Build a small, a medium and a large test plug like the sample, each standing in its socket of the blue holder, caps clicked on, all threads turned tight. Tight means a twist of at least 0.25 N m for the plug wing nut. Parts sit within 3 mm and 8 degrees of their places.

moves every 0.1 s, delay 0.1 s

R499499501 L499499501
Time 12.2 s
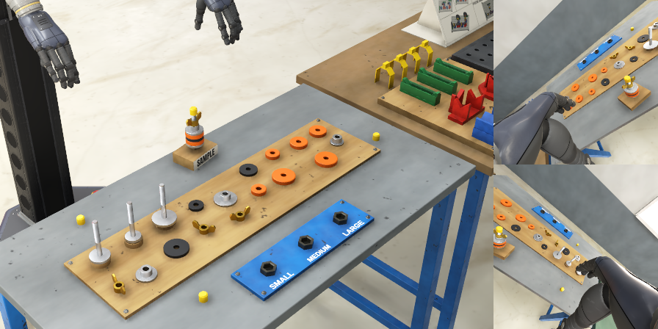C537 R392710621500600500571500429096t515488623i521606624m504606625r487607622l472604602e307699627 L476724697500600500429500571096t515512623i521394624m504394625r487393622l472396602e468714782

R499497501 L499497501
R499492501e501493500 L499492501e500493499
R499485501e501485500 L499485501e500485499
R499478501e501480500 L499478501e500480499
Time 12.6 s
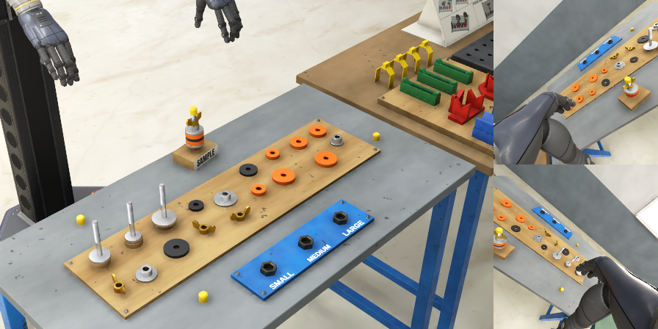C537 R392706621500600500571500429096t515488623i521606624m504606625r487607622l472604602e307696627 L476720697500600500429500571096t515512623i521394624m504394625r487393622l472396602e468711782

R499475501e503478500 L499475501e500478497
R499477501e502479500 L499477501e500479498
R499480501e501481500 L499480501e500481499
R499481501e501482500 L499481501e500482499
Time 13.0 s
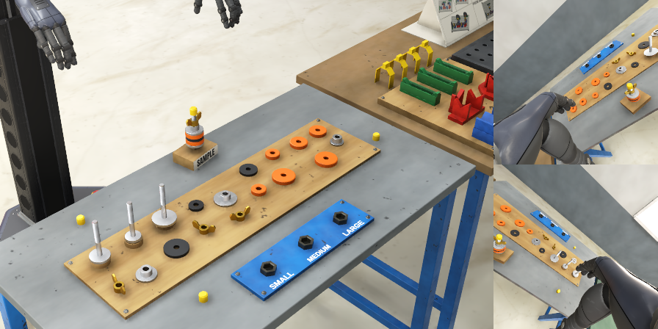C537 R392696621500600500571500429096t515488623i521606624m504606625r487607622l472604602e308686627 L476710697500600500429500571096t515512623i521394624m504394625r487393622l472396602e468701782

R499482501e501483500 L499482500e500482499
R499484501e501484500 L499484501e500484499
R499485501e501485500 L500485501e500485500
R499485501e501486499 L500485501e500486499
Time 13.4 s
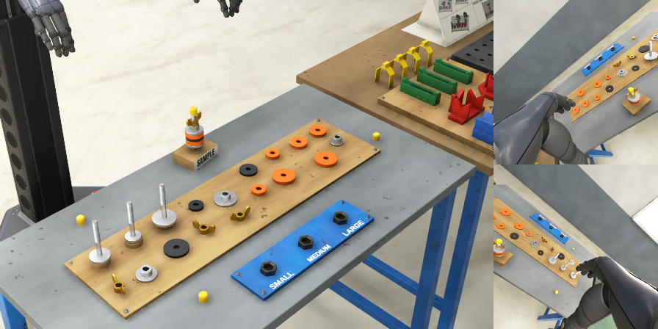C537 R392689622500600500571500429096t515488623i521606624m504606625r487607622l472604602e308679627 L476703697500600500429500571096t515512623i521394624m504394625r487393622l472396602e468694782

R499482501e501483499 L499481501e500482499
R500480501e501480500 L498479501e500480500
R499483501e500483500 L499483501e500483500
R499489501e499488500 L499490501e499489501
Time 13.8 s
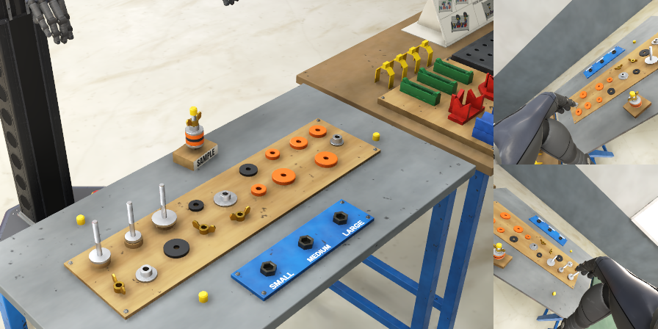C537 R392681622500600500571500429096t515488623i521606624m504606625r487607622l472604602e308671627 L476695697500600500429500571096t515512623i521394624m504394625r487393622l472396602e468686782

hold
hold
hold
hold
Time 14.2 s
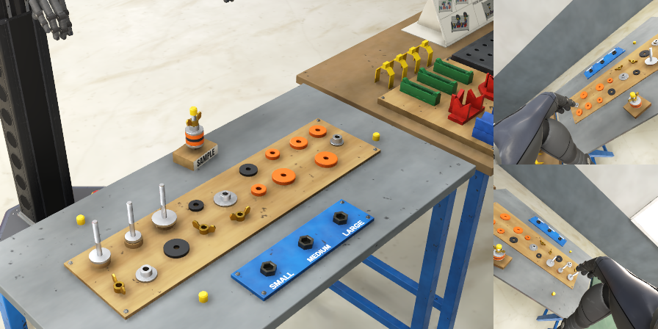C537 R392681621500600500571500429096t515488623i521606624m504606625r487607622l472604602e307670627 L476694697500600500429500571096t515512623i521394624m504394625r487393622l472396602e468685782

R499499501 L499499501
hold
Li501500500r500507501l500501501
Li502500500m501500500r500533498l502518507
Li502500500m502500500r501561474l505549500
Lr502555453l507562474
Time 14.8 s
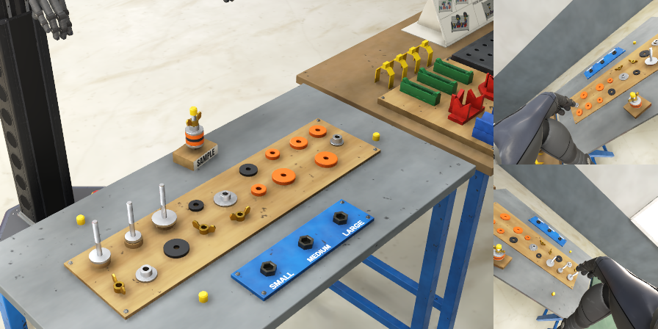C537 R392680621500600500571500429096t515488623i521606624m504606625r487607622l472604602e307670627 L476694697500600500429500571096t515512623i522395624m505394625r488416622l473407607e468685782

Lr500530451l504543454
Lr501507470l502516462
hold
Lr501499497
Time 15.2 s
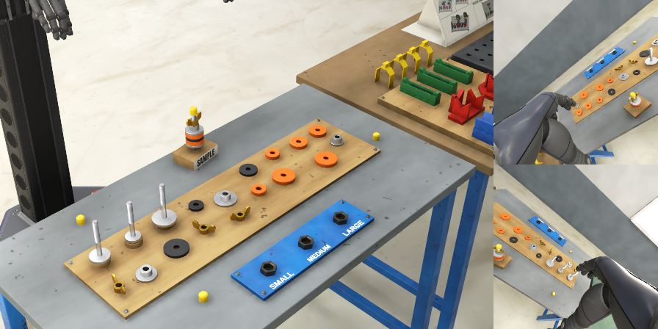C537 R392680621500600500571500429096t515488623i521606624m504606625r487607622l472604602e307670627 L476694697500600500429500571096t515512623i523394624m506394625r490460569l478462565e468685782

Lr500500498l501500498
Ri501500500r500494501l500499500 Lr500500499l501500498
Ri502500500m501500500r500467498l502482507
Rm502500500r502438474l505451500 Ll500500498
Rm502500500r502445453l507438474
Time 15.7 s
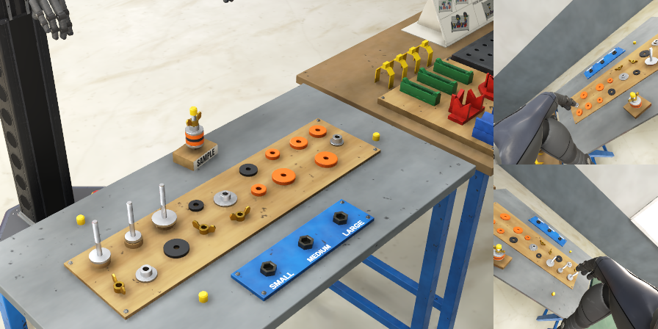C537 R392680621500600500571500429096t515488623i522605624m504606625r487584622l473593607e307670627 L476694697500600500429500571096t515512623i523394624m506394625r490460566l479462562e468685782

Ri501500500r503470452l505457455
Rl503485459 Ll500499499
Rl500499480
Rl501500494
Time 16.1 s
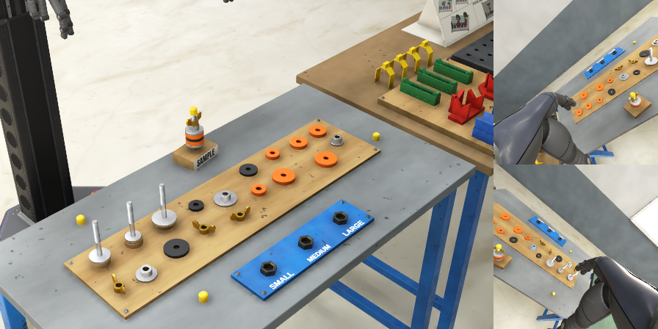C537 R392680621500600500571500429096t515488623i524605624m506606625r490540572l478539567e307670627 L476694697500600500429500571096t515512623i523394624m506394625r490460566l479462560e468685782

Rr500500498e504504499
Rl500501499e510513497
Rr500500498e514519496
Rr500500498
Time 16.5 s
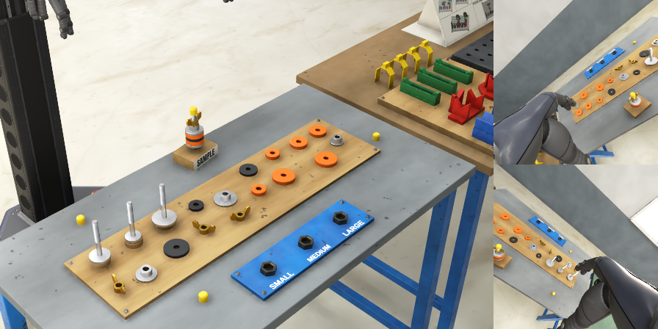C537 R392680621500600500571500429096t515488623i524605624m506606625r490539568l479539560e311674626 L476694697500600500429500571096t515512623i523394624m506394625r490460566l479461560e468684782

Re505507499
Rr500501499
hold
hold
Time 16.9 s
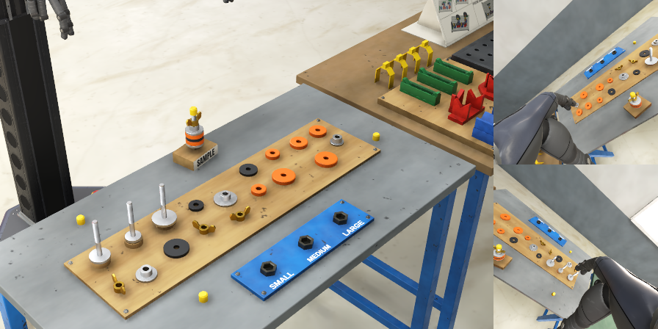C537 R392680621500600500571500429096t515488623i524605624m506606625r490540567l478539560e312676626 L476694697500600500429500571096t515512623i523394624m506394625r490460566l479461560e468685782

hold
B501500500
B505500500
B511500500
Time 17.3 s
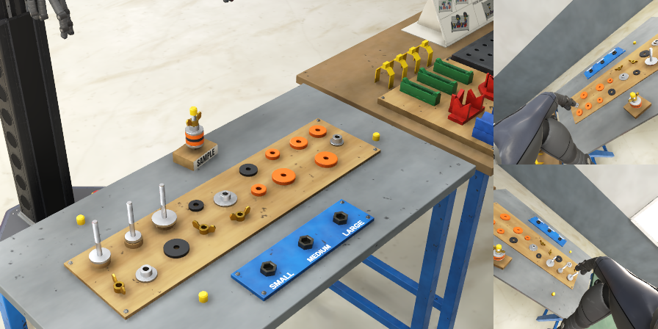C537 R392680621500600500571500429096t515488623i524605624m506606625r490540567l478539560e313676625 L476694697500600500429500571096t515512623i523394624m506394625r490460566l479461560e469685781

B518500499
B524500499
B530500499
B535500499
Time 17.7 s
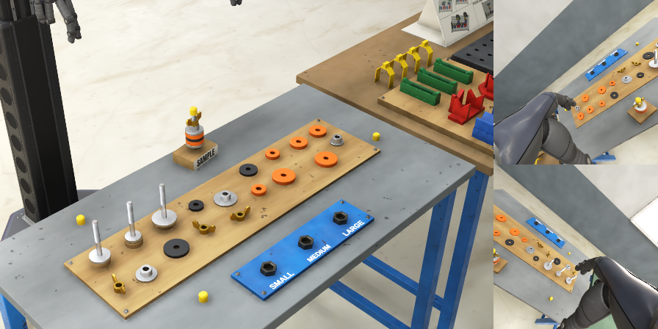C537 R398680615500600500571500429096t515488623i524605624m506606625r490540567l478539560e317676620 L482694691500600500429500571096t515512623i523394624m506394625r490460566l479461560e473685776

B539501498
B543501498
B547500499
B551500499
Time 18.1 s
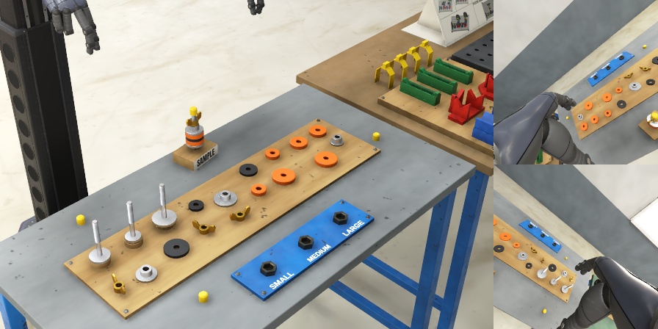C537 R410680602500600500570500429096t515488623i524605624m506606625r490540567l478539560e329676609 L495694678500600500430500571096t515512623i523394624m506394625r490460566l479461560e486685764

B553500498
B555500498
B556500498
B556501498
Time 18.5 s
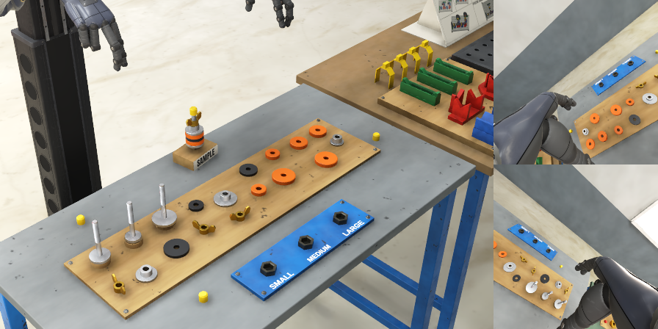C537 R427681585500600500570500428096t515488623i524605624m506606625r490540567l478539560e345676592 L512694660500600500430500571096t515512623i523394624m506394625r490460566l479461560e503685747

B555501498
B554500498
B552500498
B550500499
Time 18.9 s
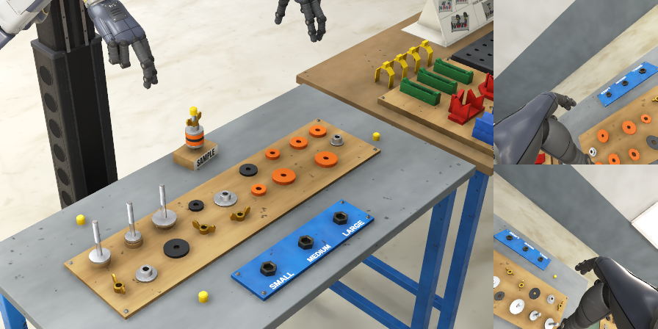C537 R445680565500600500569500428096t515488623i524605624m506606625r490540567l478539560e365676571 L531694640500600500430500572096t515512623i523394624m506394625r490460566l479461560e524685725

B546500499
B542500498
B538501498
B534501499
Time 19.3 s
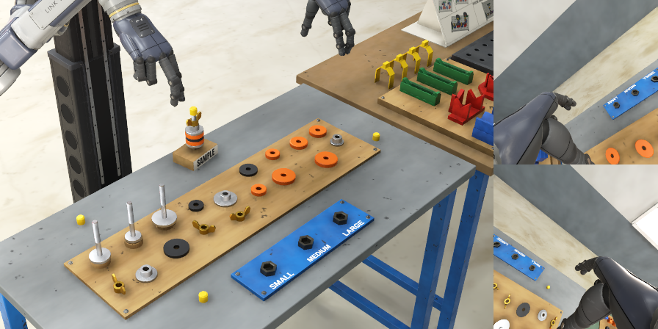C537 R458681551500600501569500428096t515488623i524605624m506606625r490540567l478539560e378676558 L544694625500600500431500572096t515512623i523394624m506394625r490460566l479461560e538685710

B528500499
B522500499
B516500500
B510500500
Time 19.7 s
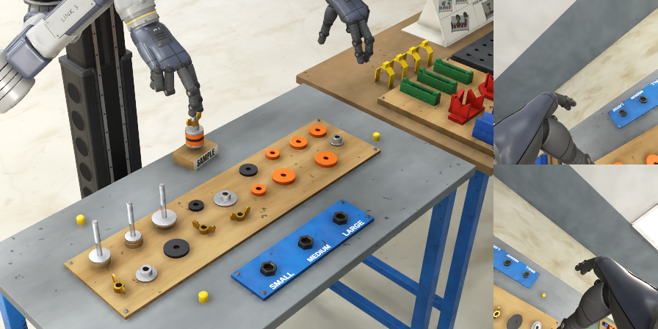C537 R465681544500600501569500427096t515488623i524605624m506606625r490540567l478539560e385676550 L551694617500600500431500572096t515512623i523394624m506394625r490460566l479461560e545685703

hold
hold
hold
hold
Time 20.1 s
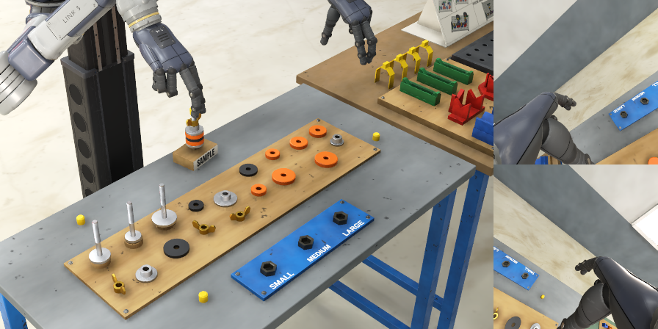C537 R465680544500600500569500427096t515488623i524605624m506606625r490540567l478539560e385676550 L551694617500600500431500572096t515512623i523394624m506394625r490460566l479461560e546685702

hold
hold
hold
hold
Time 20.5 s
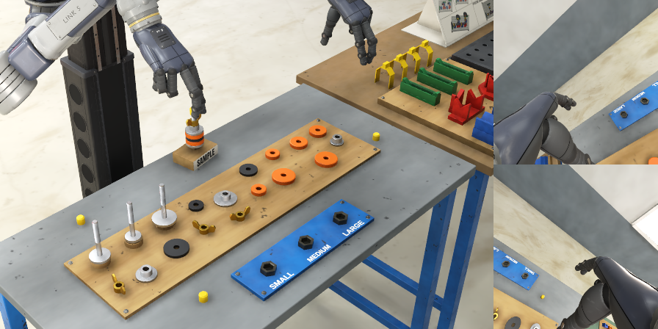C537 R466681543500600501569500427096t515488623i524605624m506606625r490540567l478539560e385676550 L551694617500600500431500572096t515512623i523394624m506394625r490460566l479461560e546685702

hold
R494510505500498500500t500508501i500489501m500492500e486500502 L491512500500502500500t500492501i501511501m500508500
R488524508500495500500t500512501i500485501m500488500e476510503 L483527498500505500500t500488501i501515501m500512500
R483534510499494499500t500512501i500487500m500488500 L476538496500506500500t500488501i500513500m500512500
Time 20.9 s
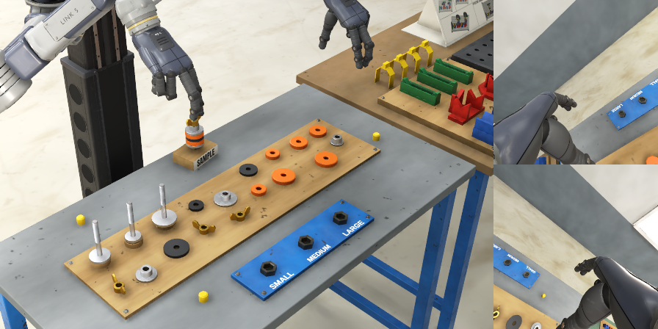C537 R463686545500600500571500430087t515495624i524595626m506599625r490540567l478539560e380678550 L548700617500600500434500575087t515505624i524405626m506401625r490460566l479461560e545689703

R480540512499493498500t500512500i500489500m500488500e472535509 L472543495500507500500t500488500i500511500m500512500
R479543513500492499500t500513500i500488500m500488500 L470547496500508500500t500487500i500511500m500512500
R479542514500491499500t500513500i500488500m500488500 L471546496500508500500t500488500i500505500m500512500
R480543514500491499500t500512500i500488500m500488500 L471546496499508500500t500495500i500505500m500505500e491527506
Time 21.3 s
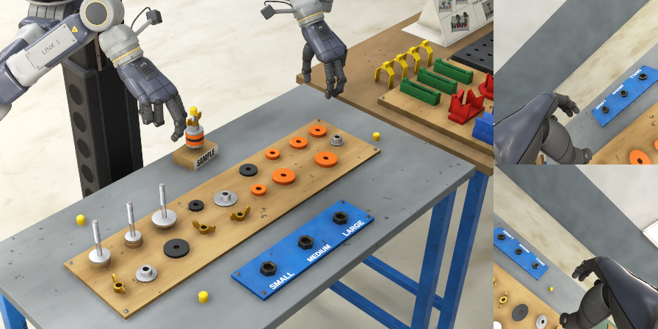C537 R455704550502600499579498439057t515510624i524580625m506584625r490540567l478539560e367695556 L536720614500600501443499582058t515490624i524418625m506416625r490460566l479461560e542702704

R480543514499492500500t500511500i500488500m500488500e471539525 L471547496499508500500t500496500m500504500
R479543514499492500500t500509500i500495500m500488500 L471547496500508500500t500494500i500505500r500500499l500500499
R479543514500492499500t500509500i500495500m500495500 L471546496500508500500t500498500i500501500r500499500l501500500
R479543513500492499500t500503500m500495500 L471546496500508500500t500494499i500503499m500504499r500500499l500500499
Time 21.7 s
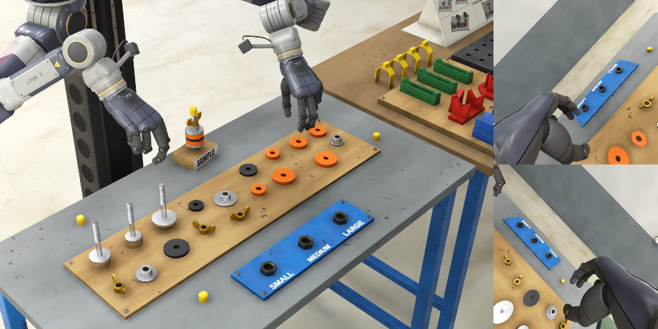C537 R446724556503600499586497449033t515522624i524570625m506570625r490540567l478539560e354714571 L523742612500600500453500588049t515484624i524421625m506420625r490460566l479461559e537714706

R480542513499492499500t500503500e476534549 L471546496500508500500t500502500i500499500m501500500r500500501l501500500e485523503
R480542514499492499500t500504499i500497499m500496499r500500499l501500499e478528553 L472547496500508500500e486521503
R481540513500492500500t500502500i500499500m500499500l501500500e483524553 L473544497499507500500e486519502
R487527510500494500500 L481530498499505500500
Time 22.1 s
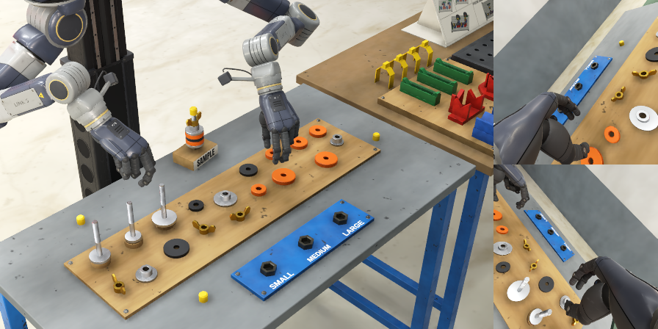C537 R438741561504600498591495459026t515526624i524567625m506567625r490540566l479539559e347725589 L512760610500600501463500593050t515485624i524421625m507420625r490460566l479461559e532722707

R493513505i500501500 L490515499
R496507503500499500500 L495509500500501500500
R497507503500498500500 L496508500500501500500
R497506503499498500500e489490501 L495508500500502500500
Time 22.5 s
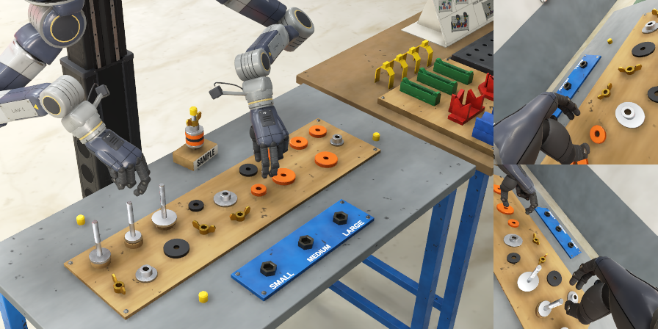C537 R435748563505600498593495464027t515526624i524567625m506568625r490540566l479539560e344729601 L507768610500600500467500594051t515486624i524421625m507420625r490460566l479461559e528727707

R498506503499498500500e472457484 L494507500
R496506503e464430474 L494507500500501500500
R495505502501500500500e477446481 L496505500
Re492481494
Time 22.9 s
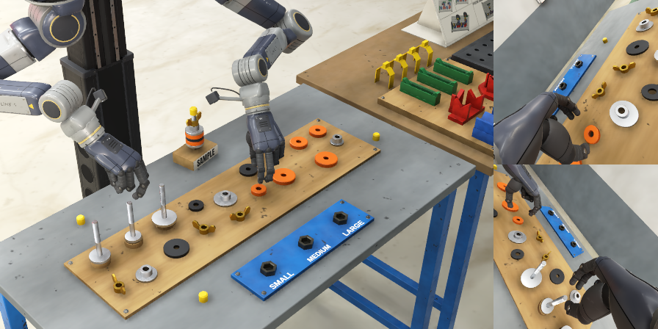C537 R434750564504600498594495466027t515526624i524568625m506568625r490540566l479539560e334713596 L505771609500600500468500595051t515486624i524421625m507420625r490460566l479461559e527727707

hold
hold
hold
hold
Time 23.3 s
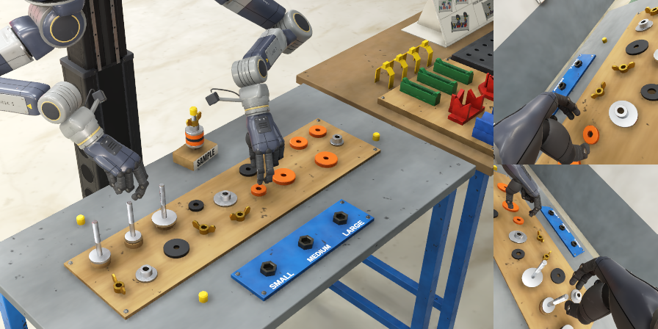C537 R434751564505600498594495465027t515526624i524568625m506568625r490540566l479539560e332708594 L505771609500600500468500595051t515486624i524421625m507420625r490460566l479461559e527728707

R499499502 L500499502
hold
R499499501
hold
L499499501
hold
R500506501t500502499m500499499
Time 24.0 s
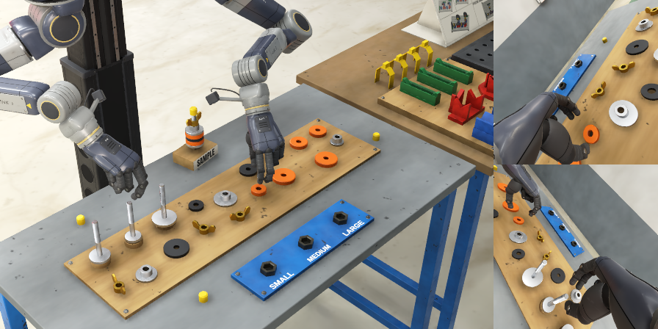C537 R434750564505600498594495465027t515526624i524568625m506568625r490540566l479539560e332708594 L505771610500600500468500595051t515486624i524421625m507420625r490460566l479461559e527728707

R500519501t501507499i500498500m500497499r500500499l500500499e499498500
R500526501t500501500i500499500m500499500r501500500l500499500e498492496
R500524501t500507498i500497499m500497499r500500499l500500499e497489493 L500500501
R500516501t499499501i500499501m500499501r500500501l500500501e499492494
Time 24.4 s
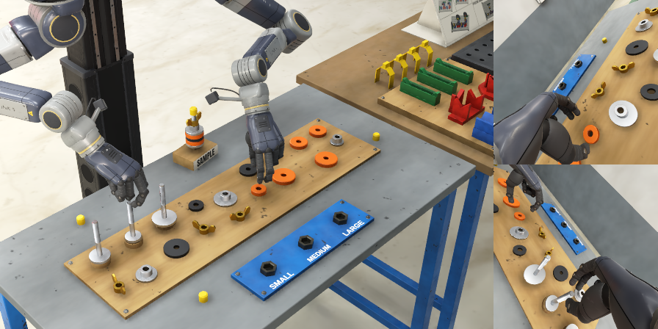C537 R434759564504600499594495466022t515530624i524566625m506566625r490540566l479539559e332705593 L505771610500600500468500595051t515486624i524421625m507420625r490460566l479461559e527728707

R499507501t500505499i500498500m500498499r499500500l500500499e499496498
Rt501512497i499494499m500494498r500500497l500500498e499499500
Rt500498500i500499500m500500501r500501500l501500500
R500499501r500500501
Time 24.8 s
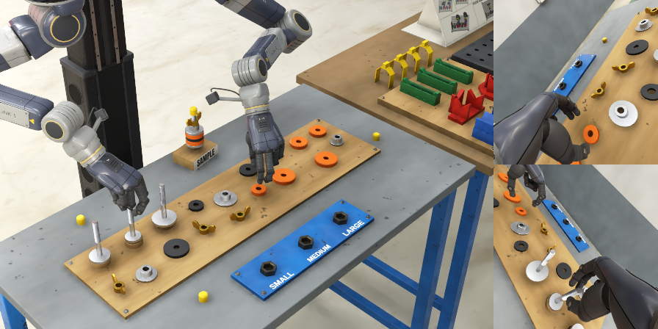C537 R434762564505600498594495466009t516538622i523562624m506561623r490540564l478539558e331704593 L505771610500600500468500595051t515486624i524421625m507420625r490460566l479461559e527728707

Rt499494502i501500501m500501501l500500502
Rt500501501i500496500m500495500
Ri500495500
Rt500504500i500495500m500495500
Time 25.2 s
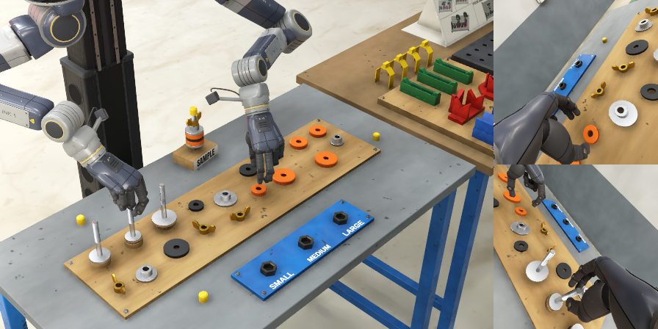C537 R434762564504600498594495466013t515532624i524561625m506561625r490540566l478539560e332704592 L505771610500600500468500595051t515486624i524421625m507420625r490460566l479461559e527728707

Rt500504500i500495500m500495500
Rt500504500i500495500m500495500
Rt500504500i500494500m500497500
Rt499500500m500499499
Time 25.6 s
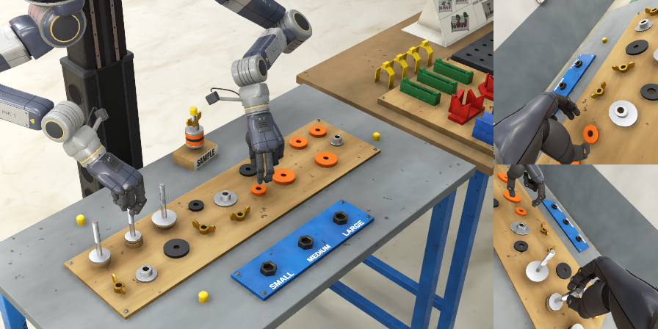C537 R434762564505600498594495466005t515536625i524555626m506556626r490540566l478539560e332704592 L505771610500600500468500595051t515486624i524421625m507420625r490460566l479461559e527728707

Rt500505498i499498499m500497498r500500499l501500499
Rt501509497i499498498m500495497r500500497l501500497
R500499501
R502488500t501507498r500500497l501500497e499485489
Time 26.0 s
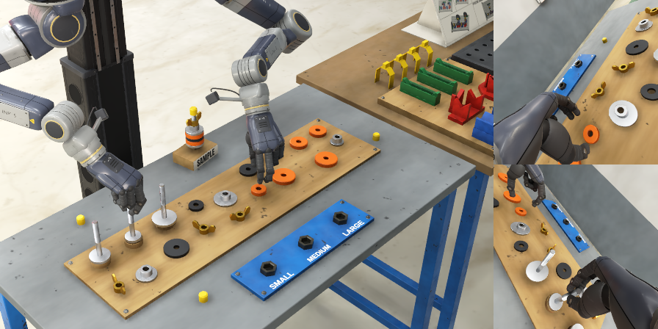C537 R434762564504600498594495466003t515537624i524554625m506556625r490540564l479539558e332704592 L505771610500600500468500595051t515486624i524421625m507420625r490460566l479461559e527728707

R506475499r500500497l501500498e502475480
R522476494t500507498l501500498e515488468
R540486489t500508497i499497499r500500497l500500498e534508457
R550495485t500509497m500494498l500500498e545520456
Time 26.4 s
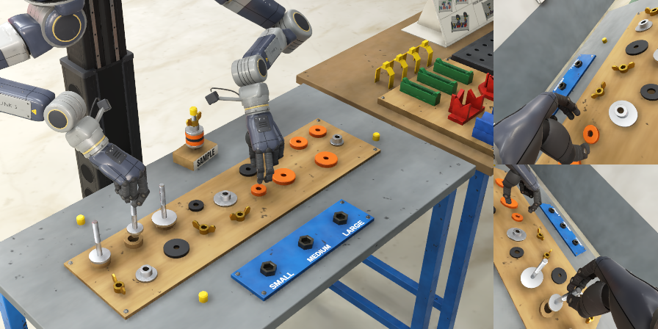C537 R441754562504600498594495466003t516537624i524554625m506556625r490540561l479539555e339700579 L505771610500600500468500595051t515486624i524421625m507420625r490460566l479461559e527728707

R552499484499500499500t500510496i499496498r500501497l500500498e549520462
R551499485499500499500t500510497m499494497l500501498
R551498485m499493497r500501498
R550499485i499496499r500501498l500501499
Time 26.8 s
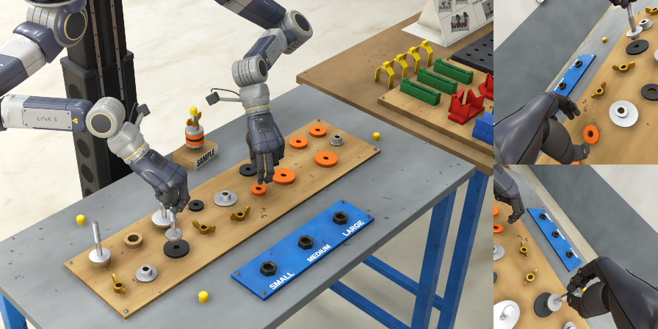C537 R461754555505600499594495466002t516537624i524554625m506556626r490540558l479540553e355705566 L505771609500600500468500595051t515486624i524421625m507420625r490460566l479461559e527728707

R550500485e551499479
R551500484e551495482
R551499484r499501499l500501499e552496487
R551499483e551495491
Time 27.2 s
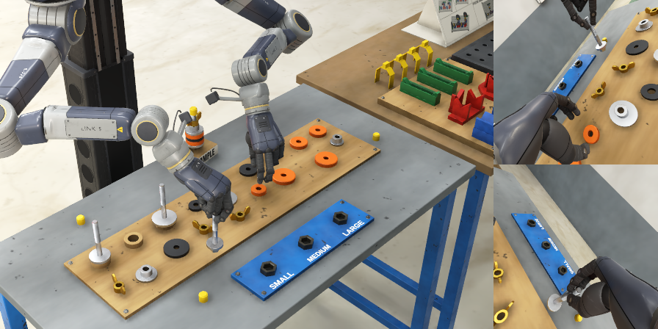C537 R483754547504600499594495466002t516538624i524553625m506556626r490541557l478541552e378705556 L505771610500600500468500595051t515486624i524421625m507420625r490460566l479461559e527728707

R550499483e551494495
R544498485e545495499
R535498488e537495501
R520498493
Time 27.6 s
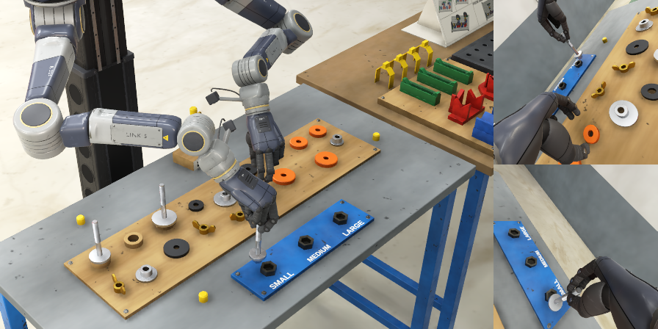C537 R507754540504600499594496466002t516538624i524553625m506556626r490542556l478542551e403702553 L505771610500600500468500595051t515486624i524421625m507420625r490460566l479461559e527728708

R506498497
hold
hold
hold
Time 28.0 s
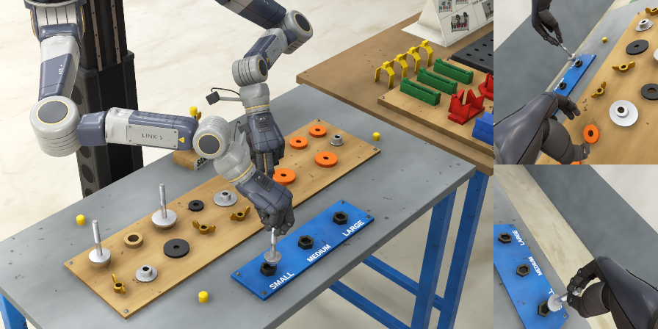C537 R511754538505600498594495466002t516538624i524553625m506555626r490542556l478542551e405702553 L505771610500600500468500595051t515486624i524421625m507420625r490460566l479461559e527728708

hold
R496504505 Lt500498500i500501500m500501500
R493508509 L499502501t500493500i500503500m499503500r500500498l500500499
R494509507 L499515501t500498500i500501500m500501500r500500499l499500500
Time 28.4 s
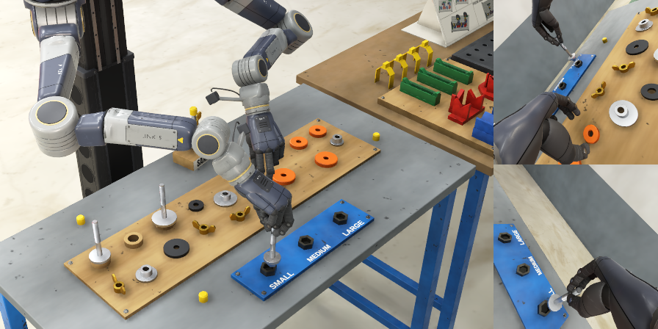C537 R510755539505600498594495466002t516538624i524553625m506555626r490542556l478542551e404703553 L505771610500600500468500595050t515486624i524421625m507420625r490460566l479461559e527728708

R497509503 L500529501500501500500i500501500m500501500
R499510501 L500530501r500500501l500500501
R500510501 L500523501
R500507501 L500512501t500501500
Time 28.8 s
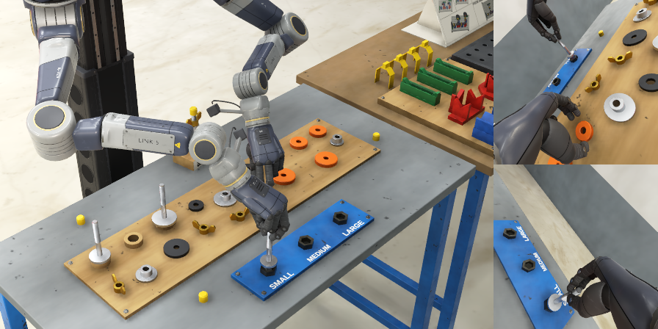C537 R509760540505600498594494466002t516538624i524553625m506556626r490542556l478542551e403706554 L505781610500600500469500595046t515483624i524422625m507422625r490460566l478461559e524731709

Rt499510497i499498499m500492496r500501500 L499503501
hold
hold
Rt499508497m500494497 Lt500496500i500504500m500504500
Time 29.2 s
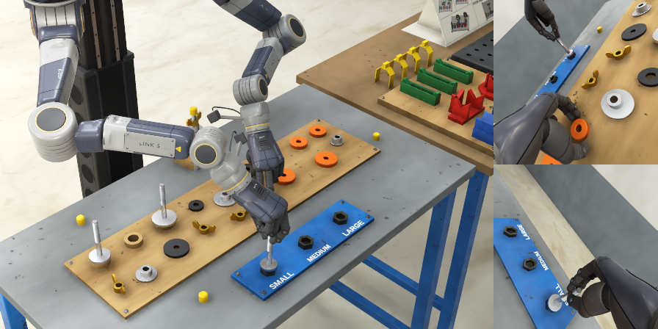C537 R509762540505600498594494466002t515537624i524553625m506555626r490543556l478542551e403707555 L505784610500600500469500595047t515484624i524423625m506422625r490460566l479461560e523732710

Rt500503499i500499500m500498499 Lt500495500i500505500m500505500
Rt500499500i500501500m500501500 Li500505500m500505500
Rt500498500i500502500m500502500 Lt500495500i500505500m500505500
Rt500497500i500504500m500503500 Li500505500m500505500
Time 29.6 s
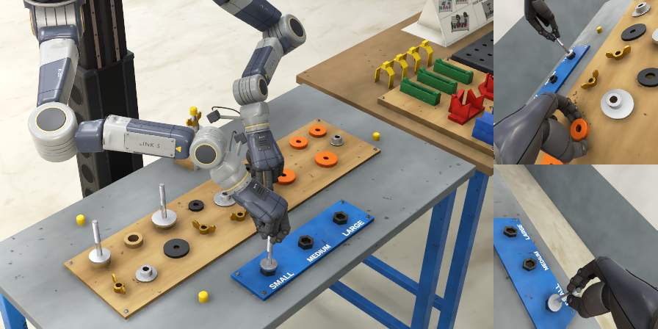C537 R509762540505600498594495466005t515536624i524554625m507557626r490543556l478542551e404707555 L505784610500600500469500595037t515480625i524428625m506428625r490460566l479461560e523732710

Rt500496500i500504500m500504500 Lt500495500i500505500m500505500
Rt500490500i500511500m500510499r500498503l501498504 Lt500500499i500506500m500505500
Rt500492500m500508499r500498506l500499503 Lt500496499i500502499m500501499
Rt500495500r500500505l501498506 Lt501491498i499503499m500502499r500500498l500500498
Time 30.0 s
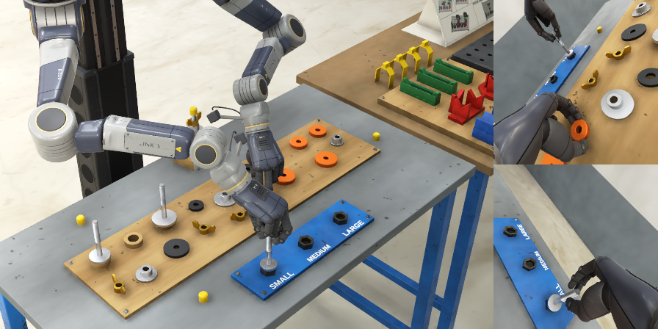C537 R509762540505600498594495466023t515527624i524564625m507566625r490541559l478540554e404707555 L505784610500600500469500595034t515480624i524432626m507432625r490460566l479461560e523732710

Rt500499500r500500503 Lt501486498i499503499m500503499r500500497l501500497
Rr500500502l501499504 Li499504499m500504499
Rr500500502 Li499506499m500505498r500500497l501499497
R499497500i500501500m500501500r500500502l500500502 Lr500500497
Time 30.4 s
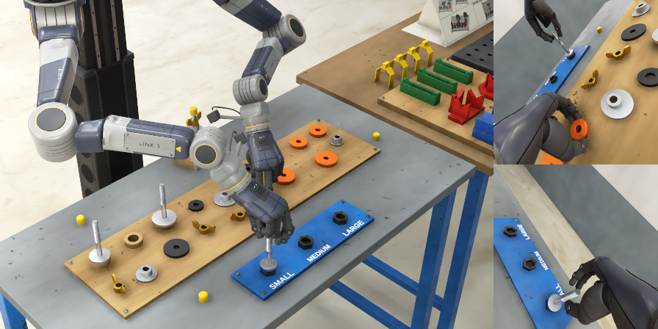C537 R509762540505600498594495466026t515526624i524566625m507567625r490541563l479539558e404707555 L505784610500600500469500595032t515477624i524431625m507431625r490460563l479461557e523732710

R499486501r500500502 Lr500500497l500500498
R496475503e497486495 L500498500r500500497l500500498
R484475511r500499501e485487494 L500488497
R469482520r500499501e472495496 L500476490r500499497l500499498e510493486
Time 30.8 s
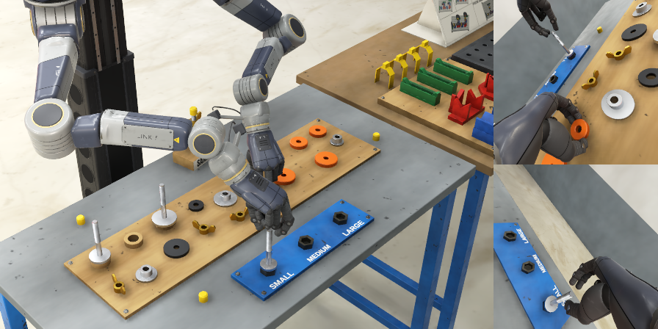C537 R506754542505600498594494466027t515526624i524567625m507568625r490541565l478539560e400702553 L506782609500600500469500595032t515478624i524431625m507431625r490460559l479460554e524731709

R461490525e465502500 L501472476e513491470
R458496526e463506503 L503474462e513490457
R457500527e463507506 L503477456r499499499l500499498e511488451
R458501527e463506508 L504477455e509485452
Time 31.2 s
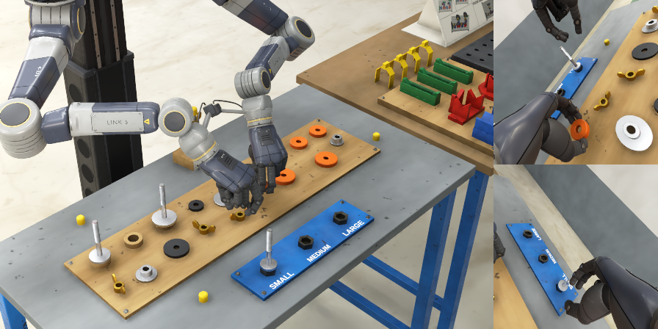C537 R491751552506600497594494466027t515526624i524567625m507568625r490540566l478539560e387704553 L507772597500600500469500595032t515478624i524431625m507431625r490459558l479459552e528728698

R458500528e464506510 L505476455e506482453
R458500529e464506513 L504476456r500499499e503480455
R458500529e463504515 L504477456e500478457
R457500528 L504477456e497478458
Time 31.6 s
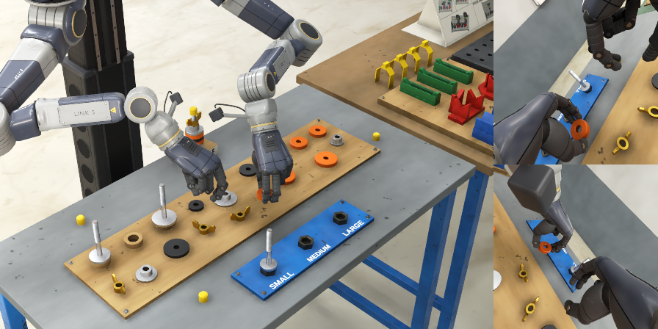C537 R471751566506600497594494466027t515526624i524567625m507568625r490540566l478539560e366707561 L508761574500600501469499595032t515478624i524431625m507431625r490458556l478458551e530717672

R458500528 L504477455e493478459
R460500527501500501500 L505479455e489478460
R466500523 L505485454e484479460
R473500518500500501500 L505491453e478481460
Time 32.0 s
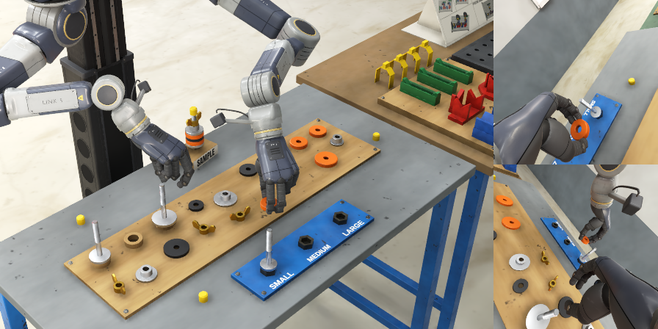C537 R455751576505600498594494465027t515526624i524567625m507568625r490540566l478539560e353707569 L510752555500600501469499595032t515478624i524431625m507431625r490458556l478458551e527710658

R485500511 L505495459e477484466
L505497469
L504499484
hold
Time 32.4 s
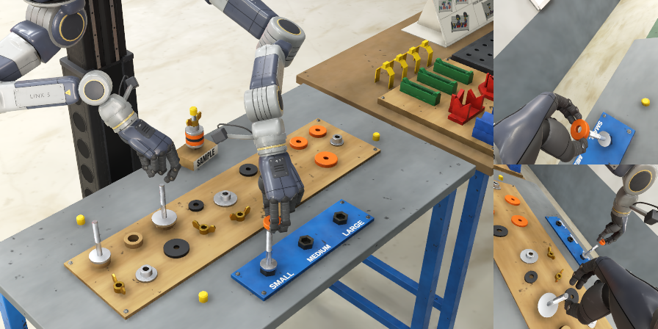C537 R450751579505600498594495465027t515526624i524567625m507568625r490540566l478539560e345706574 L511750539499600501469499595032t515478624i524431625m507431625r490458556l478458551e517702642

hold
hold
hold
hold
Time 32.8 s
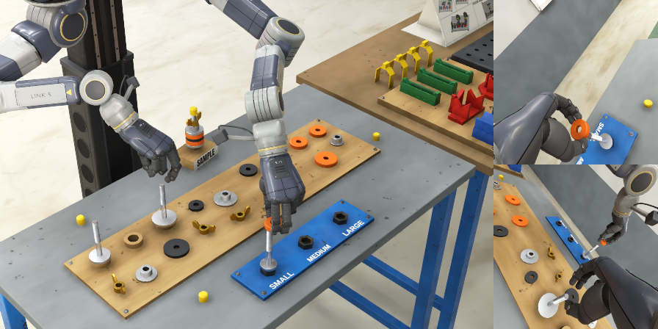C537 R450751580505600498594495465027t515526624i524567625m507568625r490540566l478539560e346706574 L511750539500600500469500595032t515478624i524431625m507431625r490458556l478458551e517702642

hold
L501500502
R500499502 L501500502
hold
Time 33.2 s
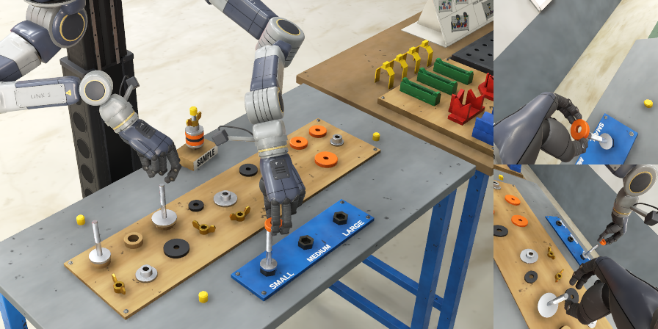C537 R450751579505600498594495465027t515526624i524567625m507568625r490540566l478539560e346706574 L511751538500600500469500595032t515478624i524431625m507431625r490458556l478458551e517702642

hold
hold
Rt500502500 L495501505
R500502501t500506499i500498500m500497500r500500499l501500499 L491504508
R500513502t500501500i500501500m500499500r500500501l501500500 L494505507
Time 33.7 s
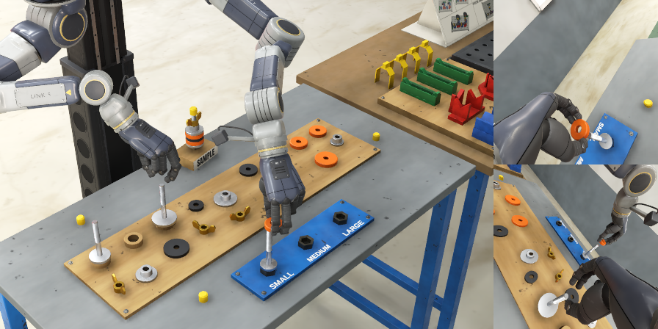C537 R450751579505600498594495465026t515527624i524567625m507568625r490540566l478539560e346706574 L510752539500600500469500595032t515478624i524431625m507431625r490458556l478458551e517703643

R500524502t500505499i500498500m500497499r500500499l500500499 L498505504
R500525502t500499500i500501500m499500500r500500501l500500501 L499507502
R500519501t500503499i500498500m500498500r500500499l500500499 L499508501
R500510502t500507498i499497499m500497499r500500497l501500498 L499505501
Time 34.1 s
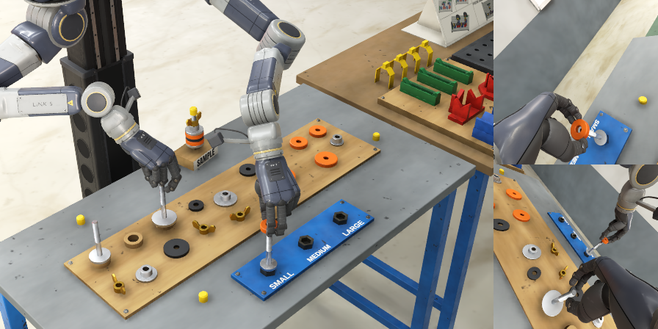C537 R450760580505600498594495465021t515531624i524567625m506566625r490540566l479539559e345711578 L509755540500600500469500595032t515478624i524431625m507431625r490458556l478458551e517705643

Rt501509498i499496499m500496499
Rt500497502i500499501m500500501r500500502l500500501
Rt500496502i500502501m500501501r500500502
R500499501t499493502i501501501r500500502
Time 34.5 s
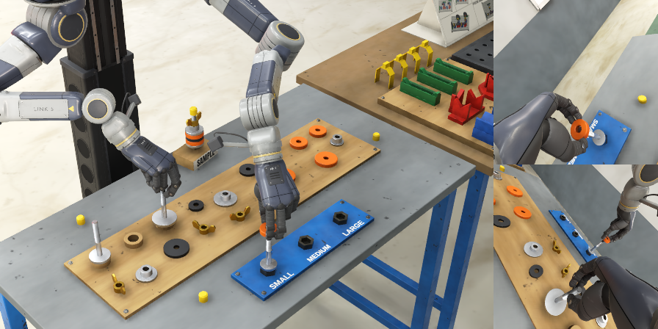C537 R450762580505600498594495465015t516534624i523564625m506563625r490540565l479539558e345712579 L509756540500600500469500595032t515478624i524431625m507431625r490458556l478458551e517705643

hold
Rr500500501
L500498502
hold
hold
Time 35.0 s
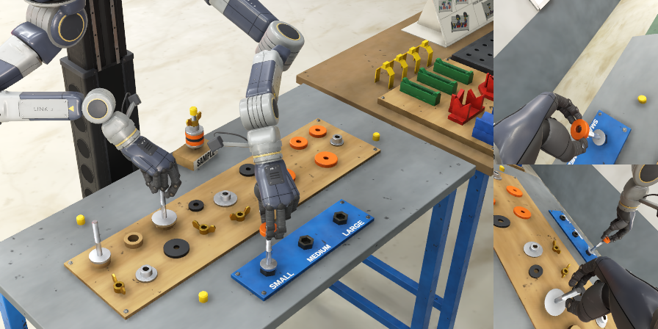C537 R450762580505600498594495465020t515530625i524564625m506564625r490540566l479539559e345712578 L509756540500600500469500595032t515478624i524431625m507431625r490458556l478458551e517705643

hold
Rt500503499i500499500 L500515501
Rt501507498i499497499m500498499r500501499l500500499 L500531501
Rt500502500i500499500m500500501r500501500l501500500 L500541502
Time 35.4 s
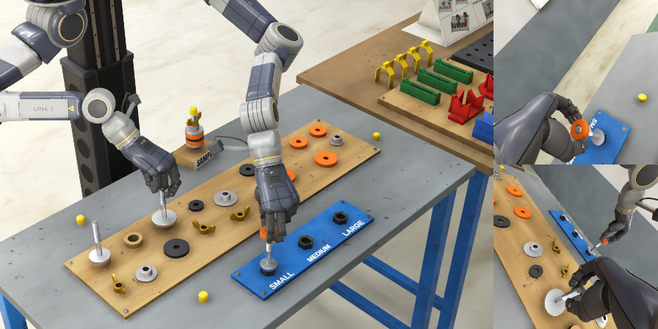C537 R450762580505600498594495465018t515531624i524564625m506564625r490540566l479539559e345712578 L509760540500600500469500595032t515478624i524431625m507431625r490458556l478458551e516706643

Rt500504499i500498499m500498499r500500499 L500542502t499489497m499504499r500499499e489513499
Rt500506498i500497499m500497499r500500497l500501498 L499533502e491508498
Rt500499500i500498500m500498500r500500501l500500501 L500520501
Rt500499501i500501501m500500501r500500501l500500501 L500510502
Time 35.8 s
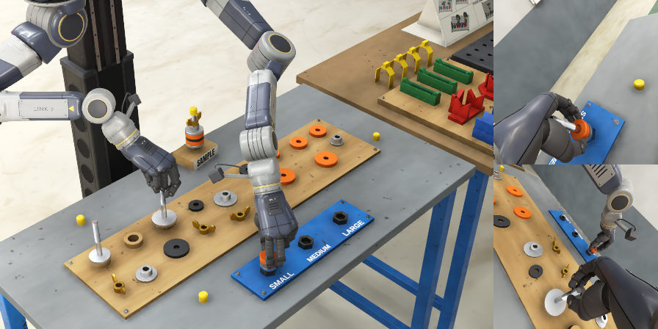C537 R450762580505600498594495465009t515537623i524560624m506561624r490540564l479539558e345712578 L509777540500600500469500595032t514478624i524431625m506431625r490457556l478458551e511712643

Rt500502500i500499500m500499500r500500499l500500499
Rt501509498i499496499m500496499r500500497l501500497 Lt502489499m500505499
Rt500506499i499497499m500497499r500500497 Lt501492499i500505499m500504499
Rt500506498i499497499m500497499r500500497l501501498 Lt500497500i500502500m500501500
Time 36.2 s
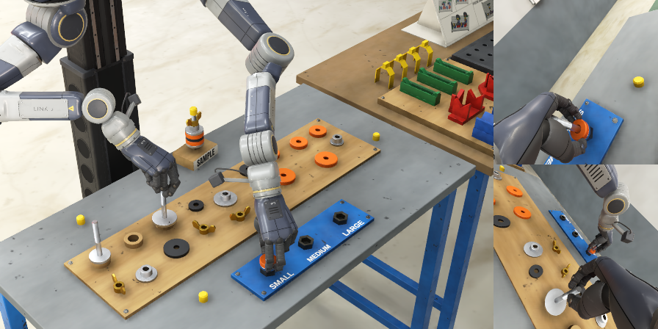C537 R450762580505600498594495465005t516539623i523559624m506560624r490540563l479539557e345712578 L509778540500600500469500595032t514478624i524431625m506431625r490457556l478458551e511713643

Rm500497498r500500497l500500498 Lt500501500i500499500m500499500
Rt500506498i500497499m500496498l500500498 Lt500502500i500498500m500498500
Rr500500497l500500498 Lt500503500i500496500m500496500
Rl500501498 Lt500504500i500495500m500495500
Rr500501497l500501498 Lt500505500i500492500m500493500r500502504l500501504
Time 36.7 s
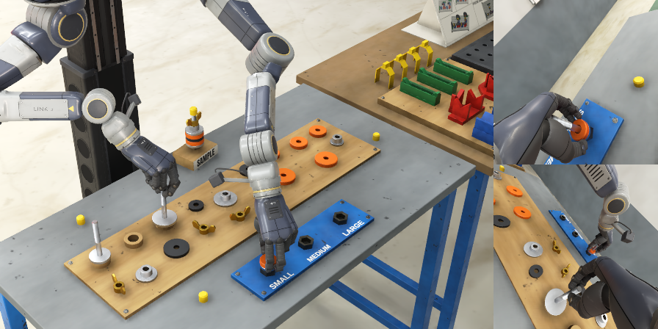C537 R450762580505600498594495465004t516540623i523558624m507559624r490540559l479540554e345712578 L509778540500600500469500595038t514481624i524428626m506427625r490457556l478458551e511713643

Rl500501498 Lt501504500i500494500r500501503l500501503
Rm499496499 Lr500502507l501502506
Rr499501499l500501499 Li500499500r500501504l500500503
L500497501t501503500i500497500m500497500l500500503
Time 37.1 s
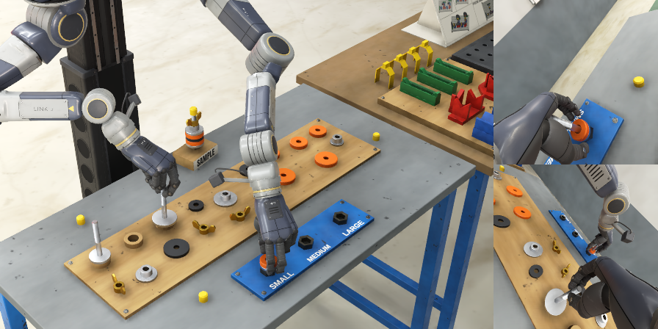C537 R450762580505600498594495465004t516540623i523558624m506559624r490541557l478541552e345712578 L509778540500600500469500595048t514485624i524421626m506422625r490459560l478460554e511713643

Rr500501499l500501499 L500485501t500511500i500489500m501489500r500500502l500500502
Rr500501499 L500471502t500511500m501489500r500500502
Rr500502499 L500458505r500500502
L501452509m500497500r500500502l501500501
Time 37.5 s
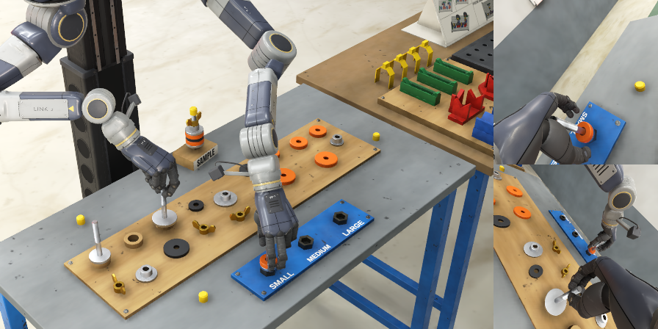C537 R450762580505600498594495465004t515540623i523558624m506559624r490542556l478542551e345712578 L509769541500600500469500595068t515495624i524411626m507411626r490460564l478460558e515710644

L502455520r500500502e522487514
L504464533
L506481544l500501501
R500497502 L506498551
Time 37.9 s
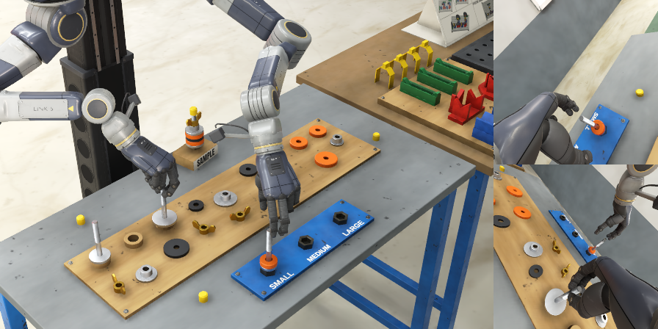C537 R450762580505600498594495465004t515540623i523558624m506559624r490543556l478542551e345712579 L510752551501600499469501595072t515497624i524410626m507410626r490460566l479460559e526708655

R502485501 L506509553e518518544
R507473501 L506514552e514517546
R524475501 L506516551e509518547
R543484502 L506516551e504519548
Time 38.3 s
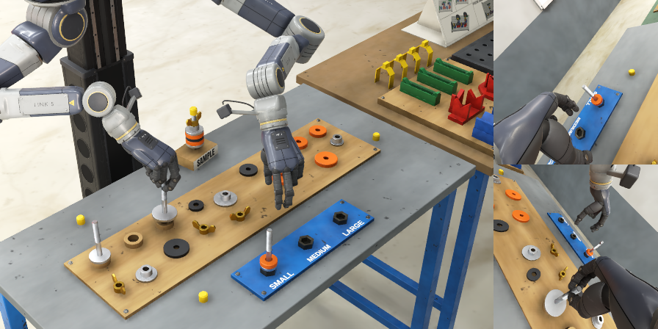C537 R453755579505600498594495465004t516540623i523558624m506559624r490543556l478542551e351711572 L514756573500600499469501595072t515497624i524410626m507410626r490460566l479461560e532716675

R553492503e565513467 L507517552e500518550
R555497503500500500500e565508475 L507517552e496516552
R554499503e562505482 L505516552e492514553
R553499503e559502488 L504516552e489512553
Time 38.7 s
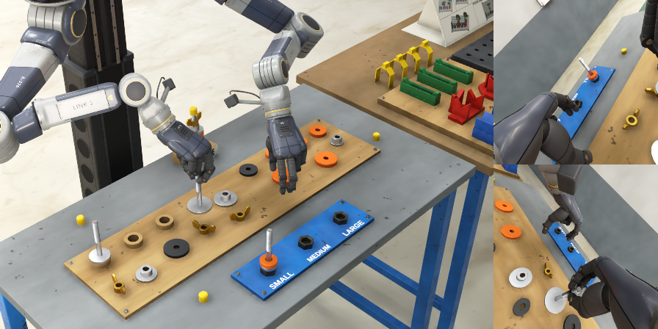C537 R473752579504600499594496465004t516540623i523558624m506559624r490543556l478542551e373715562 L517762592500600499469501595072t515497624i524410626m507410626r490460566l479461560e532722693

R552498502m500496498e557499492 L504515551e485508553
R553499502e554496497 L505515549500499500500e483503552
R554499501e552493500 L504513542e484499544
R553499501e550492504 L503510533
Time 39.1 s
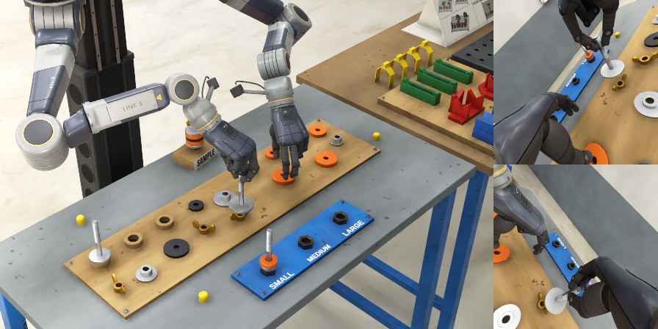C537 R500752580504600499594496465004t516540623i523558624m506559624r490543556l478542551e404713558 L520769617501600499468501595072t515497624i524410626m507410626r490460566l479461560e524726722

R553500500e548491507 L501505518
R553501500e547490511
R553502499e546489515 L499500501
R553501499e545488518
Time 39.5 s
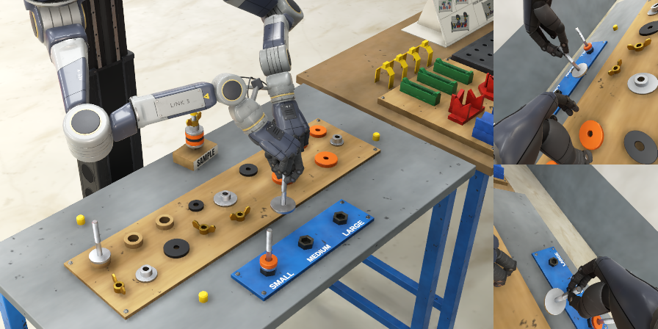C537 R524753581503600499594496465004t516540623i523558624m506559624r490543556l478542551e426709563 L521771623500600499468501595072t515497624i524410626m507410626r490460566l479461560e522725727

R553501500e544488522
R551500500e543488527
R544500499e537487527
R534500498
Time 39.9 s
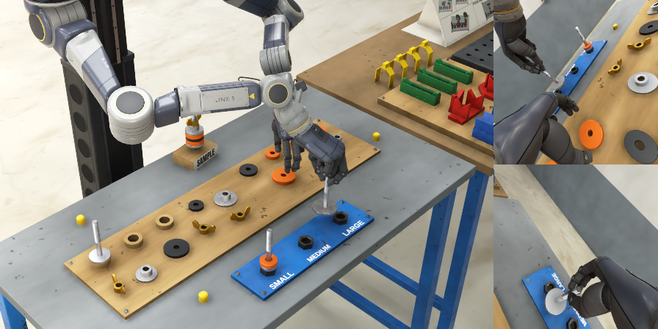C537 R544755581503600499594497465004t516540623i523558624m506559624r490543556l478542551e441705571 L521771623500600500468501595072t515497624i524410626m507410626r490460566l479461560e522725727

R518498497
R504497497
hold
hold
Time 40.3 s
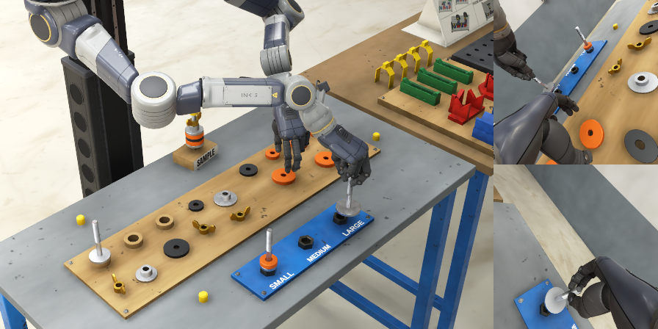C537 R554755581504600499594496465004t516540623i523558624m506559624r490543556l478542551e449702577 L521771624500600500468501595072t515497624i524410626m507410626r490460566l479461560e522725727

hold
hold
L499500500
R498498499
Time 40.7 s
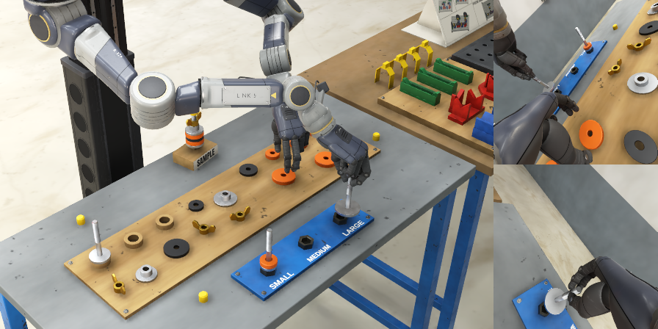C537 R554755580504600498594495465004t516540623i523558624m506559624r490543556l478542551e449702577 L521771623500600499468501595072t515497624i524410626m507410626r490460566l479461560e522725727

hold
Rt499506498
hold
hold
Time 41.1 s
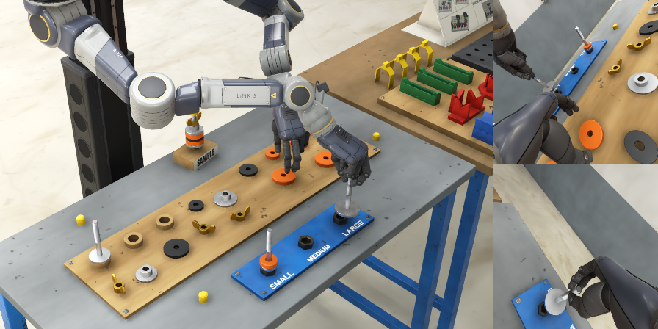C537 R554755580504600498594495465003t516540623i523558624m506559624r490543556l478542551e449702577 L521771623500600500468501595072t515497624i524410626m507410626r490460566l479461560e522725727

R493502506 Lt500497500m500501500
R488506511 L498502500t501493500i499502500m500503499r500500498l500499499
R491508508t500506498 L498515499t500498500i499500500m500501500r499500500l500499500
R496508502 L499527499501501500500t500494500i500503500m500503500r500500499l500500499
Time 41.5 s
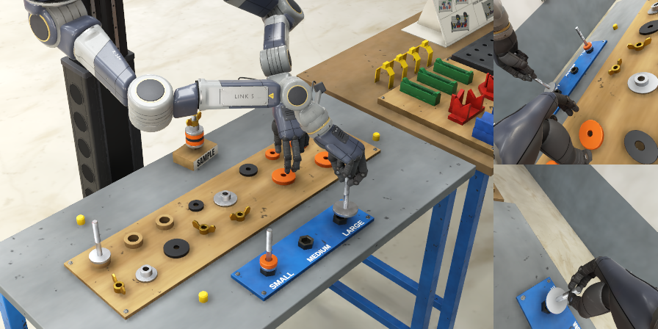C537 R552757583505600498594495465003t515540623i523558624m506559624r490543556l478542551e447704576 L521773623500600499468501595066t515492624i524411626m506412625r490460565l479461559e521726727

R498509500 L499527500t500503500i500501500m500500501r500500501l500500501
R498510500 L499521500
R498510501 L499512500t500504500m500499500
hold
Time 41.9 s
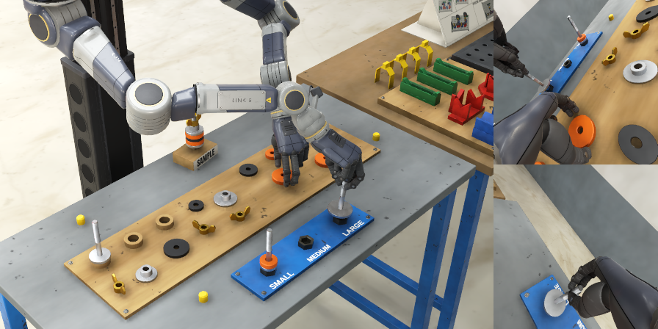C537 R551760583505600498594495465003t515540623i523558624m506559624r490543556l478542551e447706577 L521784623500600500469500595067t515494624i523412626m506412626r490460566l478461560e519729726

hold
hold
R498497500
R498493500
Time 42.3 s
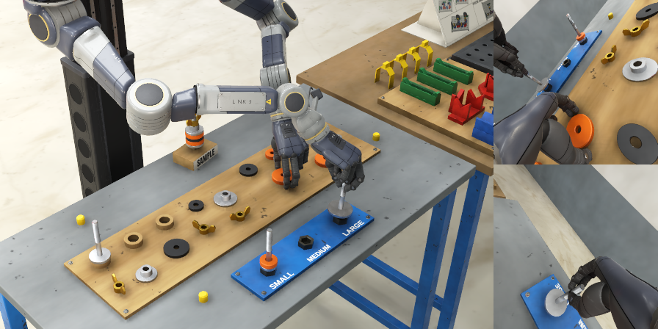C537 R552761583505600498594495465003t515540623i523558624m506559624r490543556l478542551e447706577 L521784623500600500469500595067t515495624i523412626m506412625r490460566l478461560e519729726

R499493498
R500495497
R499499498 Lm499499500
R499501500
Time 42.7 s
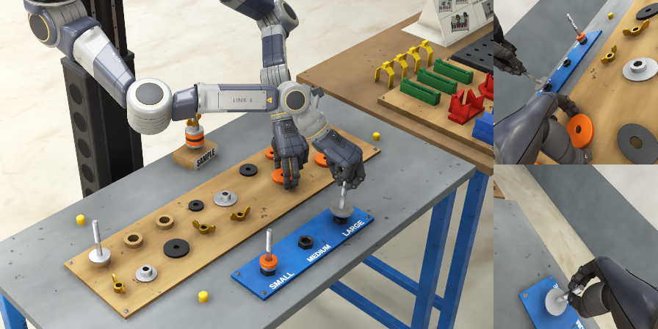C537 R552759582504600498594495465003t515540623i523558624m506559624r490543556l478542551e447705577 L521784623500600500469500595067t515495624i523412626m507412625r490460566l478461560e519729727

R498504500 Lm499499500
R498506500i499498500 Lm500499500
R498507500
R499507500m501495498
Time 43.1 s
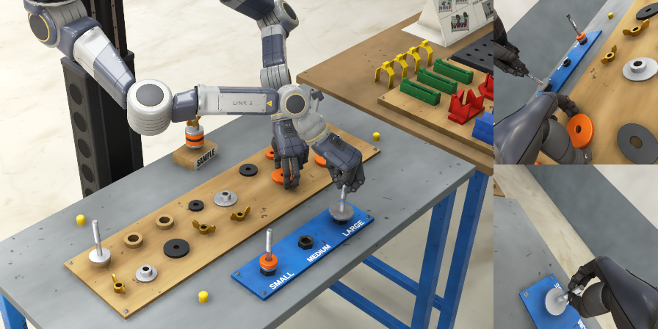C537 R552762582504600498594495465003t515540623i523558624m506559624r490543556l478542551e447706577 L521784623500600500469500595068t515495624i523412626m506412625r490460566l478461560e519729727

R499504500 Li501499500
hold
Lm500499501
Rm499496498 Li500500499
R498500500t499505499m499497499 Lt500496500i500503500m500504501
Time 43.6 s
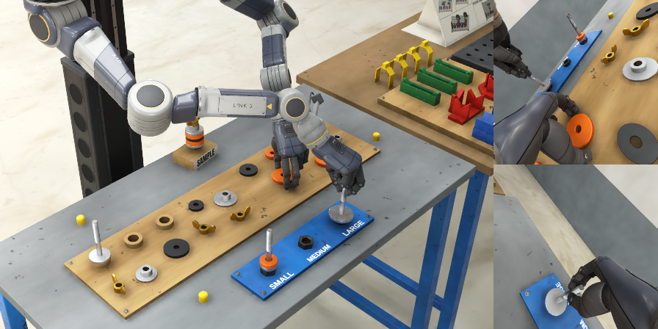C537 R552763582505600498594495465003t516540623i523558625m506559624r490543556l478542551e447707578 L521784623500600500469500595068t515495624i524412625m506412625r490460566l478461560e519729727

Rt500502500i500499500m500499500 Lt500495500i500505500m500505500
Rt500499500i500501500m501501500 Lt500495500i500506500
Rt500498500i500502500m501502500 Lt500495500i500505500m500505500
Rt500497500i500504500m500504500 Lt500496500i500505500m500505500
Rt500496500i500505500m500504500 Lt500496500i500505500m500505500
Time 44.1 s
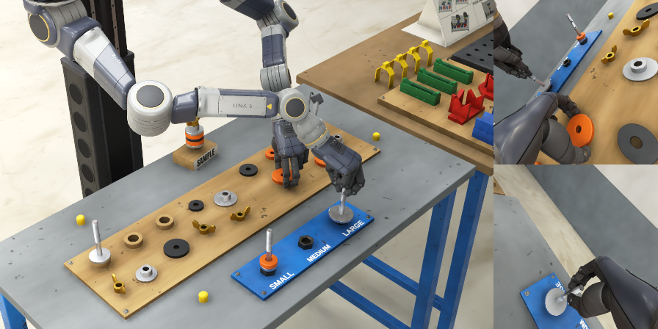C537 R552763582505600498594495465006t516538623i523559625m507560624r490543556l478542551e447707578 L521784623500600500469500595058t515490624i524418625m506415625r490460566l478461560e519729726

Rt500491500i500506500m500505500r500498504l500498504 Lt500501500i499500500m500505500
Rt500492501r500499503l500499503 Lm500505500
Rt500494501i501503501m500503501r500498507l501498506 Lt500499500i500501500m500501500
Rt500497501r500499504l500500503 Lt500493500i500504500m500501500r500500499l501500499
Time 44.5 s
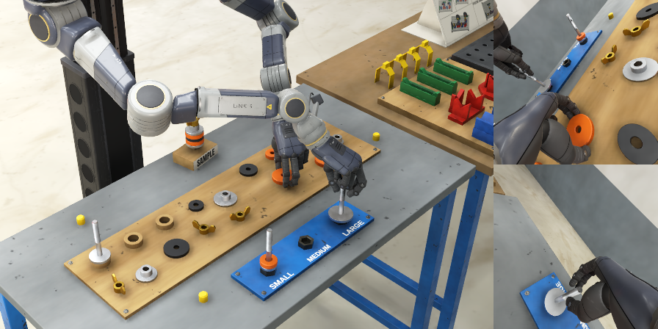C537 R552764582504600498594495465020t515530624i523565625m507565624r490542559l478541553e447707578 L521784623500600500469500595056t515490624i524419625m506419625r490460566l478461560e519729726

Rr500500504l500500503 Lt500488499i500506499m500503499r500500497l501500497
Rt500499500r500500502l500500502 Lt501487499i499506499m500505499
Rr500500502 Lr500500497l501500497
Lt501488499i499507500m500506499r500500497l501500498
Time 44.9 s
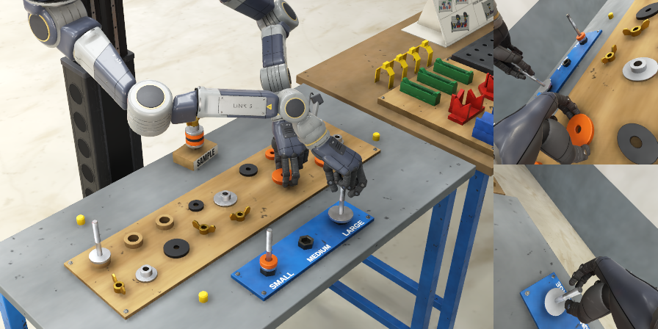C537 R552764582504600498594495465025t515527624i524567626m507567625r490541564l478540558e447707578 L521784623500600500469500595053t515488624i524420625m506419625r490460563l479461557e519729726

R498496500t500499500i500501500m500501500r500500502l501500501 Ll500500498
R498483500r500499501e501491496 Lr500500497l500500498
R495471499t500499500r500499501e498485490 L499498500
R480471495500498500500l500499501e485492480 L501487498r500499497l500499498
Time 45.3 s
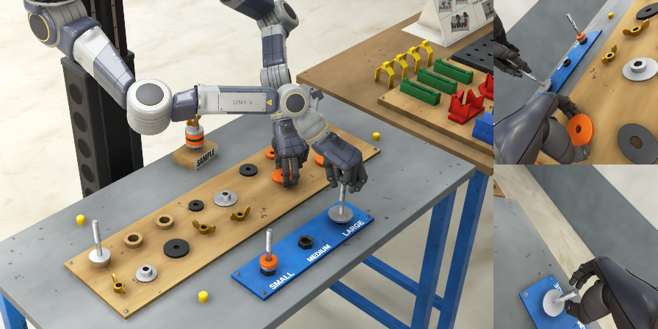C537 R551757582505600498594495465026t515526624i524568626m507568625r490540566l479540559e446704575 L521784623500600500469500595053t515488624i524420626m506420625r490460560l479460554e519728726

R463478491500496500500e469502472 L504475493
R452488487500495500500e458508470 L512468483r500499498l500499498
R447496485501494500500e453511473 L520467474
R445500485501494501500e450512477 L524468469r500499498l500499498
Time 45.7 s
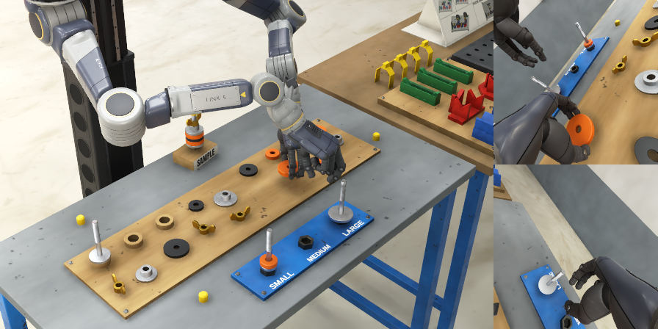C537 R536751578505600498596494471027t515526624i524568626m507568625r490540566l478539560e434705566 L526773618500600500469500595053t515488624i524420626m506420625r490459558l478459552e524726723

R446501486500494501500e449511482 L525469468
R446501487500494501500e447509486 L525469469
R445500487501495500500e446507490 L525469469r499498499
R445500486501495501500 L526472468
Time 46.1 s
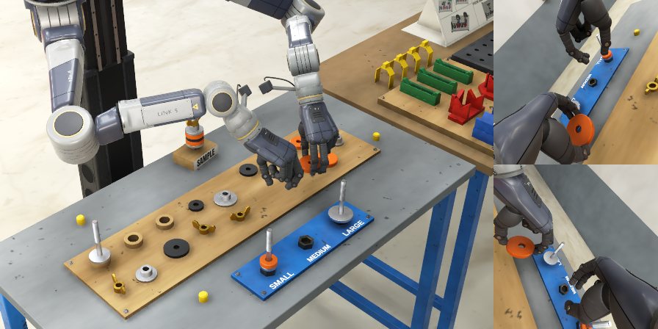C537 R509751571506600499598494480027t515526624i524568626m507568625r490540566l478539560e405711557 L538758602500600501469499595053t515488624i524420626m506420625r490458556l478458551e537715705

R445500486500494501500 L527477466
R446500486500494501500 L530485464e509481463
R446501486501494501500 L530493463e505484462
R446500486501494500500e446498511 L527497468e500488466
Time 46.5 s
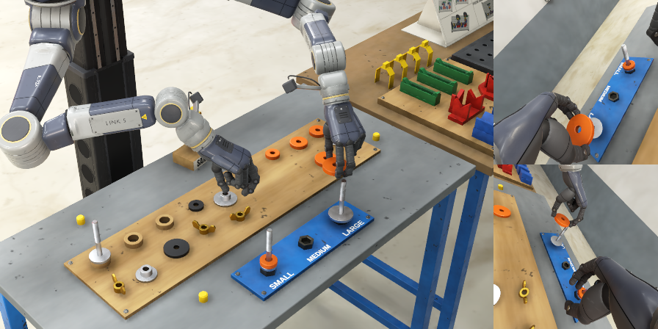C537 R485751565505600499599495488027t515526624i524568626m507568625r490540566l478539560e380713559 L551751585500600501469499595053t515488624i524420626m506420625r490457556l478458551e540707688

R447500487500494500500e447496516 L520499476
R446500487500494501500e450496520 L511499488
R446500487500495501500e453496523
R447499487500495500500
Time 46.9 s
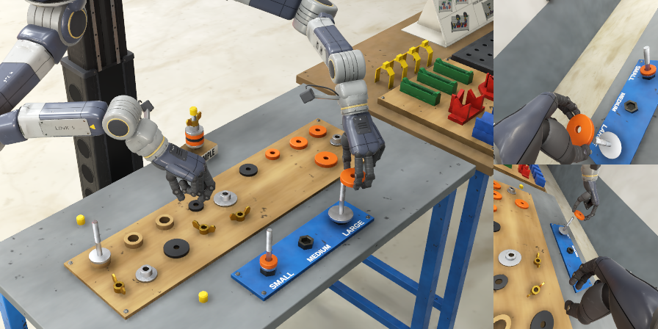C537 R462751559505600500600495497027t515526624i524568626m507568625r490540566l478539560e357712568 L557751578500600501469499595053t515488624i524420626m506420625r490457556l478458551e540704681

R447500486500494500500 L500499502
R447500486500494501500
R447500486501494501500
R447500486501494500500e475495528
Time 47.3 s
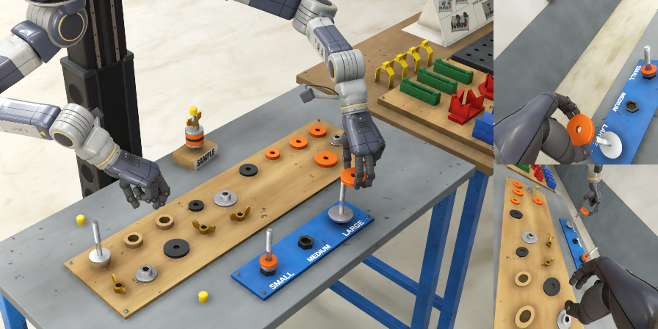C537 R439751553505600500600495505027t515526624i524568626m507568625r490540566l478539560e341711582 L557751578500600500469500595053t515488624i524420626m506420625r490457556l478458551e540704681

R448500486500495500500
R454500488500495501500
R464500491500496501500
R480500495
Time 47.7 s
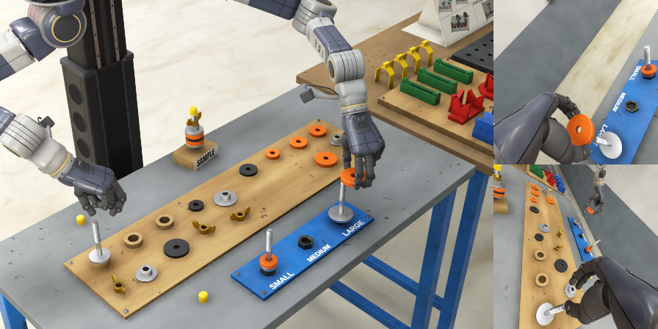C537 R420751549506600501599494512027t515526624i524568626m507568625r490540566l478539560e335710591 L557751578500600500469500595053t515488624i524420626m506420625r490457556l478458551e540704681

hold
hold
R500499501
hold
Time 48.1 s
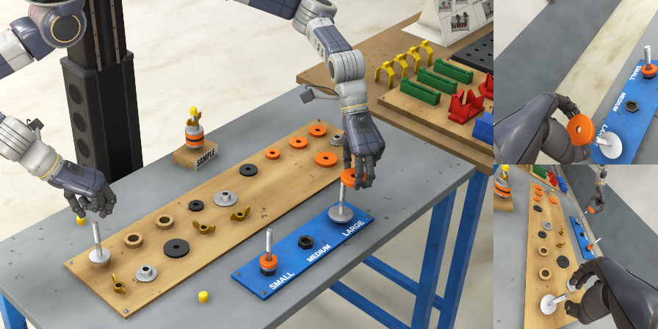C537 R417751548505600501599495513027t515526624i524568626m507568625r490540566l478539560e334710593 L557751578500600500469500595053t515488624i524420626m506420625r490457556l478458551e540704681

hold
R500499502
L500499502
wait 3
Rt500503499i500497499m499498499 L490502509
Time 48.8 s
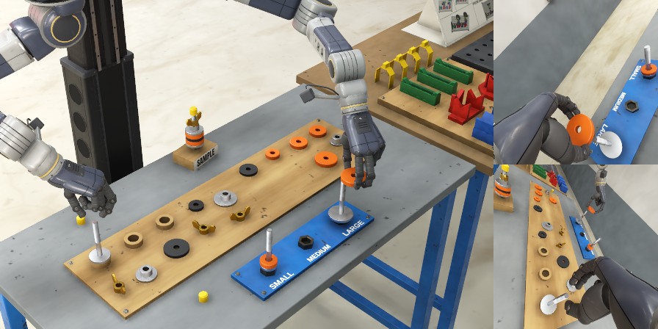C537 R417751548505600501599495513027t515526624i524568626m507568625r490540566l478539560e334710593 L557751578500600500469500595053t515488624i524420626m506420625r490457556l478458551e540704681

R500502502t500508499i499495499m499496499r500500498l501500498 L482504515
R500512503t500502500i500498500m500499500r499500500l501500500 L487505511
R500523503t500504499i499498499m500498499r500500499l500500499e503508503 L496506505
R501524501t500499500i500501500m500500501r500500501l500500501 L499508501
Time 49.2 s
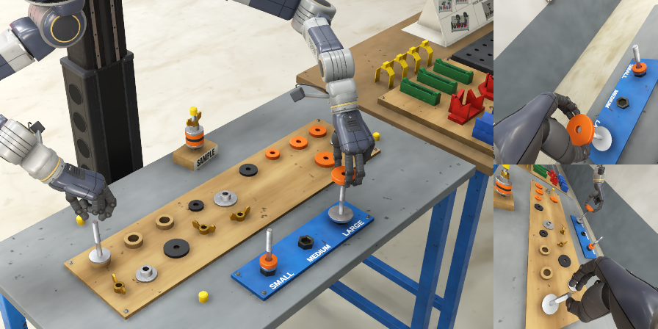C537 R418757549505600501599495513019t515531624i524564625m506565625r490540565l479539559e334712594 L552753582500600500469500595053t515488624i524420626m506420625r490457556l478458551e540707686

R500519500t500504500i500498500m500498500r500500499l500500499 L500509500
R500510501t500498501i500502501m500501501r500500501l500500501
Rt500504499i500498500m500498499r500500499l500500499 L500501502
Rt500497500i500501500m500500501r500500501l500500501
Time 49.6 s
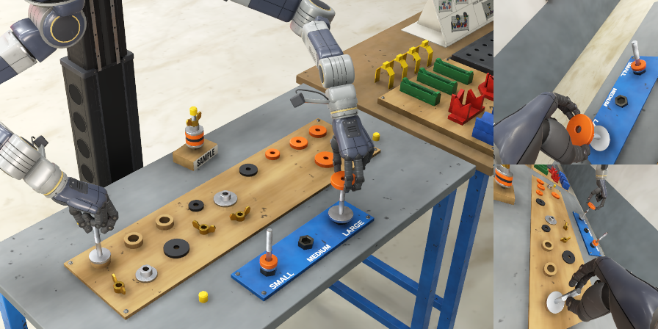C537 R418762548505600501599495513017t515532624i523564625m506564625r490540565l478539559e335714595 L552756582500600500469500595053t515488624i524420626m506420625r490457556l478458551e539708686

Rm500500501
Rt500500501i500497500m500497500 L499502501
Rt500502500i500499500m500498499l501500500 L500515500
Rt500501500i500498500m500497499 L500529501
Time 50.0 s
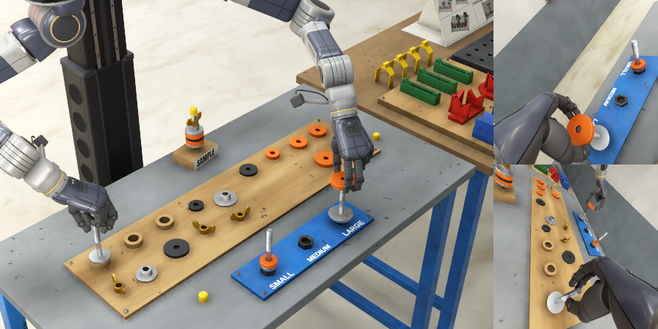C537 R418762548505600501599495513015t515532624i523562625m506562625r490540566l478539560e335714595 L552759582500600500469500595053t515488624i524420626m506420625r490457556l478458551e538710685

Rt500501500 L499539501e492515498
Rt500505499i500497499m500497499r500501498l500500499 L499542501e492515497
Rt500501500i501500500m500500501r500501500l500501500 L499533501e493513497
Rt500504499i500498500m500498500r500500499l500500499 L499521501e495509498
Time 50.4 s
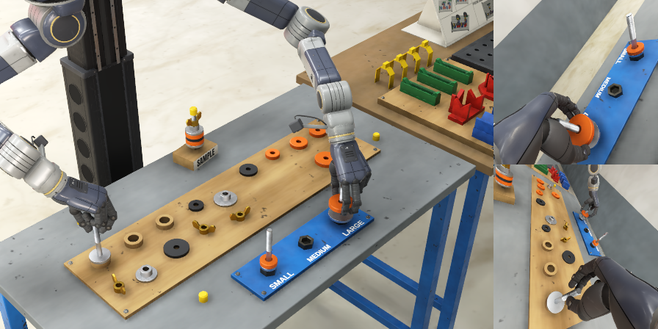C537 R418762548505600501599495513011t515535623i524561625m506560625r490541565l479539559e335714595 L552775582500600501469499595053t515488624i524420626m506420625r490457556l478458551e535716685

Rt500499500i500501500m500501500r500500501l500500501 L499510501
Rt500504499i499498500m500498499r500500499l500500499
Rt500497501i500500501m500501500r500500501l500500501
Rt500500501i500498501m500497501 L500500501t501491499i500505499m500504500
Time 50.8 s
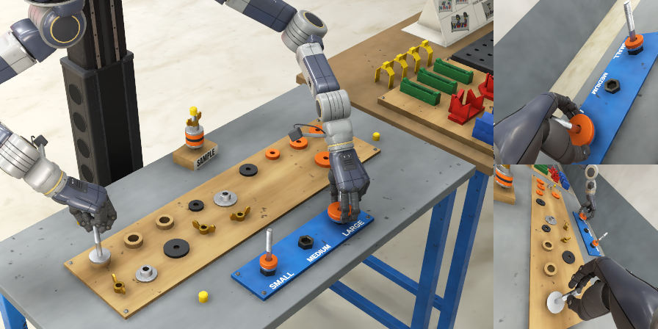C537 R418762548505600501599495513009t515536623i523560625m506559624r490541565l478539559e335714595 L552778582500600500469500595053t515488624i524420626m506420625r490457556l478458551e534717684

Rt500501501i500496500m500497501 Lt500497500i500502500m500501500
Rt500504500i500494499m500496500 Lt500501500i500499500m500499500
Rt500504500i500494500m500495500 Lt500502500i500498500m500498500
Rt500499500i500495500m500499500 Lt500503500i500496500m500496500
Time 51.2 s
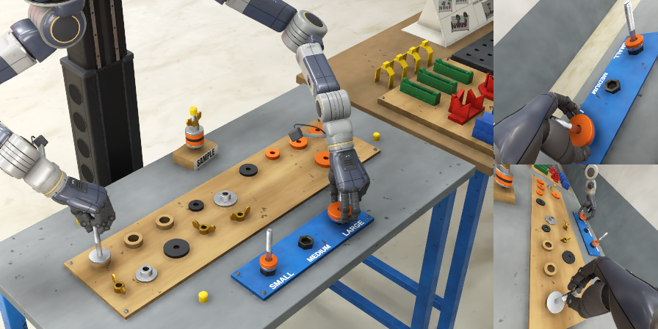C537 R418762548505600501599495513005t515536625i524555625m506557626r490540566l478539560e335714595 L552778582500600500469500595056t515490624i524419626m506419625r490457556l478458551e534717684

Ri500495500 Lt500504500i500495500m500495500
Rt500506498i500499499m500497498l501500499 Lt500506500i500492500m500493500r500502504l500502504
Rt501511497i499499499m500495498r500500497l501500497 Ll500501503
Lr500502507l501502506
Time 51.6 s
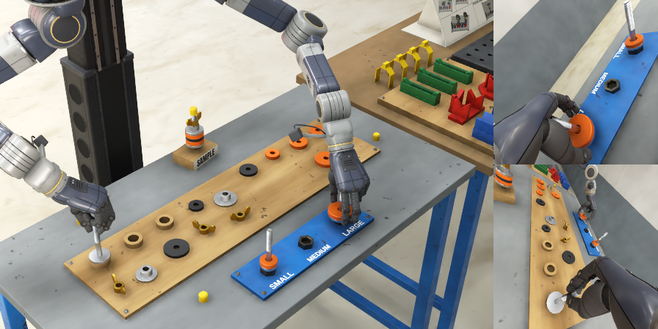C537 R418762548505600501599495513003t515536624i524553625m506556626r490540565l479539559e335714595 L552778582500600500469500595069t515495624i524411626m506412625r490459559l478460554e534717684

Ri499498499r500500497l501500497 Lt500501500i500499500r500500504
R500497502r500500497l501500497 L500497502r500500502l500500503
R503486502t500507498 L500485502r500500502l500500502
R509474502t500508497i499496498m499494497r500500497l500500498 L500472502t500496500i500504500m500504500r500501504l501500502
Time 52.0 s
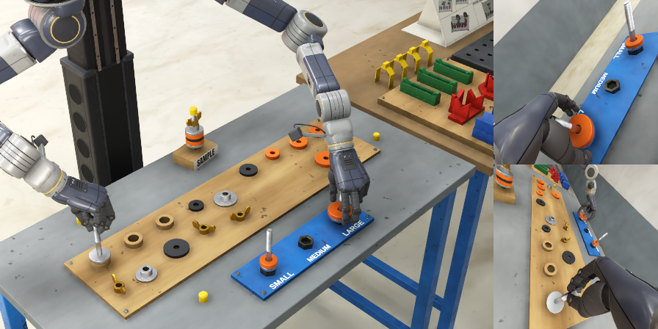C537 R418760548505600501599495513003t516537624i524554625m506556626r490540561l479539555e335714595 L552776582500600500469500595071t514496624i524410626m506411625r490459563l478460558e535717685

R526477505t500507498i499497499r500500497l500500498e508489477 L500460504t501495500r500501503
R544488507t500509497l500500498e517494468 L499454508t501499500i499500500m500501500
R553496508t500510497i499497499m500494497r500501498l500501498e525499464 L496455517500501501500t500494500i500502500m500503500r500500499l500500499
R554498508t500511497i499496498m500493497r500501498e530501464 L493463528500502501500t500499500m500501500r500500501l500500501
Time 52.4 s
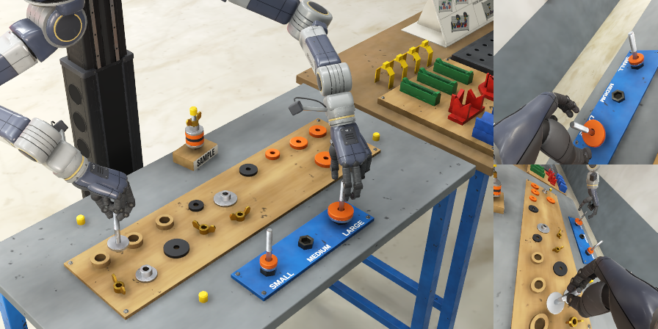C537 R435754550505600501599495513002t516538624i523554625m506556626r490540558l479540553e341711582 L551757586500600500470500595064t515492624i523413626m506414625r490460566l479461559e539710689

R553498508e533500465 L490479540500503500500t500496500i500502500m500502500r500499500l500501500
R553499508r499501499l500501499e537499467 L487496548500503500500t500501500r500500501l500500501e496506544
R553499508e541499469 L486507550500503501500e489511546
R553499508e544498472 L487513549500503501500e484513546
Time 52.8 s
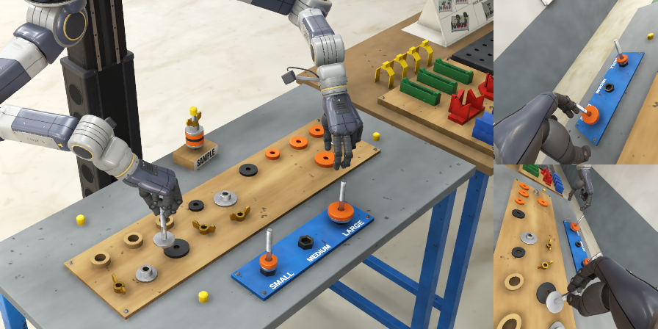C537 R459754553504600501599496513002t516538624i523553625m506556626r490541557l478541551e357710567 L546753605500600500473501596060t515491624i524415626m506416625r490460566l479461560e537712708

R553499507t499510496r500501499l500501499e546498475 L487516549e480514545
R553499507e548497478 L487517548501502501500m500499500e476513544
R553499507e550496482 L486516548501503501500e472510543
R552500507e551495487 L486516548500503500500e469507543
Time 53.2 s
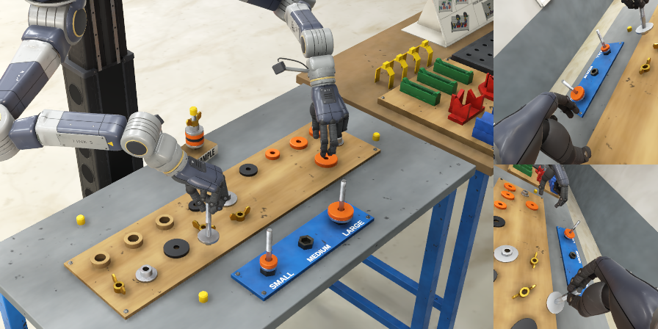C537 R480754555504600501599496513002t516538624i523553625m506556626r490542556l478542551e372709559 L542759623500600500476500597061t515491624i524415626m506415625r490460566l478461560e530716724

R552499507500500499500e551496491 L486516548500503500500
R552499506e552495495 L487515548
R553499506e553493499 L487515547500502501500
R553500506e553493503 L487515546500503501500
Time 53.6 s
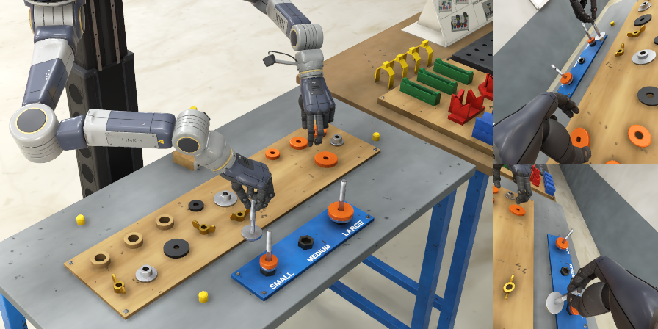C537 R503754558504600502599495513002t516538624i523553625m506556626r490542556l478542551e395707554 L537766644500600499480501598061t515491624i524415626m506415625r490460566l478461560e514718743

R552499505e553493508 L488512539501503500500e477479530
R551499505e552493512 L491509530501502500500e491470523
R544499505e545493514 L495505517e498479512
R534499503 L498502506e501493503
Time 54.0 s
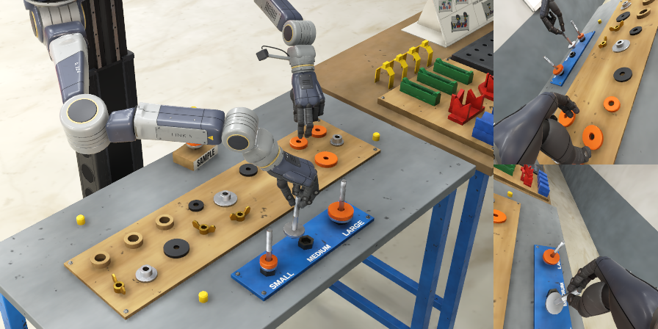C537 R529755561504600502599496513002t516538624i523553625m506556626r490542556l478542551e423703559 L533771660500600500483500599061t515491624i524415626m506415625r490460566l478461560e502709758

R518499501
Rt498509497i500497499m500492496r500501500
hold
R497498499
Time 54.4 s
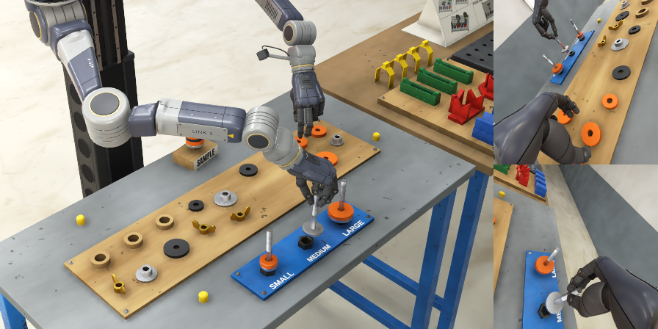C537 R534755561505600501599495513002t515538624i524553625m506556626r490543556l478542551e428702561 L533772660500600500483500599061t515491624i524415626m506415625r490460566l478461560e503708758

hold
hold
R499499499 L499500500
L499500499
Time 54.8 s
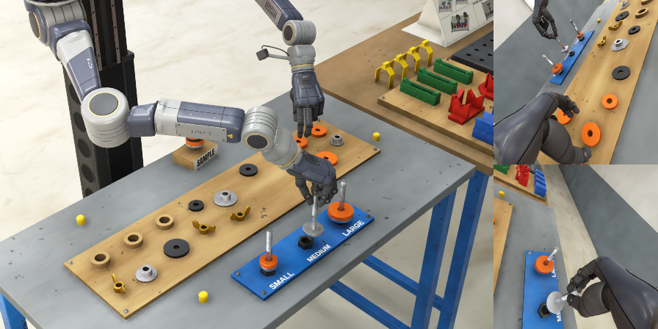C537 R534755561505600501599495513002t515538624i524553625m506556626r490543556l478542550e428702561 L533772660500600500483500599061t515491624i524415626m506415625r490460566l478461560e503708758

R498498499
hold
hold
hold
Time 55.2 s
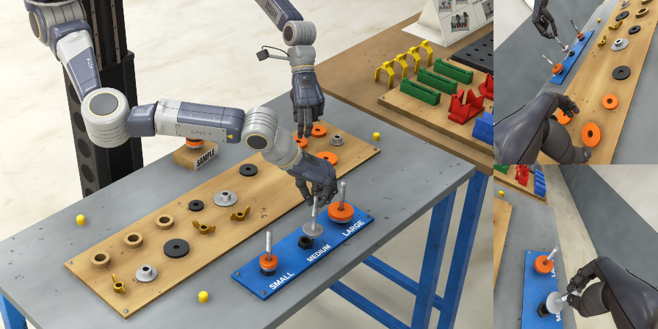C537 R534755560505600501599495513002t515538624i524553625m506556626r490543556l478542550e428702561 L533772660500600500483500599061t515491624i524415626m506415625r490460566l478461560e503709758

R492503502 Lt500498500i500501500m500501500
R487507503 L498502500t500493500i500503500m500503500r500500498l500500498
R490509502 L497514500t500499500i500501500m500501500r500500499l501500500e508495498
R496509501 L498526501t500495500i500503500m500503500r500500499l501500499e514490497
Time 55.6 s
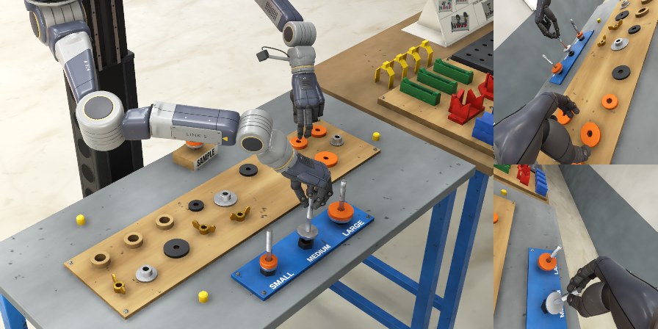C537 R531757561505600501599495513002t515538624i524553625m506556626r490543556l478542550e426704560 L533773660499600500483500599056t515487625i524417626m506416625r490460565l478461559e503709758

R499510501 L499528501t500502500i500501500m500501500r500500501l500500501e516491495
R499510501 L500522501e514494495
R498506501 L499511501e508497497
R498501500
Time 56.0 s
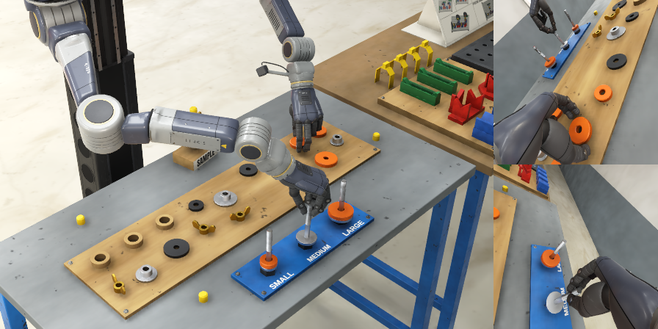C537 R531762561505600501599495513002t515538624i524553625m506556626r490543556l478542550e425706561 L533784660499600500483500599055t515488625i523418626m506418625r490460566l478461560e509705756

Lm501499500
Lt500501500
Rt499508498i499499500m500494497 Lt500496500i500504500m500504500
Rt500503499i500499500m500498499 Lt500495500i500505500m500505500
Rt500499500i500501500m500501500
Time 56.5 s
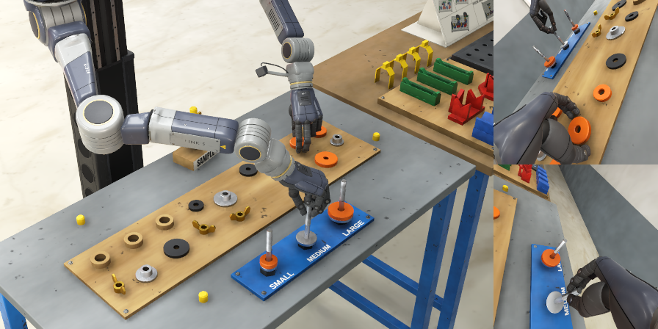C537 R530762561505600501599495513002t515538624i524553625m506556626r490543556l478542550e425706561 L532784660500600500483500599055t515488625i524418626m507418625r490460566l478461560e509705756

Rt500498500i500502500m500502500 Lt500496500i500505500m500505500
Rt500497500i500504500m500503500 Lt500496500i500505500m500505500
Rt500496500i500505500m500504500 Lt500496500i500505500m500505500
Rt500491500i500511500m500509499r500498503l500498504 Lt500501500i500506500m500499500
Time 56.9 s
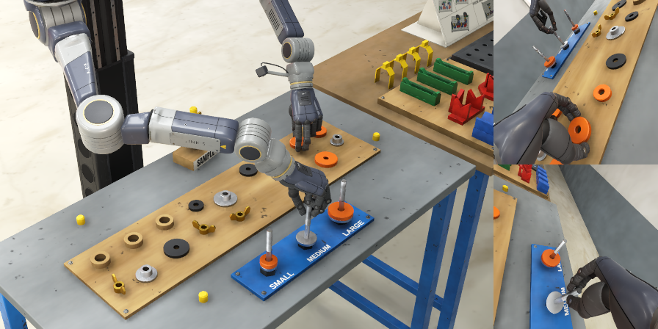C537 R531762561505600501599495513007t515535624i524555625m506559626r490543556l478542550e425706561 L532784660500600500483500599045t515485625i524424626m506424625r490460566l478461560e509705756

Rr500498506l500499503 Li500506500m500499500
Rt500495500m500505500r500499504l501498506 Lt500495499i500502499m500502499
Rm500501500r500500502l501499502 Lt501489499i500502499m500505499r500500498l501500498
Ri500501500r500500502l500500502 Lt501485498i499504499m500506499r500500497
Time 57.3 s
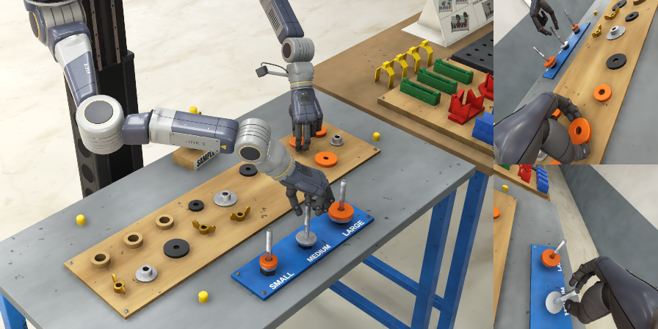C537 R531762561505600501599495513025t515527624i524566625m506567625r490541561l478540555e425706561 L533784660500600500483500599043t515485624i524427625m506426625r490460566l478461560e509705756

Rl500500502 L499500500t501487498i499505499l501499497
R499496500r500500502 Lt501487498i499506499m500506499r500500497
R499484501r500500502 Lr500500497l501500497
R497473504r500500502l500500502 Lr500500497l500500498
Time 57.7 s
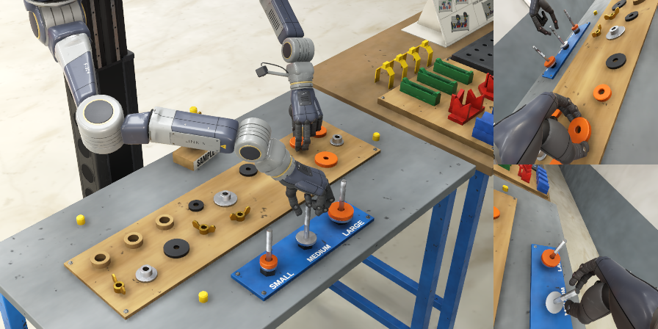C537 R531761561505600501599495513025t515527624i524566625m506567625r490541563l478540557e425706561 L532784660500600500483500599042t515483624i524427625m506426625r490460563l479460557e509705756

R489478520501501501500r500500502e491489492
R481489536502503501500e486495492 Lr500499497l500500498
R477503545502504501500r500499501l501500501e485503495
R477511547503503502500r500499501e489507498 L499498499r500499497l500499498
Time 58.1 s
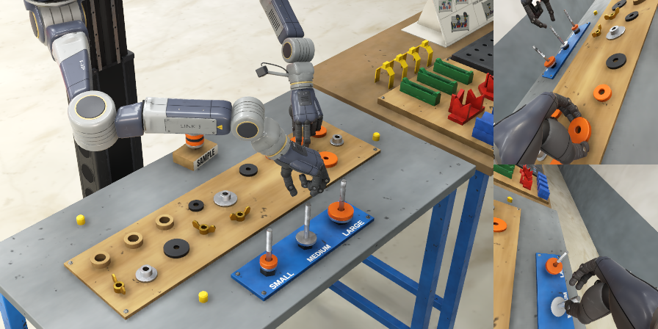C537 R526753572504600502599495510025t515527624i524566625m506567625r490541565l478540559e419703557 L533784660500600500483500599041t515483624i524427625m507426625r490460559l479460554e509705756

R477515547503503502500e492510501 L499487494
R477515546503504502500e494512503 L500476487
R477515546503504502500e496513504 L499475471r500499499l500499498
R477515547503503502500e498516506 L499479456
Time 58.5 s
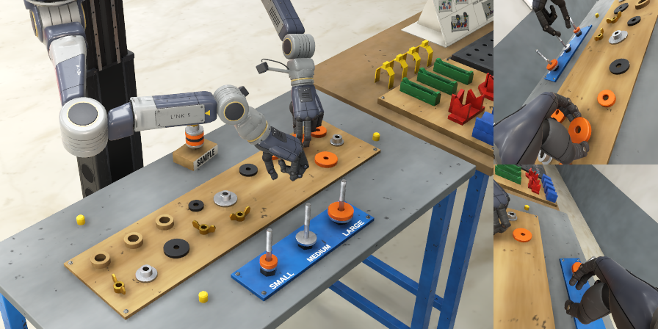C537 R517759591502600506600497505025t515527624i524566625m506567625r490540566l479539560e417707558 L533779657500600500483500599042t515483624i524427625m507426625r490459557l478459552e511704755

R477515547503503502500e499519509 L500482449
R477515546503504502500e501521511 L501484449r499499499
R477515546503504501500e502522513 L500483449
R477514546503503501500e503522515 L499483449
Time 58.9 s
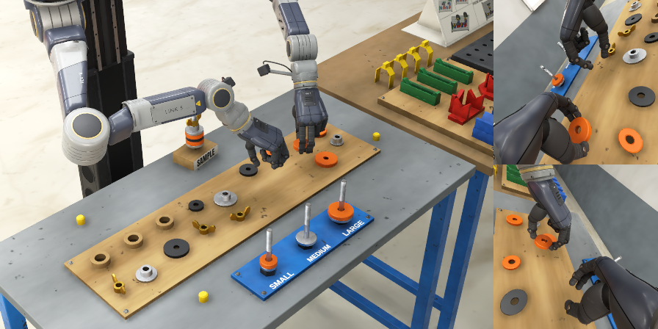C537 R508766612500600510600500500025t515527624i524566625m506567625r490540566l479539560e416715561 L533771636499600500483500599042t515483624i524427625m507426625r490458556l478458551e524710740

R480512540502502501500 L499483449
R484510531502502501500 L500483449
R490505517 L500483449e520493448
R496501505 L500483449e517489448
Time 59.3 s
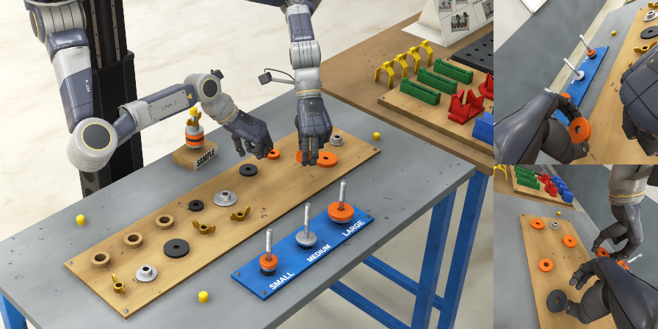C537 R499772630499599514600501495025t515527624i524566625m506567625r490540566l479539560e417725568 L533762611499600500483500599042t515483624i524427625m507426625r490457556l478458551e537710712

L500483449
L500483449
L500483450
L500484450e500485449
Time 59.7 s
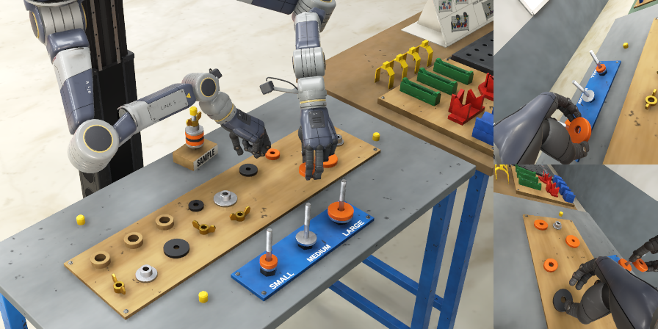C537 R499772631499599514600502495025t515527624i524566625m506567625r490540566l479539560e417725569 L533755588499600500483499599042t515483624i524427625m507426625r490457556l478458551e541706689

L500488449e495486448
L500491449499500499500e490489450
L500495456e487492455
L501497466e487495466
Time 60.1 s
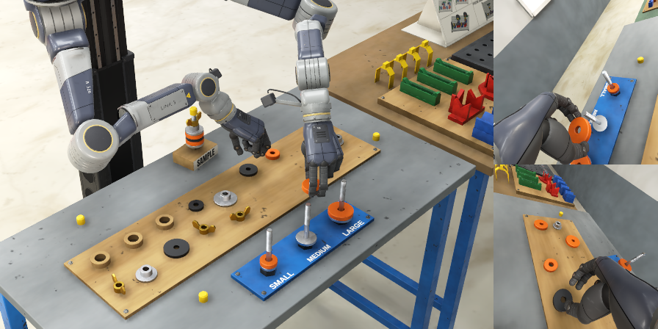C537 R499772630499599514600502495025t515527624i524566625m506567625r490540566l479539560e417725569 L533751565499600500483499599042t515483624i524427625m507426625r490457556l478458551e537700667

L500499482e492497481
L500499496
hold
hold
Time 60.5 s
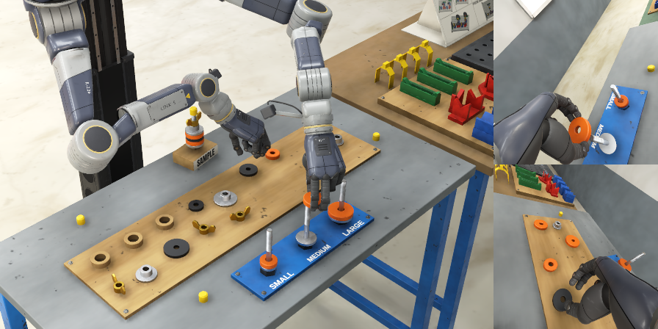C537 R499772630499599514600501495025t515527624i524566625m506567625r490540566l479539560e417725569 L533750558500600500483500599041t515483624i524427625m507426625r490457556l478458551e535699663

hold
hold
Rt500499500i500502501m500499500 Lm499507498r500499500
Rt500491502i499512503m499493496
Rt499477502i497523503m499481478
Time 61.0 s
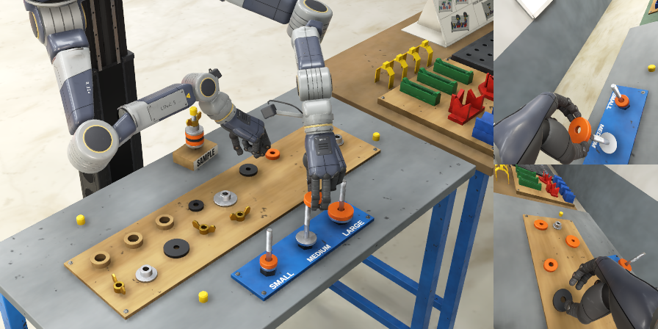C537 R499772630499599514600502495025t515527624i524567625m506567625r490540566l479539560e417725569 L533750558500600500483500599041t515483624i524427625m506426625r490457556l478458551e535699663

Rt500470500i494529499m499480462
Rt500471497i495527496m499488460
Rm500496476
Ri498508498m501498488
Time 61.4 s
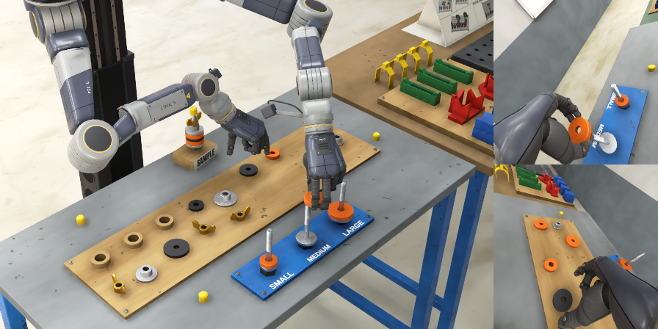C537 R499772630499599514600502495060t515497625i519598626m505545588r490540566l479539560e417725569 L533750558500600500483500599041t515483624i524427625m506426625r490457556l478458551e535699663

Ri497501499m501499494
Rm501499496
Rt500508501i498493501 L496501504
Ri499490501 L490504509
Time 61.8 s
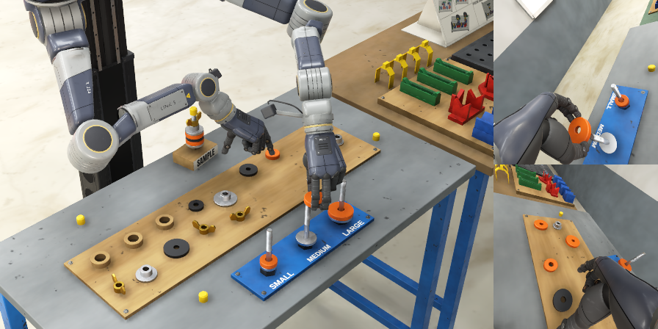C537 R499772630499599514600502495071t515489623i515605624m506544575r490540566l479539560e417725569 L533750558500600500483500599041t515483624i524427625m506426625r490457556l478458551e535699663

Rt500508501 L489506510
Ri500495501 L494505506
Ri500500501 L498506502
L499509500
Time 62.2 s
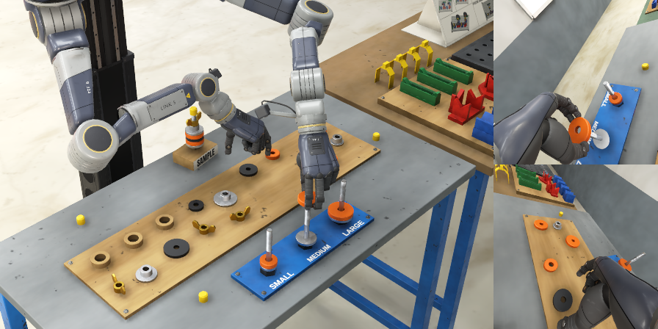C537 R499772631499599514600502495056t515498625i515595625m506543574r490540566l479539560e417725569 L530753561500600500483500599041t515483624i524427625m506426625r490457556l478458551e535702666

L499508500
hold
hold
hold
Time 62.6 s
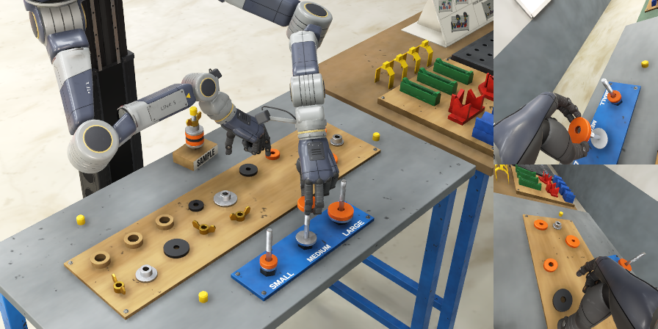C537 R499772630499599514600502495057t515498625i515596626m506543574r490540566l479539560e417725569 L530756561500600500483500599041t515483624i524427625m506426625r490457556l478458551e535703665

hold
hold
R499500501 Lt500488498m501507498
hold
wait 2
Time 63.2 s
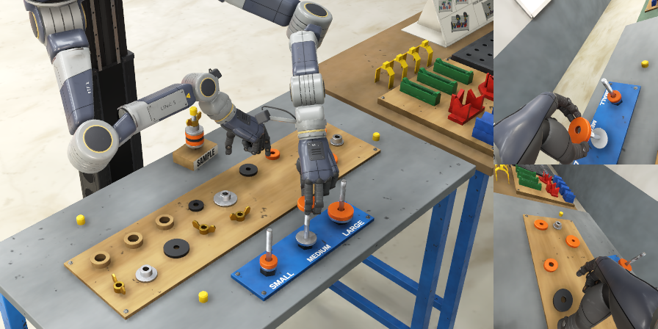C537 R499772631499599514600502495057t515498625i515596626m506543574r490540566l479539560e417725569 L530756561500600500483500599041t515483624i524427625m507426625r490457556l478458551e535703665

R499502501t500505500i500494499 L499515501t501480497i499509499m499510497r500500501l501500501
R499505501t500509495i500490493 L499531501t502471493i499514497m499514495e494513497
R500507500t500511490i500490490 L499540500m499515495e492515497
R500506500t501512484i501490484 L499541500t502470492i498515496m500516494r500500499
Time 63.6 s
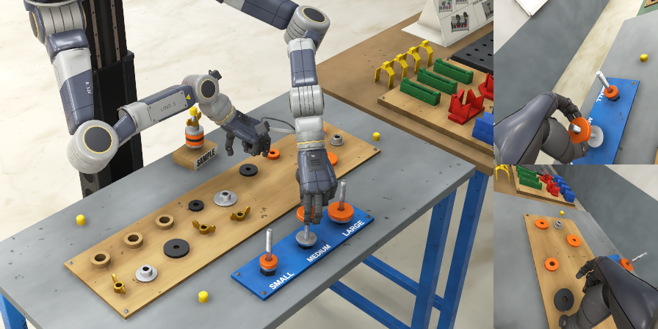C537 R499774631499599514600502495042t515508620i515585620m506543574r490540566l479539560e417725569 L530767561500600500483500599040t515482624i524428625m506427625r490457557l479458551e533707665

R499505500500501500500t501509494i500497499 L499534501
R499505501t500509498i501491496m500500497r500501498l500500498 L499521501l500500499
R499506501t499500497i500499497m500501500r500501500l500499500 L499509501
R499506501t500504496i501494496m500500499r500500499l500500499
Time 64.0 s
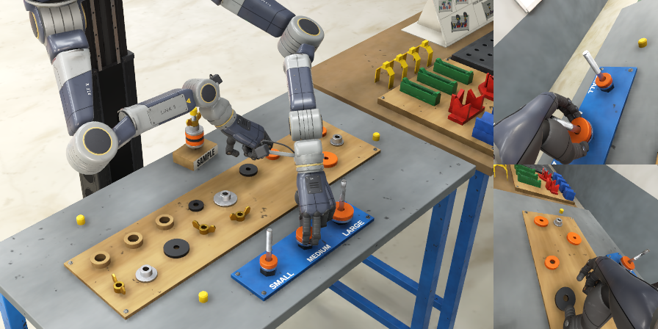C537 R499776631499599514600502495027t516518613i516576614m506543573r490541565l479539559e416726570 L530778561500600500483500599040t514483624i524428625m507427624r490457556l478458551e530712664

R500505500t500510495i501491497m500500497r500500497l500500498
R500505500t500498497i500502497m500500501r500500501l500500501
R499506501t500498501i500502499m500500501r500500501l500500501
R499506501t500492499i499508498m500500503
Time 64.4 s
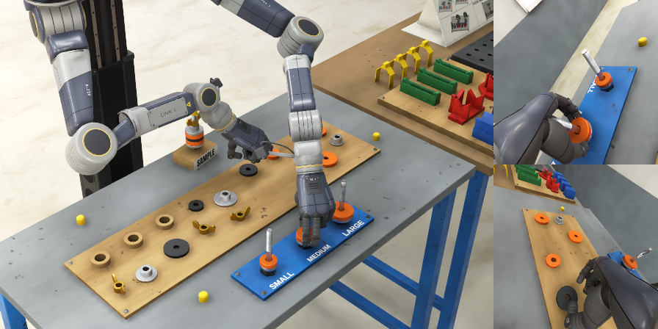C537 R499779631499599514600502495025t515519608i516575609m506544573r490540565l479539559e416728571 L530778561500600500483500599040t514483624i524428625m507427624r490457556l478458551e530712664

R499506501500500501500r500500501e502498499
R499505500
R499505500i500501500
R499506501
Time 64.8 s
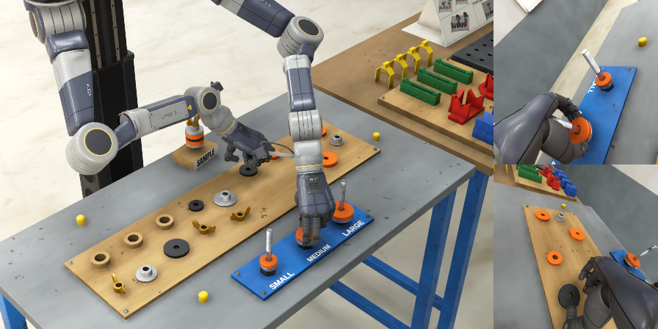C537 R499782631498599514600503495031t515515607i516579608m506544574r490540566l478539559e416728571 L530778561500600500483500599040t514483624i524428625m507427624r490457556l478458551e530712664

R499510501
R500514501 Lt504469492m499515495
R500514500
R499511501t500501500
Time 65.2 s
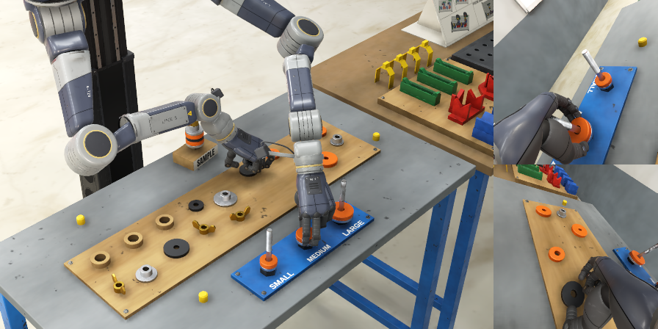C537 R499786631498599514600503495031t515515607i516579608m506544574r490540566l478539559e415729572 L530778561500600500483500599040t515483625i524428625m507427624r490457556l478458551e530712664

R499506500t500503500i500497500m500500499r500500499
R499502500t501502500i500498500m500499500r499500500
Rt500503500i500497500m500500499r500500499
Rm500500497r500500497l501500497
R499501501t500503499i500497499m500500497
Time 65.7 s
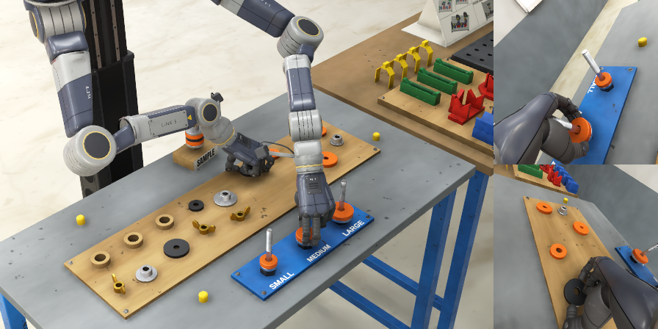C537 R499789631498599514600502495028t516517607i516577607m506543574r490540565l478539559e414731573 L530778561500600500483500599040t515483625i523428625m506427624r490457556l478458551e530712664

Rt501508499i501492498m500500497r500500497
Rt502513497i502487496m500500497r500500497l500500498
Rt502515497i502486496m500500497l500500498
Rt502516496i503485495m500500497r500500497l500501498
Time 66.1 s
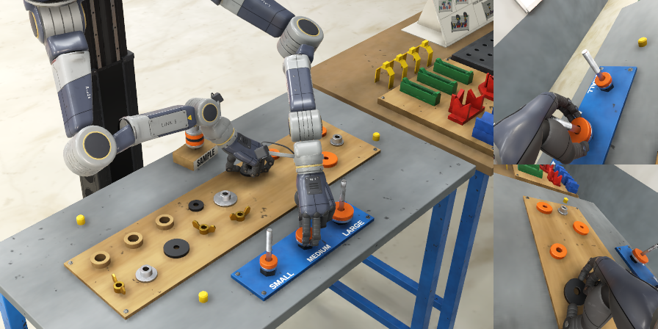C537 R499789631498599514600503495026t516519606i516575607m506544569r490540561l479539556e414731573 L530778561500600500483500599040t515483625i523428625m506427624r490457556l478458551e530712664

Rm500500497r500500497l501501498
Ri502484495m500500497l501501498
Rm500500497r500501498l500501498
hold
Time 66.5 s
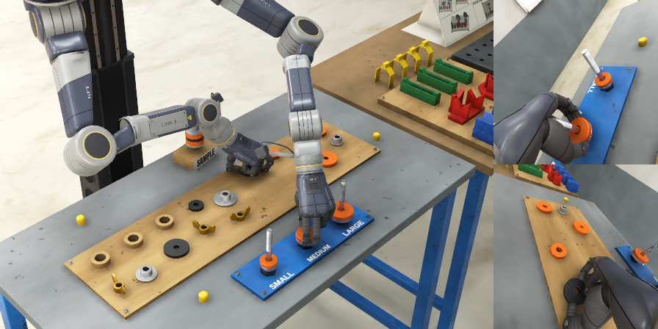C537 R499789631498599514600503495025t516519607i516575607m506544566r490540558l479540553e414731573 L530778561500600500483500599040t515483625i523428625m506427624r490457556l478458551e530712664

Rt501516495m500501498r500501498l500501498 Lt502477495i499511498m500511497
Lt500492499i500504499m500504499
Lt500501500i500499500m500499500
Rm500501499r499502499 Lt500502500i500498500m500498500
Lt500503500i500497500m500497500
Lt500504500i500496500m500496500
Lt500507500i500491500m500491500r500502504l500501503
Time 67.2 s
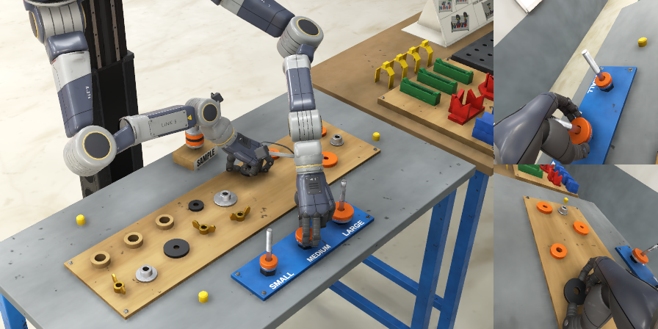C537 R499789631498599514600503495026t516519607i516575607m506545563r490543556l479542551e414731573 L530778561500600500483500599046t515486625i524426625m506425625r490457556l478458551e530712664

Lt500505500m500493500r500501503
Lt500502500r500502507l501502506
Lr500500504l501501503
Lt500499500r500500504l500500502
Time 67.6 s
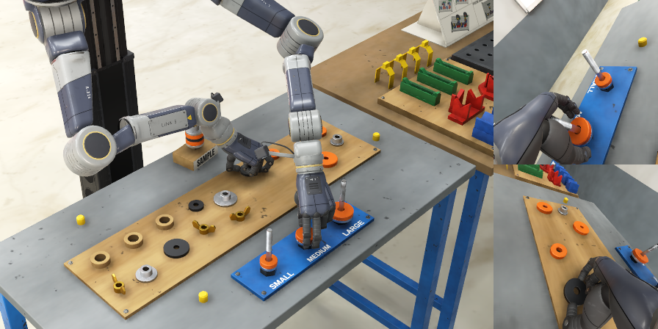C537 R499789631498599514600503495026t516519607i516575607m506545562r490543556l479542551e414731573 L530778561500600500483500599059t515491625i524417625m507417625r490459560l478460554e530712664

Lr500500502l500500502
Lr500500502
Lr500500502
L499497501t500501500i500498500m500499501l500500502
L499484501r500501501
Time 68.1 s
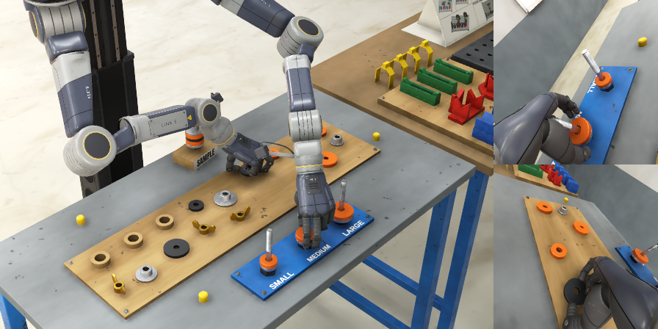C537 R499789631498599514600503495026t516519607i516575607m506545562r490543556l478542551e414731573 L530778561500600500483500599059t515490625i524417625m507416625r490459565l478461558e530712664

L500468501i500499500m500499500r500501501
L500456503e512478503
L500450507500501500500l501500500
L502456521
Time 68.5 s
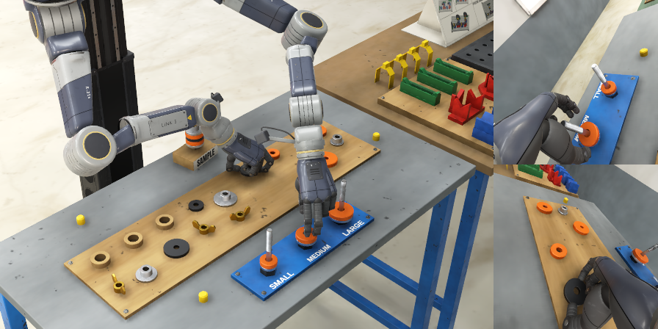C537 R499789631498599514600503495026t516519607i516575607m506545562r490543556l478542551e414731573 L530763562500600499483501599061t515491625i524415625m507415625r490460566l478461559e535704667

R500498500 L503468535501502500500
R502487495 L506485546501502500500
R506475488e505484487 L506499553500502501500e509506550
R513472474e505477482 L506507555500502501500e505508553
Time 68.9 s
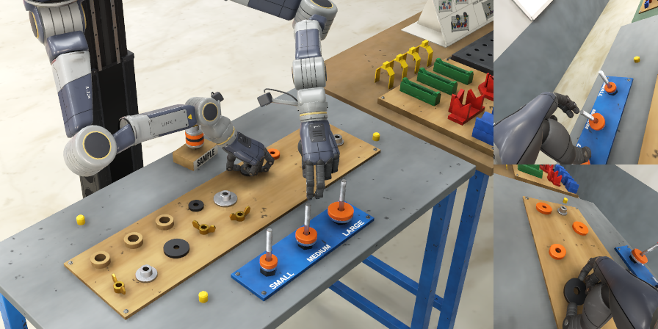C537 R500787630498599514600503495026t516520607i516575607m506545562r490543556l478542551e415730572 L532752575501600500485500599061t515491625i524415625m507415625r490460566l479461559e540703679

R519475461e504474480 L506511555501502500500e499510553
R521477455e503473481 L506512555501503500500e494511553
R522478454e503474484 L506512554e490509553
R522478454e503475486 L505512554501502501500e486507552
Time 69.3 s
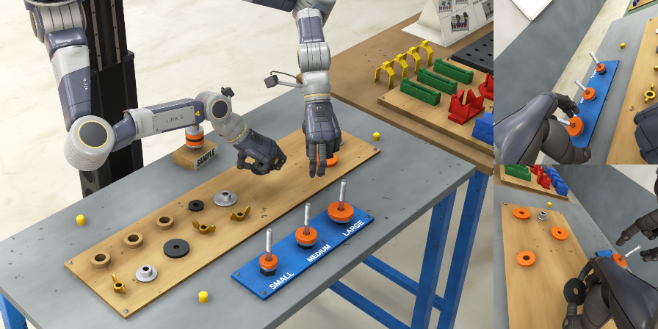C537 R507776614498599514600503495026t516520607i516575607m506545562r490543556l478542551e416719564 L536756599501600499489501599061t515491625i524415625m507415625r490460566l479461559e540707703

R521478455501500499500e504477489 L505511555501502501500e482506551
R521478455e505480492 L506511555500502500500e478504549
R522478454e508482495 L506511554500502500500
R522478454e512485498 L505511554501502500500
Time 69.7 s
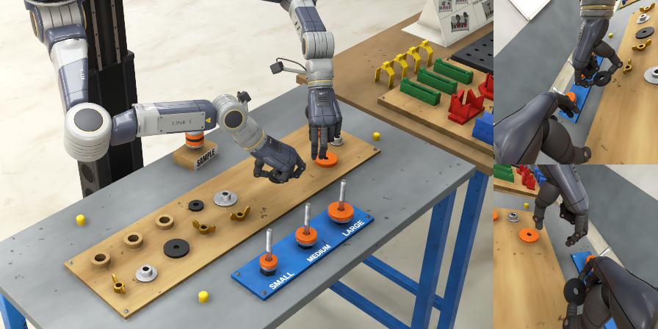C537 R518765591499599515600502495026t516520607i516575607m506545562r490543556l478542551e419707559 L540761626500600499492501600061t515491625i524415625m507415625r490460566l479461559e529710733

R521479454e513487500 L505511554501502500500
R521482453e516490503 L506511553501502500500
R522486454e520493507 L506511553501503501500
R519492459e521495509 L506511554
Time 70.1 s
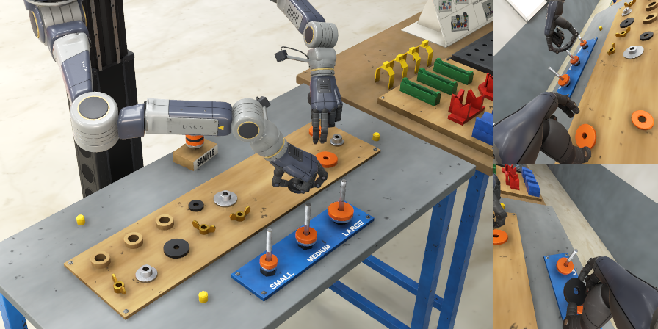C537 R527758573499599515600502495026t516520607i516575607m506545562r490543556l478542551e424703559 L543766647501600500494500600061t515491625i524415625m507415625r490460566l479461559e518709746

R515496467e520495509 L506510553500502500500
R507498482e512497506 L505509546
Re504499502 L504506535
R498499499 L501503520501501500500
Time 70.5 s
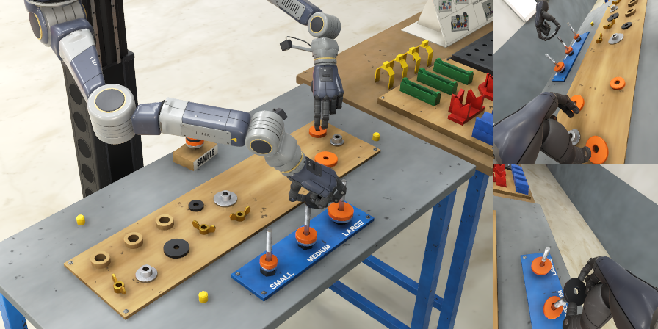C537 R534755559498599516600502495026t516520607i516575607m506545562r490543556l478542551e431701562 L546770669500600499497501600061t515491625i524415625m507415625r490460566l479461559e503709758

hold
L499500500
hold
R497500502
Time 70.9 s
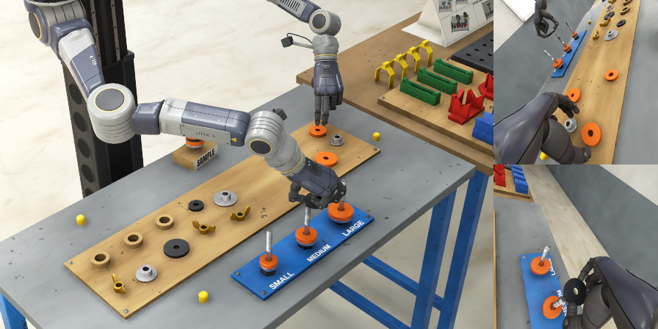C537 R534755558499599515600502495026t516520607i516575607m506545562r490543556l478542551e431701562 L547771674500600500498500600061t515491625i524415625m507415625r490460566l479461559e500709759

R492502507
R487504510
R489504507
R495505502
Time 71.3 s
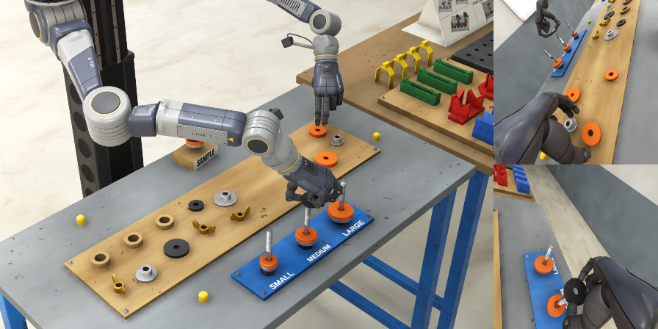C537 R531757561499599515600502495026t516520607i516575607m506545562r490543556l478542551e427702560 L547771674500600500498500600061t515491625i524415625m507415625r490460566l479461559e501709759

R499507500
R499508500
R498505500
hold
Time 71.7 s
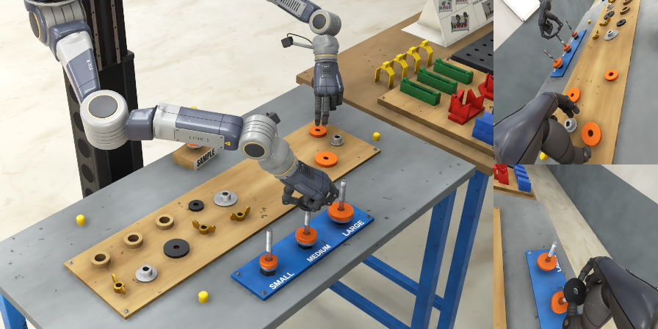C537 R530760561499599515600502494026t516520607i516575607m506545562r490543556l478542551e427704561 L547771674500600500498500600061t515491625i524415625m507415625r490460566l479461559e501708759

hold
hold
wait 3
R499498500
hold
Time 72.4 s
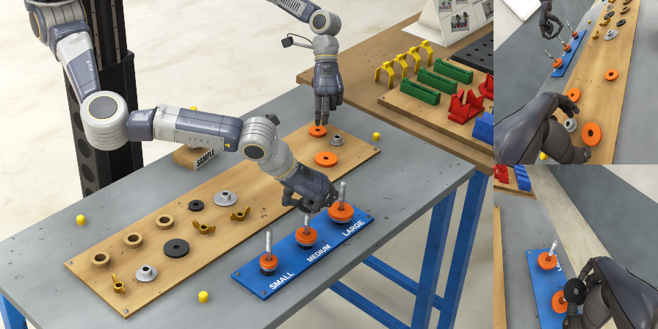C537 R530761561499599515600502495026t516520607i516575607m506545562r490543556l478542551e427704561 L547771674500600500498500600061t515491625i524415625m507415625r490460566l479461559e501709759

hold
Rt500515495i503484494
hold
R498506500 Lt500498500i500501500m500501500
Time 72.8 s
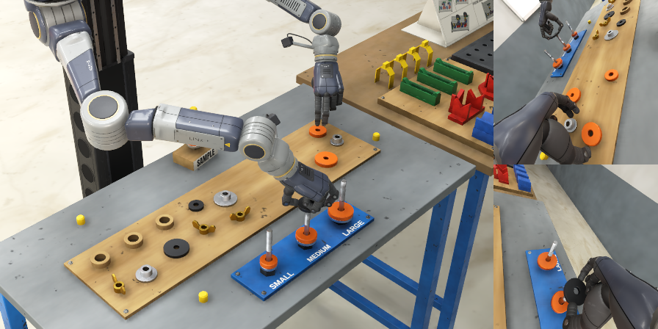C537 R530760561499599515600502495026t516520607i516575607m506545562r490543556l478542551e427704561 L547771674500600500498500600061t515491625i524415625m507415625r490460566l479461559e501709759

R498518500 Lt501492500i499505500m500504500r500500498l500500499
R499528500e504511507 L499507500t500498500i500502500m500501500r500500499l500501500
R499534500e505512509 L498522500t500491499i500506500m500505499r500500498l500500499
R498530500 L498529500t500503500i500499500m500499500r500500501l500500501
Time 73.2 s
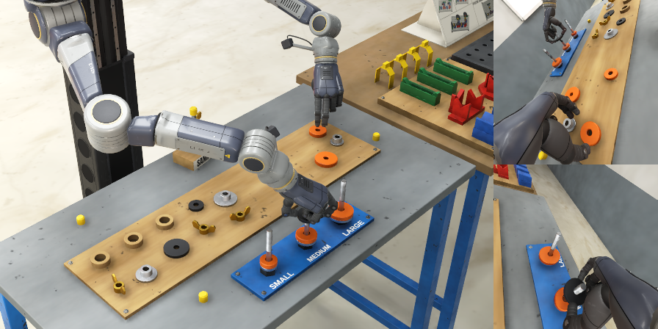C537 R530772561499599515600502495026t516520607i517575607m506545562r490543556l478542551e429709564 L547776674500600500498500600053t515486625i524419625m507418625r490460565l479461559e500711758

R498521500 L498526500t500503500e500511494
R498511500 L498517500i500497500m500498501e503503497
R498503501 Le504499498
L499500500
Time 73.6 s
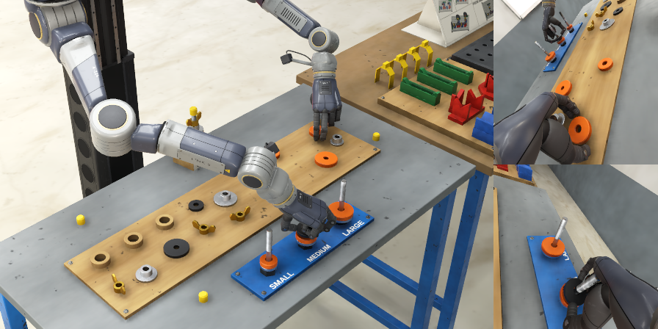C537 R530778561499599515600502495026t516520607i517576607m506545562r490543556l478542551e429711566 L547784674500600500498500600056t515489625i524418625m507417625r490460566l479461560e500713757

R499499500
hold
hold
Rt500508498i501491498 Lt500494500i500505500m500505500
Rt499500500i500499500
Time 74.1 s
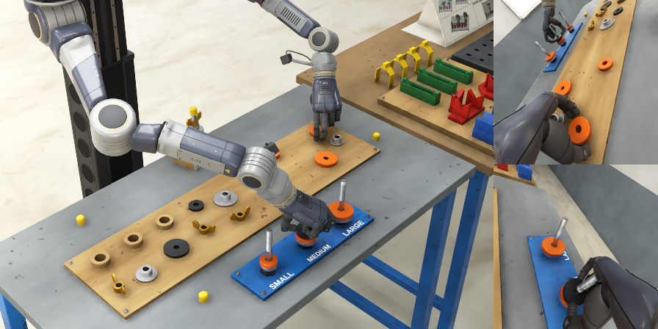C537 R530778561499599515600502495026t516520607i517576607m506545562r490543556l478542551e430711566 L547784674500600500498500600056t515489625i524418625m507418625r490460566l479461560e500713757

Rt499499500i500501500 Li500505500
Rt499497501i500503500 Lt500496500i500505500m500505500
Rt500497502i499504502 Lt500495500i500505500m500505500
Rt500497502m500499504r500499504l500499503 Li500505500m500505500
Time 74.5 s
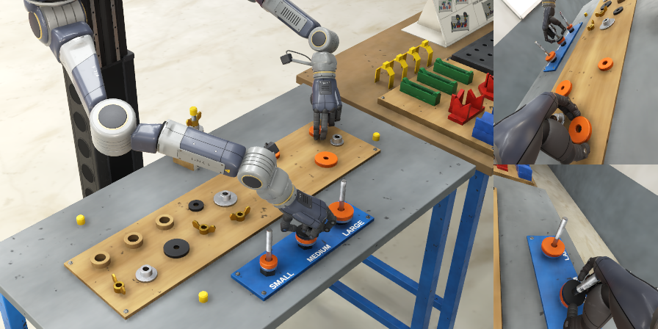C537 R530778561499599515600502495028t515518607i517576608m506545562r490543556l478542551e430711566 L547784674500600500498500600047t515485625i524423625m507422625r490460566l479461560e500713757

Rm500498507 Lt500500499i500505500m500505500
Rt501498500m500498507r500498507l501498506 Lt500498500i500501500m500501500
Rm500500507l500499504 Lt500493499i500502499m500502499r500500499l500500499
R498500501m500500505r500501503l500500503 Lt501487499i499504499m499503499r500500497l501500497
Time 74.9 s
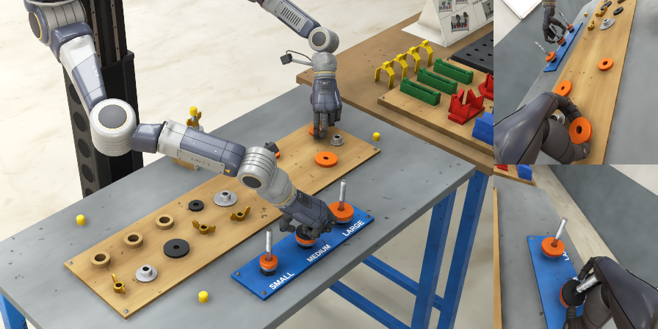C537 R530778561499599515600502495032t515515609i516580610m506543570r490541562l479540556e430711566 L547784674500600500498500600044t515486625i524426626m507427625r490460566l479461560e500713757

Rr500500502l500500502 Lt501486498i499505499m499504499
Rr500500502l501499502 Lr500500497l501499497
Rm500500501l501499502 L498493496i500507499m500506499r500500497l501500498
L498481490l500500498
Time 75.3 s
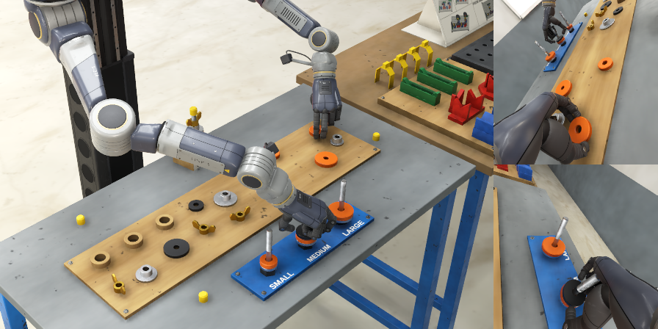C537 R530778561499599515600502495032t516514609i516580610m506543574r490541564l478539558e430712566 L547784674500600500498500600042t515483624i523426625m506426625r490460563l479460557e500713757

R499492500r500499501 L497475478t500488498r500500497l500500498
R499479500 L495478462
R498465500t500501500i500499500 L493482450r500499497l500499498e536496479
R497455500t500504499i500496499m500500498r500500499l500500499 L493484447e539496474
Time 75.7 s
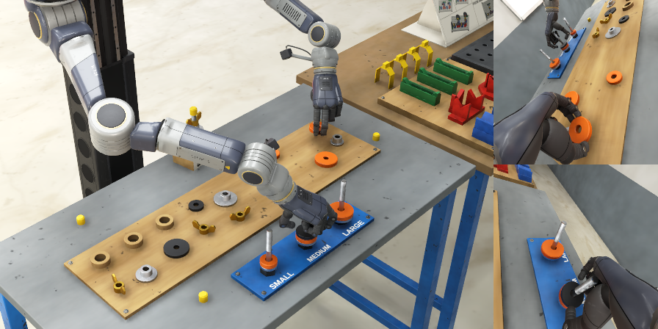C537 R530774561499599515600502495032t516514609i516580610m506543574r490540566l479539559e429710565 L546776664500600500498500600041t515483624i524426625m506427625r490460560l479460554e507711754

R489457505500502500500t500501500i500499500m500501500r500501500l500501500 L493485447e538498469
R474469513500506500500t500503499i500497499m500500499r500500499l500500499 L493485448r500499498l500499498e535500465
R461485519500508500500t500504499i501496499m500500497r500500497l500500498 L493485448e533500461
R455498522500508500500t500506499i501495499r500500497l501500497 L493485448e531499457
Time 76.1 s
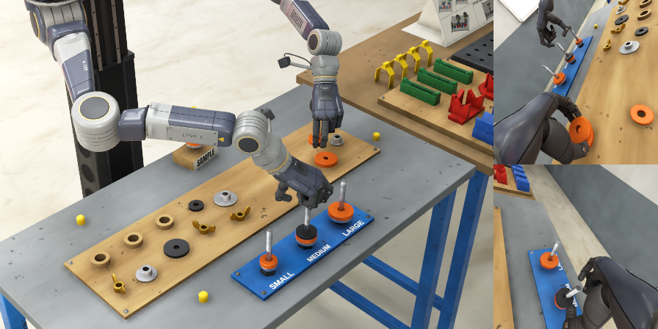C537 R523757565500599514599502488028t516517608i516577609m506544573r490540565l479539559e416702556 L543768638500600501498499600041t515483624i524426625m506427625r490459557l478459552e527709736

R454507523501509500500t500506497i501494497m500500497r500500497 L493485448m500506498r499499499e528497455
R455513523501509501500t500497499i499503499m500500503r500500502l500500502 L493485448e525495452
R455515524500508501500i499505500m500500504r500500502l500500502 L494485448e521494450
R455514524500508501500 L494485448e517493449
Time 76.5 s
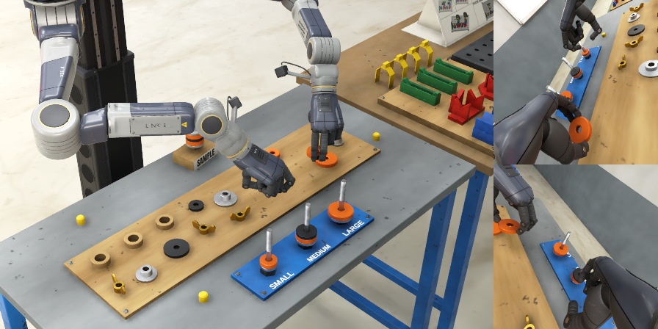C537 R506759574502599514597501477021t516522606i517572607m506543571r490540563l479539557e403705554 L540763617500600501498499600041t515483624i524426625m506427625r490458556l478458551e536708721

R456513524501508500500r500500502l500500501 L493485448e513492449
R456514523500509500500l500500501 L493485449e509491448
R455514523500509501500 L494485449e505489448
R455514524500508501500 L494486448e500489447
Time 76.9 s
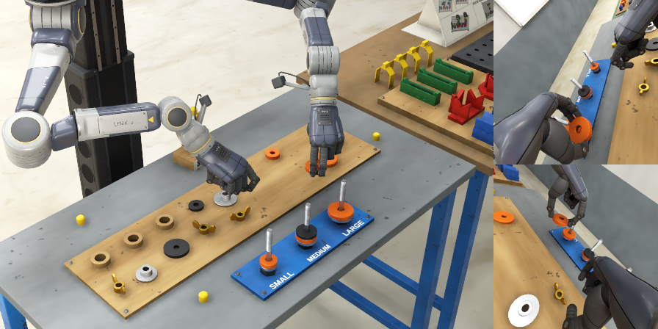C537 R487766584504599514593501464028t516517607i516577608m506544574r490540566l479539559e386714558 L537756594500600501498499600041t515483624i524426625m506427625r490458556l478458551e542704698

R460512521500507501500 L494488448e495490447
R467510518500506501500 L494491448e490492447
R478507512500504501500 L495494452e487493451
R490503506 L496497459e485494459
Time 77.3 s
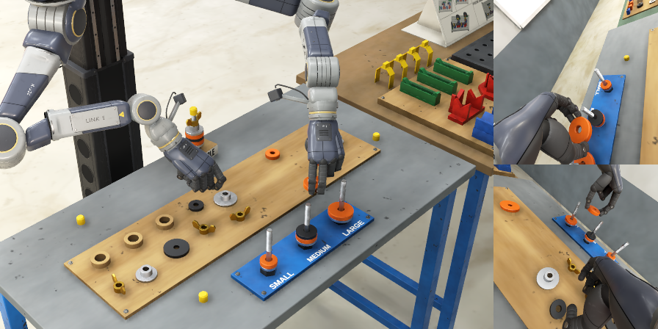C537 R469771594506599513588501453028t516517607i516577608m506544574r490540566l479539559e370722568 L534751567499600501498499600041t515483624i524426625m506427625r490458556l478458551e538698669

L498498473
L500499490
R500500501500500500500 Lt502488498i498506499r500499500
hold
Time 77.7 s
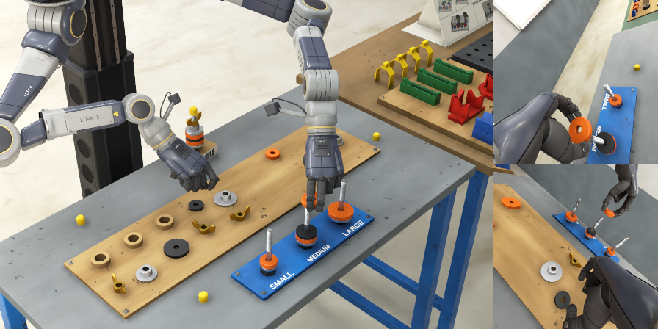C537 R467772595505599513588502452028t516517607i516577608m506544574r490540566l479539559e369722568 L532751557500600501498499600041t515483624i524426625m506427625r490458556l478458551e535697661

hold
hold
hold
R500500501
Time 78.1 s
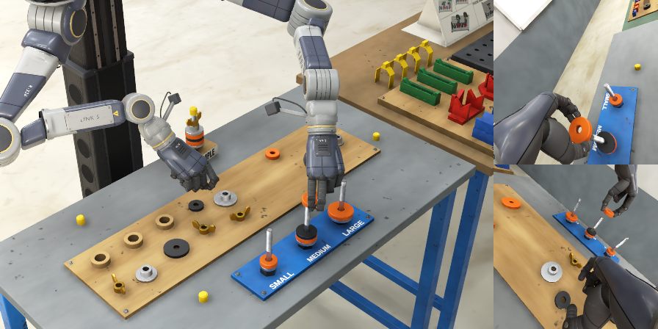C537 R468772595505599513588502452028t516517607i516577608m506544574r490540566l479539559e369722568 L533750558500600500498500600042t516483624i523426625m506427625r490457556l478458551e535697662

L501499502
R500500502 Lt500488498
hold
hold
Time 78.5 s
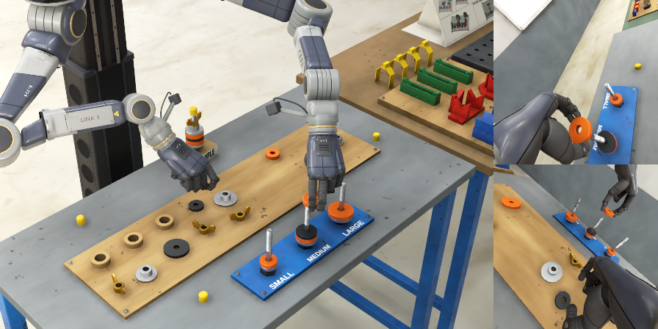C537 R468772595505599513588502452028t516517607i516577608m506544574r490540566l479539559e369722568 L533750558500600500498500600042t516483624i523426625m506427625r490457556l478458551e535697662

R500511501 L494503507
R500523501 L490506513
R499530501 L492506510
R499531502 L497505504t499488498
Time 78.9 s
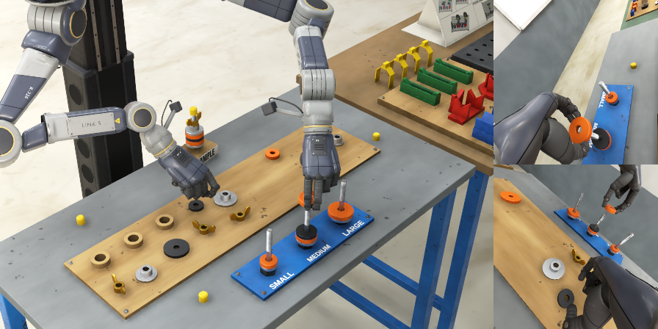C537 R468781595505599513588502452028t516517607i516577608m506544574r490540566l479539559e369724570 L531753561500600500498500600042t516483624i523426625m506427625r490457556l478458551e536699665

R500525501 L499507501
R500516501 L499508501
R499507501 L499505501
R499502501
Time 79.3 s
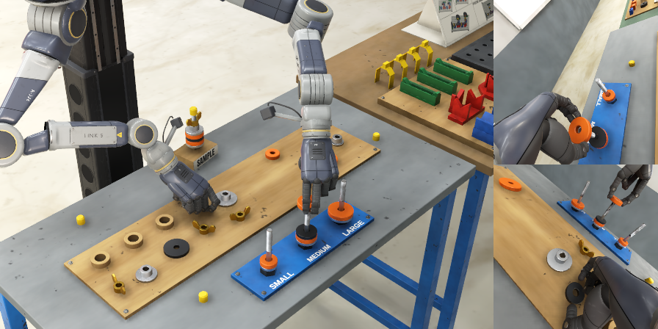C537 R468788595505599513588502452028t516517607i516577608m506544574r490540566l479539559e368727573 L531756561500600500498500600042t514483624i523426625m506427625r490457556l478458551e536700665

hold
hold
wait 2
L500512501t501480496i500510498m500509497
L500525501t502471493i499515497m500513496
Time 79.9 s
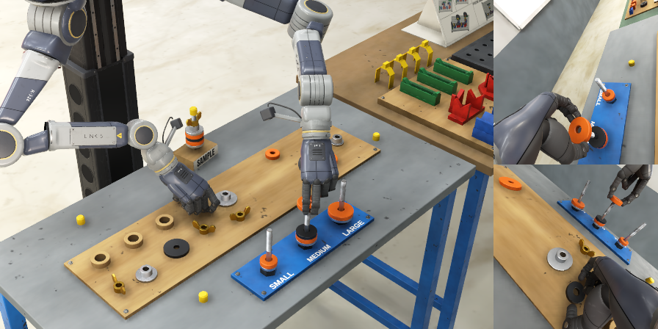C537 R468789595505599513588502452028t516517607i516577608m506544574r490540566l479539559e368727573 L530756561500600500498500600042t514483624i523426625m506427625r490457556l478458551e536701665

L499532501e494513497
Rt500502500i500498500 L500532501t503470493i498515497m500514496
Ri500497499r500500499 L500525501
R499501501t501506499i501494499m500500497r500500497l500500498 L499516502
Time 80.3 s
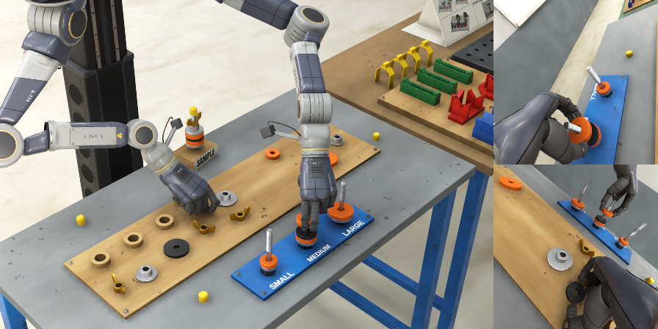C537 R468789595505599513588502452028t516517607i516577608m506544574r490540566l479539559e368727573 L531769561500600500498500600040t514483624i524427625m507428625r490457556l478458551e533706664

Rt501509498i501492498l501500497 L499507502
R500500501t501499500i500501501m500500501r500500501l500500501
Rl500500502
Rt500501500i501496499m500500501r500500501l500500501
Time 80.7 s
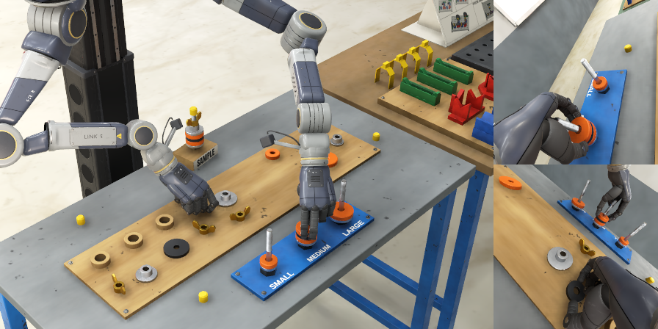C537 R468789595505599513588502452020t517522606i517571607m506544572r490540564l479539557e368727573 L531773561500600500498500600040t514482624i523427625m507427625r490457556l478458551e532709664

Rt500510498i502489497m500500497r500500497l500500498
Rt501515496i503484494l501500497
Rt501511497i502489496m500500497r500500497
Rt501513496i501487496m500500497r500500497l501501498
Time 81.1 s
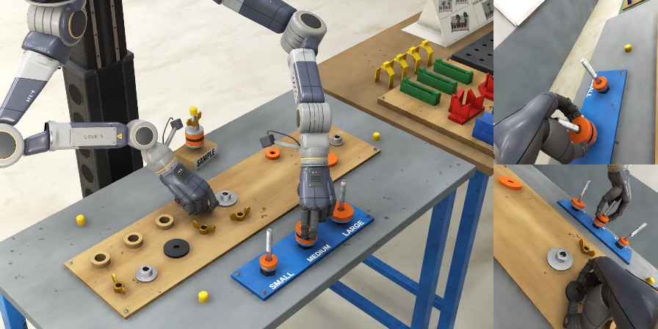C537 R468789595505599513588502452019t517522606i518569606m506544571r490540563l479539557e368727573 L531773561500600500498500600040t514482624i523427625m507427625r490457556l478458551e532709664

Rt501514496m500500497l501501498
Ri502486495m500500497r500500497l500501498 Lt504470492m499514495
Rt502515495i503485494m500500497r500500497l500500498
Rm500500497l500500498
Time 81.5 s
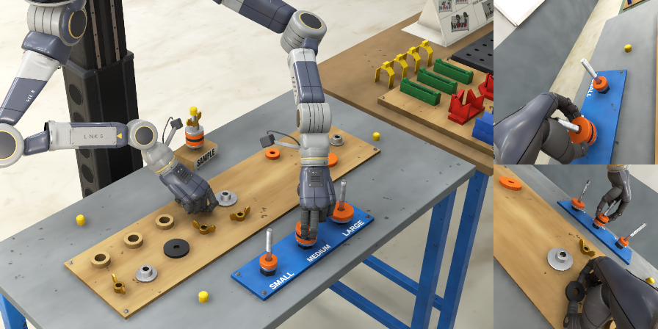C537 R468789595505599513588502452019t517523607i517569607m506544567r490540560l479540554e368727573 L531773561500600500498500600040t515482624i523427625m506427625r490457556l478458551e532709664

R501493499m500500497r500501498l500501498e504495494 Lt502485497i499508498m500507498
R503482496l500501498 Lt499500500i500501500m501500500
R510474487t501516494i502485493m500501498 Lt499501500i500499500m501498500
R519474475r499501499l500501499 Lt499502500i500497500m500497500
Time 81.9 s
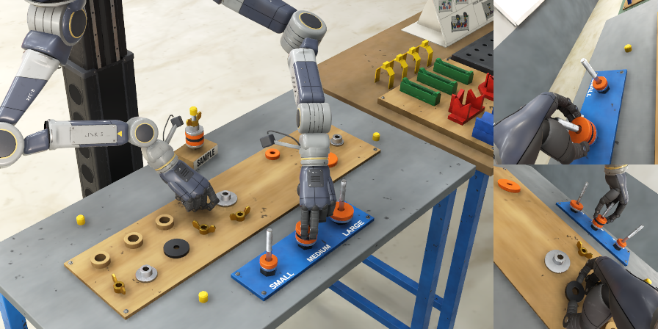C537 R468785594505599513588502452019t517523607i518569608m506544564r490541557l479541552e369725571 L531773561500600500498500600042t515484624i523427625m506427625r490457556l478458551e532709664

R525475468 Lt499503500i500496500m500496500
R528476465 Lt500506500i500492500m500492500r500501502l500501501
R528477464r500501499e524478480 L499492500t500506500i500492500m500492500r500503503l501503503
R527477464e524476482 L499478501t501503500r500502506l501502505
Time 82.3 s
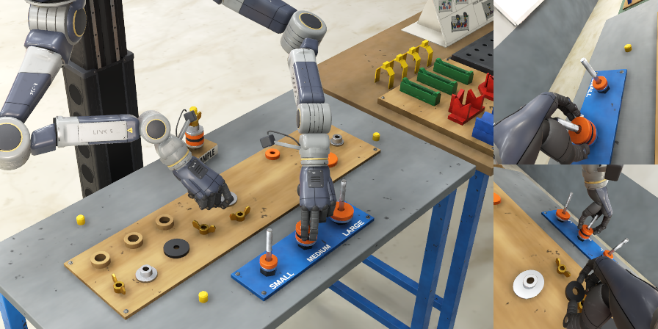C537 R478774580505599514588502452019t517523607i517569608m506545563r490542557l478542551e377718562 L531773561500600500498500600051t514488625i524422626m507422625r490457556l478459551e532709664

R527477465e523477485 L499463504t501497500i500502500m499502500r500501504l500501503
R527477465e523478487 L498453508500498500500r500500503l500500502
R528477465e524480489 L496458519500497500500t500496500m500503500r500500502l500499503
R528477464e525482492 L493473535500496500500r500500502
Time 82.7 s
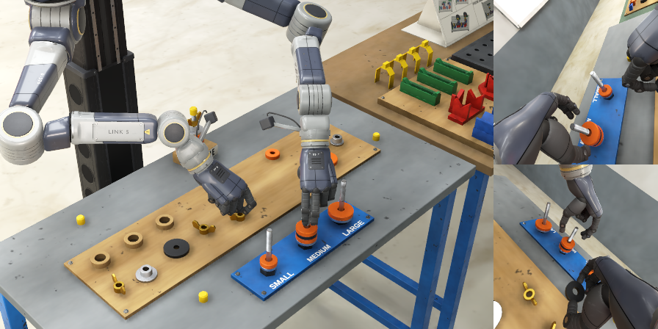C537 R492763562505599514588502452019t517523607i517569608m506545563r490542556l478542551e390705554 L530757563500600500496500600053t515488625i524420626m506420625r490460562l478461556e538700669

R528480464e526483494 L491489547500495500500r500500502
R529485463e528488497 L490501552500495501500r500500502l500500501
R527490465e528493500 L489509552500496501500r500500502
R522495471e525496502 L489513551501496500500r500500502
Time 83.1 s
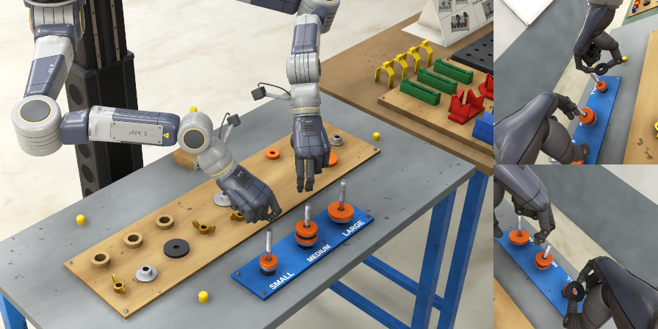C537 R505756545505599514588502452019t517523607i517569608m506545563r490542556l478542551e402700552 L527753583500600499489501599051t515486625i524420626m506420625r490460565l478460558e542702689

R514498481e518498502 L489515550501495500500l501501501
R505499492 L489516551501495501500
L489515551501496501500e489512547
R498499501 L489514550500496500500e486508547
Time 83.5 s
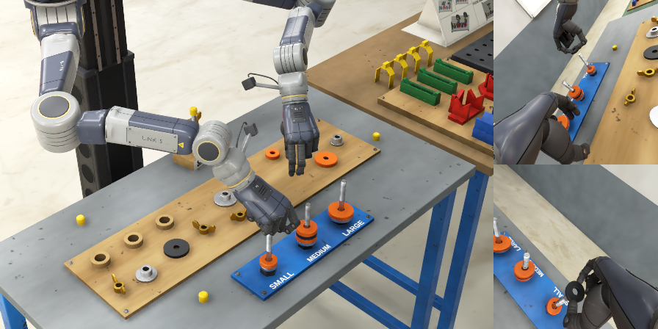C537 R510755538505599514588502452019t517523607i517569608m506545563r490542556l478542551e406699552 L523759603500600500482500598051t515486625i524420626m507420625r490460566l479461559e540707705

R498500501500500499500 L489514550500496500500
L490515550501496500500
L490515550501495500500
L489514550501495500500
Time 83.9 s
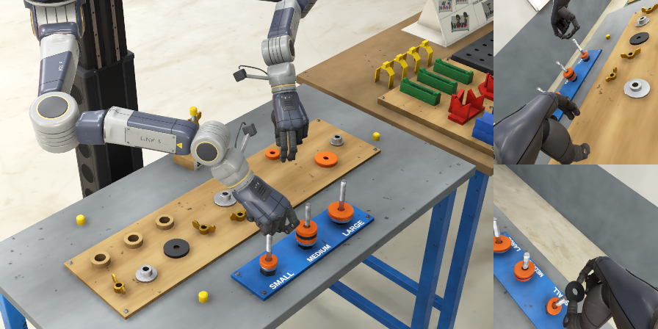C537 R510755538506599514588501452019t517523607i517569608m506545563r490542556l478542551e406699552 L519766628500600499475501597051t515486625i524420626m507420625r490460566l479461559e528711734

L490512545500496500500
L492510537500497500500
L494507525501498501500
L497504511
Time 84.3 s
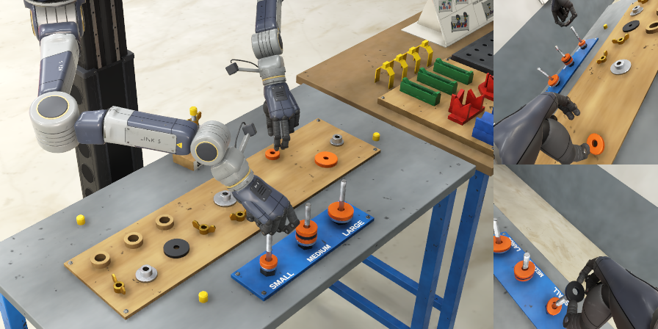C537 R510755538506599514588501452019t517523607i517569608m506545563r490542556l478542551e406700552 L515771646500600499469501595051t515486625i524420626m507420625r490460566l479461559e515708750

L499501503
hold
hold
hold
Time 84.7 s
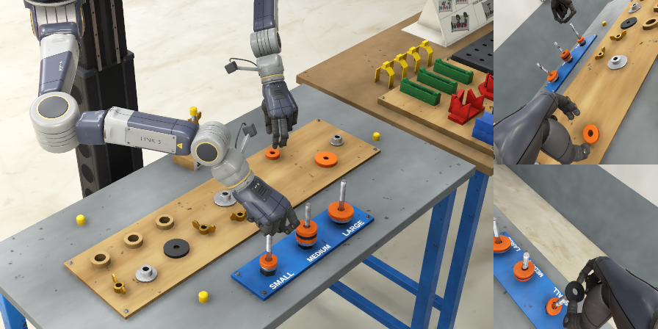C537 R510756538506599514588501452019t517523607i517569608m506545563r490542556l478542551e406700553 L515772647500600500469500595051t515486625i524420626m507420625r490460566l479461559e515708750

hold
R498498501
L499499500
hold
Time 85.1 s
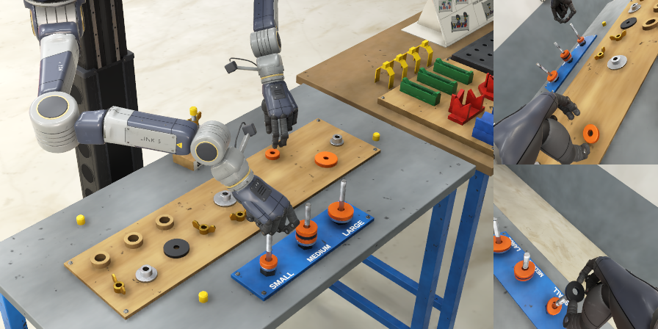C537 R510755538506599514588501452019t517523607i517569608m506545563r490542556l478542551e405699552 L515772648500600500469500595051t515486625i524420626m507420625r490460566l479461559e515708750

hold
hold
R497502505
R495505508
R496506506
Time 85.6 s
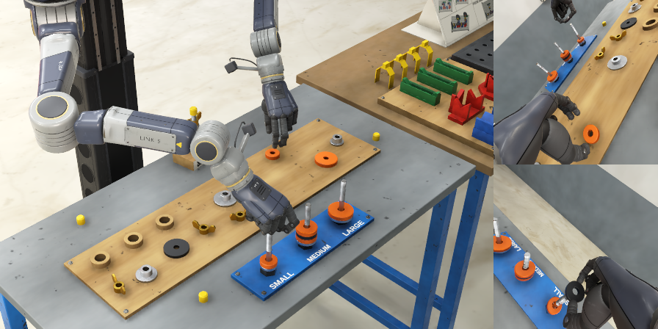C537 R509756539506599514588501452019t517523607i517569608m506545563r490542556l478542551e404700553 L515772647500600500469500595051t515486625i524420626m507420625r490460566l479461559e515708750

R498506503
R499507501
R499508501
R499505501
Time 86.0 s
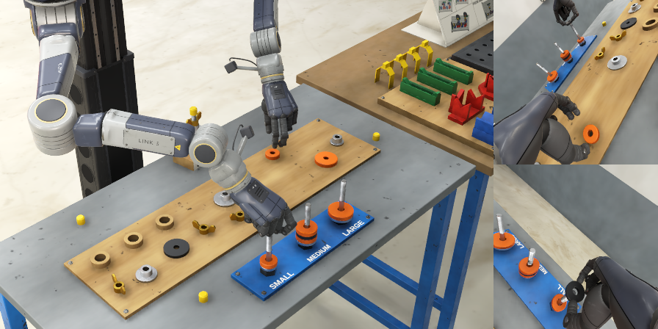C537 R509759540506599514588501452019t517523607i517569608m506545563r490542556l478542551e404702553 L515772647500600500469500595051t515486625i524420626m507420625r490460566l479461559e515708750

hold
hold
R499512500
R499525500e504510504 L499502500t500495500i500503500m500502500r500500499
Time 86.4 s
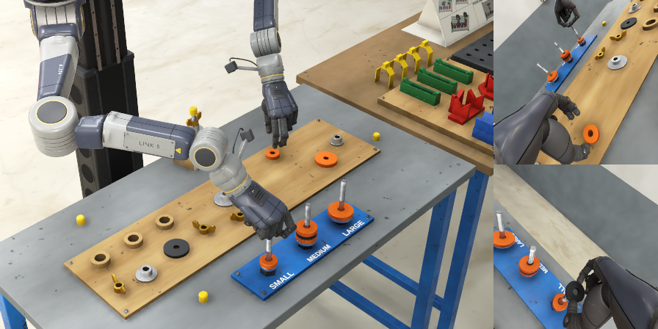C537 R509760540506599514588501452019t517523607i517569608m506545563r490542556l478542551e404702553 L515772647500600500469500595051t515486625i524420626m507420625r490460566l479461559e515708750

R499532501e505513506 L498515500t500498500i500502500r500500499
R499533501e505515507 L498528500500500499500t500493499i500503499m500503499l500500499
R499526501 L498528501t500501500i500501500m500501500r500500501l500500501
R498516500 L499521501i500499500r500500501l500500501
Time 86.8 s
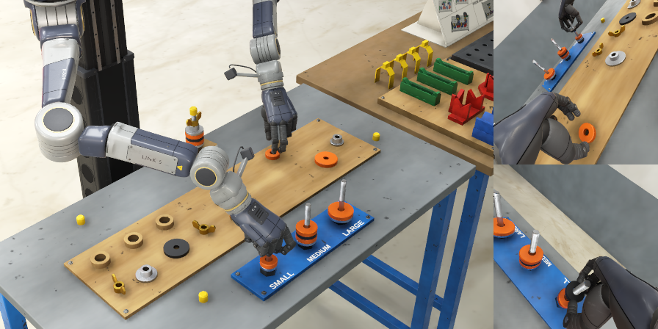C537 R509775540506599514588502452019t517523607i517569608m506545563r490542556l478542551e406709556 L515780647500600500469500595044t515482624i523423625m506423625r490460565l479461559e512713749

R498507500 L499511501i500499500
Lt500501500
L499501501
hold
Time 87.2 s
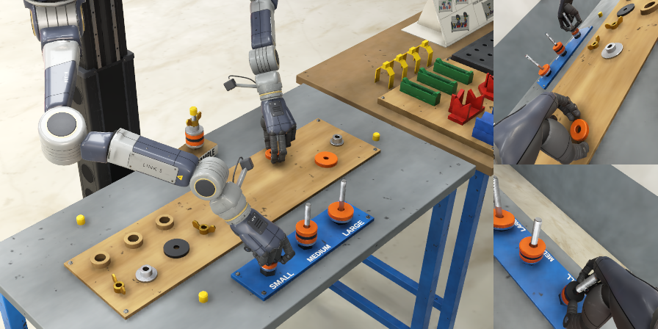C537 R509778540506599514588501452019t517523607i517569608m506545563r490542556l478542551e406710557 L515784647500600500469500595046t514484624i524422625m506423625r490460566l479461560e511715749

hold
Lt501501500
R500499500
hold
Lt502501500
Lm500499500
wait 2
Rt500508498i501492497 Lt501496500i500504500m500504500
Rt499500500i500499500
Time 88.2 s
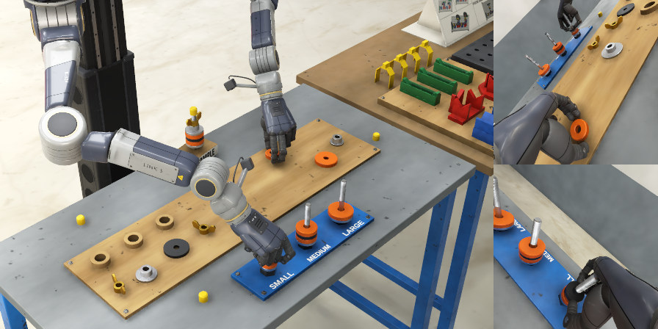C537 R509778540506599514588501452019t517523607i517569608m506545563r490542556l478542551e407710557 L515784647500600500469500595047t515484624i524422625m507422625r490460566l479461560e511715749

Rt500498500i500501500 Lt500496500i500504500m500504500
Rt500497500i500503500 Lt500496500i500504500m500504500
Rt500496500i500504500 Lt500496500i500504500m500504500
Rt499495500i499508500m500499505r500500503l501498502 Lt501500500i500504500m500504500
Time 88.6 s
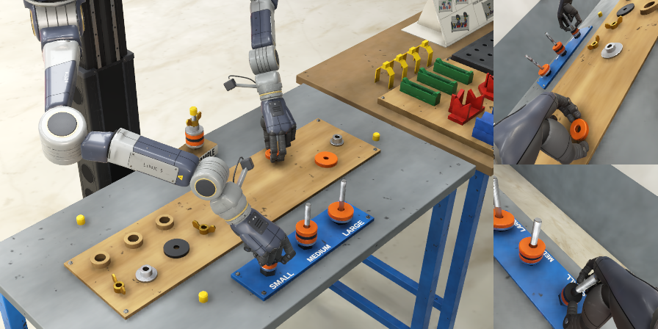C537 R509778540506599514588501452023t517520607i517571608m506545563r490542556l478542551e407710557 L515784648500600500469500595040t515482624i524428625m506428625r490460566l479461560e511715749

Rm500500506r500499504l500499503 Li500504500m500504500
Rm500500506r500498507l501498506 Li500504500m500504500
Rt500499500m500500506r500500504 Li500504500m500504500
Rm500499505r500500504l500499502 Li500504500m500504500
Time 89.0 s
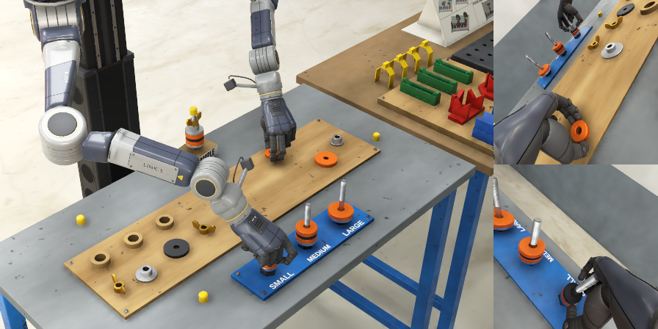C537 R509778540506599514588501452030t516516607i516578608m506544569r490541560l478540554e407710557 L515784647500600500469500595036t515483624i524431625m506432625r490460566l479461560e511715749

Rr500500502l500500502 Li500504500m500505500
Rr500500502 Li500504500m500499500
Rm500500501r500500502 Lt500499500i500505500m500499500
Rl500500501 Lt500497500i500501500m500501500l500500499
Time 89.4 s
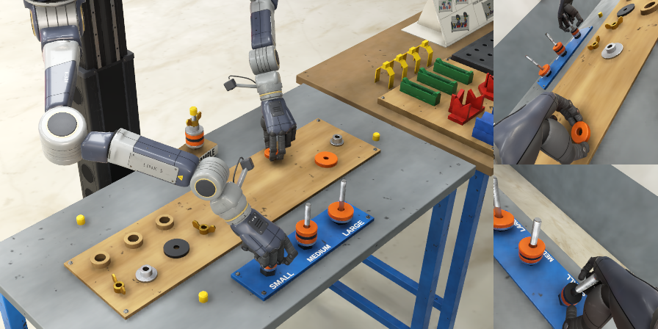C537 R509778540506599514588501452030t516516607i516578608m506543574r490541565l479539558e407710557 L515784647501600500469501595034t515484624i524435626m506434625r490460566l479461560e511715749

Rr500499501 Lt500492499i500502499m500504499r500500499
Lt501488498i499504498m500506498r500500497l501500497
Rl501500501 Lt501486498i499506498m500506498
Lr500500497l501499497
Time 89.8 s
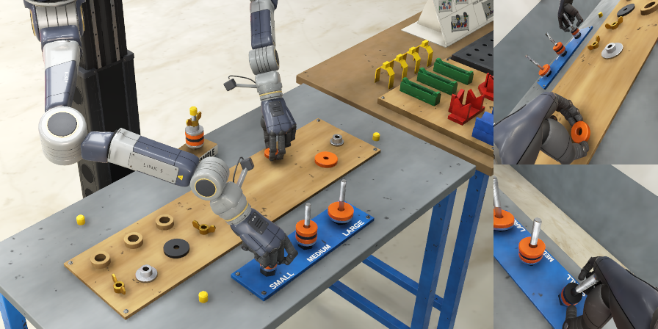C537 R509778540506599514588501452030t516516607i516578608m506543574r490540566l478539559e407710557 L515784647500600500469500595032t515482624i524436625m507435625r490460564l479461558e511715749

L500494498m499506498r500500497l501500497
L500482493r500500497l501500498
R499492500 L499476480r500500497l500500498
R499478501 L498479464e523516466
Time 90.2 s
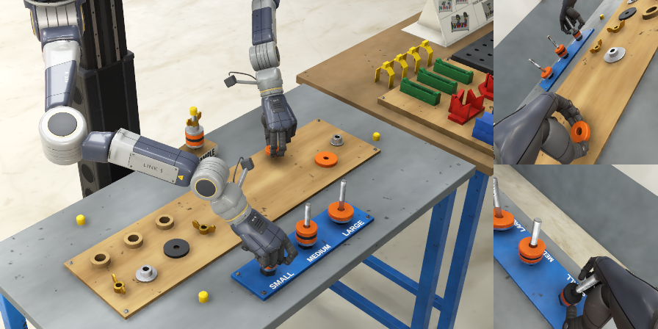C537 R509778540506599514588501452030t516516607i516578608m506543574r490540566l479539560e407710557 L515779645501600500469500595031t515482624i524436625m506436625r490460561l479461555e513714748

R498463500 L498483454r500499497l500500498e526522453
R497453500 L498485451e523522448
R485457500499499501500 L498485451r500499498l500499498e519518446
R466473500498498501500 L498485452e517512445
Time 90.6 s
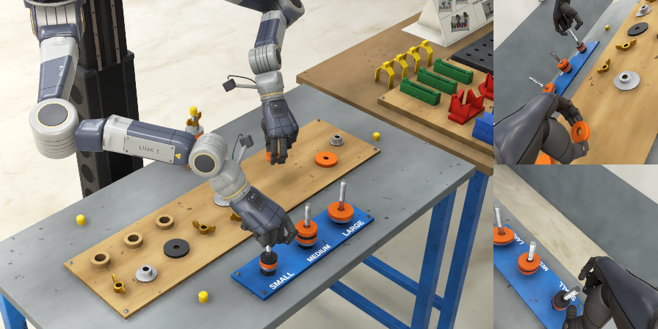C537 R506759540505599513588501453030t516516607i516578608m506543574r490540566l479539560e402702553 L514771622500600500469500595031t515482624i524436625m506436625r490459558l479460553e525724724

R453490499497497501500 L497485452r499499498e516506444
R448504498497496501500 L497485451e515500444
R447513499498496501500e453505507 L498485451r500499499l500499499e513494445
R447515499498497501500e454505510 L498486451e509490446
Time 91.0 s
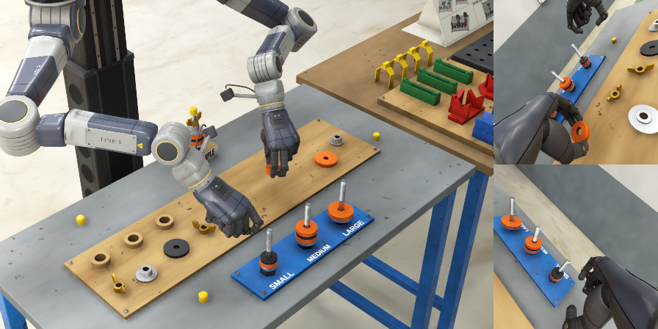C537 R485759539504600508590500457030t516516607i516578608m506543574r490540566l479539560e381702554 L513765600500600501469500595031t515482624i524436625m506436625r490458556l478459551e531724699

R448515499497497502500e455505514 L499486452r500498499e506487448
R448515500497496502500e457504517 L498485452e503485450
R448515499497496501500e458503520 L498485452e499483451
R449514499497497501500e460501522 L499485452e495482452
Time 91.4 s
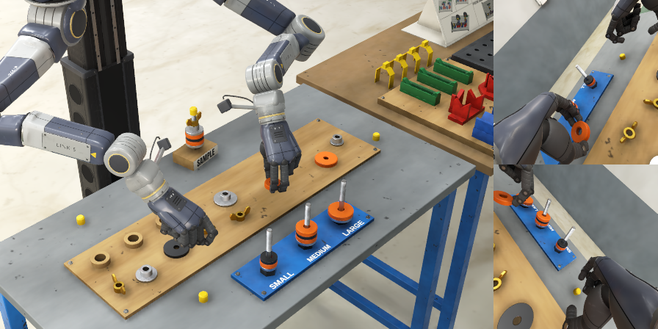C537 R464765538502600504592500461030t516516607i516578608m506543574r490540566l479539560e365704559 L512759581500600501469499595031t515482624i524436625m506436625r490457556l478459551e533719682

R453513500497497501500 L500485451e492481454
R461511500498497502500 L500486451e488480455
R474507500499498501500 L500487452e484480456
R489503501 L501490451e479481456
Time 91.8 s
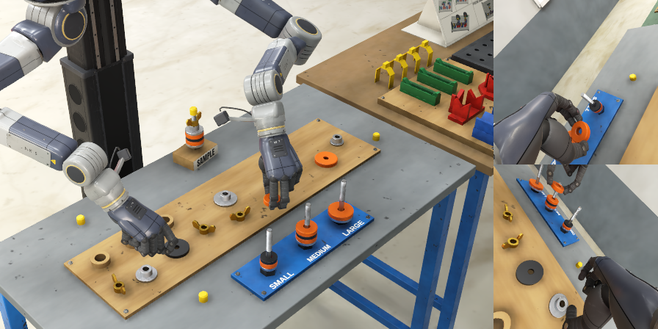C537 R445771538500600500594500465030t516516607i516578608m506543574r490540566l479539560e349704570 L511753558500600501469499595031t515482624i524436625m506436625r490457556l478459551e529711661

L501493455e477482461
L501495463
R500498501 L502497477
L502499492
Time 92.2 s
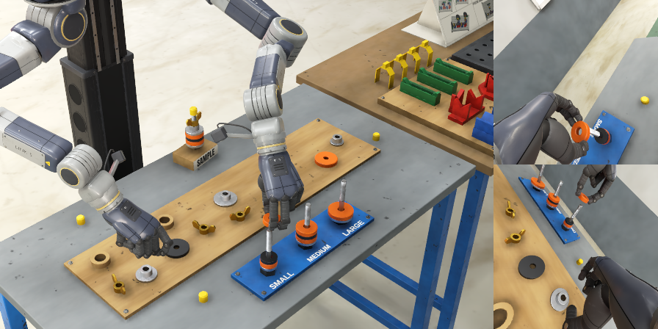C537 R444772538500600500594500465030t516516607i516578608m506543574r490540566l479539560e347704571 L510751540500600501469499595031t515482624i524436625m506436625r490457556l478459551e519703644

hold
L502499502
hold
hold
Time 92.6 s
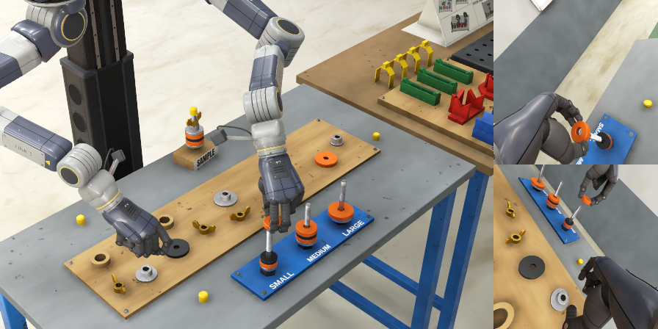C537 R444771538500600500594500465030t516516607i516578608m506543574r490540566l479539560e347703571 L511751538500600500469500595031t515482624i524436625m506436625r490457556l478459551e517702642

hold
L501499502
L502499503
R501500502
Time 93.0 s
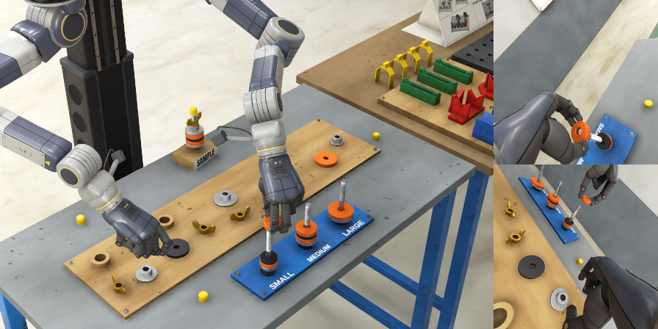C537 R444771538500600500594500465030t516516607i516578608m506543574r490540566l479539560e347703571 L511751538501600500469500595031t515482624i524436625m506436625r490457556l478459551e517702642

hold
R500499502
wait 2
Rt501499503i500503505m500500504
Rt502492512i501512514m499502521
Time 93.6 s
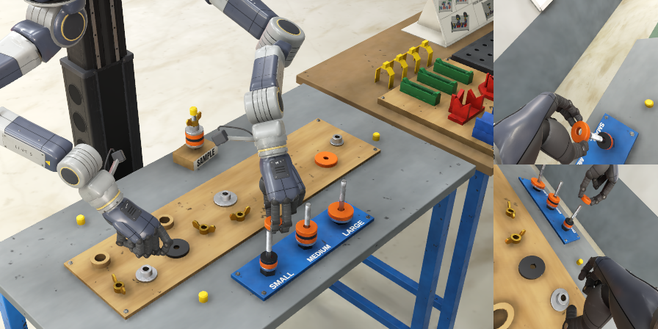C537 R444771538500600500594500465030t516516607i516578608m506543574r490540566l479539560e347704571 L511751539501600500469500595031t515482624i524436625m506436625r490457556l478459551e517702642

Rt500482516i503521516m498523542
Rt496477512i505522510m500555544
Rt498482505i505510504m501553528
Ri505502501m502536509
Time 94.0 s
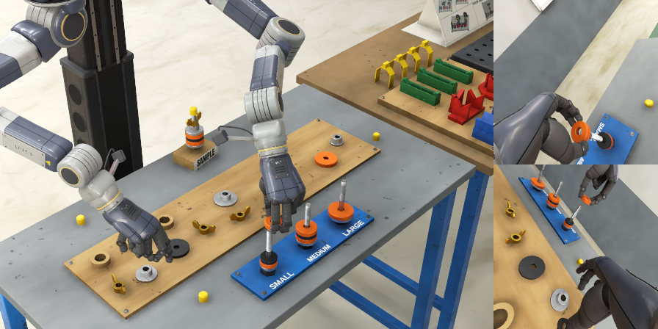C537 R444771538500600500594500465082t515495624i520603625m505579623r490540566l479539560e347703571 L511751539501600500469500595031t515482624i524436625m506436625r490457556l478459551e517702642

Rt501496499i503502500m501517500
Ri502503499m500509499
Rt500506501i501498500m500498499
Rt500509501i500490500m500489499 L496501503
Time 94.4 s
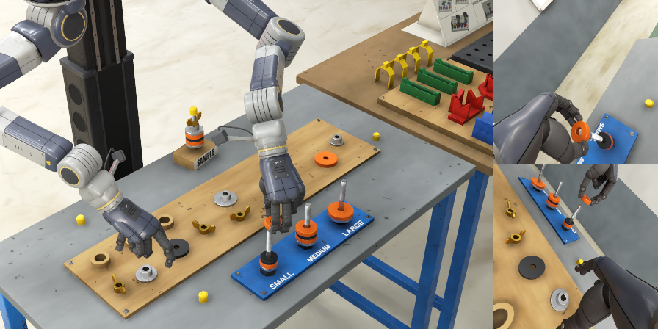C537 R444771538500600500594500465096t515490623i523603625m506604625r490540566l479539560e347703571 L511751539501600500469500595031t515482624i524436625m506436625r490457556l478459551e517702642

Ri500491500m500490500 L493504504
Rt500505500i500497499 L494505504
Rt500501500i500503499 L497505503
Rt500506501i500499500m500497500r500500499l500500499 L500507502
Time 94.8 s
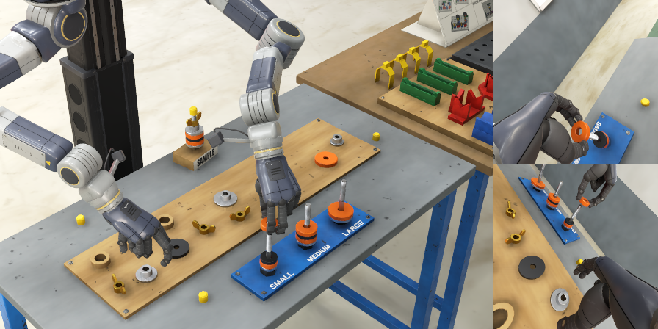C537 R444771538500600500594500465081t515498624i523595625m506595625r490540566l479539560e347704571 L509753539501600500469500595031t515482624i524436625m506436625r490457556l478459551e517703642

Rt499501500i500498500m500499500r499500500l500499500 L500509502
Rr500500501 L500506501
Rm500501500r500500501 L500501501
Rt500499500
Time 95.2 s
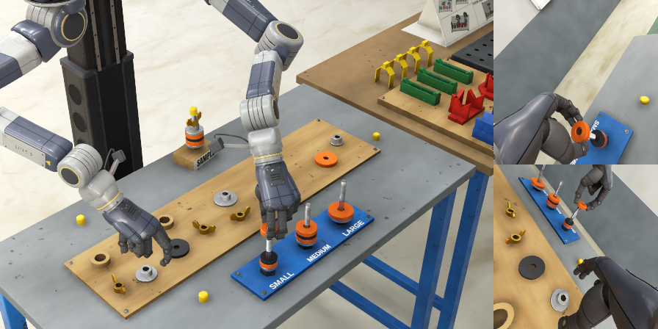C537 R444771538500600500594500465079t515500624i523594625m506593625r490540566l479539560e347704571 L509756539501600500469500595031t515482624i524436625m506436625r490457556l478459551e516705643

Rl500501500
Rt500503500i500497500m500497500 L500500502
R500501501t500512500i500488500m500488500 L500510502
R500502501i500488500m500488500 L500522502
R500503501t500511500i500488500m500488500 L500531502
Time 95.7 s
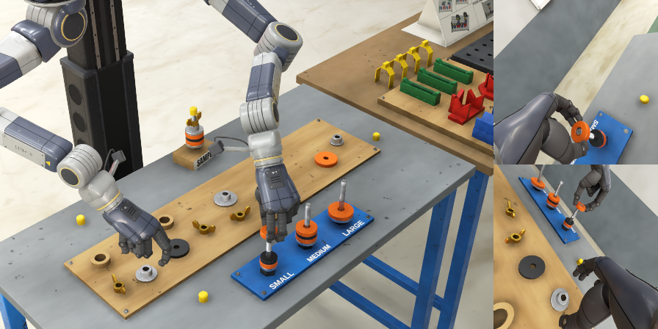C537 R444772538500600500594500465065t515506625i523586625m506586625r490540567l479539560e347704571 L509759539501600500469500595031t515482624i524436625m506436625r490457556l478459551e516706643

R500502501t500510500i500488500m500488500 L500533501
R500502502t500510500i500490500m500490500 L499526502
R499502502t500509500i500495500m500495500 L500516502
R499501501t501500500i500498500r500500499 L500508502
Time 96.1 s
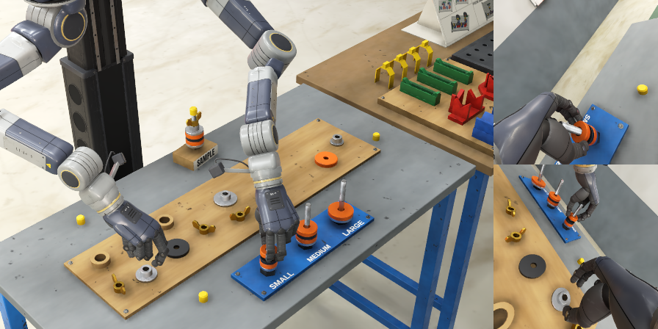C537 R444773538500600500594500465039t515519625i523572625m506573625r490540567l479539560e347704572 L509772539500600500469500595031t515482624i524436625m506436625r490457556l478459551e512711643

R500501501t501504499i500495499m500495499r500500498l500500498 Le499498498
R500502501t500500499i500499500m500499500r500500499l500499500
R500502501t500505499i500498499m500498499l501500500
R500502501500500501500t499501500i500502500m500501500r500500501
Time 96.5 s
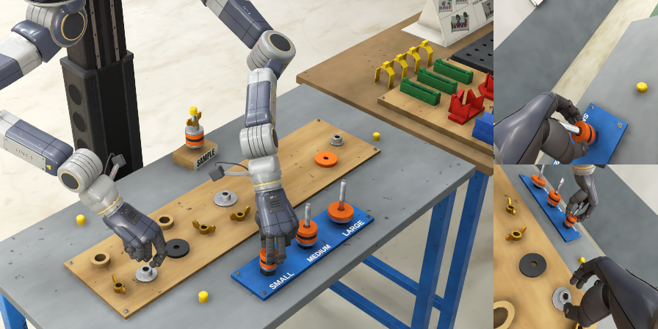C537 R444774538500600500594500465033t515522624i523569625m506570625r490540565l478539559e348705572 L509773539501600500469500595031t515482624i524436625m506436625r490457556l478459551e512711643

R500502501t500502500i500499500m500499500
R500502502t500505500i500497500m500497500r500500498l500500498
R501502502t500499501i500501501m500501501r500500501l500499500
R500507501r500500501l500500501
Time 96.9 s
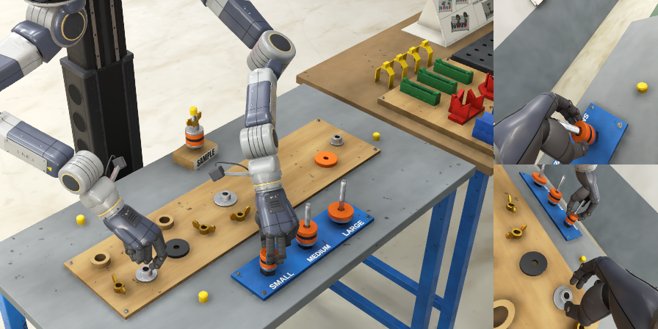C537 R444776538499600500594501465028t515526624i523568625m506568625r490540565l479539558e348705572 L509773539501600500469500595031t515482624i524436625m506436625r490457556l478459551e512711643

R500513501i500503500r500500501
R500514501t500499500m500501500
R500511502
R500506502499500500500
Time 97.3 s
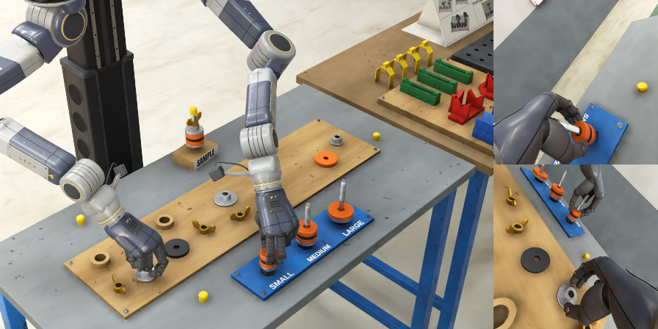C537 R444782538499600501594501465033t515523625i523571625m506571626r490540566l479539560e349709572 L509773539501600500469500595031t515482624i524436625m506436625r490457556l478459551e512711643

hold
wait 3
Rt500506500i500496500m500494500 Lt500493499i499503499m500503499
Lt500499500i500501500m500501500
Ri500496500m500494500 Lt500501500i500499500m500499500
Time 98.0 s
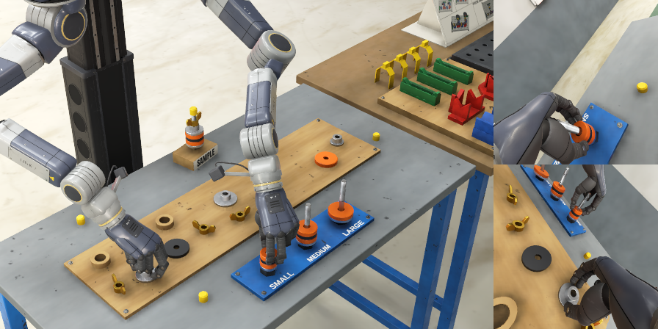C537 R444782538499600500594500465028t515526625i523569625m506568626r490540566l479539560e349709573 L509773539501600500469500595032t515482624i524435625m506435625r490457556l478459551e512711643

Rt500505500i500496500m500494500 Lt500503500i500497500m500497500
Rt500499500i500496500m500494500 Lt500503500i500496500m500496500
Ri500496500m500499499 Lt500506500i500489500m500489500r500501502l500501501
Rt500499499i500496500m500500499 Lt500504500i500489500m500489500r500502504l500501503
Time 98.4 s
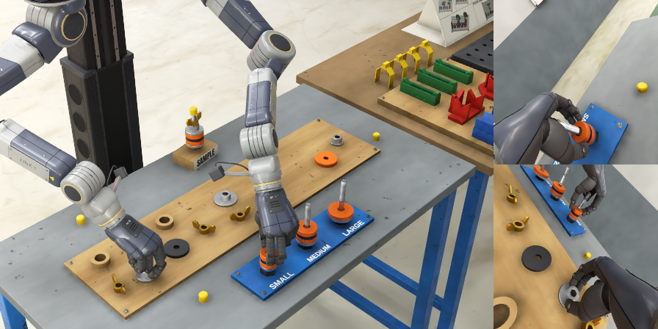C537 R444782538499600500594500465021t515528625i523565625m506563626r490540566l479539560e349709573 L509773539501600500469500595037t515485624i524433625m506433625r490457556l478459551e512711643

Ri500496500 Lt501500500r500503505
Rt500504499i500500499m500498499 Lt500497500r500501506l501501506
Rt501509499i500498499m500495499r500500498l500500498 Ll501500504
Rt501508499i500499499m500496499r500500497 L500493501t500498500r500500503l500500503
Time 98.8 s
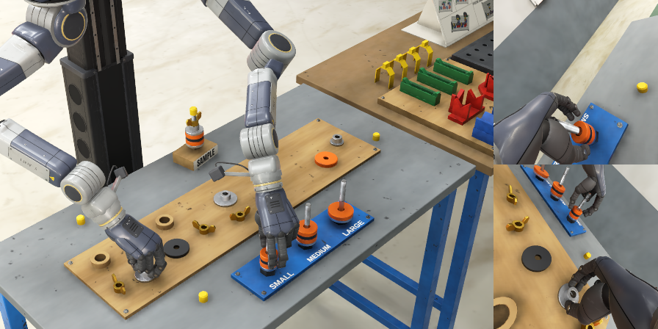C537 R444782538499600500594500465021t515526624i524562625m506563625r490540566l479539560e349709573 L509773539501600500469500595050t515487624i524422625m506422625r490460561l478460555e512711643

Ri499498500r500500497l501500497 L500479501r500500502l500500502
R503493502t500508498i499497499m500496498r500500497 L500465502t500498500m500501500r500501503l500501502
R508481503i499496499r500500497l501500498 L500455504t500494500i500503500m500503500r500500501l501501501
R519472506r500500497l500500498e510490487 L504457512t500499500i500501500m500501500r500500501l501501501e517484507
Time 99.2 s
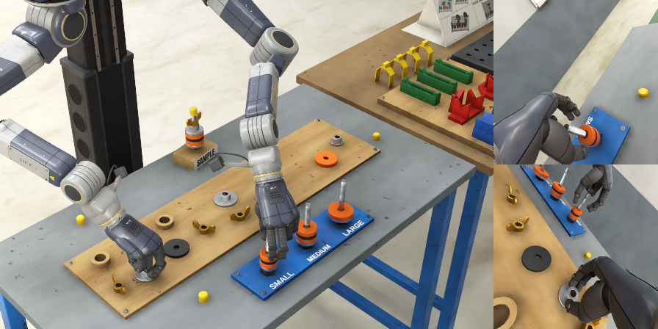C537 R444781538499600500594501465019t515528624i523563625m506562625r490540563l479539557e349709572 L509765539501600500469501595048t515485624i524422625m506422625r490460565l478460559e514709643

R534472510t500508498r500500497l500500498e522492479 L510471529t500495500i500503500m500502500e526494522
R546475513t501510498m500495499r500500497l500500498e533497476 L516486544t500499500m500502500e529506535
R550476514t501511497i499495499m500494498r500501497l500501498e539499476 L519495550t500497500i500501500e527512542
R550477514l500501498e542497478 L519499551t500501500i500501500e523512544
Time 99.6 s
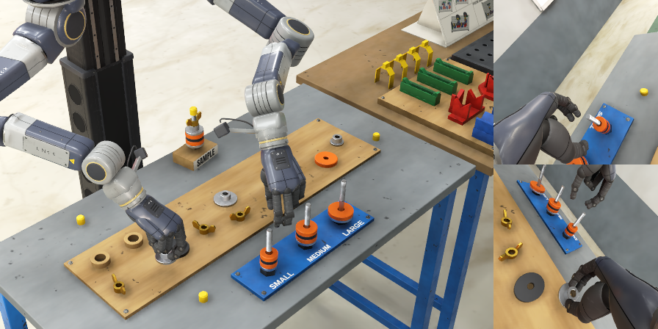C537 R461769541499600500594501465019t515529624i523563625m506562625r490540559l479540554e362706562 L515751553501600499469501595041t515480624i524425625m506425625r490460566l479461560e528708657

R549478513l500501498e545495480 L518501551e518513545
R548477512r500501499e547493483 L517502550t500501500e514513546
R548477513e548491486 L517506550e510513547
R549478514e550490489 L518508550501500501500e505513548
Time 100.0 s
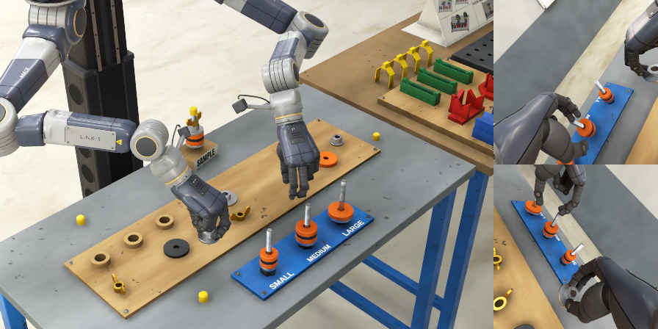C537 R483759546499600500594501465018t515529624i523563625m506562625r490541557l478541552e382703554 L523752574501600499469501595041t515481624i524425625m506426625r490460566l479461560e535714678

R550480513r499501499l500501499e551490493 L518510550e501513548
R551484513e552491498 L517511550e497512549
R551488514e553492503 L517511549e493511548
R551492514e553493507 L517510549e490509547
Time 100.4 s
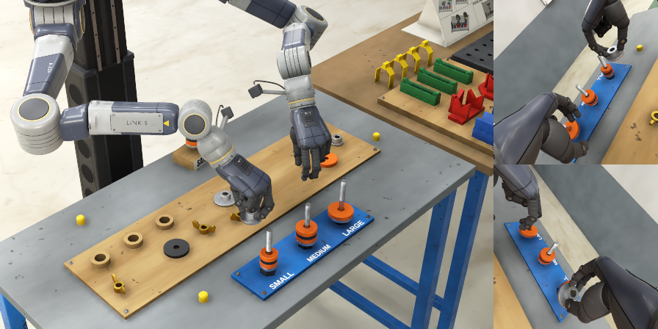C537 R506752551499600500594501465018t515529624i523563625m506562625r490542556l478542551e406698552 L532756596500600499469501595040t515481624i524425625m506426625r490460566l479461560e534720701

R552495513e553494512 L517510549e487507547
R549496512e550494516 L517510548e484505545
R541496510e541495517 L517511548e481503543
R527496507e528497513 L517511548e480501541
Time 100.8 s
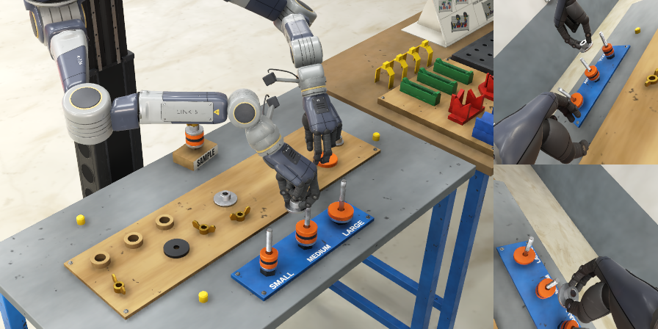C537 R526750556499600500594501465018t515529624i523563625m506562625r490542556l478542551e423696556 L539760615500600500469501595040t515481624i524425625m506426625r490460566l479461560e529722717

R511498503e513499506 L517510548e479498538
L516509547e478496535
L516509547e477495532
L517510548e477495529
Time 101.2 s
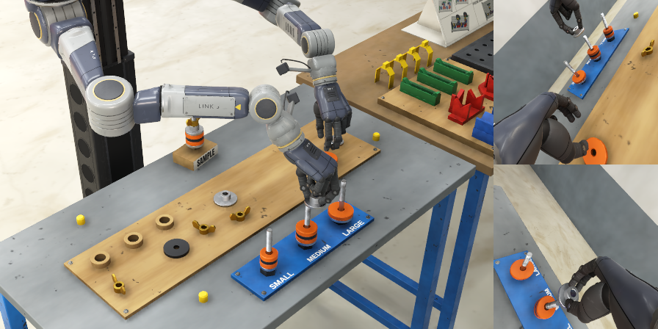C537 R534749558499600500594501465018t515529624i523563625m506562625r490542556l478542551e430695560 L548765636500600500469501595040t515481624i524425625m506426625r490460566l479461560e519722736

L517510548e477495525
L516509544e480495520
L513508537e485496514
L508505526e490497509
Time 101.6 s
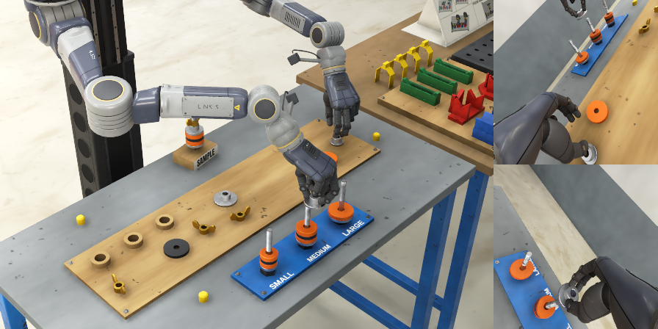C537 R534749558499600500594500465018t515529624i523563625m506562625r490542556l478542551e430695560 L556770658500600500469500595040t515481624i524425625m506426625r490460566l479461560e506719749

L503502512
hold
hold
L499499499500499500500
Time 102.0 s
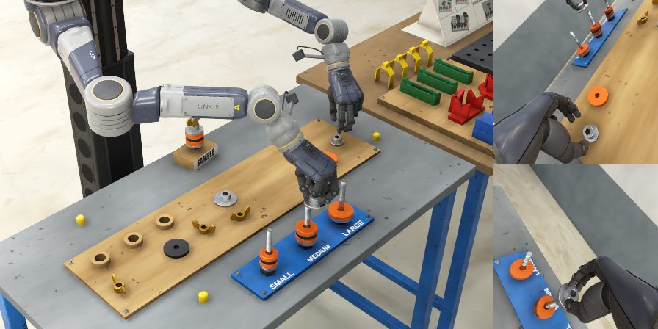C537 R534749558499600500594500465018t515529624i523563625m506562625r490542556l478542551e430695560 L558772663500600500469500595040t515481624i524425625m506426625r490460566l479461560e505719750

hold
Rt500510498m499493497r500501500 L498498500500500500500
hold
hold
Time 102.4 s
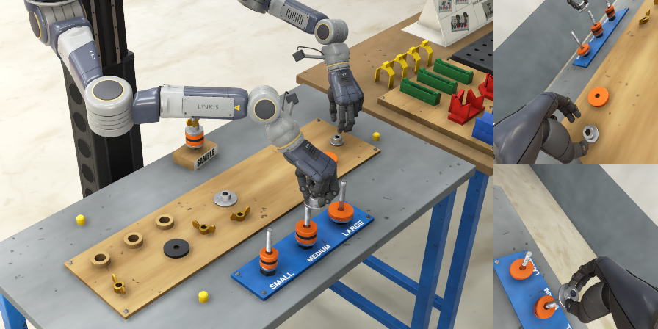C537 R534749558499600500594500465018t515529624i523563625m506562625r490542556l478542551e430695560 L558771663500600500468500595040t515481624i524425625m506426625r490460566l479461560e505719750

R498498499
hold
hold
R498499500
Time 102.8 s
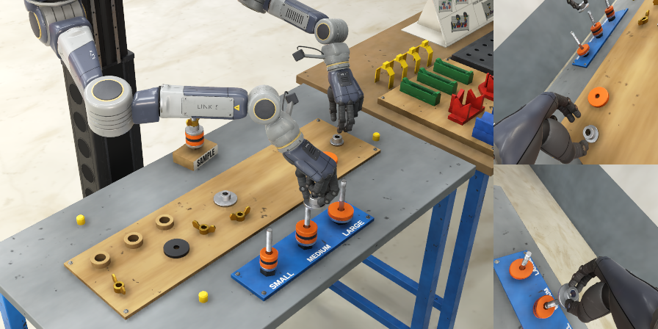C537 R533749557499600500594500465018t515529625i523562625m506561625r490543556l478542551e430695560 L558771663500600500468500595040t515481624i524425625m506426625r490460566l479461560e505719750

hold
R497499501 Lt500497500i500503500m500503500
R493501507 Li500501500m500501500
R489504513 L499501500t501493499i500503500m500503499r500500498l500499498
R491505510 L499511500t500499500i500500501m500501500r499500500l500499500
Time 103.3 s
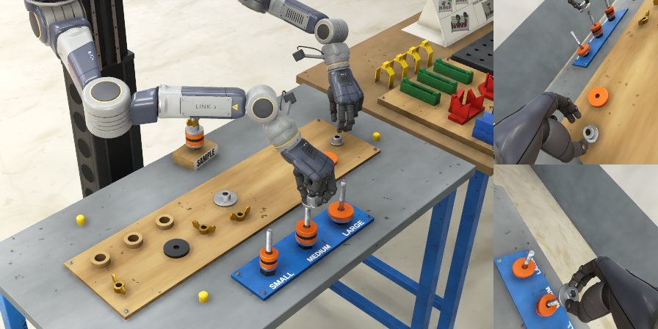C537 R531750560499600499594500465018t515529625i523562625m506561625r490543556l478542551e428696559 L558772663500600500468500595035t515478624i524427625m506427625r490460566l479461559e505719750

R496505504 L499523499t500496500i500502500m500503500r500500499l500499500
R499506501 L500525499t500501500i500501500m501500500r500500501l500500501
R499508500 L499519499t500501500m501500500
R498506500 L498510500
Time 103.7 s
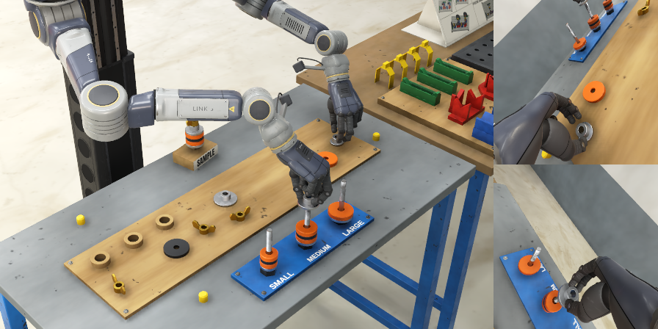C537 R531753561499600500594500465018t515529625i523562625m506561625r490543556l478542551e428698559 L559781663500600500468500595032t515476624i524429625m507429625r490460566l479461559e504723748

Rt499511497i500495498
hold
hold
L499499500
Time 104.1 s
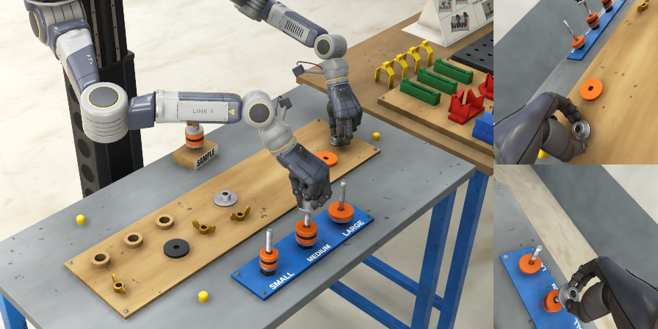C537 R530754561499600500594500465018t514529625i524562625m506561625r490543556l478542551e428698559 L558782663500600500468500595033t515477624i524429625m507429625r490460566l479461559e503724748

hold
hold
L498499499
hold
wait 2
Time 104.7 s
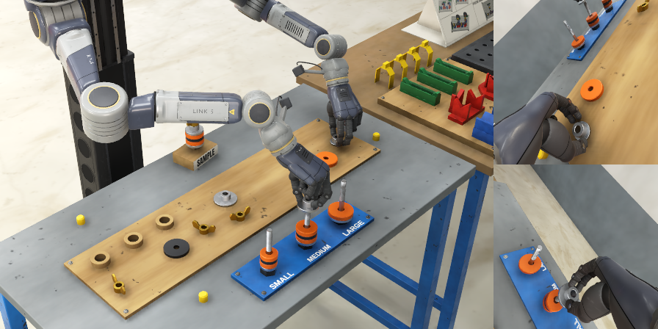C537 R530754561499600500594500465018t514529625i524562625m506561625r490543556l478542551e428698559 L558782662500600500468500595033t515477624i524429625m507429625r490460566l479461559e503724747

R499509500 Li500501500
R499520500 Lt500495499i500503499m499502499r500500499l500500499
R499526500t502511497e501509504 Lt500498500i500503500m500503500r500500501l500501500
R498526500 Lt500498500i500501500m500501500r500500501l501500500
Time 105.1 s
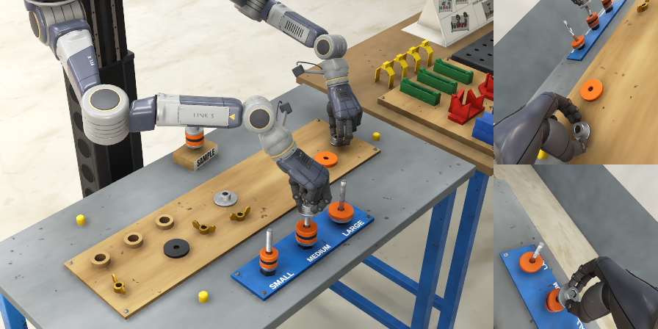C537 R531759561499600500594501465018t514529625i524562625m506561625r490543556l478542551e428701560 L558782662500600500468500595032t515476624i524430625m507429625r490460566l479461559e503724747

R498519500 Lt500495500i500502500m500502500r500500499l501500499
R498512501 Lt501490498i499505499m500505499r500500497l501500497
R499505500
R499501500 Lt500504501i500499501m500500501r500500501l500500502
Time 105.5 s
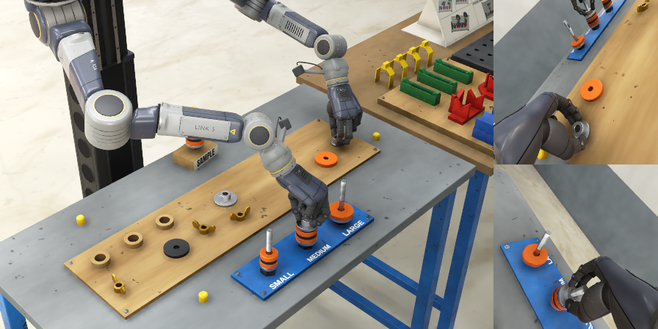C537 R531768561499600500594501465018t515529624i524562625m506561625r490543556l478542551e428704562 L558782662500600500468500595023t515471624i523433625m506432625r490460565l479461558e503724748

Lm500498501l500500502
Rt500508498i499497499m500495498 Lt499503501m500499500l500500502
Rt500503500i500499500m500498500 Lt500495499i500503499m500503499r500500499
Rt500499500i500501500m500501500 Lt500489497i500506498m500506498r500500497l500500498
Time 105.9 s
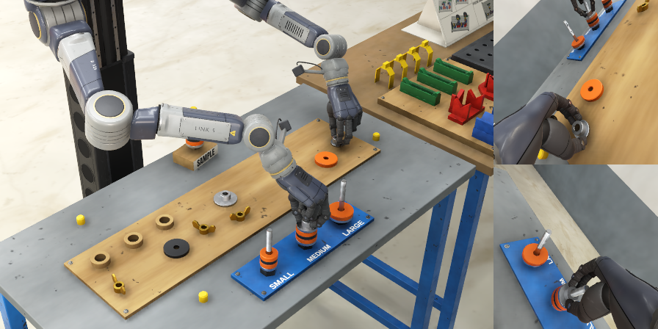C537 R531768561499600500594500465018t515529624i524562625m506561625r490543556l478542551e428704562 L558782662500600500468500595026t515473624i523432626m507432625r490460566l479461559e503724747

Rt500498500i500502500m500502500 Lt500497500i500504500m500502500r500500501l500500501
Rt500497500i500503500m500503500 Lt500502500i500499500m500499500l500500501
Rt500496500i500504500m500504500 Lt500497500i500501500m500501500r500500501l500500501
Rt500495500i500506500m500508500r500499502l500498504 L498499500t501492498i500503499m500504499r500500497l501500498
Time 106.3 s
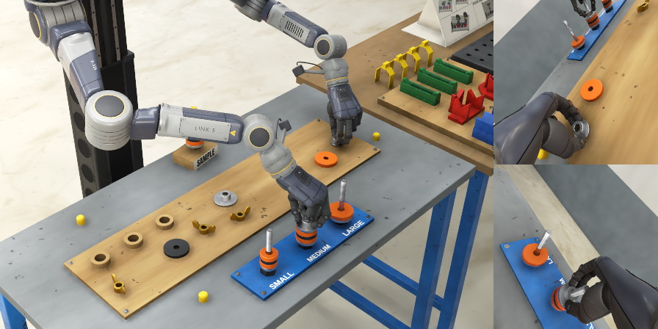C537 R531768561499600500594500465023t515526625i524564625m506563625r490543556l478542551e428704562 L558782662500600500468500595021t515471624i524435625m507434625r490460566l479461559e503724747

Ri500506501r500498506l500499503 Lt501490498i499504499
Rr500499504l501498506 Li499504499m499505499r500500497l501499497
Ri500502500m501502500r500499503 Lt500491498i499505499r500500497l501500497
Rr500500502l500500503 Lm500506498
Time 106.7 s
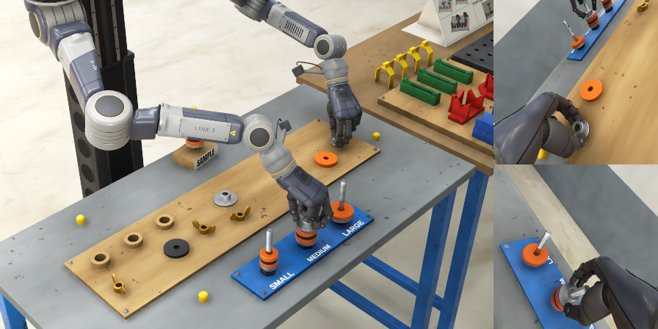C537 R531768561499600500594500465035t515522625i524571626m506571625r490541561l478540555e428704562 L558782662500600500468500595019t515469624i523435625m506434625r490460563l479461557e503724748

Rr500500502l500500502 L499499500t500491498i500506499m500506498r500500497l500500498
R498497500t500497500i500503500m500503500r500500502 L499497499t501490497r500500497l500500498
R497485500t500489500i500512500m500512500r500500502 L497487495
R493471500t500485500i500515500m500515500r500500502l501500501 L494477489r500499498l500499498e511491500
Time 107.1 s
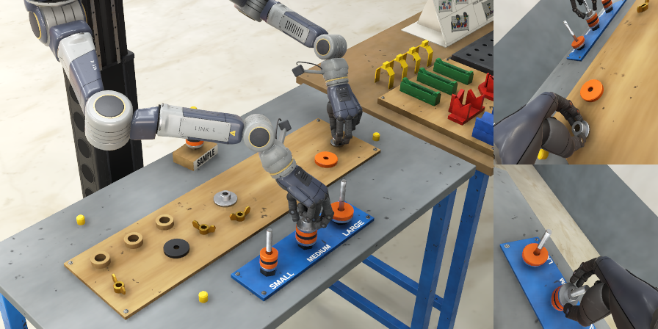C537 R530767561499600500594501465039t515520625i524573625m506574625r490541563l478539558e428704561 L558781662500600500468500595019t515469624i524436625m506435625r491460559l479461554e504723748

R482463499501500501500r500500502 L489476474e518493494
R470463498 L484481460
R458477496501500502500e464489483 L482485453r499499499l500499499
R449495496 L481486452
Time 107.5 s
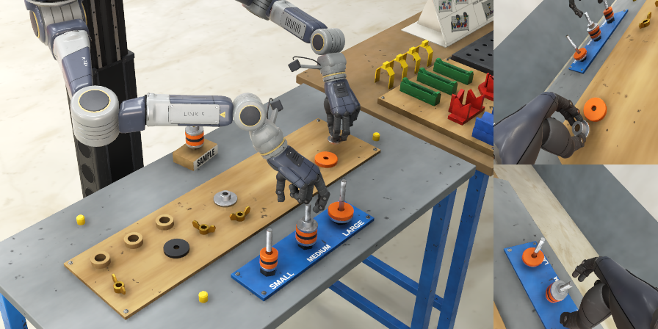C537 R521752561499600500594501465066t515506625i524587625m507587625r490541565l479539559e417698555 L553772649500600500468500595018t515469624i524436625m506435625r491459557l479460552e513722742

R447509497501500502500 L481486453
R447516497501499502500 L482486454r500499499l500499499
R448519497501499503500e454508498 L482486454
R449519497501500503500e455506501 L482487454
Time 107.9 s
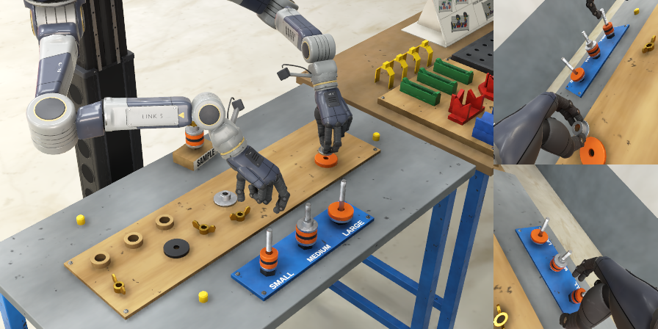C537 R498757559496600501594504466067t515506625i524587625m507587625r490541565l479539559e396702552 L545767628500600500468500595018t515469624i524436625m506435625r490458556l478458551e523724726

R449519497e453507505 L482487454
R449519497501500502500 L482486454
R449518497501500502500 L482486454e519491453
R451518498501500502500 L482487454e516488452
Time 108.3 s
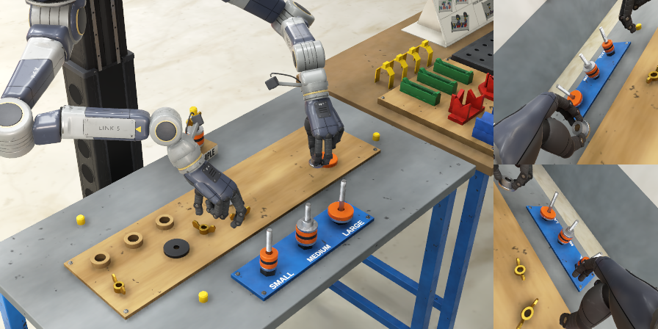C537 R479764558494600502594507466067t515506625i524587625m507587625r490541565l479539559e379704555 L538762610500600500468500595018t515469624i524436625m506435625r490458556l478458551e530723712

R458515498501500502500 L482486454e511488451
R467512499501500502500 L483486454e507488451
R481507500 L483487454e503488451
L483487454e500486451
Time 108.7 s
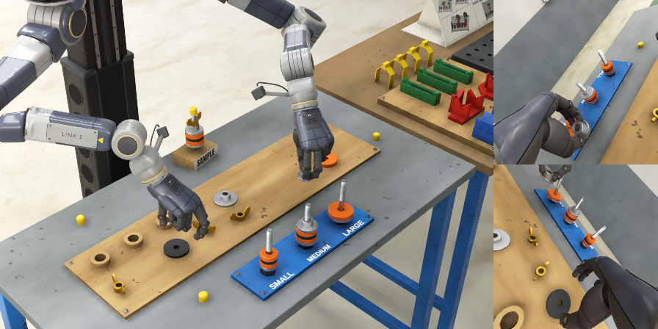C537 R459772557491600503593509466067t515506625i524587625m507587625r490541565l479539559e361705562 L529755586500600501468499595018t515469624i524436625m506435625r490458556l478458551e535716685

L483487454e496484452
L483488454e491484452
L483490454e487484453
L482494454e482486454
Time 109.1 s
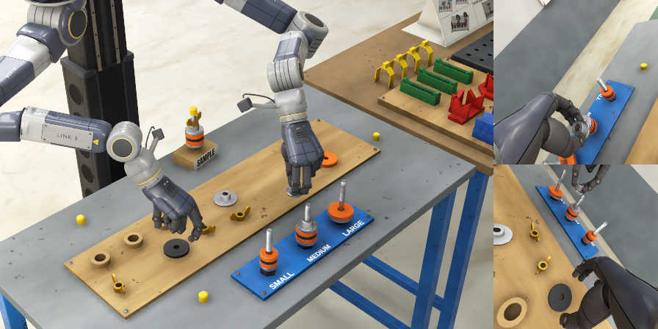C537 R459772557491600504593510466067t515506625i524587625m507587625r490541565l479539559e361705562 L521750565500600501468499595018t515469624i524436625m506435625r490458556l478458551e531709663

L482496454e477486455
L483497455e474485458
L486498461
L489499471
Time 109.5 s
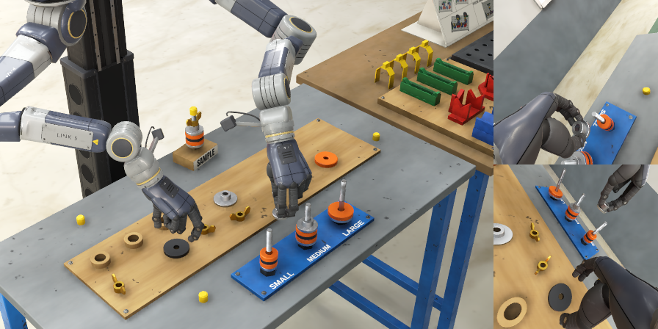C537 R459772557491600504593510466067t515506625i524587625m507587625r490541565l479539559e361705562 L514749546500600501468499595018t515469624i524436625m506435625r490458556l478458551e523704648

L495499485
hold
hold
L501499503
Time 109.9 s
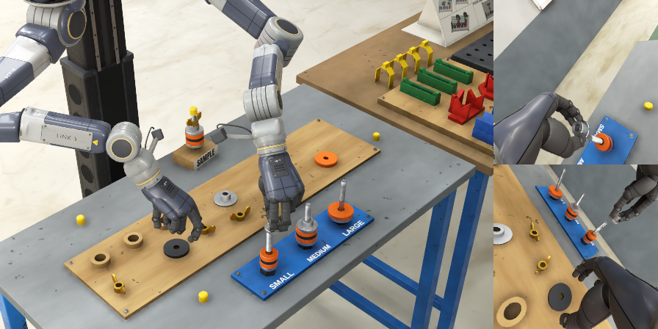C537 R459772557491600504593510466067t515506625i524587625m507587625r490541565l479539559e361705562 L511749538500600500468500595018t515469624i524436625m506435625r490458556l478458551e516701641

hold
hold
L500499502i498506498r500499500
R500500502 L501499503
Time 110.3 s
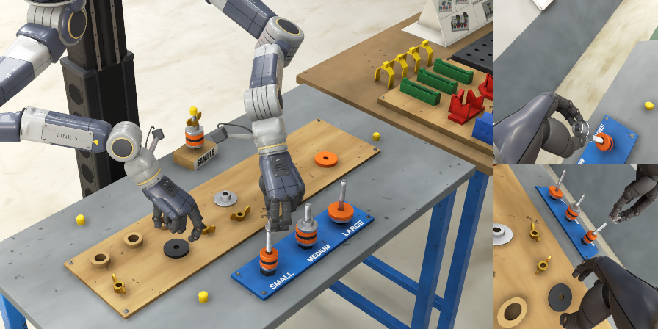C537 R459772557491600504593510466067t515506625i524587625m507587625r490541565l479539559e361705562 L511749538500600500468500595018t515469624i524436625m506435625r490458556l478458551e516701641

hold
R501499502
hold
hold
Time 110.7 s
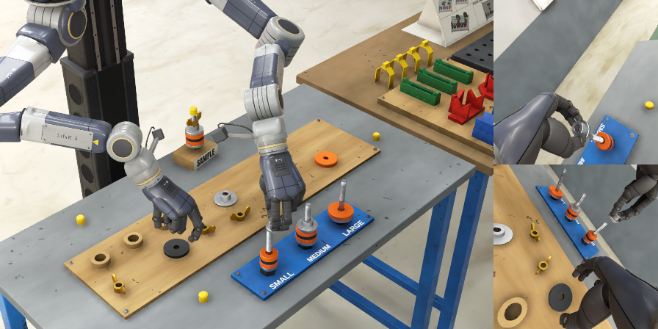C537 R459772558491600504593510466067t515506625i524587625m507587625r490541565l479539559e362705562 L511749538500600500468500595018t515469624i523436625m506435625r490457556l478458551e517702641

L495502507
R500502501 L490505511
R500514502 L493505509
R501526502 L498505504
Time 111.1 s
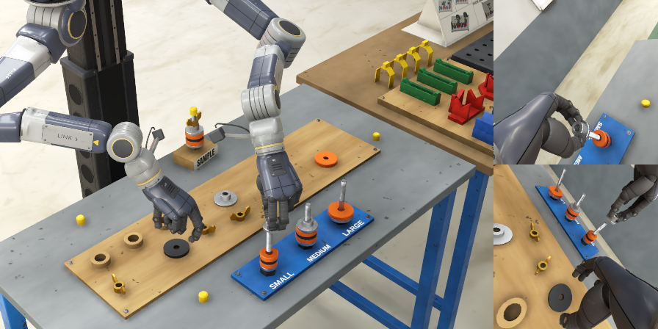C537 R459772557491600504593510466067t515506625i524587625m507587625r490541565l479539559e362705562 L509750540500600500468500595018t515469624i523436625m506435625r490457556l478458551e518703643

R500526501 L500507502
R500520501499499500500 L500508501
R499511502 L500505502
hold
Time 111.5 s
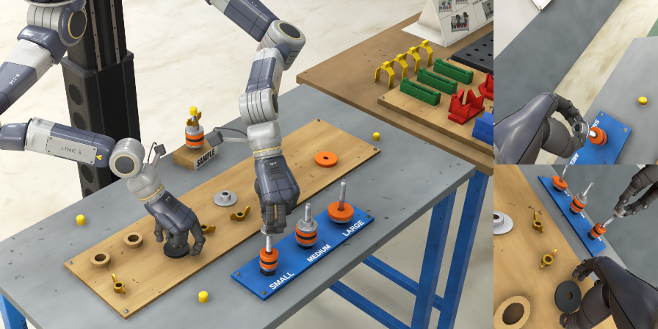C537 R459783557491600503594509466066t515506625i524587625m506586625r490541565l479539559e363711564 L509754541500600500468500595018t515469624i523436625m506435625r490457556l478458551e517705644

hold
L500499501
L500501501t500488497i499507498m500506498
L500509501t501482494i499509497m500509497
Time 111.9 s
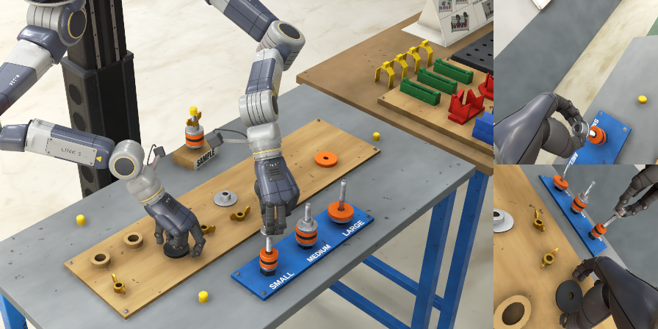C537 R459783557491600503594509466067t515506625i524587625m506587625r490541565l479539559e362712565 L509754541500600500468500595018t515469624i523436625m506435625r490457556l478458551e517705644

L500519501t501481494i499510497
L500525502t502481494
Ri499500501m500501501 L500525502i498510497m500510496e495507499
L500520502
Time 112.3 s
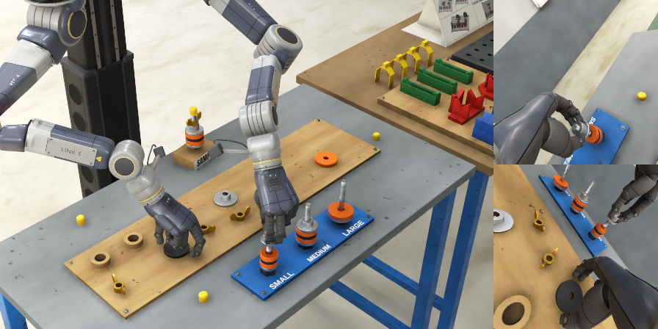C537 R459783557492600503594509466067t515506625i524587625m506587625r490541565l479539559e362712565 L509762541500600500468500595017t514468624i524437625m506435625r490457556l478458551e515709644

L500512501
L500506501
R500502501i500500499
hold
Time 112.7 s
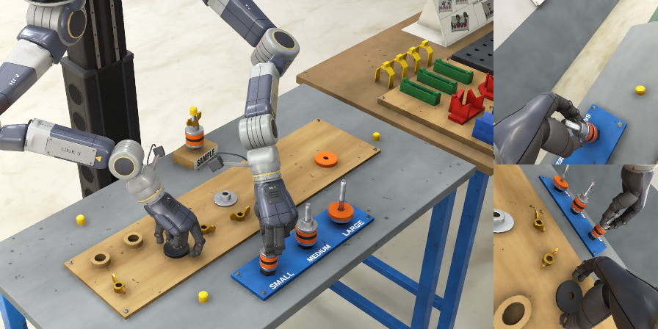C537 R459783558492600503594509466066t515506625i523587626m506587626r490541565l479539559e362712565 L509768541500600500468500595017t514469624i524437625m506436625r490457556l478458551e514710644

Rt500503500m500497500
Rt500504500i500495500m500495500
Ri500494500
Rt500504500m500495500
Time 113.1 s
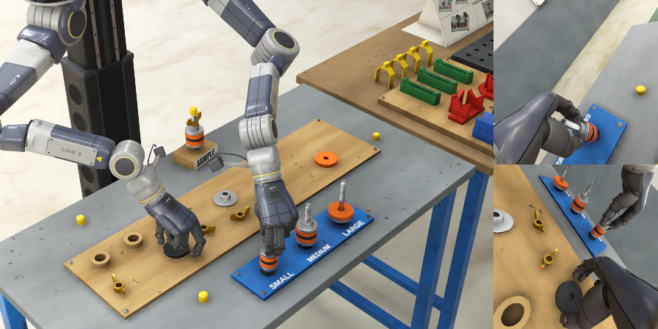C537 R460783557492600502594509466061t515509625i523585625m506585625r490541565l479539559e363712564 L509768541500600500468500595017t514469624i524437625m506436625r490457556l478458551e514710644

Rt500504500i500495500m500495500
Ri500495500m500495500 Lt504481494
Rt500499500m500495500
Ri500495500m500495500
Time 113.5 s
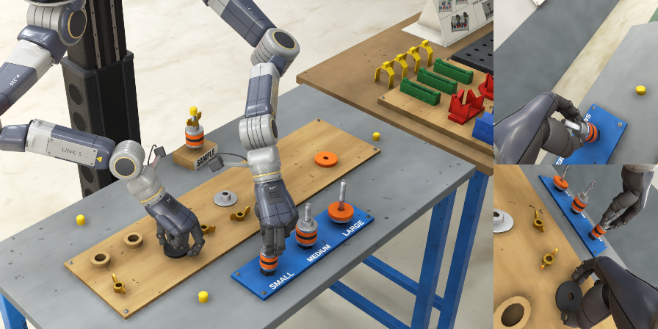C537 R460783557492600503594509466054t515511625i524581625m506579625r490541565l479539559e363712564 L509768541500600500468500595017t515469624i524437625m506436625r490457556l478458551e514710644

Ri500495500m500495500
Rm501500500
Ri500495500m500501500
Ri500495500
Ri500495500
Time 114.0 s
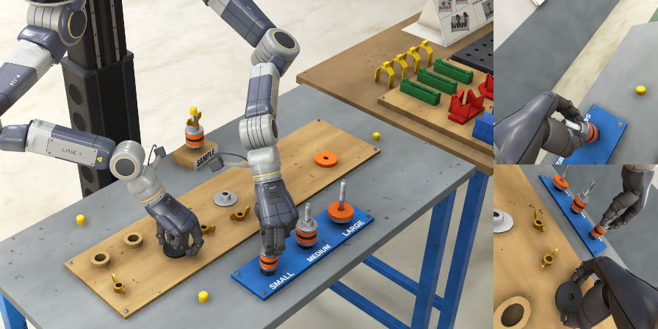C537 R460783557491600503594509466052t515510625i524577625m507576625r490541565l479539559e363712564 L509768541500600500468500595017t515469624i524437625m506436625r490457556l478458551e514710644

Rt500501500i499500500
Rt501509499i499497499m500496499r500500499l500500499
Rt501518498i499493499m500492498r500500497l500500497
Rt501517498
Rt501516498i500490499m500490498r500500497
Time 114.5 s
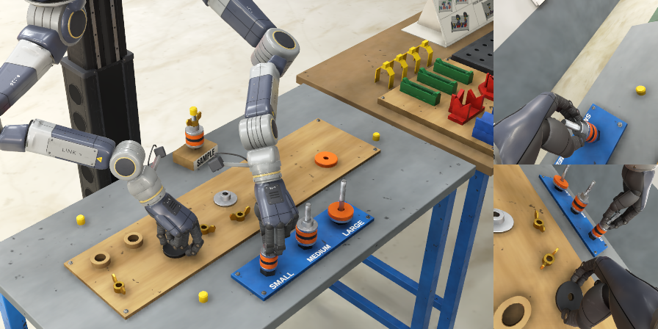C537 R460783557491600503594509466044t515516624i523574625m506575625r490541564l479539558e363712564 L509768541500600500468500595017t515469624i524437625m506436625r490457556l478458551e514710644

Rt501518497i499489498m500490498r500500497l501501498
Rt501520497i499488498m500489498l501501498
Rt501522496m500489497r500500497l501501498
Rl500500498 Lt501485496i499508498m500507498
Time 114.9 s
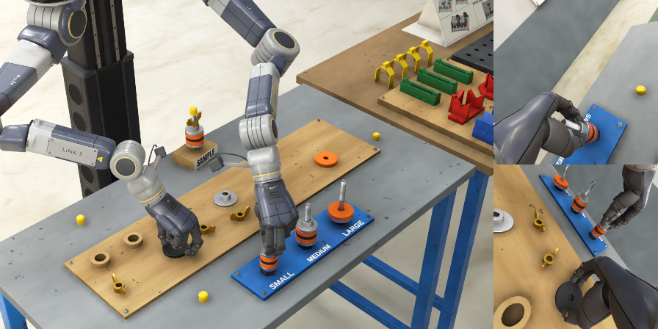C537 R460783557491600503594510466043t515515624i524572625m507573625r490541560l479540554e363711564 L509768541500600500468500595017t515469624i524437625m506436625r490457556l478458551e514710644

Rr500501497l500500498 Lt500495499i499503499m500502499
Lt500501500i500499500m500499500
Rt502522496r500501498l500501498 Lt500502500i500498500m500498500
Lt500503500i500497500m500497500
Lt500504500i500496500m500496500
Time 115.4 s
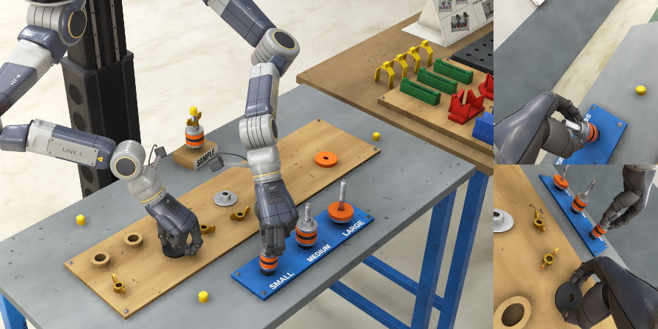C537 R460783557491600503594510466043t515515624i524572625m507573625r490542557l478541552e363711564 L509768541500600500468500595023t515472624i524434625m506433625r490457556l478458551e514710644

Rr499501499l500501499 Lt500506500i500494500m500494500r500500503l500502504
Lm500496500r500501504l500501503
Lr500502507l501502506
Lt500502500l501500503
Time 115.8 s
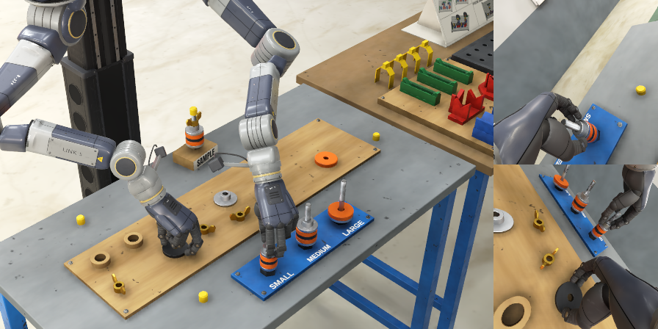C537 R460783557491600503594510466043t515515624i524572625m507573625r490542556l478542551e363711564 L509768541500600500468500595034t515477624i524429625m506428625r490458560l478460555e514710644

Lr500500503l500500503
Lr500500502l500500502
Lr500500502
hold
L500497502t500504500i500496500m500496500r500501501l500500501
L500485503t500512500i500487500m500487500r500501501
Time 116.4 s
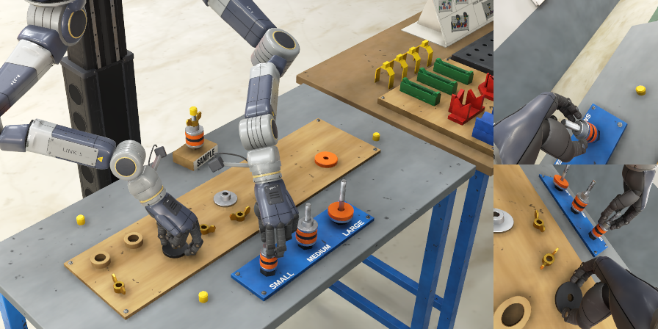C537 R460783557491600503594510466043t515515624i524572625m507573625r490542556l478542551e363711564 L509768541500600500468500595035t515478624i524429625m506428625r490459565l478460558e514710644

L502471506t500518500i500482500m500482500
L506463517l501501501
R499498502 L510463529e526492521
R503488503 L515476540
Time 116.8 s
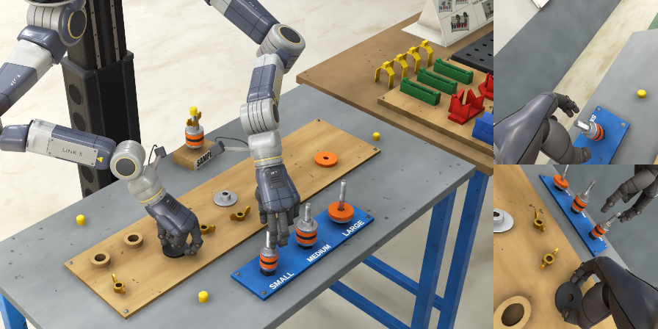C537 R460783557491600503594510466043t515515624i524572625m507573625r490542556l478542551e363711564 L510758544500600500468500595067t515494625i524412626m506411625r490460566l478461559e519708647

R512475504 L518490548
R527471507500500500500e526490484 L519498552
R541473511t503522496r500501500e541493481 L520500553501501500500
R547476512e548496484 L520503552e514510548
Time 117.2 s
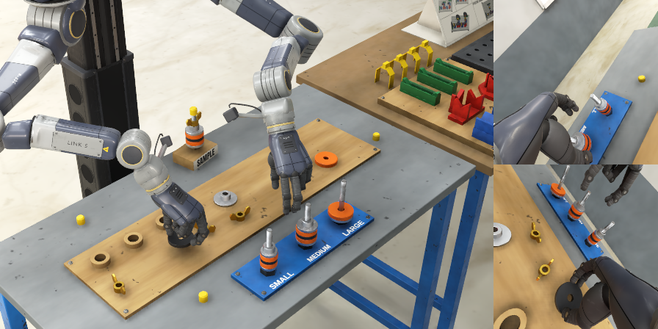C537 R468774559491600503594510466043t515515625i524572625m507573625r490542556l478542551e373708558 L519751566500600499468501595072t515497624i524410625m506410625r490460566l479461560e532713670

R547477512e550495487 L520506551e509511549
R547478512e551492490 L519510551e504514550
R546478512e551491493 L518513551e498515551
R546477511e551489497 L517514550e494513550
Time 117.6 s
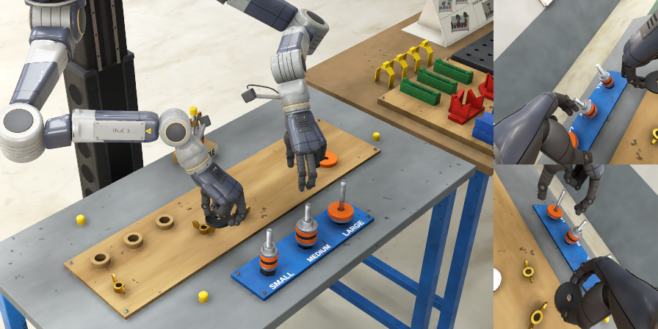C537 R486766563490599504594510466043t516515625i524572625m507572625r490543556l478542551e389706554 L527754585501600500469501595072t515497624i524410625m506410625r490460566l479461560e535717686

R546477511e550487501 L517515549e490511549
R547478512e550487505 L518516548e487510548
R547479512e549487509 L518515549e484508547
R548482511e549488513 L518514549e481505545
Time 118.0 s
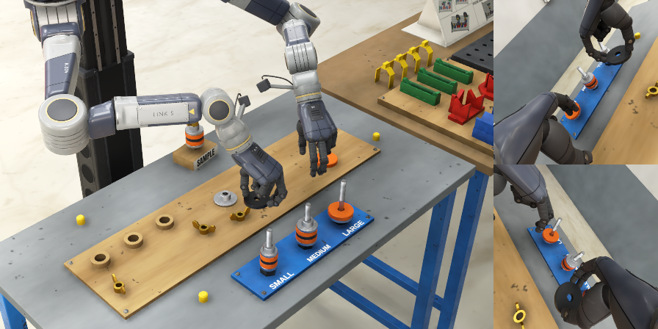C537 R510755568490599504594511466043t516515625i524572625m507572625r490543556l478542551e417699555 L537761609500600500469500595072t515497624i524410625m506410625r490460566l479461560e529723715

R548487511e549489518 L518514548e479502542
R549493512e548491524 L517515548e478500539
R550496512t501523495m499491498e548493529 L517514547e479498536
R550498511e548494536 L515512540e482497529
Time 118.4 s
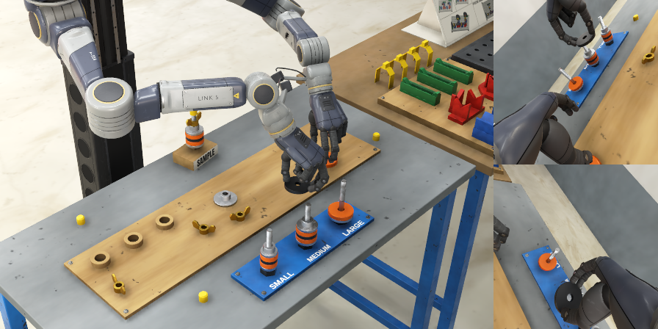C537 R530751572490599504594511466043t516515625i524572625m507572625r490543556l478542551e433696562 L544767628500600500469500595072t515497624i524410625m506410625r490460566l479461560e521724729

R550498510e546493542 L512509532
R542498508 L506505518
R532498506
R516499502
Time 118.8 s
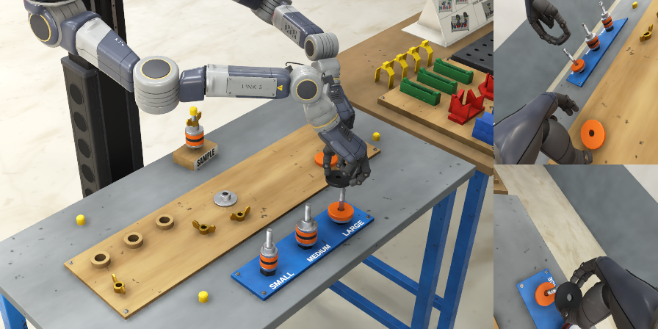C537 R552750577490599504594511466043t516515625i524572625m506573625r490543556l478542551e453692579 L550771642500600500469500595072t515497624i524410625m506410625r490460566l479461560e515723739

R503499500
hold
hold
hold
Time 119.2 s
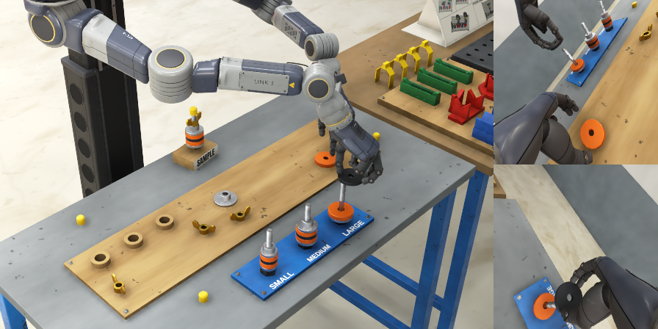C537 R557750578490599503594510466043t516515625i524572625m506573625r490543556l478542551e458692585 L550771641500600500469500595072t515497624i524410625m506410625r490460566l479461560e515723739

R498499500500500500500
hold
Rt500522496 L498499499
hold
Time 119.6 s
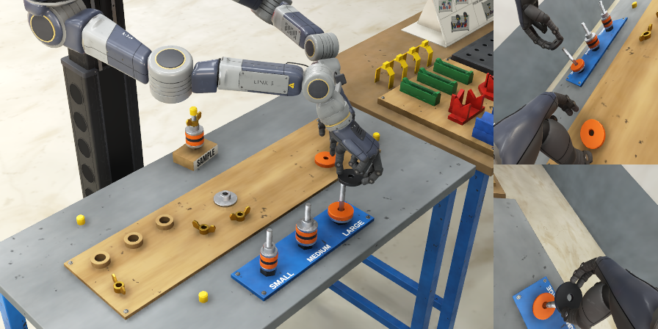C537 R557750578490599503594510466043t516515625i524572625m506573625r490543556l478542551e458692585 L550771642500600500469500595072t515497624i524410625m506410625r490460566l479461560e515723739

hold
hold
hold
R492502508
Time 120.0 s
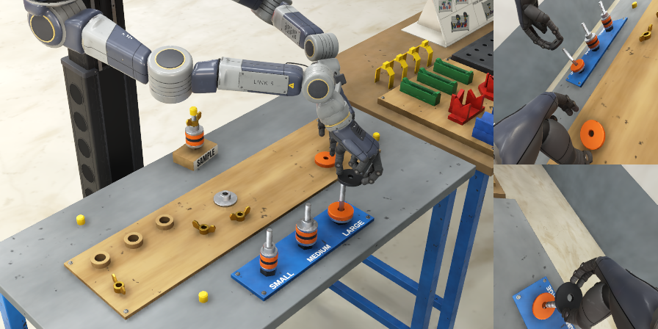C537 R557750578490599503594510466043t515515625i524572625m506573625r490543556l478542551e458692585 L550771641500600500469500595072t515497624i524410625m506410625r490460566l479461560e515723739

R487504515
R490505511
R495504503
R498507500
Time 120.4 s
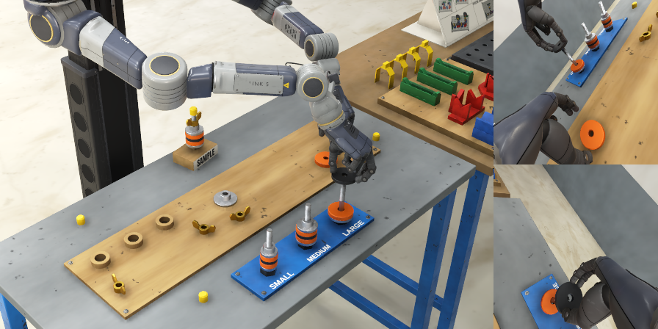C537 R554752582491599503594510466043t515515625i524572625m506573625r490543556l478542551e455694581 L550771641500600500469500595072t515497624i524410625m506410625r490460566l479461560e515723739

R498508500
R498505501t502523495
R498500500500500500500
hold
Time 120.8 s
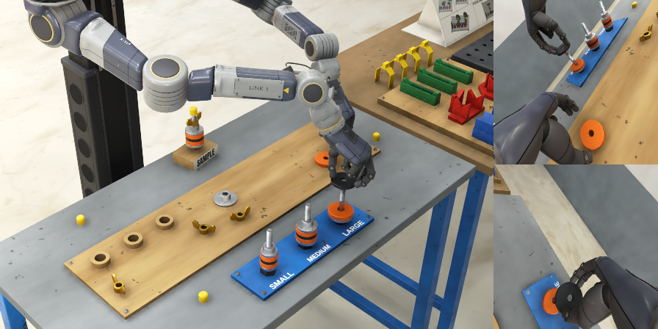C537 R554755582490599503594510466043t515515625i524572625m506573625r490543556l478542551e455695582 L550771641500600500469500595072t515497624i524410625m506410625r490460566l479461560e515723739

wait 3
R498498500
hold
R497498500
hold
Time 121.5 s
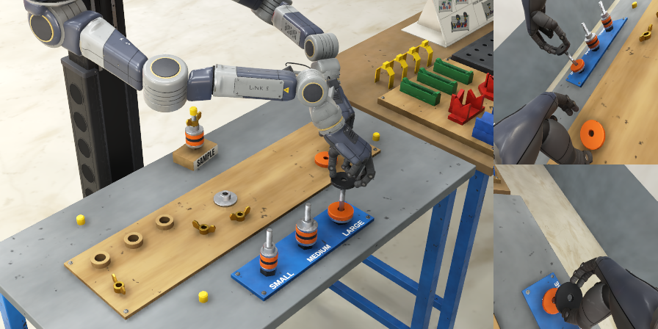C537 R553755582490599503594510466043t515515624i524572625m506573625r490543556l478542551e455695582 L550771641500600500469500595072t515497624i524410625m506410625r490460566l479461560e515723739

hold
hold
R498512500 Lt501497500i500501500m500501500
R498525500t502522496m500490497 L498501501t501491500i500504500m500504500r500499498l500499498
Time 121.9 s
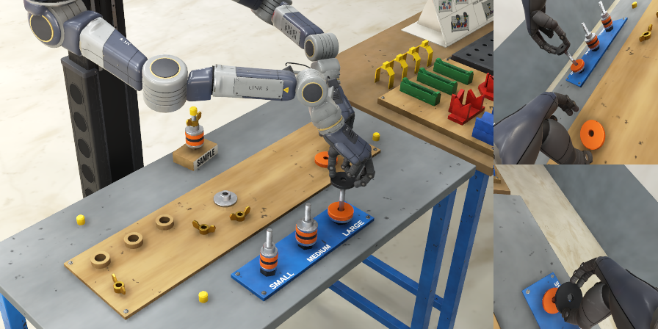C537 R554755582490599503594510466043t515515624i524572625m506573625r490543556l478542551e455695582 L550771641500600500469500595072t515497624i524410625m506410625r490460566l479461560e515723739

R498533501 L497515501t500497500i500502500m500502500r500499500l500499500
R498534501 L497528500t500501500
R498527500 L497528500r500500501l500501501
R498517500 L498521500
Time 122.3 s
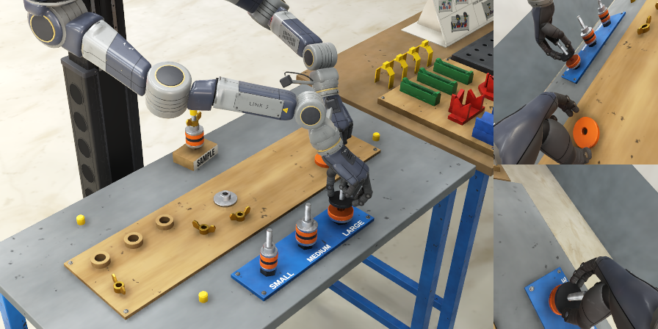C537 R553771582490599503594511466043t515515625i524572625m506573625r490543556l478542551e456702587 L549781641500600500469500595067t515494624i524412625m506412625r490459566l479460560e512727738

R498507500 L498511500
hold
hold
hold
hold
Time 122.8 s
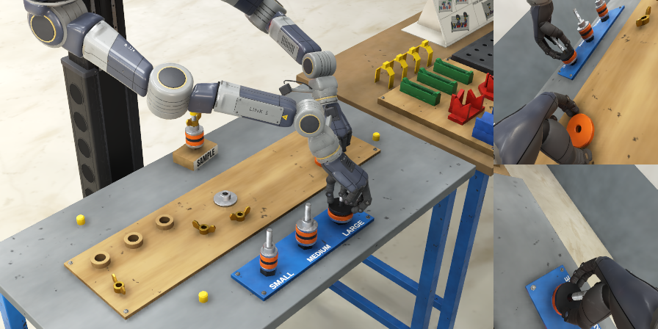C537 R553774582490599503594510466043t515515625i524572625m506573625r490543556l478542551e456703588 L549784641500600500469500595067t515495624i524412625m506412625r490459566l479461560e511728738

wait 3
Rt501512499i499495499m500495499 Lt500495500i500505500m500505500
Rt499500500i500499500m500499500
Rt500498500i500502500m500502500 Lt500495500i500505500m500505500
Rt500497500i500503500m500503500 Lt500495500i500505500m500505500
Rt500493500i500509500m500509500r500499502l500499501 Li500505500m500505500
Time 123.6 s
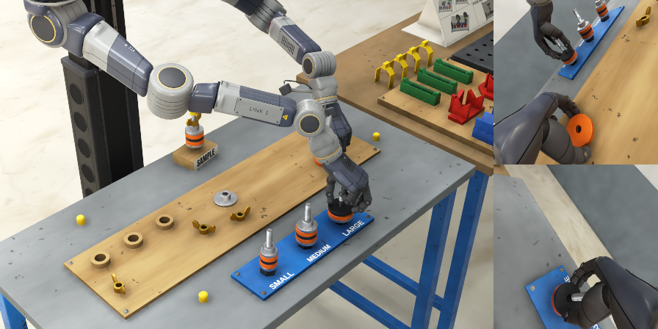C537 R554774582490599503594510466043t515515625i524572625m506573625r490543556l478542551e456703588 L549784641500600500469500595059t515490624i524417625m506416625r490459566l479461560e511728737

Rt500489500i500514500m500514500r500500504l501497503 L498500500t500496500i500505500m500505500
Rt500493500i500512500r500499505l500499504 Lt500499500i500501500m500501500
Rr501497505l500499503 Lt500494500i500502500m500501500r500500499l500499499
Rr500497504l501499505 Lt501489499i499504499m500503499r500500497l501500497
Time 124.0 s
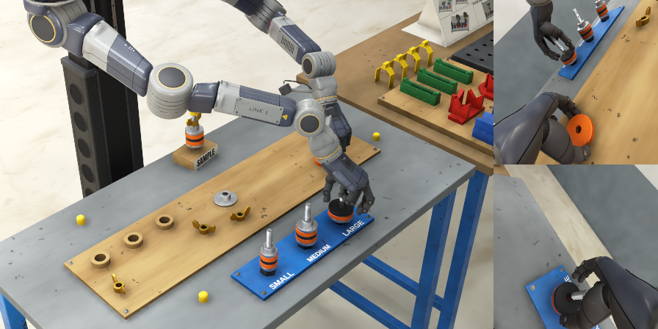C537 R553773582490599503594510466067t515505625i524587625m506587625r490542560l478540554e456703588 L549784641500600500469500595055t515489624i524420625m506419625r490459566l479461560e511728737

Rr500498503 Lt501487499i499505499m500504499l501500497
Rt500501500r500500502l501500504 Li499507500m500506499r500500497l501500497
Rr500500502l500500502 Lt501488499r500500497l501500497
R498492500e501494497
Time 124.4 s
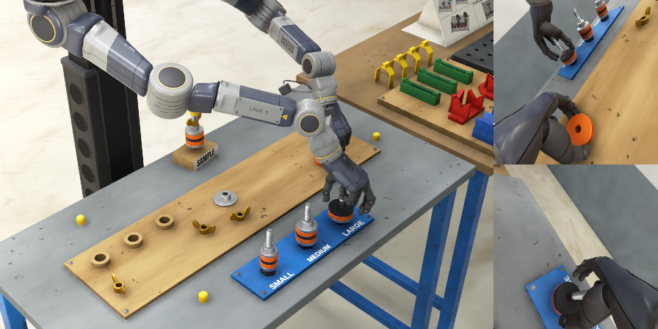C537 R553773582490599503594510466068t515505625i524588625m506588625r490540564l479539559e456703588 L549784641500600500469500595053t515487624i524420625m506420625r490460562l479461556e511728737

R498479500r500501501e499488491 Lr500500497l500500498
R495466501t500507500i500492500m500492500 L499500500500500500500
R490456503t500511500i500488500m500488500 Li500506499r499500497l500499498
R480457505500500499500t500510500i500488500m500488500 L499492498
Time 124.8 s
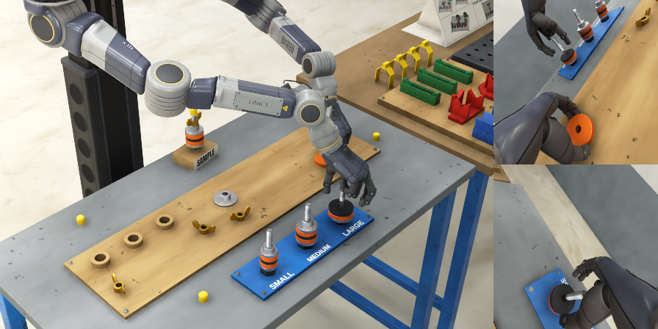C537 R553765582490599503594510466065t515507625i524586625m506586625r490540566l479539560e455699584 L549784641500600500469500595053t515488624i524420626m506420625r491460560l479461554e511728738

R468466508500500498500t500508500i500495500m500495500 L499479493
R458481510t500503500i500497500m500497500e469495466 L501470482r500499498l500499499e521491489
R452497512500500499500t500503500e467501471 L504469468e531489476
R451509513499500499500t500502499i500497499m500497499e467509476 L505470457e535489466
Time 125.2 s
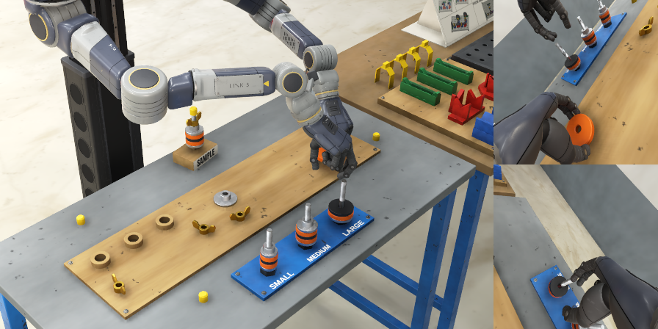C537 R541751585493600503594508466043t515517625i524575625m506576625r490541566l479539560e444695569 L549776637500600500469500595053t515488624i524420625m506420625r490460558l479460552e515726735

R452516514500500499500t500507499i500496500m500496499r500500498l500501498e467514481 L505471454r500498499l500499499e534488461
R452519514500500499500t500501500i500501500m500501500r500500501l501500500e468516485 L505471455e531486460
R452518514500500499500t500499500r500500501l500500501e468516488 L505470455e528483458
R452518514500500499500i500502500e467516490 L505471454e524481456
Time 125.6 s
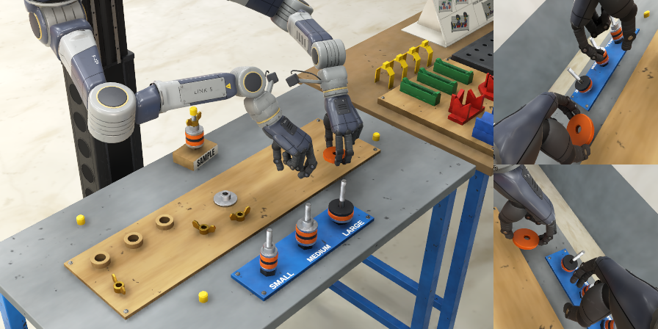C537 R520757591496600501594505466035t515522624i524572625m506572625r490540565l479539558e429700560 L552764618500600500469499595053t515488624i524420625m506420625r490458556l478458551e530720719

R452518513500500499500e467516493 L505473454e520480455
R452518513499500499500e467516495 L505478452e515481453
R453518513499500499500e466516497 L506486450e510483450
R457516512500500499500e469514499 L506492453e505486453
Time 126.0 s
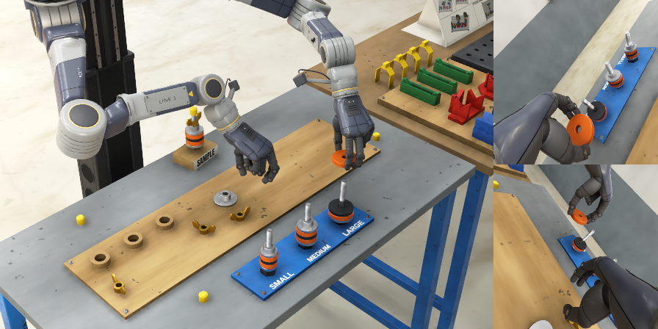C537 R500765597498600500594502465040t515519624i524574625m506575625r490541566l478539560e414707557 L554752597500600500469499595053t515488624i524420625m506420625r490457556l478458551e539711699

R465513510500500499500m500499500e474510500 L505496460e500489460
R476509507 L503498474
R489504504 L501499490
hold
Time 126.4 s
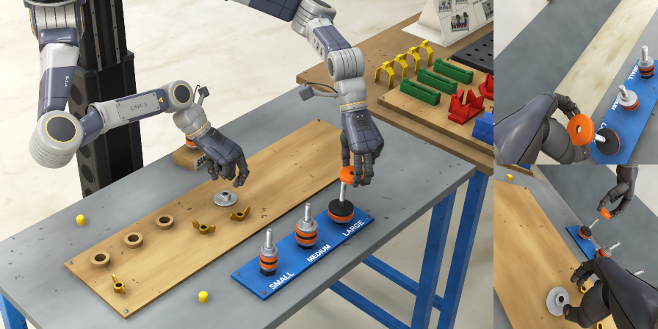C537 R484771602500600500594500465040t515519624i524574625m506574625r490541566l478539560e401713557 L556750578500600501469499595053t515488624i524420625m506420625r490457556l478458551e539706681

hold
hold
hold
hold
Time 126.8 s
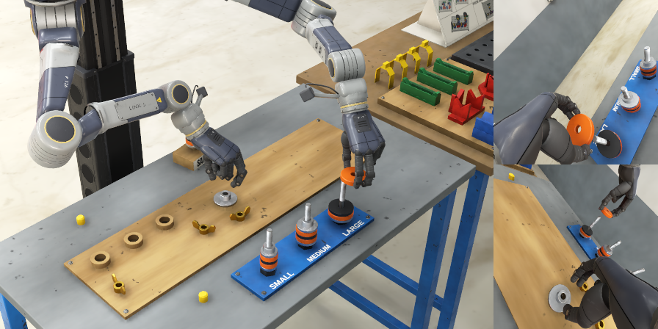C537 R484771602500600500594500465040t515519624i524574625m506574625r490541566l478539560e402713557 L557750579500600500469500595053t515488624i524420625m506420625r490457556l478458551e539706681

R500500500 L500500501
R500500500
hold
R499500500
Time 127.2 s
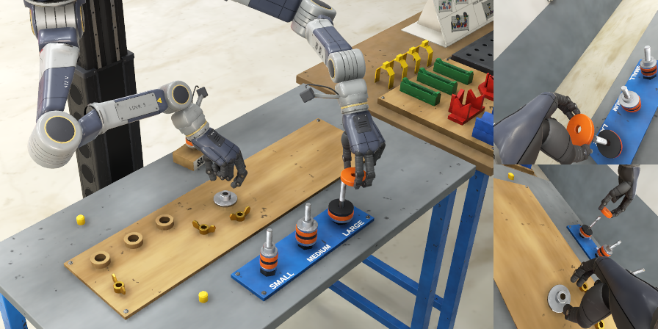C537 R485771602500600500594500465040t515519624i524574625m506574625r490541566l478539560e402713557 L557751579500600500469500595053t515488624i524420625m506420625r490457556l478458551e539706681

hold
Rt500503500i500497500m500497500 L497499502
Ri500498500m500498500r500500499l501500499 L489502508
R499502501i500497500m500497500r500499500l501500500 L482505513
R500513502t500502500i500499500l500500499 L487505510
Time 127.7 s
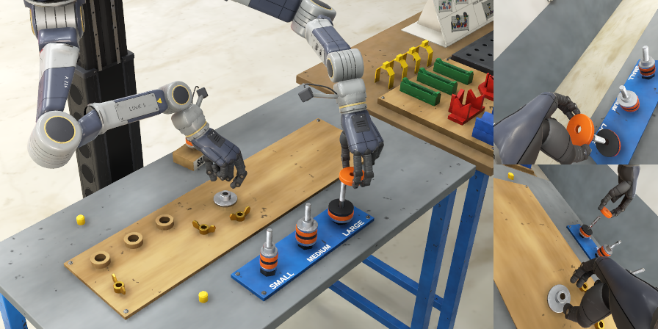C537 R485771601500600500594500465035t515522624i524572625m506572625r490540566l479539560e401713557 L554751581500600500469500595053t515488624i524420625m506420625r490457556l478458551e539709685

R500524501t500507499i500497499m500497499r500500498l500500498 L495505504
R500524501t500501500i500499500m500499500r500501500l500500499 L499508500
R500518500m500501500l500500501e499506503 L499509500
R499510500i500501501r500500501e500502501 L499505500
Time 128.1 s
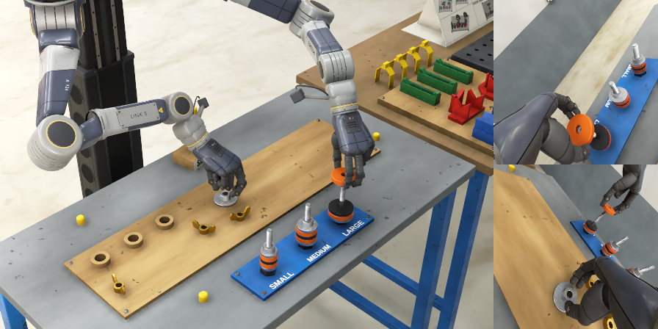C537 R485780602499600500594501465029t515526624i524570625m506569625r490540565l479539558e401717559 L552754582500600500469500595053t515488624i524420625m506420625r490457556l478458551e538710685

hold
hold
hold
L499499501
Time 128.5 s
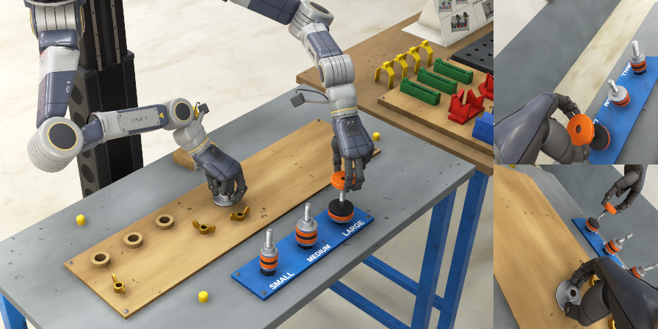C537 R485782602500600500594500465033t515523624i524571626m506571625r490540566l478539560e401717560 L552756582500600500469500595053t515488624i524420625m506420625r490457556l478458551e538711685

hold
R500499501
hold
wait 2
Rt500501500i500498499 L499511500
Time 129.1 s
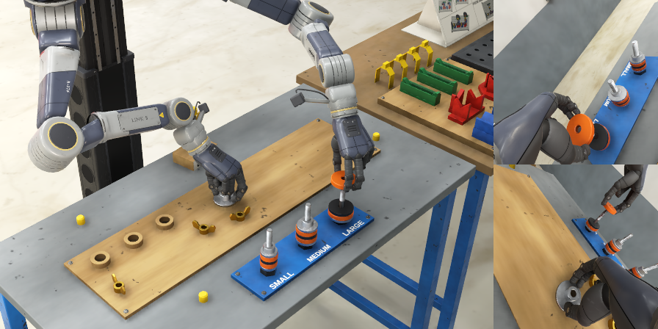C537 R485782602500600500594500465033t515523624i524571626m506571625r490540566l478539560e401717560 L552756582500600500469500595053t515488624i524420625m506420625r490457556l478458551e538711686

Rt500506499i500496499m500498499r500500499l500500499 L499524500e496509499
R499500501t500501500i500499500m500500501r499500500l501500500 L498532501e494511499
Rt500504500i500498500m500498500r500500499l501500499 L499533501e493512499
Rt501507498i500496499m500496499r500500497l501500497 L499526501
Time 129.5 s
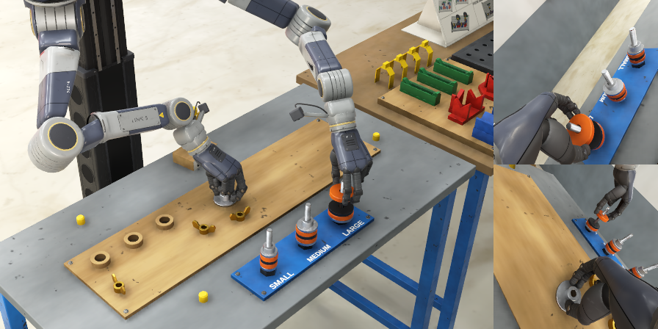C537 R485782602500600500594500465028t515526624i524568625m506570625r490540565l479539559e401717560 L552769582500600500469500595053t515488624i524420625m506420625r490457556l478458551e536715685

Rt500499500i500499500m500499500r500500501l500500501 L499516501
Rt500503500i500499500m500498500r500500501l500500501 L499506501
Rt499497501i500502501m500501501r500500502
Rt500503500i500499500m500498500r500500499l500500499
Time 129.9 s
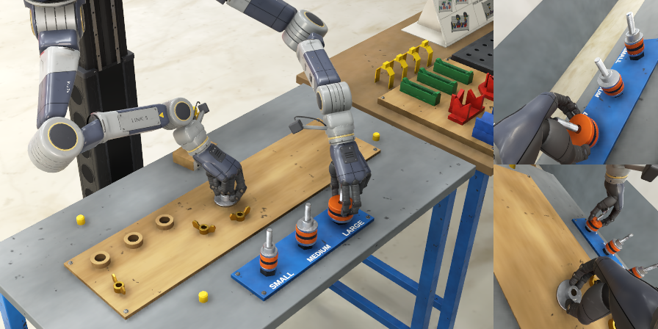C537 R485782602500600500594500465024t515528624i524567625m506568625r490540566l479539559e401718560 L552773582500600500469500595053t515488624i524420625m506420625r490457556l478458551e534717685

Rt500501500i500498500m500497500r500500501l500500501 Lt500494500i499503500m500503500
Rt500503500i500495500m500495500 Lt501500500i500501500m500501500
Rt500498500m500496500r500500501l500500501 Lt500501500i500498500m500498500
Rt500499500i499500500m500500499 Lt500502500i500497500m500497500
Rt500505499i499499499m500499499r500500499l500500498 Lt500503500i500496500m500496500
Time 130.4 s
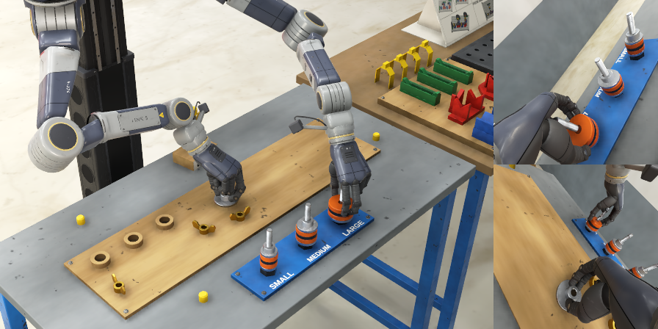C537 R485782602500600500594500465021t515528624i524564626m506564625r490540566l479539560e401718560 L552773582500600500469500595056t515489625i524419625m506419625r490457556l478458551e534717685

Rt501510498i499497499m500497499r500500497l501500497 Lt500507500i500493500m500493500r500501502l500501501
Rt501511498i500496499m500496499 Lt500506500i500494500r500503503l501503503
Ri500495499m500495499r500500497l501501497 Lr500502506l501502505
Ri500494498m500494498r500500497 Lt500501500r500501504
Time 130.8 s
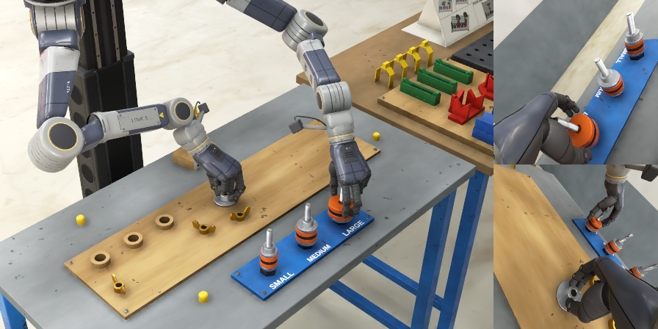C537 R485782602500600500594500465019t515530624i523564625m506565625r490540564l479539558e401718560 L552773582500600500469500595068t515495625i524412625m506412625r490459558l478460552e534717685

Rt500510497r500500497l501500498 Lr500500503l500500502
Rr500500497l500500498 L499493501r500500502l500500502
Ri499495499r500500497l500500498 L499480501r500500502
L499466502500501500500r500500502l500500502
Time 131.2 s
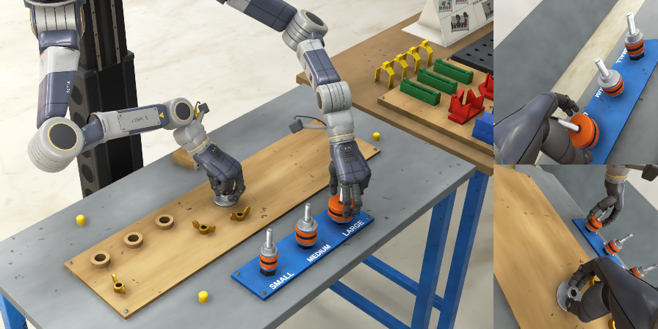C537 R485782602500600500594500465018t515530624i524563625m506564625r490540560l479540554e401718560 L552771582500600500469500595070t515496625i524411625m506411625r490460563l479461557e535716686

Rr500501497l500501498 L497457505500503500500r500500502l500500502e510482504
R502492500 L493459514500506500500r500500502e510484513
R506480499 L487470528500509500500r500500502l501500502e506493525
R517473495t501510497r499501499l500501499 L483484538500511500500e500502535
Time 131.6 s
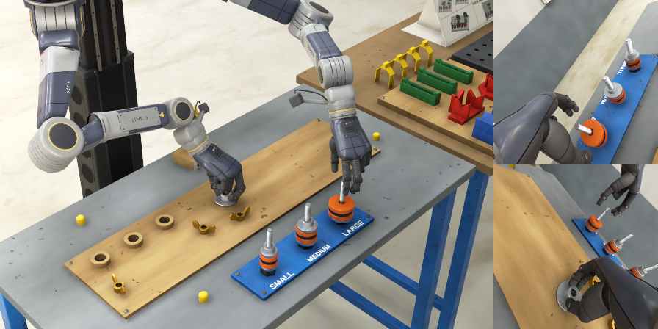C537 R486780602500600500594500465018t515530624i524563625m506564625r490541557l479541552e402716559 L550754587501600500475500597070t515496625i524411625m506411625r490460565l478461559e539711692

R532473489 L481497544500511501500e494509540
R542476486 L479507545500510501500e490512541
R545477486r500502499 L478514544501510500500
R545477486e532482502 L474518539501510500500
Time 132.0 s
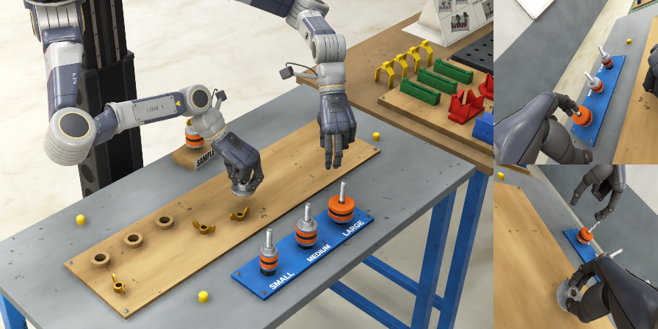C537 R501769596499600500594501465018t515530624i524563625m506564625r490542556l478542551e415709558 L542754606501600499491501600070t515496625i524411625m506411625r490460566l479461560e535716711

R545477485e532480504 L467519532501510501500
R544477485e531482507 L460519525500510501500
R544477485e530484509 L456519519500510500500
R544478485e531484512 L455518516501510500500
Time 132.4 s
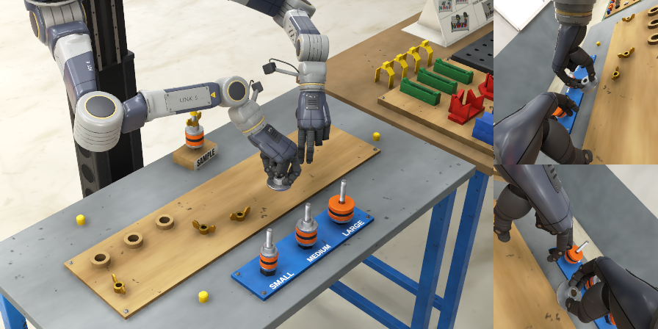C537 R519761590499600500594501465018t515530624i524563625m506564625r490543556l478542551e425702560 L530761618500600499504501600070t515496625i524411625m506411625r490460566l479461560e528721721

R545478485e530486515 L456518516501510500500
R545480484e532487519 L460517515500509500500
R546485484e533489524 L466513512500508501500
R543489485e532491527 L477508508500505501500
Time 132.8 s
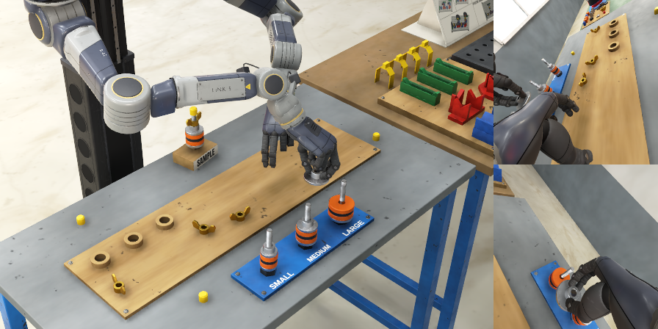C537 R539752583499600501594501466018t515530624i524563625m506564625r490543556l478542551e440696566 L512769625501600499519500598070t515496625i524411625m506411625r490460566l479461560e521726728

R536494487e528494528 L490504504
R524497491 L497500501
R509499496
R499499498
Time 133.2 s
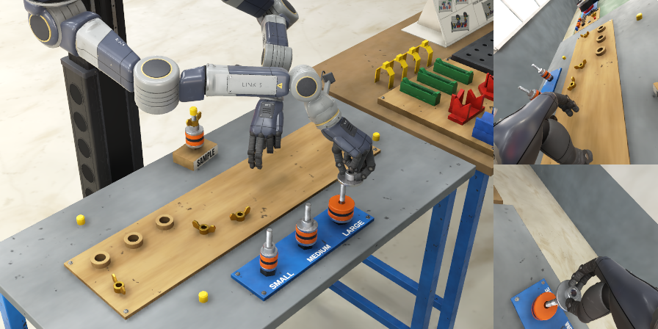C537 R555749578499600501594501466018t515530624i524563625m506564625r490543556l478542551e452693577 L506772627500600499523501597070t515496625i524411625m506411625r490460566l479461560e519727730

hold
R497499500499500499500
Rt502510498
R499499500
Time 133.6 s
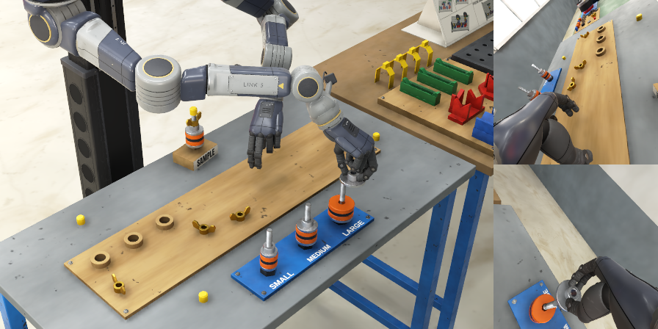C537 R556749578500600500594500466018t515530624i524563625m506564625r490543556l478542551e452693577 L506771627500600499523501597070t515496625i524411625m506411625r490460566l479461560e519727730

Li499499500
Lt500504500i498495500m499511498
Lt500510500i495489500m499534482
Lt500514499i494487499m499541463
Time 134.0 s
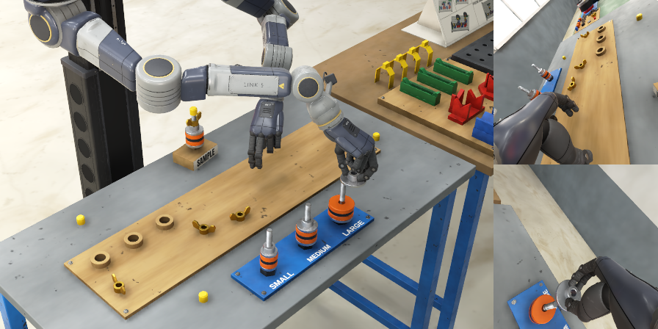C537 R556749578500600500594500466018t516530624i524563625m506564625r490543556l478542551e452693578 L506771627500600499523501597070t515498625i523408626m506418624r490460566l479461560e519727730

Lt500512498i494490498m501531458
Li498494498m501512471
Li498497499m501503488
Lm500501494
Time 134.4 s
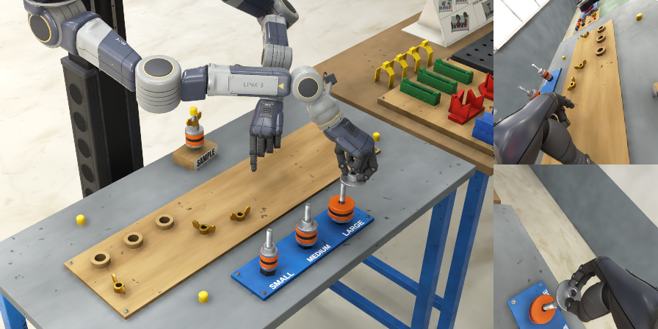C537 R556749577500600500594500465018t516530624i524563625m506564625r490543556l478542551e452693577 L506771627500600499523501597071t515511623i517395624m506456581r490460566l479461560e519727730

Lm500500496
R494500504 Lt500490502i499511502
R487503513 Li499512502
R485505516 Lt500491501
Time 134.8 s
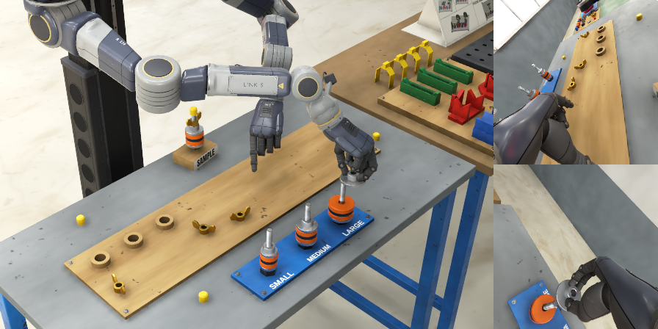C537 R555749578500600500594500465018t516530624i524564625m506564625r490543556l478542551e452693577 L506771627500600499523501597069t515510623i515397624m506456575r490460566l479461560e519727730

R490505509 Lt500495500i500505500
R496505502 Lt500496500
R498507500 Lt500499500i500501500
R499507500 Lt500494501i500505501m500500499r500500499l500500499
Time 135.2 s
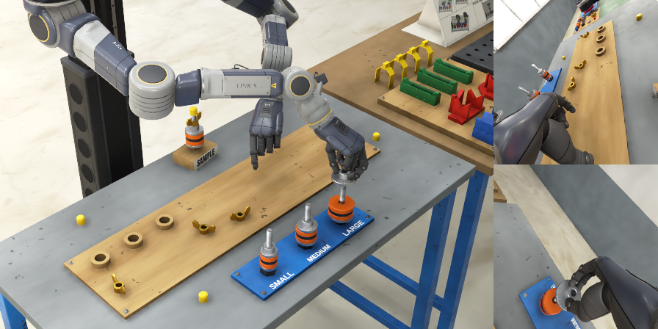C537 R552752582500600500594500465018t516530624i524564625m506564625r490543556l478542551e449695575 L506771627500600499523501597053t515500625i515408625m506456575r490460566l479461560e519727730

Lt500499500i500501500r499500500
R498500500 Lt500495500i500505500m500500499r500500499
Lt500492500i501508500m500500497r500500497l500500497
Lt500501500i500498500m500500501r500500501l500500501
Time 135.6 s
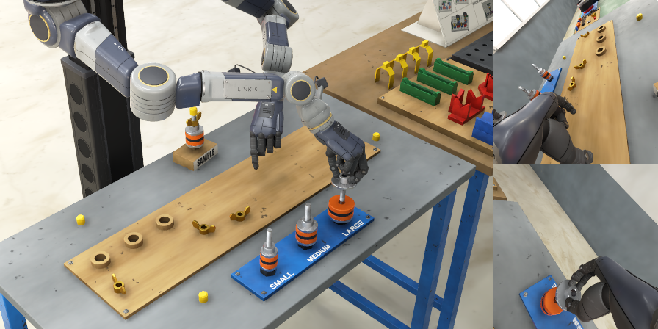C537 R552754582500600500594500465018t516530624i524564625m506564625r490543556l478542551e449696575 L506771627500600499523501597048t515497625i515411626m506456574r490460566l479461559e519727730

Lr500500501l500500501
Lm500500502
R498498500t500511497
hold
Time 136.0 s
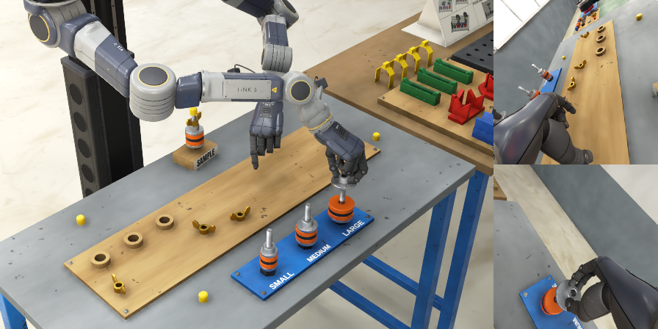C537 R552754582500600500594500465018t516530624i524564625m506564625r490543556l478542551e449696575 L506771627500600499523501597049t515497625i515409626m506456574r490460566l479461559e519727730

hold
hold
R498509500
R498519500e501507504
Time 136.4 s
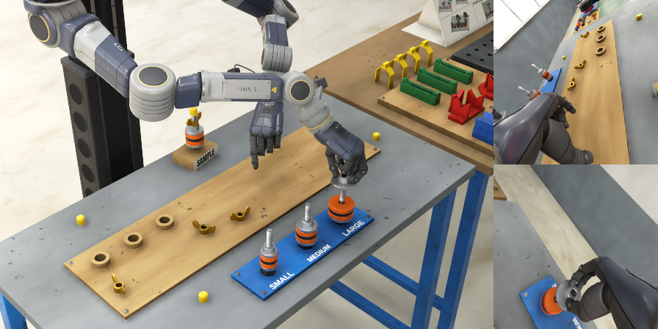C537 R552754582500600500594500465018t515530624i524563625m506564625r490543556l478542551e449697575 L506771627500600499523501597050t515498625i515409626m506456574r490460566l479461559e519727730

R498525501e501510506
R499526501t500508498i499496499m500496499e502511508
R498521501t500503500i500499500m500499500
R498512500t500499500i500501500m500501500
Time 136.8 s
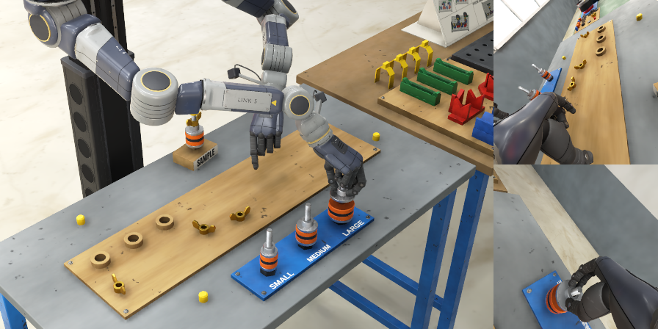C537 R552765582500600500594500466019t515530624i524564625m506564625r490543556l478542551e450700577 L506771627500600499523501597050t515498625i515409626m506456574r490460566l479461559e519727730

R498505500t500498500i500502500m500502500
Rt500497500i500503500m500503500
Rt500496500i500504500m500504500
R498497500t500494500i500506500m500506500r500498504l500499501
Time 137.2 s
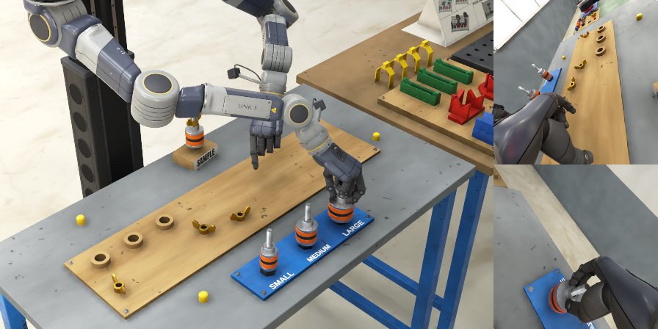C537 R551768582500600500594500465023t515528625i524566625m506566625r490543556l478542551e450702578 L506771627500600499523501597050t515498625i515409626m506456574r490460566l479461559e519727730

R498485500m500504500r500499503l501498505
R497471499r500498507l500499504
R490462497500499500500r500500504l500499503
R481462494501497500500r500500504l500500502e484484477
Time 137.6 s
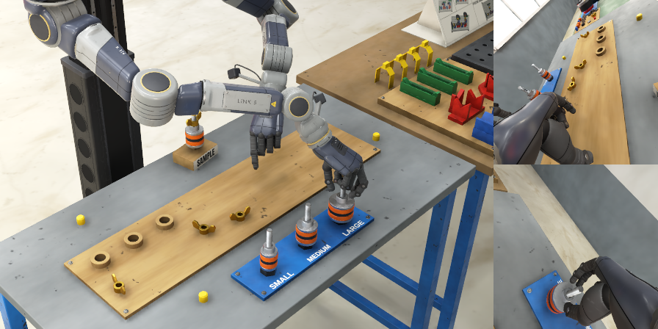C537 R551760582500600499594500466034t515522625i524572625m507572625r490541561l478540555e448698574 L506771627500600499523501597050t515498625i515409626m506456574r490460566l479461559e519727730

R467476488501495500500r500500502e472491470
R454494484500493500500r500500502l500500502e459503467 L496500498t500498500i500502500
R448505483500493500500r500500502e453510470 L488500490t500490500i500510500
R448508483500493501500r500500502l500500502e451510475 L479499480
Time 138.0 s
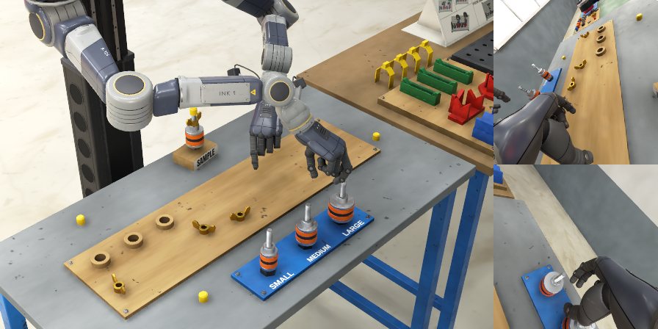C537 R538752578501600500596499472035t515522625i524572625m507572625r490541564l478540557e436696564 L506772627500600499523501597049t515497625i515409626m506456574r490460566l479461559e519727729

R448509483501492501500r500499501l501500501e451509480 L470499471t500491499i500509499
R449510483501492501500r500499501l501500501e449508484 L464500465t500492499i500510499
R449509483500492500500e449507488 L462500464t500491500i500505500
R449509483500492500500l500499501e448506492 L462500464500501499500t500498500i500505500
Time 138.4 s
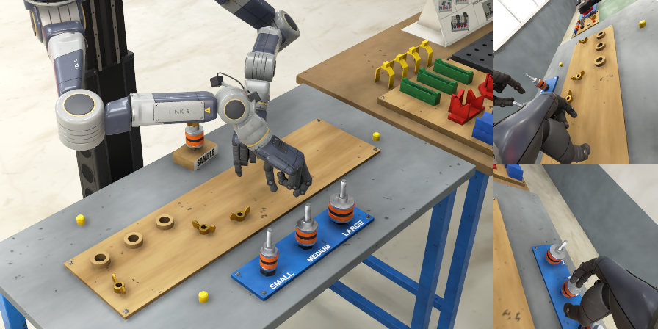C537 R513756569501600500599499485035t515522625i524572625m507572625r490540566l479540559e408701553 L491772613500600500523500597029t515484624i515424625m506456574r490460566l479461559e519736709

R449508484501493501500e449504496 L462500464t500498500
R450508484501493501500e450504500 L461500464500500500500e495504448
R450508484500492500500e450503504 L462500464t500494499i500506499m500500498r500500499l500500499e495500448
R450508484500492500500e452502507 L463499465t500499500i500501500m500501500r500500501l500500501e493497450
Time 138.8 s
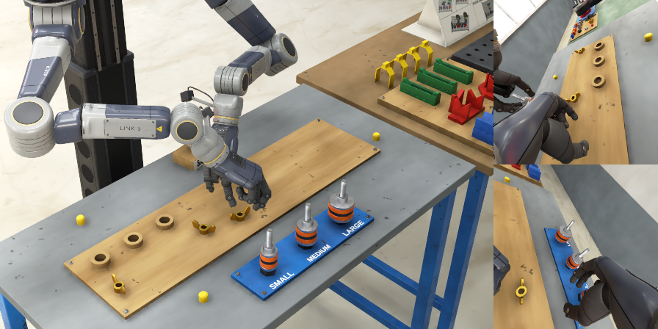C537 R491760562501600500600499496035t515522625i524572625m507572625r490540566l478539560e384703554 L474772597500600501524499597025t515481624i515427625m506456574r490460566l479461559e516738686

R451508484500493501500e454502511 L468499470t500496500i500505500m500500499r500500499l500500499e492495458
R451508484500493501500e457502514 L476499477t500501501i500498501m500500501r500500501l500500501
R451508484500492501500e459503517 L487499488
R451508485500492501500e463504519 L497499497
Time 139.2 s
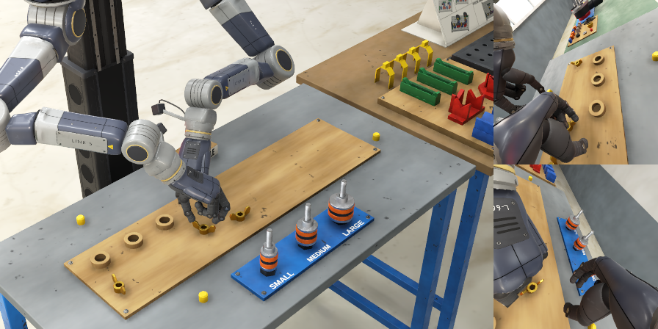C537 R469763555501600500600499507035t515522625i524572625m507572625r490540566l478539560e364704560 L461772585500600501524499597021t515479624i515429626m506457573r490460566l478461559e513736672

R452507485500493500500e466504521 L501499501
R452508484500493500500e470504521
R451508484500492501500
R450508484500492501500
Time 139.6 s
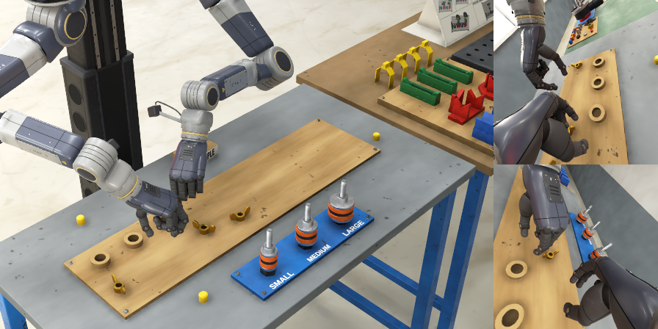C537 R447767548501600500598499518035t515522625i524572625m507572625r490540566l478539560e349706571 L461772585500600500523500597023t515480625i515427626m506457574r490460566l478461560e513736672

R451508483500492500500
R453508484500493500500e485500515
R459506487500494501500
R468504490500495501500
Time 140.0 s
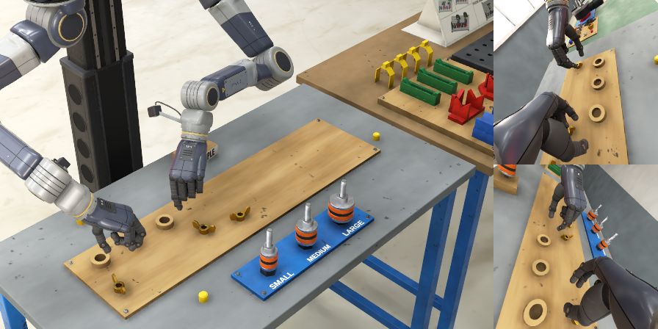C537 R425771541501600501596499529035t515522625i524572625m507572625r490540566l478539560e342707578 L461772584500600500524500597023t515480625i515427626m506457574r490460566l478461560e513736672

R483502495500497501500
hold
R500499501
hold
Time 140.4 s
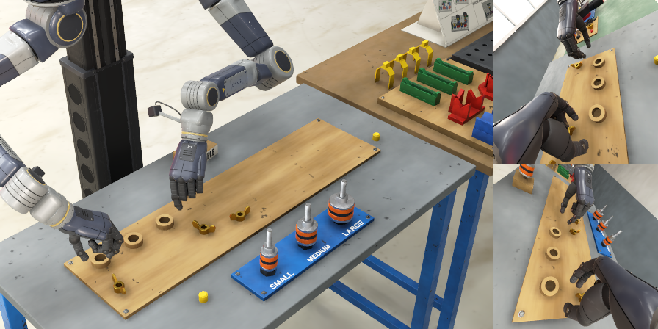C537 R419772539501600501595499532035t515522625i524572625m507572625r490540566l478539560e341707579 L461772585500600500524500597023t515480625i515427626m506457574r490460566l478461560e513736672

hold
hold
R501500502
L501499502
R501499502
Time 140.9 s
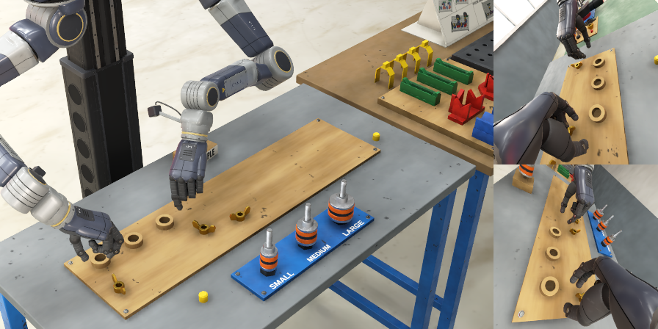C537 R419772539500600501595500532035t515522625i524572625m507572625r490540566l478539560e342707579 L461772585500600500524500597023t515480625i515427626m506457574r490460566l478461560e513736672

hold
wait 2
Rt500499500i499502500
Rt500492501i498510502m499491495
Rt500480501i496522501m498480479
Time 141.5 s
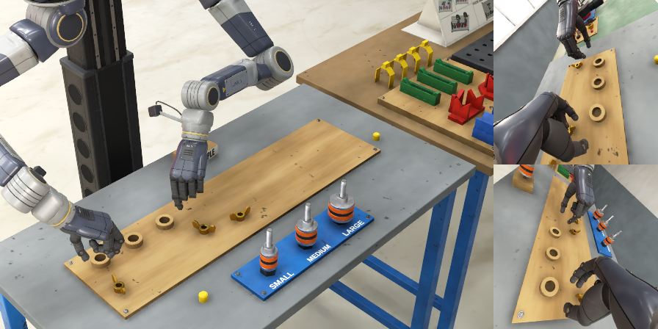C537 R419772539500600501595500532037t515520625i523575626m506569624r490540566l478539560e342707579 L462772585500600500524500597023t515480625i515427626m506457574r490460566l478461560e513736672

Rt500471499i495524499m499474461
Rt500475498i494523497m501483457
Rt500484497i495513497m501493472
Rm501498491
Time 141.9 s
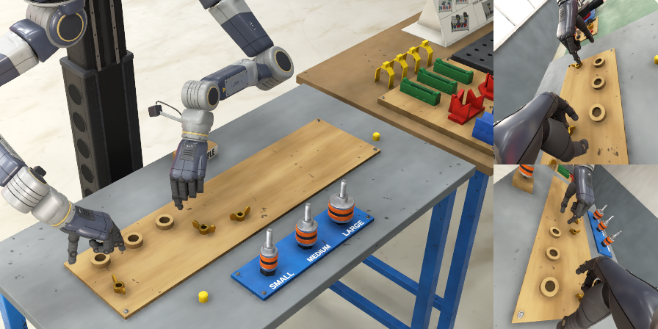C537 R419772539500600501595500532067t515492624i517602625m506544581r490540566l478539560e342707579 L462772585500600500524500597023t515480625i515427626m506457574r490460566l478461560e513736672

Rm500500497
hold
B504500500
B514500500
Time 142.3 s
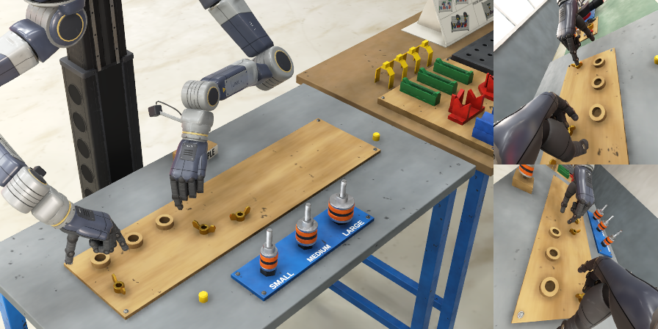C537 R419772538500600501595500532072t515488623i515605624m506544575r490540566l478539560e342707579 L462772585500600500524500597023t515480625i515427626m506457574r490460566l478461560e514736672

B527501500
B536501500
B537501500
B529500500
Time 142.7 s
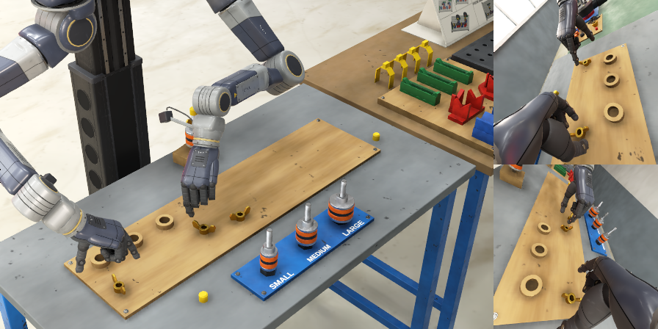C537 R430772528500600501595500532072t515488623i515605624m506544575r490540566l478539560e352707569 L472772574500600500524500597023t515480625i515427626m506457574r490460566l478461560e524736662

B515500500
R494496506499500499500
hold
hold
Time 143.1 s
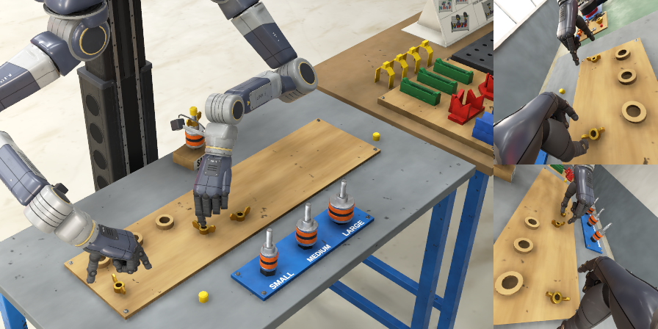C537 R432772526500600501595500532072t515488623i515605624m506544575r490540566l478539560e354707567 L474772572500600500524500597023t515480625i515427626m506457574r490460566l478461560e526736659

hold
hold
hold
hold
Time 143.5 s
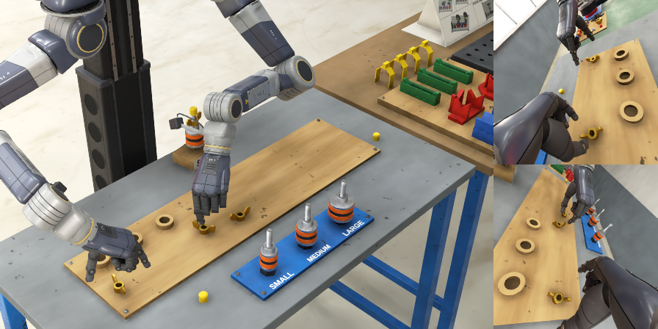C537 R433772525500600501595500532072t515488623i515605624m506544575r490540566l478539560e354707566 L475772571500600501523499597023t515480625i515427626m506457574r490460566l478461560e526736659

hold
hold
hold
L498514503t500496499i500503499
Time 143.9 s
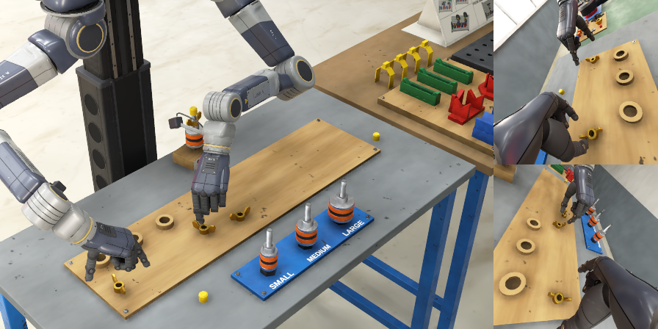C537 R432772526500600500595499532072t515488623i515605624m506544575r490540566l478539560e354707566 L474772572500600500524500597023t515480625i515427626m506457574r490460566l478461560e526736660

L496528505t500492499i500508499m500500499r500500498l501500498
L496528505t500496499i500503499m500499500r500500499l501500500
L498520503499500500500t500494499i500505499m500500499r500500498l500500499
L500511502t500502500i500498500m500500501r500500501l500500501
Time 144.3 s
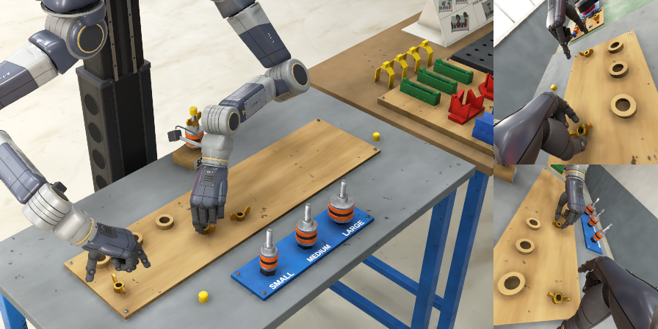C537 R432772526500600501595499532072t515488623i515605624m506544575r490540566l478539560e354707566 L473783573500600500524500597014t515474624i516432625m506456573r490460565l479461559e523740664

hold
hold
hold
hold
Lt500496501i500503501
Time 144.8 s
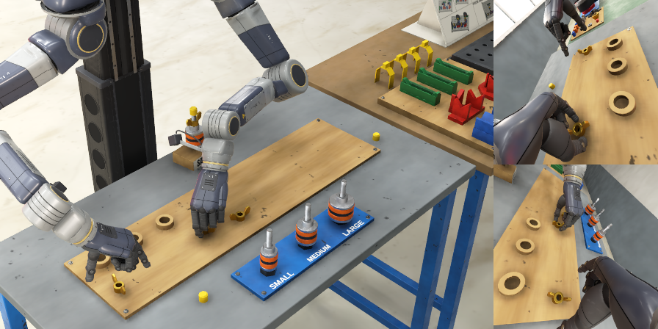C537 R432772526500600501595499532072t515488623i515605624m506544575r490540566l478539560e354707566 L473784573500600500524500597017t515476624i516431625m506457574r490460566l479461560e522741664

hold
Lt500496500i500504500
Lt500495500i500506500
Lt500495500i500506500
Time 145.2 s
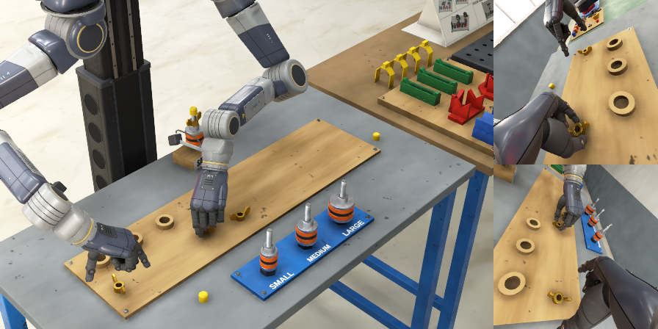C537 R432772526500600501595499532072t515488623i515605624m506544575r490540566l478539560e354707566 L473784573500600500524500597011t515472625i516434626m506457574r490460566l479461560e522741664

Li500505500
Lt500497499i500504499
Lt500493497i501508497m500500498r500499498l500500498
Lt501488496i502512496m500500497r500500497l501500497
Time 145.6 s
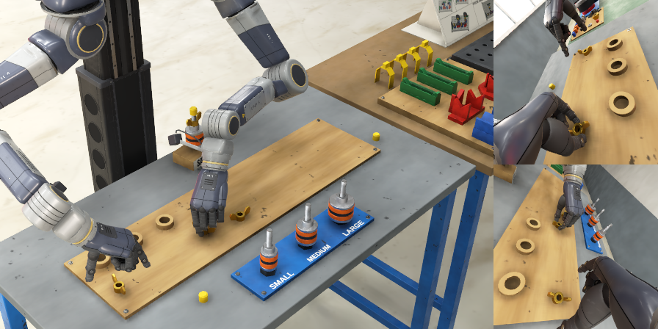C537 R432772526500600501595499532072t515488623i515605624m506544575r490540566l478539560e354707566 L473784573500600500524500597009t515470625i515436626m506457574r490460566l479461560e522741664

Lm500500497
L502494501500499500500t501488497m500500497r500500497l501499497
L505482501500497500500m500500497r500500497
L512475500500493500500m500500497r500500497l500500498e507494495
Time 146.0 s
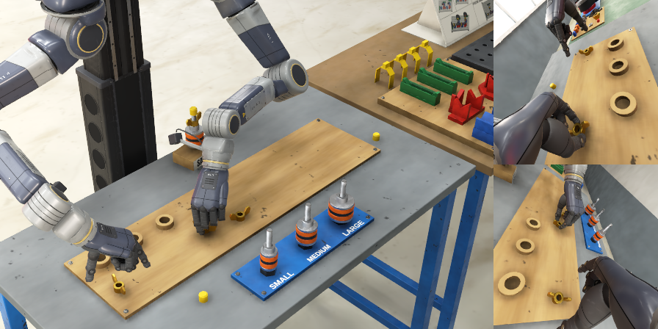C537 R432772526500600501595499532072t515488623i515605624m506544575r490540566l478539560e354707566 L474782573500600500522500597008t515470624i516438625m506456570r490460562l479460556e522740664

L521476498500487500500m500500497r500500497l500500498
L527479497500483500500
L529482497500483500500m500500497r500499497l500499498
L529483497500483500500
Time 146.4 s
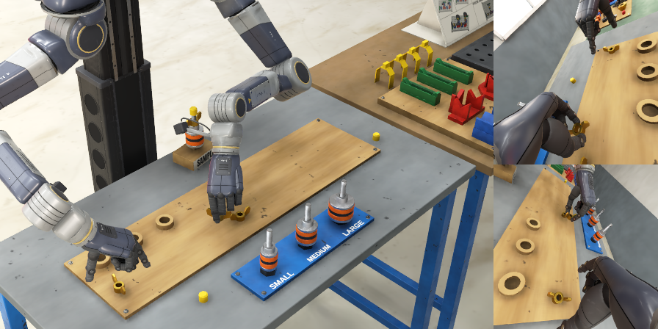C537 R432772526500600501595499532072t515488623i515605624m506544575r490540566l478539560e354707566 L485771571500600500499500600008t515470624i516438625m506456567r491460559l479460553e524739663

L529483497500482500500m500500497l500499498
L528484498500483500500r499499499
L528484498500483499500
L529483497500483499500m500499499r499499499l500499499e507491491
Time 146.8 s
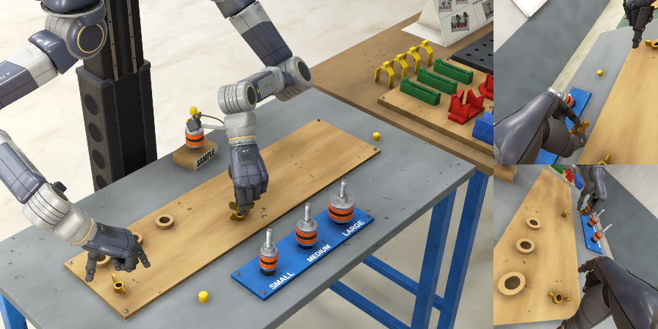C537 R432772526500600501595499532072t515488623i515605624m506544575r490540566l478539560e354707566 L498764569500600500472500596008t515470624i516437625m507456564r490458557l478459552e525738662

L529483497500483500500
L529483497500482500500
L528484497500482500500
L528484497500483500500
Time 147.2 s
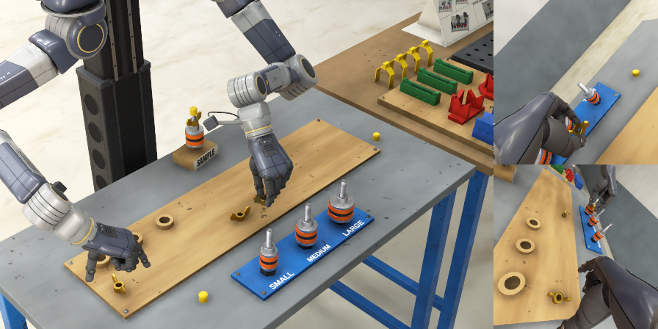C537 R432772526500600501595499532072t515488623i515605624m506544575r490540566l478539560e354707566 L509758568500600500450500587008t515470624i516437625m507455563r490458556l478458551e527735659

L530485497500483499500
L530487497500483499500
L530490498500483500500
L529494498500484500500e506489491
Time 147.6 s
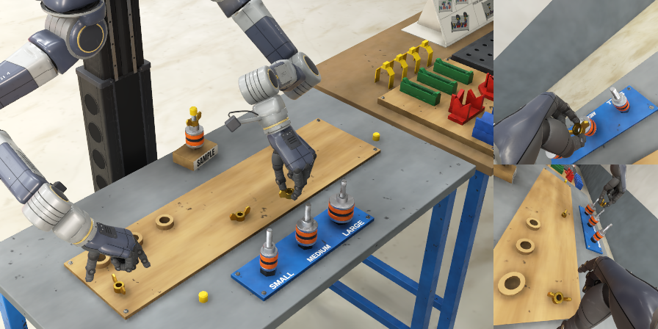C537 R432772526500600501595499532072t515488623i515605624m506544575r490540566l478539560e354707566 L522752565500600500429500571008t515470624i516437625m507455563r490458556l478458551e529731654

L525496498500486500500
L517498499500480500500
L508499500500465499500
L501499501500453499500
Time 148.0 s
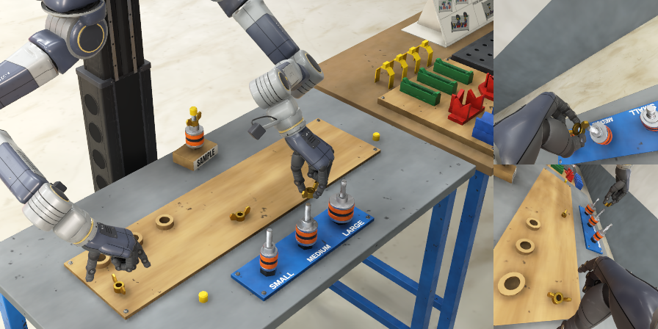C537 R432772526500600501595500532072t515488623i515605624m506544575r490540566l478539560e354707566 L532751564499600500411499546008t515470624i516437625m507455563r490458556l478458551e530727649

L499499501500448500500e476483458
L498499501501454500500e484476463
L498499500500468500500e504464474
L500499502500478499500e516457483
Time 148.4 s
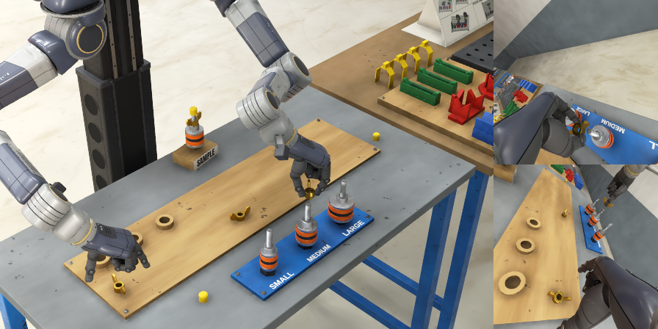C537 R432772526500600501595499532072t515488623i515605624m506544575r490540566l478539560e354707566 L531751563499600500403499474008t515470624i516437625m507455563r490458556l478458551e523716631

L503499504500480500500e511461486
L501499503500481501500e502470486
L499498501500482500500e496476487
L500498501500488500500
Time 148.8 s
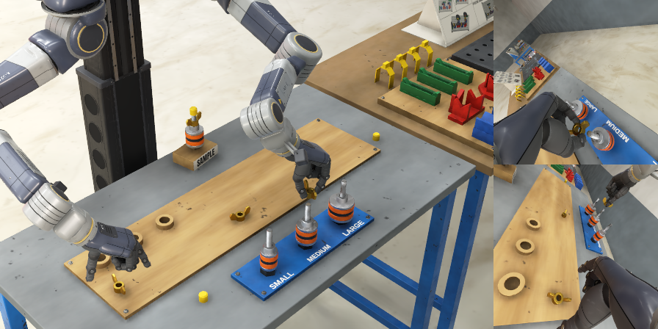C537 R432772526500600501595500532072t515488623i515605624m506544575r490540566l478539560e354707566 L531751564500600500414500450008t515470624i516437625m507455563r490458556l478458551e525705627

hold
hold
hold
hold
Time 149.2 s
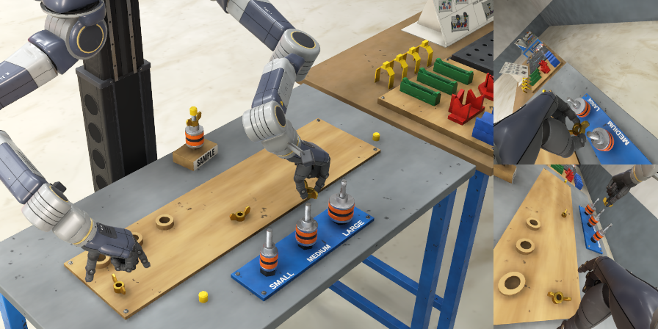C537 R432772526500600501595499532072t515488623i515605624m506544575r490540566l478539560e354707566 L531750564500600500417500444008t515470624i516437625m507455563r490458556l478458551e524701625

hold
Rt500510502i500489502 L498503496
L497506492
Rt500509501 L497505494
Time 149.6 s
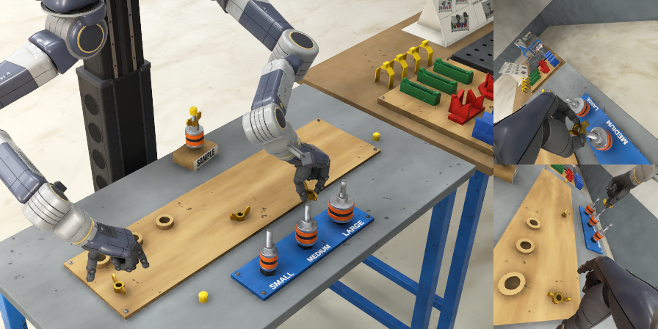C537 R432772526500600501595500532064t515493624i515599625m506544575r490540566l478539560e354707566 L531752562500600500417500444008t515470624i516437625m507455563r490458556l478458551e523701624

Rt500505500i500495500 L499505499
Rt500504500 L500507502
Rt500502500i500498500 L500508503
Rt500507501i500494501m500500498r500500498l501501499 L500505502
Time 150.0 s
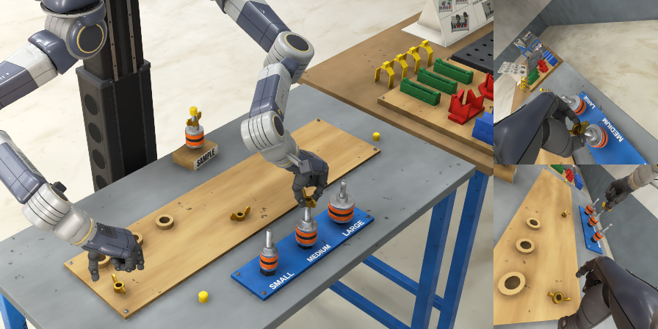C537 R432772526500600501595499532052t515501624i515592626m506544575r490540566l478539560e354707566 L531755561500600500417500444008t515470624i516437625m507455563r490458556l478458551e521702623

Rt500502500i500498500m500500499r500500499l501500500
Rt500505500i500495500m500500498r500500499l500500499
Rt500508500i500492500m501500497r500500497l500500497
Rt500501500i500499500m500500501r500500501l500500501 L500500502
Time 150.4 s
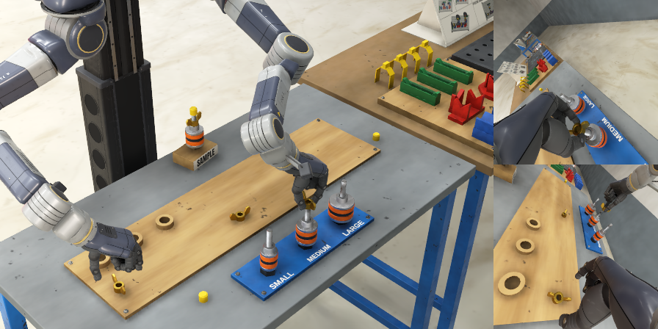C537 R432772526500600501595499532043t515507625i515585626m506544572r490540565l479539558e354707566 L530756561500600500417500444008t515470624i516437625m507455563r490458556l478458551e521703623

Rt500507500i500493500l500500501 L500509502
Rt500509499i500490499 L500518502
Rt500509499i500490499m500500501 L500518502
Rt500508500 L500512502500503500500e500502501
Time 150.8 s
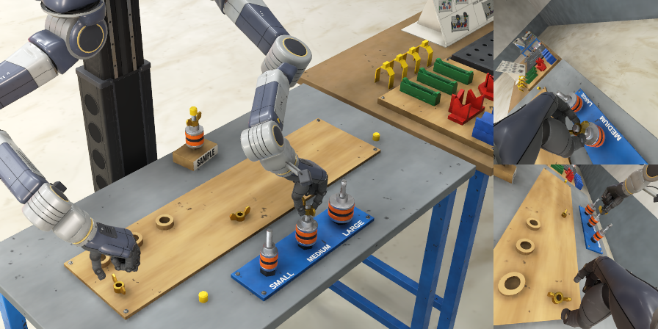C537 R432772526500600501595499532031t515515624i515576626m506544574r490540566l478539559e354707566 L531761561500600500417500444008t515470624i516437625m507455563r490458556l478458551e520704623

Rt500501500i500497500 L500505502500521500500e516504512
Ri500499500 L501501501499540500500e531508526
Rt500501500 L500500502499549500500
Rt500506499i500495499m500500499r500500499l501500499 L500500502500552500500e537502537
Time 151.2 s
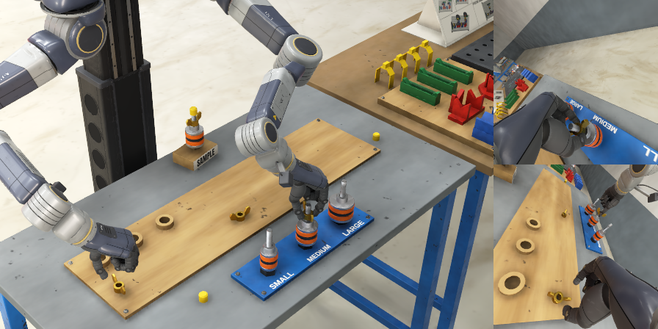C537 R432772526500600501595499532026t515518624i516573625m506544574r490540566l478539559e354707566 L531763561500600499400500491008t517469624i516438625m507455563r490458556l478458551e531708633

Rt500501500i499500500m501500500r499500500l501500500 L500500502500553500500
Rt500504500i500496500m500500499r500500499 L500500501500552500500e532496541
Rt500500501i500502501m500500501r500500501l500500501 L500500501500552500500
L500500501500552501500e524491539
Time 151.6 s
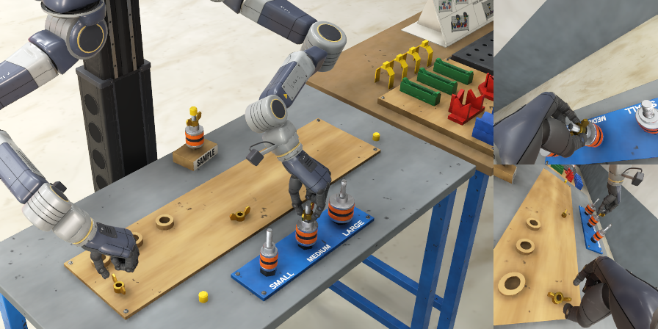C537 R432772526500600501595499532021t515522624i515571625m506544574r490540566l479539559e354707566 L530763561501600500425500566008t517469624i516438625m507455563r490458556l478458551e545706650

Rt500499500 L500500501499548501500
L500500501499544501500e515482523
L500500501500541501500
L501500501500536501500
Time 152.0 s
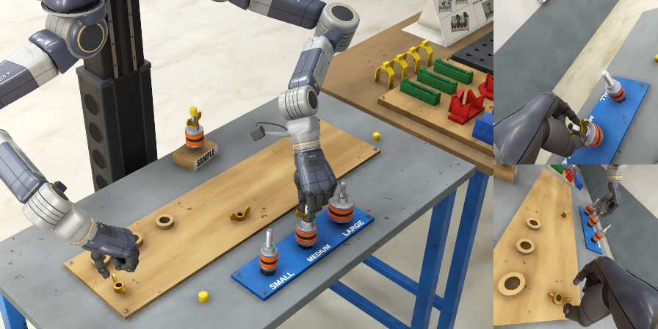C537 R432772526500600501595499532022t515521624i516573626m506544575r490540567l479539560e354707566 L530763562500600501477499597008t517469624i516437625m507455563r490458556l478458551e551701660

L501500501499533501500
L501500501499529500500t499493498i501508498r500499500
L501500501499516500500t500498500i500502500r500499500e499502498
Lt500501500i500499500r500501500
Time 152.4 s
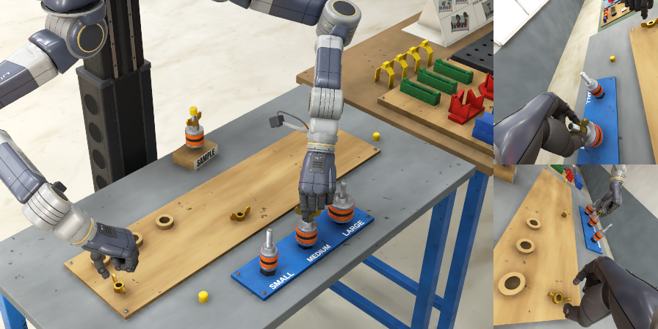C537 R432772526500600501595499532023t515521624i516573626m506544575r490540567l479539560e354707566 L530763561500600500522500598008t517470624i515437625m507455563r490458556l478458551e553700662

L501500501500501500500t499502500i500497500r500501500
Lt499503500i500496500
L500499501t499505500i500495500m500500501r500500501l500500501
Lt499504500i500496500m500500502r500500503l500502504
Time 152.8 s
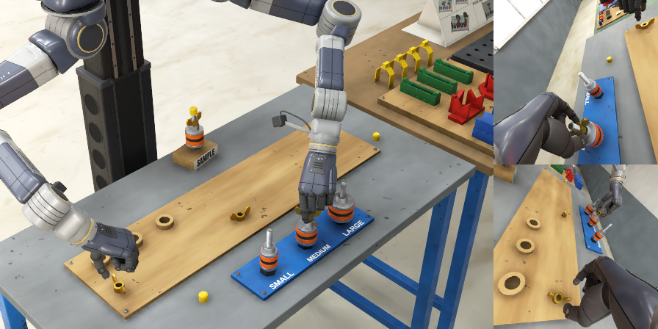C537 R432772526500600501595499532023t515521624i516573626m506544575r490540567l479539560e354707566 L531764561500600500524500597014t517473625i515433626m507455563r490459556l478458551e553699662

Lt499503500m500502507r500501503l500501503
Lt499501500m500502508r500501506l501502505
Lm500501507r500501505l500500503
Lt499500500m500499504r500500504l500500503
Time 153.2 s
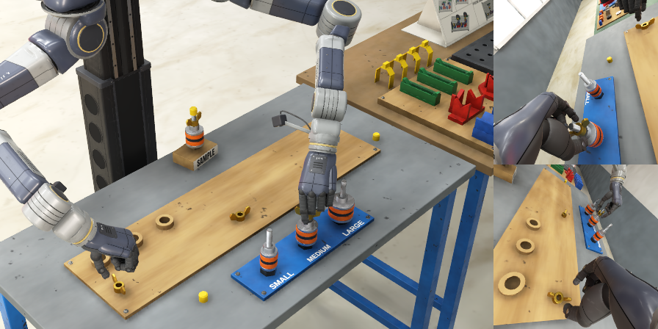C537 R432772526500600501595499532023t515521624i516573626m506544575r490540567l479539560e354707566 L531763561500600500524500597017t516476625i515430626m507457571r490460562l478460556e553699662

Lm500500502r500500502l500500502
Lm500499502r500500502
Lr500500502
L500496501500498500500l501500501
L500484501500490500500
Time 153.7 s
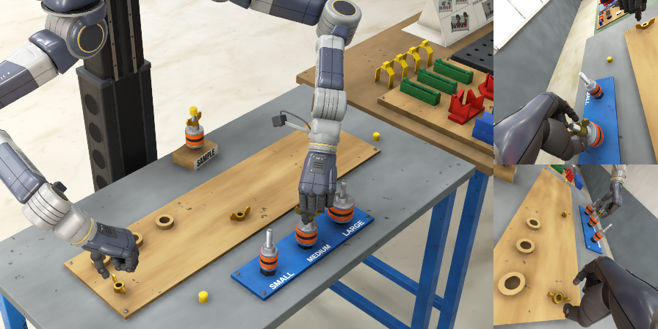C537 R432772526500600501595499532023t515521624i516573626m506544575r490540567l479539560e354707566 L531763561500600500522500597018t515476625i515430626m507456574r490460566l478460558e553699662

L499477502500481500500
L500484502500473500500l500501501e502491499
L499495502500468500500
L499499501500464500500
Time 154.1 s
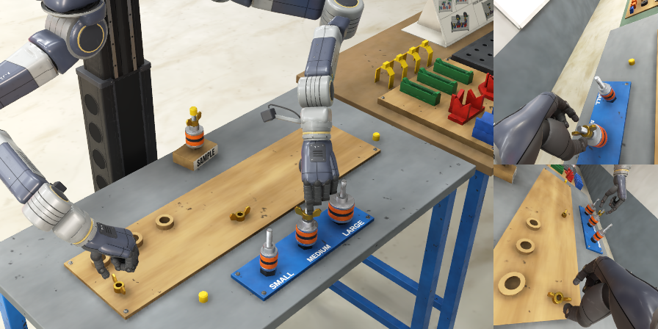C537 R432772526500600501595499532023t515521624i516573626m506544575r490540567l479539560e354707566 L531757562500600500491500600018t515476625i515430626m507456574r490460566l479461559e554694662

L500500500500459500500
L500500500500455500500e487505470
L499499501500452500500
L499499501500451499500
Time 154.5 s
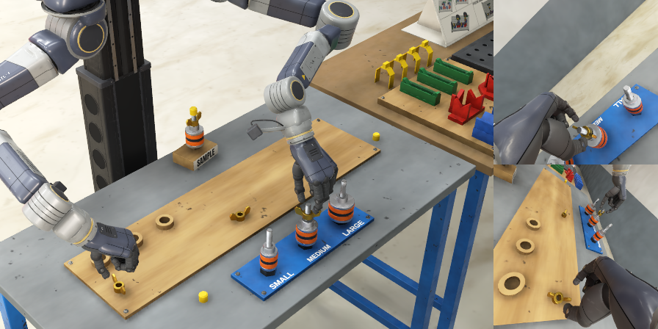C537 R432772526500600501595500532023t515521624i516573626m506544575r490540567l479539560e354707566 L531756561499600499427500568018t515476625i515430626m507456574r490460566l478461560e548698650

L499500501501452499500e473505459
L500501502501452500500
L500500502501451500500e467503462
L499501503501451500500
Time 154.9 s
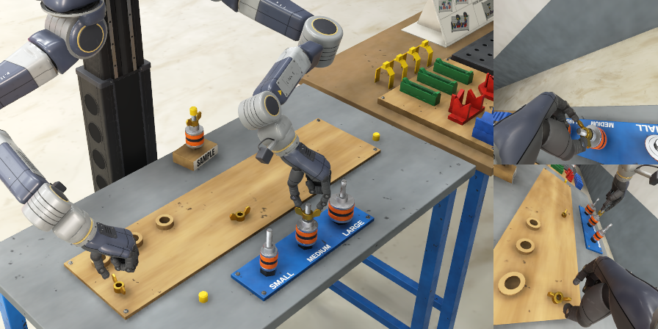C537 R432772526500600501595500532023t515521624i516573626m506544575r490540567l479539560e354707566 L531757561500600499401500511018t515476625i515430626m507456574r490460566l478461560e539700638

L499500502500452500500
L498500502500460500500
L498500503501479500500
hold
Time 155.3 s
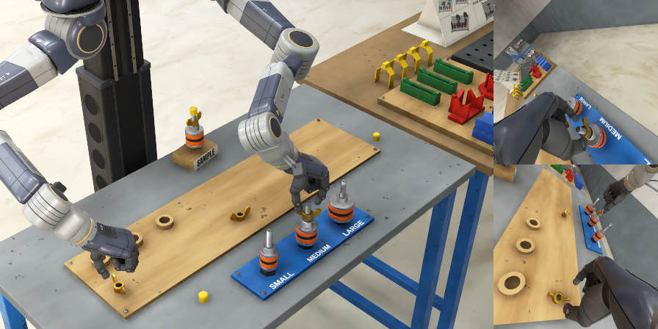C537 R432772526500600501595499532023t515521624i516573626m506544575r490540567l479539560e354707566 L530757561500600500414500448018t515476625i515430626m507456574r490460566l478461560e523700623

hold
L501499502499500500500
hold
L500503501500502500500e500497499
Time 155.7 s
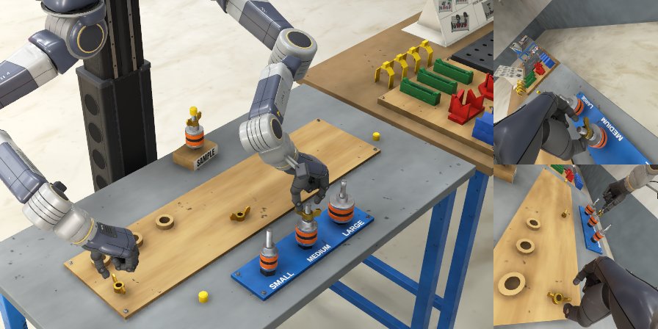C537 R432772526500600501595500532023t515521624i516573626m506544575r490540567l479539560e354707566 L531757561500600500415500448018t515476625i515430626m507456574r490460566l478461560e523701624

L500511501501507500500
L501514502500518500500
L501509502500535500500
L501502502500548501500e535501531
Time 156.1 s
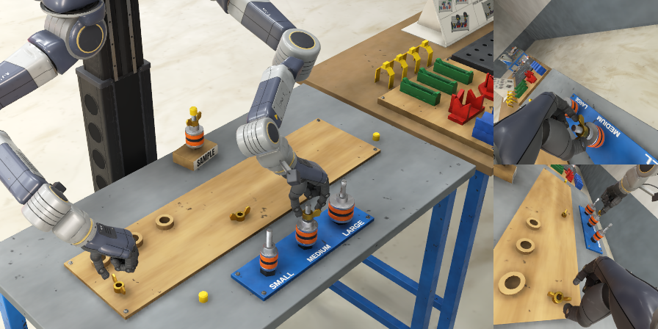C537 R432772526500600501595499532023t515521624i516573626m506544575r490540567l479539560e354707566 L531761561500600500403501475018t515476625i515430626m507456574r490460566l478461560e529702629

L500499502500552501500
L499499502499553500500e535494539
L499500501499553500500
L500499501500553501500e528492542
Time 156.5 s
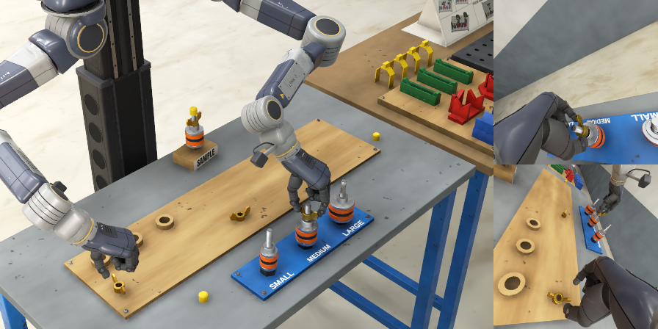C537 R432772526500600501595499532023t515521624i516573626m506544575r490540567l479539560e354707566 L531761561500600500415500553018t516476625i515430626m507456574r490460566l478461560e545700645

L500499502500553501500t498500499i499501499
L500499502499550501500e518485532
L500499501499542501500
L501498501500535501500t498501500i501500500e507486511
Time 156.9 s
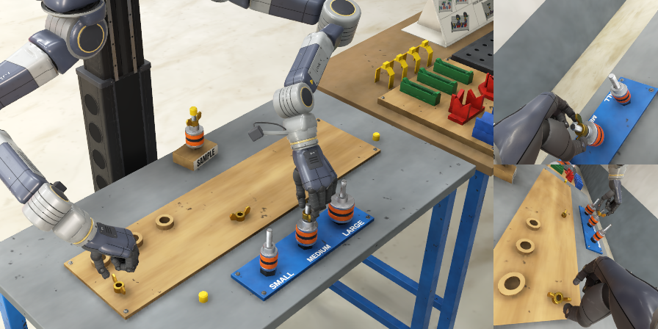C537 R432772526500600501595499532023t515521624i516573626m506544575r490540567l479539560e354707566 L530762562500600501467499594018t516476624i514430625m507456575r490460566l478461560e552696657

L501498501500533501500t499496500i501504500m500500499r500500499l501500499
L501499500499532501500t500492499i501509499m500500497r500500497l501500497
L501499500499531501500t501489498i502512498
L501499501499531500500t500493498i501508498m500500497r500500497l501500497
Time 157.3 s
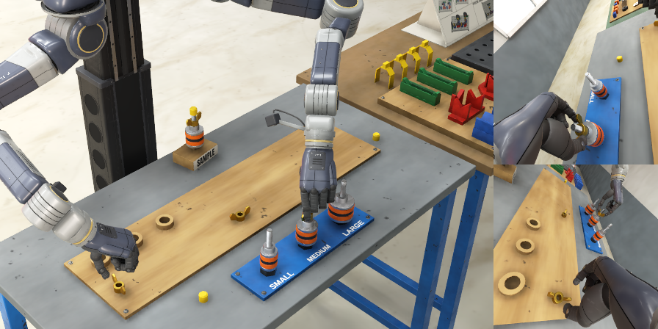C537 R432772526500600501595499532023t515521624i516573626m506544575r490540567l479539560e354707566 L531762562500600501522499598010t516471624i515435625m507456572r490460564l479461557e553695661

L501499501499534500500t499499500i500502500m500500497r500500497l501500497
L500499501500538500500m500500497
L500499501500540500500i500500501m500500497r500499498l500499499
L500499501500543500500t498503500i500498500
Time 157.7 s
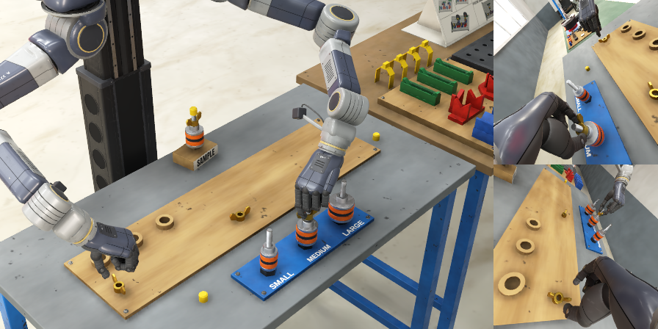C537 R432772526500600501595500532023t515521624i516573626m506544575r490540567l479539560e354707566 L531761561500600501570500572010t517470624i515435625m507456568r490460561l479461555e549702654

L500499501500545500500t498504500i500497500m499500501r500499501l500499501
L500492501499527500500r500500502l500500502
L499484501499499500500i500498500m500500503r500500502e504492501
L501485503500475499500r500500502l500501502e518495526
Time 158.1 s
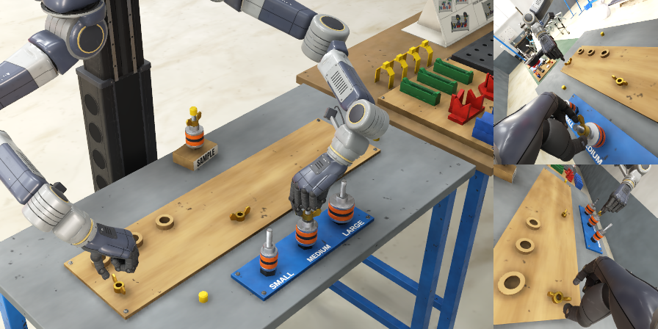C537 R432772525500600501595499532023t515521624i516573626m506544575r490540567l479539560e354707566 L531759561499600500592501540015t516474624i515432625m506456569r490459562l479460556e543701643

L501493504501459499500t500502500i500498500m500500502r500500502l500500502e520500538
L500498502500456500500t500502501m500500502r500500502l500500502e517497536
L499499501499460500500m500500502r500500502l500500502
L500500501500463500500m500500502
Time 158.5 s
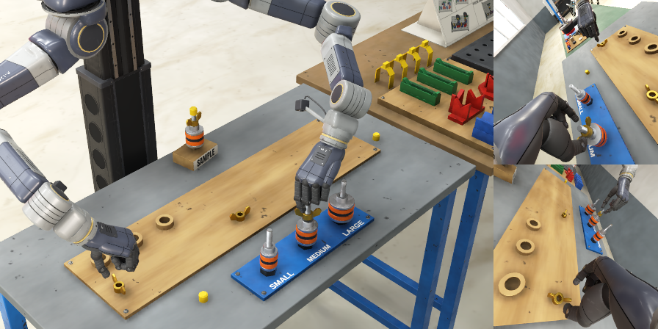C537 R432772526500600501595500532023t515521624i516573626m506544575r490540567l479539560e354707567 L531757562500600500549499587018t515476624i515430625m507456572r490459565l478461559e552697660

L499500501500464500500m500500502e505492510
L499499501500465500500e500506506
L499499502500466500500e496517502
L500499501500464500500r500501501
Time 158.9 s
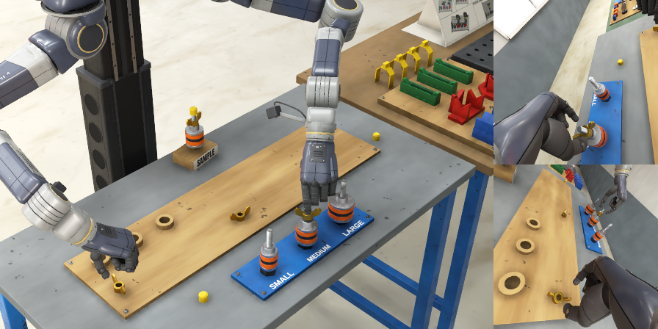C537 R432772526500600501595499532023t515521624i516573626m506544575r490540567l479539560e354707566 L531757562500600501505499600018t515476625i515430625m507456574r490459565l478461559e554697663

L500499500499461500500
L500500501500459499500
L500500501500454499500e486506469
L500500501500450500500
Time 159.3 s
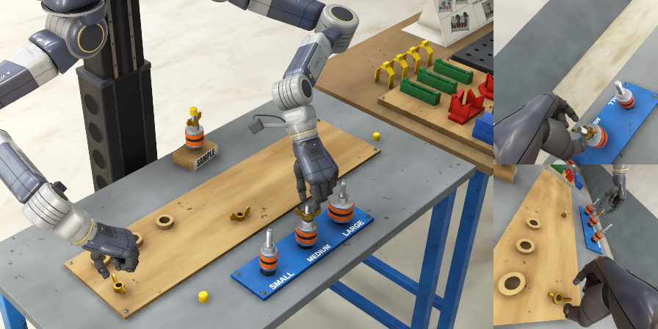C537 R432772526500600501595500532023t515521624i516573626m506544575r490540567l479539560e354707566 L531757561500600500448500585018t515476625i515430625m507456574r490460566l478461559e551702658

L501500501501448500500e475505457
L501500502501447499500
L500499502501447499500e466501455
L499500502501447500500
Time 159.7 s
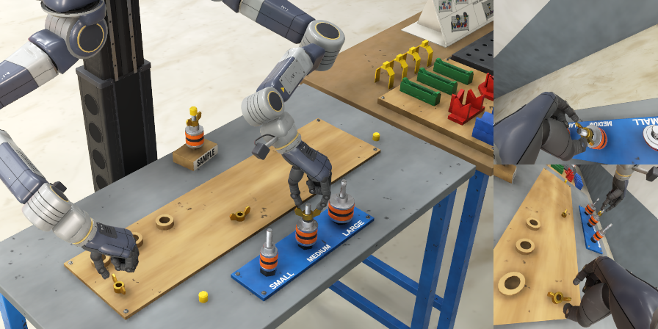C537 R432772526500600501595500532023t515521624i516573626m506544575r490540567l479539560e354707566 L531756561500600499401500513018t515476625i515430625m507456574r490460566l478461559e537704637

L499500502501447500500
L499502503501451500500e461494465
L499509503501470500500
L500516503501493500500
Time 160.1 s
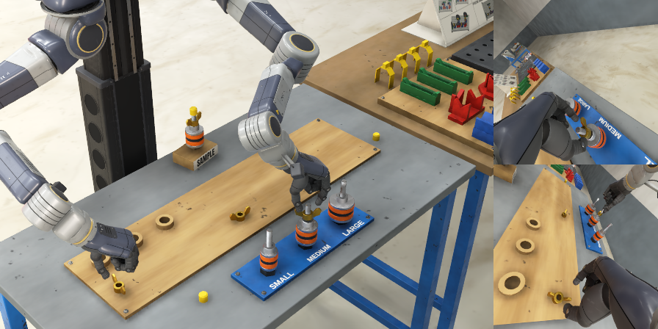C537 R432772526500600501595499532023t515521624i516573626m506544575r490540567l479539560e354707566 L531758561500600500414500449018t515476625i515430625m507456574r490460566l478461559e522703624

L500512503500520500500
L501503502500542500500
L501500502500552500500
L500500502500554500500
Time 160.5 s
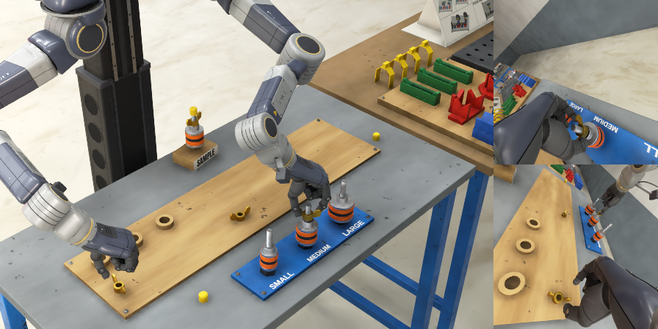C537 R432772526500600501595499532023t515521624i516573626m506544575r490540567l479539560e354707566 L531761561500600501401500488019t515477625i515430625m507456574r490460566l478461559e528707630

L499500502500555501500e535499542
L499500501500555501500
L500499501499555501500e528493543
L500499502499554501500
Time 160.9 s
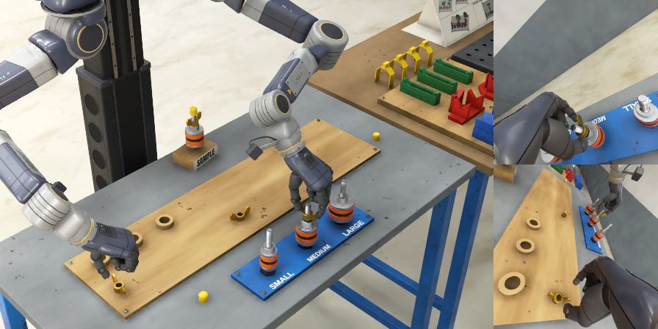C537 R432772526500600501595499532023t515521624i516573626m506544575r490540567l479539560e354707566 L531762561500600501432499573019t516477625i515430625m507456574r490460566l478461559e546706653

L500499502499548501500t498499499e516489530
L500499501500542501500t498499499i500502500
L501499501500538501500
L501499501499536501500e506485504
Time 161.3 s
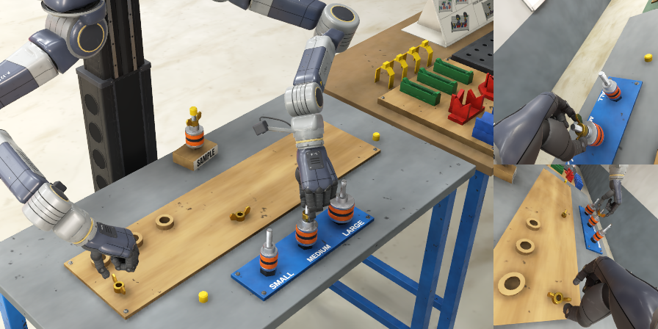C537 R432772526500600501595499532023t515521624i516573626m506544575r490540567l479539560e354707566 L530762562500600502486499599018t515476624i515429625m507456574r490460566l478461559e551702661

L501499501499534501500t498500500
L502498500499532501500i500502500
L501499500500534501500i500502500e493511488
L501499501500538500500
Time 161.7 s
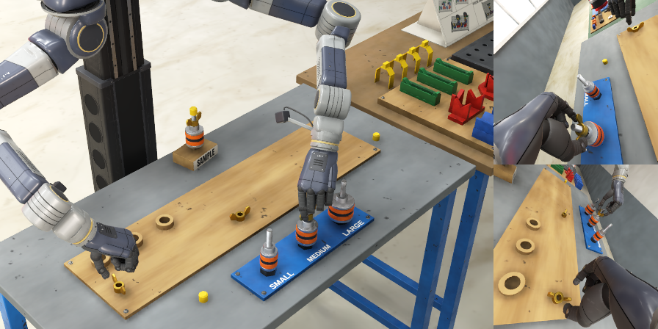C537 R432772526500600501595499532023t515521624i516573626m506544575r490540567l479539560e354707566 L531762562500600501543499590018t515476624i515430626m507456574r490460566l478461559e551702660

L501499501500540500500
L500499501500542501500e484498463
L500499501500544501500
L499493500500531501500
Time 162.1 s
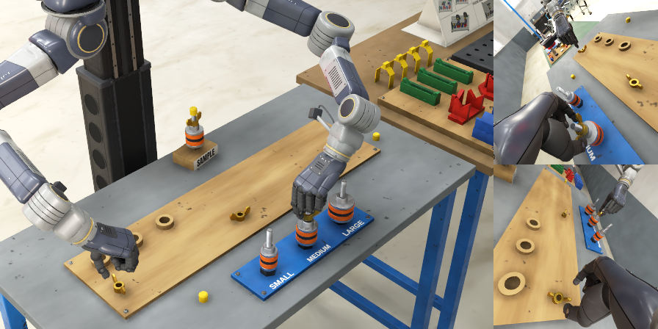C537 R432772526500600501595500532023t515521624i516573626m506544575r490540567l479539560e354707566 L531762562501600500584499555017t515476624i515431626m507456574r490460566l478461559e547703651

L499484501500505501500
L500483502500480500500t499500501e514497522
L501491503500462499500i500499500e520500538
L500498503500455500500t501500500e518499538
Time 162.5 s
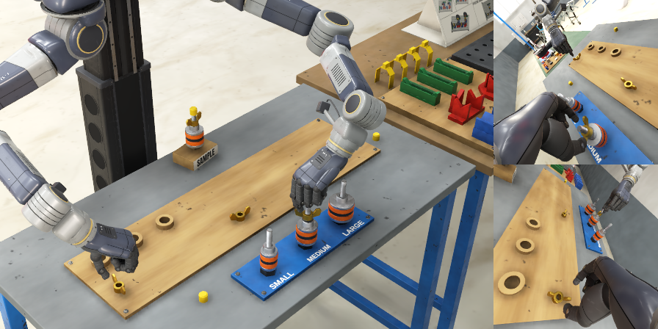C537 R432772526500600501595499532023t515521624i516573626m506544575r490540567l479539560e354707566 L531757561500600501582499558018t514476625i515431625m507456574r490460566l478461559e546700648

L499499501499458500500
L499499500500462500500e510487518
L499500500500465500500e509475509
L499500501500467500500
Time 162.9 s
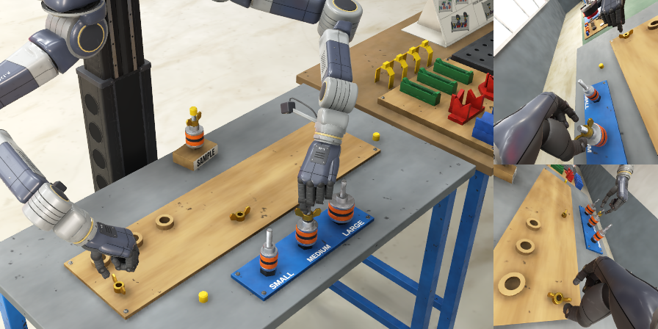C537 R432772526500600501595499532023t515521624i516573626m506544575r490540567l479539560e354707566 L531757561501600501527499596018t515476624i515430626m507456574r490460566l478461559e554694661

L499499502500467500500
L500499502499467501500
L500500501499465500500
L500499501500463500500
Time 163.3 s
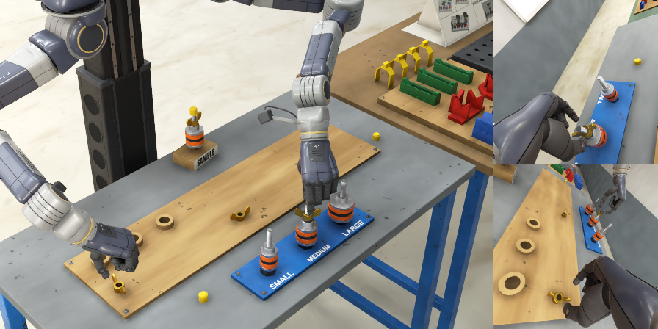C537 R432772526500600501595499532023t515521624i516573626m506544575r490540567l479539560e354707566 L531757562500600500484500599018t515476624i515430626m507456574r490460566l478461559e554688660

L500499500500459500500e490504476
L500499500500453500500
L500499501500449499500e478508459
L500500502500447499500
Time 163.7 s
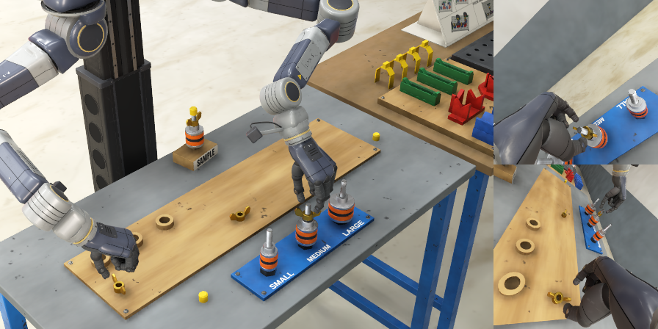C537 R432772526500600501595500532023t515521624i516573626m506544575r490540567l479539560e354707566 L531757561500600500420500560018t515476624i515430626m507456574r490460566l478461559e548691646

L500500501500447500500e469507457
L499500502501447500500
L499499502501447500500
L499501503501447501500e459506464
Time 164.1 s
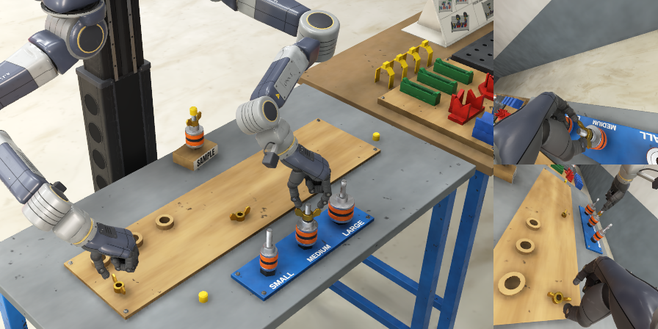C537 R432772526500600501595499532023t515521624i516573626m506544575r490540567l479539560e354707566 L531756561500600499400500495018t515476624i515430626m507456574r490460566l478461559e537694633

L499501503501457500500
L499499503501479500500
L499500503
L500500503500500500500
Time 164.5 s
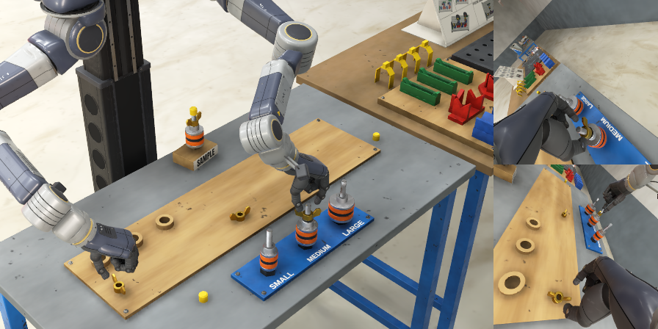C537 R432772526500600501595499532023t515521624i516573626m506544575r490540567l479539560e354707566 L531757561500600500415500448018t515476624i515430626m507456574r490460566l478461559e524696623

hold
hold
L499509501
L499517501500505500500
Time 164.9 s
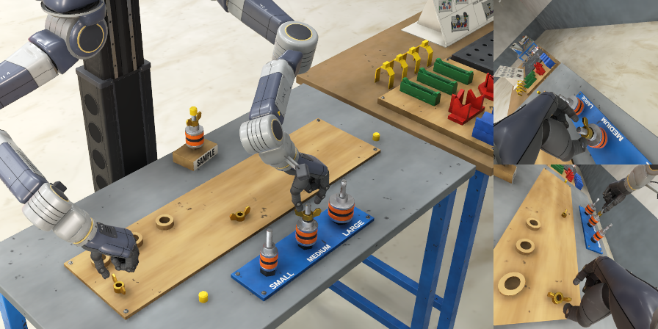C537 R432772526500600501595499532023t515521624i516573626m506544575r490540567l479539560e354707566 L531758561500600500415500448018t515476624i515430626m507456574r490460566l478461559e524697623

L500512501500523500500
L501503502499542500500e533497525
L501499503499551501500
L501499502500554501500e537490535
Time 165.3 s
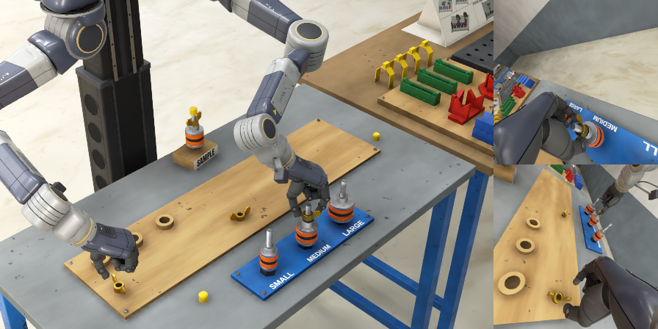C537 R432772526500600501595499532023t515521624i516573626m506544575r490540567l479539560e354707566 L531762561500600500401500490018t515476624i515430626m507456574r490460566l478461559e531697628

L500500501500554500500
L499499501500554500500e531492542
L499499501500555501500e527490542
L500499501499554501500t499499500e522488539
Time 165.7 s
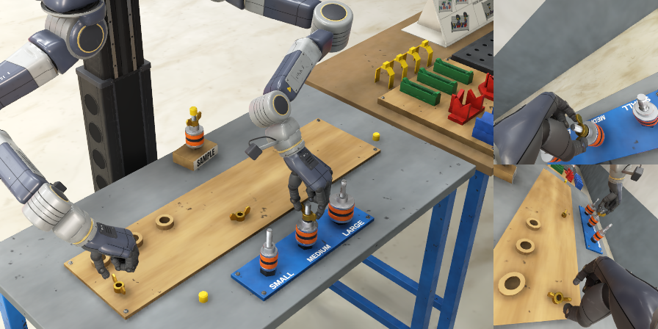C537 R432772526500600501595499532023t515521624i516573626m506544575r490540567l479539560e354707566 L530762562500600501433499574019t516477624i515430626m507456574r490460566l478461559e549692649

L500499501499546501500i500501500e515485528
L500499501499537501500e509484517
L501499501499533501500
L501499501499531501500t499500500
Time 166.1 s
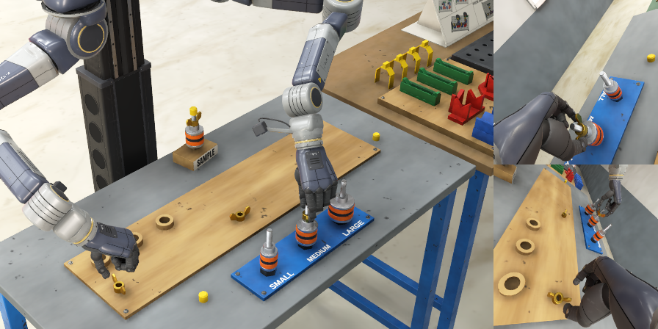C537 R432772526500600501595499532023t515521624i516573626m506544575r490540567l479539560e354707566 L530762562500600501488499599018t515476624i515429626m507456574r490460566l478461559e554686658

L501499501500529500500i501502499
L501499501500529500500
L500499501499529500500t498500500
L500499500499533500500e492531495
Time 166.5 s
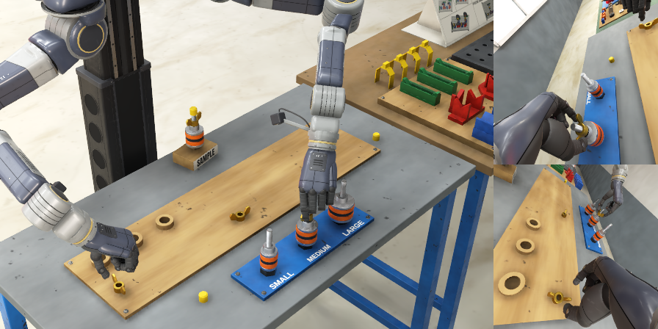C537 R432772526500600501595499532023t515521624i516573626m506544575r490540567l479539560e354707566 L531762562500600501531499595018t515476625i515430625m507456574r490460566l478461559e554693660

L500499501500538500500t498499500i500501500e486533485
L500499502500541500500e482527475
L500500502500543500500
L500500501500545500500
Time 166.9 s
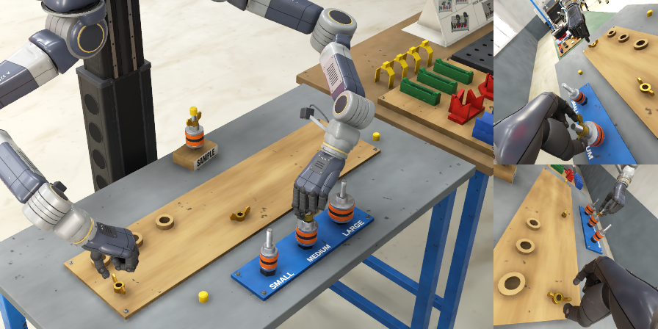C537 R432772526500600501595500532023t515521624i516573626m506544575r490540567l479539560e354707566 L531762562500600500580500560018t515476625i515430625m507456574r490460566l478461559e547703651

L499493501500529500500
L499484501500502500500
L501484502500478499500
L501492503500461499500t499499499i500499500e520501539
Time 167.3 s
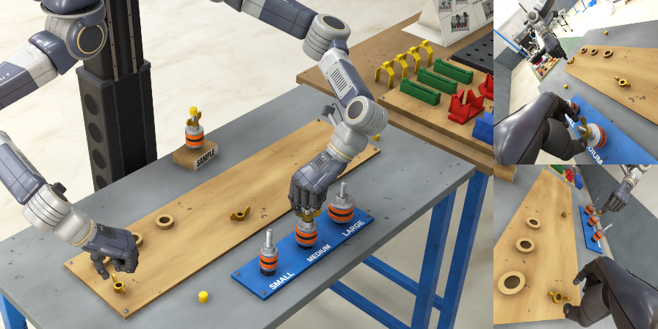C537 R432772526500600501595499532023t515521624i516573626m506544575r490540567l479539560e354707566 L531757561500600500585500553017t514476625i515431625m507456574r490460566l478461559e546701648

L500499503500455500500t501500500
L499499502500458500500
L499499501500462500500
L499500500500463500500e503502513
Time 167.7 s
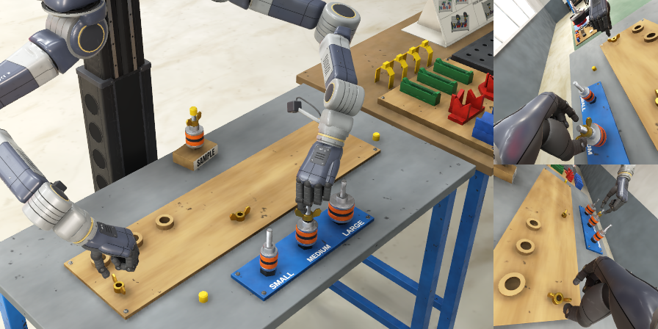C537 R432772526500600501595500532023t515521624i516573626m506544575r490540567l479539560e354707566 L531757562500600501537499593018t514476625i515430625m507456574r490460566l478461559e552700661

L498500501500462500500e496519508
L499500502500462500500e490529502
L501499501499460500500
L501499501500457499500
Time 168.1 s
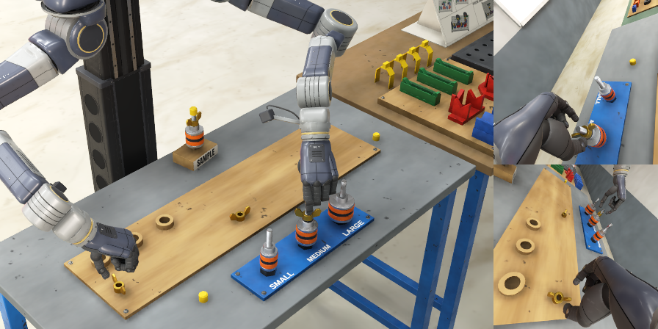C537 R432772526500600501595499532023t515521624i516573626m506544575r490540567l479539560e354707566 L530757562499600500480500598018t515476625i515430625m507456574r490460566l478461559e549709663

L500499501501454499500
L500500501500450500500
L500501501500447500500
L500501502501447499500e473500455
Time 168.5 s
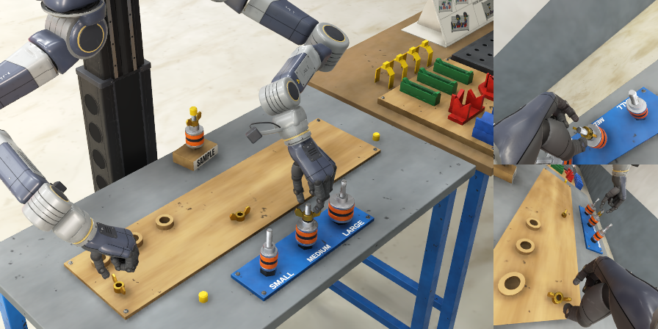C537 R432772526500600501595500532023t515521624i516573626m506544575r490540567l479539560e354707566 L531757561499600499419500559018t515476625i515430625m507456574r490460566l478461559e542713650

L500500502502447499500
L500499502501447500500
L499500503501447500500e464492458
L499500503502447500500
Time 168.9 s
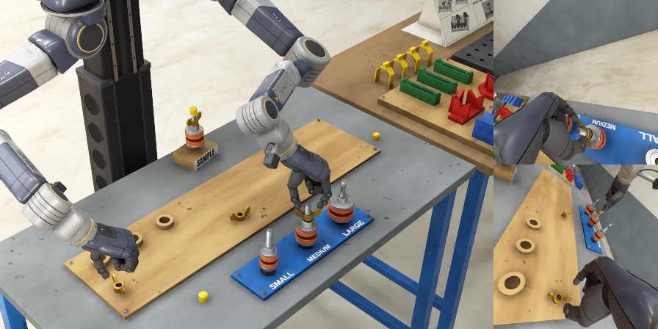C537 R432772526500600501595500532023t515521624i516573626m506544575r490540567l479539560e354707566 L531757561500600499402500483018t515476625i515430625m507456574r490460566l478461559e528711632

L499505503501459500500
L498514503501481500500
L500515503500507500500
L501508503500533500500
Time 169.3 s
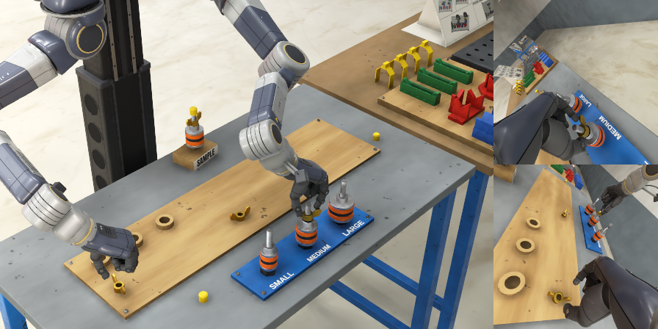C537 R432772526500600501595499532023t515521624i516573626m506544575r490540567l479539560e354707566 L530761561500600500411500454018t515476625i515430625m507456574r490460566l478461559e520710626

L501501502500549500500
L500499502500554500500e535511540
L500500502500554500500
L499500501500554501500i499501501e532502544
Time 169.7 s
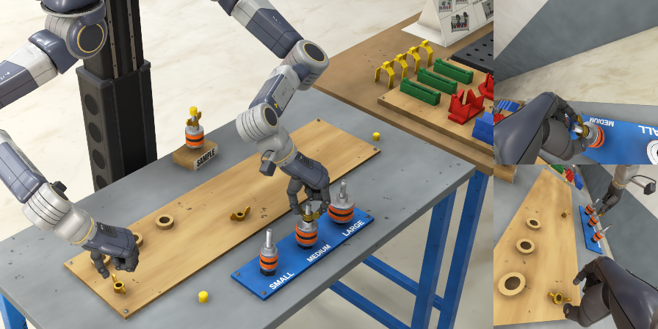C537 R432772526500600501595499532023t515521624i516573626m506544575r490540567l479539560e354707566 L531762561500600500405500530019t516477625i515430625m507456574r490460566l478461559e535716643

L499500501500555501500
L500500502500555501500e525496542
L500500502499552501500t499500499
L500499501499546501500e515489525
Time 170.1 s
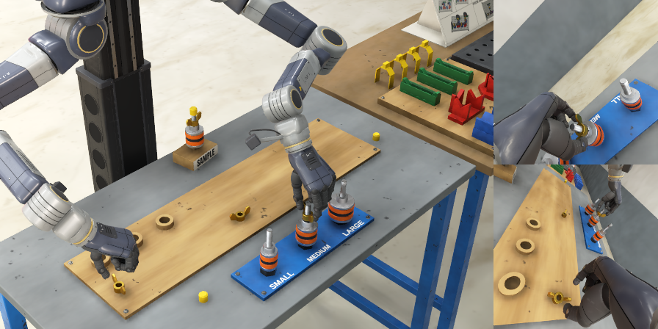C537 R432772526500600501595499532023t515521624i516573626m506544575r490540567l479539560e354707566 L530762562500600501449499586018t516476625i514429626m507456574r490460566l478461559e544715656

L501499501500542501500i501502499
L501499501500540501500t498500500e509485507
L501499501499537501500e508483500
L501498501499536501500
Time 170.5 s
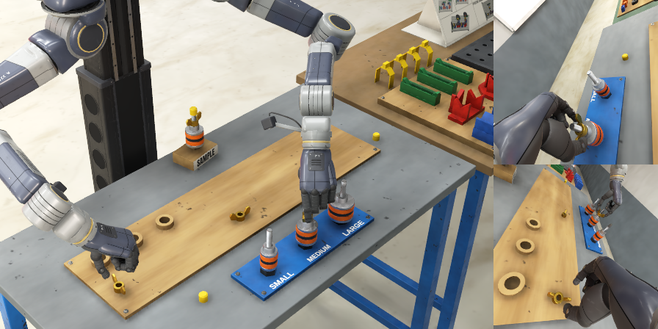C537 R432772526500600501595499532023t515521624i516573626m506544575r490540567l479539560e354707566 L530762562501600501517499599018t515476624i515430625m507456574r490460566l478461559e550708664

L501498501500537501500
L501499500500539501500
L500499500500541501500i501502499e489496469
L500499501500543501500
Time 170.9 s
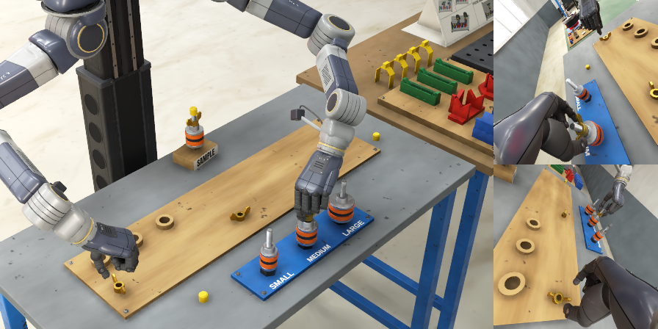C537 R432772526500600501595499532023t515521624i516573626m506544575r490540567l479539560e354707566 L531762562501600501562499578018t515476624i515430625m507456574r490460566l478461559e548708658

L500499501499545500500i500502500
L499492501499529500500
L499483501500502500500
L501484502500478500500t499499500e515499524
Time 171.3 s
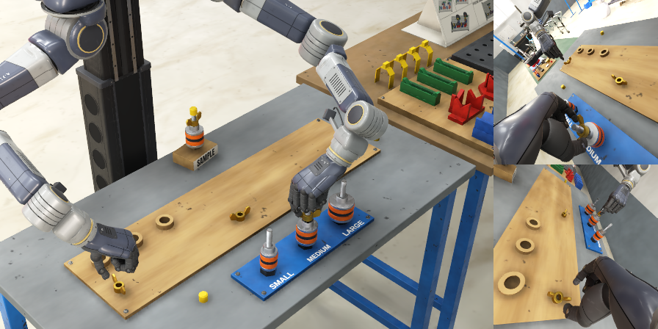C537 R432772525500600501595499532023t515521624i516573626m506544575r490540567l479539560e354707566 L530760561500600500592500540018t515477624i515431625m507456574r490460566l478461559e542704643

L502493503500461499500i500499500e519505539
L500499503500455500500t501500500e516506539
L499499501499457500500
L499499501499460500500i500499500
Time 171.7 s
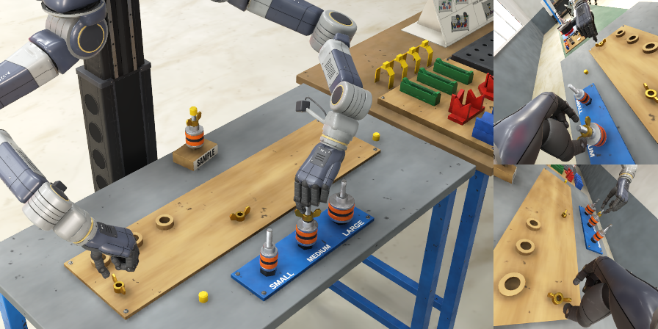C537 R432772526500600500595500532023t515521624i516573626m506544575r490540567l479539560e354707567 L531757562501600501549499587018t515476624i515431625m507456574r490460566l478461559e550704660

L499499500499462500500e509484512
L499500501500464500500
L499500502500465501500
L499500502500463501500
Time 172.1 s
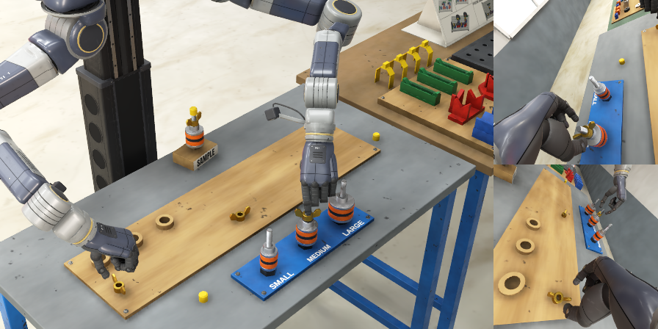C537 R432772526500600501595499532023t515521624i516573626m506544575r490540567l479539560e354707566 L531757562501600501503499600018t515476624i515430625m507456574r490460566l478461559e553700663

L500499501500460500500
L500499501500458499500e491504477
L500499500500453499500
L501499500500449500500e479506460
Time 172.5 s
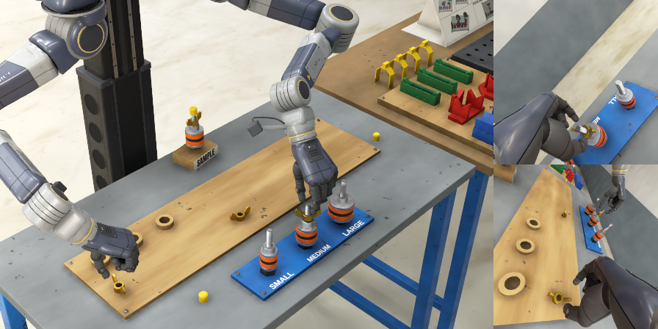C537 R432772526500600501595500532023t515521624i516573626m506544575r490540567l479539560e354707566 L531757561500600500437500578018t515476624i515430625m507456574r490460566l478461559e549702654

L500499501500447500500
L500500502501447499500e469504456
L500500503501447500500
L500499502501447500500e463499459
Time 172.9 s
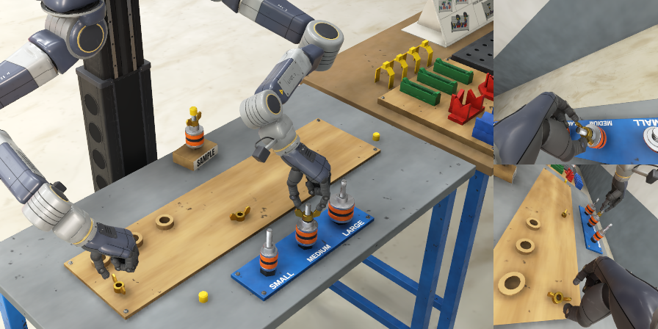C537 R432772526500600501595500532023t515521624i516573626m506544575r490540567l479539560e354707566 L531757561500600499400500509018t515476624i515430625m507456574r490460566l478461559e536704636

L499501503501447500500
L499500503501453500500
L499500503501474500500
hold
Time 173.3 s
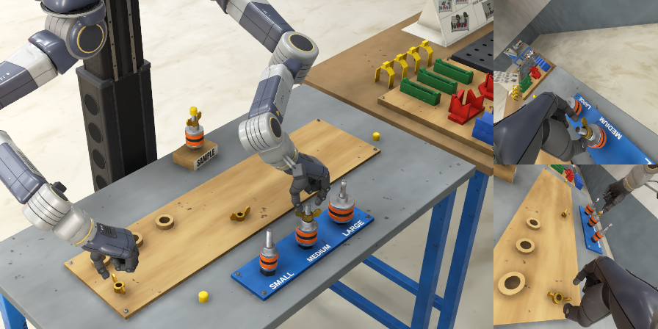C537 R432772526500600501595499532023t515521624i516573626m506544575r490540567l479539560e354707566 L531757561500600500414500450018t515476624i515430625m507456574r490460566l478461559e524703625

L500499503
L500499503500500500500
hold
L500503501
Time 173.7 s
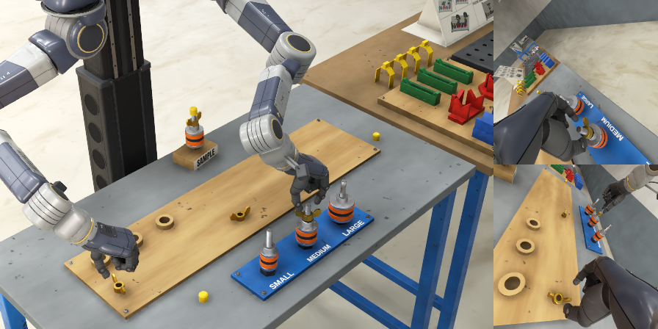C537 R432772526500600500595500532023t515521624i516573626m506544575r490540567l479539560e354707566 L531757562500600500415500448018t515476624i515430625m507456574r490460566l478461559e522703624

L500511501500501500500
L500516501500508500500
L500510501499527500500e520506517
L501502502499544500500e535503529
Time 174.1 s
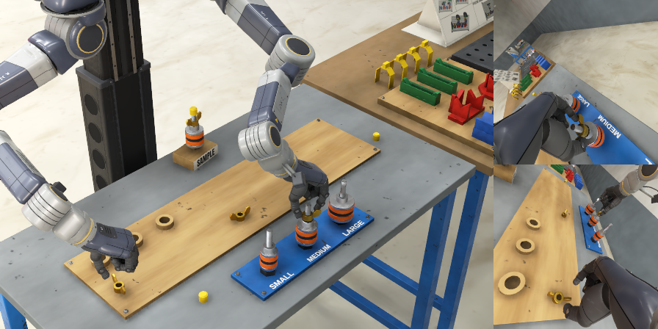C537 R432772526500600501595499532023t515521624i516573626m506544575r490540567l479539560e354707566 L531762561500600500406500465018t515476624i515430625m507456574r490460566l478461559e525705627

L500500503500552500500
L500500502500554501500e536499539
L500499501500555501500t499499500
L500499501500555500500e531493543
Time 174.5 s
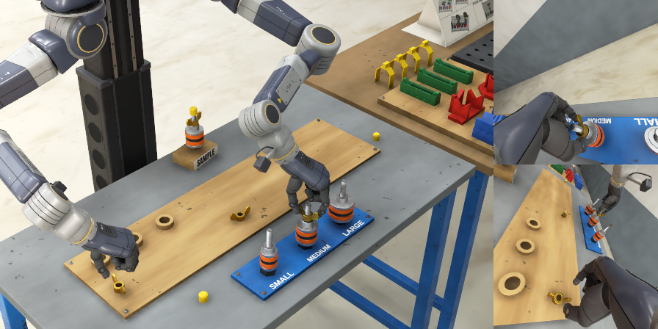C537 R432772526500600501595499532023t515521624i516573626m506544575r490540567l479539560e354707566 L531762562500600501410500544019t516477624i515430625m507456574r490460566l478461559e542705644

L500499501499554500500
L500499501499552501500i499501500e520491536
L500499502500546501500t498499500e516483526
L500499501500540501500e511482516
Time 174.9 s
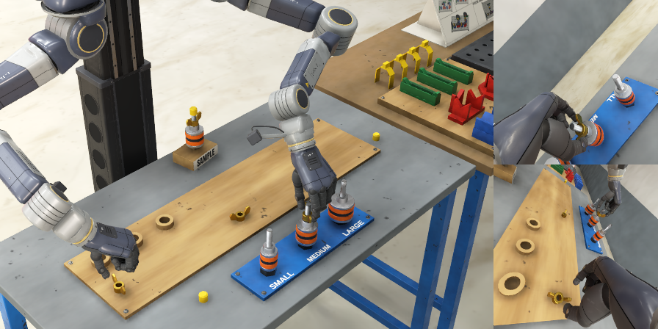C537 R432772526500600501595499532023t515521624i516573626m506544575r490540567l479539560e354707566 L530762562501600501467499594018t516476624i514429625m507456574r490460566l478461559e551700659

L501499500499536501500
L501499500499534501500i501502500
L501498501499532501500
L501498501500532501500
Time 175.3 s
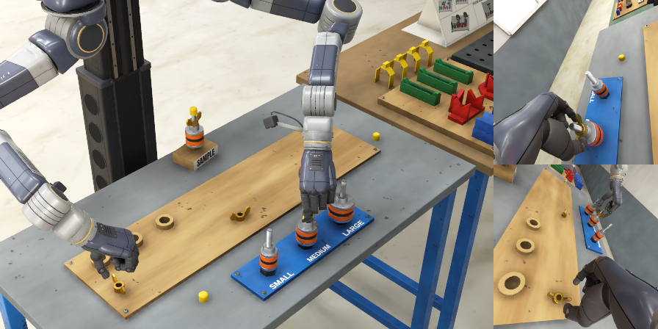C537 R432772526500600501595499532023t515521624i516573626m506544575r490540567l479539560e354707566 L530762562500600501513499599018t515476624i515430625m507456574r490460566l478461559e553697662

L501499501500535500500
L500499501499538500500
L500499501499539500500e488506473
L500500501500542500500
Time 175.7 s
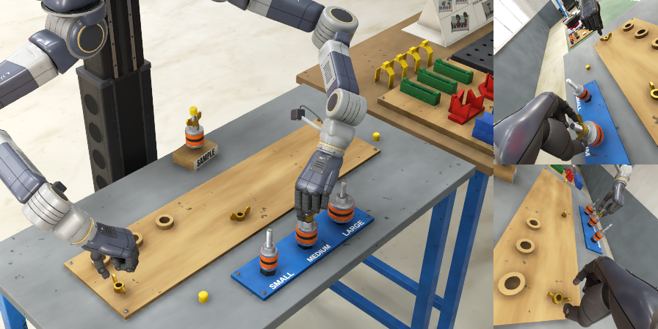C537 R432772526500600501595499532023t515521624i516573626m506544575r490540567l479539560e354707566 L531762562500600500568500574018t515476624i515430626m507456574r490460566l478461559e549703655

L500499501500545500500
L499494501499531500500i500502500
L499485501500505500500e500489495
L501484502500480499500t498500500e515494521
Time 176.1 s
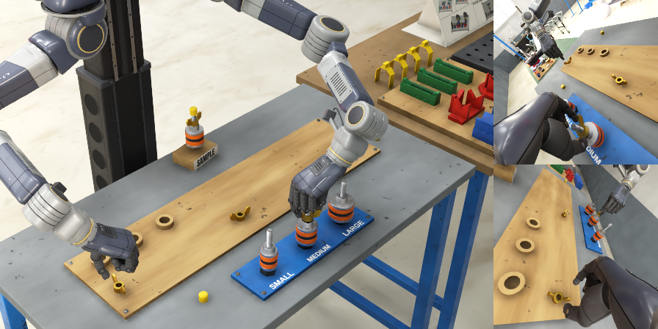C537 R432772525500600501595499532023t515521624i516573626m506544575r490540567l479539560e354707566 L530761561500600500592500539018t515476625i515431626m507456574r490460566l478461559e543701643

L501492503500462499500i500499500e520501538
L500498503500455500500t501500500e518500538
L500499502499458501500
L499499501499461500500
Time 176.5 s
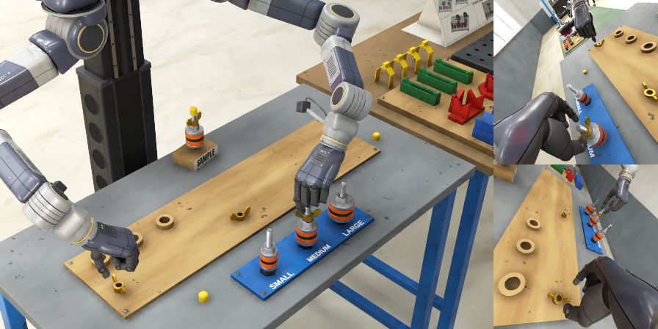C537 R432772526500600500595500532023t515521624i516573626m506544575r490540567l479539560e354707567 L531758562500600501557499582018t514476624i515431626m507456574r490460566l478461559e551700656

L499499500500463500500e506490511
L498499501500465500500e501502506
L499500502500466500500e498509502
L500500502500464500500
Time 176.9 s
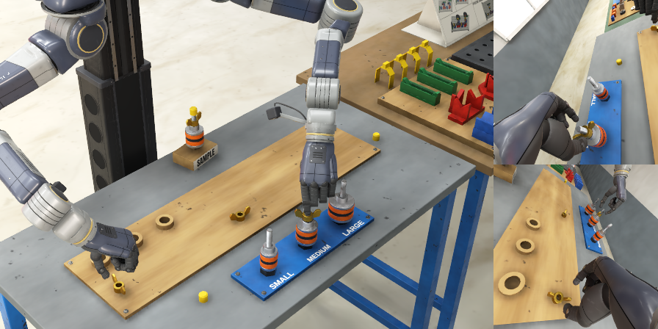C537 R432772526500600501595499532023t515521624i516573626m506544575r490540567l479539560e354707566 L530757562500600501506499600018t515476624i515430626m507456574r490460566l478461559e553697663

L501499501500462500500
L500499500500459500500
L500500500500454500500
L500500501500450499500e481506462
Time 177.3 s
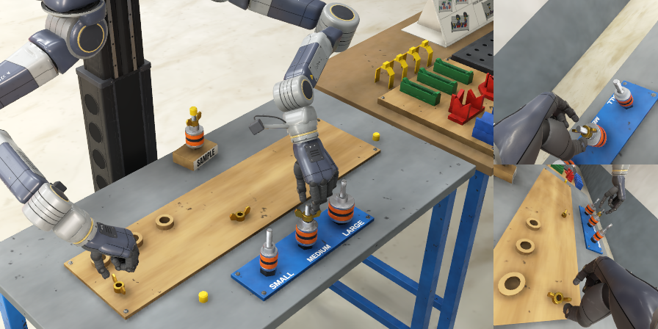C537 R432772526500600501595500532023t515521624i516573626m506544575r490540567l479539560e354707566 L530757562499600500449499586018t515476624i515430626m507456574r490460566l478461559e551701658

L500500502501448499500
L501499501501447499500e471503455
L500500502501447500500
L500499502501447500500
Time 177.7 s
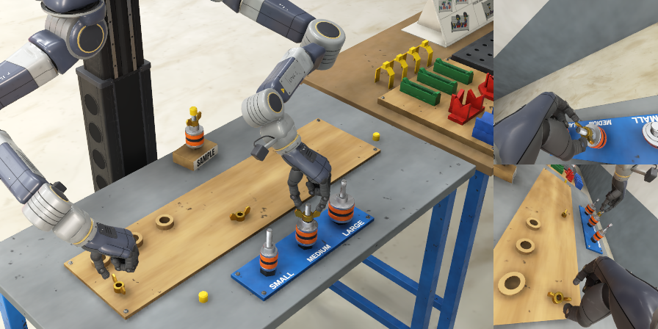C537 R432772526500600501595499532023t515521624i516573626m506544575r490540567l479539560e354707566 L531757561500600499401500515018t515476624i515430626m507456574r490460566l478461559e537704637

L499500503501447500500e460498459
L499502503501449500500
L499508503501467500500
L499516503501491500500
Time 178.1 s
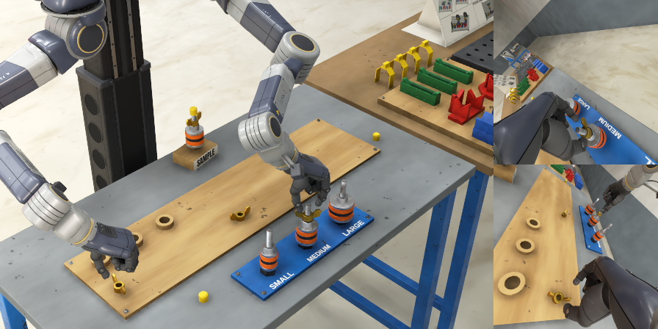C537 R432772526500600501595499532023t515521624i516573626m506544575r490540567l479539560e354707566 L531758561500600500413500451018t515476624i515430626m507456574r490460566l478461559e525703626

L500513502500519500500
L501505502499541500500
L501500502499551500500
L500499502500554500500e537501539
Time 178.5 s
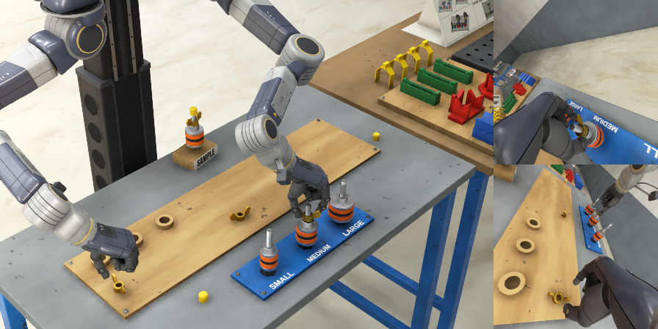C537 R432772526500600501595499532023t515521624i516573626m506544575r490540567l479539560e354707566 L531762561500600500400500497018t516477625i515430626m507456574r490460566l478461559e532708634

L499500501500555500500
L499500501500555500500e532495543
L499499502500554501500
L500499502500554501500t498499500e523490540
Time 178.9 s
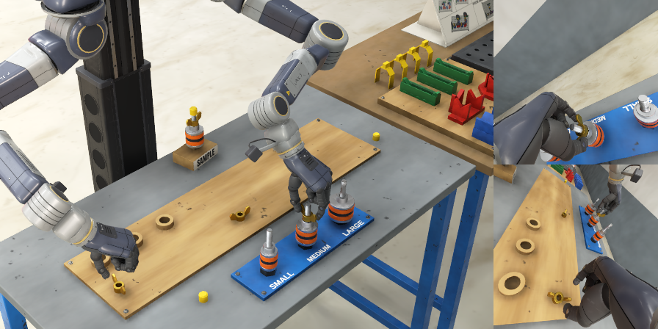C537 R432772526500600501595499532023t515521624i516573626m506544575r490540567l479539560e354707566 L531762562500600501430500572018t516476625i515430626m507456574r490460566l478461559e546706652

L500499501499550501500
L500499501499544501500i500501499e515474518
L500500501500539501500e513461505
L501499501500534501500i500502499e508466499
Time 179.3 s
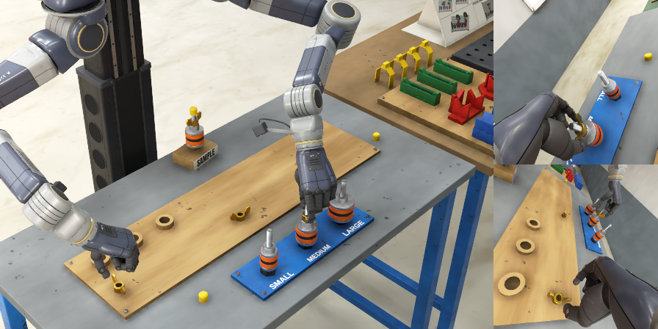C537 R432772526500600501595499532023t515521624i516573626m506544575r490540567l479539560e354707566 L530763562501600501493499600018t515476625i515429625m507456574r490460566l478461559e553695661

L502498500499530501500e502489498
L502497500499529501500t499501499
L501498501499531501500i500502500
L501499501500535500500
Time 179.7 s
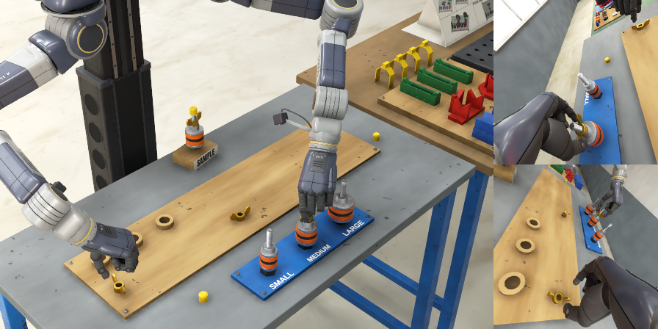C537 R432772526500600501595499532023t515521624i516573626m506544575r490540567l479539560e354707566 L531763562500600501538499593019t515477624i515430625m507456574r490460566l478461559e553696660

L500499501500537500500e489512478
L500499501500540500500
L500499501499543500500t499499500
L500498501499541500500i501502501
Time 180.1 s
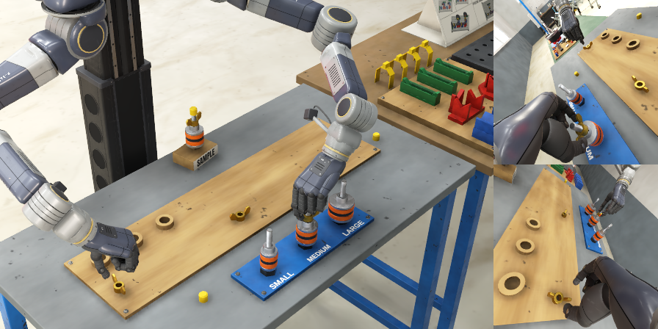C537 R432772526500600501595500532023t515521624i516573626m506544575r490540567l479539560e354707566 L531762562500600500584500555019t515477624i515430625m507456574r490460566l478461559e546700648

L499490501500519500500t499499501e489490478
L499483501500492500500
L501487503500470499500i500500499
L501495503500457499500e521496539
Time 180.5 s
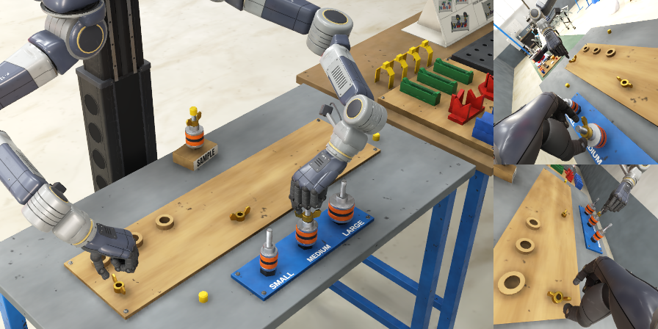C537 R432772526500600501595499532023t515521624i516573626m506544575r490540567l479539560e354707567 L531758561500600500582500558017t514476625i516432626m507456574r490460566l478461559e548698650

L500499502500456500500i499498500e517487531
L500499501500461500500t501500499
L499499500500465500500e508474510
L499500501499468500500t501500500
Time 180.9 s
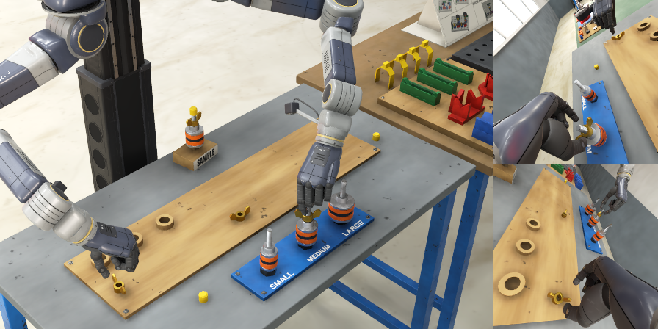C537 R432772526500600501595499532023t515521624i516573626m506544575r490540567l479539560e354707566 L531758561500600501534499594018t515476624i515430626m507456574r490460566l478461559e554689660

L500500502499471500500
L499499502500473500500e498469490
L499499502500473500500e495472485
L500499501500470500500
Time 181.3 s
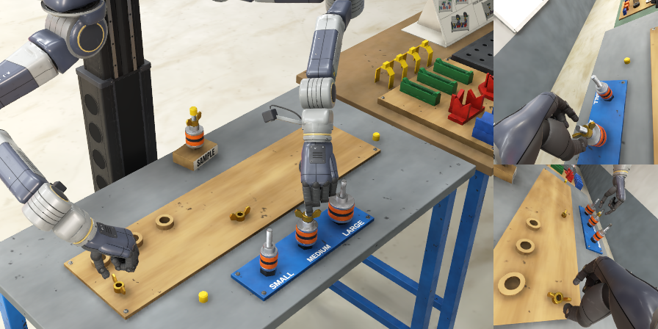C537 R432772526500600501595499532023t515521624i516573626m506544575r490540567l479539560e354707566 L531758562501600501498499600018t515476624i515430626m507456574r490460566l478461559e554679658

L499500501500468501500e494499485
L500498500499466500500
L501499501500460500500e488504475
L500500501500452500500
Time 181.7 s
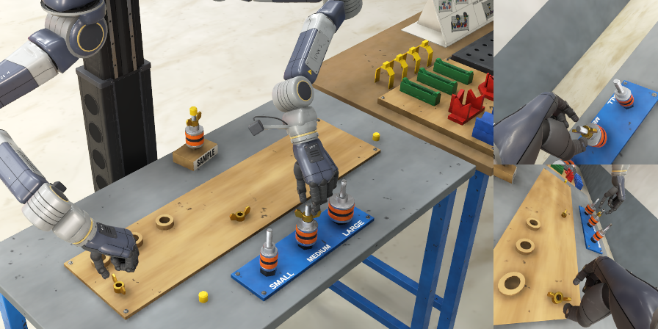C537 R432772526500600501595499532023t515521624i516573626m506544575r490540567l479539560e354707566 L531758562500600500450500586018t515476625i515430626m507456574r490460566l478461559e552677652

L500499501500448499500e477510460
L499499501500447499500
L499500501500447500500e469515462
L499501503501447500500
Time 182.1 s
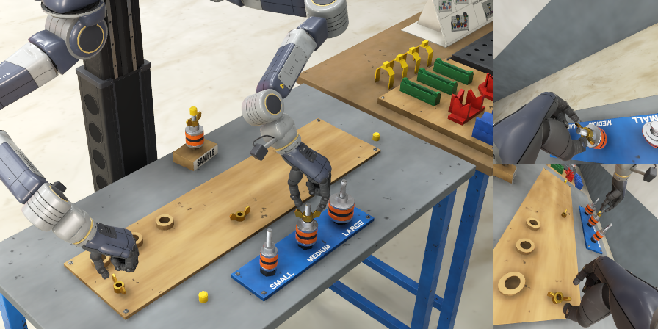C537 R432772526500600501595499532023t515521624i516573626m506544575r490540567l479539560e354707566 L531757561500600499401500517018t515476625i515430626m507456574r490460566l478461559e539682633

L500500503501447500500e463515467
L499500503501449501500
L499500502501466500500
L499501503500487500500
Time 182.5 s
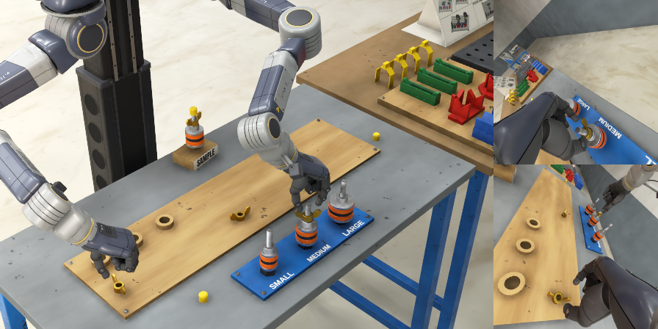C537 R432772526500600501595499532023t515521624i516573626m506544575r490540567l479539560e354707566 L531757561500600500412500453018t515476625i515430626m507456574r490460566l478461559e527687623

hold
L500499502500500500500
hold
hold
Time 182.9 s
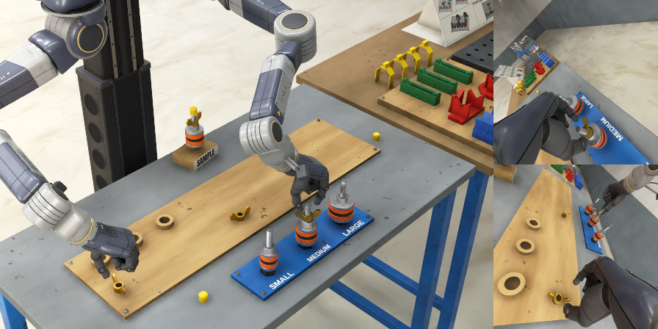C537 R432772526500600501595500532023t515521624i516573626m506544575r490540567l479539560e354707566 L531758562500600500415500448018t515476625i515430626m507456574r490460566l478461559e524688621

L500509501500501500500
L500517502500505500500
L501513502500522500500e514499510
L501504502499540501500e530488520
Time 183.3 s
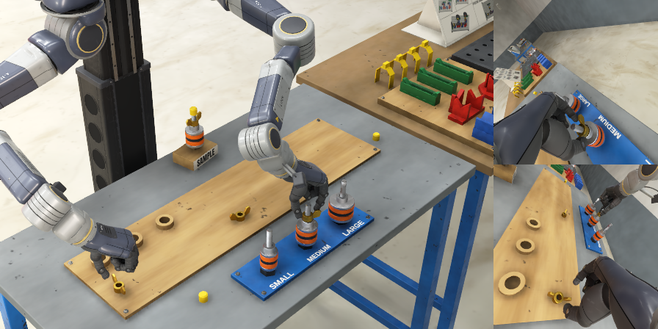C537 R432772526500600501595499532023t515521624i516573626m506544575r490540567l479539560e354707566 L531763561500600501408501461018t515476625i515430626m507456574r490460566l478461559e526690623

L501499502499549501500e536485528
L500499502500553500500t499500500
L500499502500554500500e532484534
L500499501500554500500i501501499
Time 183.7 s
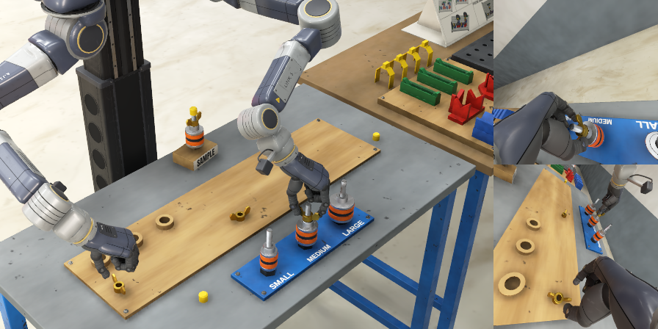C537 R432772526500600501595499532023t515521624i516573626m506544575r490540567l479539560e354707566 L531763561500600500408500538019t516477625i515430626m507456574r490460566l478461559e542683636

L499499501500555501500e527487539
L499499502499554501500t498500499e521487536
L500499502499544501500
L500499502499533501500e506488513
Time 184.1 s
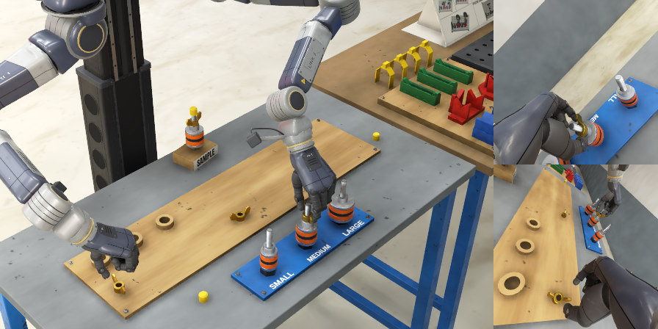C537 R432772526500600501595499532023t515521624i516573626m506544575r490540567l479539560e354707566 L530763562500600501454499589018t516476624i515429625m507456574r490460566l478461559e550678648

L500499501499527501500t498500500i500502500
L500499500500525501500
L501498500500524500500
L501498501499524500500i500502500
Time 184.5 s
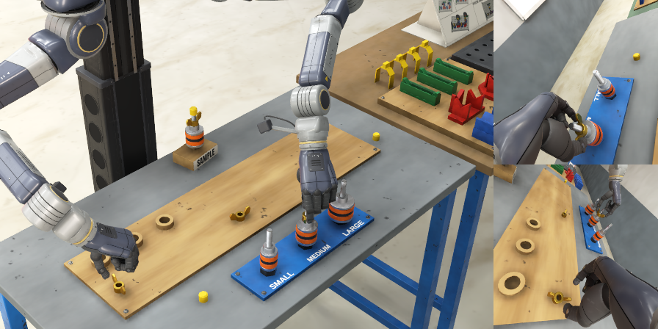C537 R432772526500600501595499532023t515521624i516573626m506544575r490540567l479539560e354707566 L530763562500600501499499600019t515477624i515430625m507456574r490460566l478461559e552674654

L500499501499524500500i500502500
L500499501499524500500e503543512
L500499501500525500500e499547511
L500499501500531500500t499498500e492548501
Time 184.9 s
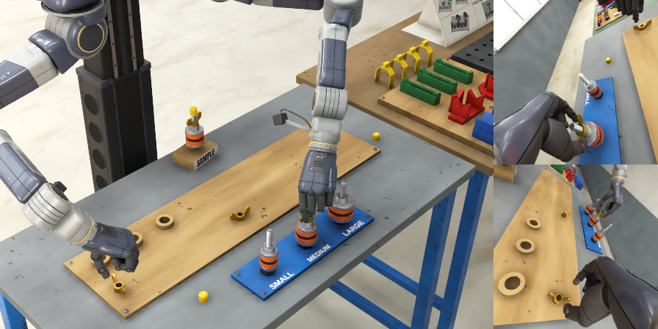C537 R432772526500600501595500532023t515521624i516573626m506544575r490540567l479539560e354707566 L531763561500600500534500594019t515477624i515431625m507456574r490460566l478461559e554690659

L501499501500538500500i500501500e484545488
L501500502500541500500
L500501502500544499500
L499500501500544499500i500501500
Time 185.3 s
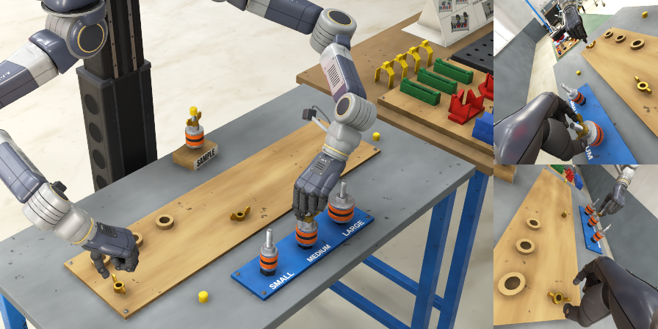C537 R432772526500600501595500532023t515521624i516573626m506544575r490540567l479539560e354707566 L531763562500600500576500564017t515476624i515431625m507456574r490460566l478461559e549702654

L498492501500524500500i500501500
L499483501500497500500i501500500
L501485502500473499500i500499500
L501493503500458499500e521499540
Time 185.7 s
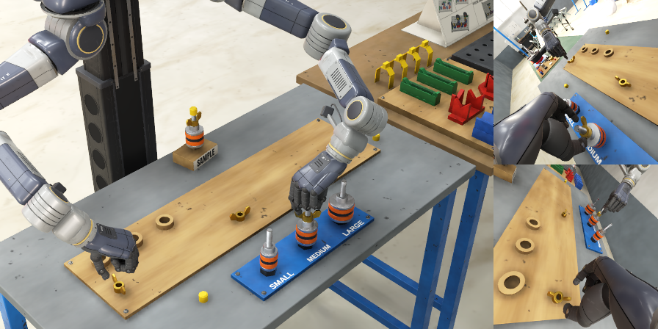C537 R432772526500600501595499532023t515521624i516573626m506544575r490540567l479539560e354707567 L531758561500600500583500556017t514476624i516431625m507456574r490460566l478461559e547701649

L500499503500456500500t501500500
L499499501499459500500
L499500500500462500500
L499500501500464500500e503501511
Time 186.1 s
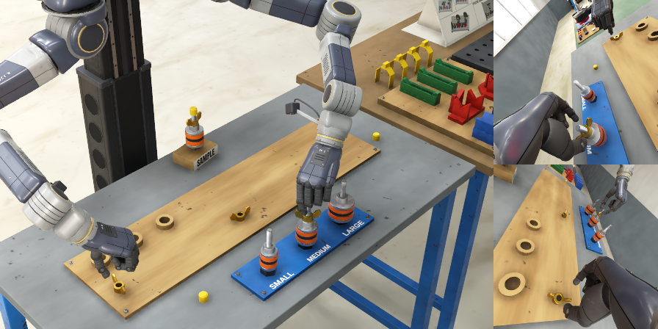C537 R432772526500600501595500532023t515521624i516573626m506544575r490540567l479539560e354707567 L531758562500600500541499591017t515476624i515430625m507456574r490460566l478461559e552699660

L499500501500465500500e496519507
L499499501499464500500e490530502
L500499501500460500500e483539496
L500499501500454500500e479534484
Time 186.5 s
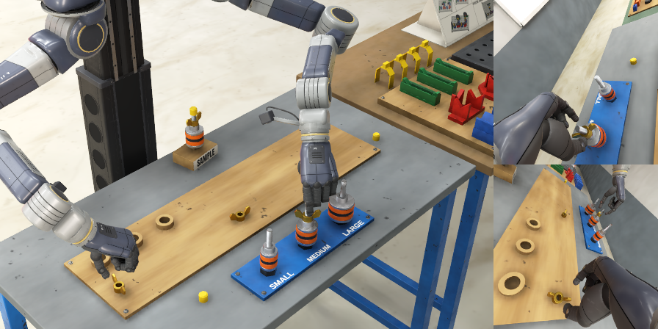C537 R432772526500600501595499532023t515521624i516573626m506544575r490540567l479539560e354707566 L530758561500600500479500598017t515476624i515430625m507456574r490460566l478461559e549710663

L500500502500450499500
L500500501501448499500
L500501501501447500500e477502457
L500501502501447500500e477493455
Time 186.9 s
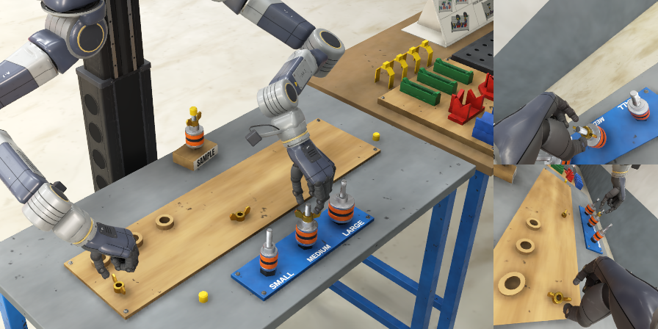C537 R432772526500600501595499532023t515521624i516573626m506544575r490540567l479539560e354707566 L531758561499600499417500555017t515476624i515430625m507456574r490460566l478461559e540715649

L501500503501447499500
L500499503501447499500e467491455
L499500503502447500500
L499500502501448500500
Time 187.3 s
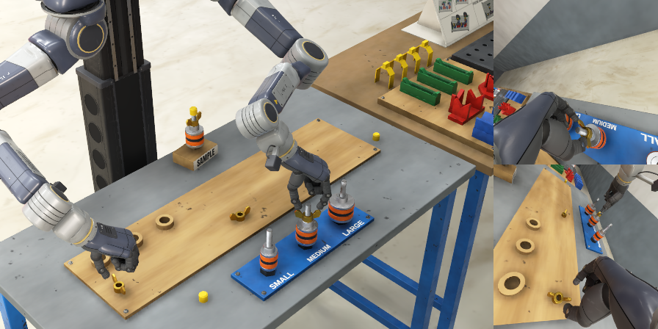C537 R432772526500600501595500532023t515521624i516573626m506544575r490540567l479539560e354707566 L531758561500600499402500478017t515476624i515430625m507456574r490460566l478461559e526712631

L498507503501463500500
L499515503
L501514502500513500500
L501506502500537500500
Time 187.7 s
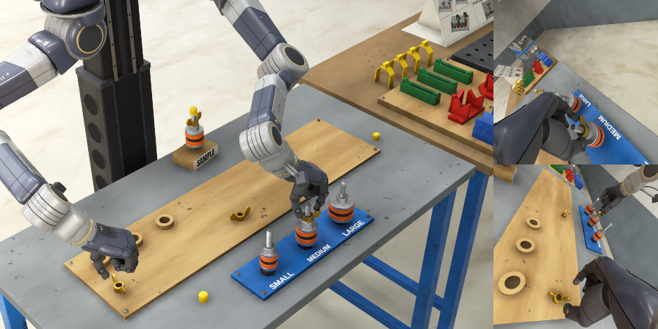C537 R432772526500600501595499532023t515521624i516573626m506544575r490540567l479539560e354707566 L531762561500600500410500456018t515476624i515430625m507456574r490460566l478461559e520712627

L500501503500550500500
L499500502500554500500e535510541
L499500502500555501500t499500500
L499500502500555501500i500501500e531502544
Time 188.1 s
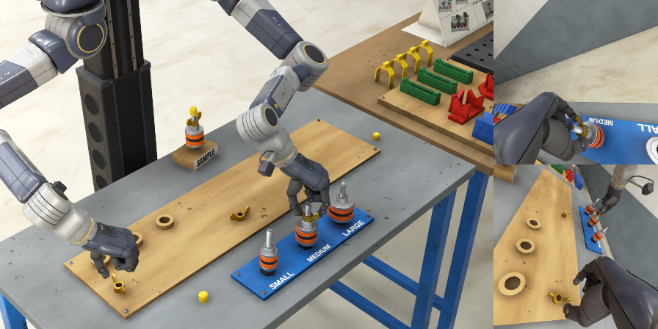C537 R432772526500600501595499532023t515521624i516573626m506544575r490540567l479539560e354707566 L531763561500600500403500524018t516476624i515430625m507456574r490460566l478461559e531717639

L499500502500555500500
L500499502500555501500e524495540
L500499502499551501500t498501500
L500499501499546501500
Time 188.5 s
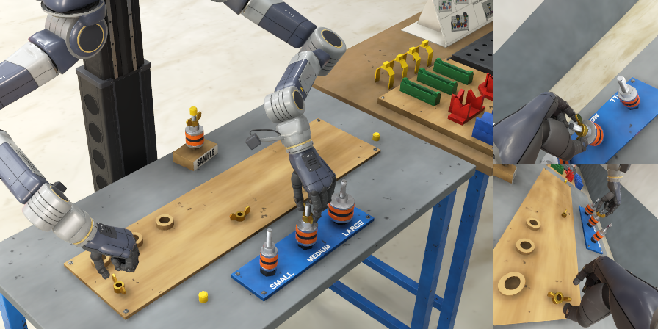C537 R432772526500600501595499532023t515521624i516573626m506544575r490540567l479539560e354707566 L530763562501600501460499592018t516476624i515429626m507456574r490460566l478461559e545716661

L500499501500542501500t497501500e512485512
L501499501499537501500
L501499501499532501500i501503499
L500499501500529501500t496501499
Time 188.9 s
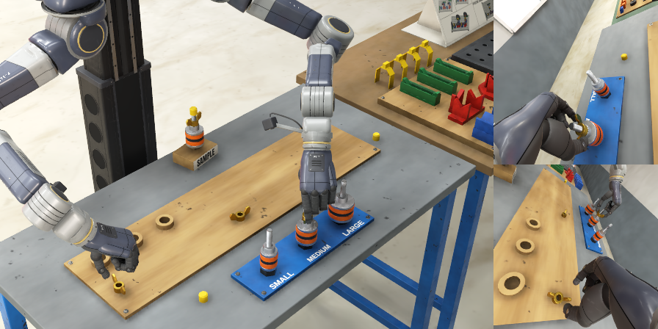C537 R432772526500600501595499532023t515521624i516573626m506544575r490540567l479539560e354707566 L531763562501600500515499599019t518476625i514429626m507456574r490460566l478461559e549711664

L500499501500529501500t494500499
L500499501499530501500t493500500i502504500
L499498501499531500500t492500500
L499498502500531500500t490500500
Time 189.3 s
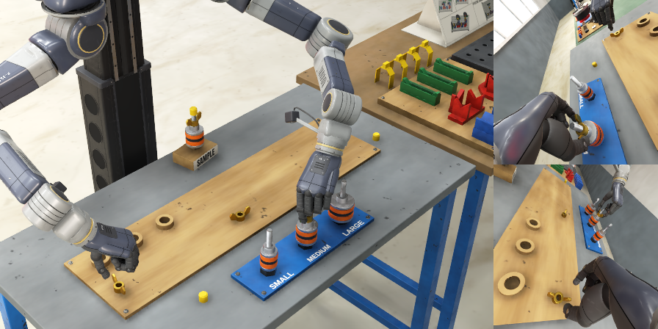C537 R432772526500600501595499532023t515521624i516573626m506544575r490540567l479539560e354707566 L531763561500600500551500586019t520477624i514429625m507456574r490460566l478461559e548711661

L499499502500529500500i502505499
L499499502499523500500t487500499e494492480
L498499503499516500500i503506499
L498499503500513500500
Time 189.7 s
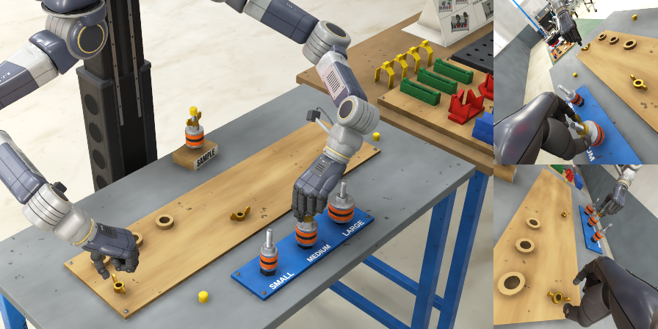C537 R432772526500600501595499532023t515521624i516573626m506544575r490540567l479539560e354707567 L531763561500600500578500562019t523477624i514429625m507456574r490460566l478461559e545709651

L500499502500498500500t484500499
Lt483500499i503506499
Lt482498499
Lt481498498i503506499
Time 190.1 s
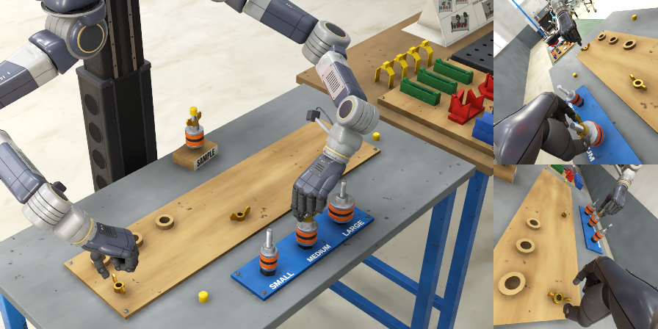C537 R432772526500600501595499532023t515521624i516573626m506544575r490540567l479539560e354707567 L531763561500600500576500565019t520477624i514429625m507456574r490460566l478461559e545709652

Lt480498498
R500503502t500502500i500498500 L500499502t479498497
R497516505t500506499i500493499m500500499r500500498l500500499 Lt479497497
R496526506t500501500i500498500r500500499 Lt478497497i503507499
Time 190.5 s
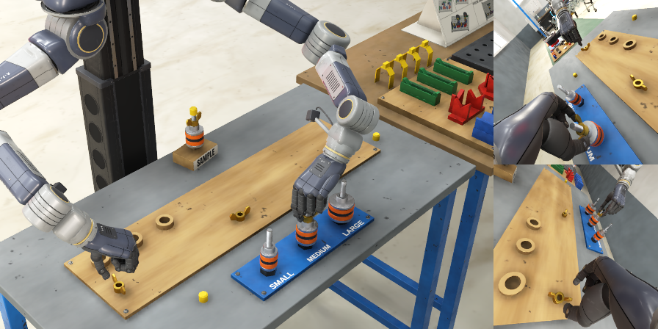C537 R431775526500600501595500532019t515523624i516571626m506544574r490540566l479539560e354709567 L531763561500600500576500565019t519477624i514429625m507456574r490460566l478461559e545709652

R498526504499500500500t500505499i500495499
R499519502t500499500i500501500r500500501l500500501 Lt477497497
R500509501m500500501 Li504508499
Re501497496 Lt477497496
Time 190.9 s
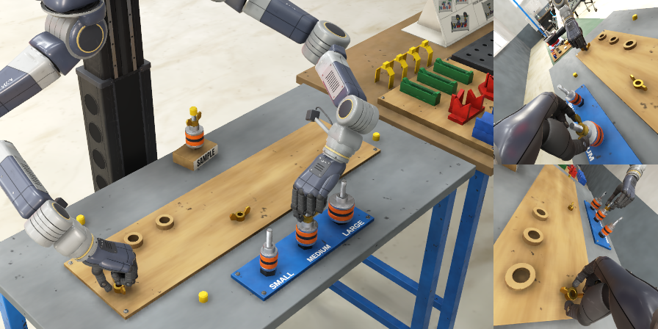C537 R431784527500600500595500532017t515524624i516569625m506543574r490540566l478539560e356714569 L531763561500600500576500565019t518477625i514429625m507456574r490460566l478461559e545709652

R500499501i499501500 Lt476497496
hold
Rt500504500i500496500 Lt476496496i504509499
Ri500496500
Ri500496500 Li504509498
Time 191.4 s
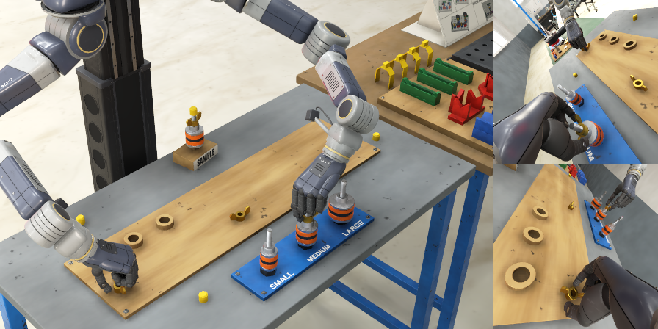C537 R431784527500600500595500532017t515524624i515569625m506543575r490540566l478539560e356712568 L531763561500600500576500566019t518477625i514429626m507456574r490460566l478461559e545709652

Rt500503500i500496500
Ri500496500 Li505510498
Rt500503500i500496500
Rt500499500i500499499
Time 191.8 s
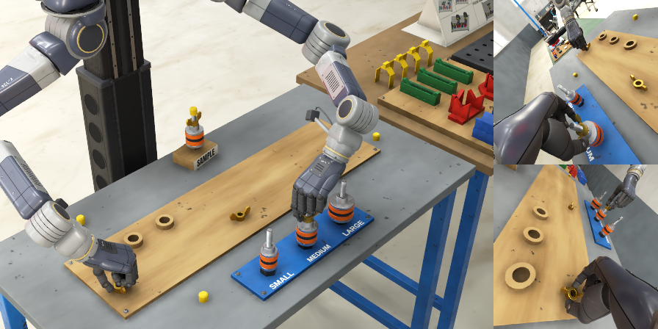C537 R431784527500600500595500532011t515528624i515564626m506543575r490540566l478539560e356712568 L531763561500600500575500566019t518477625i515429625m507456574r490460566l478461559e545709652

Rt500504499i501495498m500500499r500500499l501500499
Rt500508498i501491497m500500497r500500497l501500497 Li504511498
Rt501511497i501490497
R501495501i501491498m500500497r500500497l501500497 L501499502500497500500t475498495i503509498
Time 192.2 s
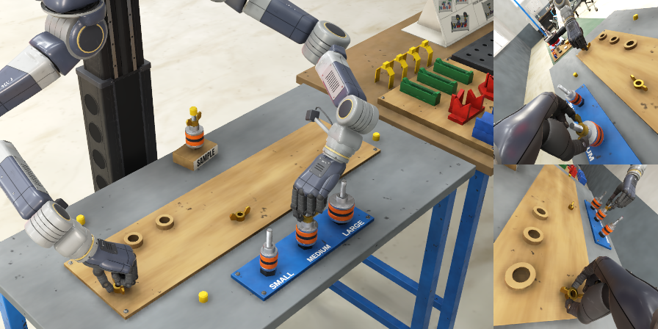C537 R431784527500600500595500532009t515529624i515562625m506544572r490540564l479539558e356712569 L531763561500600500575500566019t518477625i515429625m507456574r490460566l478461559e545709652

R505484502500499500500m500500497r500500497l501500497 L501499502500480500500i504508498
R513476504500497500500m500500497r500500497 L501499502500465500500t476498495e509503526
R526476507500493500500m500500497r500500497l500500498 L502499502499460500500t480498496e505507524
R537479509500491500500t500509498m500500497r500500497l500500498 L503496501499462500500t485499497i502505499e495520517
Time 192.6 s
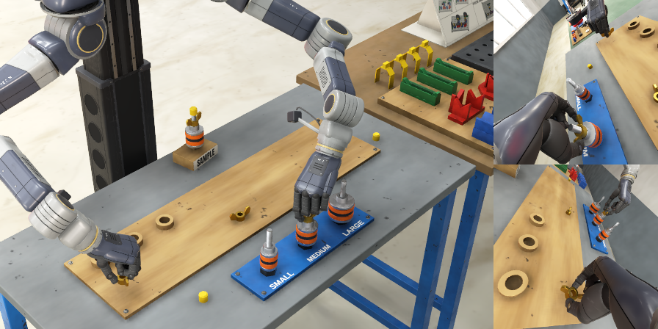C537 R437776528500600500593500537009t516530623i515563625m507544569r490540561l479539555e357709564 L530763562500600501538500592018t503477622i519432625m507456574r490460566l478461559e547712662

R544481509500490500500 L503489500499476500500t490498498i500503500e494515506
R546481510500489500500m500500497r500501498l500501498 L501481500t495499499i500499500
R546481510500489500500 L497476503500498499500t504500501i498494501
R545481510500489500500m500500497r500501498e538490473 L491475507500496500500t514502503i496493501
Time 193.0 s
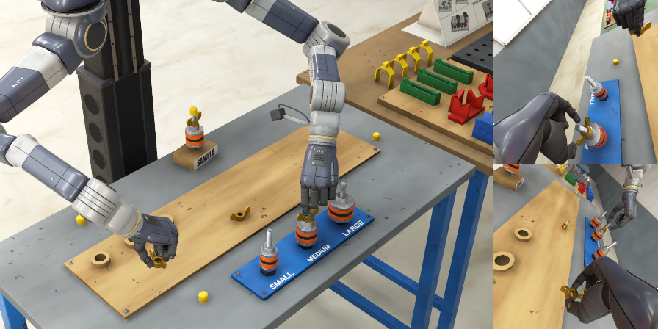C537 R454769531500600500586500550009t516530624i515563625m507544566r491540558l479540553e366707555 L531758561500600500517500598016t494476621i519434624m507456574r490460566l478461559e546715664

R545480511500489500500e540489475 L481482514500490500500t516502503
R545480511499489499500m500501498r499501499l500501499e543490478 L471493520500485500500t515502502i498497500
R545481511499489499500e545491482 L468502522500483500500
R545481510500489500500e549490485 L469508521501483500500
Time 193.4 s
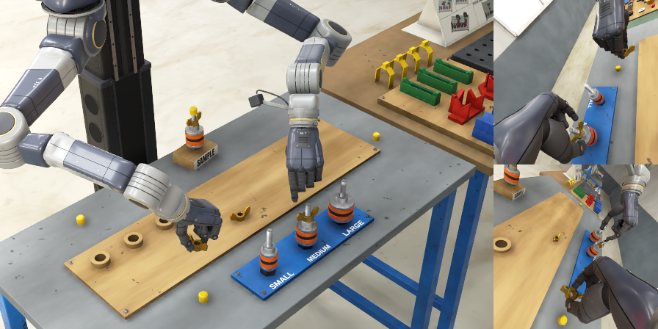C537 R477759535500600500575500566009t516530624i515563625m507545563r490541557l478541551e388701542 L520752569500600499497501600022t514479624i515428625m507456574r490460566l478461559e547716668

R545482510500488500500i502490497r500502499l500501499e552489488 L470515519501483500500t501500500
R546482510500489499500e553489492 L472519518500483500500
R547485510500489499500e556490497 L473521518500483500500
R546489511500489500500 L473521518500483500500
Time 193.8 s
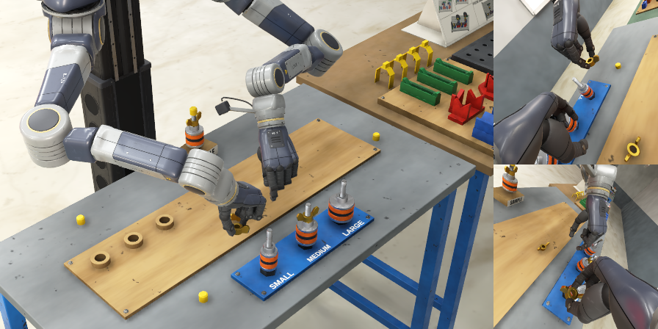C537 R498752539500600501562500578009t515530624i516562625m507545563r490543556l478542551e411696538 L508760577500600500471500596023t515479624i515427625m507456574r490460566l478461559e541725668

R540493510499491500500 L473521517500483500500
R530497508499493499500 L474521517500483500500
R516499504 L477518515500485500500
R504499502500499500500 L482514511500489500500e487511495
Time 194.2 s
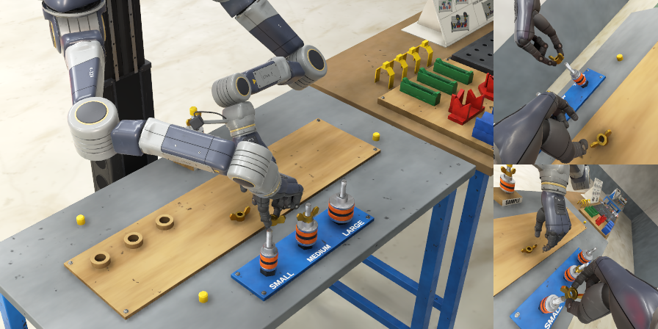C537 R512751542500600500554500584009t515530624i516562625m507545563r490543556l478542550e428695541 L497769584500600499448500585023t515479624i515427625m507456574r490460566l478461559e531735668

L490508506500494500500e494504496
L497502502
hold
hold
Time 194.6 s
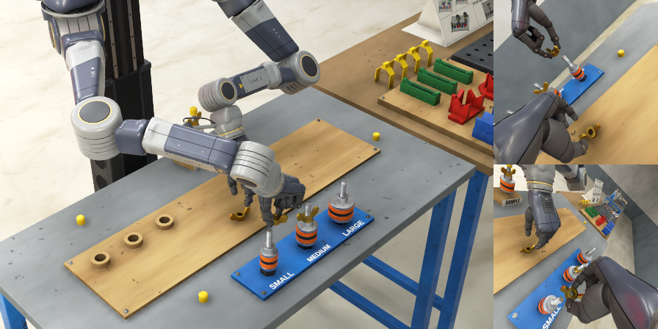C537 R512750542500600500553500585009t515530624i516562625m507545563r490543556l478542550e428695541 L494771585500600499443500582023t515479624i515427625m507456574r490460566l478461559e529736667

R494502498 Lt500497500i500503500
R490505496 L499502501t500496500r500500499
R492506498 L498515500501500499500t500497500i500502500
R497505500 L498527499501499499500t500498500i500502500
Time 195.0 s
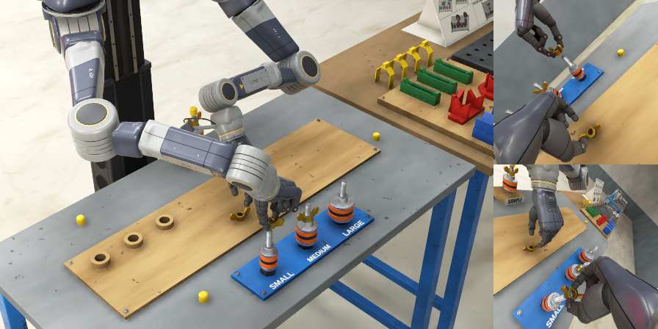C537 R509752540500600500553500585009t515530624i516562625m507545563r490543556l478542550e427696540 L494772585500600499443500582019t515477624i515430625m507456574r490460566l478461559e529736667

R500507501 L499528499t501494499i501507499m500500498r500499498l501500498
R500508502 L500521500t500499500i500501500m499500500r500499500l501500500
R500505502e502500501 L500511501t500502500m500500501r500500501l500500501
R499501501e502497500 Li499496501
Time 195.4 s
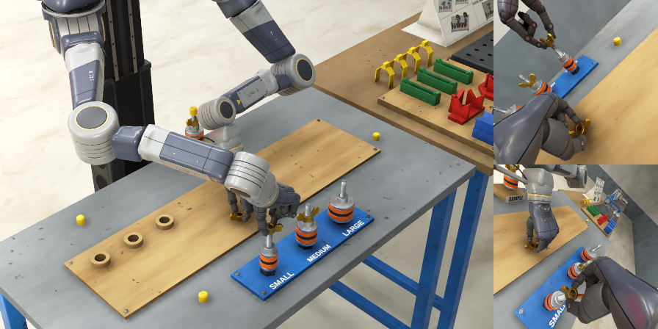C537 R509756541500600500553500585009t515530624i516562625m507545563r490543556l478542550e426697541 L494784585500600500443500582015t515474624i516432625m506456574r490460565l479461559e526739669

hold
hold
R499509501 L499500501t500497501i500503500
R500518501 Lt500496500i500505499m500500499l500500499
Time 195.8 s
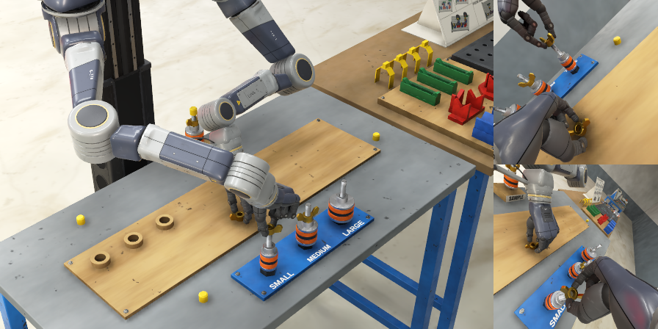C537 R509757540500600500553500585009t515530624i516562625m507545563r490543556l478542550e427698541 L494784585500600500443500582018t515476624i515430626m507456574r490460566l478461560e526739670

R500518501 Lt500497500i500503500m499500500l501500500
R500512501500504500500 Lt500497499i500504499
R499506501499523500500e477505495 Lt499500500i500499500
R498502501499542500500e456504492 Lt500501500i500499500
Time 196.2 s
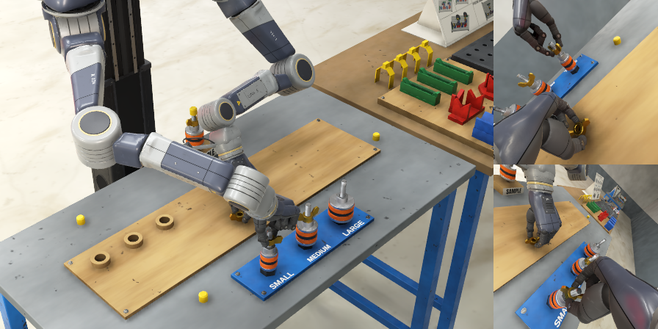C537 R510763540499600500565501576009t515530624i516562625m507545563r490543556l478542550e423701541 L494784585500600500443500582012t515472624i515435625m506456574r490460566l479461560e526739669

R498499501500546499500
R499500501500542499500t504510497i501491497e471490494
R500500501500538500500
R499500501500535500500
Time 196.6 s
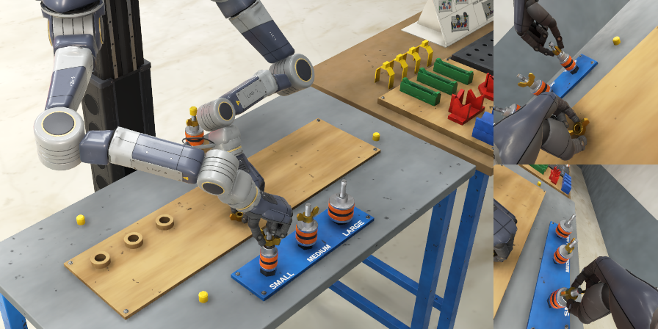C537 R509763540500600500596500528009t513530624i516562625m507545563r490543556l478542550e410700539 L494784585500600500443500582014t515474624i515433625m506456574r490460566l479461560e526739669

R499500502500533500500e494492498
R499499503500532500500t504508498i500492498e496513503
R500500503500535500500t504509498i500491498e499533509 Li499500500
R500499501500540500500e506549517
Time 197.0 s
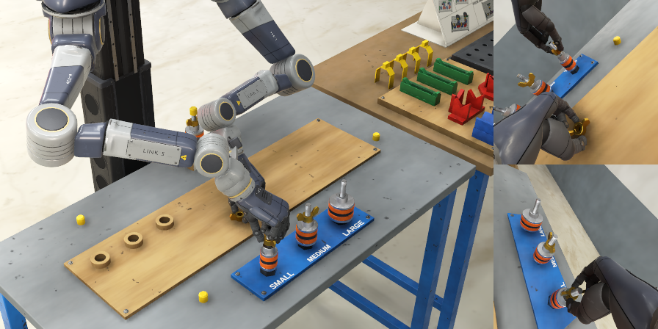C537 R509763541499600500598501478009t515530623i515563625m507545563r490543556l478542550e406697538 L494784585500600500443500582014t515474624i515433625m506456574r490460566l479461560e526739669

R500499500500544500500e516547520
R500500500500549500500
R500500501499554500500t503510498i501490497
R500499501499556501500e550509514
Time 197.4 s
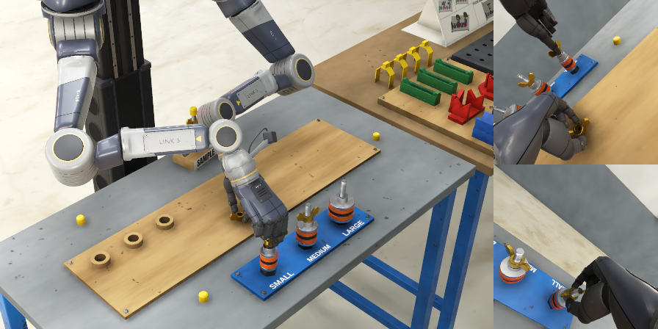C537 R509763540501600500552500415009t515530624i515562625m507545563r490543556l478542550e417717547 L494784585501600500443500582014t515474624i515433625m506456574r490460566l479461560e526739669

R499499501500550501500
R499499501500530501500
hold
R498500502500502501500
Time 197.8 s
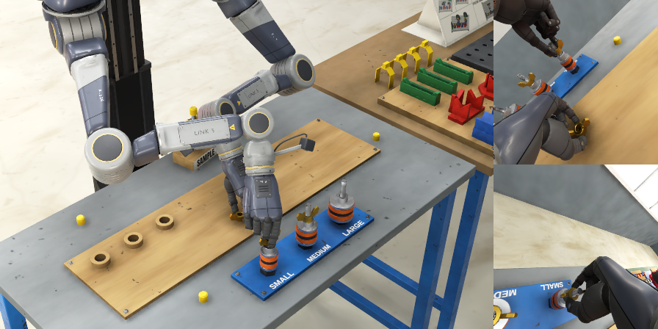C537 R509763540501600500508500400009t515530624i515562625m507545563r490543556l478542550e430718551 L494784585500600500443500582014t515474624i515433625m506456574r490460566l479461560e526739669

hold
R499499501
Rt502508498i501493498 Lt500496500i500505500
Rt500502500i500498500
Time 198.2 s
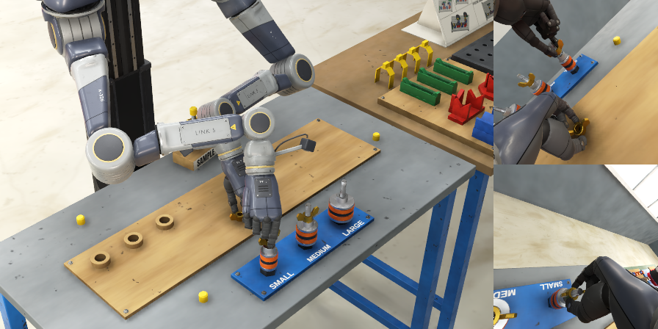C537 R509763540500600500508500400009t515530624i515562625m507545563r490543556l478542550e430718551 L494784585500600500443500582014t515474624i515433625m506456574r490460566l479461560e526739669

Rt500499500i500501500 Lt500496500
Rt500498500i500502500 Lt500496500i500501500
R499500501t501497500i500503500 Lt500498499i501505499
Rt501496500i500505500 Lt500494498i501509497m501500497r500500498l500500498
Rm500500502r500499502l500499501 Lt501490497i502513496r500500497
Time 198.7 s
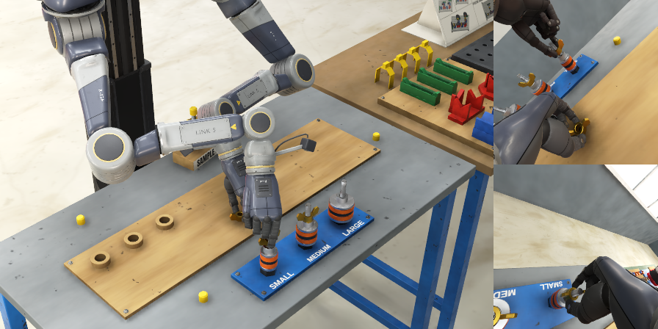C537 R509763540500600500508500400012t515528624i515565625m507545563r490543556l478542550e430718551 L494784585500600500443500582009t515470624i515436626m506456574r490460566l479461560e526739669

Ri500503500m500498507r500498506l501498505 Li502511497m500500497l500500497
Rt500499500m500498508r500499505l501497505 Lt501489497m500500497r500500497
Rm500499507r500499503l501499506 Lm500500497r500500497l501500498
R500496501500498500500m499501505r500498503l500499504 Lm500500497l501499498
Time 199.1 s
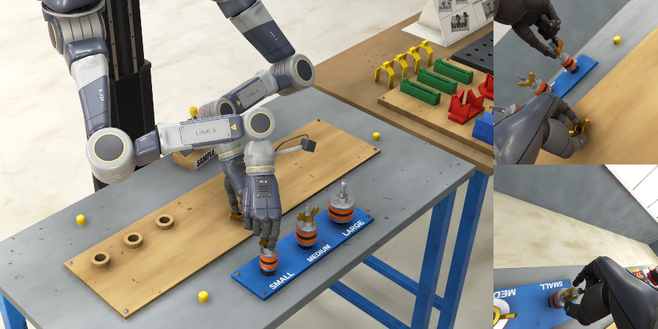C537 R509763540500600500507500400017t515525624i515569626m507543569r490541560l479540555e430718551 L494784585500600500443500582008t515470624i516438625m506456571r491460563l479461557e526739669

R500485501500491500500m499500502r500498503l500500503 Li501510497m500500497r500500497l500500498
R499477501500481500500m500500502r500499503l500500502e486488488
R499483501500468500500e473488485 Lm500500497r499500497l500500498
R499494500500458500500r500501502e462493487 L500497501500499500500
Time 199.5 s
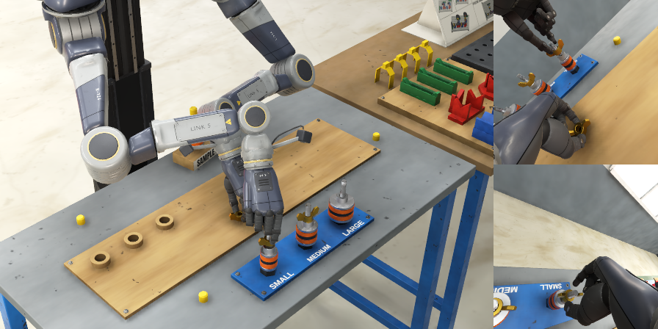C537 R509758541500600500522500402017t515524624i515570626m506543573r490539564l478539559e427716548 L494784585500600500443500582008t515470624i516438625m507456567r491460560l479460554e526739669

R499499501500453500500m500501501e460494490 L504486501500496500500m500500497r500499498l500499498e504496494
R499500501500452500500 L508476501500493500500
R499499501500454499500 L515477501500489500500
R500499501501456499500e480487494 L519482501500485500500t502489497m500499499r499499499l500499499
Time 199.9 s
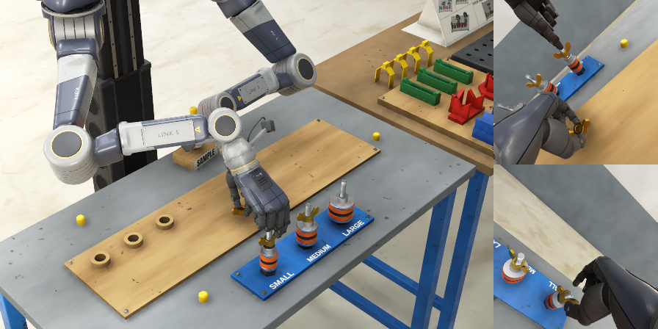C537 R509757541499600500579501438017t515524624i515570626m507543574r490540566l478539559e411712544 L496778585500600500438500579008t515470624i516438625m507456564r490460557l479460552e527738668

R500499501501458499500 L520485501500484500500
R500499500500460499500e498488495 L520488501500484500500
R500499500500460499500 L520489501500484499500r500498499
R500499501501459500500 L520488501500485499500
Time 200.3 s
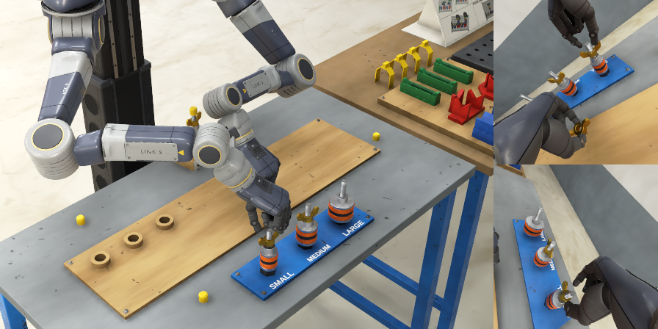C537 R509757540499600499600501505018t515524624i515570626m506544574r490540566l478539559e406706541 L506771585500600500420500559008t516470624i516438625m507455563r490459556l478459551e527738664

R500499501501458500500 L521488502500484500500
R501500501500455499500e535494501 L522488502500483500500
R500500501500453499500 L523487502500482500500
R500499501500452500500 L523486501500482499500e505491487
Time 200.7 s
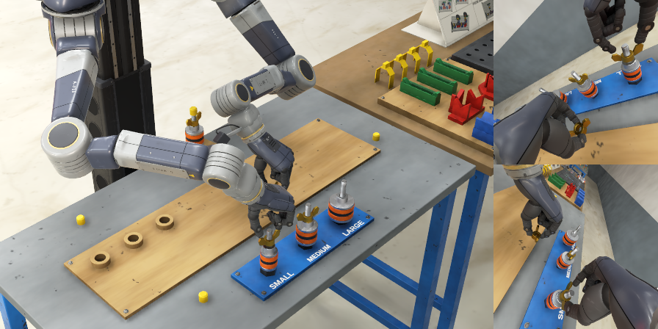C537 R509757540500600500575500566018t515524624i515570626m506544574r490540566l478539559e420704542 L515766585500600500407500537008t516470624i516438625m507455563r490457556l478458551e527736661

R500499502500458500500 L523486501500482499500
R500498502500476500500 L523486502500482500500
R499498502499493500500 L522487502500482500500e506489488
L520487500500483500500e525469485
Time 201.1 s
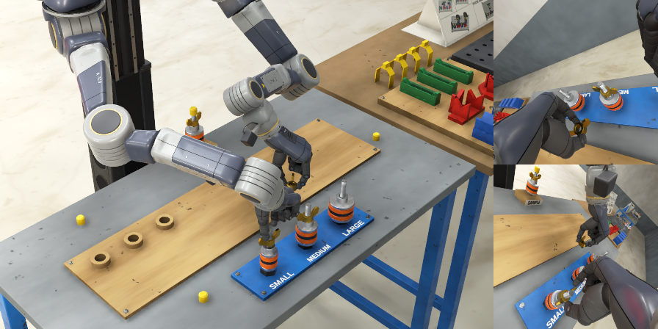C537 R509757540500600501536499593018t515524624i515570626m506544574r490540566l478539559e433701544 L526760585500600500401500510008t516470624i516438625m507455563r490457556l478458551e529732655

L520487500500484500500e536452485
L524486502501482499500e532450487
R500500501500500500500 L525487503500481500500e522457489
L524488502500482500500e514466491
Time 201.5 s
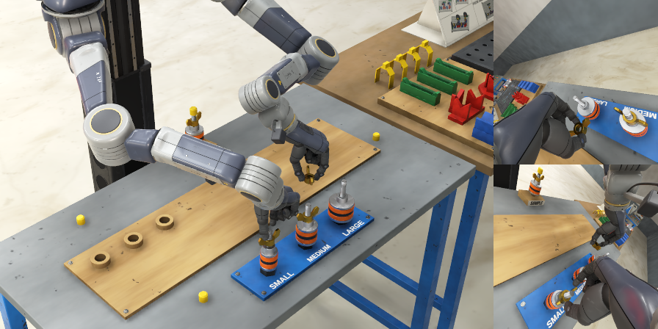C537 R509757540500600500536500593018t515524624i515570626m506544574r490540566l478539559e433701544 L536755585501600501401501483008t516470624i516438625m507455563r490457556l478458551e542712649

L524490501500482500500e509472492
L524492501500482500500e506475492
L524494502500483500500e505477493
L522496502500485500500e503480493
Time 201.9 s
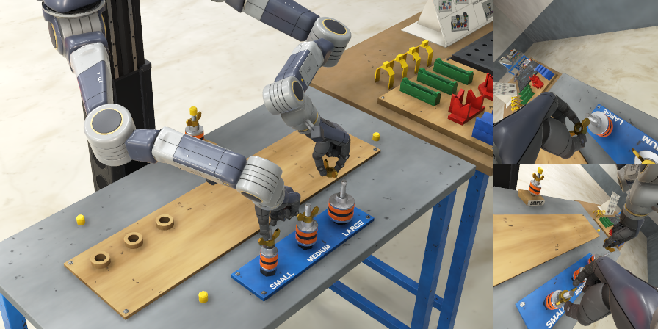C537 R509756540500600500536500593018t515524624i515570626m506544574r490540566l478539559e433701544 L547751585500600500410500456008t516470624i516438625m507455563r490457556l478458551e545701647

L517498501500488500500e501485494
L509498501500494500500e500491495
hold
hold
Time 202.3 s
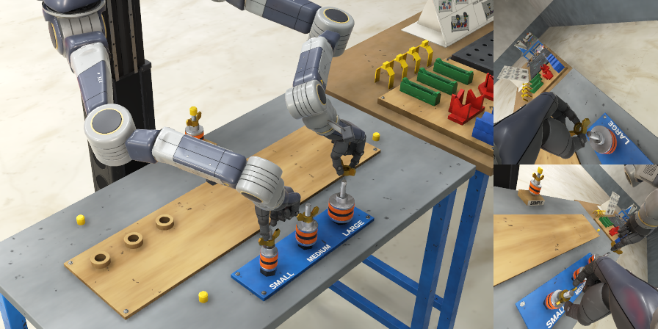C537 R509757540500600500536500593018t515524624i515570626m506544574r490540566l478539559e433701544 L553750585500600501417500444008t516470624i516438625m507455563r490457556l478458551e546697645

hold
hold
hold
L497503497
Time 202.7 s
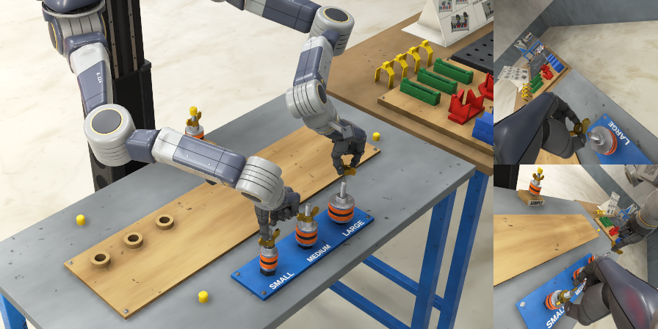C537 R509757540500600500536500593018t515524624i515570626m506544574r490540566l478539559e433701544 L553750585500600501417500444008t516470624i516438625m507455563r490457556l478458551e546697645

L495506494
L496506495
L498506499
L500507501
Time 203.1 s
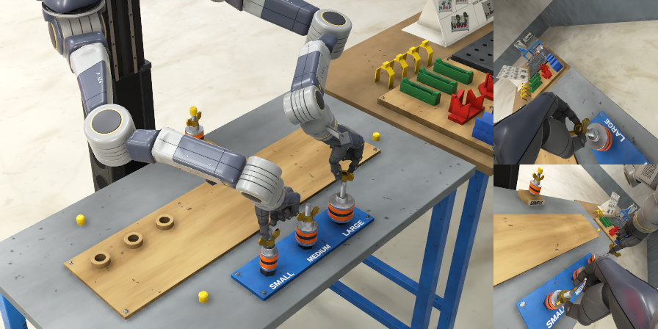C537 R509757540500600500536500593018t515524624i515570626m506544574r490540566l478539559e433701544 L552753582500600501417500444008t516470624i516438625m507455563r490457556l478458551e544698643

L500508502
L499505502
L499502501
hold
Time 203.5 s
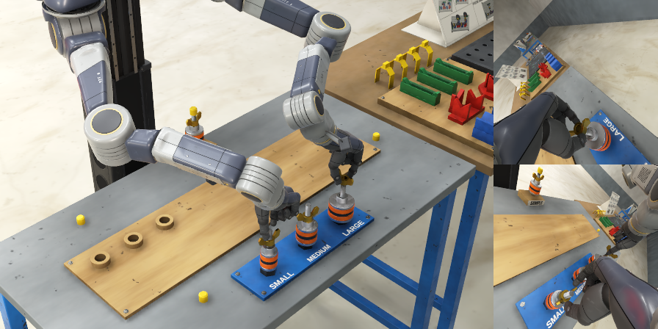C537 R509757540500600500536500593018t515524624i515570626m506544574r490540566l478539559e433701544 L552756583500600501417500444008t516470624i516438625m507455563r490457556l478458551e544699643

hold
hold
hold
L500509501
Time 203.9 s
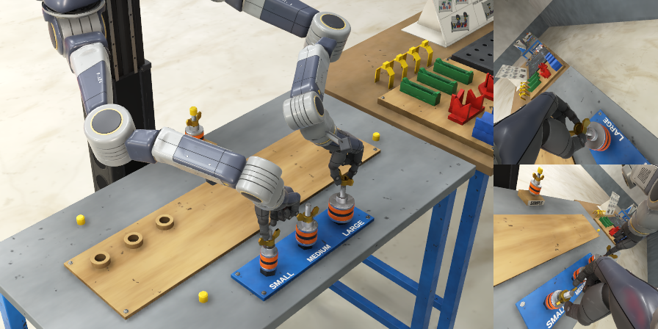C537 R509757540500600500536500593018t515524624i515570626m506544574r490540566l478539559e433701544 L552756583500600501417500444008t516470624i516438625m507455563r490457556l478458551e544699643

L500518501
L499518501
L499512501500503499500e499502501
L499506501500520500500e508498512
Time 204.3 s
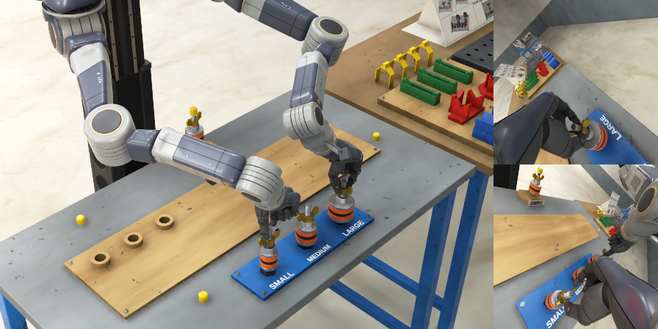C537 R509757540500600500536500593018t515524624i515570626m506544574r490540566l478539559e433701544 L552762582500600501417501445008t516470624i516438625m507455563r490457556l478458551e542702643

L500501501499538500500e518494527
L500500502499545501500t499490497
R500499502 L499500502500547501500e519491536
L499500501500547500500e518487539
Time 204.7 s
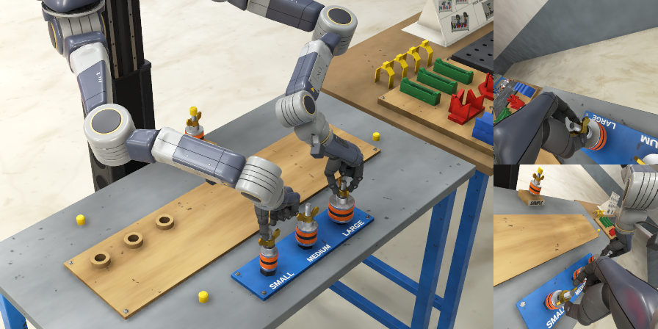C537 R509756541500600500536500593018t515524624i515570626m506544574r490540566l478539559e433701544 L552763583500600500400500497008t517470624i515438625m507455563r490457556l478458551e549700653

L499500500500547500500
L499500500500547501500e512487540
L498500501500547501500
L498500501500547501500e507482532
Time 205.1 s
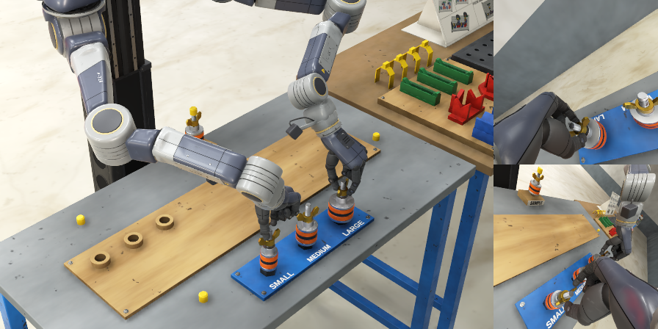C537 R509756541500600500536500593018t515524624i515570626m506544574r490540566l478539559e433701544 L552763583500600501423499564008t517470624i515438625m507455563r490457556l478458551e556694670

L498500501500545501500e505474519
L499500501499537501500e503473507
L500500500499530501500
L500500500500526501500
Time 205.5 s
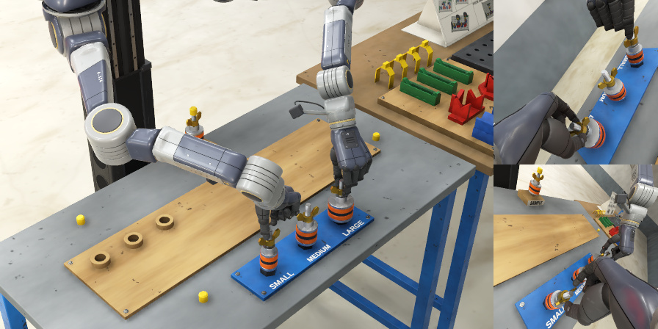C537 R509757540500600500536500593018t515524624i515570626m506544574r490540566l478539559e433701544 L552763583500600501480499598008t517470624i515438625m507455563r490457556l478458551e559682680

L500500500500525500500
L499500500500527500500
L499499501500528500500t498490498e495540504
L498499501499528501500t498492498i502509497e492546500
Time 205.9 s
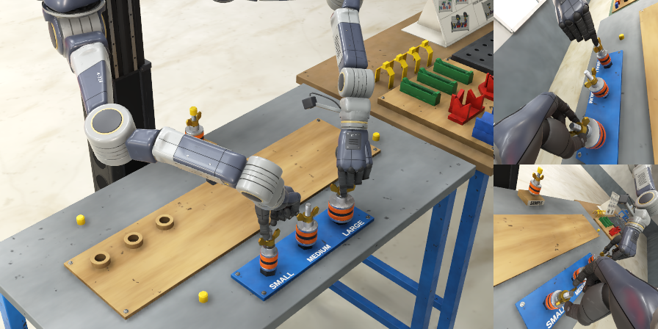C537 R509756540500600500536500593018t515524624i515570626m506544574r490540566l478539559e433701544 L552763582501600501515499599008t517470624i515438625m507455563r490457556l478458551e558686682

L498500501499519501500t499496499i500504499
L498500501500508500500t501500500i500499500
Lt501502500i500498500
Lt501503500i500497500
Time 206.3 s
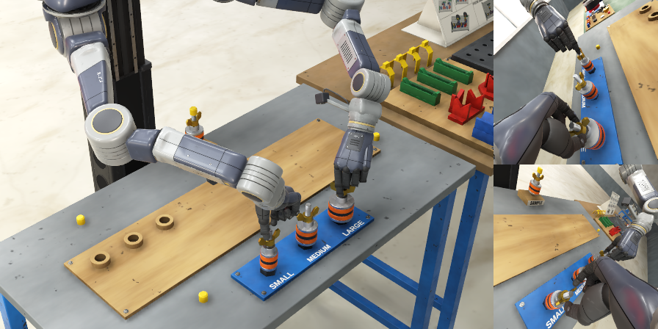C537 R509756541500600500536500593018t515524624i515570626m506544574r490540566l478539559e433701544 L552763583500600500536500593011t516471624i515436625m507455563r490457556l478458551e556698682

Lt500504500i500497500
Li500497500
Li500497500m500501504r500501502l500501502
Lt499502500m500502507r500502506l500501503
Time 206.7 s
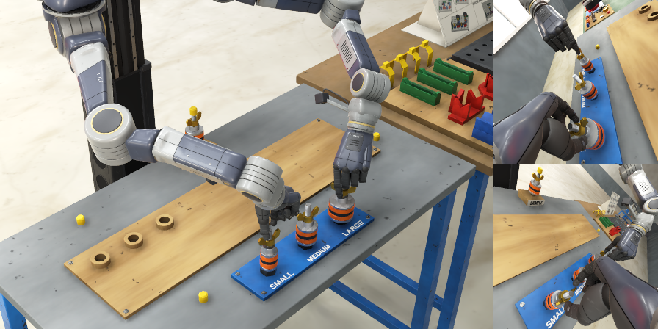C537 R509756541500600500536500593018t515524624i515570626m506544574r490540566l478539559e433701544 L552764583500600500536500593016t516474624i515432625m507455564r490457556l478459552e556698682

Lm500502508r500501505l501503504
Li500499500m500500506r500501503l501501505
Lm500500502r500500502
Lm500500502r500500502l500500503
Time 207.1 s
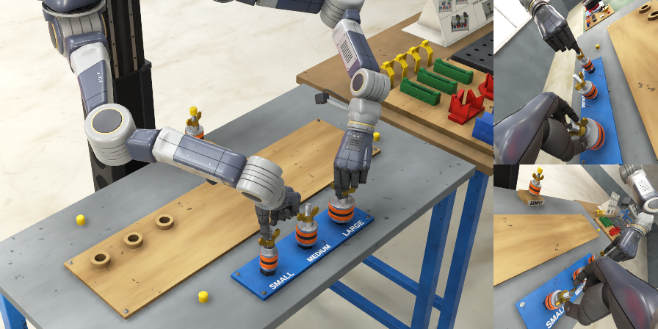C537 R509756541500600500536500593018t515524624i515570626m506544574r490540566l478539559e433701544 L552764583500600500536500593017t516476624i515430625m507457571r490459561l479461557e556698682

Lm500500502r500500502
L499498501r500500502l500500502
L499489501500493499500m499499502r500500502
L500477501500485499500t499500500r500500502
L499480501500477500500
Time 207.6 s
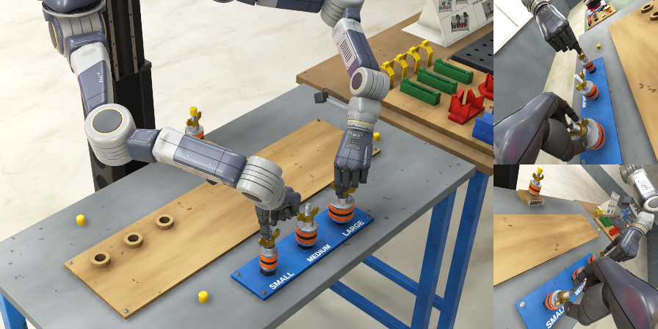C537 R509757540500600500536500593018t515524624i515570626m506544574r490540566l478539559e433701544 L552762583500600500532499595017t516476624i515430625m507457574r490459564l478461559e557696683

L498492501500472500500r500501501e503482502
L499499501500470500500e502487500
L499500500500469500500
L498499499500467500500
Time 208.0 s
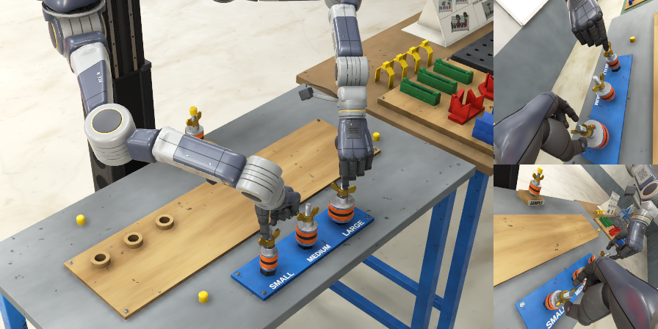C537 R509757541500600500536500593018t515524624i515570626m506544574r490540566l478539559e433701544 L552757583501600501493499600018t515476624i515430625m506456574r490460566l478461560e558688685

L498499500500467500500
L499499500500463500500
L499499500500456499500
L499499500500450499500e493514459
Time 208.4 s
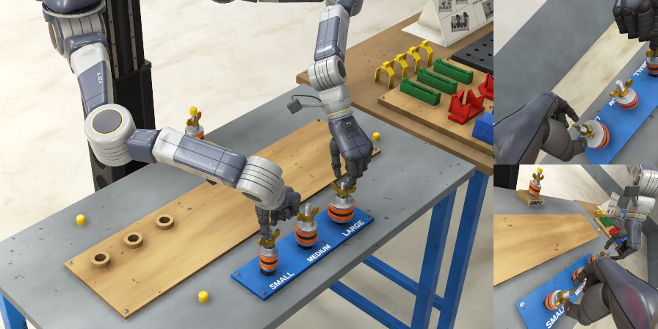C537 R509756541500600500536500593018t515524624i515570626m506544574r490540566l478539559e433701544 L552757583500600501438499578018t515476624i515430625m506456574r490460566l478461560e557691676

L499500500500448499500
L499500500500449499500e486512451
L499500501500449500500
L499500501501448500500e479511454
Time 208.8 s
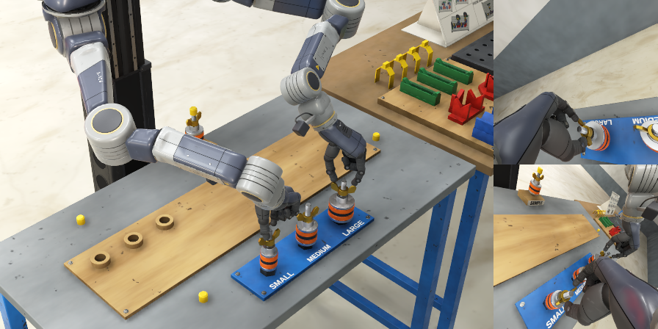C537 R509757540500600500536500593018t515524624i515570626m506544574r490540566l478539559e433701544 L552757582500600500403500522018t515476624i515430625m506456574r490460566l478461560e554695662

L498500502501448500500
L497500502501458500500
L498501502501479500500
hold
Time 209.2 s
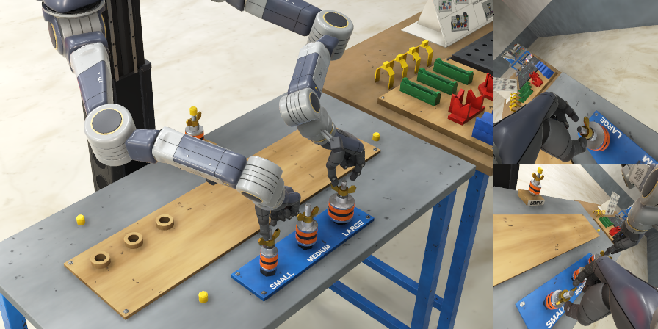C537 R509757540500600500536500593018t515524624i515570626m506544574r490540566l478539559e433701544 L552756582500600500413500452018t515476624i515430625m506456574r490460566l478461560e545700645

hold
hold
R499509502 L499499501500514500500e506494506
R498517502500505500500 L499501500500525500500
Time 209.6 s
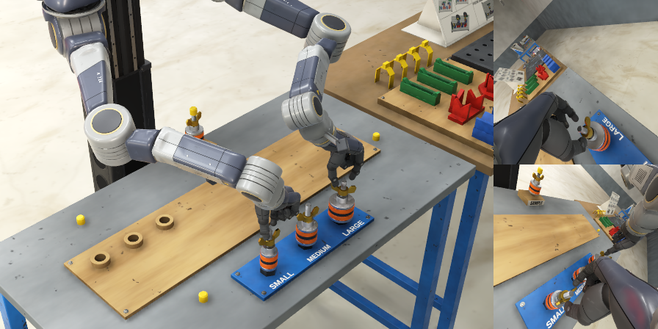C537 R509756541500600500536500593018t515524624i515570626m506544574r490540566l478539559e433701544 L552757583500600500415501447018t515476624i515430625m506456574r490460566l478461560e544701644

R498512502499524500500 L500508501500518500500
R499503501499544500500e452514491 L501515501499509500500
R498499501500549499500 L499511501499519501500
R498499501500548499500 L499503501500533500500e514494527
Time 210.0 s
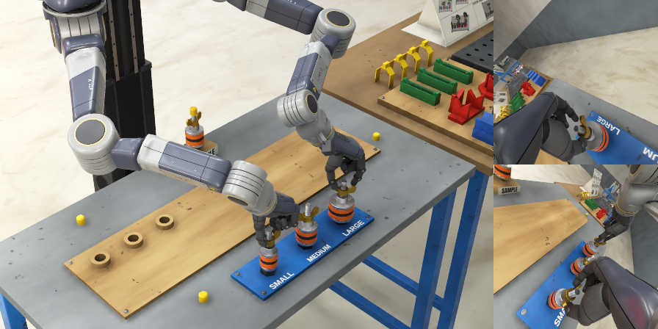C537 R509762541499600499573501569018t514524624i515570626m506544574r490540566l478539559e417707542 L552761582500600500403500475018t515476624i515430625m506456574r490460566l478461560e548701652

R499499502500546499500t501500500 L500499501500539500500
R500499503500543499500e477510503 L500499502500540500500e514489534
R500499503500542500500e488524511 L500499502499540500500
R500499502500543500500t502500500e497535518 L500499501499540500500i500501500
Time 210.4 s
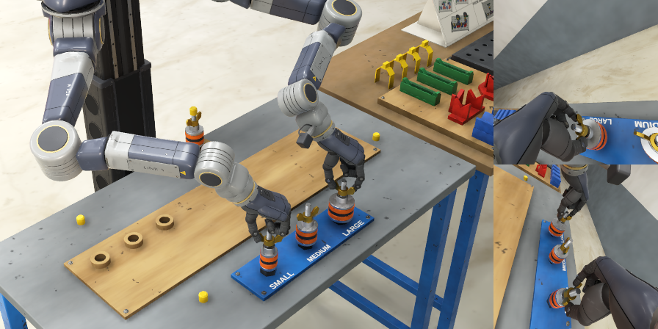C537 R509762541499600500599501516018t514524624i515570626m506544574r490540566l478539559e406710543 L552761583500600501404500526018t516476624i515429626m506456574r490460566l478461560e553697663

R500499501500544499500 L500499501500540501500
R500498501499544499500 L500499501500540501500e506487530
R500498501499543500500 L500500501499539500500i500502500e505479522
R500499500499542500500t502500500i499499499 L499500501499538501500t498500501e504473514
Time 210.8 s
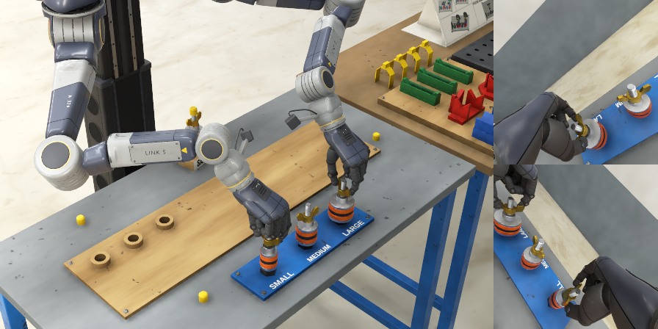C537 R509761541500600500584500445019t514524624i515570626m506544574r490540566l478539559e410723550 L552762583500600501442500582018t516476624i515429626m506456574r490460566l478461560e558689679

R500499500499538500500t503500500 L500499501500534501500
R499499501500532501500 L500498500500529500500i500503499
R499499501500530501500 L500499500499527500500
R499499501499530501500t501503500i501498500e530498506 L500499500499527500500
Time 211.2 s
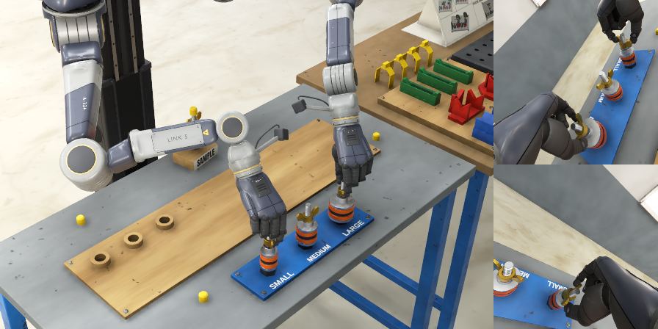C537 R509761541501600500548500413019t515523624i515570625m507544575r490540566l478539559e418725553 L552762583500600501483499599018t515476625i515429626m506456574r490460566l478461560e559683681

R499499501499531501500t500507499i501494499m500500498r500500498l500500499e531493504 L500499500500529500500t499500499e497531503
R499499501500532500500t500511498i501490498m500500497r500500497l501500497 L499498500500531500500e493544499
R500499501500533500500t501509498i501492498m500500497 L499499501499532500500e491543492
R499500500500540501500t501503500i500497500m500500497r500500497l501501497 L499500501500537500500
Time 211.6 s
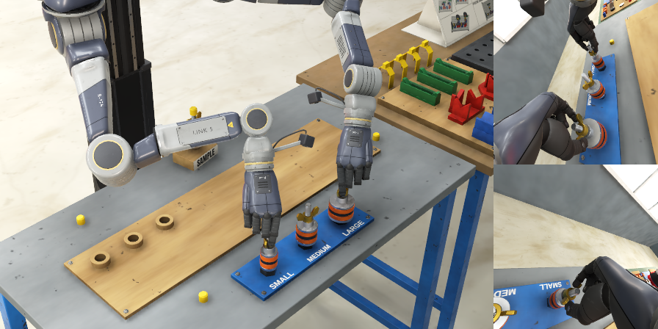C537 R509761541501600500497500400010t514529623i516564624m507544572r490540564l479539558e434723557 L552761583500600500532500595018t515477625i515431625m506456574r490460566l478461560e556699682

R499499500500547500500t501498500i500502501m500500497r500500497 L499500501501544500500
R499493501500529500500i499504501m500500497l500500498e527489510 L499500500500549500500
R498485500500500500500t501497500i499504501r500501499l500500499 L499499500500550500500t498499500
R497485499500475500500i499503501m499500500r500501501l500500501 L497491501500530499500i500501500
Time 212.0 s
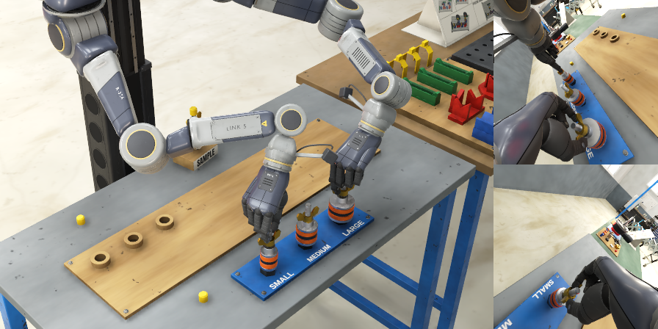C537 R510759541500600500451500413012t515528623i516565625m507544569r490540561l479540555e444720560 L553762583499600500584501554018t515476624i515430625m506456574r490460566l478461560e552700663

R497493500500457500500t500496501i499504501m500498504r500500502l500498503 L497483501500501499500
R498498502500449500500e457505480 L499485502500475499500e508497527
R499499502500448500500i500502500m500499504r500500502l500499503 L500493502500458499500e509501543
R499499501500451500500r500500502e456506490 L500499501500453500500t501500500i500499500e506502543
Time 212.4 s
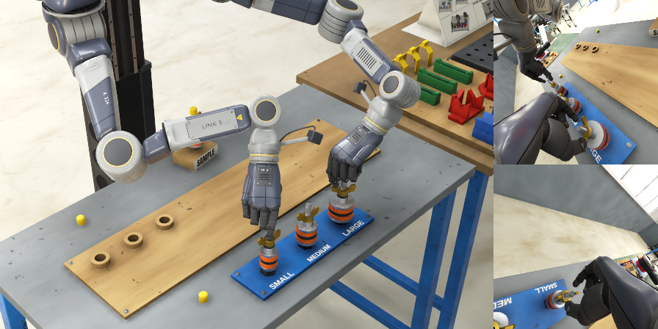C537 R509757541500600500514500401016t515524624i515569626m507542572r491540562l479538557e427722552 L552757583501600500579499562017t513476624i515431625m506456574r490460566l478461560e555699673

R499500501500455500500m500501501 L499500500500455500500
R500500500500459499500m500501501r500500502l500501501 L499499500500458500500
R499499499500463499500m500501501e472494492 L499499500499462500500e504483517
R499499500500466499500 L498500501499466500500e503486509
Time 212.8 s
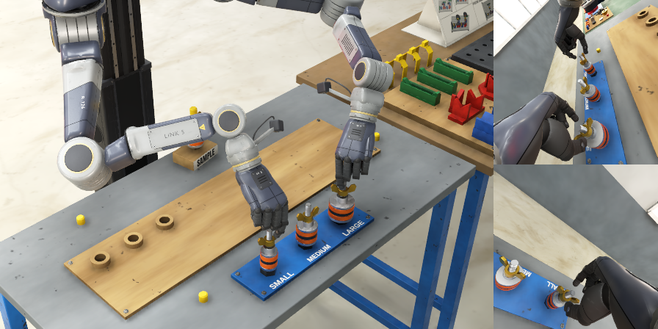C537 R509757541499600500572500431018t515524624i515570625m506543573r491540565l478539559e412723550 L553757583500600501524499597018t514476624i515430625m506456574r490460566l478461560e557695685

R499499500500467499500 L498500501500467500500t501500500
R499500500501467500500 L498499501500467500500
R500499500501467500500 L499499500500466500500
R500499500501466500500 L499500500500465500500
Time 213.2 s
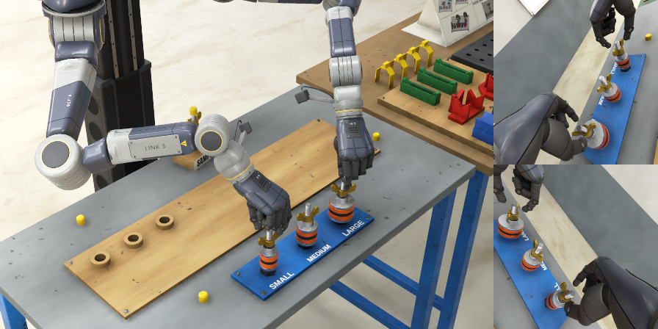C537 R509757541499600499595500469018t515524624i515570625m506543574r491540565l478539560e407720548 L552757583500600500480500598018t515476624i515430625m506456574r490460566l478461560e558692685

R499500499500463500500 L500499500499462500500
R499499500500459499500 L500499500499458500500e496512472
R499499501500455500500 L500500500500454500500
R500499500500451500500 L500499500501450500500e490511453
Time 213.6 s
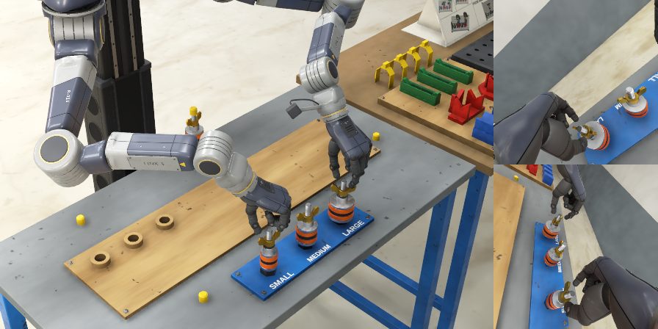C537 R509757541499600500597501525018t515524624i515570625m506543574r491540565l478539560e409715545 L552757583499600499430500571018t515476624i515430625m506456574r490460566l478461560e556696678

R500500501500448500500 L499500501501448500500
R500499501500447500500 L500500501501447499500e482510449
R500504502500459499500 L499501502501447500500
R500512502500481499500 L498500502501447500500e476507454
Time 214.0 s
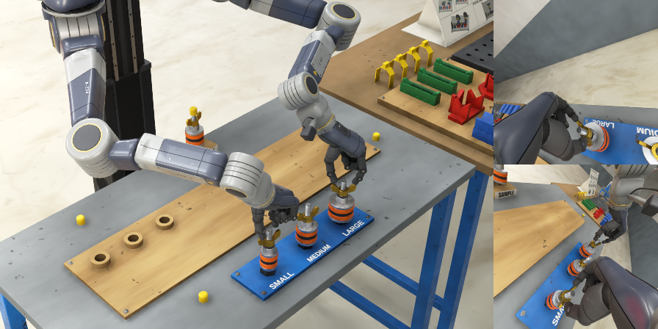C537 R509757541499600499552501585018t515524624i515570625m506543574r491540565l478539560e428707544 L552757582500600499400500502018t515476624i515430625m506456574r490460566l478461560e551701658

R498515501500508501500 L497505503501459501500
R497509500499534501500e465517496 L497513502501481500500
R498501500499549500500e450520496 L498515502501507500500
R498498501500551499500 L499507501500531500500
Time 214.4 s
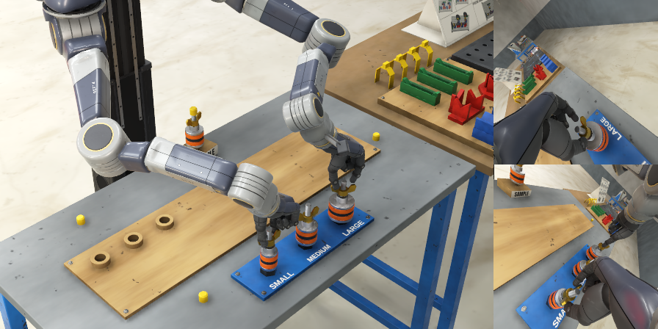C537 R509762540499600499565501576018t514524624i515570626m506543574r491540565l478539560e420712545 L552761582500600500414500449018t515476624i515430625m506456574r490460566l478461560e543705646

R499499502500550499500 L500501502500544500500
R501499503500548499500e474524512 L500500502500547500500i500501500
R501499502500547499500e487531520 L500500501500547500500t499500500
R500499501500546499500t502500500i499498500 L500500501500546500500
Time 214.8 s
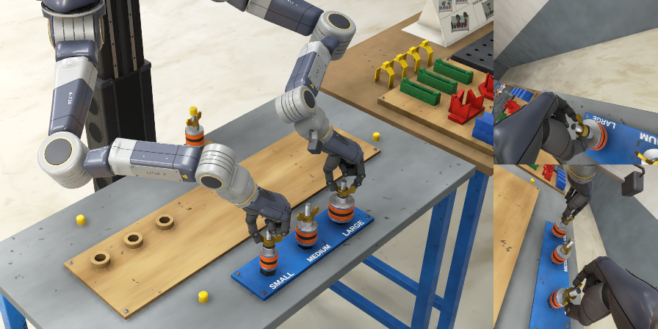C537 R509762541499600500598501520019t514523624i515571626m506543574r491540565l478539560e409719548 L552761583500600500400500503018t516476624i515429625m506456574r490460566l478461560e549704658

R500498501499546500500 L500500501500545501500t498500500
R500499501499547500500 L500499501500546501500e510488540
R500499501499548500500t502501500i500498499 L500500501499547501500
R500499501499546500500 L499500501499546501500i500502501e506482527
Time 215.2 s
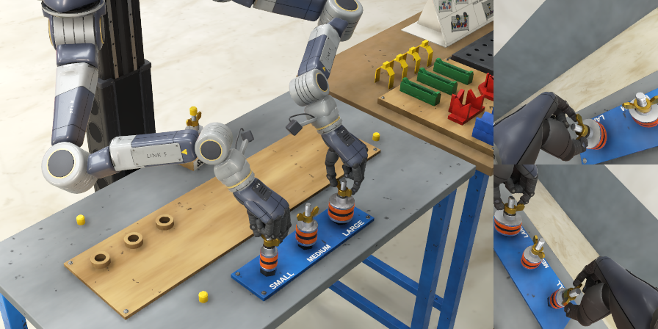C537 R509762541500600500588500452019t514523624i515570626m506543574r491540565l478539560e409729555 L552762583500600501426499567018t516476625i515430625m506456574r490460566l478461560e555700676

R500499501499539500500t502501500 L500499501499539500500
R500499500499533500500 L500498501499533500500i500502500
R499499500500531500500 L500499500500530501500i500502499
R499499501500531500500t502502500e529495504 L500499500500530501500t498500500e501497499
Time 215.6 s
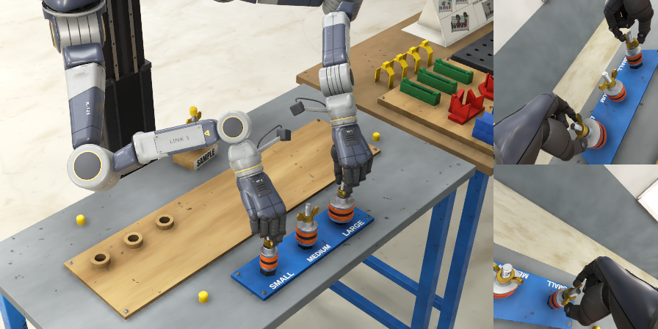C537 R509762541501600500540500408018t515523624i515569625m506543574r491540565l478539560e423732560 L552762583501600501483499599018t515476625i515430626m506456574r490460566l478461560e558692684

R499499501499531501500 L500498500499530500500i500502499e499505497
R499498500499530501500i500500501 L500498500499530500500
R499499501500531500500 L500499501500532500500
R499499500500537500500 L499499501500538500500t499499499e496515478
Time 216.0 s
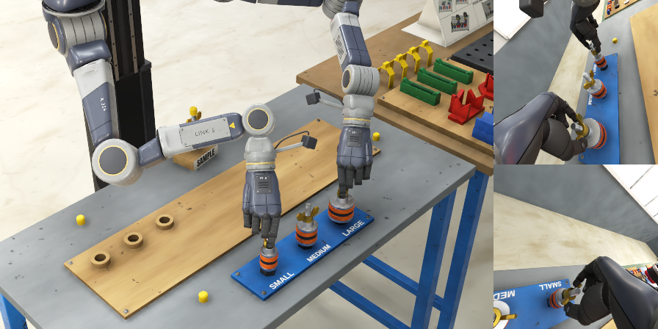C537 R509762541500600500500500400018t515524625i515569625m506543574r491540565l478539560e433729561 L552762583500600500522500598018t515477625i515431625m506456574r490460566l478461560e557695684

R499499500500542500500 L498499500500543500500
R499494501500528500500i500500499 L499499500500548500500i500501500
R499485501500502500500 L499500500500552500500e489496441
R498485499500477500500 L497493500500535500500
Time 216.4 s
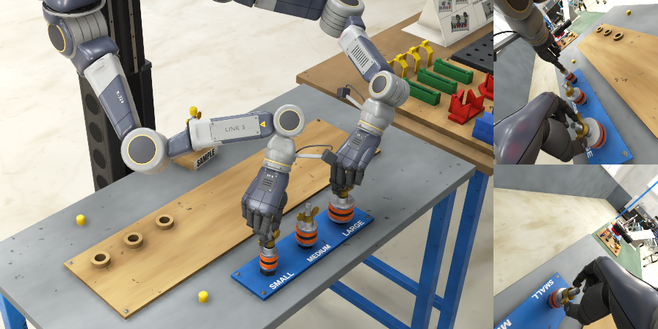C537 R509761541500600500450500413018t515524625i515570626m506543574r491540565l478539560e446726566 L553762583500600500576500565018t515476624i515430625m506456575r490460566l478461560e555700670

R497492499500458500500t500500499e467506482 L496483500500506500500
R497498501500450500500t499499500e457509482 L498484501500478499500t499500500
R498499503500448500500 L500493502500459499500i500499500
R500499502500450500500e457507489 L500499502500452500500t501500500e507498545
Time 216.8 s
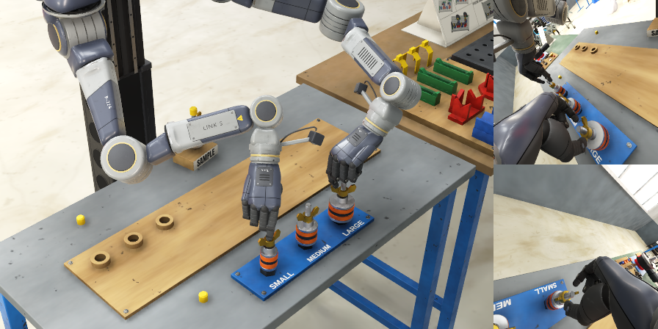C537 R509757541500600500511500401017t516524624i515569625m506543574r491540565l478539560e428729559 L552757582500600500580500560017t514476624i515431625m506456575r490460566l478461560e555697672

R500500501500454500500t499500500 L499499501500454500500e506486536
R499500500500459499500 L499499500500459500500e506475523
R499500499500466499500 L499500500499465500500
R499499499500471499500 L499500500499471500500
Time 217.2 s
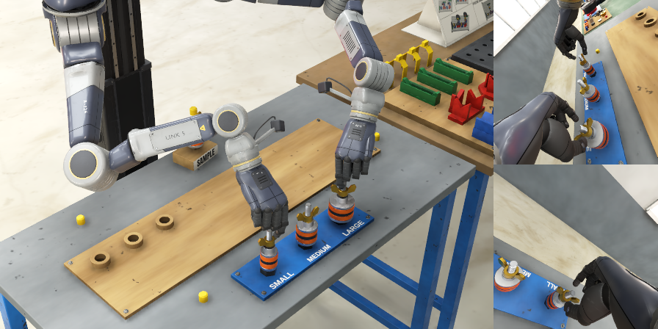C537 R509757541499600499566500425018t515524624i515569625m506543574r491540565l478539560e416730556 L552757583500600501532499595018t515476624i515430625m506456575r490460566l478461560e558691682

R499499500500473500500 L498499500500473500500
R499499500500474500500e489491492 L499499501500474500500e501466489
R499499500501475500500 L499499501500474500500
R499500500501474500500 L498500501500474500500
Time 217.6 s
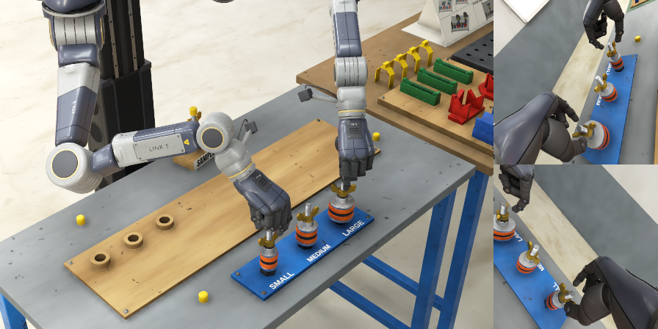C537 R509757541500600499593500463018t515524624i515569625m506543574r491540565l478539560e409726553 L553757583500600500486500599018t515476624i515430625m506456575r490460566l478461560e559676680

R499500500500474499500 L498500500500473500500
R499499501500472499500 L499499500500471500500
R499499501500464500500 L500499500499463500500e499513480
R499500501500456501500 L500500500499456500500
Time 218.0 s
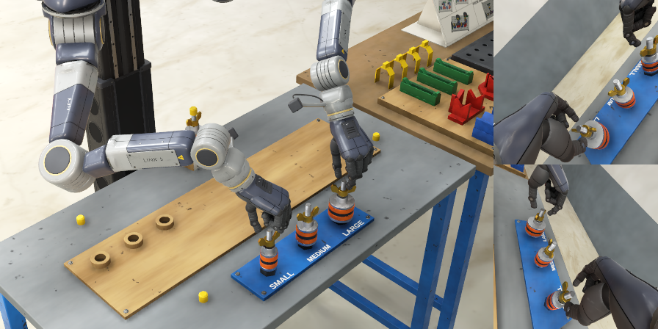C537 R509757541500600500600500506018t515524624i515569625m506543574r491540565l478539560e409722550 L552757583500600500445500584018t515476624i515430625m506456575r490460566l478461560e558679675

R499500500500451500500 L499499500500451500500e493512460
R500499500500448499500 L499499500501448500500
R500499501500448500500 L499499500501447500500e485513452
R500499502500450500500 L499500502501447500500
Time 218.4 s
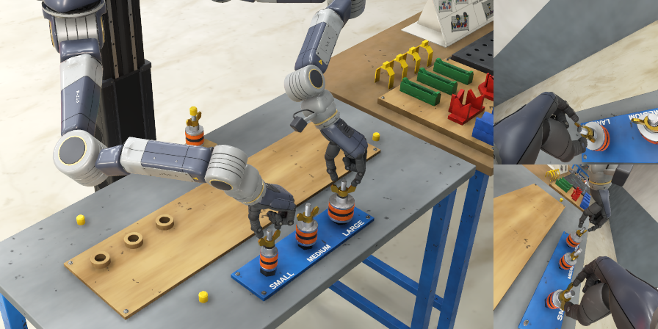C537 R509757540500600499576501565018t515524624i515569625m506543574r491540565l478539560e420715546 L552757582500600499406500534018t515476624i515430625m506456575r490460566l478461560e556683662

R500498502500468499500 L499500502501447500500e479514457
R499498502500488500500 L498501502501450500500
L497500502501468500500
L497499502501488500500
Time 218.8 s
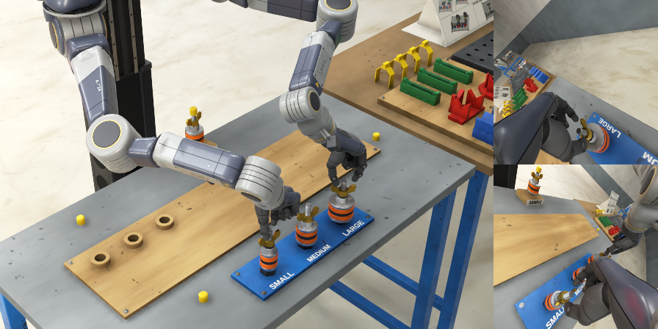C537 R509757541500600500536500593018t515524624i515569625m506543574r491540565l478539560e434707547 L553757582500600499410500457018t515476624i515430625m506456575r490460566l478461560e547689645

hold
L500500501
hold
hold
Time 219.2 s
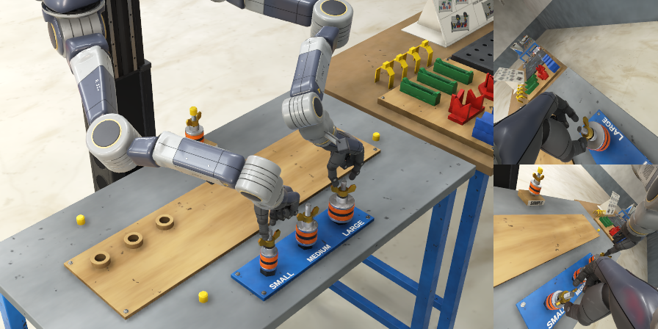C537 R509757541500600500536500593018t515524624i515569625m506543574r491540565l478539560e434707547 L552757583500600500415500447018t515476624i515430625m506456575r490460566l478461560e545690643

hold
R499500501
R498500501 L499499500
hold
hold
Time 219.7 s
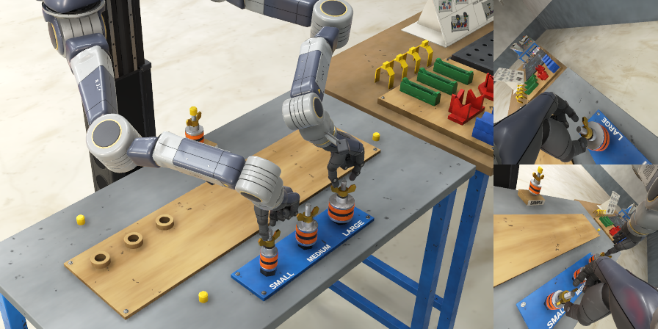C537 R509757541500600500536500593018t515524624i515569625m506543574r491540565l478539560e434707547 L552757582500600500415500448018t515476624i515430625m506456575r490460566l478461560e545690642

hold
R500509501 L500509502
R500517501500505500500 L500517502499505500500
R500513501500524500500e476516499 L500513502499524500500e509499514
R499504501499544500500e454524498 L500504501500544500500e518487528
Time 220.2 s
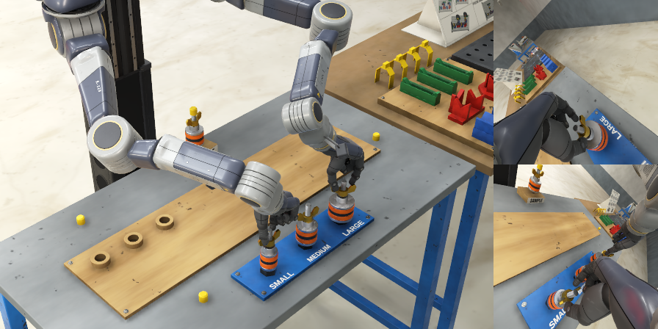C537 R509761541500600500539500592018t515524624i515569625m506543574r491540565l478539560e434709547 L552761582500600500413500450018t515476624i515430625m506456575r490460566l478461560e545692643

R498499501499552499500e451527502 L498499501500552500500e520484536
R498499502500552499500 L498498502500552500500t500498500i500503500m500500499
R500499502500551499500t501500500e471528516 L499499502500550500500t500493499i501508498m500500497r500500498l501500498e516486541
R501499501500549499500t502500500 L500499501499548500500t499491499i501510498r500500497
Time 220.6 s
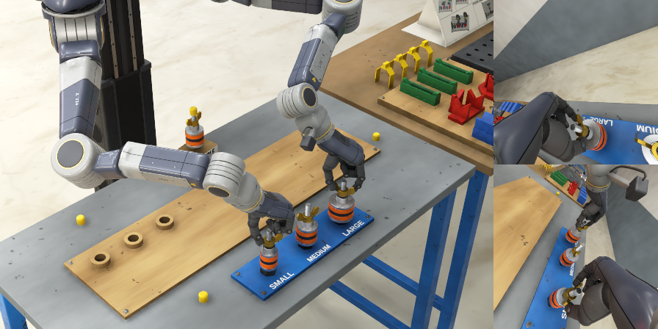C537 R509762541499600499594501534018t514524624i515570625m506543574r491540565l478539560e411724551 L552762583500600500404500530017t516476624i515430625m506456574r490460566l478461560e555685662

R500498501500548499500 L500499501499547500500i501509498m500500497r500500497l501500497e509484537
R499499501500548500500 L499500501500548501500t499496500i500503500m500500497r500500497
R499499501500544500500i499500501e505508507 L499499501500544501500t499500500m500500497r500500497l500500498e502478520
R500499501500533500500t502501500e513511511 L500499500499532501500i500501500m500500497l500500498e500475506
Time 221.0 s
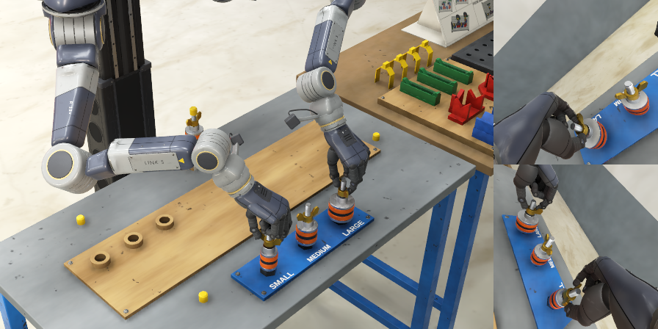C537 R509762541500600500596500471019t514523624i515570625m506543574r491540565l478539560e408730556 L552762583500600501441499581009t516470624i515435624m506456570r490460563l479461557e558679674

R500499500500524500500 L500499500499524501500t499501500r500499499l500499498
R499500500500522501500t503501500i500499500 L500499500500521500500t499501500i500501500m500500501r500499500l500499500
R499500501499521501500 L500499500500520500500t499501500m500500502r500499501l500500501
R499500501499521501500 L500499500499521500500t499502500m500500503r500500502l500501502
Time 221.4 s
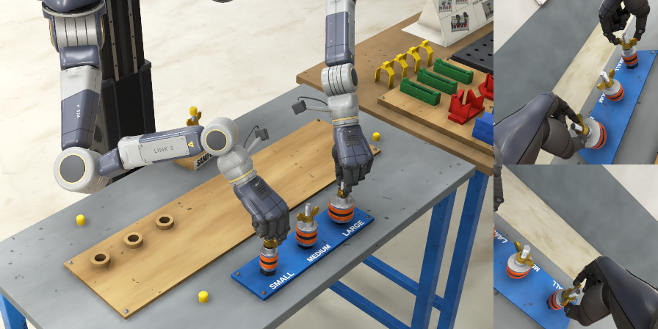C537 R509762541501600500572500431019t515523624i515570626m506543574r491540565l478539560e415734560 L552762583500600501483499599010t516471624i515435625m506456568r490459561l479460555e558671676

R499500501500523500500t502502500i500499499 L499499500499524500500t499504500i500497500m500500503r500500502e503542519
R500500501500525500500e520497502 L499499501500526500500r500500502l500500502e500555517
R500500501500526501500 L500499501500526500500m500500502e496551509
R499500501500527501500 L500499501500528500500r500500502e493544497
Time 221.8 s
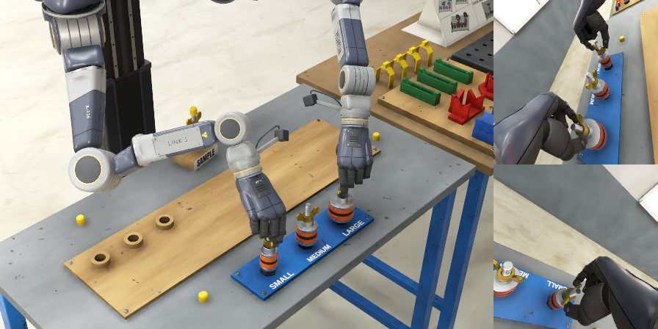C537 R509762541500600500544499410018t515524624i515570625m506543574r491540565l478539560e423734562 L552762582500600500519500598015t516474624i515432625m506456571r490459563l478461557e558690682

R499500500500535500500 L499500501500536499500e491540483
R499500500500545500500t501501500 L499500501500545499500t498499500i500502500
R500500500500551500500 L499501501500551500500t499497500i501503500m500500499r500500499
R500500500500552500500e547481513 L499500500500553500500i501504500m500500498r500500498l501500498
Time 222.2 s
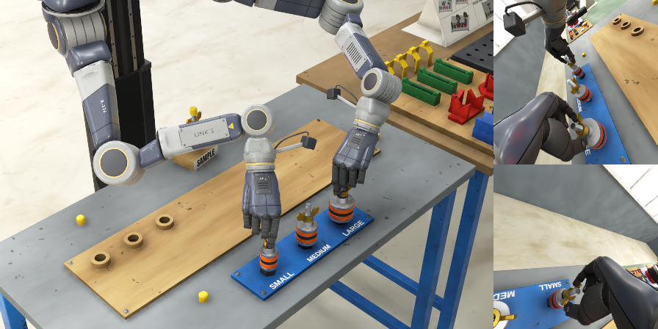C537 R509762541501600500496500400018t516524624i515570625m506543574r491540565l478539560e434732564 L552762583500600500563500578016t516475624i515431625m506457572r490459565l478460558e555701675

R499493501500532501500 L498492500500532500500t499499500i500503500m500500497r500500497
R498484501500502501500 L498483501500502500500t499500500i500502500
R498484501500475500500 L499484502500476499500t499501500i500499500e508497528
R498492501501457500500 L499492503501458499500t499502500i500498500m500500504r500500503l500501503e509499544
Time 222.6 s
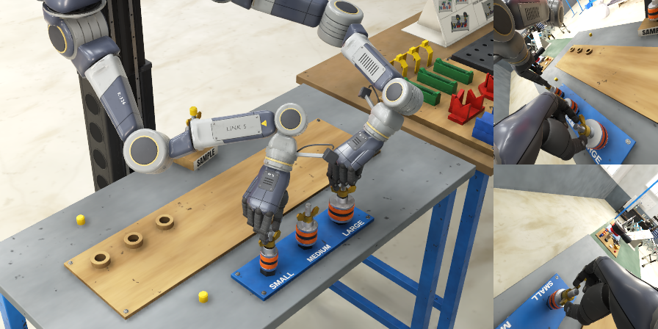C537 R509758540500600499459499409017t516524625i515569625m506543574r491540565l478539560e443727565 L553758582500600500588501548013t516473624i515433625m506457569r491460562l479460556e554699667

R498499501501453500500t499500500 L498499502500452500500t499503500i499497500m500500505r500500504l500501504e507498544
R498500500500455500500t499499500 L498500500500454500500l500501502
R499500500500459500500 L499500499500458500500i500499500l500500501
R499500500500463500500e469504493 L499500499499463500500
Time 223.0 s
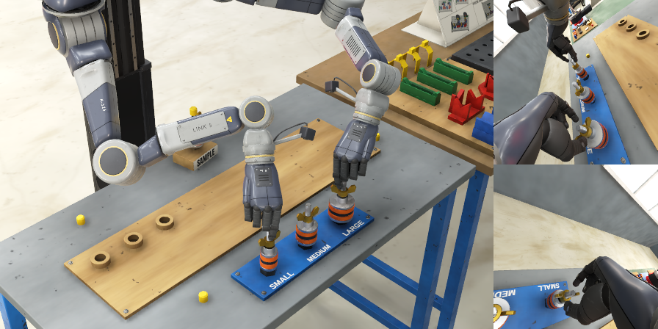C537 R509757541500600500526500403017t516524624i515569625m506543574r491540565l478539560e426732561 L552757583500600501537499593017t515476624i515430625m506457574r491460566l479461559e557695683

R499500500500466499500 L499499501499466500500
R499500500500467499500 L498499502500467500500e501495503
R499499501500466500500 L498500501500466500500e498511498
R498499500500465500500 L499500500500464500500
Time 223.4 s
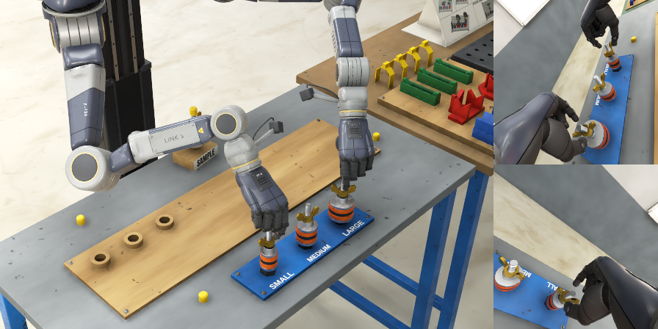C537 R509757541500600500567500426018t515524624i515569625m506543574r491540565l478539560e417733559 L552757583500600500493500600018t515476624i515430625m506457574r491460566l479461559e558691686

R498499500500463500500 L499499499500462500500
R499500500500458500500e488486486 L499499499500457500500
R499500500500453500500 L500499500500452499500
R499500499501451500500 L500499500500450499500e492512457
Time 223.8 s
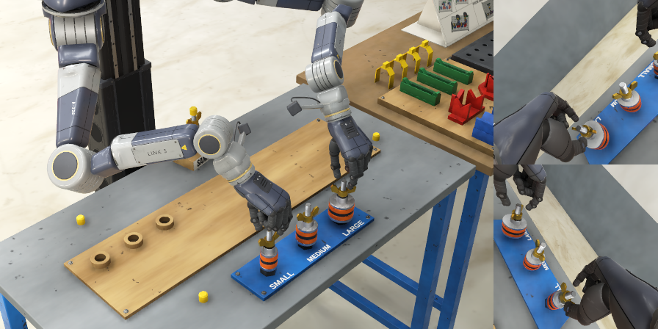C537 R509757541499600499599500484018t515524624i515569625m506543574r491540565l478539560e409727553 L552757583499600500432500573018t515476624i515430625m506457574r491460566l479461559e556699676

R499499499501450500500 L500500501501449500500
R499499500500449500500 L500500501501448500500e484510449
R500499501500448500500 L499501501501447500500
R500498501501447500500 L499500502501447500500e477508451
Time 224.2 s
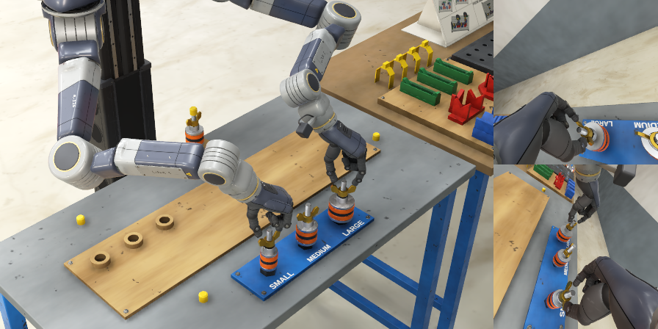C537 R509758540499600499588501548018t515524624i515569625m506543574r491540565l478539560e416720549 L552757582500600499401500514018t515476624i515430625m506457574r491460566l479461559e551702662

R500499502501450500500 L498501503501450500500
R500507502500468499500 L498509502501467500500
R499515502499490500500 L498517503501490501500
R498513502499519501500 L499512502501519500500
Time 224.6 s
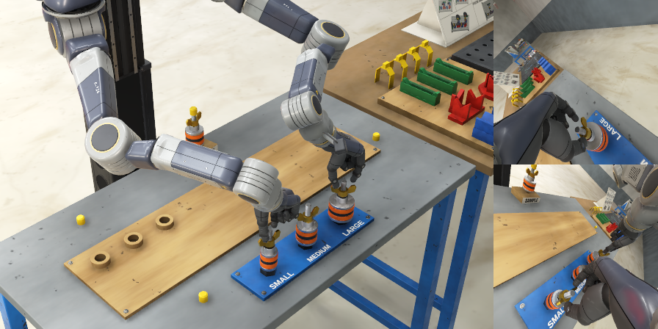C537 R509759540500600500538500592018t515524624i515569625m506543574r491540565l478539560e434709547 L552759582500600499414500449018t515476624i515430625m506457574r491460566l479461559e542706646

R498505501499543500500e458527500 L499504502500543500500
R498500501500553499500e450529503 L498500502500553500500
R499499501500555499500 L498499501500554500500t500500501
R500499502500553499500e470531518 L499500501500553500500e518490547
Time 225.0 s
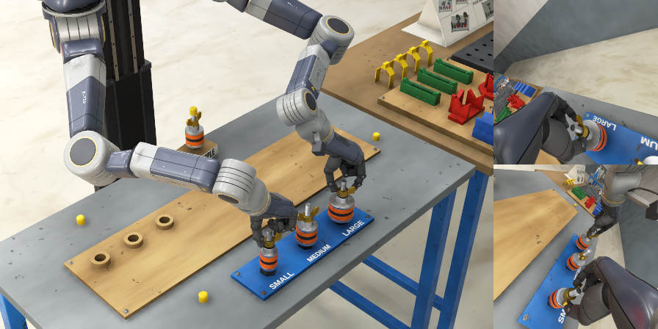C537 R509762541499600499578501562018t514524624i515570625m506543574r491540565l478539560e419719549 L552762582500600500400500498018t516476624i515429625m506457574r491460566l479461559e548707657

R500498501500551499500 L500500501500552500500
R500498501500550499500e492524521 L500499501500550500500t499500500i500502500e511485542
R500499501500549500500 L499499501500548501500t498500500
R500499501500546500500 L499500502500545501500e506482525
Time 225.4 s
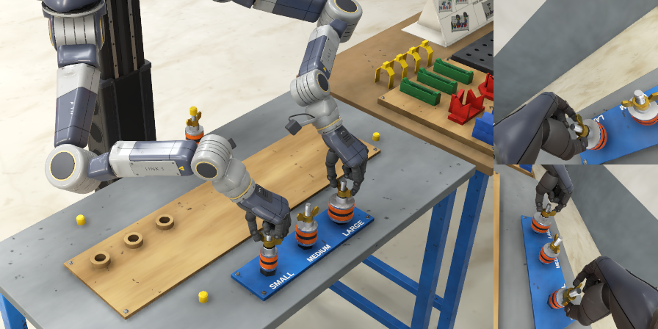C537 R509762541500600500598500480018t514523624i515570625m506543574r491540565l478539560e410733559 L552762583501600501435500576018t516476625i515429626m506457574r491460566l479461559e556700680

R500498500499539499500t502501500 L500500501499538501500
R500498500499534500500i500500501 L501499500499533501500i500503499
R499499501499532500500 L500498500499531501500t499500499
R499499501499531500500 L500498500499531500500e501496498
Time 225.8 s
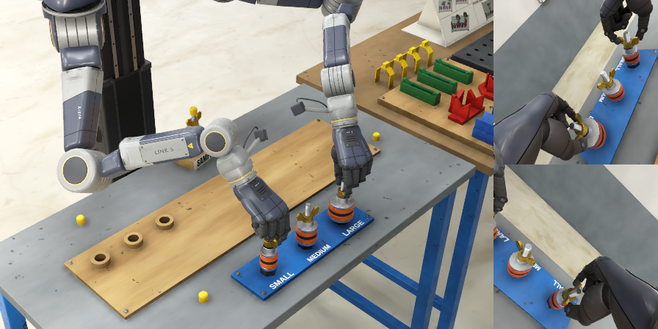C537 R509762541500600501575500434019t514523625i515570625m506543574r491540565l478539560e414736563 L552762583500600501480499598018t515476625i515430626m506457574r491460566l479461559e557695685

R499499501500531500500t502501500 L500499500499531500500
R500499500500532501500i499499499e527493501 L500498500500532500500
R500500500500535501500 L499499501500535500500
R500500500499540501500t502501499 L499499500499540500500e496512473
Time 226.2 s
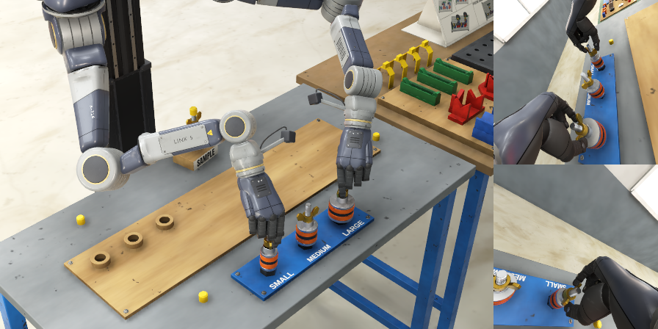C537 R509762541500600500530500405018t515523625i515570626m506543574r491540565l478539560e427735565 L552762583500600501533499594018t515477624i515431625m506457574r491460566l479461559e556699681

R499499501500544500500 L499499500500545500500
R499499500500549500500e545482509 L499499500500550500500t498499500
R499498500500548501500t502501500i500499500 L498498501500549500500
R499489501500524501500 L498490501500524500500
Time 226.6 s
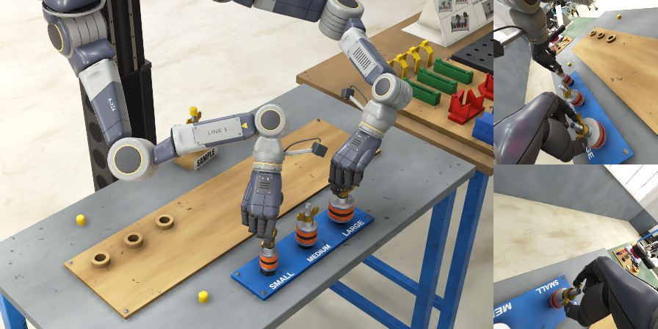C537 R509762541500600500462500408018t515523624i515570625m506543574r491540565l478539560e445729569 L552762583500600500586500551018t515477624i515431625m506457574r491460566l479461559e553699662

R499482502500493500500 L498483500500493499500i501501501
R498486501500469500500 L499486502500469499500i500500501e510496534
R497495501500455500500t500501500i500501500 L498494502500455499500t500499500i500499500e509498545
R498499501500452500500t499500500 L498499501500451500500t501500500e506496543
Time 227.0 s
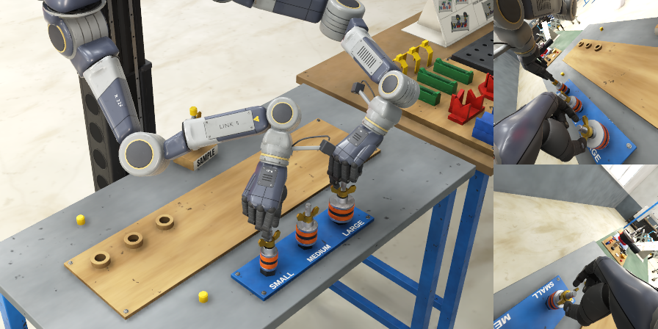C537 R509757541500600500471500404017t517524624i515569625m506543574r491540565l478539560e442729567 L553757582500600500581500559017t513476624i515431626m506457574r491460566l479461559e555698669

R499500500500453500500e460510490 L499500499499453500500e507474530
R499500500500461500500 L499500499499461500500e508454512
R499500500500471499500t499499500e485503498 L499500500500471500500t501500500e505452500
R499500500500476499500e481503497 L499500501500476500500
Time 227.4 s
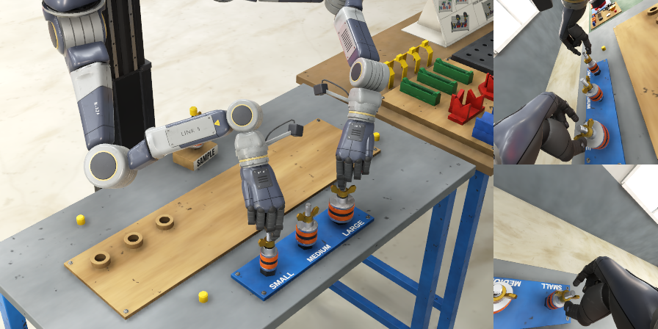C537 R509757541499600500542500409017t516524624i515570625m506543574r491540565l478539560e423735563 L552757583500600500521500598018t514476624i515430625m506457574r491460566l479461559e559681682

R499499500500477499500 L499499501500477500500
R498499500500478500500 L499499501500477500500
R498499500500478500500 L498499501500477500500e495473482
R499500500500478499500 L498499500500477500500
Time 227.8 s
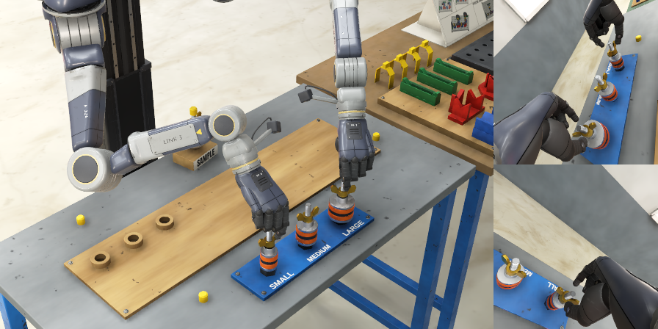C537 R509757541500600500571500430018t515524624i515570625m506543574r491540565l478539560e416735562 L552757583500600501486500599018t515476624i515430625m506457574r491460566l479461559e557666676

R499500500500478499500 L499500500500477500500
R499499501500478500500e491493492 L499499500499478500500
R499499501500472501500 L499499501499472500500
R499500501500460500500 L499500501500459500500e499516479
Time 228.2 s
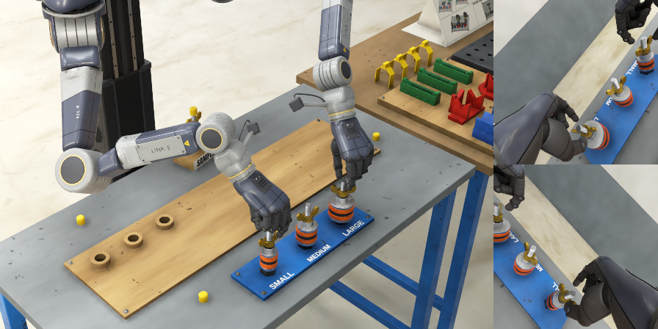C537 R509757541500600500591500459018t515524624i515570625m506543574r491540565l478539560e412733558 L552757583500600500453500588018t515476624i515430625m506457574r491460566l479461559e557669673

R499500500500451500500 L499500500500450500500
R498499498500449500500 L499499499500448500500e491514458
R499499499501448500500 L499499499501447500500
R500499501501447500500 L499500501501447499500e484517455
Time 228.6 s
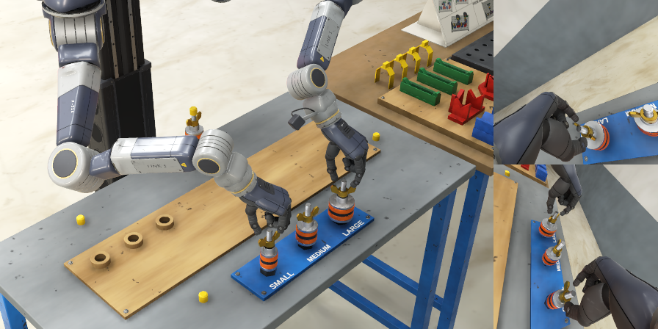C537 R509758541499600499598501520018t515524624i515570625m506543574r491540565l478539560e413726553 L552757583499600499410500543018t515476624i515430625m506457574r491460566l479461559e555674662

R500499502500447499500 L499501502501447500500
R500499503500447499500 L499500502501447500500e479517462
R500498503500458500500e544469497 L498500503501458501500
R500497502500479500500 L498499502500479500500
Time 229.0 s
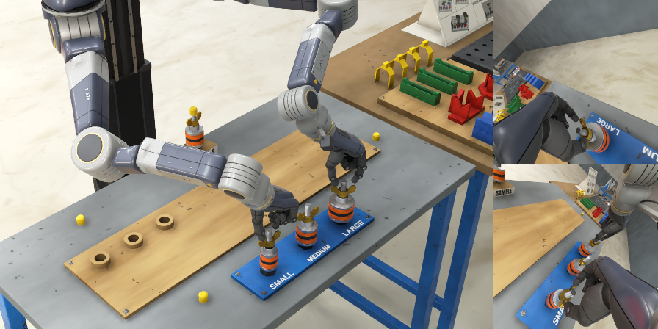C537 R509758541500600500553500585018t515524624i515570625m506543574r491540565l478539560e429713548 L553757582500600499407500464018t515476624i515430625m506457574r491460566l479461559e547681644

R499498501500494500500 L498500502500494500500
hold
hold
R498510500 L499509500500501500500
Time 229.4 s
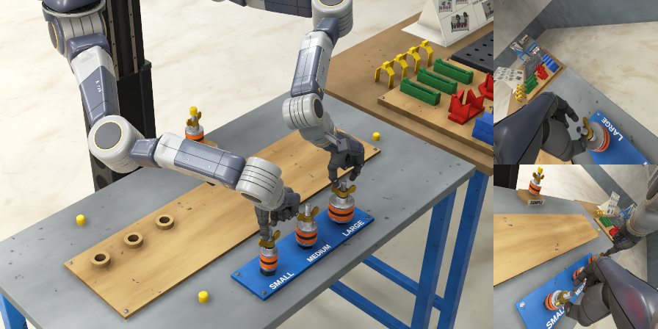C537 R509757541500600500536500593018t515524624i515570625m506543574r491540565l478539560e435708548 L552757583500600500415500447018t515476624i515430625m506457574r491460566l479461559e545683641

R498518500500505500500 L499517499500505500500
R499514501500524500500 L499513499500524500500
R499504501499544500500 L500504501500544500500e516486524
R498499502499554500500e451530505 L499498502500553500500e520479534
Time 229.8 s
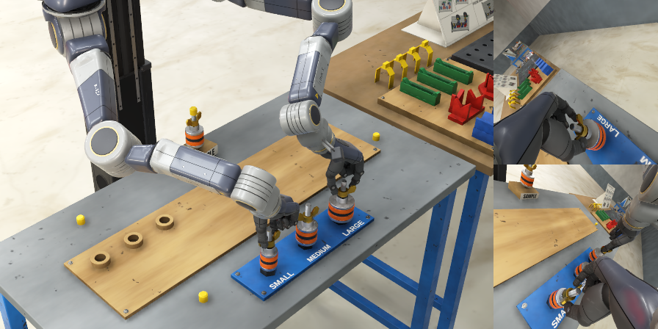C537 R509763540500600500558500581018t515524624i515570625m506543574r491540565l478539560e424717549 L552763582500600500404500471018t515476624i515430625m506457574r491460566l479461559e548682646

R498498502500555500500i500499500 L498498502500554500500
R500498502501552499500t501500501e472530519 L499499501499552500500e516484540
R501499501500550499500 L500500501499550501500
R500499501500550500500 L500500501500550501500t499500500i500502500e509485537
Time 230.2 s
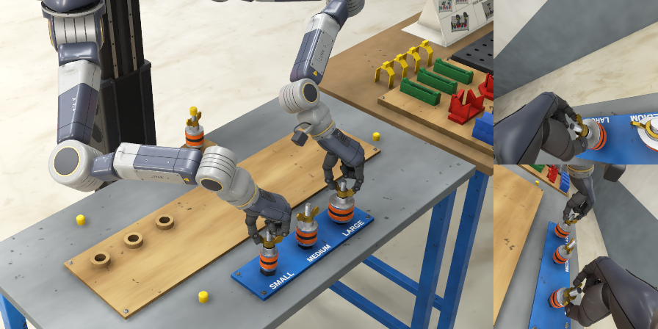C537 R509762541499600500597501523019t514523624i515570626m506543574r491540565l478539560e412727553 L552762582501600500408500540018t516476624i515429625m506457574r491460566l479461559e554676659

R499500501500550500500t502501500i500499500e502520521 L499500501500550500500e504481527
R499500500499542499500t502502500 L499499501499541500500
R500499500499528500500 L500499500499527501500
R499500500500519501500t502502500 L500499500500518501500t499500500
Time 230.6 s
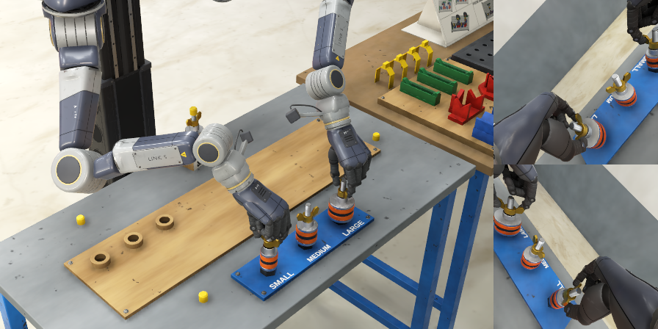C537 R509762541501600500587499450019t514523625i515570626m506543574r491540565l478539560e412737563 L552762583500600500462500592018t516476624i515429626m506457574r491460566l479461559e557667671

R499500500500517501500 L499499500500516500500i501503500
R499500501499517500500t502502499 L499499500499516500500
R499500501499516500500i499499499 L499499500499516500500t498500501
R499500501500517500500e511498499 L499499500500517500500
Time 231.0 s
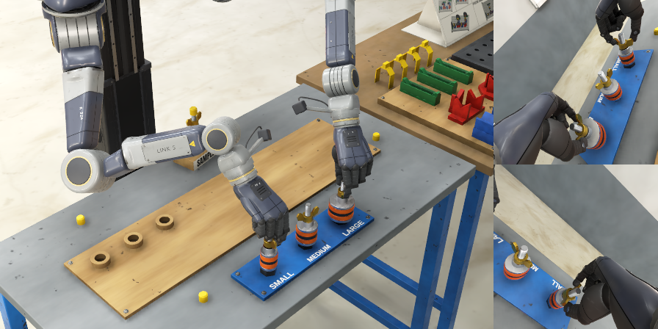C537 R509762541501600500571499429018t515524625i515570626m506543574r491540565l478539560e416738565 L552762582500600500485500599018t515477624i515430626m506457574r491460566l479461559e556664671

R499500501500520501500e507497496 L499500501500521500500e509552528
R499499501500524501500 L499500501500525500500e505564528
R500499501500526500500 L499499501500527500500t499498499e499558515
R500500501500527500500i500499500 L499499501500527500500e495547502
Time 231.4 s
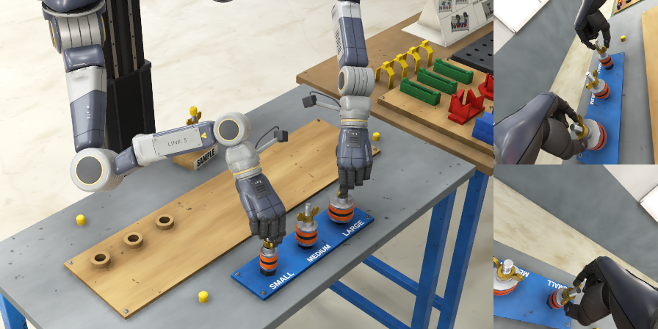C537 R509762541500600500548500413017t516524624i515570625m506543574r491540565l478539560e420736564 L552762582500600500513500599018t515477625i515431626m506457574r491460566l479461559e559681680

R499500500500534500500 L499499500500534499500i499501500e491546488
R499499500500543500500 L499499500500544499500t499499499i499501499
R499500500500549500500 L499501501500551500500
R499500500500553500500t500501500 L499500500500554500500e489495439
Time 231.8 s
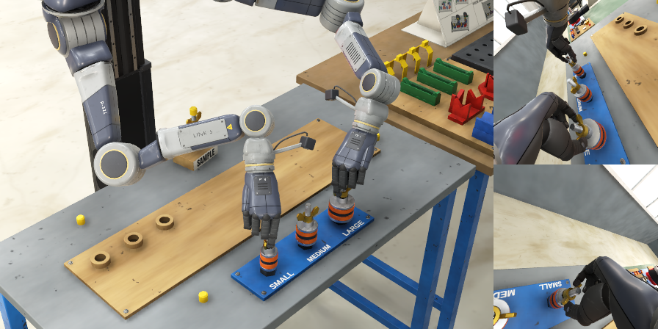C537 R509762541500600500488500401017t516524624i515569625m506543574r491540565l478539560e439732568 L552762583500600500569500573017t515476624i515431625m506457574r491460566l479461559e554700670

R499493500500535500500i499500500 L498493500500535500500
R499484501500504500500 L498483500500505499500i501500500
R498484501500477500500i500500501 L499483501501478498500
R497492501500459500500t501500500 L499491501501459499500e509498540
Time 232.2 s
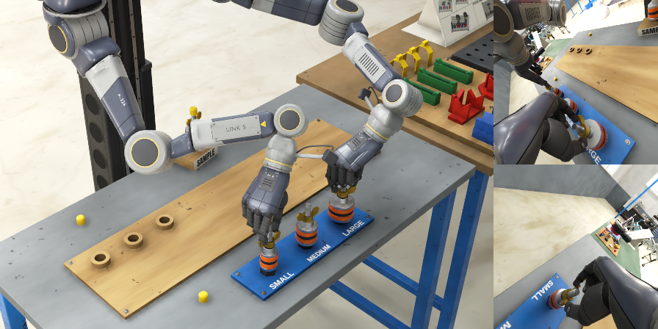C537 R509758541500600500458500409017t515524624i514570625m506543574r491540565l478539560e443729568 L552758582500600500588500547017t514476624i515431625m506457574r491460566l479461559e554697667

R498498501500453500500t500499500 L498498501500453500500t501500500i500499500e507498543
R499500500500455500500 L499500500499455500500
R499500500500458500500i500500499e464508492 L499500499499458500500e504484525
R499500500500463500500 L499499499500463500500
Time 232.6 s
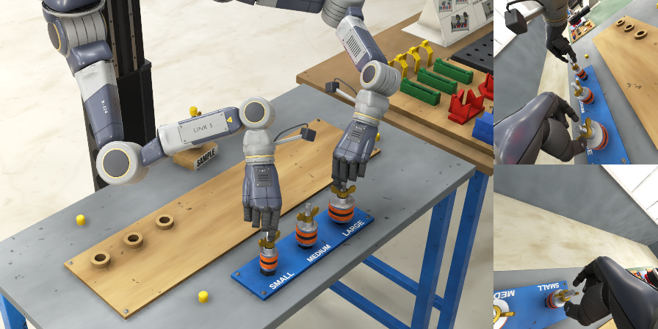C537 R509757541500600500516500401018t515524624i515570626m506543574r491540565l478539560e431734565 L552758583500600500546500589017t515476624i516431625m506457574r491460566l479461559e557696680

R499500500500467499500 L498499501500467500500
R499499500500469499500 L498500501500469500500e502485501
R498499500500469500500 L498500501500469500500e499508499
R499500500500468500500 L499500500500467500500e497524499
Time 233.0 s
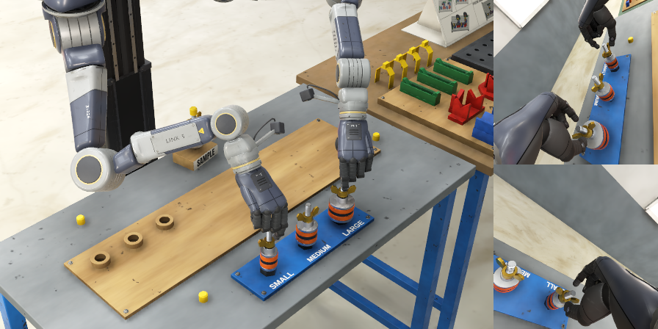C537 R509757541500600500564500423018t515524624i515570625m506543574r491540565l478539560e419736563 L552758583500600500496500600017t515476624i516430625m506457574r491460566l479461559e558686684

R499499501500467500500 L500499500500465500500
R499499500500462500500e487489487 L500499500500461500500
R499500500500455500500 L500499500500455499500
R498500499501451500500 L499499500500450499500
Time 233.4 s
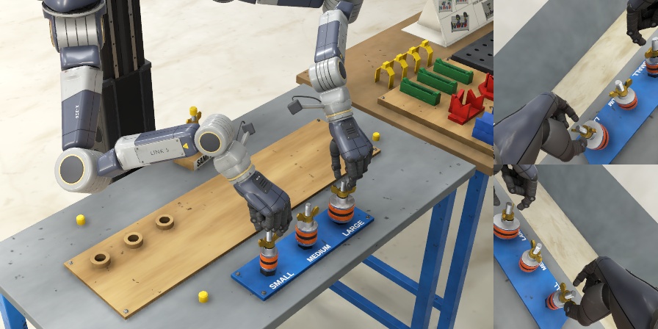C537 R509757541499600499597500475018t515524624i515570625m506543574r491540565l478539560e411732558 L552757583499600500438500579017t515476624i516430625m506457574r491460566l479461559e556696678

R498500499501449500500 L499500500500448500500e489515453
R499499500500448500500 L500500500501447500500
R500499501500447500500 L499500501502447500500e481509447
R500499502501447500500 L499500502501447500500
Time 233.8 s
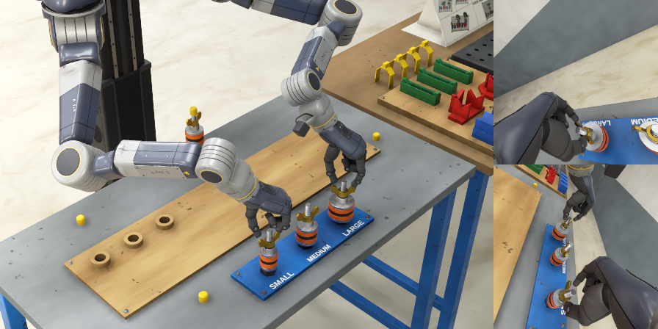C537 R509758540499600499587501550018t515524624i515570625m506543574r491540565l478539560e420721550 L552757582500600499401500512017t515476624i516430625m506457574r491460566l479461559e550702658

R500498502501447500500 L499500503501447500500e476507455
R500503502500459499500 L498506503502459500500
R500513502500481499500 L498514502501481500500
R498516501499508500500 L498515502500508500500
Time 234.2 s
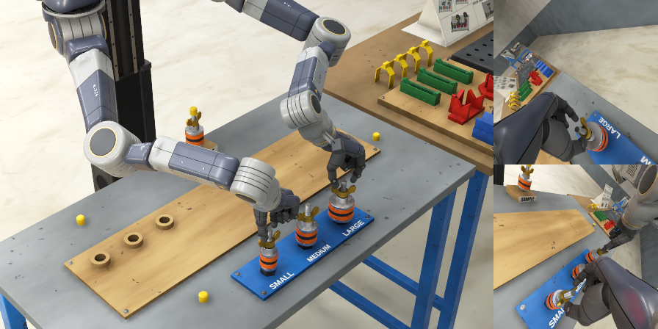C537 R509759540500600500537500593018t515524624i515570625m506543574r491540565l478539560e435711549 L552759582500600500414500449017t515476624i516430625m506457574r491460566l479461559e542706645

R498508501499535501500 L499507502500534500500
R498500501500550500500e453531504 L499501501500550500500
R499498502500554499500 L498500501500555500500i500500501
R499499501500554499500 L499499501500554500500e519491547
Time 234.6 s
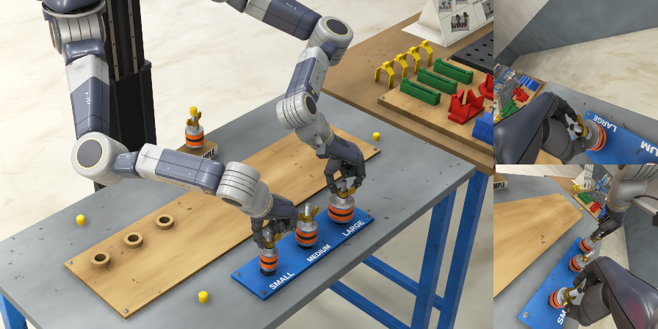C537 R509763540499600500573501568018t514524624i515570625m506543574r491540565l478539560e422720550 L552762582500600500401500490018t515476624i515430625m506457574r491460566l479461559e547706655

R500499501500552499500 L500499501500551500500t499501501
R500499501500550500500 L499500501500549500500i500502500e512486543
R500499501500549500500 L499500501500549501500
R500499501500547500500i500499501 L499500501500547501500e507481529
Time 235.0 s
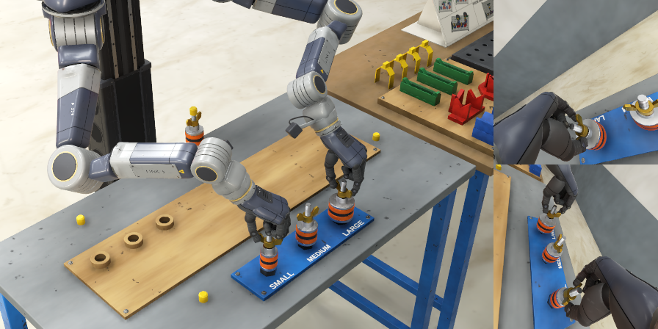C537 R509763541500600500599500486019t514523624i515570625m506543574r491540565l478539560e410733559 L552763582501600501429500571019t515477625i515429626m506457574r491460566l479461559e556700679

R500499501500541500500t502501501 L500499501499540501500i500503499
R499499500499534500500 L500499500499534501500
R499500500499531500500 L500499500500531501500t499499499
R499500501500531500500t502502500 L500499500500530500500
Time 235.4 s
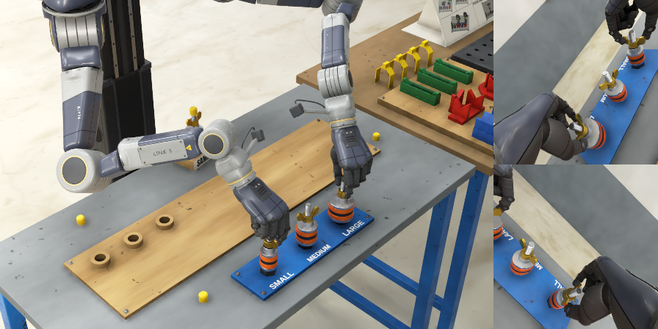C537 R509762541500600500575500434019t515523625i515570626m506543574r491540565l478539560e415737565 L552763583500600501481499598019t515477625i515430625m506457574r491460566l479461559e557693684

R499500501500531501500i499499499 L500499500499530500500e500501496
R499500501500530501500t502502499 L499499500499530500500
R499500500500531500500e525493500 L499498500500531500500
R499500500500536500500 L499499500500536500500
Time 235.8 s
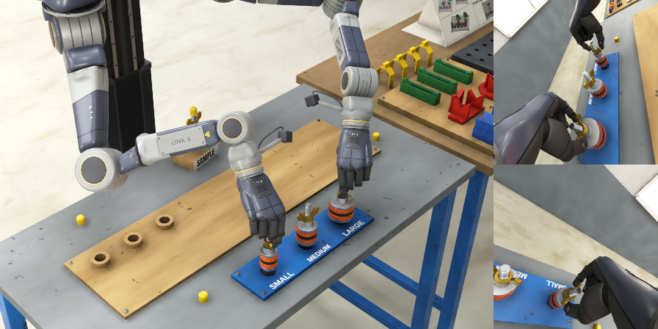C537 R509762541500600500537500407018t516524625i515570625m506543574r491540565l478539560e425737566 L552763582500600500526500597018t515477624i515431625m506457574r491460566l479461559e557696682

R499500500500542500500 L499499500500542500500
R499500500500546500500 L498499501500548500500e494504455
R499499500500551500500t500501500 L498500501500552500500i501501500
R499495501500540500500 L498495500500540500500t499499500
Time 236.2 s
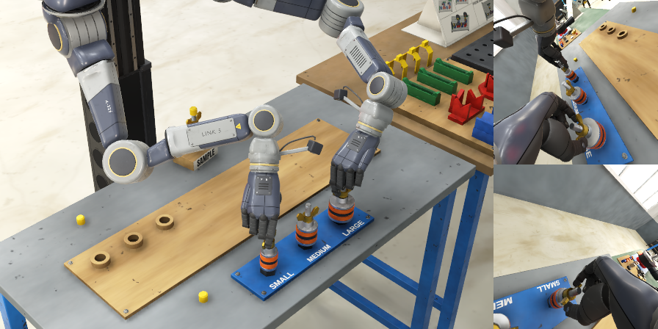C537 R509763541501600500482500402018t516524624i515569625m506543574r491540565l478539560e438733568 L552763583500600500573500568018t515477624i515431625m506457574r491460566l479461559e555700671

R499486501500510500500 L498486500500511500500t498499500
R498483501500482500500e489499489 L498483501500483499500i500501500e507493519
R498490501500462500500e471508485 L498489502501462499500t498498500i499500500e510496539
R498498501500453500500i501501500e461513487 L498497502501453500500t501500500i499499500e508499544
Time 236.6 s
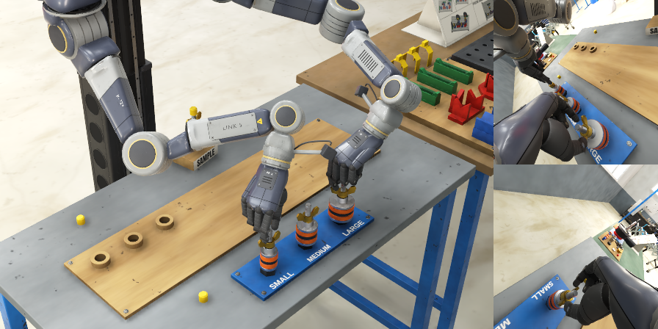C537 R509758541500600500469500405017t516524624i515569625m506543574r491540565l478539560e440731567 L552758582500600500582500558017t514476624i516431625m506457574r491460566l479461559e555697671

R499500501500453500500t499499500i500501500 L499499500499453500500e506491538
R499500500500456500500 L499499499499457500500e507468525
R499500499500464500500 L499500500500465500500e506461510
R499499500500473499500 L499500500500472500500
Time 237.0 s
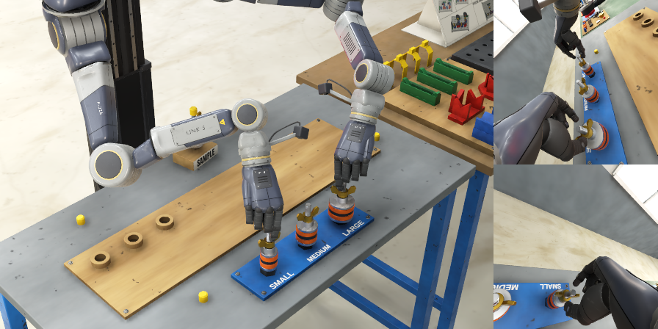C537 R509758541500600500530500405018t515524624i515570625m506543574r491540565l478539560e427734564 L552758582500600500534500594017t515476624i515430625m506457574r491460566l479461559e558690682

R499499501500476499500 L499500500500475500500e501467494
R499500500500476500500 L499499501500476500500e499461486
R498500500500477500500 L498499501500476500500
R498499500500478500500 L498500500500477500500e496475483
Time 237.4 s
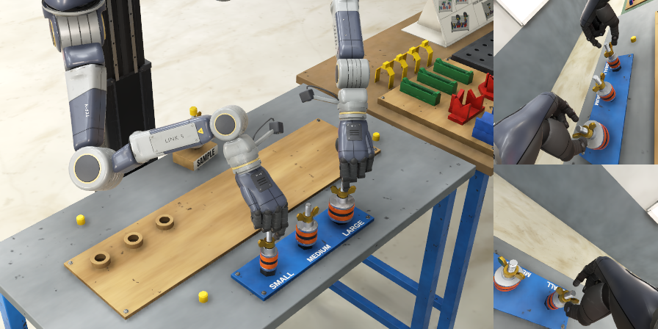C537 R509758541500600500565500424018t515524624i515570625m506543574r491540565l478539560e418735563 L552758583500600500495500600017t515476624i515430625m506457574r491460566l479461559e558674679

R499498500500478499500 L498499500499477500500
R499500500500477499500 L499499501500477500500
R499500501500475500500 L499499501500475500500
R499500501500465501500 L500499500500464500500e499514482
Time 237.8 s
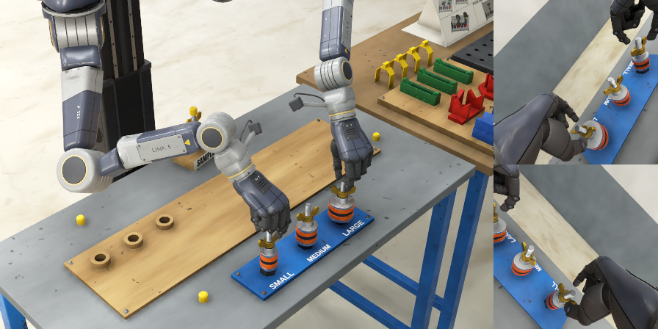C537 R509758541500600500589500455018t515524624i515570625m506543574r491540565l478539560e412734561 L552758583500600500457500590017t515476624i515430625m506457574r491460566l479461559e558670674

R499500500500454501500 L500500500500453500500
R499499499500449500500 L499499499500448499500e492514459
R499499499501448499500 L499499499500447499500
R499499501501447500500 L498500500500447500500e485516454
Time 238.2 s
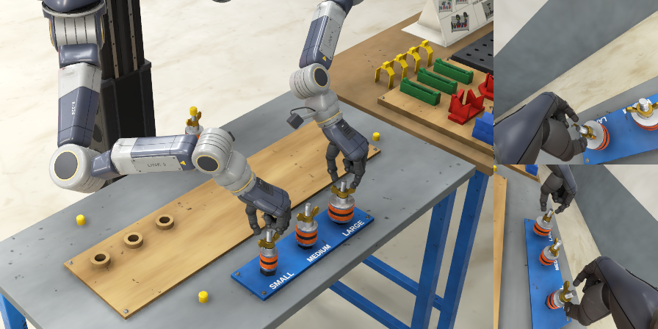C537 R509758540499600499598501522018t515524624i515570625m506543574r491540565l478539560e414726552 L552757582500600500409500541017t515476624i515430625m506457574r491460566l479461559e554677659

R500499502500447500500 L499501502500447500500
R500498502500447499500 L499500502501447500500e479518459
R500498502500451500500e547464496 L498500502501451501500
R500498502500470500500 L498500502501470501500
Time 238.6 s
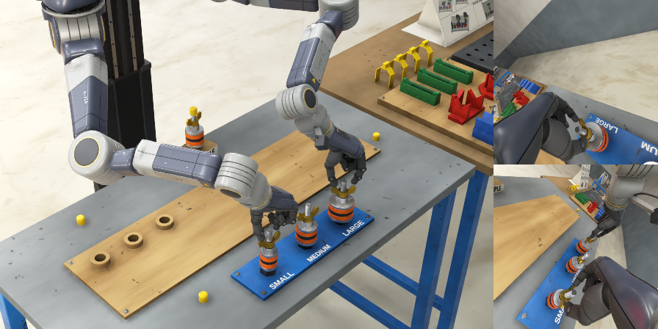C537 R509758541500600500560500580018t515524624i515570625m506543574r491540565l478539560e427716548 L552758582501600499404500472017t515476624i515430625m506457574r491460566l479461559e548682646

R499498501500490500500 L498500502501490500500
hold
hold
R499510501 L500509501
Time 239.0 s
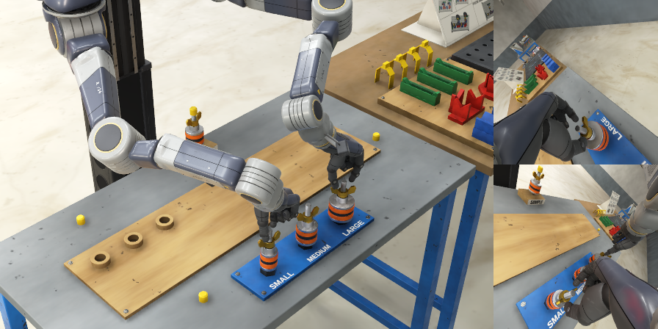C537 R509757541500600500537500593018t515524624i515570625m506543574r491540565l478539560e435710548 L552758582500600500415500447017t515476624i515430625m506457574r491460566l479461559e545685641

R500519501500505500500 L501517501500505500500
R500514501500524500500e476518500 L501513501500524500500e509499513
R499503501499544500500 L501504501499544500500e518487528
R497498502499553500500 L499498502499553500500e521483537
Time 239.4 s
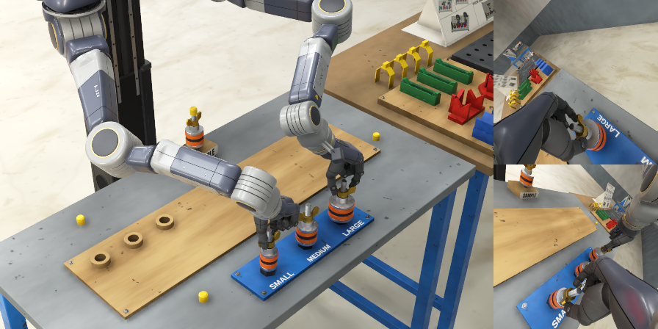C537 R509763540499600500559501581018t515524624i515570625m506543574r491540565l478539560e424717549 L553763582500600500404500471018t515476624i515430625m506457574r491460566l479461559e549684647

R498498502500554499500t501500500i500499500 L498498502500554500500e519482539
R500499502500553499500 L499499502500552500500t499500500
R500499502500551499500 L500500501500550501500e512484539
R500499501500550499500 L500500501500550501500
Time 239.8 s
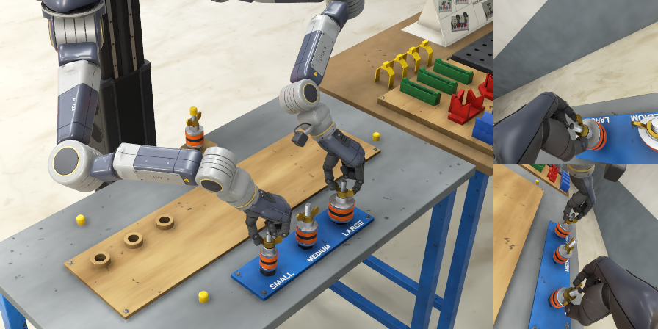C537 R509763541499600499599501513019t514523624i515571625m506543574r491540565l478539560e409728555 L552763583500600500413500549018t516476624i515430625m506457574r491460566l479461559e556676664

R500499501500550499500t502501500 L499499501500550500500t498500500i501501500e505480530
R500499501500541500500i500498500 L499499501499541500500
R500499501500528500500t502501500 L500499500499527501500
R499500500500520500500i500499500 L500499500499519501500i500502500e497483496
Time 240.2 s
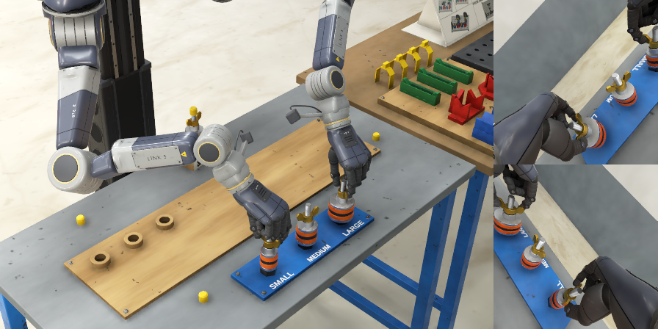C537 R509762541501600500587499450018t514523624i515570626m506543574r491540565l478539560e411735560 L552763583501600501461500592018t515476624i515429626m506457574r491460566l479461559e557669672

R498501500500517501500 L499499501499517501500
R499500501500517501500t502502500 L500499500500517500500t499500500i500502500
R499500501500517501500 L500499500500517499500e503512507
R499500501500518500500 L500499500500518499500
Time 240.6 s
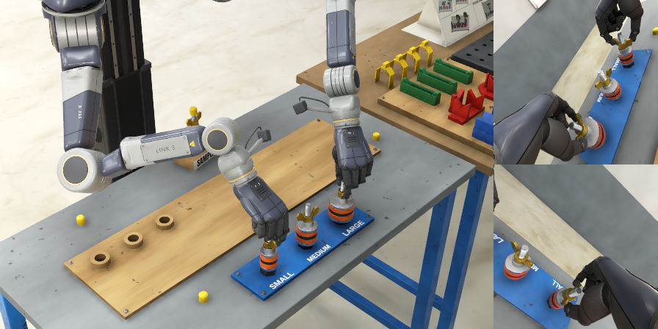C537 R509762541501600500570500429018t515523625i515570626m506543574r491540565l478539560e415736562 L552763582500600501487500599018t515477624i515430626m506457574r491460566l479461559e556666672

R500500501500522500500 L499499501500522500500e508555529
R500500501500525501500 L499499501500525500500e503562525
R499500501500526501500 L500499501499526500500e497557514
R499500501500527500500i499500500 L500499501500528500500i500502499e493548501
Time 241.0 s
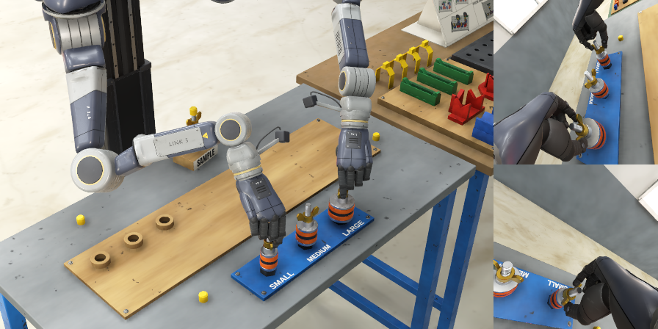C537 R509762541500600500542500409018t515524625i515570626m506543574r491540565l478539560e423735564 L552763583500600500520500598019t515477625i515430626m506457574r491460566l479461559e558689681

R499500500500536500500i499500499 L499499501500537500500e491541483
R499500500500545500500 L499500500500546500500t498499500
R500500500500550500500 L499501500500551500500i500501500
R499499500500551500500 L498499501500552499500
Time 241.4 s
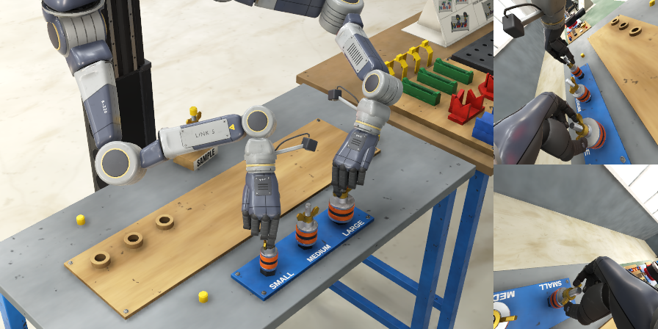C537 R509763541500600500494500400017t516524625i515570625m506543574r491540565l478539560e434733566 L552763583500600500564500577018t515477624i515431625m506457574r491460566l479461559e555700675

R498492501500529500500 L498491501500530499500e495488464
R498483501500499500500e503493493 L498483500500500499500i500501500
R498484500500473500500i500500501e481502486 L498484501500473499500
R498493501500456500500t500500499e466510486 L498493502501456499500t500499500i500499500
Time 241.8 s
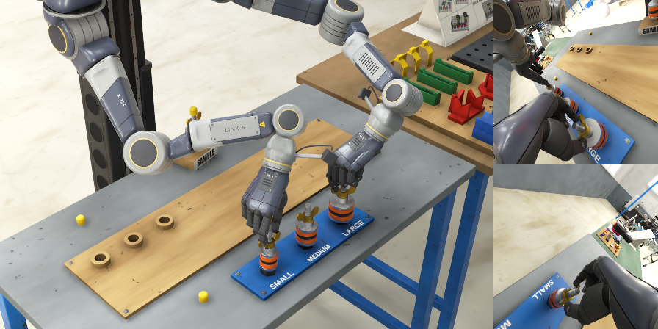C537 R509758541500600500460500408017t516525625i515570625m506543574r491540565l478539560e442729567 L553759582500600499587500549017t514476625i515431625m506457574r491460566l479461559e555697668

R498499502500452500500t499499500e460513488 L498499502500453500500t501500500
R499500500499455500500 L499499500499456500500
R500500499500460500500 L500500499500459500500
R499500500500465500500 L499500499500464500500t501500500
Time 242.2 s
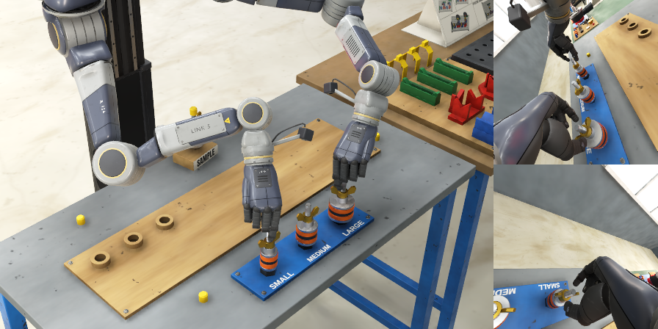C537 R509758541500600500528500404018t515524624i515570626m506543574r491540565l478539560e426734563 L552758583501600500536500593017t514476625i515430625m506457574r491460566l479461559e557693683

R499500500500468499500e474502495 L498499500500468500500
R499500501500469499500 L498499501500469500500e501490501
R498499500500468500500 L497500501500467500500e498514501
R498499500500466500500 L498500500499466500500e494534498
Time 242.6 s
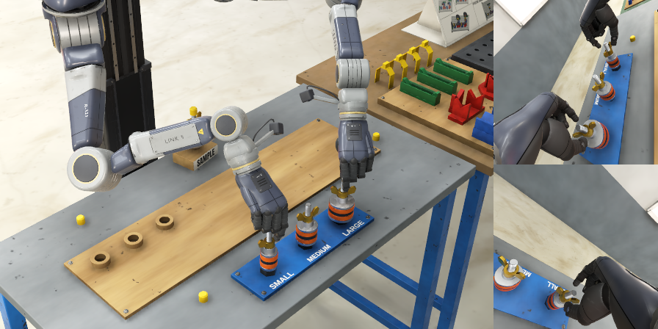C537 R509758541500600500566500425018t515524625i515570626m506543574r491540565l478539560e417734562 L552758583500600501494499600018t515476625i515430625m506457574r491460566l479461559e558688684

R499499500500465500500 L500499500499464500500e490544493
R499499500500460500500 L501499500500458500500
R499500500500454500500 L500500501501453500500
R499500499500451500500 L499500500501450499500
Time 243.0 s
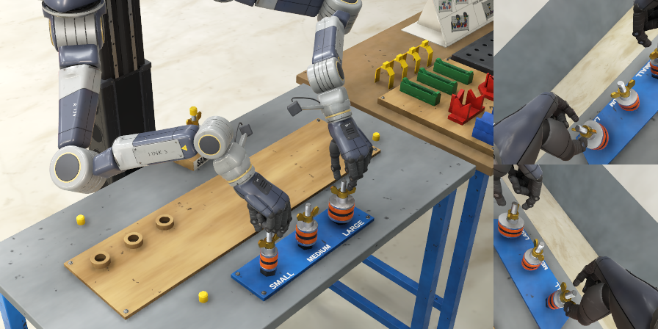C537 R509758541499600499596500471018t515524625i515570626m506543574r491540565l478539560e410731557 L552758583499600500441500581018t515476625i515430625m506457574r491460566l479461559e555703682

R499499499501450500500 L499500500501449499500e489510452
R499499500501449500500 L499500501501449500500e488501449
R499499501500448500500 L500500502501448500500
R500499502500447500500 L499500502501447500500e479503451
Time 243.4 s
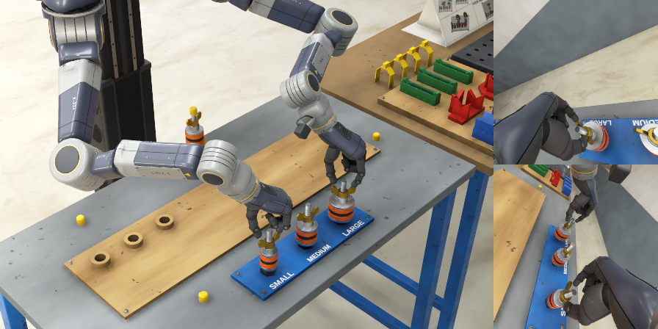C537 R509758540499600499585501553018t515524625i515570626m506543574r491540565l478539560e420719549 L552758582500600499400500509018t515476625i515430625m506457574r491460566l479461559e548708658

R500498502500448500500 L498501502501447500500
R500497502500464499500 L498506502501463500500
R500498502501485500500 L498516503
L499514502501512500500
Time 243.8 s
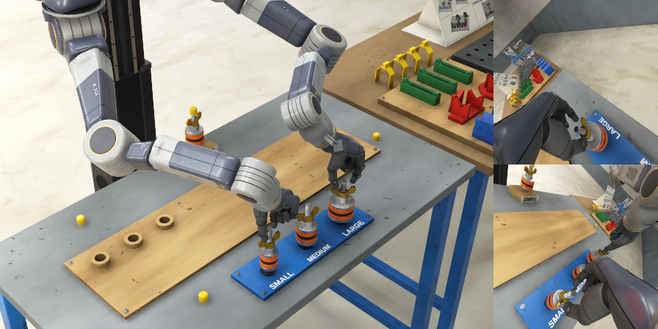C537 R509758541501600500539500592018t515524625i515570626m506543574r491540565l478539560e433710548 L552759582500600499413500450018t515476625i515430625m506457574r491460566l479461559e541709646

R499499502499500500500 L499506502500536500500
L499500502500549500500
L499500502500551500500e520495544
R499500501500500500500 L499500501500551500500
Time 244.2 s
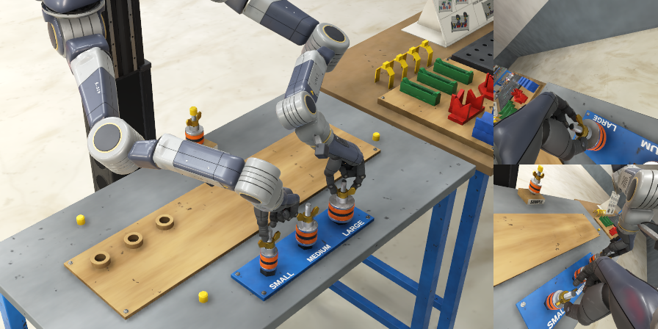C537 R509758541500600500537500593018t515524625i515570626m506543574r491540565l478539560e434709548 L552763582500600500400500501018t516476625i515430625m506457574r491460566l479461559e548711661

L499499501500551500500e516489546
L499499501500552500500t498500499
L499499501500552501500i500501500e510485540
L499499501500546501500e509480529
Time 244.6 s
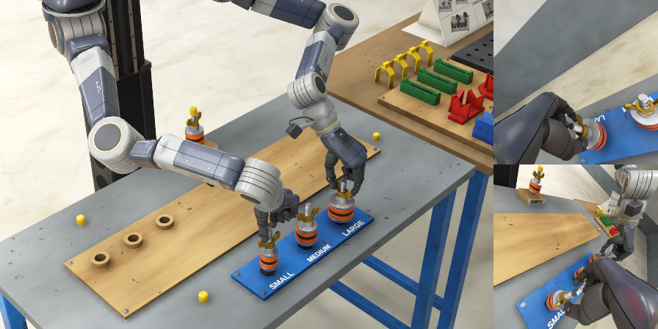C537 R509758541500600500536500593018t515524625i515570626m506543574r491540565l478539560e434710548 L552763583501600501423500564018t516476624i515430625m506457574r491460566l479461559e553707676

L500499501499540501500t497501500
R499499500 L500499501499536501500
L500499500499533500500i501503500
L500499500500531500500
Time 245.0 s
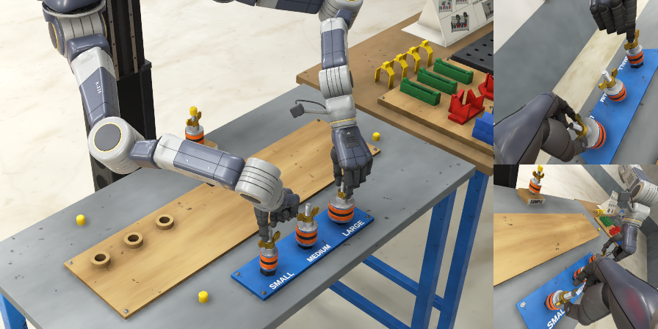C537 R509758541500600500537500593018t515524625i515570626m506543574r491540565l478539560e434710548 L552763583501600500483500598018t516476624i514429625m506457574r491460566l479461559e556699686

L500499500500530501500
L499499500500530501500t495500501i501503500
L499499501499530500500i501504500
L499499501499530500500t493500500e497508482
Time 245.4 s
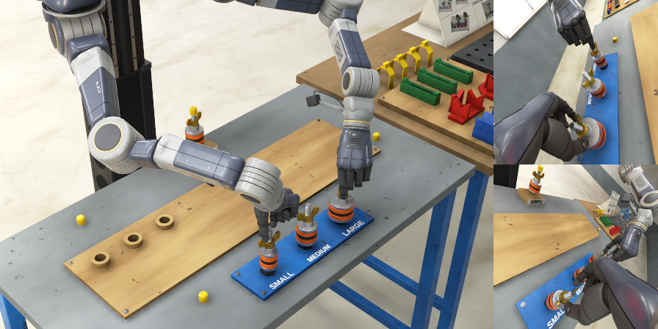C537 R509758541500600500536500593018t515524625i515570626m506543574r491540565l478539560e434710548 L552763583500600500527500596019t518477625i514429626m506457574r491460566l479461559e555702683

L498500501500531500500t492500499i502505499
L498500501500531500500t490500499
L498499501500531500500t489500499
L498499501500531499500t487500499i502506499
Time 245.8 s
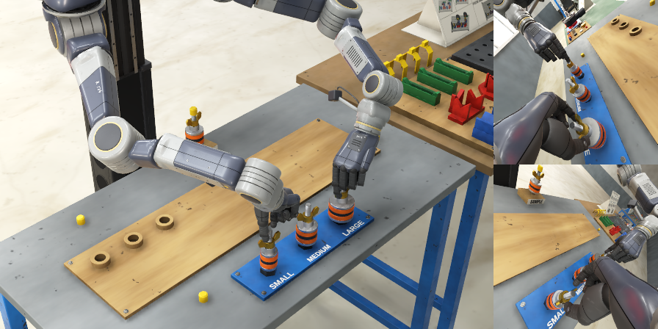C537 R509758541500600500536500593018t515524625i515570626m506543574r491540565l478539560e434709548 L553763582500600500561500579019t521476625i514428626m506457574r491460566l479461559e554703676

L497499502500525499500e497494472
L497499502500518500500
L497499503500514500500t484500499i503507498
L498499502500496499500t483499499
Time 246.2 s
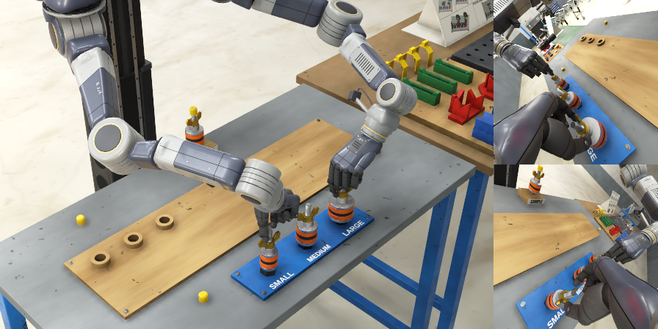C537 R509758541500600500536500593018t515524625i515570626m506543574r491540565l478539560e434710548 L553763582500600500584500555019t524477625i514429626m506457574r491460566l479461559e553702666

Lt481499499
Lt481497498i503506499
R499500501 Lt480497498
Lt479497497
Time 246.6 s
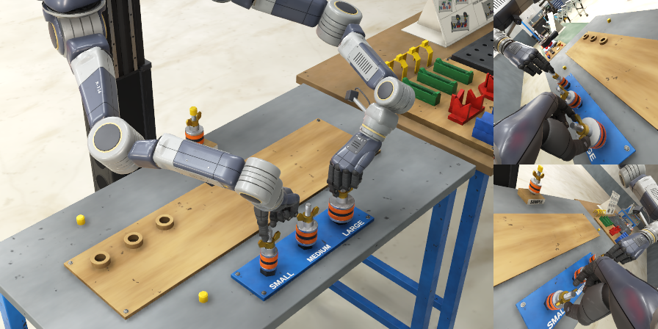C537 R509758541500600500536500593018t515524625i515570626m506543574r491540565l478539560e434710548 L552763582501600500580500560020t521478625i514429625m506457574r491460566l479461559e553703668

R499504501 Lt477496497
R499513500500501500500 Li503508499
R499516500500511500500 Lt476496497
R499509500500532500500
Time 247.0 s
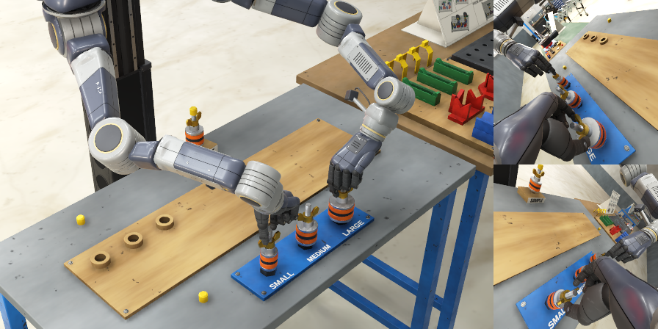C537 R509761541500600500537500593018t515524625i515570626m506543574r491540565l478539560e435711548 L552763582501600500580499560020t520477625i514429625m506457574r491460566l479461559e553703668

R498501500500548500500 Lt476496496i504509499
R498498500500553500500e454528507 Lt476495496
R499499501500553499500 L499499501
R499499501500551499500i500498499 Lt476495496i504510499
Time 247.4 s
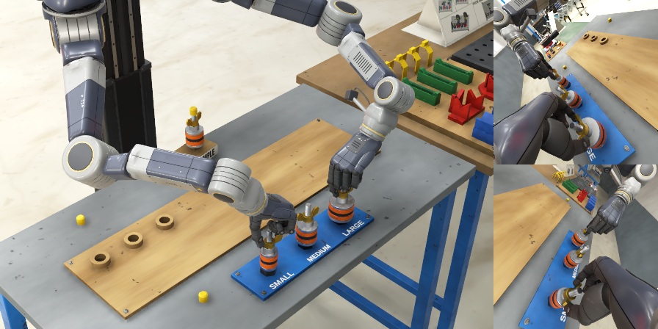C537 R509763540499600500589501545019t515524624i515571626m506543574r491540565l478539560e414725552 L552763582501600500580499560020t519478625i514429625m506457574r491460566l479461559e553703668

R499499501500550500500 Lt475495496
R500499501500549500500
R500499501500549499500t501501500i500498500 Lt475494495
R499500501500551500500i500498500 Li505511498
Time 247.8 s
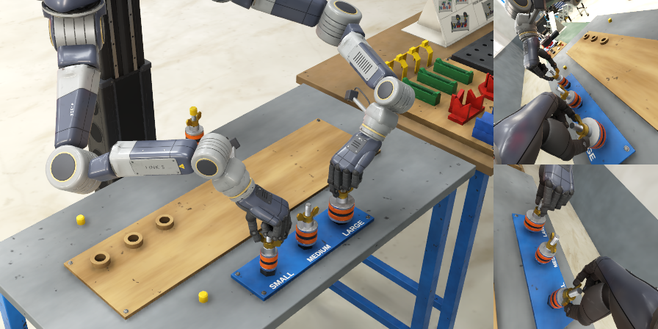C537 R509763541500600500598500480019t514523625i515570625m506543574r491540565l478539560e409732558 L552763582500600500580500560020t519477625i514429626m506457574r491460566l479461559e553703668

R499500501500552500500e524507511
R500499501500544500500t503501500
R499499500500535501500 Lt476494496
R499500500500531501500t506502499
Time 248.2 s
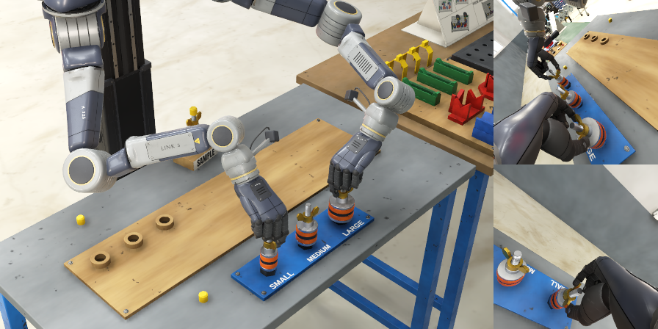C537 R509763541501600500555500417019t511522624i516570626m506543574r491540565l478539560e420736564 L552763582500600500580500560020t519478624i515429626m506457574r491460566l479461559e553703668

R499500500500530501500i499498499 Li505512497
R498499501500530501500t508503499i498498499
R498499501500531501500t509504500e529490502 Lt476493496
R498499501500531501500t511504500
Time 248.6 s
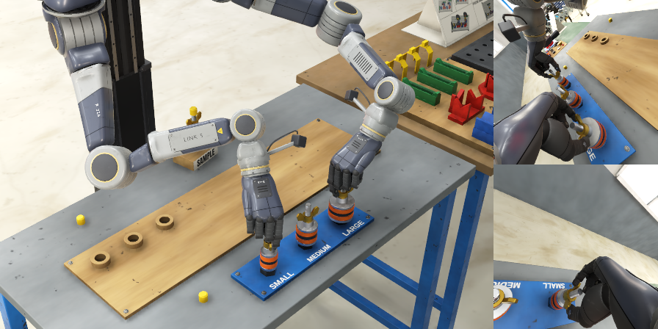C537 R509763541501600500520500402020t510522624i517570625m506543574r491540565l478539560e428735566 L553763582500600500580500561019t519478625i515429625m506457574r491460566l479461559e553703668

R498499501500529501500t513504501 Li504512497
R497499501500523501500
R497499501501516500500t516505501i497497500 Li504513497
R497499501501513500500t517506500
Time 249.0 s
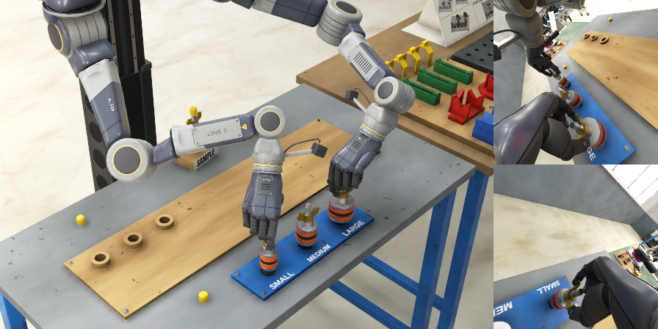C537 R510763540501600499479499402020t507522624i518571625m506543574r491540565l478539560e439732568 L553763582501600500580500560019t519477625i515429625m506457574r491460566l479461559e553703668

R497499501501512501500t519506500i496496500
R498499500500499500500t520506499i495496499 L498499501500500500500t476493495
Rt521507499 Li504514497
Rt522507498
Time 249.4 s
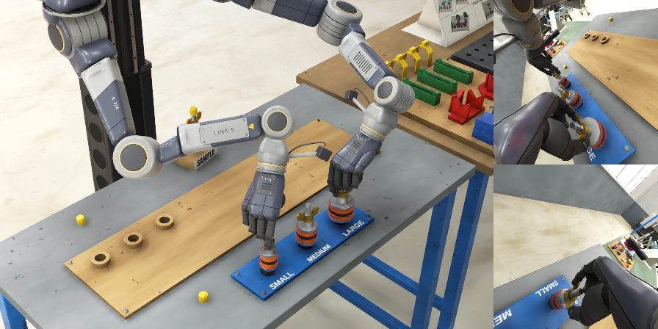C537 R510763540502600499476499403020t508522624i517570626m506543574r491540565l478539560e439732568 L552763582501600500578499563019t518477625i515429625m506457574r491460566l479461559e553703669

Rt523508498i495496498
Rt524508498
R499499501501501500500t526507498i494498498 L499499501500501500500t476494496i503511498
R498499501500486500500i494498499 L499499501500486500500
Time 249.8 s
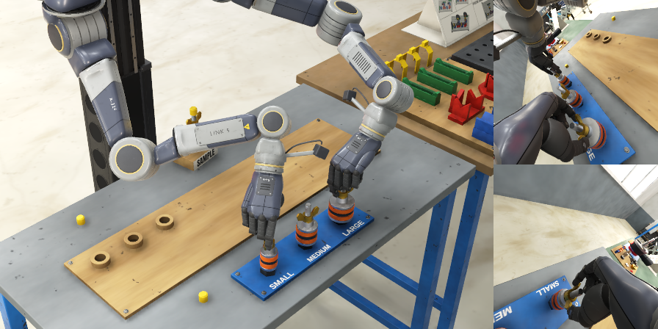C537 R510763540502600499478499403020t508522624i516570625m506543574r491540565l478539560e438732568 L552763582500600500577500563019t518478624i515430625m506457574r491460566l479461559e553703670

R498499501500468501500t526507498i494498499 L499499501500468499500e503503528
R499498500500461501500t524507497 L500499500500461499500
R501498500499461500500t518507497i496499499e469505492 L502498499499461500500t485495496i502508498e504491525
R503493500499467499500t513505498 L503492499499471500500t488495496i501506499
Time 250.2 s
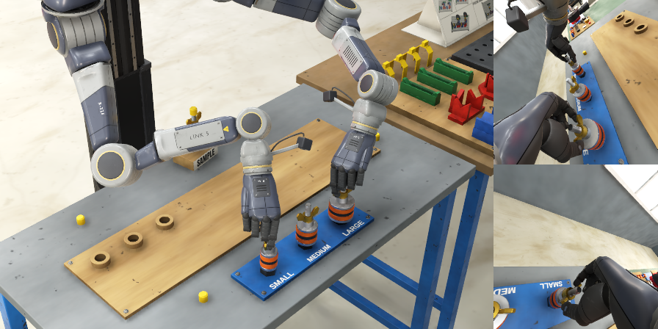C537 R508763540501600500526499403018t525524624i514570625m506543574r491540565l478539560e424736565 L551763582501600501540499592016t504477623i518434625m506457574r491460566l479461559e555702682

R503484501500475499500t506504499i498501500 L502483500t493495497
R503484501500485500500t502503499i500501500 L502476504499497500500t498495498i500499500
R501491501500494500500t498502500 L504472510499498500500t506498501i498494501
R498490501500498500500t486497502i501500500 L507479524500496500500t516504504i497491501e502486523
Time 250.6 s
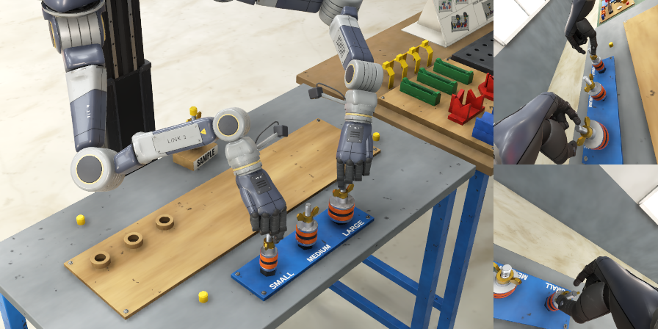C537 R509759540501600499555499416015t533527622i514571625m506543574r491540565l478539560e420735563 L553757583501600500522500598010t496473620i518438624m506457574r491460566l479461559e556698685

R495481500500498500500t484495502 L512492540500493500500t515505504
R485481494500494500500 L516503550500491500500t512504502
R471491486500489500500t494498500 L516510552500491501500e486507546
R463504482501485500500 L516513551500491500500i499499500e483506543
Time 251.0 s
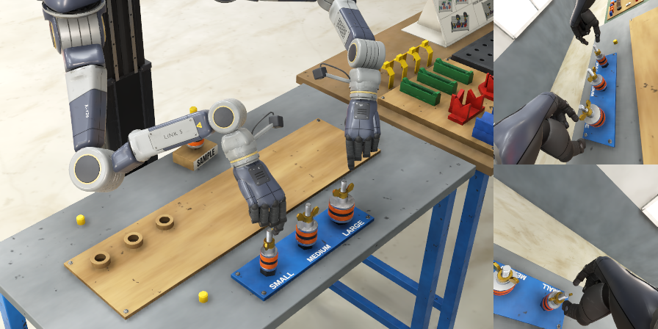C537 R507752539501600499560499420019t518523624i515571625m506543574r491540565l478539560e418734561 L559753598501600500512500599019t513477624i516430625m506457574r491460566l479461559e555696701

R463514481501483500500 L516514550501491500500e480508541
R465522482500483500500 L516514549501492500500e478508538
R467526484500484501500 L517514550500492500500e476506536
R468528485500484501500 L517514550500491500500e474506533
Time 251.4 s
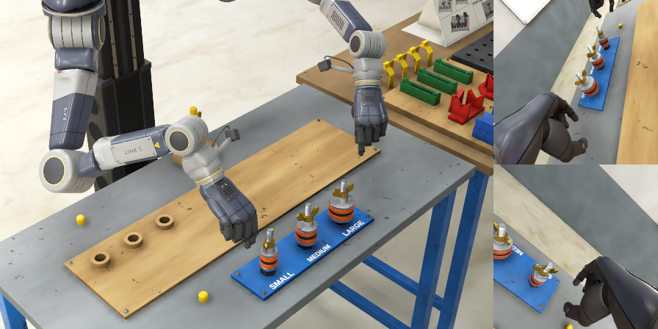C537 R489759530501600500579499439020t516523624i515571625m506543574r491540565l478539560e398740569 L567760623501600500497500600020t515478624i515429625m506457574r491460566l479461559e543700725

R469529485500483500500 L517514551500491501500e473508529
R472526486500485500500 L517514551501491500500e474507525
R477520488500488500500 L516514550501491500500e474506522
R485512493500492500500 L517514549500491500500e475505519
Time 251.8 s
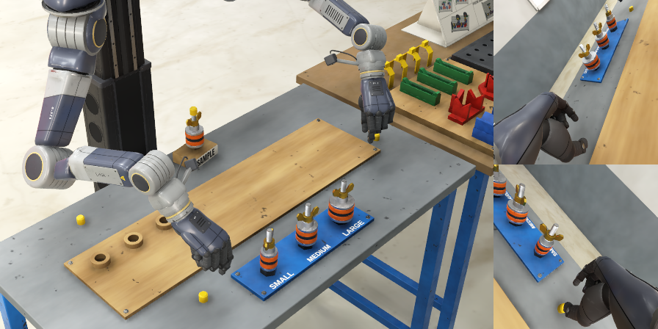C537 R478770525500600500590500457020t516523624i515571625m506543574r491540565l478539560e391742574 L575766643500600500485500599020t515478624i515429625m506457574r491460566l479461559e534702735

R493505498 L518514550500491500500
R498501500 L515513546500492500500
L512510539500493500500
L508506525501496500500
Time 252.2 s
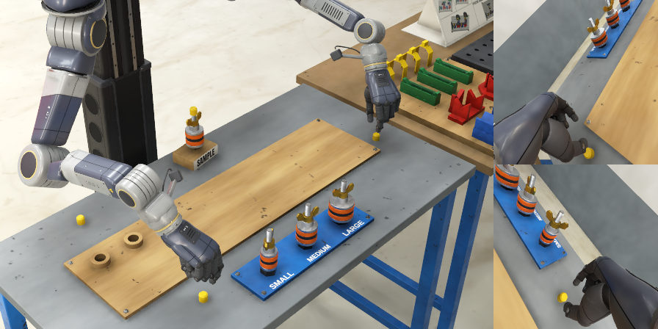C537 R474774523500600500593500463020t516523624i515571625m506543574r491540565l478539560e389742575 L583773666500600499470501595020t515478624i515429625m506457574r491460566l479461559e521707743

L503501510501498500500
hold
L499499499
hold
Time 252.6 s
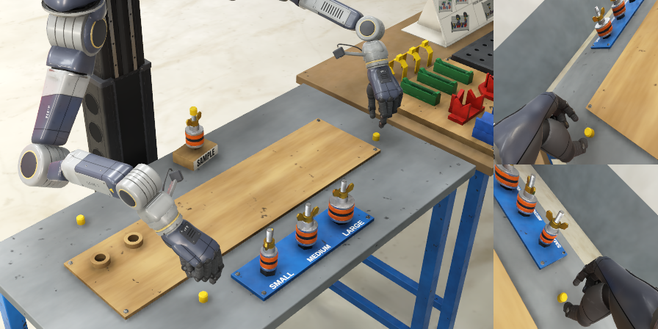C537 R474774523500600500593500463020t516523624i515571625m506543574r491540565l478539560e389742575 L585774671500600500467500594020t515478624i515429625m506457574r491460566l479461559e520707743

hold
R500514499500498501500t500503500i500497500
R501529498500497501500t499504500e501501502
R501529499t500502500
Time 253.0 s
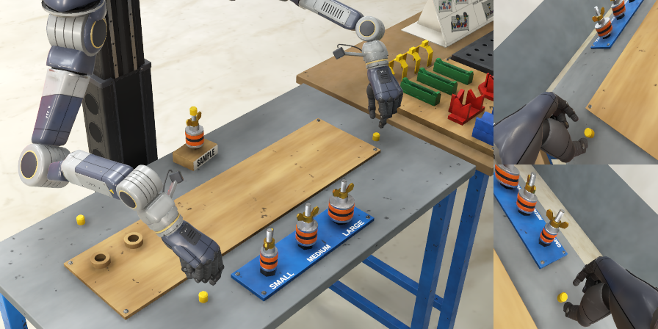C537 R474778523499600501594501465018t516524624i515570625m506543574r491540565l478539560e390743575 L585774671500600500467500595020t515478624i515429625m506457574r491460566l479461559e520707743

R499521499t500503500i500497500
R499511500t500507499i500493499m500500498r500500498l501500498
R499503501t500499500i499500500m500501500r500500501l501500500
Ri500502500m500500501
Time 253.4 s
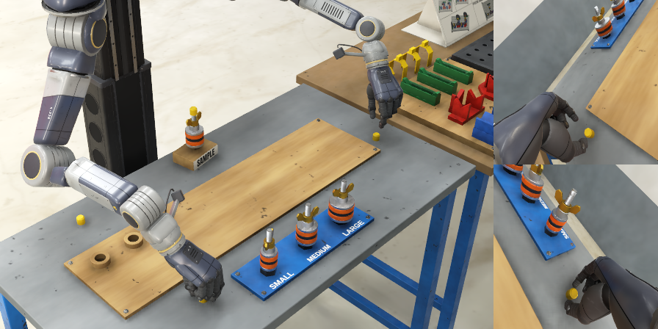C537 R475786522499600501594501466010t515529624i515565625m506543573r491540565l479539559e390744577 L585774671500600500467500595020t515478624i515429625m506457574r491460566l479461559e520707743

Rl500500501
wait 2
R499499500
R499499499
hold
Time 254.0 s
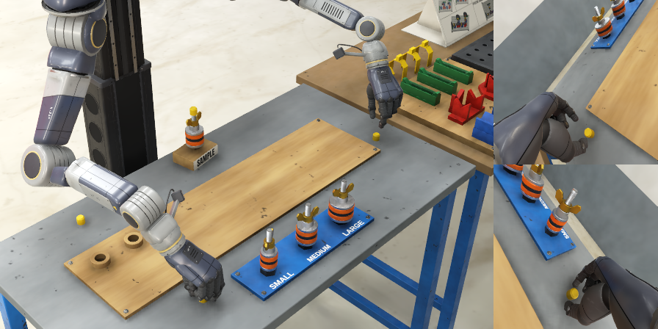C537 R475786522499600500594501466016t515525624i516568625m507543575r491540566l479539560e390743577 L585774671500600500467500595020t515478624i515429625m506457574r491460566l479461559e520707743

hold
hold
Rt500505500i500496500
hold
hold
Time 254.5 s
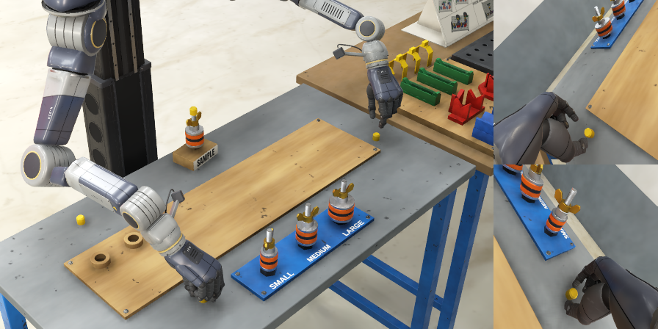C537 R475786522499600500594501466011t515528624i516565625m507543575r491540566l479539560e390743577 L585774671500600500467500595020t515478624i515429625m506457574r491460566l479461559e520707743

Rt500504500i500496500
Ri500496500
Rt500503500i500496500
Rt500502499i500497499
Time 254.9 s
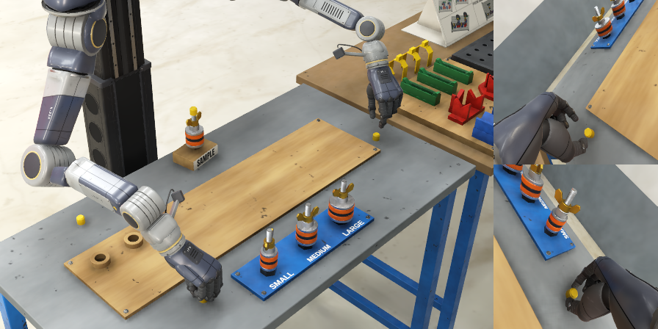C537 R475786522499600500594501466007t515531624i516563626m507543575r491540566l479539560e390743577 L585774671500600500467500595020t515478624i515429625m506457574r491460566l479461559e520707743

Rt500509497i501492497m500500498r499500498l500500498
Rt501515495i502486495m500500497r500500497
Rt501516495i502485495m500500497l501500497
R500493501t502516495m500500497r500500497
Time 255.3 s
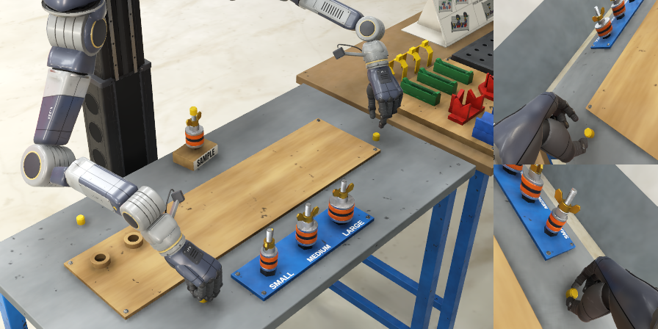C537 R475786522499600500594501466005t515532624i516561625m507543572r490540564l479539557e390743577 L585774671500600500467500595020t515478624i515429625m506457574r491460566l479461559e520707743

R502481502m500500497r500500497l501501497
R508469505m500500497
R517463509m500500497r500500497l500500498
R524461512m500500497l500500498
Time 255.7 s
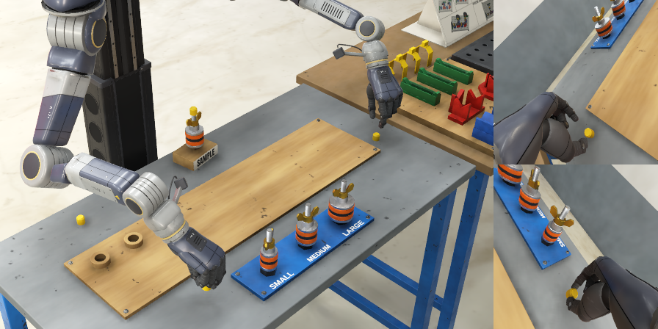C537 R478776524499600500594501466005t515533624i516561625m507544569r491540561l479540555e391742574 L585774671500600500467500595020t515478624i515429625m506457574r491460566l479461559e520707743

R526460514m500500497r500500497l500500498e514485474
R527461515e516483473
R528463515m500500497r499501498l500501498e521482474
R532469517e526483478
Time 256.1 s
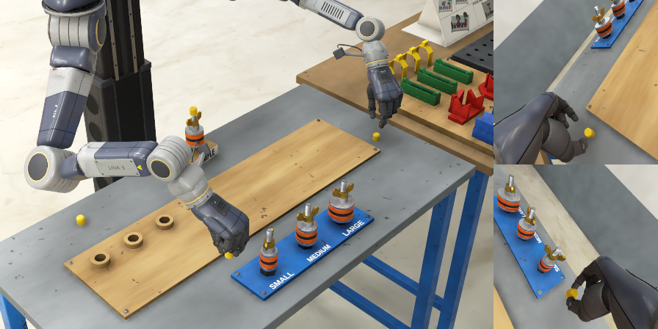C537 R490759530499600500594501466005t515533624i516561625m507544566r491540558l479540553e396736564 L585774671500600500467500595020t515478624i515429625m506457574r491460566l479461559e520707743

R537479520e531485483
R537488520t503515495m500501499r500501499l500501499e531488488
R531494517
R520497511
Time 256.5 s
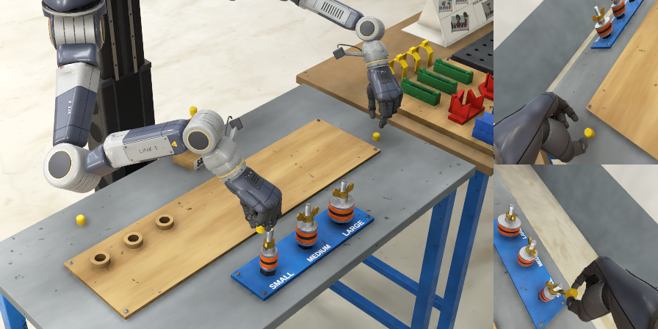C537 R506751537499600500594501466005t515533624i516561625m507544563r490541557l478542551e409729555 L585774671500600500467500595020t515478624i515429625m506457574r491460566l479461559e520707743

R507499505r500502499
hold
R498500499
hold
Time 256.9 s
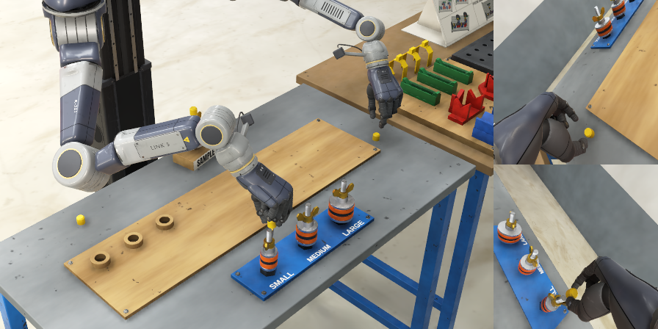C537 R510751539499600500594501466005t515533624i515561625m507545563r490543556l478542551e414728555 L585774671500600500467500595020t515478624i515429625m506457574r491460566l479461559e520707743

hold
R497504502 L501515499500501500500t500499500e504506495
R495508504 L502528499t501493499i501506499m500500499r500500499l500500499e506513490
R496511503 L501528499500501500500t500499500i500501500m499500500r499500500l500499500
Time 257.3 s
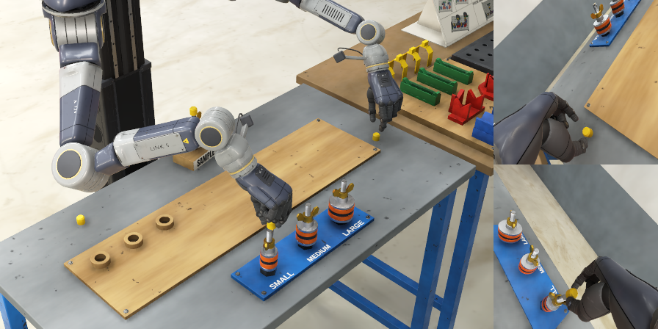C537 R509753540499600500594501466005t515533624i515561625m507545563r490543556l478542551e413729556 L586780670500600500468500595018t515476624i515430625m506457574r491460566l479461559e521709741

R497511501 L499521500t500493499i501506499m500500499r499500499l500500499
R498507500 L498511500t500501501i500500501m500500501r500500501l500500501
Lt500497500i500503500m501500500r501500500l501500500
Lt499503501i499498501m500500501r500500501l500500501
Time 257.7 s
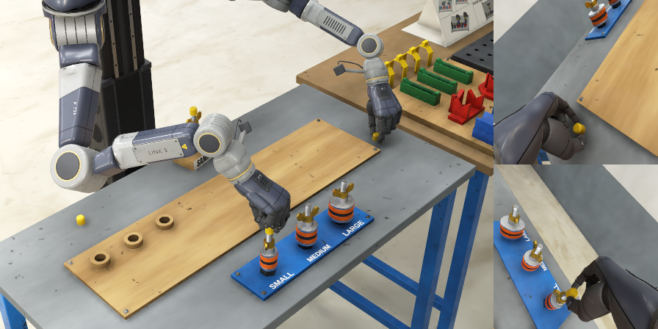C537 R509756540499600500594501466005t516533624i515561625m507545563r490543556l478542551e412731557 L586786670500600500469500595013t515473624i516433625m506457574r490460566l478461559e521713740

Lt500502500
hold
hold
R498501500t500507498i501492498
R498503500t500501500i500499500
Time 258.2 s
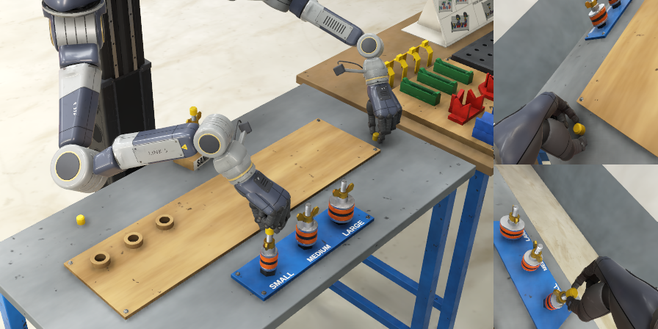C537 R509756540499600500594501466005t516533624i515561625m507545563r490543556l478542551e412731557 L586786670500600500469500595015t515475624i515432625m506457574r490460566l478461560e521713740

R499503500t500498500i500501500
R499499500t500497500i500502500
R498489500i500503500
R500482500
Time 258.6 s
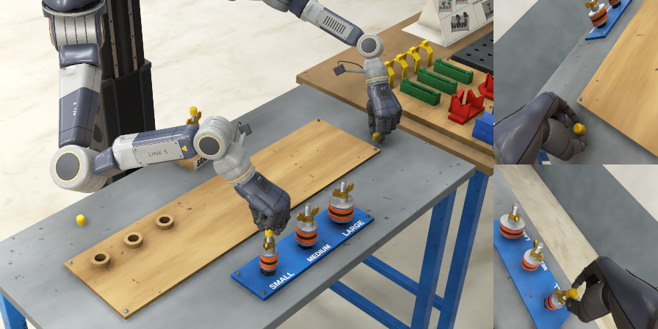C537 R509757540499600500594501466009t515530624i515563625m507545563r490543556l478542551e412731557 L586786670500600500469500595016t515475624i515432626m506457574r490460566l478461560e521713740

R508487498t500499500m500500502r500498502l500499502
R515496496t500498501i500501500m500497504r500499504l500499503
R511502496i500501500m499499507r500498507l501498506
R503506499t500498500m499500504l500499504
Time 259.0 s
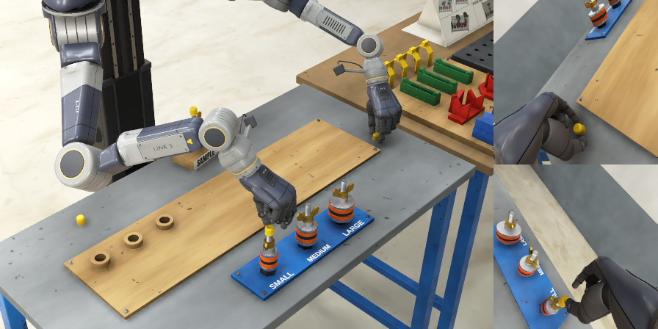C537 R513752539499600500594501466011t515529624i515566625m507544565r490542558l478541552e416728555 L586786670500600500469500595016t515475624i515431626m506457574r490460566l478461560e521713740

R498507500t500499500m500500503r500500504
R497508500m500500502r500500502l500500502
Rm500500502r500500502
Rm500500502
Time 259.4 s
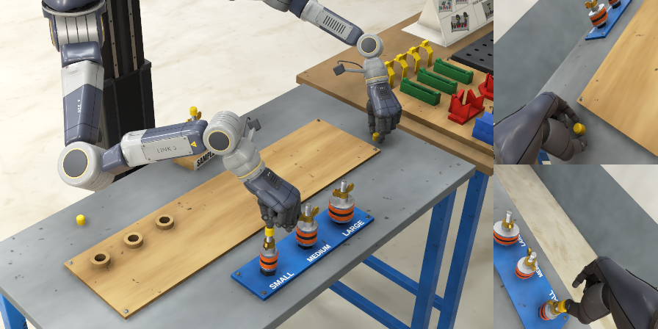C537 R514753539500600500594500466012t515528624i515567626m506543570r490541563l478540557e416728555 L586786670500600500469500595016t515475624i515432626m506457574r490460566l478461560e521713740

Rt500498501m500500502r500499501l501500501
Rt500497501m500500502
R498507500r500500501 Lt500497500i500504500
Rt499497501m500501502l500499501 Lt500495500i500506500
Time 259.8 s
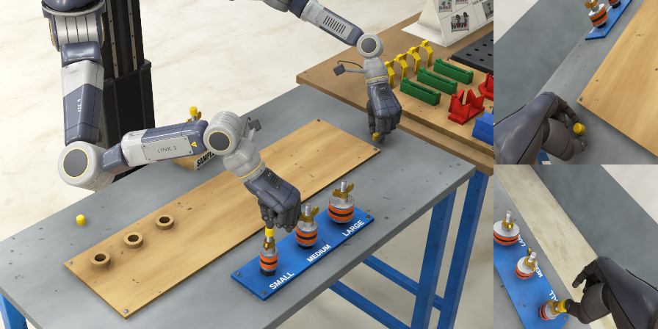C537 R514753539499600500594501466012t515528624i515567626m506543572r490540565l479540558e417728555 L586786670500600500469500595016t515475624i515432626m506457574r490460566l478461560e521713740

hold
Lt500496500i501506500
Lt500497500i501506500
Lt500497500i501506500
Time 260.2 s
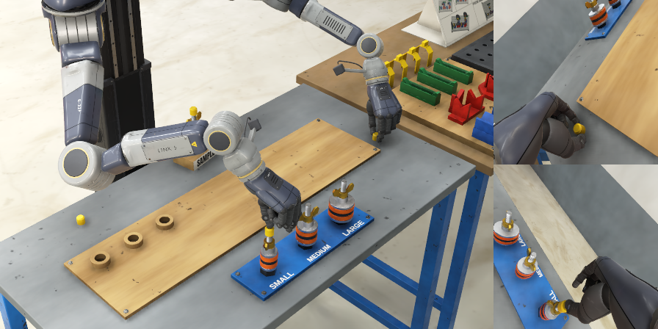C537 R514753539499600500594501466013t515528624i515567626m506544574r490540566l479539559e417728555 L586786670500600500469500595008t515470624i515438626m506457574r490460566l478461560e521713740

Lt500496499i501506498r500500499l501500499
Rt500497501 Lt501489497i502512496m500500497r500500497l501500497
R498506500 L499499499t502483494i503517493
R498500500e498498498 L498489496i502515494m500500497r500500497l501500497
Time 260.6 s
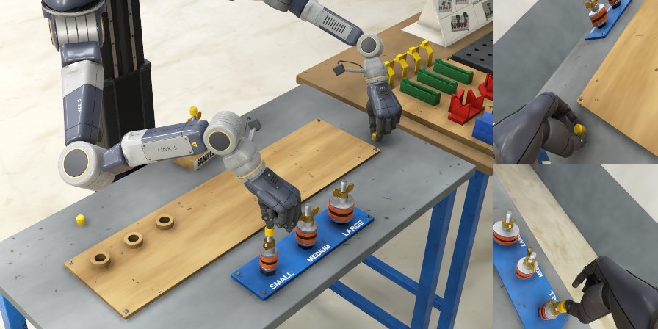C537 R514753539499600500594501466013t515527624i515567626m506544574r490540566l479539559e417728555 L586786670500600500469500595006t515470624i516440626m506457573r490460564l479461558e521713740

R497492500t500494500i500503500 L496477490t501485496i502515495m500500497r500500497l501499497
R492482499t500492500i500505500 L491474477t501490498i501509497m500500497
R484476499t500497500 L485478464t501492498i501507498m500500497r500500497l500500498e516485497
R470479497 L482481457m500500497r500499497l500500498e521485492
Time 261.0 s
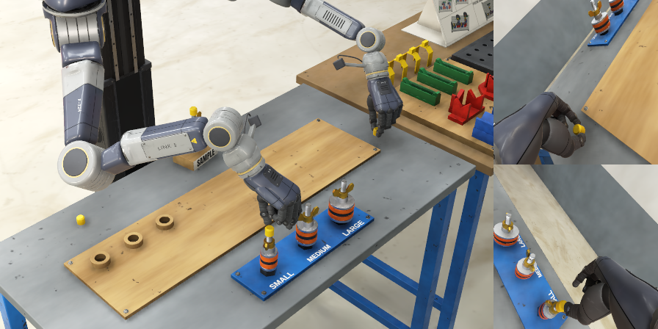C537 R512748539499600500594501466021t515521625i515570626m506544574r490540566l479539559e415726553 L583777663500600500469500595006t515469624i516440626m506457569r490460561l479460555e524707740

R457486494t500502500 L483482455m500500497l500500498e523488488
R450489494 L483483454m500500497r500499498l500499498e524491484
R449490495 L482483454e525492481
R449490494 L483483455m500499498r500499499l500499499e525492478
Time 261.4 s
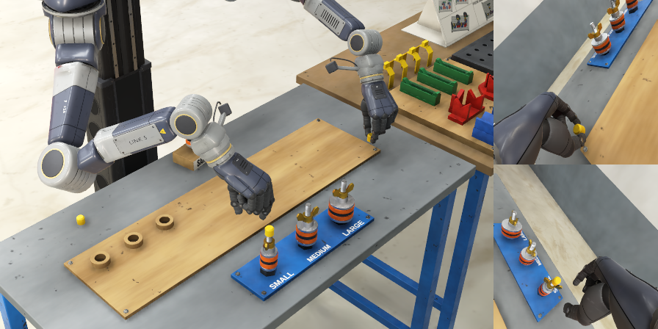C537 R494742537500600500594500465021t515522625i515571626m506544574r490540566l479539559e401730556 L576770643500600500469500595006t516469624i516440626m506456566r490459558l479460552e535702734

R449491494500500500500 L483483456e525494474
R449490494 L483483456e524496471
R449490495 L483483455e523498469
R449490495 L484483455e523497465
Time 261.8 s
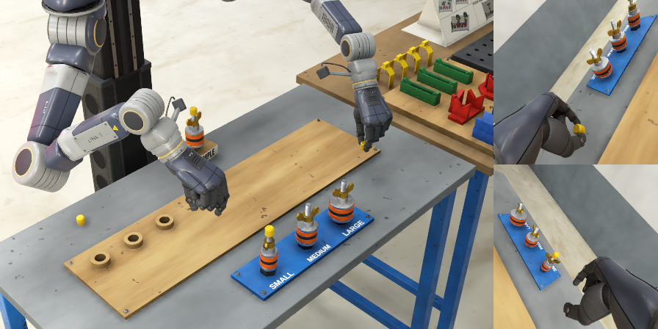C537 R472737534501600500594499465021t515522625i515571626m506544574r490540566l479539559e387733563 L568763623500600500469500595006t516469624i516440626m506455564r490458557l478459552e545700721

R449490494 L483483455e521498462
R449490494 L483483456e519496460
R450490495 L483483456e517495458
R457491496 L483485455e514496455
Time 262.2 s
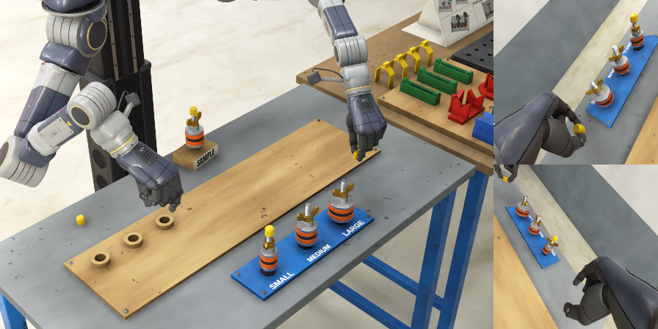C537 R450733532500600500594499465021t515522625i515571626m506544574r490540566l479539559e376734571 L561755603500600500469500595006t516469624i516440626m506455564r490458557l478459552e553698704

R466493496 L484488455e511496454
R481496498 L486492461e507496459
R494499500 L488495470
L493498484r499499499
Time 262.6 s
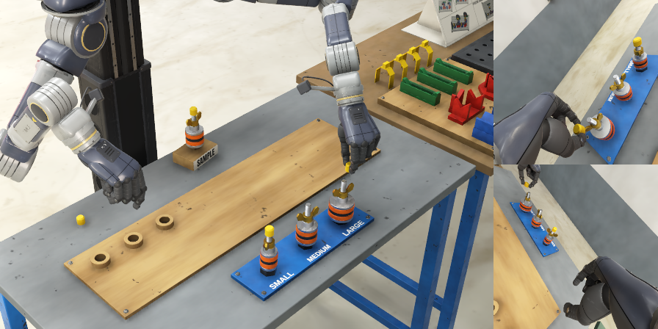C537 R438731531501600500594499466021t515522625i515571626m506544574r490540566l479539559e373734573 L555751586500600500469500595006t516469624i516440626m506455564r490458557l478459552e556697689

L498499496
hold
hold
R499499501
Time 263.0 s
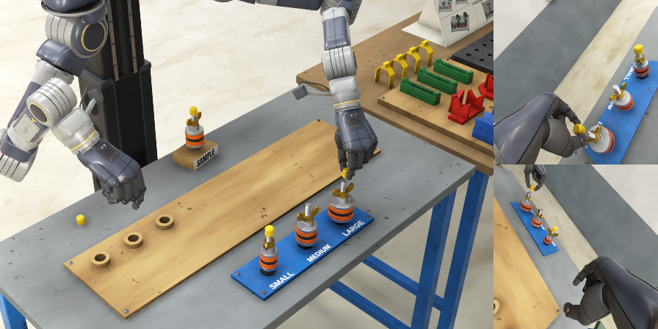C537 R438731531500600500594500466021t515522625i515571626m506544574r490540566l479539559e373733573 L553750581500600500469500595006t516469624i516440626m506455564r490457557l478459552e557697685

hold
L499502501
L497507502
L496511503
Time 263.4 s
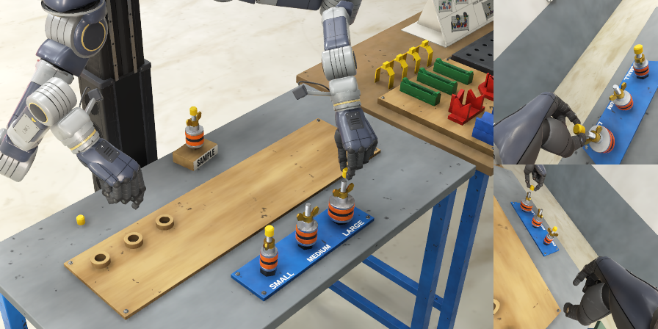C537 R438731531500600500594500466021t515522625i515571626m506544574r490540566l479539559e372733573 L553751581500600500469500595006t516469624i516440626m506455564r490457557l478459552e556698685

L498512502
L499510501
L499505501
hold
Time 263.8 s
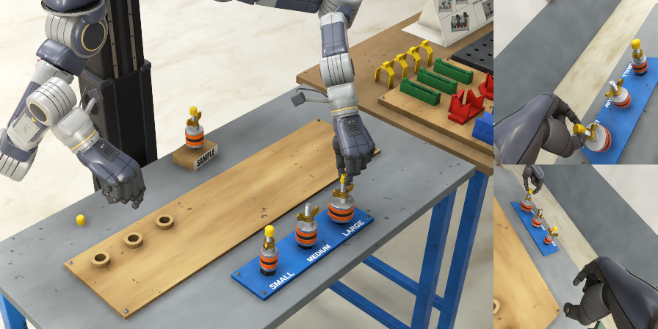C537 R438731531500600500594500466021t515522625i515571626m506544574r490540566l479539559e372733573 L552756582500600500469500595006t516469624i516440626m506455564r490457557l478459552e556700685

hold
hold
L499501501t501495499i500504499
L500503501t500499500i500501500
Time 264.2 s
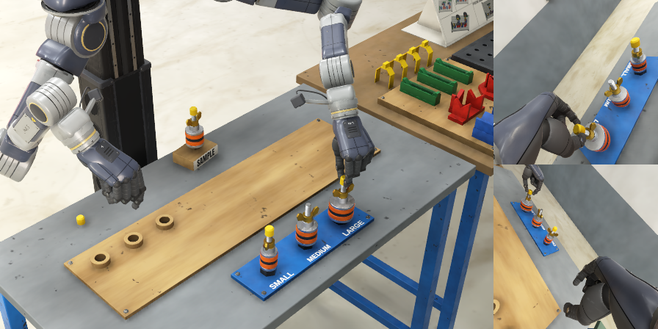C537 R438731531500600500594500466021t515522625i515571626m506544574r490540566l479539559e372733573 L552756582500600500469500595006t516469624i516440626m506455564r490457557l478459552e556700685

L500503501t500501500i500499500
L500499501t500503500i500497500
L499490501t500503500i500496500e503491500
L500481499t500503500i500496500
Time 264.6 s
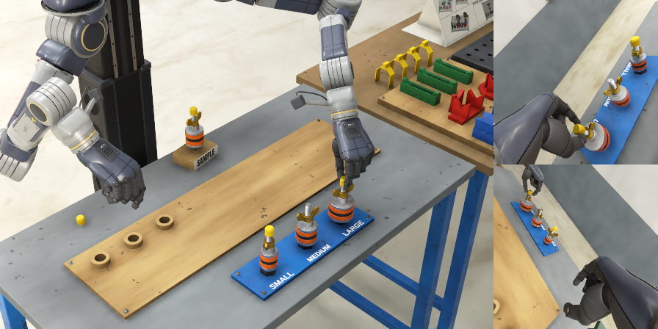C537 R438731531500600500594500466021t515522625i515571626m506544574r490540566l479539559e372733573 L552756582500600500469500595010t516472624i516438626m507455564r490457557l478459552e556699685

L502486493t500501500i500496500m500500502r500501502l500500502
L504496487m500499504
L504503490i499499500m500500505r500502506l501502505
L501506497m500499504r500500504l500501503
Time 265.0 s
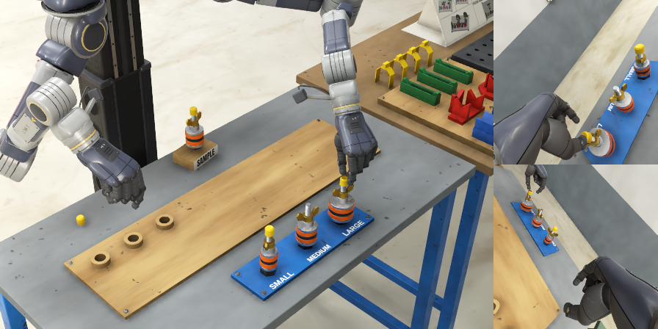C537 R438731531500600500594500466021t515522625i515571626m506544574r490540566l479539559e372733573 L553752579500600500469500595014t516473624i516433626m507455566r490458558l478459553e557697682

L500507501m500502505r500500503l500500503
L500509502t499500500r500500502l500500502
L500509502m500501503r500500502
Lt499500500r500500502
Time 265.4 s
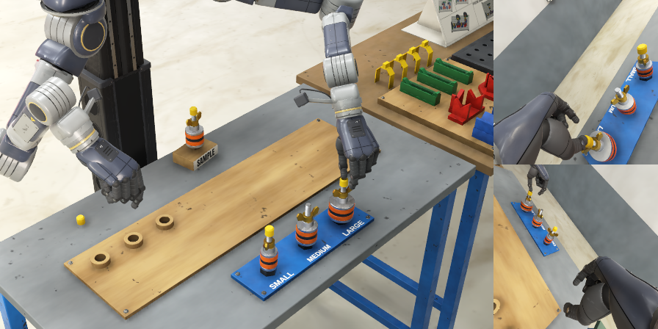C537 R437730531500600500594500466021t515522625i515571626m506544574r490540566l479539559e372733573 L553753577500600500469500595013t516473624i515433626m507457572r490459563l478460557e556698681

Ll501500501
Lr500501501
hold
Re488492500 Lt499499501
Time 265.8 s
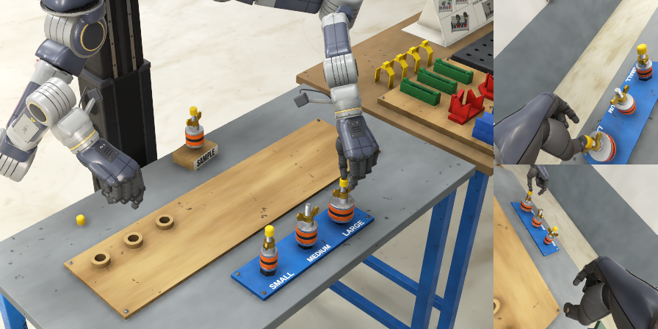C537 R438731531500600500594500466021t515522625i515571626m506544574r490540566l479539559e373733573 L553753577500600500469500595014t515474624i515433626m507456573r490459565l479460558e556698680

Re475481499
Re470475499
Re470471499
Re471468499
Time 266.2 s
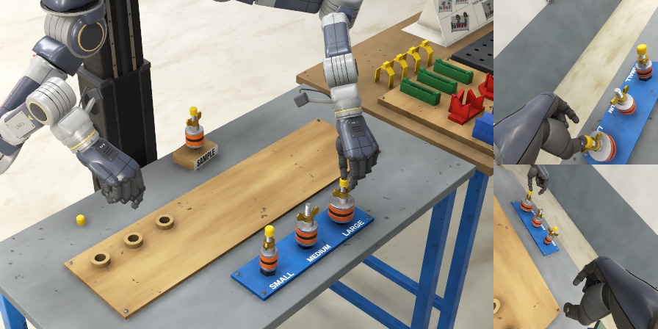C537 R437731531500600500594500466021t515522625i515571626m506544574r490540566l479539559e361723573 L553753577500600500469500595013t515473624i515433626m507456573r490460565l479460559e556698680

Re473465499 L501509502
Re475463500
Re478461500
Re481459500
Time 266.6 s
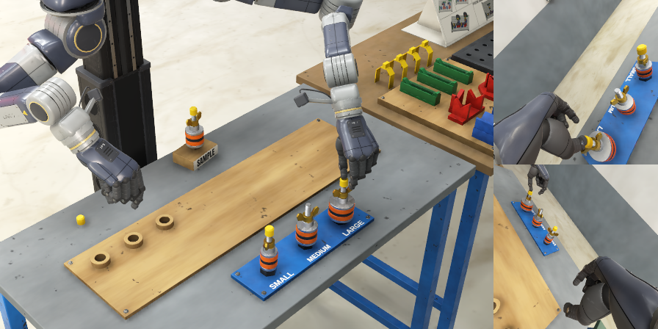C537 R437731531500600500594500465021t515522625i515571626m506544574r490540566l479539559e352711572 L553753577500600500469500595013t515473625i515433626m507456573r490460565l479460559e556698680

Re484457500
Re488455500
R502500501e491454500
Re495455500 Lt500499500
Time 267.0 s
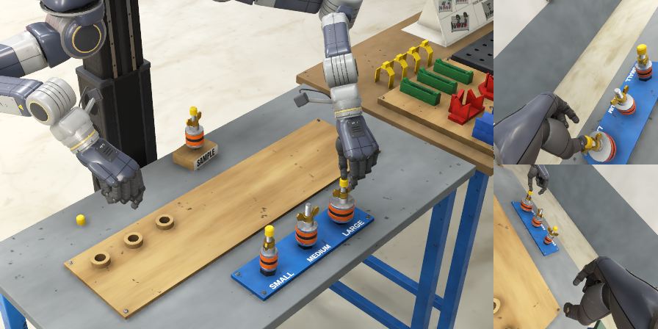C537 R437731531500600500594500465021t515522625i515571626m506544574r490540566l479539559e344686572 L553753577500600500469500595013t515473625i515433626m507456573r490460565l479460559e556698680

Re498463501
hold
hold
hold
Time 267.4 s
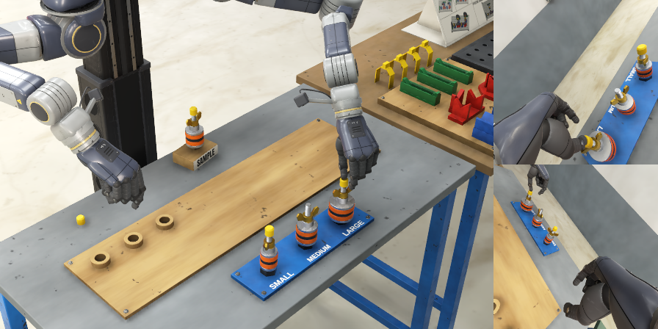C537 R438731531500600500594500465021t515522625i515571626m506544574r490540566l479539559e343677572 L553753577500600500469500595013t515473624i515433626m507456573r490460565l479460559e556698680

hold
R488508499500495500500e493508509 L501501502
R475517498500491500500 L501493503
R468521497500489500500 L500485506
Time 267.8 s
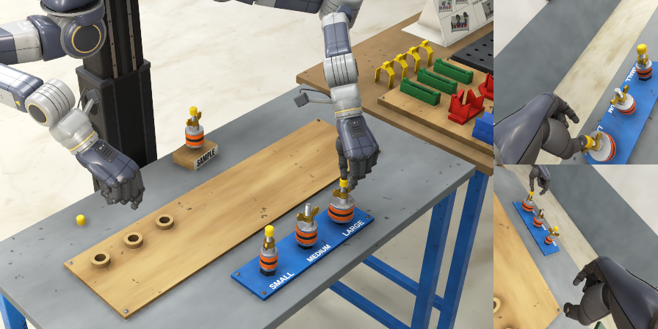C537 R434733530500600500595500470021t515522625i515571626m506544574r490540566l479539559e341681576 L554753577500600501469499595013t515473625i515433626m507456573r490460565l479460559e556697680

R465523498500487500500e491512518 L499479511m500500501r500500501l500501501
R462525498500486500500e495471509 L501480521t500501500e500495506
R457528496500486500500e499456502 L503485536e500491534
R455529494499486500500e502475500 L505489547e496492546
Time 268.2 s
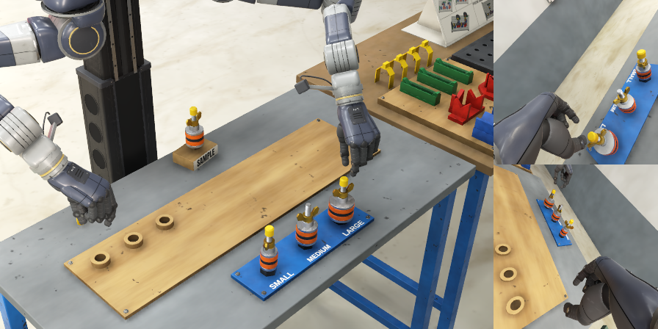C537 R418744529500600501599500489021t515522625i515571626m506544574r490540566l479539559e339674582 L554745584500600500469500595013t515473625i515433626m507457574r490460566l478461559e557694690

R456530496499484500500e501497497 L506490550e492495549
R456530496499484500500e501512496 L504490550e488496548
R455530495500484500500e501521496 L504490549e485494546
R455531495500484501500e503523493 L504490549
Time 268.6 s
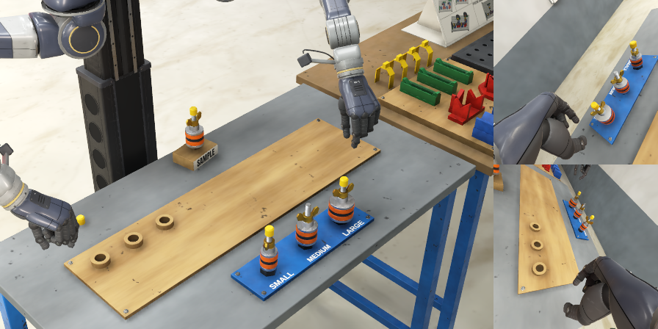C537 R401756527501600500600499509021t515522625i515571626m506544574r490540566l479539559e339675582 L557741603500600499469501595013t515473625i515433626m507457574r490460566l478461560e554692707

R456531495500484501500e505522491 L504490549
R460528496500485501500e507520488 L505490549
R466523496499488501500e507515488 L505490549
R477515498499492501500 L505490549
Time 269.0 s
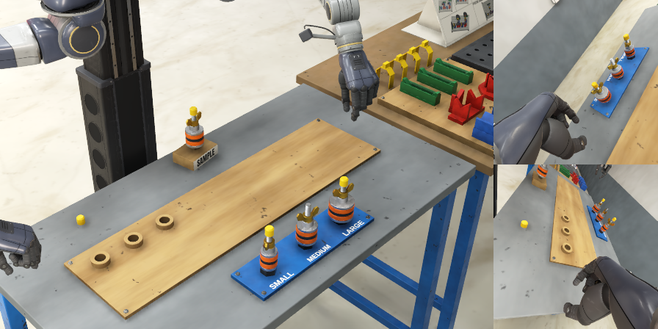C537 R380771524501600500594499534021t515522625i515571626m506544574r490540566l479539559e341687577 L559736627500600500469501595013t515473625i515433626m507457574r490460566l478461560e540690732

R490506500500496501500 L504490549
L504490545
L504492537
L503495524
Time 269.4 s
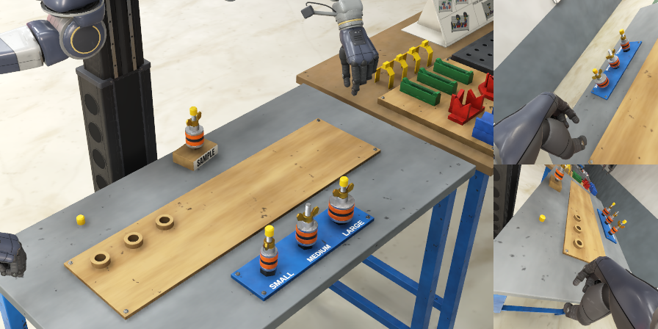C537 R375774524500600500592500539021t515522625i515571626m506544574r490540566l479539559e342688576 L561731647500600500469501595013t515473625i515433626m507457574r490460566l478461560e526691745

L501499510
L500500502
hold
hold
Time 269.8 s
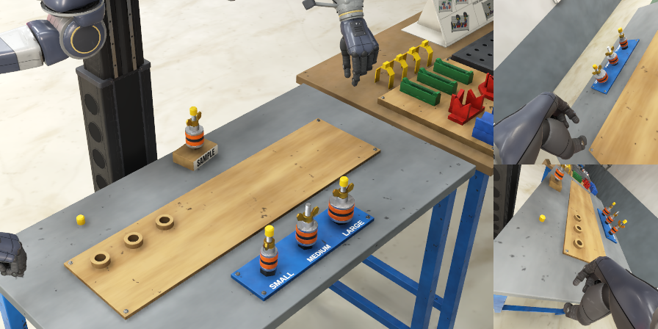C537 R376774524500600500592500539021t515522625i515571626m506544574r490540566l479539559e342688576 L562731651500600500469500595013t515473625i515433626m507457574r490460566l478461560e524691746

R499500501
hold
L500500502
hold
hold
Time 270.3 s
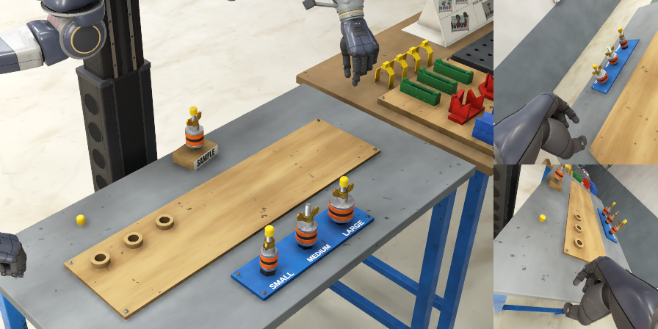C537 R375774524500600500592500539021t515522625i515571626m506544574r490540566l479539559e342688576 L562731651500600500469500595013t515473625i515433626m507457574r490460566l478461560e524691746

L499500501
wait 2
B498506500
B493517500
B488528500
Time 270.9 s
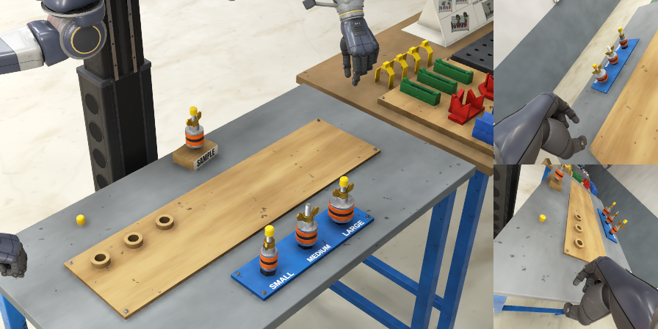C537 R376775526500600501592500539021t515522625i515571626m506544574r490540566l479539559e343688579 L563730653500600501469499595013t515473625i515433626m507457574r490460566l478461560e525691749

R502495506499500500500 B484538500
B480547500
B478553500
R500500501 B476556500
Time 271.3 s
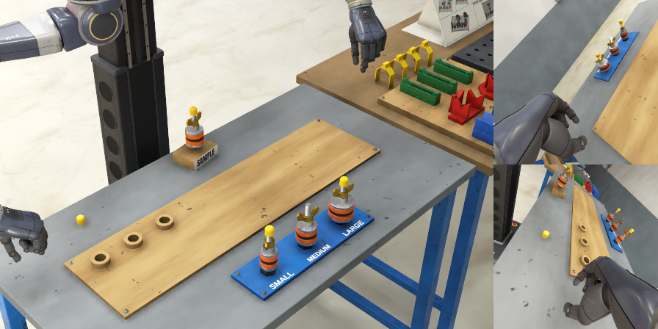C537 R385773547500600500592500539021t515522625i515571626m506544574r490540566l479539559e351688599 L572731674500600500469500595013t515473625i515433626m507457574r490460566l478461560e533692769

B476557500
B477556500
B479552500
B481546500
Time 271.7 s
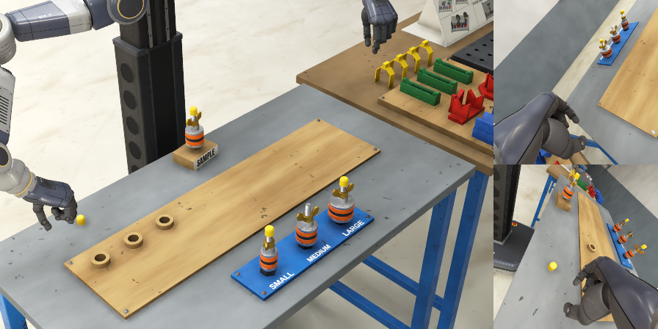C537 R396773572500600500592500539021t515522625i515571626m506544574r490540566l479539559e362688623 L583731699500600500469500595013t515473625i515433626m507457574r490460566l478461560e545691793

B484538500
B488528500
B493516500
hold
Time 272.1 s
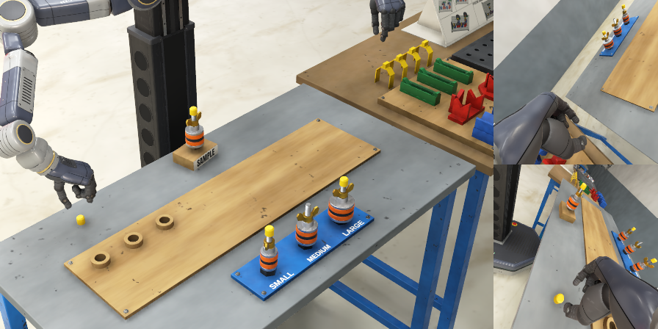C537 R402773585500600499592500539021t515522625i515571626m506544574r490540566l479539559e368688636 L589731712500600499469500595013t515473625i515433626m507457574r490460566l478461560e550691806

hold
hold
hold
hold
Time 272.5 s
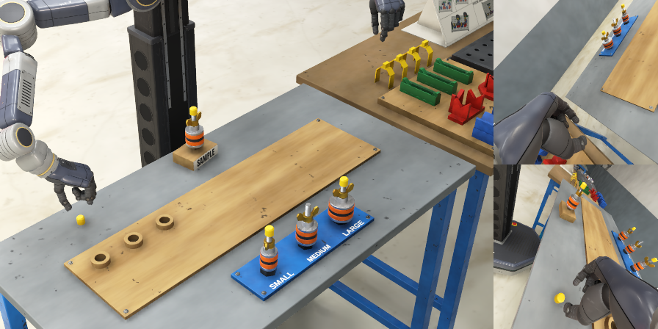C537 R401774583500600500592500539021t515522625i515571626m506544574r490540566l479539559e368688636 L588731710500600500469500595013t515473625i515433626m507457574r490460566l478461560e550691806

hold
hold
hold
hold
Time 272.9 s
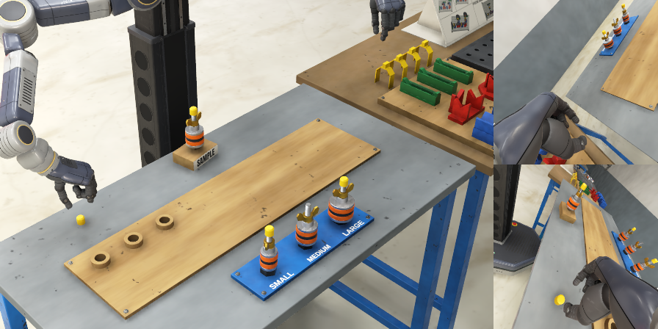C537 R402773584500600500592500539021t515522625i515571626m506544574r490540566l479539559e368688636 L588731711500600500469500595013t515473625i515433626m507457574r490460566l478461560e550691806

R498515500t500503500i500499500
R496529500t500508499i500494499m500500499
R497529501t500503500i499497500m499500500
R499521501t500506499i500495499e505511496
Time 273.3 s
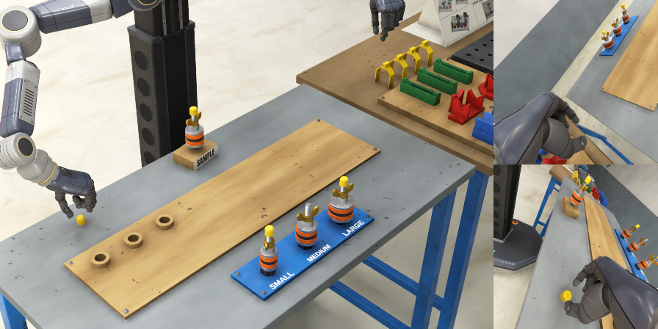C537 R401783584500600500592500539013t515527624i515568625m506544574r490540566l479539559e370695635 L588731711500600500469500595013t515473625i515433626m507457574r490460566l478461560e550691806

R500511501t500498500i500501500m500500501
hold
hold
hold
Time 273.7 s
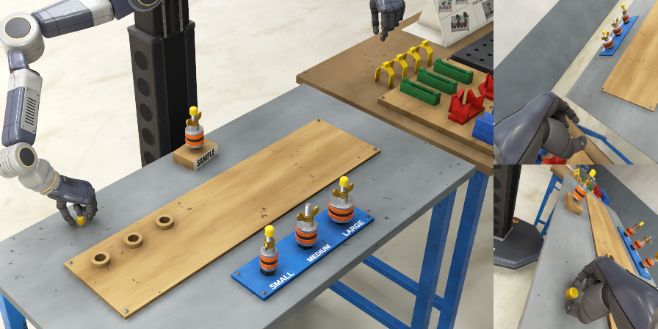C537 R401786584500600500592500539015t515526624i515569625m506543574r490540566l479539559e371696634 L588731711500600500469500595013t515473625i515433626m507457574r490460566l478461560e550691806

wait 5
Rt500505500i499496500
hold
Rt500505500i500496500
Rt500504500i500495500
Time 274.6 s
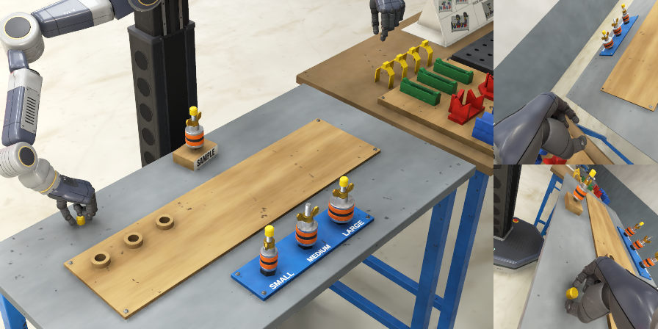C537 R401786584500600500592500539011t515529624i515566625m506544574r490540566l479539559e371696634 L588731711500600500469500595013t515473625i515433626m507457574r490460566l478461560e550691806

Rt500504500
Rt500504500i501495500
Rt500504499i500496499
R500500501t501510497i502490497m500500497r500500498l500501498
Rt502516494i503485494r500500497l501500497
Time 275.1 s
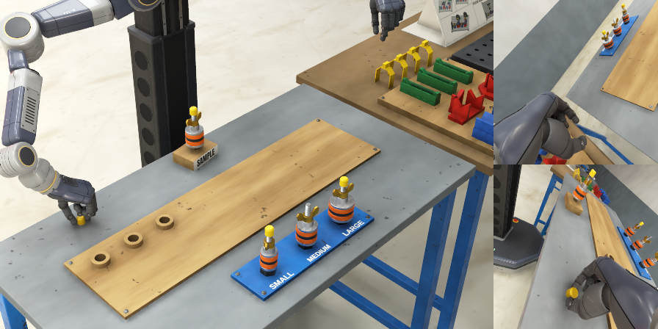C537 R401786584500600500592500539006t515532625i515563626m506544574r490540566l479539559e371696634 L588731711500600500469500595013t515473625i515433626m507457574r490460566l478461560e550691806

Rt502517494i503484494m500500497l501501497
R503493501500501500500t501518494i502483494m500500497r500500497l501501498
R508481500500502500500t501512497i501489497m500500497r500500497l500500498
R519476497500504500500t501507498i501493498m500500497l500500498
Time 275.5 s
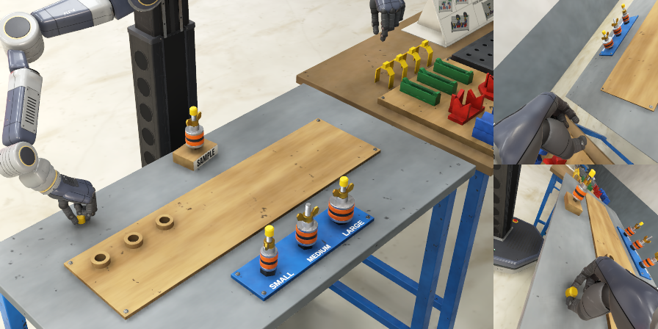C537 R402784584500600500592500538004t515534624i515561625m506544570r490541562l479540556e370694635 L588731711500600500469500595013t515473625i515433626m507457574r490460566l478461560e550691806

R535480495500506500500m500500497r500500497l500500498e500486496
R546485493500507500500m500500497l500501498e504491491
R549487493500508499500m500500497r500501497l500501498e506492488
R550488493500508499500
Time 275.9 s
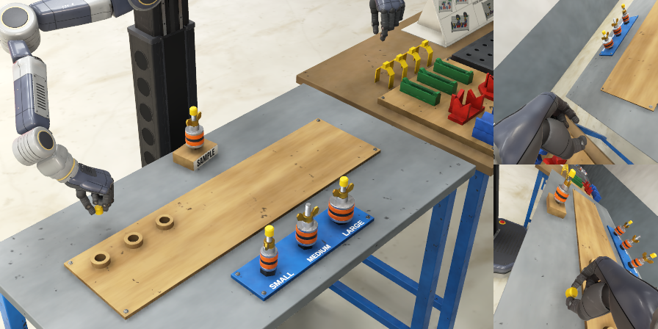C537 R415776581500600500595500531005t515533624i516562625m507544567r491540559l479540553e370690633 L588731711500600500469500595013t515473625i515433626m507457574r490460566l478461560e550691806

R549488493500508500500t501510497i501491497m500501498l500501499
R549487493500508500500t501508498i501493498m500501498r499501499l500501499
R548487493499509499500t501510497i501491497m500501498e514492481
R549487493499509499500t501508498i501493498r499501499e516490480
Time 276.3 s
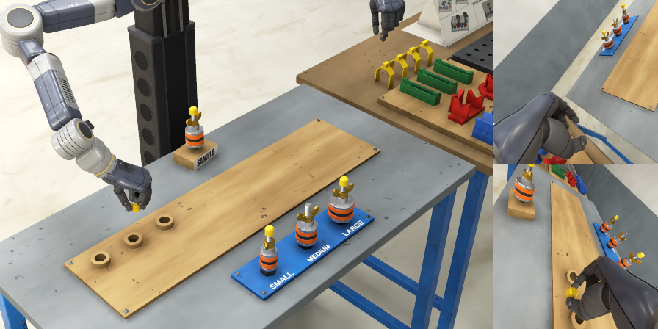C537 R437771577499600501598500519006t515533624i516562625m507545564r490541557l478541552e374687626 L588731711500600500469500595013t515473625i515433626m507457574r490460566l478461560e550691806

R549488493500508500500t501510498i501491498r500501499e520492478
R549488492500508500500t501508498i501493498e523491477
R549487492499508499500i501492498e525488477
R549487493499508499500t501509497i501490497e527487478
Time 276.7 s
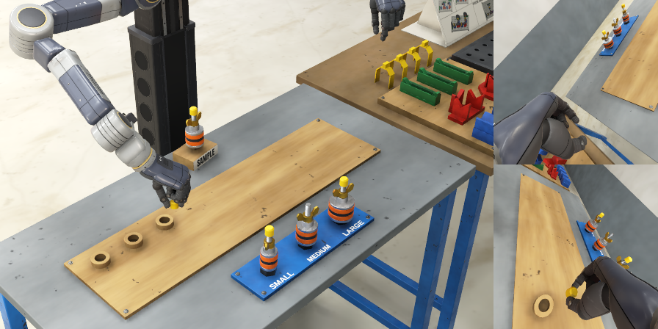C537 R459766573499600501600501506006t515533624i515562625m507545563r490542556l478542551e383683616 L588731711500600500469500595013t515473625i515433626m507457574r490460566l478461560e550691806

R548487494500508500500t501511497i502488497e531488478
R548488493500508500500t501513496i502487496e533486480
R549488493499509499500t502514495i503485495e536486481
R549487493499509499500t501509497i501491497e539485483
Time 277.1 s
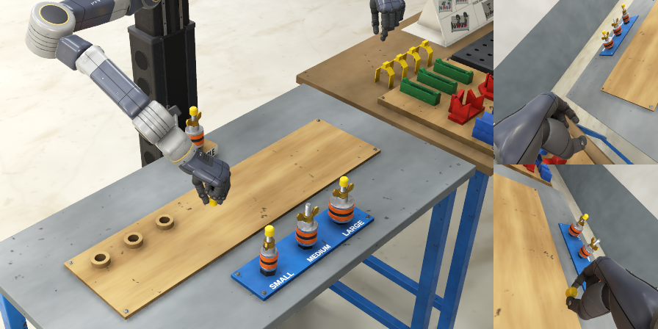C537 R481761569500600501600501494005t515533624i515562625m507545563r490543556l478542551e397677606 L588731711500600500469500595013t515473625i515433626m507457574r490460566l478461560e550691806

R548487492500508500500t501511497i501489497e543484485
R548488493500508500500t501513496i501488496e545485488
R549488493499508500500t501508498i501493498e546488491
R549488492499508499500t501509497i502490497e547490494
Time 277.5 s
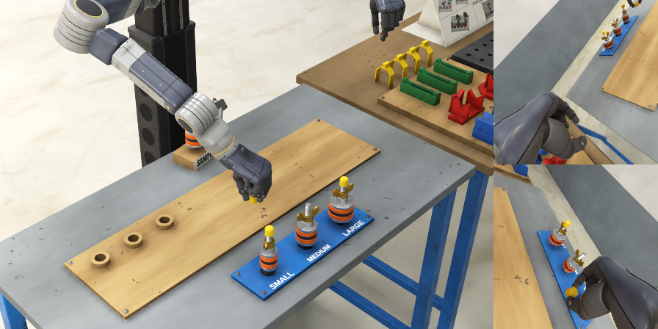C537 R506755565500600501598500480005t515534624i515562625m507545563r490543556l478542551e421669598 L588731711500600500469500595013t515473625i515433626m507457574r490460566l478461560e550691806

R548489492500508499500t501508498i501491498e549492497
R545491493500508500500e547495500
R537495495499507500500t501510497i501489497
R524497497t501512497i502488496
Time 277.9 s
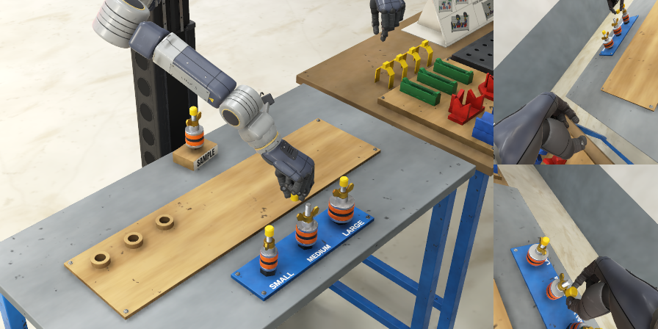C537 R527751561500600501595501468005t515533624i515562626m507545563r490543556l478542551e440666597 L588731711500600500469500595013t515473625i515433626m507457574r490460566l478461560e550691806

R509498499t501510497i502489496
R500499500500501500500t501508497i502492497
Rt501508498i501493498
hold
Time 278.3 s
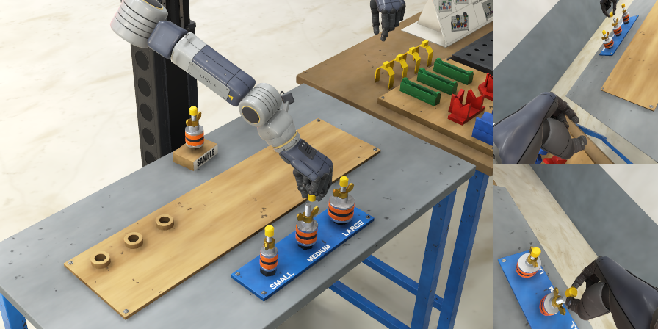C537 R532750560500600500594500465006t515533624i516562625m507545563r490543556l478542551e443667598 L588731711500600500469500595013t515473625i515433626m507457574r490460566l478461560e550691806

hold
Rm500500501
R498500500
hold
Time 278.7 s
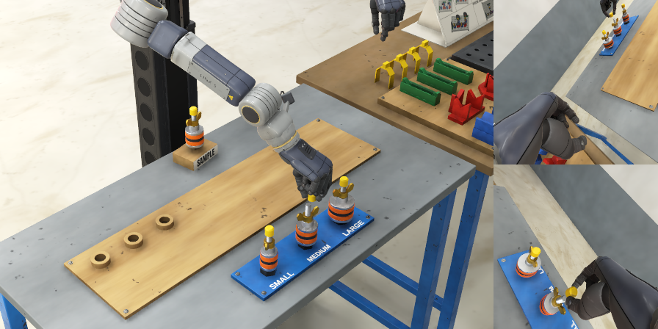C537 R532751560500600500594500466005t516533624i515562625m507545563r490543556l478542551e443667598 L588731711500600500469500595013t515473625i515433626m507457574r490460566l478461560e550691806

hold
hold
R497504502
R494509503
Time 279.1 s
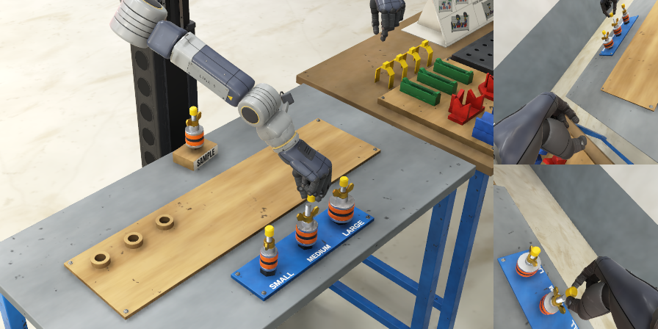C537 R531751560500600500594500466005t516533624i515562625m507545564r490543556l478542551e442667598 L588731711500600500469500595013t515473625i515433626m507457574r490460566l478461560e550691806

R495511503
R498511502
R499507500
hold
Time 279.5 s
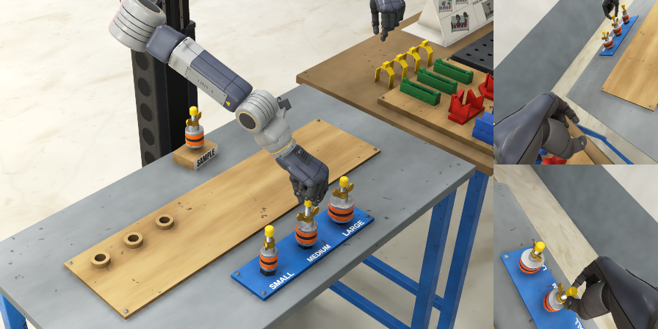C537 R530756561500600500594500465005t516533624i515562625m507545564r490543556l478542551e442670597 L588731711500600500469500595013t515473625i515433626m507457574r490460566l478461560e550691806

R499499501
hold
hold
hold
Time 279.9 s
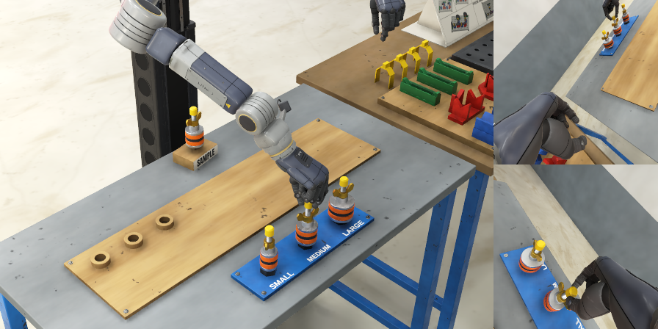C537 R530756561500600500594500465005t516533624i515562625m507545564r490543556l478542551e442670597 L588731711500600500469500595013t515473625i515433626m507457574r490460566l478461560e550691806

R499502501t500504499i501496499
R499503501t500499500i500499500
R499502500t500498500i500502500
R499499500t500497500i499503500
R499489501t500497500i500504500
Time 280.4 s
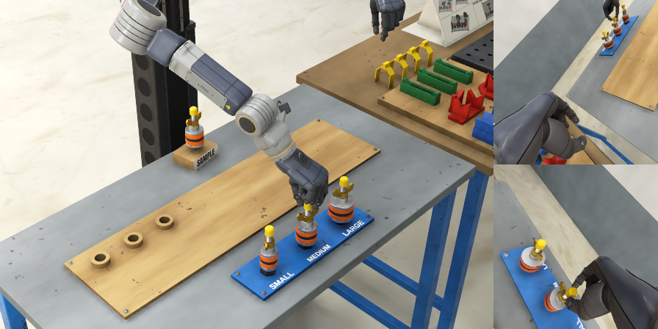C537 R530757561500600500594500465008t515532625i515563626m507545564r490543556l478542551e442670597 L588731711500600500469500595013t515473625i515433626m507457574r490460566l478461560e550691806

R501480500t500497500e502487502
R509485499t500497500i500501500m500500502r500499502l501498502
R516496498m500497505r500498506l500499503
R512504498m500497505r500500505l500498506
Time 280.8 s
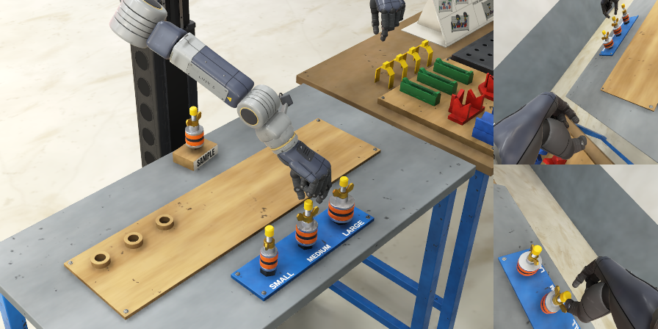C537 R532751560500600500594500466013t515528625i515567626m507545564r490542557l478541552e443667598 L588731711500600500469500595013t515473625i515433626m507457574r490460566l478461560e550691806

R504506499m500500503r500499503
R499507500m500500503r500500502l500500503
R498508501r500500502l501500502
R498508501t499500500m500500502r500500502
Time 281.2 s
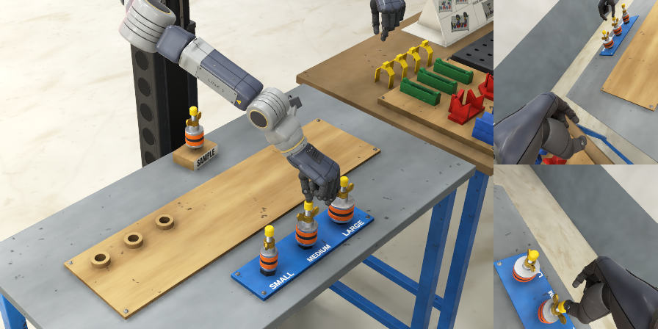C537 R536753560500600500594500465014t516527625i515567626m507543569r490541562l478539557e447670598 L588731711500600500469500595013t515473625i515433626m507457574r490460566l478461560e550691806

Rm500500502r500500502
Rl500500501
R498508500m499500502r500499501
R498507500r500499501
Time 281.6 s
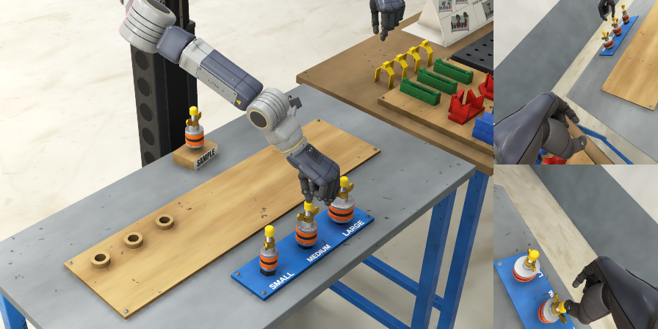C537 R536753560500600500594501465013t515527624i515567626m507542572r490541565l479539559e447670598 L588731712500600500469500595013t515473625i515433626m507457574r490460566l478461560e550691806

R498500501m500501501
R497491500t499496500i500504500m500501501
R493482498t500486500i500512500m500501501
R485477496t500488500r500500501e487485500
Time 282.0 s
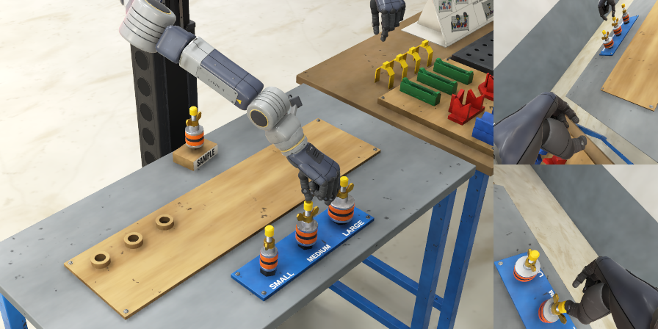C537 R535751559499600501594501466017t515525624i515569626m506543573r490540565l478539559e445668598 L589731711500600500469500595013t515473625i515433626m507457574r490460566l478461560e550691806

R470481492m500500501e477487499
R458487487e466495498
R453492484e462500499
R453493483e464500501
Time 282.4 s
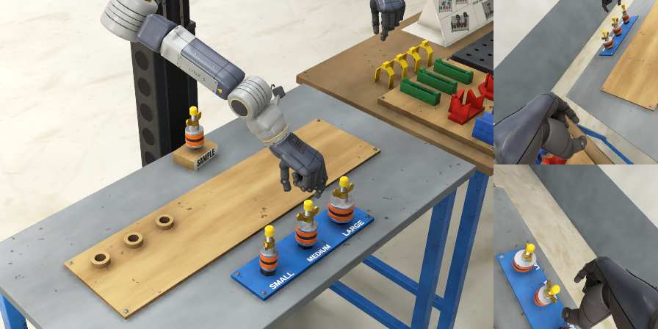C537 R524744556500600500594500465032t515514624i515579626m506543574r490540566l479539559e435664598 L588731712500600500469500595013t515473625i515433626m507457574r490460566l478461560e550691806

R454493483e465502503
R455492484e467504504
R454493485e468503506
R453492485e470505506
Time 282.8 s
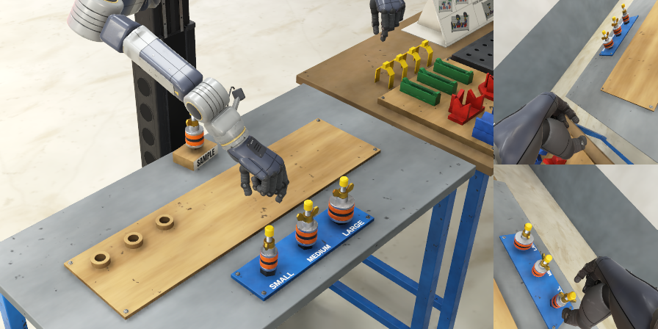C537 R501741548500600500594500465032t515514624i515579626m506543574r490540566l479539559e416664600 L588731711500600500469500595013t515473625i515433626m507457574r490460566l478461560e550691806

R454493484500500500500e473505507
R455493484e477504507
R462494487e482504506
R471495490e488505504
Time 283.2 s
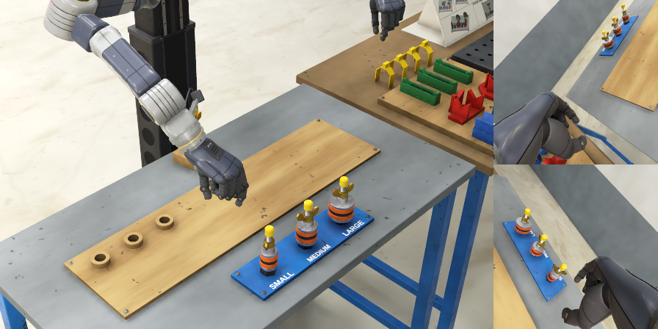C537 R481738541500600500594500465032t515514624i515579626m506543574r490540566l479539559e405666603 L588731711500600500469500595013t515473625i515433626m507457574r490460566l478461560e550691806

R484497495e494504502
Re499502500
hold
hold
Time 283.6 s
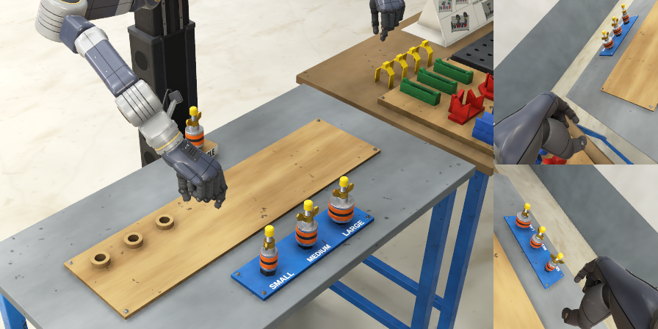C537 R475737539500600500594500466032t515514624i515579626m506543574r490540566l479539559e403667604 L588731711500600500469500595013t515473625i515433626m507457574r490460566l478461560e550691806

hold
hold
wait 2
R500499502
hold
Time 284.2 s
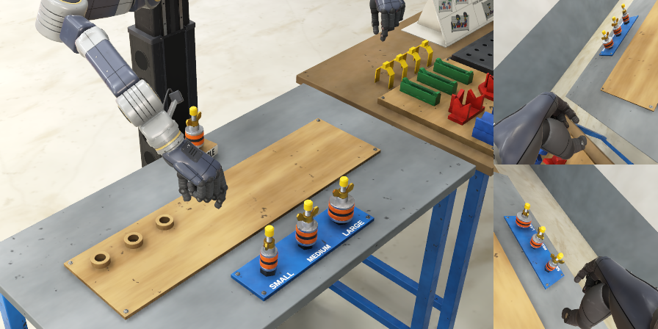C537 R475737539500600500594500465032t515514624i515579626m506543574r490540566l479539559e403667604 L588731711500600500469500595013t515473625i515433626m507457574r490460566l478461560e550691806

hold
hold
hold
hold
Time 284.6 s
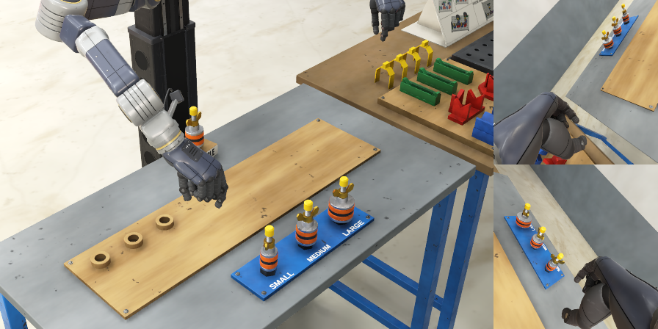C537 R475737540500600500594500465032t515514624i515579626m506543574r490540566l479539559e403667604 L588731711500600500469500595013t515473625i515433626m507457574r490460566l478461560e550691806

hold
hold
hold
hold
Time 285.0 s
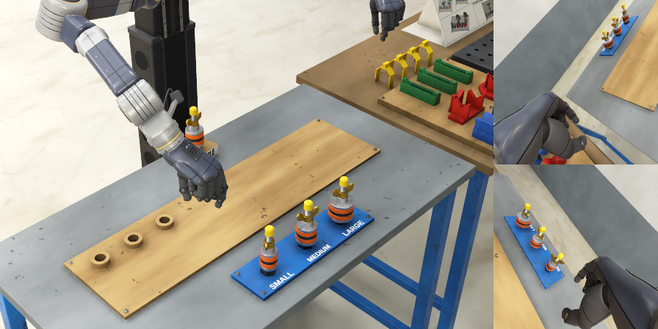C537 R475737539500600500594500465032t515514624i515579626m506543574r490540566l479539559e403667604 L588731711500600500469500595013t515473625i515433626m507457574r490460566l478461560e550691806

done
